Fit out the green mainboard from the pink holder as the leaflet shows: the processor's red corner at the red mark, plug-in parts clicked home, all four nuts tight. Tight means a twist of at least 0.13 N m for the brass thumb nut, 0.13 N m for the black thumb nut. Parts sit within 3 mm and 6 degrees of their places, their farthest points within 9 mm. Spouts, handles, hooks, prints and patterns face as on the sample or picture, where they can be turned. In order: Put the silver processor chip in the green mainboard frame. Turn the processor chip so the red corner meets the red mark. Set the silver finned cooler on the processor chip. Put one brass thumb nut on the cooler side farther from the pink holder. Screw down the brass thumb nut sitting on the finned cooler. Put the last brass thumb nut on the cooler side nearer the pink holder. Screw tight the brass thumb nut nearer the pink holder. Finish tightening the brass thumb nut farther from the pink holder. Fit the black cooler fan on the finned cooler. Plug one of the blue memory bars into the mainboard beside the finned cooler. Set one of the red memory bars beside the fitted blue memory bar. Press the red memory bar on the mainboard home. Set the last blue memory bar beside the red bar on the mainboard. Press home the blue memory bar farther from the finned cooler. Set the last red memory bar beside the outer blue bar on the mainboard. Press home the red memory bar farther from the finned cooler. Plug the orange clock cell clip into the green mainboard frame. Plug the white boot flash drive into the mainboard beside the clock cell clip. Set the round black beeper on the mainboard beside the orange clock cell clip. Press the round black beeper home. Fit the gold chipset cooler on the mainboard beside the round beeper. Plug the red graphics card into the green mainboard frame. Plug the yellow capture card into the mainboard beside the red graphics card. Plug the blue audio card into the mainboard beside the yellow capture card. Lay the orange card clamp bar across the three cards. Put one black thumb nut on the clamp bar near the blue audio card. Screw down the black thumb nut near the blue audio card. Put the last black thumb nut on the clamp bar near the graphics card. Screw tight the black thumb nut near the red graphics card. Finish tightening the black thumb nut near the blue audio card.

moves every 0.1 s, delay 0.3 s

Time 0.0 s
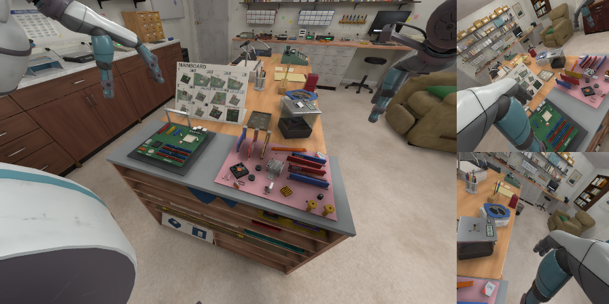C544 R614554359500600500564500577119t521486652i530630654m506630655e635537236 L435538360499600500436499423119t521514652i530370654m506370654e342559303

hold
R500499500
R500498500 L500501500
R500495500e500491498 Le499498497
R500493500e500487497
R500489500e499484497 Le498494494
R500489499e499485498 Le497495493
R500486500e499482497 Le497493492
R500485500e499481497 Le497493492
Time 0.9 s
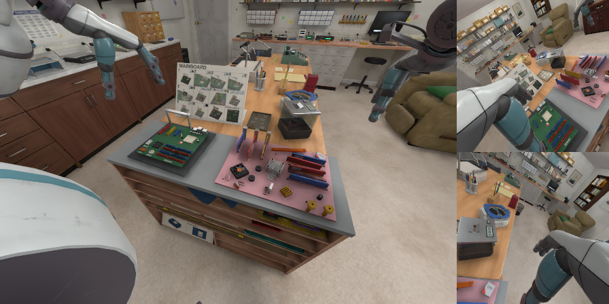C544 R614554359500600500564500577119t521486652i530630654m506630655e635536235 L435540360499600500436499423119t521514652i530370654m506370654e342560302

R500483500e498479498 Le497491491
R500482500e498479498 L500501500e496491489
R500480500e498477497 Le496490488
R500479500e498475497 Le496489488
R500477500e498474497 Le497489489
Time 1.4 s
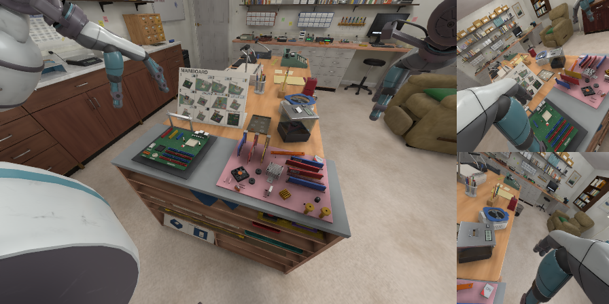C544 R615553360500600500564500577119t521486652i530630654m506630655e635533236 L436546361499600500436499423119t521514652i530370654m506370654e342562300

R500477500e498475498 L500501500e497490489
R500476500e497475498 Le497490489
R500475500e497474498 Le497489489
R500475500e497474498 Le497489489
R500478500e497476498 Le498489490
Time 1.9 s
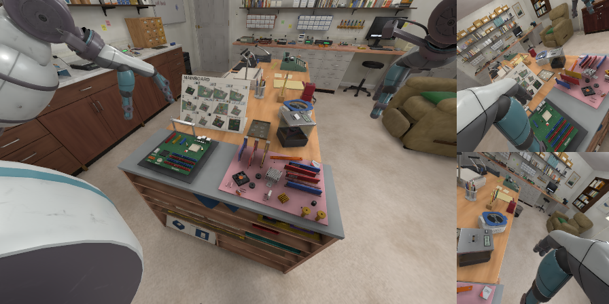C544 R617552362500600500564500577119t521486652i530630654m506630655e636531237 L438557363499600500436499423119t521514652i530370654m506370654e341568296

R500480500e498477497 Le498489490
R500480500e497477497 Le498488490
R500480500e497476497 Le498488489
R500478500e497474497 Le498487489
R500477500e496473497 Le498486489
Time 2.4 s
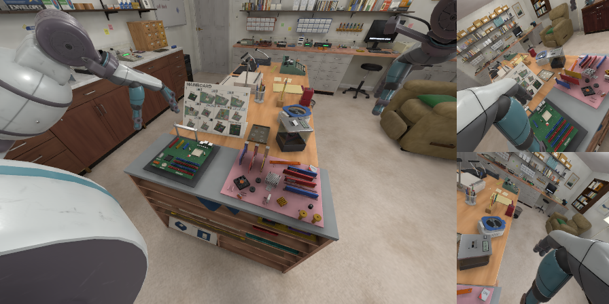C544 R618551364500600501564500577119t521486652i530630654m506630655e636529238 L439568365499600499436499423119t521514652i530370654m506370654e342573293

R499478500e496473496 Le497485489
R499480500e496474496 Le498486490
R500483500e496476496 Le498486491
R500483500e496478496 Le498487491
R500485500e495478496 Le498486492
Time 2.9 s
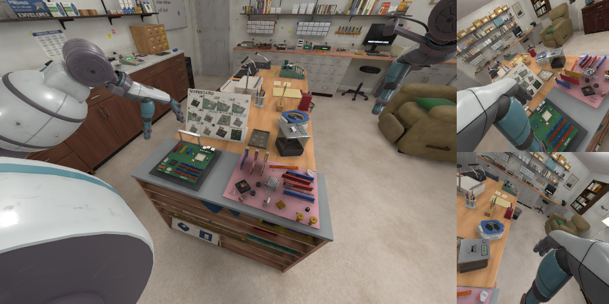C544 R621552367500600501564500577119t521486652i530630654m506630655e637528240 L442580368499600500436499423119t521514652i530370654m506370654e343578291

R500488500e495480496 L500499500e499488493
R501490500e496484497 Le499490495
R501493500e497488498 Le499493496
R500497500e498493498 Le499496497
R500495501e498493499
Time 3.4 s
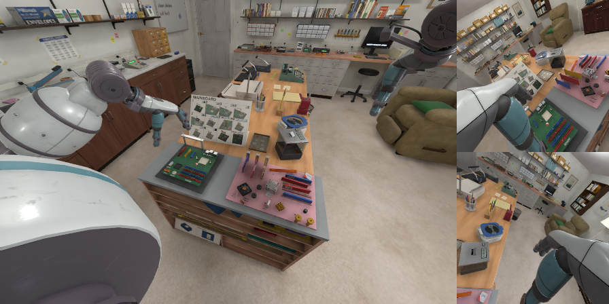C544 R623555370500600500564500577119t521486652i530630654m506630655e637527241 L444590371499600499436499423119t521514652i530370654m506370654e344582290

R500499501e499496499
Re500499499
hold
hold
hold
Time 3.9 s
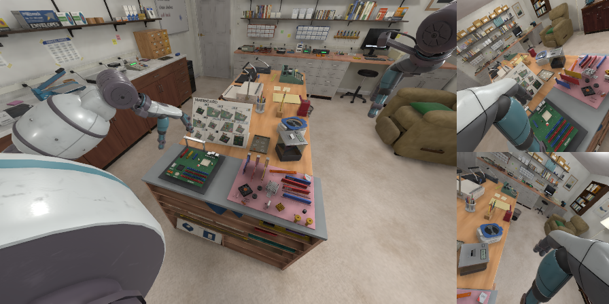C544 R625558373500600500564500577119t521486652i530630654m506630655e638529243 L446596374499600499436499423119t521514652i530370654m506370654e346585291

hold
Le502504501
Le507513502
Le512522503
Le514526504
Le515526505
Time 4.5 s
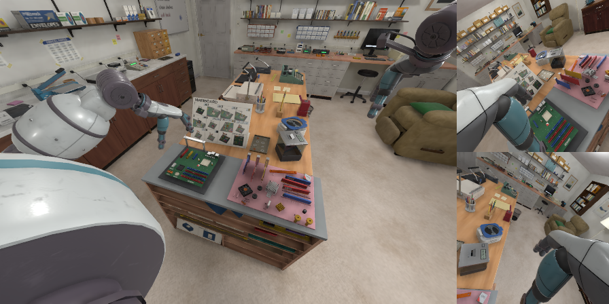C544 R625559373500600500564500577119t521486652i530630654m506630655e638529243 L446595374500600500436499423119t521514652i530370654m506370654e346586291

Le517526505
Le518526505
Le519525506
Le520526506
Le522525507
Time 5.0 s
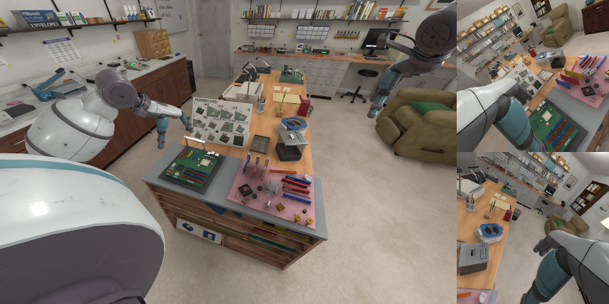C544 R625559373500600500564500577119t521486652i530630654m506630655e638529243 L446595374500600500436500423119t521514652i530370654m506370654e353598292

Le523525507
Le523524507
Le524523508
Le523520507
hold
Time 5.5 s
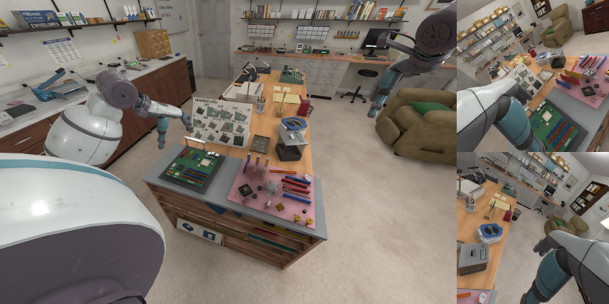C544 R625559373500600500564500577119t521486652i530630654m506630655e638529243 L446595374500600500436500423119t521514652i530370654m506370654e363611295

hold
hold
hold
hold
hold
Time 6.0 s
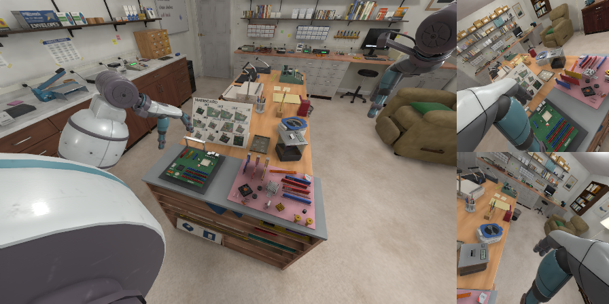C544 R625559373500600500564500577119t521486652i530630654m506630655e638529243 L446595374500600500436500423119t521514652i530370654m506370654e372619297

hold
Li499500500m500508500
Li496500500m500532494
Li493500499m501562471
Li493500499m502564445
Lm502540452
hold
Lm501503491
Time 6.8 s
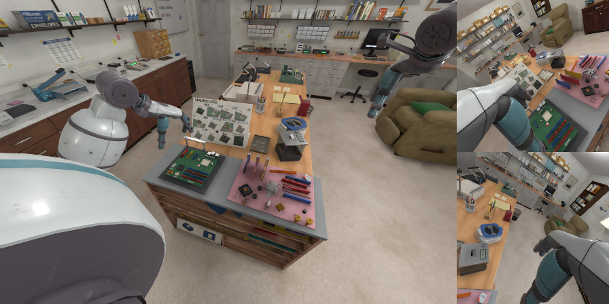C544 R625559373500600500564500577119t521486652i530630654m506630655e638529243 L446595374500600500436500423105t521514652i526371653m506405647e372619298

Lm501501493
hold
hold
hold
hold
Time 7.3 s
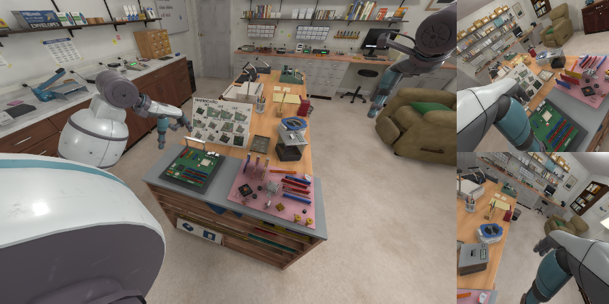C544 R625559373500600500564500577119t521486652i530630654m506630655e638529243 L446595374500600500436500423085t521514652i522371653m508446598e372619298

R502500492 L506498500500501500500t500497501i500510502e493491504
R503500482 L515498500500503500500t500494501i500513502e485480507
R507500466 L531503501499507501500t500491501i500515501e488477516
R509499454 L546511501499510501500t500490500i500512500e505488524
R512500445 L559517502498513500500t500490500i500510500e515495532
R513502442 L565520502498515500500t500490500i500510497e517492536
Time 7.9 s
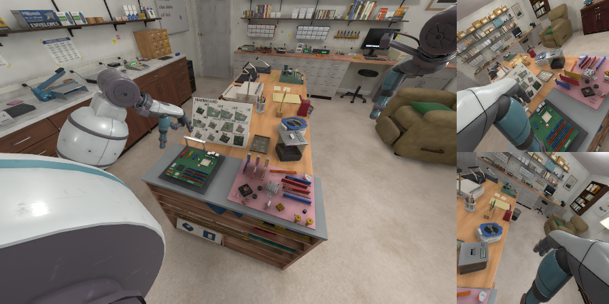C544 R626559370500600500564500577119t521486652i530630654m506630655e639529240 L449595374499600500435499424078t522511653i522379654m509446593e369615299

R513501441 L567521503498517501500t500489500i501511491e517485541
R511499442 L567520503499517501500t500489499i502510486e521484542
R509499448 L565520503498518500500t500490495i502509484e527488542
R508500456 L563519503498518500500t501489487i502509489e534495539
R507500469 L562520503498518500500t502489482i501509495e543504535
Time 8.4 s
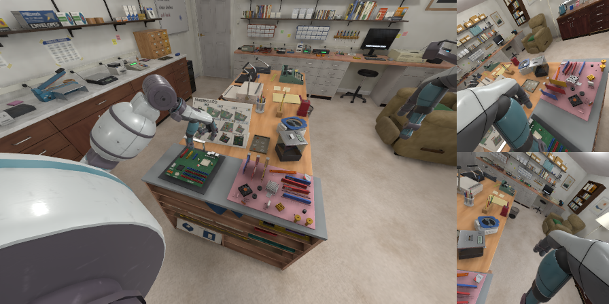C544 R631559344500600501564499577119t521486652i530630654m506630655e648531215 L476603375496600497419495441053t522495653i522399651m509446593e373608315

R505500480 L562519503499518500500t502491485i502510499e551512531
R502500490 L564520503499519500500t501492492i501511500e558517528
R501500496 L566520503499520501500t500491497i501507500e565517525
R500499499 L568520502498521501500t500491499i500505500e570515523
L569520501499521501500t500493500i500503500e570510521
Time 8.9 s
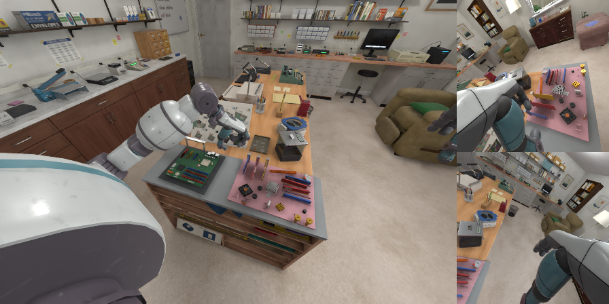C544 R635559325500600501564499577119t521486652i530630654m506630655e652532197 L507613376492600495406491468027t524477636i525414635m509446593e392606335

L568522501499520502500t500493500e566503520
L567520502500520502500t500495500i500501500
L567520502500520502500t501498498i501506498m500500498
L567522501500520502500t500502500i500501500m499500500
L568521502500519502500t500499500
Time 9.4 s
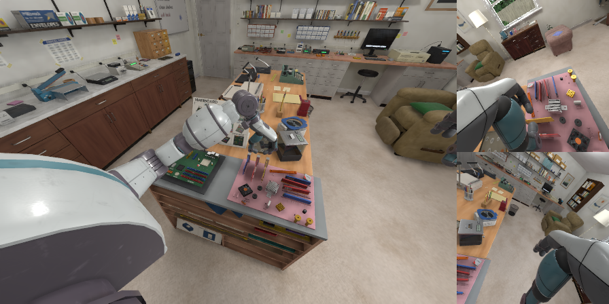C544 R635559323500600500564500577119t521486652i530630654m506630655e652532195 L539623377487599495401487503011t524465633i526423635m509446593e425611347

L567520502501519501500t500499500i500499500m500500501
L567520501501518501500t500492497i501507497m501500497
R500500500 L567520501501517501500t500499500i500499500m501500500
L567520501501516502500t500499501i500499501
L567521501502515501500t500501502i499495502
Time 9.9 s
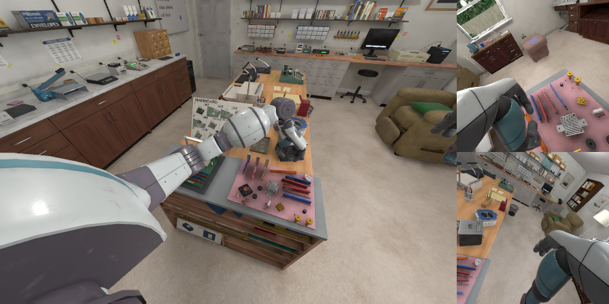C544 R635559323500600500564500577119t521486652i530630654m506630655e652532195 L569633379482598499407483533008t524463633i527425635m508446593e462608352

L557529501502513501500m499500501
L540541501501509500500
L521550501
L508548501501501499500
L501538501
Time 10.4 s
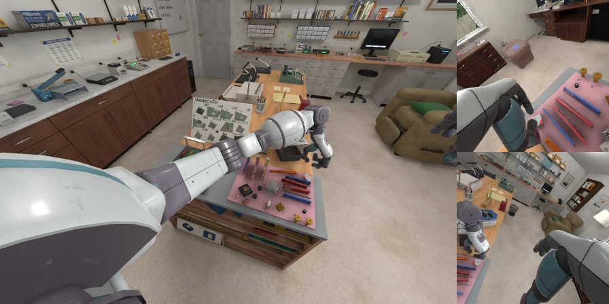C544 R635559323500600500564500577119t521486652i530630654m506630655e652532195 L602643380479598505421480558005t524460633i527425635m509446593e499597347

L499526500
L499514500501500499500
hold
hold
hold
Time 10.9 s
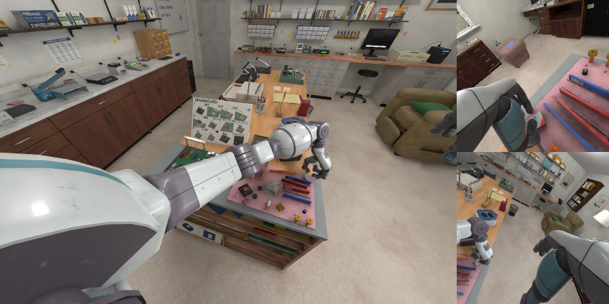C544 R635559323500600500564500577119t521486652i530630654m506630655e652532195 L610664380479598506424480562005t524460633i526424635m508446593e509598341

hold
L500501500
hold
hold
hold
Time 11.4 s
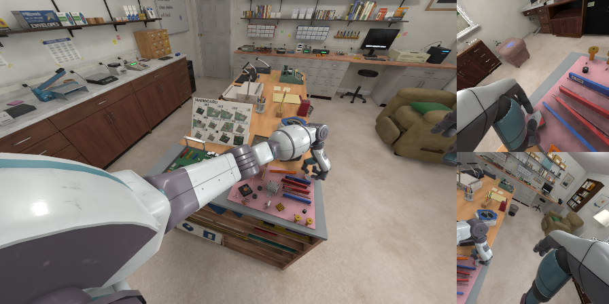C544 R635559323500600501564500577119t521486652i530630654m506630655e652532195 L610667380480598507424480562005t524460633i526424635m508446593e509599341

hold
L500502500
L500505500499499501500
L500506499
L500506499
L500506499
L500507500
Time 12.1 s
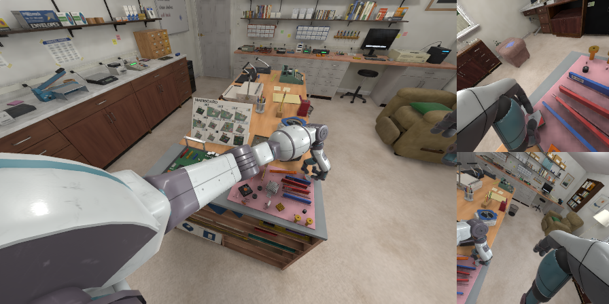C544 R635559323500600501564500577119t521486652i530630654m506630655e652532195 L610668380479598506424480562005t524460633i526424635m508446593e509599341

L500506500
L500505500
L500504500
L500503500
L500503500
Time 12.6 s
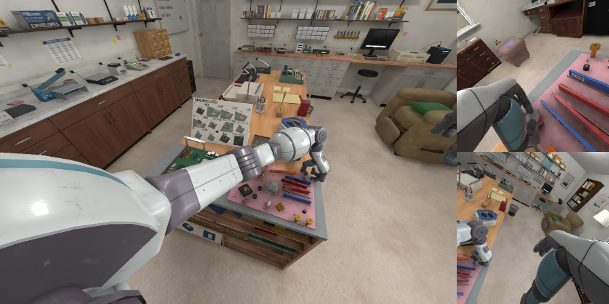C544 R635559323500600501564500577119t521486652i530630654m506630655e652532195 L610671380479598506424480562005t524460633i526424635m508446593e510599340

L500504500
L500500500
hold
hold
hold
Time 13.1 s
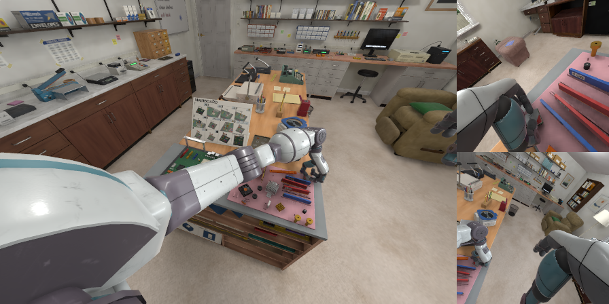C544 R635559323500600501564500577119t521486652i530630654m506630655e652532195 L610672380479598506424480562005t524460633i527424635m508446593e511599339

hold
hold
L500499500499499500500t500501500i500498500
Lt500505500i500495500
L499499500t500508501i499492500
L499499500t500509500i499491500
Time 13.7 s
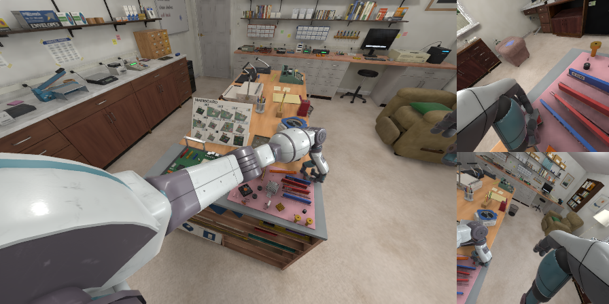C544 R635559323500600501564500577119t521486652i530630654m506630655e652532195 L610672380479598506424480562005t524460633i526424635m508446593e511599339

Lt500506500i499494500
L500500500
L500503500
L500504500t500498500i500502500
L500503500t500495500i500505500
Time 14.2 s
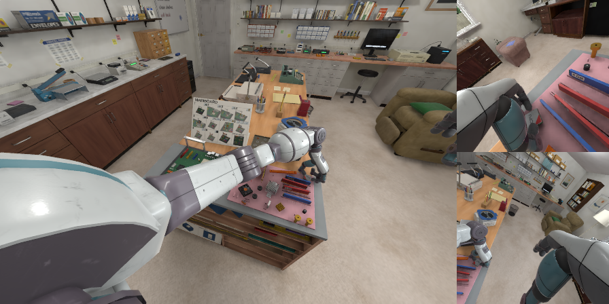C544 R635559323500600501564500577119t521486652i530630654m506630655e652532195 L610672380479598505423480561019t524469633i525414635m508446593e510599339

L500501500
Li501505500
Lt500500499i500502499m500500499
Lt500497498i501505498m501500497
Lt501493497i501508496m501501496
Lm500500496
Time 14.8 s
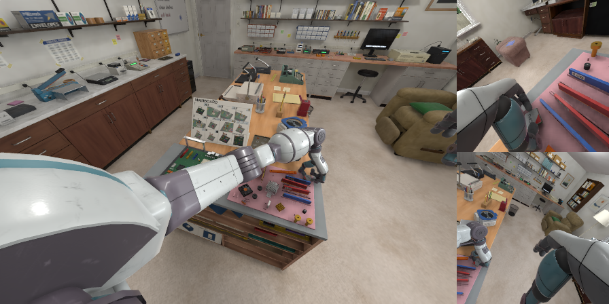C544 R635559323500600501564500577119t521486652i530630654m506630655e652532195 L610673380479598505423480561016t524467634i525416636m508446593e511599339

Lt501491497i502509496m500500496
Lm500500496
Lm500500496
Li501509497m500500496
hold
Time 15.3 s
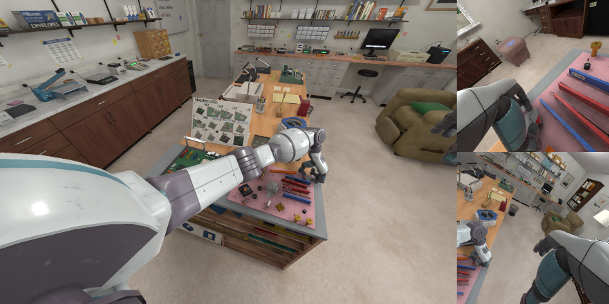C544 R635559323500600501564500577119t521486652i530630654m506630655e652532195 L610673380479598505423480561016t524468633i526417635m509446588e511599339

Lm500500496
L500497500
L500491500
L496480501m500499498
L490468502500500499500
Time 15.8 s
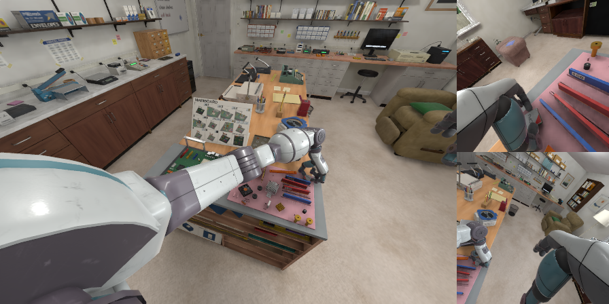C544 R635559323500600501564500577119t521486652i530630654m506630655e652532195 L610673380479598505423480561016t524468633i526417636m509446582e511599339

L479462504500501499500
L468462506499501499500
L458469508499501498500
L451480510498501498500
L447488511498502498500
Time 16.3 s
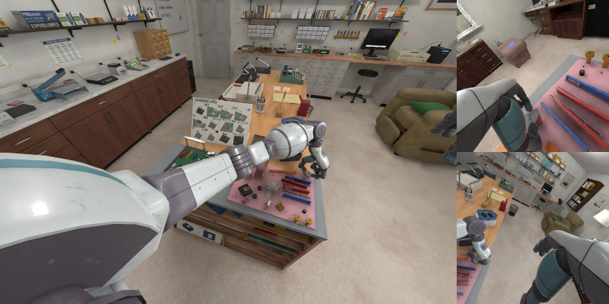C544 R635559323500600501564500577119t521486652i530630654m506630655e652532195 L607664380479598505423480561017t524468634i526417636m509445579e503601343

L446490511498502498500
L446490510498502498500e449506510
L446490510498502498500
L446491511498502498500
L445493511498503498500
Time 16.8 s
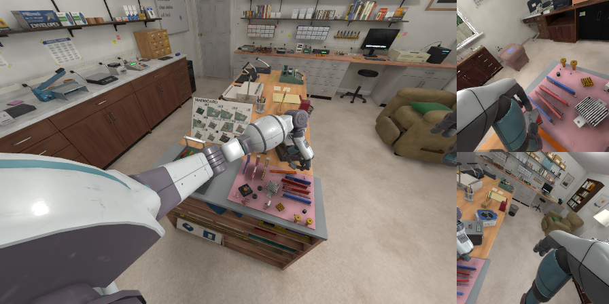C544 R635559323500600501564500577119t521486652i530630654m506630655e652532195 L582651385484599505424484564017t524468634i526417636m509445579e478607349

L445495511498503498500
L445498511498503498500
L445501510498502498500
L445501511498502497500
L445501511498502497500
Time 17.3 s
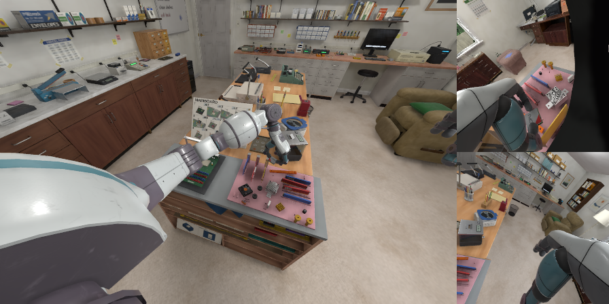C544 R635559323500600501564500577119t521486652i530630654m506630655e652532195 L556647390488599504427489567017t524468634i526417636m509445579e453609352

L445502511498503498500
L446502510498503498500
L446502510498502498500
L445502510498502498500
L445503511498502498500
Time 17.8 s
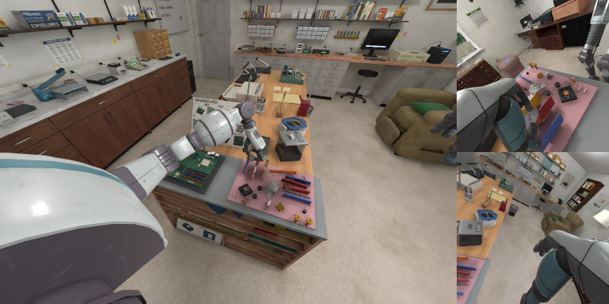C544 R635559323500600501564500577119t521486652i530630654m506630655e652532195 L528647395494600502429494570017t524468634i526417636m509445579e430608350

L446503511498503498500
L446504511499502498500
L446503510499502498500
L445503510499502498500
L446504510498502498500
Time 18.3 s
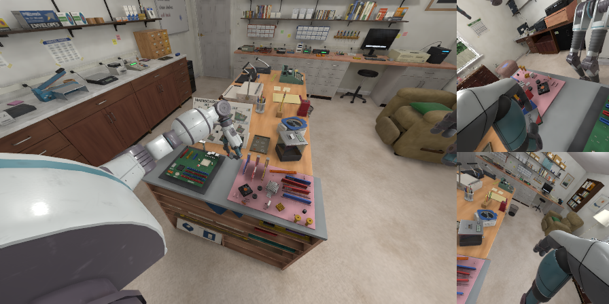C544 R635559323500600501564500577119t521486652i530630654m506630655e652532195 L501648400498600499432499573017t524468634i526417636m509445579e410605346

L446507510499502499500
L456516508499501499500
L471528505e490498495
L486533502
L495526502500501501500
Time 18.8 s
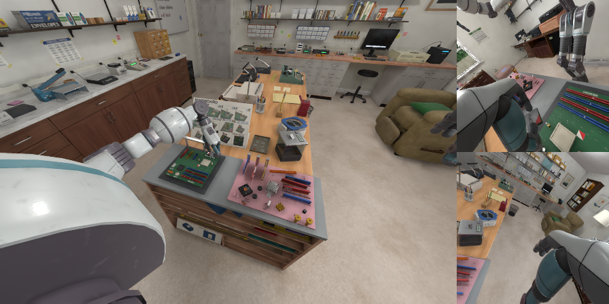C544 R635559323500600501564500577119t521486652i530630654m506630655e652532195 L474650405502600497434504575017t524468634i526417636m509445579e394598342

L500515501
hold
hold
L500499499
hold
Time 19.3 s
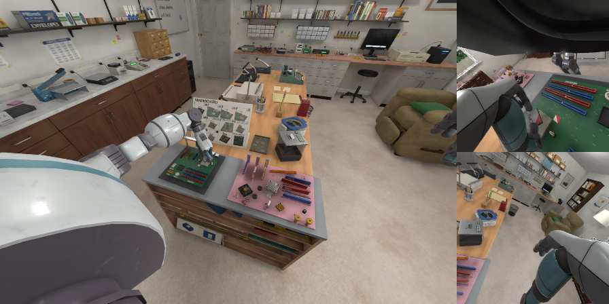C544 R635559323500600500564500577119t521486652i530630654m506630655e652532195 L466663406503600496435505576017t524468634i526417636m509445579e392600340

hold
hold
L497502499500501500500
L495504498500502500500
L495506498
L498507499
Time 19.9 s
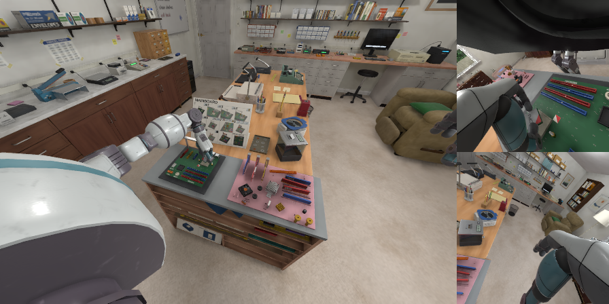C544 R635559323500600500564500577119t521486652i530630654m506630655e652532195 L466663406503600497435504576017t524468634i526417636m509445579e392600340

L500508500
L501508500
L500506500
L500504500
L499503500
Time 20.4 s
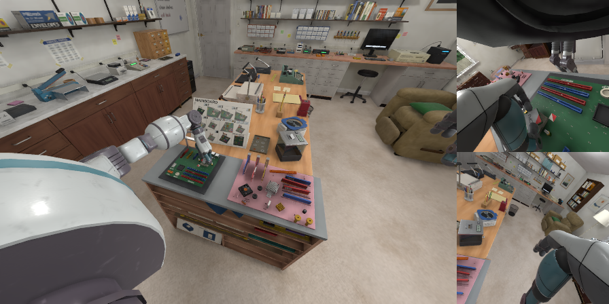C544 R635559323500600501564500577119t521486652i530630654m506630655e652532195 L465666405503600496437504577017t524468634i526417636m509445579e392601339

L500502500
hold
hold
L500500500
hold
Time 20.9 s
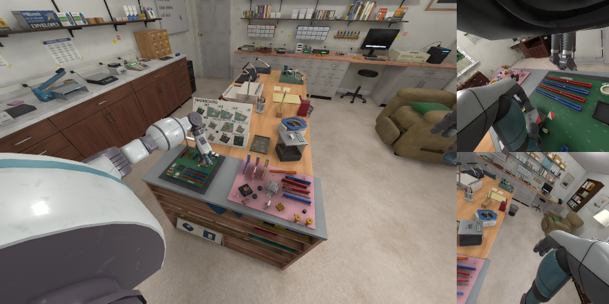C544 R635559323500600501564500577119t521486652i530630654m506630655e652532195 L465668405503600496437504577017t524468634i526417636m509445579e393601339

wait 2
L500501500
hold
L500502500
L500500500
hold
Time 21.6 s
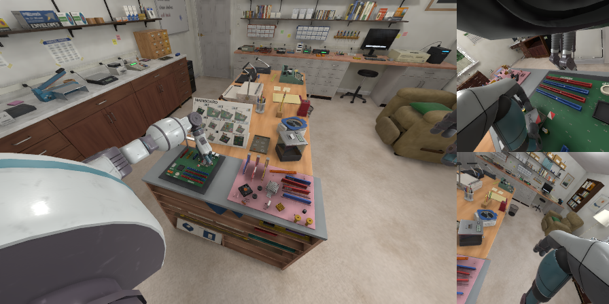C544 R635559323500600501564500577119t521486652i530630654m506630655e652532195 L465668406503600497437504577017t524468633i526417636m509445579e393602339

hold
hold
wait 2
Lt501496499i501505498
Lt501500500i500501500
Lt500501500i500499500
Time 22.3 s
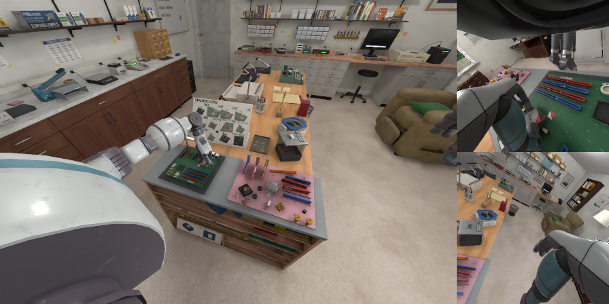C544 R635559323500600501564500577119t521486652i530630654m506630655e652532195 L465668406503600497437504577017t524468633i526417636m509445579e393602339

hold
Lt500502500i500498500
Lt499503500i499496500m500501505
Lt499502500m500500507
Li500498499m500499509
L500497500i500500499m500500508
L500491500m500500506
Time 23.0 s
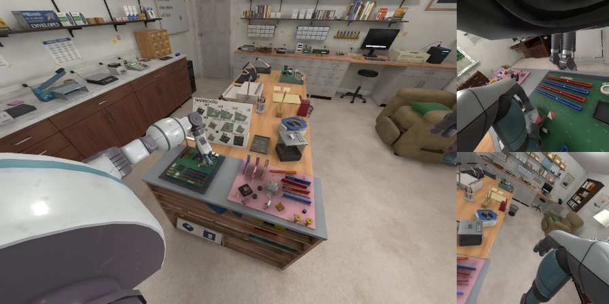C544 R635559323500600501564500577119t521486652i530630654m506630655e652532195 L465668406503600497437504577019t525470633i526415636m509445579e393602339

L500484500500496500500m500501504
L499478500500489500500m500500502
L498478500500478500500
L498484500500466499500
L498491500500459499500
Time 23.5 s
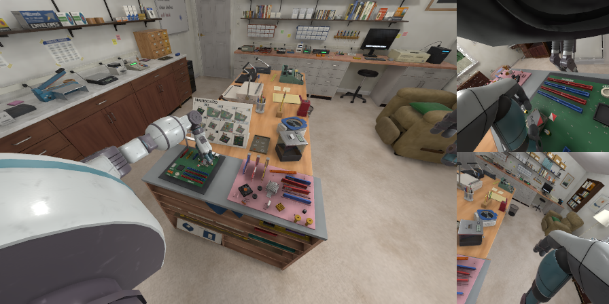C544 R635559323500600500564500577119t521486652i530630654m506630655e652532195 L465665405503600497435504576022t524471633i525413635m509446592e392600339

L498496500500457499500
L498498500500457499500
L498501500500456499500
L499503500501456499500
L499505500501458499500
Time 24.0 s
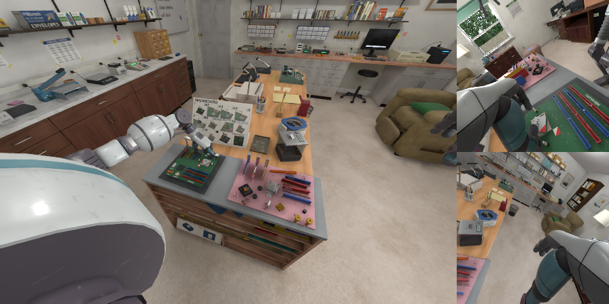C544 R635559323500600501564500577119t521486652i530630654m506630655e652532195 L465658406503600498405503531022t524471633i525413635m509446593e376596329

L499507500501461499500
L499509500501466499500
L500510500501472499500
L500510500501482500500
L500509500501490500500
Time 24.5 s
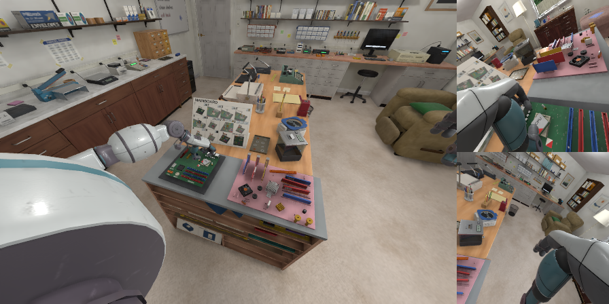C544 R635559323500600501564500577119t521486652i530630654m506630655e652532195 L464659406503600500409503460022t524471633i525413635m509446593e362593316

L500506500
hold
hold
hold
hold
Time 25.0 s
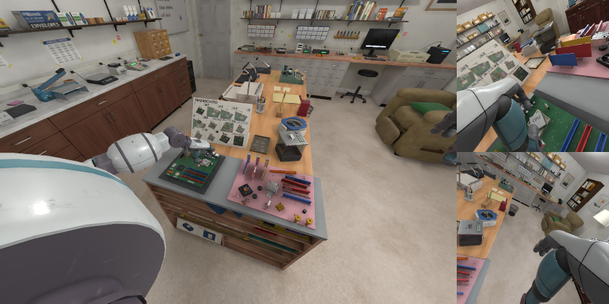C544 R635559323500600501564500577119t521486652i530630654m506630655e652532195 L464663406504600502424504435022t524471633i525413635m509446593e362598309

L500505499501499500500
L501510498501498500500
L501513497501498500500
L500510499
L500507500
hold
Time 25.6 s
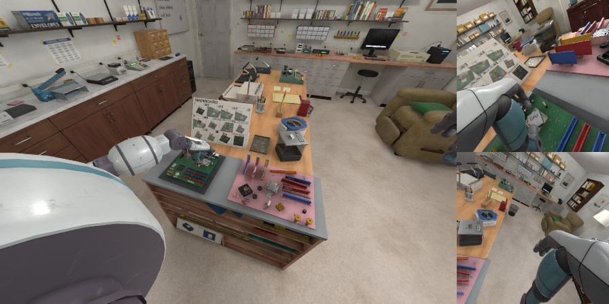C544 R635559323500600500564500577119t521486652i530630654m506630655e652532195 L464665405503600503425504434022t524471633i525413635m509446593e362600308

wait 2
Lt500496500i500503500
Lt501495500i501505500
hold
Lt500497500i500505500
Lt500500499i500502499
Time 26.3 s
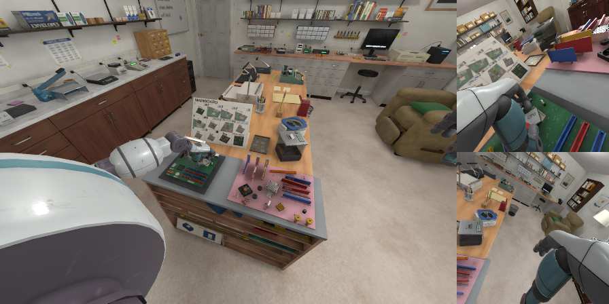C544 R635559323500600501564500577119t521486652i530630654m506630655e652532195 L464668405503600504425505434019t524469633i525414635m509446593e363602307

Lt500497498i500505498m500500497
Lt501494497i502507497m500501496
Lt501493497i501507497
Lt501491497i502509497m500500496
Li501509497m500500496
Lm500500496
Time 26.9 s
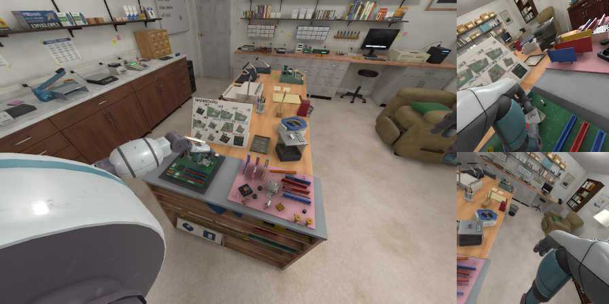C544 R635559323500600500564500577119t521486652i530630654m506630655e652532195 L464668405503600504425505434017t524468633i526417635m509446589e363602307

Lt500491497m500500496
hold
L500500500m500500496
L500496500
L500490500500499500500m500499497
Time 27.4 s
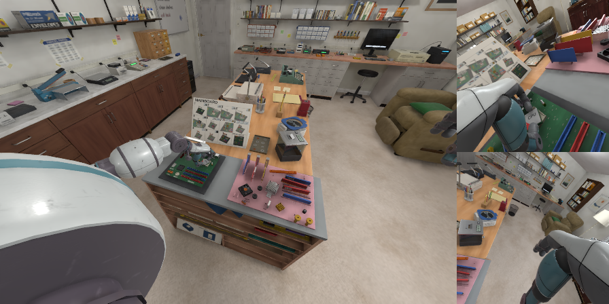C544 R635559323500600501564500577119t521486652i530630654m506630655e652532195 L464668405503600504425505434016t524468634i526417636m509446583e363602307

L500481500500496500500
L500477500500490500500
L500482499499481500500
L500492499499473500500
L500501499500472500500
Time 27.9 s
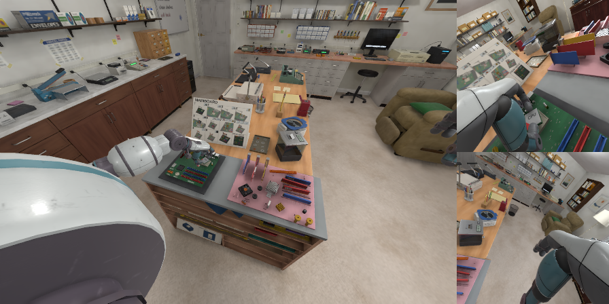C544 R635559323500600500564500577119t521486652i530630654m506630655e652532195 L464665405503600504427505432017t524468634i526417636m509445580e362601307

L501505500501477501500
L501508500500486501500
L501510500500493501500
L500507500
hold
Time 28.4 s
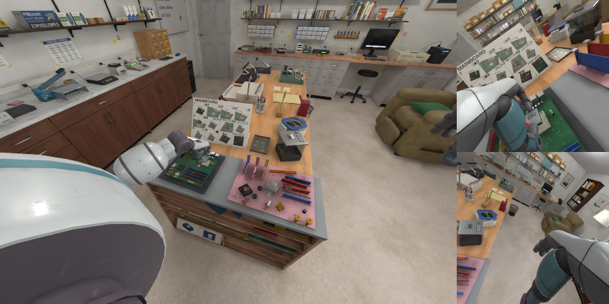C544 R635559323500600500564500577119t521486652i530630654m506630655e652532195 L464661405502600504458504409017t524468634i526417636m509445579e368614300

hold
hold
hold
L500503501505501500500
L500506501508501501500
L500509500507500501500
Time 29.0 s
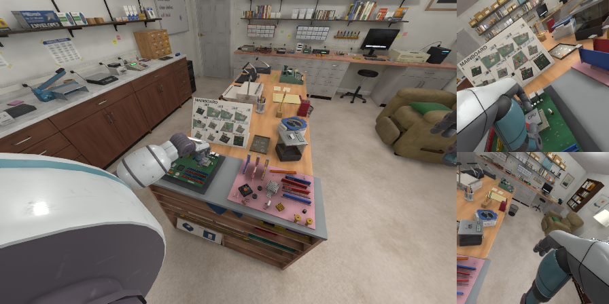C544 R635559323500600501564500577119t521486652i530630654m506630655e652532195 L464663405501600504463504407017t524468634i526417636m509445579e371617299

L500508501
L500508501
L500507501
L500504500
hold
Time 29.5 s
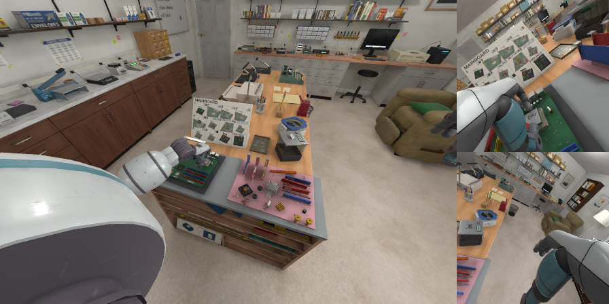C544 R635559323500600501564500577119t521486652i530630654m506630655e652532195 L464667406500599512463511408017t524468634i526417636m509445579e372620295

hold
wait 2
L501501499
hold
L502501498499499500500
L501501498498499499500
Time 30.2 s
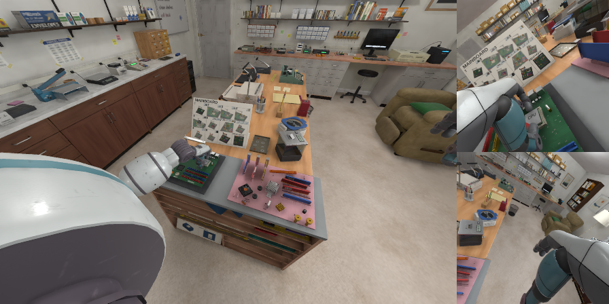C544 R635559323500600501564500577119t521486652i530630654m506630655e652532195 L464668406500599512463511408017t524468634i526417636m509445579e372621295

L501501500496500499500
L500501501495501499500
L500500501496500499500
L499500500t501494498i501507497m500499499
Lt500498499i500503499m500499500
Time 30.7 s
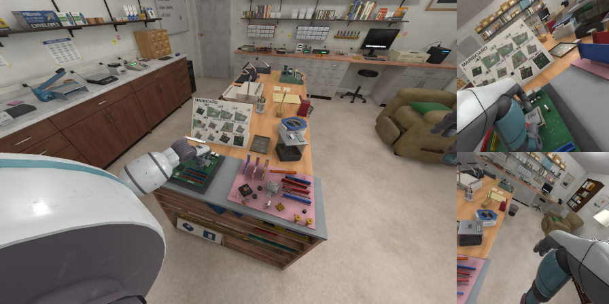C544 R635559323500600500564500577119t521486652i530630654m506630655e652532195 L464668405501600509464509407017t524468633i525416636m509445579e372621295

Lt500501500i500499500m500501500
L500500500m500501501
Lt500502500i500498500
Li500497500m500500503
Li500498500m500500507
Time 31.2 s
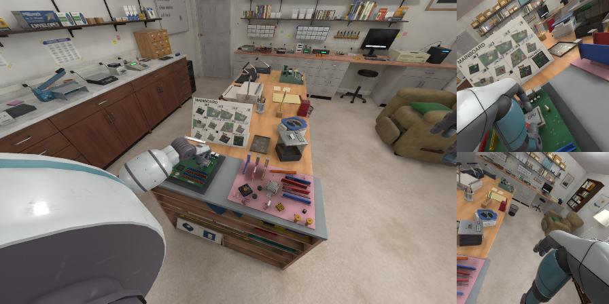C544 R635559323500600501564500577119t521486652i530630654m506630655e652532195 L464669405502600506464506407017t524468633i525416636m509444579e372620297

Li500500499m500500507
Lt500499500m500500508
Lm500500507
hold
hold
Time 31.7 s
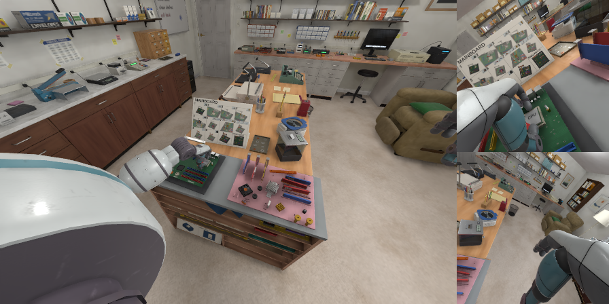C544 R635559323500600501564500577119t521486652i530630654m506630655e652532195 L464669405502600506464506407020t524470633i525414636m509445585e372620297

L500494500
L500487500
L500478500
L500474500
L500478500
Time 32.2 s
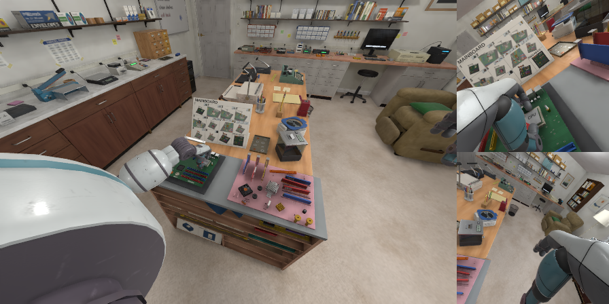C544 R635559323500600500564500577119t521486652i530630654m506630655e652532195 L464668405502600506464506407019t524469633i525414635m509446592e372619297

L500485500
hold
hold
L500500500m500500501
hold
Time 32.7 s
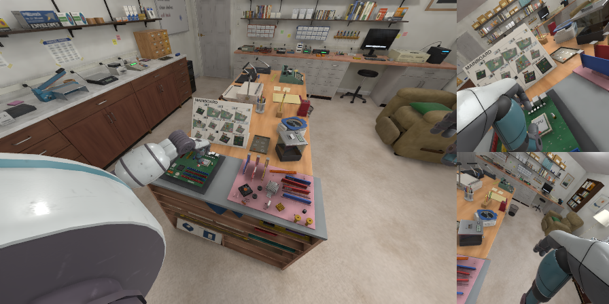C544 R635559323500600501564500577119t521486652i530630654m506630655e652532195 L464659405502600506464506407019t524469633i525414635m509446592e370616299

hold
Lt500501501i500498503m500500501
Lt501508509i500489512m499499513
Lt501523519i501473519m498487538
Lt500536518i506464515m499452556
Lt499533509i506470505m501429545
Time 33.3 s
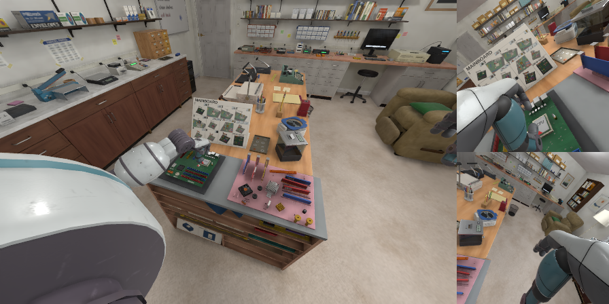C544 R635559323500600501564500577119t521486652i530630654m506630655e652532195 L464657405502600506464506407019t524469634i525414636m509446593e370616300

Lt497521500i507484499m502447523
Lt497510498m502470503
Lt498505499m501487500
hold
Lm500495500
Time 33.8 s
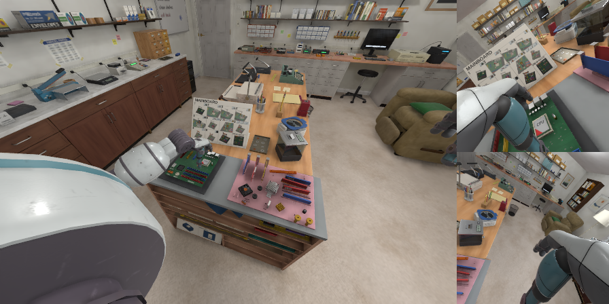C544 R635559323500600501564500577119t521486652i530630654m506630655e652532195 L464657405502600506464506407104t524506654i530374654m508391654e370616300

hold
L503498499t500497501i500507501m500503500
L508493497t500494501i500510501m500507499
L520490491500501500500t500491501i500512501m500510500
L536489483499502500500t500490500i500511500m500511500
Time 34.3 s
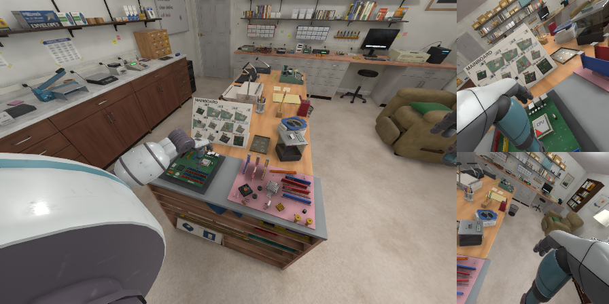C544 R635559323500600501564500577119t521486652i530630654m506630655e652532195 L464657405502600506464506407119t522513652i533371654m509370655e370616300

L551490476499503500500t500490500i500511500m500511500
L559489473499503500500t500489500i500511500m500511500
L562490471499503500500t500489500i500510500m500511500
L563490471499504500500t500488500i500510500m500511500
L563491470499504500500t500489500i500504500m500510500
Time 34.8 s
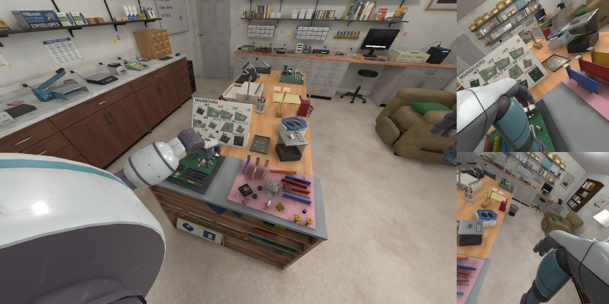C544 R635559323500600500564500577119t521486652i530630654m506630655e652532195 L480653398502600505461505408092t522499653i533390655m509385654e375619304

L563491471499504500500t500496500i500503500m500505500
L563493470499504500500t500497500m500503500
L562494471499504500500t500499500i500502500
L562496470499504500500t500494500i500504500m500503500
L563496470499504500500t500498500i501500500m500501500
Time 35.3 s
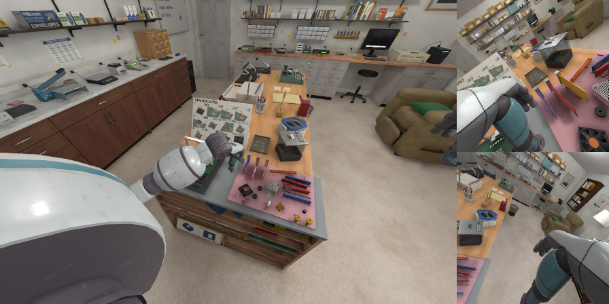C544 R635559323500600500564500577119t521486652i530630654m506630655e652532195 L511648383501600504456504410066t522485653i533400655m509399655e396629313

L562500471499504500500
L559506473499503500500
L550515476499502500500e542511496
L538524481500502500500
L523525489
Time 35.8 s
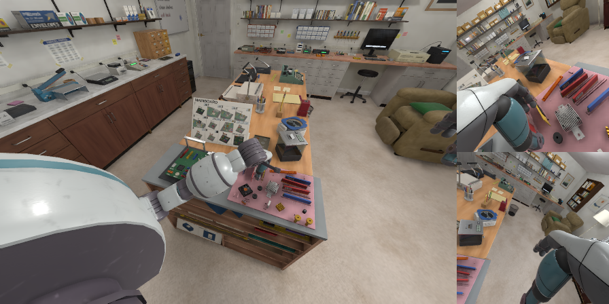C544 R635559323500600500564500577119t521486652i530630654m506630655e652532195 L542647369501600502450502413061t522482653i534401655m509401655e424638317

L511521494
L503512498
hold
hold
hold
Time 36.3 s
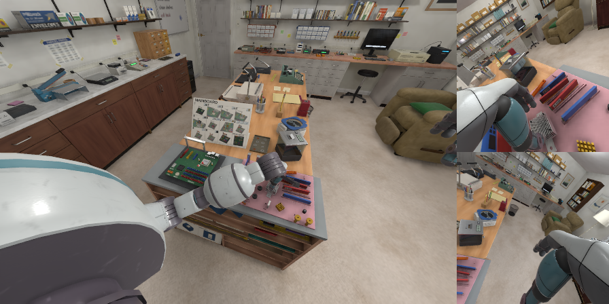C544 R635559323500600500564500577119t521486652i530630654m506630655e652532195 L557657362500600502448502414062t522483653i534401655m509401655e438643314

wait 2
L499509501499500500500
L499518500
L499523500
L500518499
L500511500
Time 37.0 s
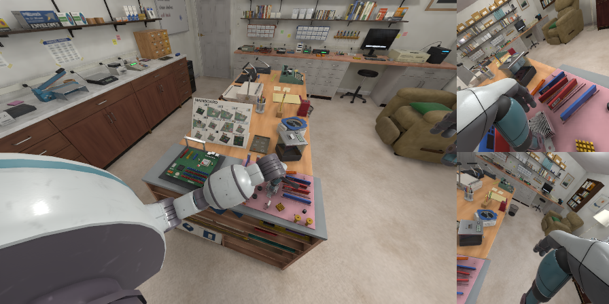C544 R635559323500600501564500577119t521486652i530630654m506630655e652532195 L557658362501600502448502414062t522483653i534401655m509401655e437643313

hold
L500500500500500499500
Lt500499500i500502500m500502500
Lt500496500i500505500m500505500
hold
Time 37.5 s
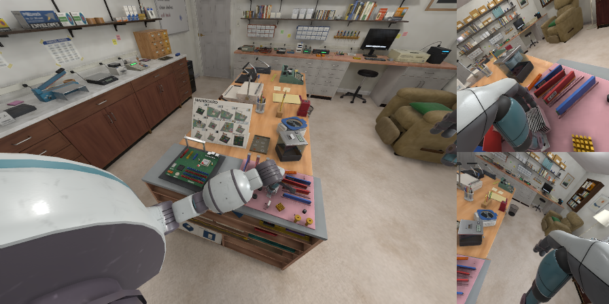C544 R635559323500600501564500577119t521486652i530630654m506630655e652532195 L556666362501600501448501414062t522483653i534401655m509401655e435645310

Lt500496500i500505500m500505500
Lt500496500i500505500m500505500
Lt500501500i500501500m501500500
Lt500491499i499505499m500504499
Lt501479496i499510498m500509497
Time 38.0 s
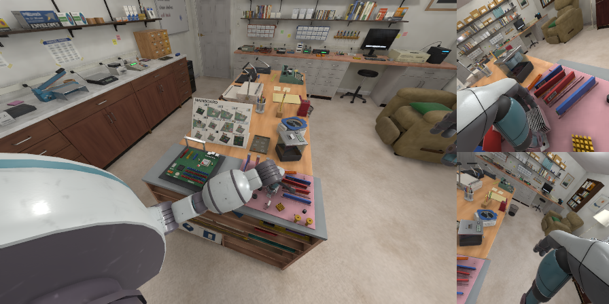C544 R635559323500600500564500577119t521486652i530630654m506630655e652532195 L556666362502600501448502414053t522479653i534406655m509406655e435645310

Lt502470493i498514497m499514495
Lm499514496
Lt502471493i498516497m499515496
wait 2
L500493501
L499485501
L496471502500501500500e501493513
L492458504500503500500e498489519
L484446508500506500500e492484526
L474443513500509500500
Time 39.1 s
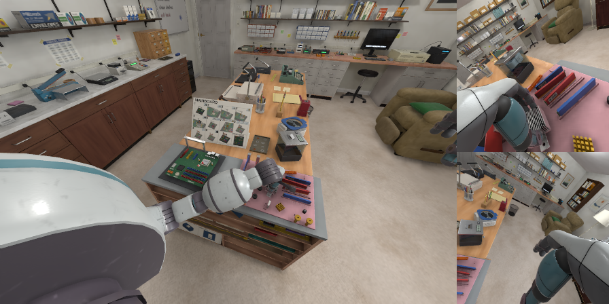C544 R635559323500600500564500577119t521486652i530630654m506630655e652532195 L556665362502600501448502414049t521477653i533408654m509407654e435644311

L458461520500515501500
L444482527500522501500
L435499531499527500500
L433503532499529500500
L434504531499531500500
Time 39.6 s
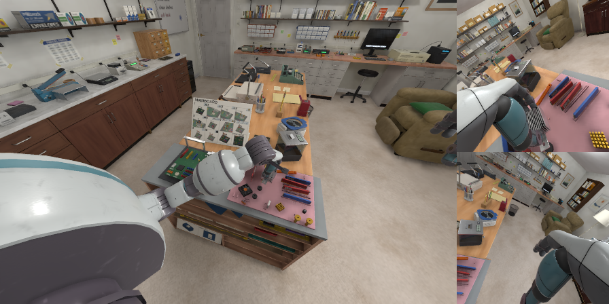C544 R635559323500600501564500577119t521486652i530630654m506630655e652532195 L548642365502600501440502420049t521477653i533408654m509407654e427636322

L435504531499532500500e433446506
L436505532499532499500e446450503
L436508532499531499500e459458502
L435510532500531500500e472467503
L435512532500530500500
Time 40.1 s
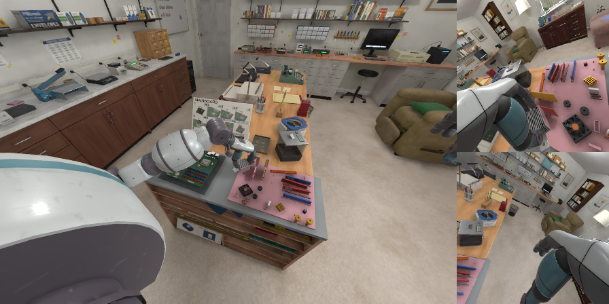C544 R635559323500600501564500577119t521486652i530630654m506630655e652532195 L515642381501600500407501462049t521477653i533408654m508407654e390613327

L437511531500528500500
L440511530499525501500
L447511525499521501500
L458510520500516501500
L473509512500509501500
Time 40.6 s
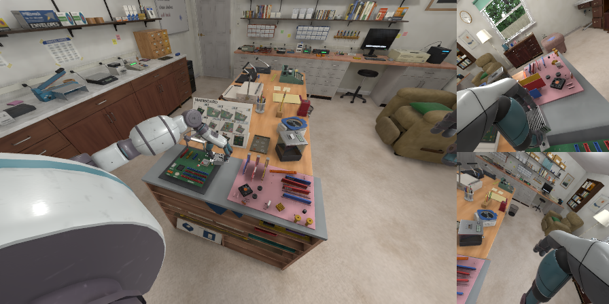C544 R635559323500600501564500577119t521486652i530630654m506630655e652532195 L483647396503600500401503514049t521477653i533408654m508407654e376598327

L485509507500504502500
hold
L498502501500501501500
L500499500
hold
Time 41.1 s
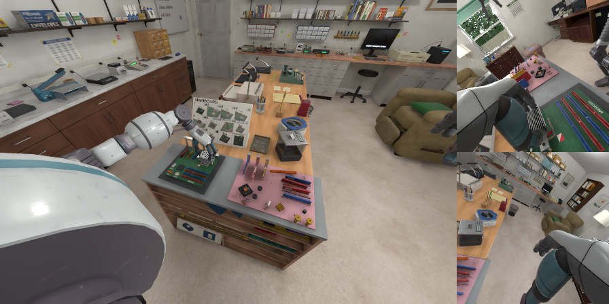C544 R635559323500600501564500577119t521486652i530630654m506630655e652532195 L466652404503600499407503536049t521477653i533408654m508407654e376595330

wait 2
L499499500
L498500500
L498501499
L499502499500500499500
L500502500
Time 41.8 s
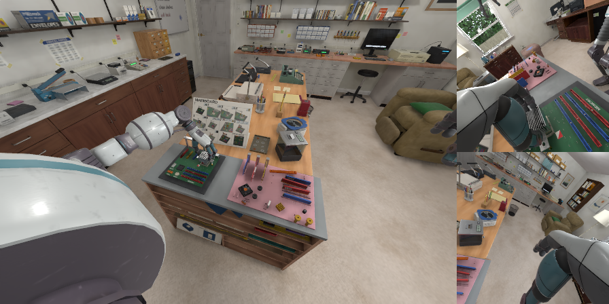C544 R635559323500600500564500577119t521486652i530630654m506630655e652532195 L465653405502600499407502538049t521477653i533408654m508407654e377595330

L500504500
L500505500
L500506499
L500505500
L500505500
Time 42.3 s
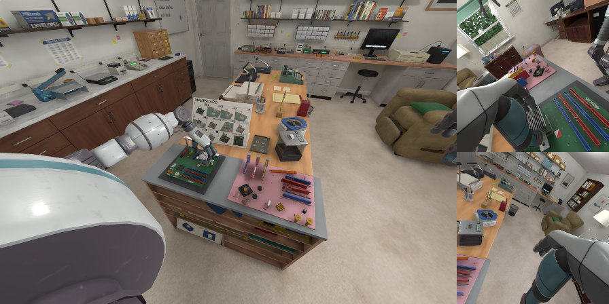C544 R635559323500600500564500577119t521486652i530630654m506630655e652532195 L464654405502600499407503537049t521477653i533408654m508407654e377596330

L500505500
L500505499
L500505499
L500503500
L500499500
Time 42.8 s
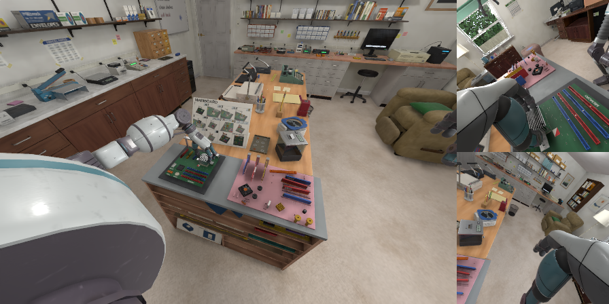C544 R635559323500600500564500577119t521486652i530630654m506630655e652532195 L464658405502600499407503537049t521477653i533408654m508407654e377598329

hold
hold
hold
hold
hold
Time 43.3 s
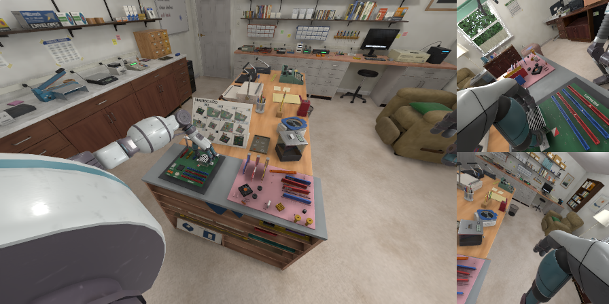C544 R635559323500600500564500577119t521486652i530630654m506630655e652532195 L464659405502600499407503538049t521477653i533408654m508407654e377598329

L500500500t501474495i500513498m500513497
Lt500488498i500506499m500506499
Lt500501500i499500500m500501500
Li499499500m499500500
Lm500499500
Lt501500500i500499500
Lt500501500i500498500m500498500
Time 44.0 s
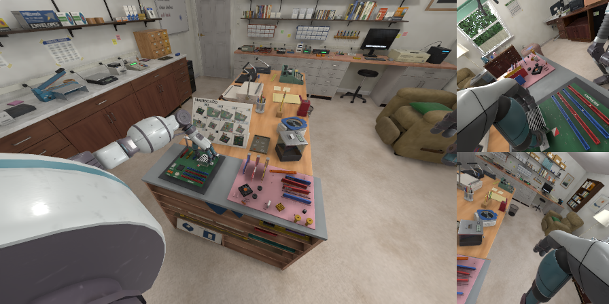C544 R635559323500600501564500577119t521486652i530630654m506630655e652532195 L464659405502600499407503537051t521478653i534407655m509407655e377598329

Lt500505500i500495500m500495500
Lm500495499
Lt500502500i500498500m500498500
hold
L500496500
L500490500t500498500
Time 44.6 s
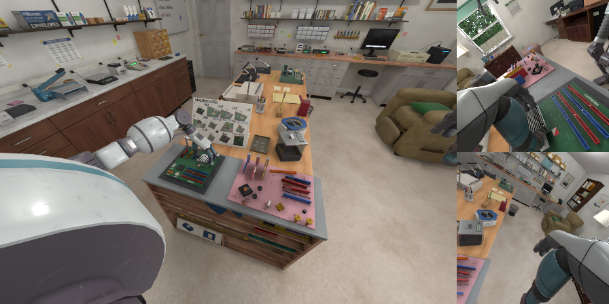C544 R635559323500600500564500577119t521486652i530630654m506630655e652532195 L464659405502600499407503538062t521483653i533401655m509401654e377598329

L502479499t500495500i501504500m501504500
L504469497t500492500i501507500m501507500
L519469487500497500500t500490500i500510500m500510500
L537479472500494500500t500489500i500511500m500511500
L552492461499492500500t500499500i500501500m500501500
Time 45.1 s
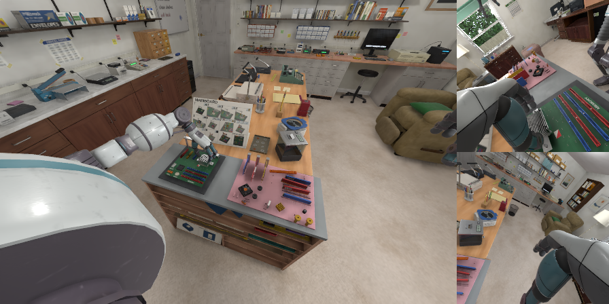C544 R635559323500600500564500577119t521486652i530630654m506630655e652532195 L465655404502600499407503537058t521481653i533402655m509402655e377596329

L556497459500491500500t501492498i500504499m500505498
L557500459500490499500t500501500i500502500m500503500
L557501458500489499500t500497500i500505500
L557502458500488498500t499499501m500502501
L558501458500488498500t500495499m500503499
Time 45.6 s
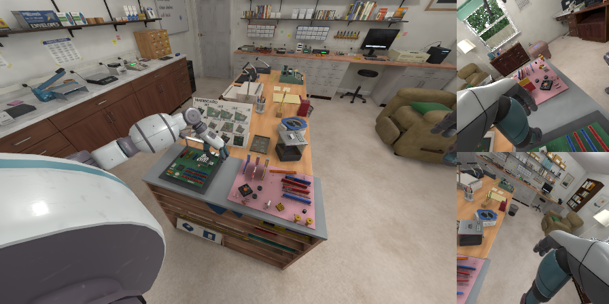C544 R635559323500600500564500577119t521486652i530630654m506630655e652532195 L485646389501600499404501526035t522469652i534413654m509414654e376597329

L558502458500488498500t500501500m500501500
L558502458500488499500t500501500
L557504458500488499500t500493499i499504499m500503499e537537494
L557505458500488499500t500501500i500499500m500499500e543541491
L557506458500488499500t500500501i500499500e548542488
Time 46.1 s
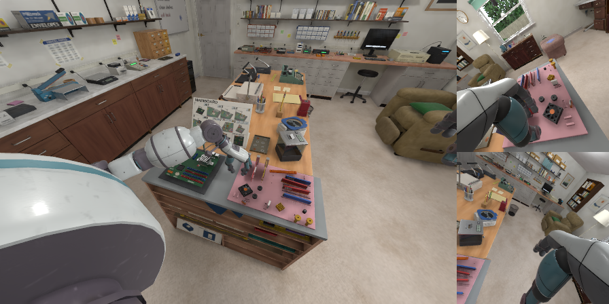C544 R635559323500600500564500577119t521486652i530630654m506630655e652532195 L514646369502600500400502506029t521467653i534417654m509418654e385607328

L557505458501487499500t500503501m500498501e552541487
L558505458501488499500e556540484
L557506458500488499500
L557505459500489499500
L556506458501489500500
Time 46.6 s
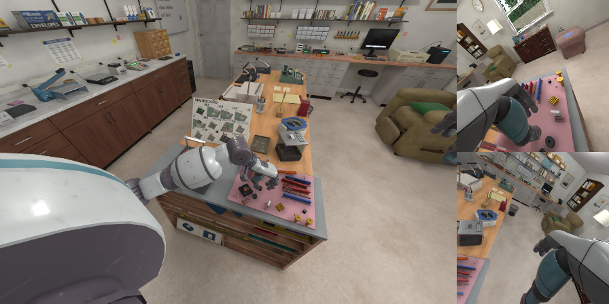C544 R635559323500600500564500577119t521486652i530630654m506630655e652532195 L542649348502600500401502484030t521467653i534417654m509417655e407626324

L555506458501490500500
L554506459501491500500
L548506464500492500500
L540506470500494499500
L527507480501496499500
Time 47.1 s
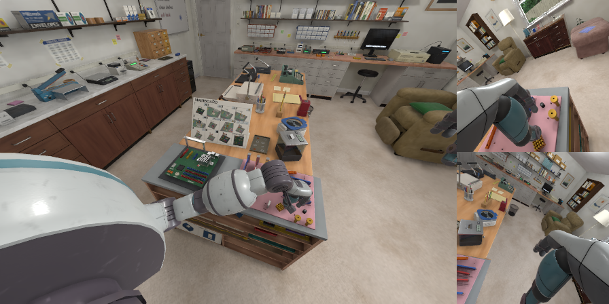C544 R635559323500600500564500577119t521486652i530630654m506630655e652532195 L570652328503600501406503466030t521467653i534417654m509417655e437643314

L514509489
L505507496
hold
hold
hold
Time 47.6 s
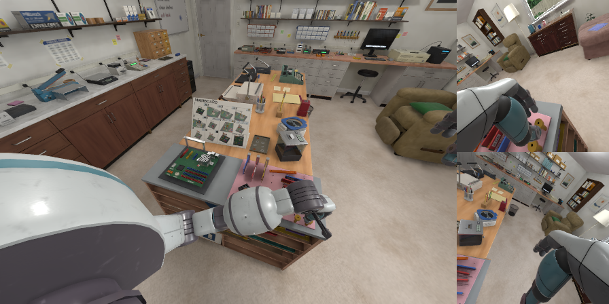C544 R635559323500600500564500577119t521486652i530630654m506630655e652532195 L585655317503600502409503459030t521467653i534417654m509417655e456649304

hold
L500508501499500500500
L499515501
L499519501
L500515500
L500509500
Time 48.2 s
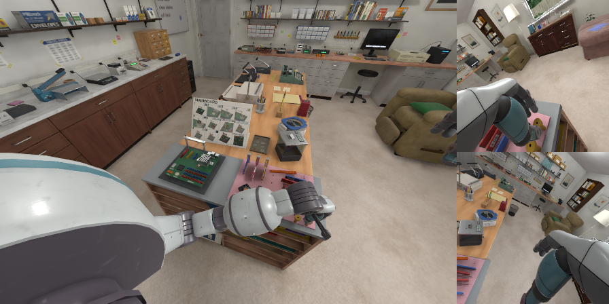C544 R635559323500600501564500577119t521486652i530630654m506630655e652532195 L585656316503600501409503459030t521467653i534417654m509417655e455649304

hold
hold
Lt500498500i500501500m500502500
Lt500494500i500504500m500506500
hold
Lt500495500i500504501m500506500
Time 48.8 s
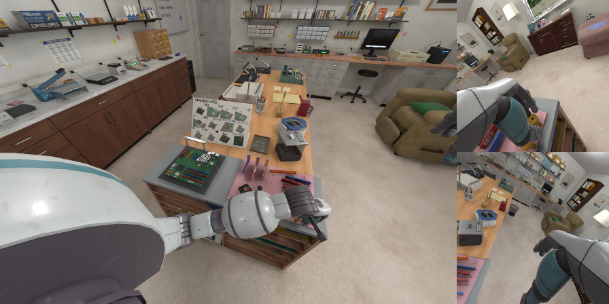C544 R635559323500600501564500577119t521486652i530630654m506630655e652532195 L585663317503600501409503459029t521467653i534417654m509417655e453650302

Lt500496500i500504501m500506500
Lt500501500i500505500m500501499
Li500507499m500500499
Lt500494498i500504499m500504498
Lt501483495i499506498m499509497
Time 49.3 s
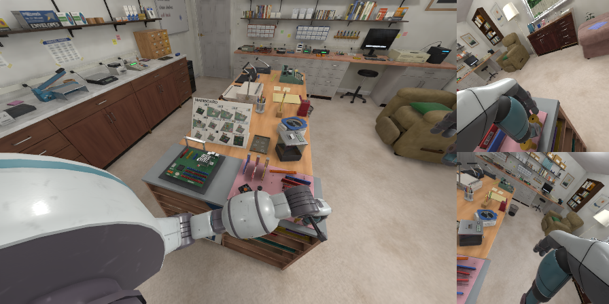C544 R635559323500600501564500577119t521486652i530630654m506630655e652532195 L585663317503600501409503459018t522462654i534422655m509424656e453650302

Lt502481495
Lt502481495i498507498m499509497
Lt502481494i498509497m500510496
hold
hold
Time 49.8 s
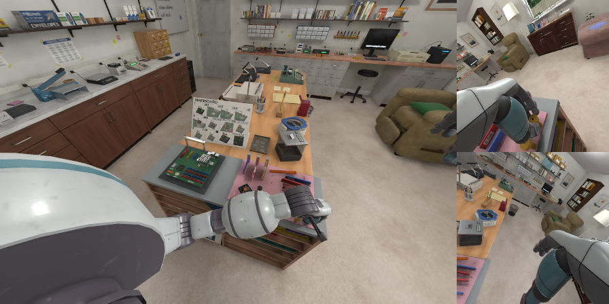C544 R635559323500600500564500577119t521486652i530630654m506630655e652532195 L585663317503600501409503459015t521461653i534425655m509425654e453650302

L500494500
L500486500
L497472502
L492462506
L479457516t502480494m499511496
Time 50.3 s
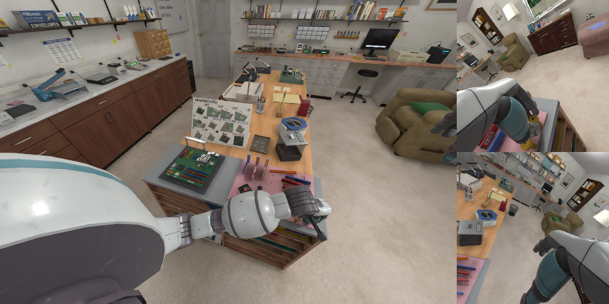C544 R635559323500600500564500577119t521486652i530630654m506630655e652532195 L585661317503600501409503459015t522460653i534425655m509425655e453650302

L465462525t502478493i498511496m499512495
L452477534t503475492i498512496m499513494
L445490539t503474491m499514494
L441498541i498512496
L441498541
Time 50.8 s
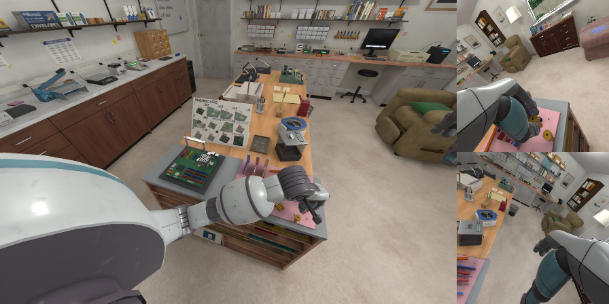C544 R635559323500600501564500577119t521486652i530630654m506630655e651532195 L577645322503600501409504459015t522460653i534425655m509425655e452647309

L442498540
L443498540
L443498541
L442499541
L442499541
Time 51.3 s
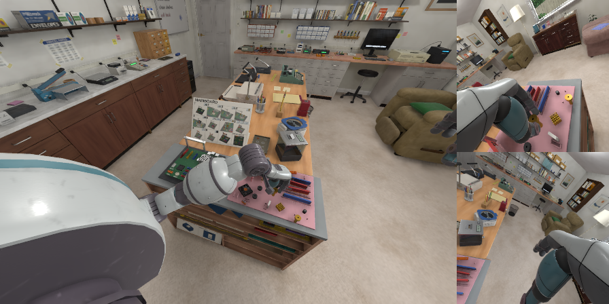C544 R635559323500600501564500577119t521486652i530630654m506630655e652532195 L550642341504600501409504459015t522460653i534425655m509426655e423639315

L442499540
L443498540e449468496
L443498540e454470493
L443498540e459471492
L442499540500501500500e463473491
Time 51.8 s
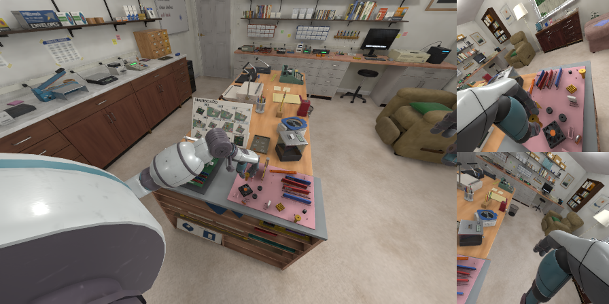C544 R635559323500600501564500577119t521486652i530630654m506630655e652532195 L518641363504600501409504459015t522460653i534425655m509426655e393624317

L442499540e468475491
L442499540500500501500e474479491
L443498541e480482492
L443499540e484486493
L444502539e488489494
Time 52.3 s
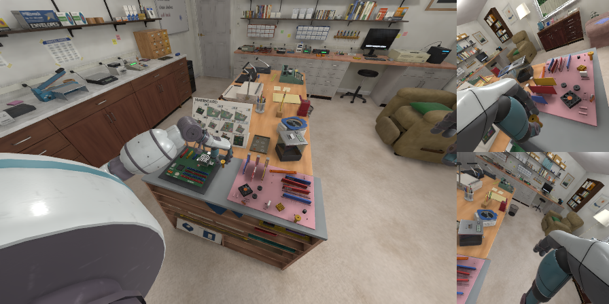C544 R635559323500600501564500577119t521486652i530630654m506630655e652532195 L492640381504600501408504460015t522460653i534425655m509426655e373610312

L446505537e491492496
L455509532
L464514524
L479514515
L490512507
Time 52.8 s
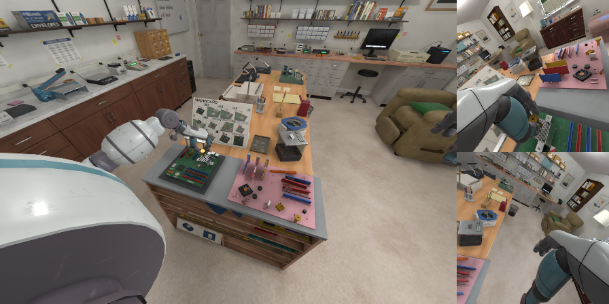C544 R635559323500600501564500577119t521486652i530630654m506630655e652532195 L461641403504600501409504460015t522460653i534425655m509426655e365604308

L498507502
Lt502481494i499509497m499511495
Lt501482495i499508498
hold
hold
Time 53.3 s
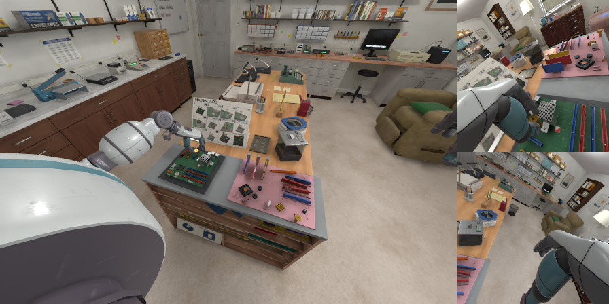C544 R635559323500600501564500577119t521486652i530630654m506630655e652532195 L453646408503600501409503460015t522460653i534425655m509426655e365604308

L500501500501501500500
L502501502501501499500
L502503502
L502504501
L501506500
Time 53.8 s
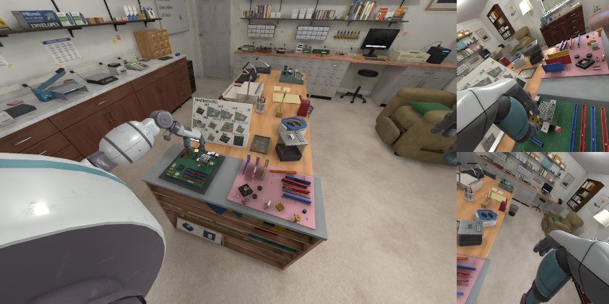C544 R635559323500600500564500577119t521486652i530630654m506630655e652532195 L453646408503600501408503460015t522461653i534425655m509426655e365604308

L500506500
L500506500
L500506500
L500506500
L500506500
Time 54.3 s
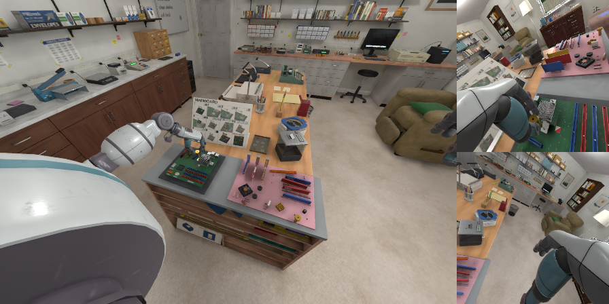C544 R635559323500600500564500577119t521486652i530630654m506630655e652532195 L454649409504600502408504460015t522461653i534425655m509426655e366605308

L500506500
L500506500t502480494i498509497
L500506500t502477493i498510496m499513494
L500506500t502475492i498511496
L500506500t502474491i498511496m499514493
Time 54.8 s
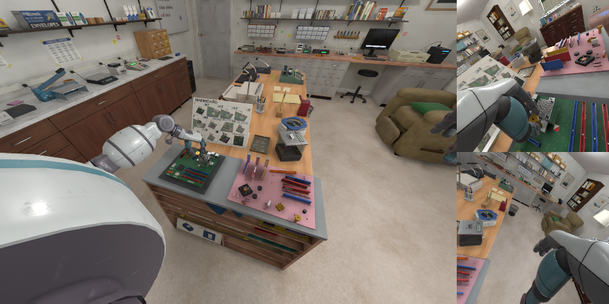C544 R635559323500600500564500577119t521486652i530630654m506630655e652532195 L454652409504600502408504460015t522461653i534425655m509426655e366607307

L500505500
L500500500
hold
L500500500
hold
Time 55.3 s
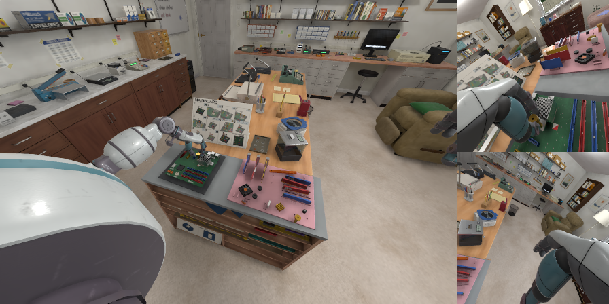C544 R635559323500600501564500577119t521486652i530630654m506630655e652532195 L454654409504600502408504460014t522460653i534425655m510426654e367607307

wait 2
Lt502482494i498508497m499510495
Lt500495499i500502500m500503499
Lt500501500i500499500m500499500
hold
Lt500501500i500499500
Lm500499500
Lt500503500i500497500m500497500
Lt500507499i499492499m500492499
Lm500490499
Lt500504500i500495500m500494500
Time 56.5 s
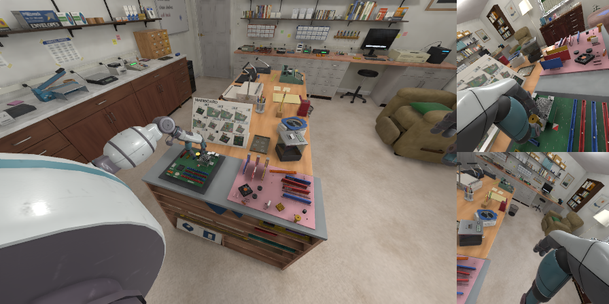C544 R635559323500600501564500577119t521486652i530630654m506630655e652532195 L454654409504600502408504460019t522463654i534423655m510423655e367607307

Lt500501500i500499500m499499500
Lt500499500
Lt500499500m500501500
hold
L500499500500501499500
L500497500499501498500
L498496501499500497500
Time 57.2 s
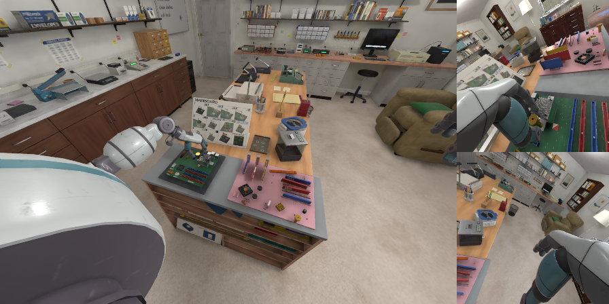C544 R635559323500600501564500577119t521486652i530630654m506630655e652532195 L454654409504600502408504460033t522469653i534416654m509416654e367607307

L491498507
L486501507
L495501490
L509500473i500502500
L521500478i500505499
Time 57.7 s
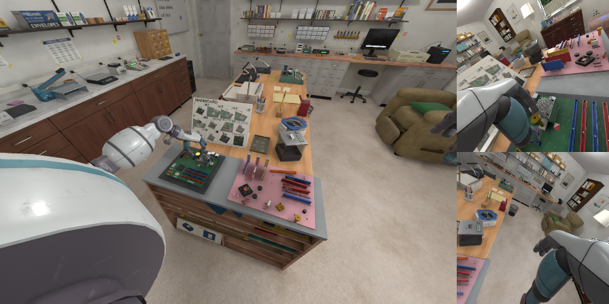C544 R635559323500600501564500577119t521486652i530630654m506630655e652532195 L452653411507600501408507461033t522468653i534415654m509415654e367608307

L522499499i500502500
L509499524m500502500
L491501535
L478502523
L477503500t496494499i500499500
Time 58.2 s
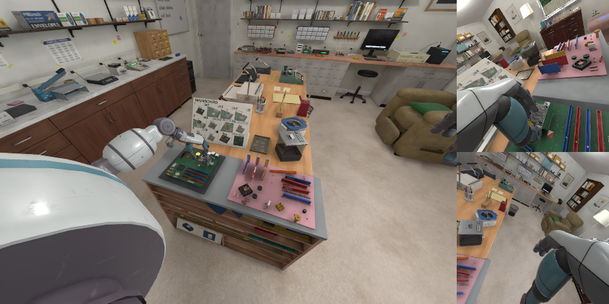C544 R635559323500600501564500577119t521486652i530630654m506630655e652532196 L458652406507600501408507461032t522468653i534416654m509415654e367609305

L491501474t499498500
L509498465
L522498477i500505499
L523499499m500504499
L509500525i500501500
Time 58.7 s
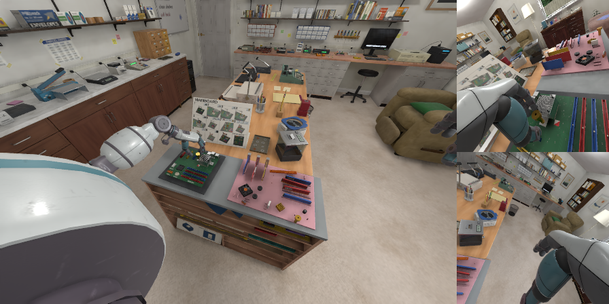C544 R635559323500600500564500577119t521486652i530630654m506630655e652532195 L452653408507600501408507461034t521468653i534412655m509415655e366607305

L491502535
L477502523
L477502500t496494499
L492501475t499498500
L510498465
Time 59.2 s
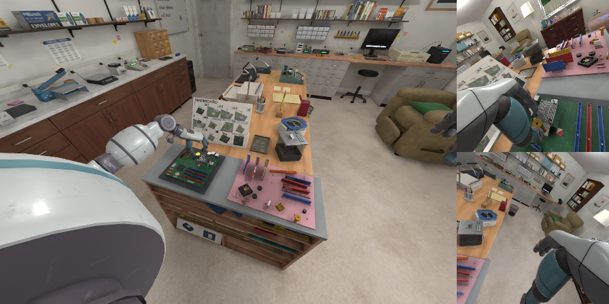C544 R635559323500600501564500577119t521486652i530630654m506630655e652532195 L456652411507600501408506461037t525473654i534416654m509416655e368607310

L522499477
L522499499
L508499525
L490501535
L477502523
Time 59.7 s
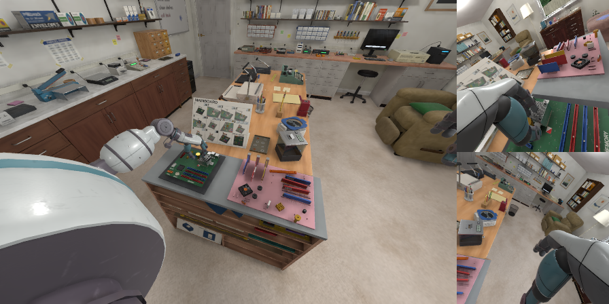C544 R635559323500600501564500577119t521486652i530630654m506630655e652532196 L455653404507600501408507461032t521468654i534416655m509415655e365608303

L478503500t496495499
L492501475t499499499
L509498465
L522499477
L523500499
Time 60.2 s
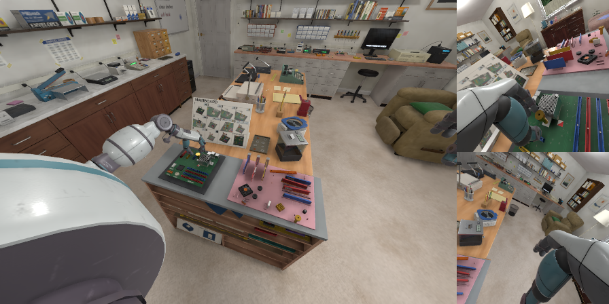C544 R635559323500600500564500577119t521486652i530630654m506630655e652532195 L451653411507600501408507461033t521468654i534414655m509416655e367606308

L508499525
L490501535
L477501523t499499500
L478503500
L492501475
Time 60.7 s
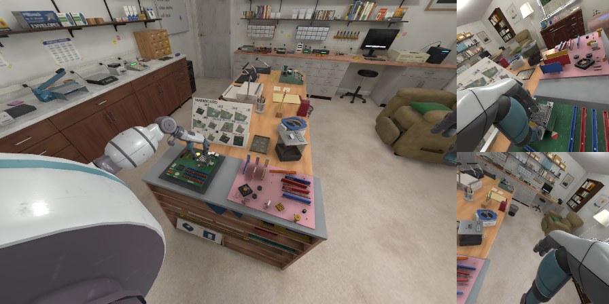C544 R635559323500600501564500577119t521486652i530630654m506630655e652532195 L457652410507600501408506461036t524472653i534416655m509416655e367607308

L509499465
L522499477
L523499499
L508499525
L492501533
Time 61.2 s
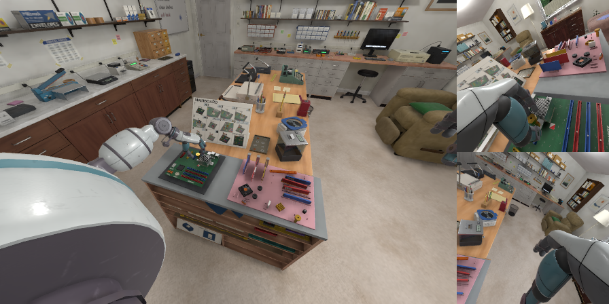C544 R635559323500600501564500577119t521486652i530630654m506630655e652532195 L454653405507600501408507461033t521468653i534415655m509413655e365607304

L487501515
L492502492t496495499
L497501485t499498500
hold
hold
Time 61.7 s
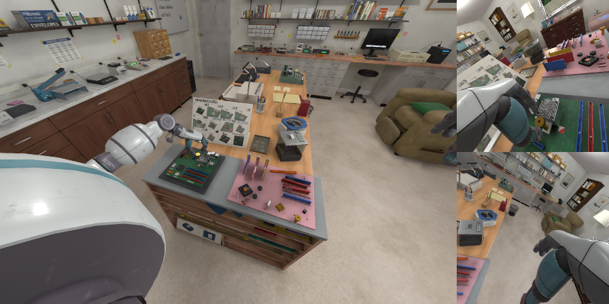C544 R635559323500600500564500577119t521486652i530630654m506630655e652532195 L455653411507600500408506461033t522469653i534416655m509416655e368606309

hold
hold
Lt500501500
L500499499
hold
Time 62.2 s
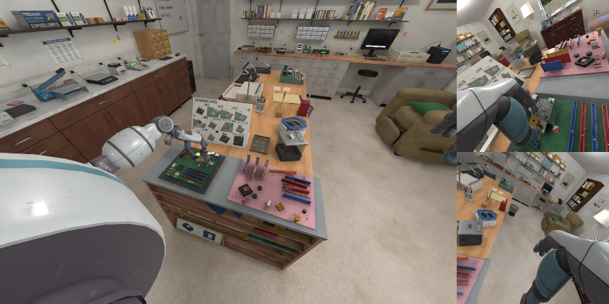C544 R635559323500600501564500577119t521486652i530630654m506630655e652532195 L454653409507600501408507461031t521468653i534416655m509416655e366607307

hold
L495501504
L486501510499500500500
L489500500
L502500479
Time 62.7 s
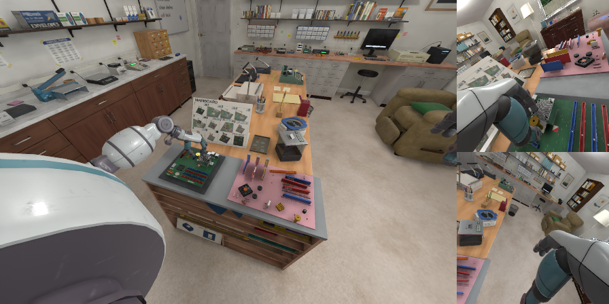C544 R635559323500600501564500577119t521486652i530630654m506630655e652532195 L454653409507600501408507461032t521469653i534416655m509416655e366607307

L517500473500500501500
L524498488
L516499513
L499500534
L483502531
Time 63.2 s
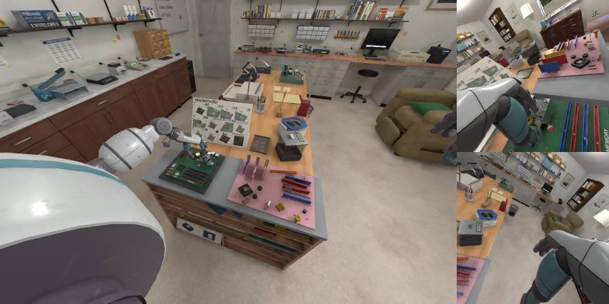C544 R635559323500600500564500577119t521486652i530630654m506630655e652532195 L455653404507600500408506461033t521469653i534416655m509415655e365607304

L475503512t497497499
L484503486
L501499466t500499500
L517497469
L525498488
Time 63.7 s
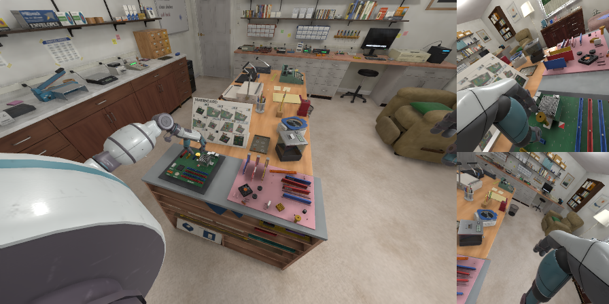C544 R635559323500600500564500577119t521486652i530630654m506630655e652532194 L451653412506600499408506461033t521469653i534416655m509416655e367605309

L517501514
L499501534
L488501526
L489501502
L496497485t498497499
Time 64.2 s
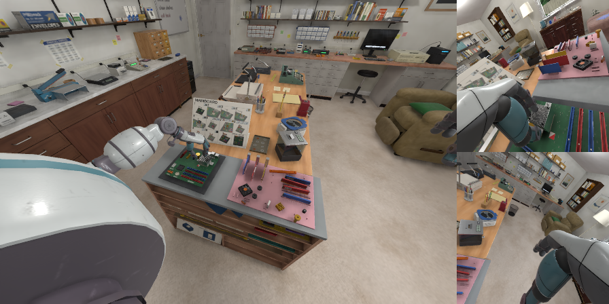C544 R635559323500600501564500577119t521486652i530630654m506630655e652532195 L458652408506600500408506461033t522469653i534416655m509416655e366606307

L499488488t500499500
L508480490t500497500i500501500m500501500
L522477484t501494499i499503499m500503499
L537482473t500498500i500501500m500501500
L549491464t500501500
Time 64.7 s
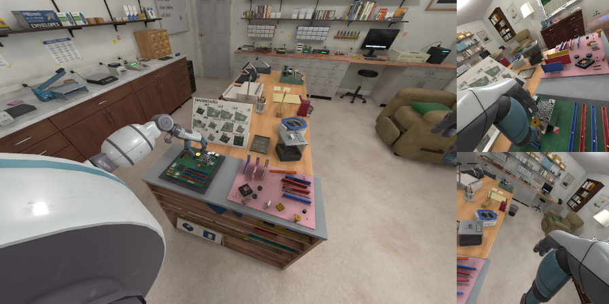C544 R635559323500600501564500577119t521486652i530630654m506630655e652532196 L455650409507600500408506461032t521468653i534416655m509416655e366605308

L557500457
L559503456500499500500e513515502
L559504456e518519503
L558506456500500500500e522522504
L558505456e526524505
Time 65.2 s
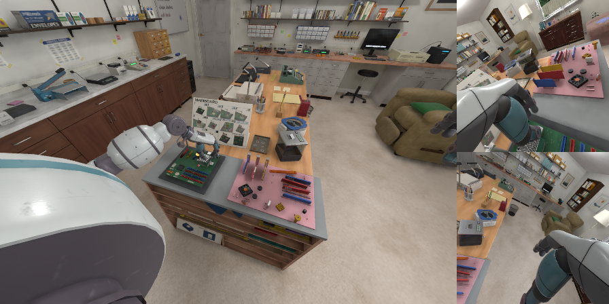C544 R635559323500600500564500577119t521486652i530630654m506630655e652532195 L476644393506600500408505461029t521467653i534417654m509417654e366605309

L558505456500500500500e531528505
L558505456e537531504
L559505456e542533503
L559505457e547534501
L558505457500500500500e551535498
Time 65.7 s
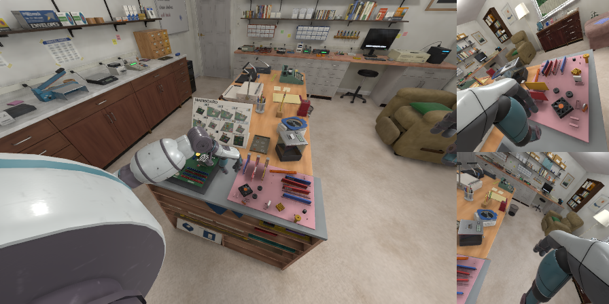C544 R635559323500600500564500577119t521486652i530630654m506630655e652532195 L505647371504600501409504460029t521467653i534417654m509417654e378616311

L558505456
L558505456
L558504456500500500500
L558504456
L558505456
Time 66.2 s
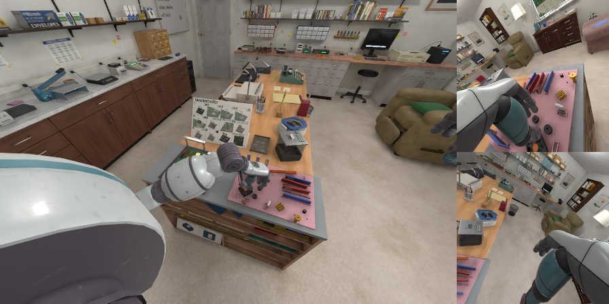C544 R635559323500600500564500577119t521486652i530630654m506630655e652532195 L534650349504600500409504459029t521467653i534417654m509417654e402633311

L557505457500500500500
L551505461
L543504467
L530505477501500500500
L517507487
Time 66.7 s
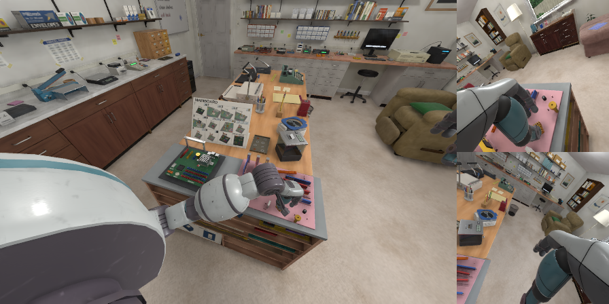C544 R635559323500600500564500577119t521486652i530630654m506630655e652532195 L563652328503600500409503459029t521467653i534417654m509417654e432646307

L506507495
hold
hold
L500500501
hold
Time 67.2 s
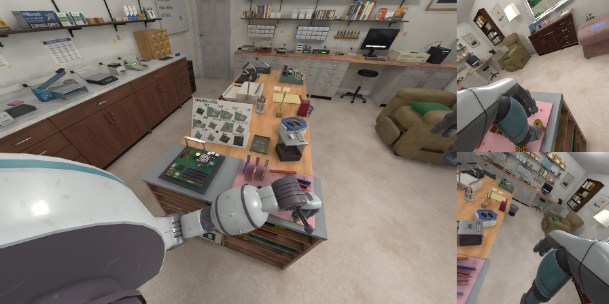C544 R635559323500600500564500577119t521486652i530630654m506630655e652532195 L574655319503600501409503459029t521467653i534417655m509417654e446650302

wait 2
L500501500
L500508501
L500516503499499500500
L500519503
L500517501
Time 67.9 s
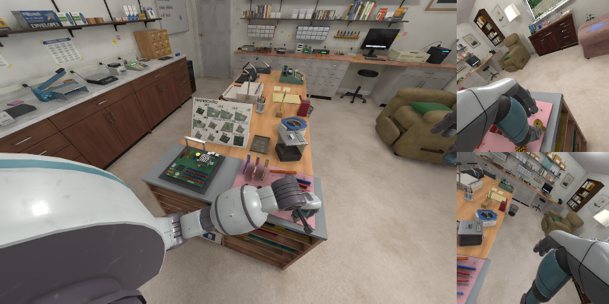C544 R635559323500600501564500577119t521486652i530630654m506630655e652532195 L574655319503600501409503459029t521467653i534417655m509417654e445650302

L500510500
hold
L500500500
Lt500499500i500501500m500502500
Lt500495500i500505500m500505500
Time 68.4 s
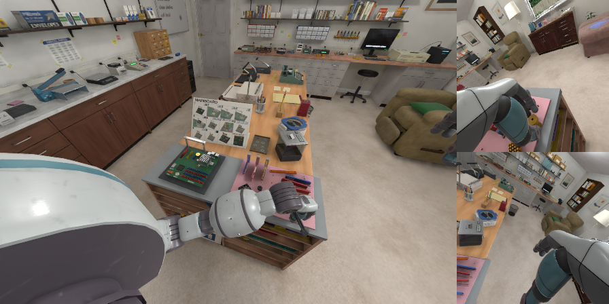C544 R635559323500600500564500577119t521486652i530630654m506630655e652532195 L574663320503600500409503458029t521467653i534417654m509417654e443651299

hold
Lt500496500i500505500m500505500
Lt500496500i500505500m500505500
Lt500501500i500505500m500501500
Li500505500m500499500
Lt500494498i499502499m500503498
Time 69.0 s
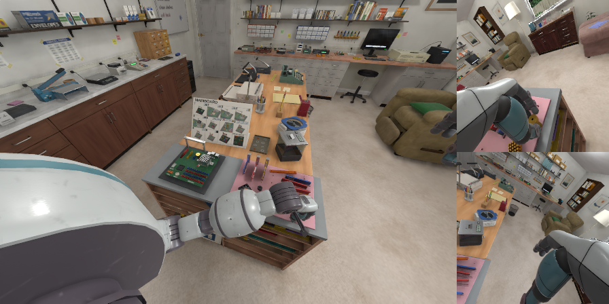C544 R635559323500600501564500577119t521486652i530630654m506630655e652532195 L574663320503600500409503458020t522463653i534422655m509422655e443651299

Lt501483496i499505498m499508497
Lt502482495
Lt502483495i499507497m499508497
Lt502483495i498508497m500509496
hold
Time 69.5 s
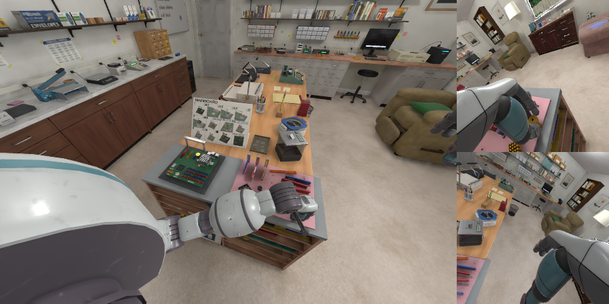C544 R635559323500600500564500577119t521486652i530630654m506630655e652532195 L574663320503600500409503458017t521462653i534425655m509424654e443651299

hold
L500494500
L498487502
L488480510500496500500
L476477519500492500500
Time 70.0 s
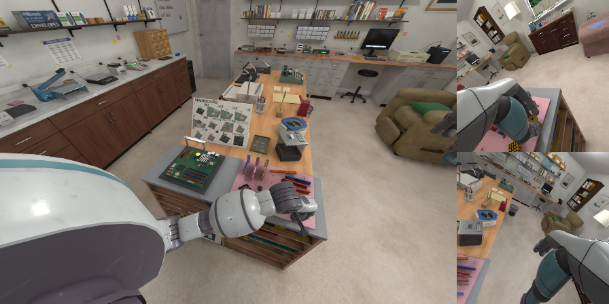C544 R635559323500600501564500577119t521486652i530630654m506630655e652532195 L574663320503600500409503458015t522460653i534425654m509424654e443651299

L462476530500487500500t501481494i499509497m499510496
L454476537500482500500t502479493i498510497m499511496
L448481542500478501500t502476492i498511496m499513495
L447487543500476501500
L446493544500475501500
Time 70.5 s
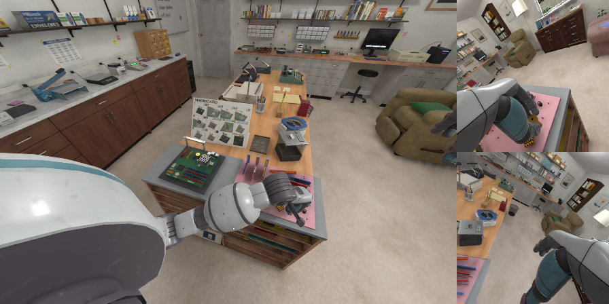C544 R635559323500600501564500577119t521486652i530630654m506630655e652532195 L566653327504600501414503449015t522460653i534425654m509424654e439649301

L446496544500474501500
L445498544501473501500
L445498544501472501500
L445498544501472501500
L446498544500472501500e490499497
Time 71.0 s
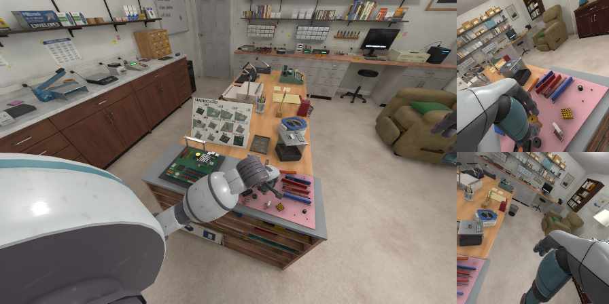C544 R635559323500600501564500577119t521486652i530630654m506630655e652532195 L539647348503600501441503419014t522460653i534426654m509425654e425648299

L445498544500472501500e492498500
L445499545500472502500e495498502
L445498545501473502500e497497503
L446498545501474501500e498497506
L446498544500476501500e498496508
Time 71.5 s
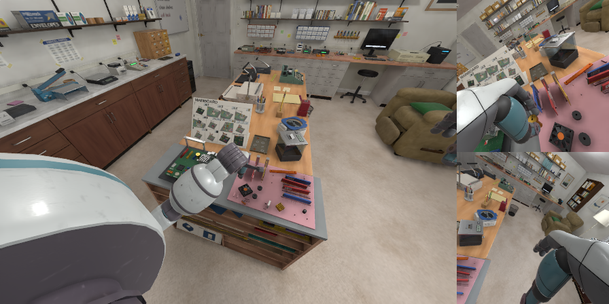C544 R635559323500600501564500577119t521486652i530630654m506630655e652532195 L512646370502600502484502401014t522460653i534426654m509425654e418648295

L449498542500478501500e498495510
L456498537501482502500
L464501529501486502500
L477504518500492501500
L488506510500496501500
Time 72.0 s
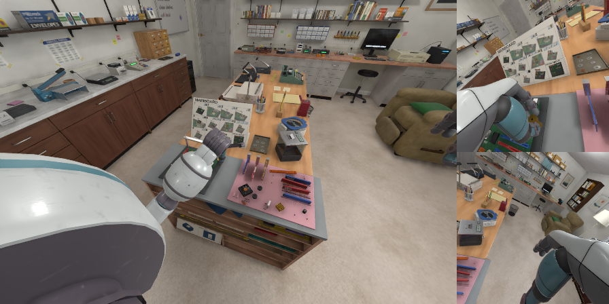C544 R635559323500600501564500577119t521486652i530630654m506630655e652532195 L485645391501600502527502404014t522460653i534426654m509425654e417646298

hold
hold
L500500500501500500500
L500501500
hold
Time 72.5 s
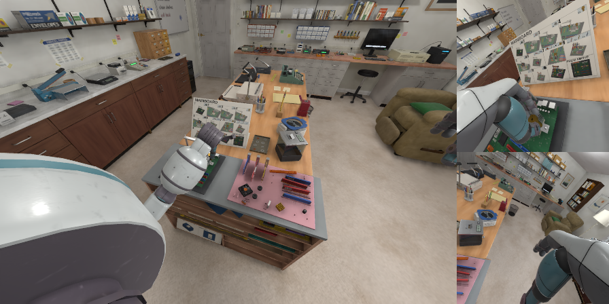C544 R635559323500600501564500577119t521486652i530630654m506630655e652532195 L474646400499600502540502408014t522460653i534426654m509425654e416645300

Lt501477492i498510497
hold
hold
L501500500500500501500
L503501501500500503500
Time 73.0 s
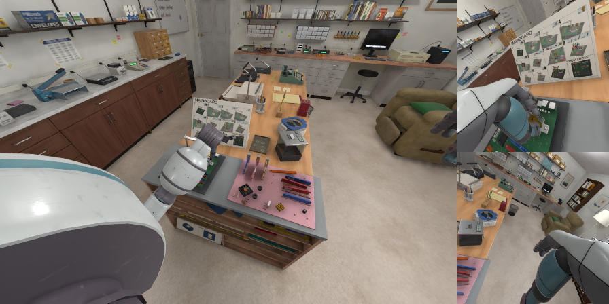C544 R635559323500600501564500577119t521486652i530630654m506630655e652532195 L475646400499600503540503408014t522460653i534426654m509425654e416645299

L504502501500500503500
L503504501
L501506500
L500506500
L500506500
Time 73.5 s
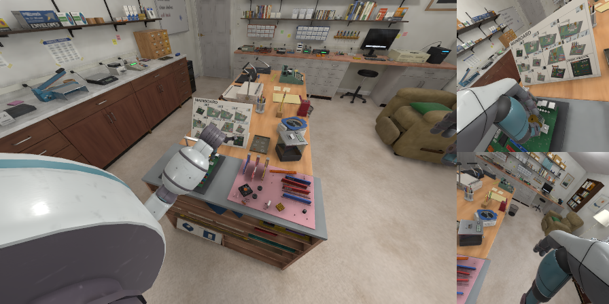C544 R635559323500600500564500577119t521486652i530630654m506630655e652532195 L475647400496600503540504408014t521460653i534426654m509425654e416645300

L500506500
L500506500
L500506500
L500506500
L500506500
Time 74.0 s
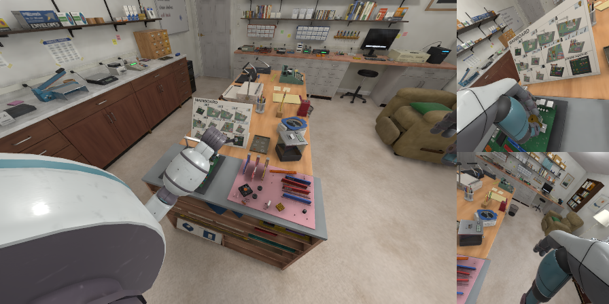C544 R635559323500600501564500577119t521486652i530630654m506630655e652532195 L476650401496600503540504408014t521460653i534426654m509425654e417646299

L500506500
L500506500
L500506500
L500506500e497500500
L500499499e500500501
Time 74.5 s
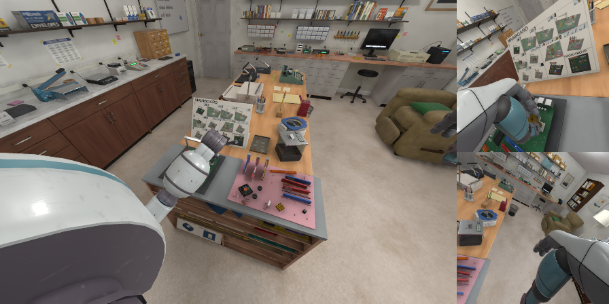C544 R635559323500600501564500577119t521486652i530630654m506630655e652532195 L476653401496600503540504408014t521460653i534426654m509425654e416646297

Le502500500
hold
hold
hold
hold
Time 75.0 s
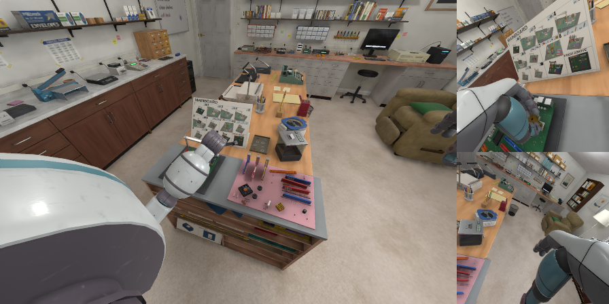C544 R635559323500600500564500577119t521486652i530630654m506630655e652532195 L475654401496600503540504408014t521459653i534425654m508424655e416646297

Lt500487496i499507498m500509496
Lt500498500i500501500m500502500
Lt500501500i500499500m500499500
hold
Lt500500499i500499499m500499499
Lt500501500
Lt500504500i499496500m500497500
Lt500507500i499492500m500493500
Lt500506500i499491500m500492499
Li500496500m500496499
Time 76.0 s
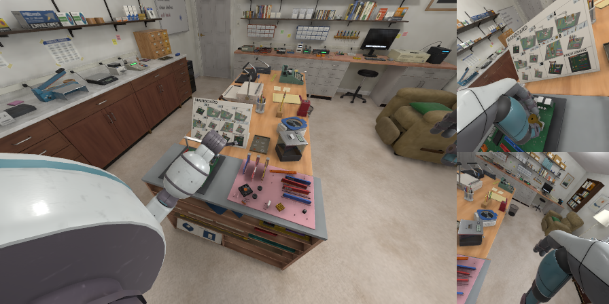C544 R635559323500600500564500577119t521486652i530630654m506630655e652532195 L476654400496600503540504408019t521462653i534423654m509421655e416646297

hold
Lm500501500
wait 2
L500499500
L499497501501500501500
L496496498502500501500
L490498489
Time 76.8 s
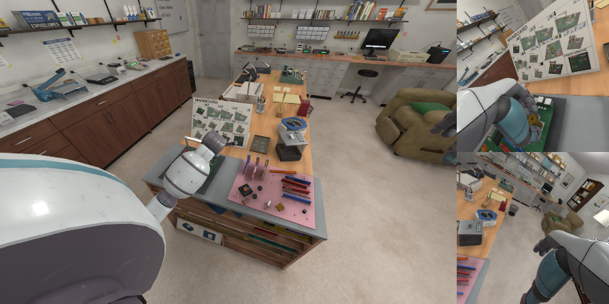C544 R635559323500600501564500577119t521486652i530630654m506630655e652532195 L476654401496600503540504408033t521468653i533415654m509415654e416646297

L494500486
L515501498
L528501513i500503500
L519501523i500506500
L496501520i500502500m501503501
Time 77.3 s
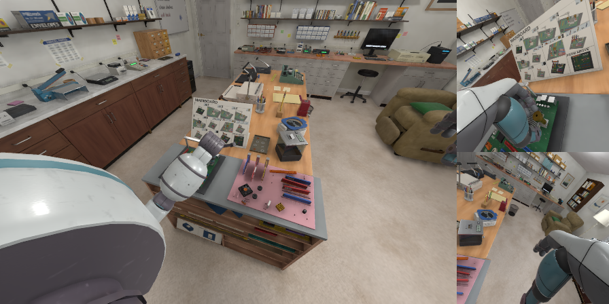C544 R635559323500600500564500577119t521486652i530630654m506630655e652532195 L473653398495600505540506408034t521468653i534413655m509415654e414647294

L472499505m501502501e479495497
L466498487500500500500m500501500
L480499475
L505501480t497495500
L530503496
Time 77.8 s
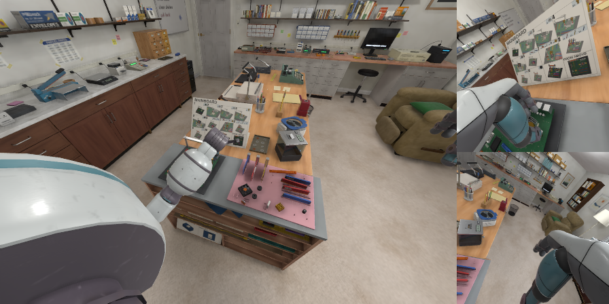C544 R635560323500600500564500577119t521486652i530630654m506630655e651532195 L477653404495600504540506408032t521469653i534417655m509415655e417646299

L535502514t500499500
L521501523
L496500520m501502500e499494512
L471498504e479495496
L466498487e472498482
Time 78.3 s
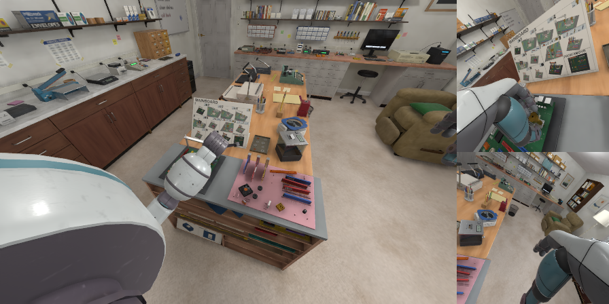C544 R635559323500600501564500577119t521486652i530630654m506630655e652532195 L478653400495600505540507409033t521468653i534415655m508414655e418647297

L481501476e481503478
L506501481t497496500e498504488
L529503496t499499500e519504506
L534501514e527501519
L520501523e519498521
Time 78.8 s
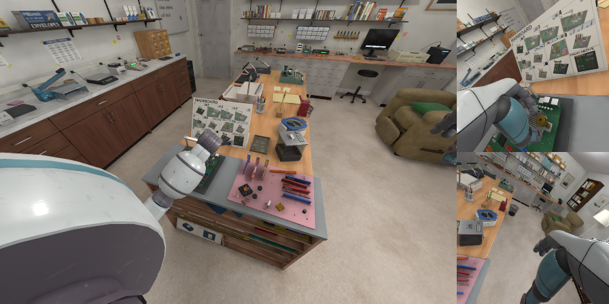C544 R635559323500600501564500577119t521486652i530630654m506630655e652532195 L471652400495600505540506408033t522469653i534416655m509416655e413646295

L496500519e501496512
L471499504e481497494
L466498487e473499481
L481499476e481502478
L505501480e498504488
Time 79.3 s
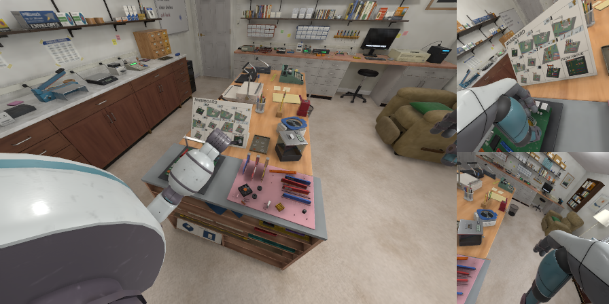C544 R635559323500600500564500577119t521486652i530630654m506630655e651532195 L479653403494600504540506408032t521468653i534416655m509415655e419646300

L530502497t500499500e519504506
L535502514e527501519
L521502523e520498521
L495501520e501496511
L471498504e481497495
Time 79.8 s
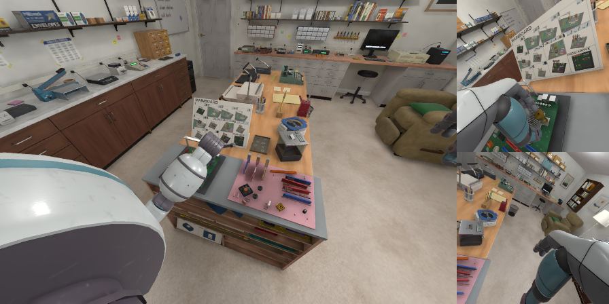C544 R635559324500600501564500577119t521486652i530630654m506630655e652532196 L475653398495600505540507409034t521468653i534413655m509416655e415647295

L466497487e473499482
L481500476e481502478
L505501480t498496499e498504488
L529502496e519504506
L534502514e527501519
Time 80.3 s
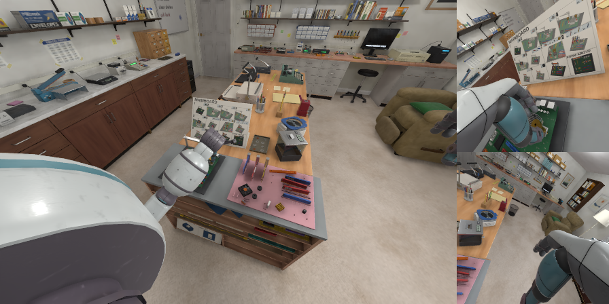C544 R635559323500600500564500577119t521486652i530630654m506630655e652532195 L472652402495600504540506408036t523472654i534416655m509416655e414645297

L521502524e520497521
L496501520e501495511
L471499504e480497494
L466497487e473499481
L481500476e481503478
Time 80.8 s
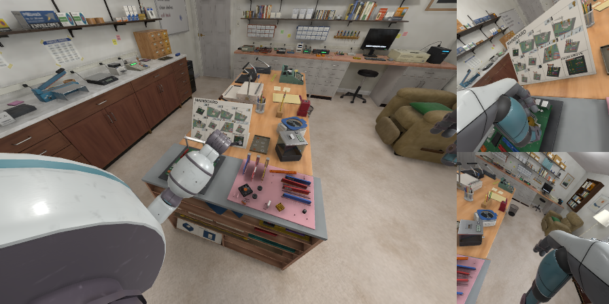C544 R635559323500600501564500577119t521486652i530630654m506630655e651532195 L480653402494600504540506408032t521468653i534416655m509415655e419646299

L505501480e498505488
L529503496e519505506
L534501514e527501519
L520501524e519497521
L495500519e501495511
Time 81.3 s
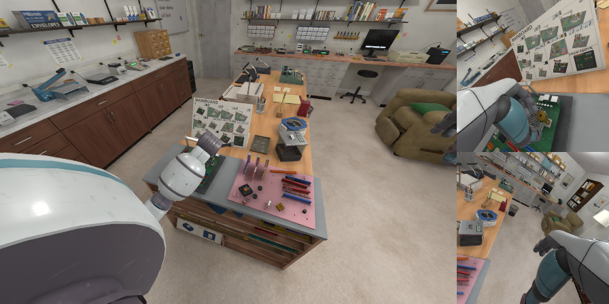C544 R635559323500600501564500577119t521486652i530630654m506630655e652532196 L472653398495600505540506408032t521468653i534416655m509416655e413646294

L471498504e480497495
L469498490e475499485
L490500488
L511501494
L515501499
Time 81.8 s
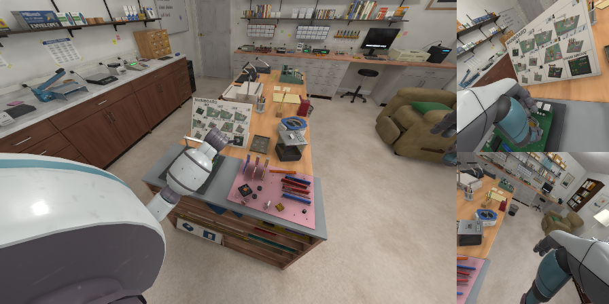C544 R635559323500600500564500577119t521486652i530630654m506630655e651532195 L477653404494600504540506408032t521468653i534416655m509416655e416645299

hold
hold
hold
hold
hold
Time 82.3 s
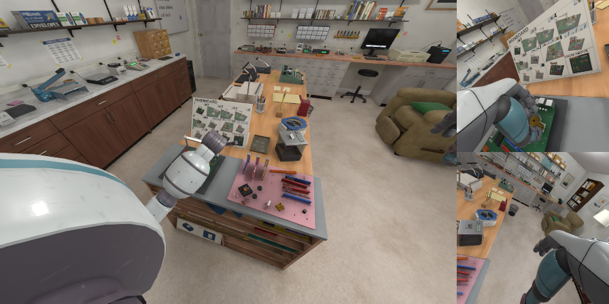C544 R635559323500600500564500577119t521486652i530630654m506630655e651532195 L475653401495600504540506408032t521468653i534416655m509416655e415646297

hold
hold
L494501491
L491502485
L507502493
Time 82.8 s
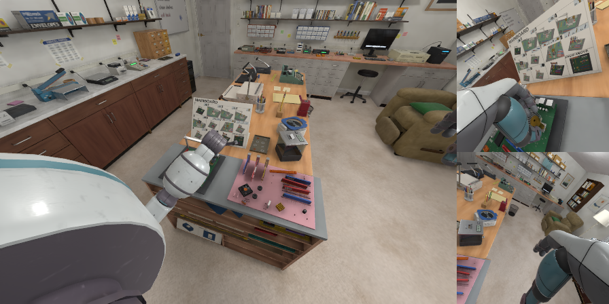C544 R635559323500600501564500577119t521486652i530630654m506630655e652532195 L475653401495600504540506408032t521468653i534416655m509416655e416646297

L526501509
L524501521500500500500
L504501523e505495515
L479500510e484495499
L466498494e473497486
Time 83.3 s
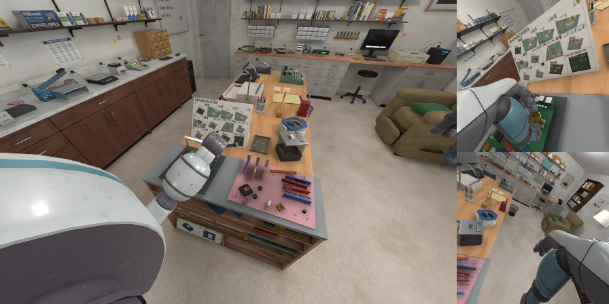C544 R635559323500600501564500577119t521486652i530630654m506630655e652532195 L476653399495600505540506408033t521468653i534413655m509416655e418647297

L482499487e484500486
L504500491e501502496
L516501497
hold
hold
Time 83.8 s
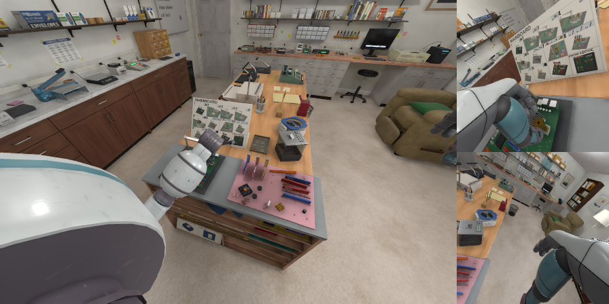C544 R635559323500600501564500577119t521486652i530630654m506630655e652532196 L472653402495600505540506409034t522470653i534416655m509416655e414646297

hold
hold
hold
hold
L501500501
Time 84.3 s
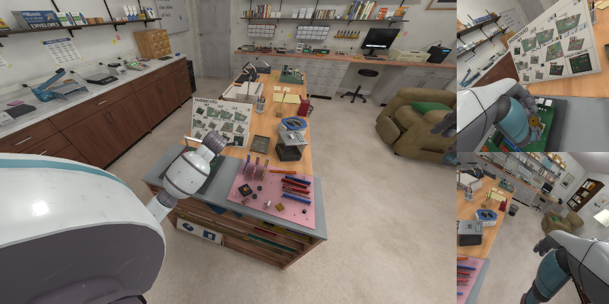C544 R635559323500600500564500577119t521486652i530630654m506630655e652532195 L475653401495600505540506408032t521468653i534416655m509416655e416646297

hold
hold
L500501499500491499500i500502500m500502500
L501502500501482499500i500501500m500501500
L502504500501476500500t501493499i500504499m500504499
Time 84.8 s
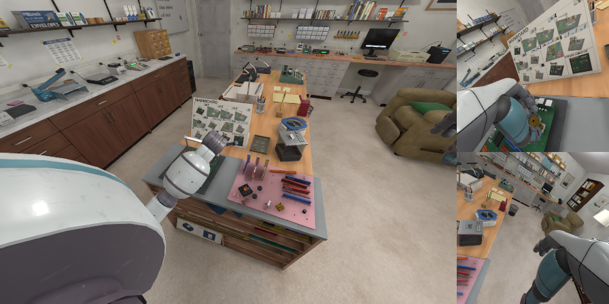C544 R635559323500600500564500577119t521486652i530630654m506630655e652532195 L475653401495600505540506408032t521468653i534416655m509416655e416646297

L502505500500477500500t500499500i500502500m500502500
L502503499500484500500t500497500i500505500m500505500
Lt500498500m500505500
Lt500497501i500505500m500505500
Lt500497500i500505500m500500499
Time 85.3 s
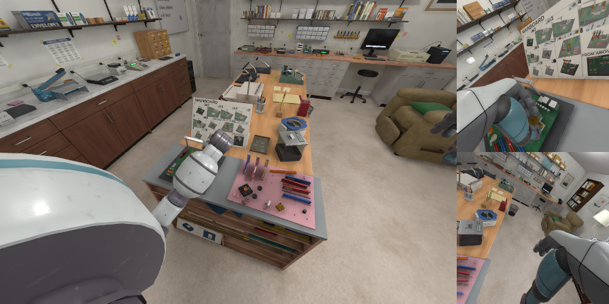C544 R635559323500600500564500577119t521486652i530630654m506630655e652532195 L475654401495600504563506423025t522465653i534419654m509419654e427649298

Lt500497500i500505500
Lt500495500i500501500
Lt500495499i499504499m499505499
Lt501483495i498510497m499511497
Lt503473490i497516494m499516494
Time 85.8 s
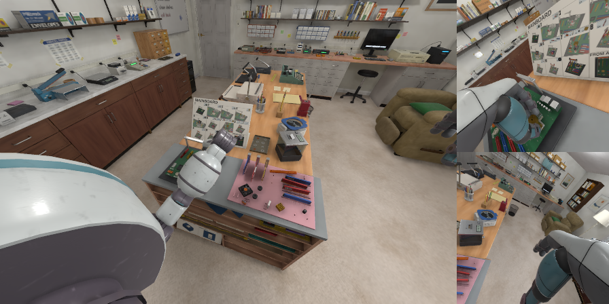C544 R635559323500600501564500577119t521486652i530630654m506630655e652532195 L476655401495600504568507427019t522462653i534425655m509420654e430649298

hold
L500500500t502481493i498511496m499511496
hold
hold
L499500500500508500500
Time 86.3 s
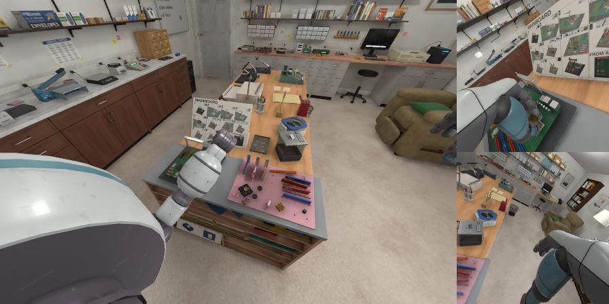C544 R635559323500600500564500577119t521486652i530630654m506630655e652532195 L476655401495600504568507427014t522459653i533427654m509422654e430649298

L499500499499515501500e476496497
L499500499499519500500
L499500499499520500500t501477492i498512496m500511495
L499500499500520500500t501474491i498513495m500512495
L499500500500520500500t502471489i498515494m500514494
L499500500500520500500
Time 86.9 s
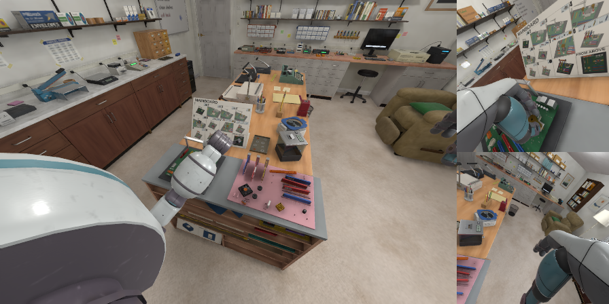C544 R635559323500600501564500577119t521486652i530630654m506630655e652532195 L476655401495600504552506415014t522460652i533427654m508423654e423648298

L499500500499520500500i497513495e469490498
L498500500499520499500
L498500500499518499500
L499499500500512499500
hold
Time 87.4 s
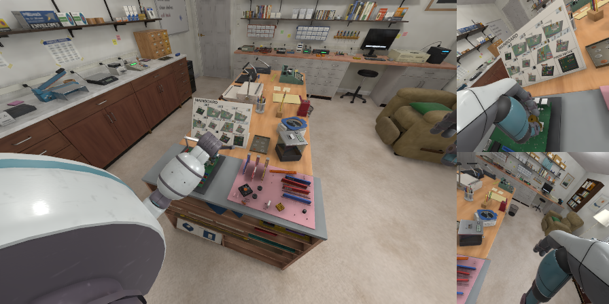C544 R635559323500600501564500577119t521486652i530630654m506630655e652532195 L476655401495600505520506402013t522459653i534428654m509423654e410645296

hold
L499500501500500500500t502478492i498510496m500510495
Lt500492498i499503499m500504499
Lt500501500i500499500m500499500
hold
L499500500i500499500m500499500
Lt500500499m500499500
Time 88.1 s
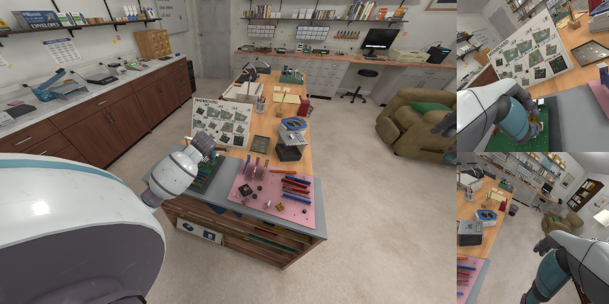C544 R635559323500600501564500577119t521486652i530630654m506630655e652532195 L476655401497600505506505400016t521461653i534427654m509423654e402642295

Lt500502500i500497500m500497500
Lt500503500i500496500m500496500
Lt500503500i500496500
Lt500501500m500499500
Li499500500
Li500501500
L500499500500499500500t500502500i500497500m500498500
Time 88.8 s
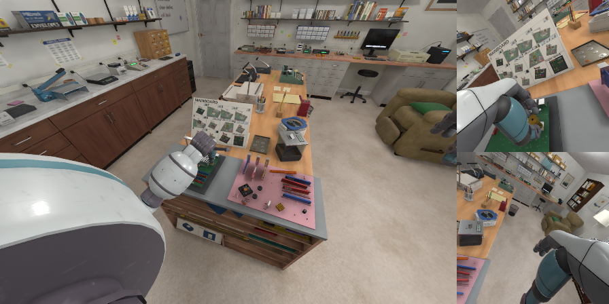C544 R635559323500600501564500577119t521486652i530630654m506630655e652532195 L475655401497600505507505400025t521465653i534422654m509418654e402642295

L500499501500495500500t500503500i500495500m500496500
L500498501500489500500i500495500
L501498501500482500500m500499500
L501497500501478500500
L501497501501481500500i500499500
L500498499500487500500
L493499491500493501500e500501497
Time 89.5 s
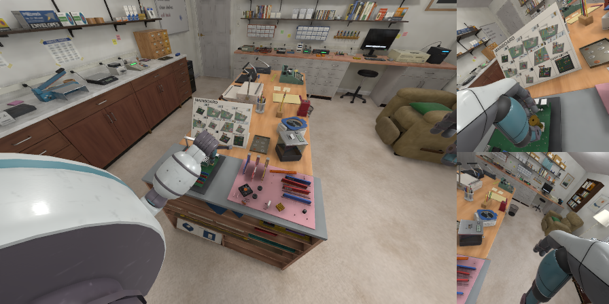C544 R635559323500600500564500577119t521486652i530630654m506630655e652532195 L475654401497600505516505401031t521468653i534417654m509415654e408644296

L491500485
L507501494
L526501509
L523500521i500503500
L504500524
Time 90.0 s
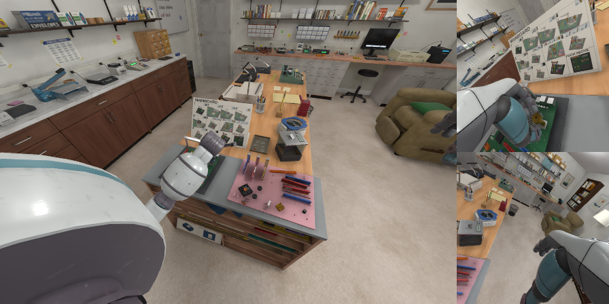C544 R635559323500600500564500577119t521486652i530630654m506630655e652532195 L473653398495600505540507408032t521468653i534415654m509416654e413646294

L478500511
L466498494e472497486
L481499486
L504501491t495495500
L515502497
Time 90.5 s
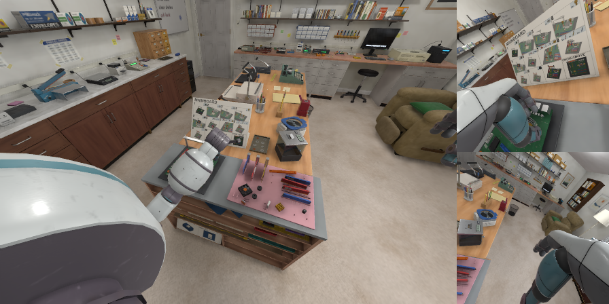C544 R635560323500600500564500577119t521486652i530630654m506630655e651532195 L476653405495600505540506408032t522468653i534416655m509416654e418646300

L510502500t500499500
hold
hold
Lt500501500
hold
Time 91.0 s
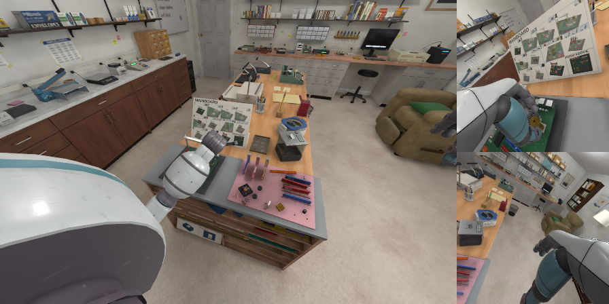C544 R635559323500600501564500577119t521486652i530630654m506630655e652532195 L475653401495600505540506408031t521468653i534416655m509416654e416646297

hold
hold
hold
L500500500500491500500t500499500i500502500m500501500
L500502499500481499500t500498500i500501500
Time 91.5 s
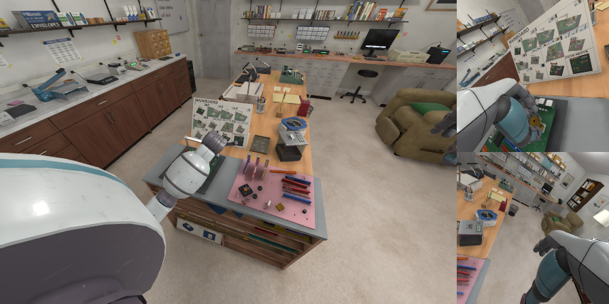C544 R635559323500600501564500577119t521486652i530630654m506630655e652532195 L475653401495600505540506408032t521468653i534416655m509416654e416646297

L502504499500476500500t501490498i499505499m500504499
L503506499500477500500t500498500i500503500m500502500
L502504500501485501500t500497500i500505500m500504500
Lt500504501m500503501
L499501500500499501500i500505500m500504501
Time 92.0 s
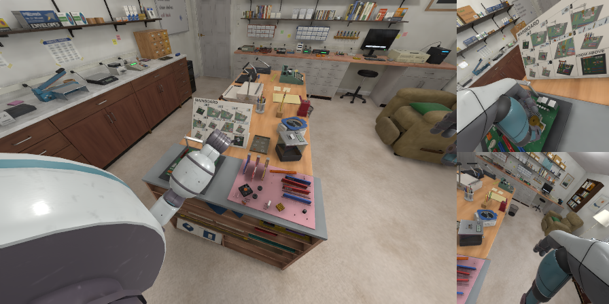C544 R635559323500600501564500577119t521486652i530630654m506630655e652532195 L475654401495600504557506418027t521465653i534418655m509417654e424648298

L499500500i500505500m501500500
Li500505500
Lt500493499i499502499m500503499
Lt501483496i499506497m499509497
Lt502473492i498511495m499513495
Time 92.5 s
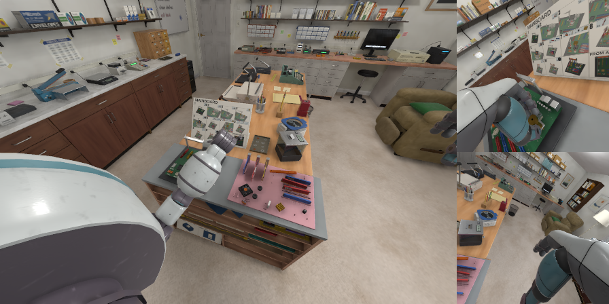C544 R635559323500600501564500577119t521486652i530630654m506630655e652532195 L476655401494600504568507427022t522466653i534425655m509421655e430649299

Lt503474491i498513495m499513494
Lt502482494i498509497m499510496
hold
Lm500510496
Lt501481494i498510497
hold
Lt501480493i498511496m499511495
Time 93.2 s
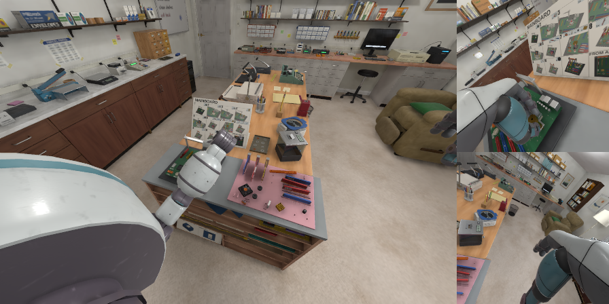C544 R635559323500600500564500577119t521486652i530630654m506630655e652532195 L476655401494600504567507426015t522460652i533426654m509423654e430649298

L500500499500504500500t502479493e492499501
L500500499500511500500m499512495e482497499
L499499499499517500500t502477492i498512496m500513495
L499499499499519500500t502474490i498514495m500514494
L499500499499520500500t502473490
L500500499500520500500
L500499500500520499500
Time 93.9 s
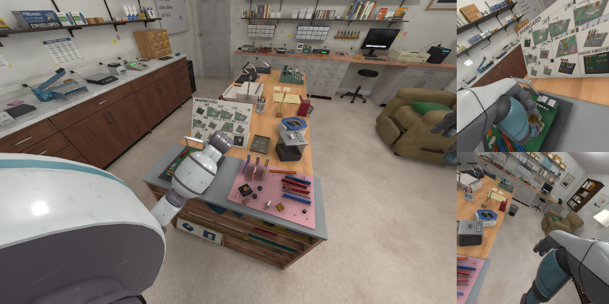C544 R635559323500600501564500577119t521486652i530630654m506630655e652532195 L476655401494600504555506417015t522460652i533426654m509424654e424648298

L499499500499520499500
L499500500499519500500e470489498
L499500500500519500500
L499499500500515500500
L499499500500509499500
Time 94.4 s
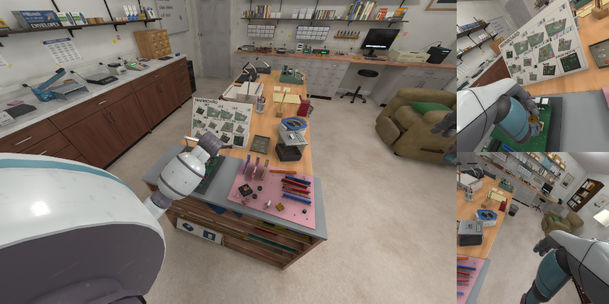C544 R635559323500600501564500577119t521486652i530630654m506630655e652532195 L476655401496600504527505404015t522460652i533426654m509424654e411645296

hold
hold
hold
Lt500486496i499507498m500507498
Lt500501500i500501500m500501500
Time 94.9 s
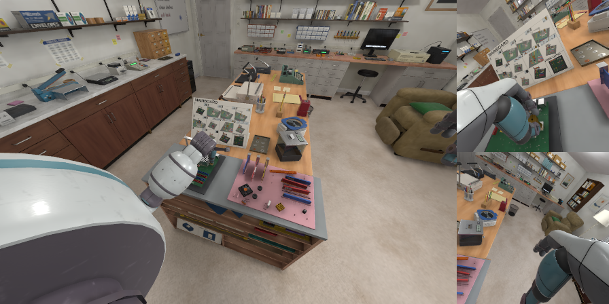C544 R635559323500600500564500577119t521486652i530630654m506630655e652532195 L475655401497600505506505400015t522460652i533426654m509424654e402641295

Li500499500m500499500
L500500500
Lt500500499i500499500m500499500
Li500499500m500499500
Lt500502500i500497500m500497500
Lm500497499
hold
Li500498500m500499500
L500499500500497500500t499503501i500495500m500497501
L500498501500492500500t499503501i500495500m500497501
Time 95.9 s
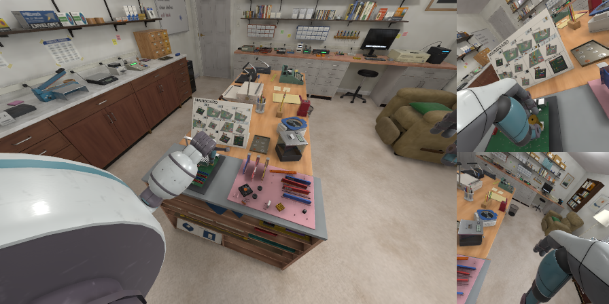C544 R635559323500600501564500577119t521486652i530630654m506630655e652532195 L475655401497600505506505400023t522464652i534422654m509420654e402641295

L501497501500485500500
L501497501500479500500
L501497501500479500500t500501500
L501498500500484501500
L496499495501490501500
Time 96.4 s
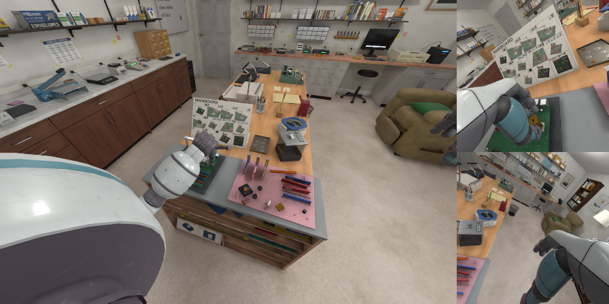C544 R635559323500600500564500577119t521486652i530630654m506630655e652532195 L475654401497600505517505402030t522467653i534417654m509417654e406643296

L490500486
L497500488
L519501501e512500510
L527501516
L515501525
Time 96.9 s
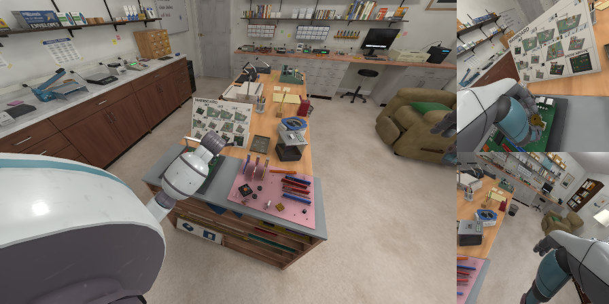C544 R635559323500600500564500577119t521486652i530630654m506630655e652532195 L474653400495600505539506408031t522468653i534416654m509416654e414647295

L491501518
L468498501
L471498489
L494499489t496497499
L513501495t496494499
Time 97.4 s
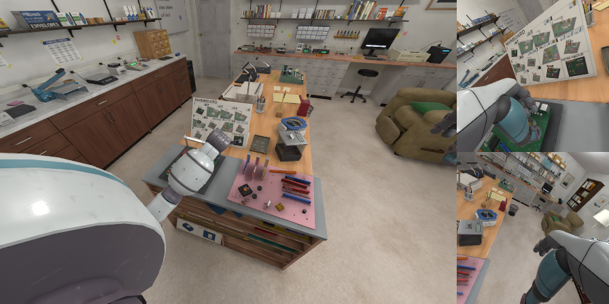C544 R635559323500600500564500577119t521486652i530630654m506630655e651532195 L478653404495600504539506408032t522468653i534416654m509416654e418645300

Lt499498500
hold
L500500500t501501500
hold
hold
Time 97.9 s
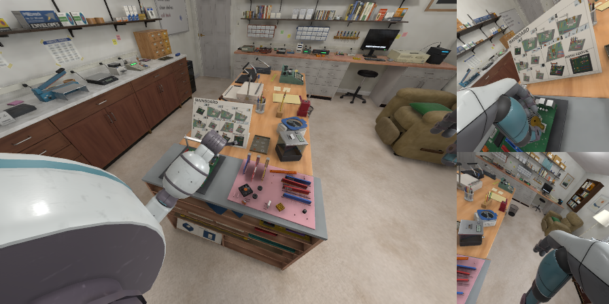C544 R635559323500600501564500577119t521486652i530630654m506630655e652532195 L475653401495600505539506408031t521468653i534416654m509416654e416646297

hold
hold
hold
L500500500500491500500t500498500i500501500m500502500e511502504
L500501499500481500500t500497500m500501500
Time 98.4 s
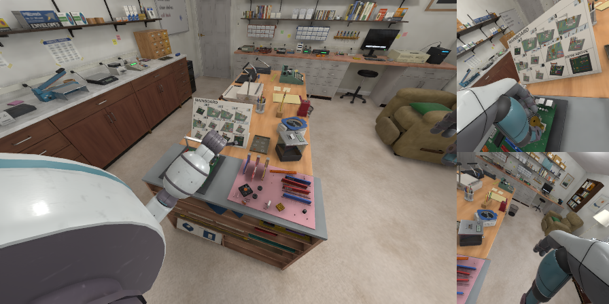C544 R635559323500600501564500577119t521486652i530630654m506630655e652532195 L475653401495600505539506408032t522468653i534416654m509416654e416646297

L502504499500475500500t501489498i499505499m500505499
L503506499500476500500t500498500i500502500m500503500
L502504499501485500500t500497500i500504500m500505500
L500502499500494501500t500504501m500504501
L499501500500499501500i500504500m500499500
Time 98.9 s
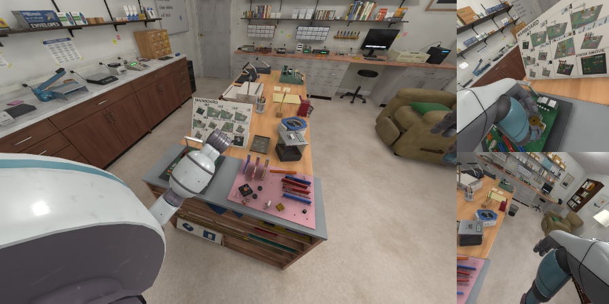C544 R635559323500600501564500577119t521486652i530630654m506630655e652532195 L475654401495600504557506418027t522465653i533418654m509418654e424648298

L500500500i500504500
Li500504500
Lt500499500i500499500m500501500
Lt501486497i499505498m500507498
Lt502475492i498511496m499512495
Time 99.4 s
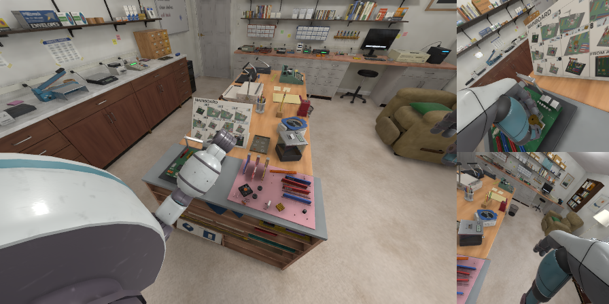C544 R635559323500600501564500577119t521486652i530630654m506630655e652532195 L476655401494600504568507427024t522465653i533423654m509420655e430649299

Lt503469489i498515495m499515494
Lt502475491i498513496m499513495
Lt501482494i499510497m500510496
hold
hold
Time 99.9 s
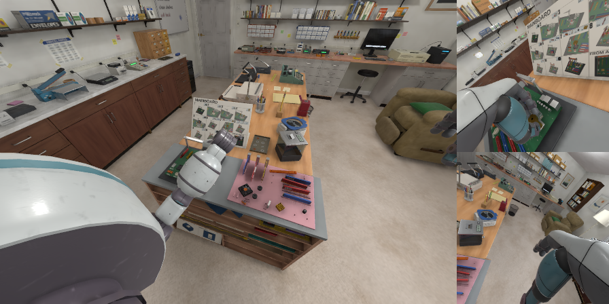C544 R635559323500600500564500577119t521486652i530630654m506630655e652532195 L476655401494600504568507427015t522459652i533425654m509422654e429649299

L499500500500507500500i498509497e487497499
L499500500499515500500
L499500500499520500500
L499500500500520500500t501479493i498510497m499512496
L499500500500520500500t502475491i498512496m499513495
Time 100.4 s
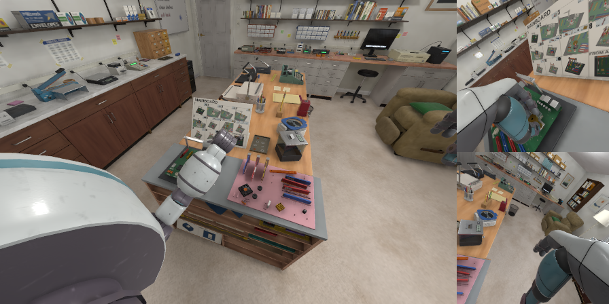C544 R635559323500600501564500577119t521486652i530630654m506630655e652532195 L475655401494600504566507425015t522459652i534425654m509422654e428649299

L499500500500520500500t502472489i498513495m499514494
L499500500499520500500
L499500500499520499500e470490498
L499500500499520499500
L499500500500519499500
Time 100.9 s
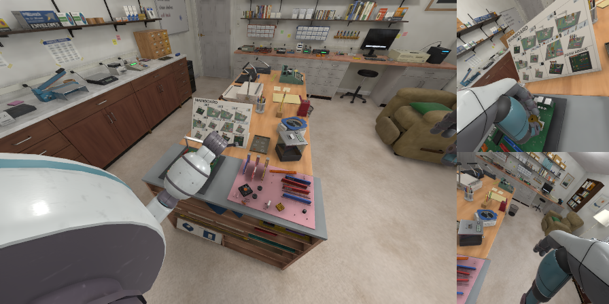C544 R635559323500600501564500577119t521486652i530630654m506630655e652532195 L476655401494600504540506409014t522459652i534426654m509423654e415646297

L499499500500512500500
L499499500500505500500
hold
Lt501479493i497509497m500511496
hold
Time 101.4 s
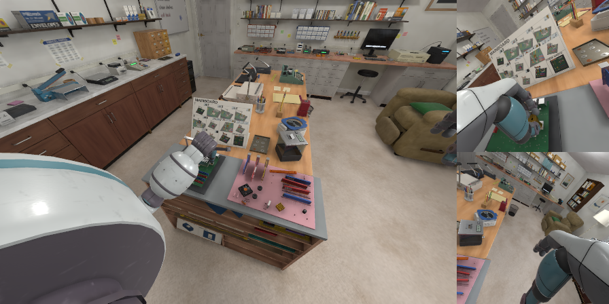C544 R635559323500600501564500577119t521486652i530630654m506630655e652532195 L475655400496600505509505401014t522459652i534426653m509423654e402641296

Lt501489497i499505499m500506498
Lt500499500i501501500m500501500
Lt500500499i501500500m499500500
Lt500500499m500499499
Li500499499m500499499
Lt500500499
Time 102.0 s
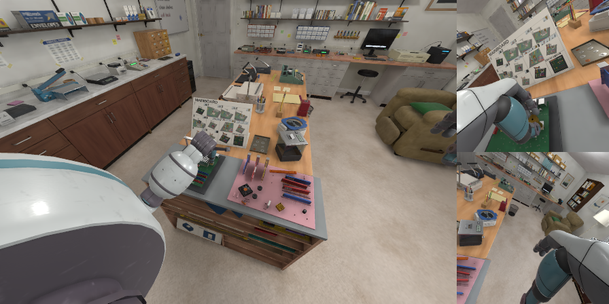C544 R635559323500600501564500577119t521486652i530630654m506630655e652532195 L475655400496600505507505400016t522460653i534425654m509423654e402641296

L500500500t500501500i500497500m500498500
Lt500502500m500497500
Lm500498500
Lm500501500
L500499500500498500500t500504500i500496500m500498500
L500498501500493500500t500504501i499495500
L500497501500485500500
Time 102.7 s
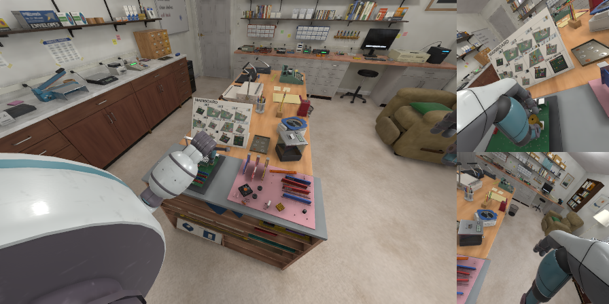C544 R635559323500600501564500577119t521486652i530630654m506630655e652532195 L475655400496600505507505400023t522463652i535422654m509418654e402641296

L501497501501479500500i499497501
L501497501501479500500m500499501
L501498500500484500500
L497499496500490500500
L490500486e493501491
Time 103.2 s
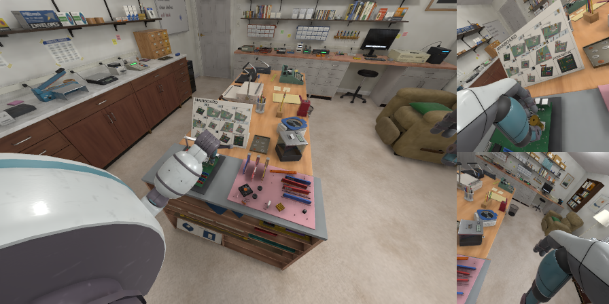C544 R635559323500600500564500577119t521486652i530630654m506630655e652532195 L475653401496600505524505403031t522468653i534417654m509417654e409644296

L497501488
L519501501
L528501516
L515500525i500504499
L490501518i500501499
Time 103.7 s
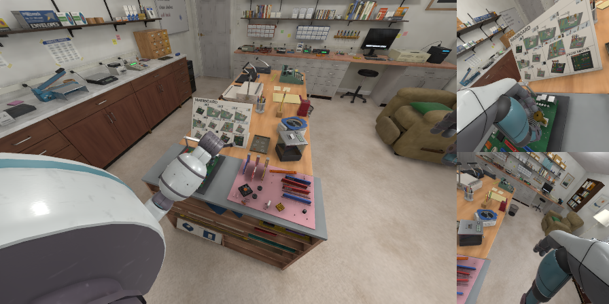C544 R635559323500600500564500577119t521486652i530630654m506630655e652532195 L473653397496600505540506408033t522468653i534414655m509416655e413646295

L468499501
L472499488i500499500
L494499488t495499500e492500493
L512502495t493496499
Lt498499500
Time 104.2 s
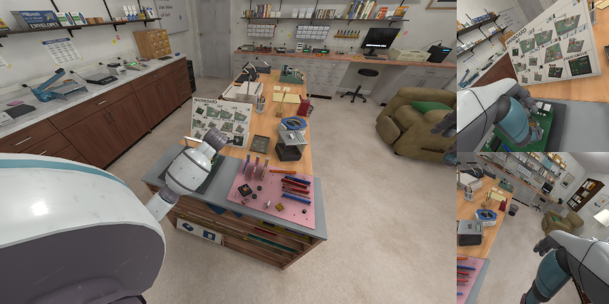C544 R635559323500600500564500577119t521486652i530630654m506630655e651532195 L474653404495600504539505408033t526470653i534416654m509416655e415645299

hold
L500499500t501500500
hold
hold
hold
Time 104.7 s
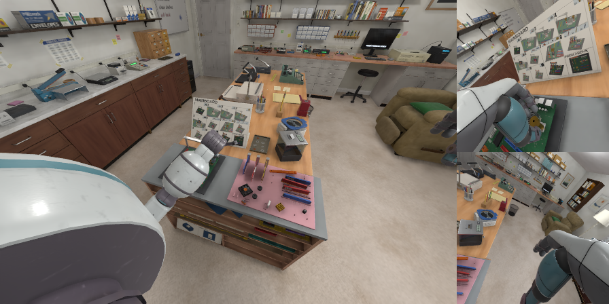C544 R635559323500600500564500577119t521486652i530630654m506630655e651532195 L475653401495600504539506408032t520468653i534416654m509416655e414646297

hold
hold
hold
L501501500500490500500t500497500i500503500m500503499
L501502500501481500500i500501500
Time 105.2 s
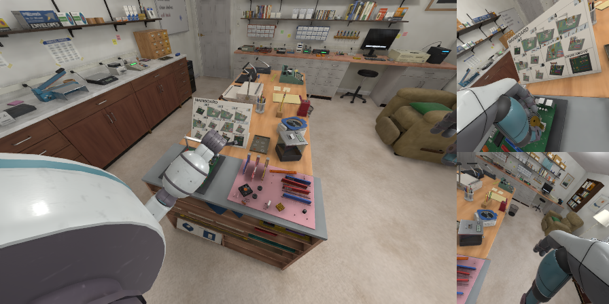C544 R635559323500600501564500577119t521486652i530630654m506630655e652532195 L475653401495600504539506408032t521468653i534416654m509416655e415646298

L503504499501476500500t501489498i499505499m500506498
L502506499501477501500t500499500i500501500m500502500
L502504500500484501500t500497501i500503501m500504501
Lt500504501i501502501m500499501
Li500504500m500499500
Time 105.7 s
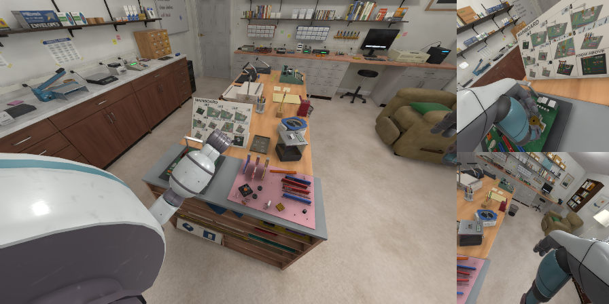C544 R635559323500600500564500577119t521486652i530630654m506630655e652532195 L475654401495600504557506418025t522464653i533418654m509419654e423648298

Li500506500
Li500506500
Li500506500m500499500
Lt501492498i499504498m500503499
Lt502480495i498509496m499509497
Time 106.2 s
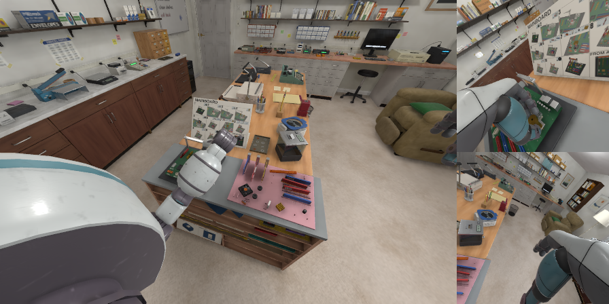C544 R635559323500600500564500577119t521486652i530630654m506630655e652532195 L476655401494600504568507427024t521465653i534423655m509419654e430649299

L500501499t503470490i497514494m499514495
hold
Lt501480493i498512496m500509497
Lt501477492i498514495m500511496
Lt502474491i498515495m500513495
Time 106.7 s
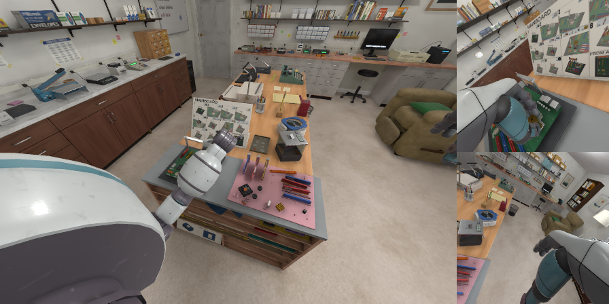C544 R635559323500600500564500577119t521486652i530630654m506630655e652532195 L476655401494600503568507427015t522460652i533426654m508422653e429649299

Lt502473490i497516494m499514494
hold
L499500500500504500500
L499500499500511500500e481497497
L499500499500517500500
L498500499500520500500
L498500499499520500500
L499500500499520500500
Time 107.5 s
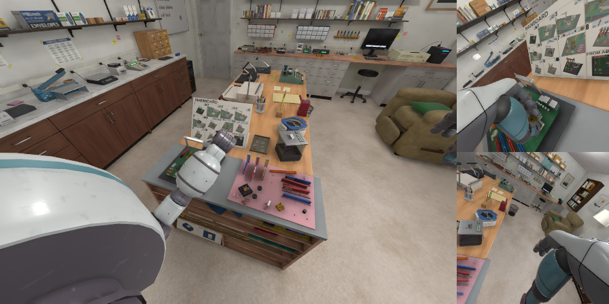C544 R635559323500600500564500577119t521486652i530630654m506630655e652532195 L476655401494600504563507423014t523459652i533427654m508423653e427648299

L499500500499520500500t499473489m500511495
L499500500500521500500
L499500500500520500500e469488498
L499500500500520500500t497473489
L499500501499516500500
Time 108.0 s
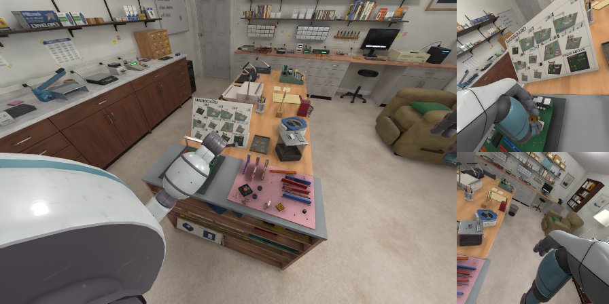C544 R635559323500600501564500577119t521486652i530630654m506630655e652532195 L476655401495600504535506406013t525459652i533427654m508424653e413645297

L499500501500509499500
hold
Lt496473489
hold
Lt496480493i498512496m500508497
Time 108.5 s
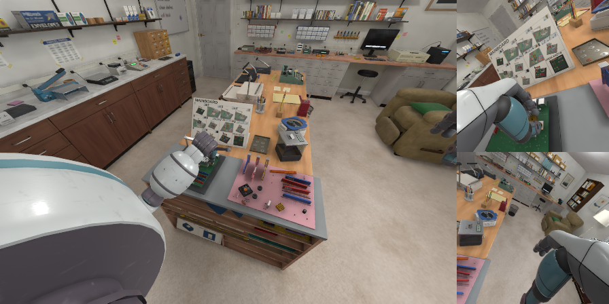C544 R635559323500600501564500577119t521486652i530630654m506630655e652532195 L476655401496600505508505400013t525459652i533427654m508424653e402641296

L499500501500501500500t499493498i499504499m500503499
L499500502t500501500i500499500m500499500
L499499502
L499499501500499501500t499500500
L499499501500488500500t499500500i500499500m500498500
L500500501500476500500t499501500i500497500m500496500
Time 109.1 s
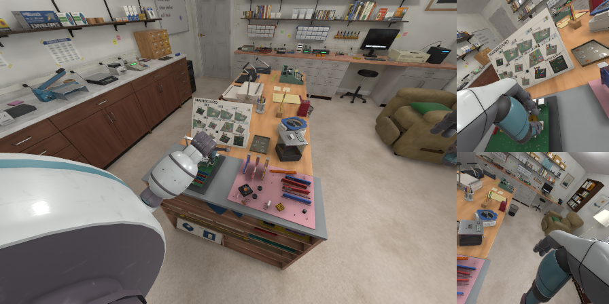C544 R635559323500600501564500577119t521486652i530630654m506630655e652532195 L475655401497600505507505400014t525460652i533426655m508424653e401641296

L501500501501469500500t499501499i500497500m500497500
L502500500501467500500t499500499m500499500
L502501500501467500500t499499499m500502500e545511508
L502501500501469501500t496502500i500502500m501499501
L501500500501480502500t496503501i500505500m501502501
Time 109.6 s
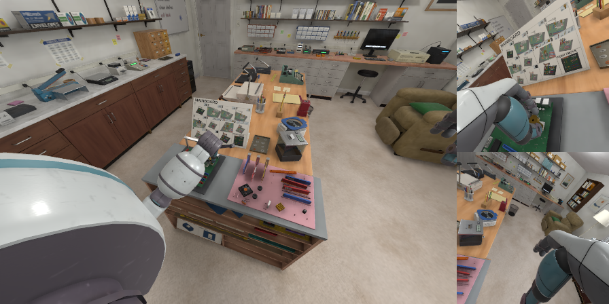C544 R635559323500600501564500577119t521486652i530630654m506630655e652532195 L475655401496600504533505406022t525464653i533422655m508420653e412645297

L501500500500491501500i500505500m501502501
Li500505500m501504501
Li500500499m500504500
Lt500495499i500503499m500501499
Lt501486497i499507498m499505497
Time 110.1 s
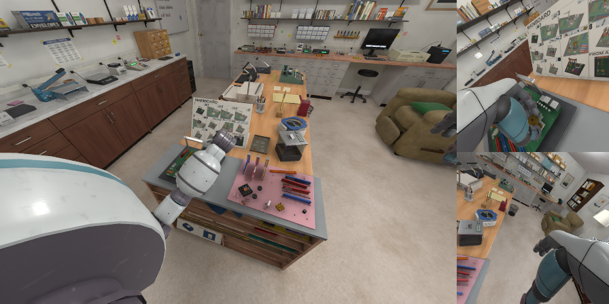C544 R635559323500600500564500577119t521486652i530630654m506630655e652532195 L475655401494600504567507426023t522466653i534424655m509421654e428649299

Lt503475493i498513496m499510495
Lt503471490i497516494m499514494
hold
Lt503472490i497516494m500515494
hold
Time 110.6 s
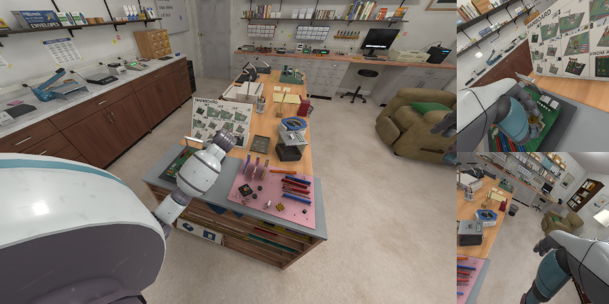C544 R635559323500600500564500577119t521486652i530630654m506630655e652532195 L475655401494600504568507427015t521461652i534427654m508424654e428649299

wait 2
L500500500500508500500t502477492i497512496m499512495
L500500500500515500500t502481494i497510497m499510496
L499500499500520500500t502479493i497511496m499511495
L499500500499520500500t501476492i497513495m499512495
L500500500499520500500t501473490i496516494m499513494e470492497
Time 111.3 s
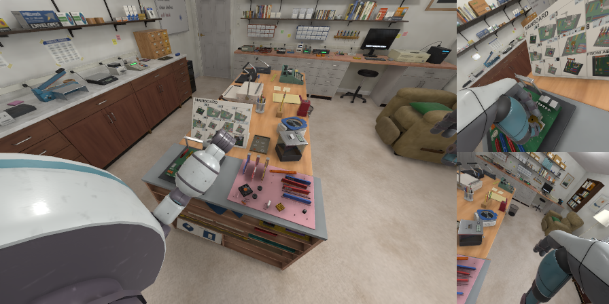C544 R635559323500600501564500577119t521486652i530630654m506630655e652532195 L475655401494600504563507422014t522461652i535429654m509425654e427648299

L500500500499520500500t500471489i496516493
L500500500500520500500
L499500500500519500500t499471489
L499500500500515500500
L499500500500510500500
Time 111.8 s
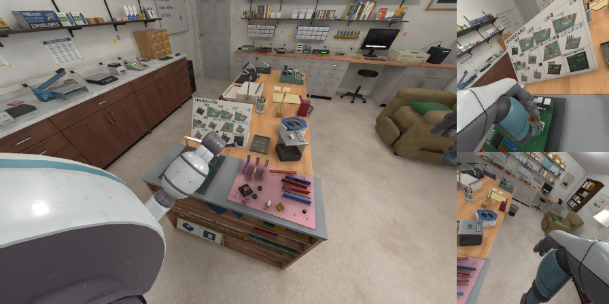C544 R635559323500600501564500577119t521486652i530630654m506630655e652532195 L475655401495600504533506406013t525461653i533428655m508426653e414645297

L500500500500507500500t497472489
L500500500499507500500
L500500500499507500500
L499500500500506499500
L499500500500504500500
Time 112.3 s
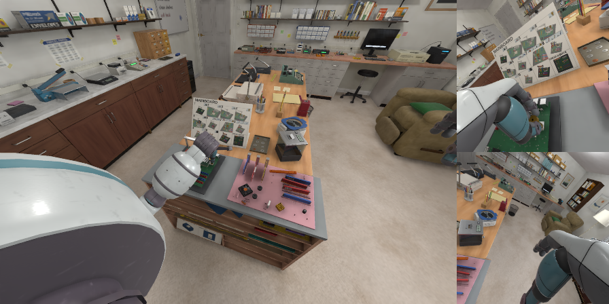C544 R635559323500600501564500577119t521486652i530630654m506630655e652532195 L475655401495600505515506401013t525460652i533428654m508426653e405642296

L500500500500502500500t496472489
hold
hold
Lt497486495i499509497m500506497
L499500500t501500500i500501500m500501500
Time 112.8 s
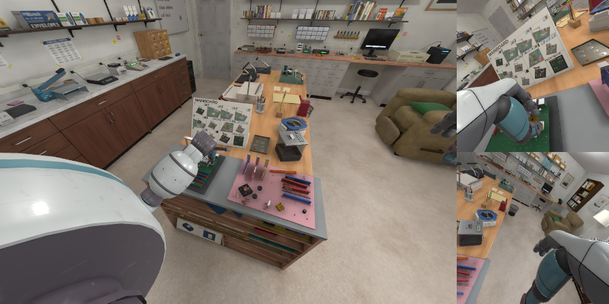C544 R635559323500600501564500577119t521486652i530630654m506630655e652532195 L475655401496600505507505400013t525460652i533427654m508426653e402641296

Lt500501500i500499500m500499500
L500499500500499500500
L501499500501488499500t499500500i499500500m500499500
L501500500501476499500t499500500i499499500m500498500
L501500500501469500500t499503500i499496500m500495500e542515504
L501500500501467501500t499503499i500496499
L501500500501467500500t500503499i500497499
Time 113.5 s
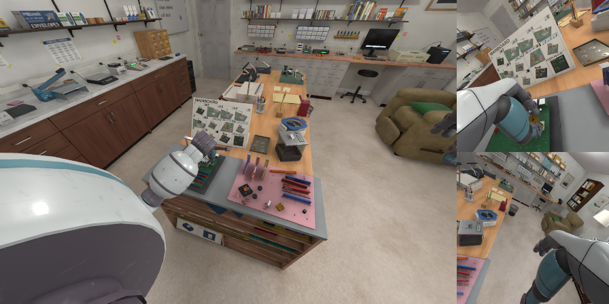C544 R635559323500600500564500577119t521486652i530630654m506630655e652532195 L475655401496600505512505401018t526463653i534425655m508425654e404642296

L502501500501469500500t496499501i500503500m501501501
L502501500500480501500t497497501m501503500
L501501500500491501500t497497501i500504500m501504500
Lt499495500i500505500m500501500e499499504
Lt500495500i501500500m500499500
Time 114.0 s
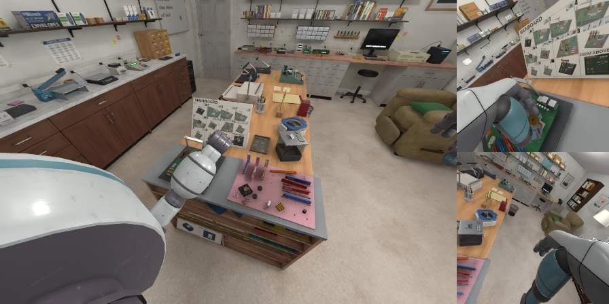C544 R635559323500600500564500577119t521486652i530630654m506630655e652532195 L475655401496600505562506422025t524466652i533422654m508420654e426649298

Lt500499500i500501500m500501500
Lt501488497i499506498m499507498
Lt502476491i497514495m499513495
L500500500t503467486i497518493m499517492
Lt502474490i498514495m499512495
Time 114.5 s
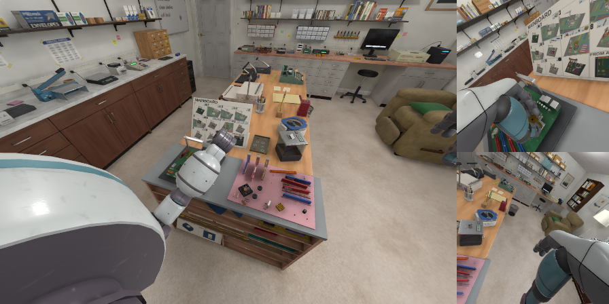C544 R635559323500600501564500577119t521486652i530630654m506630655e652532195 L476655401495600504568507427019t522462654i534424655m509421655e428649299

Lt502479493i498511496m500510496
hold
Lt501479493
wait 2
L500500500500508501500
L499500500499515501500
L499499500499520500500t501477491i498512495m499511495
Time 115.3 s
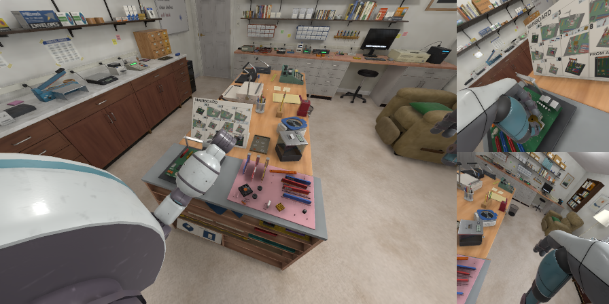C544 R635559323500600500564500577119t521486652i530630654m506630655e652532195 L475655401495600504568507427014t522460653i534427654m509423654e428649299

L499499500499520500500t501473490i498514495m499512495
L499500500500520500500t500470488i497516494m499513494
L500499500500519500500t499468487m500513494
L500499500500515499500t498468487
L500499500500511499500t497469487e482494499
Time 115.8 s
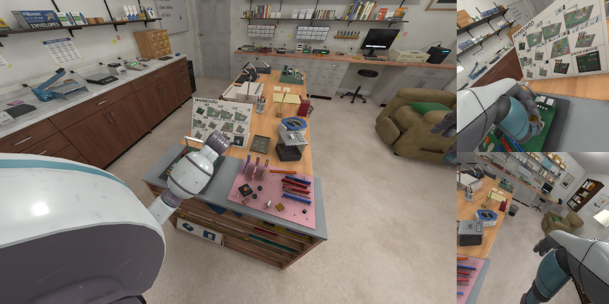C544 R635559323500600501564500577119t521486652i530630654m506630655e652532195 L475655401494600504549506413014t525460653i534427654m508425654e419647298

L500499500500508500500
L500499500500507500500
L500500500500507500500t495469487
L500500500500507500500
L499499500500507500500
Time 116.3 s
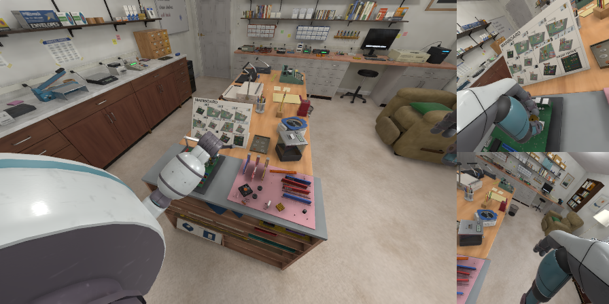C544 R635559323500600500564500577119t521486652i530630654m506630655e652532195 L475655401495600505527506404013t527459653i533426654m509425654e410644296

L500499500500507500500
L500499500500507500500t494469487
L500499500500507500500
L499499500500508500500
L500500500500498500500t493469487
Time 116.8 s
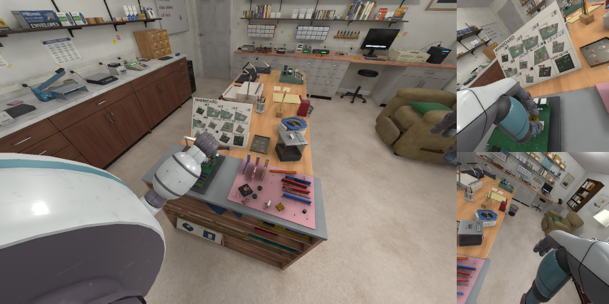C544 R635559323500600501564500577119t521486652i530630654m506630655e652532195 L475655401496600505516506401013t527459653i533426654m509425654e405643296

hold
L500500500500497500500
Lt493470487
hold
Lt495480493i499511496m499509496
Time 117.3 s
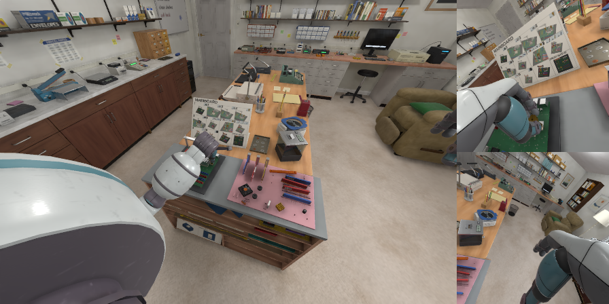C544 R635559323500600501564500577119t521486652i530630654m506630655e652532195 L475655401496600505515506401014t525459653i533426654m509424654e405642296

Lt499495499i500503499m500502499
Lt500501500i500499500m500499500
L500500500
Li499499500m500499500
Lt499500500m500499500
Lt499503500i500497500m500496500
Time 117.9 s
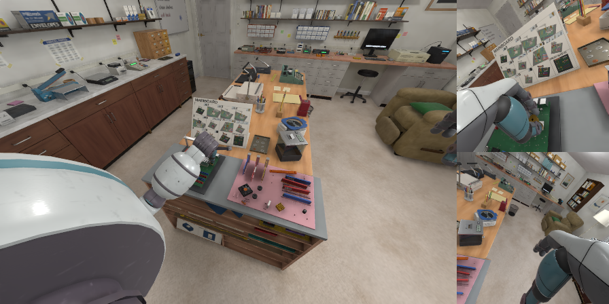C544 R635559323500600501564500577119t521486652i530630654m506630655e652532195 L475655401496600505515506401016t526461653i534425655m509424654e404642296

Lt498504500i500496500m500495500
hold
Lt498501500i500497500m500499500
Lt498500500m500501500
L500499500t498500500
L500496500t498503500i500497500m500498500
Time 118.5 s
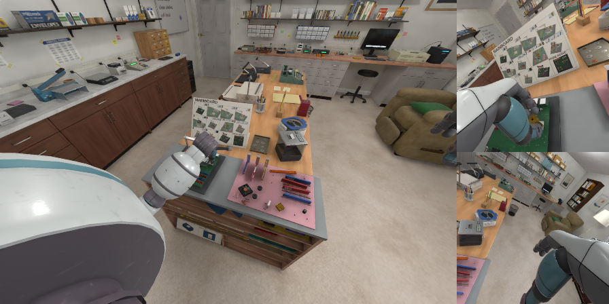C544 R635559323500600500564500577119t521486652i530630654m506630655e652532195 L475655401496600505514506401025t525465653i534421655m509419654e404642296

L500491500
L499484501500502500500
L494476503500509500500
L487474505500518499500
L479483507500531499500
L475495509499540498500
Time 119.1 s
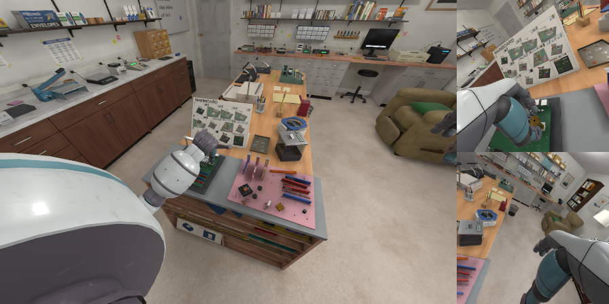C544 R635559323500600500564500577119t521486652i530630654m506630655e652532195 L475651401496600505513506401031t522468653i534416655m509416654e404642297

L474502510499544498500
L476504510499545497500
L477504510499545497500e456455509
L477504510499542497500e469460515
L478504510499536497500e482469518
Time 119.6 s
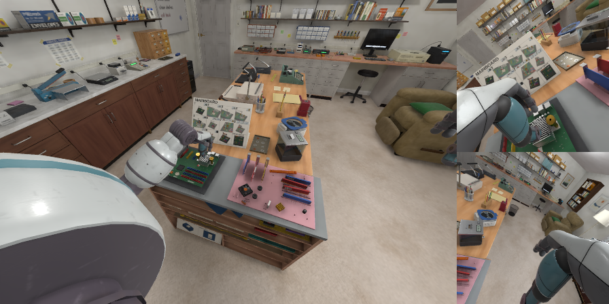C544 R635559323500600501564500577119t521486652i530630654m506630655e652532195 L468645404499600505469505405032t522468653i534416655m509416654e382627298

L481505508498529498500e492479517
L487505506499520498500e498488513
L492504504499511499500e501494508
L496504502499505500500
hold
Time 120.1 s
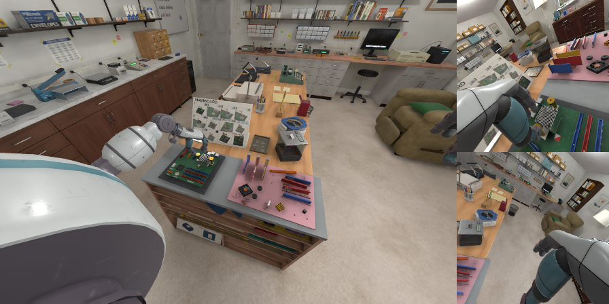C544 R635559323500600501564500577119t521486652i530630654m506630655e652532195 L456647408505600502413506451032t522468653i534416655m509416654e368610305

L500501499500500500500
hold
L500500500
hold
hold
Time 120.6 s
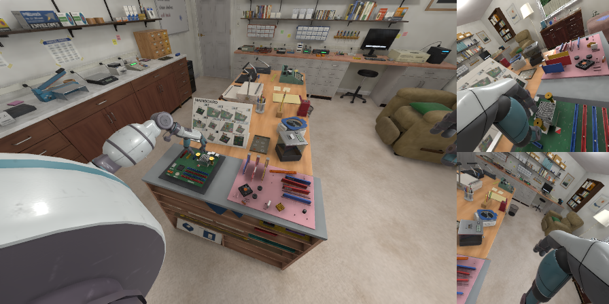C544 R635559323500600500564500577119t521486652i530630654m506630655e652532195 L454648409507600500408506461032t522468653i534416655m509416654e368609307

L500504499
L500508499
L500512499499499500500
L500511501
L492508507
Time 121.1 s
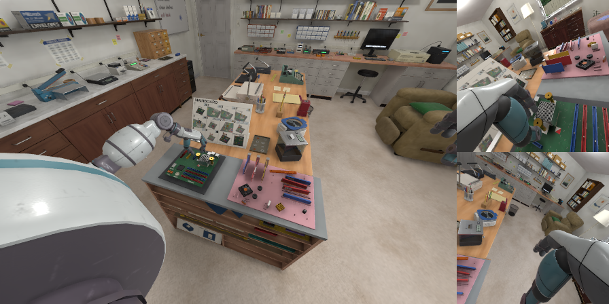C544 R635559323500600501564500577119t521486652i530630654m506630655e652532195 L454649409507600500408506461032t522468653i534416655m509416654e368609307

L486504509
L493501493
L508500474
L521500477
L524498496
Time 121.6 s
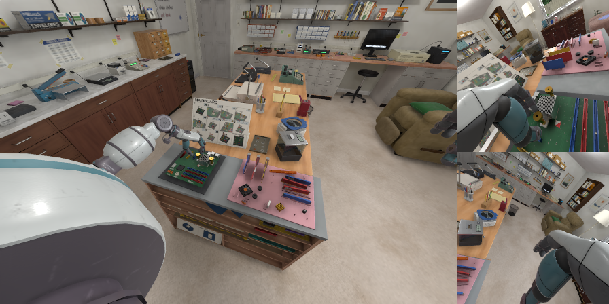C544 R635559323500600501564500577119t521486652i530630654m506630655e652532195 L451653411507600500409506460033t522468653i534414655m509416654e369610307

L510500522
L494500534
L488501518
L491502495t493495500
L496502485t496497500
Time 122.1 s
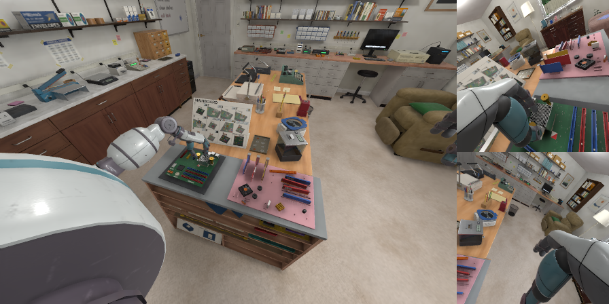C544 R635559324500600501564500577119t521486652i530630654m506630655e652532196 L457653410506600499409506460034t526470653i534416655m509416654e369611307

Lt499499500
hold
hold
hold
hold
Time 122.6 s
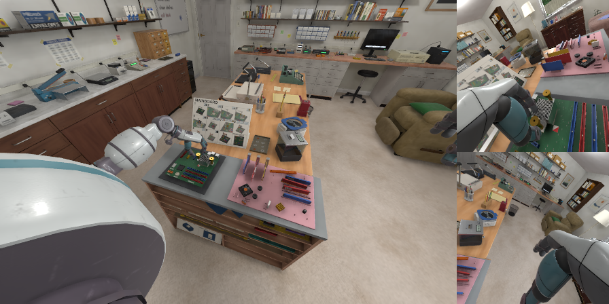C544 R635559324500600501564500577119t521486652i530630654m506630655e652532196 L454653409507600500409506460032t521468653i534416655m509416654e369610307

hold
hold
hold
L500501500500491500500t501498500i500503500m500503500
L499502499500482500500t501494499i500503499m500502500
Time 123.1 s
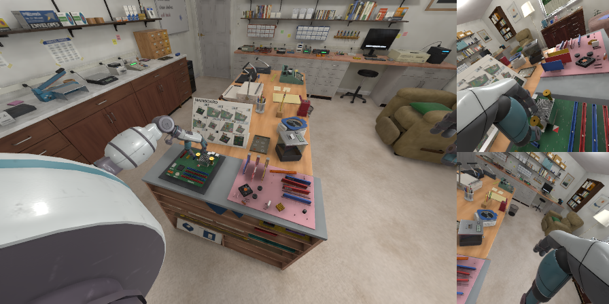C544 R635559323500600500564500577119t521486652i530630654m506630655e652532195 L454653409507600500409506460032t521468653i534416655m509416654e369610306

L499504498500476500500t500498500i500502500m500500501
L499503498500477500500t500498500i500502500m500502500
L500504498500485501500t500497500i500504500m500505500
Lt500496500i500505500
Lt500496500i500505500m500505500
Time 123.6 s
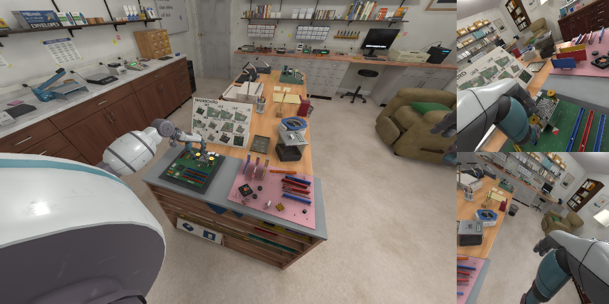C544 R635559323500600501564500577119t521486652i530630654m506630655e652532195 L454654409506600501421506439026t521465653i534419654m509417655e368612302

Lt500496500i500505500m500499500
Lt500496499i500502499m500502499
Lt501483494i499507497m500508496
Lt503472489i498513495m499515494
Lt502478492i498511496m499512495
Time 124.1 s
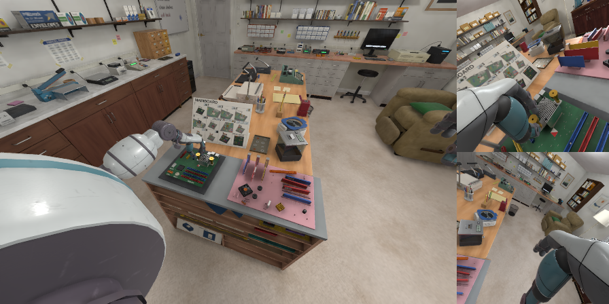C544 R635559323500600500564500577119t521486652i530630654m506630655e652532195 L454654409506600501427505432019t522462653i534424655m509422655e368615299

Lt502478493i498511497
Li498512496
Lt502477492m500512495
hold
Lt502476491i497512496
L500500500500504499500t502474491
L500500501501511499500t503474490i497513495m499513495
L500500501501517500500t503473490
L500500501501520500500t503471489i497515495
L500500500500520500500t502470488i497516494m499514494
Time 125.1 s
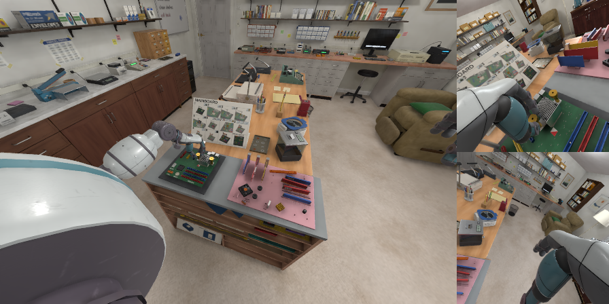C544 R635559323500600501564500577119t521486652i530630654m506630655e652532195 L454655409506600501426505433015t522459652i534425654m509423654e368614299

L500500500500520500500
L500500500500520500500t500469488i498517494
L500500500500520500500
L500500500500519500500
L500500500500519500500
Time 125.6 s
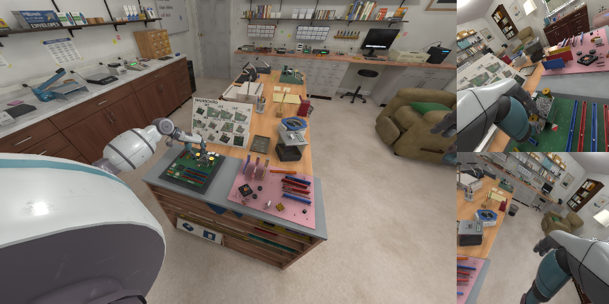C544 R635559323500600500564500577119t521486652i530630654m506630655e652532195 L454655409506600501408506460014t524459652i533424654m508425654e367609306

L500500500500516499500
hold
Lt499470487
hold
hold
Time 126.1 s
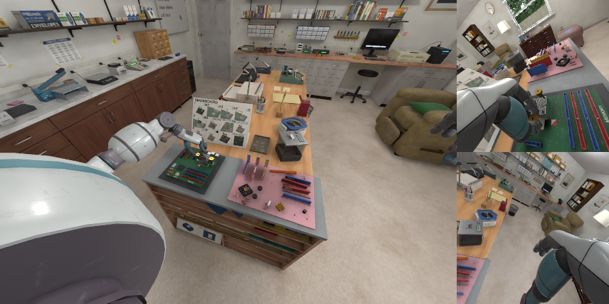C544 R635559323500600500564500577119t521486652i530630654m506630655e652532195 L454655409507600500401506489013t524458653i534424654m508425654e370605314

L501500499500500501500t498477492i498513496m500510496
Lt499492498i499504499m500503499
L501499499t500501500i500499500m500499500
L501499499500498500500
L501499499500487500500i500499500
L501500499499476500500t500500499i500499500m500499500
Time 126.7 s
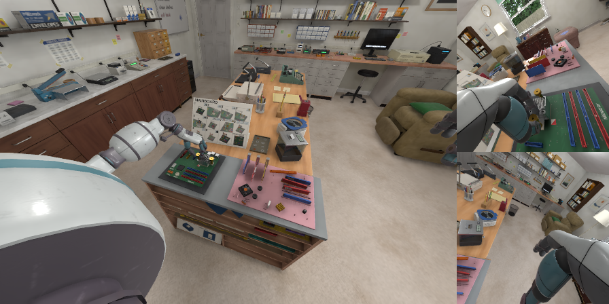C544 R635559323500600500564500577119t521486652i530630654m506630655e652532195 L454655409506600499400506493014t524459653i534424654m508425654e370605315

L500500499499469500500t500501500i500497500m500497500e490512473
L500500499500467500500t500502500m500496500
L500500499500466500500
L501499500500469500500t497500500i499502500m501501500
L501499500500479500500t498497500i499505500m501504500
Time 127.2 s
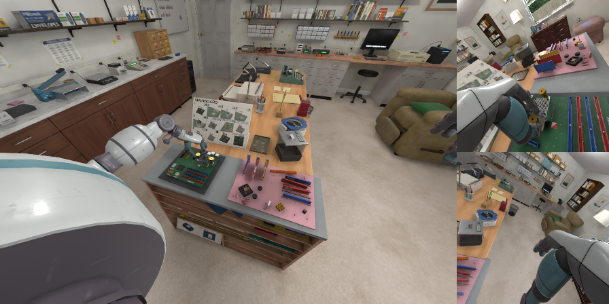C544 R635559323500600500564500577119t521486652i530630654m506630655e652532195 L454655409506600499404506473020t524462653i534422655m508422654e368607309

L500500500
Lt499497500i500505500m501504500
Lt499500500i500501500m501500500
Lt501488497i499506498m500506498
Lt502475492i498512496m499511495
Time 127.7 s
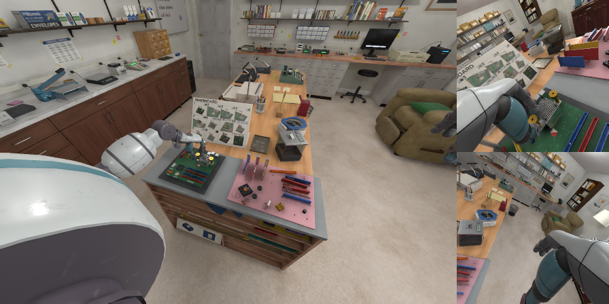C544 R635559323500600501564500577119t521486652i530630654m506630655e652532195 L454654408506600501427505432019t522462653i533423655m509422654e366612300

Lt504467487i497516494m498516493
Lm499515493
Lt504468488i497517494m499517493
hold
Lm499516493
hold
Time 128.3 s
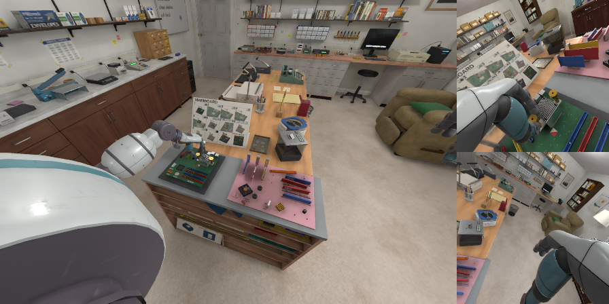C544 R635559323500600501564500577119t521486652i530630654m506630655e652532195 L454654408505600501427505432014t522459652i533425655m508424654e366612300

hold
L500500501500507500500
L500500501501515500500
L499500501501519500500
L499500501500520499500
L500500501500520499500
L500500501500520500500t500469487i498518493
L500500500501520500500
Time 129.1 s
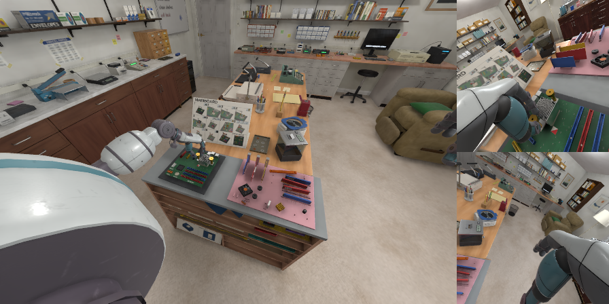C544 R635559323500600501564500577119t521486652i530630654m506630655e652532195 L454654408506600501417505445014t524459653i533425655m508425654e365609303

L500500500500520500500t497469487m500513494
L501500500500520500500
L501500500500518500500
L501500500500512500500
Lt496470487
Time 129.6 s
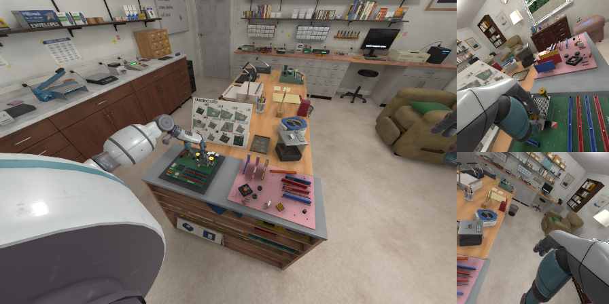C544 R635559323500600500564500577119t521486652i530630654m506630655e652532195 L454654409506600500403506476012t526458653i535426654m507426654e367604310

L501500499500501500500
hold
hold
L501500500500500499500t497484495i498508497m501507497
Lt501500500i500500501m500501500
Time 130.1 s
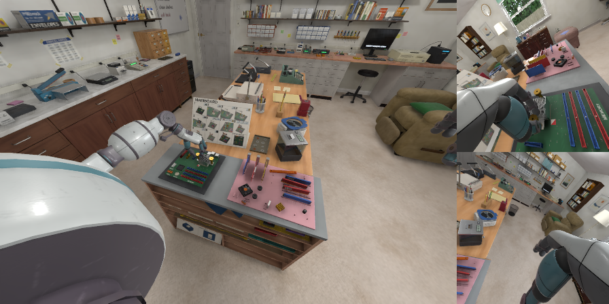C544 R635559323500600500564500577119t521486652i530630654m506630655e652532195 L454654409506600499400506493012t526458653i535426654m507426654e369603315

Lt500501500i500499500m500499500
L501499499500498500500
L501500499499488500500t499500499i500499499m500499499
L501500499499476500500m500498500
L500500499499469500500t499503500i500495500m500495500
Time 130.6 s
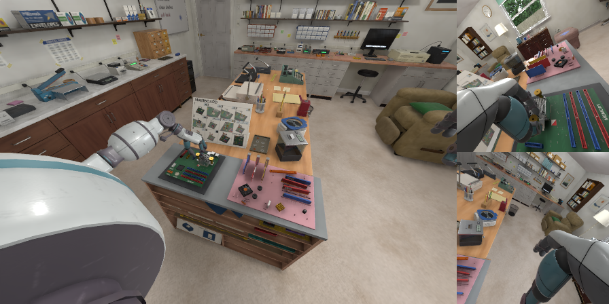C544 R635559323500600501564500577119t521486652i530630654m506630655e652532195 L454654409507600499400507493015t527460653i535424655m507425654e369603315

L500500499499467500500t497503500i499495500m501494500e492512472
L500500499499467500500t496504500m501496500
L501500499500469500500t496500500i499502500m501501500
L501500499501479500500t498496501i499504501m501503501
L500500500t499496501m501504501
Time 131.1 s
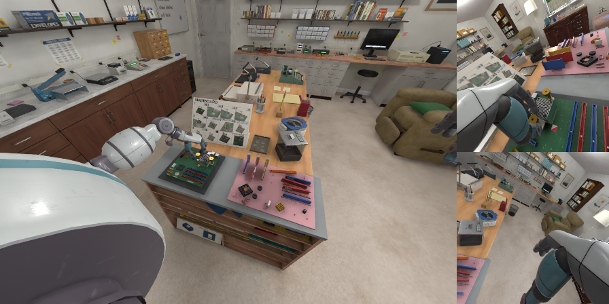C544 R635559323500600501564500577119t521486652i530630654m506630655e652532195 L454654409507600499410506457023t525464653i535420654m508420654e366606307

Lt500496500i500505500m500504500
Lt500499500i500507500m500506500
Lt500498499i500502499m500501499
Lt501486496i499506497m500506497
Lt502473491i498512495m499511494
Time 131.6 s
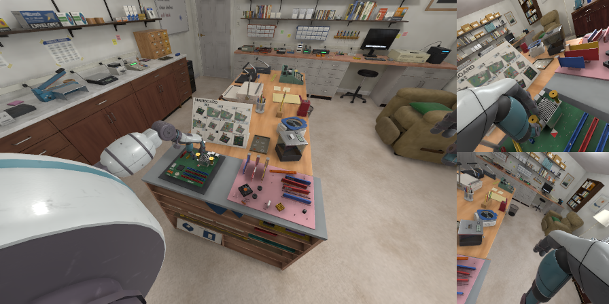C544 R635559323500600501564500577119t521486652i530630654m506630655e652532195 L454654409507600502427506432019t522462654i534424655m509422655e365610300

Lt503469489i498514495m499514494
Lt502476492i498511497m499511496
Lt502475491i497512496m499512495
hold
Lt502472489i497514495m499514494
Lt503469487i497516494m499515493
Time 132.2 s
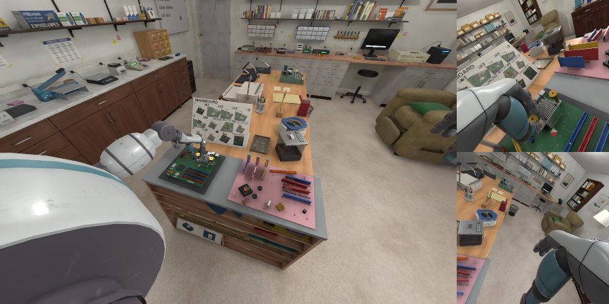C544 R635559323500600501564500577119t521486652i530630654m506630655e652532195 L454654409507600502427506432014t522459653i534426654m509423654e365610300

L500500501500504500500t503467487m499516493
L500500501500511500500
L500500502500517500500t502468487
L500500502501519500500
L500500501501520500500
L500500501500520500500
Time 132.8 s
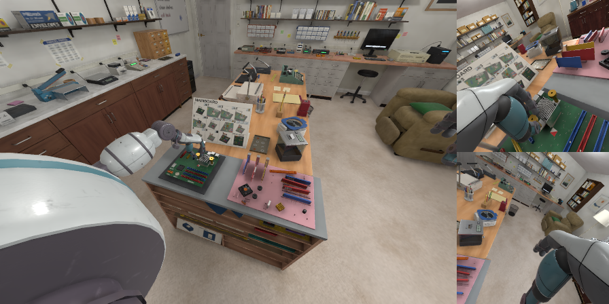C544 R635559323500600501564500577119t521486652i530630654m506630655e652532195 L454654408507600501423506437013t523459653i534426654m508424654e365609301

L500500501500520500500
L500500501500520499500
L500500501501520499500t498468487m501513494
L500500501501520499500
L501500501500516500500
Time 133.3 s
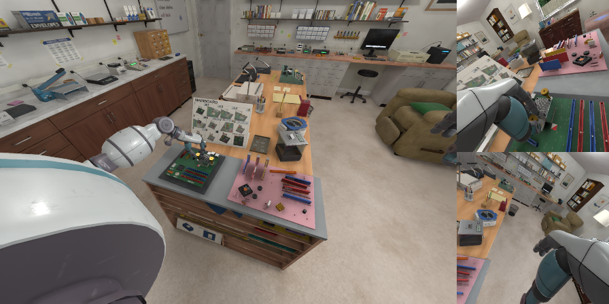C544 R635559323500600501564500577119t521486652i530630654m506630655e652532195 L454654409507600500406506466013t525459653i533426655m507425654e365604309

L501500501500509500500
Lt497468487
L500500500500501500500
hold
L501500500t497475491i498513496m500511496
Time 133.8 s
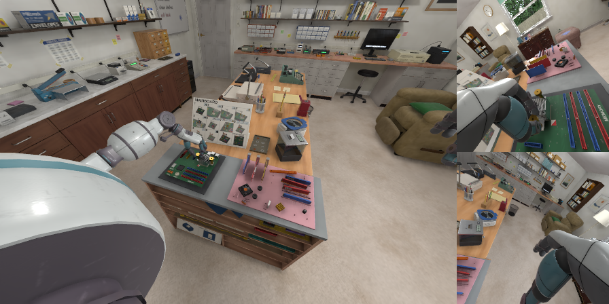C544 R635559323500600500564500577119t521486652i530630654m506630655e652532195 L454654409507600499401507493013t525459653i534426655m509425654e368602315

Lt499492498i499504499m500504499
Lt501500500i500499500m500500499
Lt500501500m500500499
L500500500500499501500i500499500m500499500
L500499500499488501500t499500500m500499500
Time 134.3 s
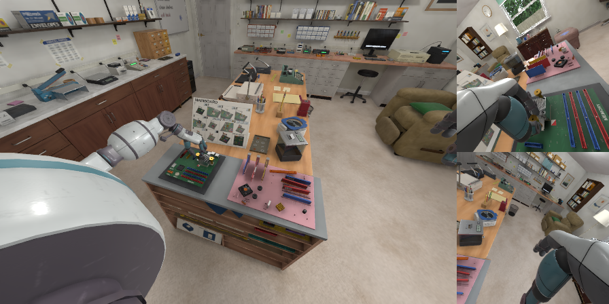C544 R635559323500600501564500577119t521486652i530630654m506630655e652532195 L454654409507600499400507493014t525459653i534425655m509424655e369602316

L500500499499476500500t499502500i500497500m500497500
L501500499500469500500t498504499i499494499m500494499
L500500499500467500500t497505499i499494499m500495500
L501499500500467500500t497503500i500497500m500497501
L501501499499469500500t498498501i500501501m500501501e498515478
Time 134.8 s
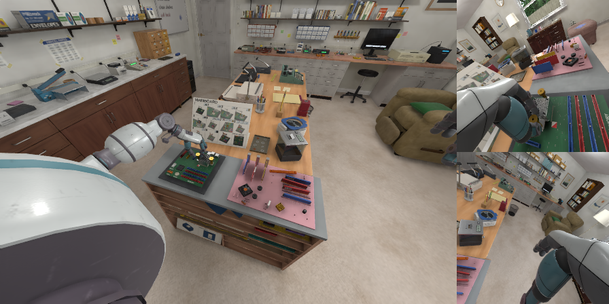C544 R635559323500600500564500577119t521486652i530630654m506630655e652532195 L454654409506600499403506478019t525462654i534423655m509422654e366602312

L501500500500480500500t499495500i500503500m500504500
Lt499494500i500505500m500505500
Lt500494500i500506500m500505500
Lt499500500m500505500
Lt500501500i500506500m500502500
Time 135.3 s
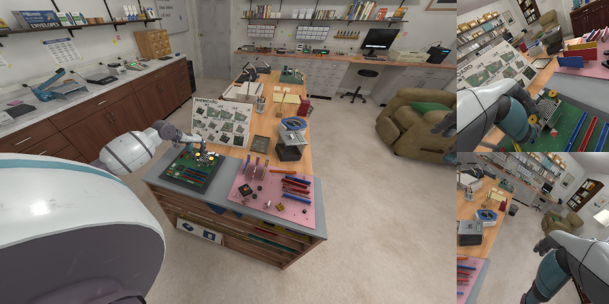C544 R635559323500600500564500577119t521486652i530630654m506630655e652532195 L454654409506600500426505433024t522464654i533419655m509419655e364607302

Lt500492498i500504499m500503499
Lt502477493i499509497m500508496
Lt504466487i497514494m499514493
Lt504464486i497515494m499515493
Li497516494m499516493
Lt503466486
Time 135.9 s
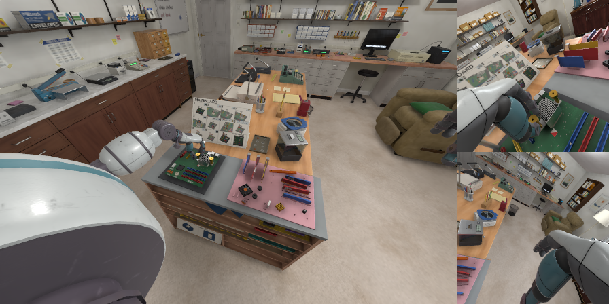C544 R635559323500600500564500577119t521486652i530630654m506630655e652532195 L454654409506600501426505433015t522460653i534426655m509424654e364607302

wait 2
L500500501500507500500
L500500501501515500500
L500499501501519500500
L500500501501520499500
L500500501500520499500
L501499501500520500500
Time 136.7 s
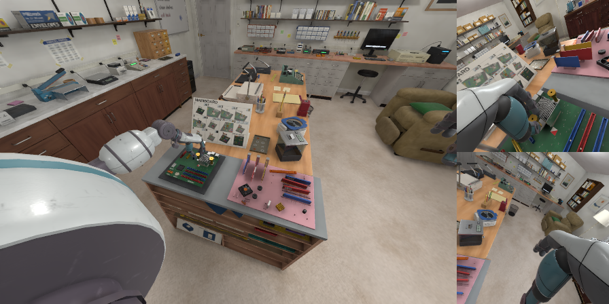C544 R635559323500600501564500577119t521486652i530630654m506630655e652532195 L454654409506600501420505440013t523459653i534426655m509425654e363605303

L501500501500520500500
L501500500501520500500t499466486i497517493
L501500500501520499500
L501499500500519500500
L501499500500513500500
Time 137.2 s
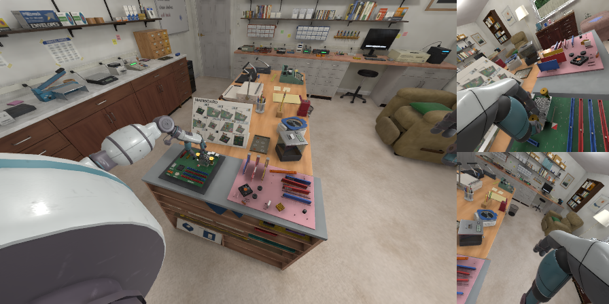C544 R635559323500600500564500577119t521486652i530630654m506630655e652532195 L454654409506600500405506469013t525459653i534425655m509425654e365601311

Lt497466486
hold
hold
Lt498482494i498508497m500507497
Lt501500500i500499500m500501500
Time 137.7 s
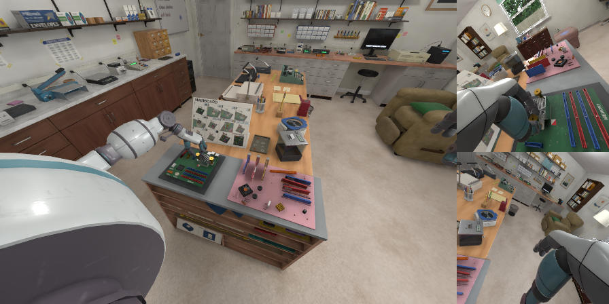C544 R635559323500600500564500577119t521486652i530630654m506630655e652532195 L454654409507600499400507494013t525459653i534426654m508426654e367600316

Lt501500500m500500499
L500499499500498499500t501500500m500499500
L500499499499487500500t500499500i500499500
L500500499499476500500t500500499m500499500
L500499499499469500500t499504499i500495499m500495499
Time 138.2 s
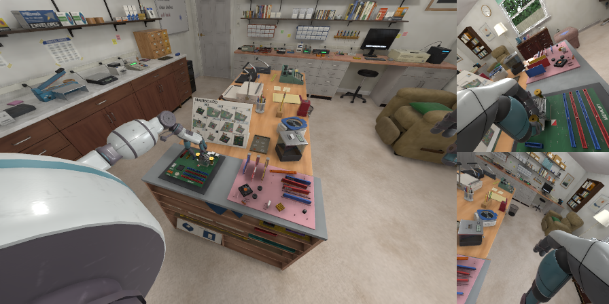C544 R635559323500600500564500577119t521486652i530630654m506630655e652532195 L454654409507600499400507494017t525462654i535424655m508425654e368600316

L500500498499467500500t498504499i499494500m500494500
L501500499500467500500t497504500i499496500m500494500
L501501499500469500500t497498501i499501501m501501501
L501500500500479500500t498496500i500504500m501504500
Lt499494500i500505500
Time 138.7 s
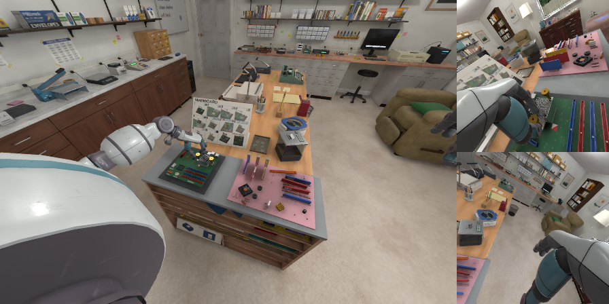C544 R635559323500600501564500577119t521486652i530630654m506630655e652532195 L454654409507600499410506457025t525465653i534420654m508420654e363601308

Lt499494500i500506500m500505500
Lt499500500i500505500m500505500
Lt500501500i500505500m499500500
Lt501491498i499503499m499503499
Lt502477493i498508497m499509496
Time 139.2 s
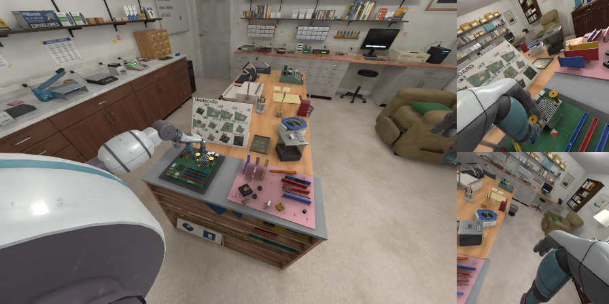C544 R635559323500600501564500577119t521486652i530630654m506630655e652532195 L454654409506600501427505432019t522462654i534423655m509422654e362604303

Lt503467488i497513495m499514494
Lt502473490i498512495m500512494
Lt502471489i498514495m500513494
Lt503469487i498515494m499515493
Lt502473490i498512496m499512495
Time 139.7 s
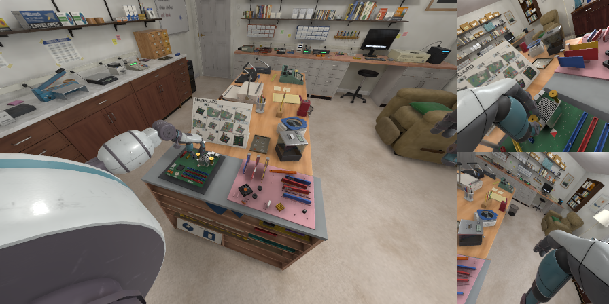C544 R635559323500600501564500577119t521486652i530630654m506630655e652532195 L454654408506600501427505432014t522460653i533426655m509424654e362604302

Lt502470488i497514495m499514494
Lt503467487i497515494m500515493
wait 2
L500500501500507500500
L500500501501515500500
L500500501501520500500
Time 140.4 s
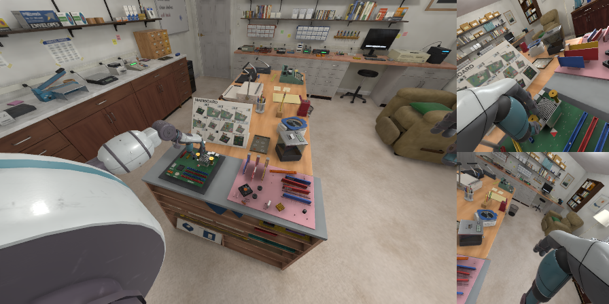C544 R635559323500600501564500577119t521486652i530630654m506630655e652532195 L454654408506600501427505432013t522459653i534427654m509424654e362604302

L500500501501520499500
L500499501500520499500
L500499501500520499500
L500500500500520500500
L500500500501519500500
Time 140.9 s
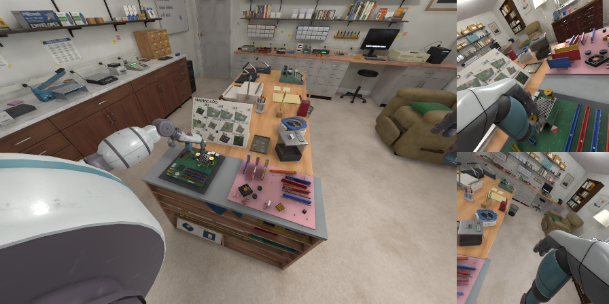C544 R635559323500600501564500577119t521486652i530630654m506630655e652532195 L454654409506600501413506451013t522459653i534426654m509424654e362600307

L500500500501519500500
L500499501500518499500
L500499501500512500500t502468487
L500500501500505500500
L500499500
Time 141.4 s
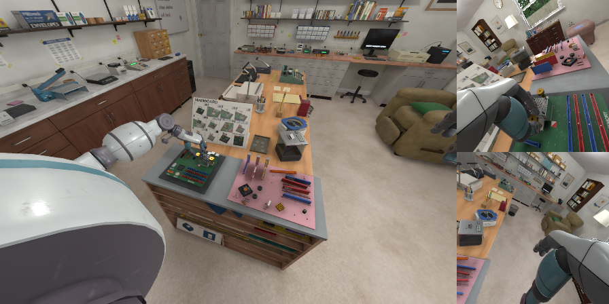C544 R635559323500600500564500577119t521486652i530630654m506630655e652532195 L454654409507600500402507483013t522459653i534426654m509423654e365598314

hold
hold
hold
Lt501479493i498510497m499511496
Lt500495499i499502499m500503499
Lt500501500i500499500m500499500
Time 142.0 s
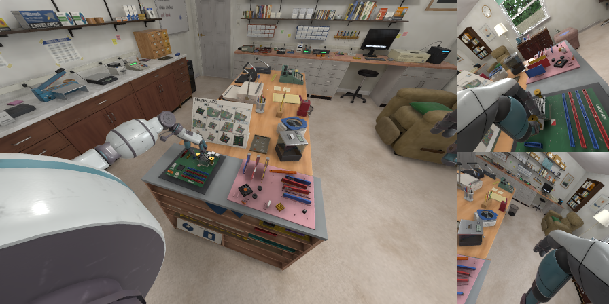C544 R635559323500600500564500577119t521486652i530630654m506630655e652532195 L454654409507600499400507493014t522459653i535426654m509423654e366597317

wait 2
Lt500500499i500500499m500499500
Lt500503499i500497499m500497499
Lt500505500i499495500m500495500
Lt499505500i499494500m500495499
Lt499502500i499497500m500498500
Lt500501500i500499500m500501500
Lm500502501
L500500500500498500500t500503501i500498501m500499501
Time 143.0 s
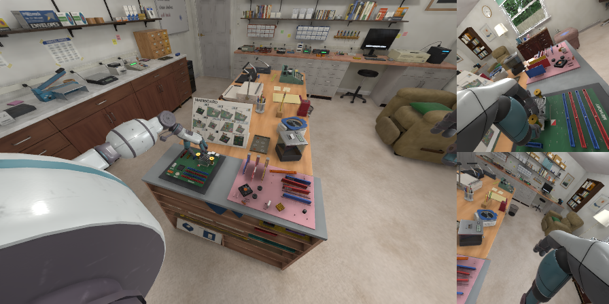C544 R635559323500600501564500577119t521486652i530630654m506630655e652532195 L454654409507600499400507494026t522465653i534419654m509417654e366597317

L500499500500494500500m500498500
L501498500499488500500t500502500
L501497499499481500500
L501496499500478500500
L501497499500482500500
L498498502500489500500
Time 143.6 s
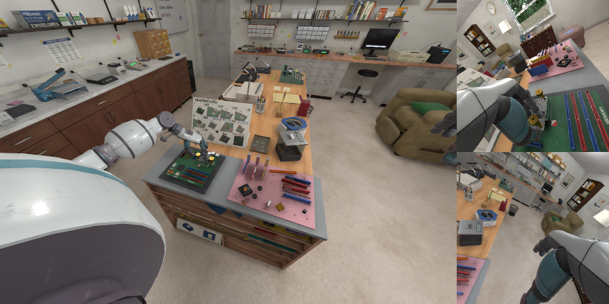C544 R635559323500600500564500577119t521486652i530630654m506630655e652532195 L454654409507600499401507486032t521468653i534416655m509416655e365597315

L489501508500495500500
L486501507
L496501488
L511500473
L522500481i499503499
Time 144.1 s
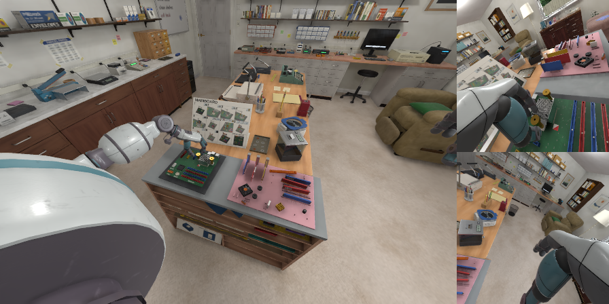C544 R635559323500600501564500577119t521486652i530630654m506630655e652532195 L453652410507600500408506461032t521468653i534416655m509415654e362598310

L522500501m501502500
L507500527
L492501532i500499500
L488501512
L492502491t494497500
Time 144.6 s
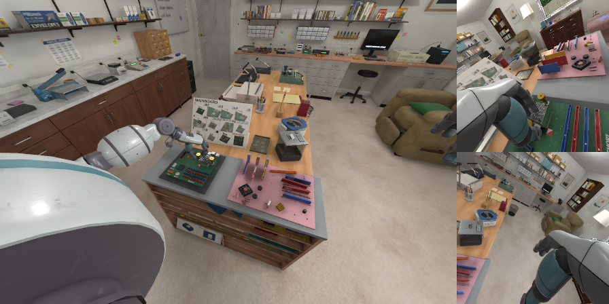C544 R635559323500600501564500577119t521486652i530630654m506630655e652532196 L458652406507600500408507461032t521468653i533417654m509415654e362599309

L497501485t498498500
Lt500499500
hold
hold
hold
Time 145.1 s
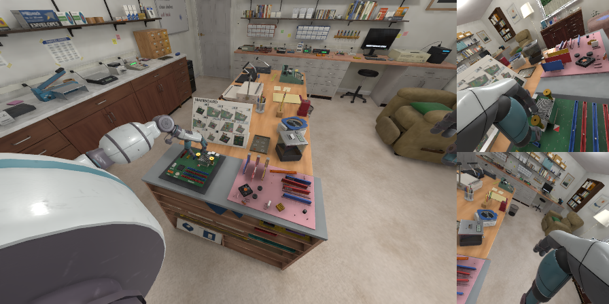C544 R635559323500600500564500577119t521486652i530630654m506630655e652532195 L455653409507600500408506461032t521469653i533416654m509416654e362598309

hold
hold
hold
L500501499500490500500
L500502499499480500500
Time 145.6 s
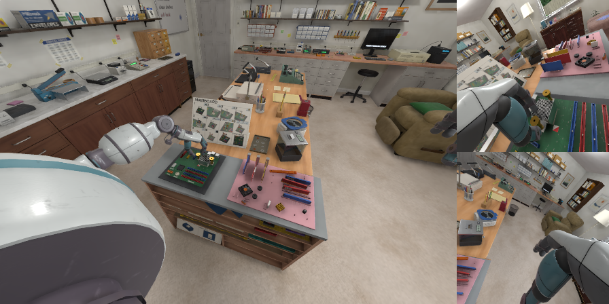C544 R635559323500600500564500577119t521486652i530630654m506630655e652532195 L455653409507600500408506461031t521468653i533416654m509416654e362598310

L499504498499475501500t500494499i500503499m499503499
L500504499500477501500t500499500i500501500m500501500
L500504499500485500500t500496500i500504500m500504500
Lm500504501
Lt500497500i500504500m500505500
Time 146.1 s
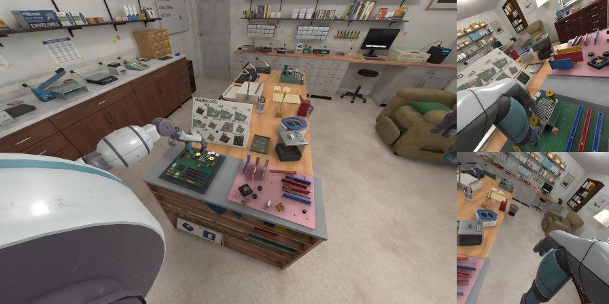C544 R635559323500600500564500577119t521486652i530630654m506630655e652532195 L454653409506600500419505442030t521467653i533416654m509417654e360599306

Lt500497500i500504500m500505500
Lt500497500i500504500m500505500
Lt500497500i500504500m499500500
Lt500501500i500499500m500502499
Lt501488496i499505498m500508496
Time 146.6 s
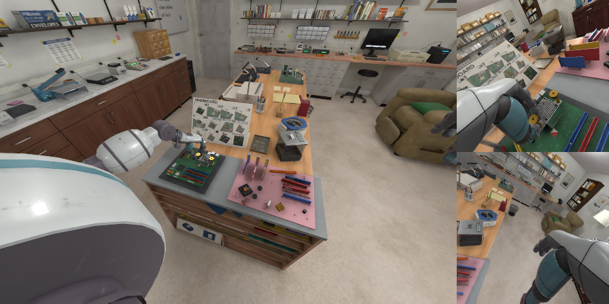C544 R635559323500600500564500577119t521486652i530630654m506630655e652532195 L454654409506600501427505432020t522462653i533421654m509422655e360601303

Lt502478493i498510497m499513495
Lt502475491i498512496m499514494
Lt502478493m499513495
Lt502479493i499510497m500512495
hold
Lm499512495
hold
L500500499500504500500
L500500499501511500500
L499500500501517500500t502478492i498511496m500513495
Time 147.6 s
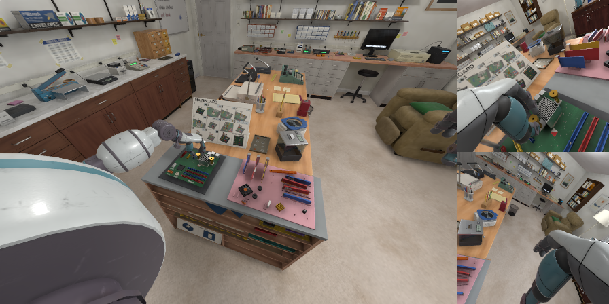C544 R635559323500600500564500577119t521486652i530630654m506630655e652532195 L454654409506600501427505432015t522459652i534424654m509424654e360601303

L499500500500519500500t502474491i498513496m500514494
L500500500500519500500t502471489i497515495m499515493
L500500500500520500500t500470488i497516494m499516493
L500500499501520500500m499515493
L500500500500520500500t498471488
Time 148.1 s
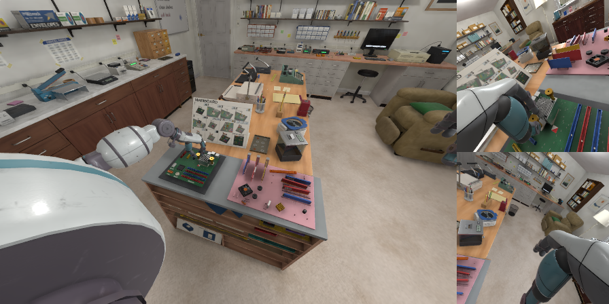C544 R635559323500600500564500577119t521486652i530630654m506630655e652532195 L454654409506600501414506450014t524459652i534424654m509425654e360598307

L500500499500517500500
L500500499500513500500e505495511
L501500499500509500500t496471488
L500499499500507500500
L500500499500507500500
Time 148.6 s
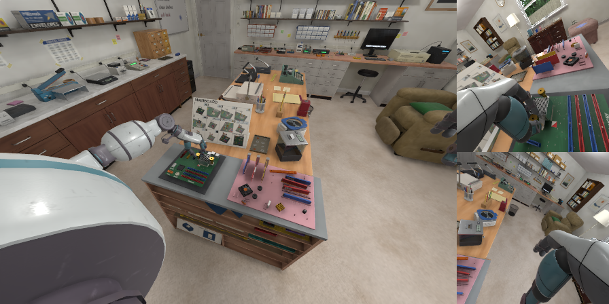C544 R635559323500600500564500577119t521486652i530630654m506630655e652532195 L454654409507600500402507479013t526458652i533424654m508426654e363596314

L500500499500507500500t495472488
L500500499500506500500
hold
Lt493472488
hold
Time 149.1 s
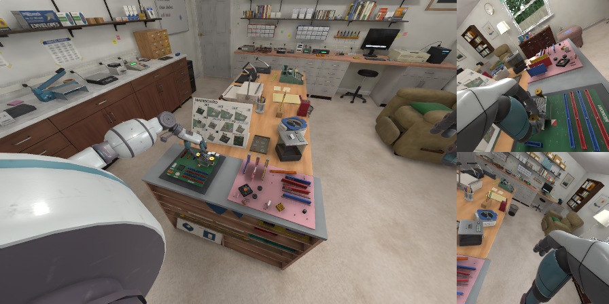C544 R635559323500600500564500577119t521486652i530630654m506630655e652532195 L454655409507600499401507490013t526458652i533424654m508426654e365595317

hold
L501500499t496485495i499508497m500507497
L501500499499501500500t501500500i500499500m500501500
L501499499t501500500m500499500
L501499498499498500500t501500500i500499500
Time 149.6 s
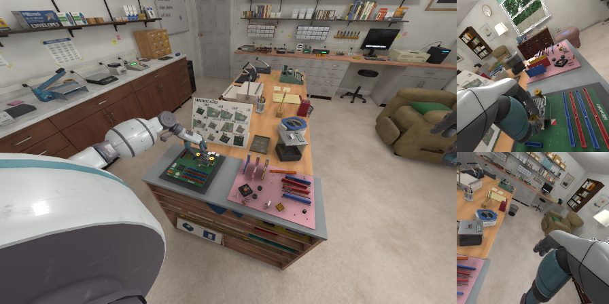C544 R635559323500600500564500577119t521486652i530630654m506630655e652532195 L454655409507600499400507493013t525458652i533424654m508426654e365595318

L501499498500487500500t500500499i500499500m500499500
L500499498499476500500i500499500m500498500
L500499498499469500500t499502500i500497500m500496500
L500500498499467500500t500502500
L501500499500466500500m500498499
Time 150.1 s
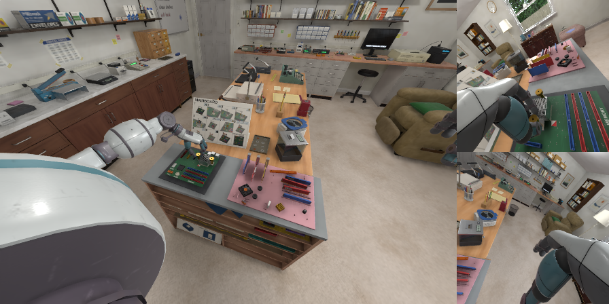C544 R635559323500600500564500577119t521486652i530630654m506630655e652532195 L454654409507600499401507487017t526461653i533422654m507424654e364595316

L501500500500469500500t496501501i500501500m502499500
L501499500501479500500t496498501i500504500m502499500
hold
Lt498496500i500504500
L500500501t499495500i500504500
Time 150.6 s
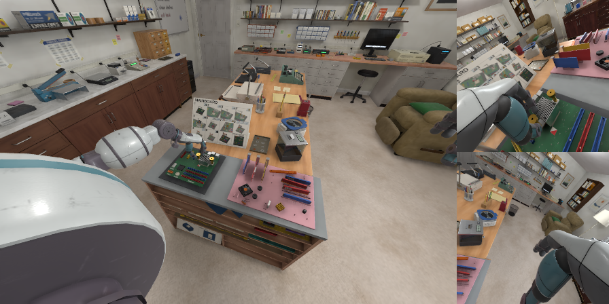C544 R635559323500600501564500577119t521486652i530630654m506630655e652532195 L455655408506600500424505435023t524463653i533420654m508420654e359596307

Lt499498500i500499500
Lt501490497i499504499m500504499
Lt502479493i498509497m499510497
Lt503470488i498515495m499514494
Lt503469487i498515494m499514494
Lt503469487
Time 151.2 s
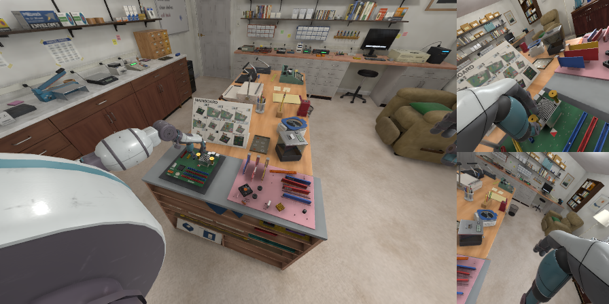C544 R635559323500600501564500577119t521486652i530630654m506630655e652532195 L455654408506600501427505432018t522460654i534423654m509419654e359597305

Lt503468486i497515494m499515494
Lt503468487i497515495
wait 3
L500500501500507500500
L500500502500515500500
L500500502500519500500t502471488i498514495m500513495
L500500501500520499500t501470488i498515495
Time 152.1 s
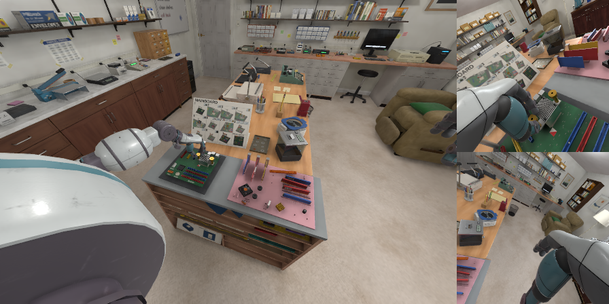C544 R635559323500600501564500577119t521486652i530630654m506630655e652532195 L455655408506600501427505432013t522457653i533425654m508422653e359597305

L500500501501520499500t499468486i498516494
L500500501501520499500
L501500501501520500500
L501499501500520500500
L501499501500516500500t495470487m501513494
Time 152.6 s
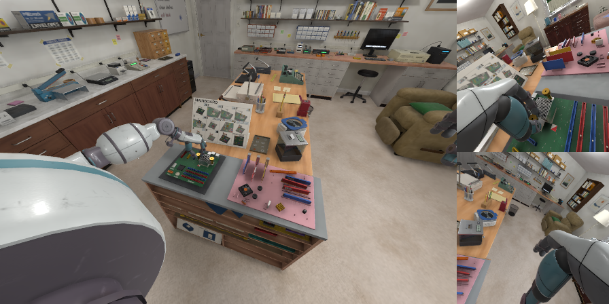C544 R635559323500600500564500577119t521486652i530630654m506630655e652532195 L454655408507600500410506456013t526457653i534425654m508423653e359593310

L501499501500511500500
L501499501500508500500t493470487
L501499500500507500500
L501499500500507499500
L502499500500507499500t492470487m500512495
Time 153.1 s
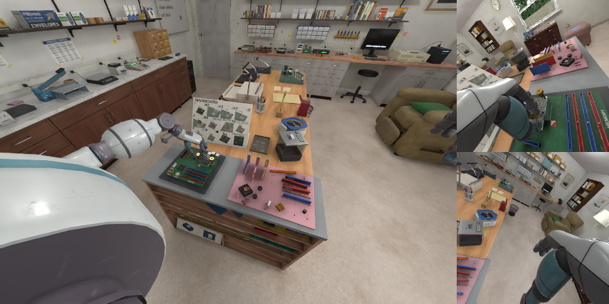C544 R635559323500600500564500577119t521486652i530630654m506630655e652532195 L454655409507600499402507484011t528456652i535426654m508423653e363592316

hold
L502499500
L502499500500501500500t490470487
hold
hold
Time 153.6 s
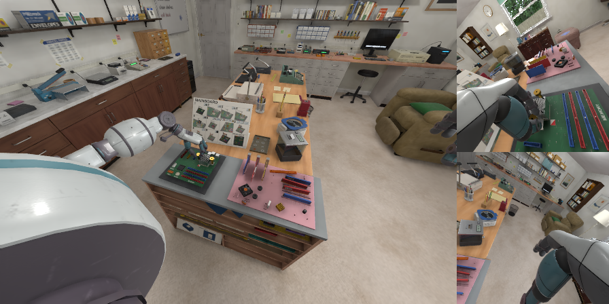C544 R635559323500600500564500577119t521486652i530630654m506630655e652532195 L454655409507600498401507492011t528456652i535426654m508423653e364593318

L500500500500500500500
hold
Lt490470487i497514495m501513494
hold
Lt495482493i498508497m500509496
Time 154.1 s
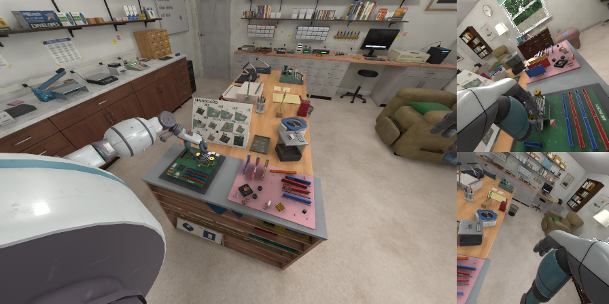C544 R635559323500600501564500577119t521486652i530630654m506630655e652532195 L454655409507600498401507492011t526456652i535427654m508422654e364592318

Lt500497499i499501499m499502499
Lt501500500i500499500m499501500
L501500501t501501500i500499500m499500500
Lm500499500
Lt499500500i500499500
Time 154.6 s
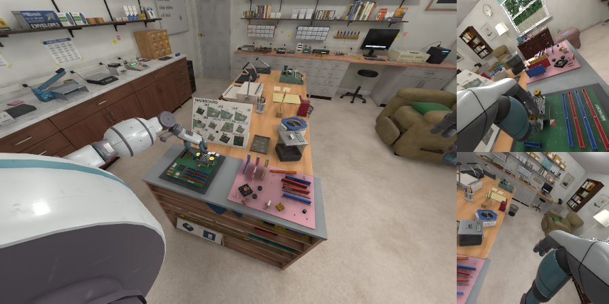C544 R635559323500600501564500577119t521486652i530630654m506630655e652532195 L454655409507600499401507492013t525457653i535426654m508421654e364593318

Lt499503500i500496500m501496500
Li500496500m500496500
Lt499503499i500496500
Li500499500m500499500
Lt498503500i499499500m501501500
L501498500t497503501
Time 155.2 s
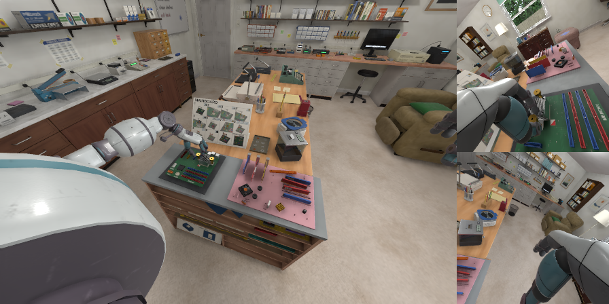C544 R635559323500600501564500577119t521486652i530630654m506630655e652532195 L454655409507600499401507493022t526461653i535421654m508417654e364593318

L501495500500501500500i499499501m501502501
L501490500t498501501
L503484499500499500500t499504500i500495500m501497500
L507474495500495500500t499508500i500492500m500493500
L515471488500489501500t499511500i500489500m500490500
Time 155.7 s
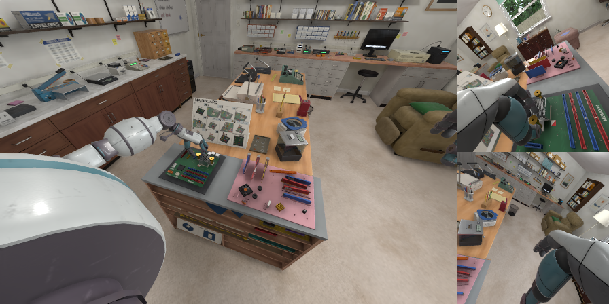C544 R635559323500600500564500577119t521486652i530630654m506630655e652532195 L454653409507600498400507494026t523465653i534419655m509418654e364592319

L527481479500480501500t499512500i500489500m500489500
L538495471500473501500t500510500i500490500m500490500e490505481
L541503468500469500500e502534473
L540504470500467500500e517559469
L538507471500466500500e526564472
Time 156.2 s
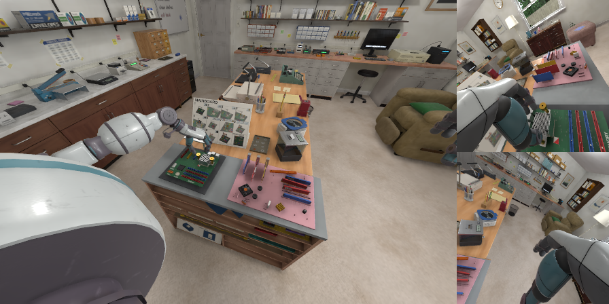C544 R635559323500600500564500577119t521486652i530630654m506630655e652532195 L462644403506600499404505474050t521477653i534407655m509406655e360588316

L540508471500464501500e533559478
L541510470501462501500e543560482
L544513468500459501500e558566483
L545516467500457501500e573568484
L548516467500457501500
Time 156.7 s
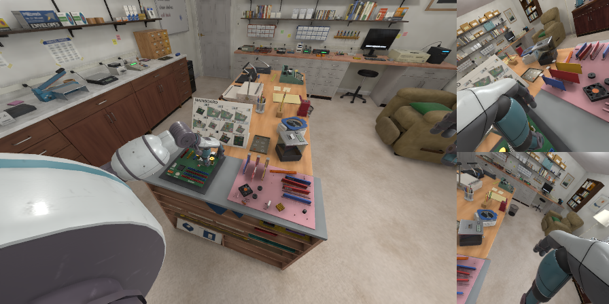C544 R635559324500600500564500577119t521486652i530630654m506630655e652532195 L482647388504600501434503425059t521482653i534402655m509402655e368611304

L549518465499457502500
L550518463499458502500
L551517463499459502500
L546516466499466502500
L539514472499474502500e577521472
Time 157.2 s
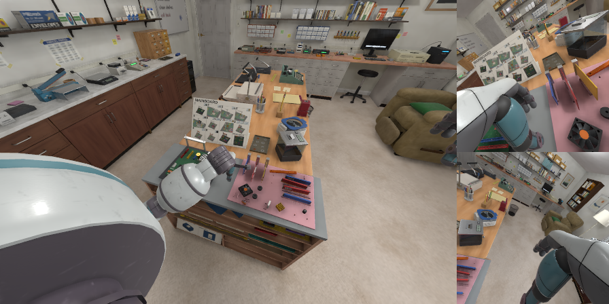C544 R635559323500600500564500577119t521486652i530630654m506630655e652532195 L503654372502600502502502400059t521482653i534402655m509402655e404642296

L525513482499484502500e552513475
L513513489499492501500
L504508497
hold
hold
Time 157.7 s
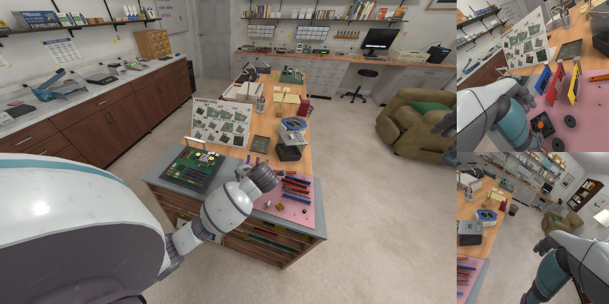C544 R635559323500600500564500577119t521486652i530630654m506630655e651532195 L521661359499600502547502412060t521482653i534402655m509402655e443656283

hold
hold
L500505502
L499509504
L498513504499500501500
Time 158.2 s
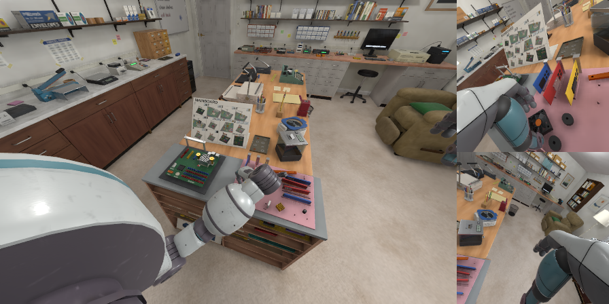C544 R635559323500600500564500577119t521486652i530630654m506630655e652532195 L522662359499600501548502412060t521482653i534402655m509402655e445656282

L499513502
L500513500500500500500
L500511499
L500507499
hold
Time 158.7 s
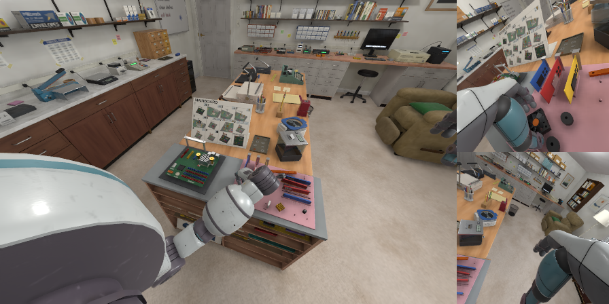C544 R635559323500600500564500577119t521486652i530630654m506630655e652532195 L521667360498600501548501412060t521482653i534402655m509402655e444657281

hold
Lt500496500i500502500m500502500
Lt500493500i500505500m500505500
Lm500505500
Li500505500m500505500
Li499502500m500502500
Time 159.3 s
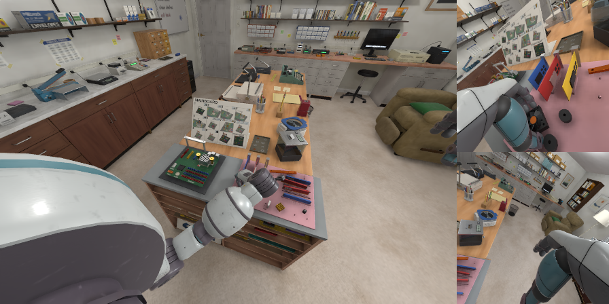C544 R635559323500600501564500577119t521486652i530630654m506630655e652532195 L521670360499600501548501412058t521481653i534403655m509403655e443657279

Lt501487498i499506499m500505498
Lt501478496i499509498m500509497
Lt502475495i499511498m500510497
Lt502475495i499512498m500511497
hold
hold
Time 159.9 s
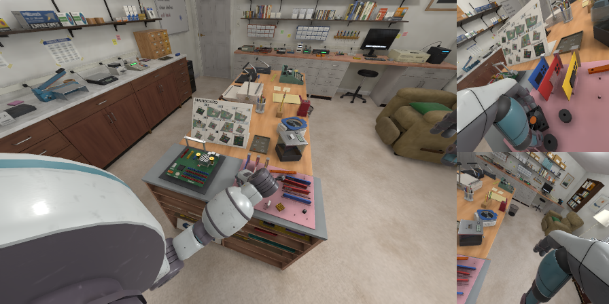C544 R635559323500600501564500577119t521486652i530630654m506630655e652532195 L521670360499600501548501412050t521478653i534407655m509407654e443657279

L500494501
L498486502500501500500
L491475508500505500500
L480468516500511500500e489497508
L464468529500521500500e467494512
L452472537499530500500e441487518
L445475543500536500500e420476526
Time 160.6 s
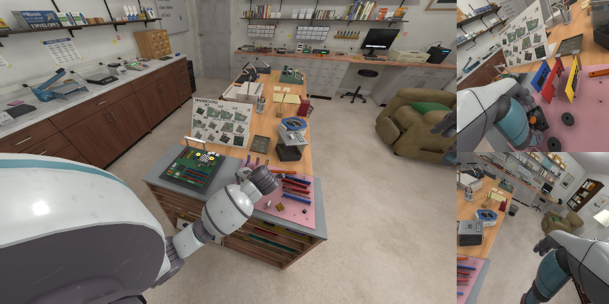C544 R635559323500600501564500577119t521486652i530630654m506630655e652532195 L521666360499600501547501412049t521477653i534407654m509407654e443656281

L444474545500538499500e415468527
L444476544500537499500e417462524
L445478544500533499500
L445485544500523498500
L446496543500512498500
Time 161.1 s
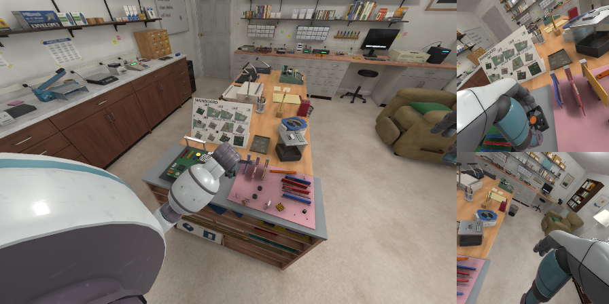C544 R635559324500600501564500577119t521486652i530630654m506630655e652532195 L498651379499600501497501400049t521477653i534407654m509407654e415648291

L452507538500504499500
L461511531
L475512520
L488511510
L497507503
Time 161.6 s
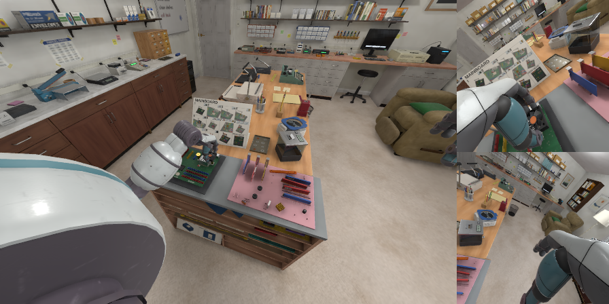C544 R635559324500600501564500577119t521486652i530630654m506630655e652532195 L474645398500600500463500407049t521477653i534407654m509407654e389633298

hold
hold
hold
hold
L500501500
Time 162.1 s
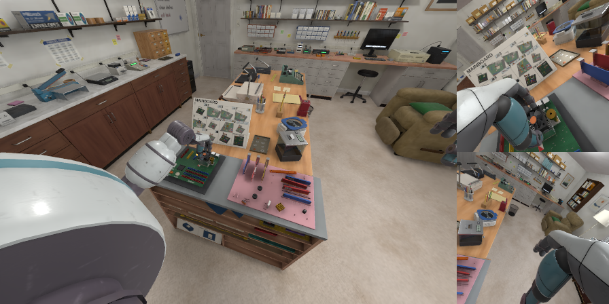C544 R635559324500600501564500577119t521486652i530630654m506630655e652532195 L465650405500600501463501407049t521477653i534407654m509407654e386632297

L500502501
L500505501
L500507501
L500508500
L500506500
L500504500
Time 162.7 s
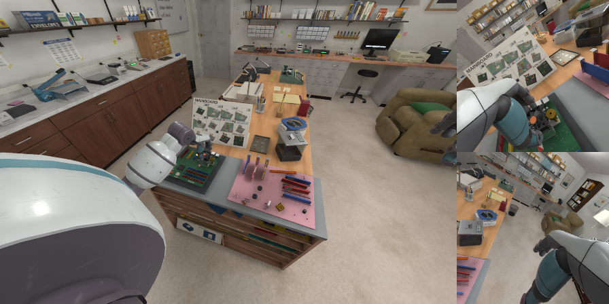C544 R635559324500600501564500577119t521486652i530630654m506630655e652532195 L465651405500600501463501407049t521477653i534407654m509407654e387632297

L500503500
hold
L500502500499501500500
hold
hold
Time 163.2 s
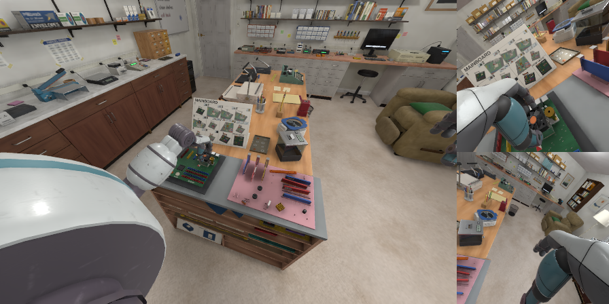C544 R635559324500600501564500577119t521486652i530630654m506630655e652532195 L465653405500600501463501407049t521477653i534407654m509407654e387632296

hold
L500503499t502474494i499513498m499512497
L500506499
L500509499
L500511499
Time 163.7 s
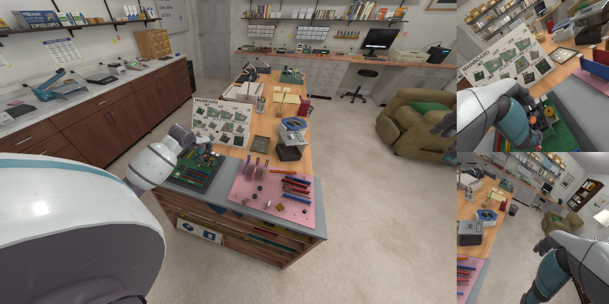C544 R635559324500600500564500577119t521486652i530630654m506630655e652532195 L465654405500600500462500407049t521477653i534407654m509407654e387632296

L500514500
L500516499
L500516499
hold
L500513499
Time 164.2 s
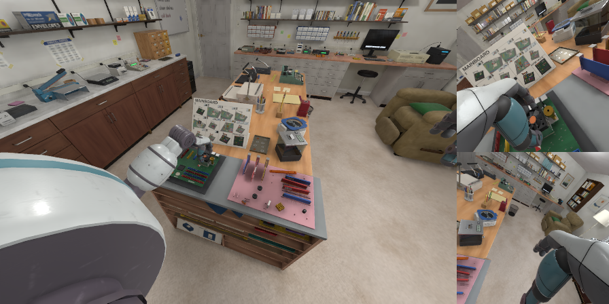C544 R635559324500600501564500577119t521486652i530630654m506630655e652532196 L465655406500600501463501407049t521476653i534407654m509407654e387633296

L500511499
L500508499
L500506499499500501500
hold
hold
hold
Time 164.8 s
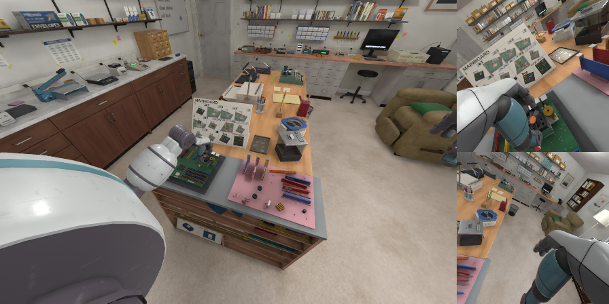C544 R635559324500600501564500577119t521486652i530630654m506630655e652532196 L465655406500600501463501407049t521476653i534407654m509407654e387633296

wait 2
L500506499t501487498i499507499m500507499
L500505499t500499500i500501500m500501500
L500504499t500501500i500499500m500499500
L500503499
L500502499t500501500i500499500m500499500
L499500500i500499500m500499500
L499495500t500505500i500495500m500495500
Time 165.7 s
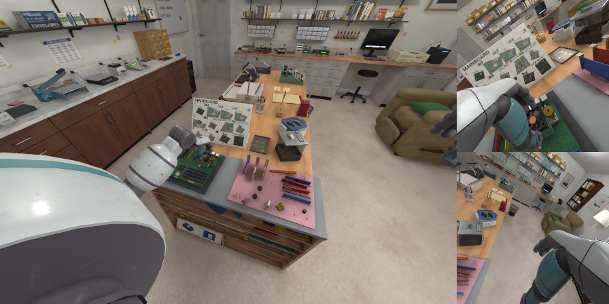C544 R635559324500600501564500577119t521486652i530630654m506630655e652532195 L465655406500600501463501407052t520478653i534406654m509406654e387633295

L500488499t501499500i500499500m500499500
L506478497500503500500t501494500
L514473493500508500500t501489500i500501500m500500501
L531477485500519500500t500489500i500499500m500499500
L548486476500530500500t500490500i500499500
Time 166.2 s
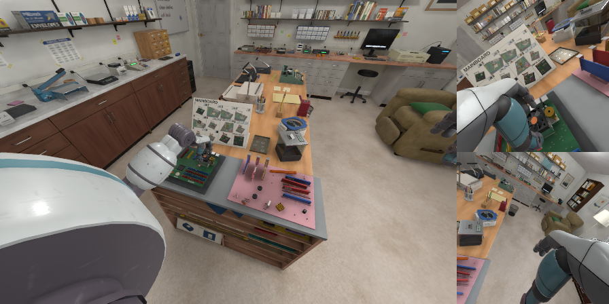C544 R635559323500600501564500577119t521486652i530630654m506630655e652532195 L465652405500600500463500407058t521480653i534402654m509402654e386632296

L558496471500538499500t500492500e501488524
L559500470500542499500t500492500e506488527
L557503471499543499500t500500499i500503500m500503500e511488531
L555501473499543499500t501492497i499508499m500508499e516488534
L553503474499543498500t500502500i500503500m500502500e524492535
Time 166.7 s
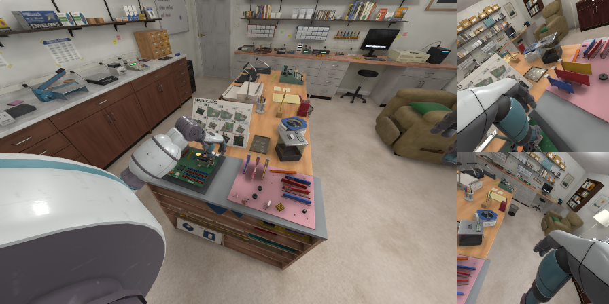C544 R635559324500600501564500577119t521486652i530630654m506630655e652532195 L482644397499600501431501427044t521466653i534402654m509402654e385626305

L552502474499543498500i500503500m500503500e532495535
L551502475499543498500i500504501m500504501e541498535
L551502475499544499500t500501501i500509500m500509500e550500534
L551503475499544499500i500511500m500511500e557502532
L551502475499544499500t500499501i500511500m500511500e564501530
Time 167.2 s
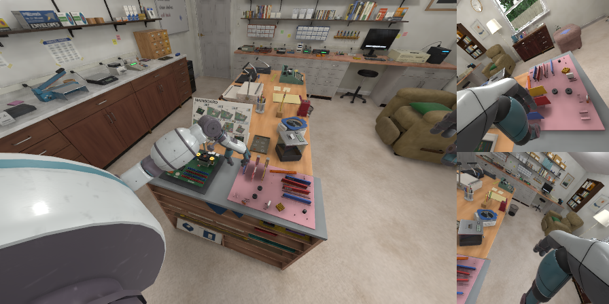C544 R635559323500600500564500577119t521486652i530630654m506630655e652532195 L509645383501600501400501492036t522462652i533407654m509406654e394621322

L551502475499543499500t500498500i500507500m500510500
L551502475499543500500t500497500i500505500m500504500
L552504474499543500500t500499500i500501500
L554505473499543500500t501489497i499506498m500504498
L556509472499543500500t500499500i500501500m500501500e577481520
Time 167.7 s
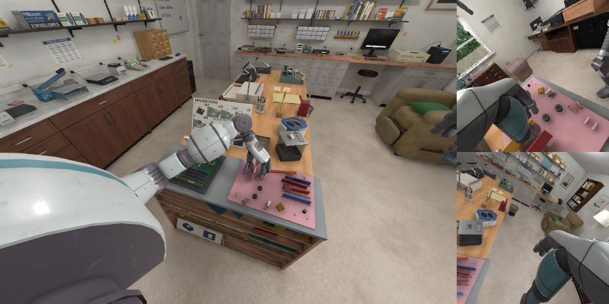C544 R635559324500600500564500577119t521486652i530630654m506630655e652532195 L534646370502600499422502562022t521463653i533421655m509421654e422621338

L557512471499542501500t500498500i500501500e573467525
L556515472500540501500t501493498i500503499m500503499e571456526
L554516473500537500500t500502500i500499500m500499500e572453519
L547514476500531500500t500495498i500503499m500503499e565458511
L538512481500523500500t499505502i501498501m500499501e554467504
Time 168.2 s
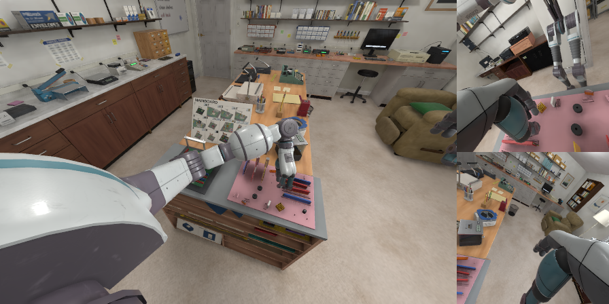C544 R635559323500600500564500577119t521486652i530630654m506630655e652532195 L563651355500600496492504600014t522458653i533424654m509424654e460613348

L523512488500514500500t500499500i500499500e534483499
L511510495t501494498i499502499m500503499e516494497
L502506498500502499500t500503501i500499501m500500501
L500503499
Lm500498501
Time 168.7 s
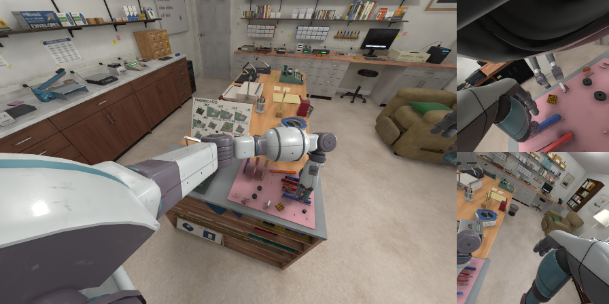C544 R635559323500600500564500577119t521486652i530630654m506630655e651532195 L582657346498600496534505594011t522456652i533425654m509425654e489595354

hold
hold
hold
hold
L501507501499500501500
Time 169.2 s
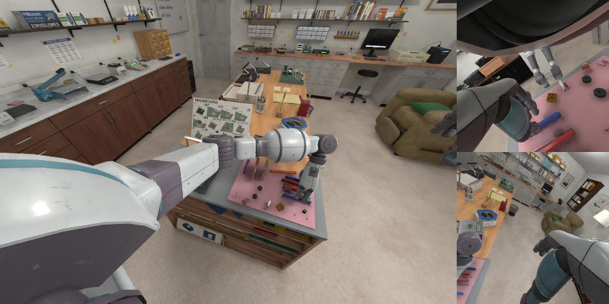C544 R635559323500600501564500577119t521486652i530630654m506630655e652532195 L583659346499600496535504594014t521459653i534424655m509425654e490595353

L502514501498500501500
L502518500498500501500
L501515500
L500509500
hold
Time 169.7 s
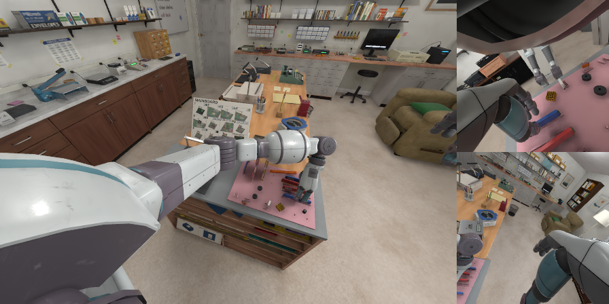C544 R635559323500600500564500577119t521486652i530630654m506630655e652532195 L583662346498600494535507594015t521460653i534424655m509425654e492596352

hold
Lt500497500i500503500m500501500
Lt500494500i500506500m500505500
Lt500494500i500506500
Lt500494500i500507500m500505500
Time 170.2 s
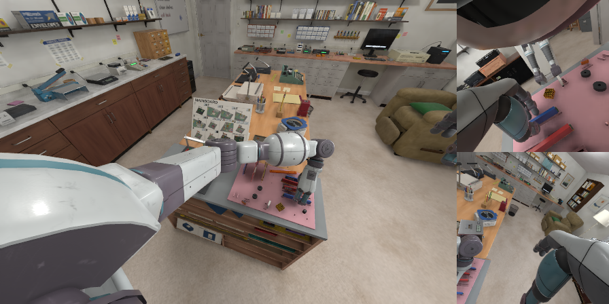C544 R635559323500600501564500577119t521486652i530630654m506630655e652532195 L583665346498600494535507594015t521460653i534424655m509425654e493598351

Lt500497500i500507500m500505500
Lt500496499i499503499m500501500
Lt501488496i498506497m500504498
Lt502479492i498509495m499507495
Lt502478491i498511495m499509495
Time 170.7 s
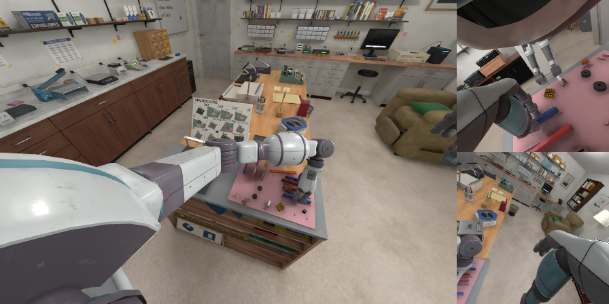C544 R635559323500600501564500577119t521486652i530630654m506630655e652532195 L583665346498600494535507594004t521455654i534431656m509430655e493598351

Lt502478492i498512495m499510495
hold
hold
L500493500t502479492i497512496
L497487501500498500500
L483480506500491500500
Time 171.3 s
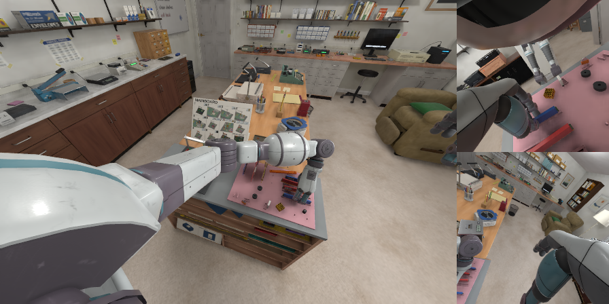C544 R635559323500600500564500577119t521486652i530630654m506630655e652532195 L583665346498600494535507594001t521452653i534431655m509431654e493598351

L466479511500482500500
L449477518499472500500e421502521
L440475520499465500500e405500519
L436475522499460499500e396497512
L437476521499458499500e393493504
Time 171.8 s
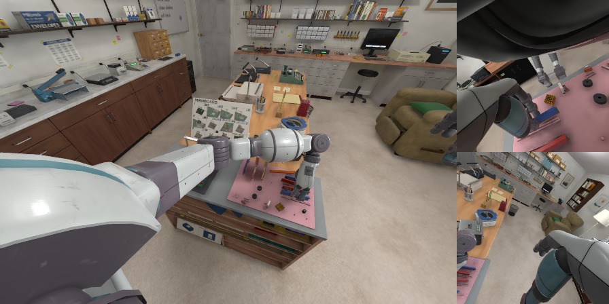C544 R635559323500600501564500577119t521486652i530630654m506630655e651532195 L577659348498600494523506597001t521452653i534431655m509430654e482597355

L438477521499456499500e393486497
L438479520499455500500e394479490
L439485520499454499500e396472483
L440491520499454499500e401464478
L440498519499454499500e408456474
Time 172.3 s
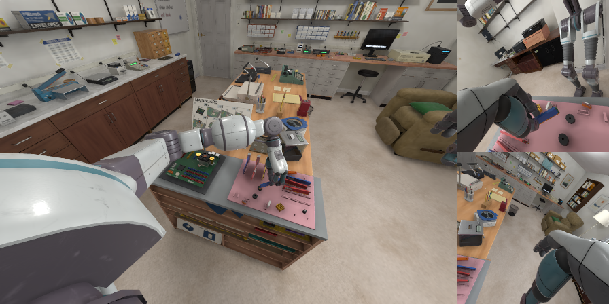C544 R635559323500600501564500577119t521486652i530630654m506630655e652532195 L551647357502600495465505594001t521452653i534431655m509430654e433595359

L442499519500454499500
L444501519500456499500
L447504517500458499500
L452504516500462499500
L458504513500467499500
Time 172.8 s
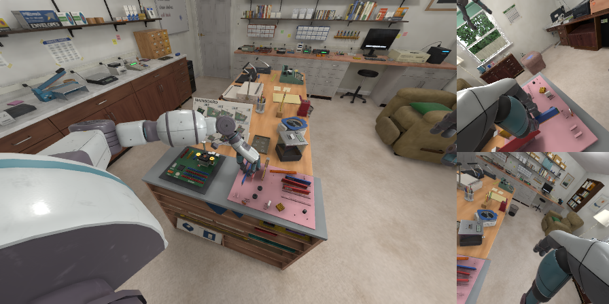C544 R635559323500600501564500577119t521486652i530630654m506630655e652532195 L519642368505600498406505534001t521452653i534431655m509430654e387576349

L463504512501472499500
L465504511501474500500
L464504511500474500500
L463504512500473500500
L463503512500473500500
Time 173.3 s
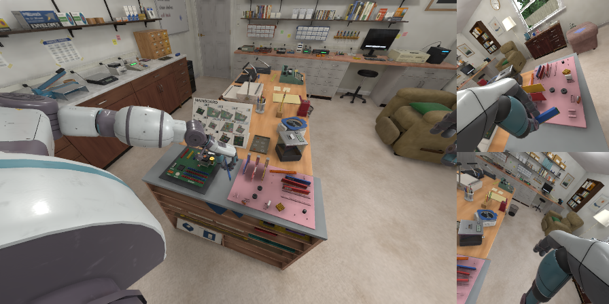C544 R635559324500600501564500577119t521486652i530630654m506630655e652532195 L496644375506600502404506473001t521452653i534431655m509430654e366550338

L459505514500471500500
L453507516500469500500e491480488
L450509517501468500500
L453510517501471500500
L461513514500477500500
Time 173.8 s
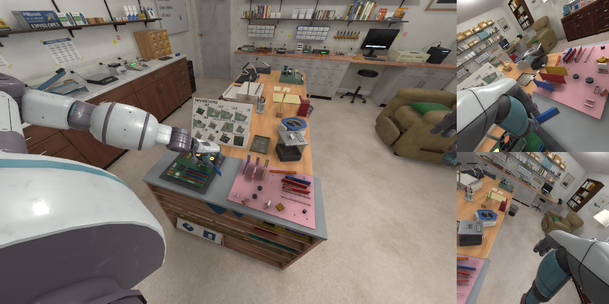C544 R635559324500600501564500577119t521486652i530630654m506630655e652532195 L478646381504600504426506432001t521452653i534431655m509430654e361534333

L475514509500486501500t503479492
L488512504500493501500
L497506502
L499502501
hold
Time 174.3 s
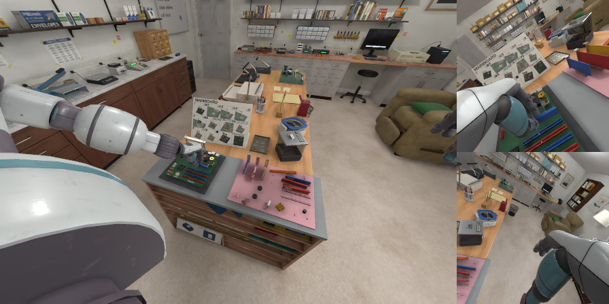C544 R635559323500600501564500577119t521486652i530630654m506630655e652532195 L458650388503600505460506409001t521452653i534431655m509430654e358529329

hold
hold
hold
L498501500499499500500
L497503500498498500500
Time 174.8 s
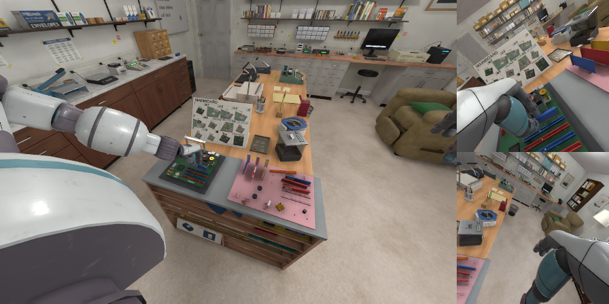C544 R635559323500600501564500577119t521486652i530630654m506630655e652532195 L456653389502600506463506407001t521452653i534431655m509430654e358530330

L497507500
L499511500
L500512500
L500510500
L500507500
L500505500
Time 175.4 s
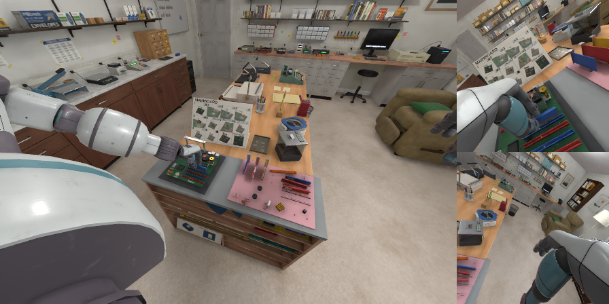C544 R635559323500600501564500577119t521486652i530630654m506630655e652532195 L455655388502600504465505407001t521452653i534431655m509430654e358531330

L500504500
L500504500
L500503500
hold
hold
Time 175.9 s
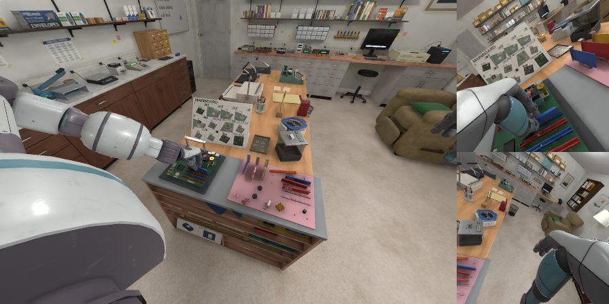C544 R635559323500600501564500577119t521486652i530630654m506630655e652532195 L455659388502600504465505406001t521452653i534431655m509430654e359534331

hold
L500503500t504476491i497514494m499511495
L500507500t504475490i497515494
L500510500
L499510500m498511495
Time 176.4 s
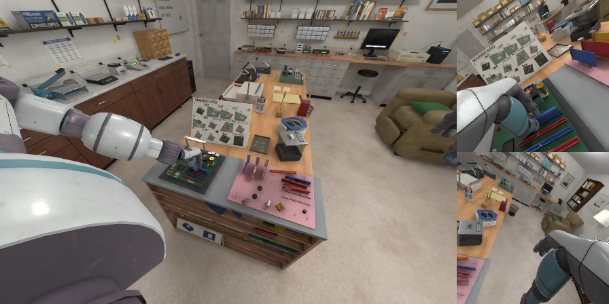C544 R635559323500600501564500577119t521486652i530630654m506630655e652532195 L455660388502600504465505406001t521452653i534431655m509431654e359534331

L499514500
L499516500
L499516500
hold
L499513500
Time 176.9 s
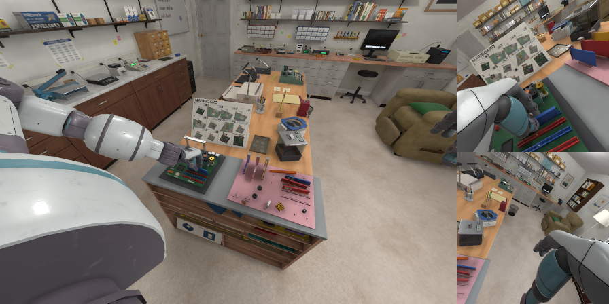C544 R635559324500600501564500577119t521486652i530630654m506630655e652532196 L455661389502600505465505407001t521452653i534432655m509431654e360536333

L499511500
L499508500
L499506500
hold
hold
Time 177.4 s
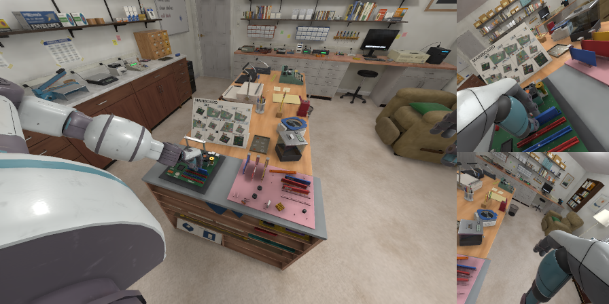C544 R635559323500600501564500577119t521486652i530630654m506630655e652532196 L455661389502600505465506407001t521452653i534432655m508431654e359536332

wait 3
L499505500t501487496i498507498m500506498
Lt500499500i500501500m500501500
L499504500t500501500i500499500m500499500
L499502500
L499501500t500501499i500499499m500499499
L499500500t500501500m500499500
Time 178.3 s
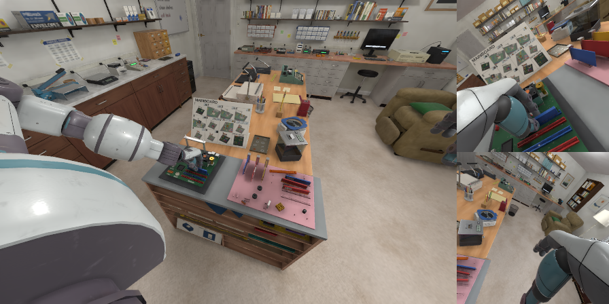C544 R635559323500600501564500577119t521486652i530630654m506630655e652532195 L455661389502600505465505407002t521453653i534431655m509430654e359535332

L499495500t500504500i500496500m499495500
L500487501t500502500i500498500m499497500
L501473501m499497499
L506463499500503500500i500499500m501500500
L524461495500513500500t500501500i499500500m501501500
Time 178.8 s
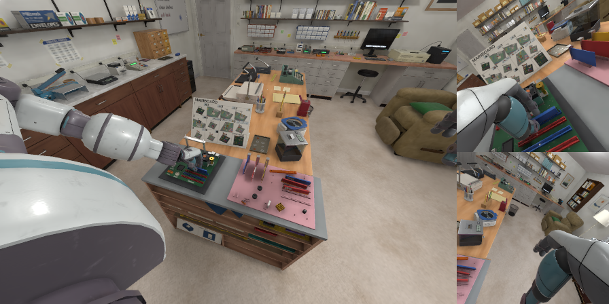C544 R635559323500600501564500577119t521486652i530630654m506630655e652532195 L455660388502600505465505407007t521455653i534428655m509427655e359535331

L544468492500524500500
L553483492499530500500
L552496493499532500500
L548502494500532500500
L543503495500530500500
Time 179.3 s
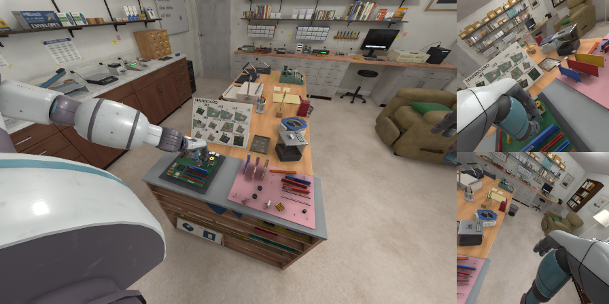C544 R635559323500600501564500577119t521486652i530630654m506630655e652532196 L466643387503600504446505416010t521457653i534426655m509426654e358528330

L539502495500527499500
L538502494500526499500
L537502495500527499500
L538503495500529500500
L538503495500530500500
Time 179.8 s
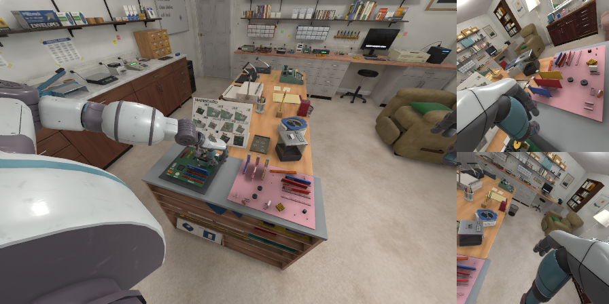C544 R635559323500600500564500577119t521486652i530630654m506630655e652532195 L488644383504600502412504453011t521457653i533426655m509427654e363543336

L543503494500533500500
L548503493500538500500
L554503491500542500500
L557503491500545500500e577553527
L558503492500545501500e587543527
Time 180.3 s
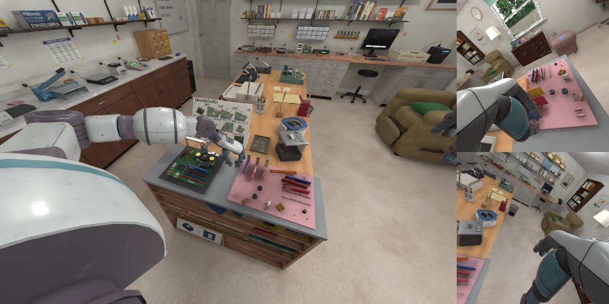C544 R635559323500600500564500577119t521486652i530630654m506630655e652532195 L508645381505600500400505504011t521457653i533426655m509427654e375566343

L558503492500545501500e595532526
L558504491500545501500
L559504491500546501500
L561506491501545502500
L563510491501545502500
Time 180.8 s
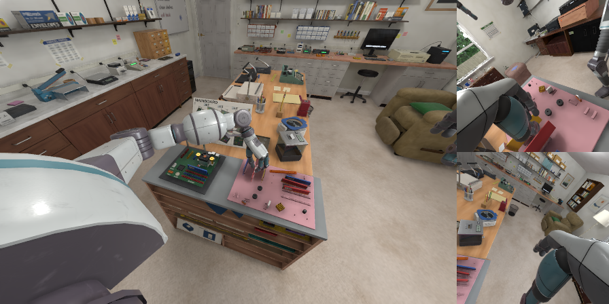C544 R635559324500600500564500577119t521486652i530630654m506630655e652532195 L536646376505600496431506572011t521457653i533426655m509427654e413591356

L564515490501544502500e611482502
L564519490501542501500e609465499
L559518493503536501500e600462491
L550516494503529501500e588475479
L535514495502520501500e565488477
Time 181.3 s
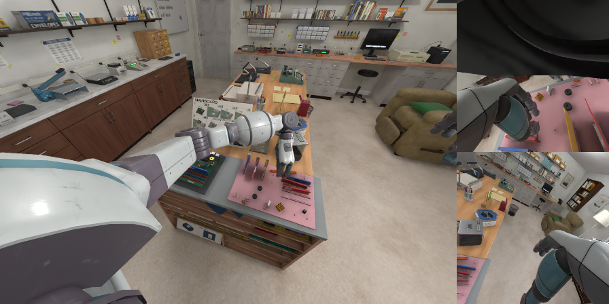C544 R635559323500600500564500577119t521486652i530630654m506630655e652532195 L564650372501600492495508600011t521457653i533426655m509427654e466593360

L519514497502512501500
L507511501
hold
hold
hold
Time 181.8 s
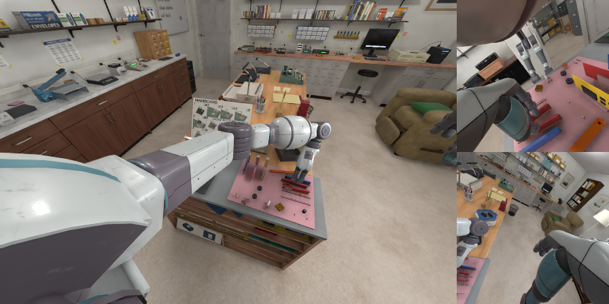C544 R635559324500600500564500577119t521486652i530630654m506630655e651532196 L586658369497600493539507592011t521457653i533426655m509427654e504582353

hold
hold
hold
hold
L501504498499501500500
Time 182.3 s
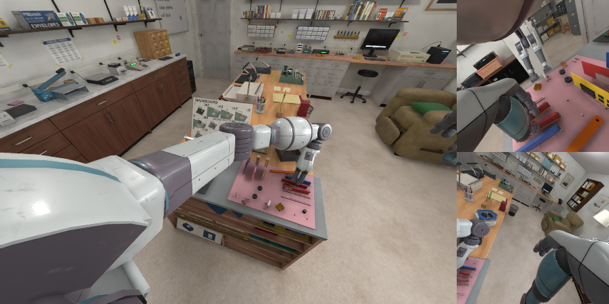C544 R635559324500600501564500577119t521486652i530630654m506630655e652532195 L586659369497600495540506592011t521457653i533426655m509427654e506582352

L502507497
L502507497499501500500
L501503499
L500503500
L500506500
L500508500
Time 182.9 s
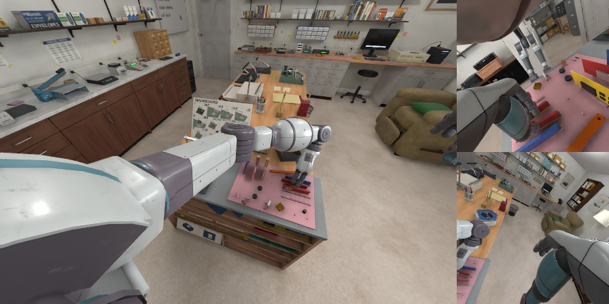C544 R635559324500600500564500577119t521486652i530630654m506630655e652532195 L587661368497600494540507591011t521457653i533426655m509427654e507583351

L500507500
L500505500
L500504500
L500503500
L500503500
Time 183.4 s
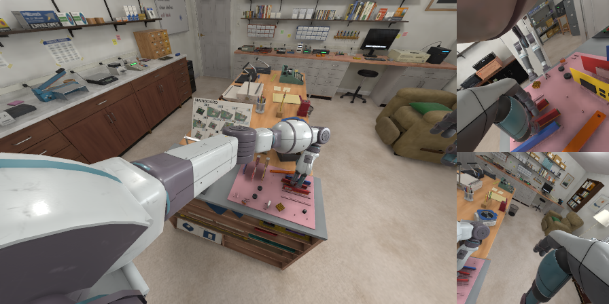C544 R635559324500600500564500577119t521486652i530630654m506630655e652532195 L587664368497600493541507591011t521457653i533426655m509427654e508584350

hold
hold
Lt500501501
hold
hold
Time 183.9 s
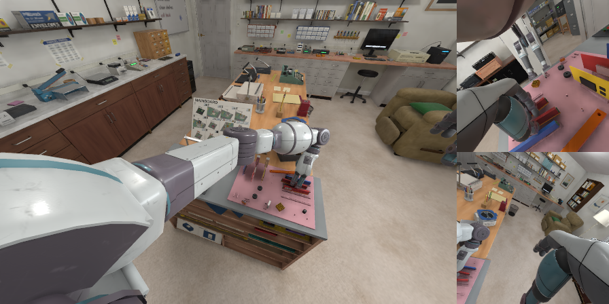C544 R635559324500600501564500577119t521486652i530630654m506630655e652532195 L587665368497600493541507591010t521457653i533426655m509427654e509585349

L499502501t500498500i500505499m500503500
L499502502t500495500i500506500m500504501
Lt500495500i500506500
Lt501500500i500499500m500505500
L500501500t501495499i500503499m500502499
Lt502487496i499507498m500505497
Lt502479492i498511496m499508495
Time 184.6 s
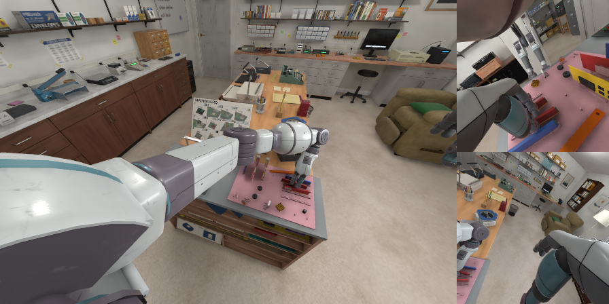C544 R635559324500600501564500577119t521486652i530630654m506630655e652532195 L587665369497600493541507591004t521455654i534430655m509429655e509585349

Lt502478492i497511496m499509495
Lt502478492i497512496m499510496
Lm499510496
hold
hold
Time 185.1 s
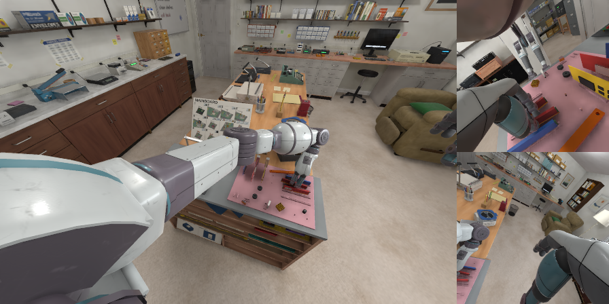C544 R635559324500600500564500577119t521486652i530630654m506630655e652532195 L587666368497600493541507591001t521453653i534431655m509431654e509585349

L500495500
L499488500500499500500
L493475501500496500500
L484466502499492500500
L469462504499484500500e440495530
L456464506499476500500e421498532
L445468507498469500500e405501529
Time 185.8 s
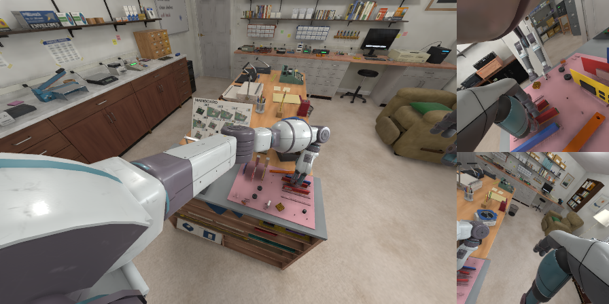C544 R635559323500600501564500577119t521486652i530630654m506630655e652532195 L586663368497600494540507591001t521453653i533432655m508431655e505584351

L442470507497465499500e399502521
L439479507497461499500e394502511
L439489507497458499500e391502502
L438497506497457499500e391498493
L439500506497457498500e393492485
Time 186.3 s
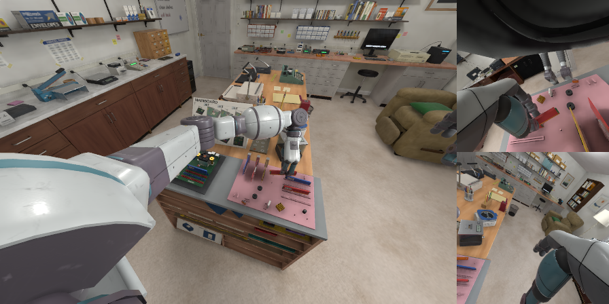C544 R635559323500600501564500577119t521486652i530630654m506630655e652532195 L565644371500600493498507600001t521453653i533432655m508431655e467583365

L441498507498456498500e396482479
L442499506498456498500e401474474
L443500505499456498500e408466470
L444498506499457497500e416456467
L445499506499458497500
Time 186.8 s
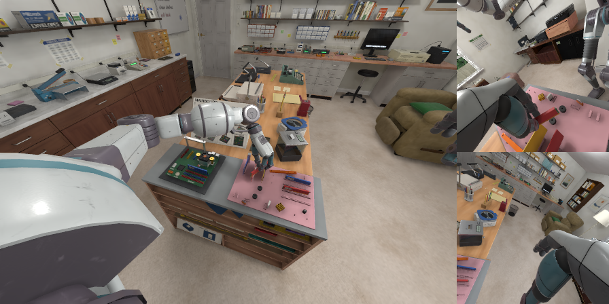C544 R635559324500600501564500577119t521486652i530630654m506630655e652532195 L536641374506600493433509573001t521453653i533432655m508431655e415580361

L446500505500459498500
L453500504500463498500
L462499503500470498500
L468500502500476498500
L470500503500478499500
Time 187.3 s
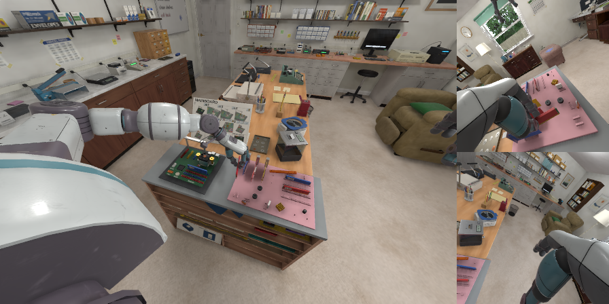C544 R635559323500600501564500577119t521486652i530630654m506630655e652532195 L509640377511599499401511509001t521453653i533432655m508431655e376559346

L471500503500479500500
L471499503500479500500
L471499502500479499500
L471499502501479499500
L467501503501477500500
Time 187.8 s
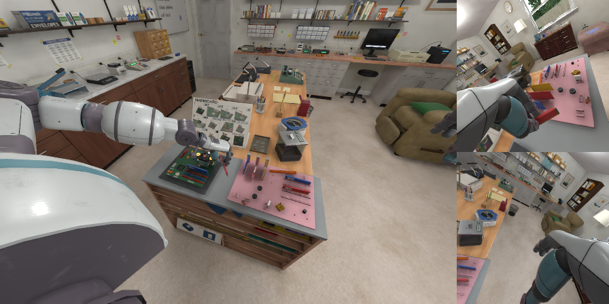C544 R635559323500600501564500577119t521486652i530630654m506630655e652532195 L493640378512599504406513469001t521453653i533432655m508431655e362542335

L462503504501474500500e485487481
L457504505501472499500
L453508505501470499500
L447516505500469500500
L456526505500475500500
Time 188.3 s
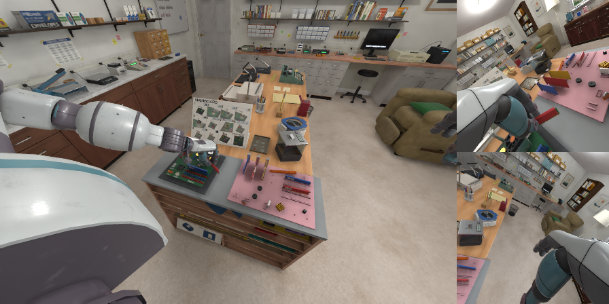C544 R635559323500600501564500577119t521486652i530630654m506630655e652532195 L475641380510599509427514433001t521453653i533432655m508431655e356532327

L473534503500485500500
L489533502501494501500
L497525501500498501500
L499513500
hold
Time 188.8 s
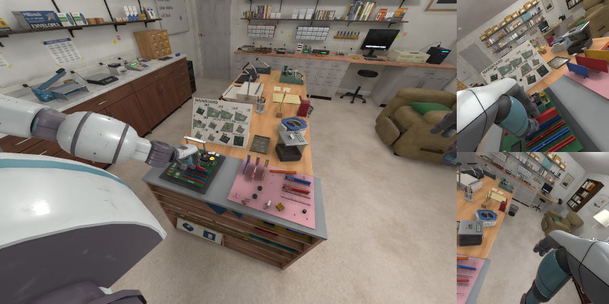C544 R635559324500600501564500577119t521486652i530630654m506630655e652532195 L454650383507599514462515409001t521453653i533432655m508431655e353531323

hold
L500500500
hold
hold
hold
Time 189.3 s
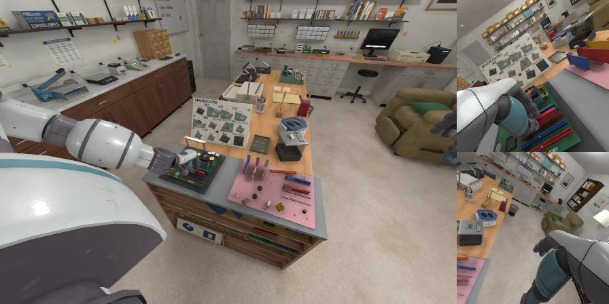C544 R635559323500600501564500577119t521486652i530630654m506630655e652532195 L453656382506599514464515408001t521453653i533432655m508431655e354534325

hold
hold
L500501501500498500500
L500502502501497500500
L500504502
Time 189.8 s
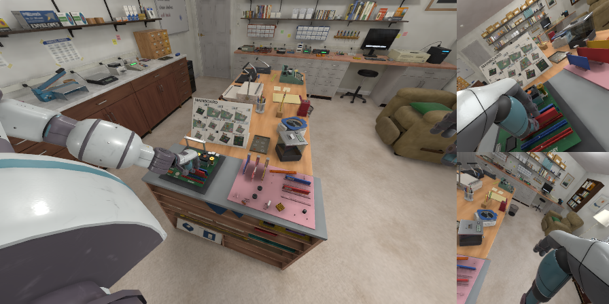C544 R635559323500600500564500577119t521486652i530630654m506630655e652532195 L453657382506599514464515408001t521453653i533432655m508431655e354534325

L500505501500499500500
L500506500
L500505500
L500504500
L500503500
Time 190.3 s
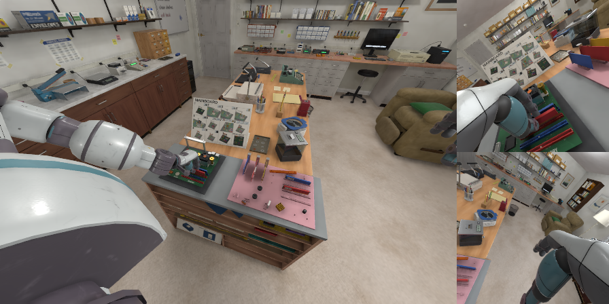C544 R635559323500600500564500577119t521486652i530630654m506630655e652532195 L453658383505599514466515407001t521453653i533432655m508431655e355535326

hold
L500501500
hold
hold
Lt501489497i499506498m500505498
Lt499500500i500501500m500501500
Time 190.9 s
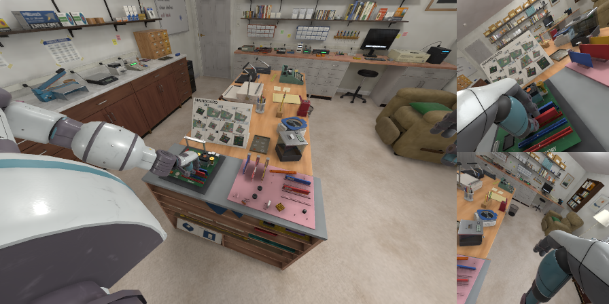C544 R635559323500600501564500577119t521486652i530630654m506630655e652532195 L453660383505599514466515407001t521453653i533432655m508431655e356536327

Lt500501500i500499500m500499500
hold
Lt500500499i500499500m500498500
Lt500501500i500498500m500498500
Lt500504500i500494500m500494500
Lt501505500i500491500m500493500
Li500491500m500492501
Lt501501500i501492500
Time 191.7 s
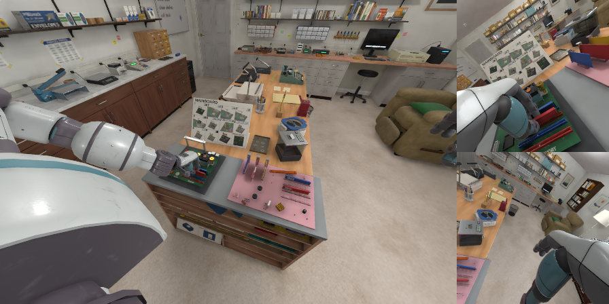C544 R635559324500600501564500577119t521486652i530630654m506630655e652532195 L453660383505599514466515407005t520455653i533431655m508430654e356536327

Li501493500m501493502
L501501502t500499500
L500501501504500498500i501494502
L500500500511500496500
L499500499517500494500m501494503
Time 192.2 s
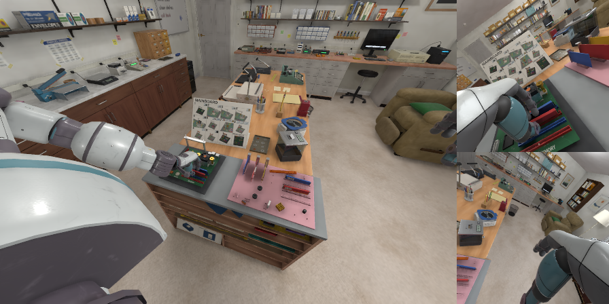C544 R635559324500600501564500577119t521486652i530630654m506630655e652532195 L453660383505599514466515407014t521460653i533426653m508426653e356536327

L500499499519500493500i501495502
L500499499516500493500m501499501
Li500502500m500501500
Li500505499m499505499
hold
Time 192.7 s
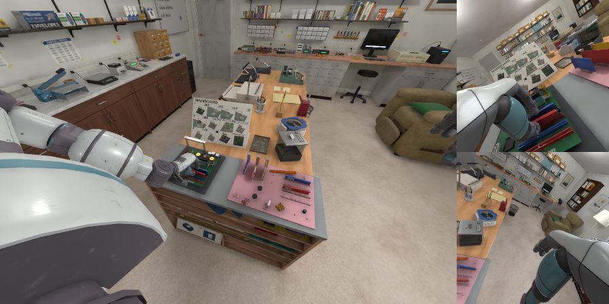C544 R635559323500600501564500577119t521486652i530630654m506630655e652532195 L453659383512594533468535412018t521459653i534421655m510420655e356538328

hold
hold
hold
L500500499
L499500498
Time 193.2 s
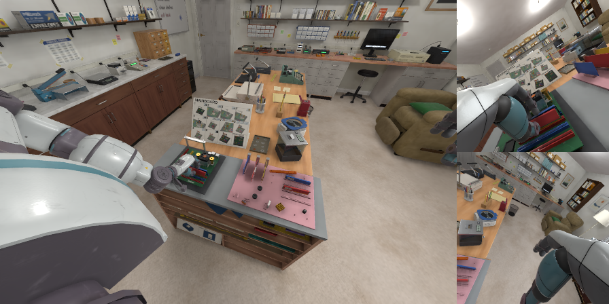C544 R635559323500600501564500577119t521486652i530630654m506630655e652532195 L453659383515591539470542415015t521459653i534424655m509424655e357539328

L499500498
L499501499
L500502499
L500502500
L500502500
L500500500
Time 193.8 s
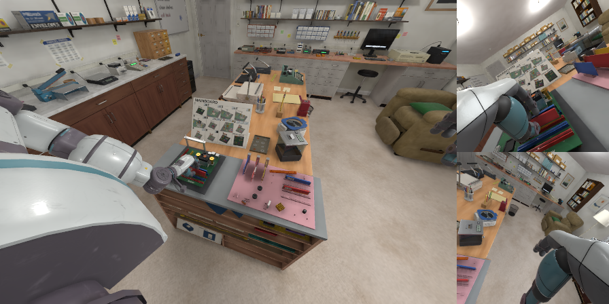C544 R635559323500600501564500577119t521486652i530630654m506630655e652532195 L453659382515591540470542415014t521459653i534425654m509425655e357539328

Lm500501499
hold
hold
hold
hold
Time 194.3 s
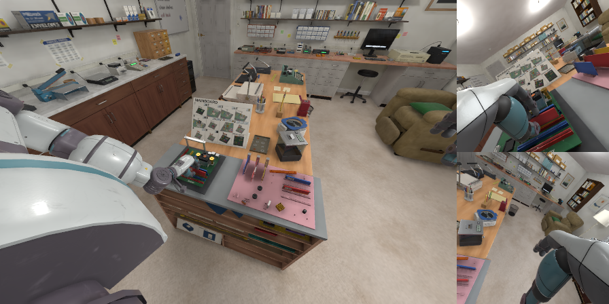C544 R635559323500600501564500577119t521486652i530630654m506630655e652532195 L453659382515591540470542415014t521459653i534425654m509425655e357539328

L499500499
L499500498
L499500497
L499500497m501500501
L499500496
L499500497
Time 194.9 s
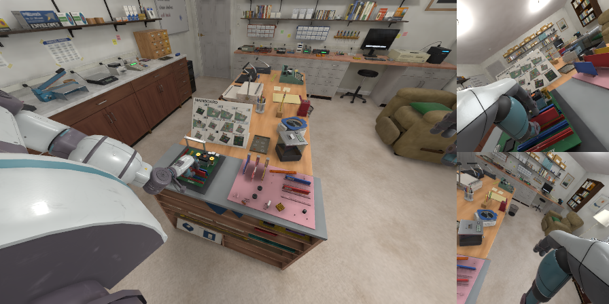C544 R635559323500600501564500577119t521486652i530630654m506630655e652532195 L453659382515591540470542415014t521459653i534425654m509425654e356539328

L500501497m500501500
L501501498
L502501499
L502501500
L502501500m499500500
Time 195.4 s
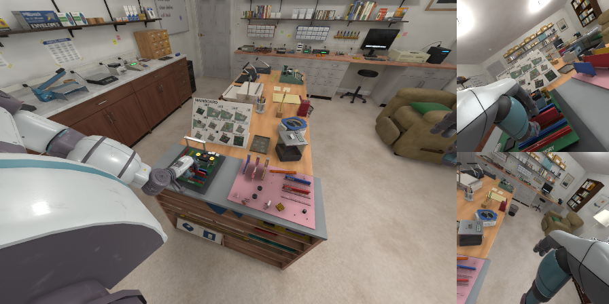C544 R635559323500600501564500577119t521486652i530630654m506630655e652532195 L452659381515590540470543415014t521459653i534425654m510425655e356539328

hold
hold
hold
L500498503495501502500
L501496506490501505500
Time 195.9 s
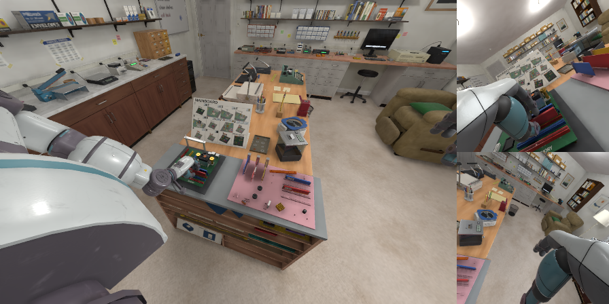C544 R635559323500600501564500577119t521486652i530630654m506630655e652532195 L453659380515591540470542415014t521459653i534425654m509425655e357539328

L502494510484501507500
L502495510481501508500
L502494510482502507500
L502495507485502506500
L501497505490501504500t500497500i500502500m500503500
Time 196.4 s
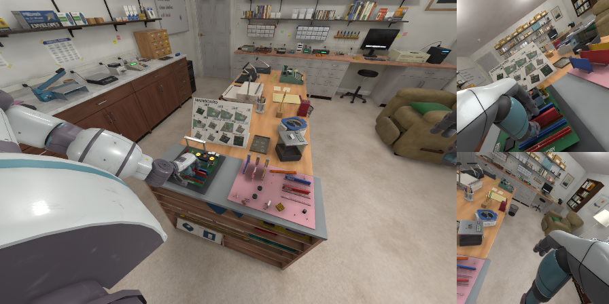C544 R635559323500600501564500577119t521486652i530630654m506630655e652532195 L453658382509596525466526410014t521459653i534425654m509425655e356536327

L501499502495500502500t500495500i500505500m500505500
L500500501t500495500m500506500
Lt500495500i500505500m500506500
Lt500495500i500505500m500506500
L500500500t500495500i500505500
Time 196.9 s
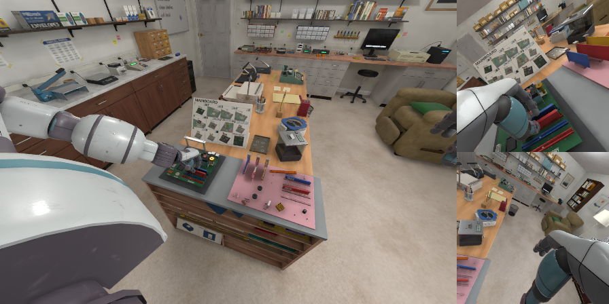C544 R635559323500600500564500577119t521486652i530630654m506630655e652532195 L454657384502600506463506407007t521456653i534428655m509429655e355534326

Lt500499499i499501499m500501499
Lt501492498i499504499m500504498
Lt501484494i498508497m499508496
Lt502477491i498511496m499511494
Lt502484494i498508497m499508496
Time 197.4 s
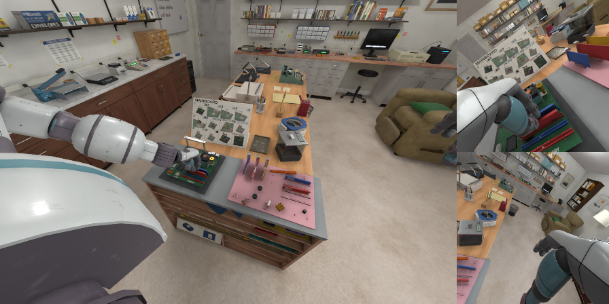C544 R635559323500600501564500577119t521486652i530630654m506630655e652532195 L453657384502600506463507407000t522450653i534434654m509435654e355534327

Lt501492497i499504499m500504498
L500503500t501500500i500499500m500500501
L500506500t500501500m500499500
L500508500
L500510499
L499512499t500497499i500502500m500500501
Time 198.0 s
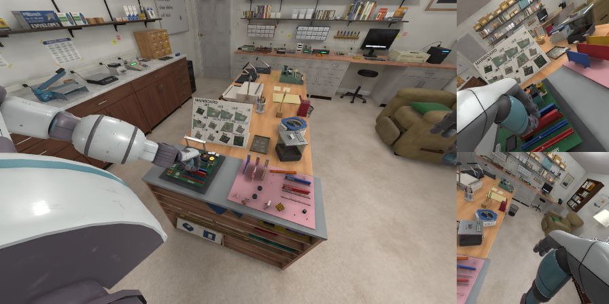C544 R635559323500600501564500577119t521486652i530630654m506630655e652532195 L453657384502600507463507407000t522447652i534435654m509437654e356534327

L499515499t501488496i499506498m500504499
L499518499t502480492i497510496m500509497
L499521498498500499500t502479492i497510496
Lt502481493i498508497m499508498
L499521499t502480492
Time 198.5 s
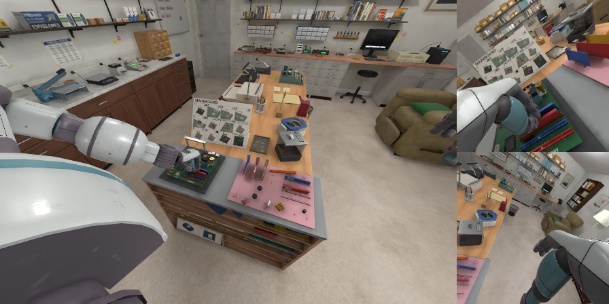C544 R635559324500600501564500577119t521486652i530630654m506630655e652532196 L454659385501600508463508408000t522448652i534436654m508437652e356536329

L499516499i498509496m499508498
L498509499
L499503500498499499500
L499496499
L499495499
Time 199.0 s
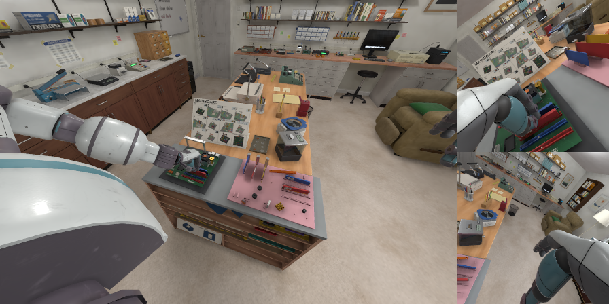C543 R635560324500600501564500577119t521486652i530630654m506630655e652533196 L454659385501600508462508408000t521446652i534436654m508438651e356536329

L500496499
hold
hold
hold
hold
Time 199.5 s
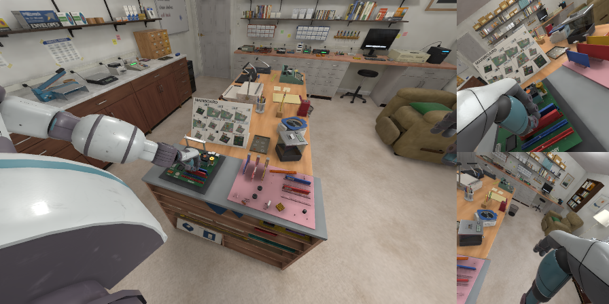C544 R635559323500600501564500577119t521486652i530630654m506630655e652532195 L453657384502600506463506407000t522446652i534436654m509438653e356534327

L503493500
L509486499t501486494i498505497m499504497
L528479498t500500498i500496500m499495500
L547478496t500512501i501489501m499487502
L564483496t500515501i501489501m500486502
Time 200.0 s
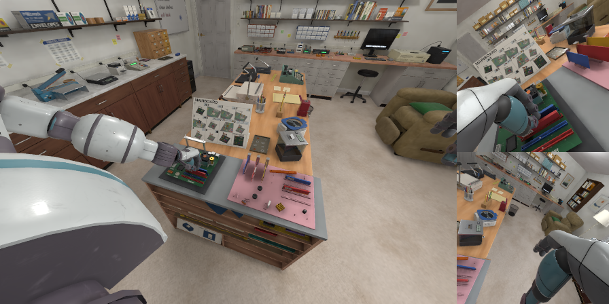C544 R635559323500600500564500577119t521486652i530630654m506630655e652532195 L454655384502600506463507407000t522446652i534436654m509438653e356534326

L571491495t500512502m500490502
L574497495
L574498495i499499500
L574498494500499500500
L574499494t499499500i499501500m500501500
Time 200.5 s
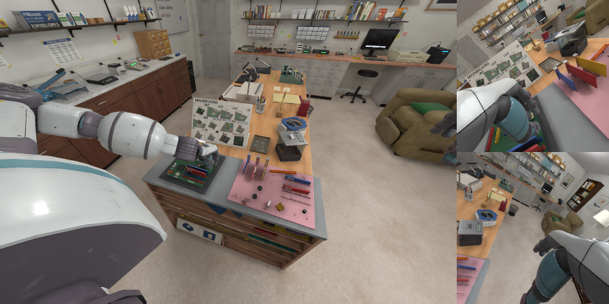C544 R635559323500600500564500577119t521486652i530630654m506630655e652532195 L481647382502600506463506407015t522460653i535424654m509424655e363544336

L574499494
L573499495e565540527
L573500494e568535523
L574500494e570532519
L574500494e572529515
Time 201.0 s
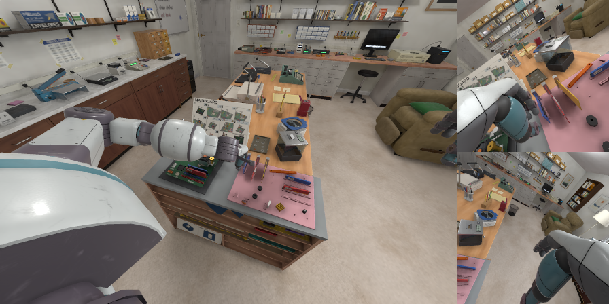C544 R635559323500600500564500577119t521486652i530630654m506630655e652532195 L518647379502600505464506407015t522460653i534425654m509425655e389569353

L573503493e572526511
L572508494e572524506
L571514494e571523501
L570517495e569521497
L567517495501499499500e566518493
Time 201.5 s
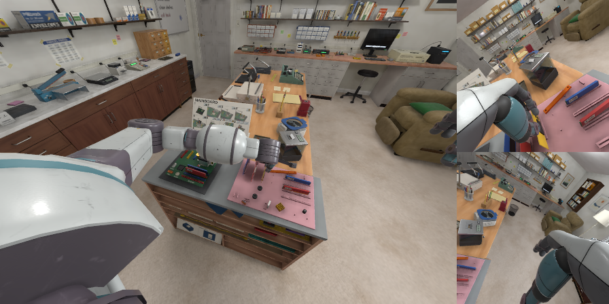C544 R635559323500600500564500577119t521486652i530630654m506630655e652532195 L554647377502600505464505407014t521459653i534425654m509425655e425585362

L559515496e558513492
L547514496
L530513498
L515511500
L503507501
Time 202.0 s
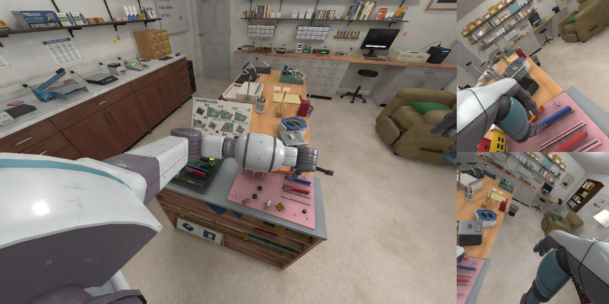C544 R635559323500600500564500577119t521486652i530630654m506630655e652532195 L587655374501600505465505407014t521459653i534425654m509425655e459594361

hold
hold
hold
hold
L500509500
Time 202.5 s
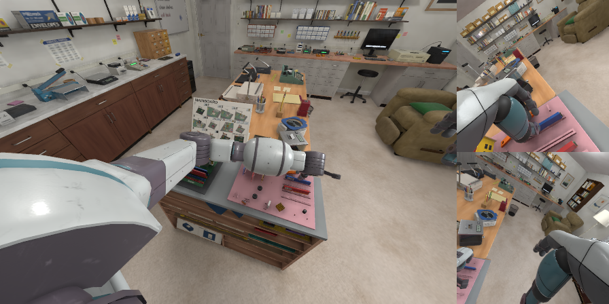C544 R635559323500600501564500577119t521486652i530630654m506630655e652532195 L593658374502600506465506407014t521459653i534425654m509425655e467597358

L500516499501500499500
L499520498
L500515499
L500509500
hold
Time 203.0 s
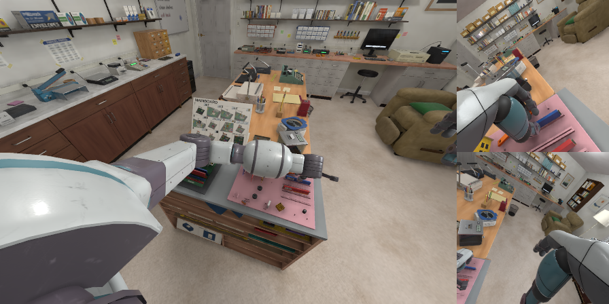C544 R635559323500600500564500577119t521486652i530630654m506630655e652532195 L593662373503600507465507407014t521459653i534425654m509425655e467598358

hold
Lt500499500i500501500m500502500
Lt500496500i500504500m500505500
hold
Lt500496500i500505500m500505500
Lt500496500i500505500m500505500
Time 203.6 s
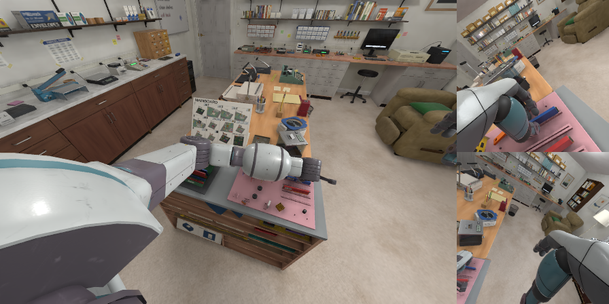C544 R635559323500600501564500577119t521486652i530630654m506630655e652532195 L593665373503600507465507407014t521459653i534425654m509425655e467600356

Li500505500m500502500
Lt500499500i500501500
Lt501492497i499503498m500504497
Lt501484495i498507497m500508496
Lt502479492i498510496m499511495
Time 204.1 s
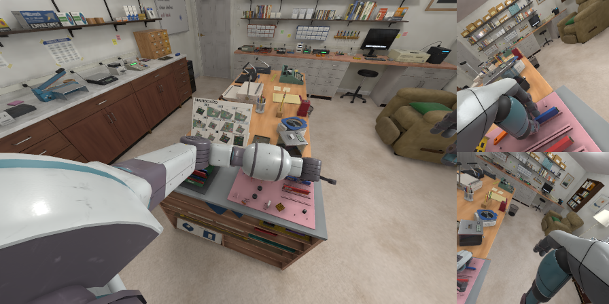C544 R635559323500600501564500577119t521486652i530630654m506630655e652532195 L593665373503600507465507407004t522455654i534431655m509431655e467600357

Lm499510495
Lm499511495
hold
hold
L500494500e500494503
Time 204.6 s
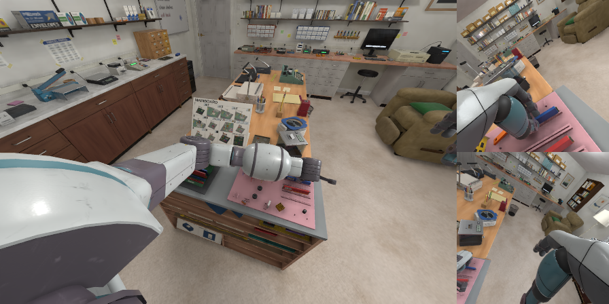C544 R635559323500600501564500577119t521486652i530630654m506630655e652532195 L593665373503600507465507407001t522453653i534432654m509432655e467600356

L498487500
L488478501
L475474500
L460465502501500500500e461483513
L450461502e451479513
L443461502e445477512
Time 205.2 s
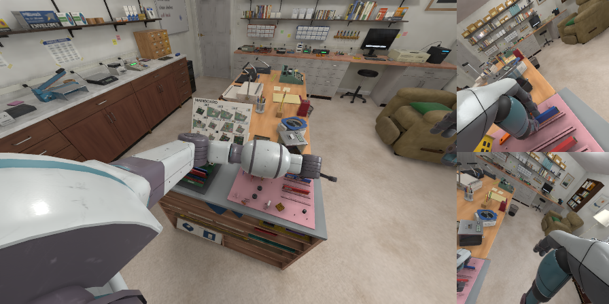C544 R635559324500600500564500577119t521486652i530630654m506630655e652532195 L590660374503600507465508407001t522453653i534432654m509432655e465598358

L441465502500500500500e442477508
L438478502501500500500e438479503
L434492503e433481497
L431502503e430482492
L430503503501500500500e430479488
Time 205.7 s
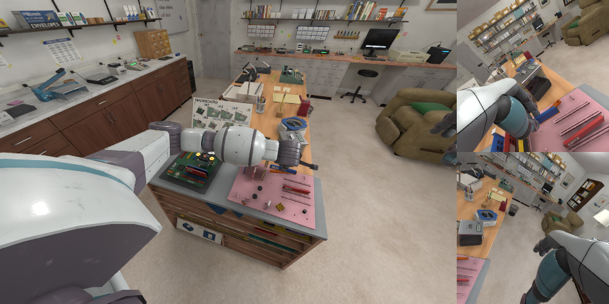C544 R635559323500600501564500577119t521486652i530630654m506630655e652532195 L565642374504600509465510407001t522453653i534432654m509432655e441588363

L430502503e430474485
L430504502501501500500e431470481
L431503503e434468477
L431503503501500500500e437463474
L431503502e440458472
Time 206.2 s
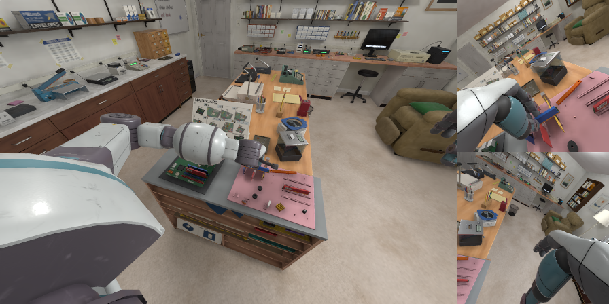C544 R635559323500600501564500577119t521486652i530630654m506630655e652532195 L531642376505599511465512407001t522453653i534432654m509432655e407578359

L431503502501500500500
L431503503
L431503503501500500500
L431503503
L432504502501501500500
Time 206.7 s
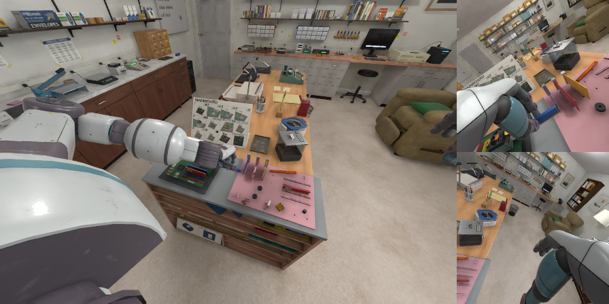C544 R635559323500600500564500577119t521486652i530630654m506630655e652532195 L499643376505599513464514408001t522453653i534432654m509432655e376559346

L435507503
L439513502
L454522502
L471528501
L487527501500500500500
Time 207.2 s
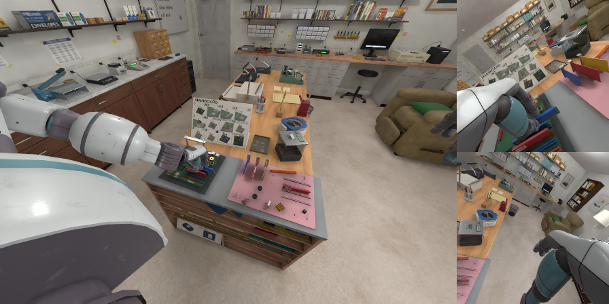C544 R635559323500600501564500577119t521486652i530630654m506630655e652532195 L463645378506599515463516408001t522453653i534432654m509432655e356533328

L496519501
L500509500
hold
hold
hold
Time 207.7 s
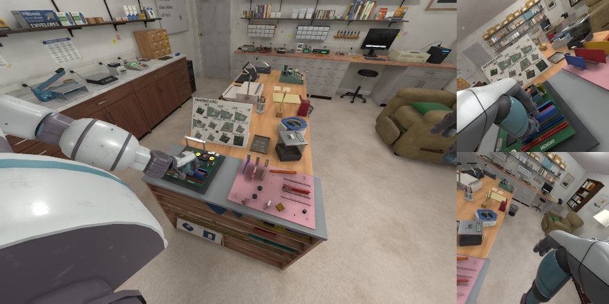C544 R635559323500600500564500577119t521486652i530630654m506630655e652532195 L452656378506599515463516408001t522453653i534432654m509432655e355530325

hold
hold
L499501500
L499502500501500500500
L499503500
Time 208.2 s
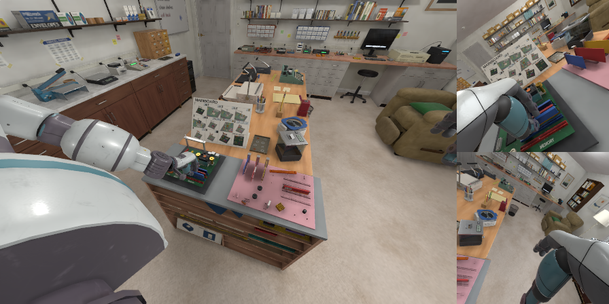C544 R635559323500600501564500577119t521486652i530630654m506630655e652532195 L452656378506599515463516408001t522453653i534432654m509432655e355530325

L500504500
L500505500
L500505500
L500504500
L500504499
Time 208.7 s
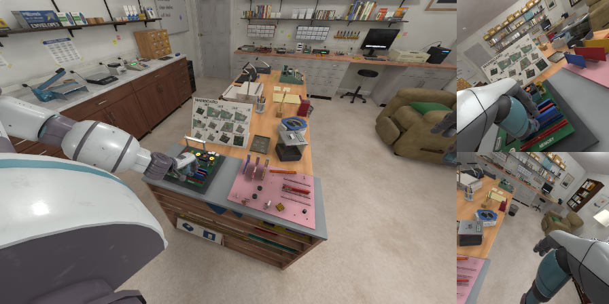C544 R635559323500600501564500577119t521486652i530630654m506630655e652532195 L451657378506599516463517409001t522453653i534432654m509432655e355531326

hold
hold
hold
L500501500
hold
L500499500
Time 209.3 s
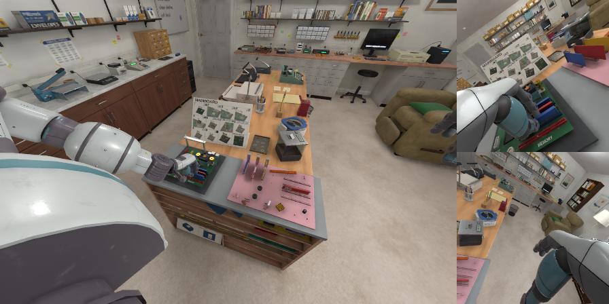C544 R635559323500600501564500577119t521486652i530630654m506630655e652532195 L451659378506599516463517408001t522453653i534431654m509432655e356532327

L500495500
L500494500
L500495500
hold
hold
hold
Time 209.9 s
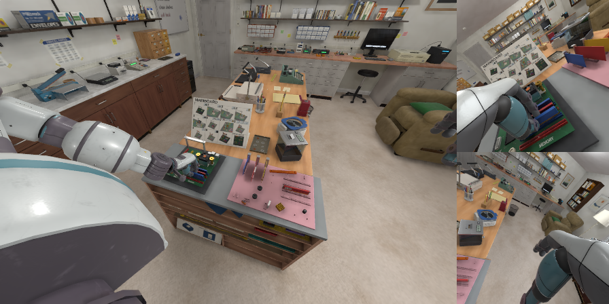C544 R635559323500600500564500577119t521486652i530630654m506630655e652532195 L451658378506599516463517409001t522453653i534432654m509432655e355531326

hold
L500501500
L499501500500501499500
L499502500
L499502500
L500503500
L500503500
L500503500
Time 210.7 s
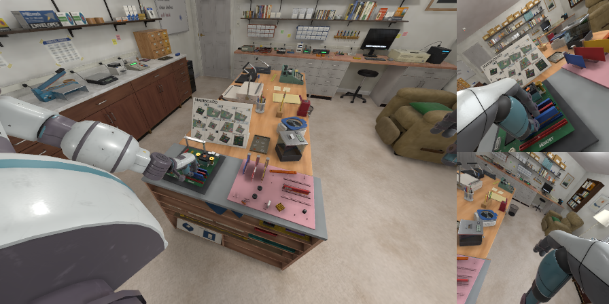C544 R635559323500600501564500577119t521486652i530630654m506630655e652532195 L451658378507598516463517409001t522453653i534432654m509432655e355531326

L500503500
hold
hold
L499501500
hold
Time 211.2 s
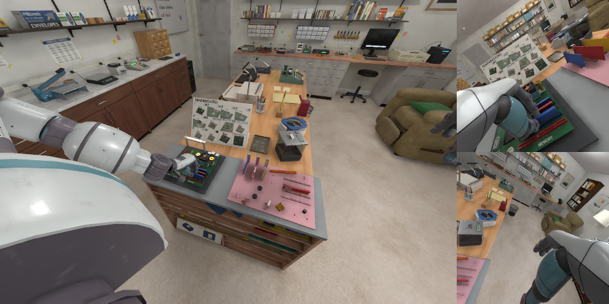C544 R635559323500600501564500577119t521486652i530630654m506630655e652532195 L451659378507598516463517409001t522453653i534432654m509432655e355532326

hold
L499501500t503481493
hold
L499502500
hold
hold
hold
L500500500
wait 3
Lt502488496i499506498m499507497
Lt500498500i500501500m500501500
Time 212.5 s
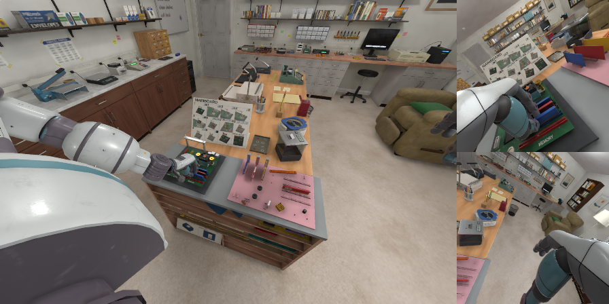C544 R635559323500600500564500577119t521486652i530630654m506630655e652532195 L451659378507598516463517409001t522453653i534432654m509432655e355532326

Lt500501500i500499500m500499500
hold
Lt500500499i500499500m500499500
Lt500501500i500499500m500499500
Lt500503500i500496500m500496500
Lt500504500m500495500
Lt500503500i500496500m500495500
Lt501500500i500496500m500495501
L500501501t500498500i500496500
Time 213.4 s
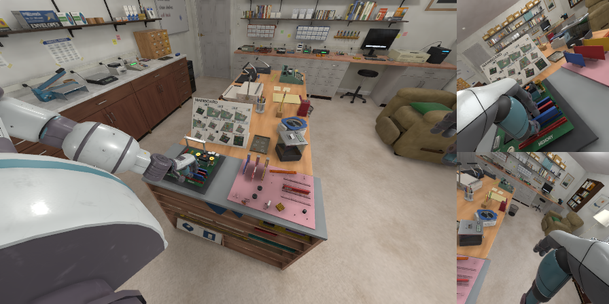C544 R635559323500600501564500577119t521486652i530630654m506630655e652532195 L451659378507598516463517409007t522457653i534429654m509430654e355532326

L500502501
L499503500503500499500
L498502499509500497500m501496502
L498501499514500495500i501497501
L499500499517500493500
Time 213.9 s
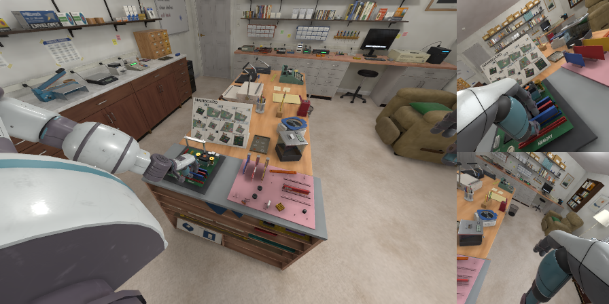C544 R635559323500600501564500577119t521486652i530630654m506630655e652532195 L451659378507598516463517409010t522457653i533427653m509427654e355532326

L500499499515500494500
L500499499509500496500i500499501
Lt500501500i500501501
Lm499501499
hold
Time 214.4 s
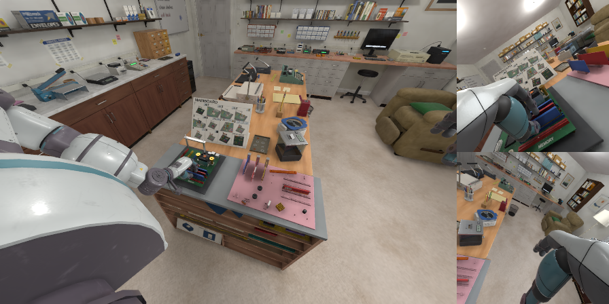C544 R635559323500600501564500577119t521486652i530630654m506630655e652532195 L451659378515591538465541416013t522457653i534424654m510424655e356535327

Lt500501500
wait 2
L501498501496500502500
L501495502492499504500
L502493504486499506500
L503493505481499507500
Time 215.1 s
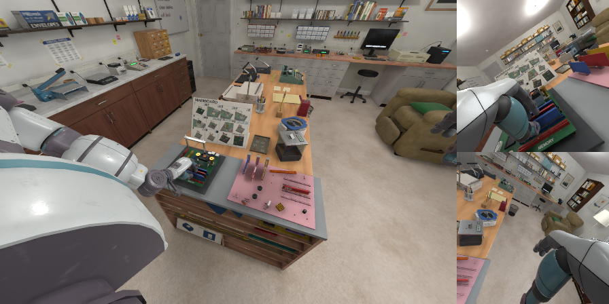C544 R635559323500600501564500577119t521486652i530630654m506630655e652532195 L450659378516591539466542416013t522458653i534425655m509425654e356536328

L503494505481499507500e500485499
L503495503485500506500
L502498501490500504500t500499500i499505499m500503500
Lt500497500i499507499m500505500
Lm500505500
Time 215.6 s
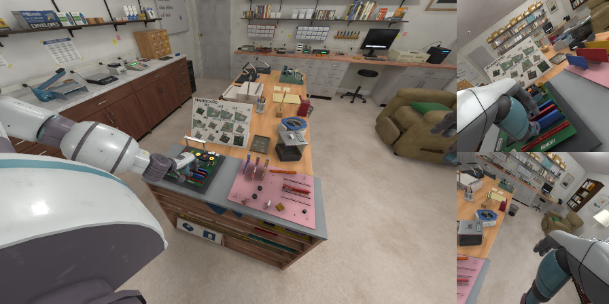C544 R635559323500600501564500577119t521486652i530630654m506630655e652532195 L451657379506598517464518408013t522458653i534425655m509425654e355530326

Lt500497500i500505500m500505500
Lt499497500i500504500m500505500
Lt499497500i500504500m500505500
Lt500497501m500504500
Lt500497500
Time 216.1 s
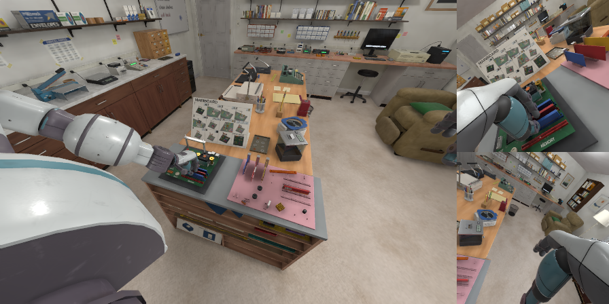C544 R635559323500600501564500577119t521486652i530630654m506630655e652532195 L451656379503600508464508407004t522456653i533432654m509430655e356529326

Lt500496500
Lt500497499i500501500m500502499
Lt501491497i499505499m499505498
Lt502483494i498509497m499508496
Lt502481492i498510496m499509495
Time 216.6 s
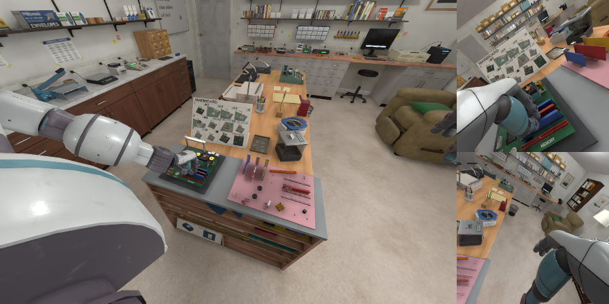C544 R635559323500600500564500577119t521486652i530630654m506630655e652532195 L451656379503600508464508407000t521452653i533436654m509436655e356529326

Lt501488496i499505497m500505497
L500503500t501496499i499501499m500501499
L500506500499500500500t501500500i499500500m500499500
L500508500i500500501
L500509500t500500499i500501500
L500512499
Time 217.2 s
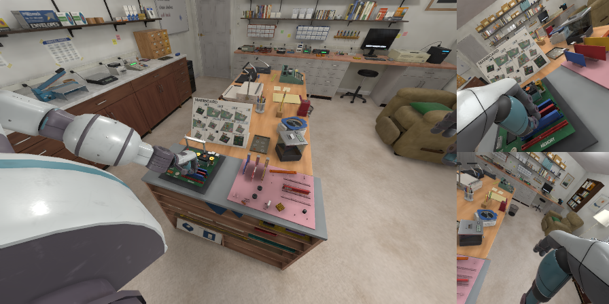C544 R635559323500600501564500577119t521486652i530630654m506630655e652532195 L451656379503600508464508407000t522448652i534437654m509437654e356529326

L499514499t500496499i500502499m500500501
L499517499t501486496i498506497m499504499
L499519498t502478493i497510496m499508498
L498519498t503478492
hold
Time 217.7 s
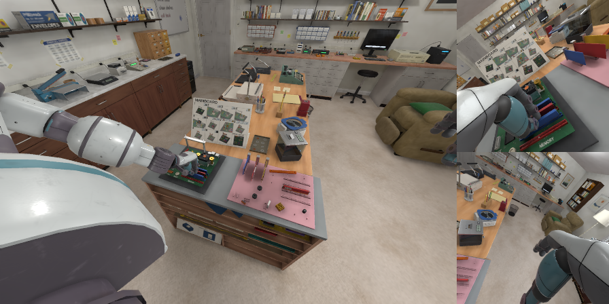C544 R635559323500600501564500577119t521486652i530630654m506630655e652532196 L452658380502600508463509407000t522450652i534437654m509438651e356531328

L498513498i498510496
L498507498
L498500499
L498495499
L499494499
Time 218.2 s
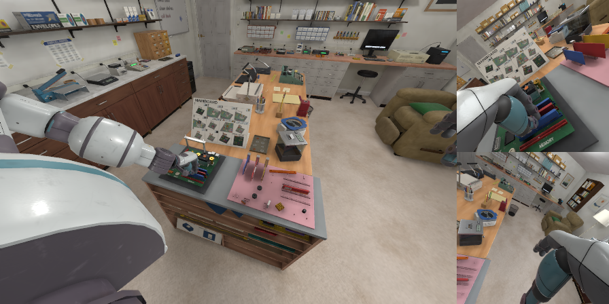C543 R635559323500600501564500577119t521486652i530630654m506630655e652532196 L452658380502600509463509408000t521447652i533437654m508438652e356531329

L500495499t502481492i497509496
Lt502482492
hold
Lt502480492i498510496
hold
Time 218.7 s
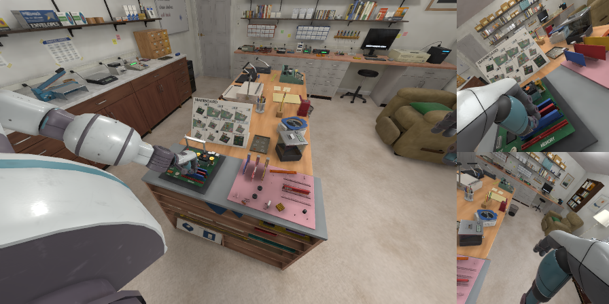C544 R635558323500600501564500577119t521486652i530630654m506630655e652532195 L451656379503600507463508407000t522447652i533437654m508439653e356529326

L500499500t503481492m499507496
L503494499t502487494i498505497m500503497
L508488498t501501499i501495500m500493501
L526485496t500512501i502488501m500486502
L545486494500499500500t500513501i502490500m500486502
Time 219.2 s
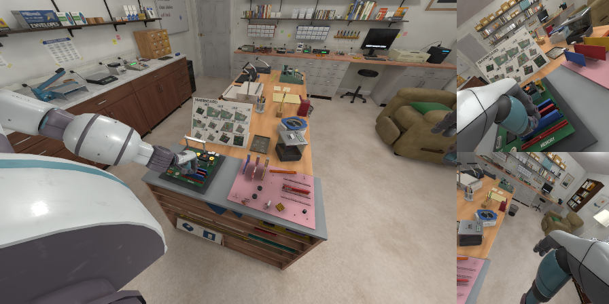C544 R635559323500600501564500577119t521486652i530630654m506630655e652532195 L451656379503600507464507407000t522447652i533438654m508439653e356528326

L562490491i500491501
L569493490500499500500i499496500
L572495489500499500500
L571496489500498500500t500500501m500501500
L571497488e547562531
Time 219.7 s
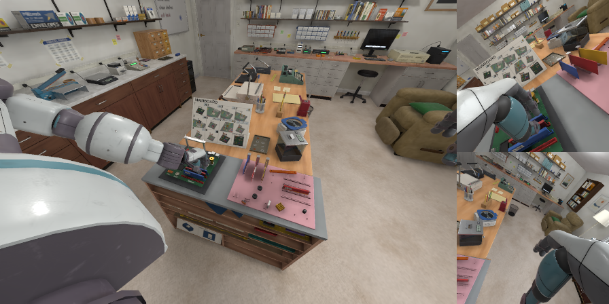C544 R635559323500600501564500577119t521486652i530630654m506630655e652532195 L467650377503600507465508407013t522459653i535426654m509424654e359536331

L571496488501498500500e554559530
L571496489e560555528
L571498489500498500500e565553525
L571499489e569549521
L571499489500499500500e572544517
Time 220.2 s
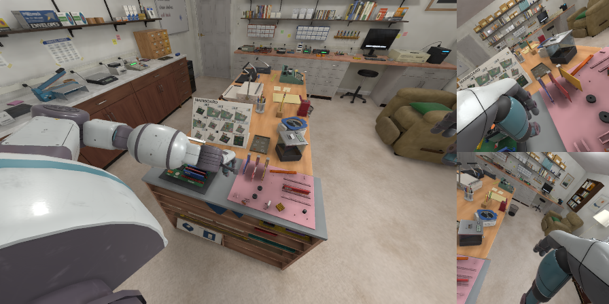C544 R635559323500600501564500577119t521486652i530630654m506630655e652532195 L503648371503600507467507406015t522460654i534424655m509424654e380567347

L571499488501499500500e574539512
L571501488501498500500e576534508
L570506488e575530504
L569512489500499500500e573527500
L568516489500499500500e570524495
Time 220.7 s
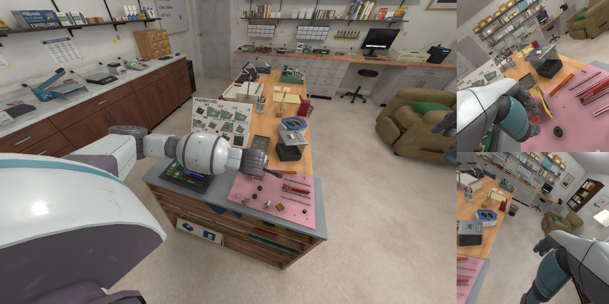C544 R635559323500600500564500577119t521486652i530630654m506630655e652532195 L538647365502600507469507405015t522460654i534424655m509424654e414590356

L566516490e566519491
L557516491501499499500e557515490
L546514493e545511491
L529513495
L515510498
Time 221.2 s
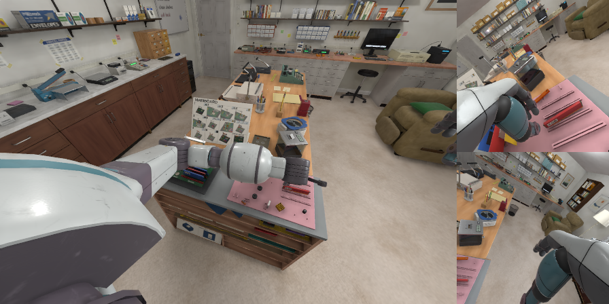C544 R635559323500600500564500577119t521486652i530630654m506630655e652532195 L572652360501600506472506404015t522460654i534424655m509424654e451603356

L503508500
hold
hold
hold
hold
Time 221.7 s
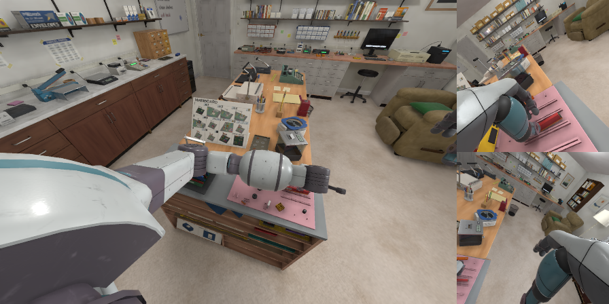C544 R635559323500600500564500577119t521486652i530630654m506630655e652532195 L586658358502600507472507404015t522460654i534424655m509424654e464607353

L499508501499500500500
L497516501498500500500
L497520501
L499515500
L500509500
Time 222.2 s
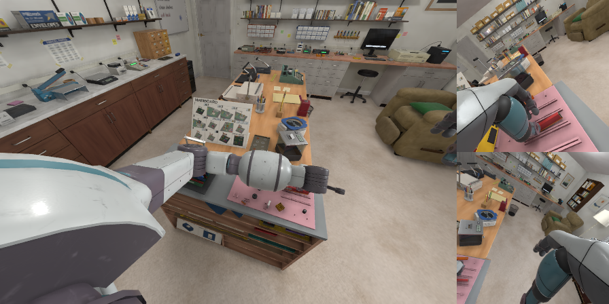C544 R635559323500600501564500577119t521486652i530630654m506630655e652532195 L586659358502600507472507404015t522460654i534424655m509424654e464607353

hold
hold
Lt500497500i500502500m500501500
Lt500494500i500505500m500504500
Li500505500
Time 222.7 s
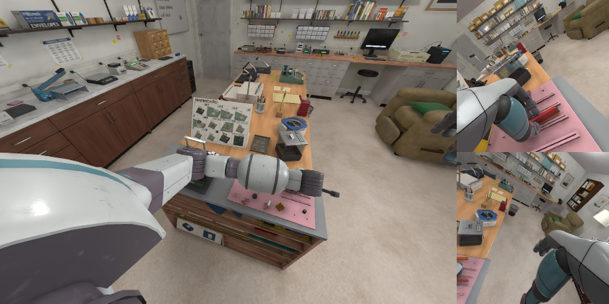C544 R635559323500600501564500577119t521486652i530630654m506630655e652532195 L585665358502600505472506404015t522460654i534424655m509424654e463609351

Lt500494500i500505500m500505500
Lt500495500i500505500m500505500
Lt500500499i500501500
Lt500494498i499503499m500501499
Lt501486495i498506497m500504497
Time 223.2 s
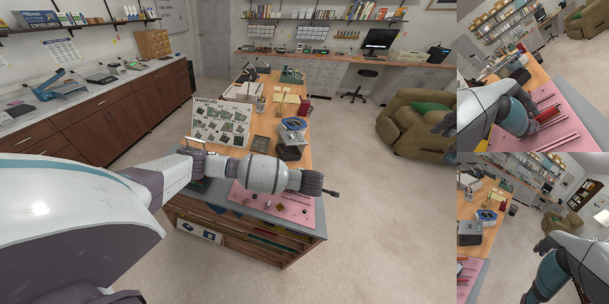C544 R635559323500600501564500577119t521486652i530630654m506630655e652532195 L585665358502600505472506404005t522454654i534429655m509429655e463609351

Lt502478492i498509496m500507496
Lt502478492i498510496m499509496
Lm499509496
hold
hold
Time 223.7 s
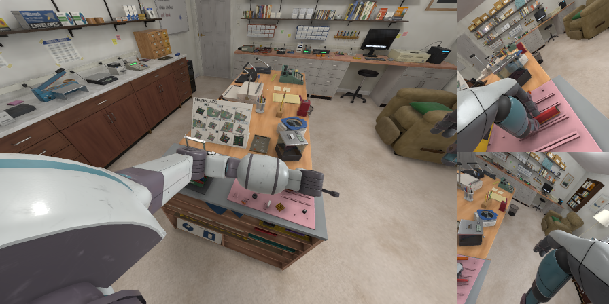C544 R635559323500600500564500577119t521486652i530630654m506630655e652532195 L585665358502600505472506404002t522452653i534431654m509430654e463609351

L500494500e501495503
L497487500
L484480502
L468479503
L451476506500501500500e452485512
L440474507501501500500e441480513
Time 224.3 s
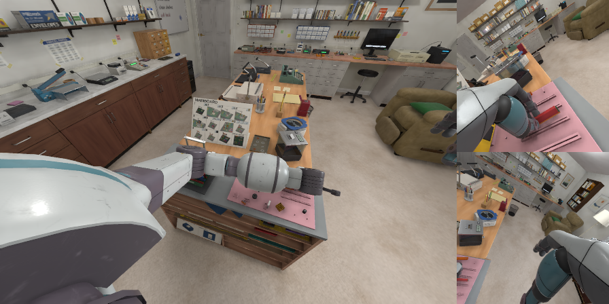C544 R635559323500600501564500577119t521486652i530630654m506630655e652532195 L584662358502600506472506404001t521452653i534431654m509430654e462608352

L433474508501501500500e434476510
L433476507e432474506
L432479507501501500500e430471502
L431484507501501500500e428468498
L429492507501502501500e426466492
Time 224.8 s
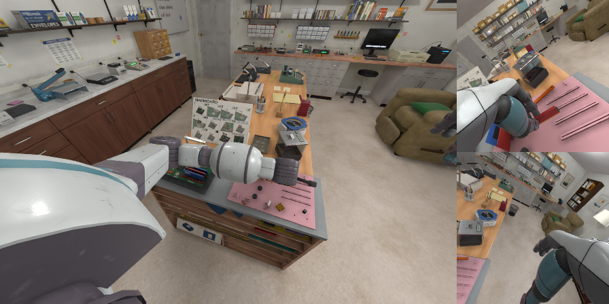C544 R635559323500600501564500577119t521486652i530630654m506630655e652532195 L558650361503600507471508405001t521452653i534431654m509430654e439601357

L429496508e426461487
L429499508501502500500e427456482
L429499508e430449479
L429499507501501500500
L429499508501501500500
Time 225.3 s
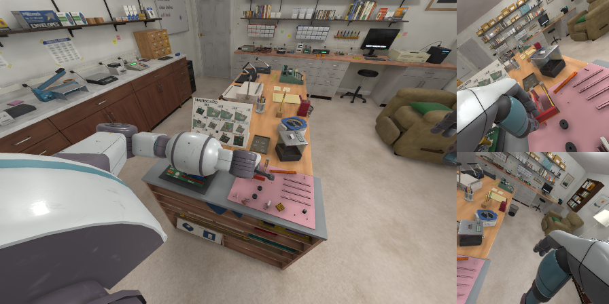C544 R635559323500600501564500577119t521486652i530630654m506630655e652532195 L523644365503600509469510406001t521452653i534431654m509430654e403584354

L429500507501502500500
L429499508501502500500
L429499507
L430500508501501499500
L432504508501501499500
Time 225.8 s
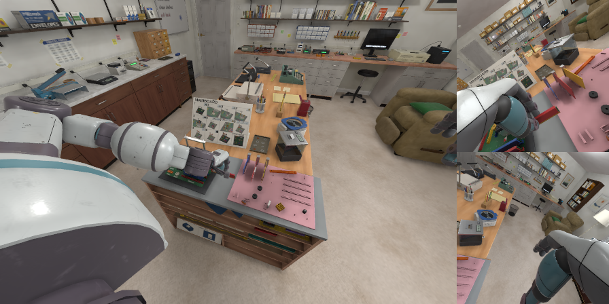C544 R635559323500600501564500577119t521486652i530630654m506630655e652532195 L488644368504599512466513407001t521452653i534431654m509430654e370556341

L437510507501501500500e484453472
L453522504e490479484
L470530503
L486529501
L495520502
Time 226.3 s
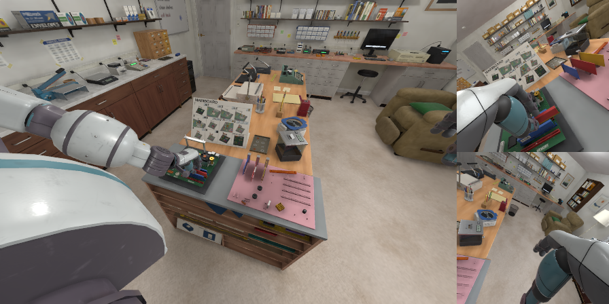C544 R635559323500600501564500577119t521486652i530630654m506630655e652532195 L458645372505599514464515408001t521452653i534431654m509430654e355524325

L500510501
hold
hold
L500499499
hold
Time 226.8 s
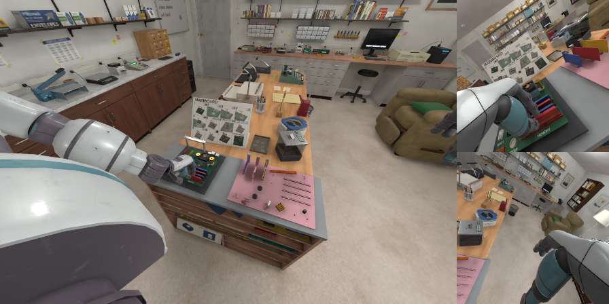C544 R635559323500600500564500577119t521486652i530630654m506630655e652532195 L449656372505599514464515408001t521452653i534431654m509430654e355527325

hold
hold
hold
L500501502
L499502503500500499500t503480492m499510495
L499505503
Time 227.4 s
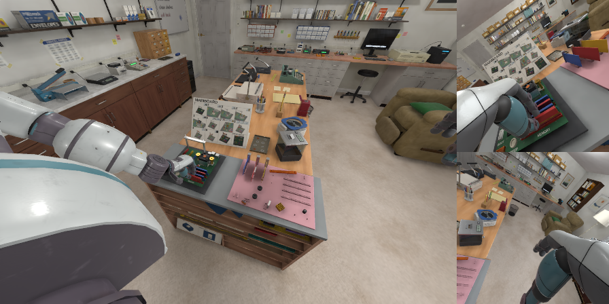C544 R635559323500600500564500577119t521486652i530630654m506630655e652532195 L449656372505599514464515408001t521452653i534431654m509430654e355527325

L499506501
L500507500
L500505500
L500504500
L500503500
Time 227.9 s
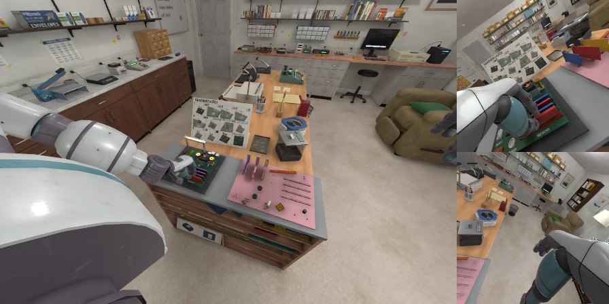C544 R635559323500600500564500577119t521486652i530630654m506630655e652532195 L449658373506599514464515408001t522452653i534431654m508430654e355528325

L500503500
hold
hold
hold
L500500500
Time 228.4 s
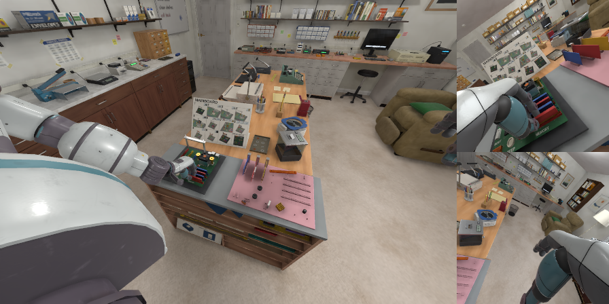C544 R635559323500600501564500577119t521486652i530630654m506630655e652532195 L449660374506599514464515408001t521452653i534431654m508431653e356529326

hold
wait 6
Lt502486495i499507497m500506497
Lt501496499i500502499m500502499
Lt500501500i500499500m500499500
hold
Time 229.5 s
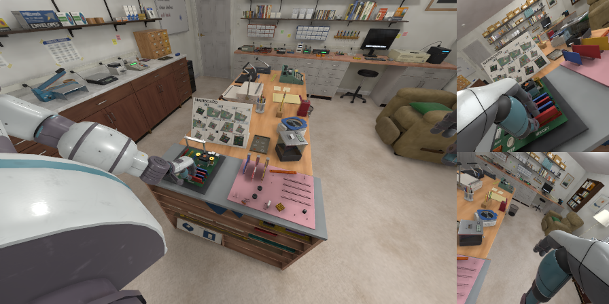C544 R635559323500600501564500577119t521486652i530630654m506630655e652532195 L449659373506599514464515408001t522452653i534431654m508431654e356529326

Li500499500m500499500
Lt500500499i500498500m500498500
Lt500502499i500496500m500496500
Li500495500m500495500
Lt500502500m500495501
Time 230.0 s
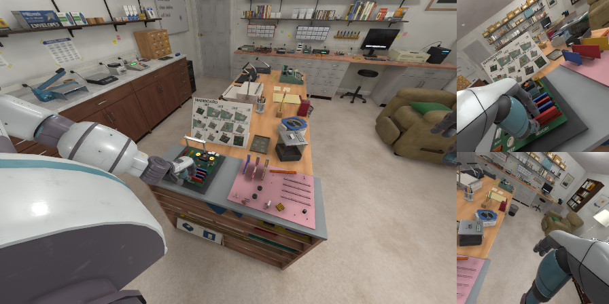C544 R635559323500600501564500577119t521486652i530630654m506630655e652532195 L449659373506599514464515408005t521455653i534430654m508430653e356529326

Li500495501
Lm500496501
L500501501
L499502501502500500500m500496501
L499502500508500497500t500499500i501496502m500497502
L498501499515500494500
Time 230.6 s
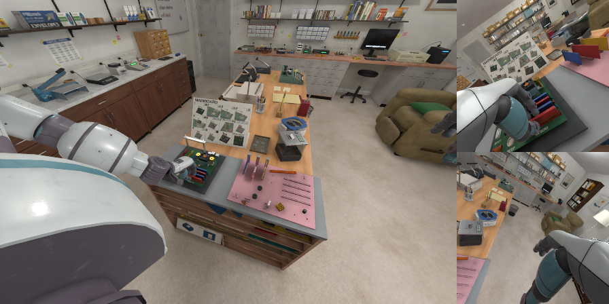C544 R635559323500600501564500577119t521486652i530630654m506630655e652532195 L449659373506599514464515408010t521457653i533427653m508427653e356529326

L499500498519500493500i501496502m500497502
L500499498518500493500i501496501
L501499499511500495500m500502500
Lt500501500i500499500m500503499
Li500502499
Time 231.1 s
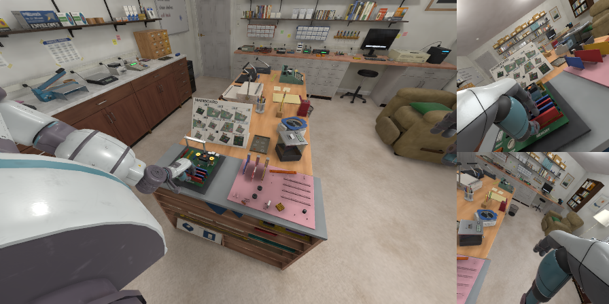C544 R635559323500600501564500577119t521486652i530630654m506630655e652532195 L449659373512595530466532412012t521457653i534426655m508424654e356532327

Lt500502500m501501500
hold
Lt500501501
Lm500499500
L500499501497500501500
L500496502492500504500
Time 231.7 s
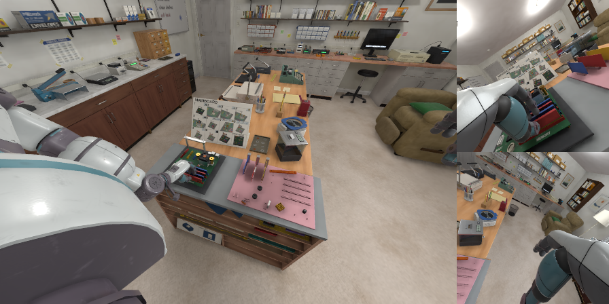C544 R635559323500600501564500577119t521486652i530630654m506630655e652532195 L449659373516591539467542415013t521459653i534425654m509426654e356534328

L501494504486500506500
L501494505481500508500
L502494505480500508500e502481499
L502495504484500507500
L501497503489500505500t500496499i499502500m500502500
L501499501494500502500t500494499i499504500m500504500
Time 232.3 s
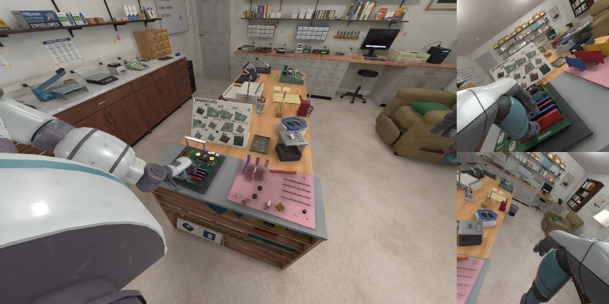C544 R635559323500600501564500577119t521486652i530630654m506630655e652532195 L449658374509597523465525410013t521459654i534425654m509425654e355529326

Lt500494500i500504500m500504500
Li500505500m500505500
Lt500497500i500505500m500505500
Lt500495500i500505500m500505500
Lt500496500i500505500m500505500
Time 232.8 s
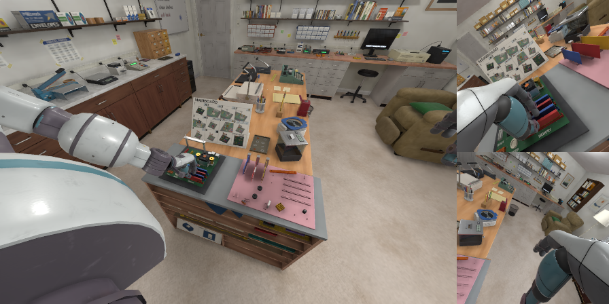C544 R635559323500600500564500577119t521486652i530630654m506630655e652532195 L449656374502600506464506407005t521454653i533428654m509428654e356525326

Lt501496499i500502499m500502499
Lt501488496i499506498m499506498
Lt502482494i498508497m499508496
Lt501489497i499505499m499505498
Lt500498500i499501500m500501500
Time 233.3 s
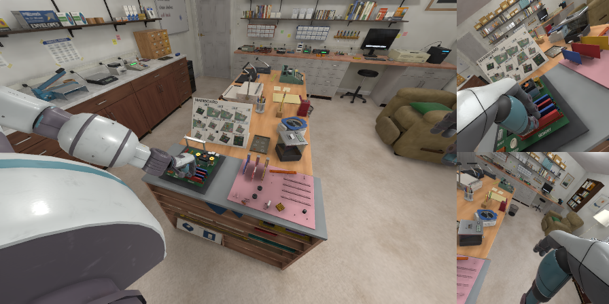C544 R635559323500600501564500577119t521486652i530630654m506630655e652532195 L449656374502600506464506407000t521449653i534435655m509435654e356525326

L500502500t500499500i500501500
L500506501t500499500
L500508501t500499499
L500509500
L499512499499500500500t501495498i499503499m500501500
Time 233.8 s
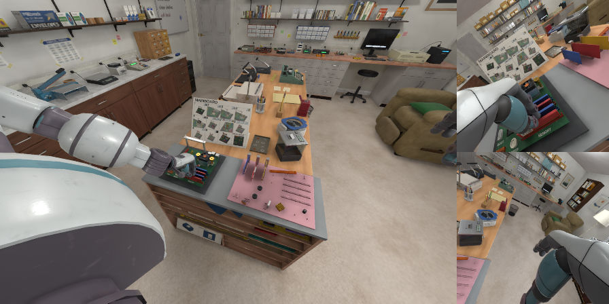C544 R635559323500600501564500577119t521486652i530630654m506630655e652532195 L449656374502600506464506407000t521448653i534435655m509435655e356525327

L499515499t502485495i498507497m500505498
L499518499t503476490i497511495m499509496
L499520498t503479492i498509496m499508498
L499521498t503479492
L498521499t503479491i497509496m500508497
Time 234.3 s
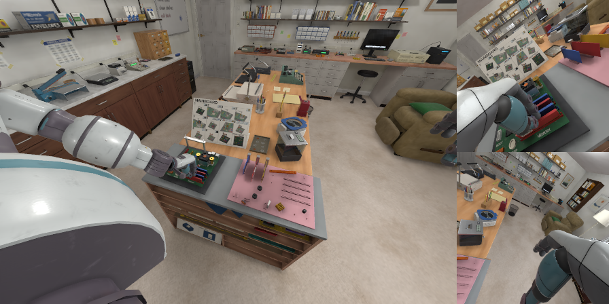C544 R635559324500600501564500577119t521486652i530630654m506630655e652532196 L450658375501600507463507407000t521448653i533437654m509437652e357528328

L498516499t503478491m500509497
L498510499
L499503499
L499496499i498510496
L499495499
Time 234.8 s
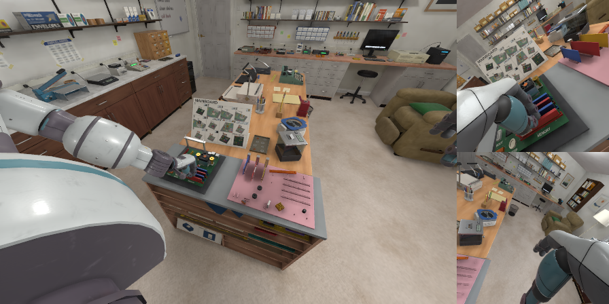C543 R635559324500600501564500577119t521486652i530630654m506630655e652532196 L449658375501600507463507407000t521446652i533437654m509437651e357528329

hold
L500498499t502481492i498509496m499508496
Lt502481493m499507497
hold
Lt502481493i497508497
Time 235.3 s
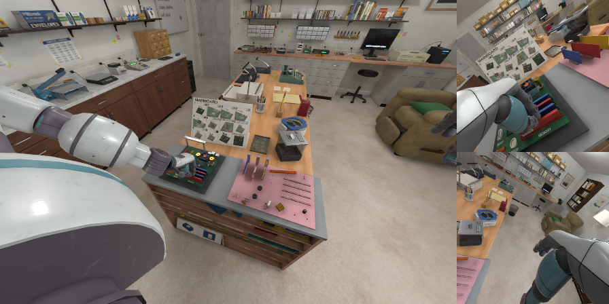C544 R635559323500600501564500577119t521486652i530630654m506630655e652532195 L449657374502600506464506407000t521446652i534437654m509437653e356525327

Lt501487495i498506498m499505498
Lt501489496i498505498m499504498
Lt501495498i499502499m499502500
Lt501498499i500501500m499500501
Lt501500499i500499500m500498501
hold
Lm500499500
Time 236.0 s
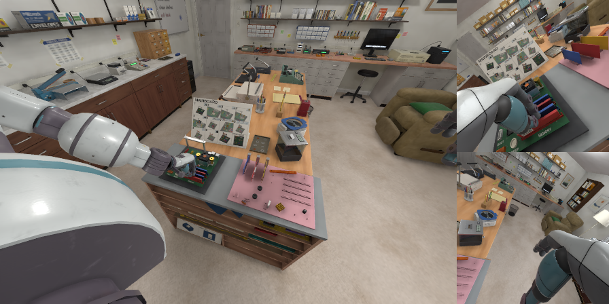C544 R635559323500600501564500577119t521486652i530630654m506630655e652532195 L449656374502600506464506407000t522447653i534436655m508437654e356525327

Lt501498499i500501500
L500498500
L500496500m500501500
hold
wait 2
Lt501499500i500499500m500501499
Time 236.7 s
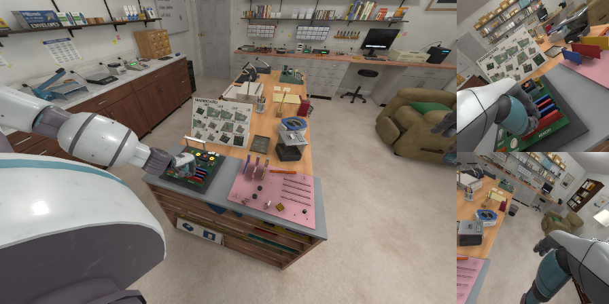C544 R635559323500600501564500577119t521486652i530630654m506630655e652532195 L449656374502600506464506407000t522448652i534435655m508436654e356525326

Lt500511503i501485504m500505494
Lt500531505i498463505m498515472
Lt498550502i491446500m499514453
Lt500552497i490457496m501504451
Li493474495m501495467
Lt501520496i494486496m501495486
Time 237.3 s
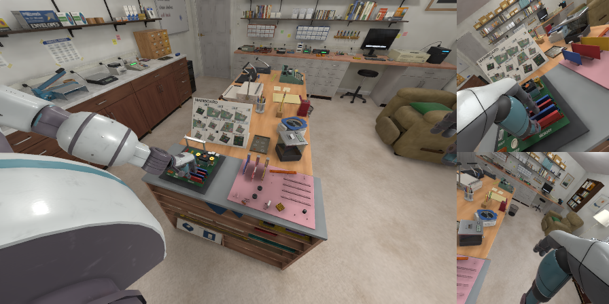C544 R635559323500600501564500577119t521486652i530630654m506630655e652532195 L449655374502600506464506407007t522459655i535419659m508444644e356524326

Lt500508498
Lm501499499
hold
hold
hold
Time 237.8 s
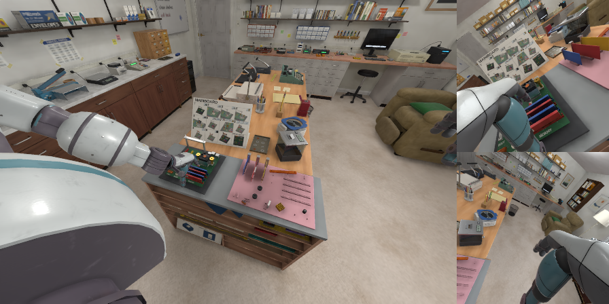C544 R635559323500600501564500577119t521486652i530630654m506630655e652532195 L449655374502600506464506407083t522513652i522372653m508446593e356524326

L500498500t500493502i500502501
L501496500t499490501i499506501
L504495498t499487501i499509501
L508494496t500488500i500510501
L514494494500501500500t500489500i500510500
L518495492t500489500i500510500
L522497490500501500500t500489500i500510500
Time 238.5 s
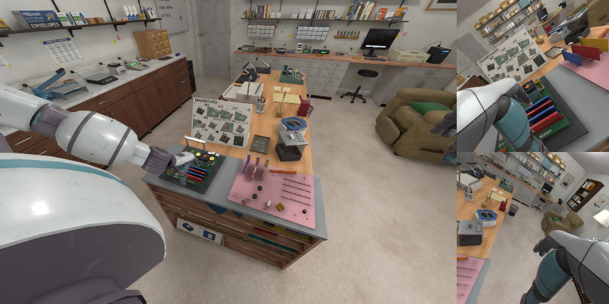C544 R635559323500600501564500577119t521486652i530630654m506630655e652532195 L450654374502600506464506407068t521501653i521380655m509446593e356524326

L525497488500502500500t500489500i500510500
L528497487t500490500i500511500
L528499487501502500500t500491500i500511500
L529501487t500491500i500511500
L529503487500502499500t500491500i501511500
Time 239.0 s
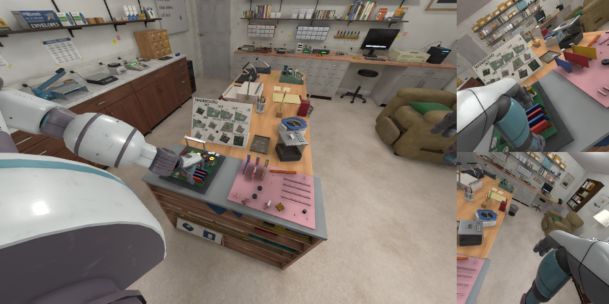C544 R635559323500600500564500577119t521486652i530630654m506630655e652532195 L460652369502600505462506408044t521485653i521396655m509446593e357528328

L529503487500502499500t500491500i501511500
L528504487t500491500i501511500
L529504486500502500500t500490500i501511500
L529504486500502500500t500490500i501511500
L529504487501502500500t500490500i501506500
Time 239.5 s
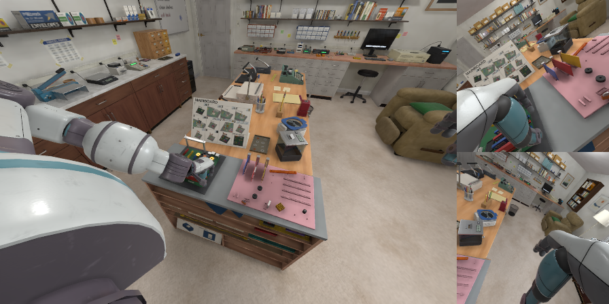C544 R635559323500600500564500577119t521486652i530630654m506630655e652532195 L475652362503600506459507409022t521471653i522413655m509446593e361541333

L529504487501502499500t500496500i501505500
L529504487500502499500i500501500
L529503486500502500500t500495498i501507498m500500499
L529503486500502500500t500498500i500501500m499500500e520530510
L528504486t500496499i500504499
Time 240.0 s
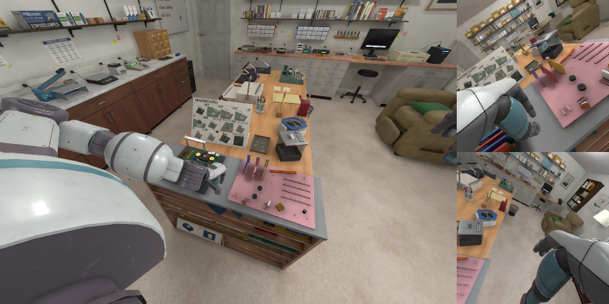C544 R635559323500600500564500577119t521486652i530630654m506630655e652532195 L489654356504600507456508410003t521459654i524425655m509446593e368557339

L528504487501502499500t501493498i501507498m500500497
L527505487t500501500i500498500m500500501
L526504488500502500500i499496501
L524503489i499494502m500500502
L522502490500501500500
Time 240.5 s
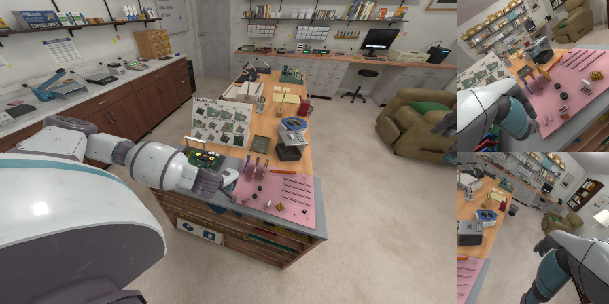C544 R635559323500600500564500577119t521486652i530630654m506630655e652532195 L503656349505600507453508412000t522453652i525432653m508446591e377572343

L519502491501501499500
L517502492
L513503494500501500500
L510504495e510508503
L505506498
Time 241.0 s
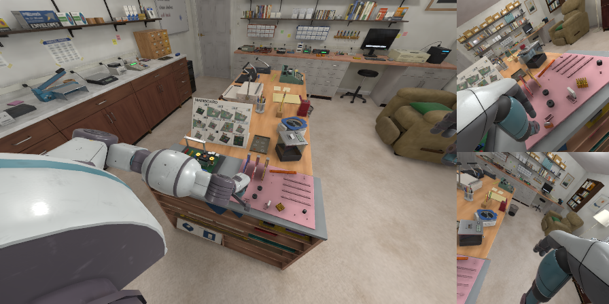C544 R635559323500600500564500577119t521486652i530630654m506630655e652532195 L514658344505600507452509413001t521457653i524426655m508446593e387585345

L502505499
L500504499
hold
L500501500
hold
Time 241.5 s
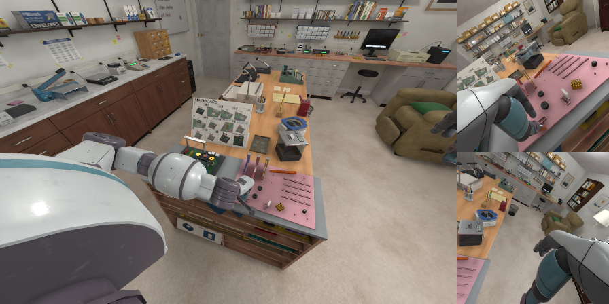C544 R635559323500600500564500577119t521486652i530630654m506630655e652532195 L518660342505600507451508413001t521457653i524426655m508446593e391589346

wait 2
L498505500
L497509501500501500500
L498513501
L500513500
L500514499
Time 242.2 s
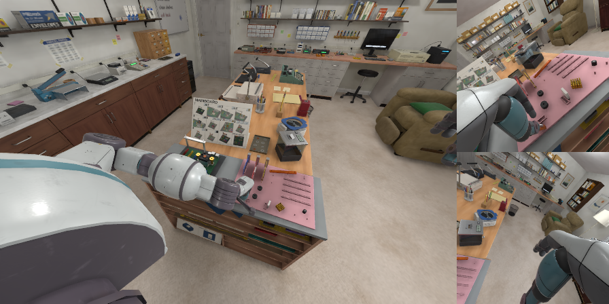C544 R635559323500600501564500577119t521486652i530630654m506630655e652532195 L518661343505600507451508413001t521457653i524426655m508446593e391590345

L500512500
L500507500
L500503500
hold
Lt500499500i500502500
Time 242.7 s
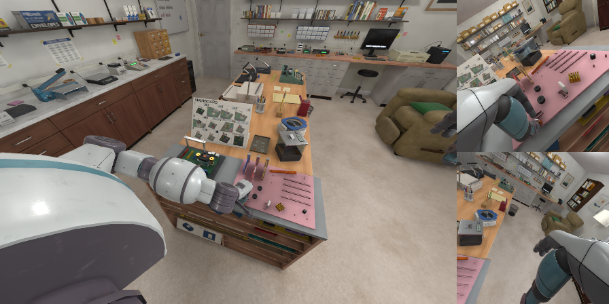C544 R635559323500600501564500577119t521486652i530630654m506630655e652532195 L517667343505600507450508414001t521457653i524426655m508446593e391592344

Lt500496500i501505500
Li501506500
Lt500496500i501506500
Lt500497500i501505500
Lt500501500i500503500
Lt500496499i500506498m500500499
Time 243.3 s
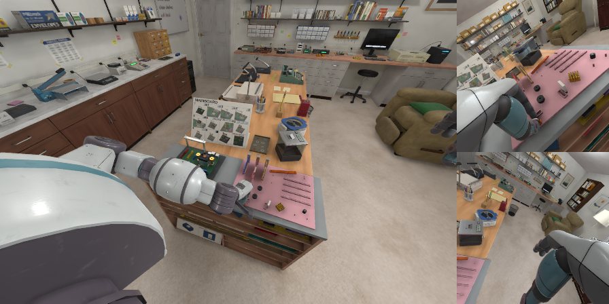C544 R635559323500600501564500577119t521486652i530630654m506630655e652532195 L517668343505600507450508414000t522455653i525430655m508446593e391592344

Lt501491497i501510496m500501496
Lt501486495i502511495
Lm500500496
Li502512496m500500496
Lt501489497m500500496
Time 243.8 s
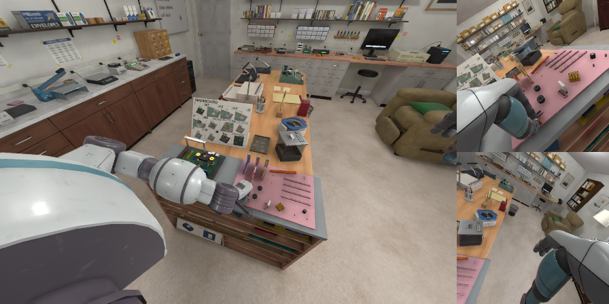C544 R635559323500600501564500577119t521486652i530630654m506630655e652532195 L517668343505600507450508414000t521454653i525435655m508446592e391592344

Lm500500496
Lm501500496
L500497500
L500491500t502488496m500500496
L492485504500499500500
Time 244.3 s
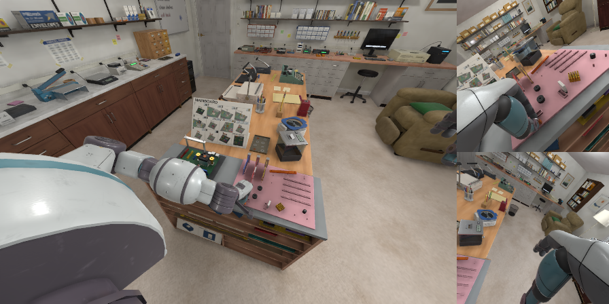C544 R635559323500600501564500577119t521486652i530630654m506630655e652532195 L517668343505600507450508414000t521453653i525435655m508446585e391592344

L478481509500498500500e481472502
L461480517500497500500m500498498
L448481522500496500500
L440482527500495500500
L437483527500494500500
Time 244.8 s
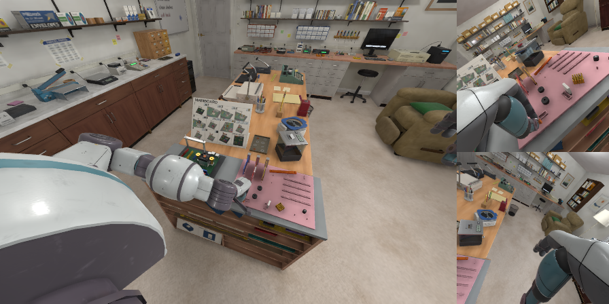C544 R635559323500600501564500577119t521486652i530630654m506630655e652532195 L515664344505600507451508413000t521452653i525435655m509446580e387587344

L438482528500494500500
L438483527499493500500
L438485527499493500500
L437488527500493500500
L436491528500493501500e483441474
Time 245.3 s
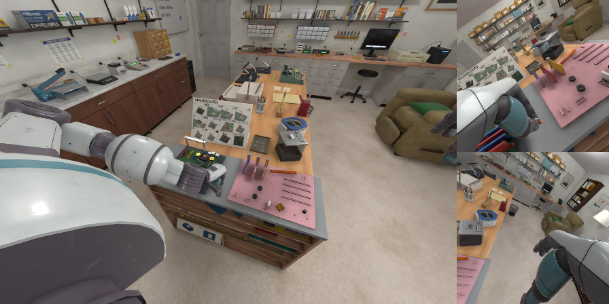C544 R635559323500600501564500577119t521486652i530630654m506630655e652532195 L485653357504600508459509409000t521452653i525435655m509444579e366555338

L436494528500493501500
L436496529500493500500
L436497528500494500500
L438503527500494500500
L442513526500494500500
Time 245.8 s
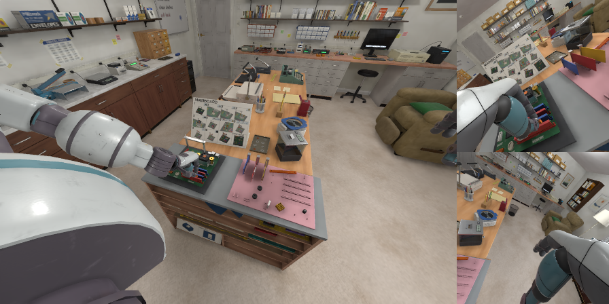C544 R635559323500600501564500577119t521486652i530630654m506630655e652532195 L454648370503600508470508405000t521452653i525435655m509444579e356522326

L449522522500495500500
L458525518500497501500
L472523512500498501500
L485517507
L495510503
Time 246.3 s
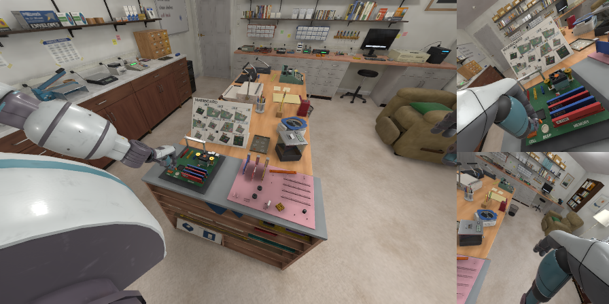C544 R635559323500600501564500577119t521486652i530630654m506630655e652532195 L424651383503600508480508402000t521452653i525435655m509444579e353511318

L500505500
hold
L500500500
hold
hold
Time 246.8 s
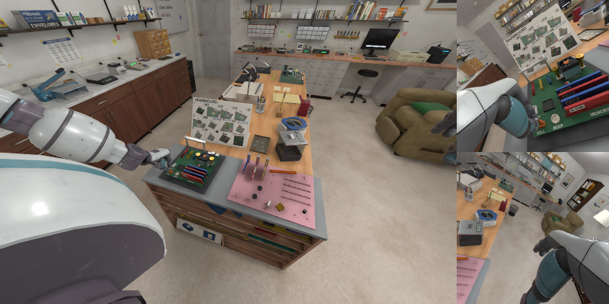C544 R635559323500600501564500577119t521486652i530630654m506630655e652532195 L416659387502600508482508402000t521452653i525435655m509444579e353515319

hold
L500501502
L499502503501501500500
L499503503
L499504501
L499505500
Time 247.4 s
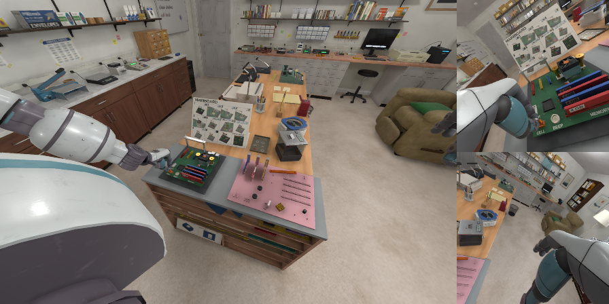C544 R635559323500600501564500577119t521486652i530630654m506630655e652532195 L416659387502600508482508402000t521452653i525435655m509444579e353515319

L499505500
L500505500
L501504500
L501503500
L500501500
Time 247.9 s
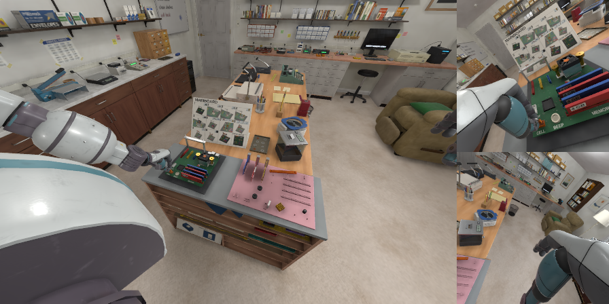C544 R635559323500600501564500577119t521486652i530630654m506630655e652532195 L416661388502600509481509402000t521452653i525435655m509444579e353517320

hold
hold
hold
L500503500t503481493i503518492
L500507500t504476490i504523489
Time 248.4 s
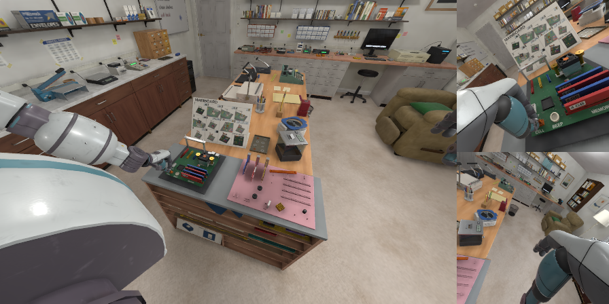C544 R635559323500600501564500577119t521486652i530630654m506630655e652532195 L416662388502600509481509402000t521452653i525435655m509444579e353518320

L500509500t504475490i504524489
L500510500
L501513500i503524489
L502516500t502477491i502525489
hold
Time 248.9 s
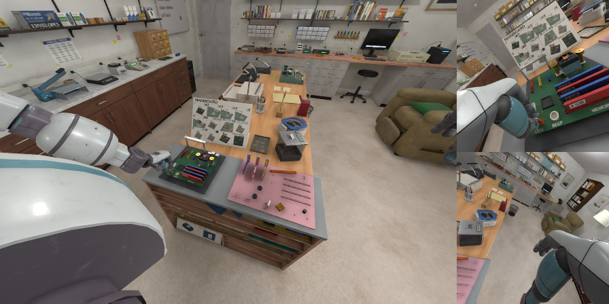C544 R635559323500600501564500577119t521486652i530630654m506630655e652532195 L415663388502600509481509402000t522451652i527435655m509444579e353519321

hold
L500514501
L500511500
L501509500
L501507500
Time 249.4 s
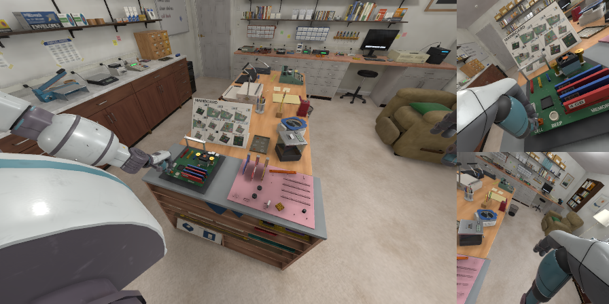C543 R635559324500600501564500577119t521486652i530630654m506630655e651532196 L415664389502599510481510402000t521451652i526435655m509444579e353520322

hold
hold
L501507500
hold
hold
L501506500t502488496i502513495
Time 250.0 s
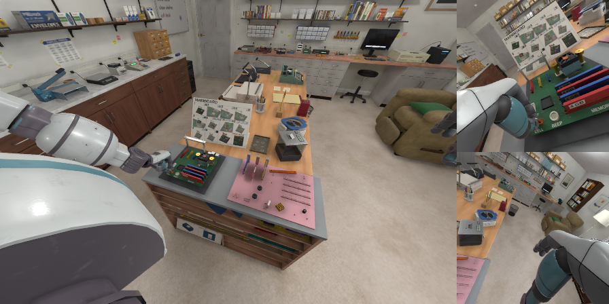C544 R635559323500600501564500577119t521486652i530630654m506630655e652532196 L415663388502600509481510402000t521451652i526435655m509444579e353519321

L501505500t500499500i500501500
L501503500t500501500i500499500
L500502500
L500501500t500501499i500499499
L500499500t500501500
L501495500t500505500i499495500m500500501
L500489500t501507501i499491500m500501506
L500482500i499493500m500502509
L500479500t501503500m500500506
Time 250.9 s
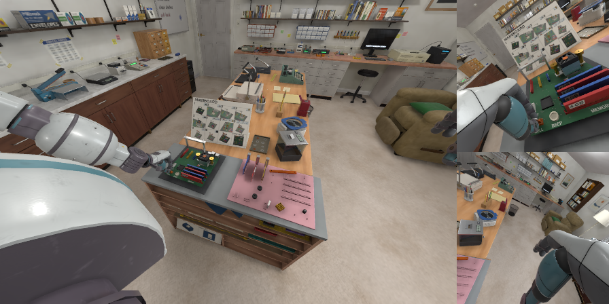C544 R635559323500600501564500577119t521486652i530630654m506630655e652532195 L416663387502600509481509402000t520454652i525433655m509444579e353519320

L499482500t500499500m500500503
L500488500i499500500m500500503
L500495500m500500503
Lm500500503
Lm500500503
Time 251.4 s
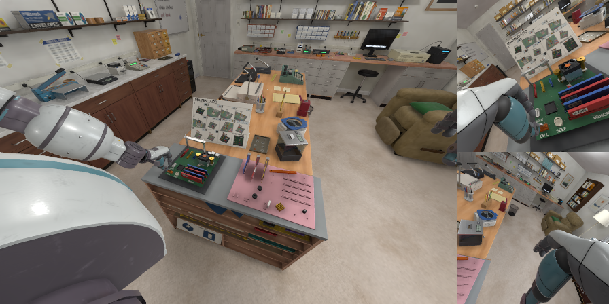C544 R635558323500600501564500577119t521486652i530630654m506630655e652532195 L416655388502600509481509402005t521460653i524425655m509445587e353512317

Lm500500503
hold
Le497502497
Lm500500501e494505494
Le492508492
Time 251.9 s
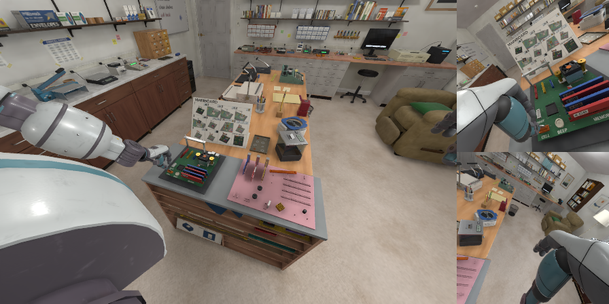C544 R635559323500600501564500577119t521486652i530630654m506630655e652532195 L416654388502600509481509402003t521459653i524425655m509446591e353511317

Le492509491
Le492508491
Le492509490
L500499500e492508490
Le492510490
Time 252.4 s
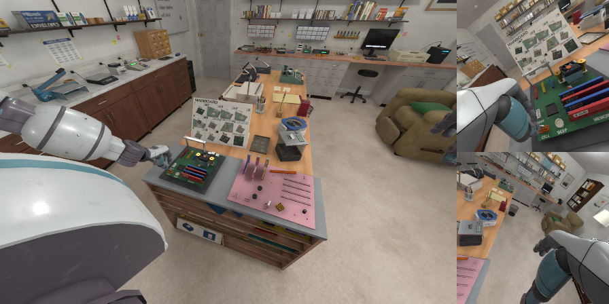C544 R635559323500600501564500577119t521486652i530630654m506630655e652532195 L416654388502600509481509402003t521459653i524425655m509446593e350514314

Le492510490
Le492510490
Le493511490
Le493511490
L500500500e493510490
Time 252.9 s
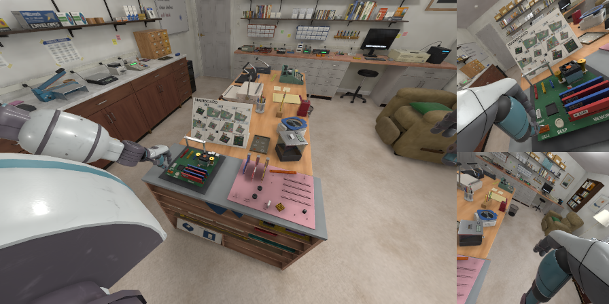C544 R635559323500600501564500577119t521486652i530630654m506630655e652532195 L416654388502600509481509402003t521459653i524425655m509446593e346519309

Le493512489
Le494512490
Le494512490
Le494512490
Le494513489
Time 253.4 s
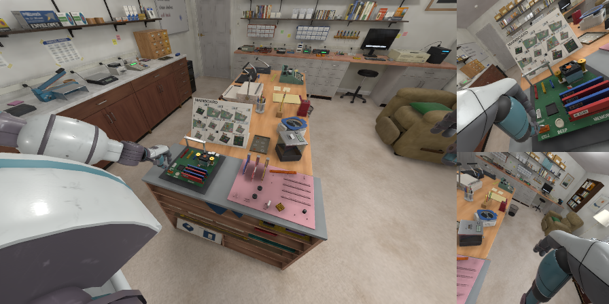C544 R635559323500600501564500577119t521486652i530630654m506630655e652532195 L416654388502600509481509402003t521459653i524425655m509446593e343525304

Le494513489
Le494515488
Le494515488
Le495515489
Le495513489
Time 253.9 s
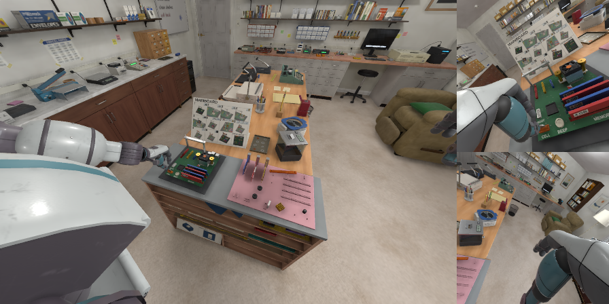C544 R635559323500600500564500577119t521486652i530630654m506630655e652532195 L416654387502600509481509402003t521459653i524425655m509446593e340531299

Le495514488
Le496517488
Le496517488
Le496518487
Le496519486
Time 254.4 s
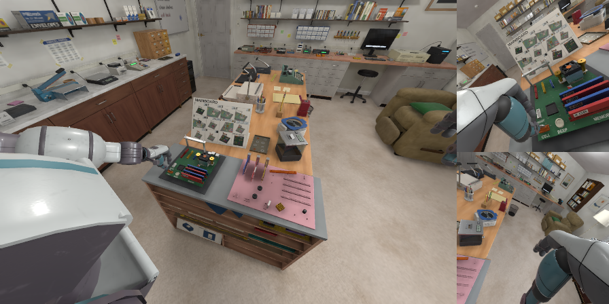C544 R635559323500600501564500577119t521486652i530630654m506630655e652532195 L416654388502600509481509402003t521459653i524425655m509446593e338538294

Le497521486
Le497519486
hold
hold
hold
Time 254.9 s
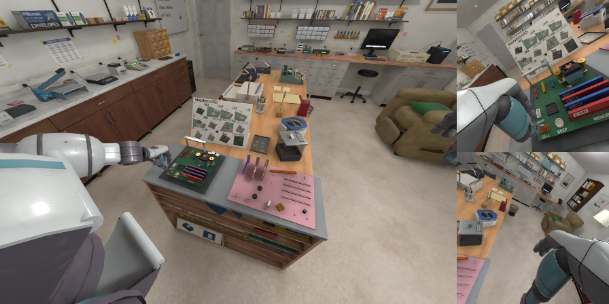C544 R635559323500600501564500577119t521486652i530630654m506630655e652532195 L416654388502600509481509402003t521459653i524425655m509446593e336547287

hold
Lt500502501i500497501m500500501
Lt500515503i499483503m499498515
Lt500534503i502467503m498480544
Lt501543500i506457499m499444557
Lt501540496i510462496m501430543
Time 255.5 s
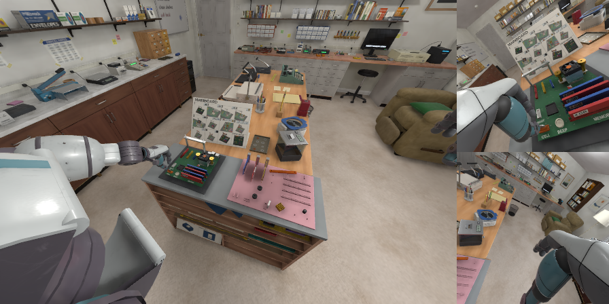C544 R635559323500600500564500577119t521486652i530630654m506630655e652532195 L416654387502600509481509402005t521460654i524423655m509446594e335550285

Lt500525495m502453518
Lm502474502
Lm501489499
hold
hold
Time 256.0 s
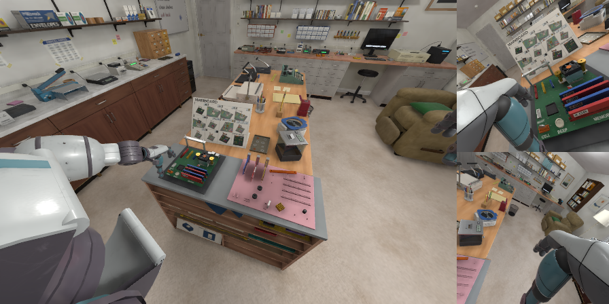C544 R635559323500600501564500577119t521486652i530630654m506630655e652532195 L416654388502600509481509402115t522511653i533371654m508380655e335550285

hold
hold
L503497499500501500500t500491502i501506501m500504500
L508494497500503500500t500487502i501509501m500507500
L521493492500507500500t500485501i500511500m500510500
L533496487500510500500t500488500i500510500m500511500e503498511
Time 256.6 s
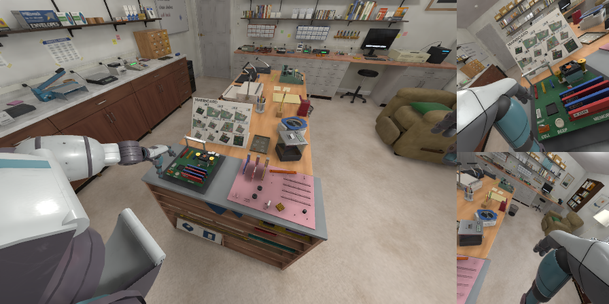C544 R635559323500600501564500577119t521486652i530630654m506630655e652532195 L416654387502600509481509402119t521513652i533370654m509370654e335550285

L545498483499515500500t500490500i500510500m500511501e505498518
L550499481499518500500t500490500i500510500m500511500
L553500480499520500500t500489500i500511500m500511500
L554500480500521500500t500489500i500511500m500511500
L554500480500523500500t500490500i500511500m500511500e514491536
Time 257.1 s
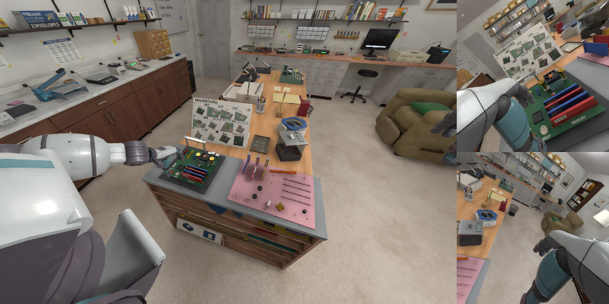C544 R635559323500600501564500577119t521486652i530630654m506630655e652532195 L428652383503600508468509406090t521495653i534386655m509384654e337549289

L554499480499524500500t500491500i500511500m500511500e517493538
L553500479499524500500t500492500i500511500m500511500
L554500480499524500500t500492500i500511500m500511500
L554502480499525500500t500491500i500511500m500511500
L554503480499525500500t500491500i500511500m500511500
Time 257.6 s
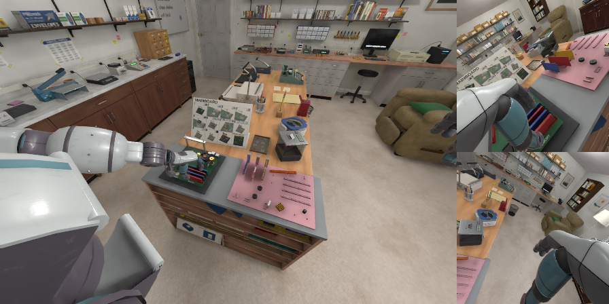C544 R635559323500600500564500577119t521486652i530630654m506630655e652532195 L457652372505600506432508427054t521478653i534405655m509403654e343545306

L553503480500525500500t500490500i500511500m500512500
L553502480500525500500t500490500i500505500m500507500
L554502480499525500500t500496500i500505500m500505500
L554503480499525500500t500496500m500503500
L554503480500525500500t500498499m500502499e548505543
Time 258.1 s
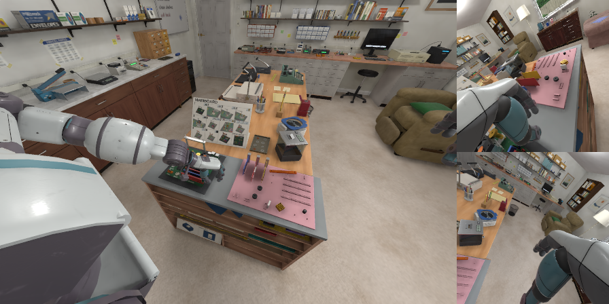C544 R635559323500600500564500577119t521486652i530630654m506630655e652532195 L484653361506600503408507462023t521465653i534422655m509421655e357544328

L554503480500524500500t501490497i499505498m500505498e553501543
L554502481500523500500t500499500i500501500m500501500
L553504479500523501500t500495499i500503499m500502499
L554502480500522500500t501492498i500504499m500504499
L553502480500521500500t500502501i500498501m500499501e563502530
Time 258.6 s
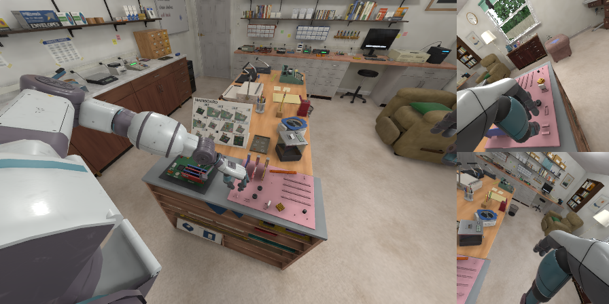C544 R635559323500600500564500577119t521486652i530630654m506630655e652532195 L511654351506600500400506504009t522456652i533427654m509426653e379547350

L550503480500518500500i500497501e561502525
L545502482500515500500e555504519
L537502485500512500500e545506513
L528503489500509500500e534506509
L517505493500505500500
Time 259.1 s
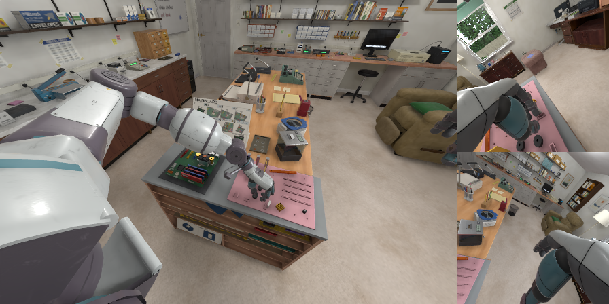C544 R635559323500600500564500577119t521486652i530630654m506630655e652532195 L537656341505600498408506539011t522457653i533426655m509426654e410548366

L507507498500502500500
hold
hold
L500500500
hold
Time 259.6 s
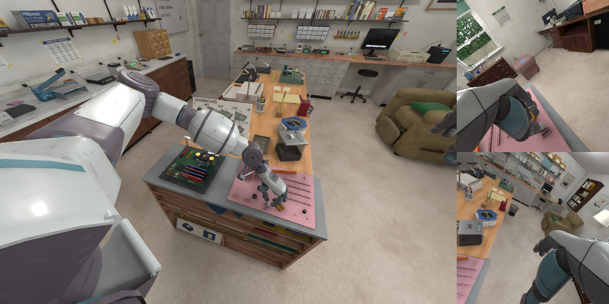C544 R635559323500600500564500577119t521486652i530630654m506630655e652532195 L547658337504600497413505549012t521458653i533426655m509426655e426550371

hold
hold
hold
L500504501
L500509502
L500514502
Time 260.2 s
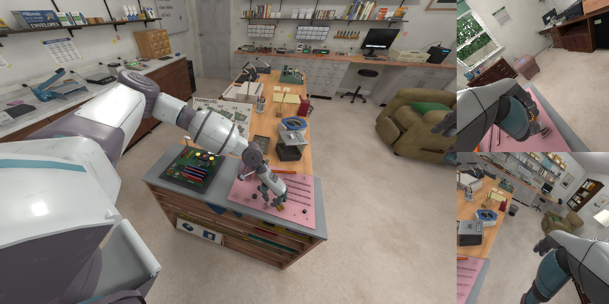C544 R635559323500600501564500577119t521486652i530630654m506630655e652532195 L547658337504600497413505549012t521458653i533426655m509426655e426551371

L500516501
L500516500
L500514500
L500509500
hold
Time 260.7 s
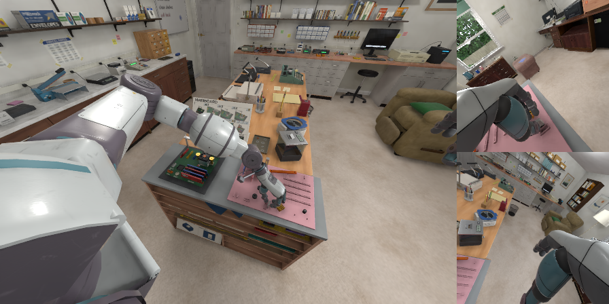C544 R635559323500600501564500577119t521486652i530630654m506630655e652532195 L547662338504600497413505549012t521458653i533426655m509426655e427553371

hold
Lt500497500i500502500m500502500
Lt500494500i500505500m500505500
Lm500505500
Lt500495500i500505500m500506500
Lt500496499i500502499m500502499
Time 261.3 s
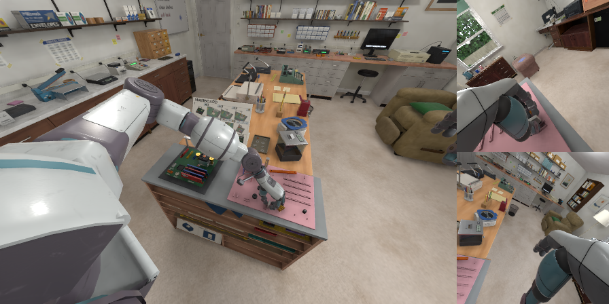C544 R635559323500600501564500577119t521486652i530630654m506630655e652532195 L547666338504600497413505549012t521458653i533426655m509426655e428556371

Lt501488496i499505498m500505497
L500501500t502480492i498508496m499508495
Lt502478491i498510496m499509495
Lt502479492i498511496m499510495
hold
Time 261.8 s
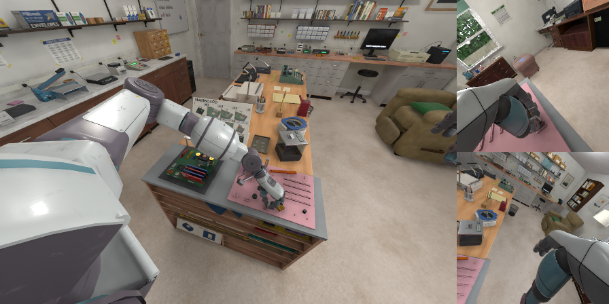C544 R635559323500600501564500577119t521486652i530630654m506630655e652532195 L547666338504600497413505549004t522454654i534430655m509430655e428556371

hold
L500494500e500495500
L497487501e495491500
L486480508e480488497
L470480514e462489492
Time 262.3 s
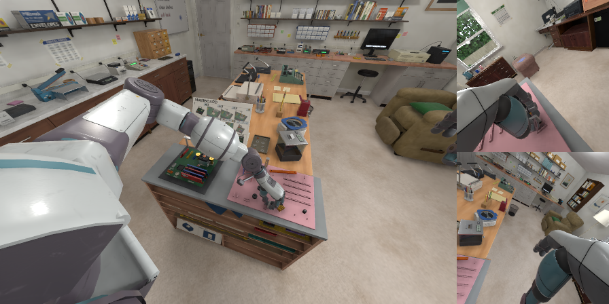C544 R635559323500600501564500577119t521486652i530630654m506630655e652532195 L547666338504600497413505549002t521453653i534430654m509430654e428556371

L454479523500499500500e444491485
L442482527500498500500e436492479
L436487530e434493475
L437489531500498500500e438492472
L437492531e443493470
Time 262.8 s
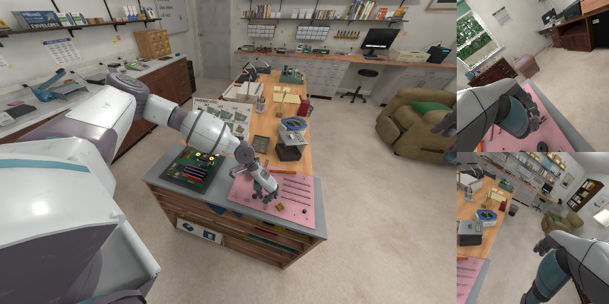C544 R635559323500600501564500577119t521486652i530630654m506630655e651532195 L539659342505600497413505549002t521453653i534430654m509430654e414551368

L437492531500498501500e446492468
L436492531499498501500e452493468
L436492531499497501500e457493468
L436493532
L436492532500498501500
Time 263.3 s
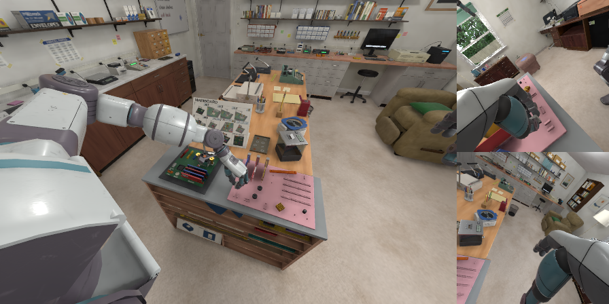C544 R635559323500600501564500577119t521486652i530630654m506630655e652532195 L509653356505600498411506546002t521453653i534430654m509430654e384547353

L435494531500498501500
L436496531500497501500
L436498532
L435500532500498501500
L435501532500498501500
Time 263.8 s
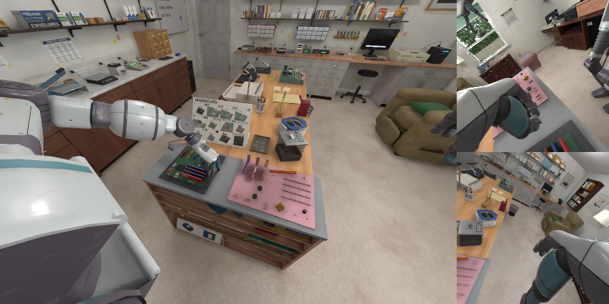C544 R635559323500600501564500577119t521486652i530630654m506630655e652532195 L477649371506600497410506542002t521453653i534430654m509430654e364544337

L436503532500498501500e489499487
Re500502501 L439510531500498501500e494503493
L443518528
L452520525501499501500
L460522519
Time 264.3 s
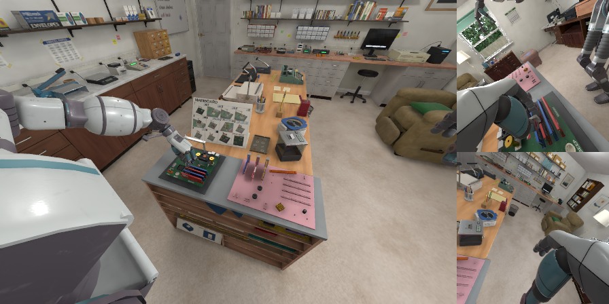C544 R635559323500600501564500577119t521486652i530630654m506630655e652532195 L445648387506600497408506539002t521453653i534430654m509430654e356542327

L476517513
L489513506500499501500
L497508501
hold
hold
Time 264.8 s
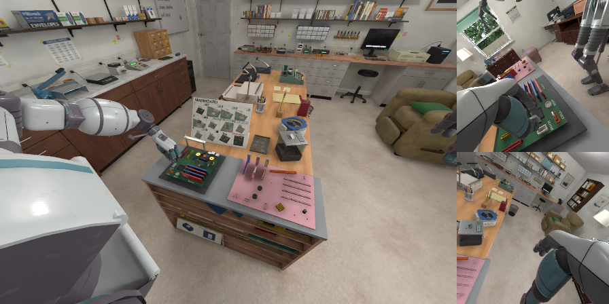C544 R635559323500600501564500577119t521486652i530630654m506630655e652533195 L419656399506600498407506537002t521453653i534430654m509430654e357543329

hold
hold
L500501501
L501502501
L501503501
L501503500
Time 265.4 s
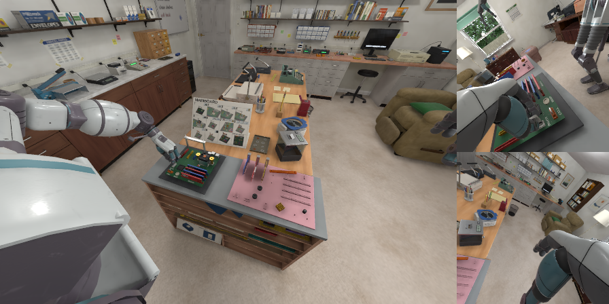C544 R635559323500600501564500577119t521486652i530630654m506630655e652533195 L418659399505600498407506536002t521453653i534430654m509430654e358544330

L500504500
L500504500
L500504500
L500503500
L500503500
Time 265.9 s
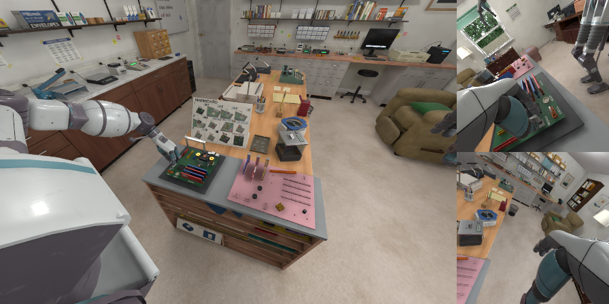C544 R635559323500600501564500577119t521486652i530630654m506630655e652533195 L418660400505600498407506536002t521453653i534430654m509430654e359544331

L500503500
hold
L500502500
hold
hold
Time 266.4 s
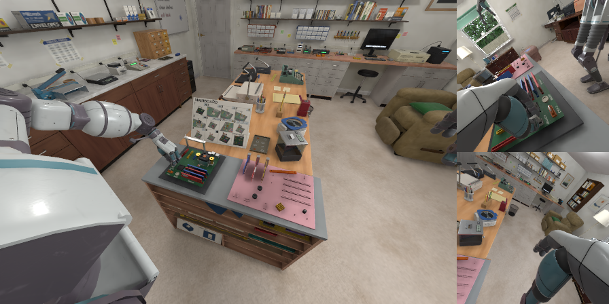C544 R635559323500600501564500577119t521486652i530630654m506630655e652533195 L418662400505600498407506536002t522453653i534430654m509430654e359544332

hold
L500503500t504476491i497512495m499511495
L500507500t504475490i497513495m499512495
L500510500
L499513500
L499515501
L499517501
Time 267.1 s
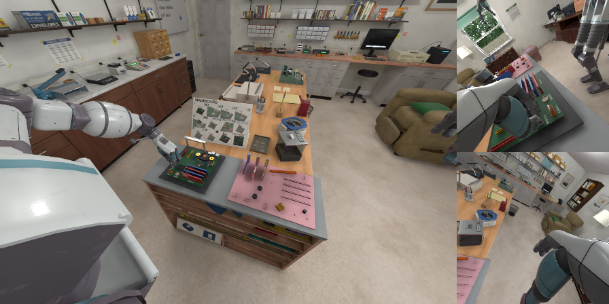C544 R635559323500600501564500577119t521486652i530630654m506630655e652533196 L419662400506600498407506536002t522453653i533431654m509430654e360544332

L499518501
hold
L499515501
L499513501
L499510501
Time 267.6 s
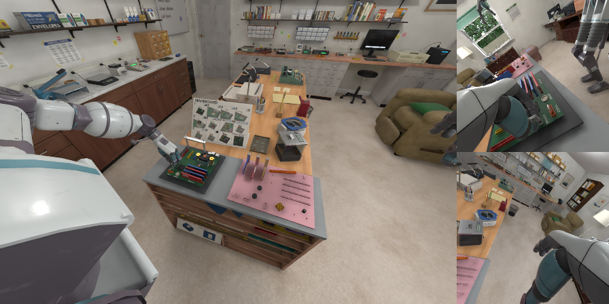C543 R635559324500600501564500577119t521486652i530630654m506630655e651533197 L418663401506600498407506536001t522453653i533431654m510431654e360545334

L500508500
hold
hold
hold
hold
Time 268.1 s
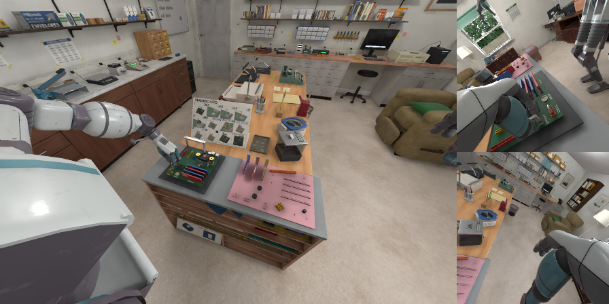C544 R635559323500600501564500577119t521486652i530630654m506630655e652533196 L418662400505600498407506536002t522453653i533431654m510431654e360544333

L499507501t502481493i499509497m499509496
L499506501t501493498i500503499m499503499
L500505500t500501500i499500500m500499500
L500503500i499499500
L500502500
L500499501t500500499i500499500m500499500
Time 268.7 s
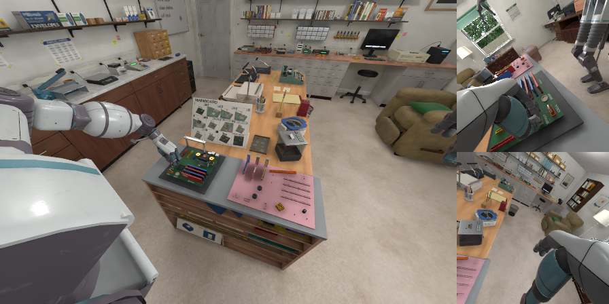C544 R635559323500600501564500577119t521486652i530630654m506630655e652533196 L418662400506600498407506536003t522454653i534430654m509430654e360544333

L500494500t500502500i500497500m500497500
L500487500t500501500i500498500m500498500
L503475498t500504500i500496500m500495500
L509468496t500506500i500495500m500495500
L530472488500499500500i501496500
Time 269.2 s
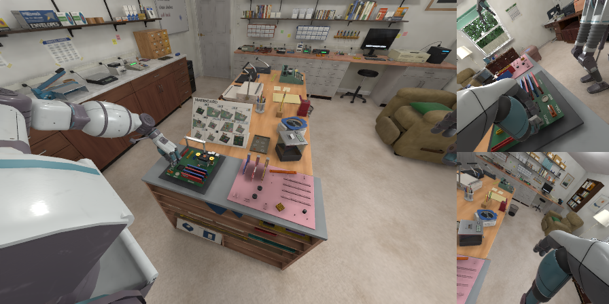C544 R635559323500600501564500577119t521486652i530630654m506630655e652533195 L419661400505600498407506536008t522456653i533428654m510427654e359544331

L551484479500498500500
L565495474500498500500
L567499474500497500500i500499500
L567501474500497500500
L567502473500497499500
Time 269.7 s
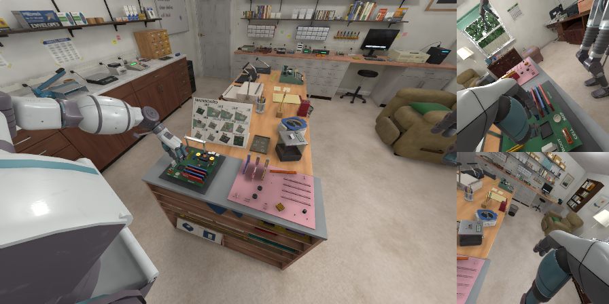C544 R635559323500600501564500577119t521486652i530630654m506630655e652533196 L433650394505600498406505535019t521462653i534423654m510422654e356542327

L567501473500497499500
L567502472500497499500
L567502473500497499500
L567504473500496499500e527505528
L567505473500496499500
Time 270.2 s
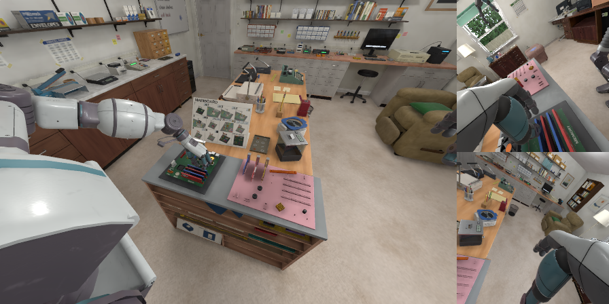C544 R635559323500600500564500577119t521486652i530630654m506630655e652533195 L462650382504600499405504530020t521462653i534422654m510422654e361543333

L570506472500496499500m499500500
L573507470500496500500
L567507473500496500500
L568506472500497499500e552504533
L567506472500497499500e556503532
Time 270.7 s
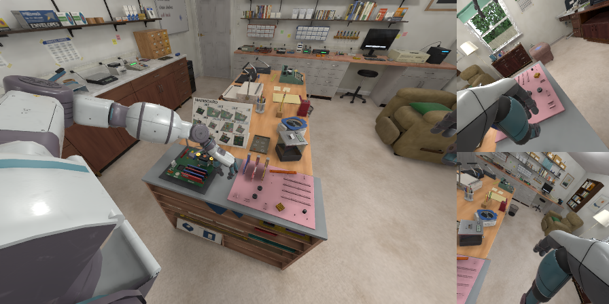C544 R635559323500600500564500577119t521486652i530630654m506630655e652533195 L496652369504600499403505524020t521462653i534422654m509422654e375546347

L567506473501497499500e560505530
L566508472500496500500e561510526
L567507473500496499500e562515521
L567506473500497499500e562520517
L566507473501497500500e562525513
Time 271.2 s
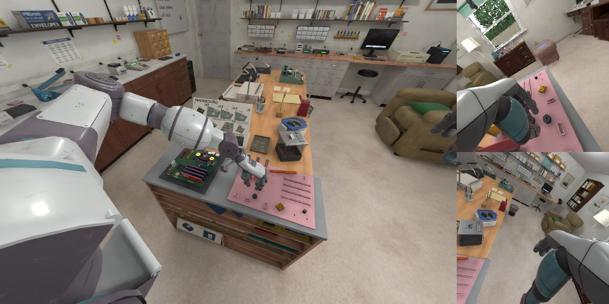C544 R635559323500600500564500577119t521486652i530630654m506630655e652532195 L532655354504600499402504518020t521462653i534422654m509422654e401548363

L566508474501497500500e562528508
L567506475501497499500e562526504
L564507475500497499500e561525500
L555509477e553523498
L545507483501498499500e543519496
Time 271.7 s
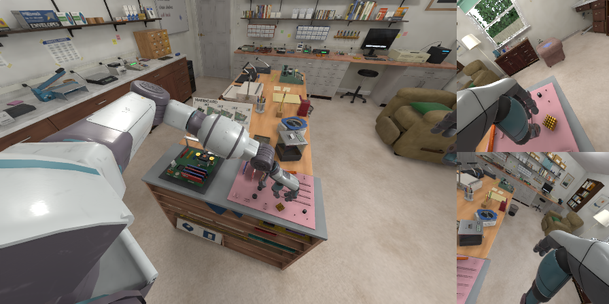C544 R635559323500600501564500577119t521486652i530630654m506630655e652533195 L565658341503600499401503513020t521462653i534422654m509422654e433558371

L528509489
L514509495
L503508499
L500504501
hold
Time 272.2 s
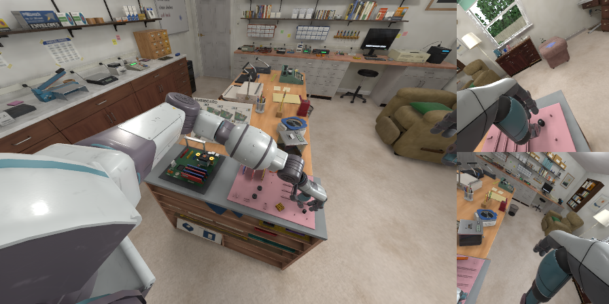C544 R635559323500600500564500577119t521486652i530630654m506630655e651533195 L587662332504600500401504510020t521462653i534422654m509422654e457567371

hold
hold
L501508501500499500500
L501515503499499499500
L501518502
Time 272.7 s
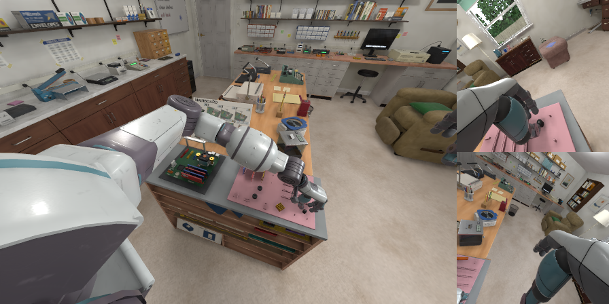C544 R635559323500600501564500577119t521486652i530630654m506630655e652533195 L588663332504600500401504509020t521462653i534422654m509422654e458569370

L501514501
L501508500
hold
hold
Lt500498500i500503500m500503500
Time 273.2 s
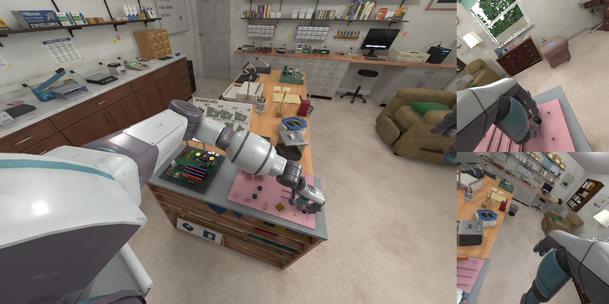C544 R635559323500600500564500577119t521486652i530630654m506630655e652533195 L588669333505600499400505509020t521462653i534422654m509422654e459573369

Lt500497500i500505500m500504500
Lm500504500
L500501500t500496500i500505500m500504500
Li500505500m500504500
Lt500496500i500505500m500504500
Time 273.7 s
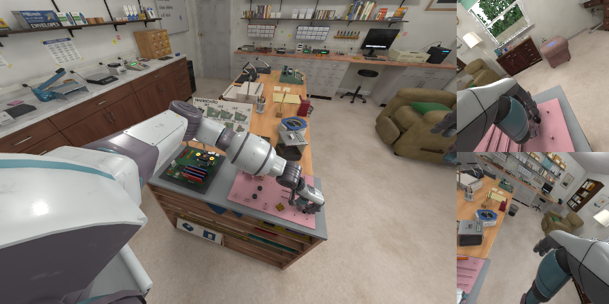C544 R635559323500600501564500577119t521486652i530630654m506630655e652533195 L588670333505600499400505509017t521461653i534424655m509424654e459573369

Lt500501500i500500499m500505500
Li500499499m500505500
Lm500505500
Lt500497500i499502500m500500499
Lt501491498i499505499m500501498
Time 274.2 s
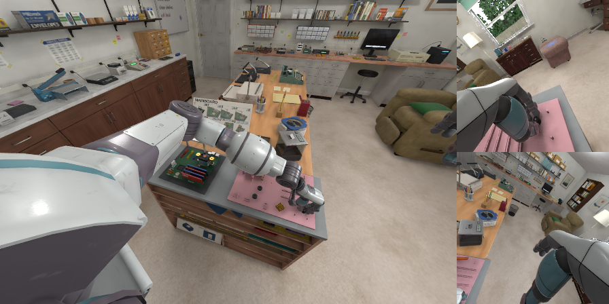C544 R635559323500600501564500577119t521486652i530630654m506630655e652533195 L588670333505600499400505509009t521460653i534428655m509431654e459573369

Lt501486496i499507498m500502497
Lt502486496i499507498m500504498
Li498508497
Li498509497
Li498510497
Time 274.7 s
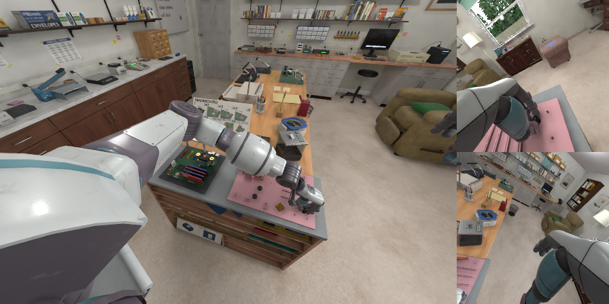C544 R635559323500600501564500577119t521486652i530630654m506630655e652533195 L588670333505600499400505509005t521457653i534428655m509435652e459573369

hold
L500499500
L500494500
L497488501
L485482505500497500500e481489504
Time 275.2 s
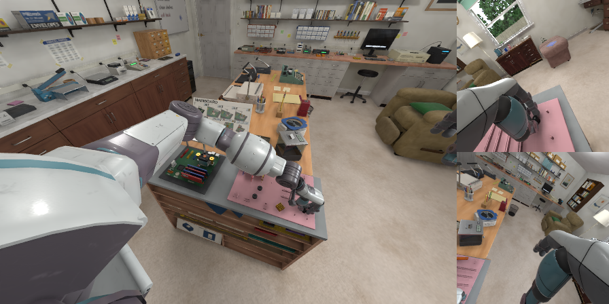C544 R635559323500600501564500577119t521486652i530630654m506630655e652533195 L588670333505600499401505509002t519455652i534428655m509438651e459573369

L468479510500494500500e463488504
L450479516500491500500e444490502
L439482519500489500500t505490497i497511496m500501500e432491498
L433488521500487500500e427493493
L432491521500486500500e427492488
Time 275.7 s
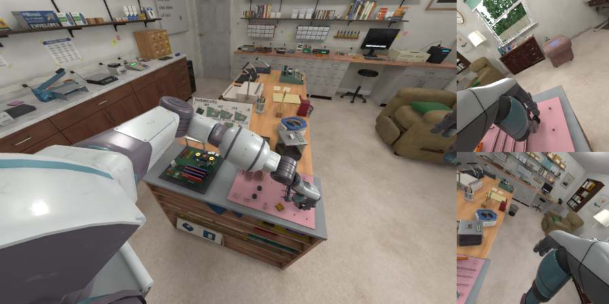C544 R635559323500600501564500577119t521486652i530630654m506630655e651533195 L580662335505600500400505503002t519455652i534428655m509438651e451570370

L431495521500485501500e428492483
L432495521500484501500e430489480
L432495521500483501500e433485477
L432495521499483501500
L433494521500483500500
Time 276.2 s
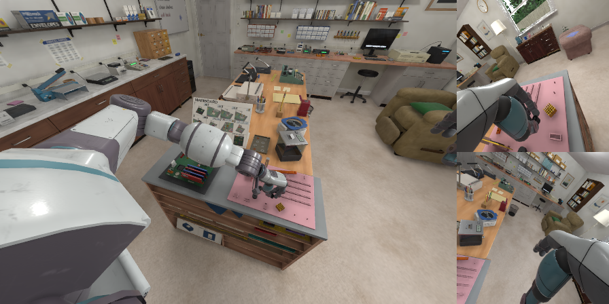C544 R635559323500600501564500577119t521486652i530630654m506630655e652533195 L547657345505600501402506480002t520455652i533428655m509438651e416566366

L432495521500483500500
L432495521500483501500
L432494522500482501500
L433494521500482501500
L432495521500483500500
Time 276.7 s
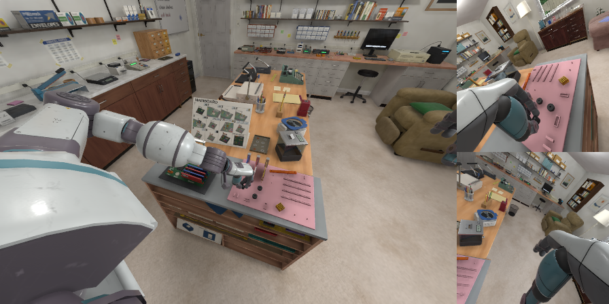C544 R635559323500600501564500577119t521486652i530630654m506630655e652533195 L516654355505600502411506455002t520455652i533428655m509438651e383558351

L433494521500483500500
L432495521500483501500e465472461
L432496521500484501500t506490498i498512496
L432497522500484500500
L432499521500484501500
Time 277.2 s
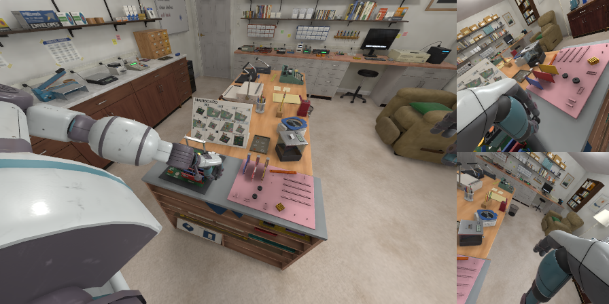C544 R635559323500600501564500577119t521486652i530630654m506630655e652533195 L479651367504600504431505428002t520455652i533428655m509438651e360543333

L432499521500485501500
L433499521500487501500e483483466
L436501520500488501500
L450510516500490500500
L465520511500493500500
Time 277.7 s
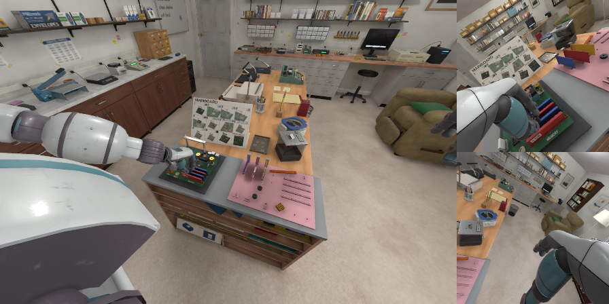C544 R635559323500600501564500577119t521486652i530630654m506630655e652533195 L445649377502600504453505412002t521456653i534428655m509438651e347530314

L483523506
L494518503
L500509500
hold
hold
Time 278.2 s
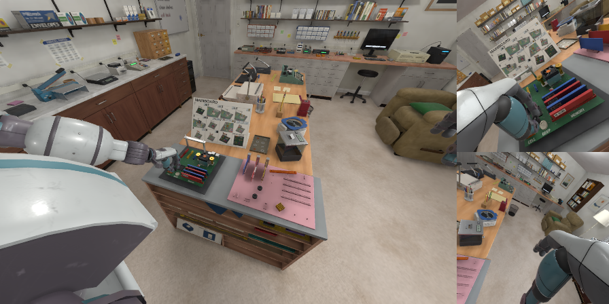C544 R635559323500600501564500577119t521486652i530630654m506630655e652533195 L426656383502600504464505407002t521456653i534428655m509438651e343528306

hold
hold
hold
L501502502501500500500
L501503502502500500500
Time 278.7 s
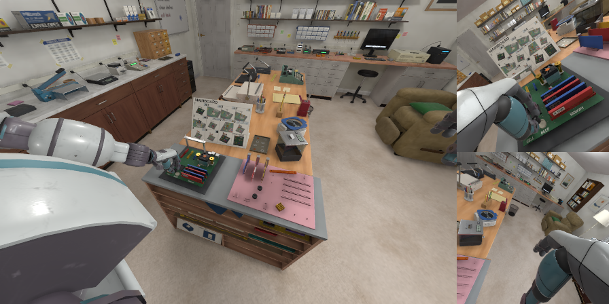C544 R635559323500600501564500577119t521486652i530630654m506630655e652533195 L426657383502600505464505407002t521456653i534428655m509438651e344529307

L501507501
L500511501
L500513500
L500510501
L500506500
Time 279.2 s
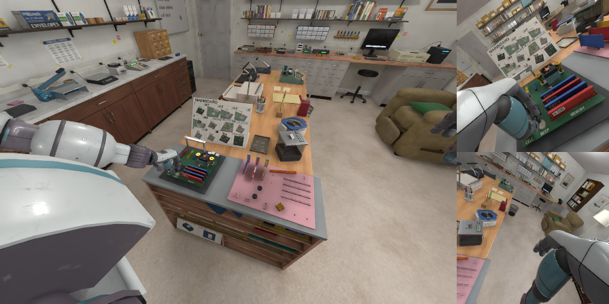C544 R635559323500600501564500577119t521486652i530630654m506630655e652533195 L426659384502600506464506407002t521456653i534428655m509438651e344531307

L500504500
L500504499
L500504500
hold
hold
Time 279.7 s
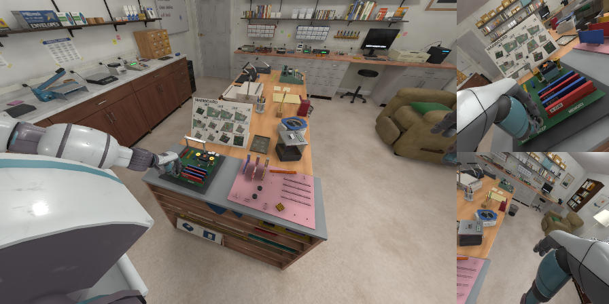C544 R635559323500600500564500577119t521486652i530630654m506630655e652533195 L426663384502600506464506407002t521456653i534428655m509438651e345533309

hold
hold
Lt503495499i499506498
Lt499500500i500501500
Lt500501500i500499500m500499500
hold
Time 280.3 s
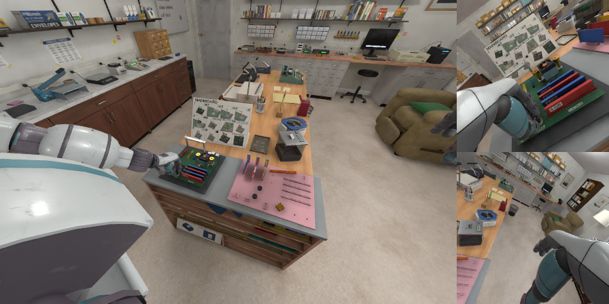C544 R635559323500600501564500577119t521486652i530630654m506630655e652533195 L426664384502600506464506407002t521456653i534428655m509438651e345533310

Lt501501500i500499500m500498500
Li500499500m500498500
Lt501505500i499495500m500494501
Lt501507500i499494499m500488502
Lt501505500i500496499m500488502
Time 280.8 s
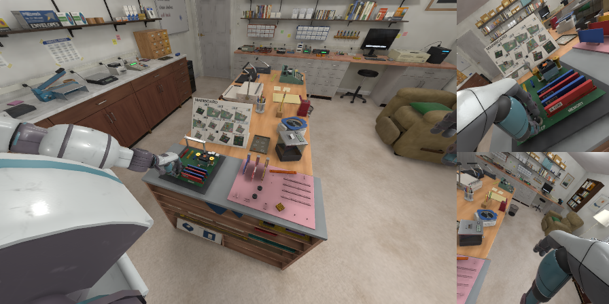C544 R635559323500600501564500577119t521486652i530630654m506630655e652533195 L426664384502600506464506407006t520458653i534426655m509437651e345533310

Lt500501500m500491502
hold
Li500501500m500498501
Lt500499500
hold
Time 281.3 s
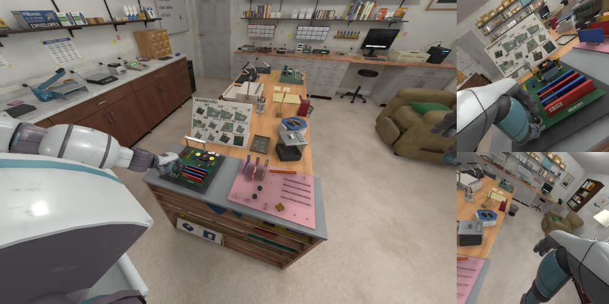C544 R635559323500600500564500577119t521486652i530630654m506630655e652533195 L426664384502600506464506407021t521464653i534421654m509424653e345533310

L500498500
L500495500
L500492500
L500491499499500500500
L501493499
L501496500
hold
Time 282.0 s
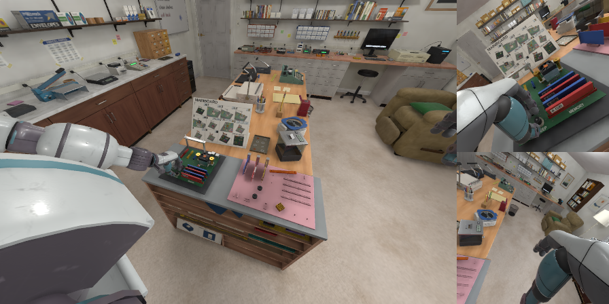C544 R635559323500600500564500577119t521486652i530630654m506630655e652533195 L426662384502600506464506407020t521462653i534422654m509422654e344532309

hold
Lt500496500i500503500m500503500
Lt500495500i500504500m500505500
Lt500495500i500504500
Lt500495500i500505500m500505500
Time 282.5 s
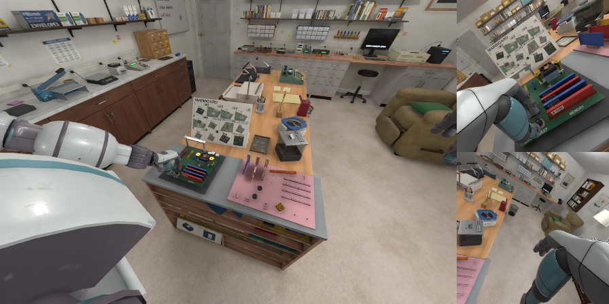C544 R635559323500600500564500577119t521486652i530630654m506630655e652533195 L426661384502600505464506407020t521462653i534422654m509422654e344531308

Lt500495500i500505500m500505500
Lt500495500i500505500m500505500
Lt500495500i500505500m500505500
Lt500495500i500505500m500505500
Lt500498499i500501499m500501499
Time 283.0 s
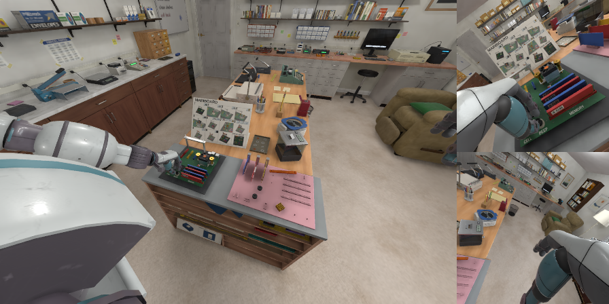C544 R635559323500600501564500577119t521486652i530630654m506630655e652533195 L426661384502600505464506407004t521454653i534429655m509430655e344531308

Lt501491497i499505498m500504498
Lt502483494i498508497m499508496
Lt502478491i497511496m499511495
Lt501486495i498507498m499507497
L500501500t501494498i499504499m500503499
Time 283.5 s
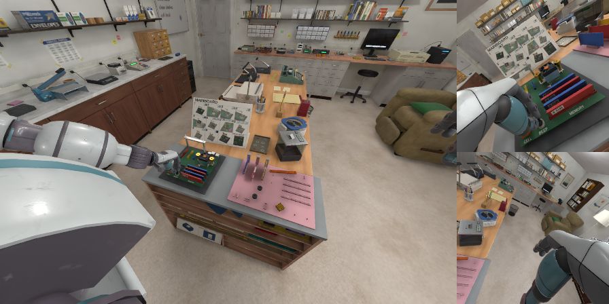C544 R635559323500600501564500577119t521486652i530630654m506630655e652533195 L426661384502600505464506407000t522448652i534435654m509435654e344531309

L500503500t500501500i501500500m500499500
L500506500m500499500
L500508500
L500509500
L500510500t501491497i499504499m500504499
L500513500t502483494i498508497m499508496
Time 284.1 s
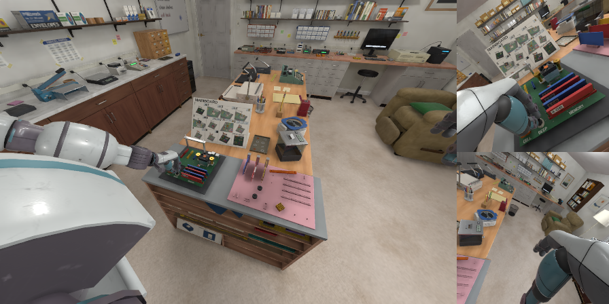C544 R635559323500600501564500577119t521486652i530630654m506630655e652533195 L426661384502600505464506407000t522448652i534435654m508436654e345532309

L500516501t503479492i497510496m499510495
L499519501i497510496
L499522501
L499525502
L499525502
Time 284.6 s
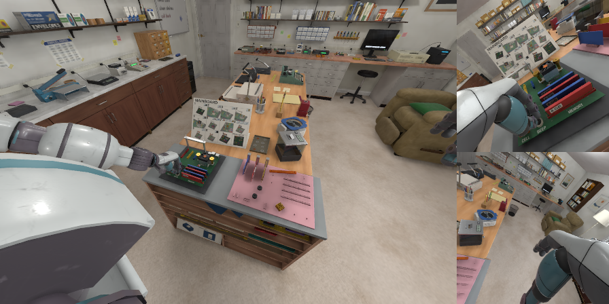C543 R635559324500600501564500577119t521486652i530630654m506630655e652533196 L426663385502600506464506407000t520446652i534435654m508437653e345533311

L499524502
L499518502
L499512502
L499505502
L499499502
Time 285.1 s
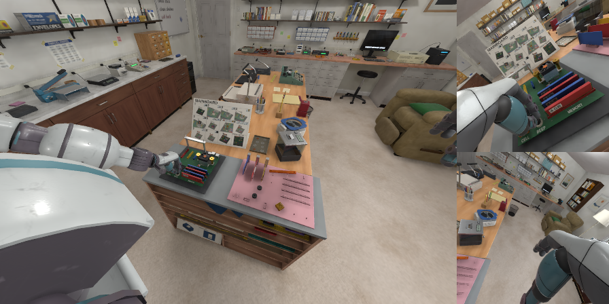C543 R635559324500600501564500577119t521486652i530630654m506630655e652533197 L426663385502600507464507407000t520445651i533435654m508437653e345533312

L500499501
L500499501
hold
hold
hold
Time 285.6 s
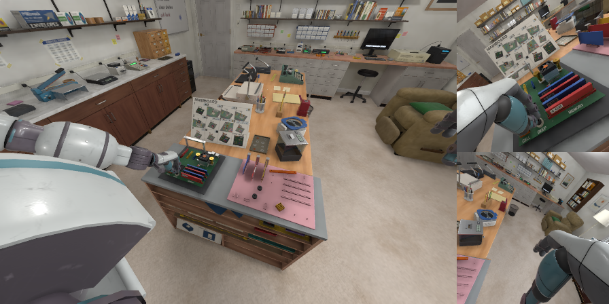C544 R635559323500600500564500577119t521486652i530630654m506630655e652533195 L426662383502600505464505407000t521445652i533436654m508437653e345531309

L500492500t503485494i498507497m500506497
L502483499t501501499i500495500m501494500e497494492
L512471495500502500500t500520502i501484501m501483502e496489490
L525467490500503500500t500526502i500481501m501478502e498489494
L544476484499506500500t500522502i500483501m501483501e504497508
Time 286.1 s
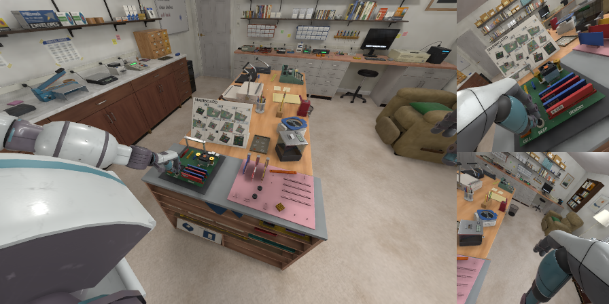C544 R635559323500600501564500577119t521486652i530630654m506630655e652533195 L426660384502600505464506407000t521445652i533436654m508436653e345531309

L558491479499508501500i500491500e511510523
L567500477500509501500e516519533
L567503476500509500500e520523536
L566503476499510500500
L566503476499511500500
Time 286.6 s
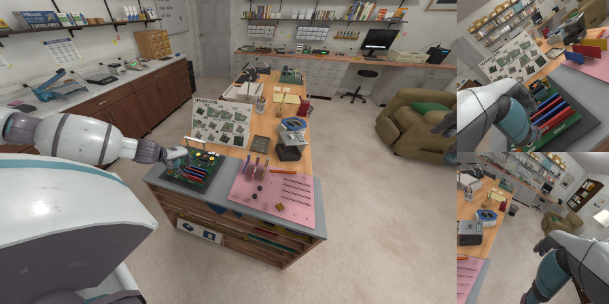C544 R635559323500600501564500577119t521486652i530630654m506630655e652533196 L445649377502600505456505411035t521469653i534414655m509414655e345529310

L566504476500512500500
L566507475500512500500
L566508476499511500500
L566508476499511500500
L566508477500512500500e549528540
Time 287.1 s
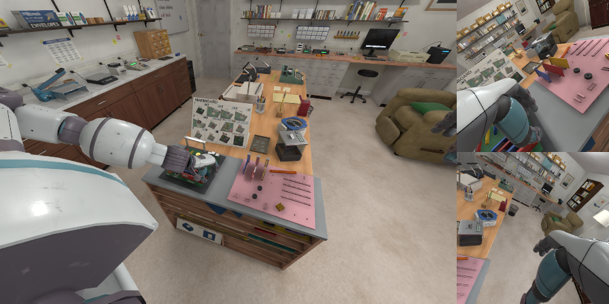C544 R635558323500600501564500577119t521486652i530630654m506630655e652532195 L475650366502600504442504419036t521470653i534414655m509414655e358541330

L566508476500512500500e554526539
L566507476500511500500
L565508475499511500500
L566507476500511499500e561526527
L566507476500511499500e564523524
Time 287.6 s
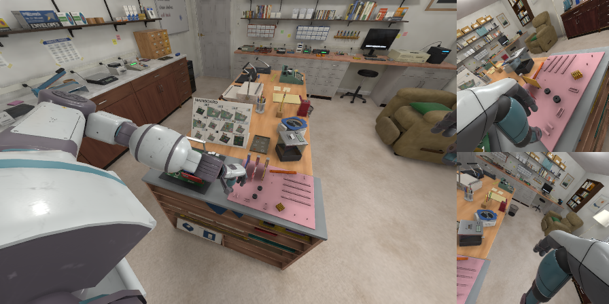C544 R635559323500600501564500577119t521486652i530630654m506630655e652532195 L511655353502600503425504434036t521470653i534414655m509414655e381556350

L564508476500509500500e566521521
L561507477500508500500e563520516
L554506480500507500500e555516511
L543506484500506499500e544513507
L527507491e528509503
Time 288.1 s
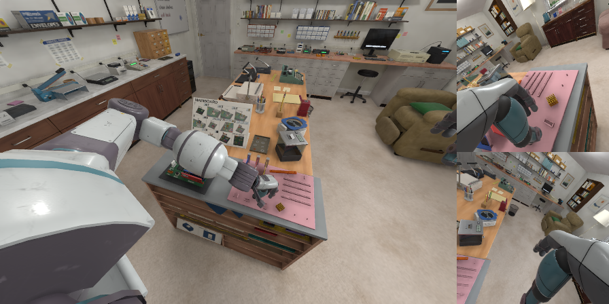C544 R635559323500600500564500577119t521486652i530630654m506630655e652533195 L544659341502600502415503448036t521470653i534414655m509414655e413569364

L512509495e514508500
L503505499500500500500e503504499
hold
hold
hold
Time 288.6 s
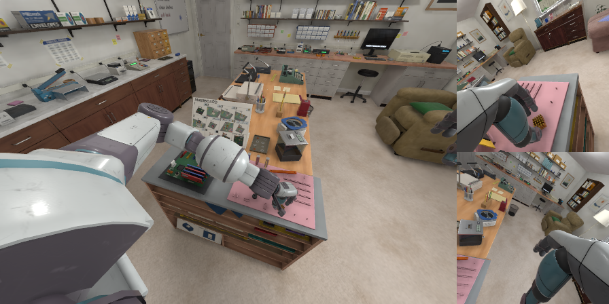C544 R635559323500600500564500577119t521486652i530630654m506630655e651533195 L559662335503600502412503453036t521470653i534414655m509414655e432575367

hold
L503507502499500500500
L505514503
L504518503
L502514501
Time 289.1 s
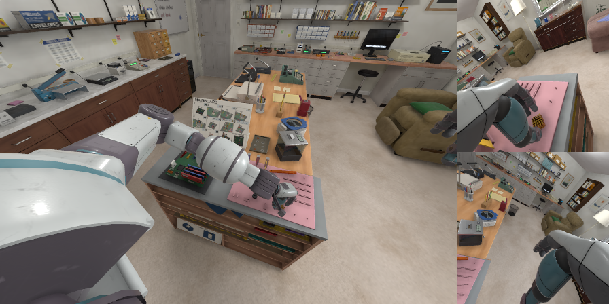C544 R635559323500600501564500577119t521486652i530630654m506630655e652533195 L559663335502600502411503454036t521470653i534414655m509414655e433575367

L500509500
hold
hold
Lt500497500i500502500m500502500
Lt500494500i500506500m500505500
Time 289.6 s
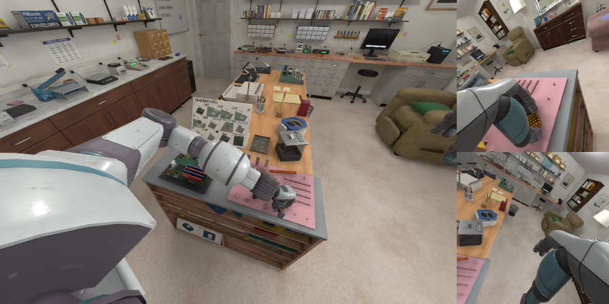C544 R635559323500600500564500577119t521486652i530630654m506630655e652533195 L561669336502600501411502454036t521470653i534414655m509414655e434579366

Lt500494500m500505500
Lt500495500i500506500m500505500
Lt500499500i500501500m500501500
Lt501489497i499505498m499505498
Lt502478493i498510497m499509496
Lt503470489i498515495m499513494
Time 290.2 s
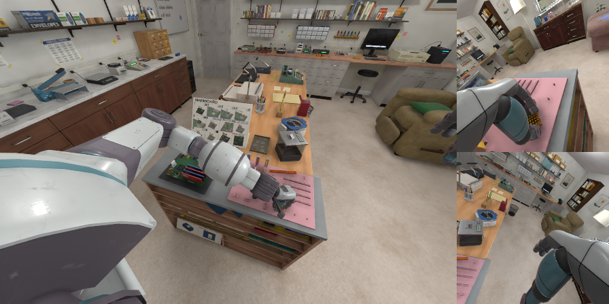C544 R635559323500600501564500577119t521486652i530630654m506630655e652533195 L561669336502600501411502454027t521466654i534419655m509418655e434579366

hold
Lt502473491m499514495
hold
hold
hold
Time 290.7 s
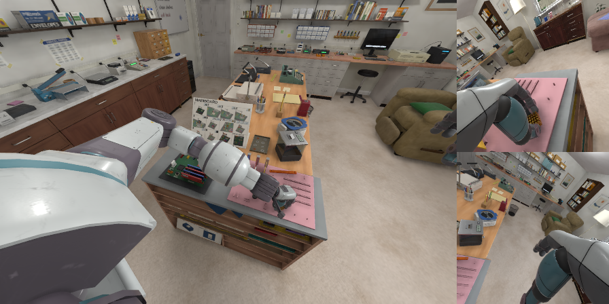C544 R635559323500600500564500577119t521486652i530630654m506630655e652533195 L561669336502600501411502454023t522463653i534419654m509419654e434579366

L500494500
L498488501500499500500
L487483507500498500500e485486502
L472483513500497500500e470481501
L455482520500495500500e452478496
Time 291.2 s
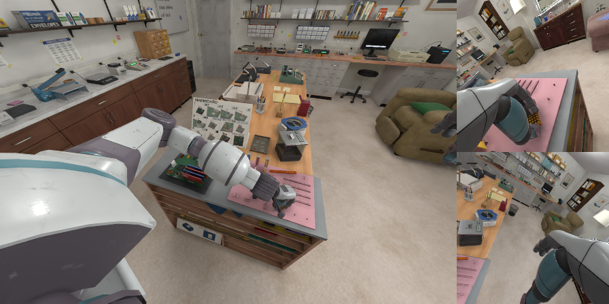C544 R635559323500600500564500577119t521486652i530630654m506630655e652533195 L561668336502600501412503453023t521463653i534419654m509419654e434579366

L444483524499493500500e441477491
L439485528499491500500e436476486
L438490528500490500500e437477482
L439492528500490500500e439477478
L439492528500490501500e442476475
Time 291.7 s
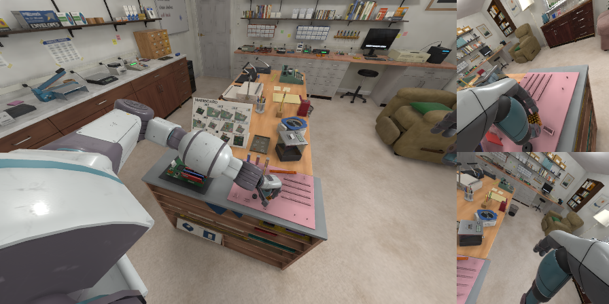C544 R635559323500600501564500577119t521486652i530630654m506630655e652533195 L545660343503600501415503448023t521463653i534419654m509419654e416570365

L438492529500490501500e444475472
L438492528500489501500e447474470
L437493528500489500500
L438492528500489500500
L438493528500489500500
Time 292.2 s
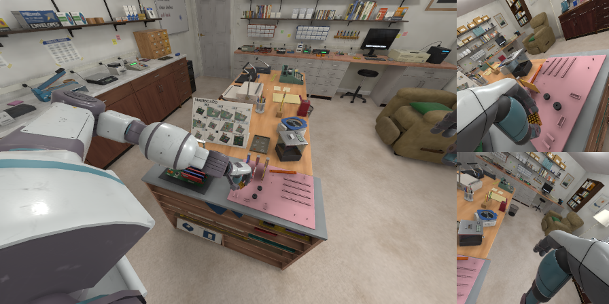C544 R635559323500600501564500577119t521486652i530630654m506630655e652533195 L514655357503600501425503434023t521463653i534419654m509419654e386558353

L438492528500489501500
L438493528500489501500
L438493529500489500500
L438494528500490500500e472480464
L438494528500490501500e475483465
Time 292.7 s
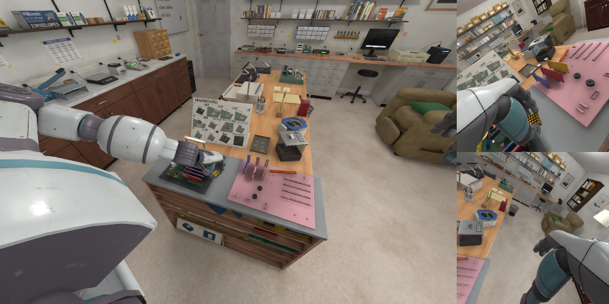C544 R635559323500600501564500577119t521486652i530630654m506630655e652533195 L480651372502600502441503420023t521463653i534419654m509419654e363545336

L438494528500490501500
L439496528500491500500
L442502527500492500500
L447511524500493500500
L464523516
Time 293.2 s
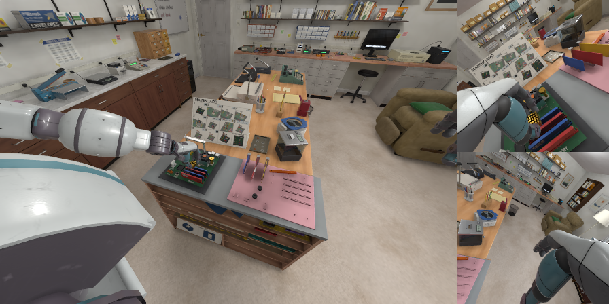C544 R635559323500600501564500577119t521486652i530630654m506630655e652533195 L449648386501600502456502410023t521463653i534419654m509419654e350534318

L480531509500498501500e502510506
L495528503
L500518501
L501509499
hold
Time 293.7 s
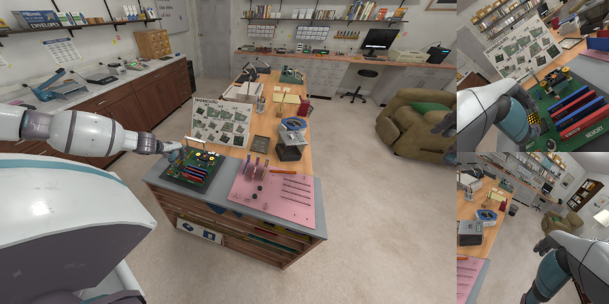C544 R635559323500600501564500577119t521486652i530630654m506630655e652533195 L430657395501600502463502407023t521463653i534419654m508419654e347532314

hold
hold
hold
L500501500
L500502500
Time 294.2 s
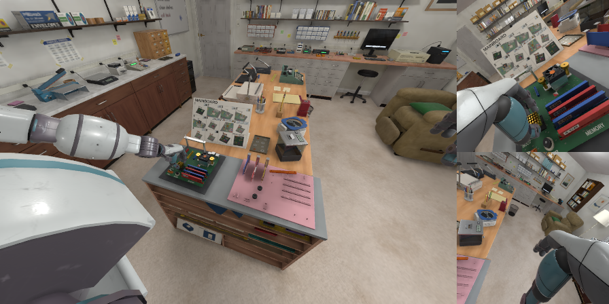C544 R635559324500600501564500577119t521486652i530630654m506630655e652533195 L430661395501600502463502407023t521463653i534419654m508419654e348535316

L500505500
L500506500
L500506500
L500505501501500500500
L500504501
L500503500
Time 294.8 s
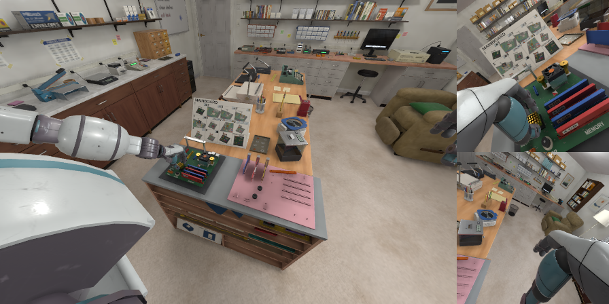C544 R635559324500600501564500577119t521486652i530630654m506630655e652533195 L430663395501600502463502407023t521463653i534419654m508419654e349535317

hold
hold
hold
L500504500
L500507500
L500509500
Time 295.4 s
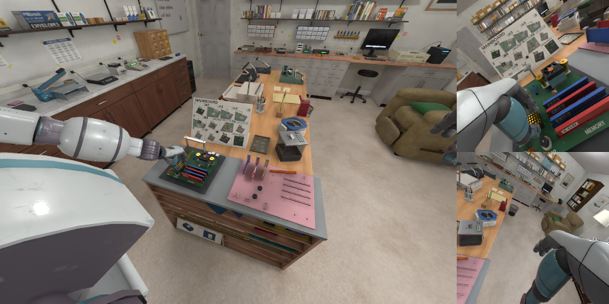C544 R635559323500600501564500577119t521486652i530630654m506630655e652533195 L430664395501600503463503407023t521463653i534419654m508419654e349536317

L501510500
L500513500
L500515500
L500516500
L500515500
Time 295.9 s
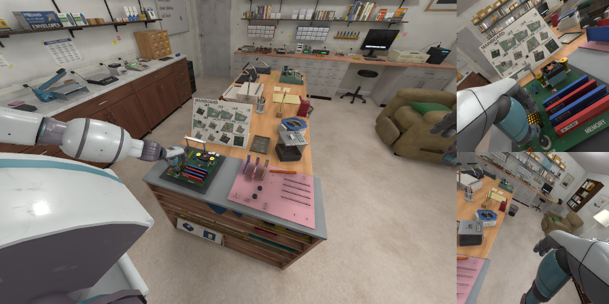C544 R635559324500600501564500577119t521486652i530630654m506630655e652533196 L430666396501600503463503407023t521463653i534420654m508420654e350537319

L500512500
L500510500
L501507500
L501505500
hold
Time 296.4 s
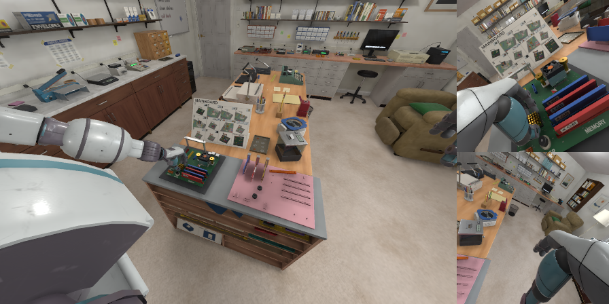C543 R635560324500600501564500577119t521486652i530630654m506630655e652533196 L430666396501600503463504407023t520464653i534420654m508420654e350537319

hold
hold
hold
L501505500t503478493i499510497m500510496
L501504500t501493498i499504499m500503499
L501503500t500501500i500499500m500499500
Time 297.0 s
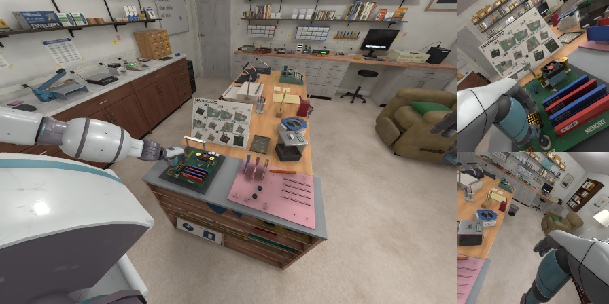C544 R635559324500600501564500577119t521486652i530630654m506630655e652533196 L430666396501600503463503407023t521464653i534420654m508420654e350537319

L501501500
L500500499i500499500m500499500
L500499499t501500500i500499500m500499500
L500494500t500502500i500497500m500497500
L501487500t501496500i500501500m500501500
L503474500500501500500t502484497i499507499m500507498
L509465499500503500500t503474492i498512497m500512496
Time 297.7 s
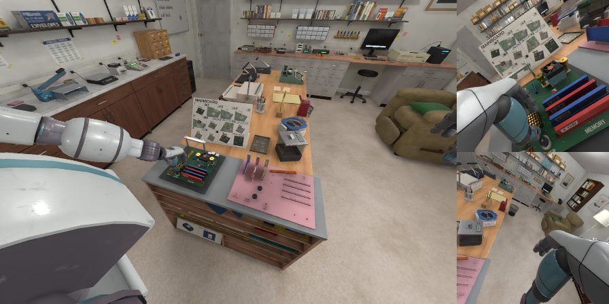C544 R635559323500600501564500577119t521486652i530630654m506630655e652533195 L430665395501600503463503407028t521466653i534418654m508417654e349536318

L526459498500509500500t503474491i498513496m500513495e496490492
L544460497500515500500t499510503i501496501m501497502
L559469496500522500500t498515506i502495503m501496504
L566481496500526499500t498513506i502497503m500498504
L569494496500529499500
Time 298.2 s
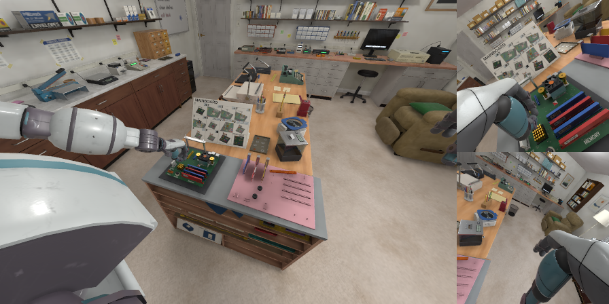C544 R635559323500600501564500577119t521486652i530630654m506630655e652533195 L434652395501600503458503409000t523444647i532428652m509428650e347532314

L570500496500531499500i500502500m500501500
L569503496501532499500t501488497i499506498m500505498
L568503496501532499500t500499500i500502500m500501500
L569503496501532499500t500497499i499502500m500502500
L570503496500533499500t500506501i500499501m500499501e542534539
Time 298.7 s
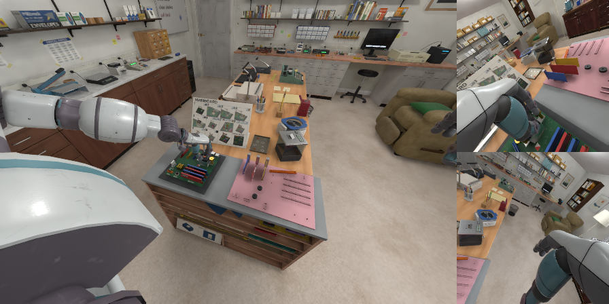C544 R635559323500600500564500577119t521486652i530630654m506630655e652533195 L469643392503600502420504441012t521457653i534424655m509426654e355535327

L571503496500533499500t500504501e549532540
L571502497500532499500
L570503495500530499500
L567503495500528499500
L559502496500523499500
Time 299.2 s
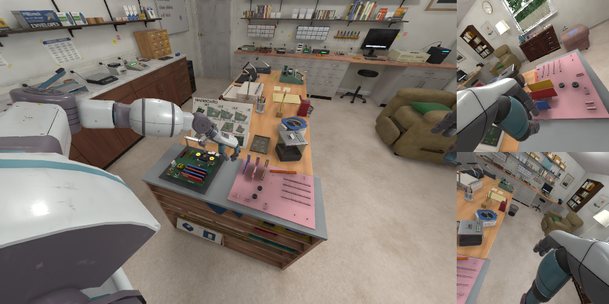C544 R635559323500600501564500577119t521486652i530630654m506630655e652533195 L504644391506600501400506492009t521457653i533427655m509427654e375552346

L548503497500517500500
L531505498501510500500
L516507499501505500500
L504506500
hold
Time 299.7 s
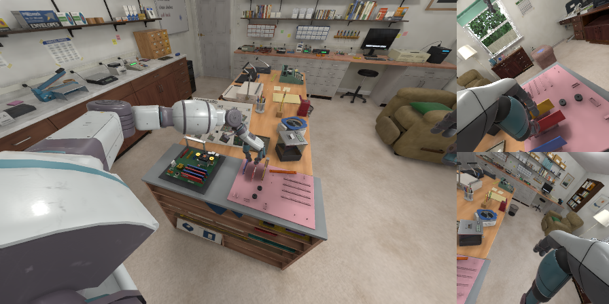C544 R635559323500600500564500577119t521486652i530630654m506630655e652533195 L533646388506600498406507532010t521457653i533426655m509427654e403567361

hold
L500500500
hold
hold
hold
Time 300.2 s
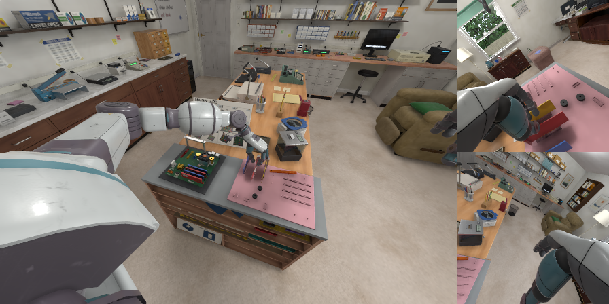C544 R635559323500600501564500577119t521486652i530630654m506630655e652533195 L536648388506600498406507535010t521457653i533426655m509427654e408569362

L500505501
L501512502499499500500e503502501
L501519501e505505500
L501521501e504508499
L500518500e503507499
L500514500
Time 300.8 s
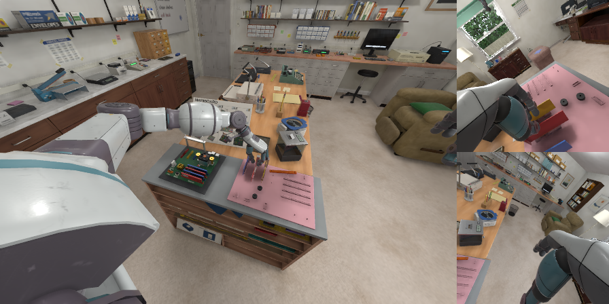C544 R635559323500600501564500577119t521486652i530630654m506630655e652533195 L536650389506600498406507534010t521457653i533426655m509427654e409570362

L500506501
hold
hold
Lt500498500i500502500m500502500
Lt500495500i500505500m500505500
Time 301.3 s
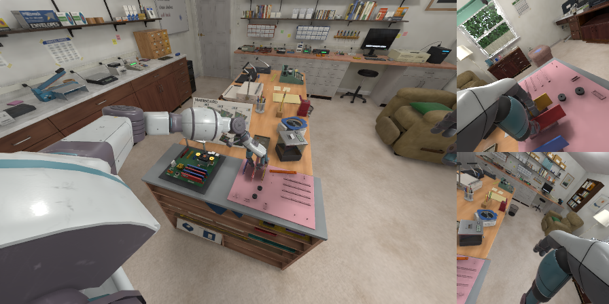C544 R635559323500600501564500577119t521486652i530630654m506630655e652533195 L536657389506600497406507534010t521457653i533426655m509427654e411572362

Lt500495500i500505500
Lt500495500i500506500m500505500
Lt500495500i500505500m500504500
Lt500496499i500502499m500502499
Lt502485494i498506497m499506496
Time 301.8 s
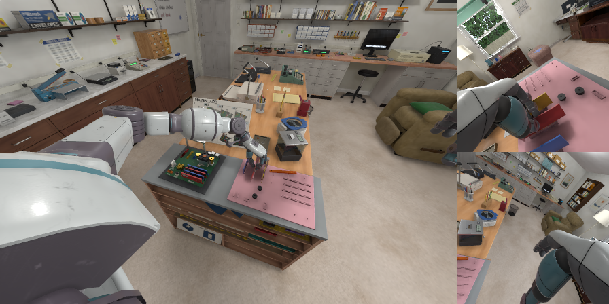C544 R635559323500600501564500577119t521486652i530630654m506630655e652533195 L536657389506600497406507534002t521453653i534431655m509432655e410572362

Lt503475489i497511495m499511494
Lt503473488i497513494m499513493
hold
L500496499m498513493
L500490500t503474489
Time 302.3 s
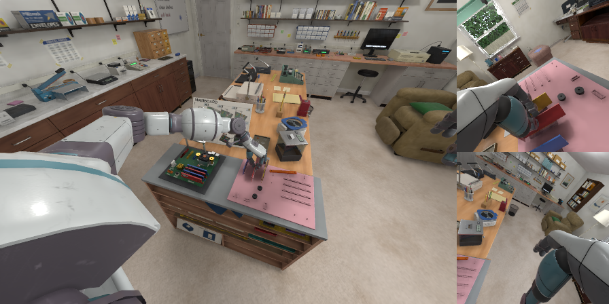C544 R635559323500600500564500577119t521486652i530630654m506630655e652533195 L536657389506600497406507534000t522450653i533433654m509433654e410572362

L497477501
L491464503
L482451505e478476497
L471444509e471472494
L458450513e465473490
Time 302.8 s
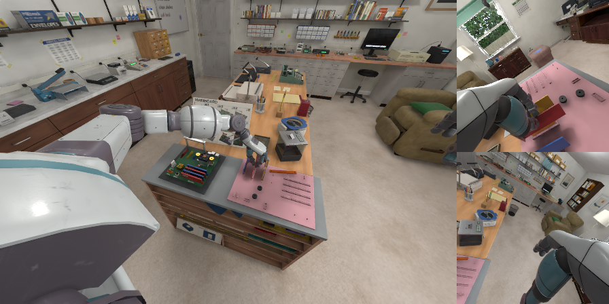C544 R635559323500600500564500577119t521486652i530630654m506630655e652533195 L535651389506600498406507534000t522450653i533434654m509433654e409571362

L444470517e460479484
L434488520499501500500e459483481
L429495522e461485479
L429497522e464484479
L429496522
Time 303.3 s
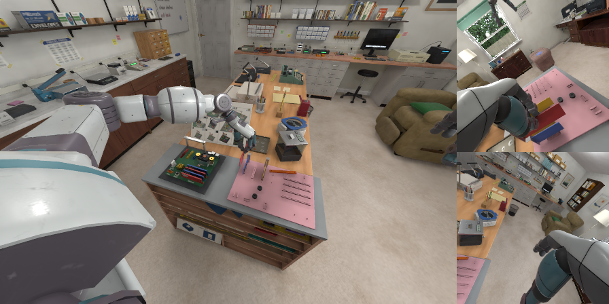C544 R635559323500600501564500577119t521486652i530630654m506630655e652533195 L516631395506600498406507534000t522450653i533434654m509433654e394559358

L430497521500501501500
L430497522
L430496522
L430497522
L430496521500501501500
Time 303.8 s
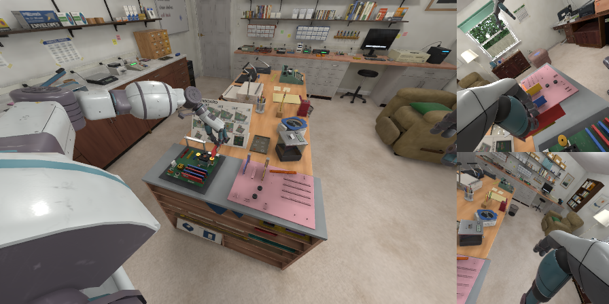C544 R635559323500600501564500577119t521486652i530630654m506630655e652533195 L484629405507600498407507535000t522450653i533434654m509433654e377551348

L430497521
L435506520
L443524518
L456539514
L469544510
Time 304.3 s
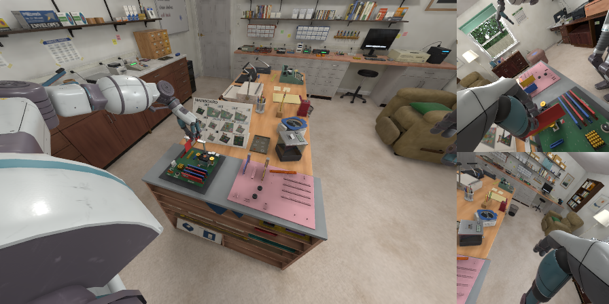C544 R635559323500600501564500577119t521486652i530630654m506630655e652533195 L446627416507600498407507536000t522450653i533434654m509433654e367545340

L482537506500501501500
L491526503
L498514501
hold
hold
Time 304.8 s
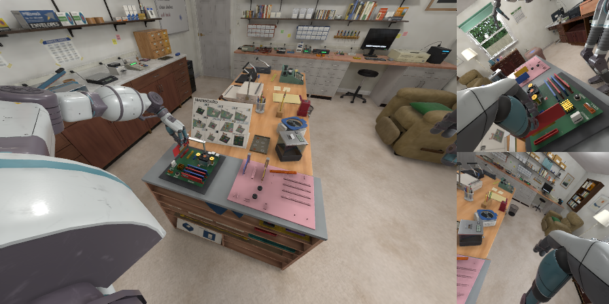C544 R635559323500600500564500577119t521486652i530630654m506630655e652533195 L429643422507600497407508536000t522450653i533434654m509433654e369549341

hold
L500500500
hold
hold
L502501506499499499500
L503502511499499498500e510506509
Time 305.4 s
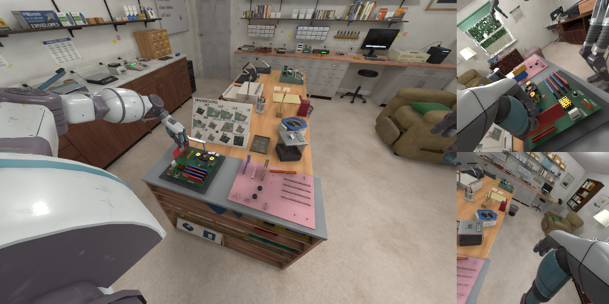C544 R635559323500600501564500577119t521486652i530630654m506630655e652533195 L428647422506600498407507537000t522450653i533434654m509433654e370550342

L503503510499500498500
L501503505
L500505500
L499507498
L499507499
L500505500
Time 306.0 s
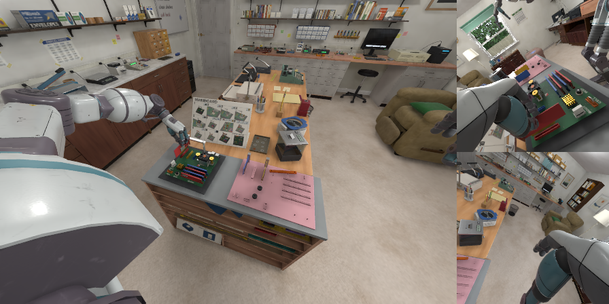C544 R635559323500600500564500577119t521486652i530630654m506630655e652533195 L429647425509600496407509536000t522450653i533434654m509433654e372552344

L501504501
L500503500
L500503500
L499503499
hold
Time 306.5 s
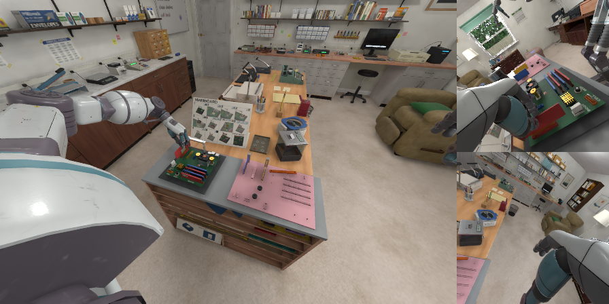C544 R635559323500600501564500577119t521486652i530630654m506630655e652533195 L429650425509600496407509536000t522450653i533434654m509433654e373553344

L500501500i498512496m498514493
hold
L500500500
hold
L499501500
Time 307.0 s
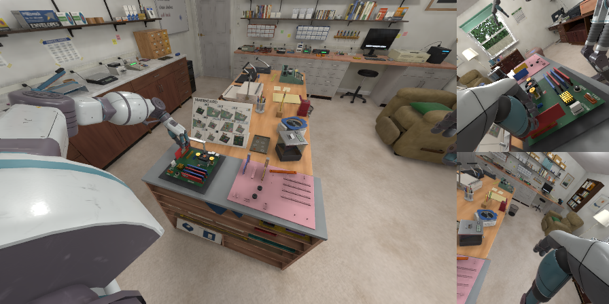C544 R635559323500600501564500577119t521486652i530630654m506630655e652533195 L429652425509600496407509536000t522450653i534433654m509433654e374554345

L500505500
L500508500
L500510500
L500513500
L500517500
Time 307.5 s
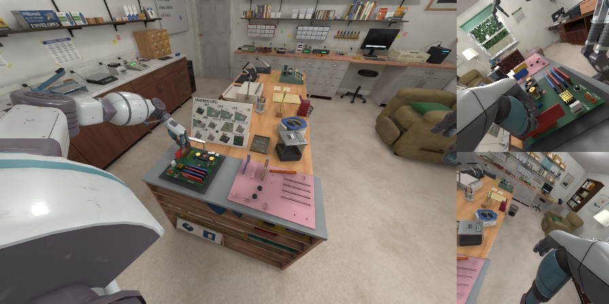C544 R635558323500600501564500577119t521486652i530630654m506630655e652533195 L429652425509600496407509536000t522450653i534434655m509434654e374554345

L500518500i496513494m499512493
hold
L500515500
L500513500
L500510500
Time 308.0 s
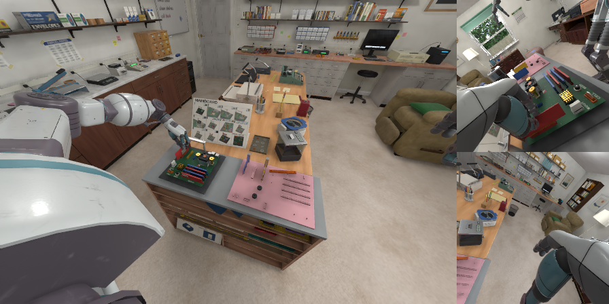C543 R635559323500600501564500577119t521486652i530630654m506630655e652533196 L428653426509600497407509536000t521450652i533434654m509434653e374555346

L500508500
L500507500
hold
hold
hold
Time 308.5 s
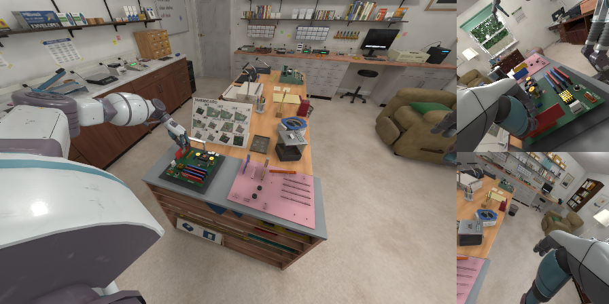C544 R635559323500600501564500577119t521486652i530630654m506630655e652533196 L428653425509600497407509536000t521450652i533434654m509433653e374555346

hold
L500506500t502486495i499507497m499507497
Lt499500500i500501500m500501500
L500504500t500501500i500499500m500499500
L500502500
L500501500t500501500i500499500m500499500
L500499500i500499500m500499500
L500494500t500505500i500495500m500495500
L501487500t500502500i500497500m500497500
L504475499t501503500i500497500
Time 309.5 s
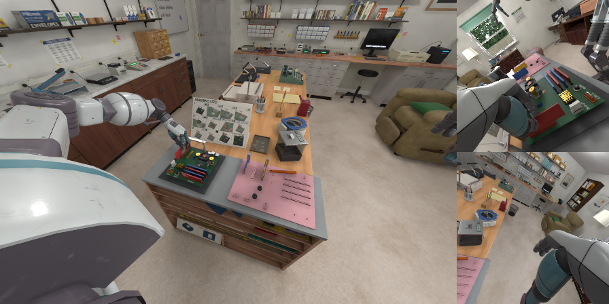C544 R635558323500600501564500577119t521486652i530630654m506630655e652533195 L428653425508600496407509536000t521452653i533432654m509431654e374554345

L512468496
L533475489t501502500
L554488482m500499500
L567499478500500500500i501499500
L569502478e508502506
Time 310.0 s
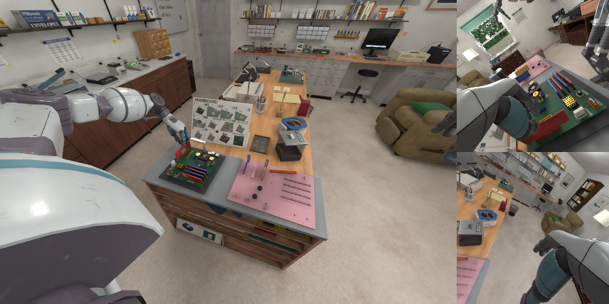C544 R635558323500600501564500577119t521486652i530630654m506630655e652532195 L430644424508600497407509536007t521456653i533428654m509428654e371551343

L569503478500499500500m500500501
L568502477
L568504476
L568503477
L569503477e524512516
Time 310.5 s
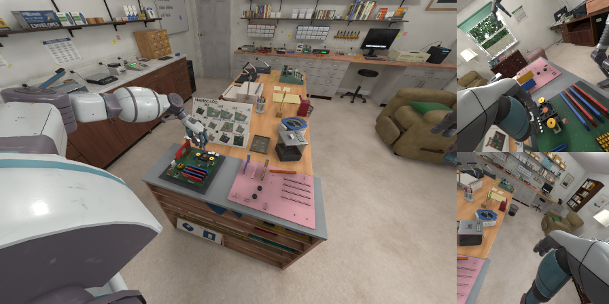C544 R635559323500600501564500577119t521486652i530630654m506630655e652533195 L461642415507600497407508536009t522457653i534427654m509427654e374551345

L569504477501499500500e527511517
L569503477e530512518
L568503477e533514517
L567504477e537515518
L568503478e539514517
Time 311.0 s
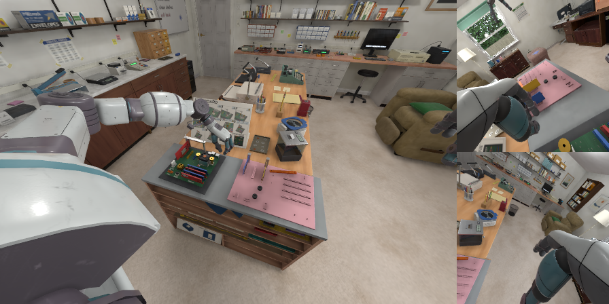C544 R635559323500600500564500577119t521486652i530630654m506630655e652533195 L492643404507600497407508535009t522457653i534427654m509427655e385557353

L567504477500499500500e543514517
L565503478e544512516
L556502481
L545504485
L528505490
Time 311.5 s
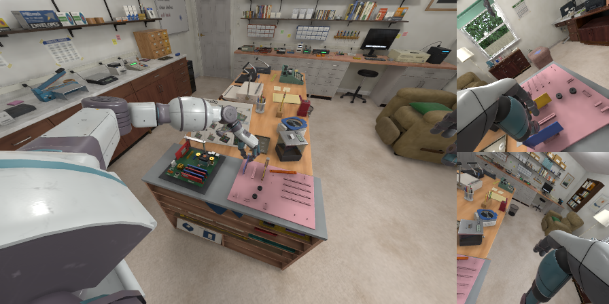C544 R635559323500600500564500577119t521486652i530630654m506630655e652533195 L529645392506600497406507534009t522457653i534427654m509427655e404564362

L514507495
L503506499
L501503500500500500500
hold
hold
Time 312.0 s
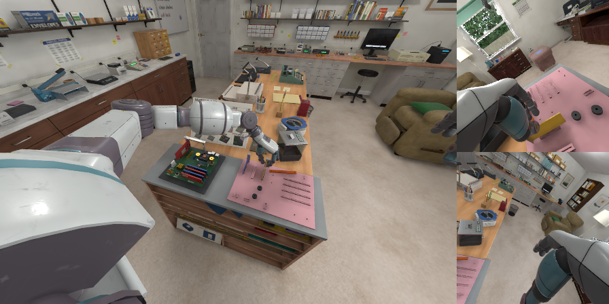C544 R635559323500600500564500577119t521486652i530630654m506630655e652533195 L548647385506600498406506534009t522457653i534427654m509427655e418569366

hold
hold
L499500500
hold
hold
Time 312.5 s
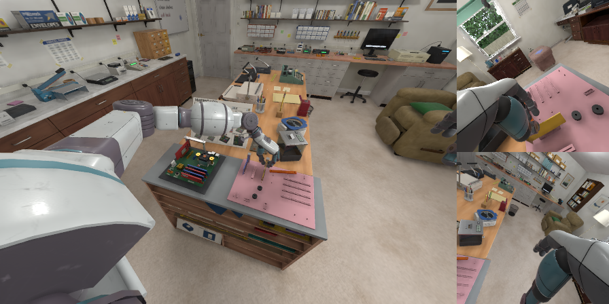C544 R635559323500600501564500577119t521486652i530630654m506630655e652533195 L549648385506600498406506534009t522457653i534427654m509427655e419569366

L500505499500500498500
L500511499499500497500
L499519499499500497500
L500520500499500498500
L500518500e503506499
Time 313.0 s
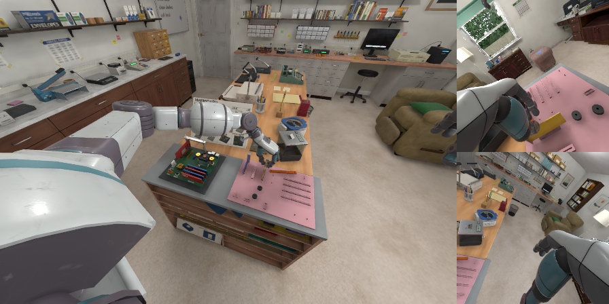C544 R635559323500600501564500577119t521486652i530630654m506630655e652533195 L549649385507600498406508534009t522457653i534427654m509427655e418569366

L500512500
L500506500
hold
hold
Li500501500m500502500
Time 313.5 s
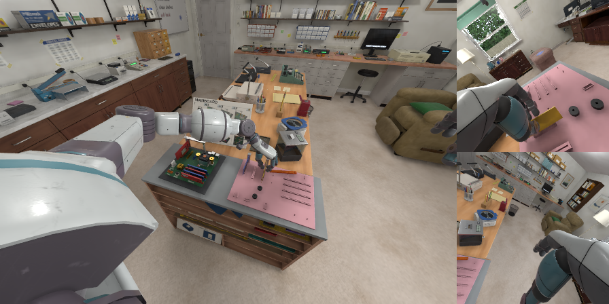C544 R635559323500600501564500577119t521486652i530630654m506630655e652533195 L549657385510599496406510534009t522457653i534427654m509427655e419573365

Lt500497501i500505500m500505500
Lm500505500
Lt500496500i500505500m500505500
Lt500495500i500505500m500505500
Lt500495500
Lt500494498i499502499m500503498
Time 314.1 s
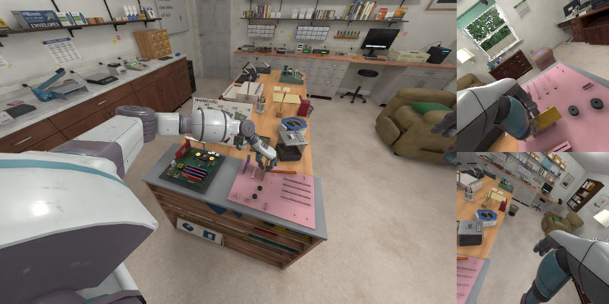C544 R635559323500600500564500577119t521486652i530630654m506630655e652533195 L549657385510599496406510534004t522455654i534430655m509431655e419574365

Lt501484494i498506497m499507495
Lt503474489i497511495m499512493
Lt503473488i497512495m498513493
Lt503473488i497513494m498515492
hold
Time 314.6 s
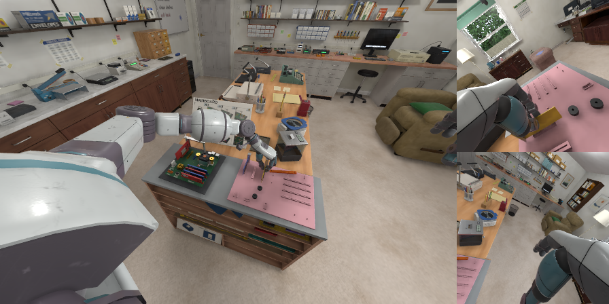C544 R635559323500600501564500577119t521486652i530630654m506630655e652533195 L549657385510599496406510534000t522452653i534434654m509434655e419574365

Li497513495
Lm500514493
hold
hold
L500494500
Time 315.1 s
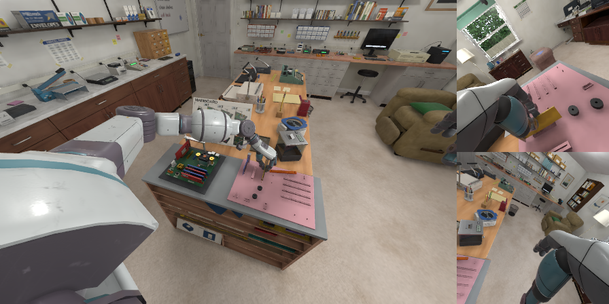C544 R635559323500600501564500577119t521486652i530630654m506630655e652533195 L549657385510599496406510534000t521451653i533434654m507434654e419574365

L498487501
L490477504
L478469507
L465461511
L455458513e462474492
L448462515e459474489
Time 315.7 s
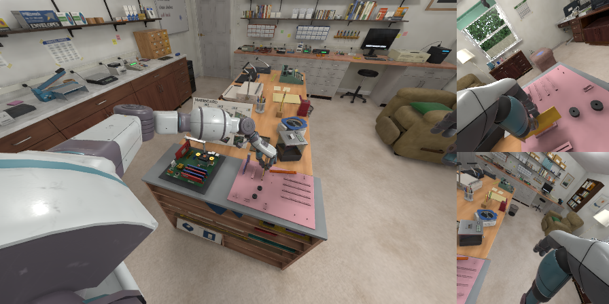C544 R635559323500600500564500577119t521486652i530630654m506630655e652533195 L547653385510599496406510534000t521451653i533434654m507434654e417572364

L444468517e459477486
L440480519499501501500e461483484
L437489521e462484482
L435495521e464486481
L434495521500501500500e466484481
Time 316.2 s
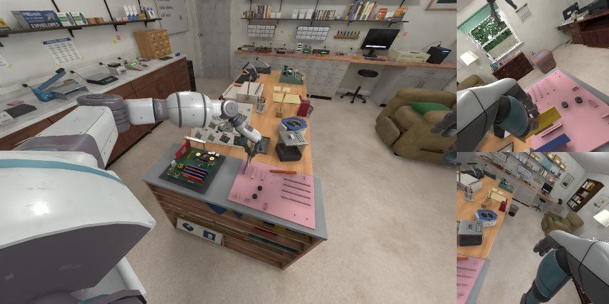C544 R635559323500600501564500577119t521486652i530630654m506630655e652533195 L526635392510599497406510534000t521451653i533434654m507435654e398561360

L434495520
L434496520
L435495520
L435496520499501501500
L436495521
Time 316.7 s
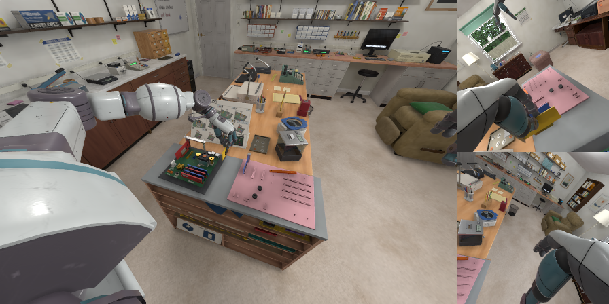C544 R635559323500600501564500577119t521486652i530630654m506630655e652533195 L497630401510599497407510535000t521451653i533434654m507435654e380552350

L436495521500501501500
L435496520
L437501519
L449518516
L463538512
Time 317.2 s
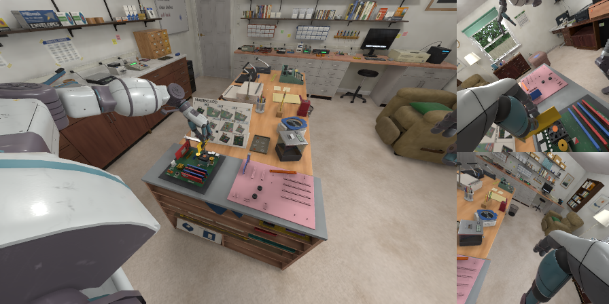C544 R635559323500600501564500577119t521486652i530630654m506630655e652533195 L461627412510599496407511536000t521451653i533434654m507435654e369547342

L479546507
L489542504
L497530501
L499519500
L500507500
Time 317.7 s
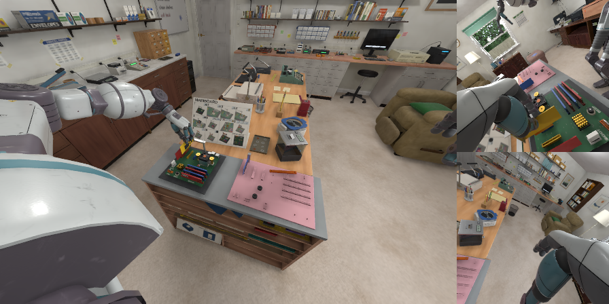C544 R635559323500600501564500577119t521486652i530630654m506630655e652533195 L438638419510599496407511536000t521451653i533434654m507435654e368548341

hold
hold
hold
hold
hold
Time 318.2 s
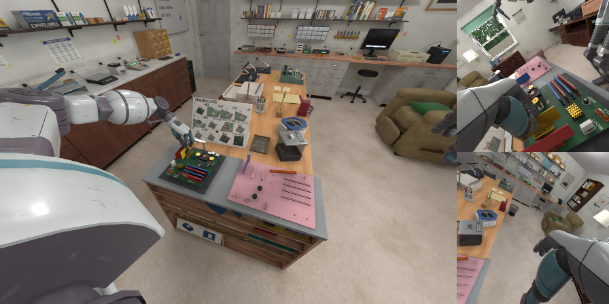C544 R635559323500600501564500577119t521486652i530630654m506630655e652533195 L437648419510599496407510536000t521451653i533434654m507435654e370551342

L503501504499501501500
L505502507499502501500e511504509
L505503507499502500500
L502503504
L499504500t502473489i497513494
L499502499
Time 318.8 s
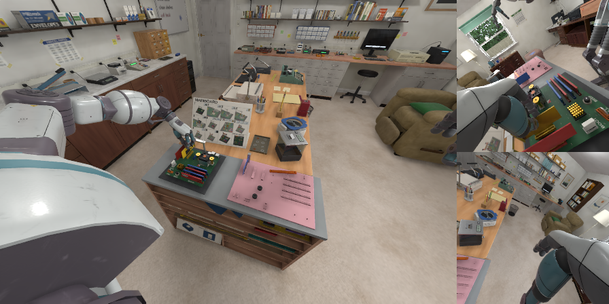C544 R635559323500600501564500577119t521486652i530630654m506630655e652533195 L438648421509600495408510538000t521451653i533434654m507435654e373552344

L499501500
L500503500
L500504500
L501504500
L500504500
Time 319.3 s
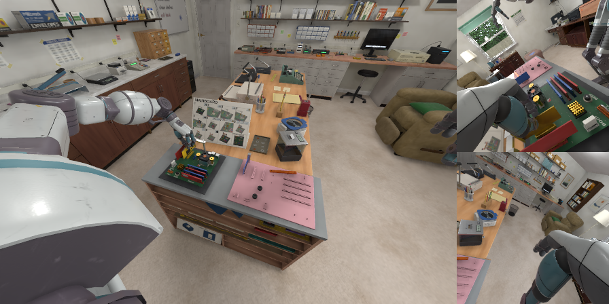C544 R635559323500600501564500577119t521486652i530630654m506630655e652533195 L438650422509599495408510538000t520451653i532434654m507435654e374553345

L500504500
hold
hold
hold
L500503500
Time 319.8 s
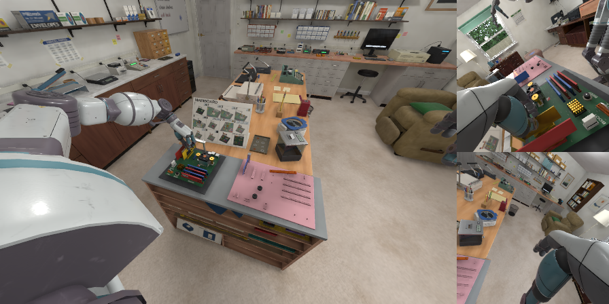C544 R635559323500600500564500577119t521486652i530630654m506630655e652533195 L438652422509599495408510538000t520451653i532434654m507435654e375554346

L500506500
L500509500
L500511500
L500514500
L500516500
L500517500t504473488
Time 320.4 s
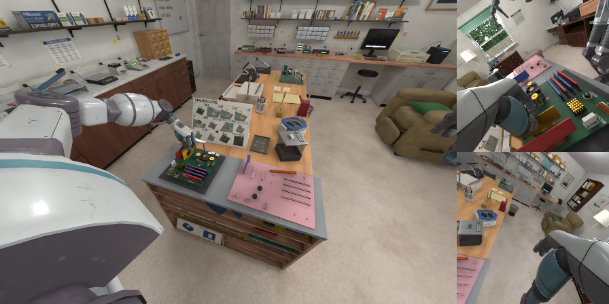C544 R635559323500600501564500577119t521486652i530630654m506630655e652533195 L438653422509599495408510538000t520451653i532434654m507435654e375555346

L500516500
L500514500
L500511501
L500509501
L500507500
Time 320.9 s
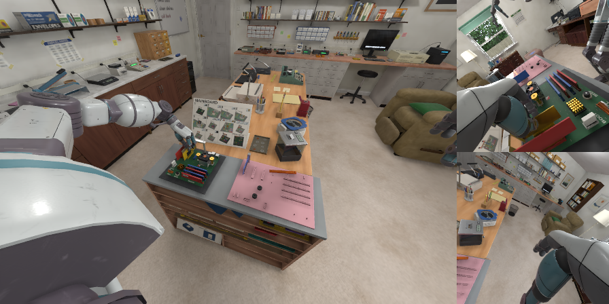C543 R635559324500600501564500577119t521486652i530630654m506630655e652533196 L438654423509599496408510538000t520451652i532435654m507435654e375555347

hold
L500507500
hold
hold
L500506500t502486495i499506498m500507497
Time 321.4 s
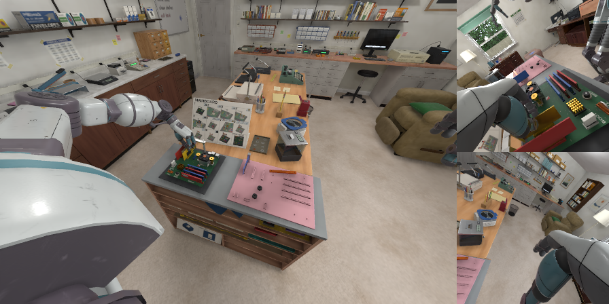C544 R635559323500600501564500577119t521486652i530630654m506630655e652533196 L438653422509599495408510538000t520451652i532435654m507435654e375555346

L500505500t500499500i500501500m500501500
L500504500t500501500i500499500m500499500
L500502500
L500501501t500500499i500499500m500499500
L500499501t500501500i500499500m500499500
L500495500t500505500i500495500m500495500
L500488500t500503500i500497500
L503478499i500496500m500496500
L509471497t501500500i501498500m501498500
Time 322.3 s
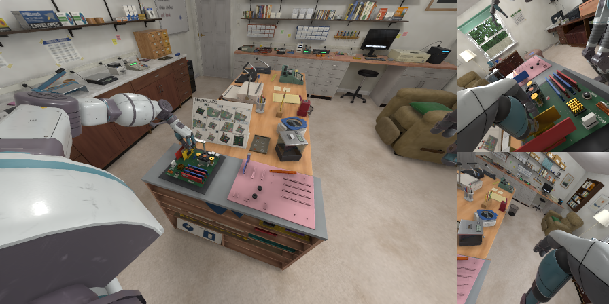C544 R635559323500600501564500577119t521486652i530630654m506630655e652533195 L438653422509599495408510538000t520453652i532433654m507433654e375554346

L528475490
L549485484t501501500m501499500
L562496480m501499500
L565502481500499500500
L565504480e514506511
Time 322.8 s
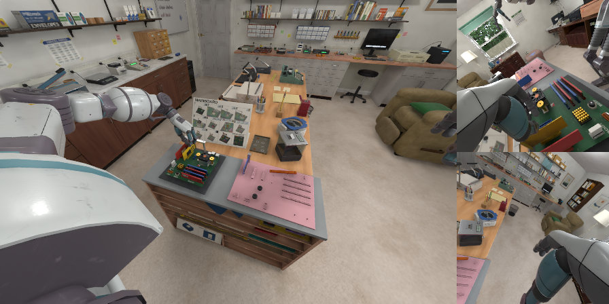C544 R635559323500600501564500577119t521486652i530630654m506630655e652533195 L443643420509599495408510538008t521456653i533428654m508428654e372551344

L564505479e517507512
L564504479e519509513
L564504479500499499500e522511514
L564506479
L565503481501499499500
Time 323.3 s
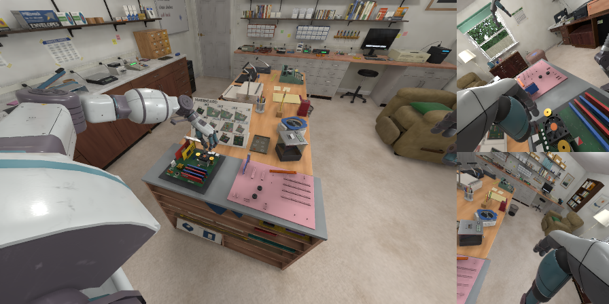C544 R635559323500600500564500577119t521486652i530630654m506630655e652533195 L474643410508600495408509537010t521457653i533428654m509427654e378554348

L562505480
L559504481e530511515
L551503483
L541504487
L524507492501499500500
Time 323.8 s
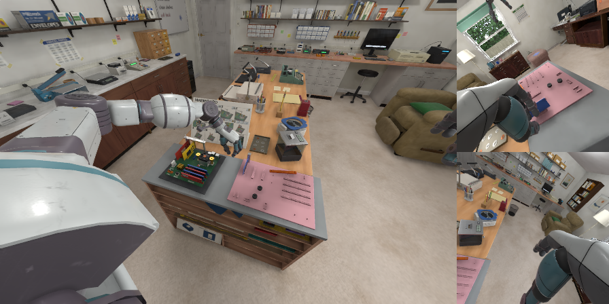C544 R635559323500600500564500577119t521486652i530630654m506630655e652533195 L506645400508600496407509536010t521457653i533428654m509427654e391560356

L512508496
hold
hold
hold
L500501500
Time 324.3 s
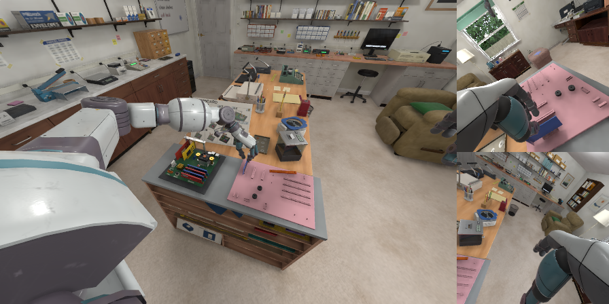C544 R635559323500600500564500577119t521486652i530630654m506630655e652533195 L524647395508600497407509536010t521457653i533427654m509427654e401564360

hold
hold
hold
L500505501499500499500
L500511502499499499500
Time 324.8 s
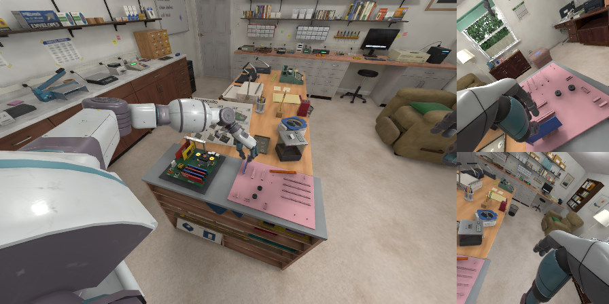C544 R635559323500600501564500577119t521486652i530630654m506630655e652533195 L524648395508600497407509536010t521457653i533427654m509427654e401565361

L500518502
L500520502
L500519500
L500513500e503502501
L500506500
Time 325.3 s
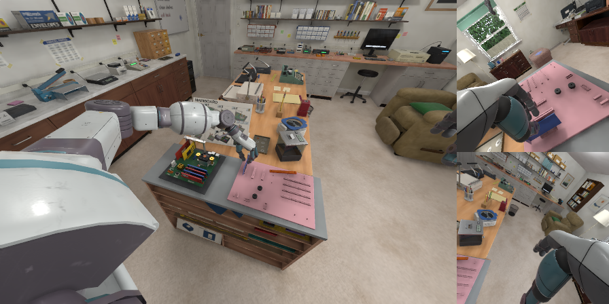C544 R635559323500600501564500577119t521486652i530630654m506630655e652533195 L524653395509599496407510535010t521457653i533427654m509427654e402566360

hold
hold
Lt500498500i500502500m500503500
Lt500497500i500504500m500505500
hold
Lt500497501i500504500m500505500
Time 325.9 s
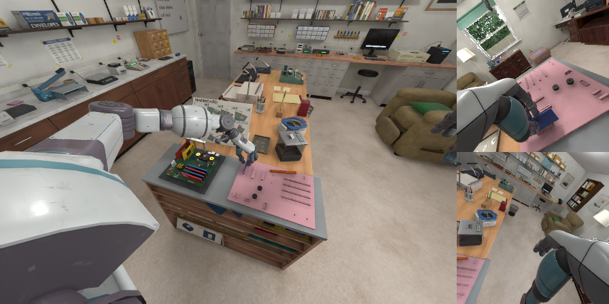C544 R635559323500600501564500577119t521486652i530630654m506630655e652533195 L524657395509599496407510535010t521457653i533428654m509427654e403568361

Li500504500m500505500
Lt500497500i500504500
Lt501496499i500501500m500502499
Lt502485494i499505497m499506496
Lt503475490i498510496m499511494
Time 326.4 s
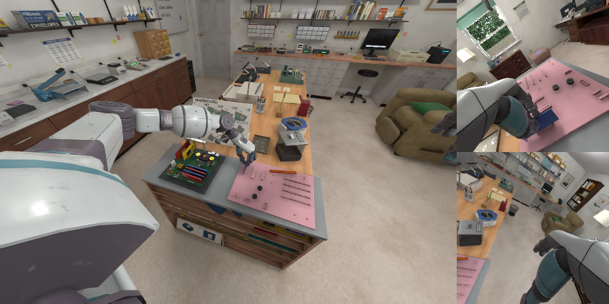C544 R635559323500600501564500577119t521486652i530630654m506630655e652533195 L524657395509599496407510535000t521454654i533433654m509434655e403568361

Lt503473488i497512495m499513493
Lt503474489i497512495
Lt503474489m498513493
hold
hold
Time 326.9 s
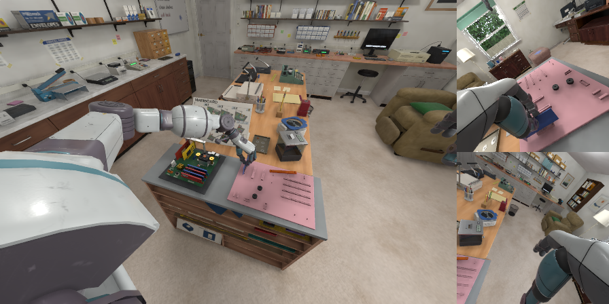C544 R635559323500600500564500577119t521486652i530630654m506630655e652533195 L524657395509599496407510535000t522451652i533434654m510434654e403568360

L500494500
L498487501
L487479504
L473475507
L457472512
L447471515
L440472517e465478484
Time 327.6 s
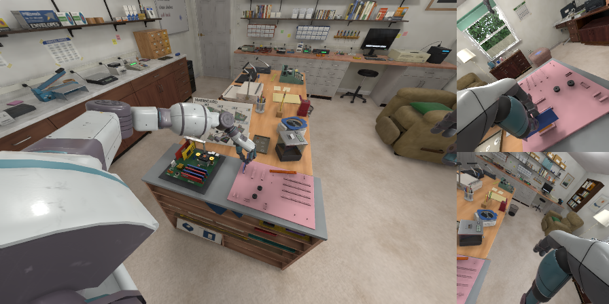C544 R635559323500600500564500577119t521486652i530630654m506630655e652533195 L523653396509599496407510535000t522451652i533434654m510435654e401566360

L439471517499501500500e466476483
L440470517
L439472517
L440472518500501501500
L439473518
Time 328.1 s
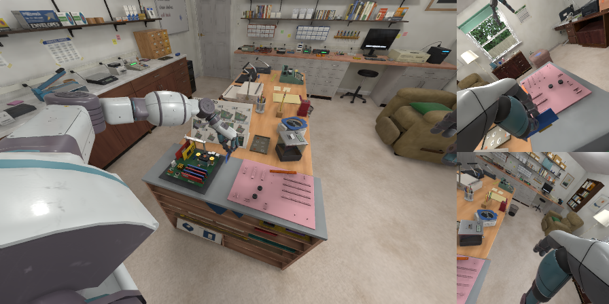C544 R635559323500600501564500577119t521486652i530630654m506630655e652533195 L497639403510599496407510535000t522451652i533434654m510435654e385556353

L439474518
L439477518
L443491516499501501500
L451509513
L469535509
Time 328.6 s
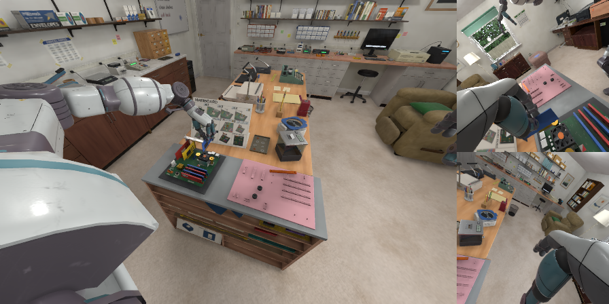C544 R635559323500600501564500577119t521486652i530630654m506630655e652533195 L467625411510599497407510536000t522451652i533434654m510435654e371547343

L486552505
L497556501
L500546500
L500530500e507506505
L500518500
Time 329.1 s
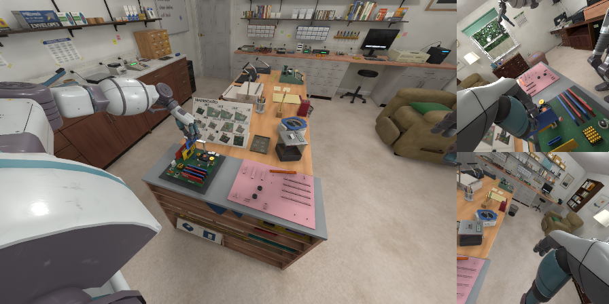C544 R635559323500600501564500577119t521486652i530630654m506630655e652533195 L447633417509599495408510537000t522451652i533435654m510435654e369547341

L500507500501500500500
hold
hold
hold
hold
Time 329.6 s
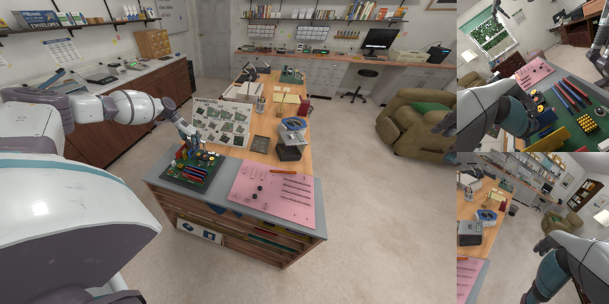C544 R635559323500600501564500577119t521486652i530630654m506630655e652533195 L447647417509599495408510537000t522451652i533434654m510435654e372551344

L503501504501501500500
L505502508
L505503507
L502503503
L500503500
hold
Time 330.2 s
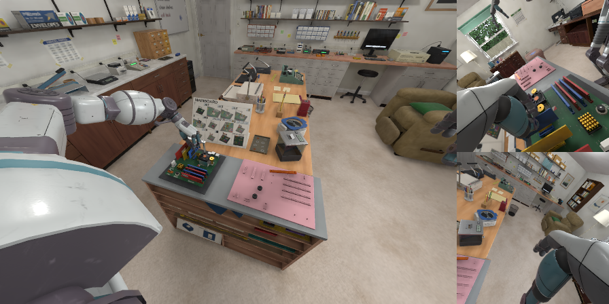C544 R635559323500600501564500577119t521486652i530630654m506630655e652533195 L448648419509600497408510538000t522451652i533434654m510435654e374552345

L499502500
L499503500m497514492
L500505500
L500504500
L500504500
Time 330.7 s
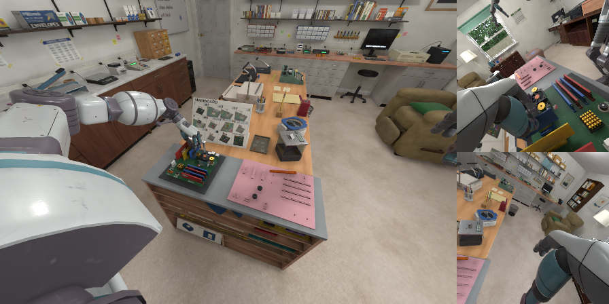C544 R635559323500600501564500577119t521486652i530630654m506630655e652533195 L448649419509600497408510538000t522451652i533434654m510435654e375553346

L500503500
hold
hold
hold
L500504500
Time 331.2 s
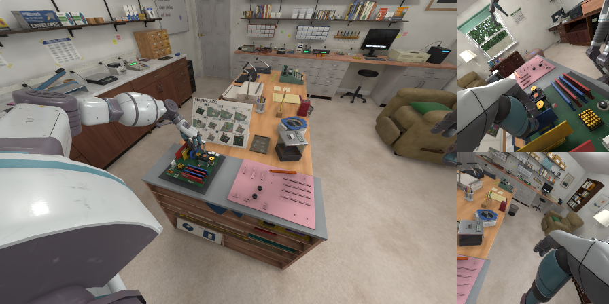C544 R635559323500600501564500577119t521486652i530630654m506630655e652533195 L448652419509600496408510538000t521451652i533434654m509435654e375554346

L500507500
L500509500
L500511500m499513493
L500514500
L499516500
L499516500
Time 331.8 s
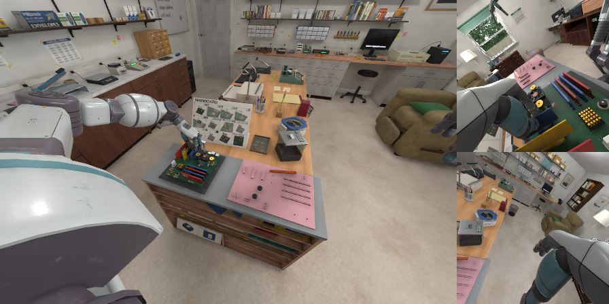C544 R635559323500600501564500577119t521486652i530630654m506630655e652533195 L448653419509600497408510538000t521451652i533434654m509435654e376554346

hold
L500513500
L500511500
L500508500
L500506500
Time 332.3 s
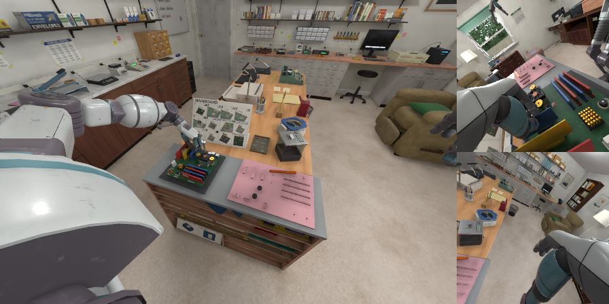C543 R635559324500600501564500577119t521486652i530630654m506630655e652533196 L448654420510599497408510538000t522450652i533434654m510435653e376555348

hold
hold
hold
hold
L500506500t502480493i498509497m498509496
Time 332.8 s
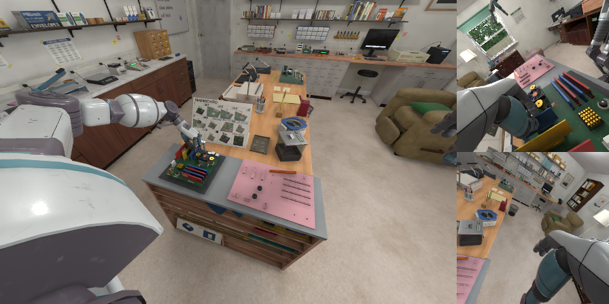C544 R635559323500600501564500577119t521486652i530630654m506630655e652533196 L448653420509600497408510538000t522451652i533434654m510435653e375555347

L500505500t501493498i499503499m499503499
L500504500t500501500i500500499m501500500
L500503500i500499500m501500500
L500502500t500501500m500499500
L500500500i500499500
L500495500t500502500i500497500m500497500
L500488500i500499499m500498499
L504476499500499500500t500505499i500496500m500495499
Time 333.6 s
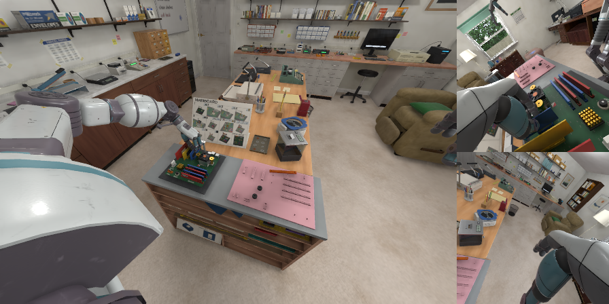C544 R635559323500600501564500577119t521486652i530630654m506630655e652533195 L448653419509600497408510538000t522453653i533432654m510433654e375554346

L511468497500497500500t500508500i500492500m500491500
L532473492500490500500i500492501m499492501
L553487487499483500500t500504501
L567500484499478500500m499498501
L568505484499476500500i500499500e504498504
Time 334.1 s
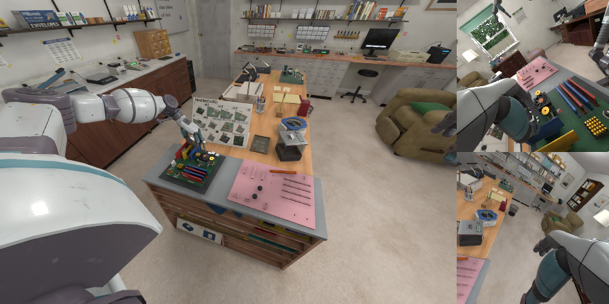C544 R635559323500600501564500577119t521486652i530630654m506630655e652533195 L451643419509600497407509535013t522459652i533426654m510425653e373551344

L565508484499475500500e507501506
L562508485500475500500t500501500
L557508485500477500500
L548507488500480499500
L543507490500481499500
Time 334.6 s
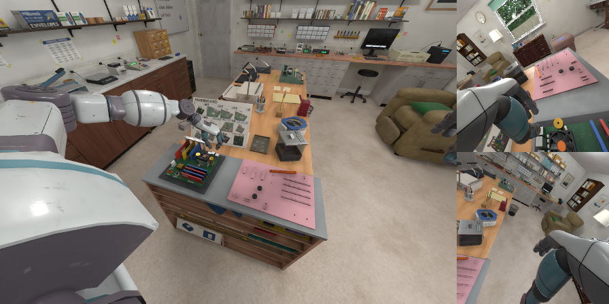C544 R635559323500600500564500577119t521486652i530630654m506630655e652533195 L482643411508600498400508497019t522462653i533422654m509422655e373550345

L541508490500482499500
L540508490500482500500
L540508490499483500500e520517511
L541506491500483500500e521525509
L545509489500480500500e526538508
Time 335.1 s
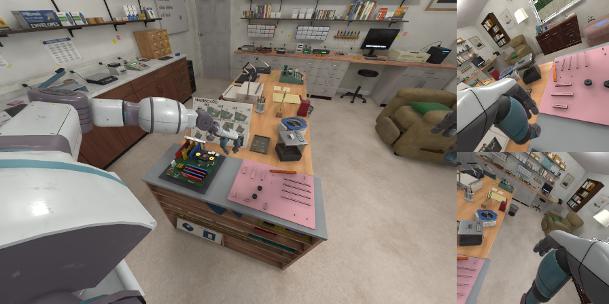C544 R635559323500600500564500577119t521486652i530630654m506630655e652533195 L505647406507600500407507464020t521463653i533422654m509422655e380554350

L553510487500476500500e535545510
L560512486499473499500
L566511486499472499500
L569512484500471500500
L570513483500471500500e579547508
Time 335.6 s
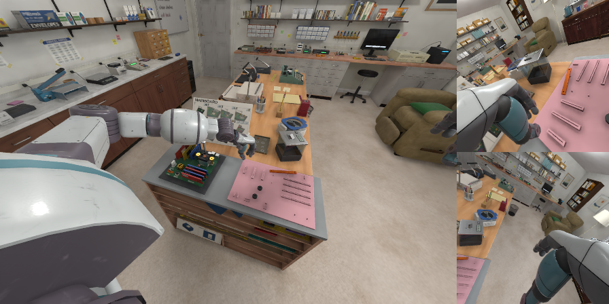C544 R635559323500600500564500577119t521486652i530630654m506630655e652532195 L528651401507600500425505434020t521463653i533422654m509422655e393568355

L569513483500473500500e583542503
L567512484500475500500e585536498
L562513484500478500500e580531494
L553512486500482500500
L539511490501488501500
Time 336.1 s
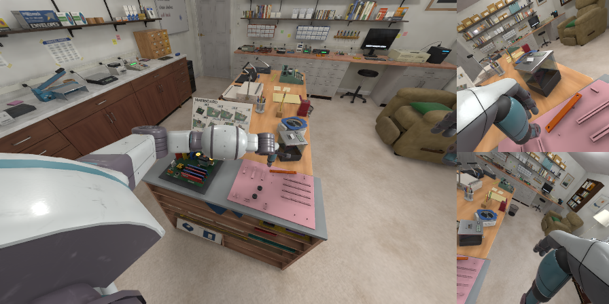C544 R635559323500600500564500577119t521486652i530630654m506630655e652532195 L558656394508600501460504408020t521463653i533422654m509422655e427591360

L523510494501493501500
L509509497
L502506499
hold
hold
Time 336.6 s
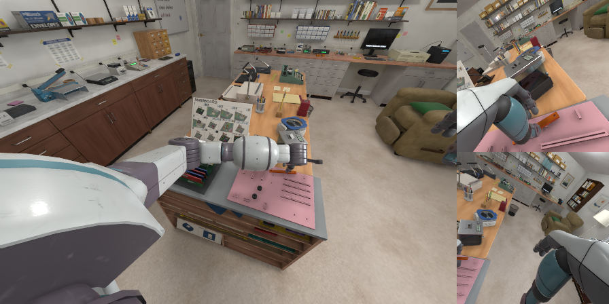C544 R635559323500600500564500577119t521486652i530630654m506630655e651533195 L581662389507600503487504401020t521463653i533422654m509422655e457602357

hold
hold
hold
hold
L501505501
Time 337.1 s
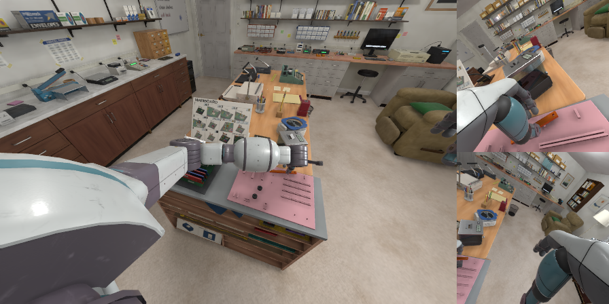C544 R635559323500600501564500577119t521486652i530630654m506630655e652533195 L581662389507600503487504401020t521463653i533422654m509422655e458602356

L503509502
L503513502
L501513501
L499514500e500502498
L500511499
L500506500
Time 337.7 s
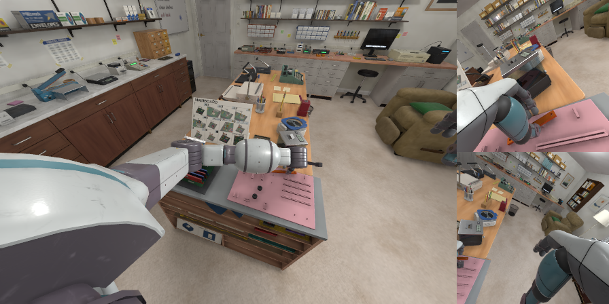C544 R635559323500600500564500577119t521486652i530630654m506630655e652533195 L582666389507600503487504401020t521463653i533422654m509422655e459604355

hold
L500501500
Lt500499500m500502500
Lt500495500i500504500m500505500
Lm500505500
Lt500495500i500504500m500506500
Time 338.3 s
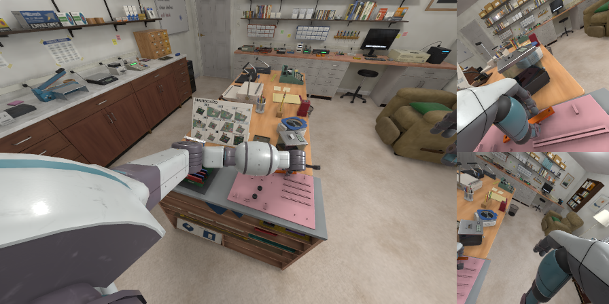C544 R635559323500600500564500577119t521486652i530630654m506630655e652533195 L582670389507600503486504401020t522463653i533422654m509422655e459605355

Lt500499500i501500500m500501500
Lt500493498i500502499m500503498
Lt501487496i499505498m499506496
Lt501483494i498508497m499508495
hold
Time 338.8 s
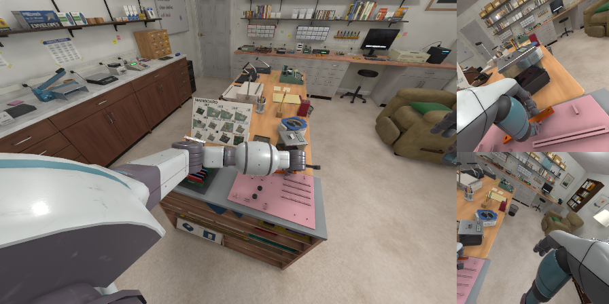C544 R635559323500600501564500577119t521486652i530630654m506630655e652533195 L582670389507600503487504401014t522460654i533425655m509427655e459605355

Lt501485495i499509498m500508497
hold
hold
hold
hold
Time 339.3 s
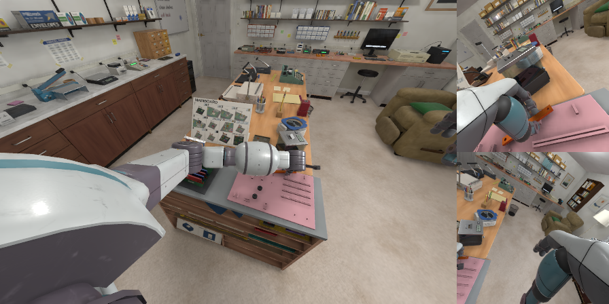C544 R635559323500600500564500577119t521486652i530630654m506630655e652533195 L582670389507600503487504401011t522457652i533425654m509427654e459605354

L500494500
L497487501
L486480505
L470478510499501500500
L452478517500502500500e452482512
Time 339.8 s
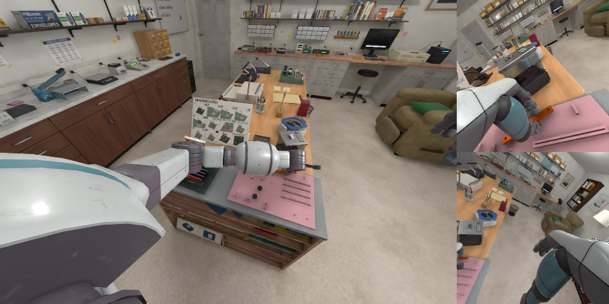C544 R635559323500600500564500577119t521486652i530630654m506630655e652533195 L582669389507600503487504401011t522457653i534426655m509427654e459605355

L441480522500503500500e441477511
L435482524500503501500e436475508
L435482524500503501500e436474503
L435482523500503501500e437472500
L435482523500504501500e438469497
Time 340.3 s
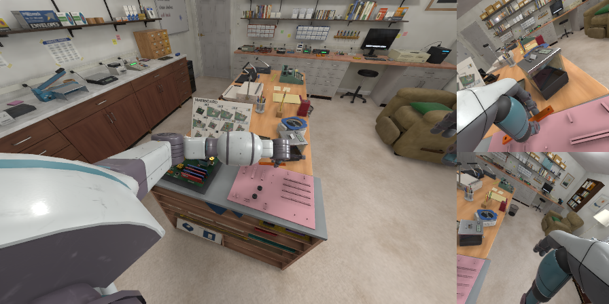C544 R635559323500600501564500577119t521486652i530630654m506630655e652533195 L566659395507600504484505401011t522457653i534426655m509427654e442598359

L435481524500504501500e440467494
L435482524500504502500e443465491
L435482524500503501500e445463488
L435482523500503501500e447462486
L435483523500504501500e449462483
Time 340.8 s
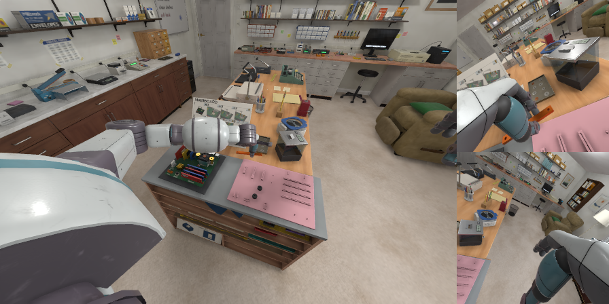C544 R635559323500600501564500577119t521486652i530630654m506630655e652533195 L530649408506600504478505403011t522457653i534426655m509427654e410583358

L436482523500504501500e453461481
L435482524500504501500
L434485523500503501500
L433489523500503501500
L434491524500503501500
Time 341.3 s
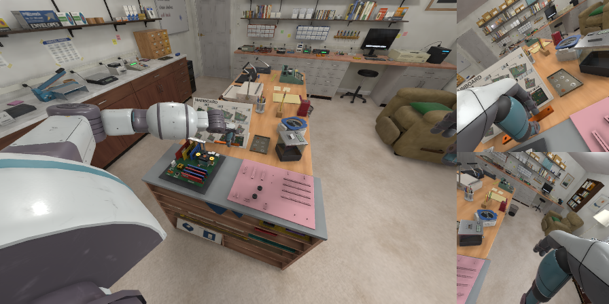C544 R635559323500600501564500577119t521486652i530630654m506630655e652533195 L498640419504600505471506404010t522457653i534426655m509427654e384565351

L435496524500503501500
L438501523501503501500
L446507519501503501500
L457511515
L473513509
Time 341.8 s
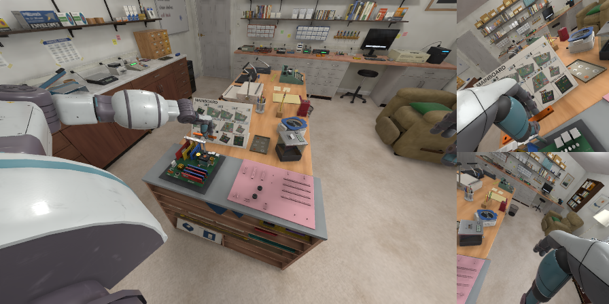C544 R635559323500600501564500577119t521486652i530630654m506630655e652533195 L465636431503600505466505406010t522457653i534426655m509427654e367547340

L487512505
L496507502
hold
hold
hold
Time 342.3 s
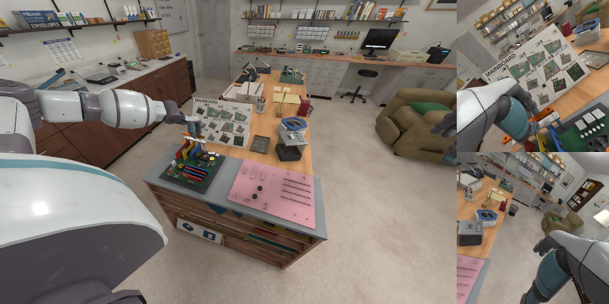C544 R635559323500600501564500577119t521486652i530630654m506630655e652533195 L449641436503600505463506407011t522457653i534426655m509427654e363542336

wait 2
L501500500500502500500
L502501501500505499500
L502503501500505499500
L501504501500503499500
L500505500
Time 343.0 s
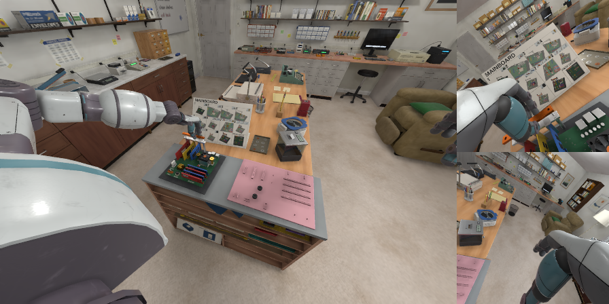C544 R635559323500600500564500577119t521486652i530630654m506630655e652533195 L449642437502600505462506408011t522457653i534426655m509427654e363542336

L500505500
L500506500
L501506500
L500506500
L500506500
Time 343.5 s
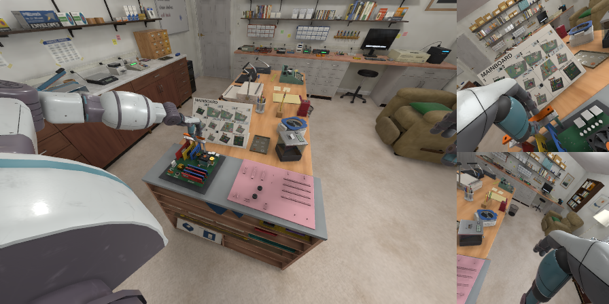C544 R635559323500600501564500577119t521486652i530630654m506630655e652533195 L450644437504600505459506409011t522457653i534426655m509427654e363543336

L500506500
L500506500
L500506500
L500506500
L500505499
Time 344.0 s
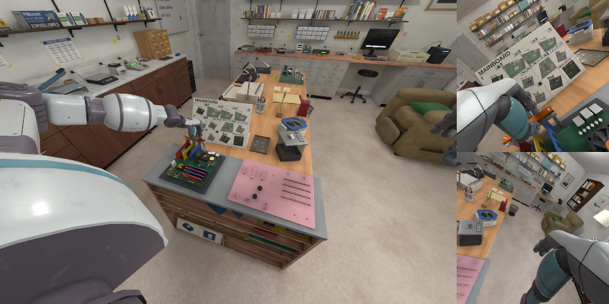C544 R635559323500600501564500577119t521486652i530630654m506630655e652533195 L450647437504600505459506409011t522457653i534426655m509427654e364544337

hold
L500500500
hold
hold
hold
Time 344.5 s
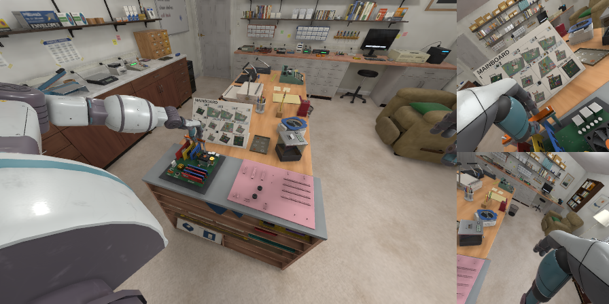C544 R635559324500600501564500577119t521486652i530630654m506630655e652533196 L450649437504600505459507409010t522457653i534426655m509427654e364545337

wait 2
L499500500t501493498i499504498m500504498
Lt500499500i500501500m500501500
Lt500501500i500499500m500499500
Li500499500
Lt500500499i500499500m500499500
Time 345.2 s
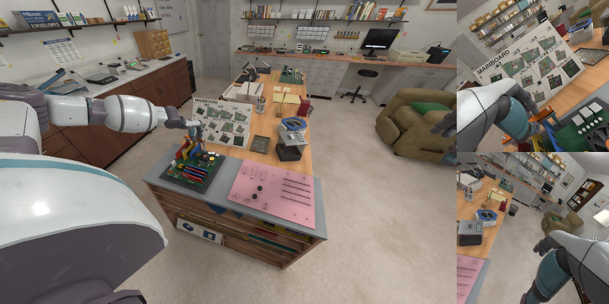C544 R635559323500600501564500577119t521486652i530630654m506630655e652533195 L450649437504600505459506409011t522458653i534426654m509427654e364545337

Lt500501500i500499500m500499500
Lt500502500i500497500m500497500
Li500498500
L500497500i500498500
L500492500m500498500
L503483497t500503500i500497500m500496500
L508474493t500505500i500495500m500495500
L520471484500501500500
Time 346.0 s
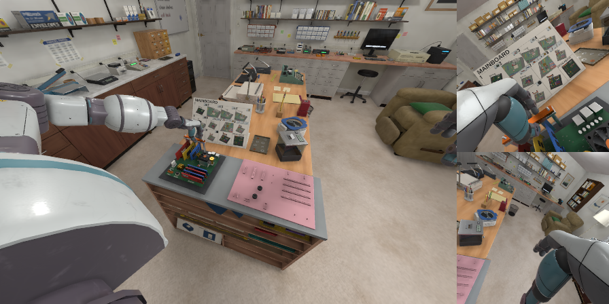C544 R635559323500600500564500577119t521486652i530630654m506630655e652533195 L450648437504600505459506409019t522462653i534422655m509423654e364545337

L535474471500502500500
L547486461500502500500
L552500458500503500500
L552513457499503501500
L552517458499503501500
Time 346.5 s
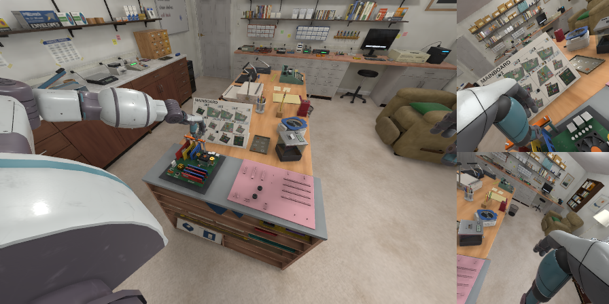C544 R635559323500600500564500577119t521486652i530630654m506630655e652533195 L457637431504600505457506410028t521466653i534417655m510418655e363541335

L552518458499503500500
L552518458500504500500
L552518457500504500500e523530516
L552517457500504500500e526532516
L552517458500504500500
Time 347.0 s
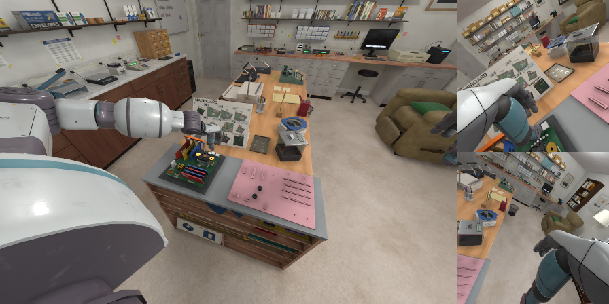C544 R635559323500600500564500577119t521486652i530630654m506630655e652533195 L483641410503600505453506412029t521466653i534417655m510418655e368550340

L551519457499503501500
L551518457499503501500
L552518457500503500500
L551517458500504500500e541541510
L550517458e543539508
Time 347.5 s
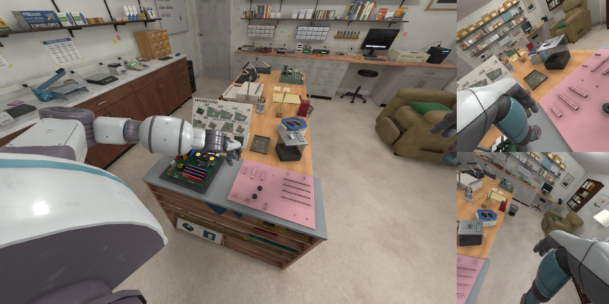C544 R635559323500600500564500577119t521486652i530630654m506630655e652533195 L508650389503600505448506415029t521466653i534417655m510418655e381568348

L545514463500502500500e542535506
L538513468500502500500e536531502
L526513478e526523500
L515511487500501500500
L506509495
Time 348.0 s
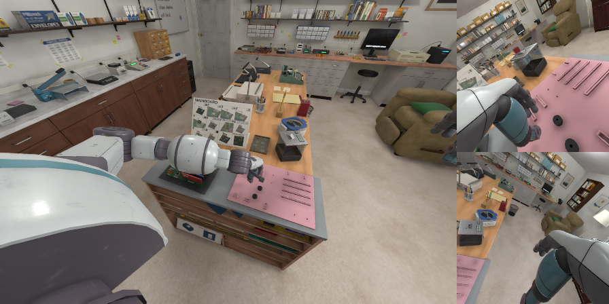C544 R635559324500600501564500577119t521486652i530630654m506630655e652533195 L533658368503600504444505417029t521466653i534417655m510418655e402588352

hold
hold
hold
L500500500
hold
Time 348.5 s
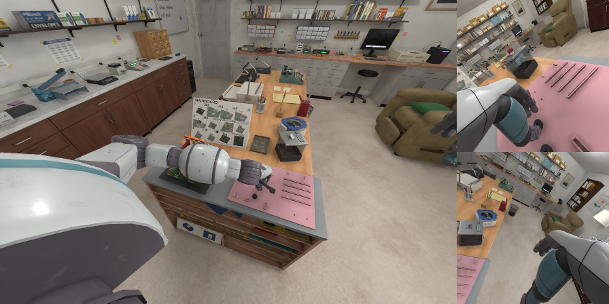C544 R635559324500600500564500577119t521486652i530630654m506630655e652533195 L541663362503600504443505418029t521466653i534417655m510418655e410595352

hold
L499507500
L498514500
L498518500500501500500
L499515500
L499509500
hold
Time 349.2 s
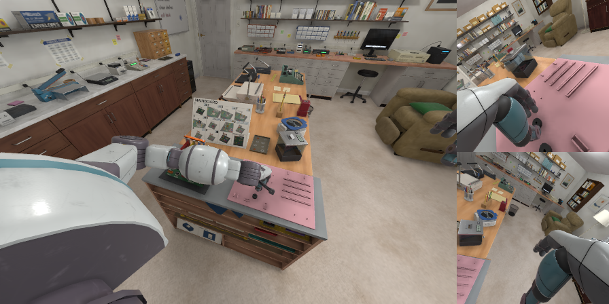C544 R635559324500600501564500577119t521486652i530630654m506630655e652533195 L540666362503600504443505418029t521466653i534417655m510418655e409596351

hold
Lt500497501i500504500m500504500
Lt500496501i500505500m500505500
Lt500495500i500505500m500505500
Lt500494500i500505500m500505500
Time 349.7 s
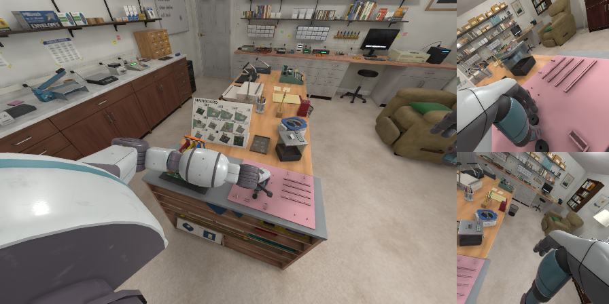C544 R635559324500600501564500577119t521486652i530630654m506630655e652533195 L540670362503600504442505419029t521466653i534417655m510418655e409598350

Lt500494500i500505500m500505500
L501501500t500500499i500503500m500501500
Lt501490497i499504499m499504498
Lt502480494i498508497m499508496
Lt503473491i498511496m499512495
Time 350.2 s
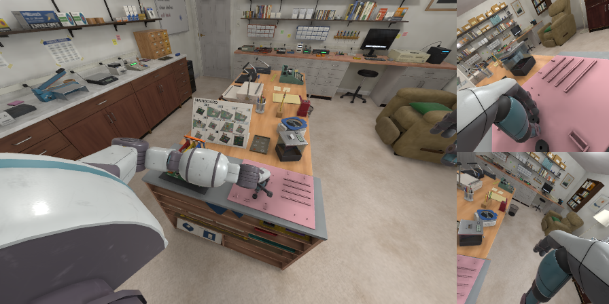C544 R635559324500600501564500577119t521486652i530630654m506630655e652533195 L540670362503600504442505419018t521462654i534424655m510424655e409598350

Li498511496m499511495
Lt503474491i498513496m499512495
hold
hold
L500495500
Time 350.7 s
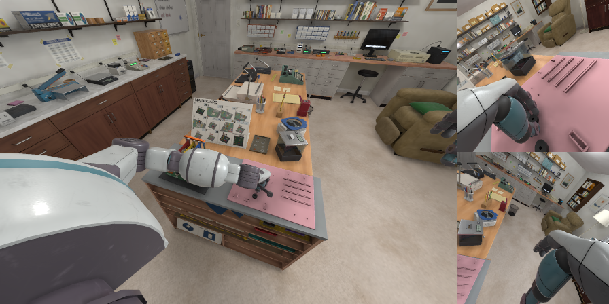C544 R635559324500600501564500577119t521486652i530630654m506630655e652533195 L540670362503600504442505419015t521460653i534424655m509425654e409598350

L498488502
L489482510
L478480520e477475504
L465481531e466464502
L456481538e459458499
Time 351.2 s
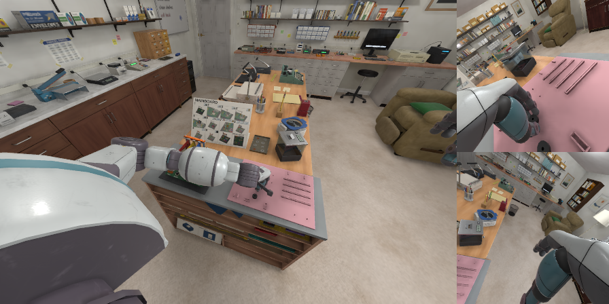C544 R635559323500600501564500577119t521486652i530630654m506630655e652533195 L540667362503600504442505419015t521460653i534425655m509425654e409597351

L451480543e456455495
L451481543e458456493
L452479544
L452480543500501500500
L451481543
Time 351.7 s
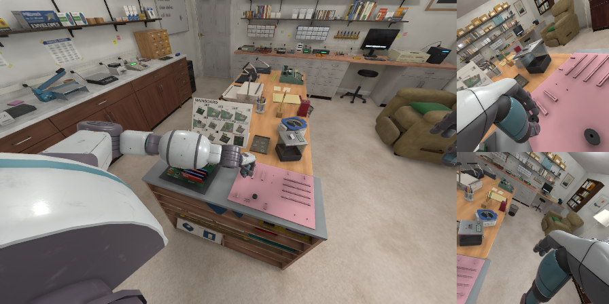C544 R635559324500600500564500577119t521486652i530630654m506630655e652533195 L520657379503600504442505419015t521460653i534425655m509425654e393580351

L451481543
L450481543
L451482543
L451484543
L451485544
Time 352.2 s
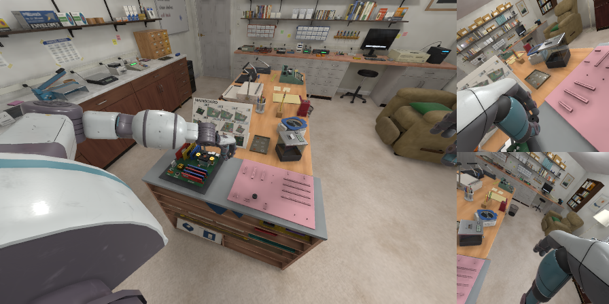C544 R635559323500600501564500577119t521486652i530630654m506630655e652533195 L499648398503600504441505419015t521460653i534425655m509425654e375560345

L451486543
L454487541
L460492535
L468497528
L480503518
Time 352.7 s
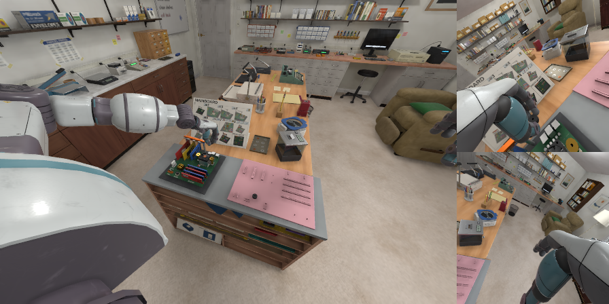C544 R635559324500600501564500577119t521486652i530630654m506630655e652533195 L472640422503600504441505419015t521460653i534425655m509425654e366547339

L490506509
L497506503
hold
hold
L500500500500501500500t502475492i498513495
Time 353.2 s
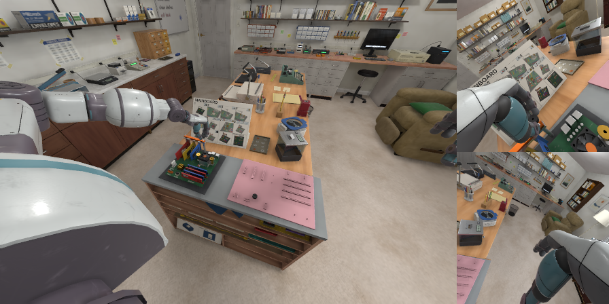C544 R635559323500600501564500577119t521486652i530630654m506630655e652533195 L460639432503600504441505419015t521460653i534425655m509425654e365544337

L500500500
hold
hold
hold
L500501500500500499500
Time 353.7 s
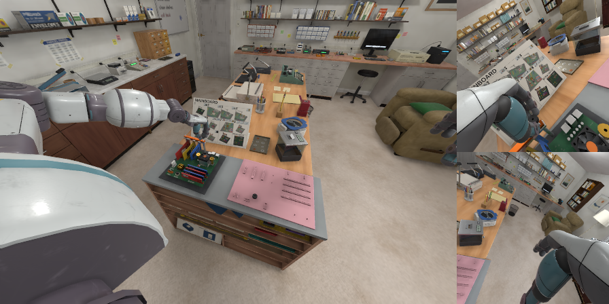C544 R635559324500600501564500577119t521486652i530630654m506630655e652533195 L460640432503600504440505420014t521460653i534425654m509425654e365544337

L500503500
L500505500
L500505500
L500506500
L500506500
L500506500
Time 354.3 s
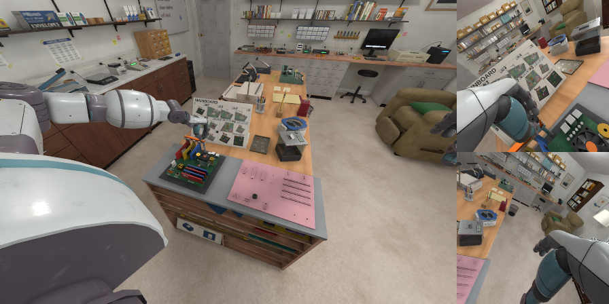C544 R635559324500600501564500577119t521486652i530630654m506630655e652533195 L460641432504600504440506420014t521460653i534425654m509425654e365545337

L500506500
L500507500
L500506500
L500500500
hold
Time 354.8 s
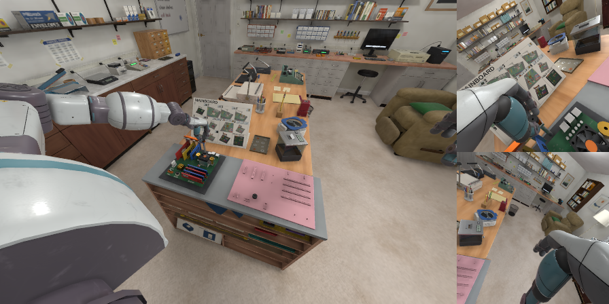C544 R635559324500600501564500577119t521486652i530630654m506630655e652533195 L460644433504600504440506420014t521460653i534425654m509425654e365546338

hold
hold
hold
hold
Lt502482495i498509497m500509497
Lt501495499i499503499m500503499
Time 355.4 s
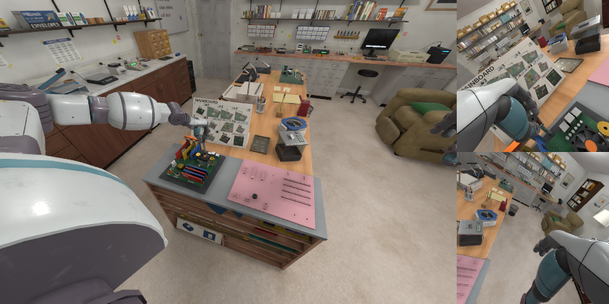C544 R635559324500600501564500577119t521486652i530630654m506630655e652533195 L460644433504600504440506420014t521460653i534425654m509425654e365546338

Lt500501500i500499500m500499500
hold
Li500499500m500499500
Lt500500499m500499500
Lt500503500i500497500m500497500
Lt500507500i500493500m500493500
Lt501508500i499492500m500491500
Lt501504500i499495500m500495500
Li499499500m500499500
Lt500499500
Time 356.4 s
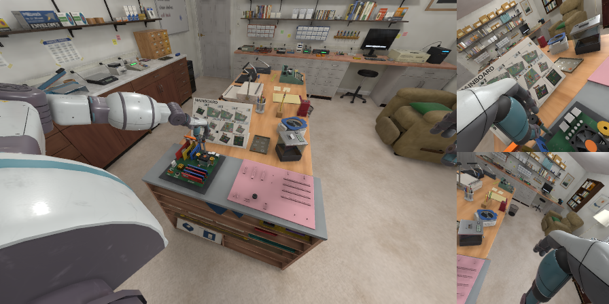C544 R635559323500600500564500577119t521486652i530630654m506630655e652533195 L460644432504600504440506420027t521466653i534418655m509418655e365546338

Li500501500
hold
L500499500
L501499501499500501500
L499499502498500502500
L490500504
L485500502
L500500491
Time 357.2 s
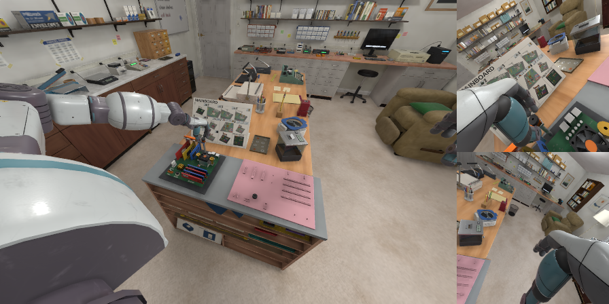C544 R635559324500600501564500577119t521486652i530630654m506630655e652533195 L460644433504600504440505420032t521468653i533416655m509416655e365546338

L522500482
L528500490
L518499508
L494499522
L474500524
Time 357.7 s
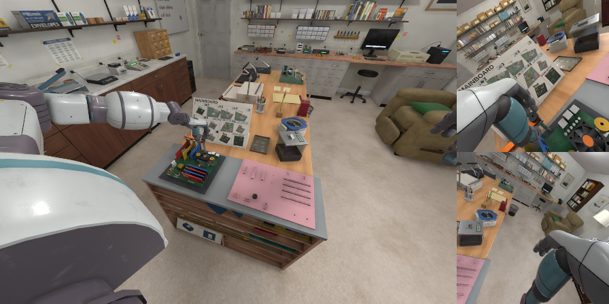C544 R635559324500600500564500577119t521486652i530630654m506630655e652533195 L460644430502600502440503420033t521468653i534415655m509414655e365546338

L470501510
L482501493t497496499
L507501477
L526499476
L530500489
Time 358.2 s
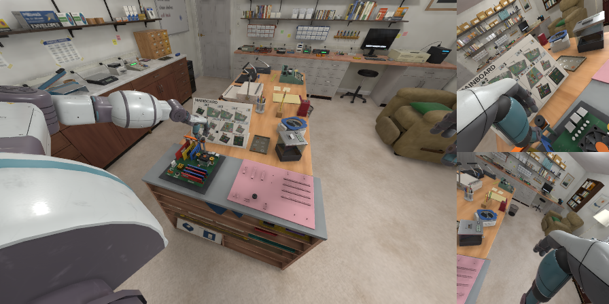C544 R635559323500600501564500577119t521486652i530630654m506630655e652533195 L458643436502600502440503420034t523470654i533416655m509415655e366547339

L518499508
L493500522
L473500525
L470500510
L483500493
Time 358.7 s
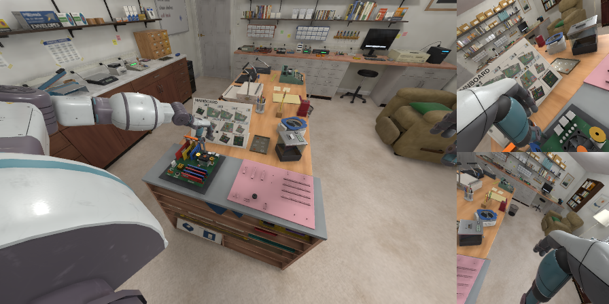C544 R635559324500600501564500577119t521486652i530630654m506630655e651533196 L464644431502600502440503420032t521468653i533416655m509415655e366548339

L508501477
L526500476
L530500489
L517499508
L493500522
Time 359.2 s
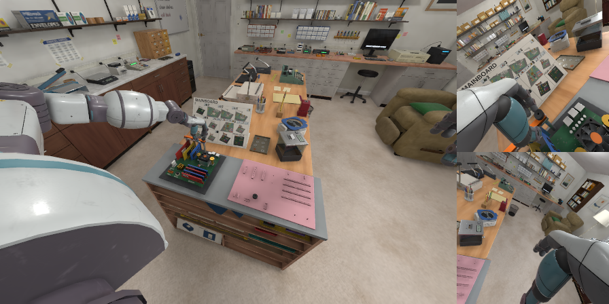C544 R635559323500600500564500577119t521486652i530630654m506630655e652533195 L456644434503600502440503420033t521468653i534415655m509415655e365545337

L473501524
L471500510
L483501493
L508501477
L526500476
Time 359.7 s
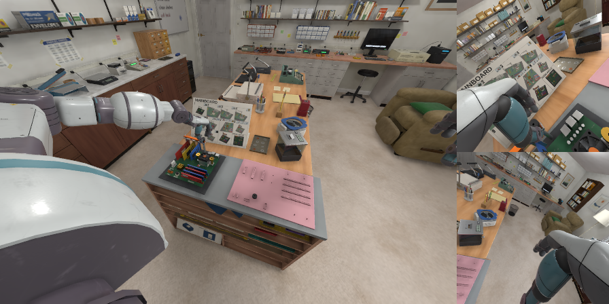C544 R635559323500600501564500577119t521486652i530630654m506630655e652533195 L460644435502600502440503420035t524471653i533416655m509415655e367549339

L530500489
L517499508
L493499522
L473500525
L470501510
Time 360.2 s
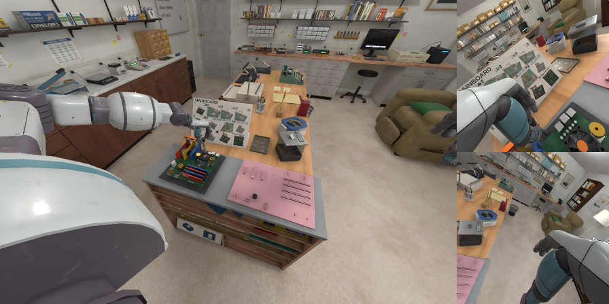C544 R635559324500600500564500577119t521486652i530630654m506630655e652533195 L462644430502600503440504420033t521468653i533416655m509414655e366547338

L482501493
L508501477
L526499476
L530500489
L517499508
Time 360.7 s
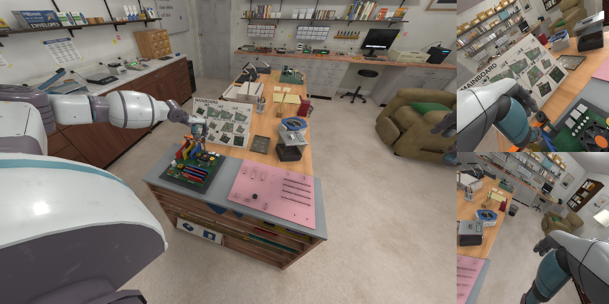C544 R635559323500600501564500577119t521486652i530630654m506630655e652533195 L456644435503600502440503420032t521468653i533416655m509415655e366546338

L493500522
L476500524
L482500508
L498500491
L507501487
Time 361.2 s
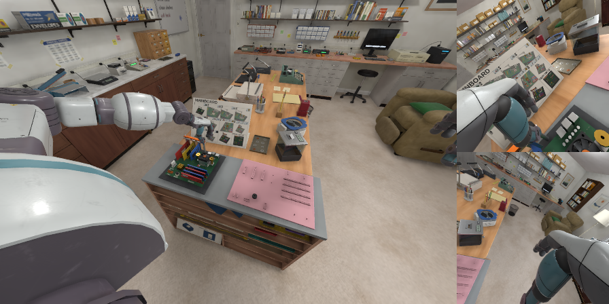C544 R635559323500600501564500577119t521486652i530630654m506630655e651533195 L463644433502600502440503420033t522469653i533416655m509415655e367549340

L504499494
hold
hold
hold
hold
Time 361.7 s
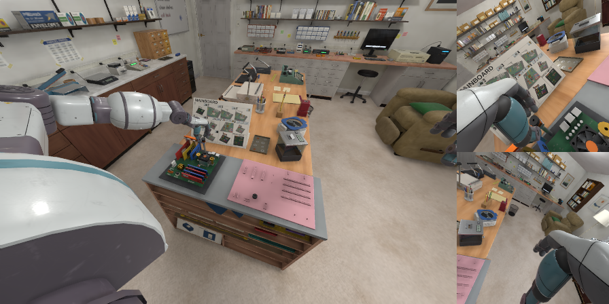C544 R635559324500600501564500577119t521486652i530630654m506630655e652533195 L460644433502600502440503420032t521468653i533416655m509415655e366547339

hold
L499500500
L489500502
L483501502
L498500492
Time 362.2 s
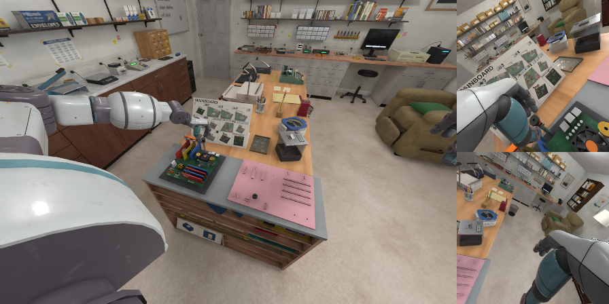C544 R635559324500600500564500577119t521486652i530630654m506630655e652533195 L460644433502600502440503420032t521468653i533416655m509415655e366547338

L521501482
L528501489
L520500506
L496500521
L475500525
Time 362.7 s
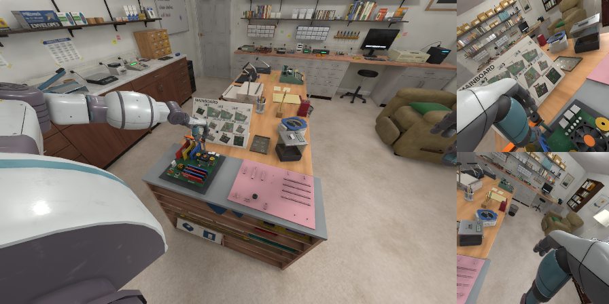C544 R635559324500600500564500577119t521486652i530630654m506630655e652533195 L460644430503600503440504420033t521468653i534415655m509415655e365546337

L470500511
L480500494
L505501478
L525500475
L531500487
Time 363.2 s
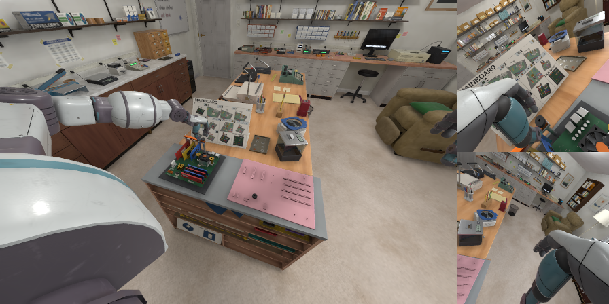C544 R635559323500600501564500577119t521486652i530630654m506630655e652533195 L457643437502600502440503420033t522469653i533416655m509415655e366548339

L520499506
L495500522
L474500526
L470500512
L481501494
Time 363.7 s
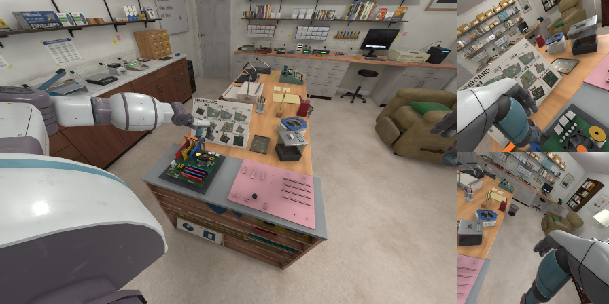C544 R635559324500600500564500577119t521486652i530630654m506630655e652533196 L464643431502600502440503420032t521468653i533416655m509415655e366549339

L506501478
L525499475
L530500487
L519500506e510512509
L495500522
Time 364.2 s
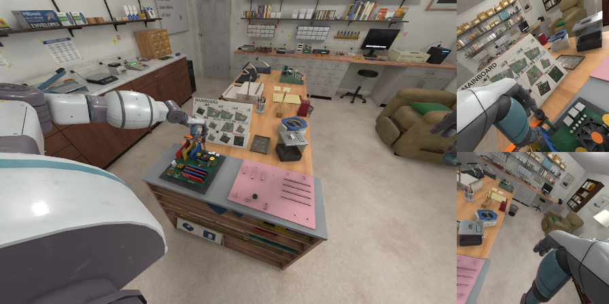C544 R635559323500600500564500577119t521486652i530630654m506630655e652533195 L457644433502600503440504420034t521468653i533413655m509415655e365545337

L477499526
L481500510
L497500492
L506494487
L505486492i500501500m500502500
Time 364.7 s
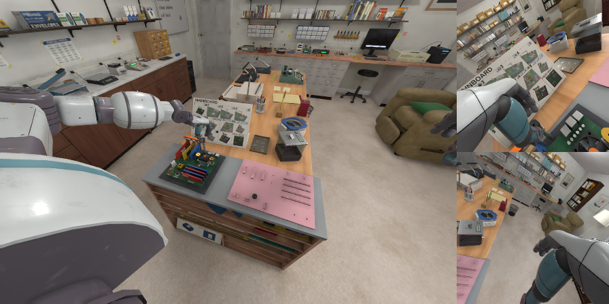C544 R635559324500600501564500577119t521486652i530630654m506630655e652533195 L461643435502600502440503420036t524472654i533416655m509415655e367548340

L509477490500499500500t500499500
L518476479500498500500t501494499i500504499m500504499
L529487465500497500500t500501500i500501500m500501500
L539502454500496500500t500500501m500499500
L545514448500496500500
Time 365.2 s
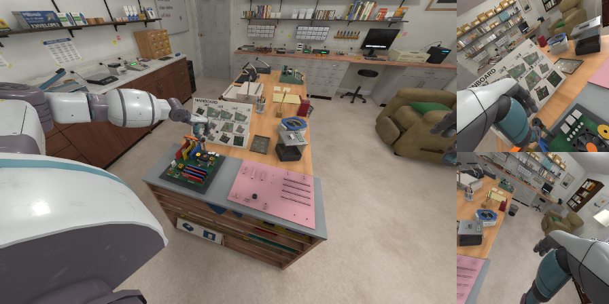C544 R635559324500600501564500577119t521486652i530630654m506630655e652533195 L460640433502600503440504420031t521468653i533416655m509416655e365545338

L546518449500496500500i500499500
L545520449500495500500
L545519448500494500500
L545518448500494500500
L545519448500495500500e525537515
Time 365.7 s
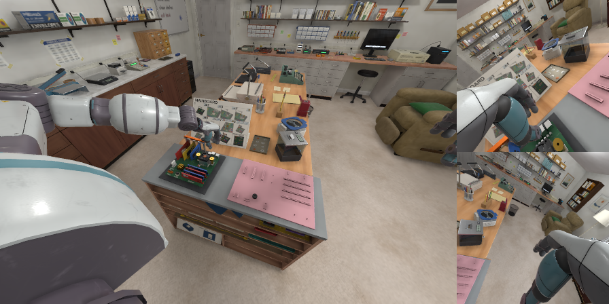C544 R635559324500600500564500577119t521486652i530630654m506630655e652533195 L480639410502600503446504416029t521467654i533418655m509417655e366547339

L545519448500495500500
L545519449501495500500
L544519449500495500500
L544520448500495500500e543553508
L544518449500495500500e547552506
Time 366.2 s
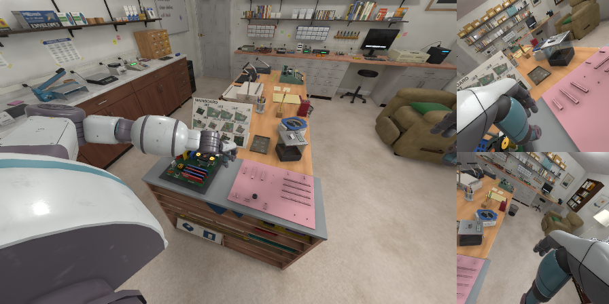C544 R635559323500600500564500577119t521486652i530630654m506630655e652533195 L500648387502600504454505411030t521467654i534417655m509417655e377565345

L542517451501495500500e549551503
L536516458e544545500
L529514466500498500500e536537497
L518512479e524523497
L508511489500499500500
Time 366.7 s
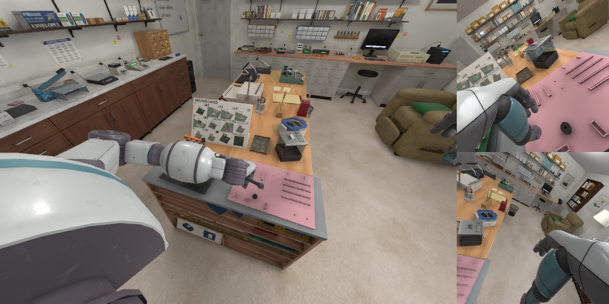C544 R635559324500600501564500577119t521486652i530630654m506630655e652533195 L522657362502600505462506408030t521467654i534417655m509417655e399591349

L502507497
hold
hold
hold
hold
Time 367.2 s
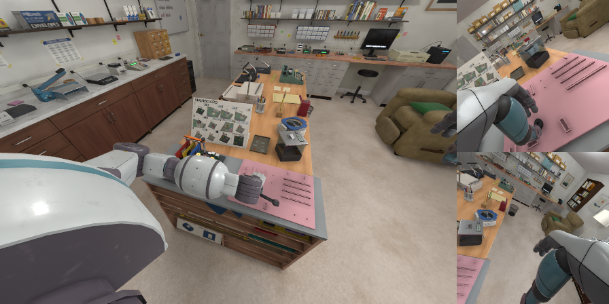C544 R635559323500600500564500577119t521486652i530630654m506630655e652533195 L532663349502600506465506406030t521467654i534417655m509417655e409602348

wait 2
L500508501499500501500
L499515501
L499518501
L500514501
L500508500
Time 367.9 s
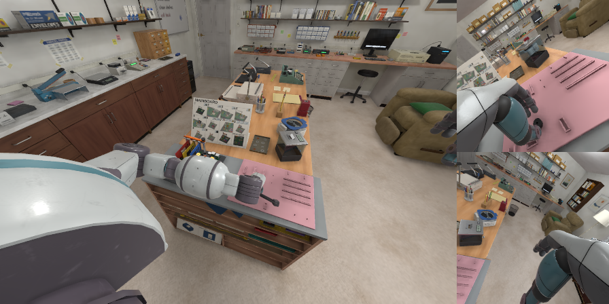C544 R635559323500600501564500577119t521486652i530630654m506630655e652533195 L532665350501600505465505406030t521467654i534417655m509417655e409602348

L500504500
hold
Lt500497500i500501500m500502500
Lt500493500i500505500m500505500
Lm500505500
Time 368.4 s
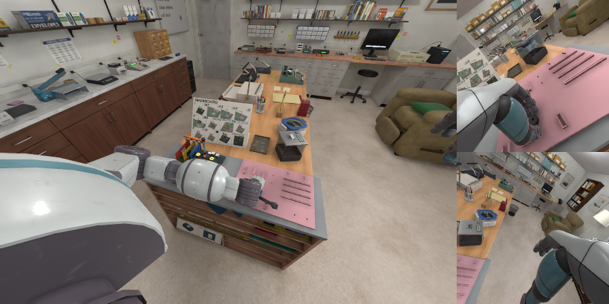C544 R635559323500600501564500577119t521486652i530630654m506630655e652533195 L532669350501600505465505406029t521467654i534417655m509417655e409604347

Lt500492499i500505500m500505500
Lt500492499i500505500m500505500
Lt500493499i500505500m500505500
Lt501494498i500502499m500502499
Lt502485495i499505498m500506497
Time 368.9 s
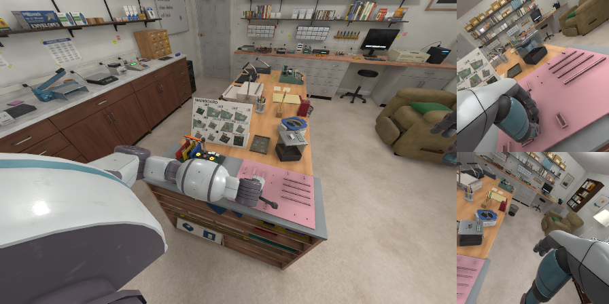C544 R635559323500600501564500577119t521486652i530630654m506630655e652533195 L532669350501600504465505406019t521462654i534422655m509422655e409604347

Lt503475491i498509496m499510494
Lt503473490i498512496m499512494
hold
Lt502475491
L500500500
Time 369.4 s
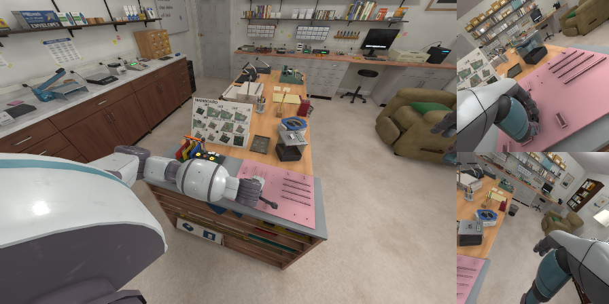C544 R635559323500600501564500577119t521486652i530630654m506630655e652533195 L532670350501600505465505406015t522459653i534424654m508424654e409604346

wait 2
L500494500
L498488502
L488482511500499500500e488483505
L476481522e476472506
L463479534500498500500e463461504
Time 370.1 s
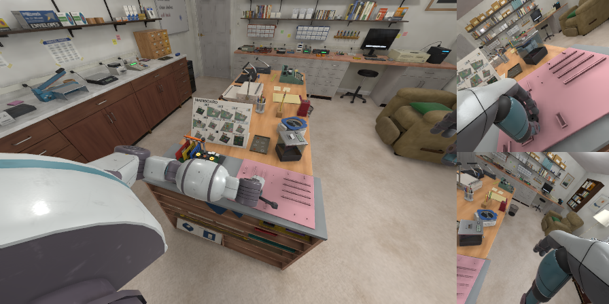C544 R635559323500600500564500577119t521486652i530630654m506630655e652533195 L532668350501600505465505406014t522459653i534424654m508424654e409604346

L455480541499497500500e455455501
L451478546500497500500e453449498
L451479546500497500500e456448495
L451478546500497500500
L451478545499496500500
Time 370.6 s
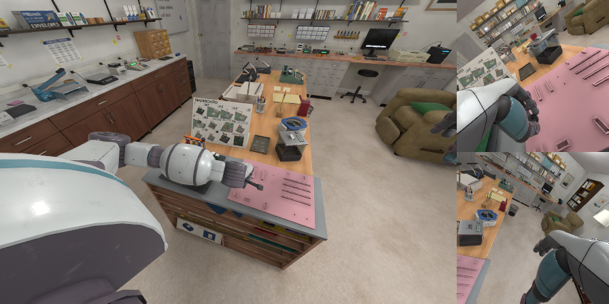C544 R635559323500600501564500577119t521486652i530630654m506630655e652533195 L517659364501600504468505405014t522459653i534424654m508424654e396590348

L451479545500496500500
L451479546500496500500
L451479546500496500500
L450479546500496500500
L451481545500496500500
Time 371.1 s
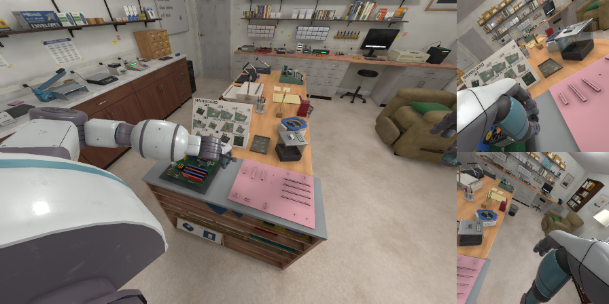C544 R635559324500600501564500577119t521486652i530630654m506630655e652533195 L492648387501600505474505404014t522459653i534424654m508424654e376565344

L451482545500496500500
L451482546501496500500
L450484546501496500500
L449490547500496500500t501476492i498513496m500511496
L449496547500497500500
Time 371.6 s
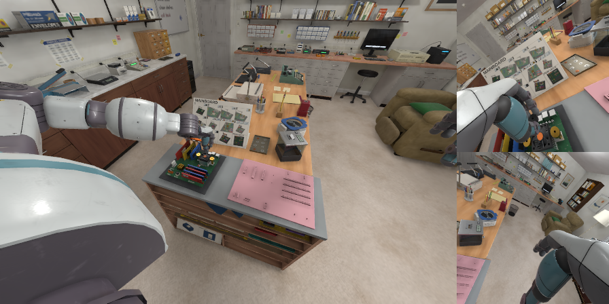C544 R635559324500600501564500577119t521486652i530630654m506630655e652533195 L468639410500600504480504402014t522459653i534424654m508424654e364545337

L450502547501497500500
L452507544501497500500
L458508538
L467507530500498500500
L480508519
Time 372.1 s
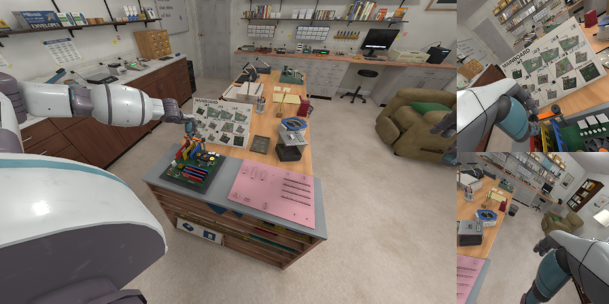C544 R635559324500600501564500577119t521486652i530630654m506630655e652533195 L445635431500600504485504401014t521459653i534424654m509423654e361535333

L490509509
L497507503
hold
hold
hold
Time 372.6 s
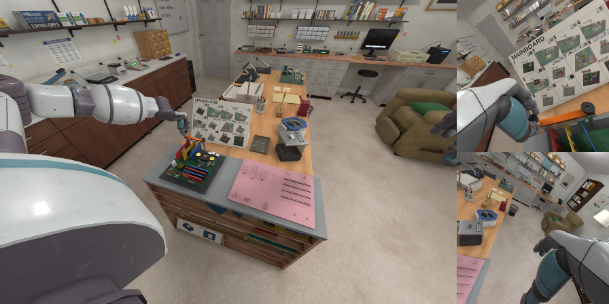C544 R635559324500600501564500577119t521486652i530630654m506630655e652533195 L430640444501600504488504401014t521459653i534424654m509423654e361537334

hold
L500501500501500500500
L500501500501499500500
L500503500
L500504500
L500505500
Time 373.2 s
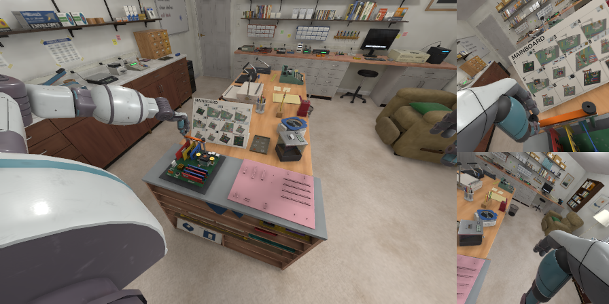C544 R635559324500600501564500577119t521486652i530630654m506630655e652533195 L430640444500600505488505401014t521459653i534425654m509423654e362538334

L500505501
L500506500t503476492m500512495
L500506500
L500506500
L500506500
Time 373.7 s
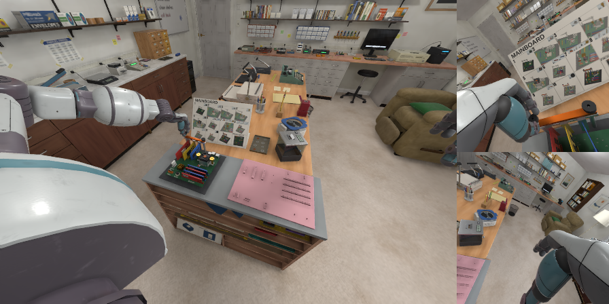C544 R635559324500600500564500577119t521486652i530630654m506630655e652533195 L430642444500600505489505401014t521459653i534425654m509423654e362539334

L500505500
L500500500
hold
hold
hold
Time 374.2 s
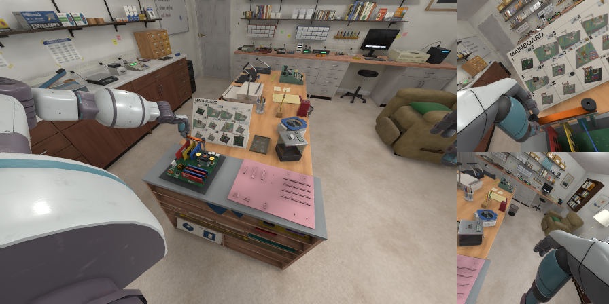C544 R635559324500600501564500577119t521486652i530630654m506630655e652533196 L430644445500600505489505401015t521459653i534425654m510424654e362540335

Lt504475492
hold
Lt502484495i498508497m499508497
Lt500496499i499502499m500502499
Lt500501500i500499500m500499500
hold
Lt500501500i500499500m500499500
hold
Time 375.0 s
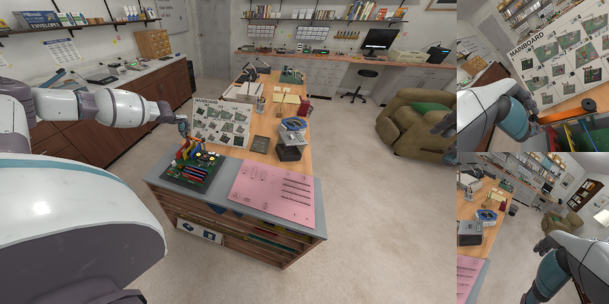C544 R635559324500600501564500577119t521486652i530630654m506630655e652533195 L430644444500600505489505401017t521460654i534423654m510422655e362540335

Lt500503500i500496500m500496500
Lt500508500i500492500m500492500
hold
Lt500505500i499497500m500497500
Lt500501500m500501500
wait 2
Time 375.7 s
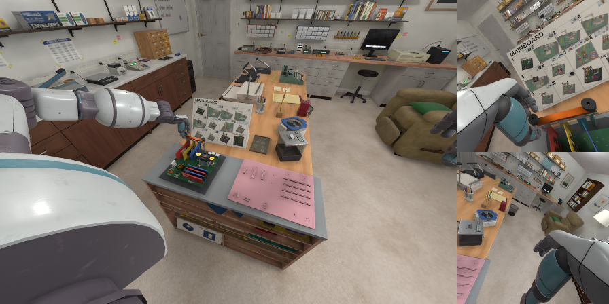C544 R635559324500600500564500577119t521486652i530630654m506630655e652533195 L430644444500600505489505401032t521467654i534416654m510415655e362540335

L500499500
hold
L500499501499501500500
L497499501
L488500498
L487500494
L509500492
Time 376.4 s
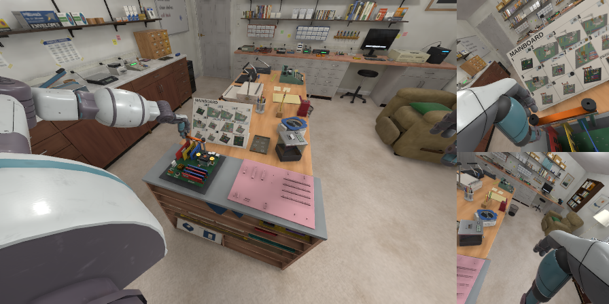C544 R635559324500600501564500577119t521486652i530630654m506630655e652533195 L430644445500600504488504401032t521469654i533416654m510416655e362540335

L529500496
L529501507499500499500i500504500
L509500516m500503499
L481500516
L465499506i500500499
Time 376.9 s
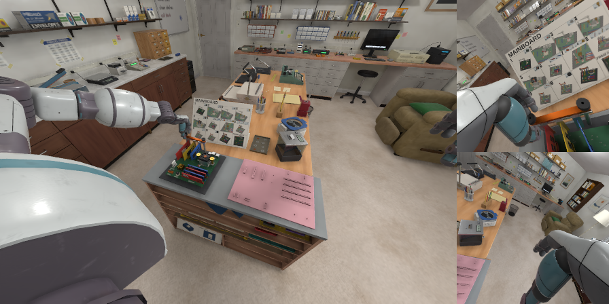C544 R635559324500600501564500577119t521486652i530630654m506630655e652533196 L434644443500600504488504401034t521469654i533415655m509413655e362540335

L470499492
L490500484t498496499i500499500
L521502484
L536501494
L532501507i500504499
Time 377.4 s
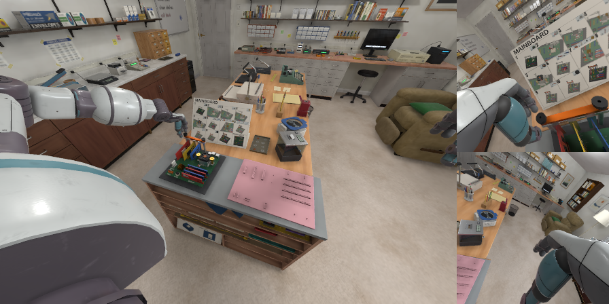C544 R635559324500600501564500577119t521486652i530630654m506630655e652533196 L426644445501600504488504401033t521469654i534417654m509416654e362539335

L509500515
L480499515
L465499506
L470500492
L491501485
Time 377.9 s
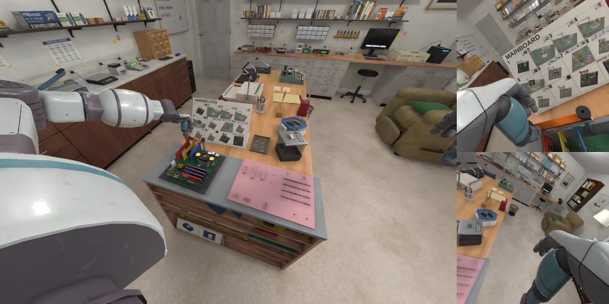C544 R635560324500600500564500577119t521486652i530630654m506630655e651533195 L434644446501600503488503401031t521468653i534416654m509416654e363543336

L521502485
L536500494
L531501506
L509499515i500501500
L480500515
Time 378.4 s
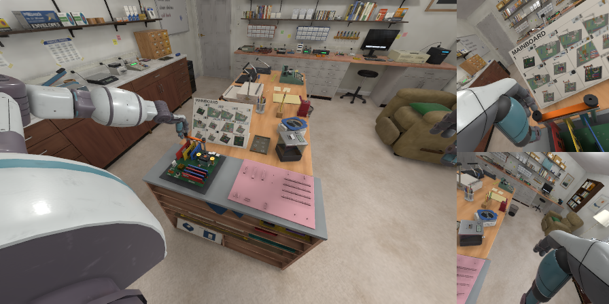C544 R635559324500600501564500577119t521486652i530630654m506630655e652533196 L430644443501600504489504401033t521468653i534414655m509416654e362537334

L465499506
L470500492
L490501485
L521501485
L536500494
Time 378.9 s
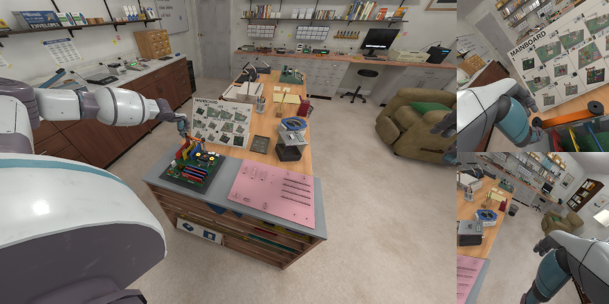C544 R635559324500600501564500577119t521486652i530630654m506630655e652533195 L429644447501600503488503401035t524471654i534416654m509416654e363541335

L531501506
L509500515
L479500515
L465499506
L470500492
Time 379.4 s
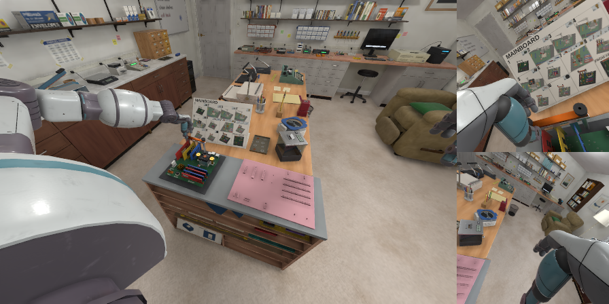C544 R635560324500600500564500577119t521486652i530630654m506630655e652533195 L435644444501600504488504401032t521468653i534416654m509415654e363542336

L491500485
L520502485
L536500494
L531501506
L509500515
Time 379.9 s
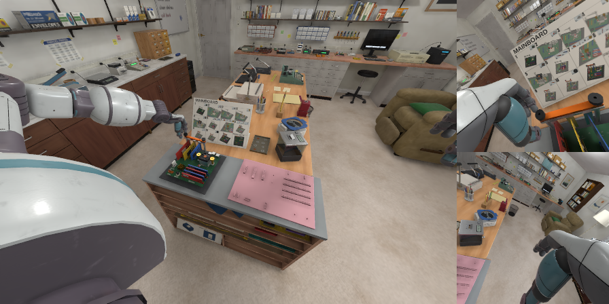C544 R635559324500600501564500577119t521486652i530630654m506630655e652533196 L427644444501600504489504401033t521468653i534414655m509416654e362537334

L480499515
L465499507
L470500492
L491501484
L521501485
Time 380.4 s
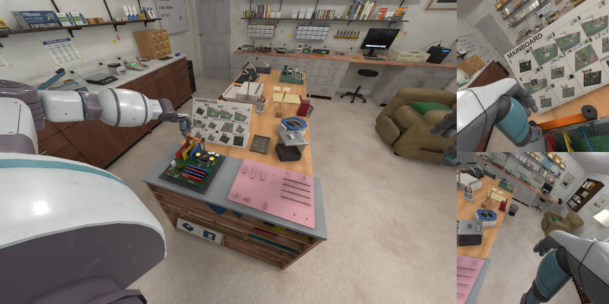C544 R635560324500600500564500577119t521486652i530630654m506630655e652533195 L431644447501600503488503401035t524471654i534416654m509416654e363543336

L536500494
L531501506
L509500515
L479500515
L465499506
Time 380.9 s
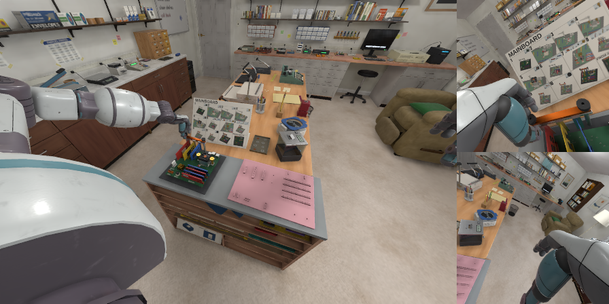C544 R635559324500600500564500577119t521486652i530630654m506630655e652533195 L434644443501600504489504401033t521468653i534415655m509414655e362539335

L470499492
L491500485
L521501485
L536501494
L531502506
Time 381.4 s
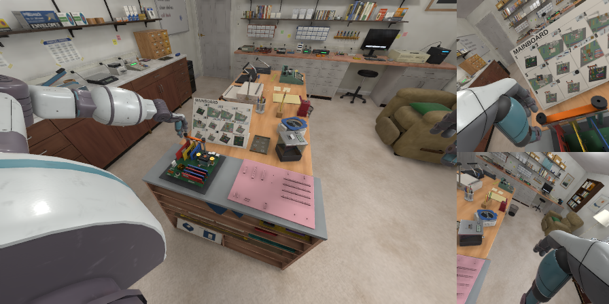C544 R635559324500600501564500577119t521486652i530630654m506630655e652533196 L426644445501600504488504401032t521468653i534416654m509416654e362538335

L509501516
L480499516
L465498506
L470500491
L491500484
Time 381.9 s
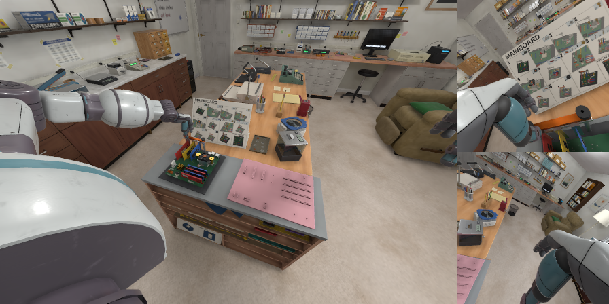C544 R635560324500600500564500577119t521486652i530630654m506630655e651533195 L435644445501600503488503401032t521468653i534416654m509416654e363543336

L520502485
L536500495
L531501507
L509500515
L479499515
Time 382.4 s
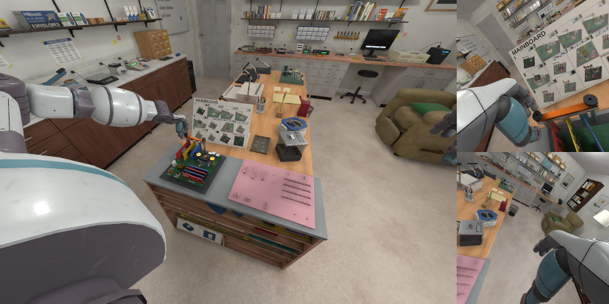C544 R635559324500600501564500577119t521486652i530630654m506630655e652533196 L430644443501600504489504401033t521468653i534414655m509416654e362537334

L468499507
L482499496
L504500491
L512501493
L506501498
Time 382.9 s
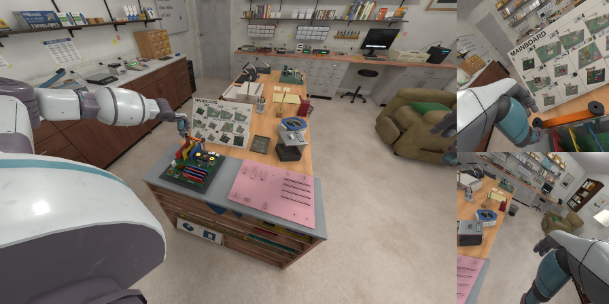C544 R635559324500600501564500577119t521486652i530630654m506630655e652533195 L428644447501600503489504401034t522470654i534416654m509416654e363541336

hold
hold
hold
hold
hold
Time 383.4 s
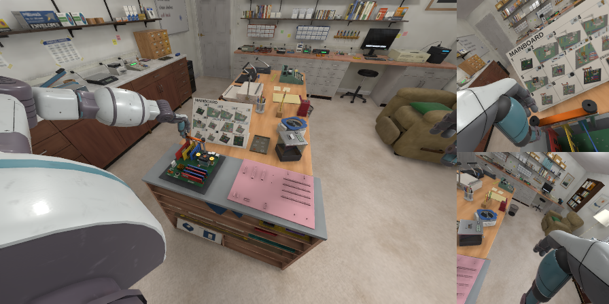C544 R635560324500600500564500577119t521486652i530630654m506630655e652533195 L430644445501600504488504401032t521468653i534416654m509416654e362540335

L491500497500500501500
L485500493
L502499492
L527500494
L530501504
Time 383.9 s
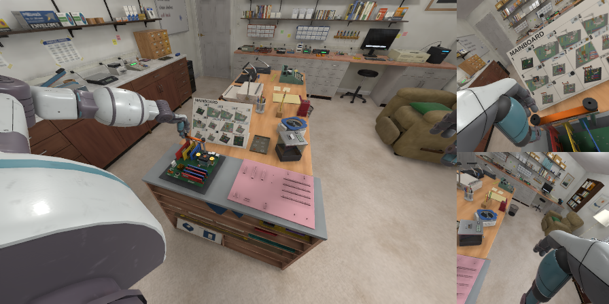C544 R635560324500600500564500577119t521486652i530630654m506630655e652533195 L428644444500600504488504401032t521468653i534416654m509416654e362539335

L514500515m500501500
L486501517
L468500510
L478499498
L500499492
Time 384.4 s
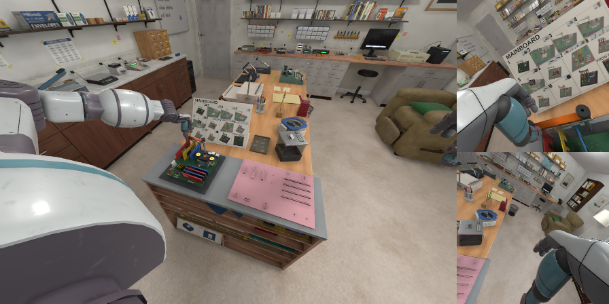C544 R635560324500600500564500577119t521486652i530630654m506630655e652533195 L434644446500600503488503401032t521468653i534416654m509416654e363543336

L512502491500500500500
hold
L502500500
hold
hold
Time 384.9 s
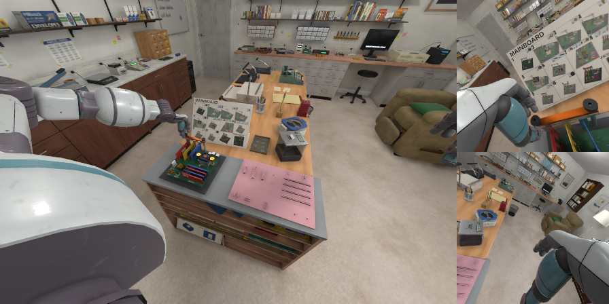C544 R635559324500600501564500577119t521486652i530630654m506630655e652533195 L430644445500600504489504401032t521468653i534416654m509416654e363540335

hold
hold
hold
L500501500500488500500t500498500i500501500m500502500
L500501499500475500500m500501500
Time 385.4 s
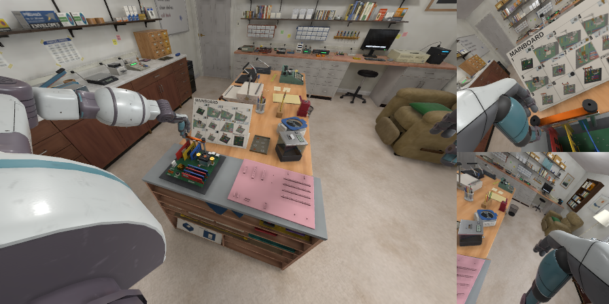C544 R635559324500600501564500577119t521486652i530630654m506630655e652533196 L430644445500600504489504401032t521468653i534416654m509416654e363540335

L501501499500468500500t501490498i499505499m500505498
L501501500500468500500t500499500i500502500m500502500
L501503500500468500500t501494498i500503499m500504499e514525512
L501503499500469501500t501488497i500505499m499505499
L501501500500478501500t502477493i499511497m499511496
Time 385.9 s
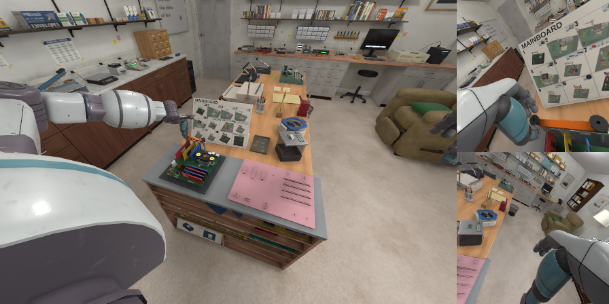C544 R635559324500600501564500577119t521486652i530630654m506630655e652533196 L430644445500600503521503402024t522463652i533419654m509419654e364544337

Lt503471490i498513496m499513495
Lt505473490i498513496
Lt505471489i498514496m500513495
hold
hold
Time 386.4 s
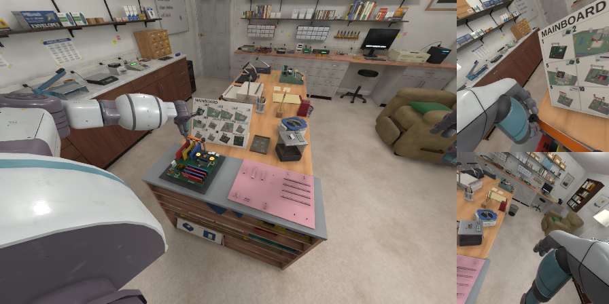C544 R635559324500600501564500577119t521486652i530630654m506630655e652533195 L430645444499600503552503415015t520458652i533423653m508424653e369553341

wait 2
L500500501500507500500
L500500501500515500500
L499500501500519500500
L499500500500520500500
L499500501500520500500
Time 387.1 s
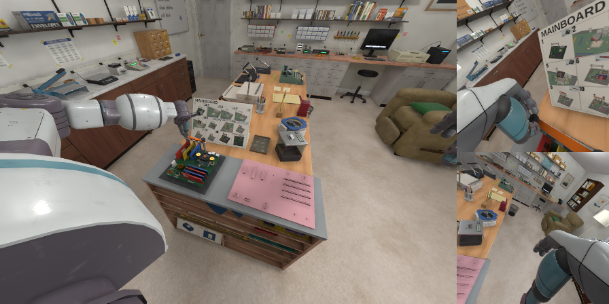C544 R635559324500600501564500577119t521486652i530630654m506630655e652533195 L431645444498600503552503415014t521458652i534423654m509424653e369553341

L500500501500520500500
L500500501500519499500t505474490i498513496m499511496
L500500501500519499500t506471488i497514495m499513495
L500501501500519499500
L500501501500519500500
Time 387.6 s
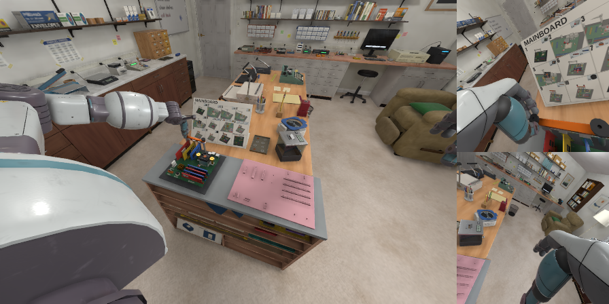C544 R635559324500600501564500577119t521486652i530630654m506630655e652533195 L430645444498600503519503402014t521458652i534423654m509424653e365545337

L500501500500519500500
L500501500500519500500
L500501500500519499500t503473490i498514495m499511495
L500501500500519499500t503479492i499511496m499508496
L500501501500519500500t503476491i498513496m499510496
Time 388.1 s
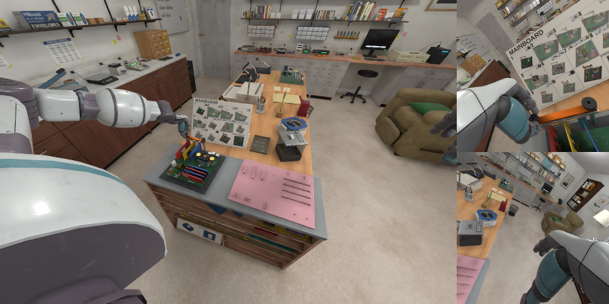C544 R635559324500600501564500577119t521486652i530630654m506630655e652533196 L430645444500600503486503401014t522458652i533422654m509425653e363540335

L500501501500519500500t504472489i498515495m500511495
L500501501500519500500t504471489m500512495
L500501501500519500500
L501501501500519500500
L501501501499518500500
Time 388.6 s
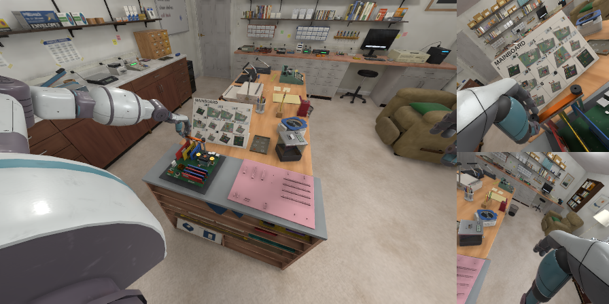C544 R635559324500600501564500577119t521486652i530630654m506630655e652533195 L430645445501600503458503409014t522458652i534422654m508425653e362539335

L501500500499512500500
hold
L501501500500501500500
hold
hold
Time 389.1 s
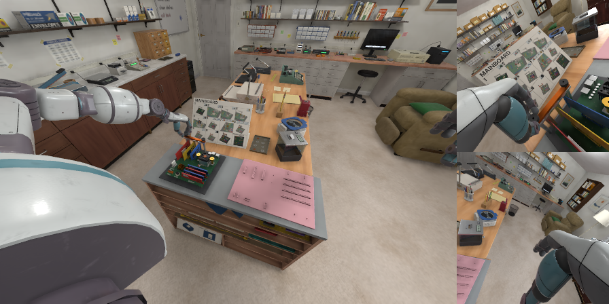C544 R635559324500600501564500577119t521486652i530630654m506630655e652533195 L430645445502600502431503428014t522458652i534423654m508425653e363542336

L500500500
hold
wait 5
Lt503471488i497516495m500511495
Lt502479493i498511497m500508497
Lt500494498i499503499m500502499
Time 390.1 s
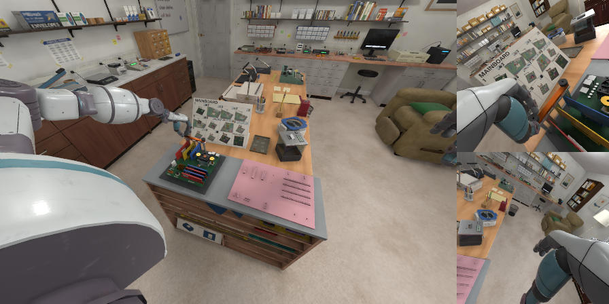C544 R635559324500600501564500577119t521486652i530630654m506630655e652533195 L430645445502600502430503428014t522458652i534422654m508425653e363542336

Lt500501500i500499500m499500500
hold
Li500499500m500500499
Lt501500500m500499500
Lt501501500i500498500m501498500
Lt500502500i500497500m500498500
hold
Li500500499
L501500500500499500500t500503500i500499500m500497500
L501499500500494500500t500505500i500498500m501496500
L501499500500488500500m501496501
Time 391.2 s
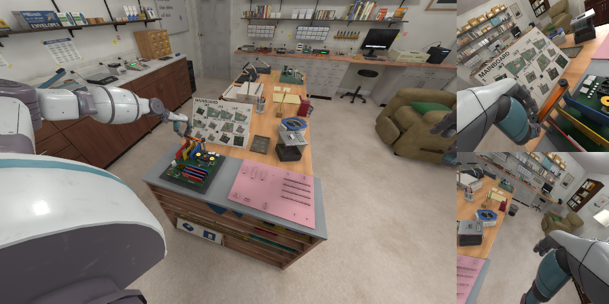C544 R635559324500600500564500577119t521486652i530630654m506630655e652533195 L430645445502600502430503428022t522462652i534418654m508421654e363542336

L500499500500483500500t499503501
L501499499500481500500m500498501
L501499500500480500500
L501499500500480500500t500501500
L501499500500478500500
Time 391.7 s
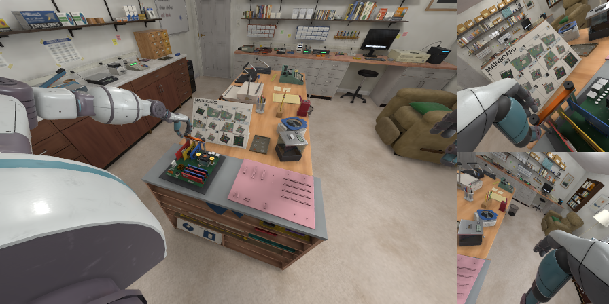C544 R635559324500600500564500577119t521486652i530630654m506630655e652533195 L430645445502600502444503417031t522467653i534416654m509417654e362540335

L501498501500476500500
L500498501501479500500
L500499501501484500500
L493500498501491500500
L484501494
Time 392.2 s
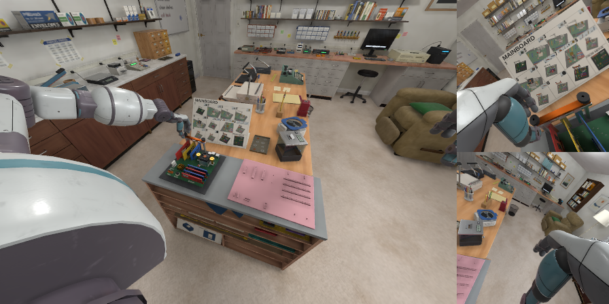C544 R635559324500600500564500577119t521486652i530630654m506630655e652533195 L430644445501600502474503403032t521468653i534416654m509416655e362539335

L496500492
L522500493
L533501501i499502500
L521501513i499502500
L495501517
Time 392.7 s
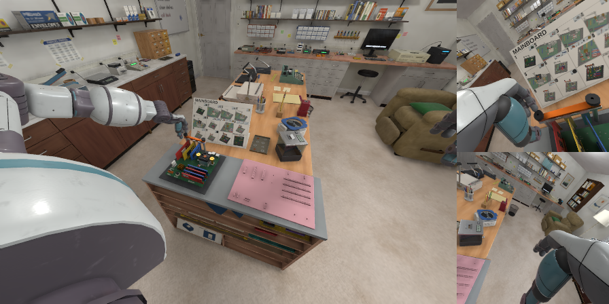C544 R635559324500600501564500577119t521486652i530630654m506630655e652533195 L427644443500600504489504401033t521469653i534414654m509416655e361537334

L470499513
L473499501500500500500
L493499492t496496499
L510501491
L509501496
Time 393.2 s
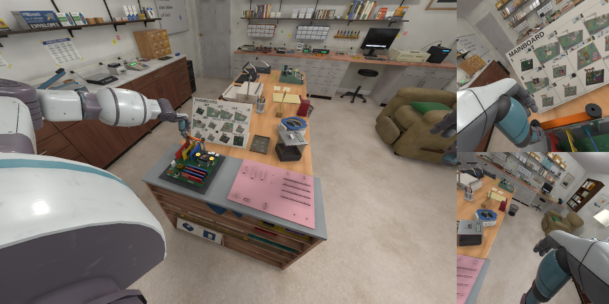C544 R635560324500600500564500577119t521486652i530630654m506630655e651533195 L428644447500600503489503401036t525472654i533416654m509415655e363542336

hold
hold
hold
hold
hold
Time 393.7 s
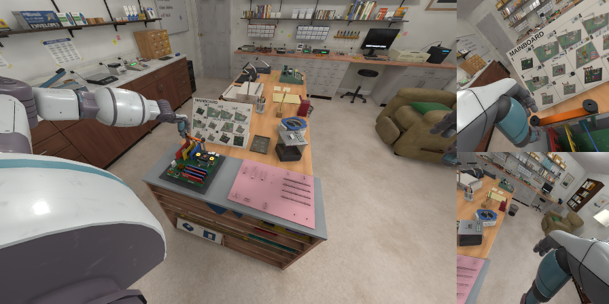C544 R635560324500600500564500577119t521486652i530630654m506630655e652533195 L430644445500600504489504401032t521468653i533416654m509415655e362540335

L501501500500488500500i500502500m500503499
L501501499500476500500t500499500i500501500m500502499
L502501499500469500500t501489498i500505499m500506498
L501501499500468500500t500499500i500502500m500501500
L501502499500467500500t500496500i500502500m500502500
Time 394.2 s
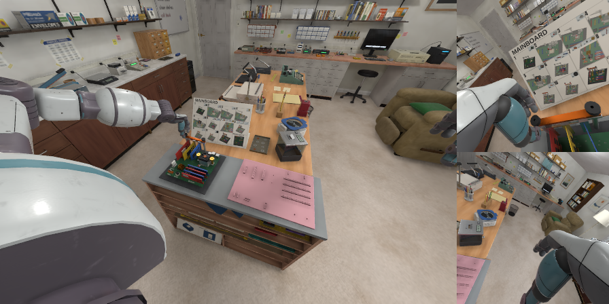C544 R635559324500600501564500577119t521486652i530630654m506630655e652533195 L430644445500600503499503400031t521468653i533417654m509417654e363541335

L501502499500469501500t501490498i499506499m500505499
L501502499500480501500t502478493i499511497m499511496
Lt500504501i500498501m500499501
Lt501496500i500502500m500502500
L499500500t503483495i499508497m500507497
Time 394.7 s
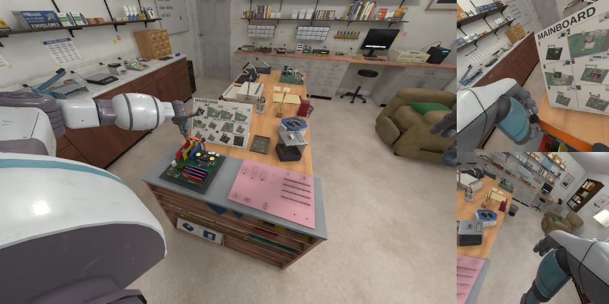C544 R635559324500600500564500577119t521486652i530630654m506630655e652533195 L431645444499600503549503413018t521460652i533422654m509422653e368552340

Lt504469488i498515495m499514494
Li498515495
Lt504471489i498516495m499513495
hold
hold
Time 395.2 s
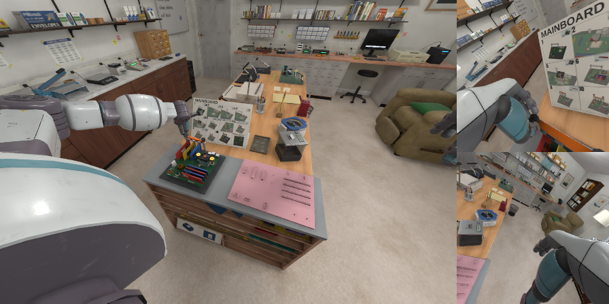C544 R635559324500600501564500577119t521486652i530630654m506630655e652533195 L431645444498600503552503414014t521458652i534422654m508424653e369554340

Li497515495
hold
L500500501500503500500
L499500501500510500500
L499500500500517500500
L499500500500519500500
L499500501500520500500
L500500501500520500500
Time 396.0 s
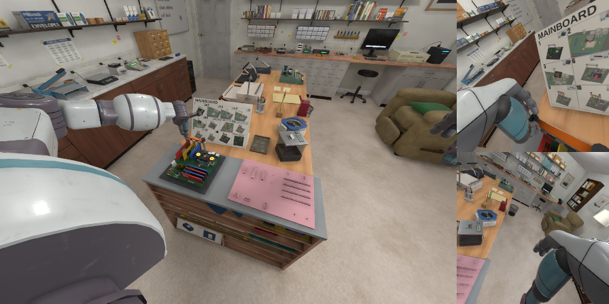C544 R635559324500600501564500577119t521486652i530630654m506630655e652533195 L430645444498600503544504410014t521458652i534423654m508425653e368553340

L500500501500520500500
L500500501500519499500
L500500501500519499500
L500501500500520499500
L500501500500520500500
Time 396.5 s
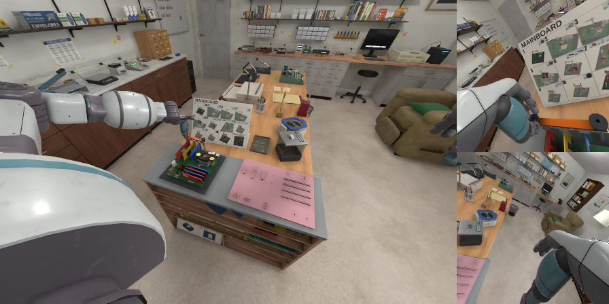C544 R635559324500600501564500577119t521486652i530630654m506630655e652533195 L430645444499600503516503401013t523458652i534423654m508426653e364545337

L500501500500520500500
L501501501500519500500
L501501500500519499500t501471488i497517494m501510496
L501501500500519499500
L500501500500520500500
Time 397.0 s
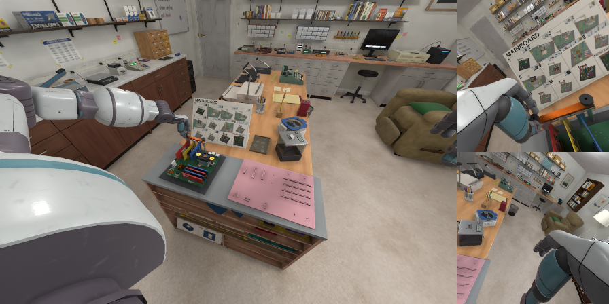C544 R635559324500600501564500577119t521486652i530630654m506630655e652533195 L430645444500600503483503402013t524458652i534422654m508426653e362539335

L501501500499520500500
L501501500499520500500
L501501500500519500500t498471488m500509496
L502501500500519500500
L502501499500516500500
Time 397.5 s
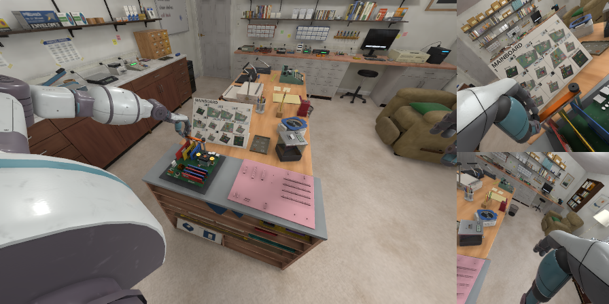C544 R635559324500600501564500577119t521486652i530630654m506630655e652533195 L429645445501600503449503414013t525458652i534422654m508426653e362538335

hold
L502501499
L502501499499501500500t496471488
hold
hold
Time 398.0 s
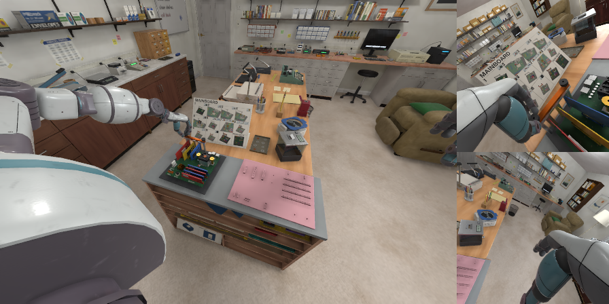C544 R635559324500600501564500577119t521486652i530630654m506630655e652533195 L430645445502600503431504428013t526458652i533422654m508427653e363541336

L500500500500500500500
Lt495471488m500508497
hold
hold
L500500500500500500500
Lt494471488
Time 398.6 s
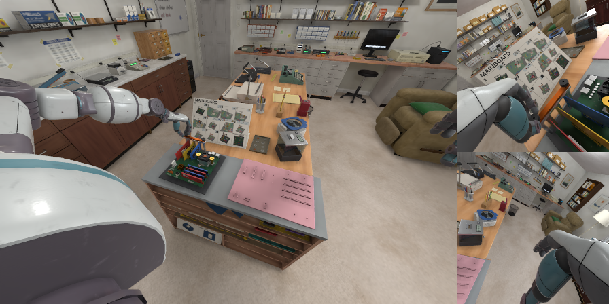C544 R635559324500600501564500577119t521486652i530630654m506630655e652533195 L429645445502600503431504428013t525458652i533422654m508426653e363541336

hold
hold
Lt497474489i498517494
Lt497487496i499508498m500504499
Lt500501500i499500500m500501500
Li500499500m500499500
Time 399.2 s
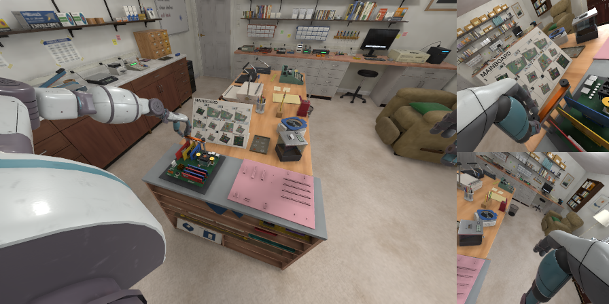C544 R635559324500600501564500577119t521486652i530630654m506630655e652533195 L429644445502600503432504427013t525458652i534422654m508426653e363541336

hold
Lt499500500i500499500m500499500
Lt499501500i500499500m500498500
Lt498502500i499498500m500497500
Lt498502499i500498499m500497499
hold
Lt499502500m500498500
L501500500t499502501i500501501m500498501
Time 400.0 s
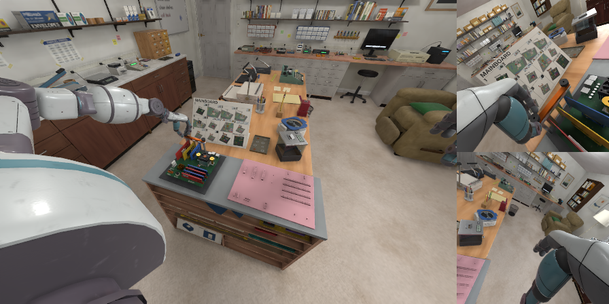C544 R635559324500600501564500577119t521486652i530630654m506630655e652533195 L429644445502600503431504428020t525461653i534418655m508423654e363541336

L502499499500501500500t498505501i500499500m501496501
L502495499499502500500i500499501m501496501
L501489499t498504501i500499500
L507480498500500500500
L518473493500498500500m500499500
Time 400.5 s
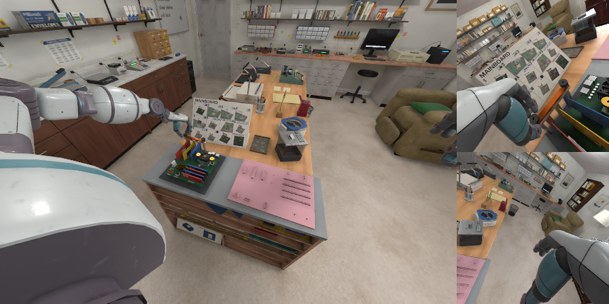C544 R635559324500600500564500577119t521486652i530630654m506630655e652533195 L430644445502600503430504428027t523465653i533417654m509419654e363541336

L534478486500496500500
L548492480500493500500
L556505478500492500500
L552508480500493499500
L541507485500495499500
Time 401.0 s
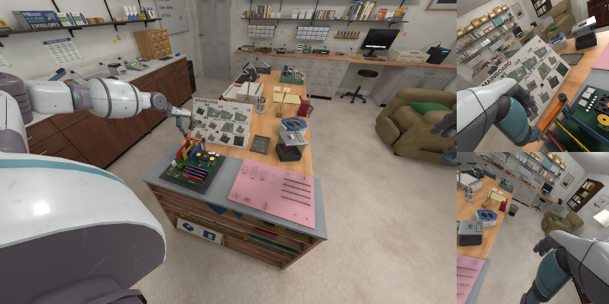C544 R635559324500600501564500577119t521486652i530630654m506630655e652533196 L439635441502600502433503426032t521469654i533416655m509416654e362537335

L526506490500497500500
L514504495500498500500
hold
hold
hold
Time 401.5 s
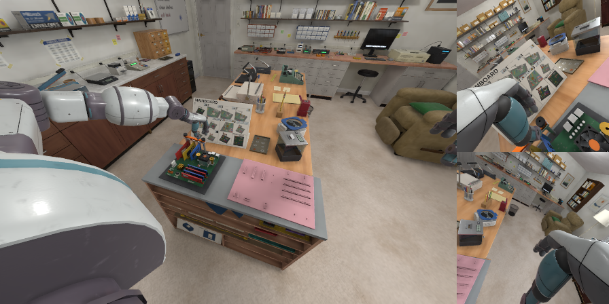C544 R635559324500600500564500577119t521486652i530630654m506630655e652533195 L459638433502600503440503420032t521469654i533416655m509416654e364544337

L500501500
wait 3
L500504500
L501508499
L502513500
L500514501
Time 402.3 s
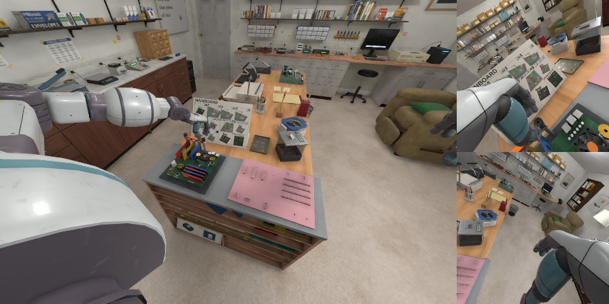C544 R635559324500600501564500577119t521486652i530630654m506630655e652533195 L460639433502600502440503420032t521469654i533416655m509416654e365545337

L491510503
L484504503
L499499492
L520500481
L528500488
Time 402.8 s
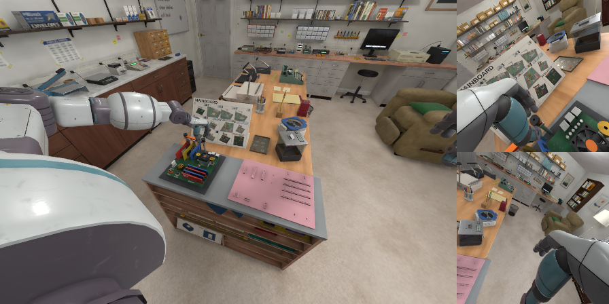C544 R635559324500600500564500577119t521486652i530630654m506630655e652533195 L459644433502600502440503420032t521469654i533416655m509416654e365548338

L520500506
L496500521
L478500525
L480500509
L496500492t497495499
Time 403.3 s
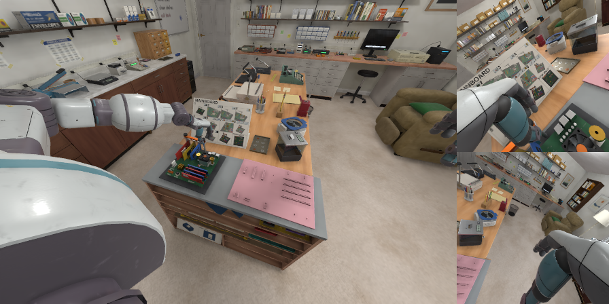C544 R635559324500600501564500577119t521486652i530630654m506630655e652533196 L464644431502600503440503420032t521469654i533416655m509415654e366551339

L505501487t499498499
L504500493
L501500499
hold
hold
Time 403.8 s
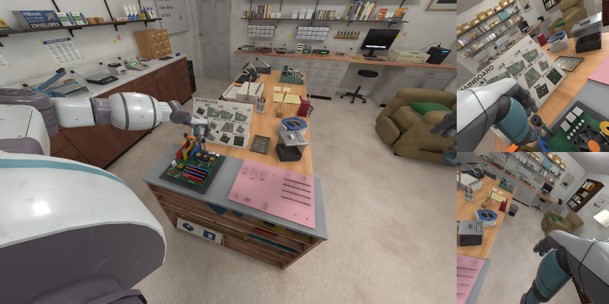C544 R635559324500600501564500577119t521486652i530630654m506630655e652533195 L460644433502600502440503420032t521468653i533416655m509416654e366549338

hold
hold
hold
L490500503
L483500503
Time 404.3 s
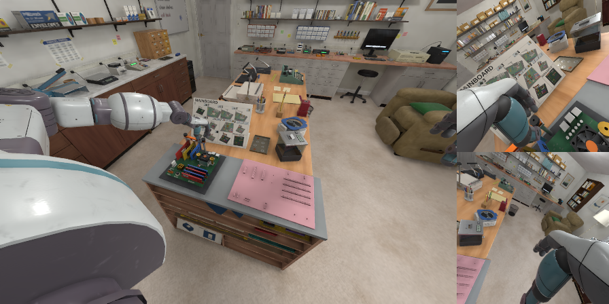C544 R635559324500600500564500577119t521486652i530630654m506630655e652533195 L460644433502600502440503420032t521468653i533416655m509416654e366549338

L497500493
L521500481
L529500488
L520499506m500501500
L496500521
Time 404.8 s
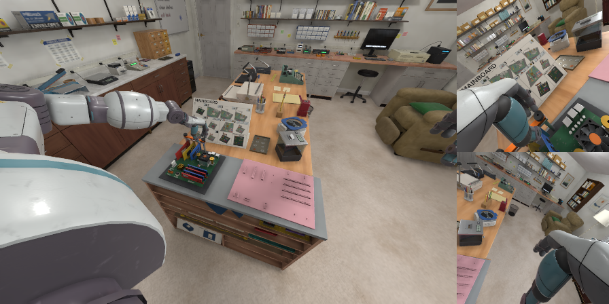C544 R635559324500600501564500577119t521486652i530630654m506630655e652533195 L456644434502600503440503420032t521468653i534415655m509416654e364546337

L477500525
L480499510
L496500493
L506501486
L505500493
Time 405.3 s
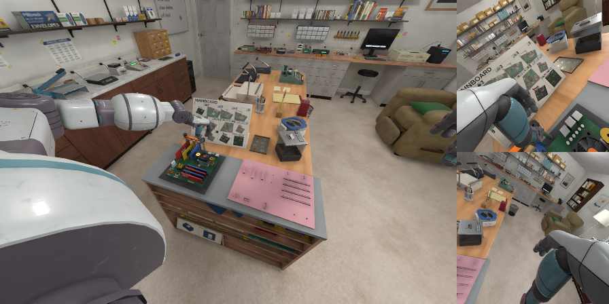C544 R635560324500600501564500577119t521486652i530630654m506630655e651533195 L461644435502600502440503420036t524472654i533416655m509416654e366551339

L501500499500500500500
hold
hold
hold
hold
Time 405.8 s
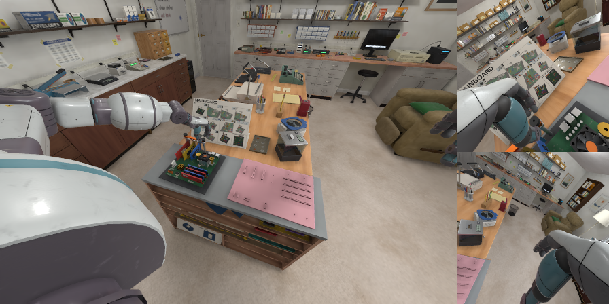C544 R635559324500600501564500577119t521486652i530630654m506630655e652533196 L460644433502600503440503420032t521468653i533416655m509416654e365549338

hold
L500500499500490500500t500499500i500501500m500501500
L500501499500480500500m500501500
L501501499500472500500t501492499i500504499m500504499
L501501500500470500500t500499500i500501500m500501500
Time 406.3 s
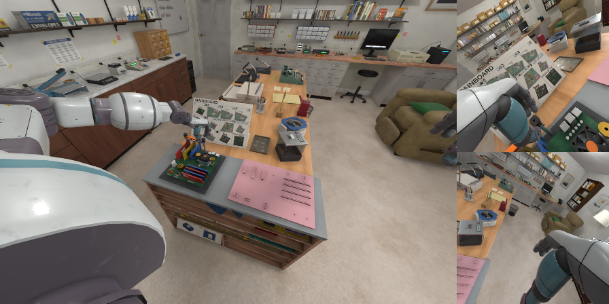C544 R635559324500600501564500577119t521486652i530630654m506630655e652533195 L460644433502600502440503420032t521468653i533416655m509416654e366549338

L501501500500468500500t500498500i500501500m500501500
L501502499500468500500t501490498i499505499m500505499e509519506
L501502499501475500500t500501500i500501500m500501500
Lt500499501i500503501m500503501
L500500500500497501500t500505501i501497501m500503501
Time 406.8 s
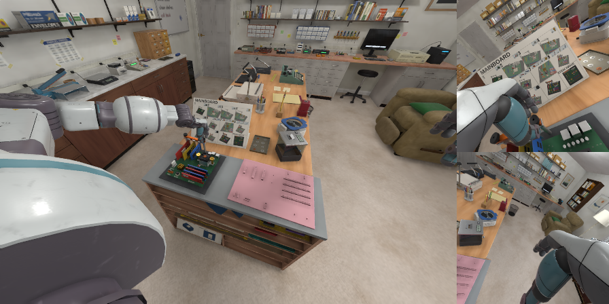C544 R635559324500600500564500577119t521486652i530630654m506630655e652533195 L460644433501600502480503402026t521465653i533418654m509418654e367553339

hold
Lm500505500
Lt501492498i499505499m500504498
Lt502478494i498512497m499509496
Lt503467489i498518495m499514493
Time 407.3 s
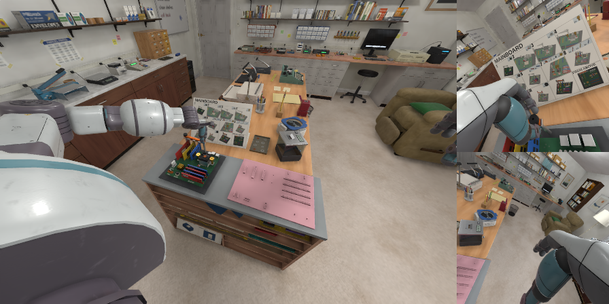C544 R635559324500600501564500577119t521486652i530630654m506630655e652533195 L460645432501600503502503400024t521465653i534419655m509423655e369557340

Lt503472490i498513496
Lt502480493i499510497m499511495
hold
hold
L500499501500507500500
L500499501500514500500
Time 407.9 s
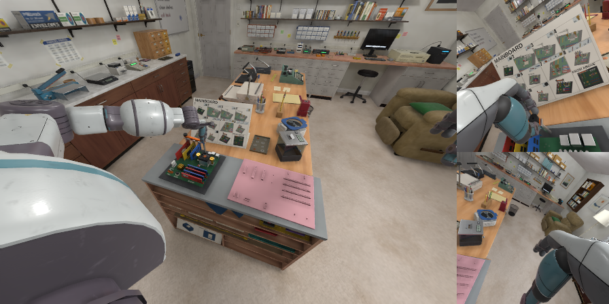C544 R635559323500600501564500577119t521486652i530630654m506630655e652533195 L460645432500600503502503400015t522459652i533423654m508425654e369557340

L500499501500519500500
L499499500500519500500t502476492i498512496m500511495
L499500500500519500500t502473490i498513495m500513494
L500500500500519499500t502470488i497515494m500514493
L500500500500520499500i497515495
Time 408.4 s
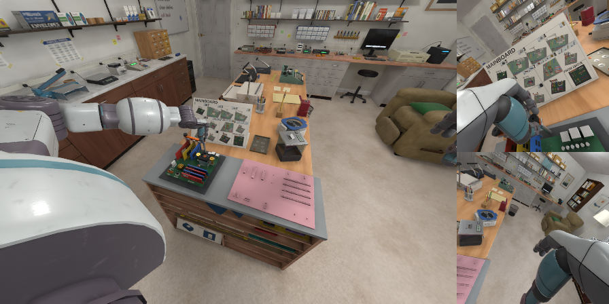C544 R635559323500600501564500577119t521486652i530630654m506630655e652533195 L460645432500600503487503401015t522459652i534423654m508425654e368554339

L500500500500520500500t502476492i498512497m499512495
L500500500500519500500t502477492i499511497m499511495
L500500500500519500500t502473490i498513495m499513494
L499500501500519499500t502474490i498513495
L499500501500519500500t501478492i498511496m500511495
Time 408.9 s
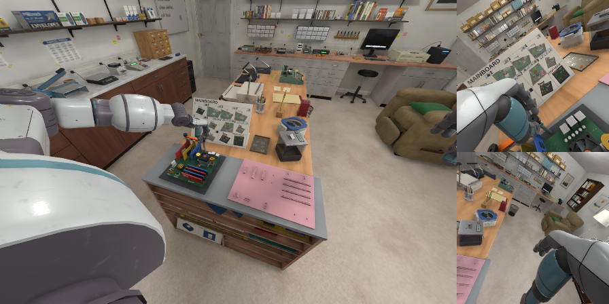C544 R635559323500600501564500577119t521486652i530630654m506630655e652533195 L460645432501600502452503412015t522459652i533424654m509425654e366549338

L500500501500519500500t502475491i498512496m500512495
L500500501500519500500t502472489i498514495m499514494
L500500501500519500500t503470488i498515495m499514493
L500500501500519500500
L500500501500519500500
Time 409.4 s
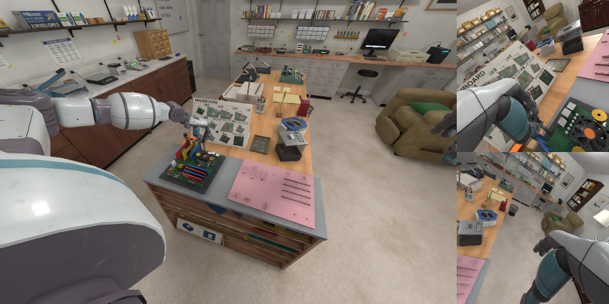C544 R635559324500600501564500577119t521486652i530630654m506630655e652533195 L460645433502600502426503433015t522459652i533424654m509425654e366549338

L500500500499519500500
L500500500499519500500
L501500500500518500500
L501500500500512500500
hold
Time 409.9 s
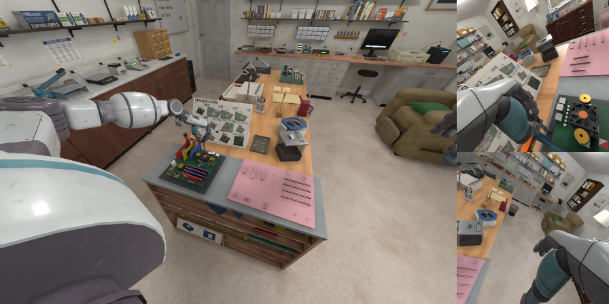C544 R635559323500600501564500577119t521486652i530630654m506630655e652533195 L460645433503600501408503460014t522459652i534424654m508425654e368555340

hold
Lt502474490i497513495m500512495
Lt502470488i497515494m500514494
Lt501485495i498508497m500507497
L500500499500501500500t500499500i501500500m499500500
Lt500501500i500499500
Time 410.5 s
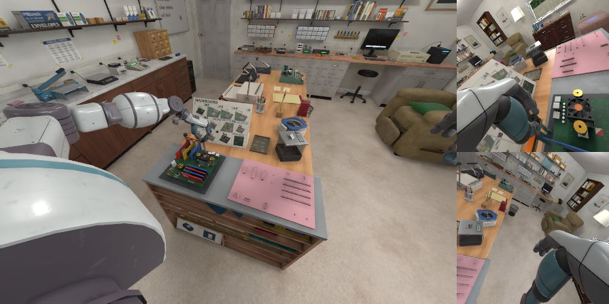C544 R635559323500600501564500577119t521486652i530630654m506630655e652533195 L460645433504600500404504473014t522459652i534424654m509425654e371559341

L500500500m499500500
Li500499500m500499499
Lt500500499i500499500
Lt500502499i500497500m500497499
Lm500497500
hold
L500499500t500501501
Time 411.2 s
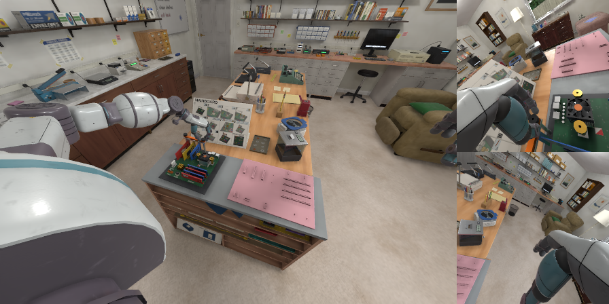C544 R635559323500600500564500577119t521486652i530630654m506630655e652533195 L460645433504600500404504474019t522462652i534422654m508423654e371560341

L500499500500496500500t500504501i500497500m501496500
L500499500500491500500m501496501
L500499500500484500500t500504501
L501498500500478500500t500502501
L501498500500474500500
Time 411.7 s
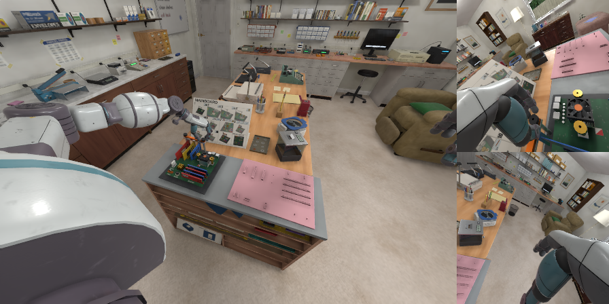C544 R635559323500600500564500577119t521486652i530630654m506630655e652533195 L460644433504600500404504472025t521465652i534419654m508419654e370559341

L501499499500474500500
L501499499501475500500
L501499499501477500500
L501499500500481500500
L498499501500487500500
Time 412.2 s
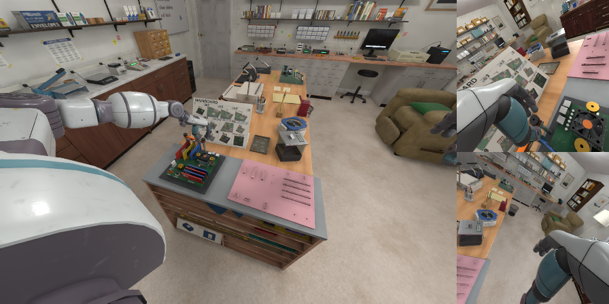C544 R635559324500600501564500577119t521486652i530630654m506630655e652533195 L460644433503600501420503439031t521468653i534416654m509416654e367551339

L489499503
L484500501501498500500
L501500490
L522500482
L528501490499500500500i499502500
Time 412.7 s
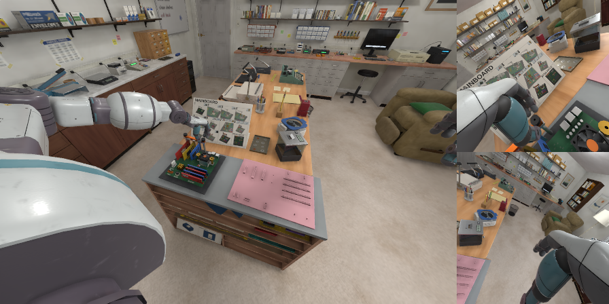C544 R635559323500600500564500577119t521486652i530630654m506630655e652533195 L459644433502600502440503420031t521468653i534416654m509416654e365548338

L518500508
L494500522
L477499524
L481500507
L497501492t496496499
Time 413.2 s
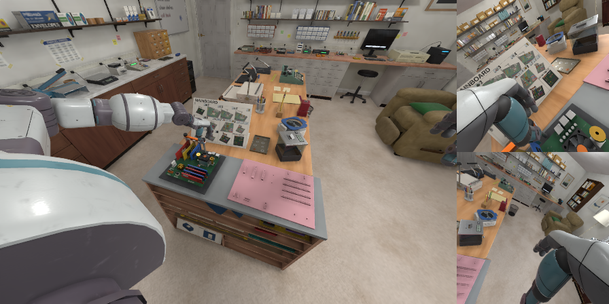C544 R635559324500600500564500577119t521486652i530630654m506630655e652533196 L464644431502600502441503420032t521468653i534416654m509416655e366551339

L506502487
hold
hold
hold
hold
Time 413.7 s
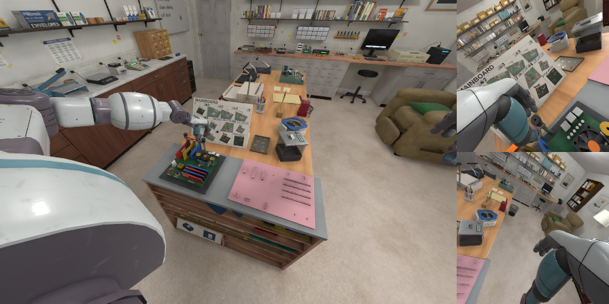C544 R635559324500600501564500577119t521486652i530630654m506630655e652533195 L460644434502600502441503420032t521468653i533416654m509416655e366549338

hold
L500500500500498500500m500501500
L500500499500490500500t500498500i500503500m500503500
L500500499500481500500t501494499m500503499
L501500499500474500500t500499500i500501500m500502500
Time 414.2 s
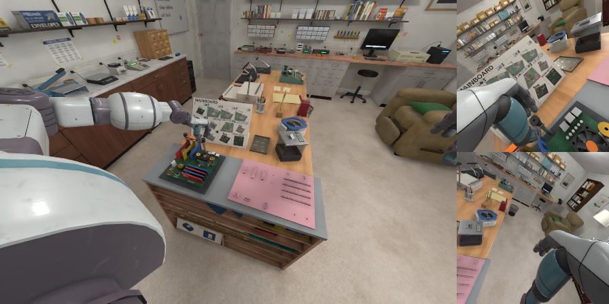C544 R635559323500600501564500577119t521486652i530630654m506630655e652533195 L460644433502600502441503420032t521468653i533416654m509416655e366549338

L501501500501470500500t500498500i500501500m500502500
L501502499501468500500t501491498i500505499m500505499
L501503499500468500500t500500501i500501500m500499500e511521507
L500502500500476501500t500499500i500503500m500502500
L501501500500488501500t500504501i500503501m500504501
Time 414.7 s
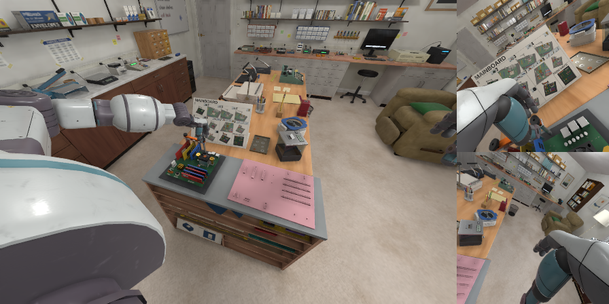C544 R635559324500600500564500577119t521486652i530630654m506630655e652533195 L460644433502600502465503406026t522465653i533418654m509419654e366551338

Lt500502500m500504500
Li500505500m500505500
Lm500500499
Lt501486497i499507498m499507498
Lt502473492i498513495m499512494
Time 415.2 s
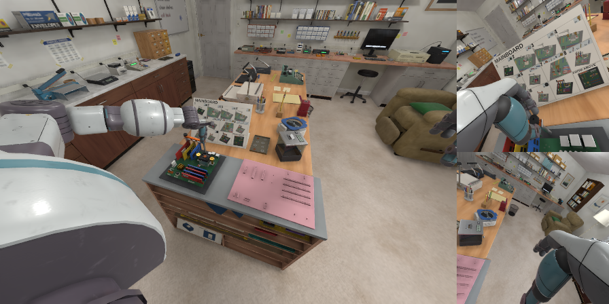C544 R635560324500600500564500577119t521486652i530630654m506630655e652533195 L460645433501600503503503400021t522465653i533423655m509423655e369557340

Lt504466487i497517493m499516492
hold
Li497518493m499516493
Lt504469488
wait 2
L500500500500501500500
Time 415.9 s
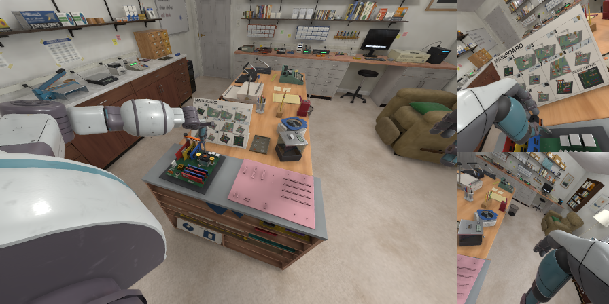C544 R635559324500600501564500577119t521486652i530630654m506630655e652533195 L460645433500600503502503400013t521460652i534425654m508426654e370557340

L500500500500507500500
L500500500500514500500
L500500500501518500500
L500500500500519500500
L500500500500520500500
L500500500500520500500
L500500500500519499500
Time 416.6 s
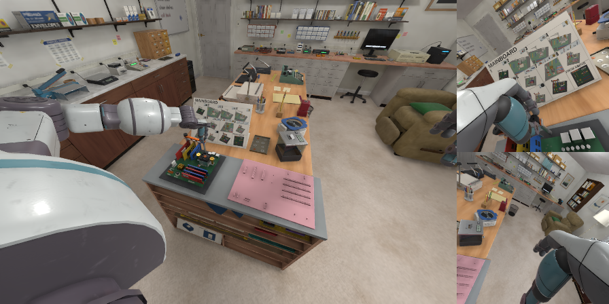C544 R635559324500600501564500577119t521486652i530630654m506630655e652533195 L460645433501600503487503401013t522460652i534425654m508427654e368554339

L500500500500519499500
L500500500500519500500
L500500500500519500500t501469488m500513494
L500500500500519500500
L500500500500519500500
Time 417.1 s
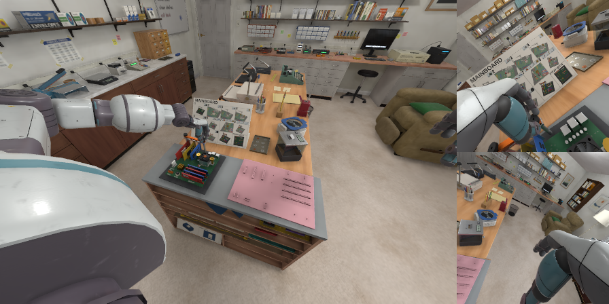C544 R635560324500600501564500577119t521486652i530630654m506630655e652533195 L460645433502600503458503409013t523460653i534425654m508428653e366549338

L500500500500515500500
L500500499500510500500
L500500499500507500500
L500500499500507500500
L500500499500507500500t499469487
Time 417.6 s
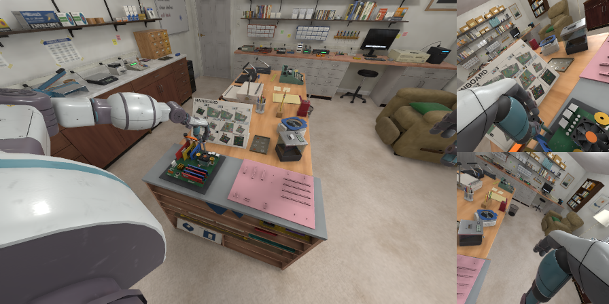C544 R635560324500600500564500577119t521486652i530630654m506630655e652533195 L460645433502600502430503429013t524460653i534425654m509428654e366549338

L500500499500507500500
L500500499500507500500
L500500499500507500500
L500500499500507500500
L500500499499507501500t498469488
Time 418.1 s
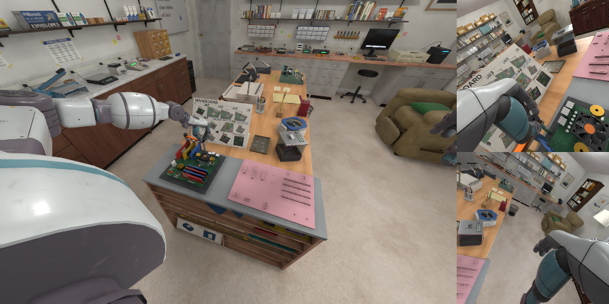C544 R635560324500600500564500577119t521486652i530630654m506630655e652533195 L460645433503600502422504437013t524460652i534425655m509428654e366550338

L500500499499507501500
L500500499500507500500
L500500499500507500500
L500500499500507500500t497469488
L500500499500507500500
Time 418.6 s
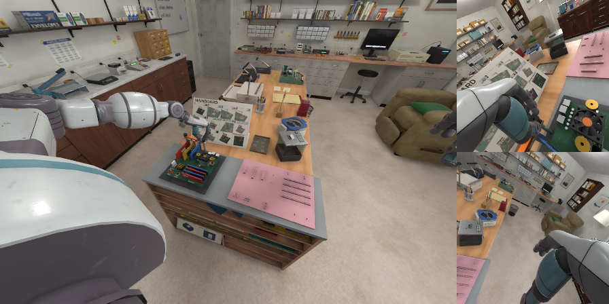C544 R635560324500600500564500577119t521486652i530630654m506630655e652533195 L460645433503600501416503446013t524460652i534425655m509428654e367552339

L500500500500500500500
hold
hold
Lt496469487
hold
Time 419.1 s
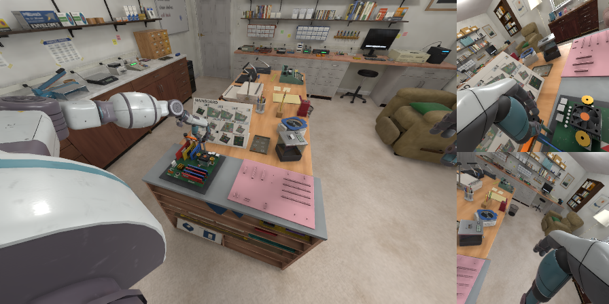C544 R635560324500600500564500577119t521486652i530630654m506630655e652533195 L460645433503600501412504453014t524460653i534425655m509428654e368554339

Lt498471489i497518493m499512494
Lt498485496i498509498m500506498
Lt500501500i499500500m501500500
Li500499500m500499500
hold
Lt499500499i500500499m500499499
Lt499501500i500499500m500499500
Lt499504500i500496500m500494500
Lt497505500i500495499m500492500
Lt497503500i499497499
Lt498500500i499499500m500497500
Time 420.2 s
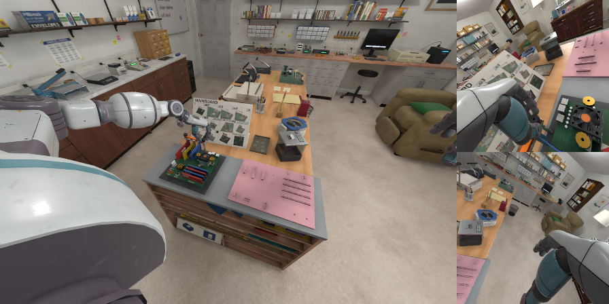C544 R635560324500600500564500577119t521486652i530630654m506630655e652533195 L460645433503600501413504452019t525463653i534422655m509425654e368554339

L500499500m500500501
L500498500
L500494500
L500488500t499501501i500499500m500499500
L499479500t499505501i500495500m500495500
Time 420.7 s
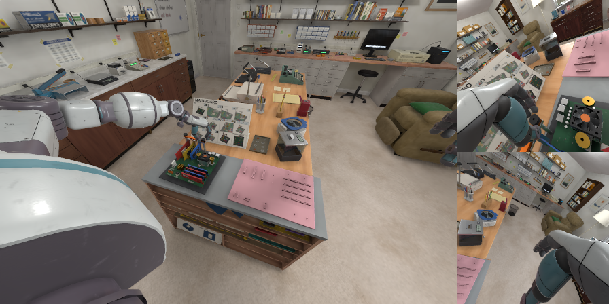C544 R635559324500600501564500577119t521486652i530630654m506630655e652533195 L460645433503600501413503452028t522466653i533418654m509418654e368554340

L498471500t500508500i500492500m500492500
L491466501t500510500i500490500m500490500
L483466501t500511500i500489500m500489500
L473469502t500512500i500489500m500489500
L466471502t500511500i500490500m500489500
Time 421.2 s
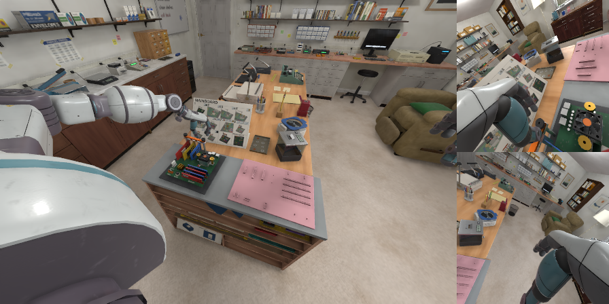C544 R635559324500600500564500577119t521486652i530630654m506630655e652533195 L459635433503600502413504452039t521471653i533412655m509412655e366549339

L464475503m500493500
L466478503
L474484502
L483489502
L491496500
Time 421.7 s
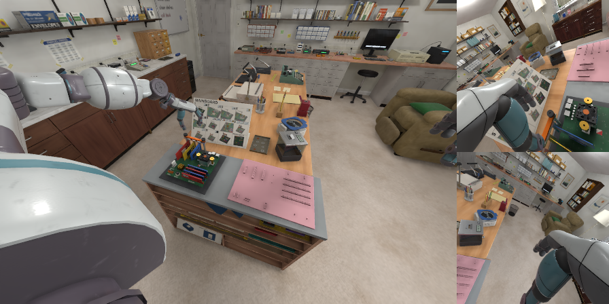C544 R635559324500600501564500577119t521486652i530630654m506630655e652533195 L445621434503600502413504452069t521486653i533398655m509397655e362534334

hold
hold
L500500500
hold
hold
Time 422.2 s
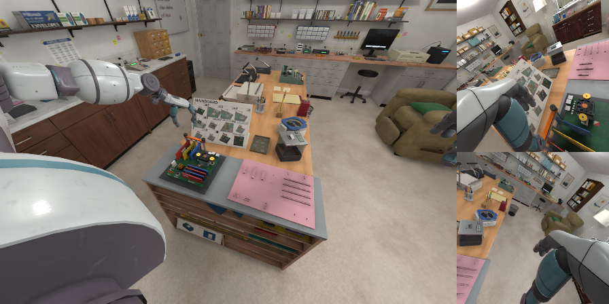C544 R635560324500600501564500577119t521486652i530630654m506630655e652533195 L439617435503600502413504452069t521487653i533397655m509397655e360527331

hold
hold
hold
hold
hold
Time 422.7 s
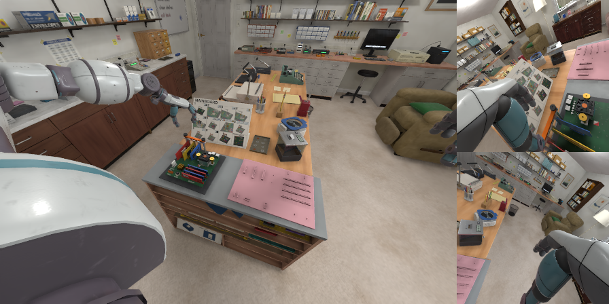C544 R635559324500600501564500577119t521486652i530630654m506630655e652533195 L438617435503600501413504452070t521487653i533397655m509397655e360528331

hold
hold
hold
hold
hold
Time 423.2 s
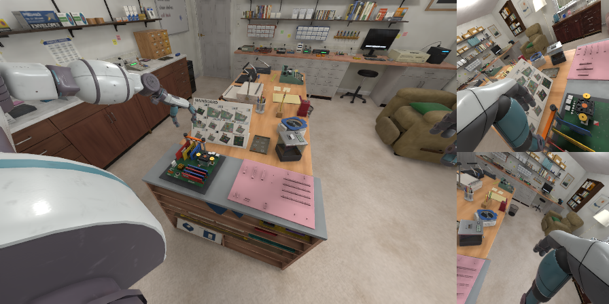C544 R635559324500600501564500577119t521486652i530630654m506630655e652533195 L438617435503600501413504452070t521487653i533397655m509397655e360528331

done
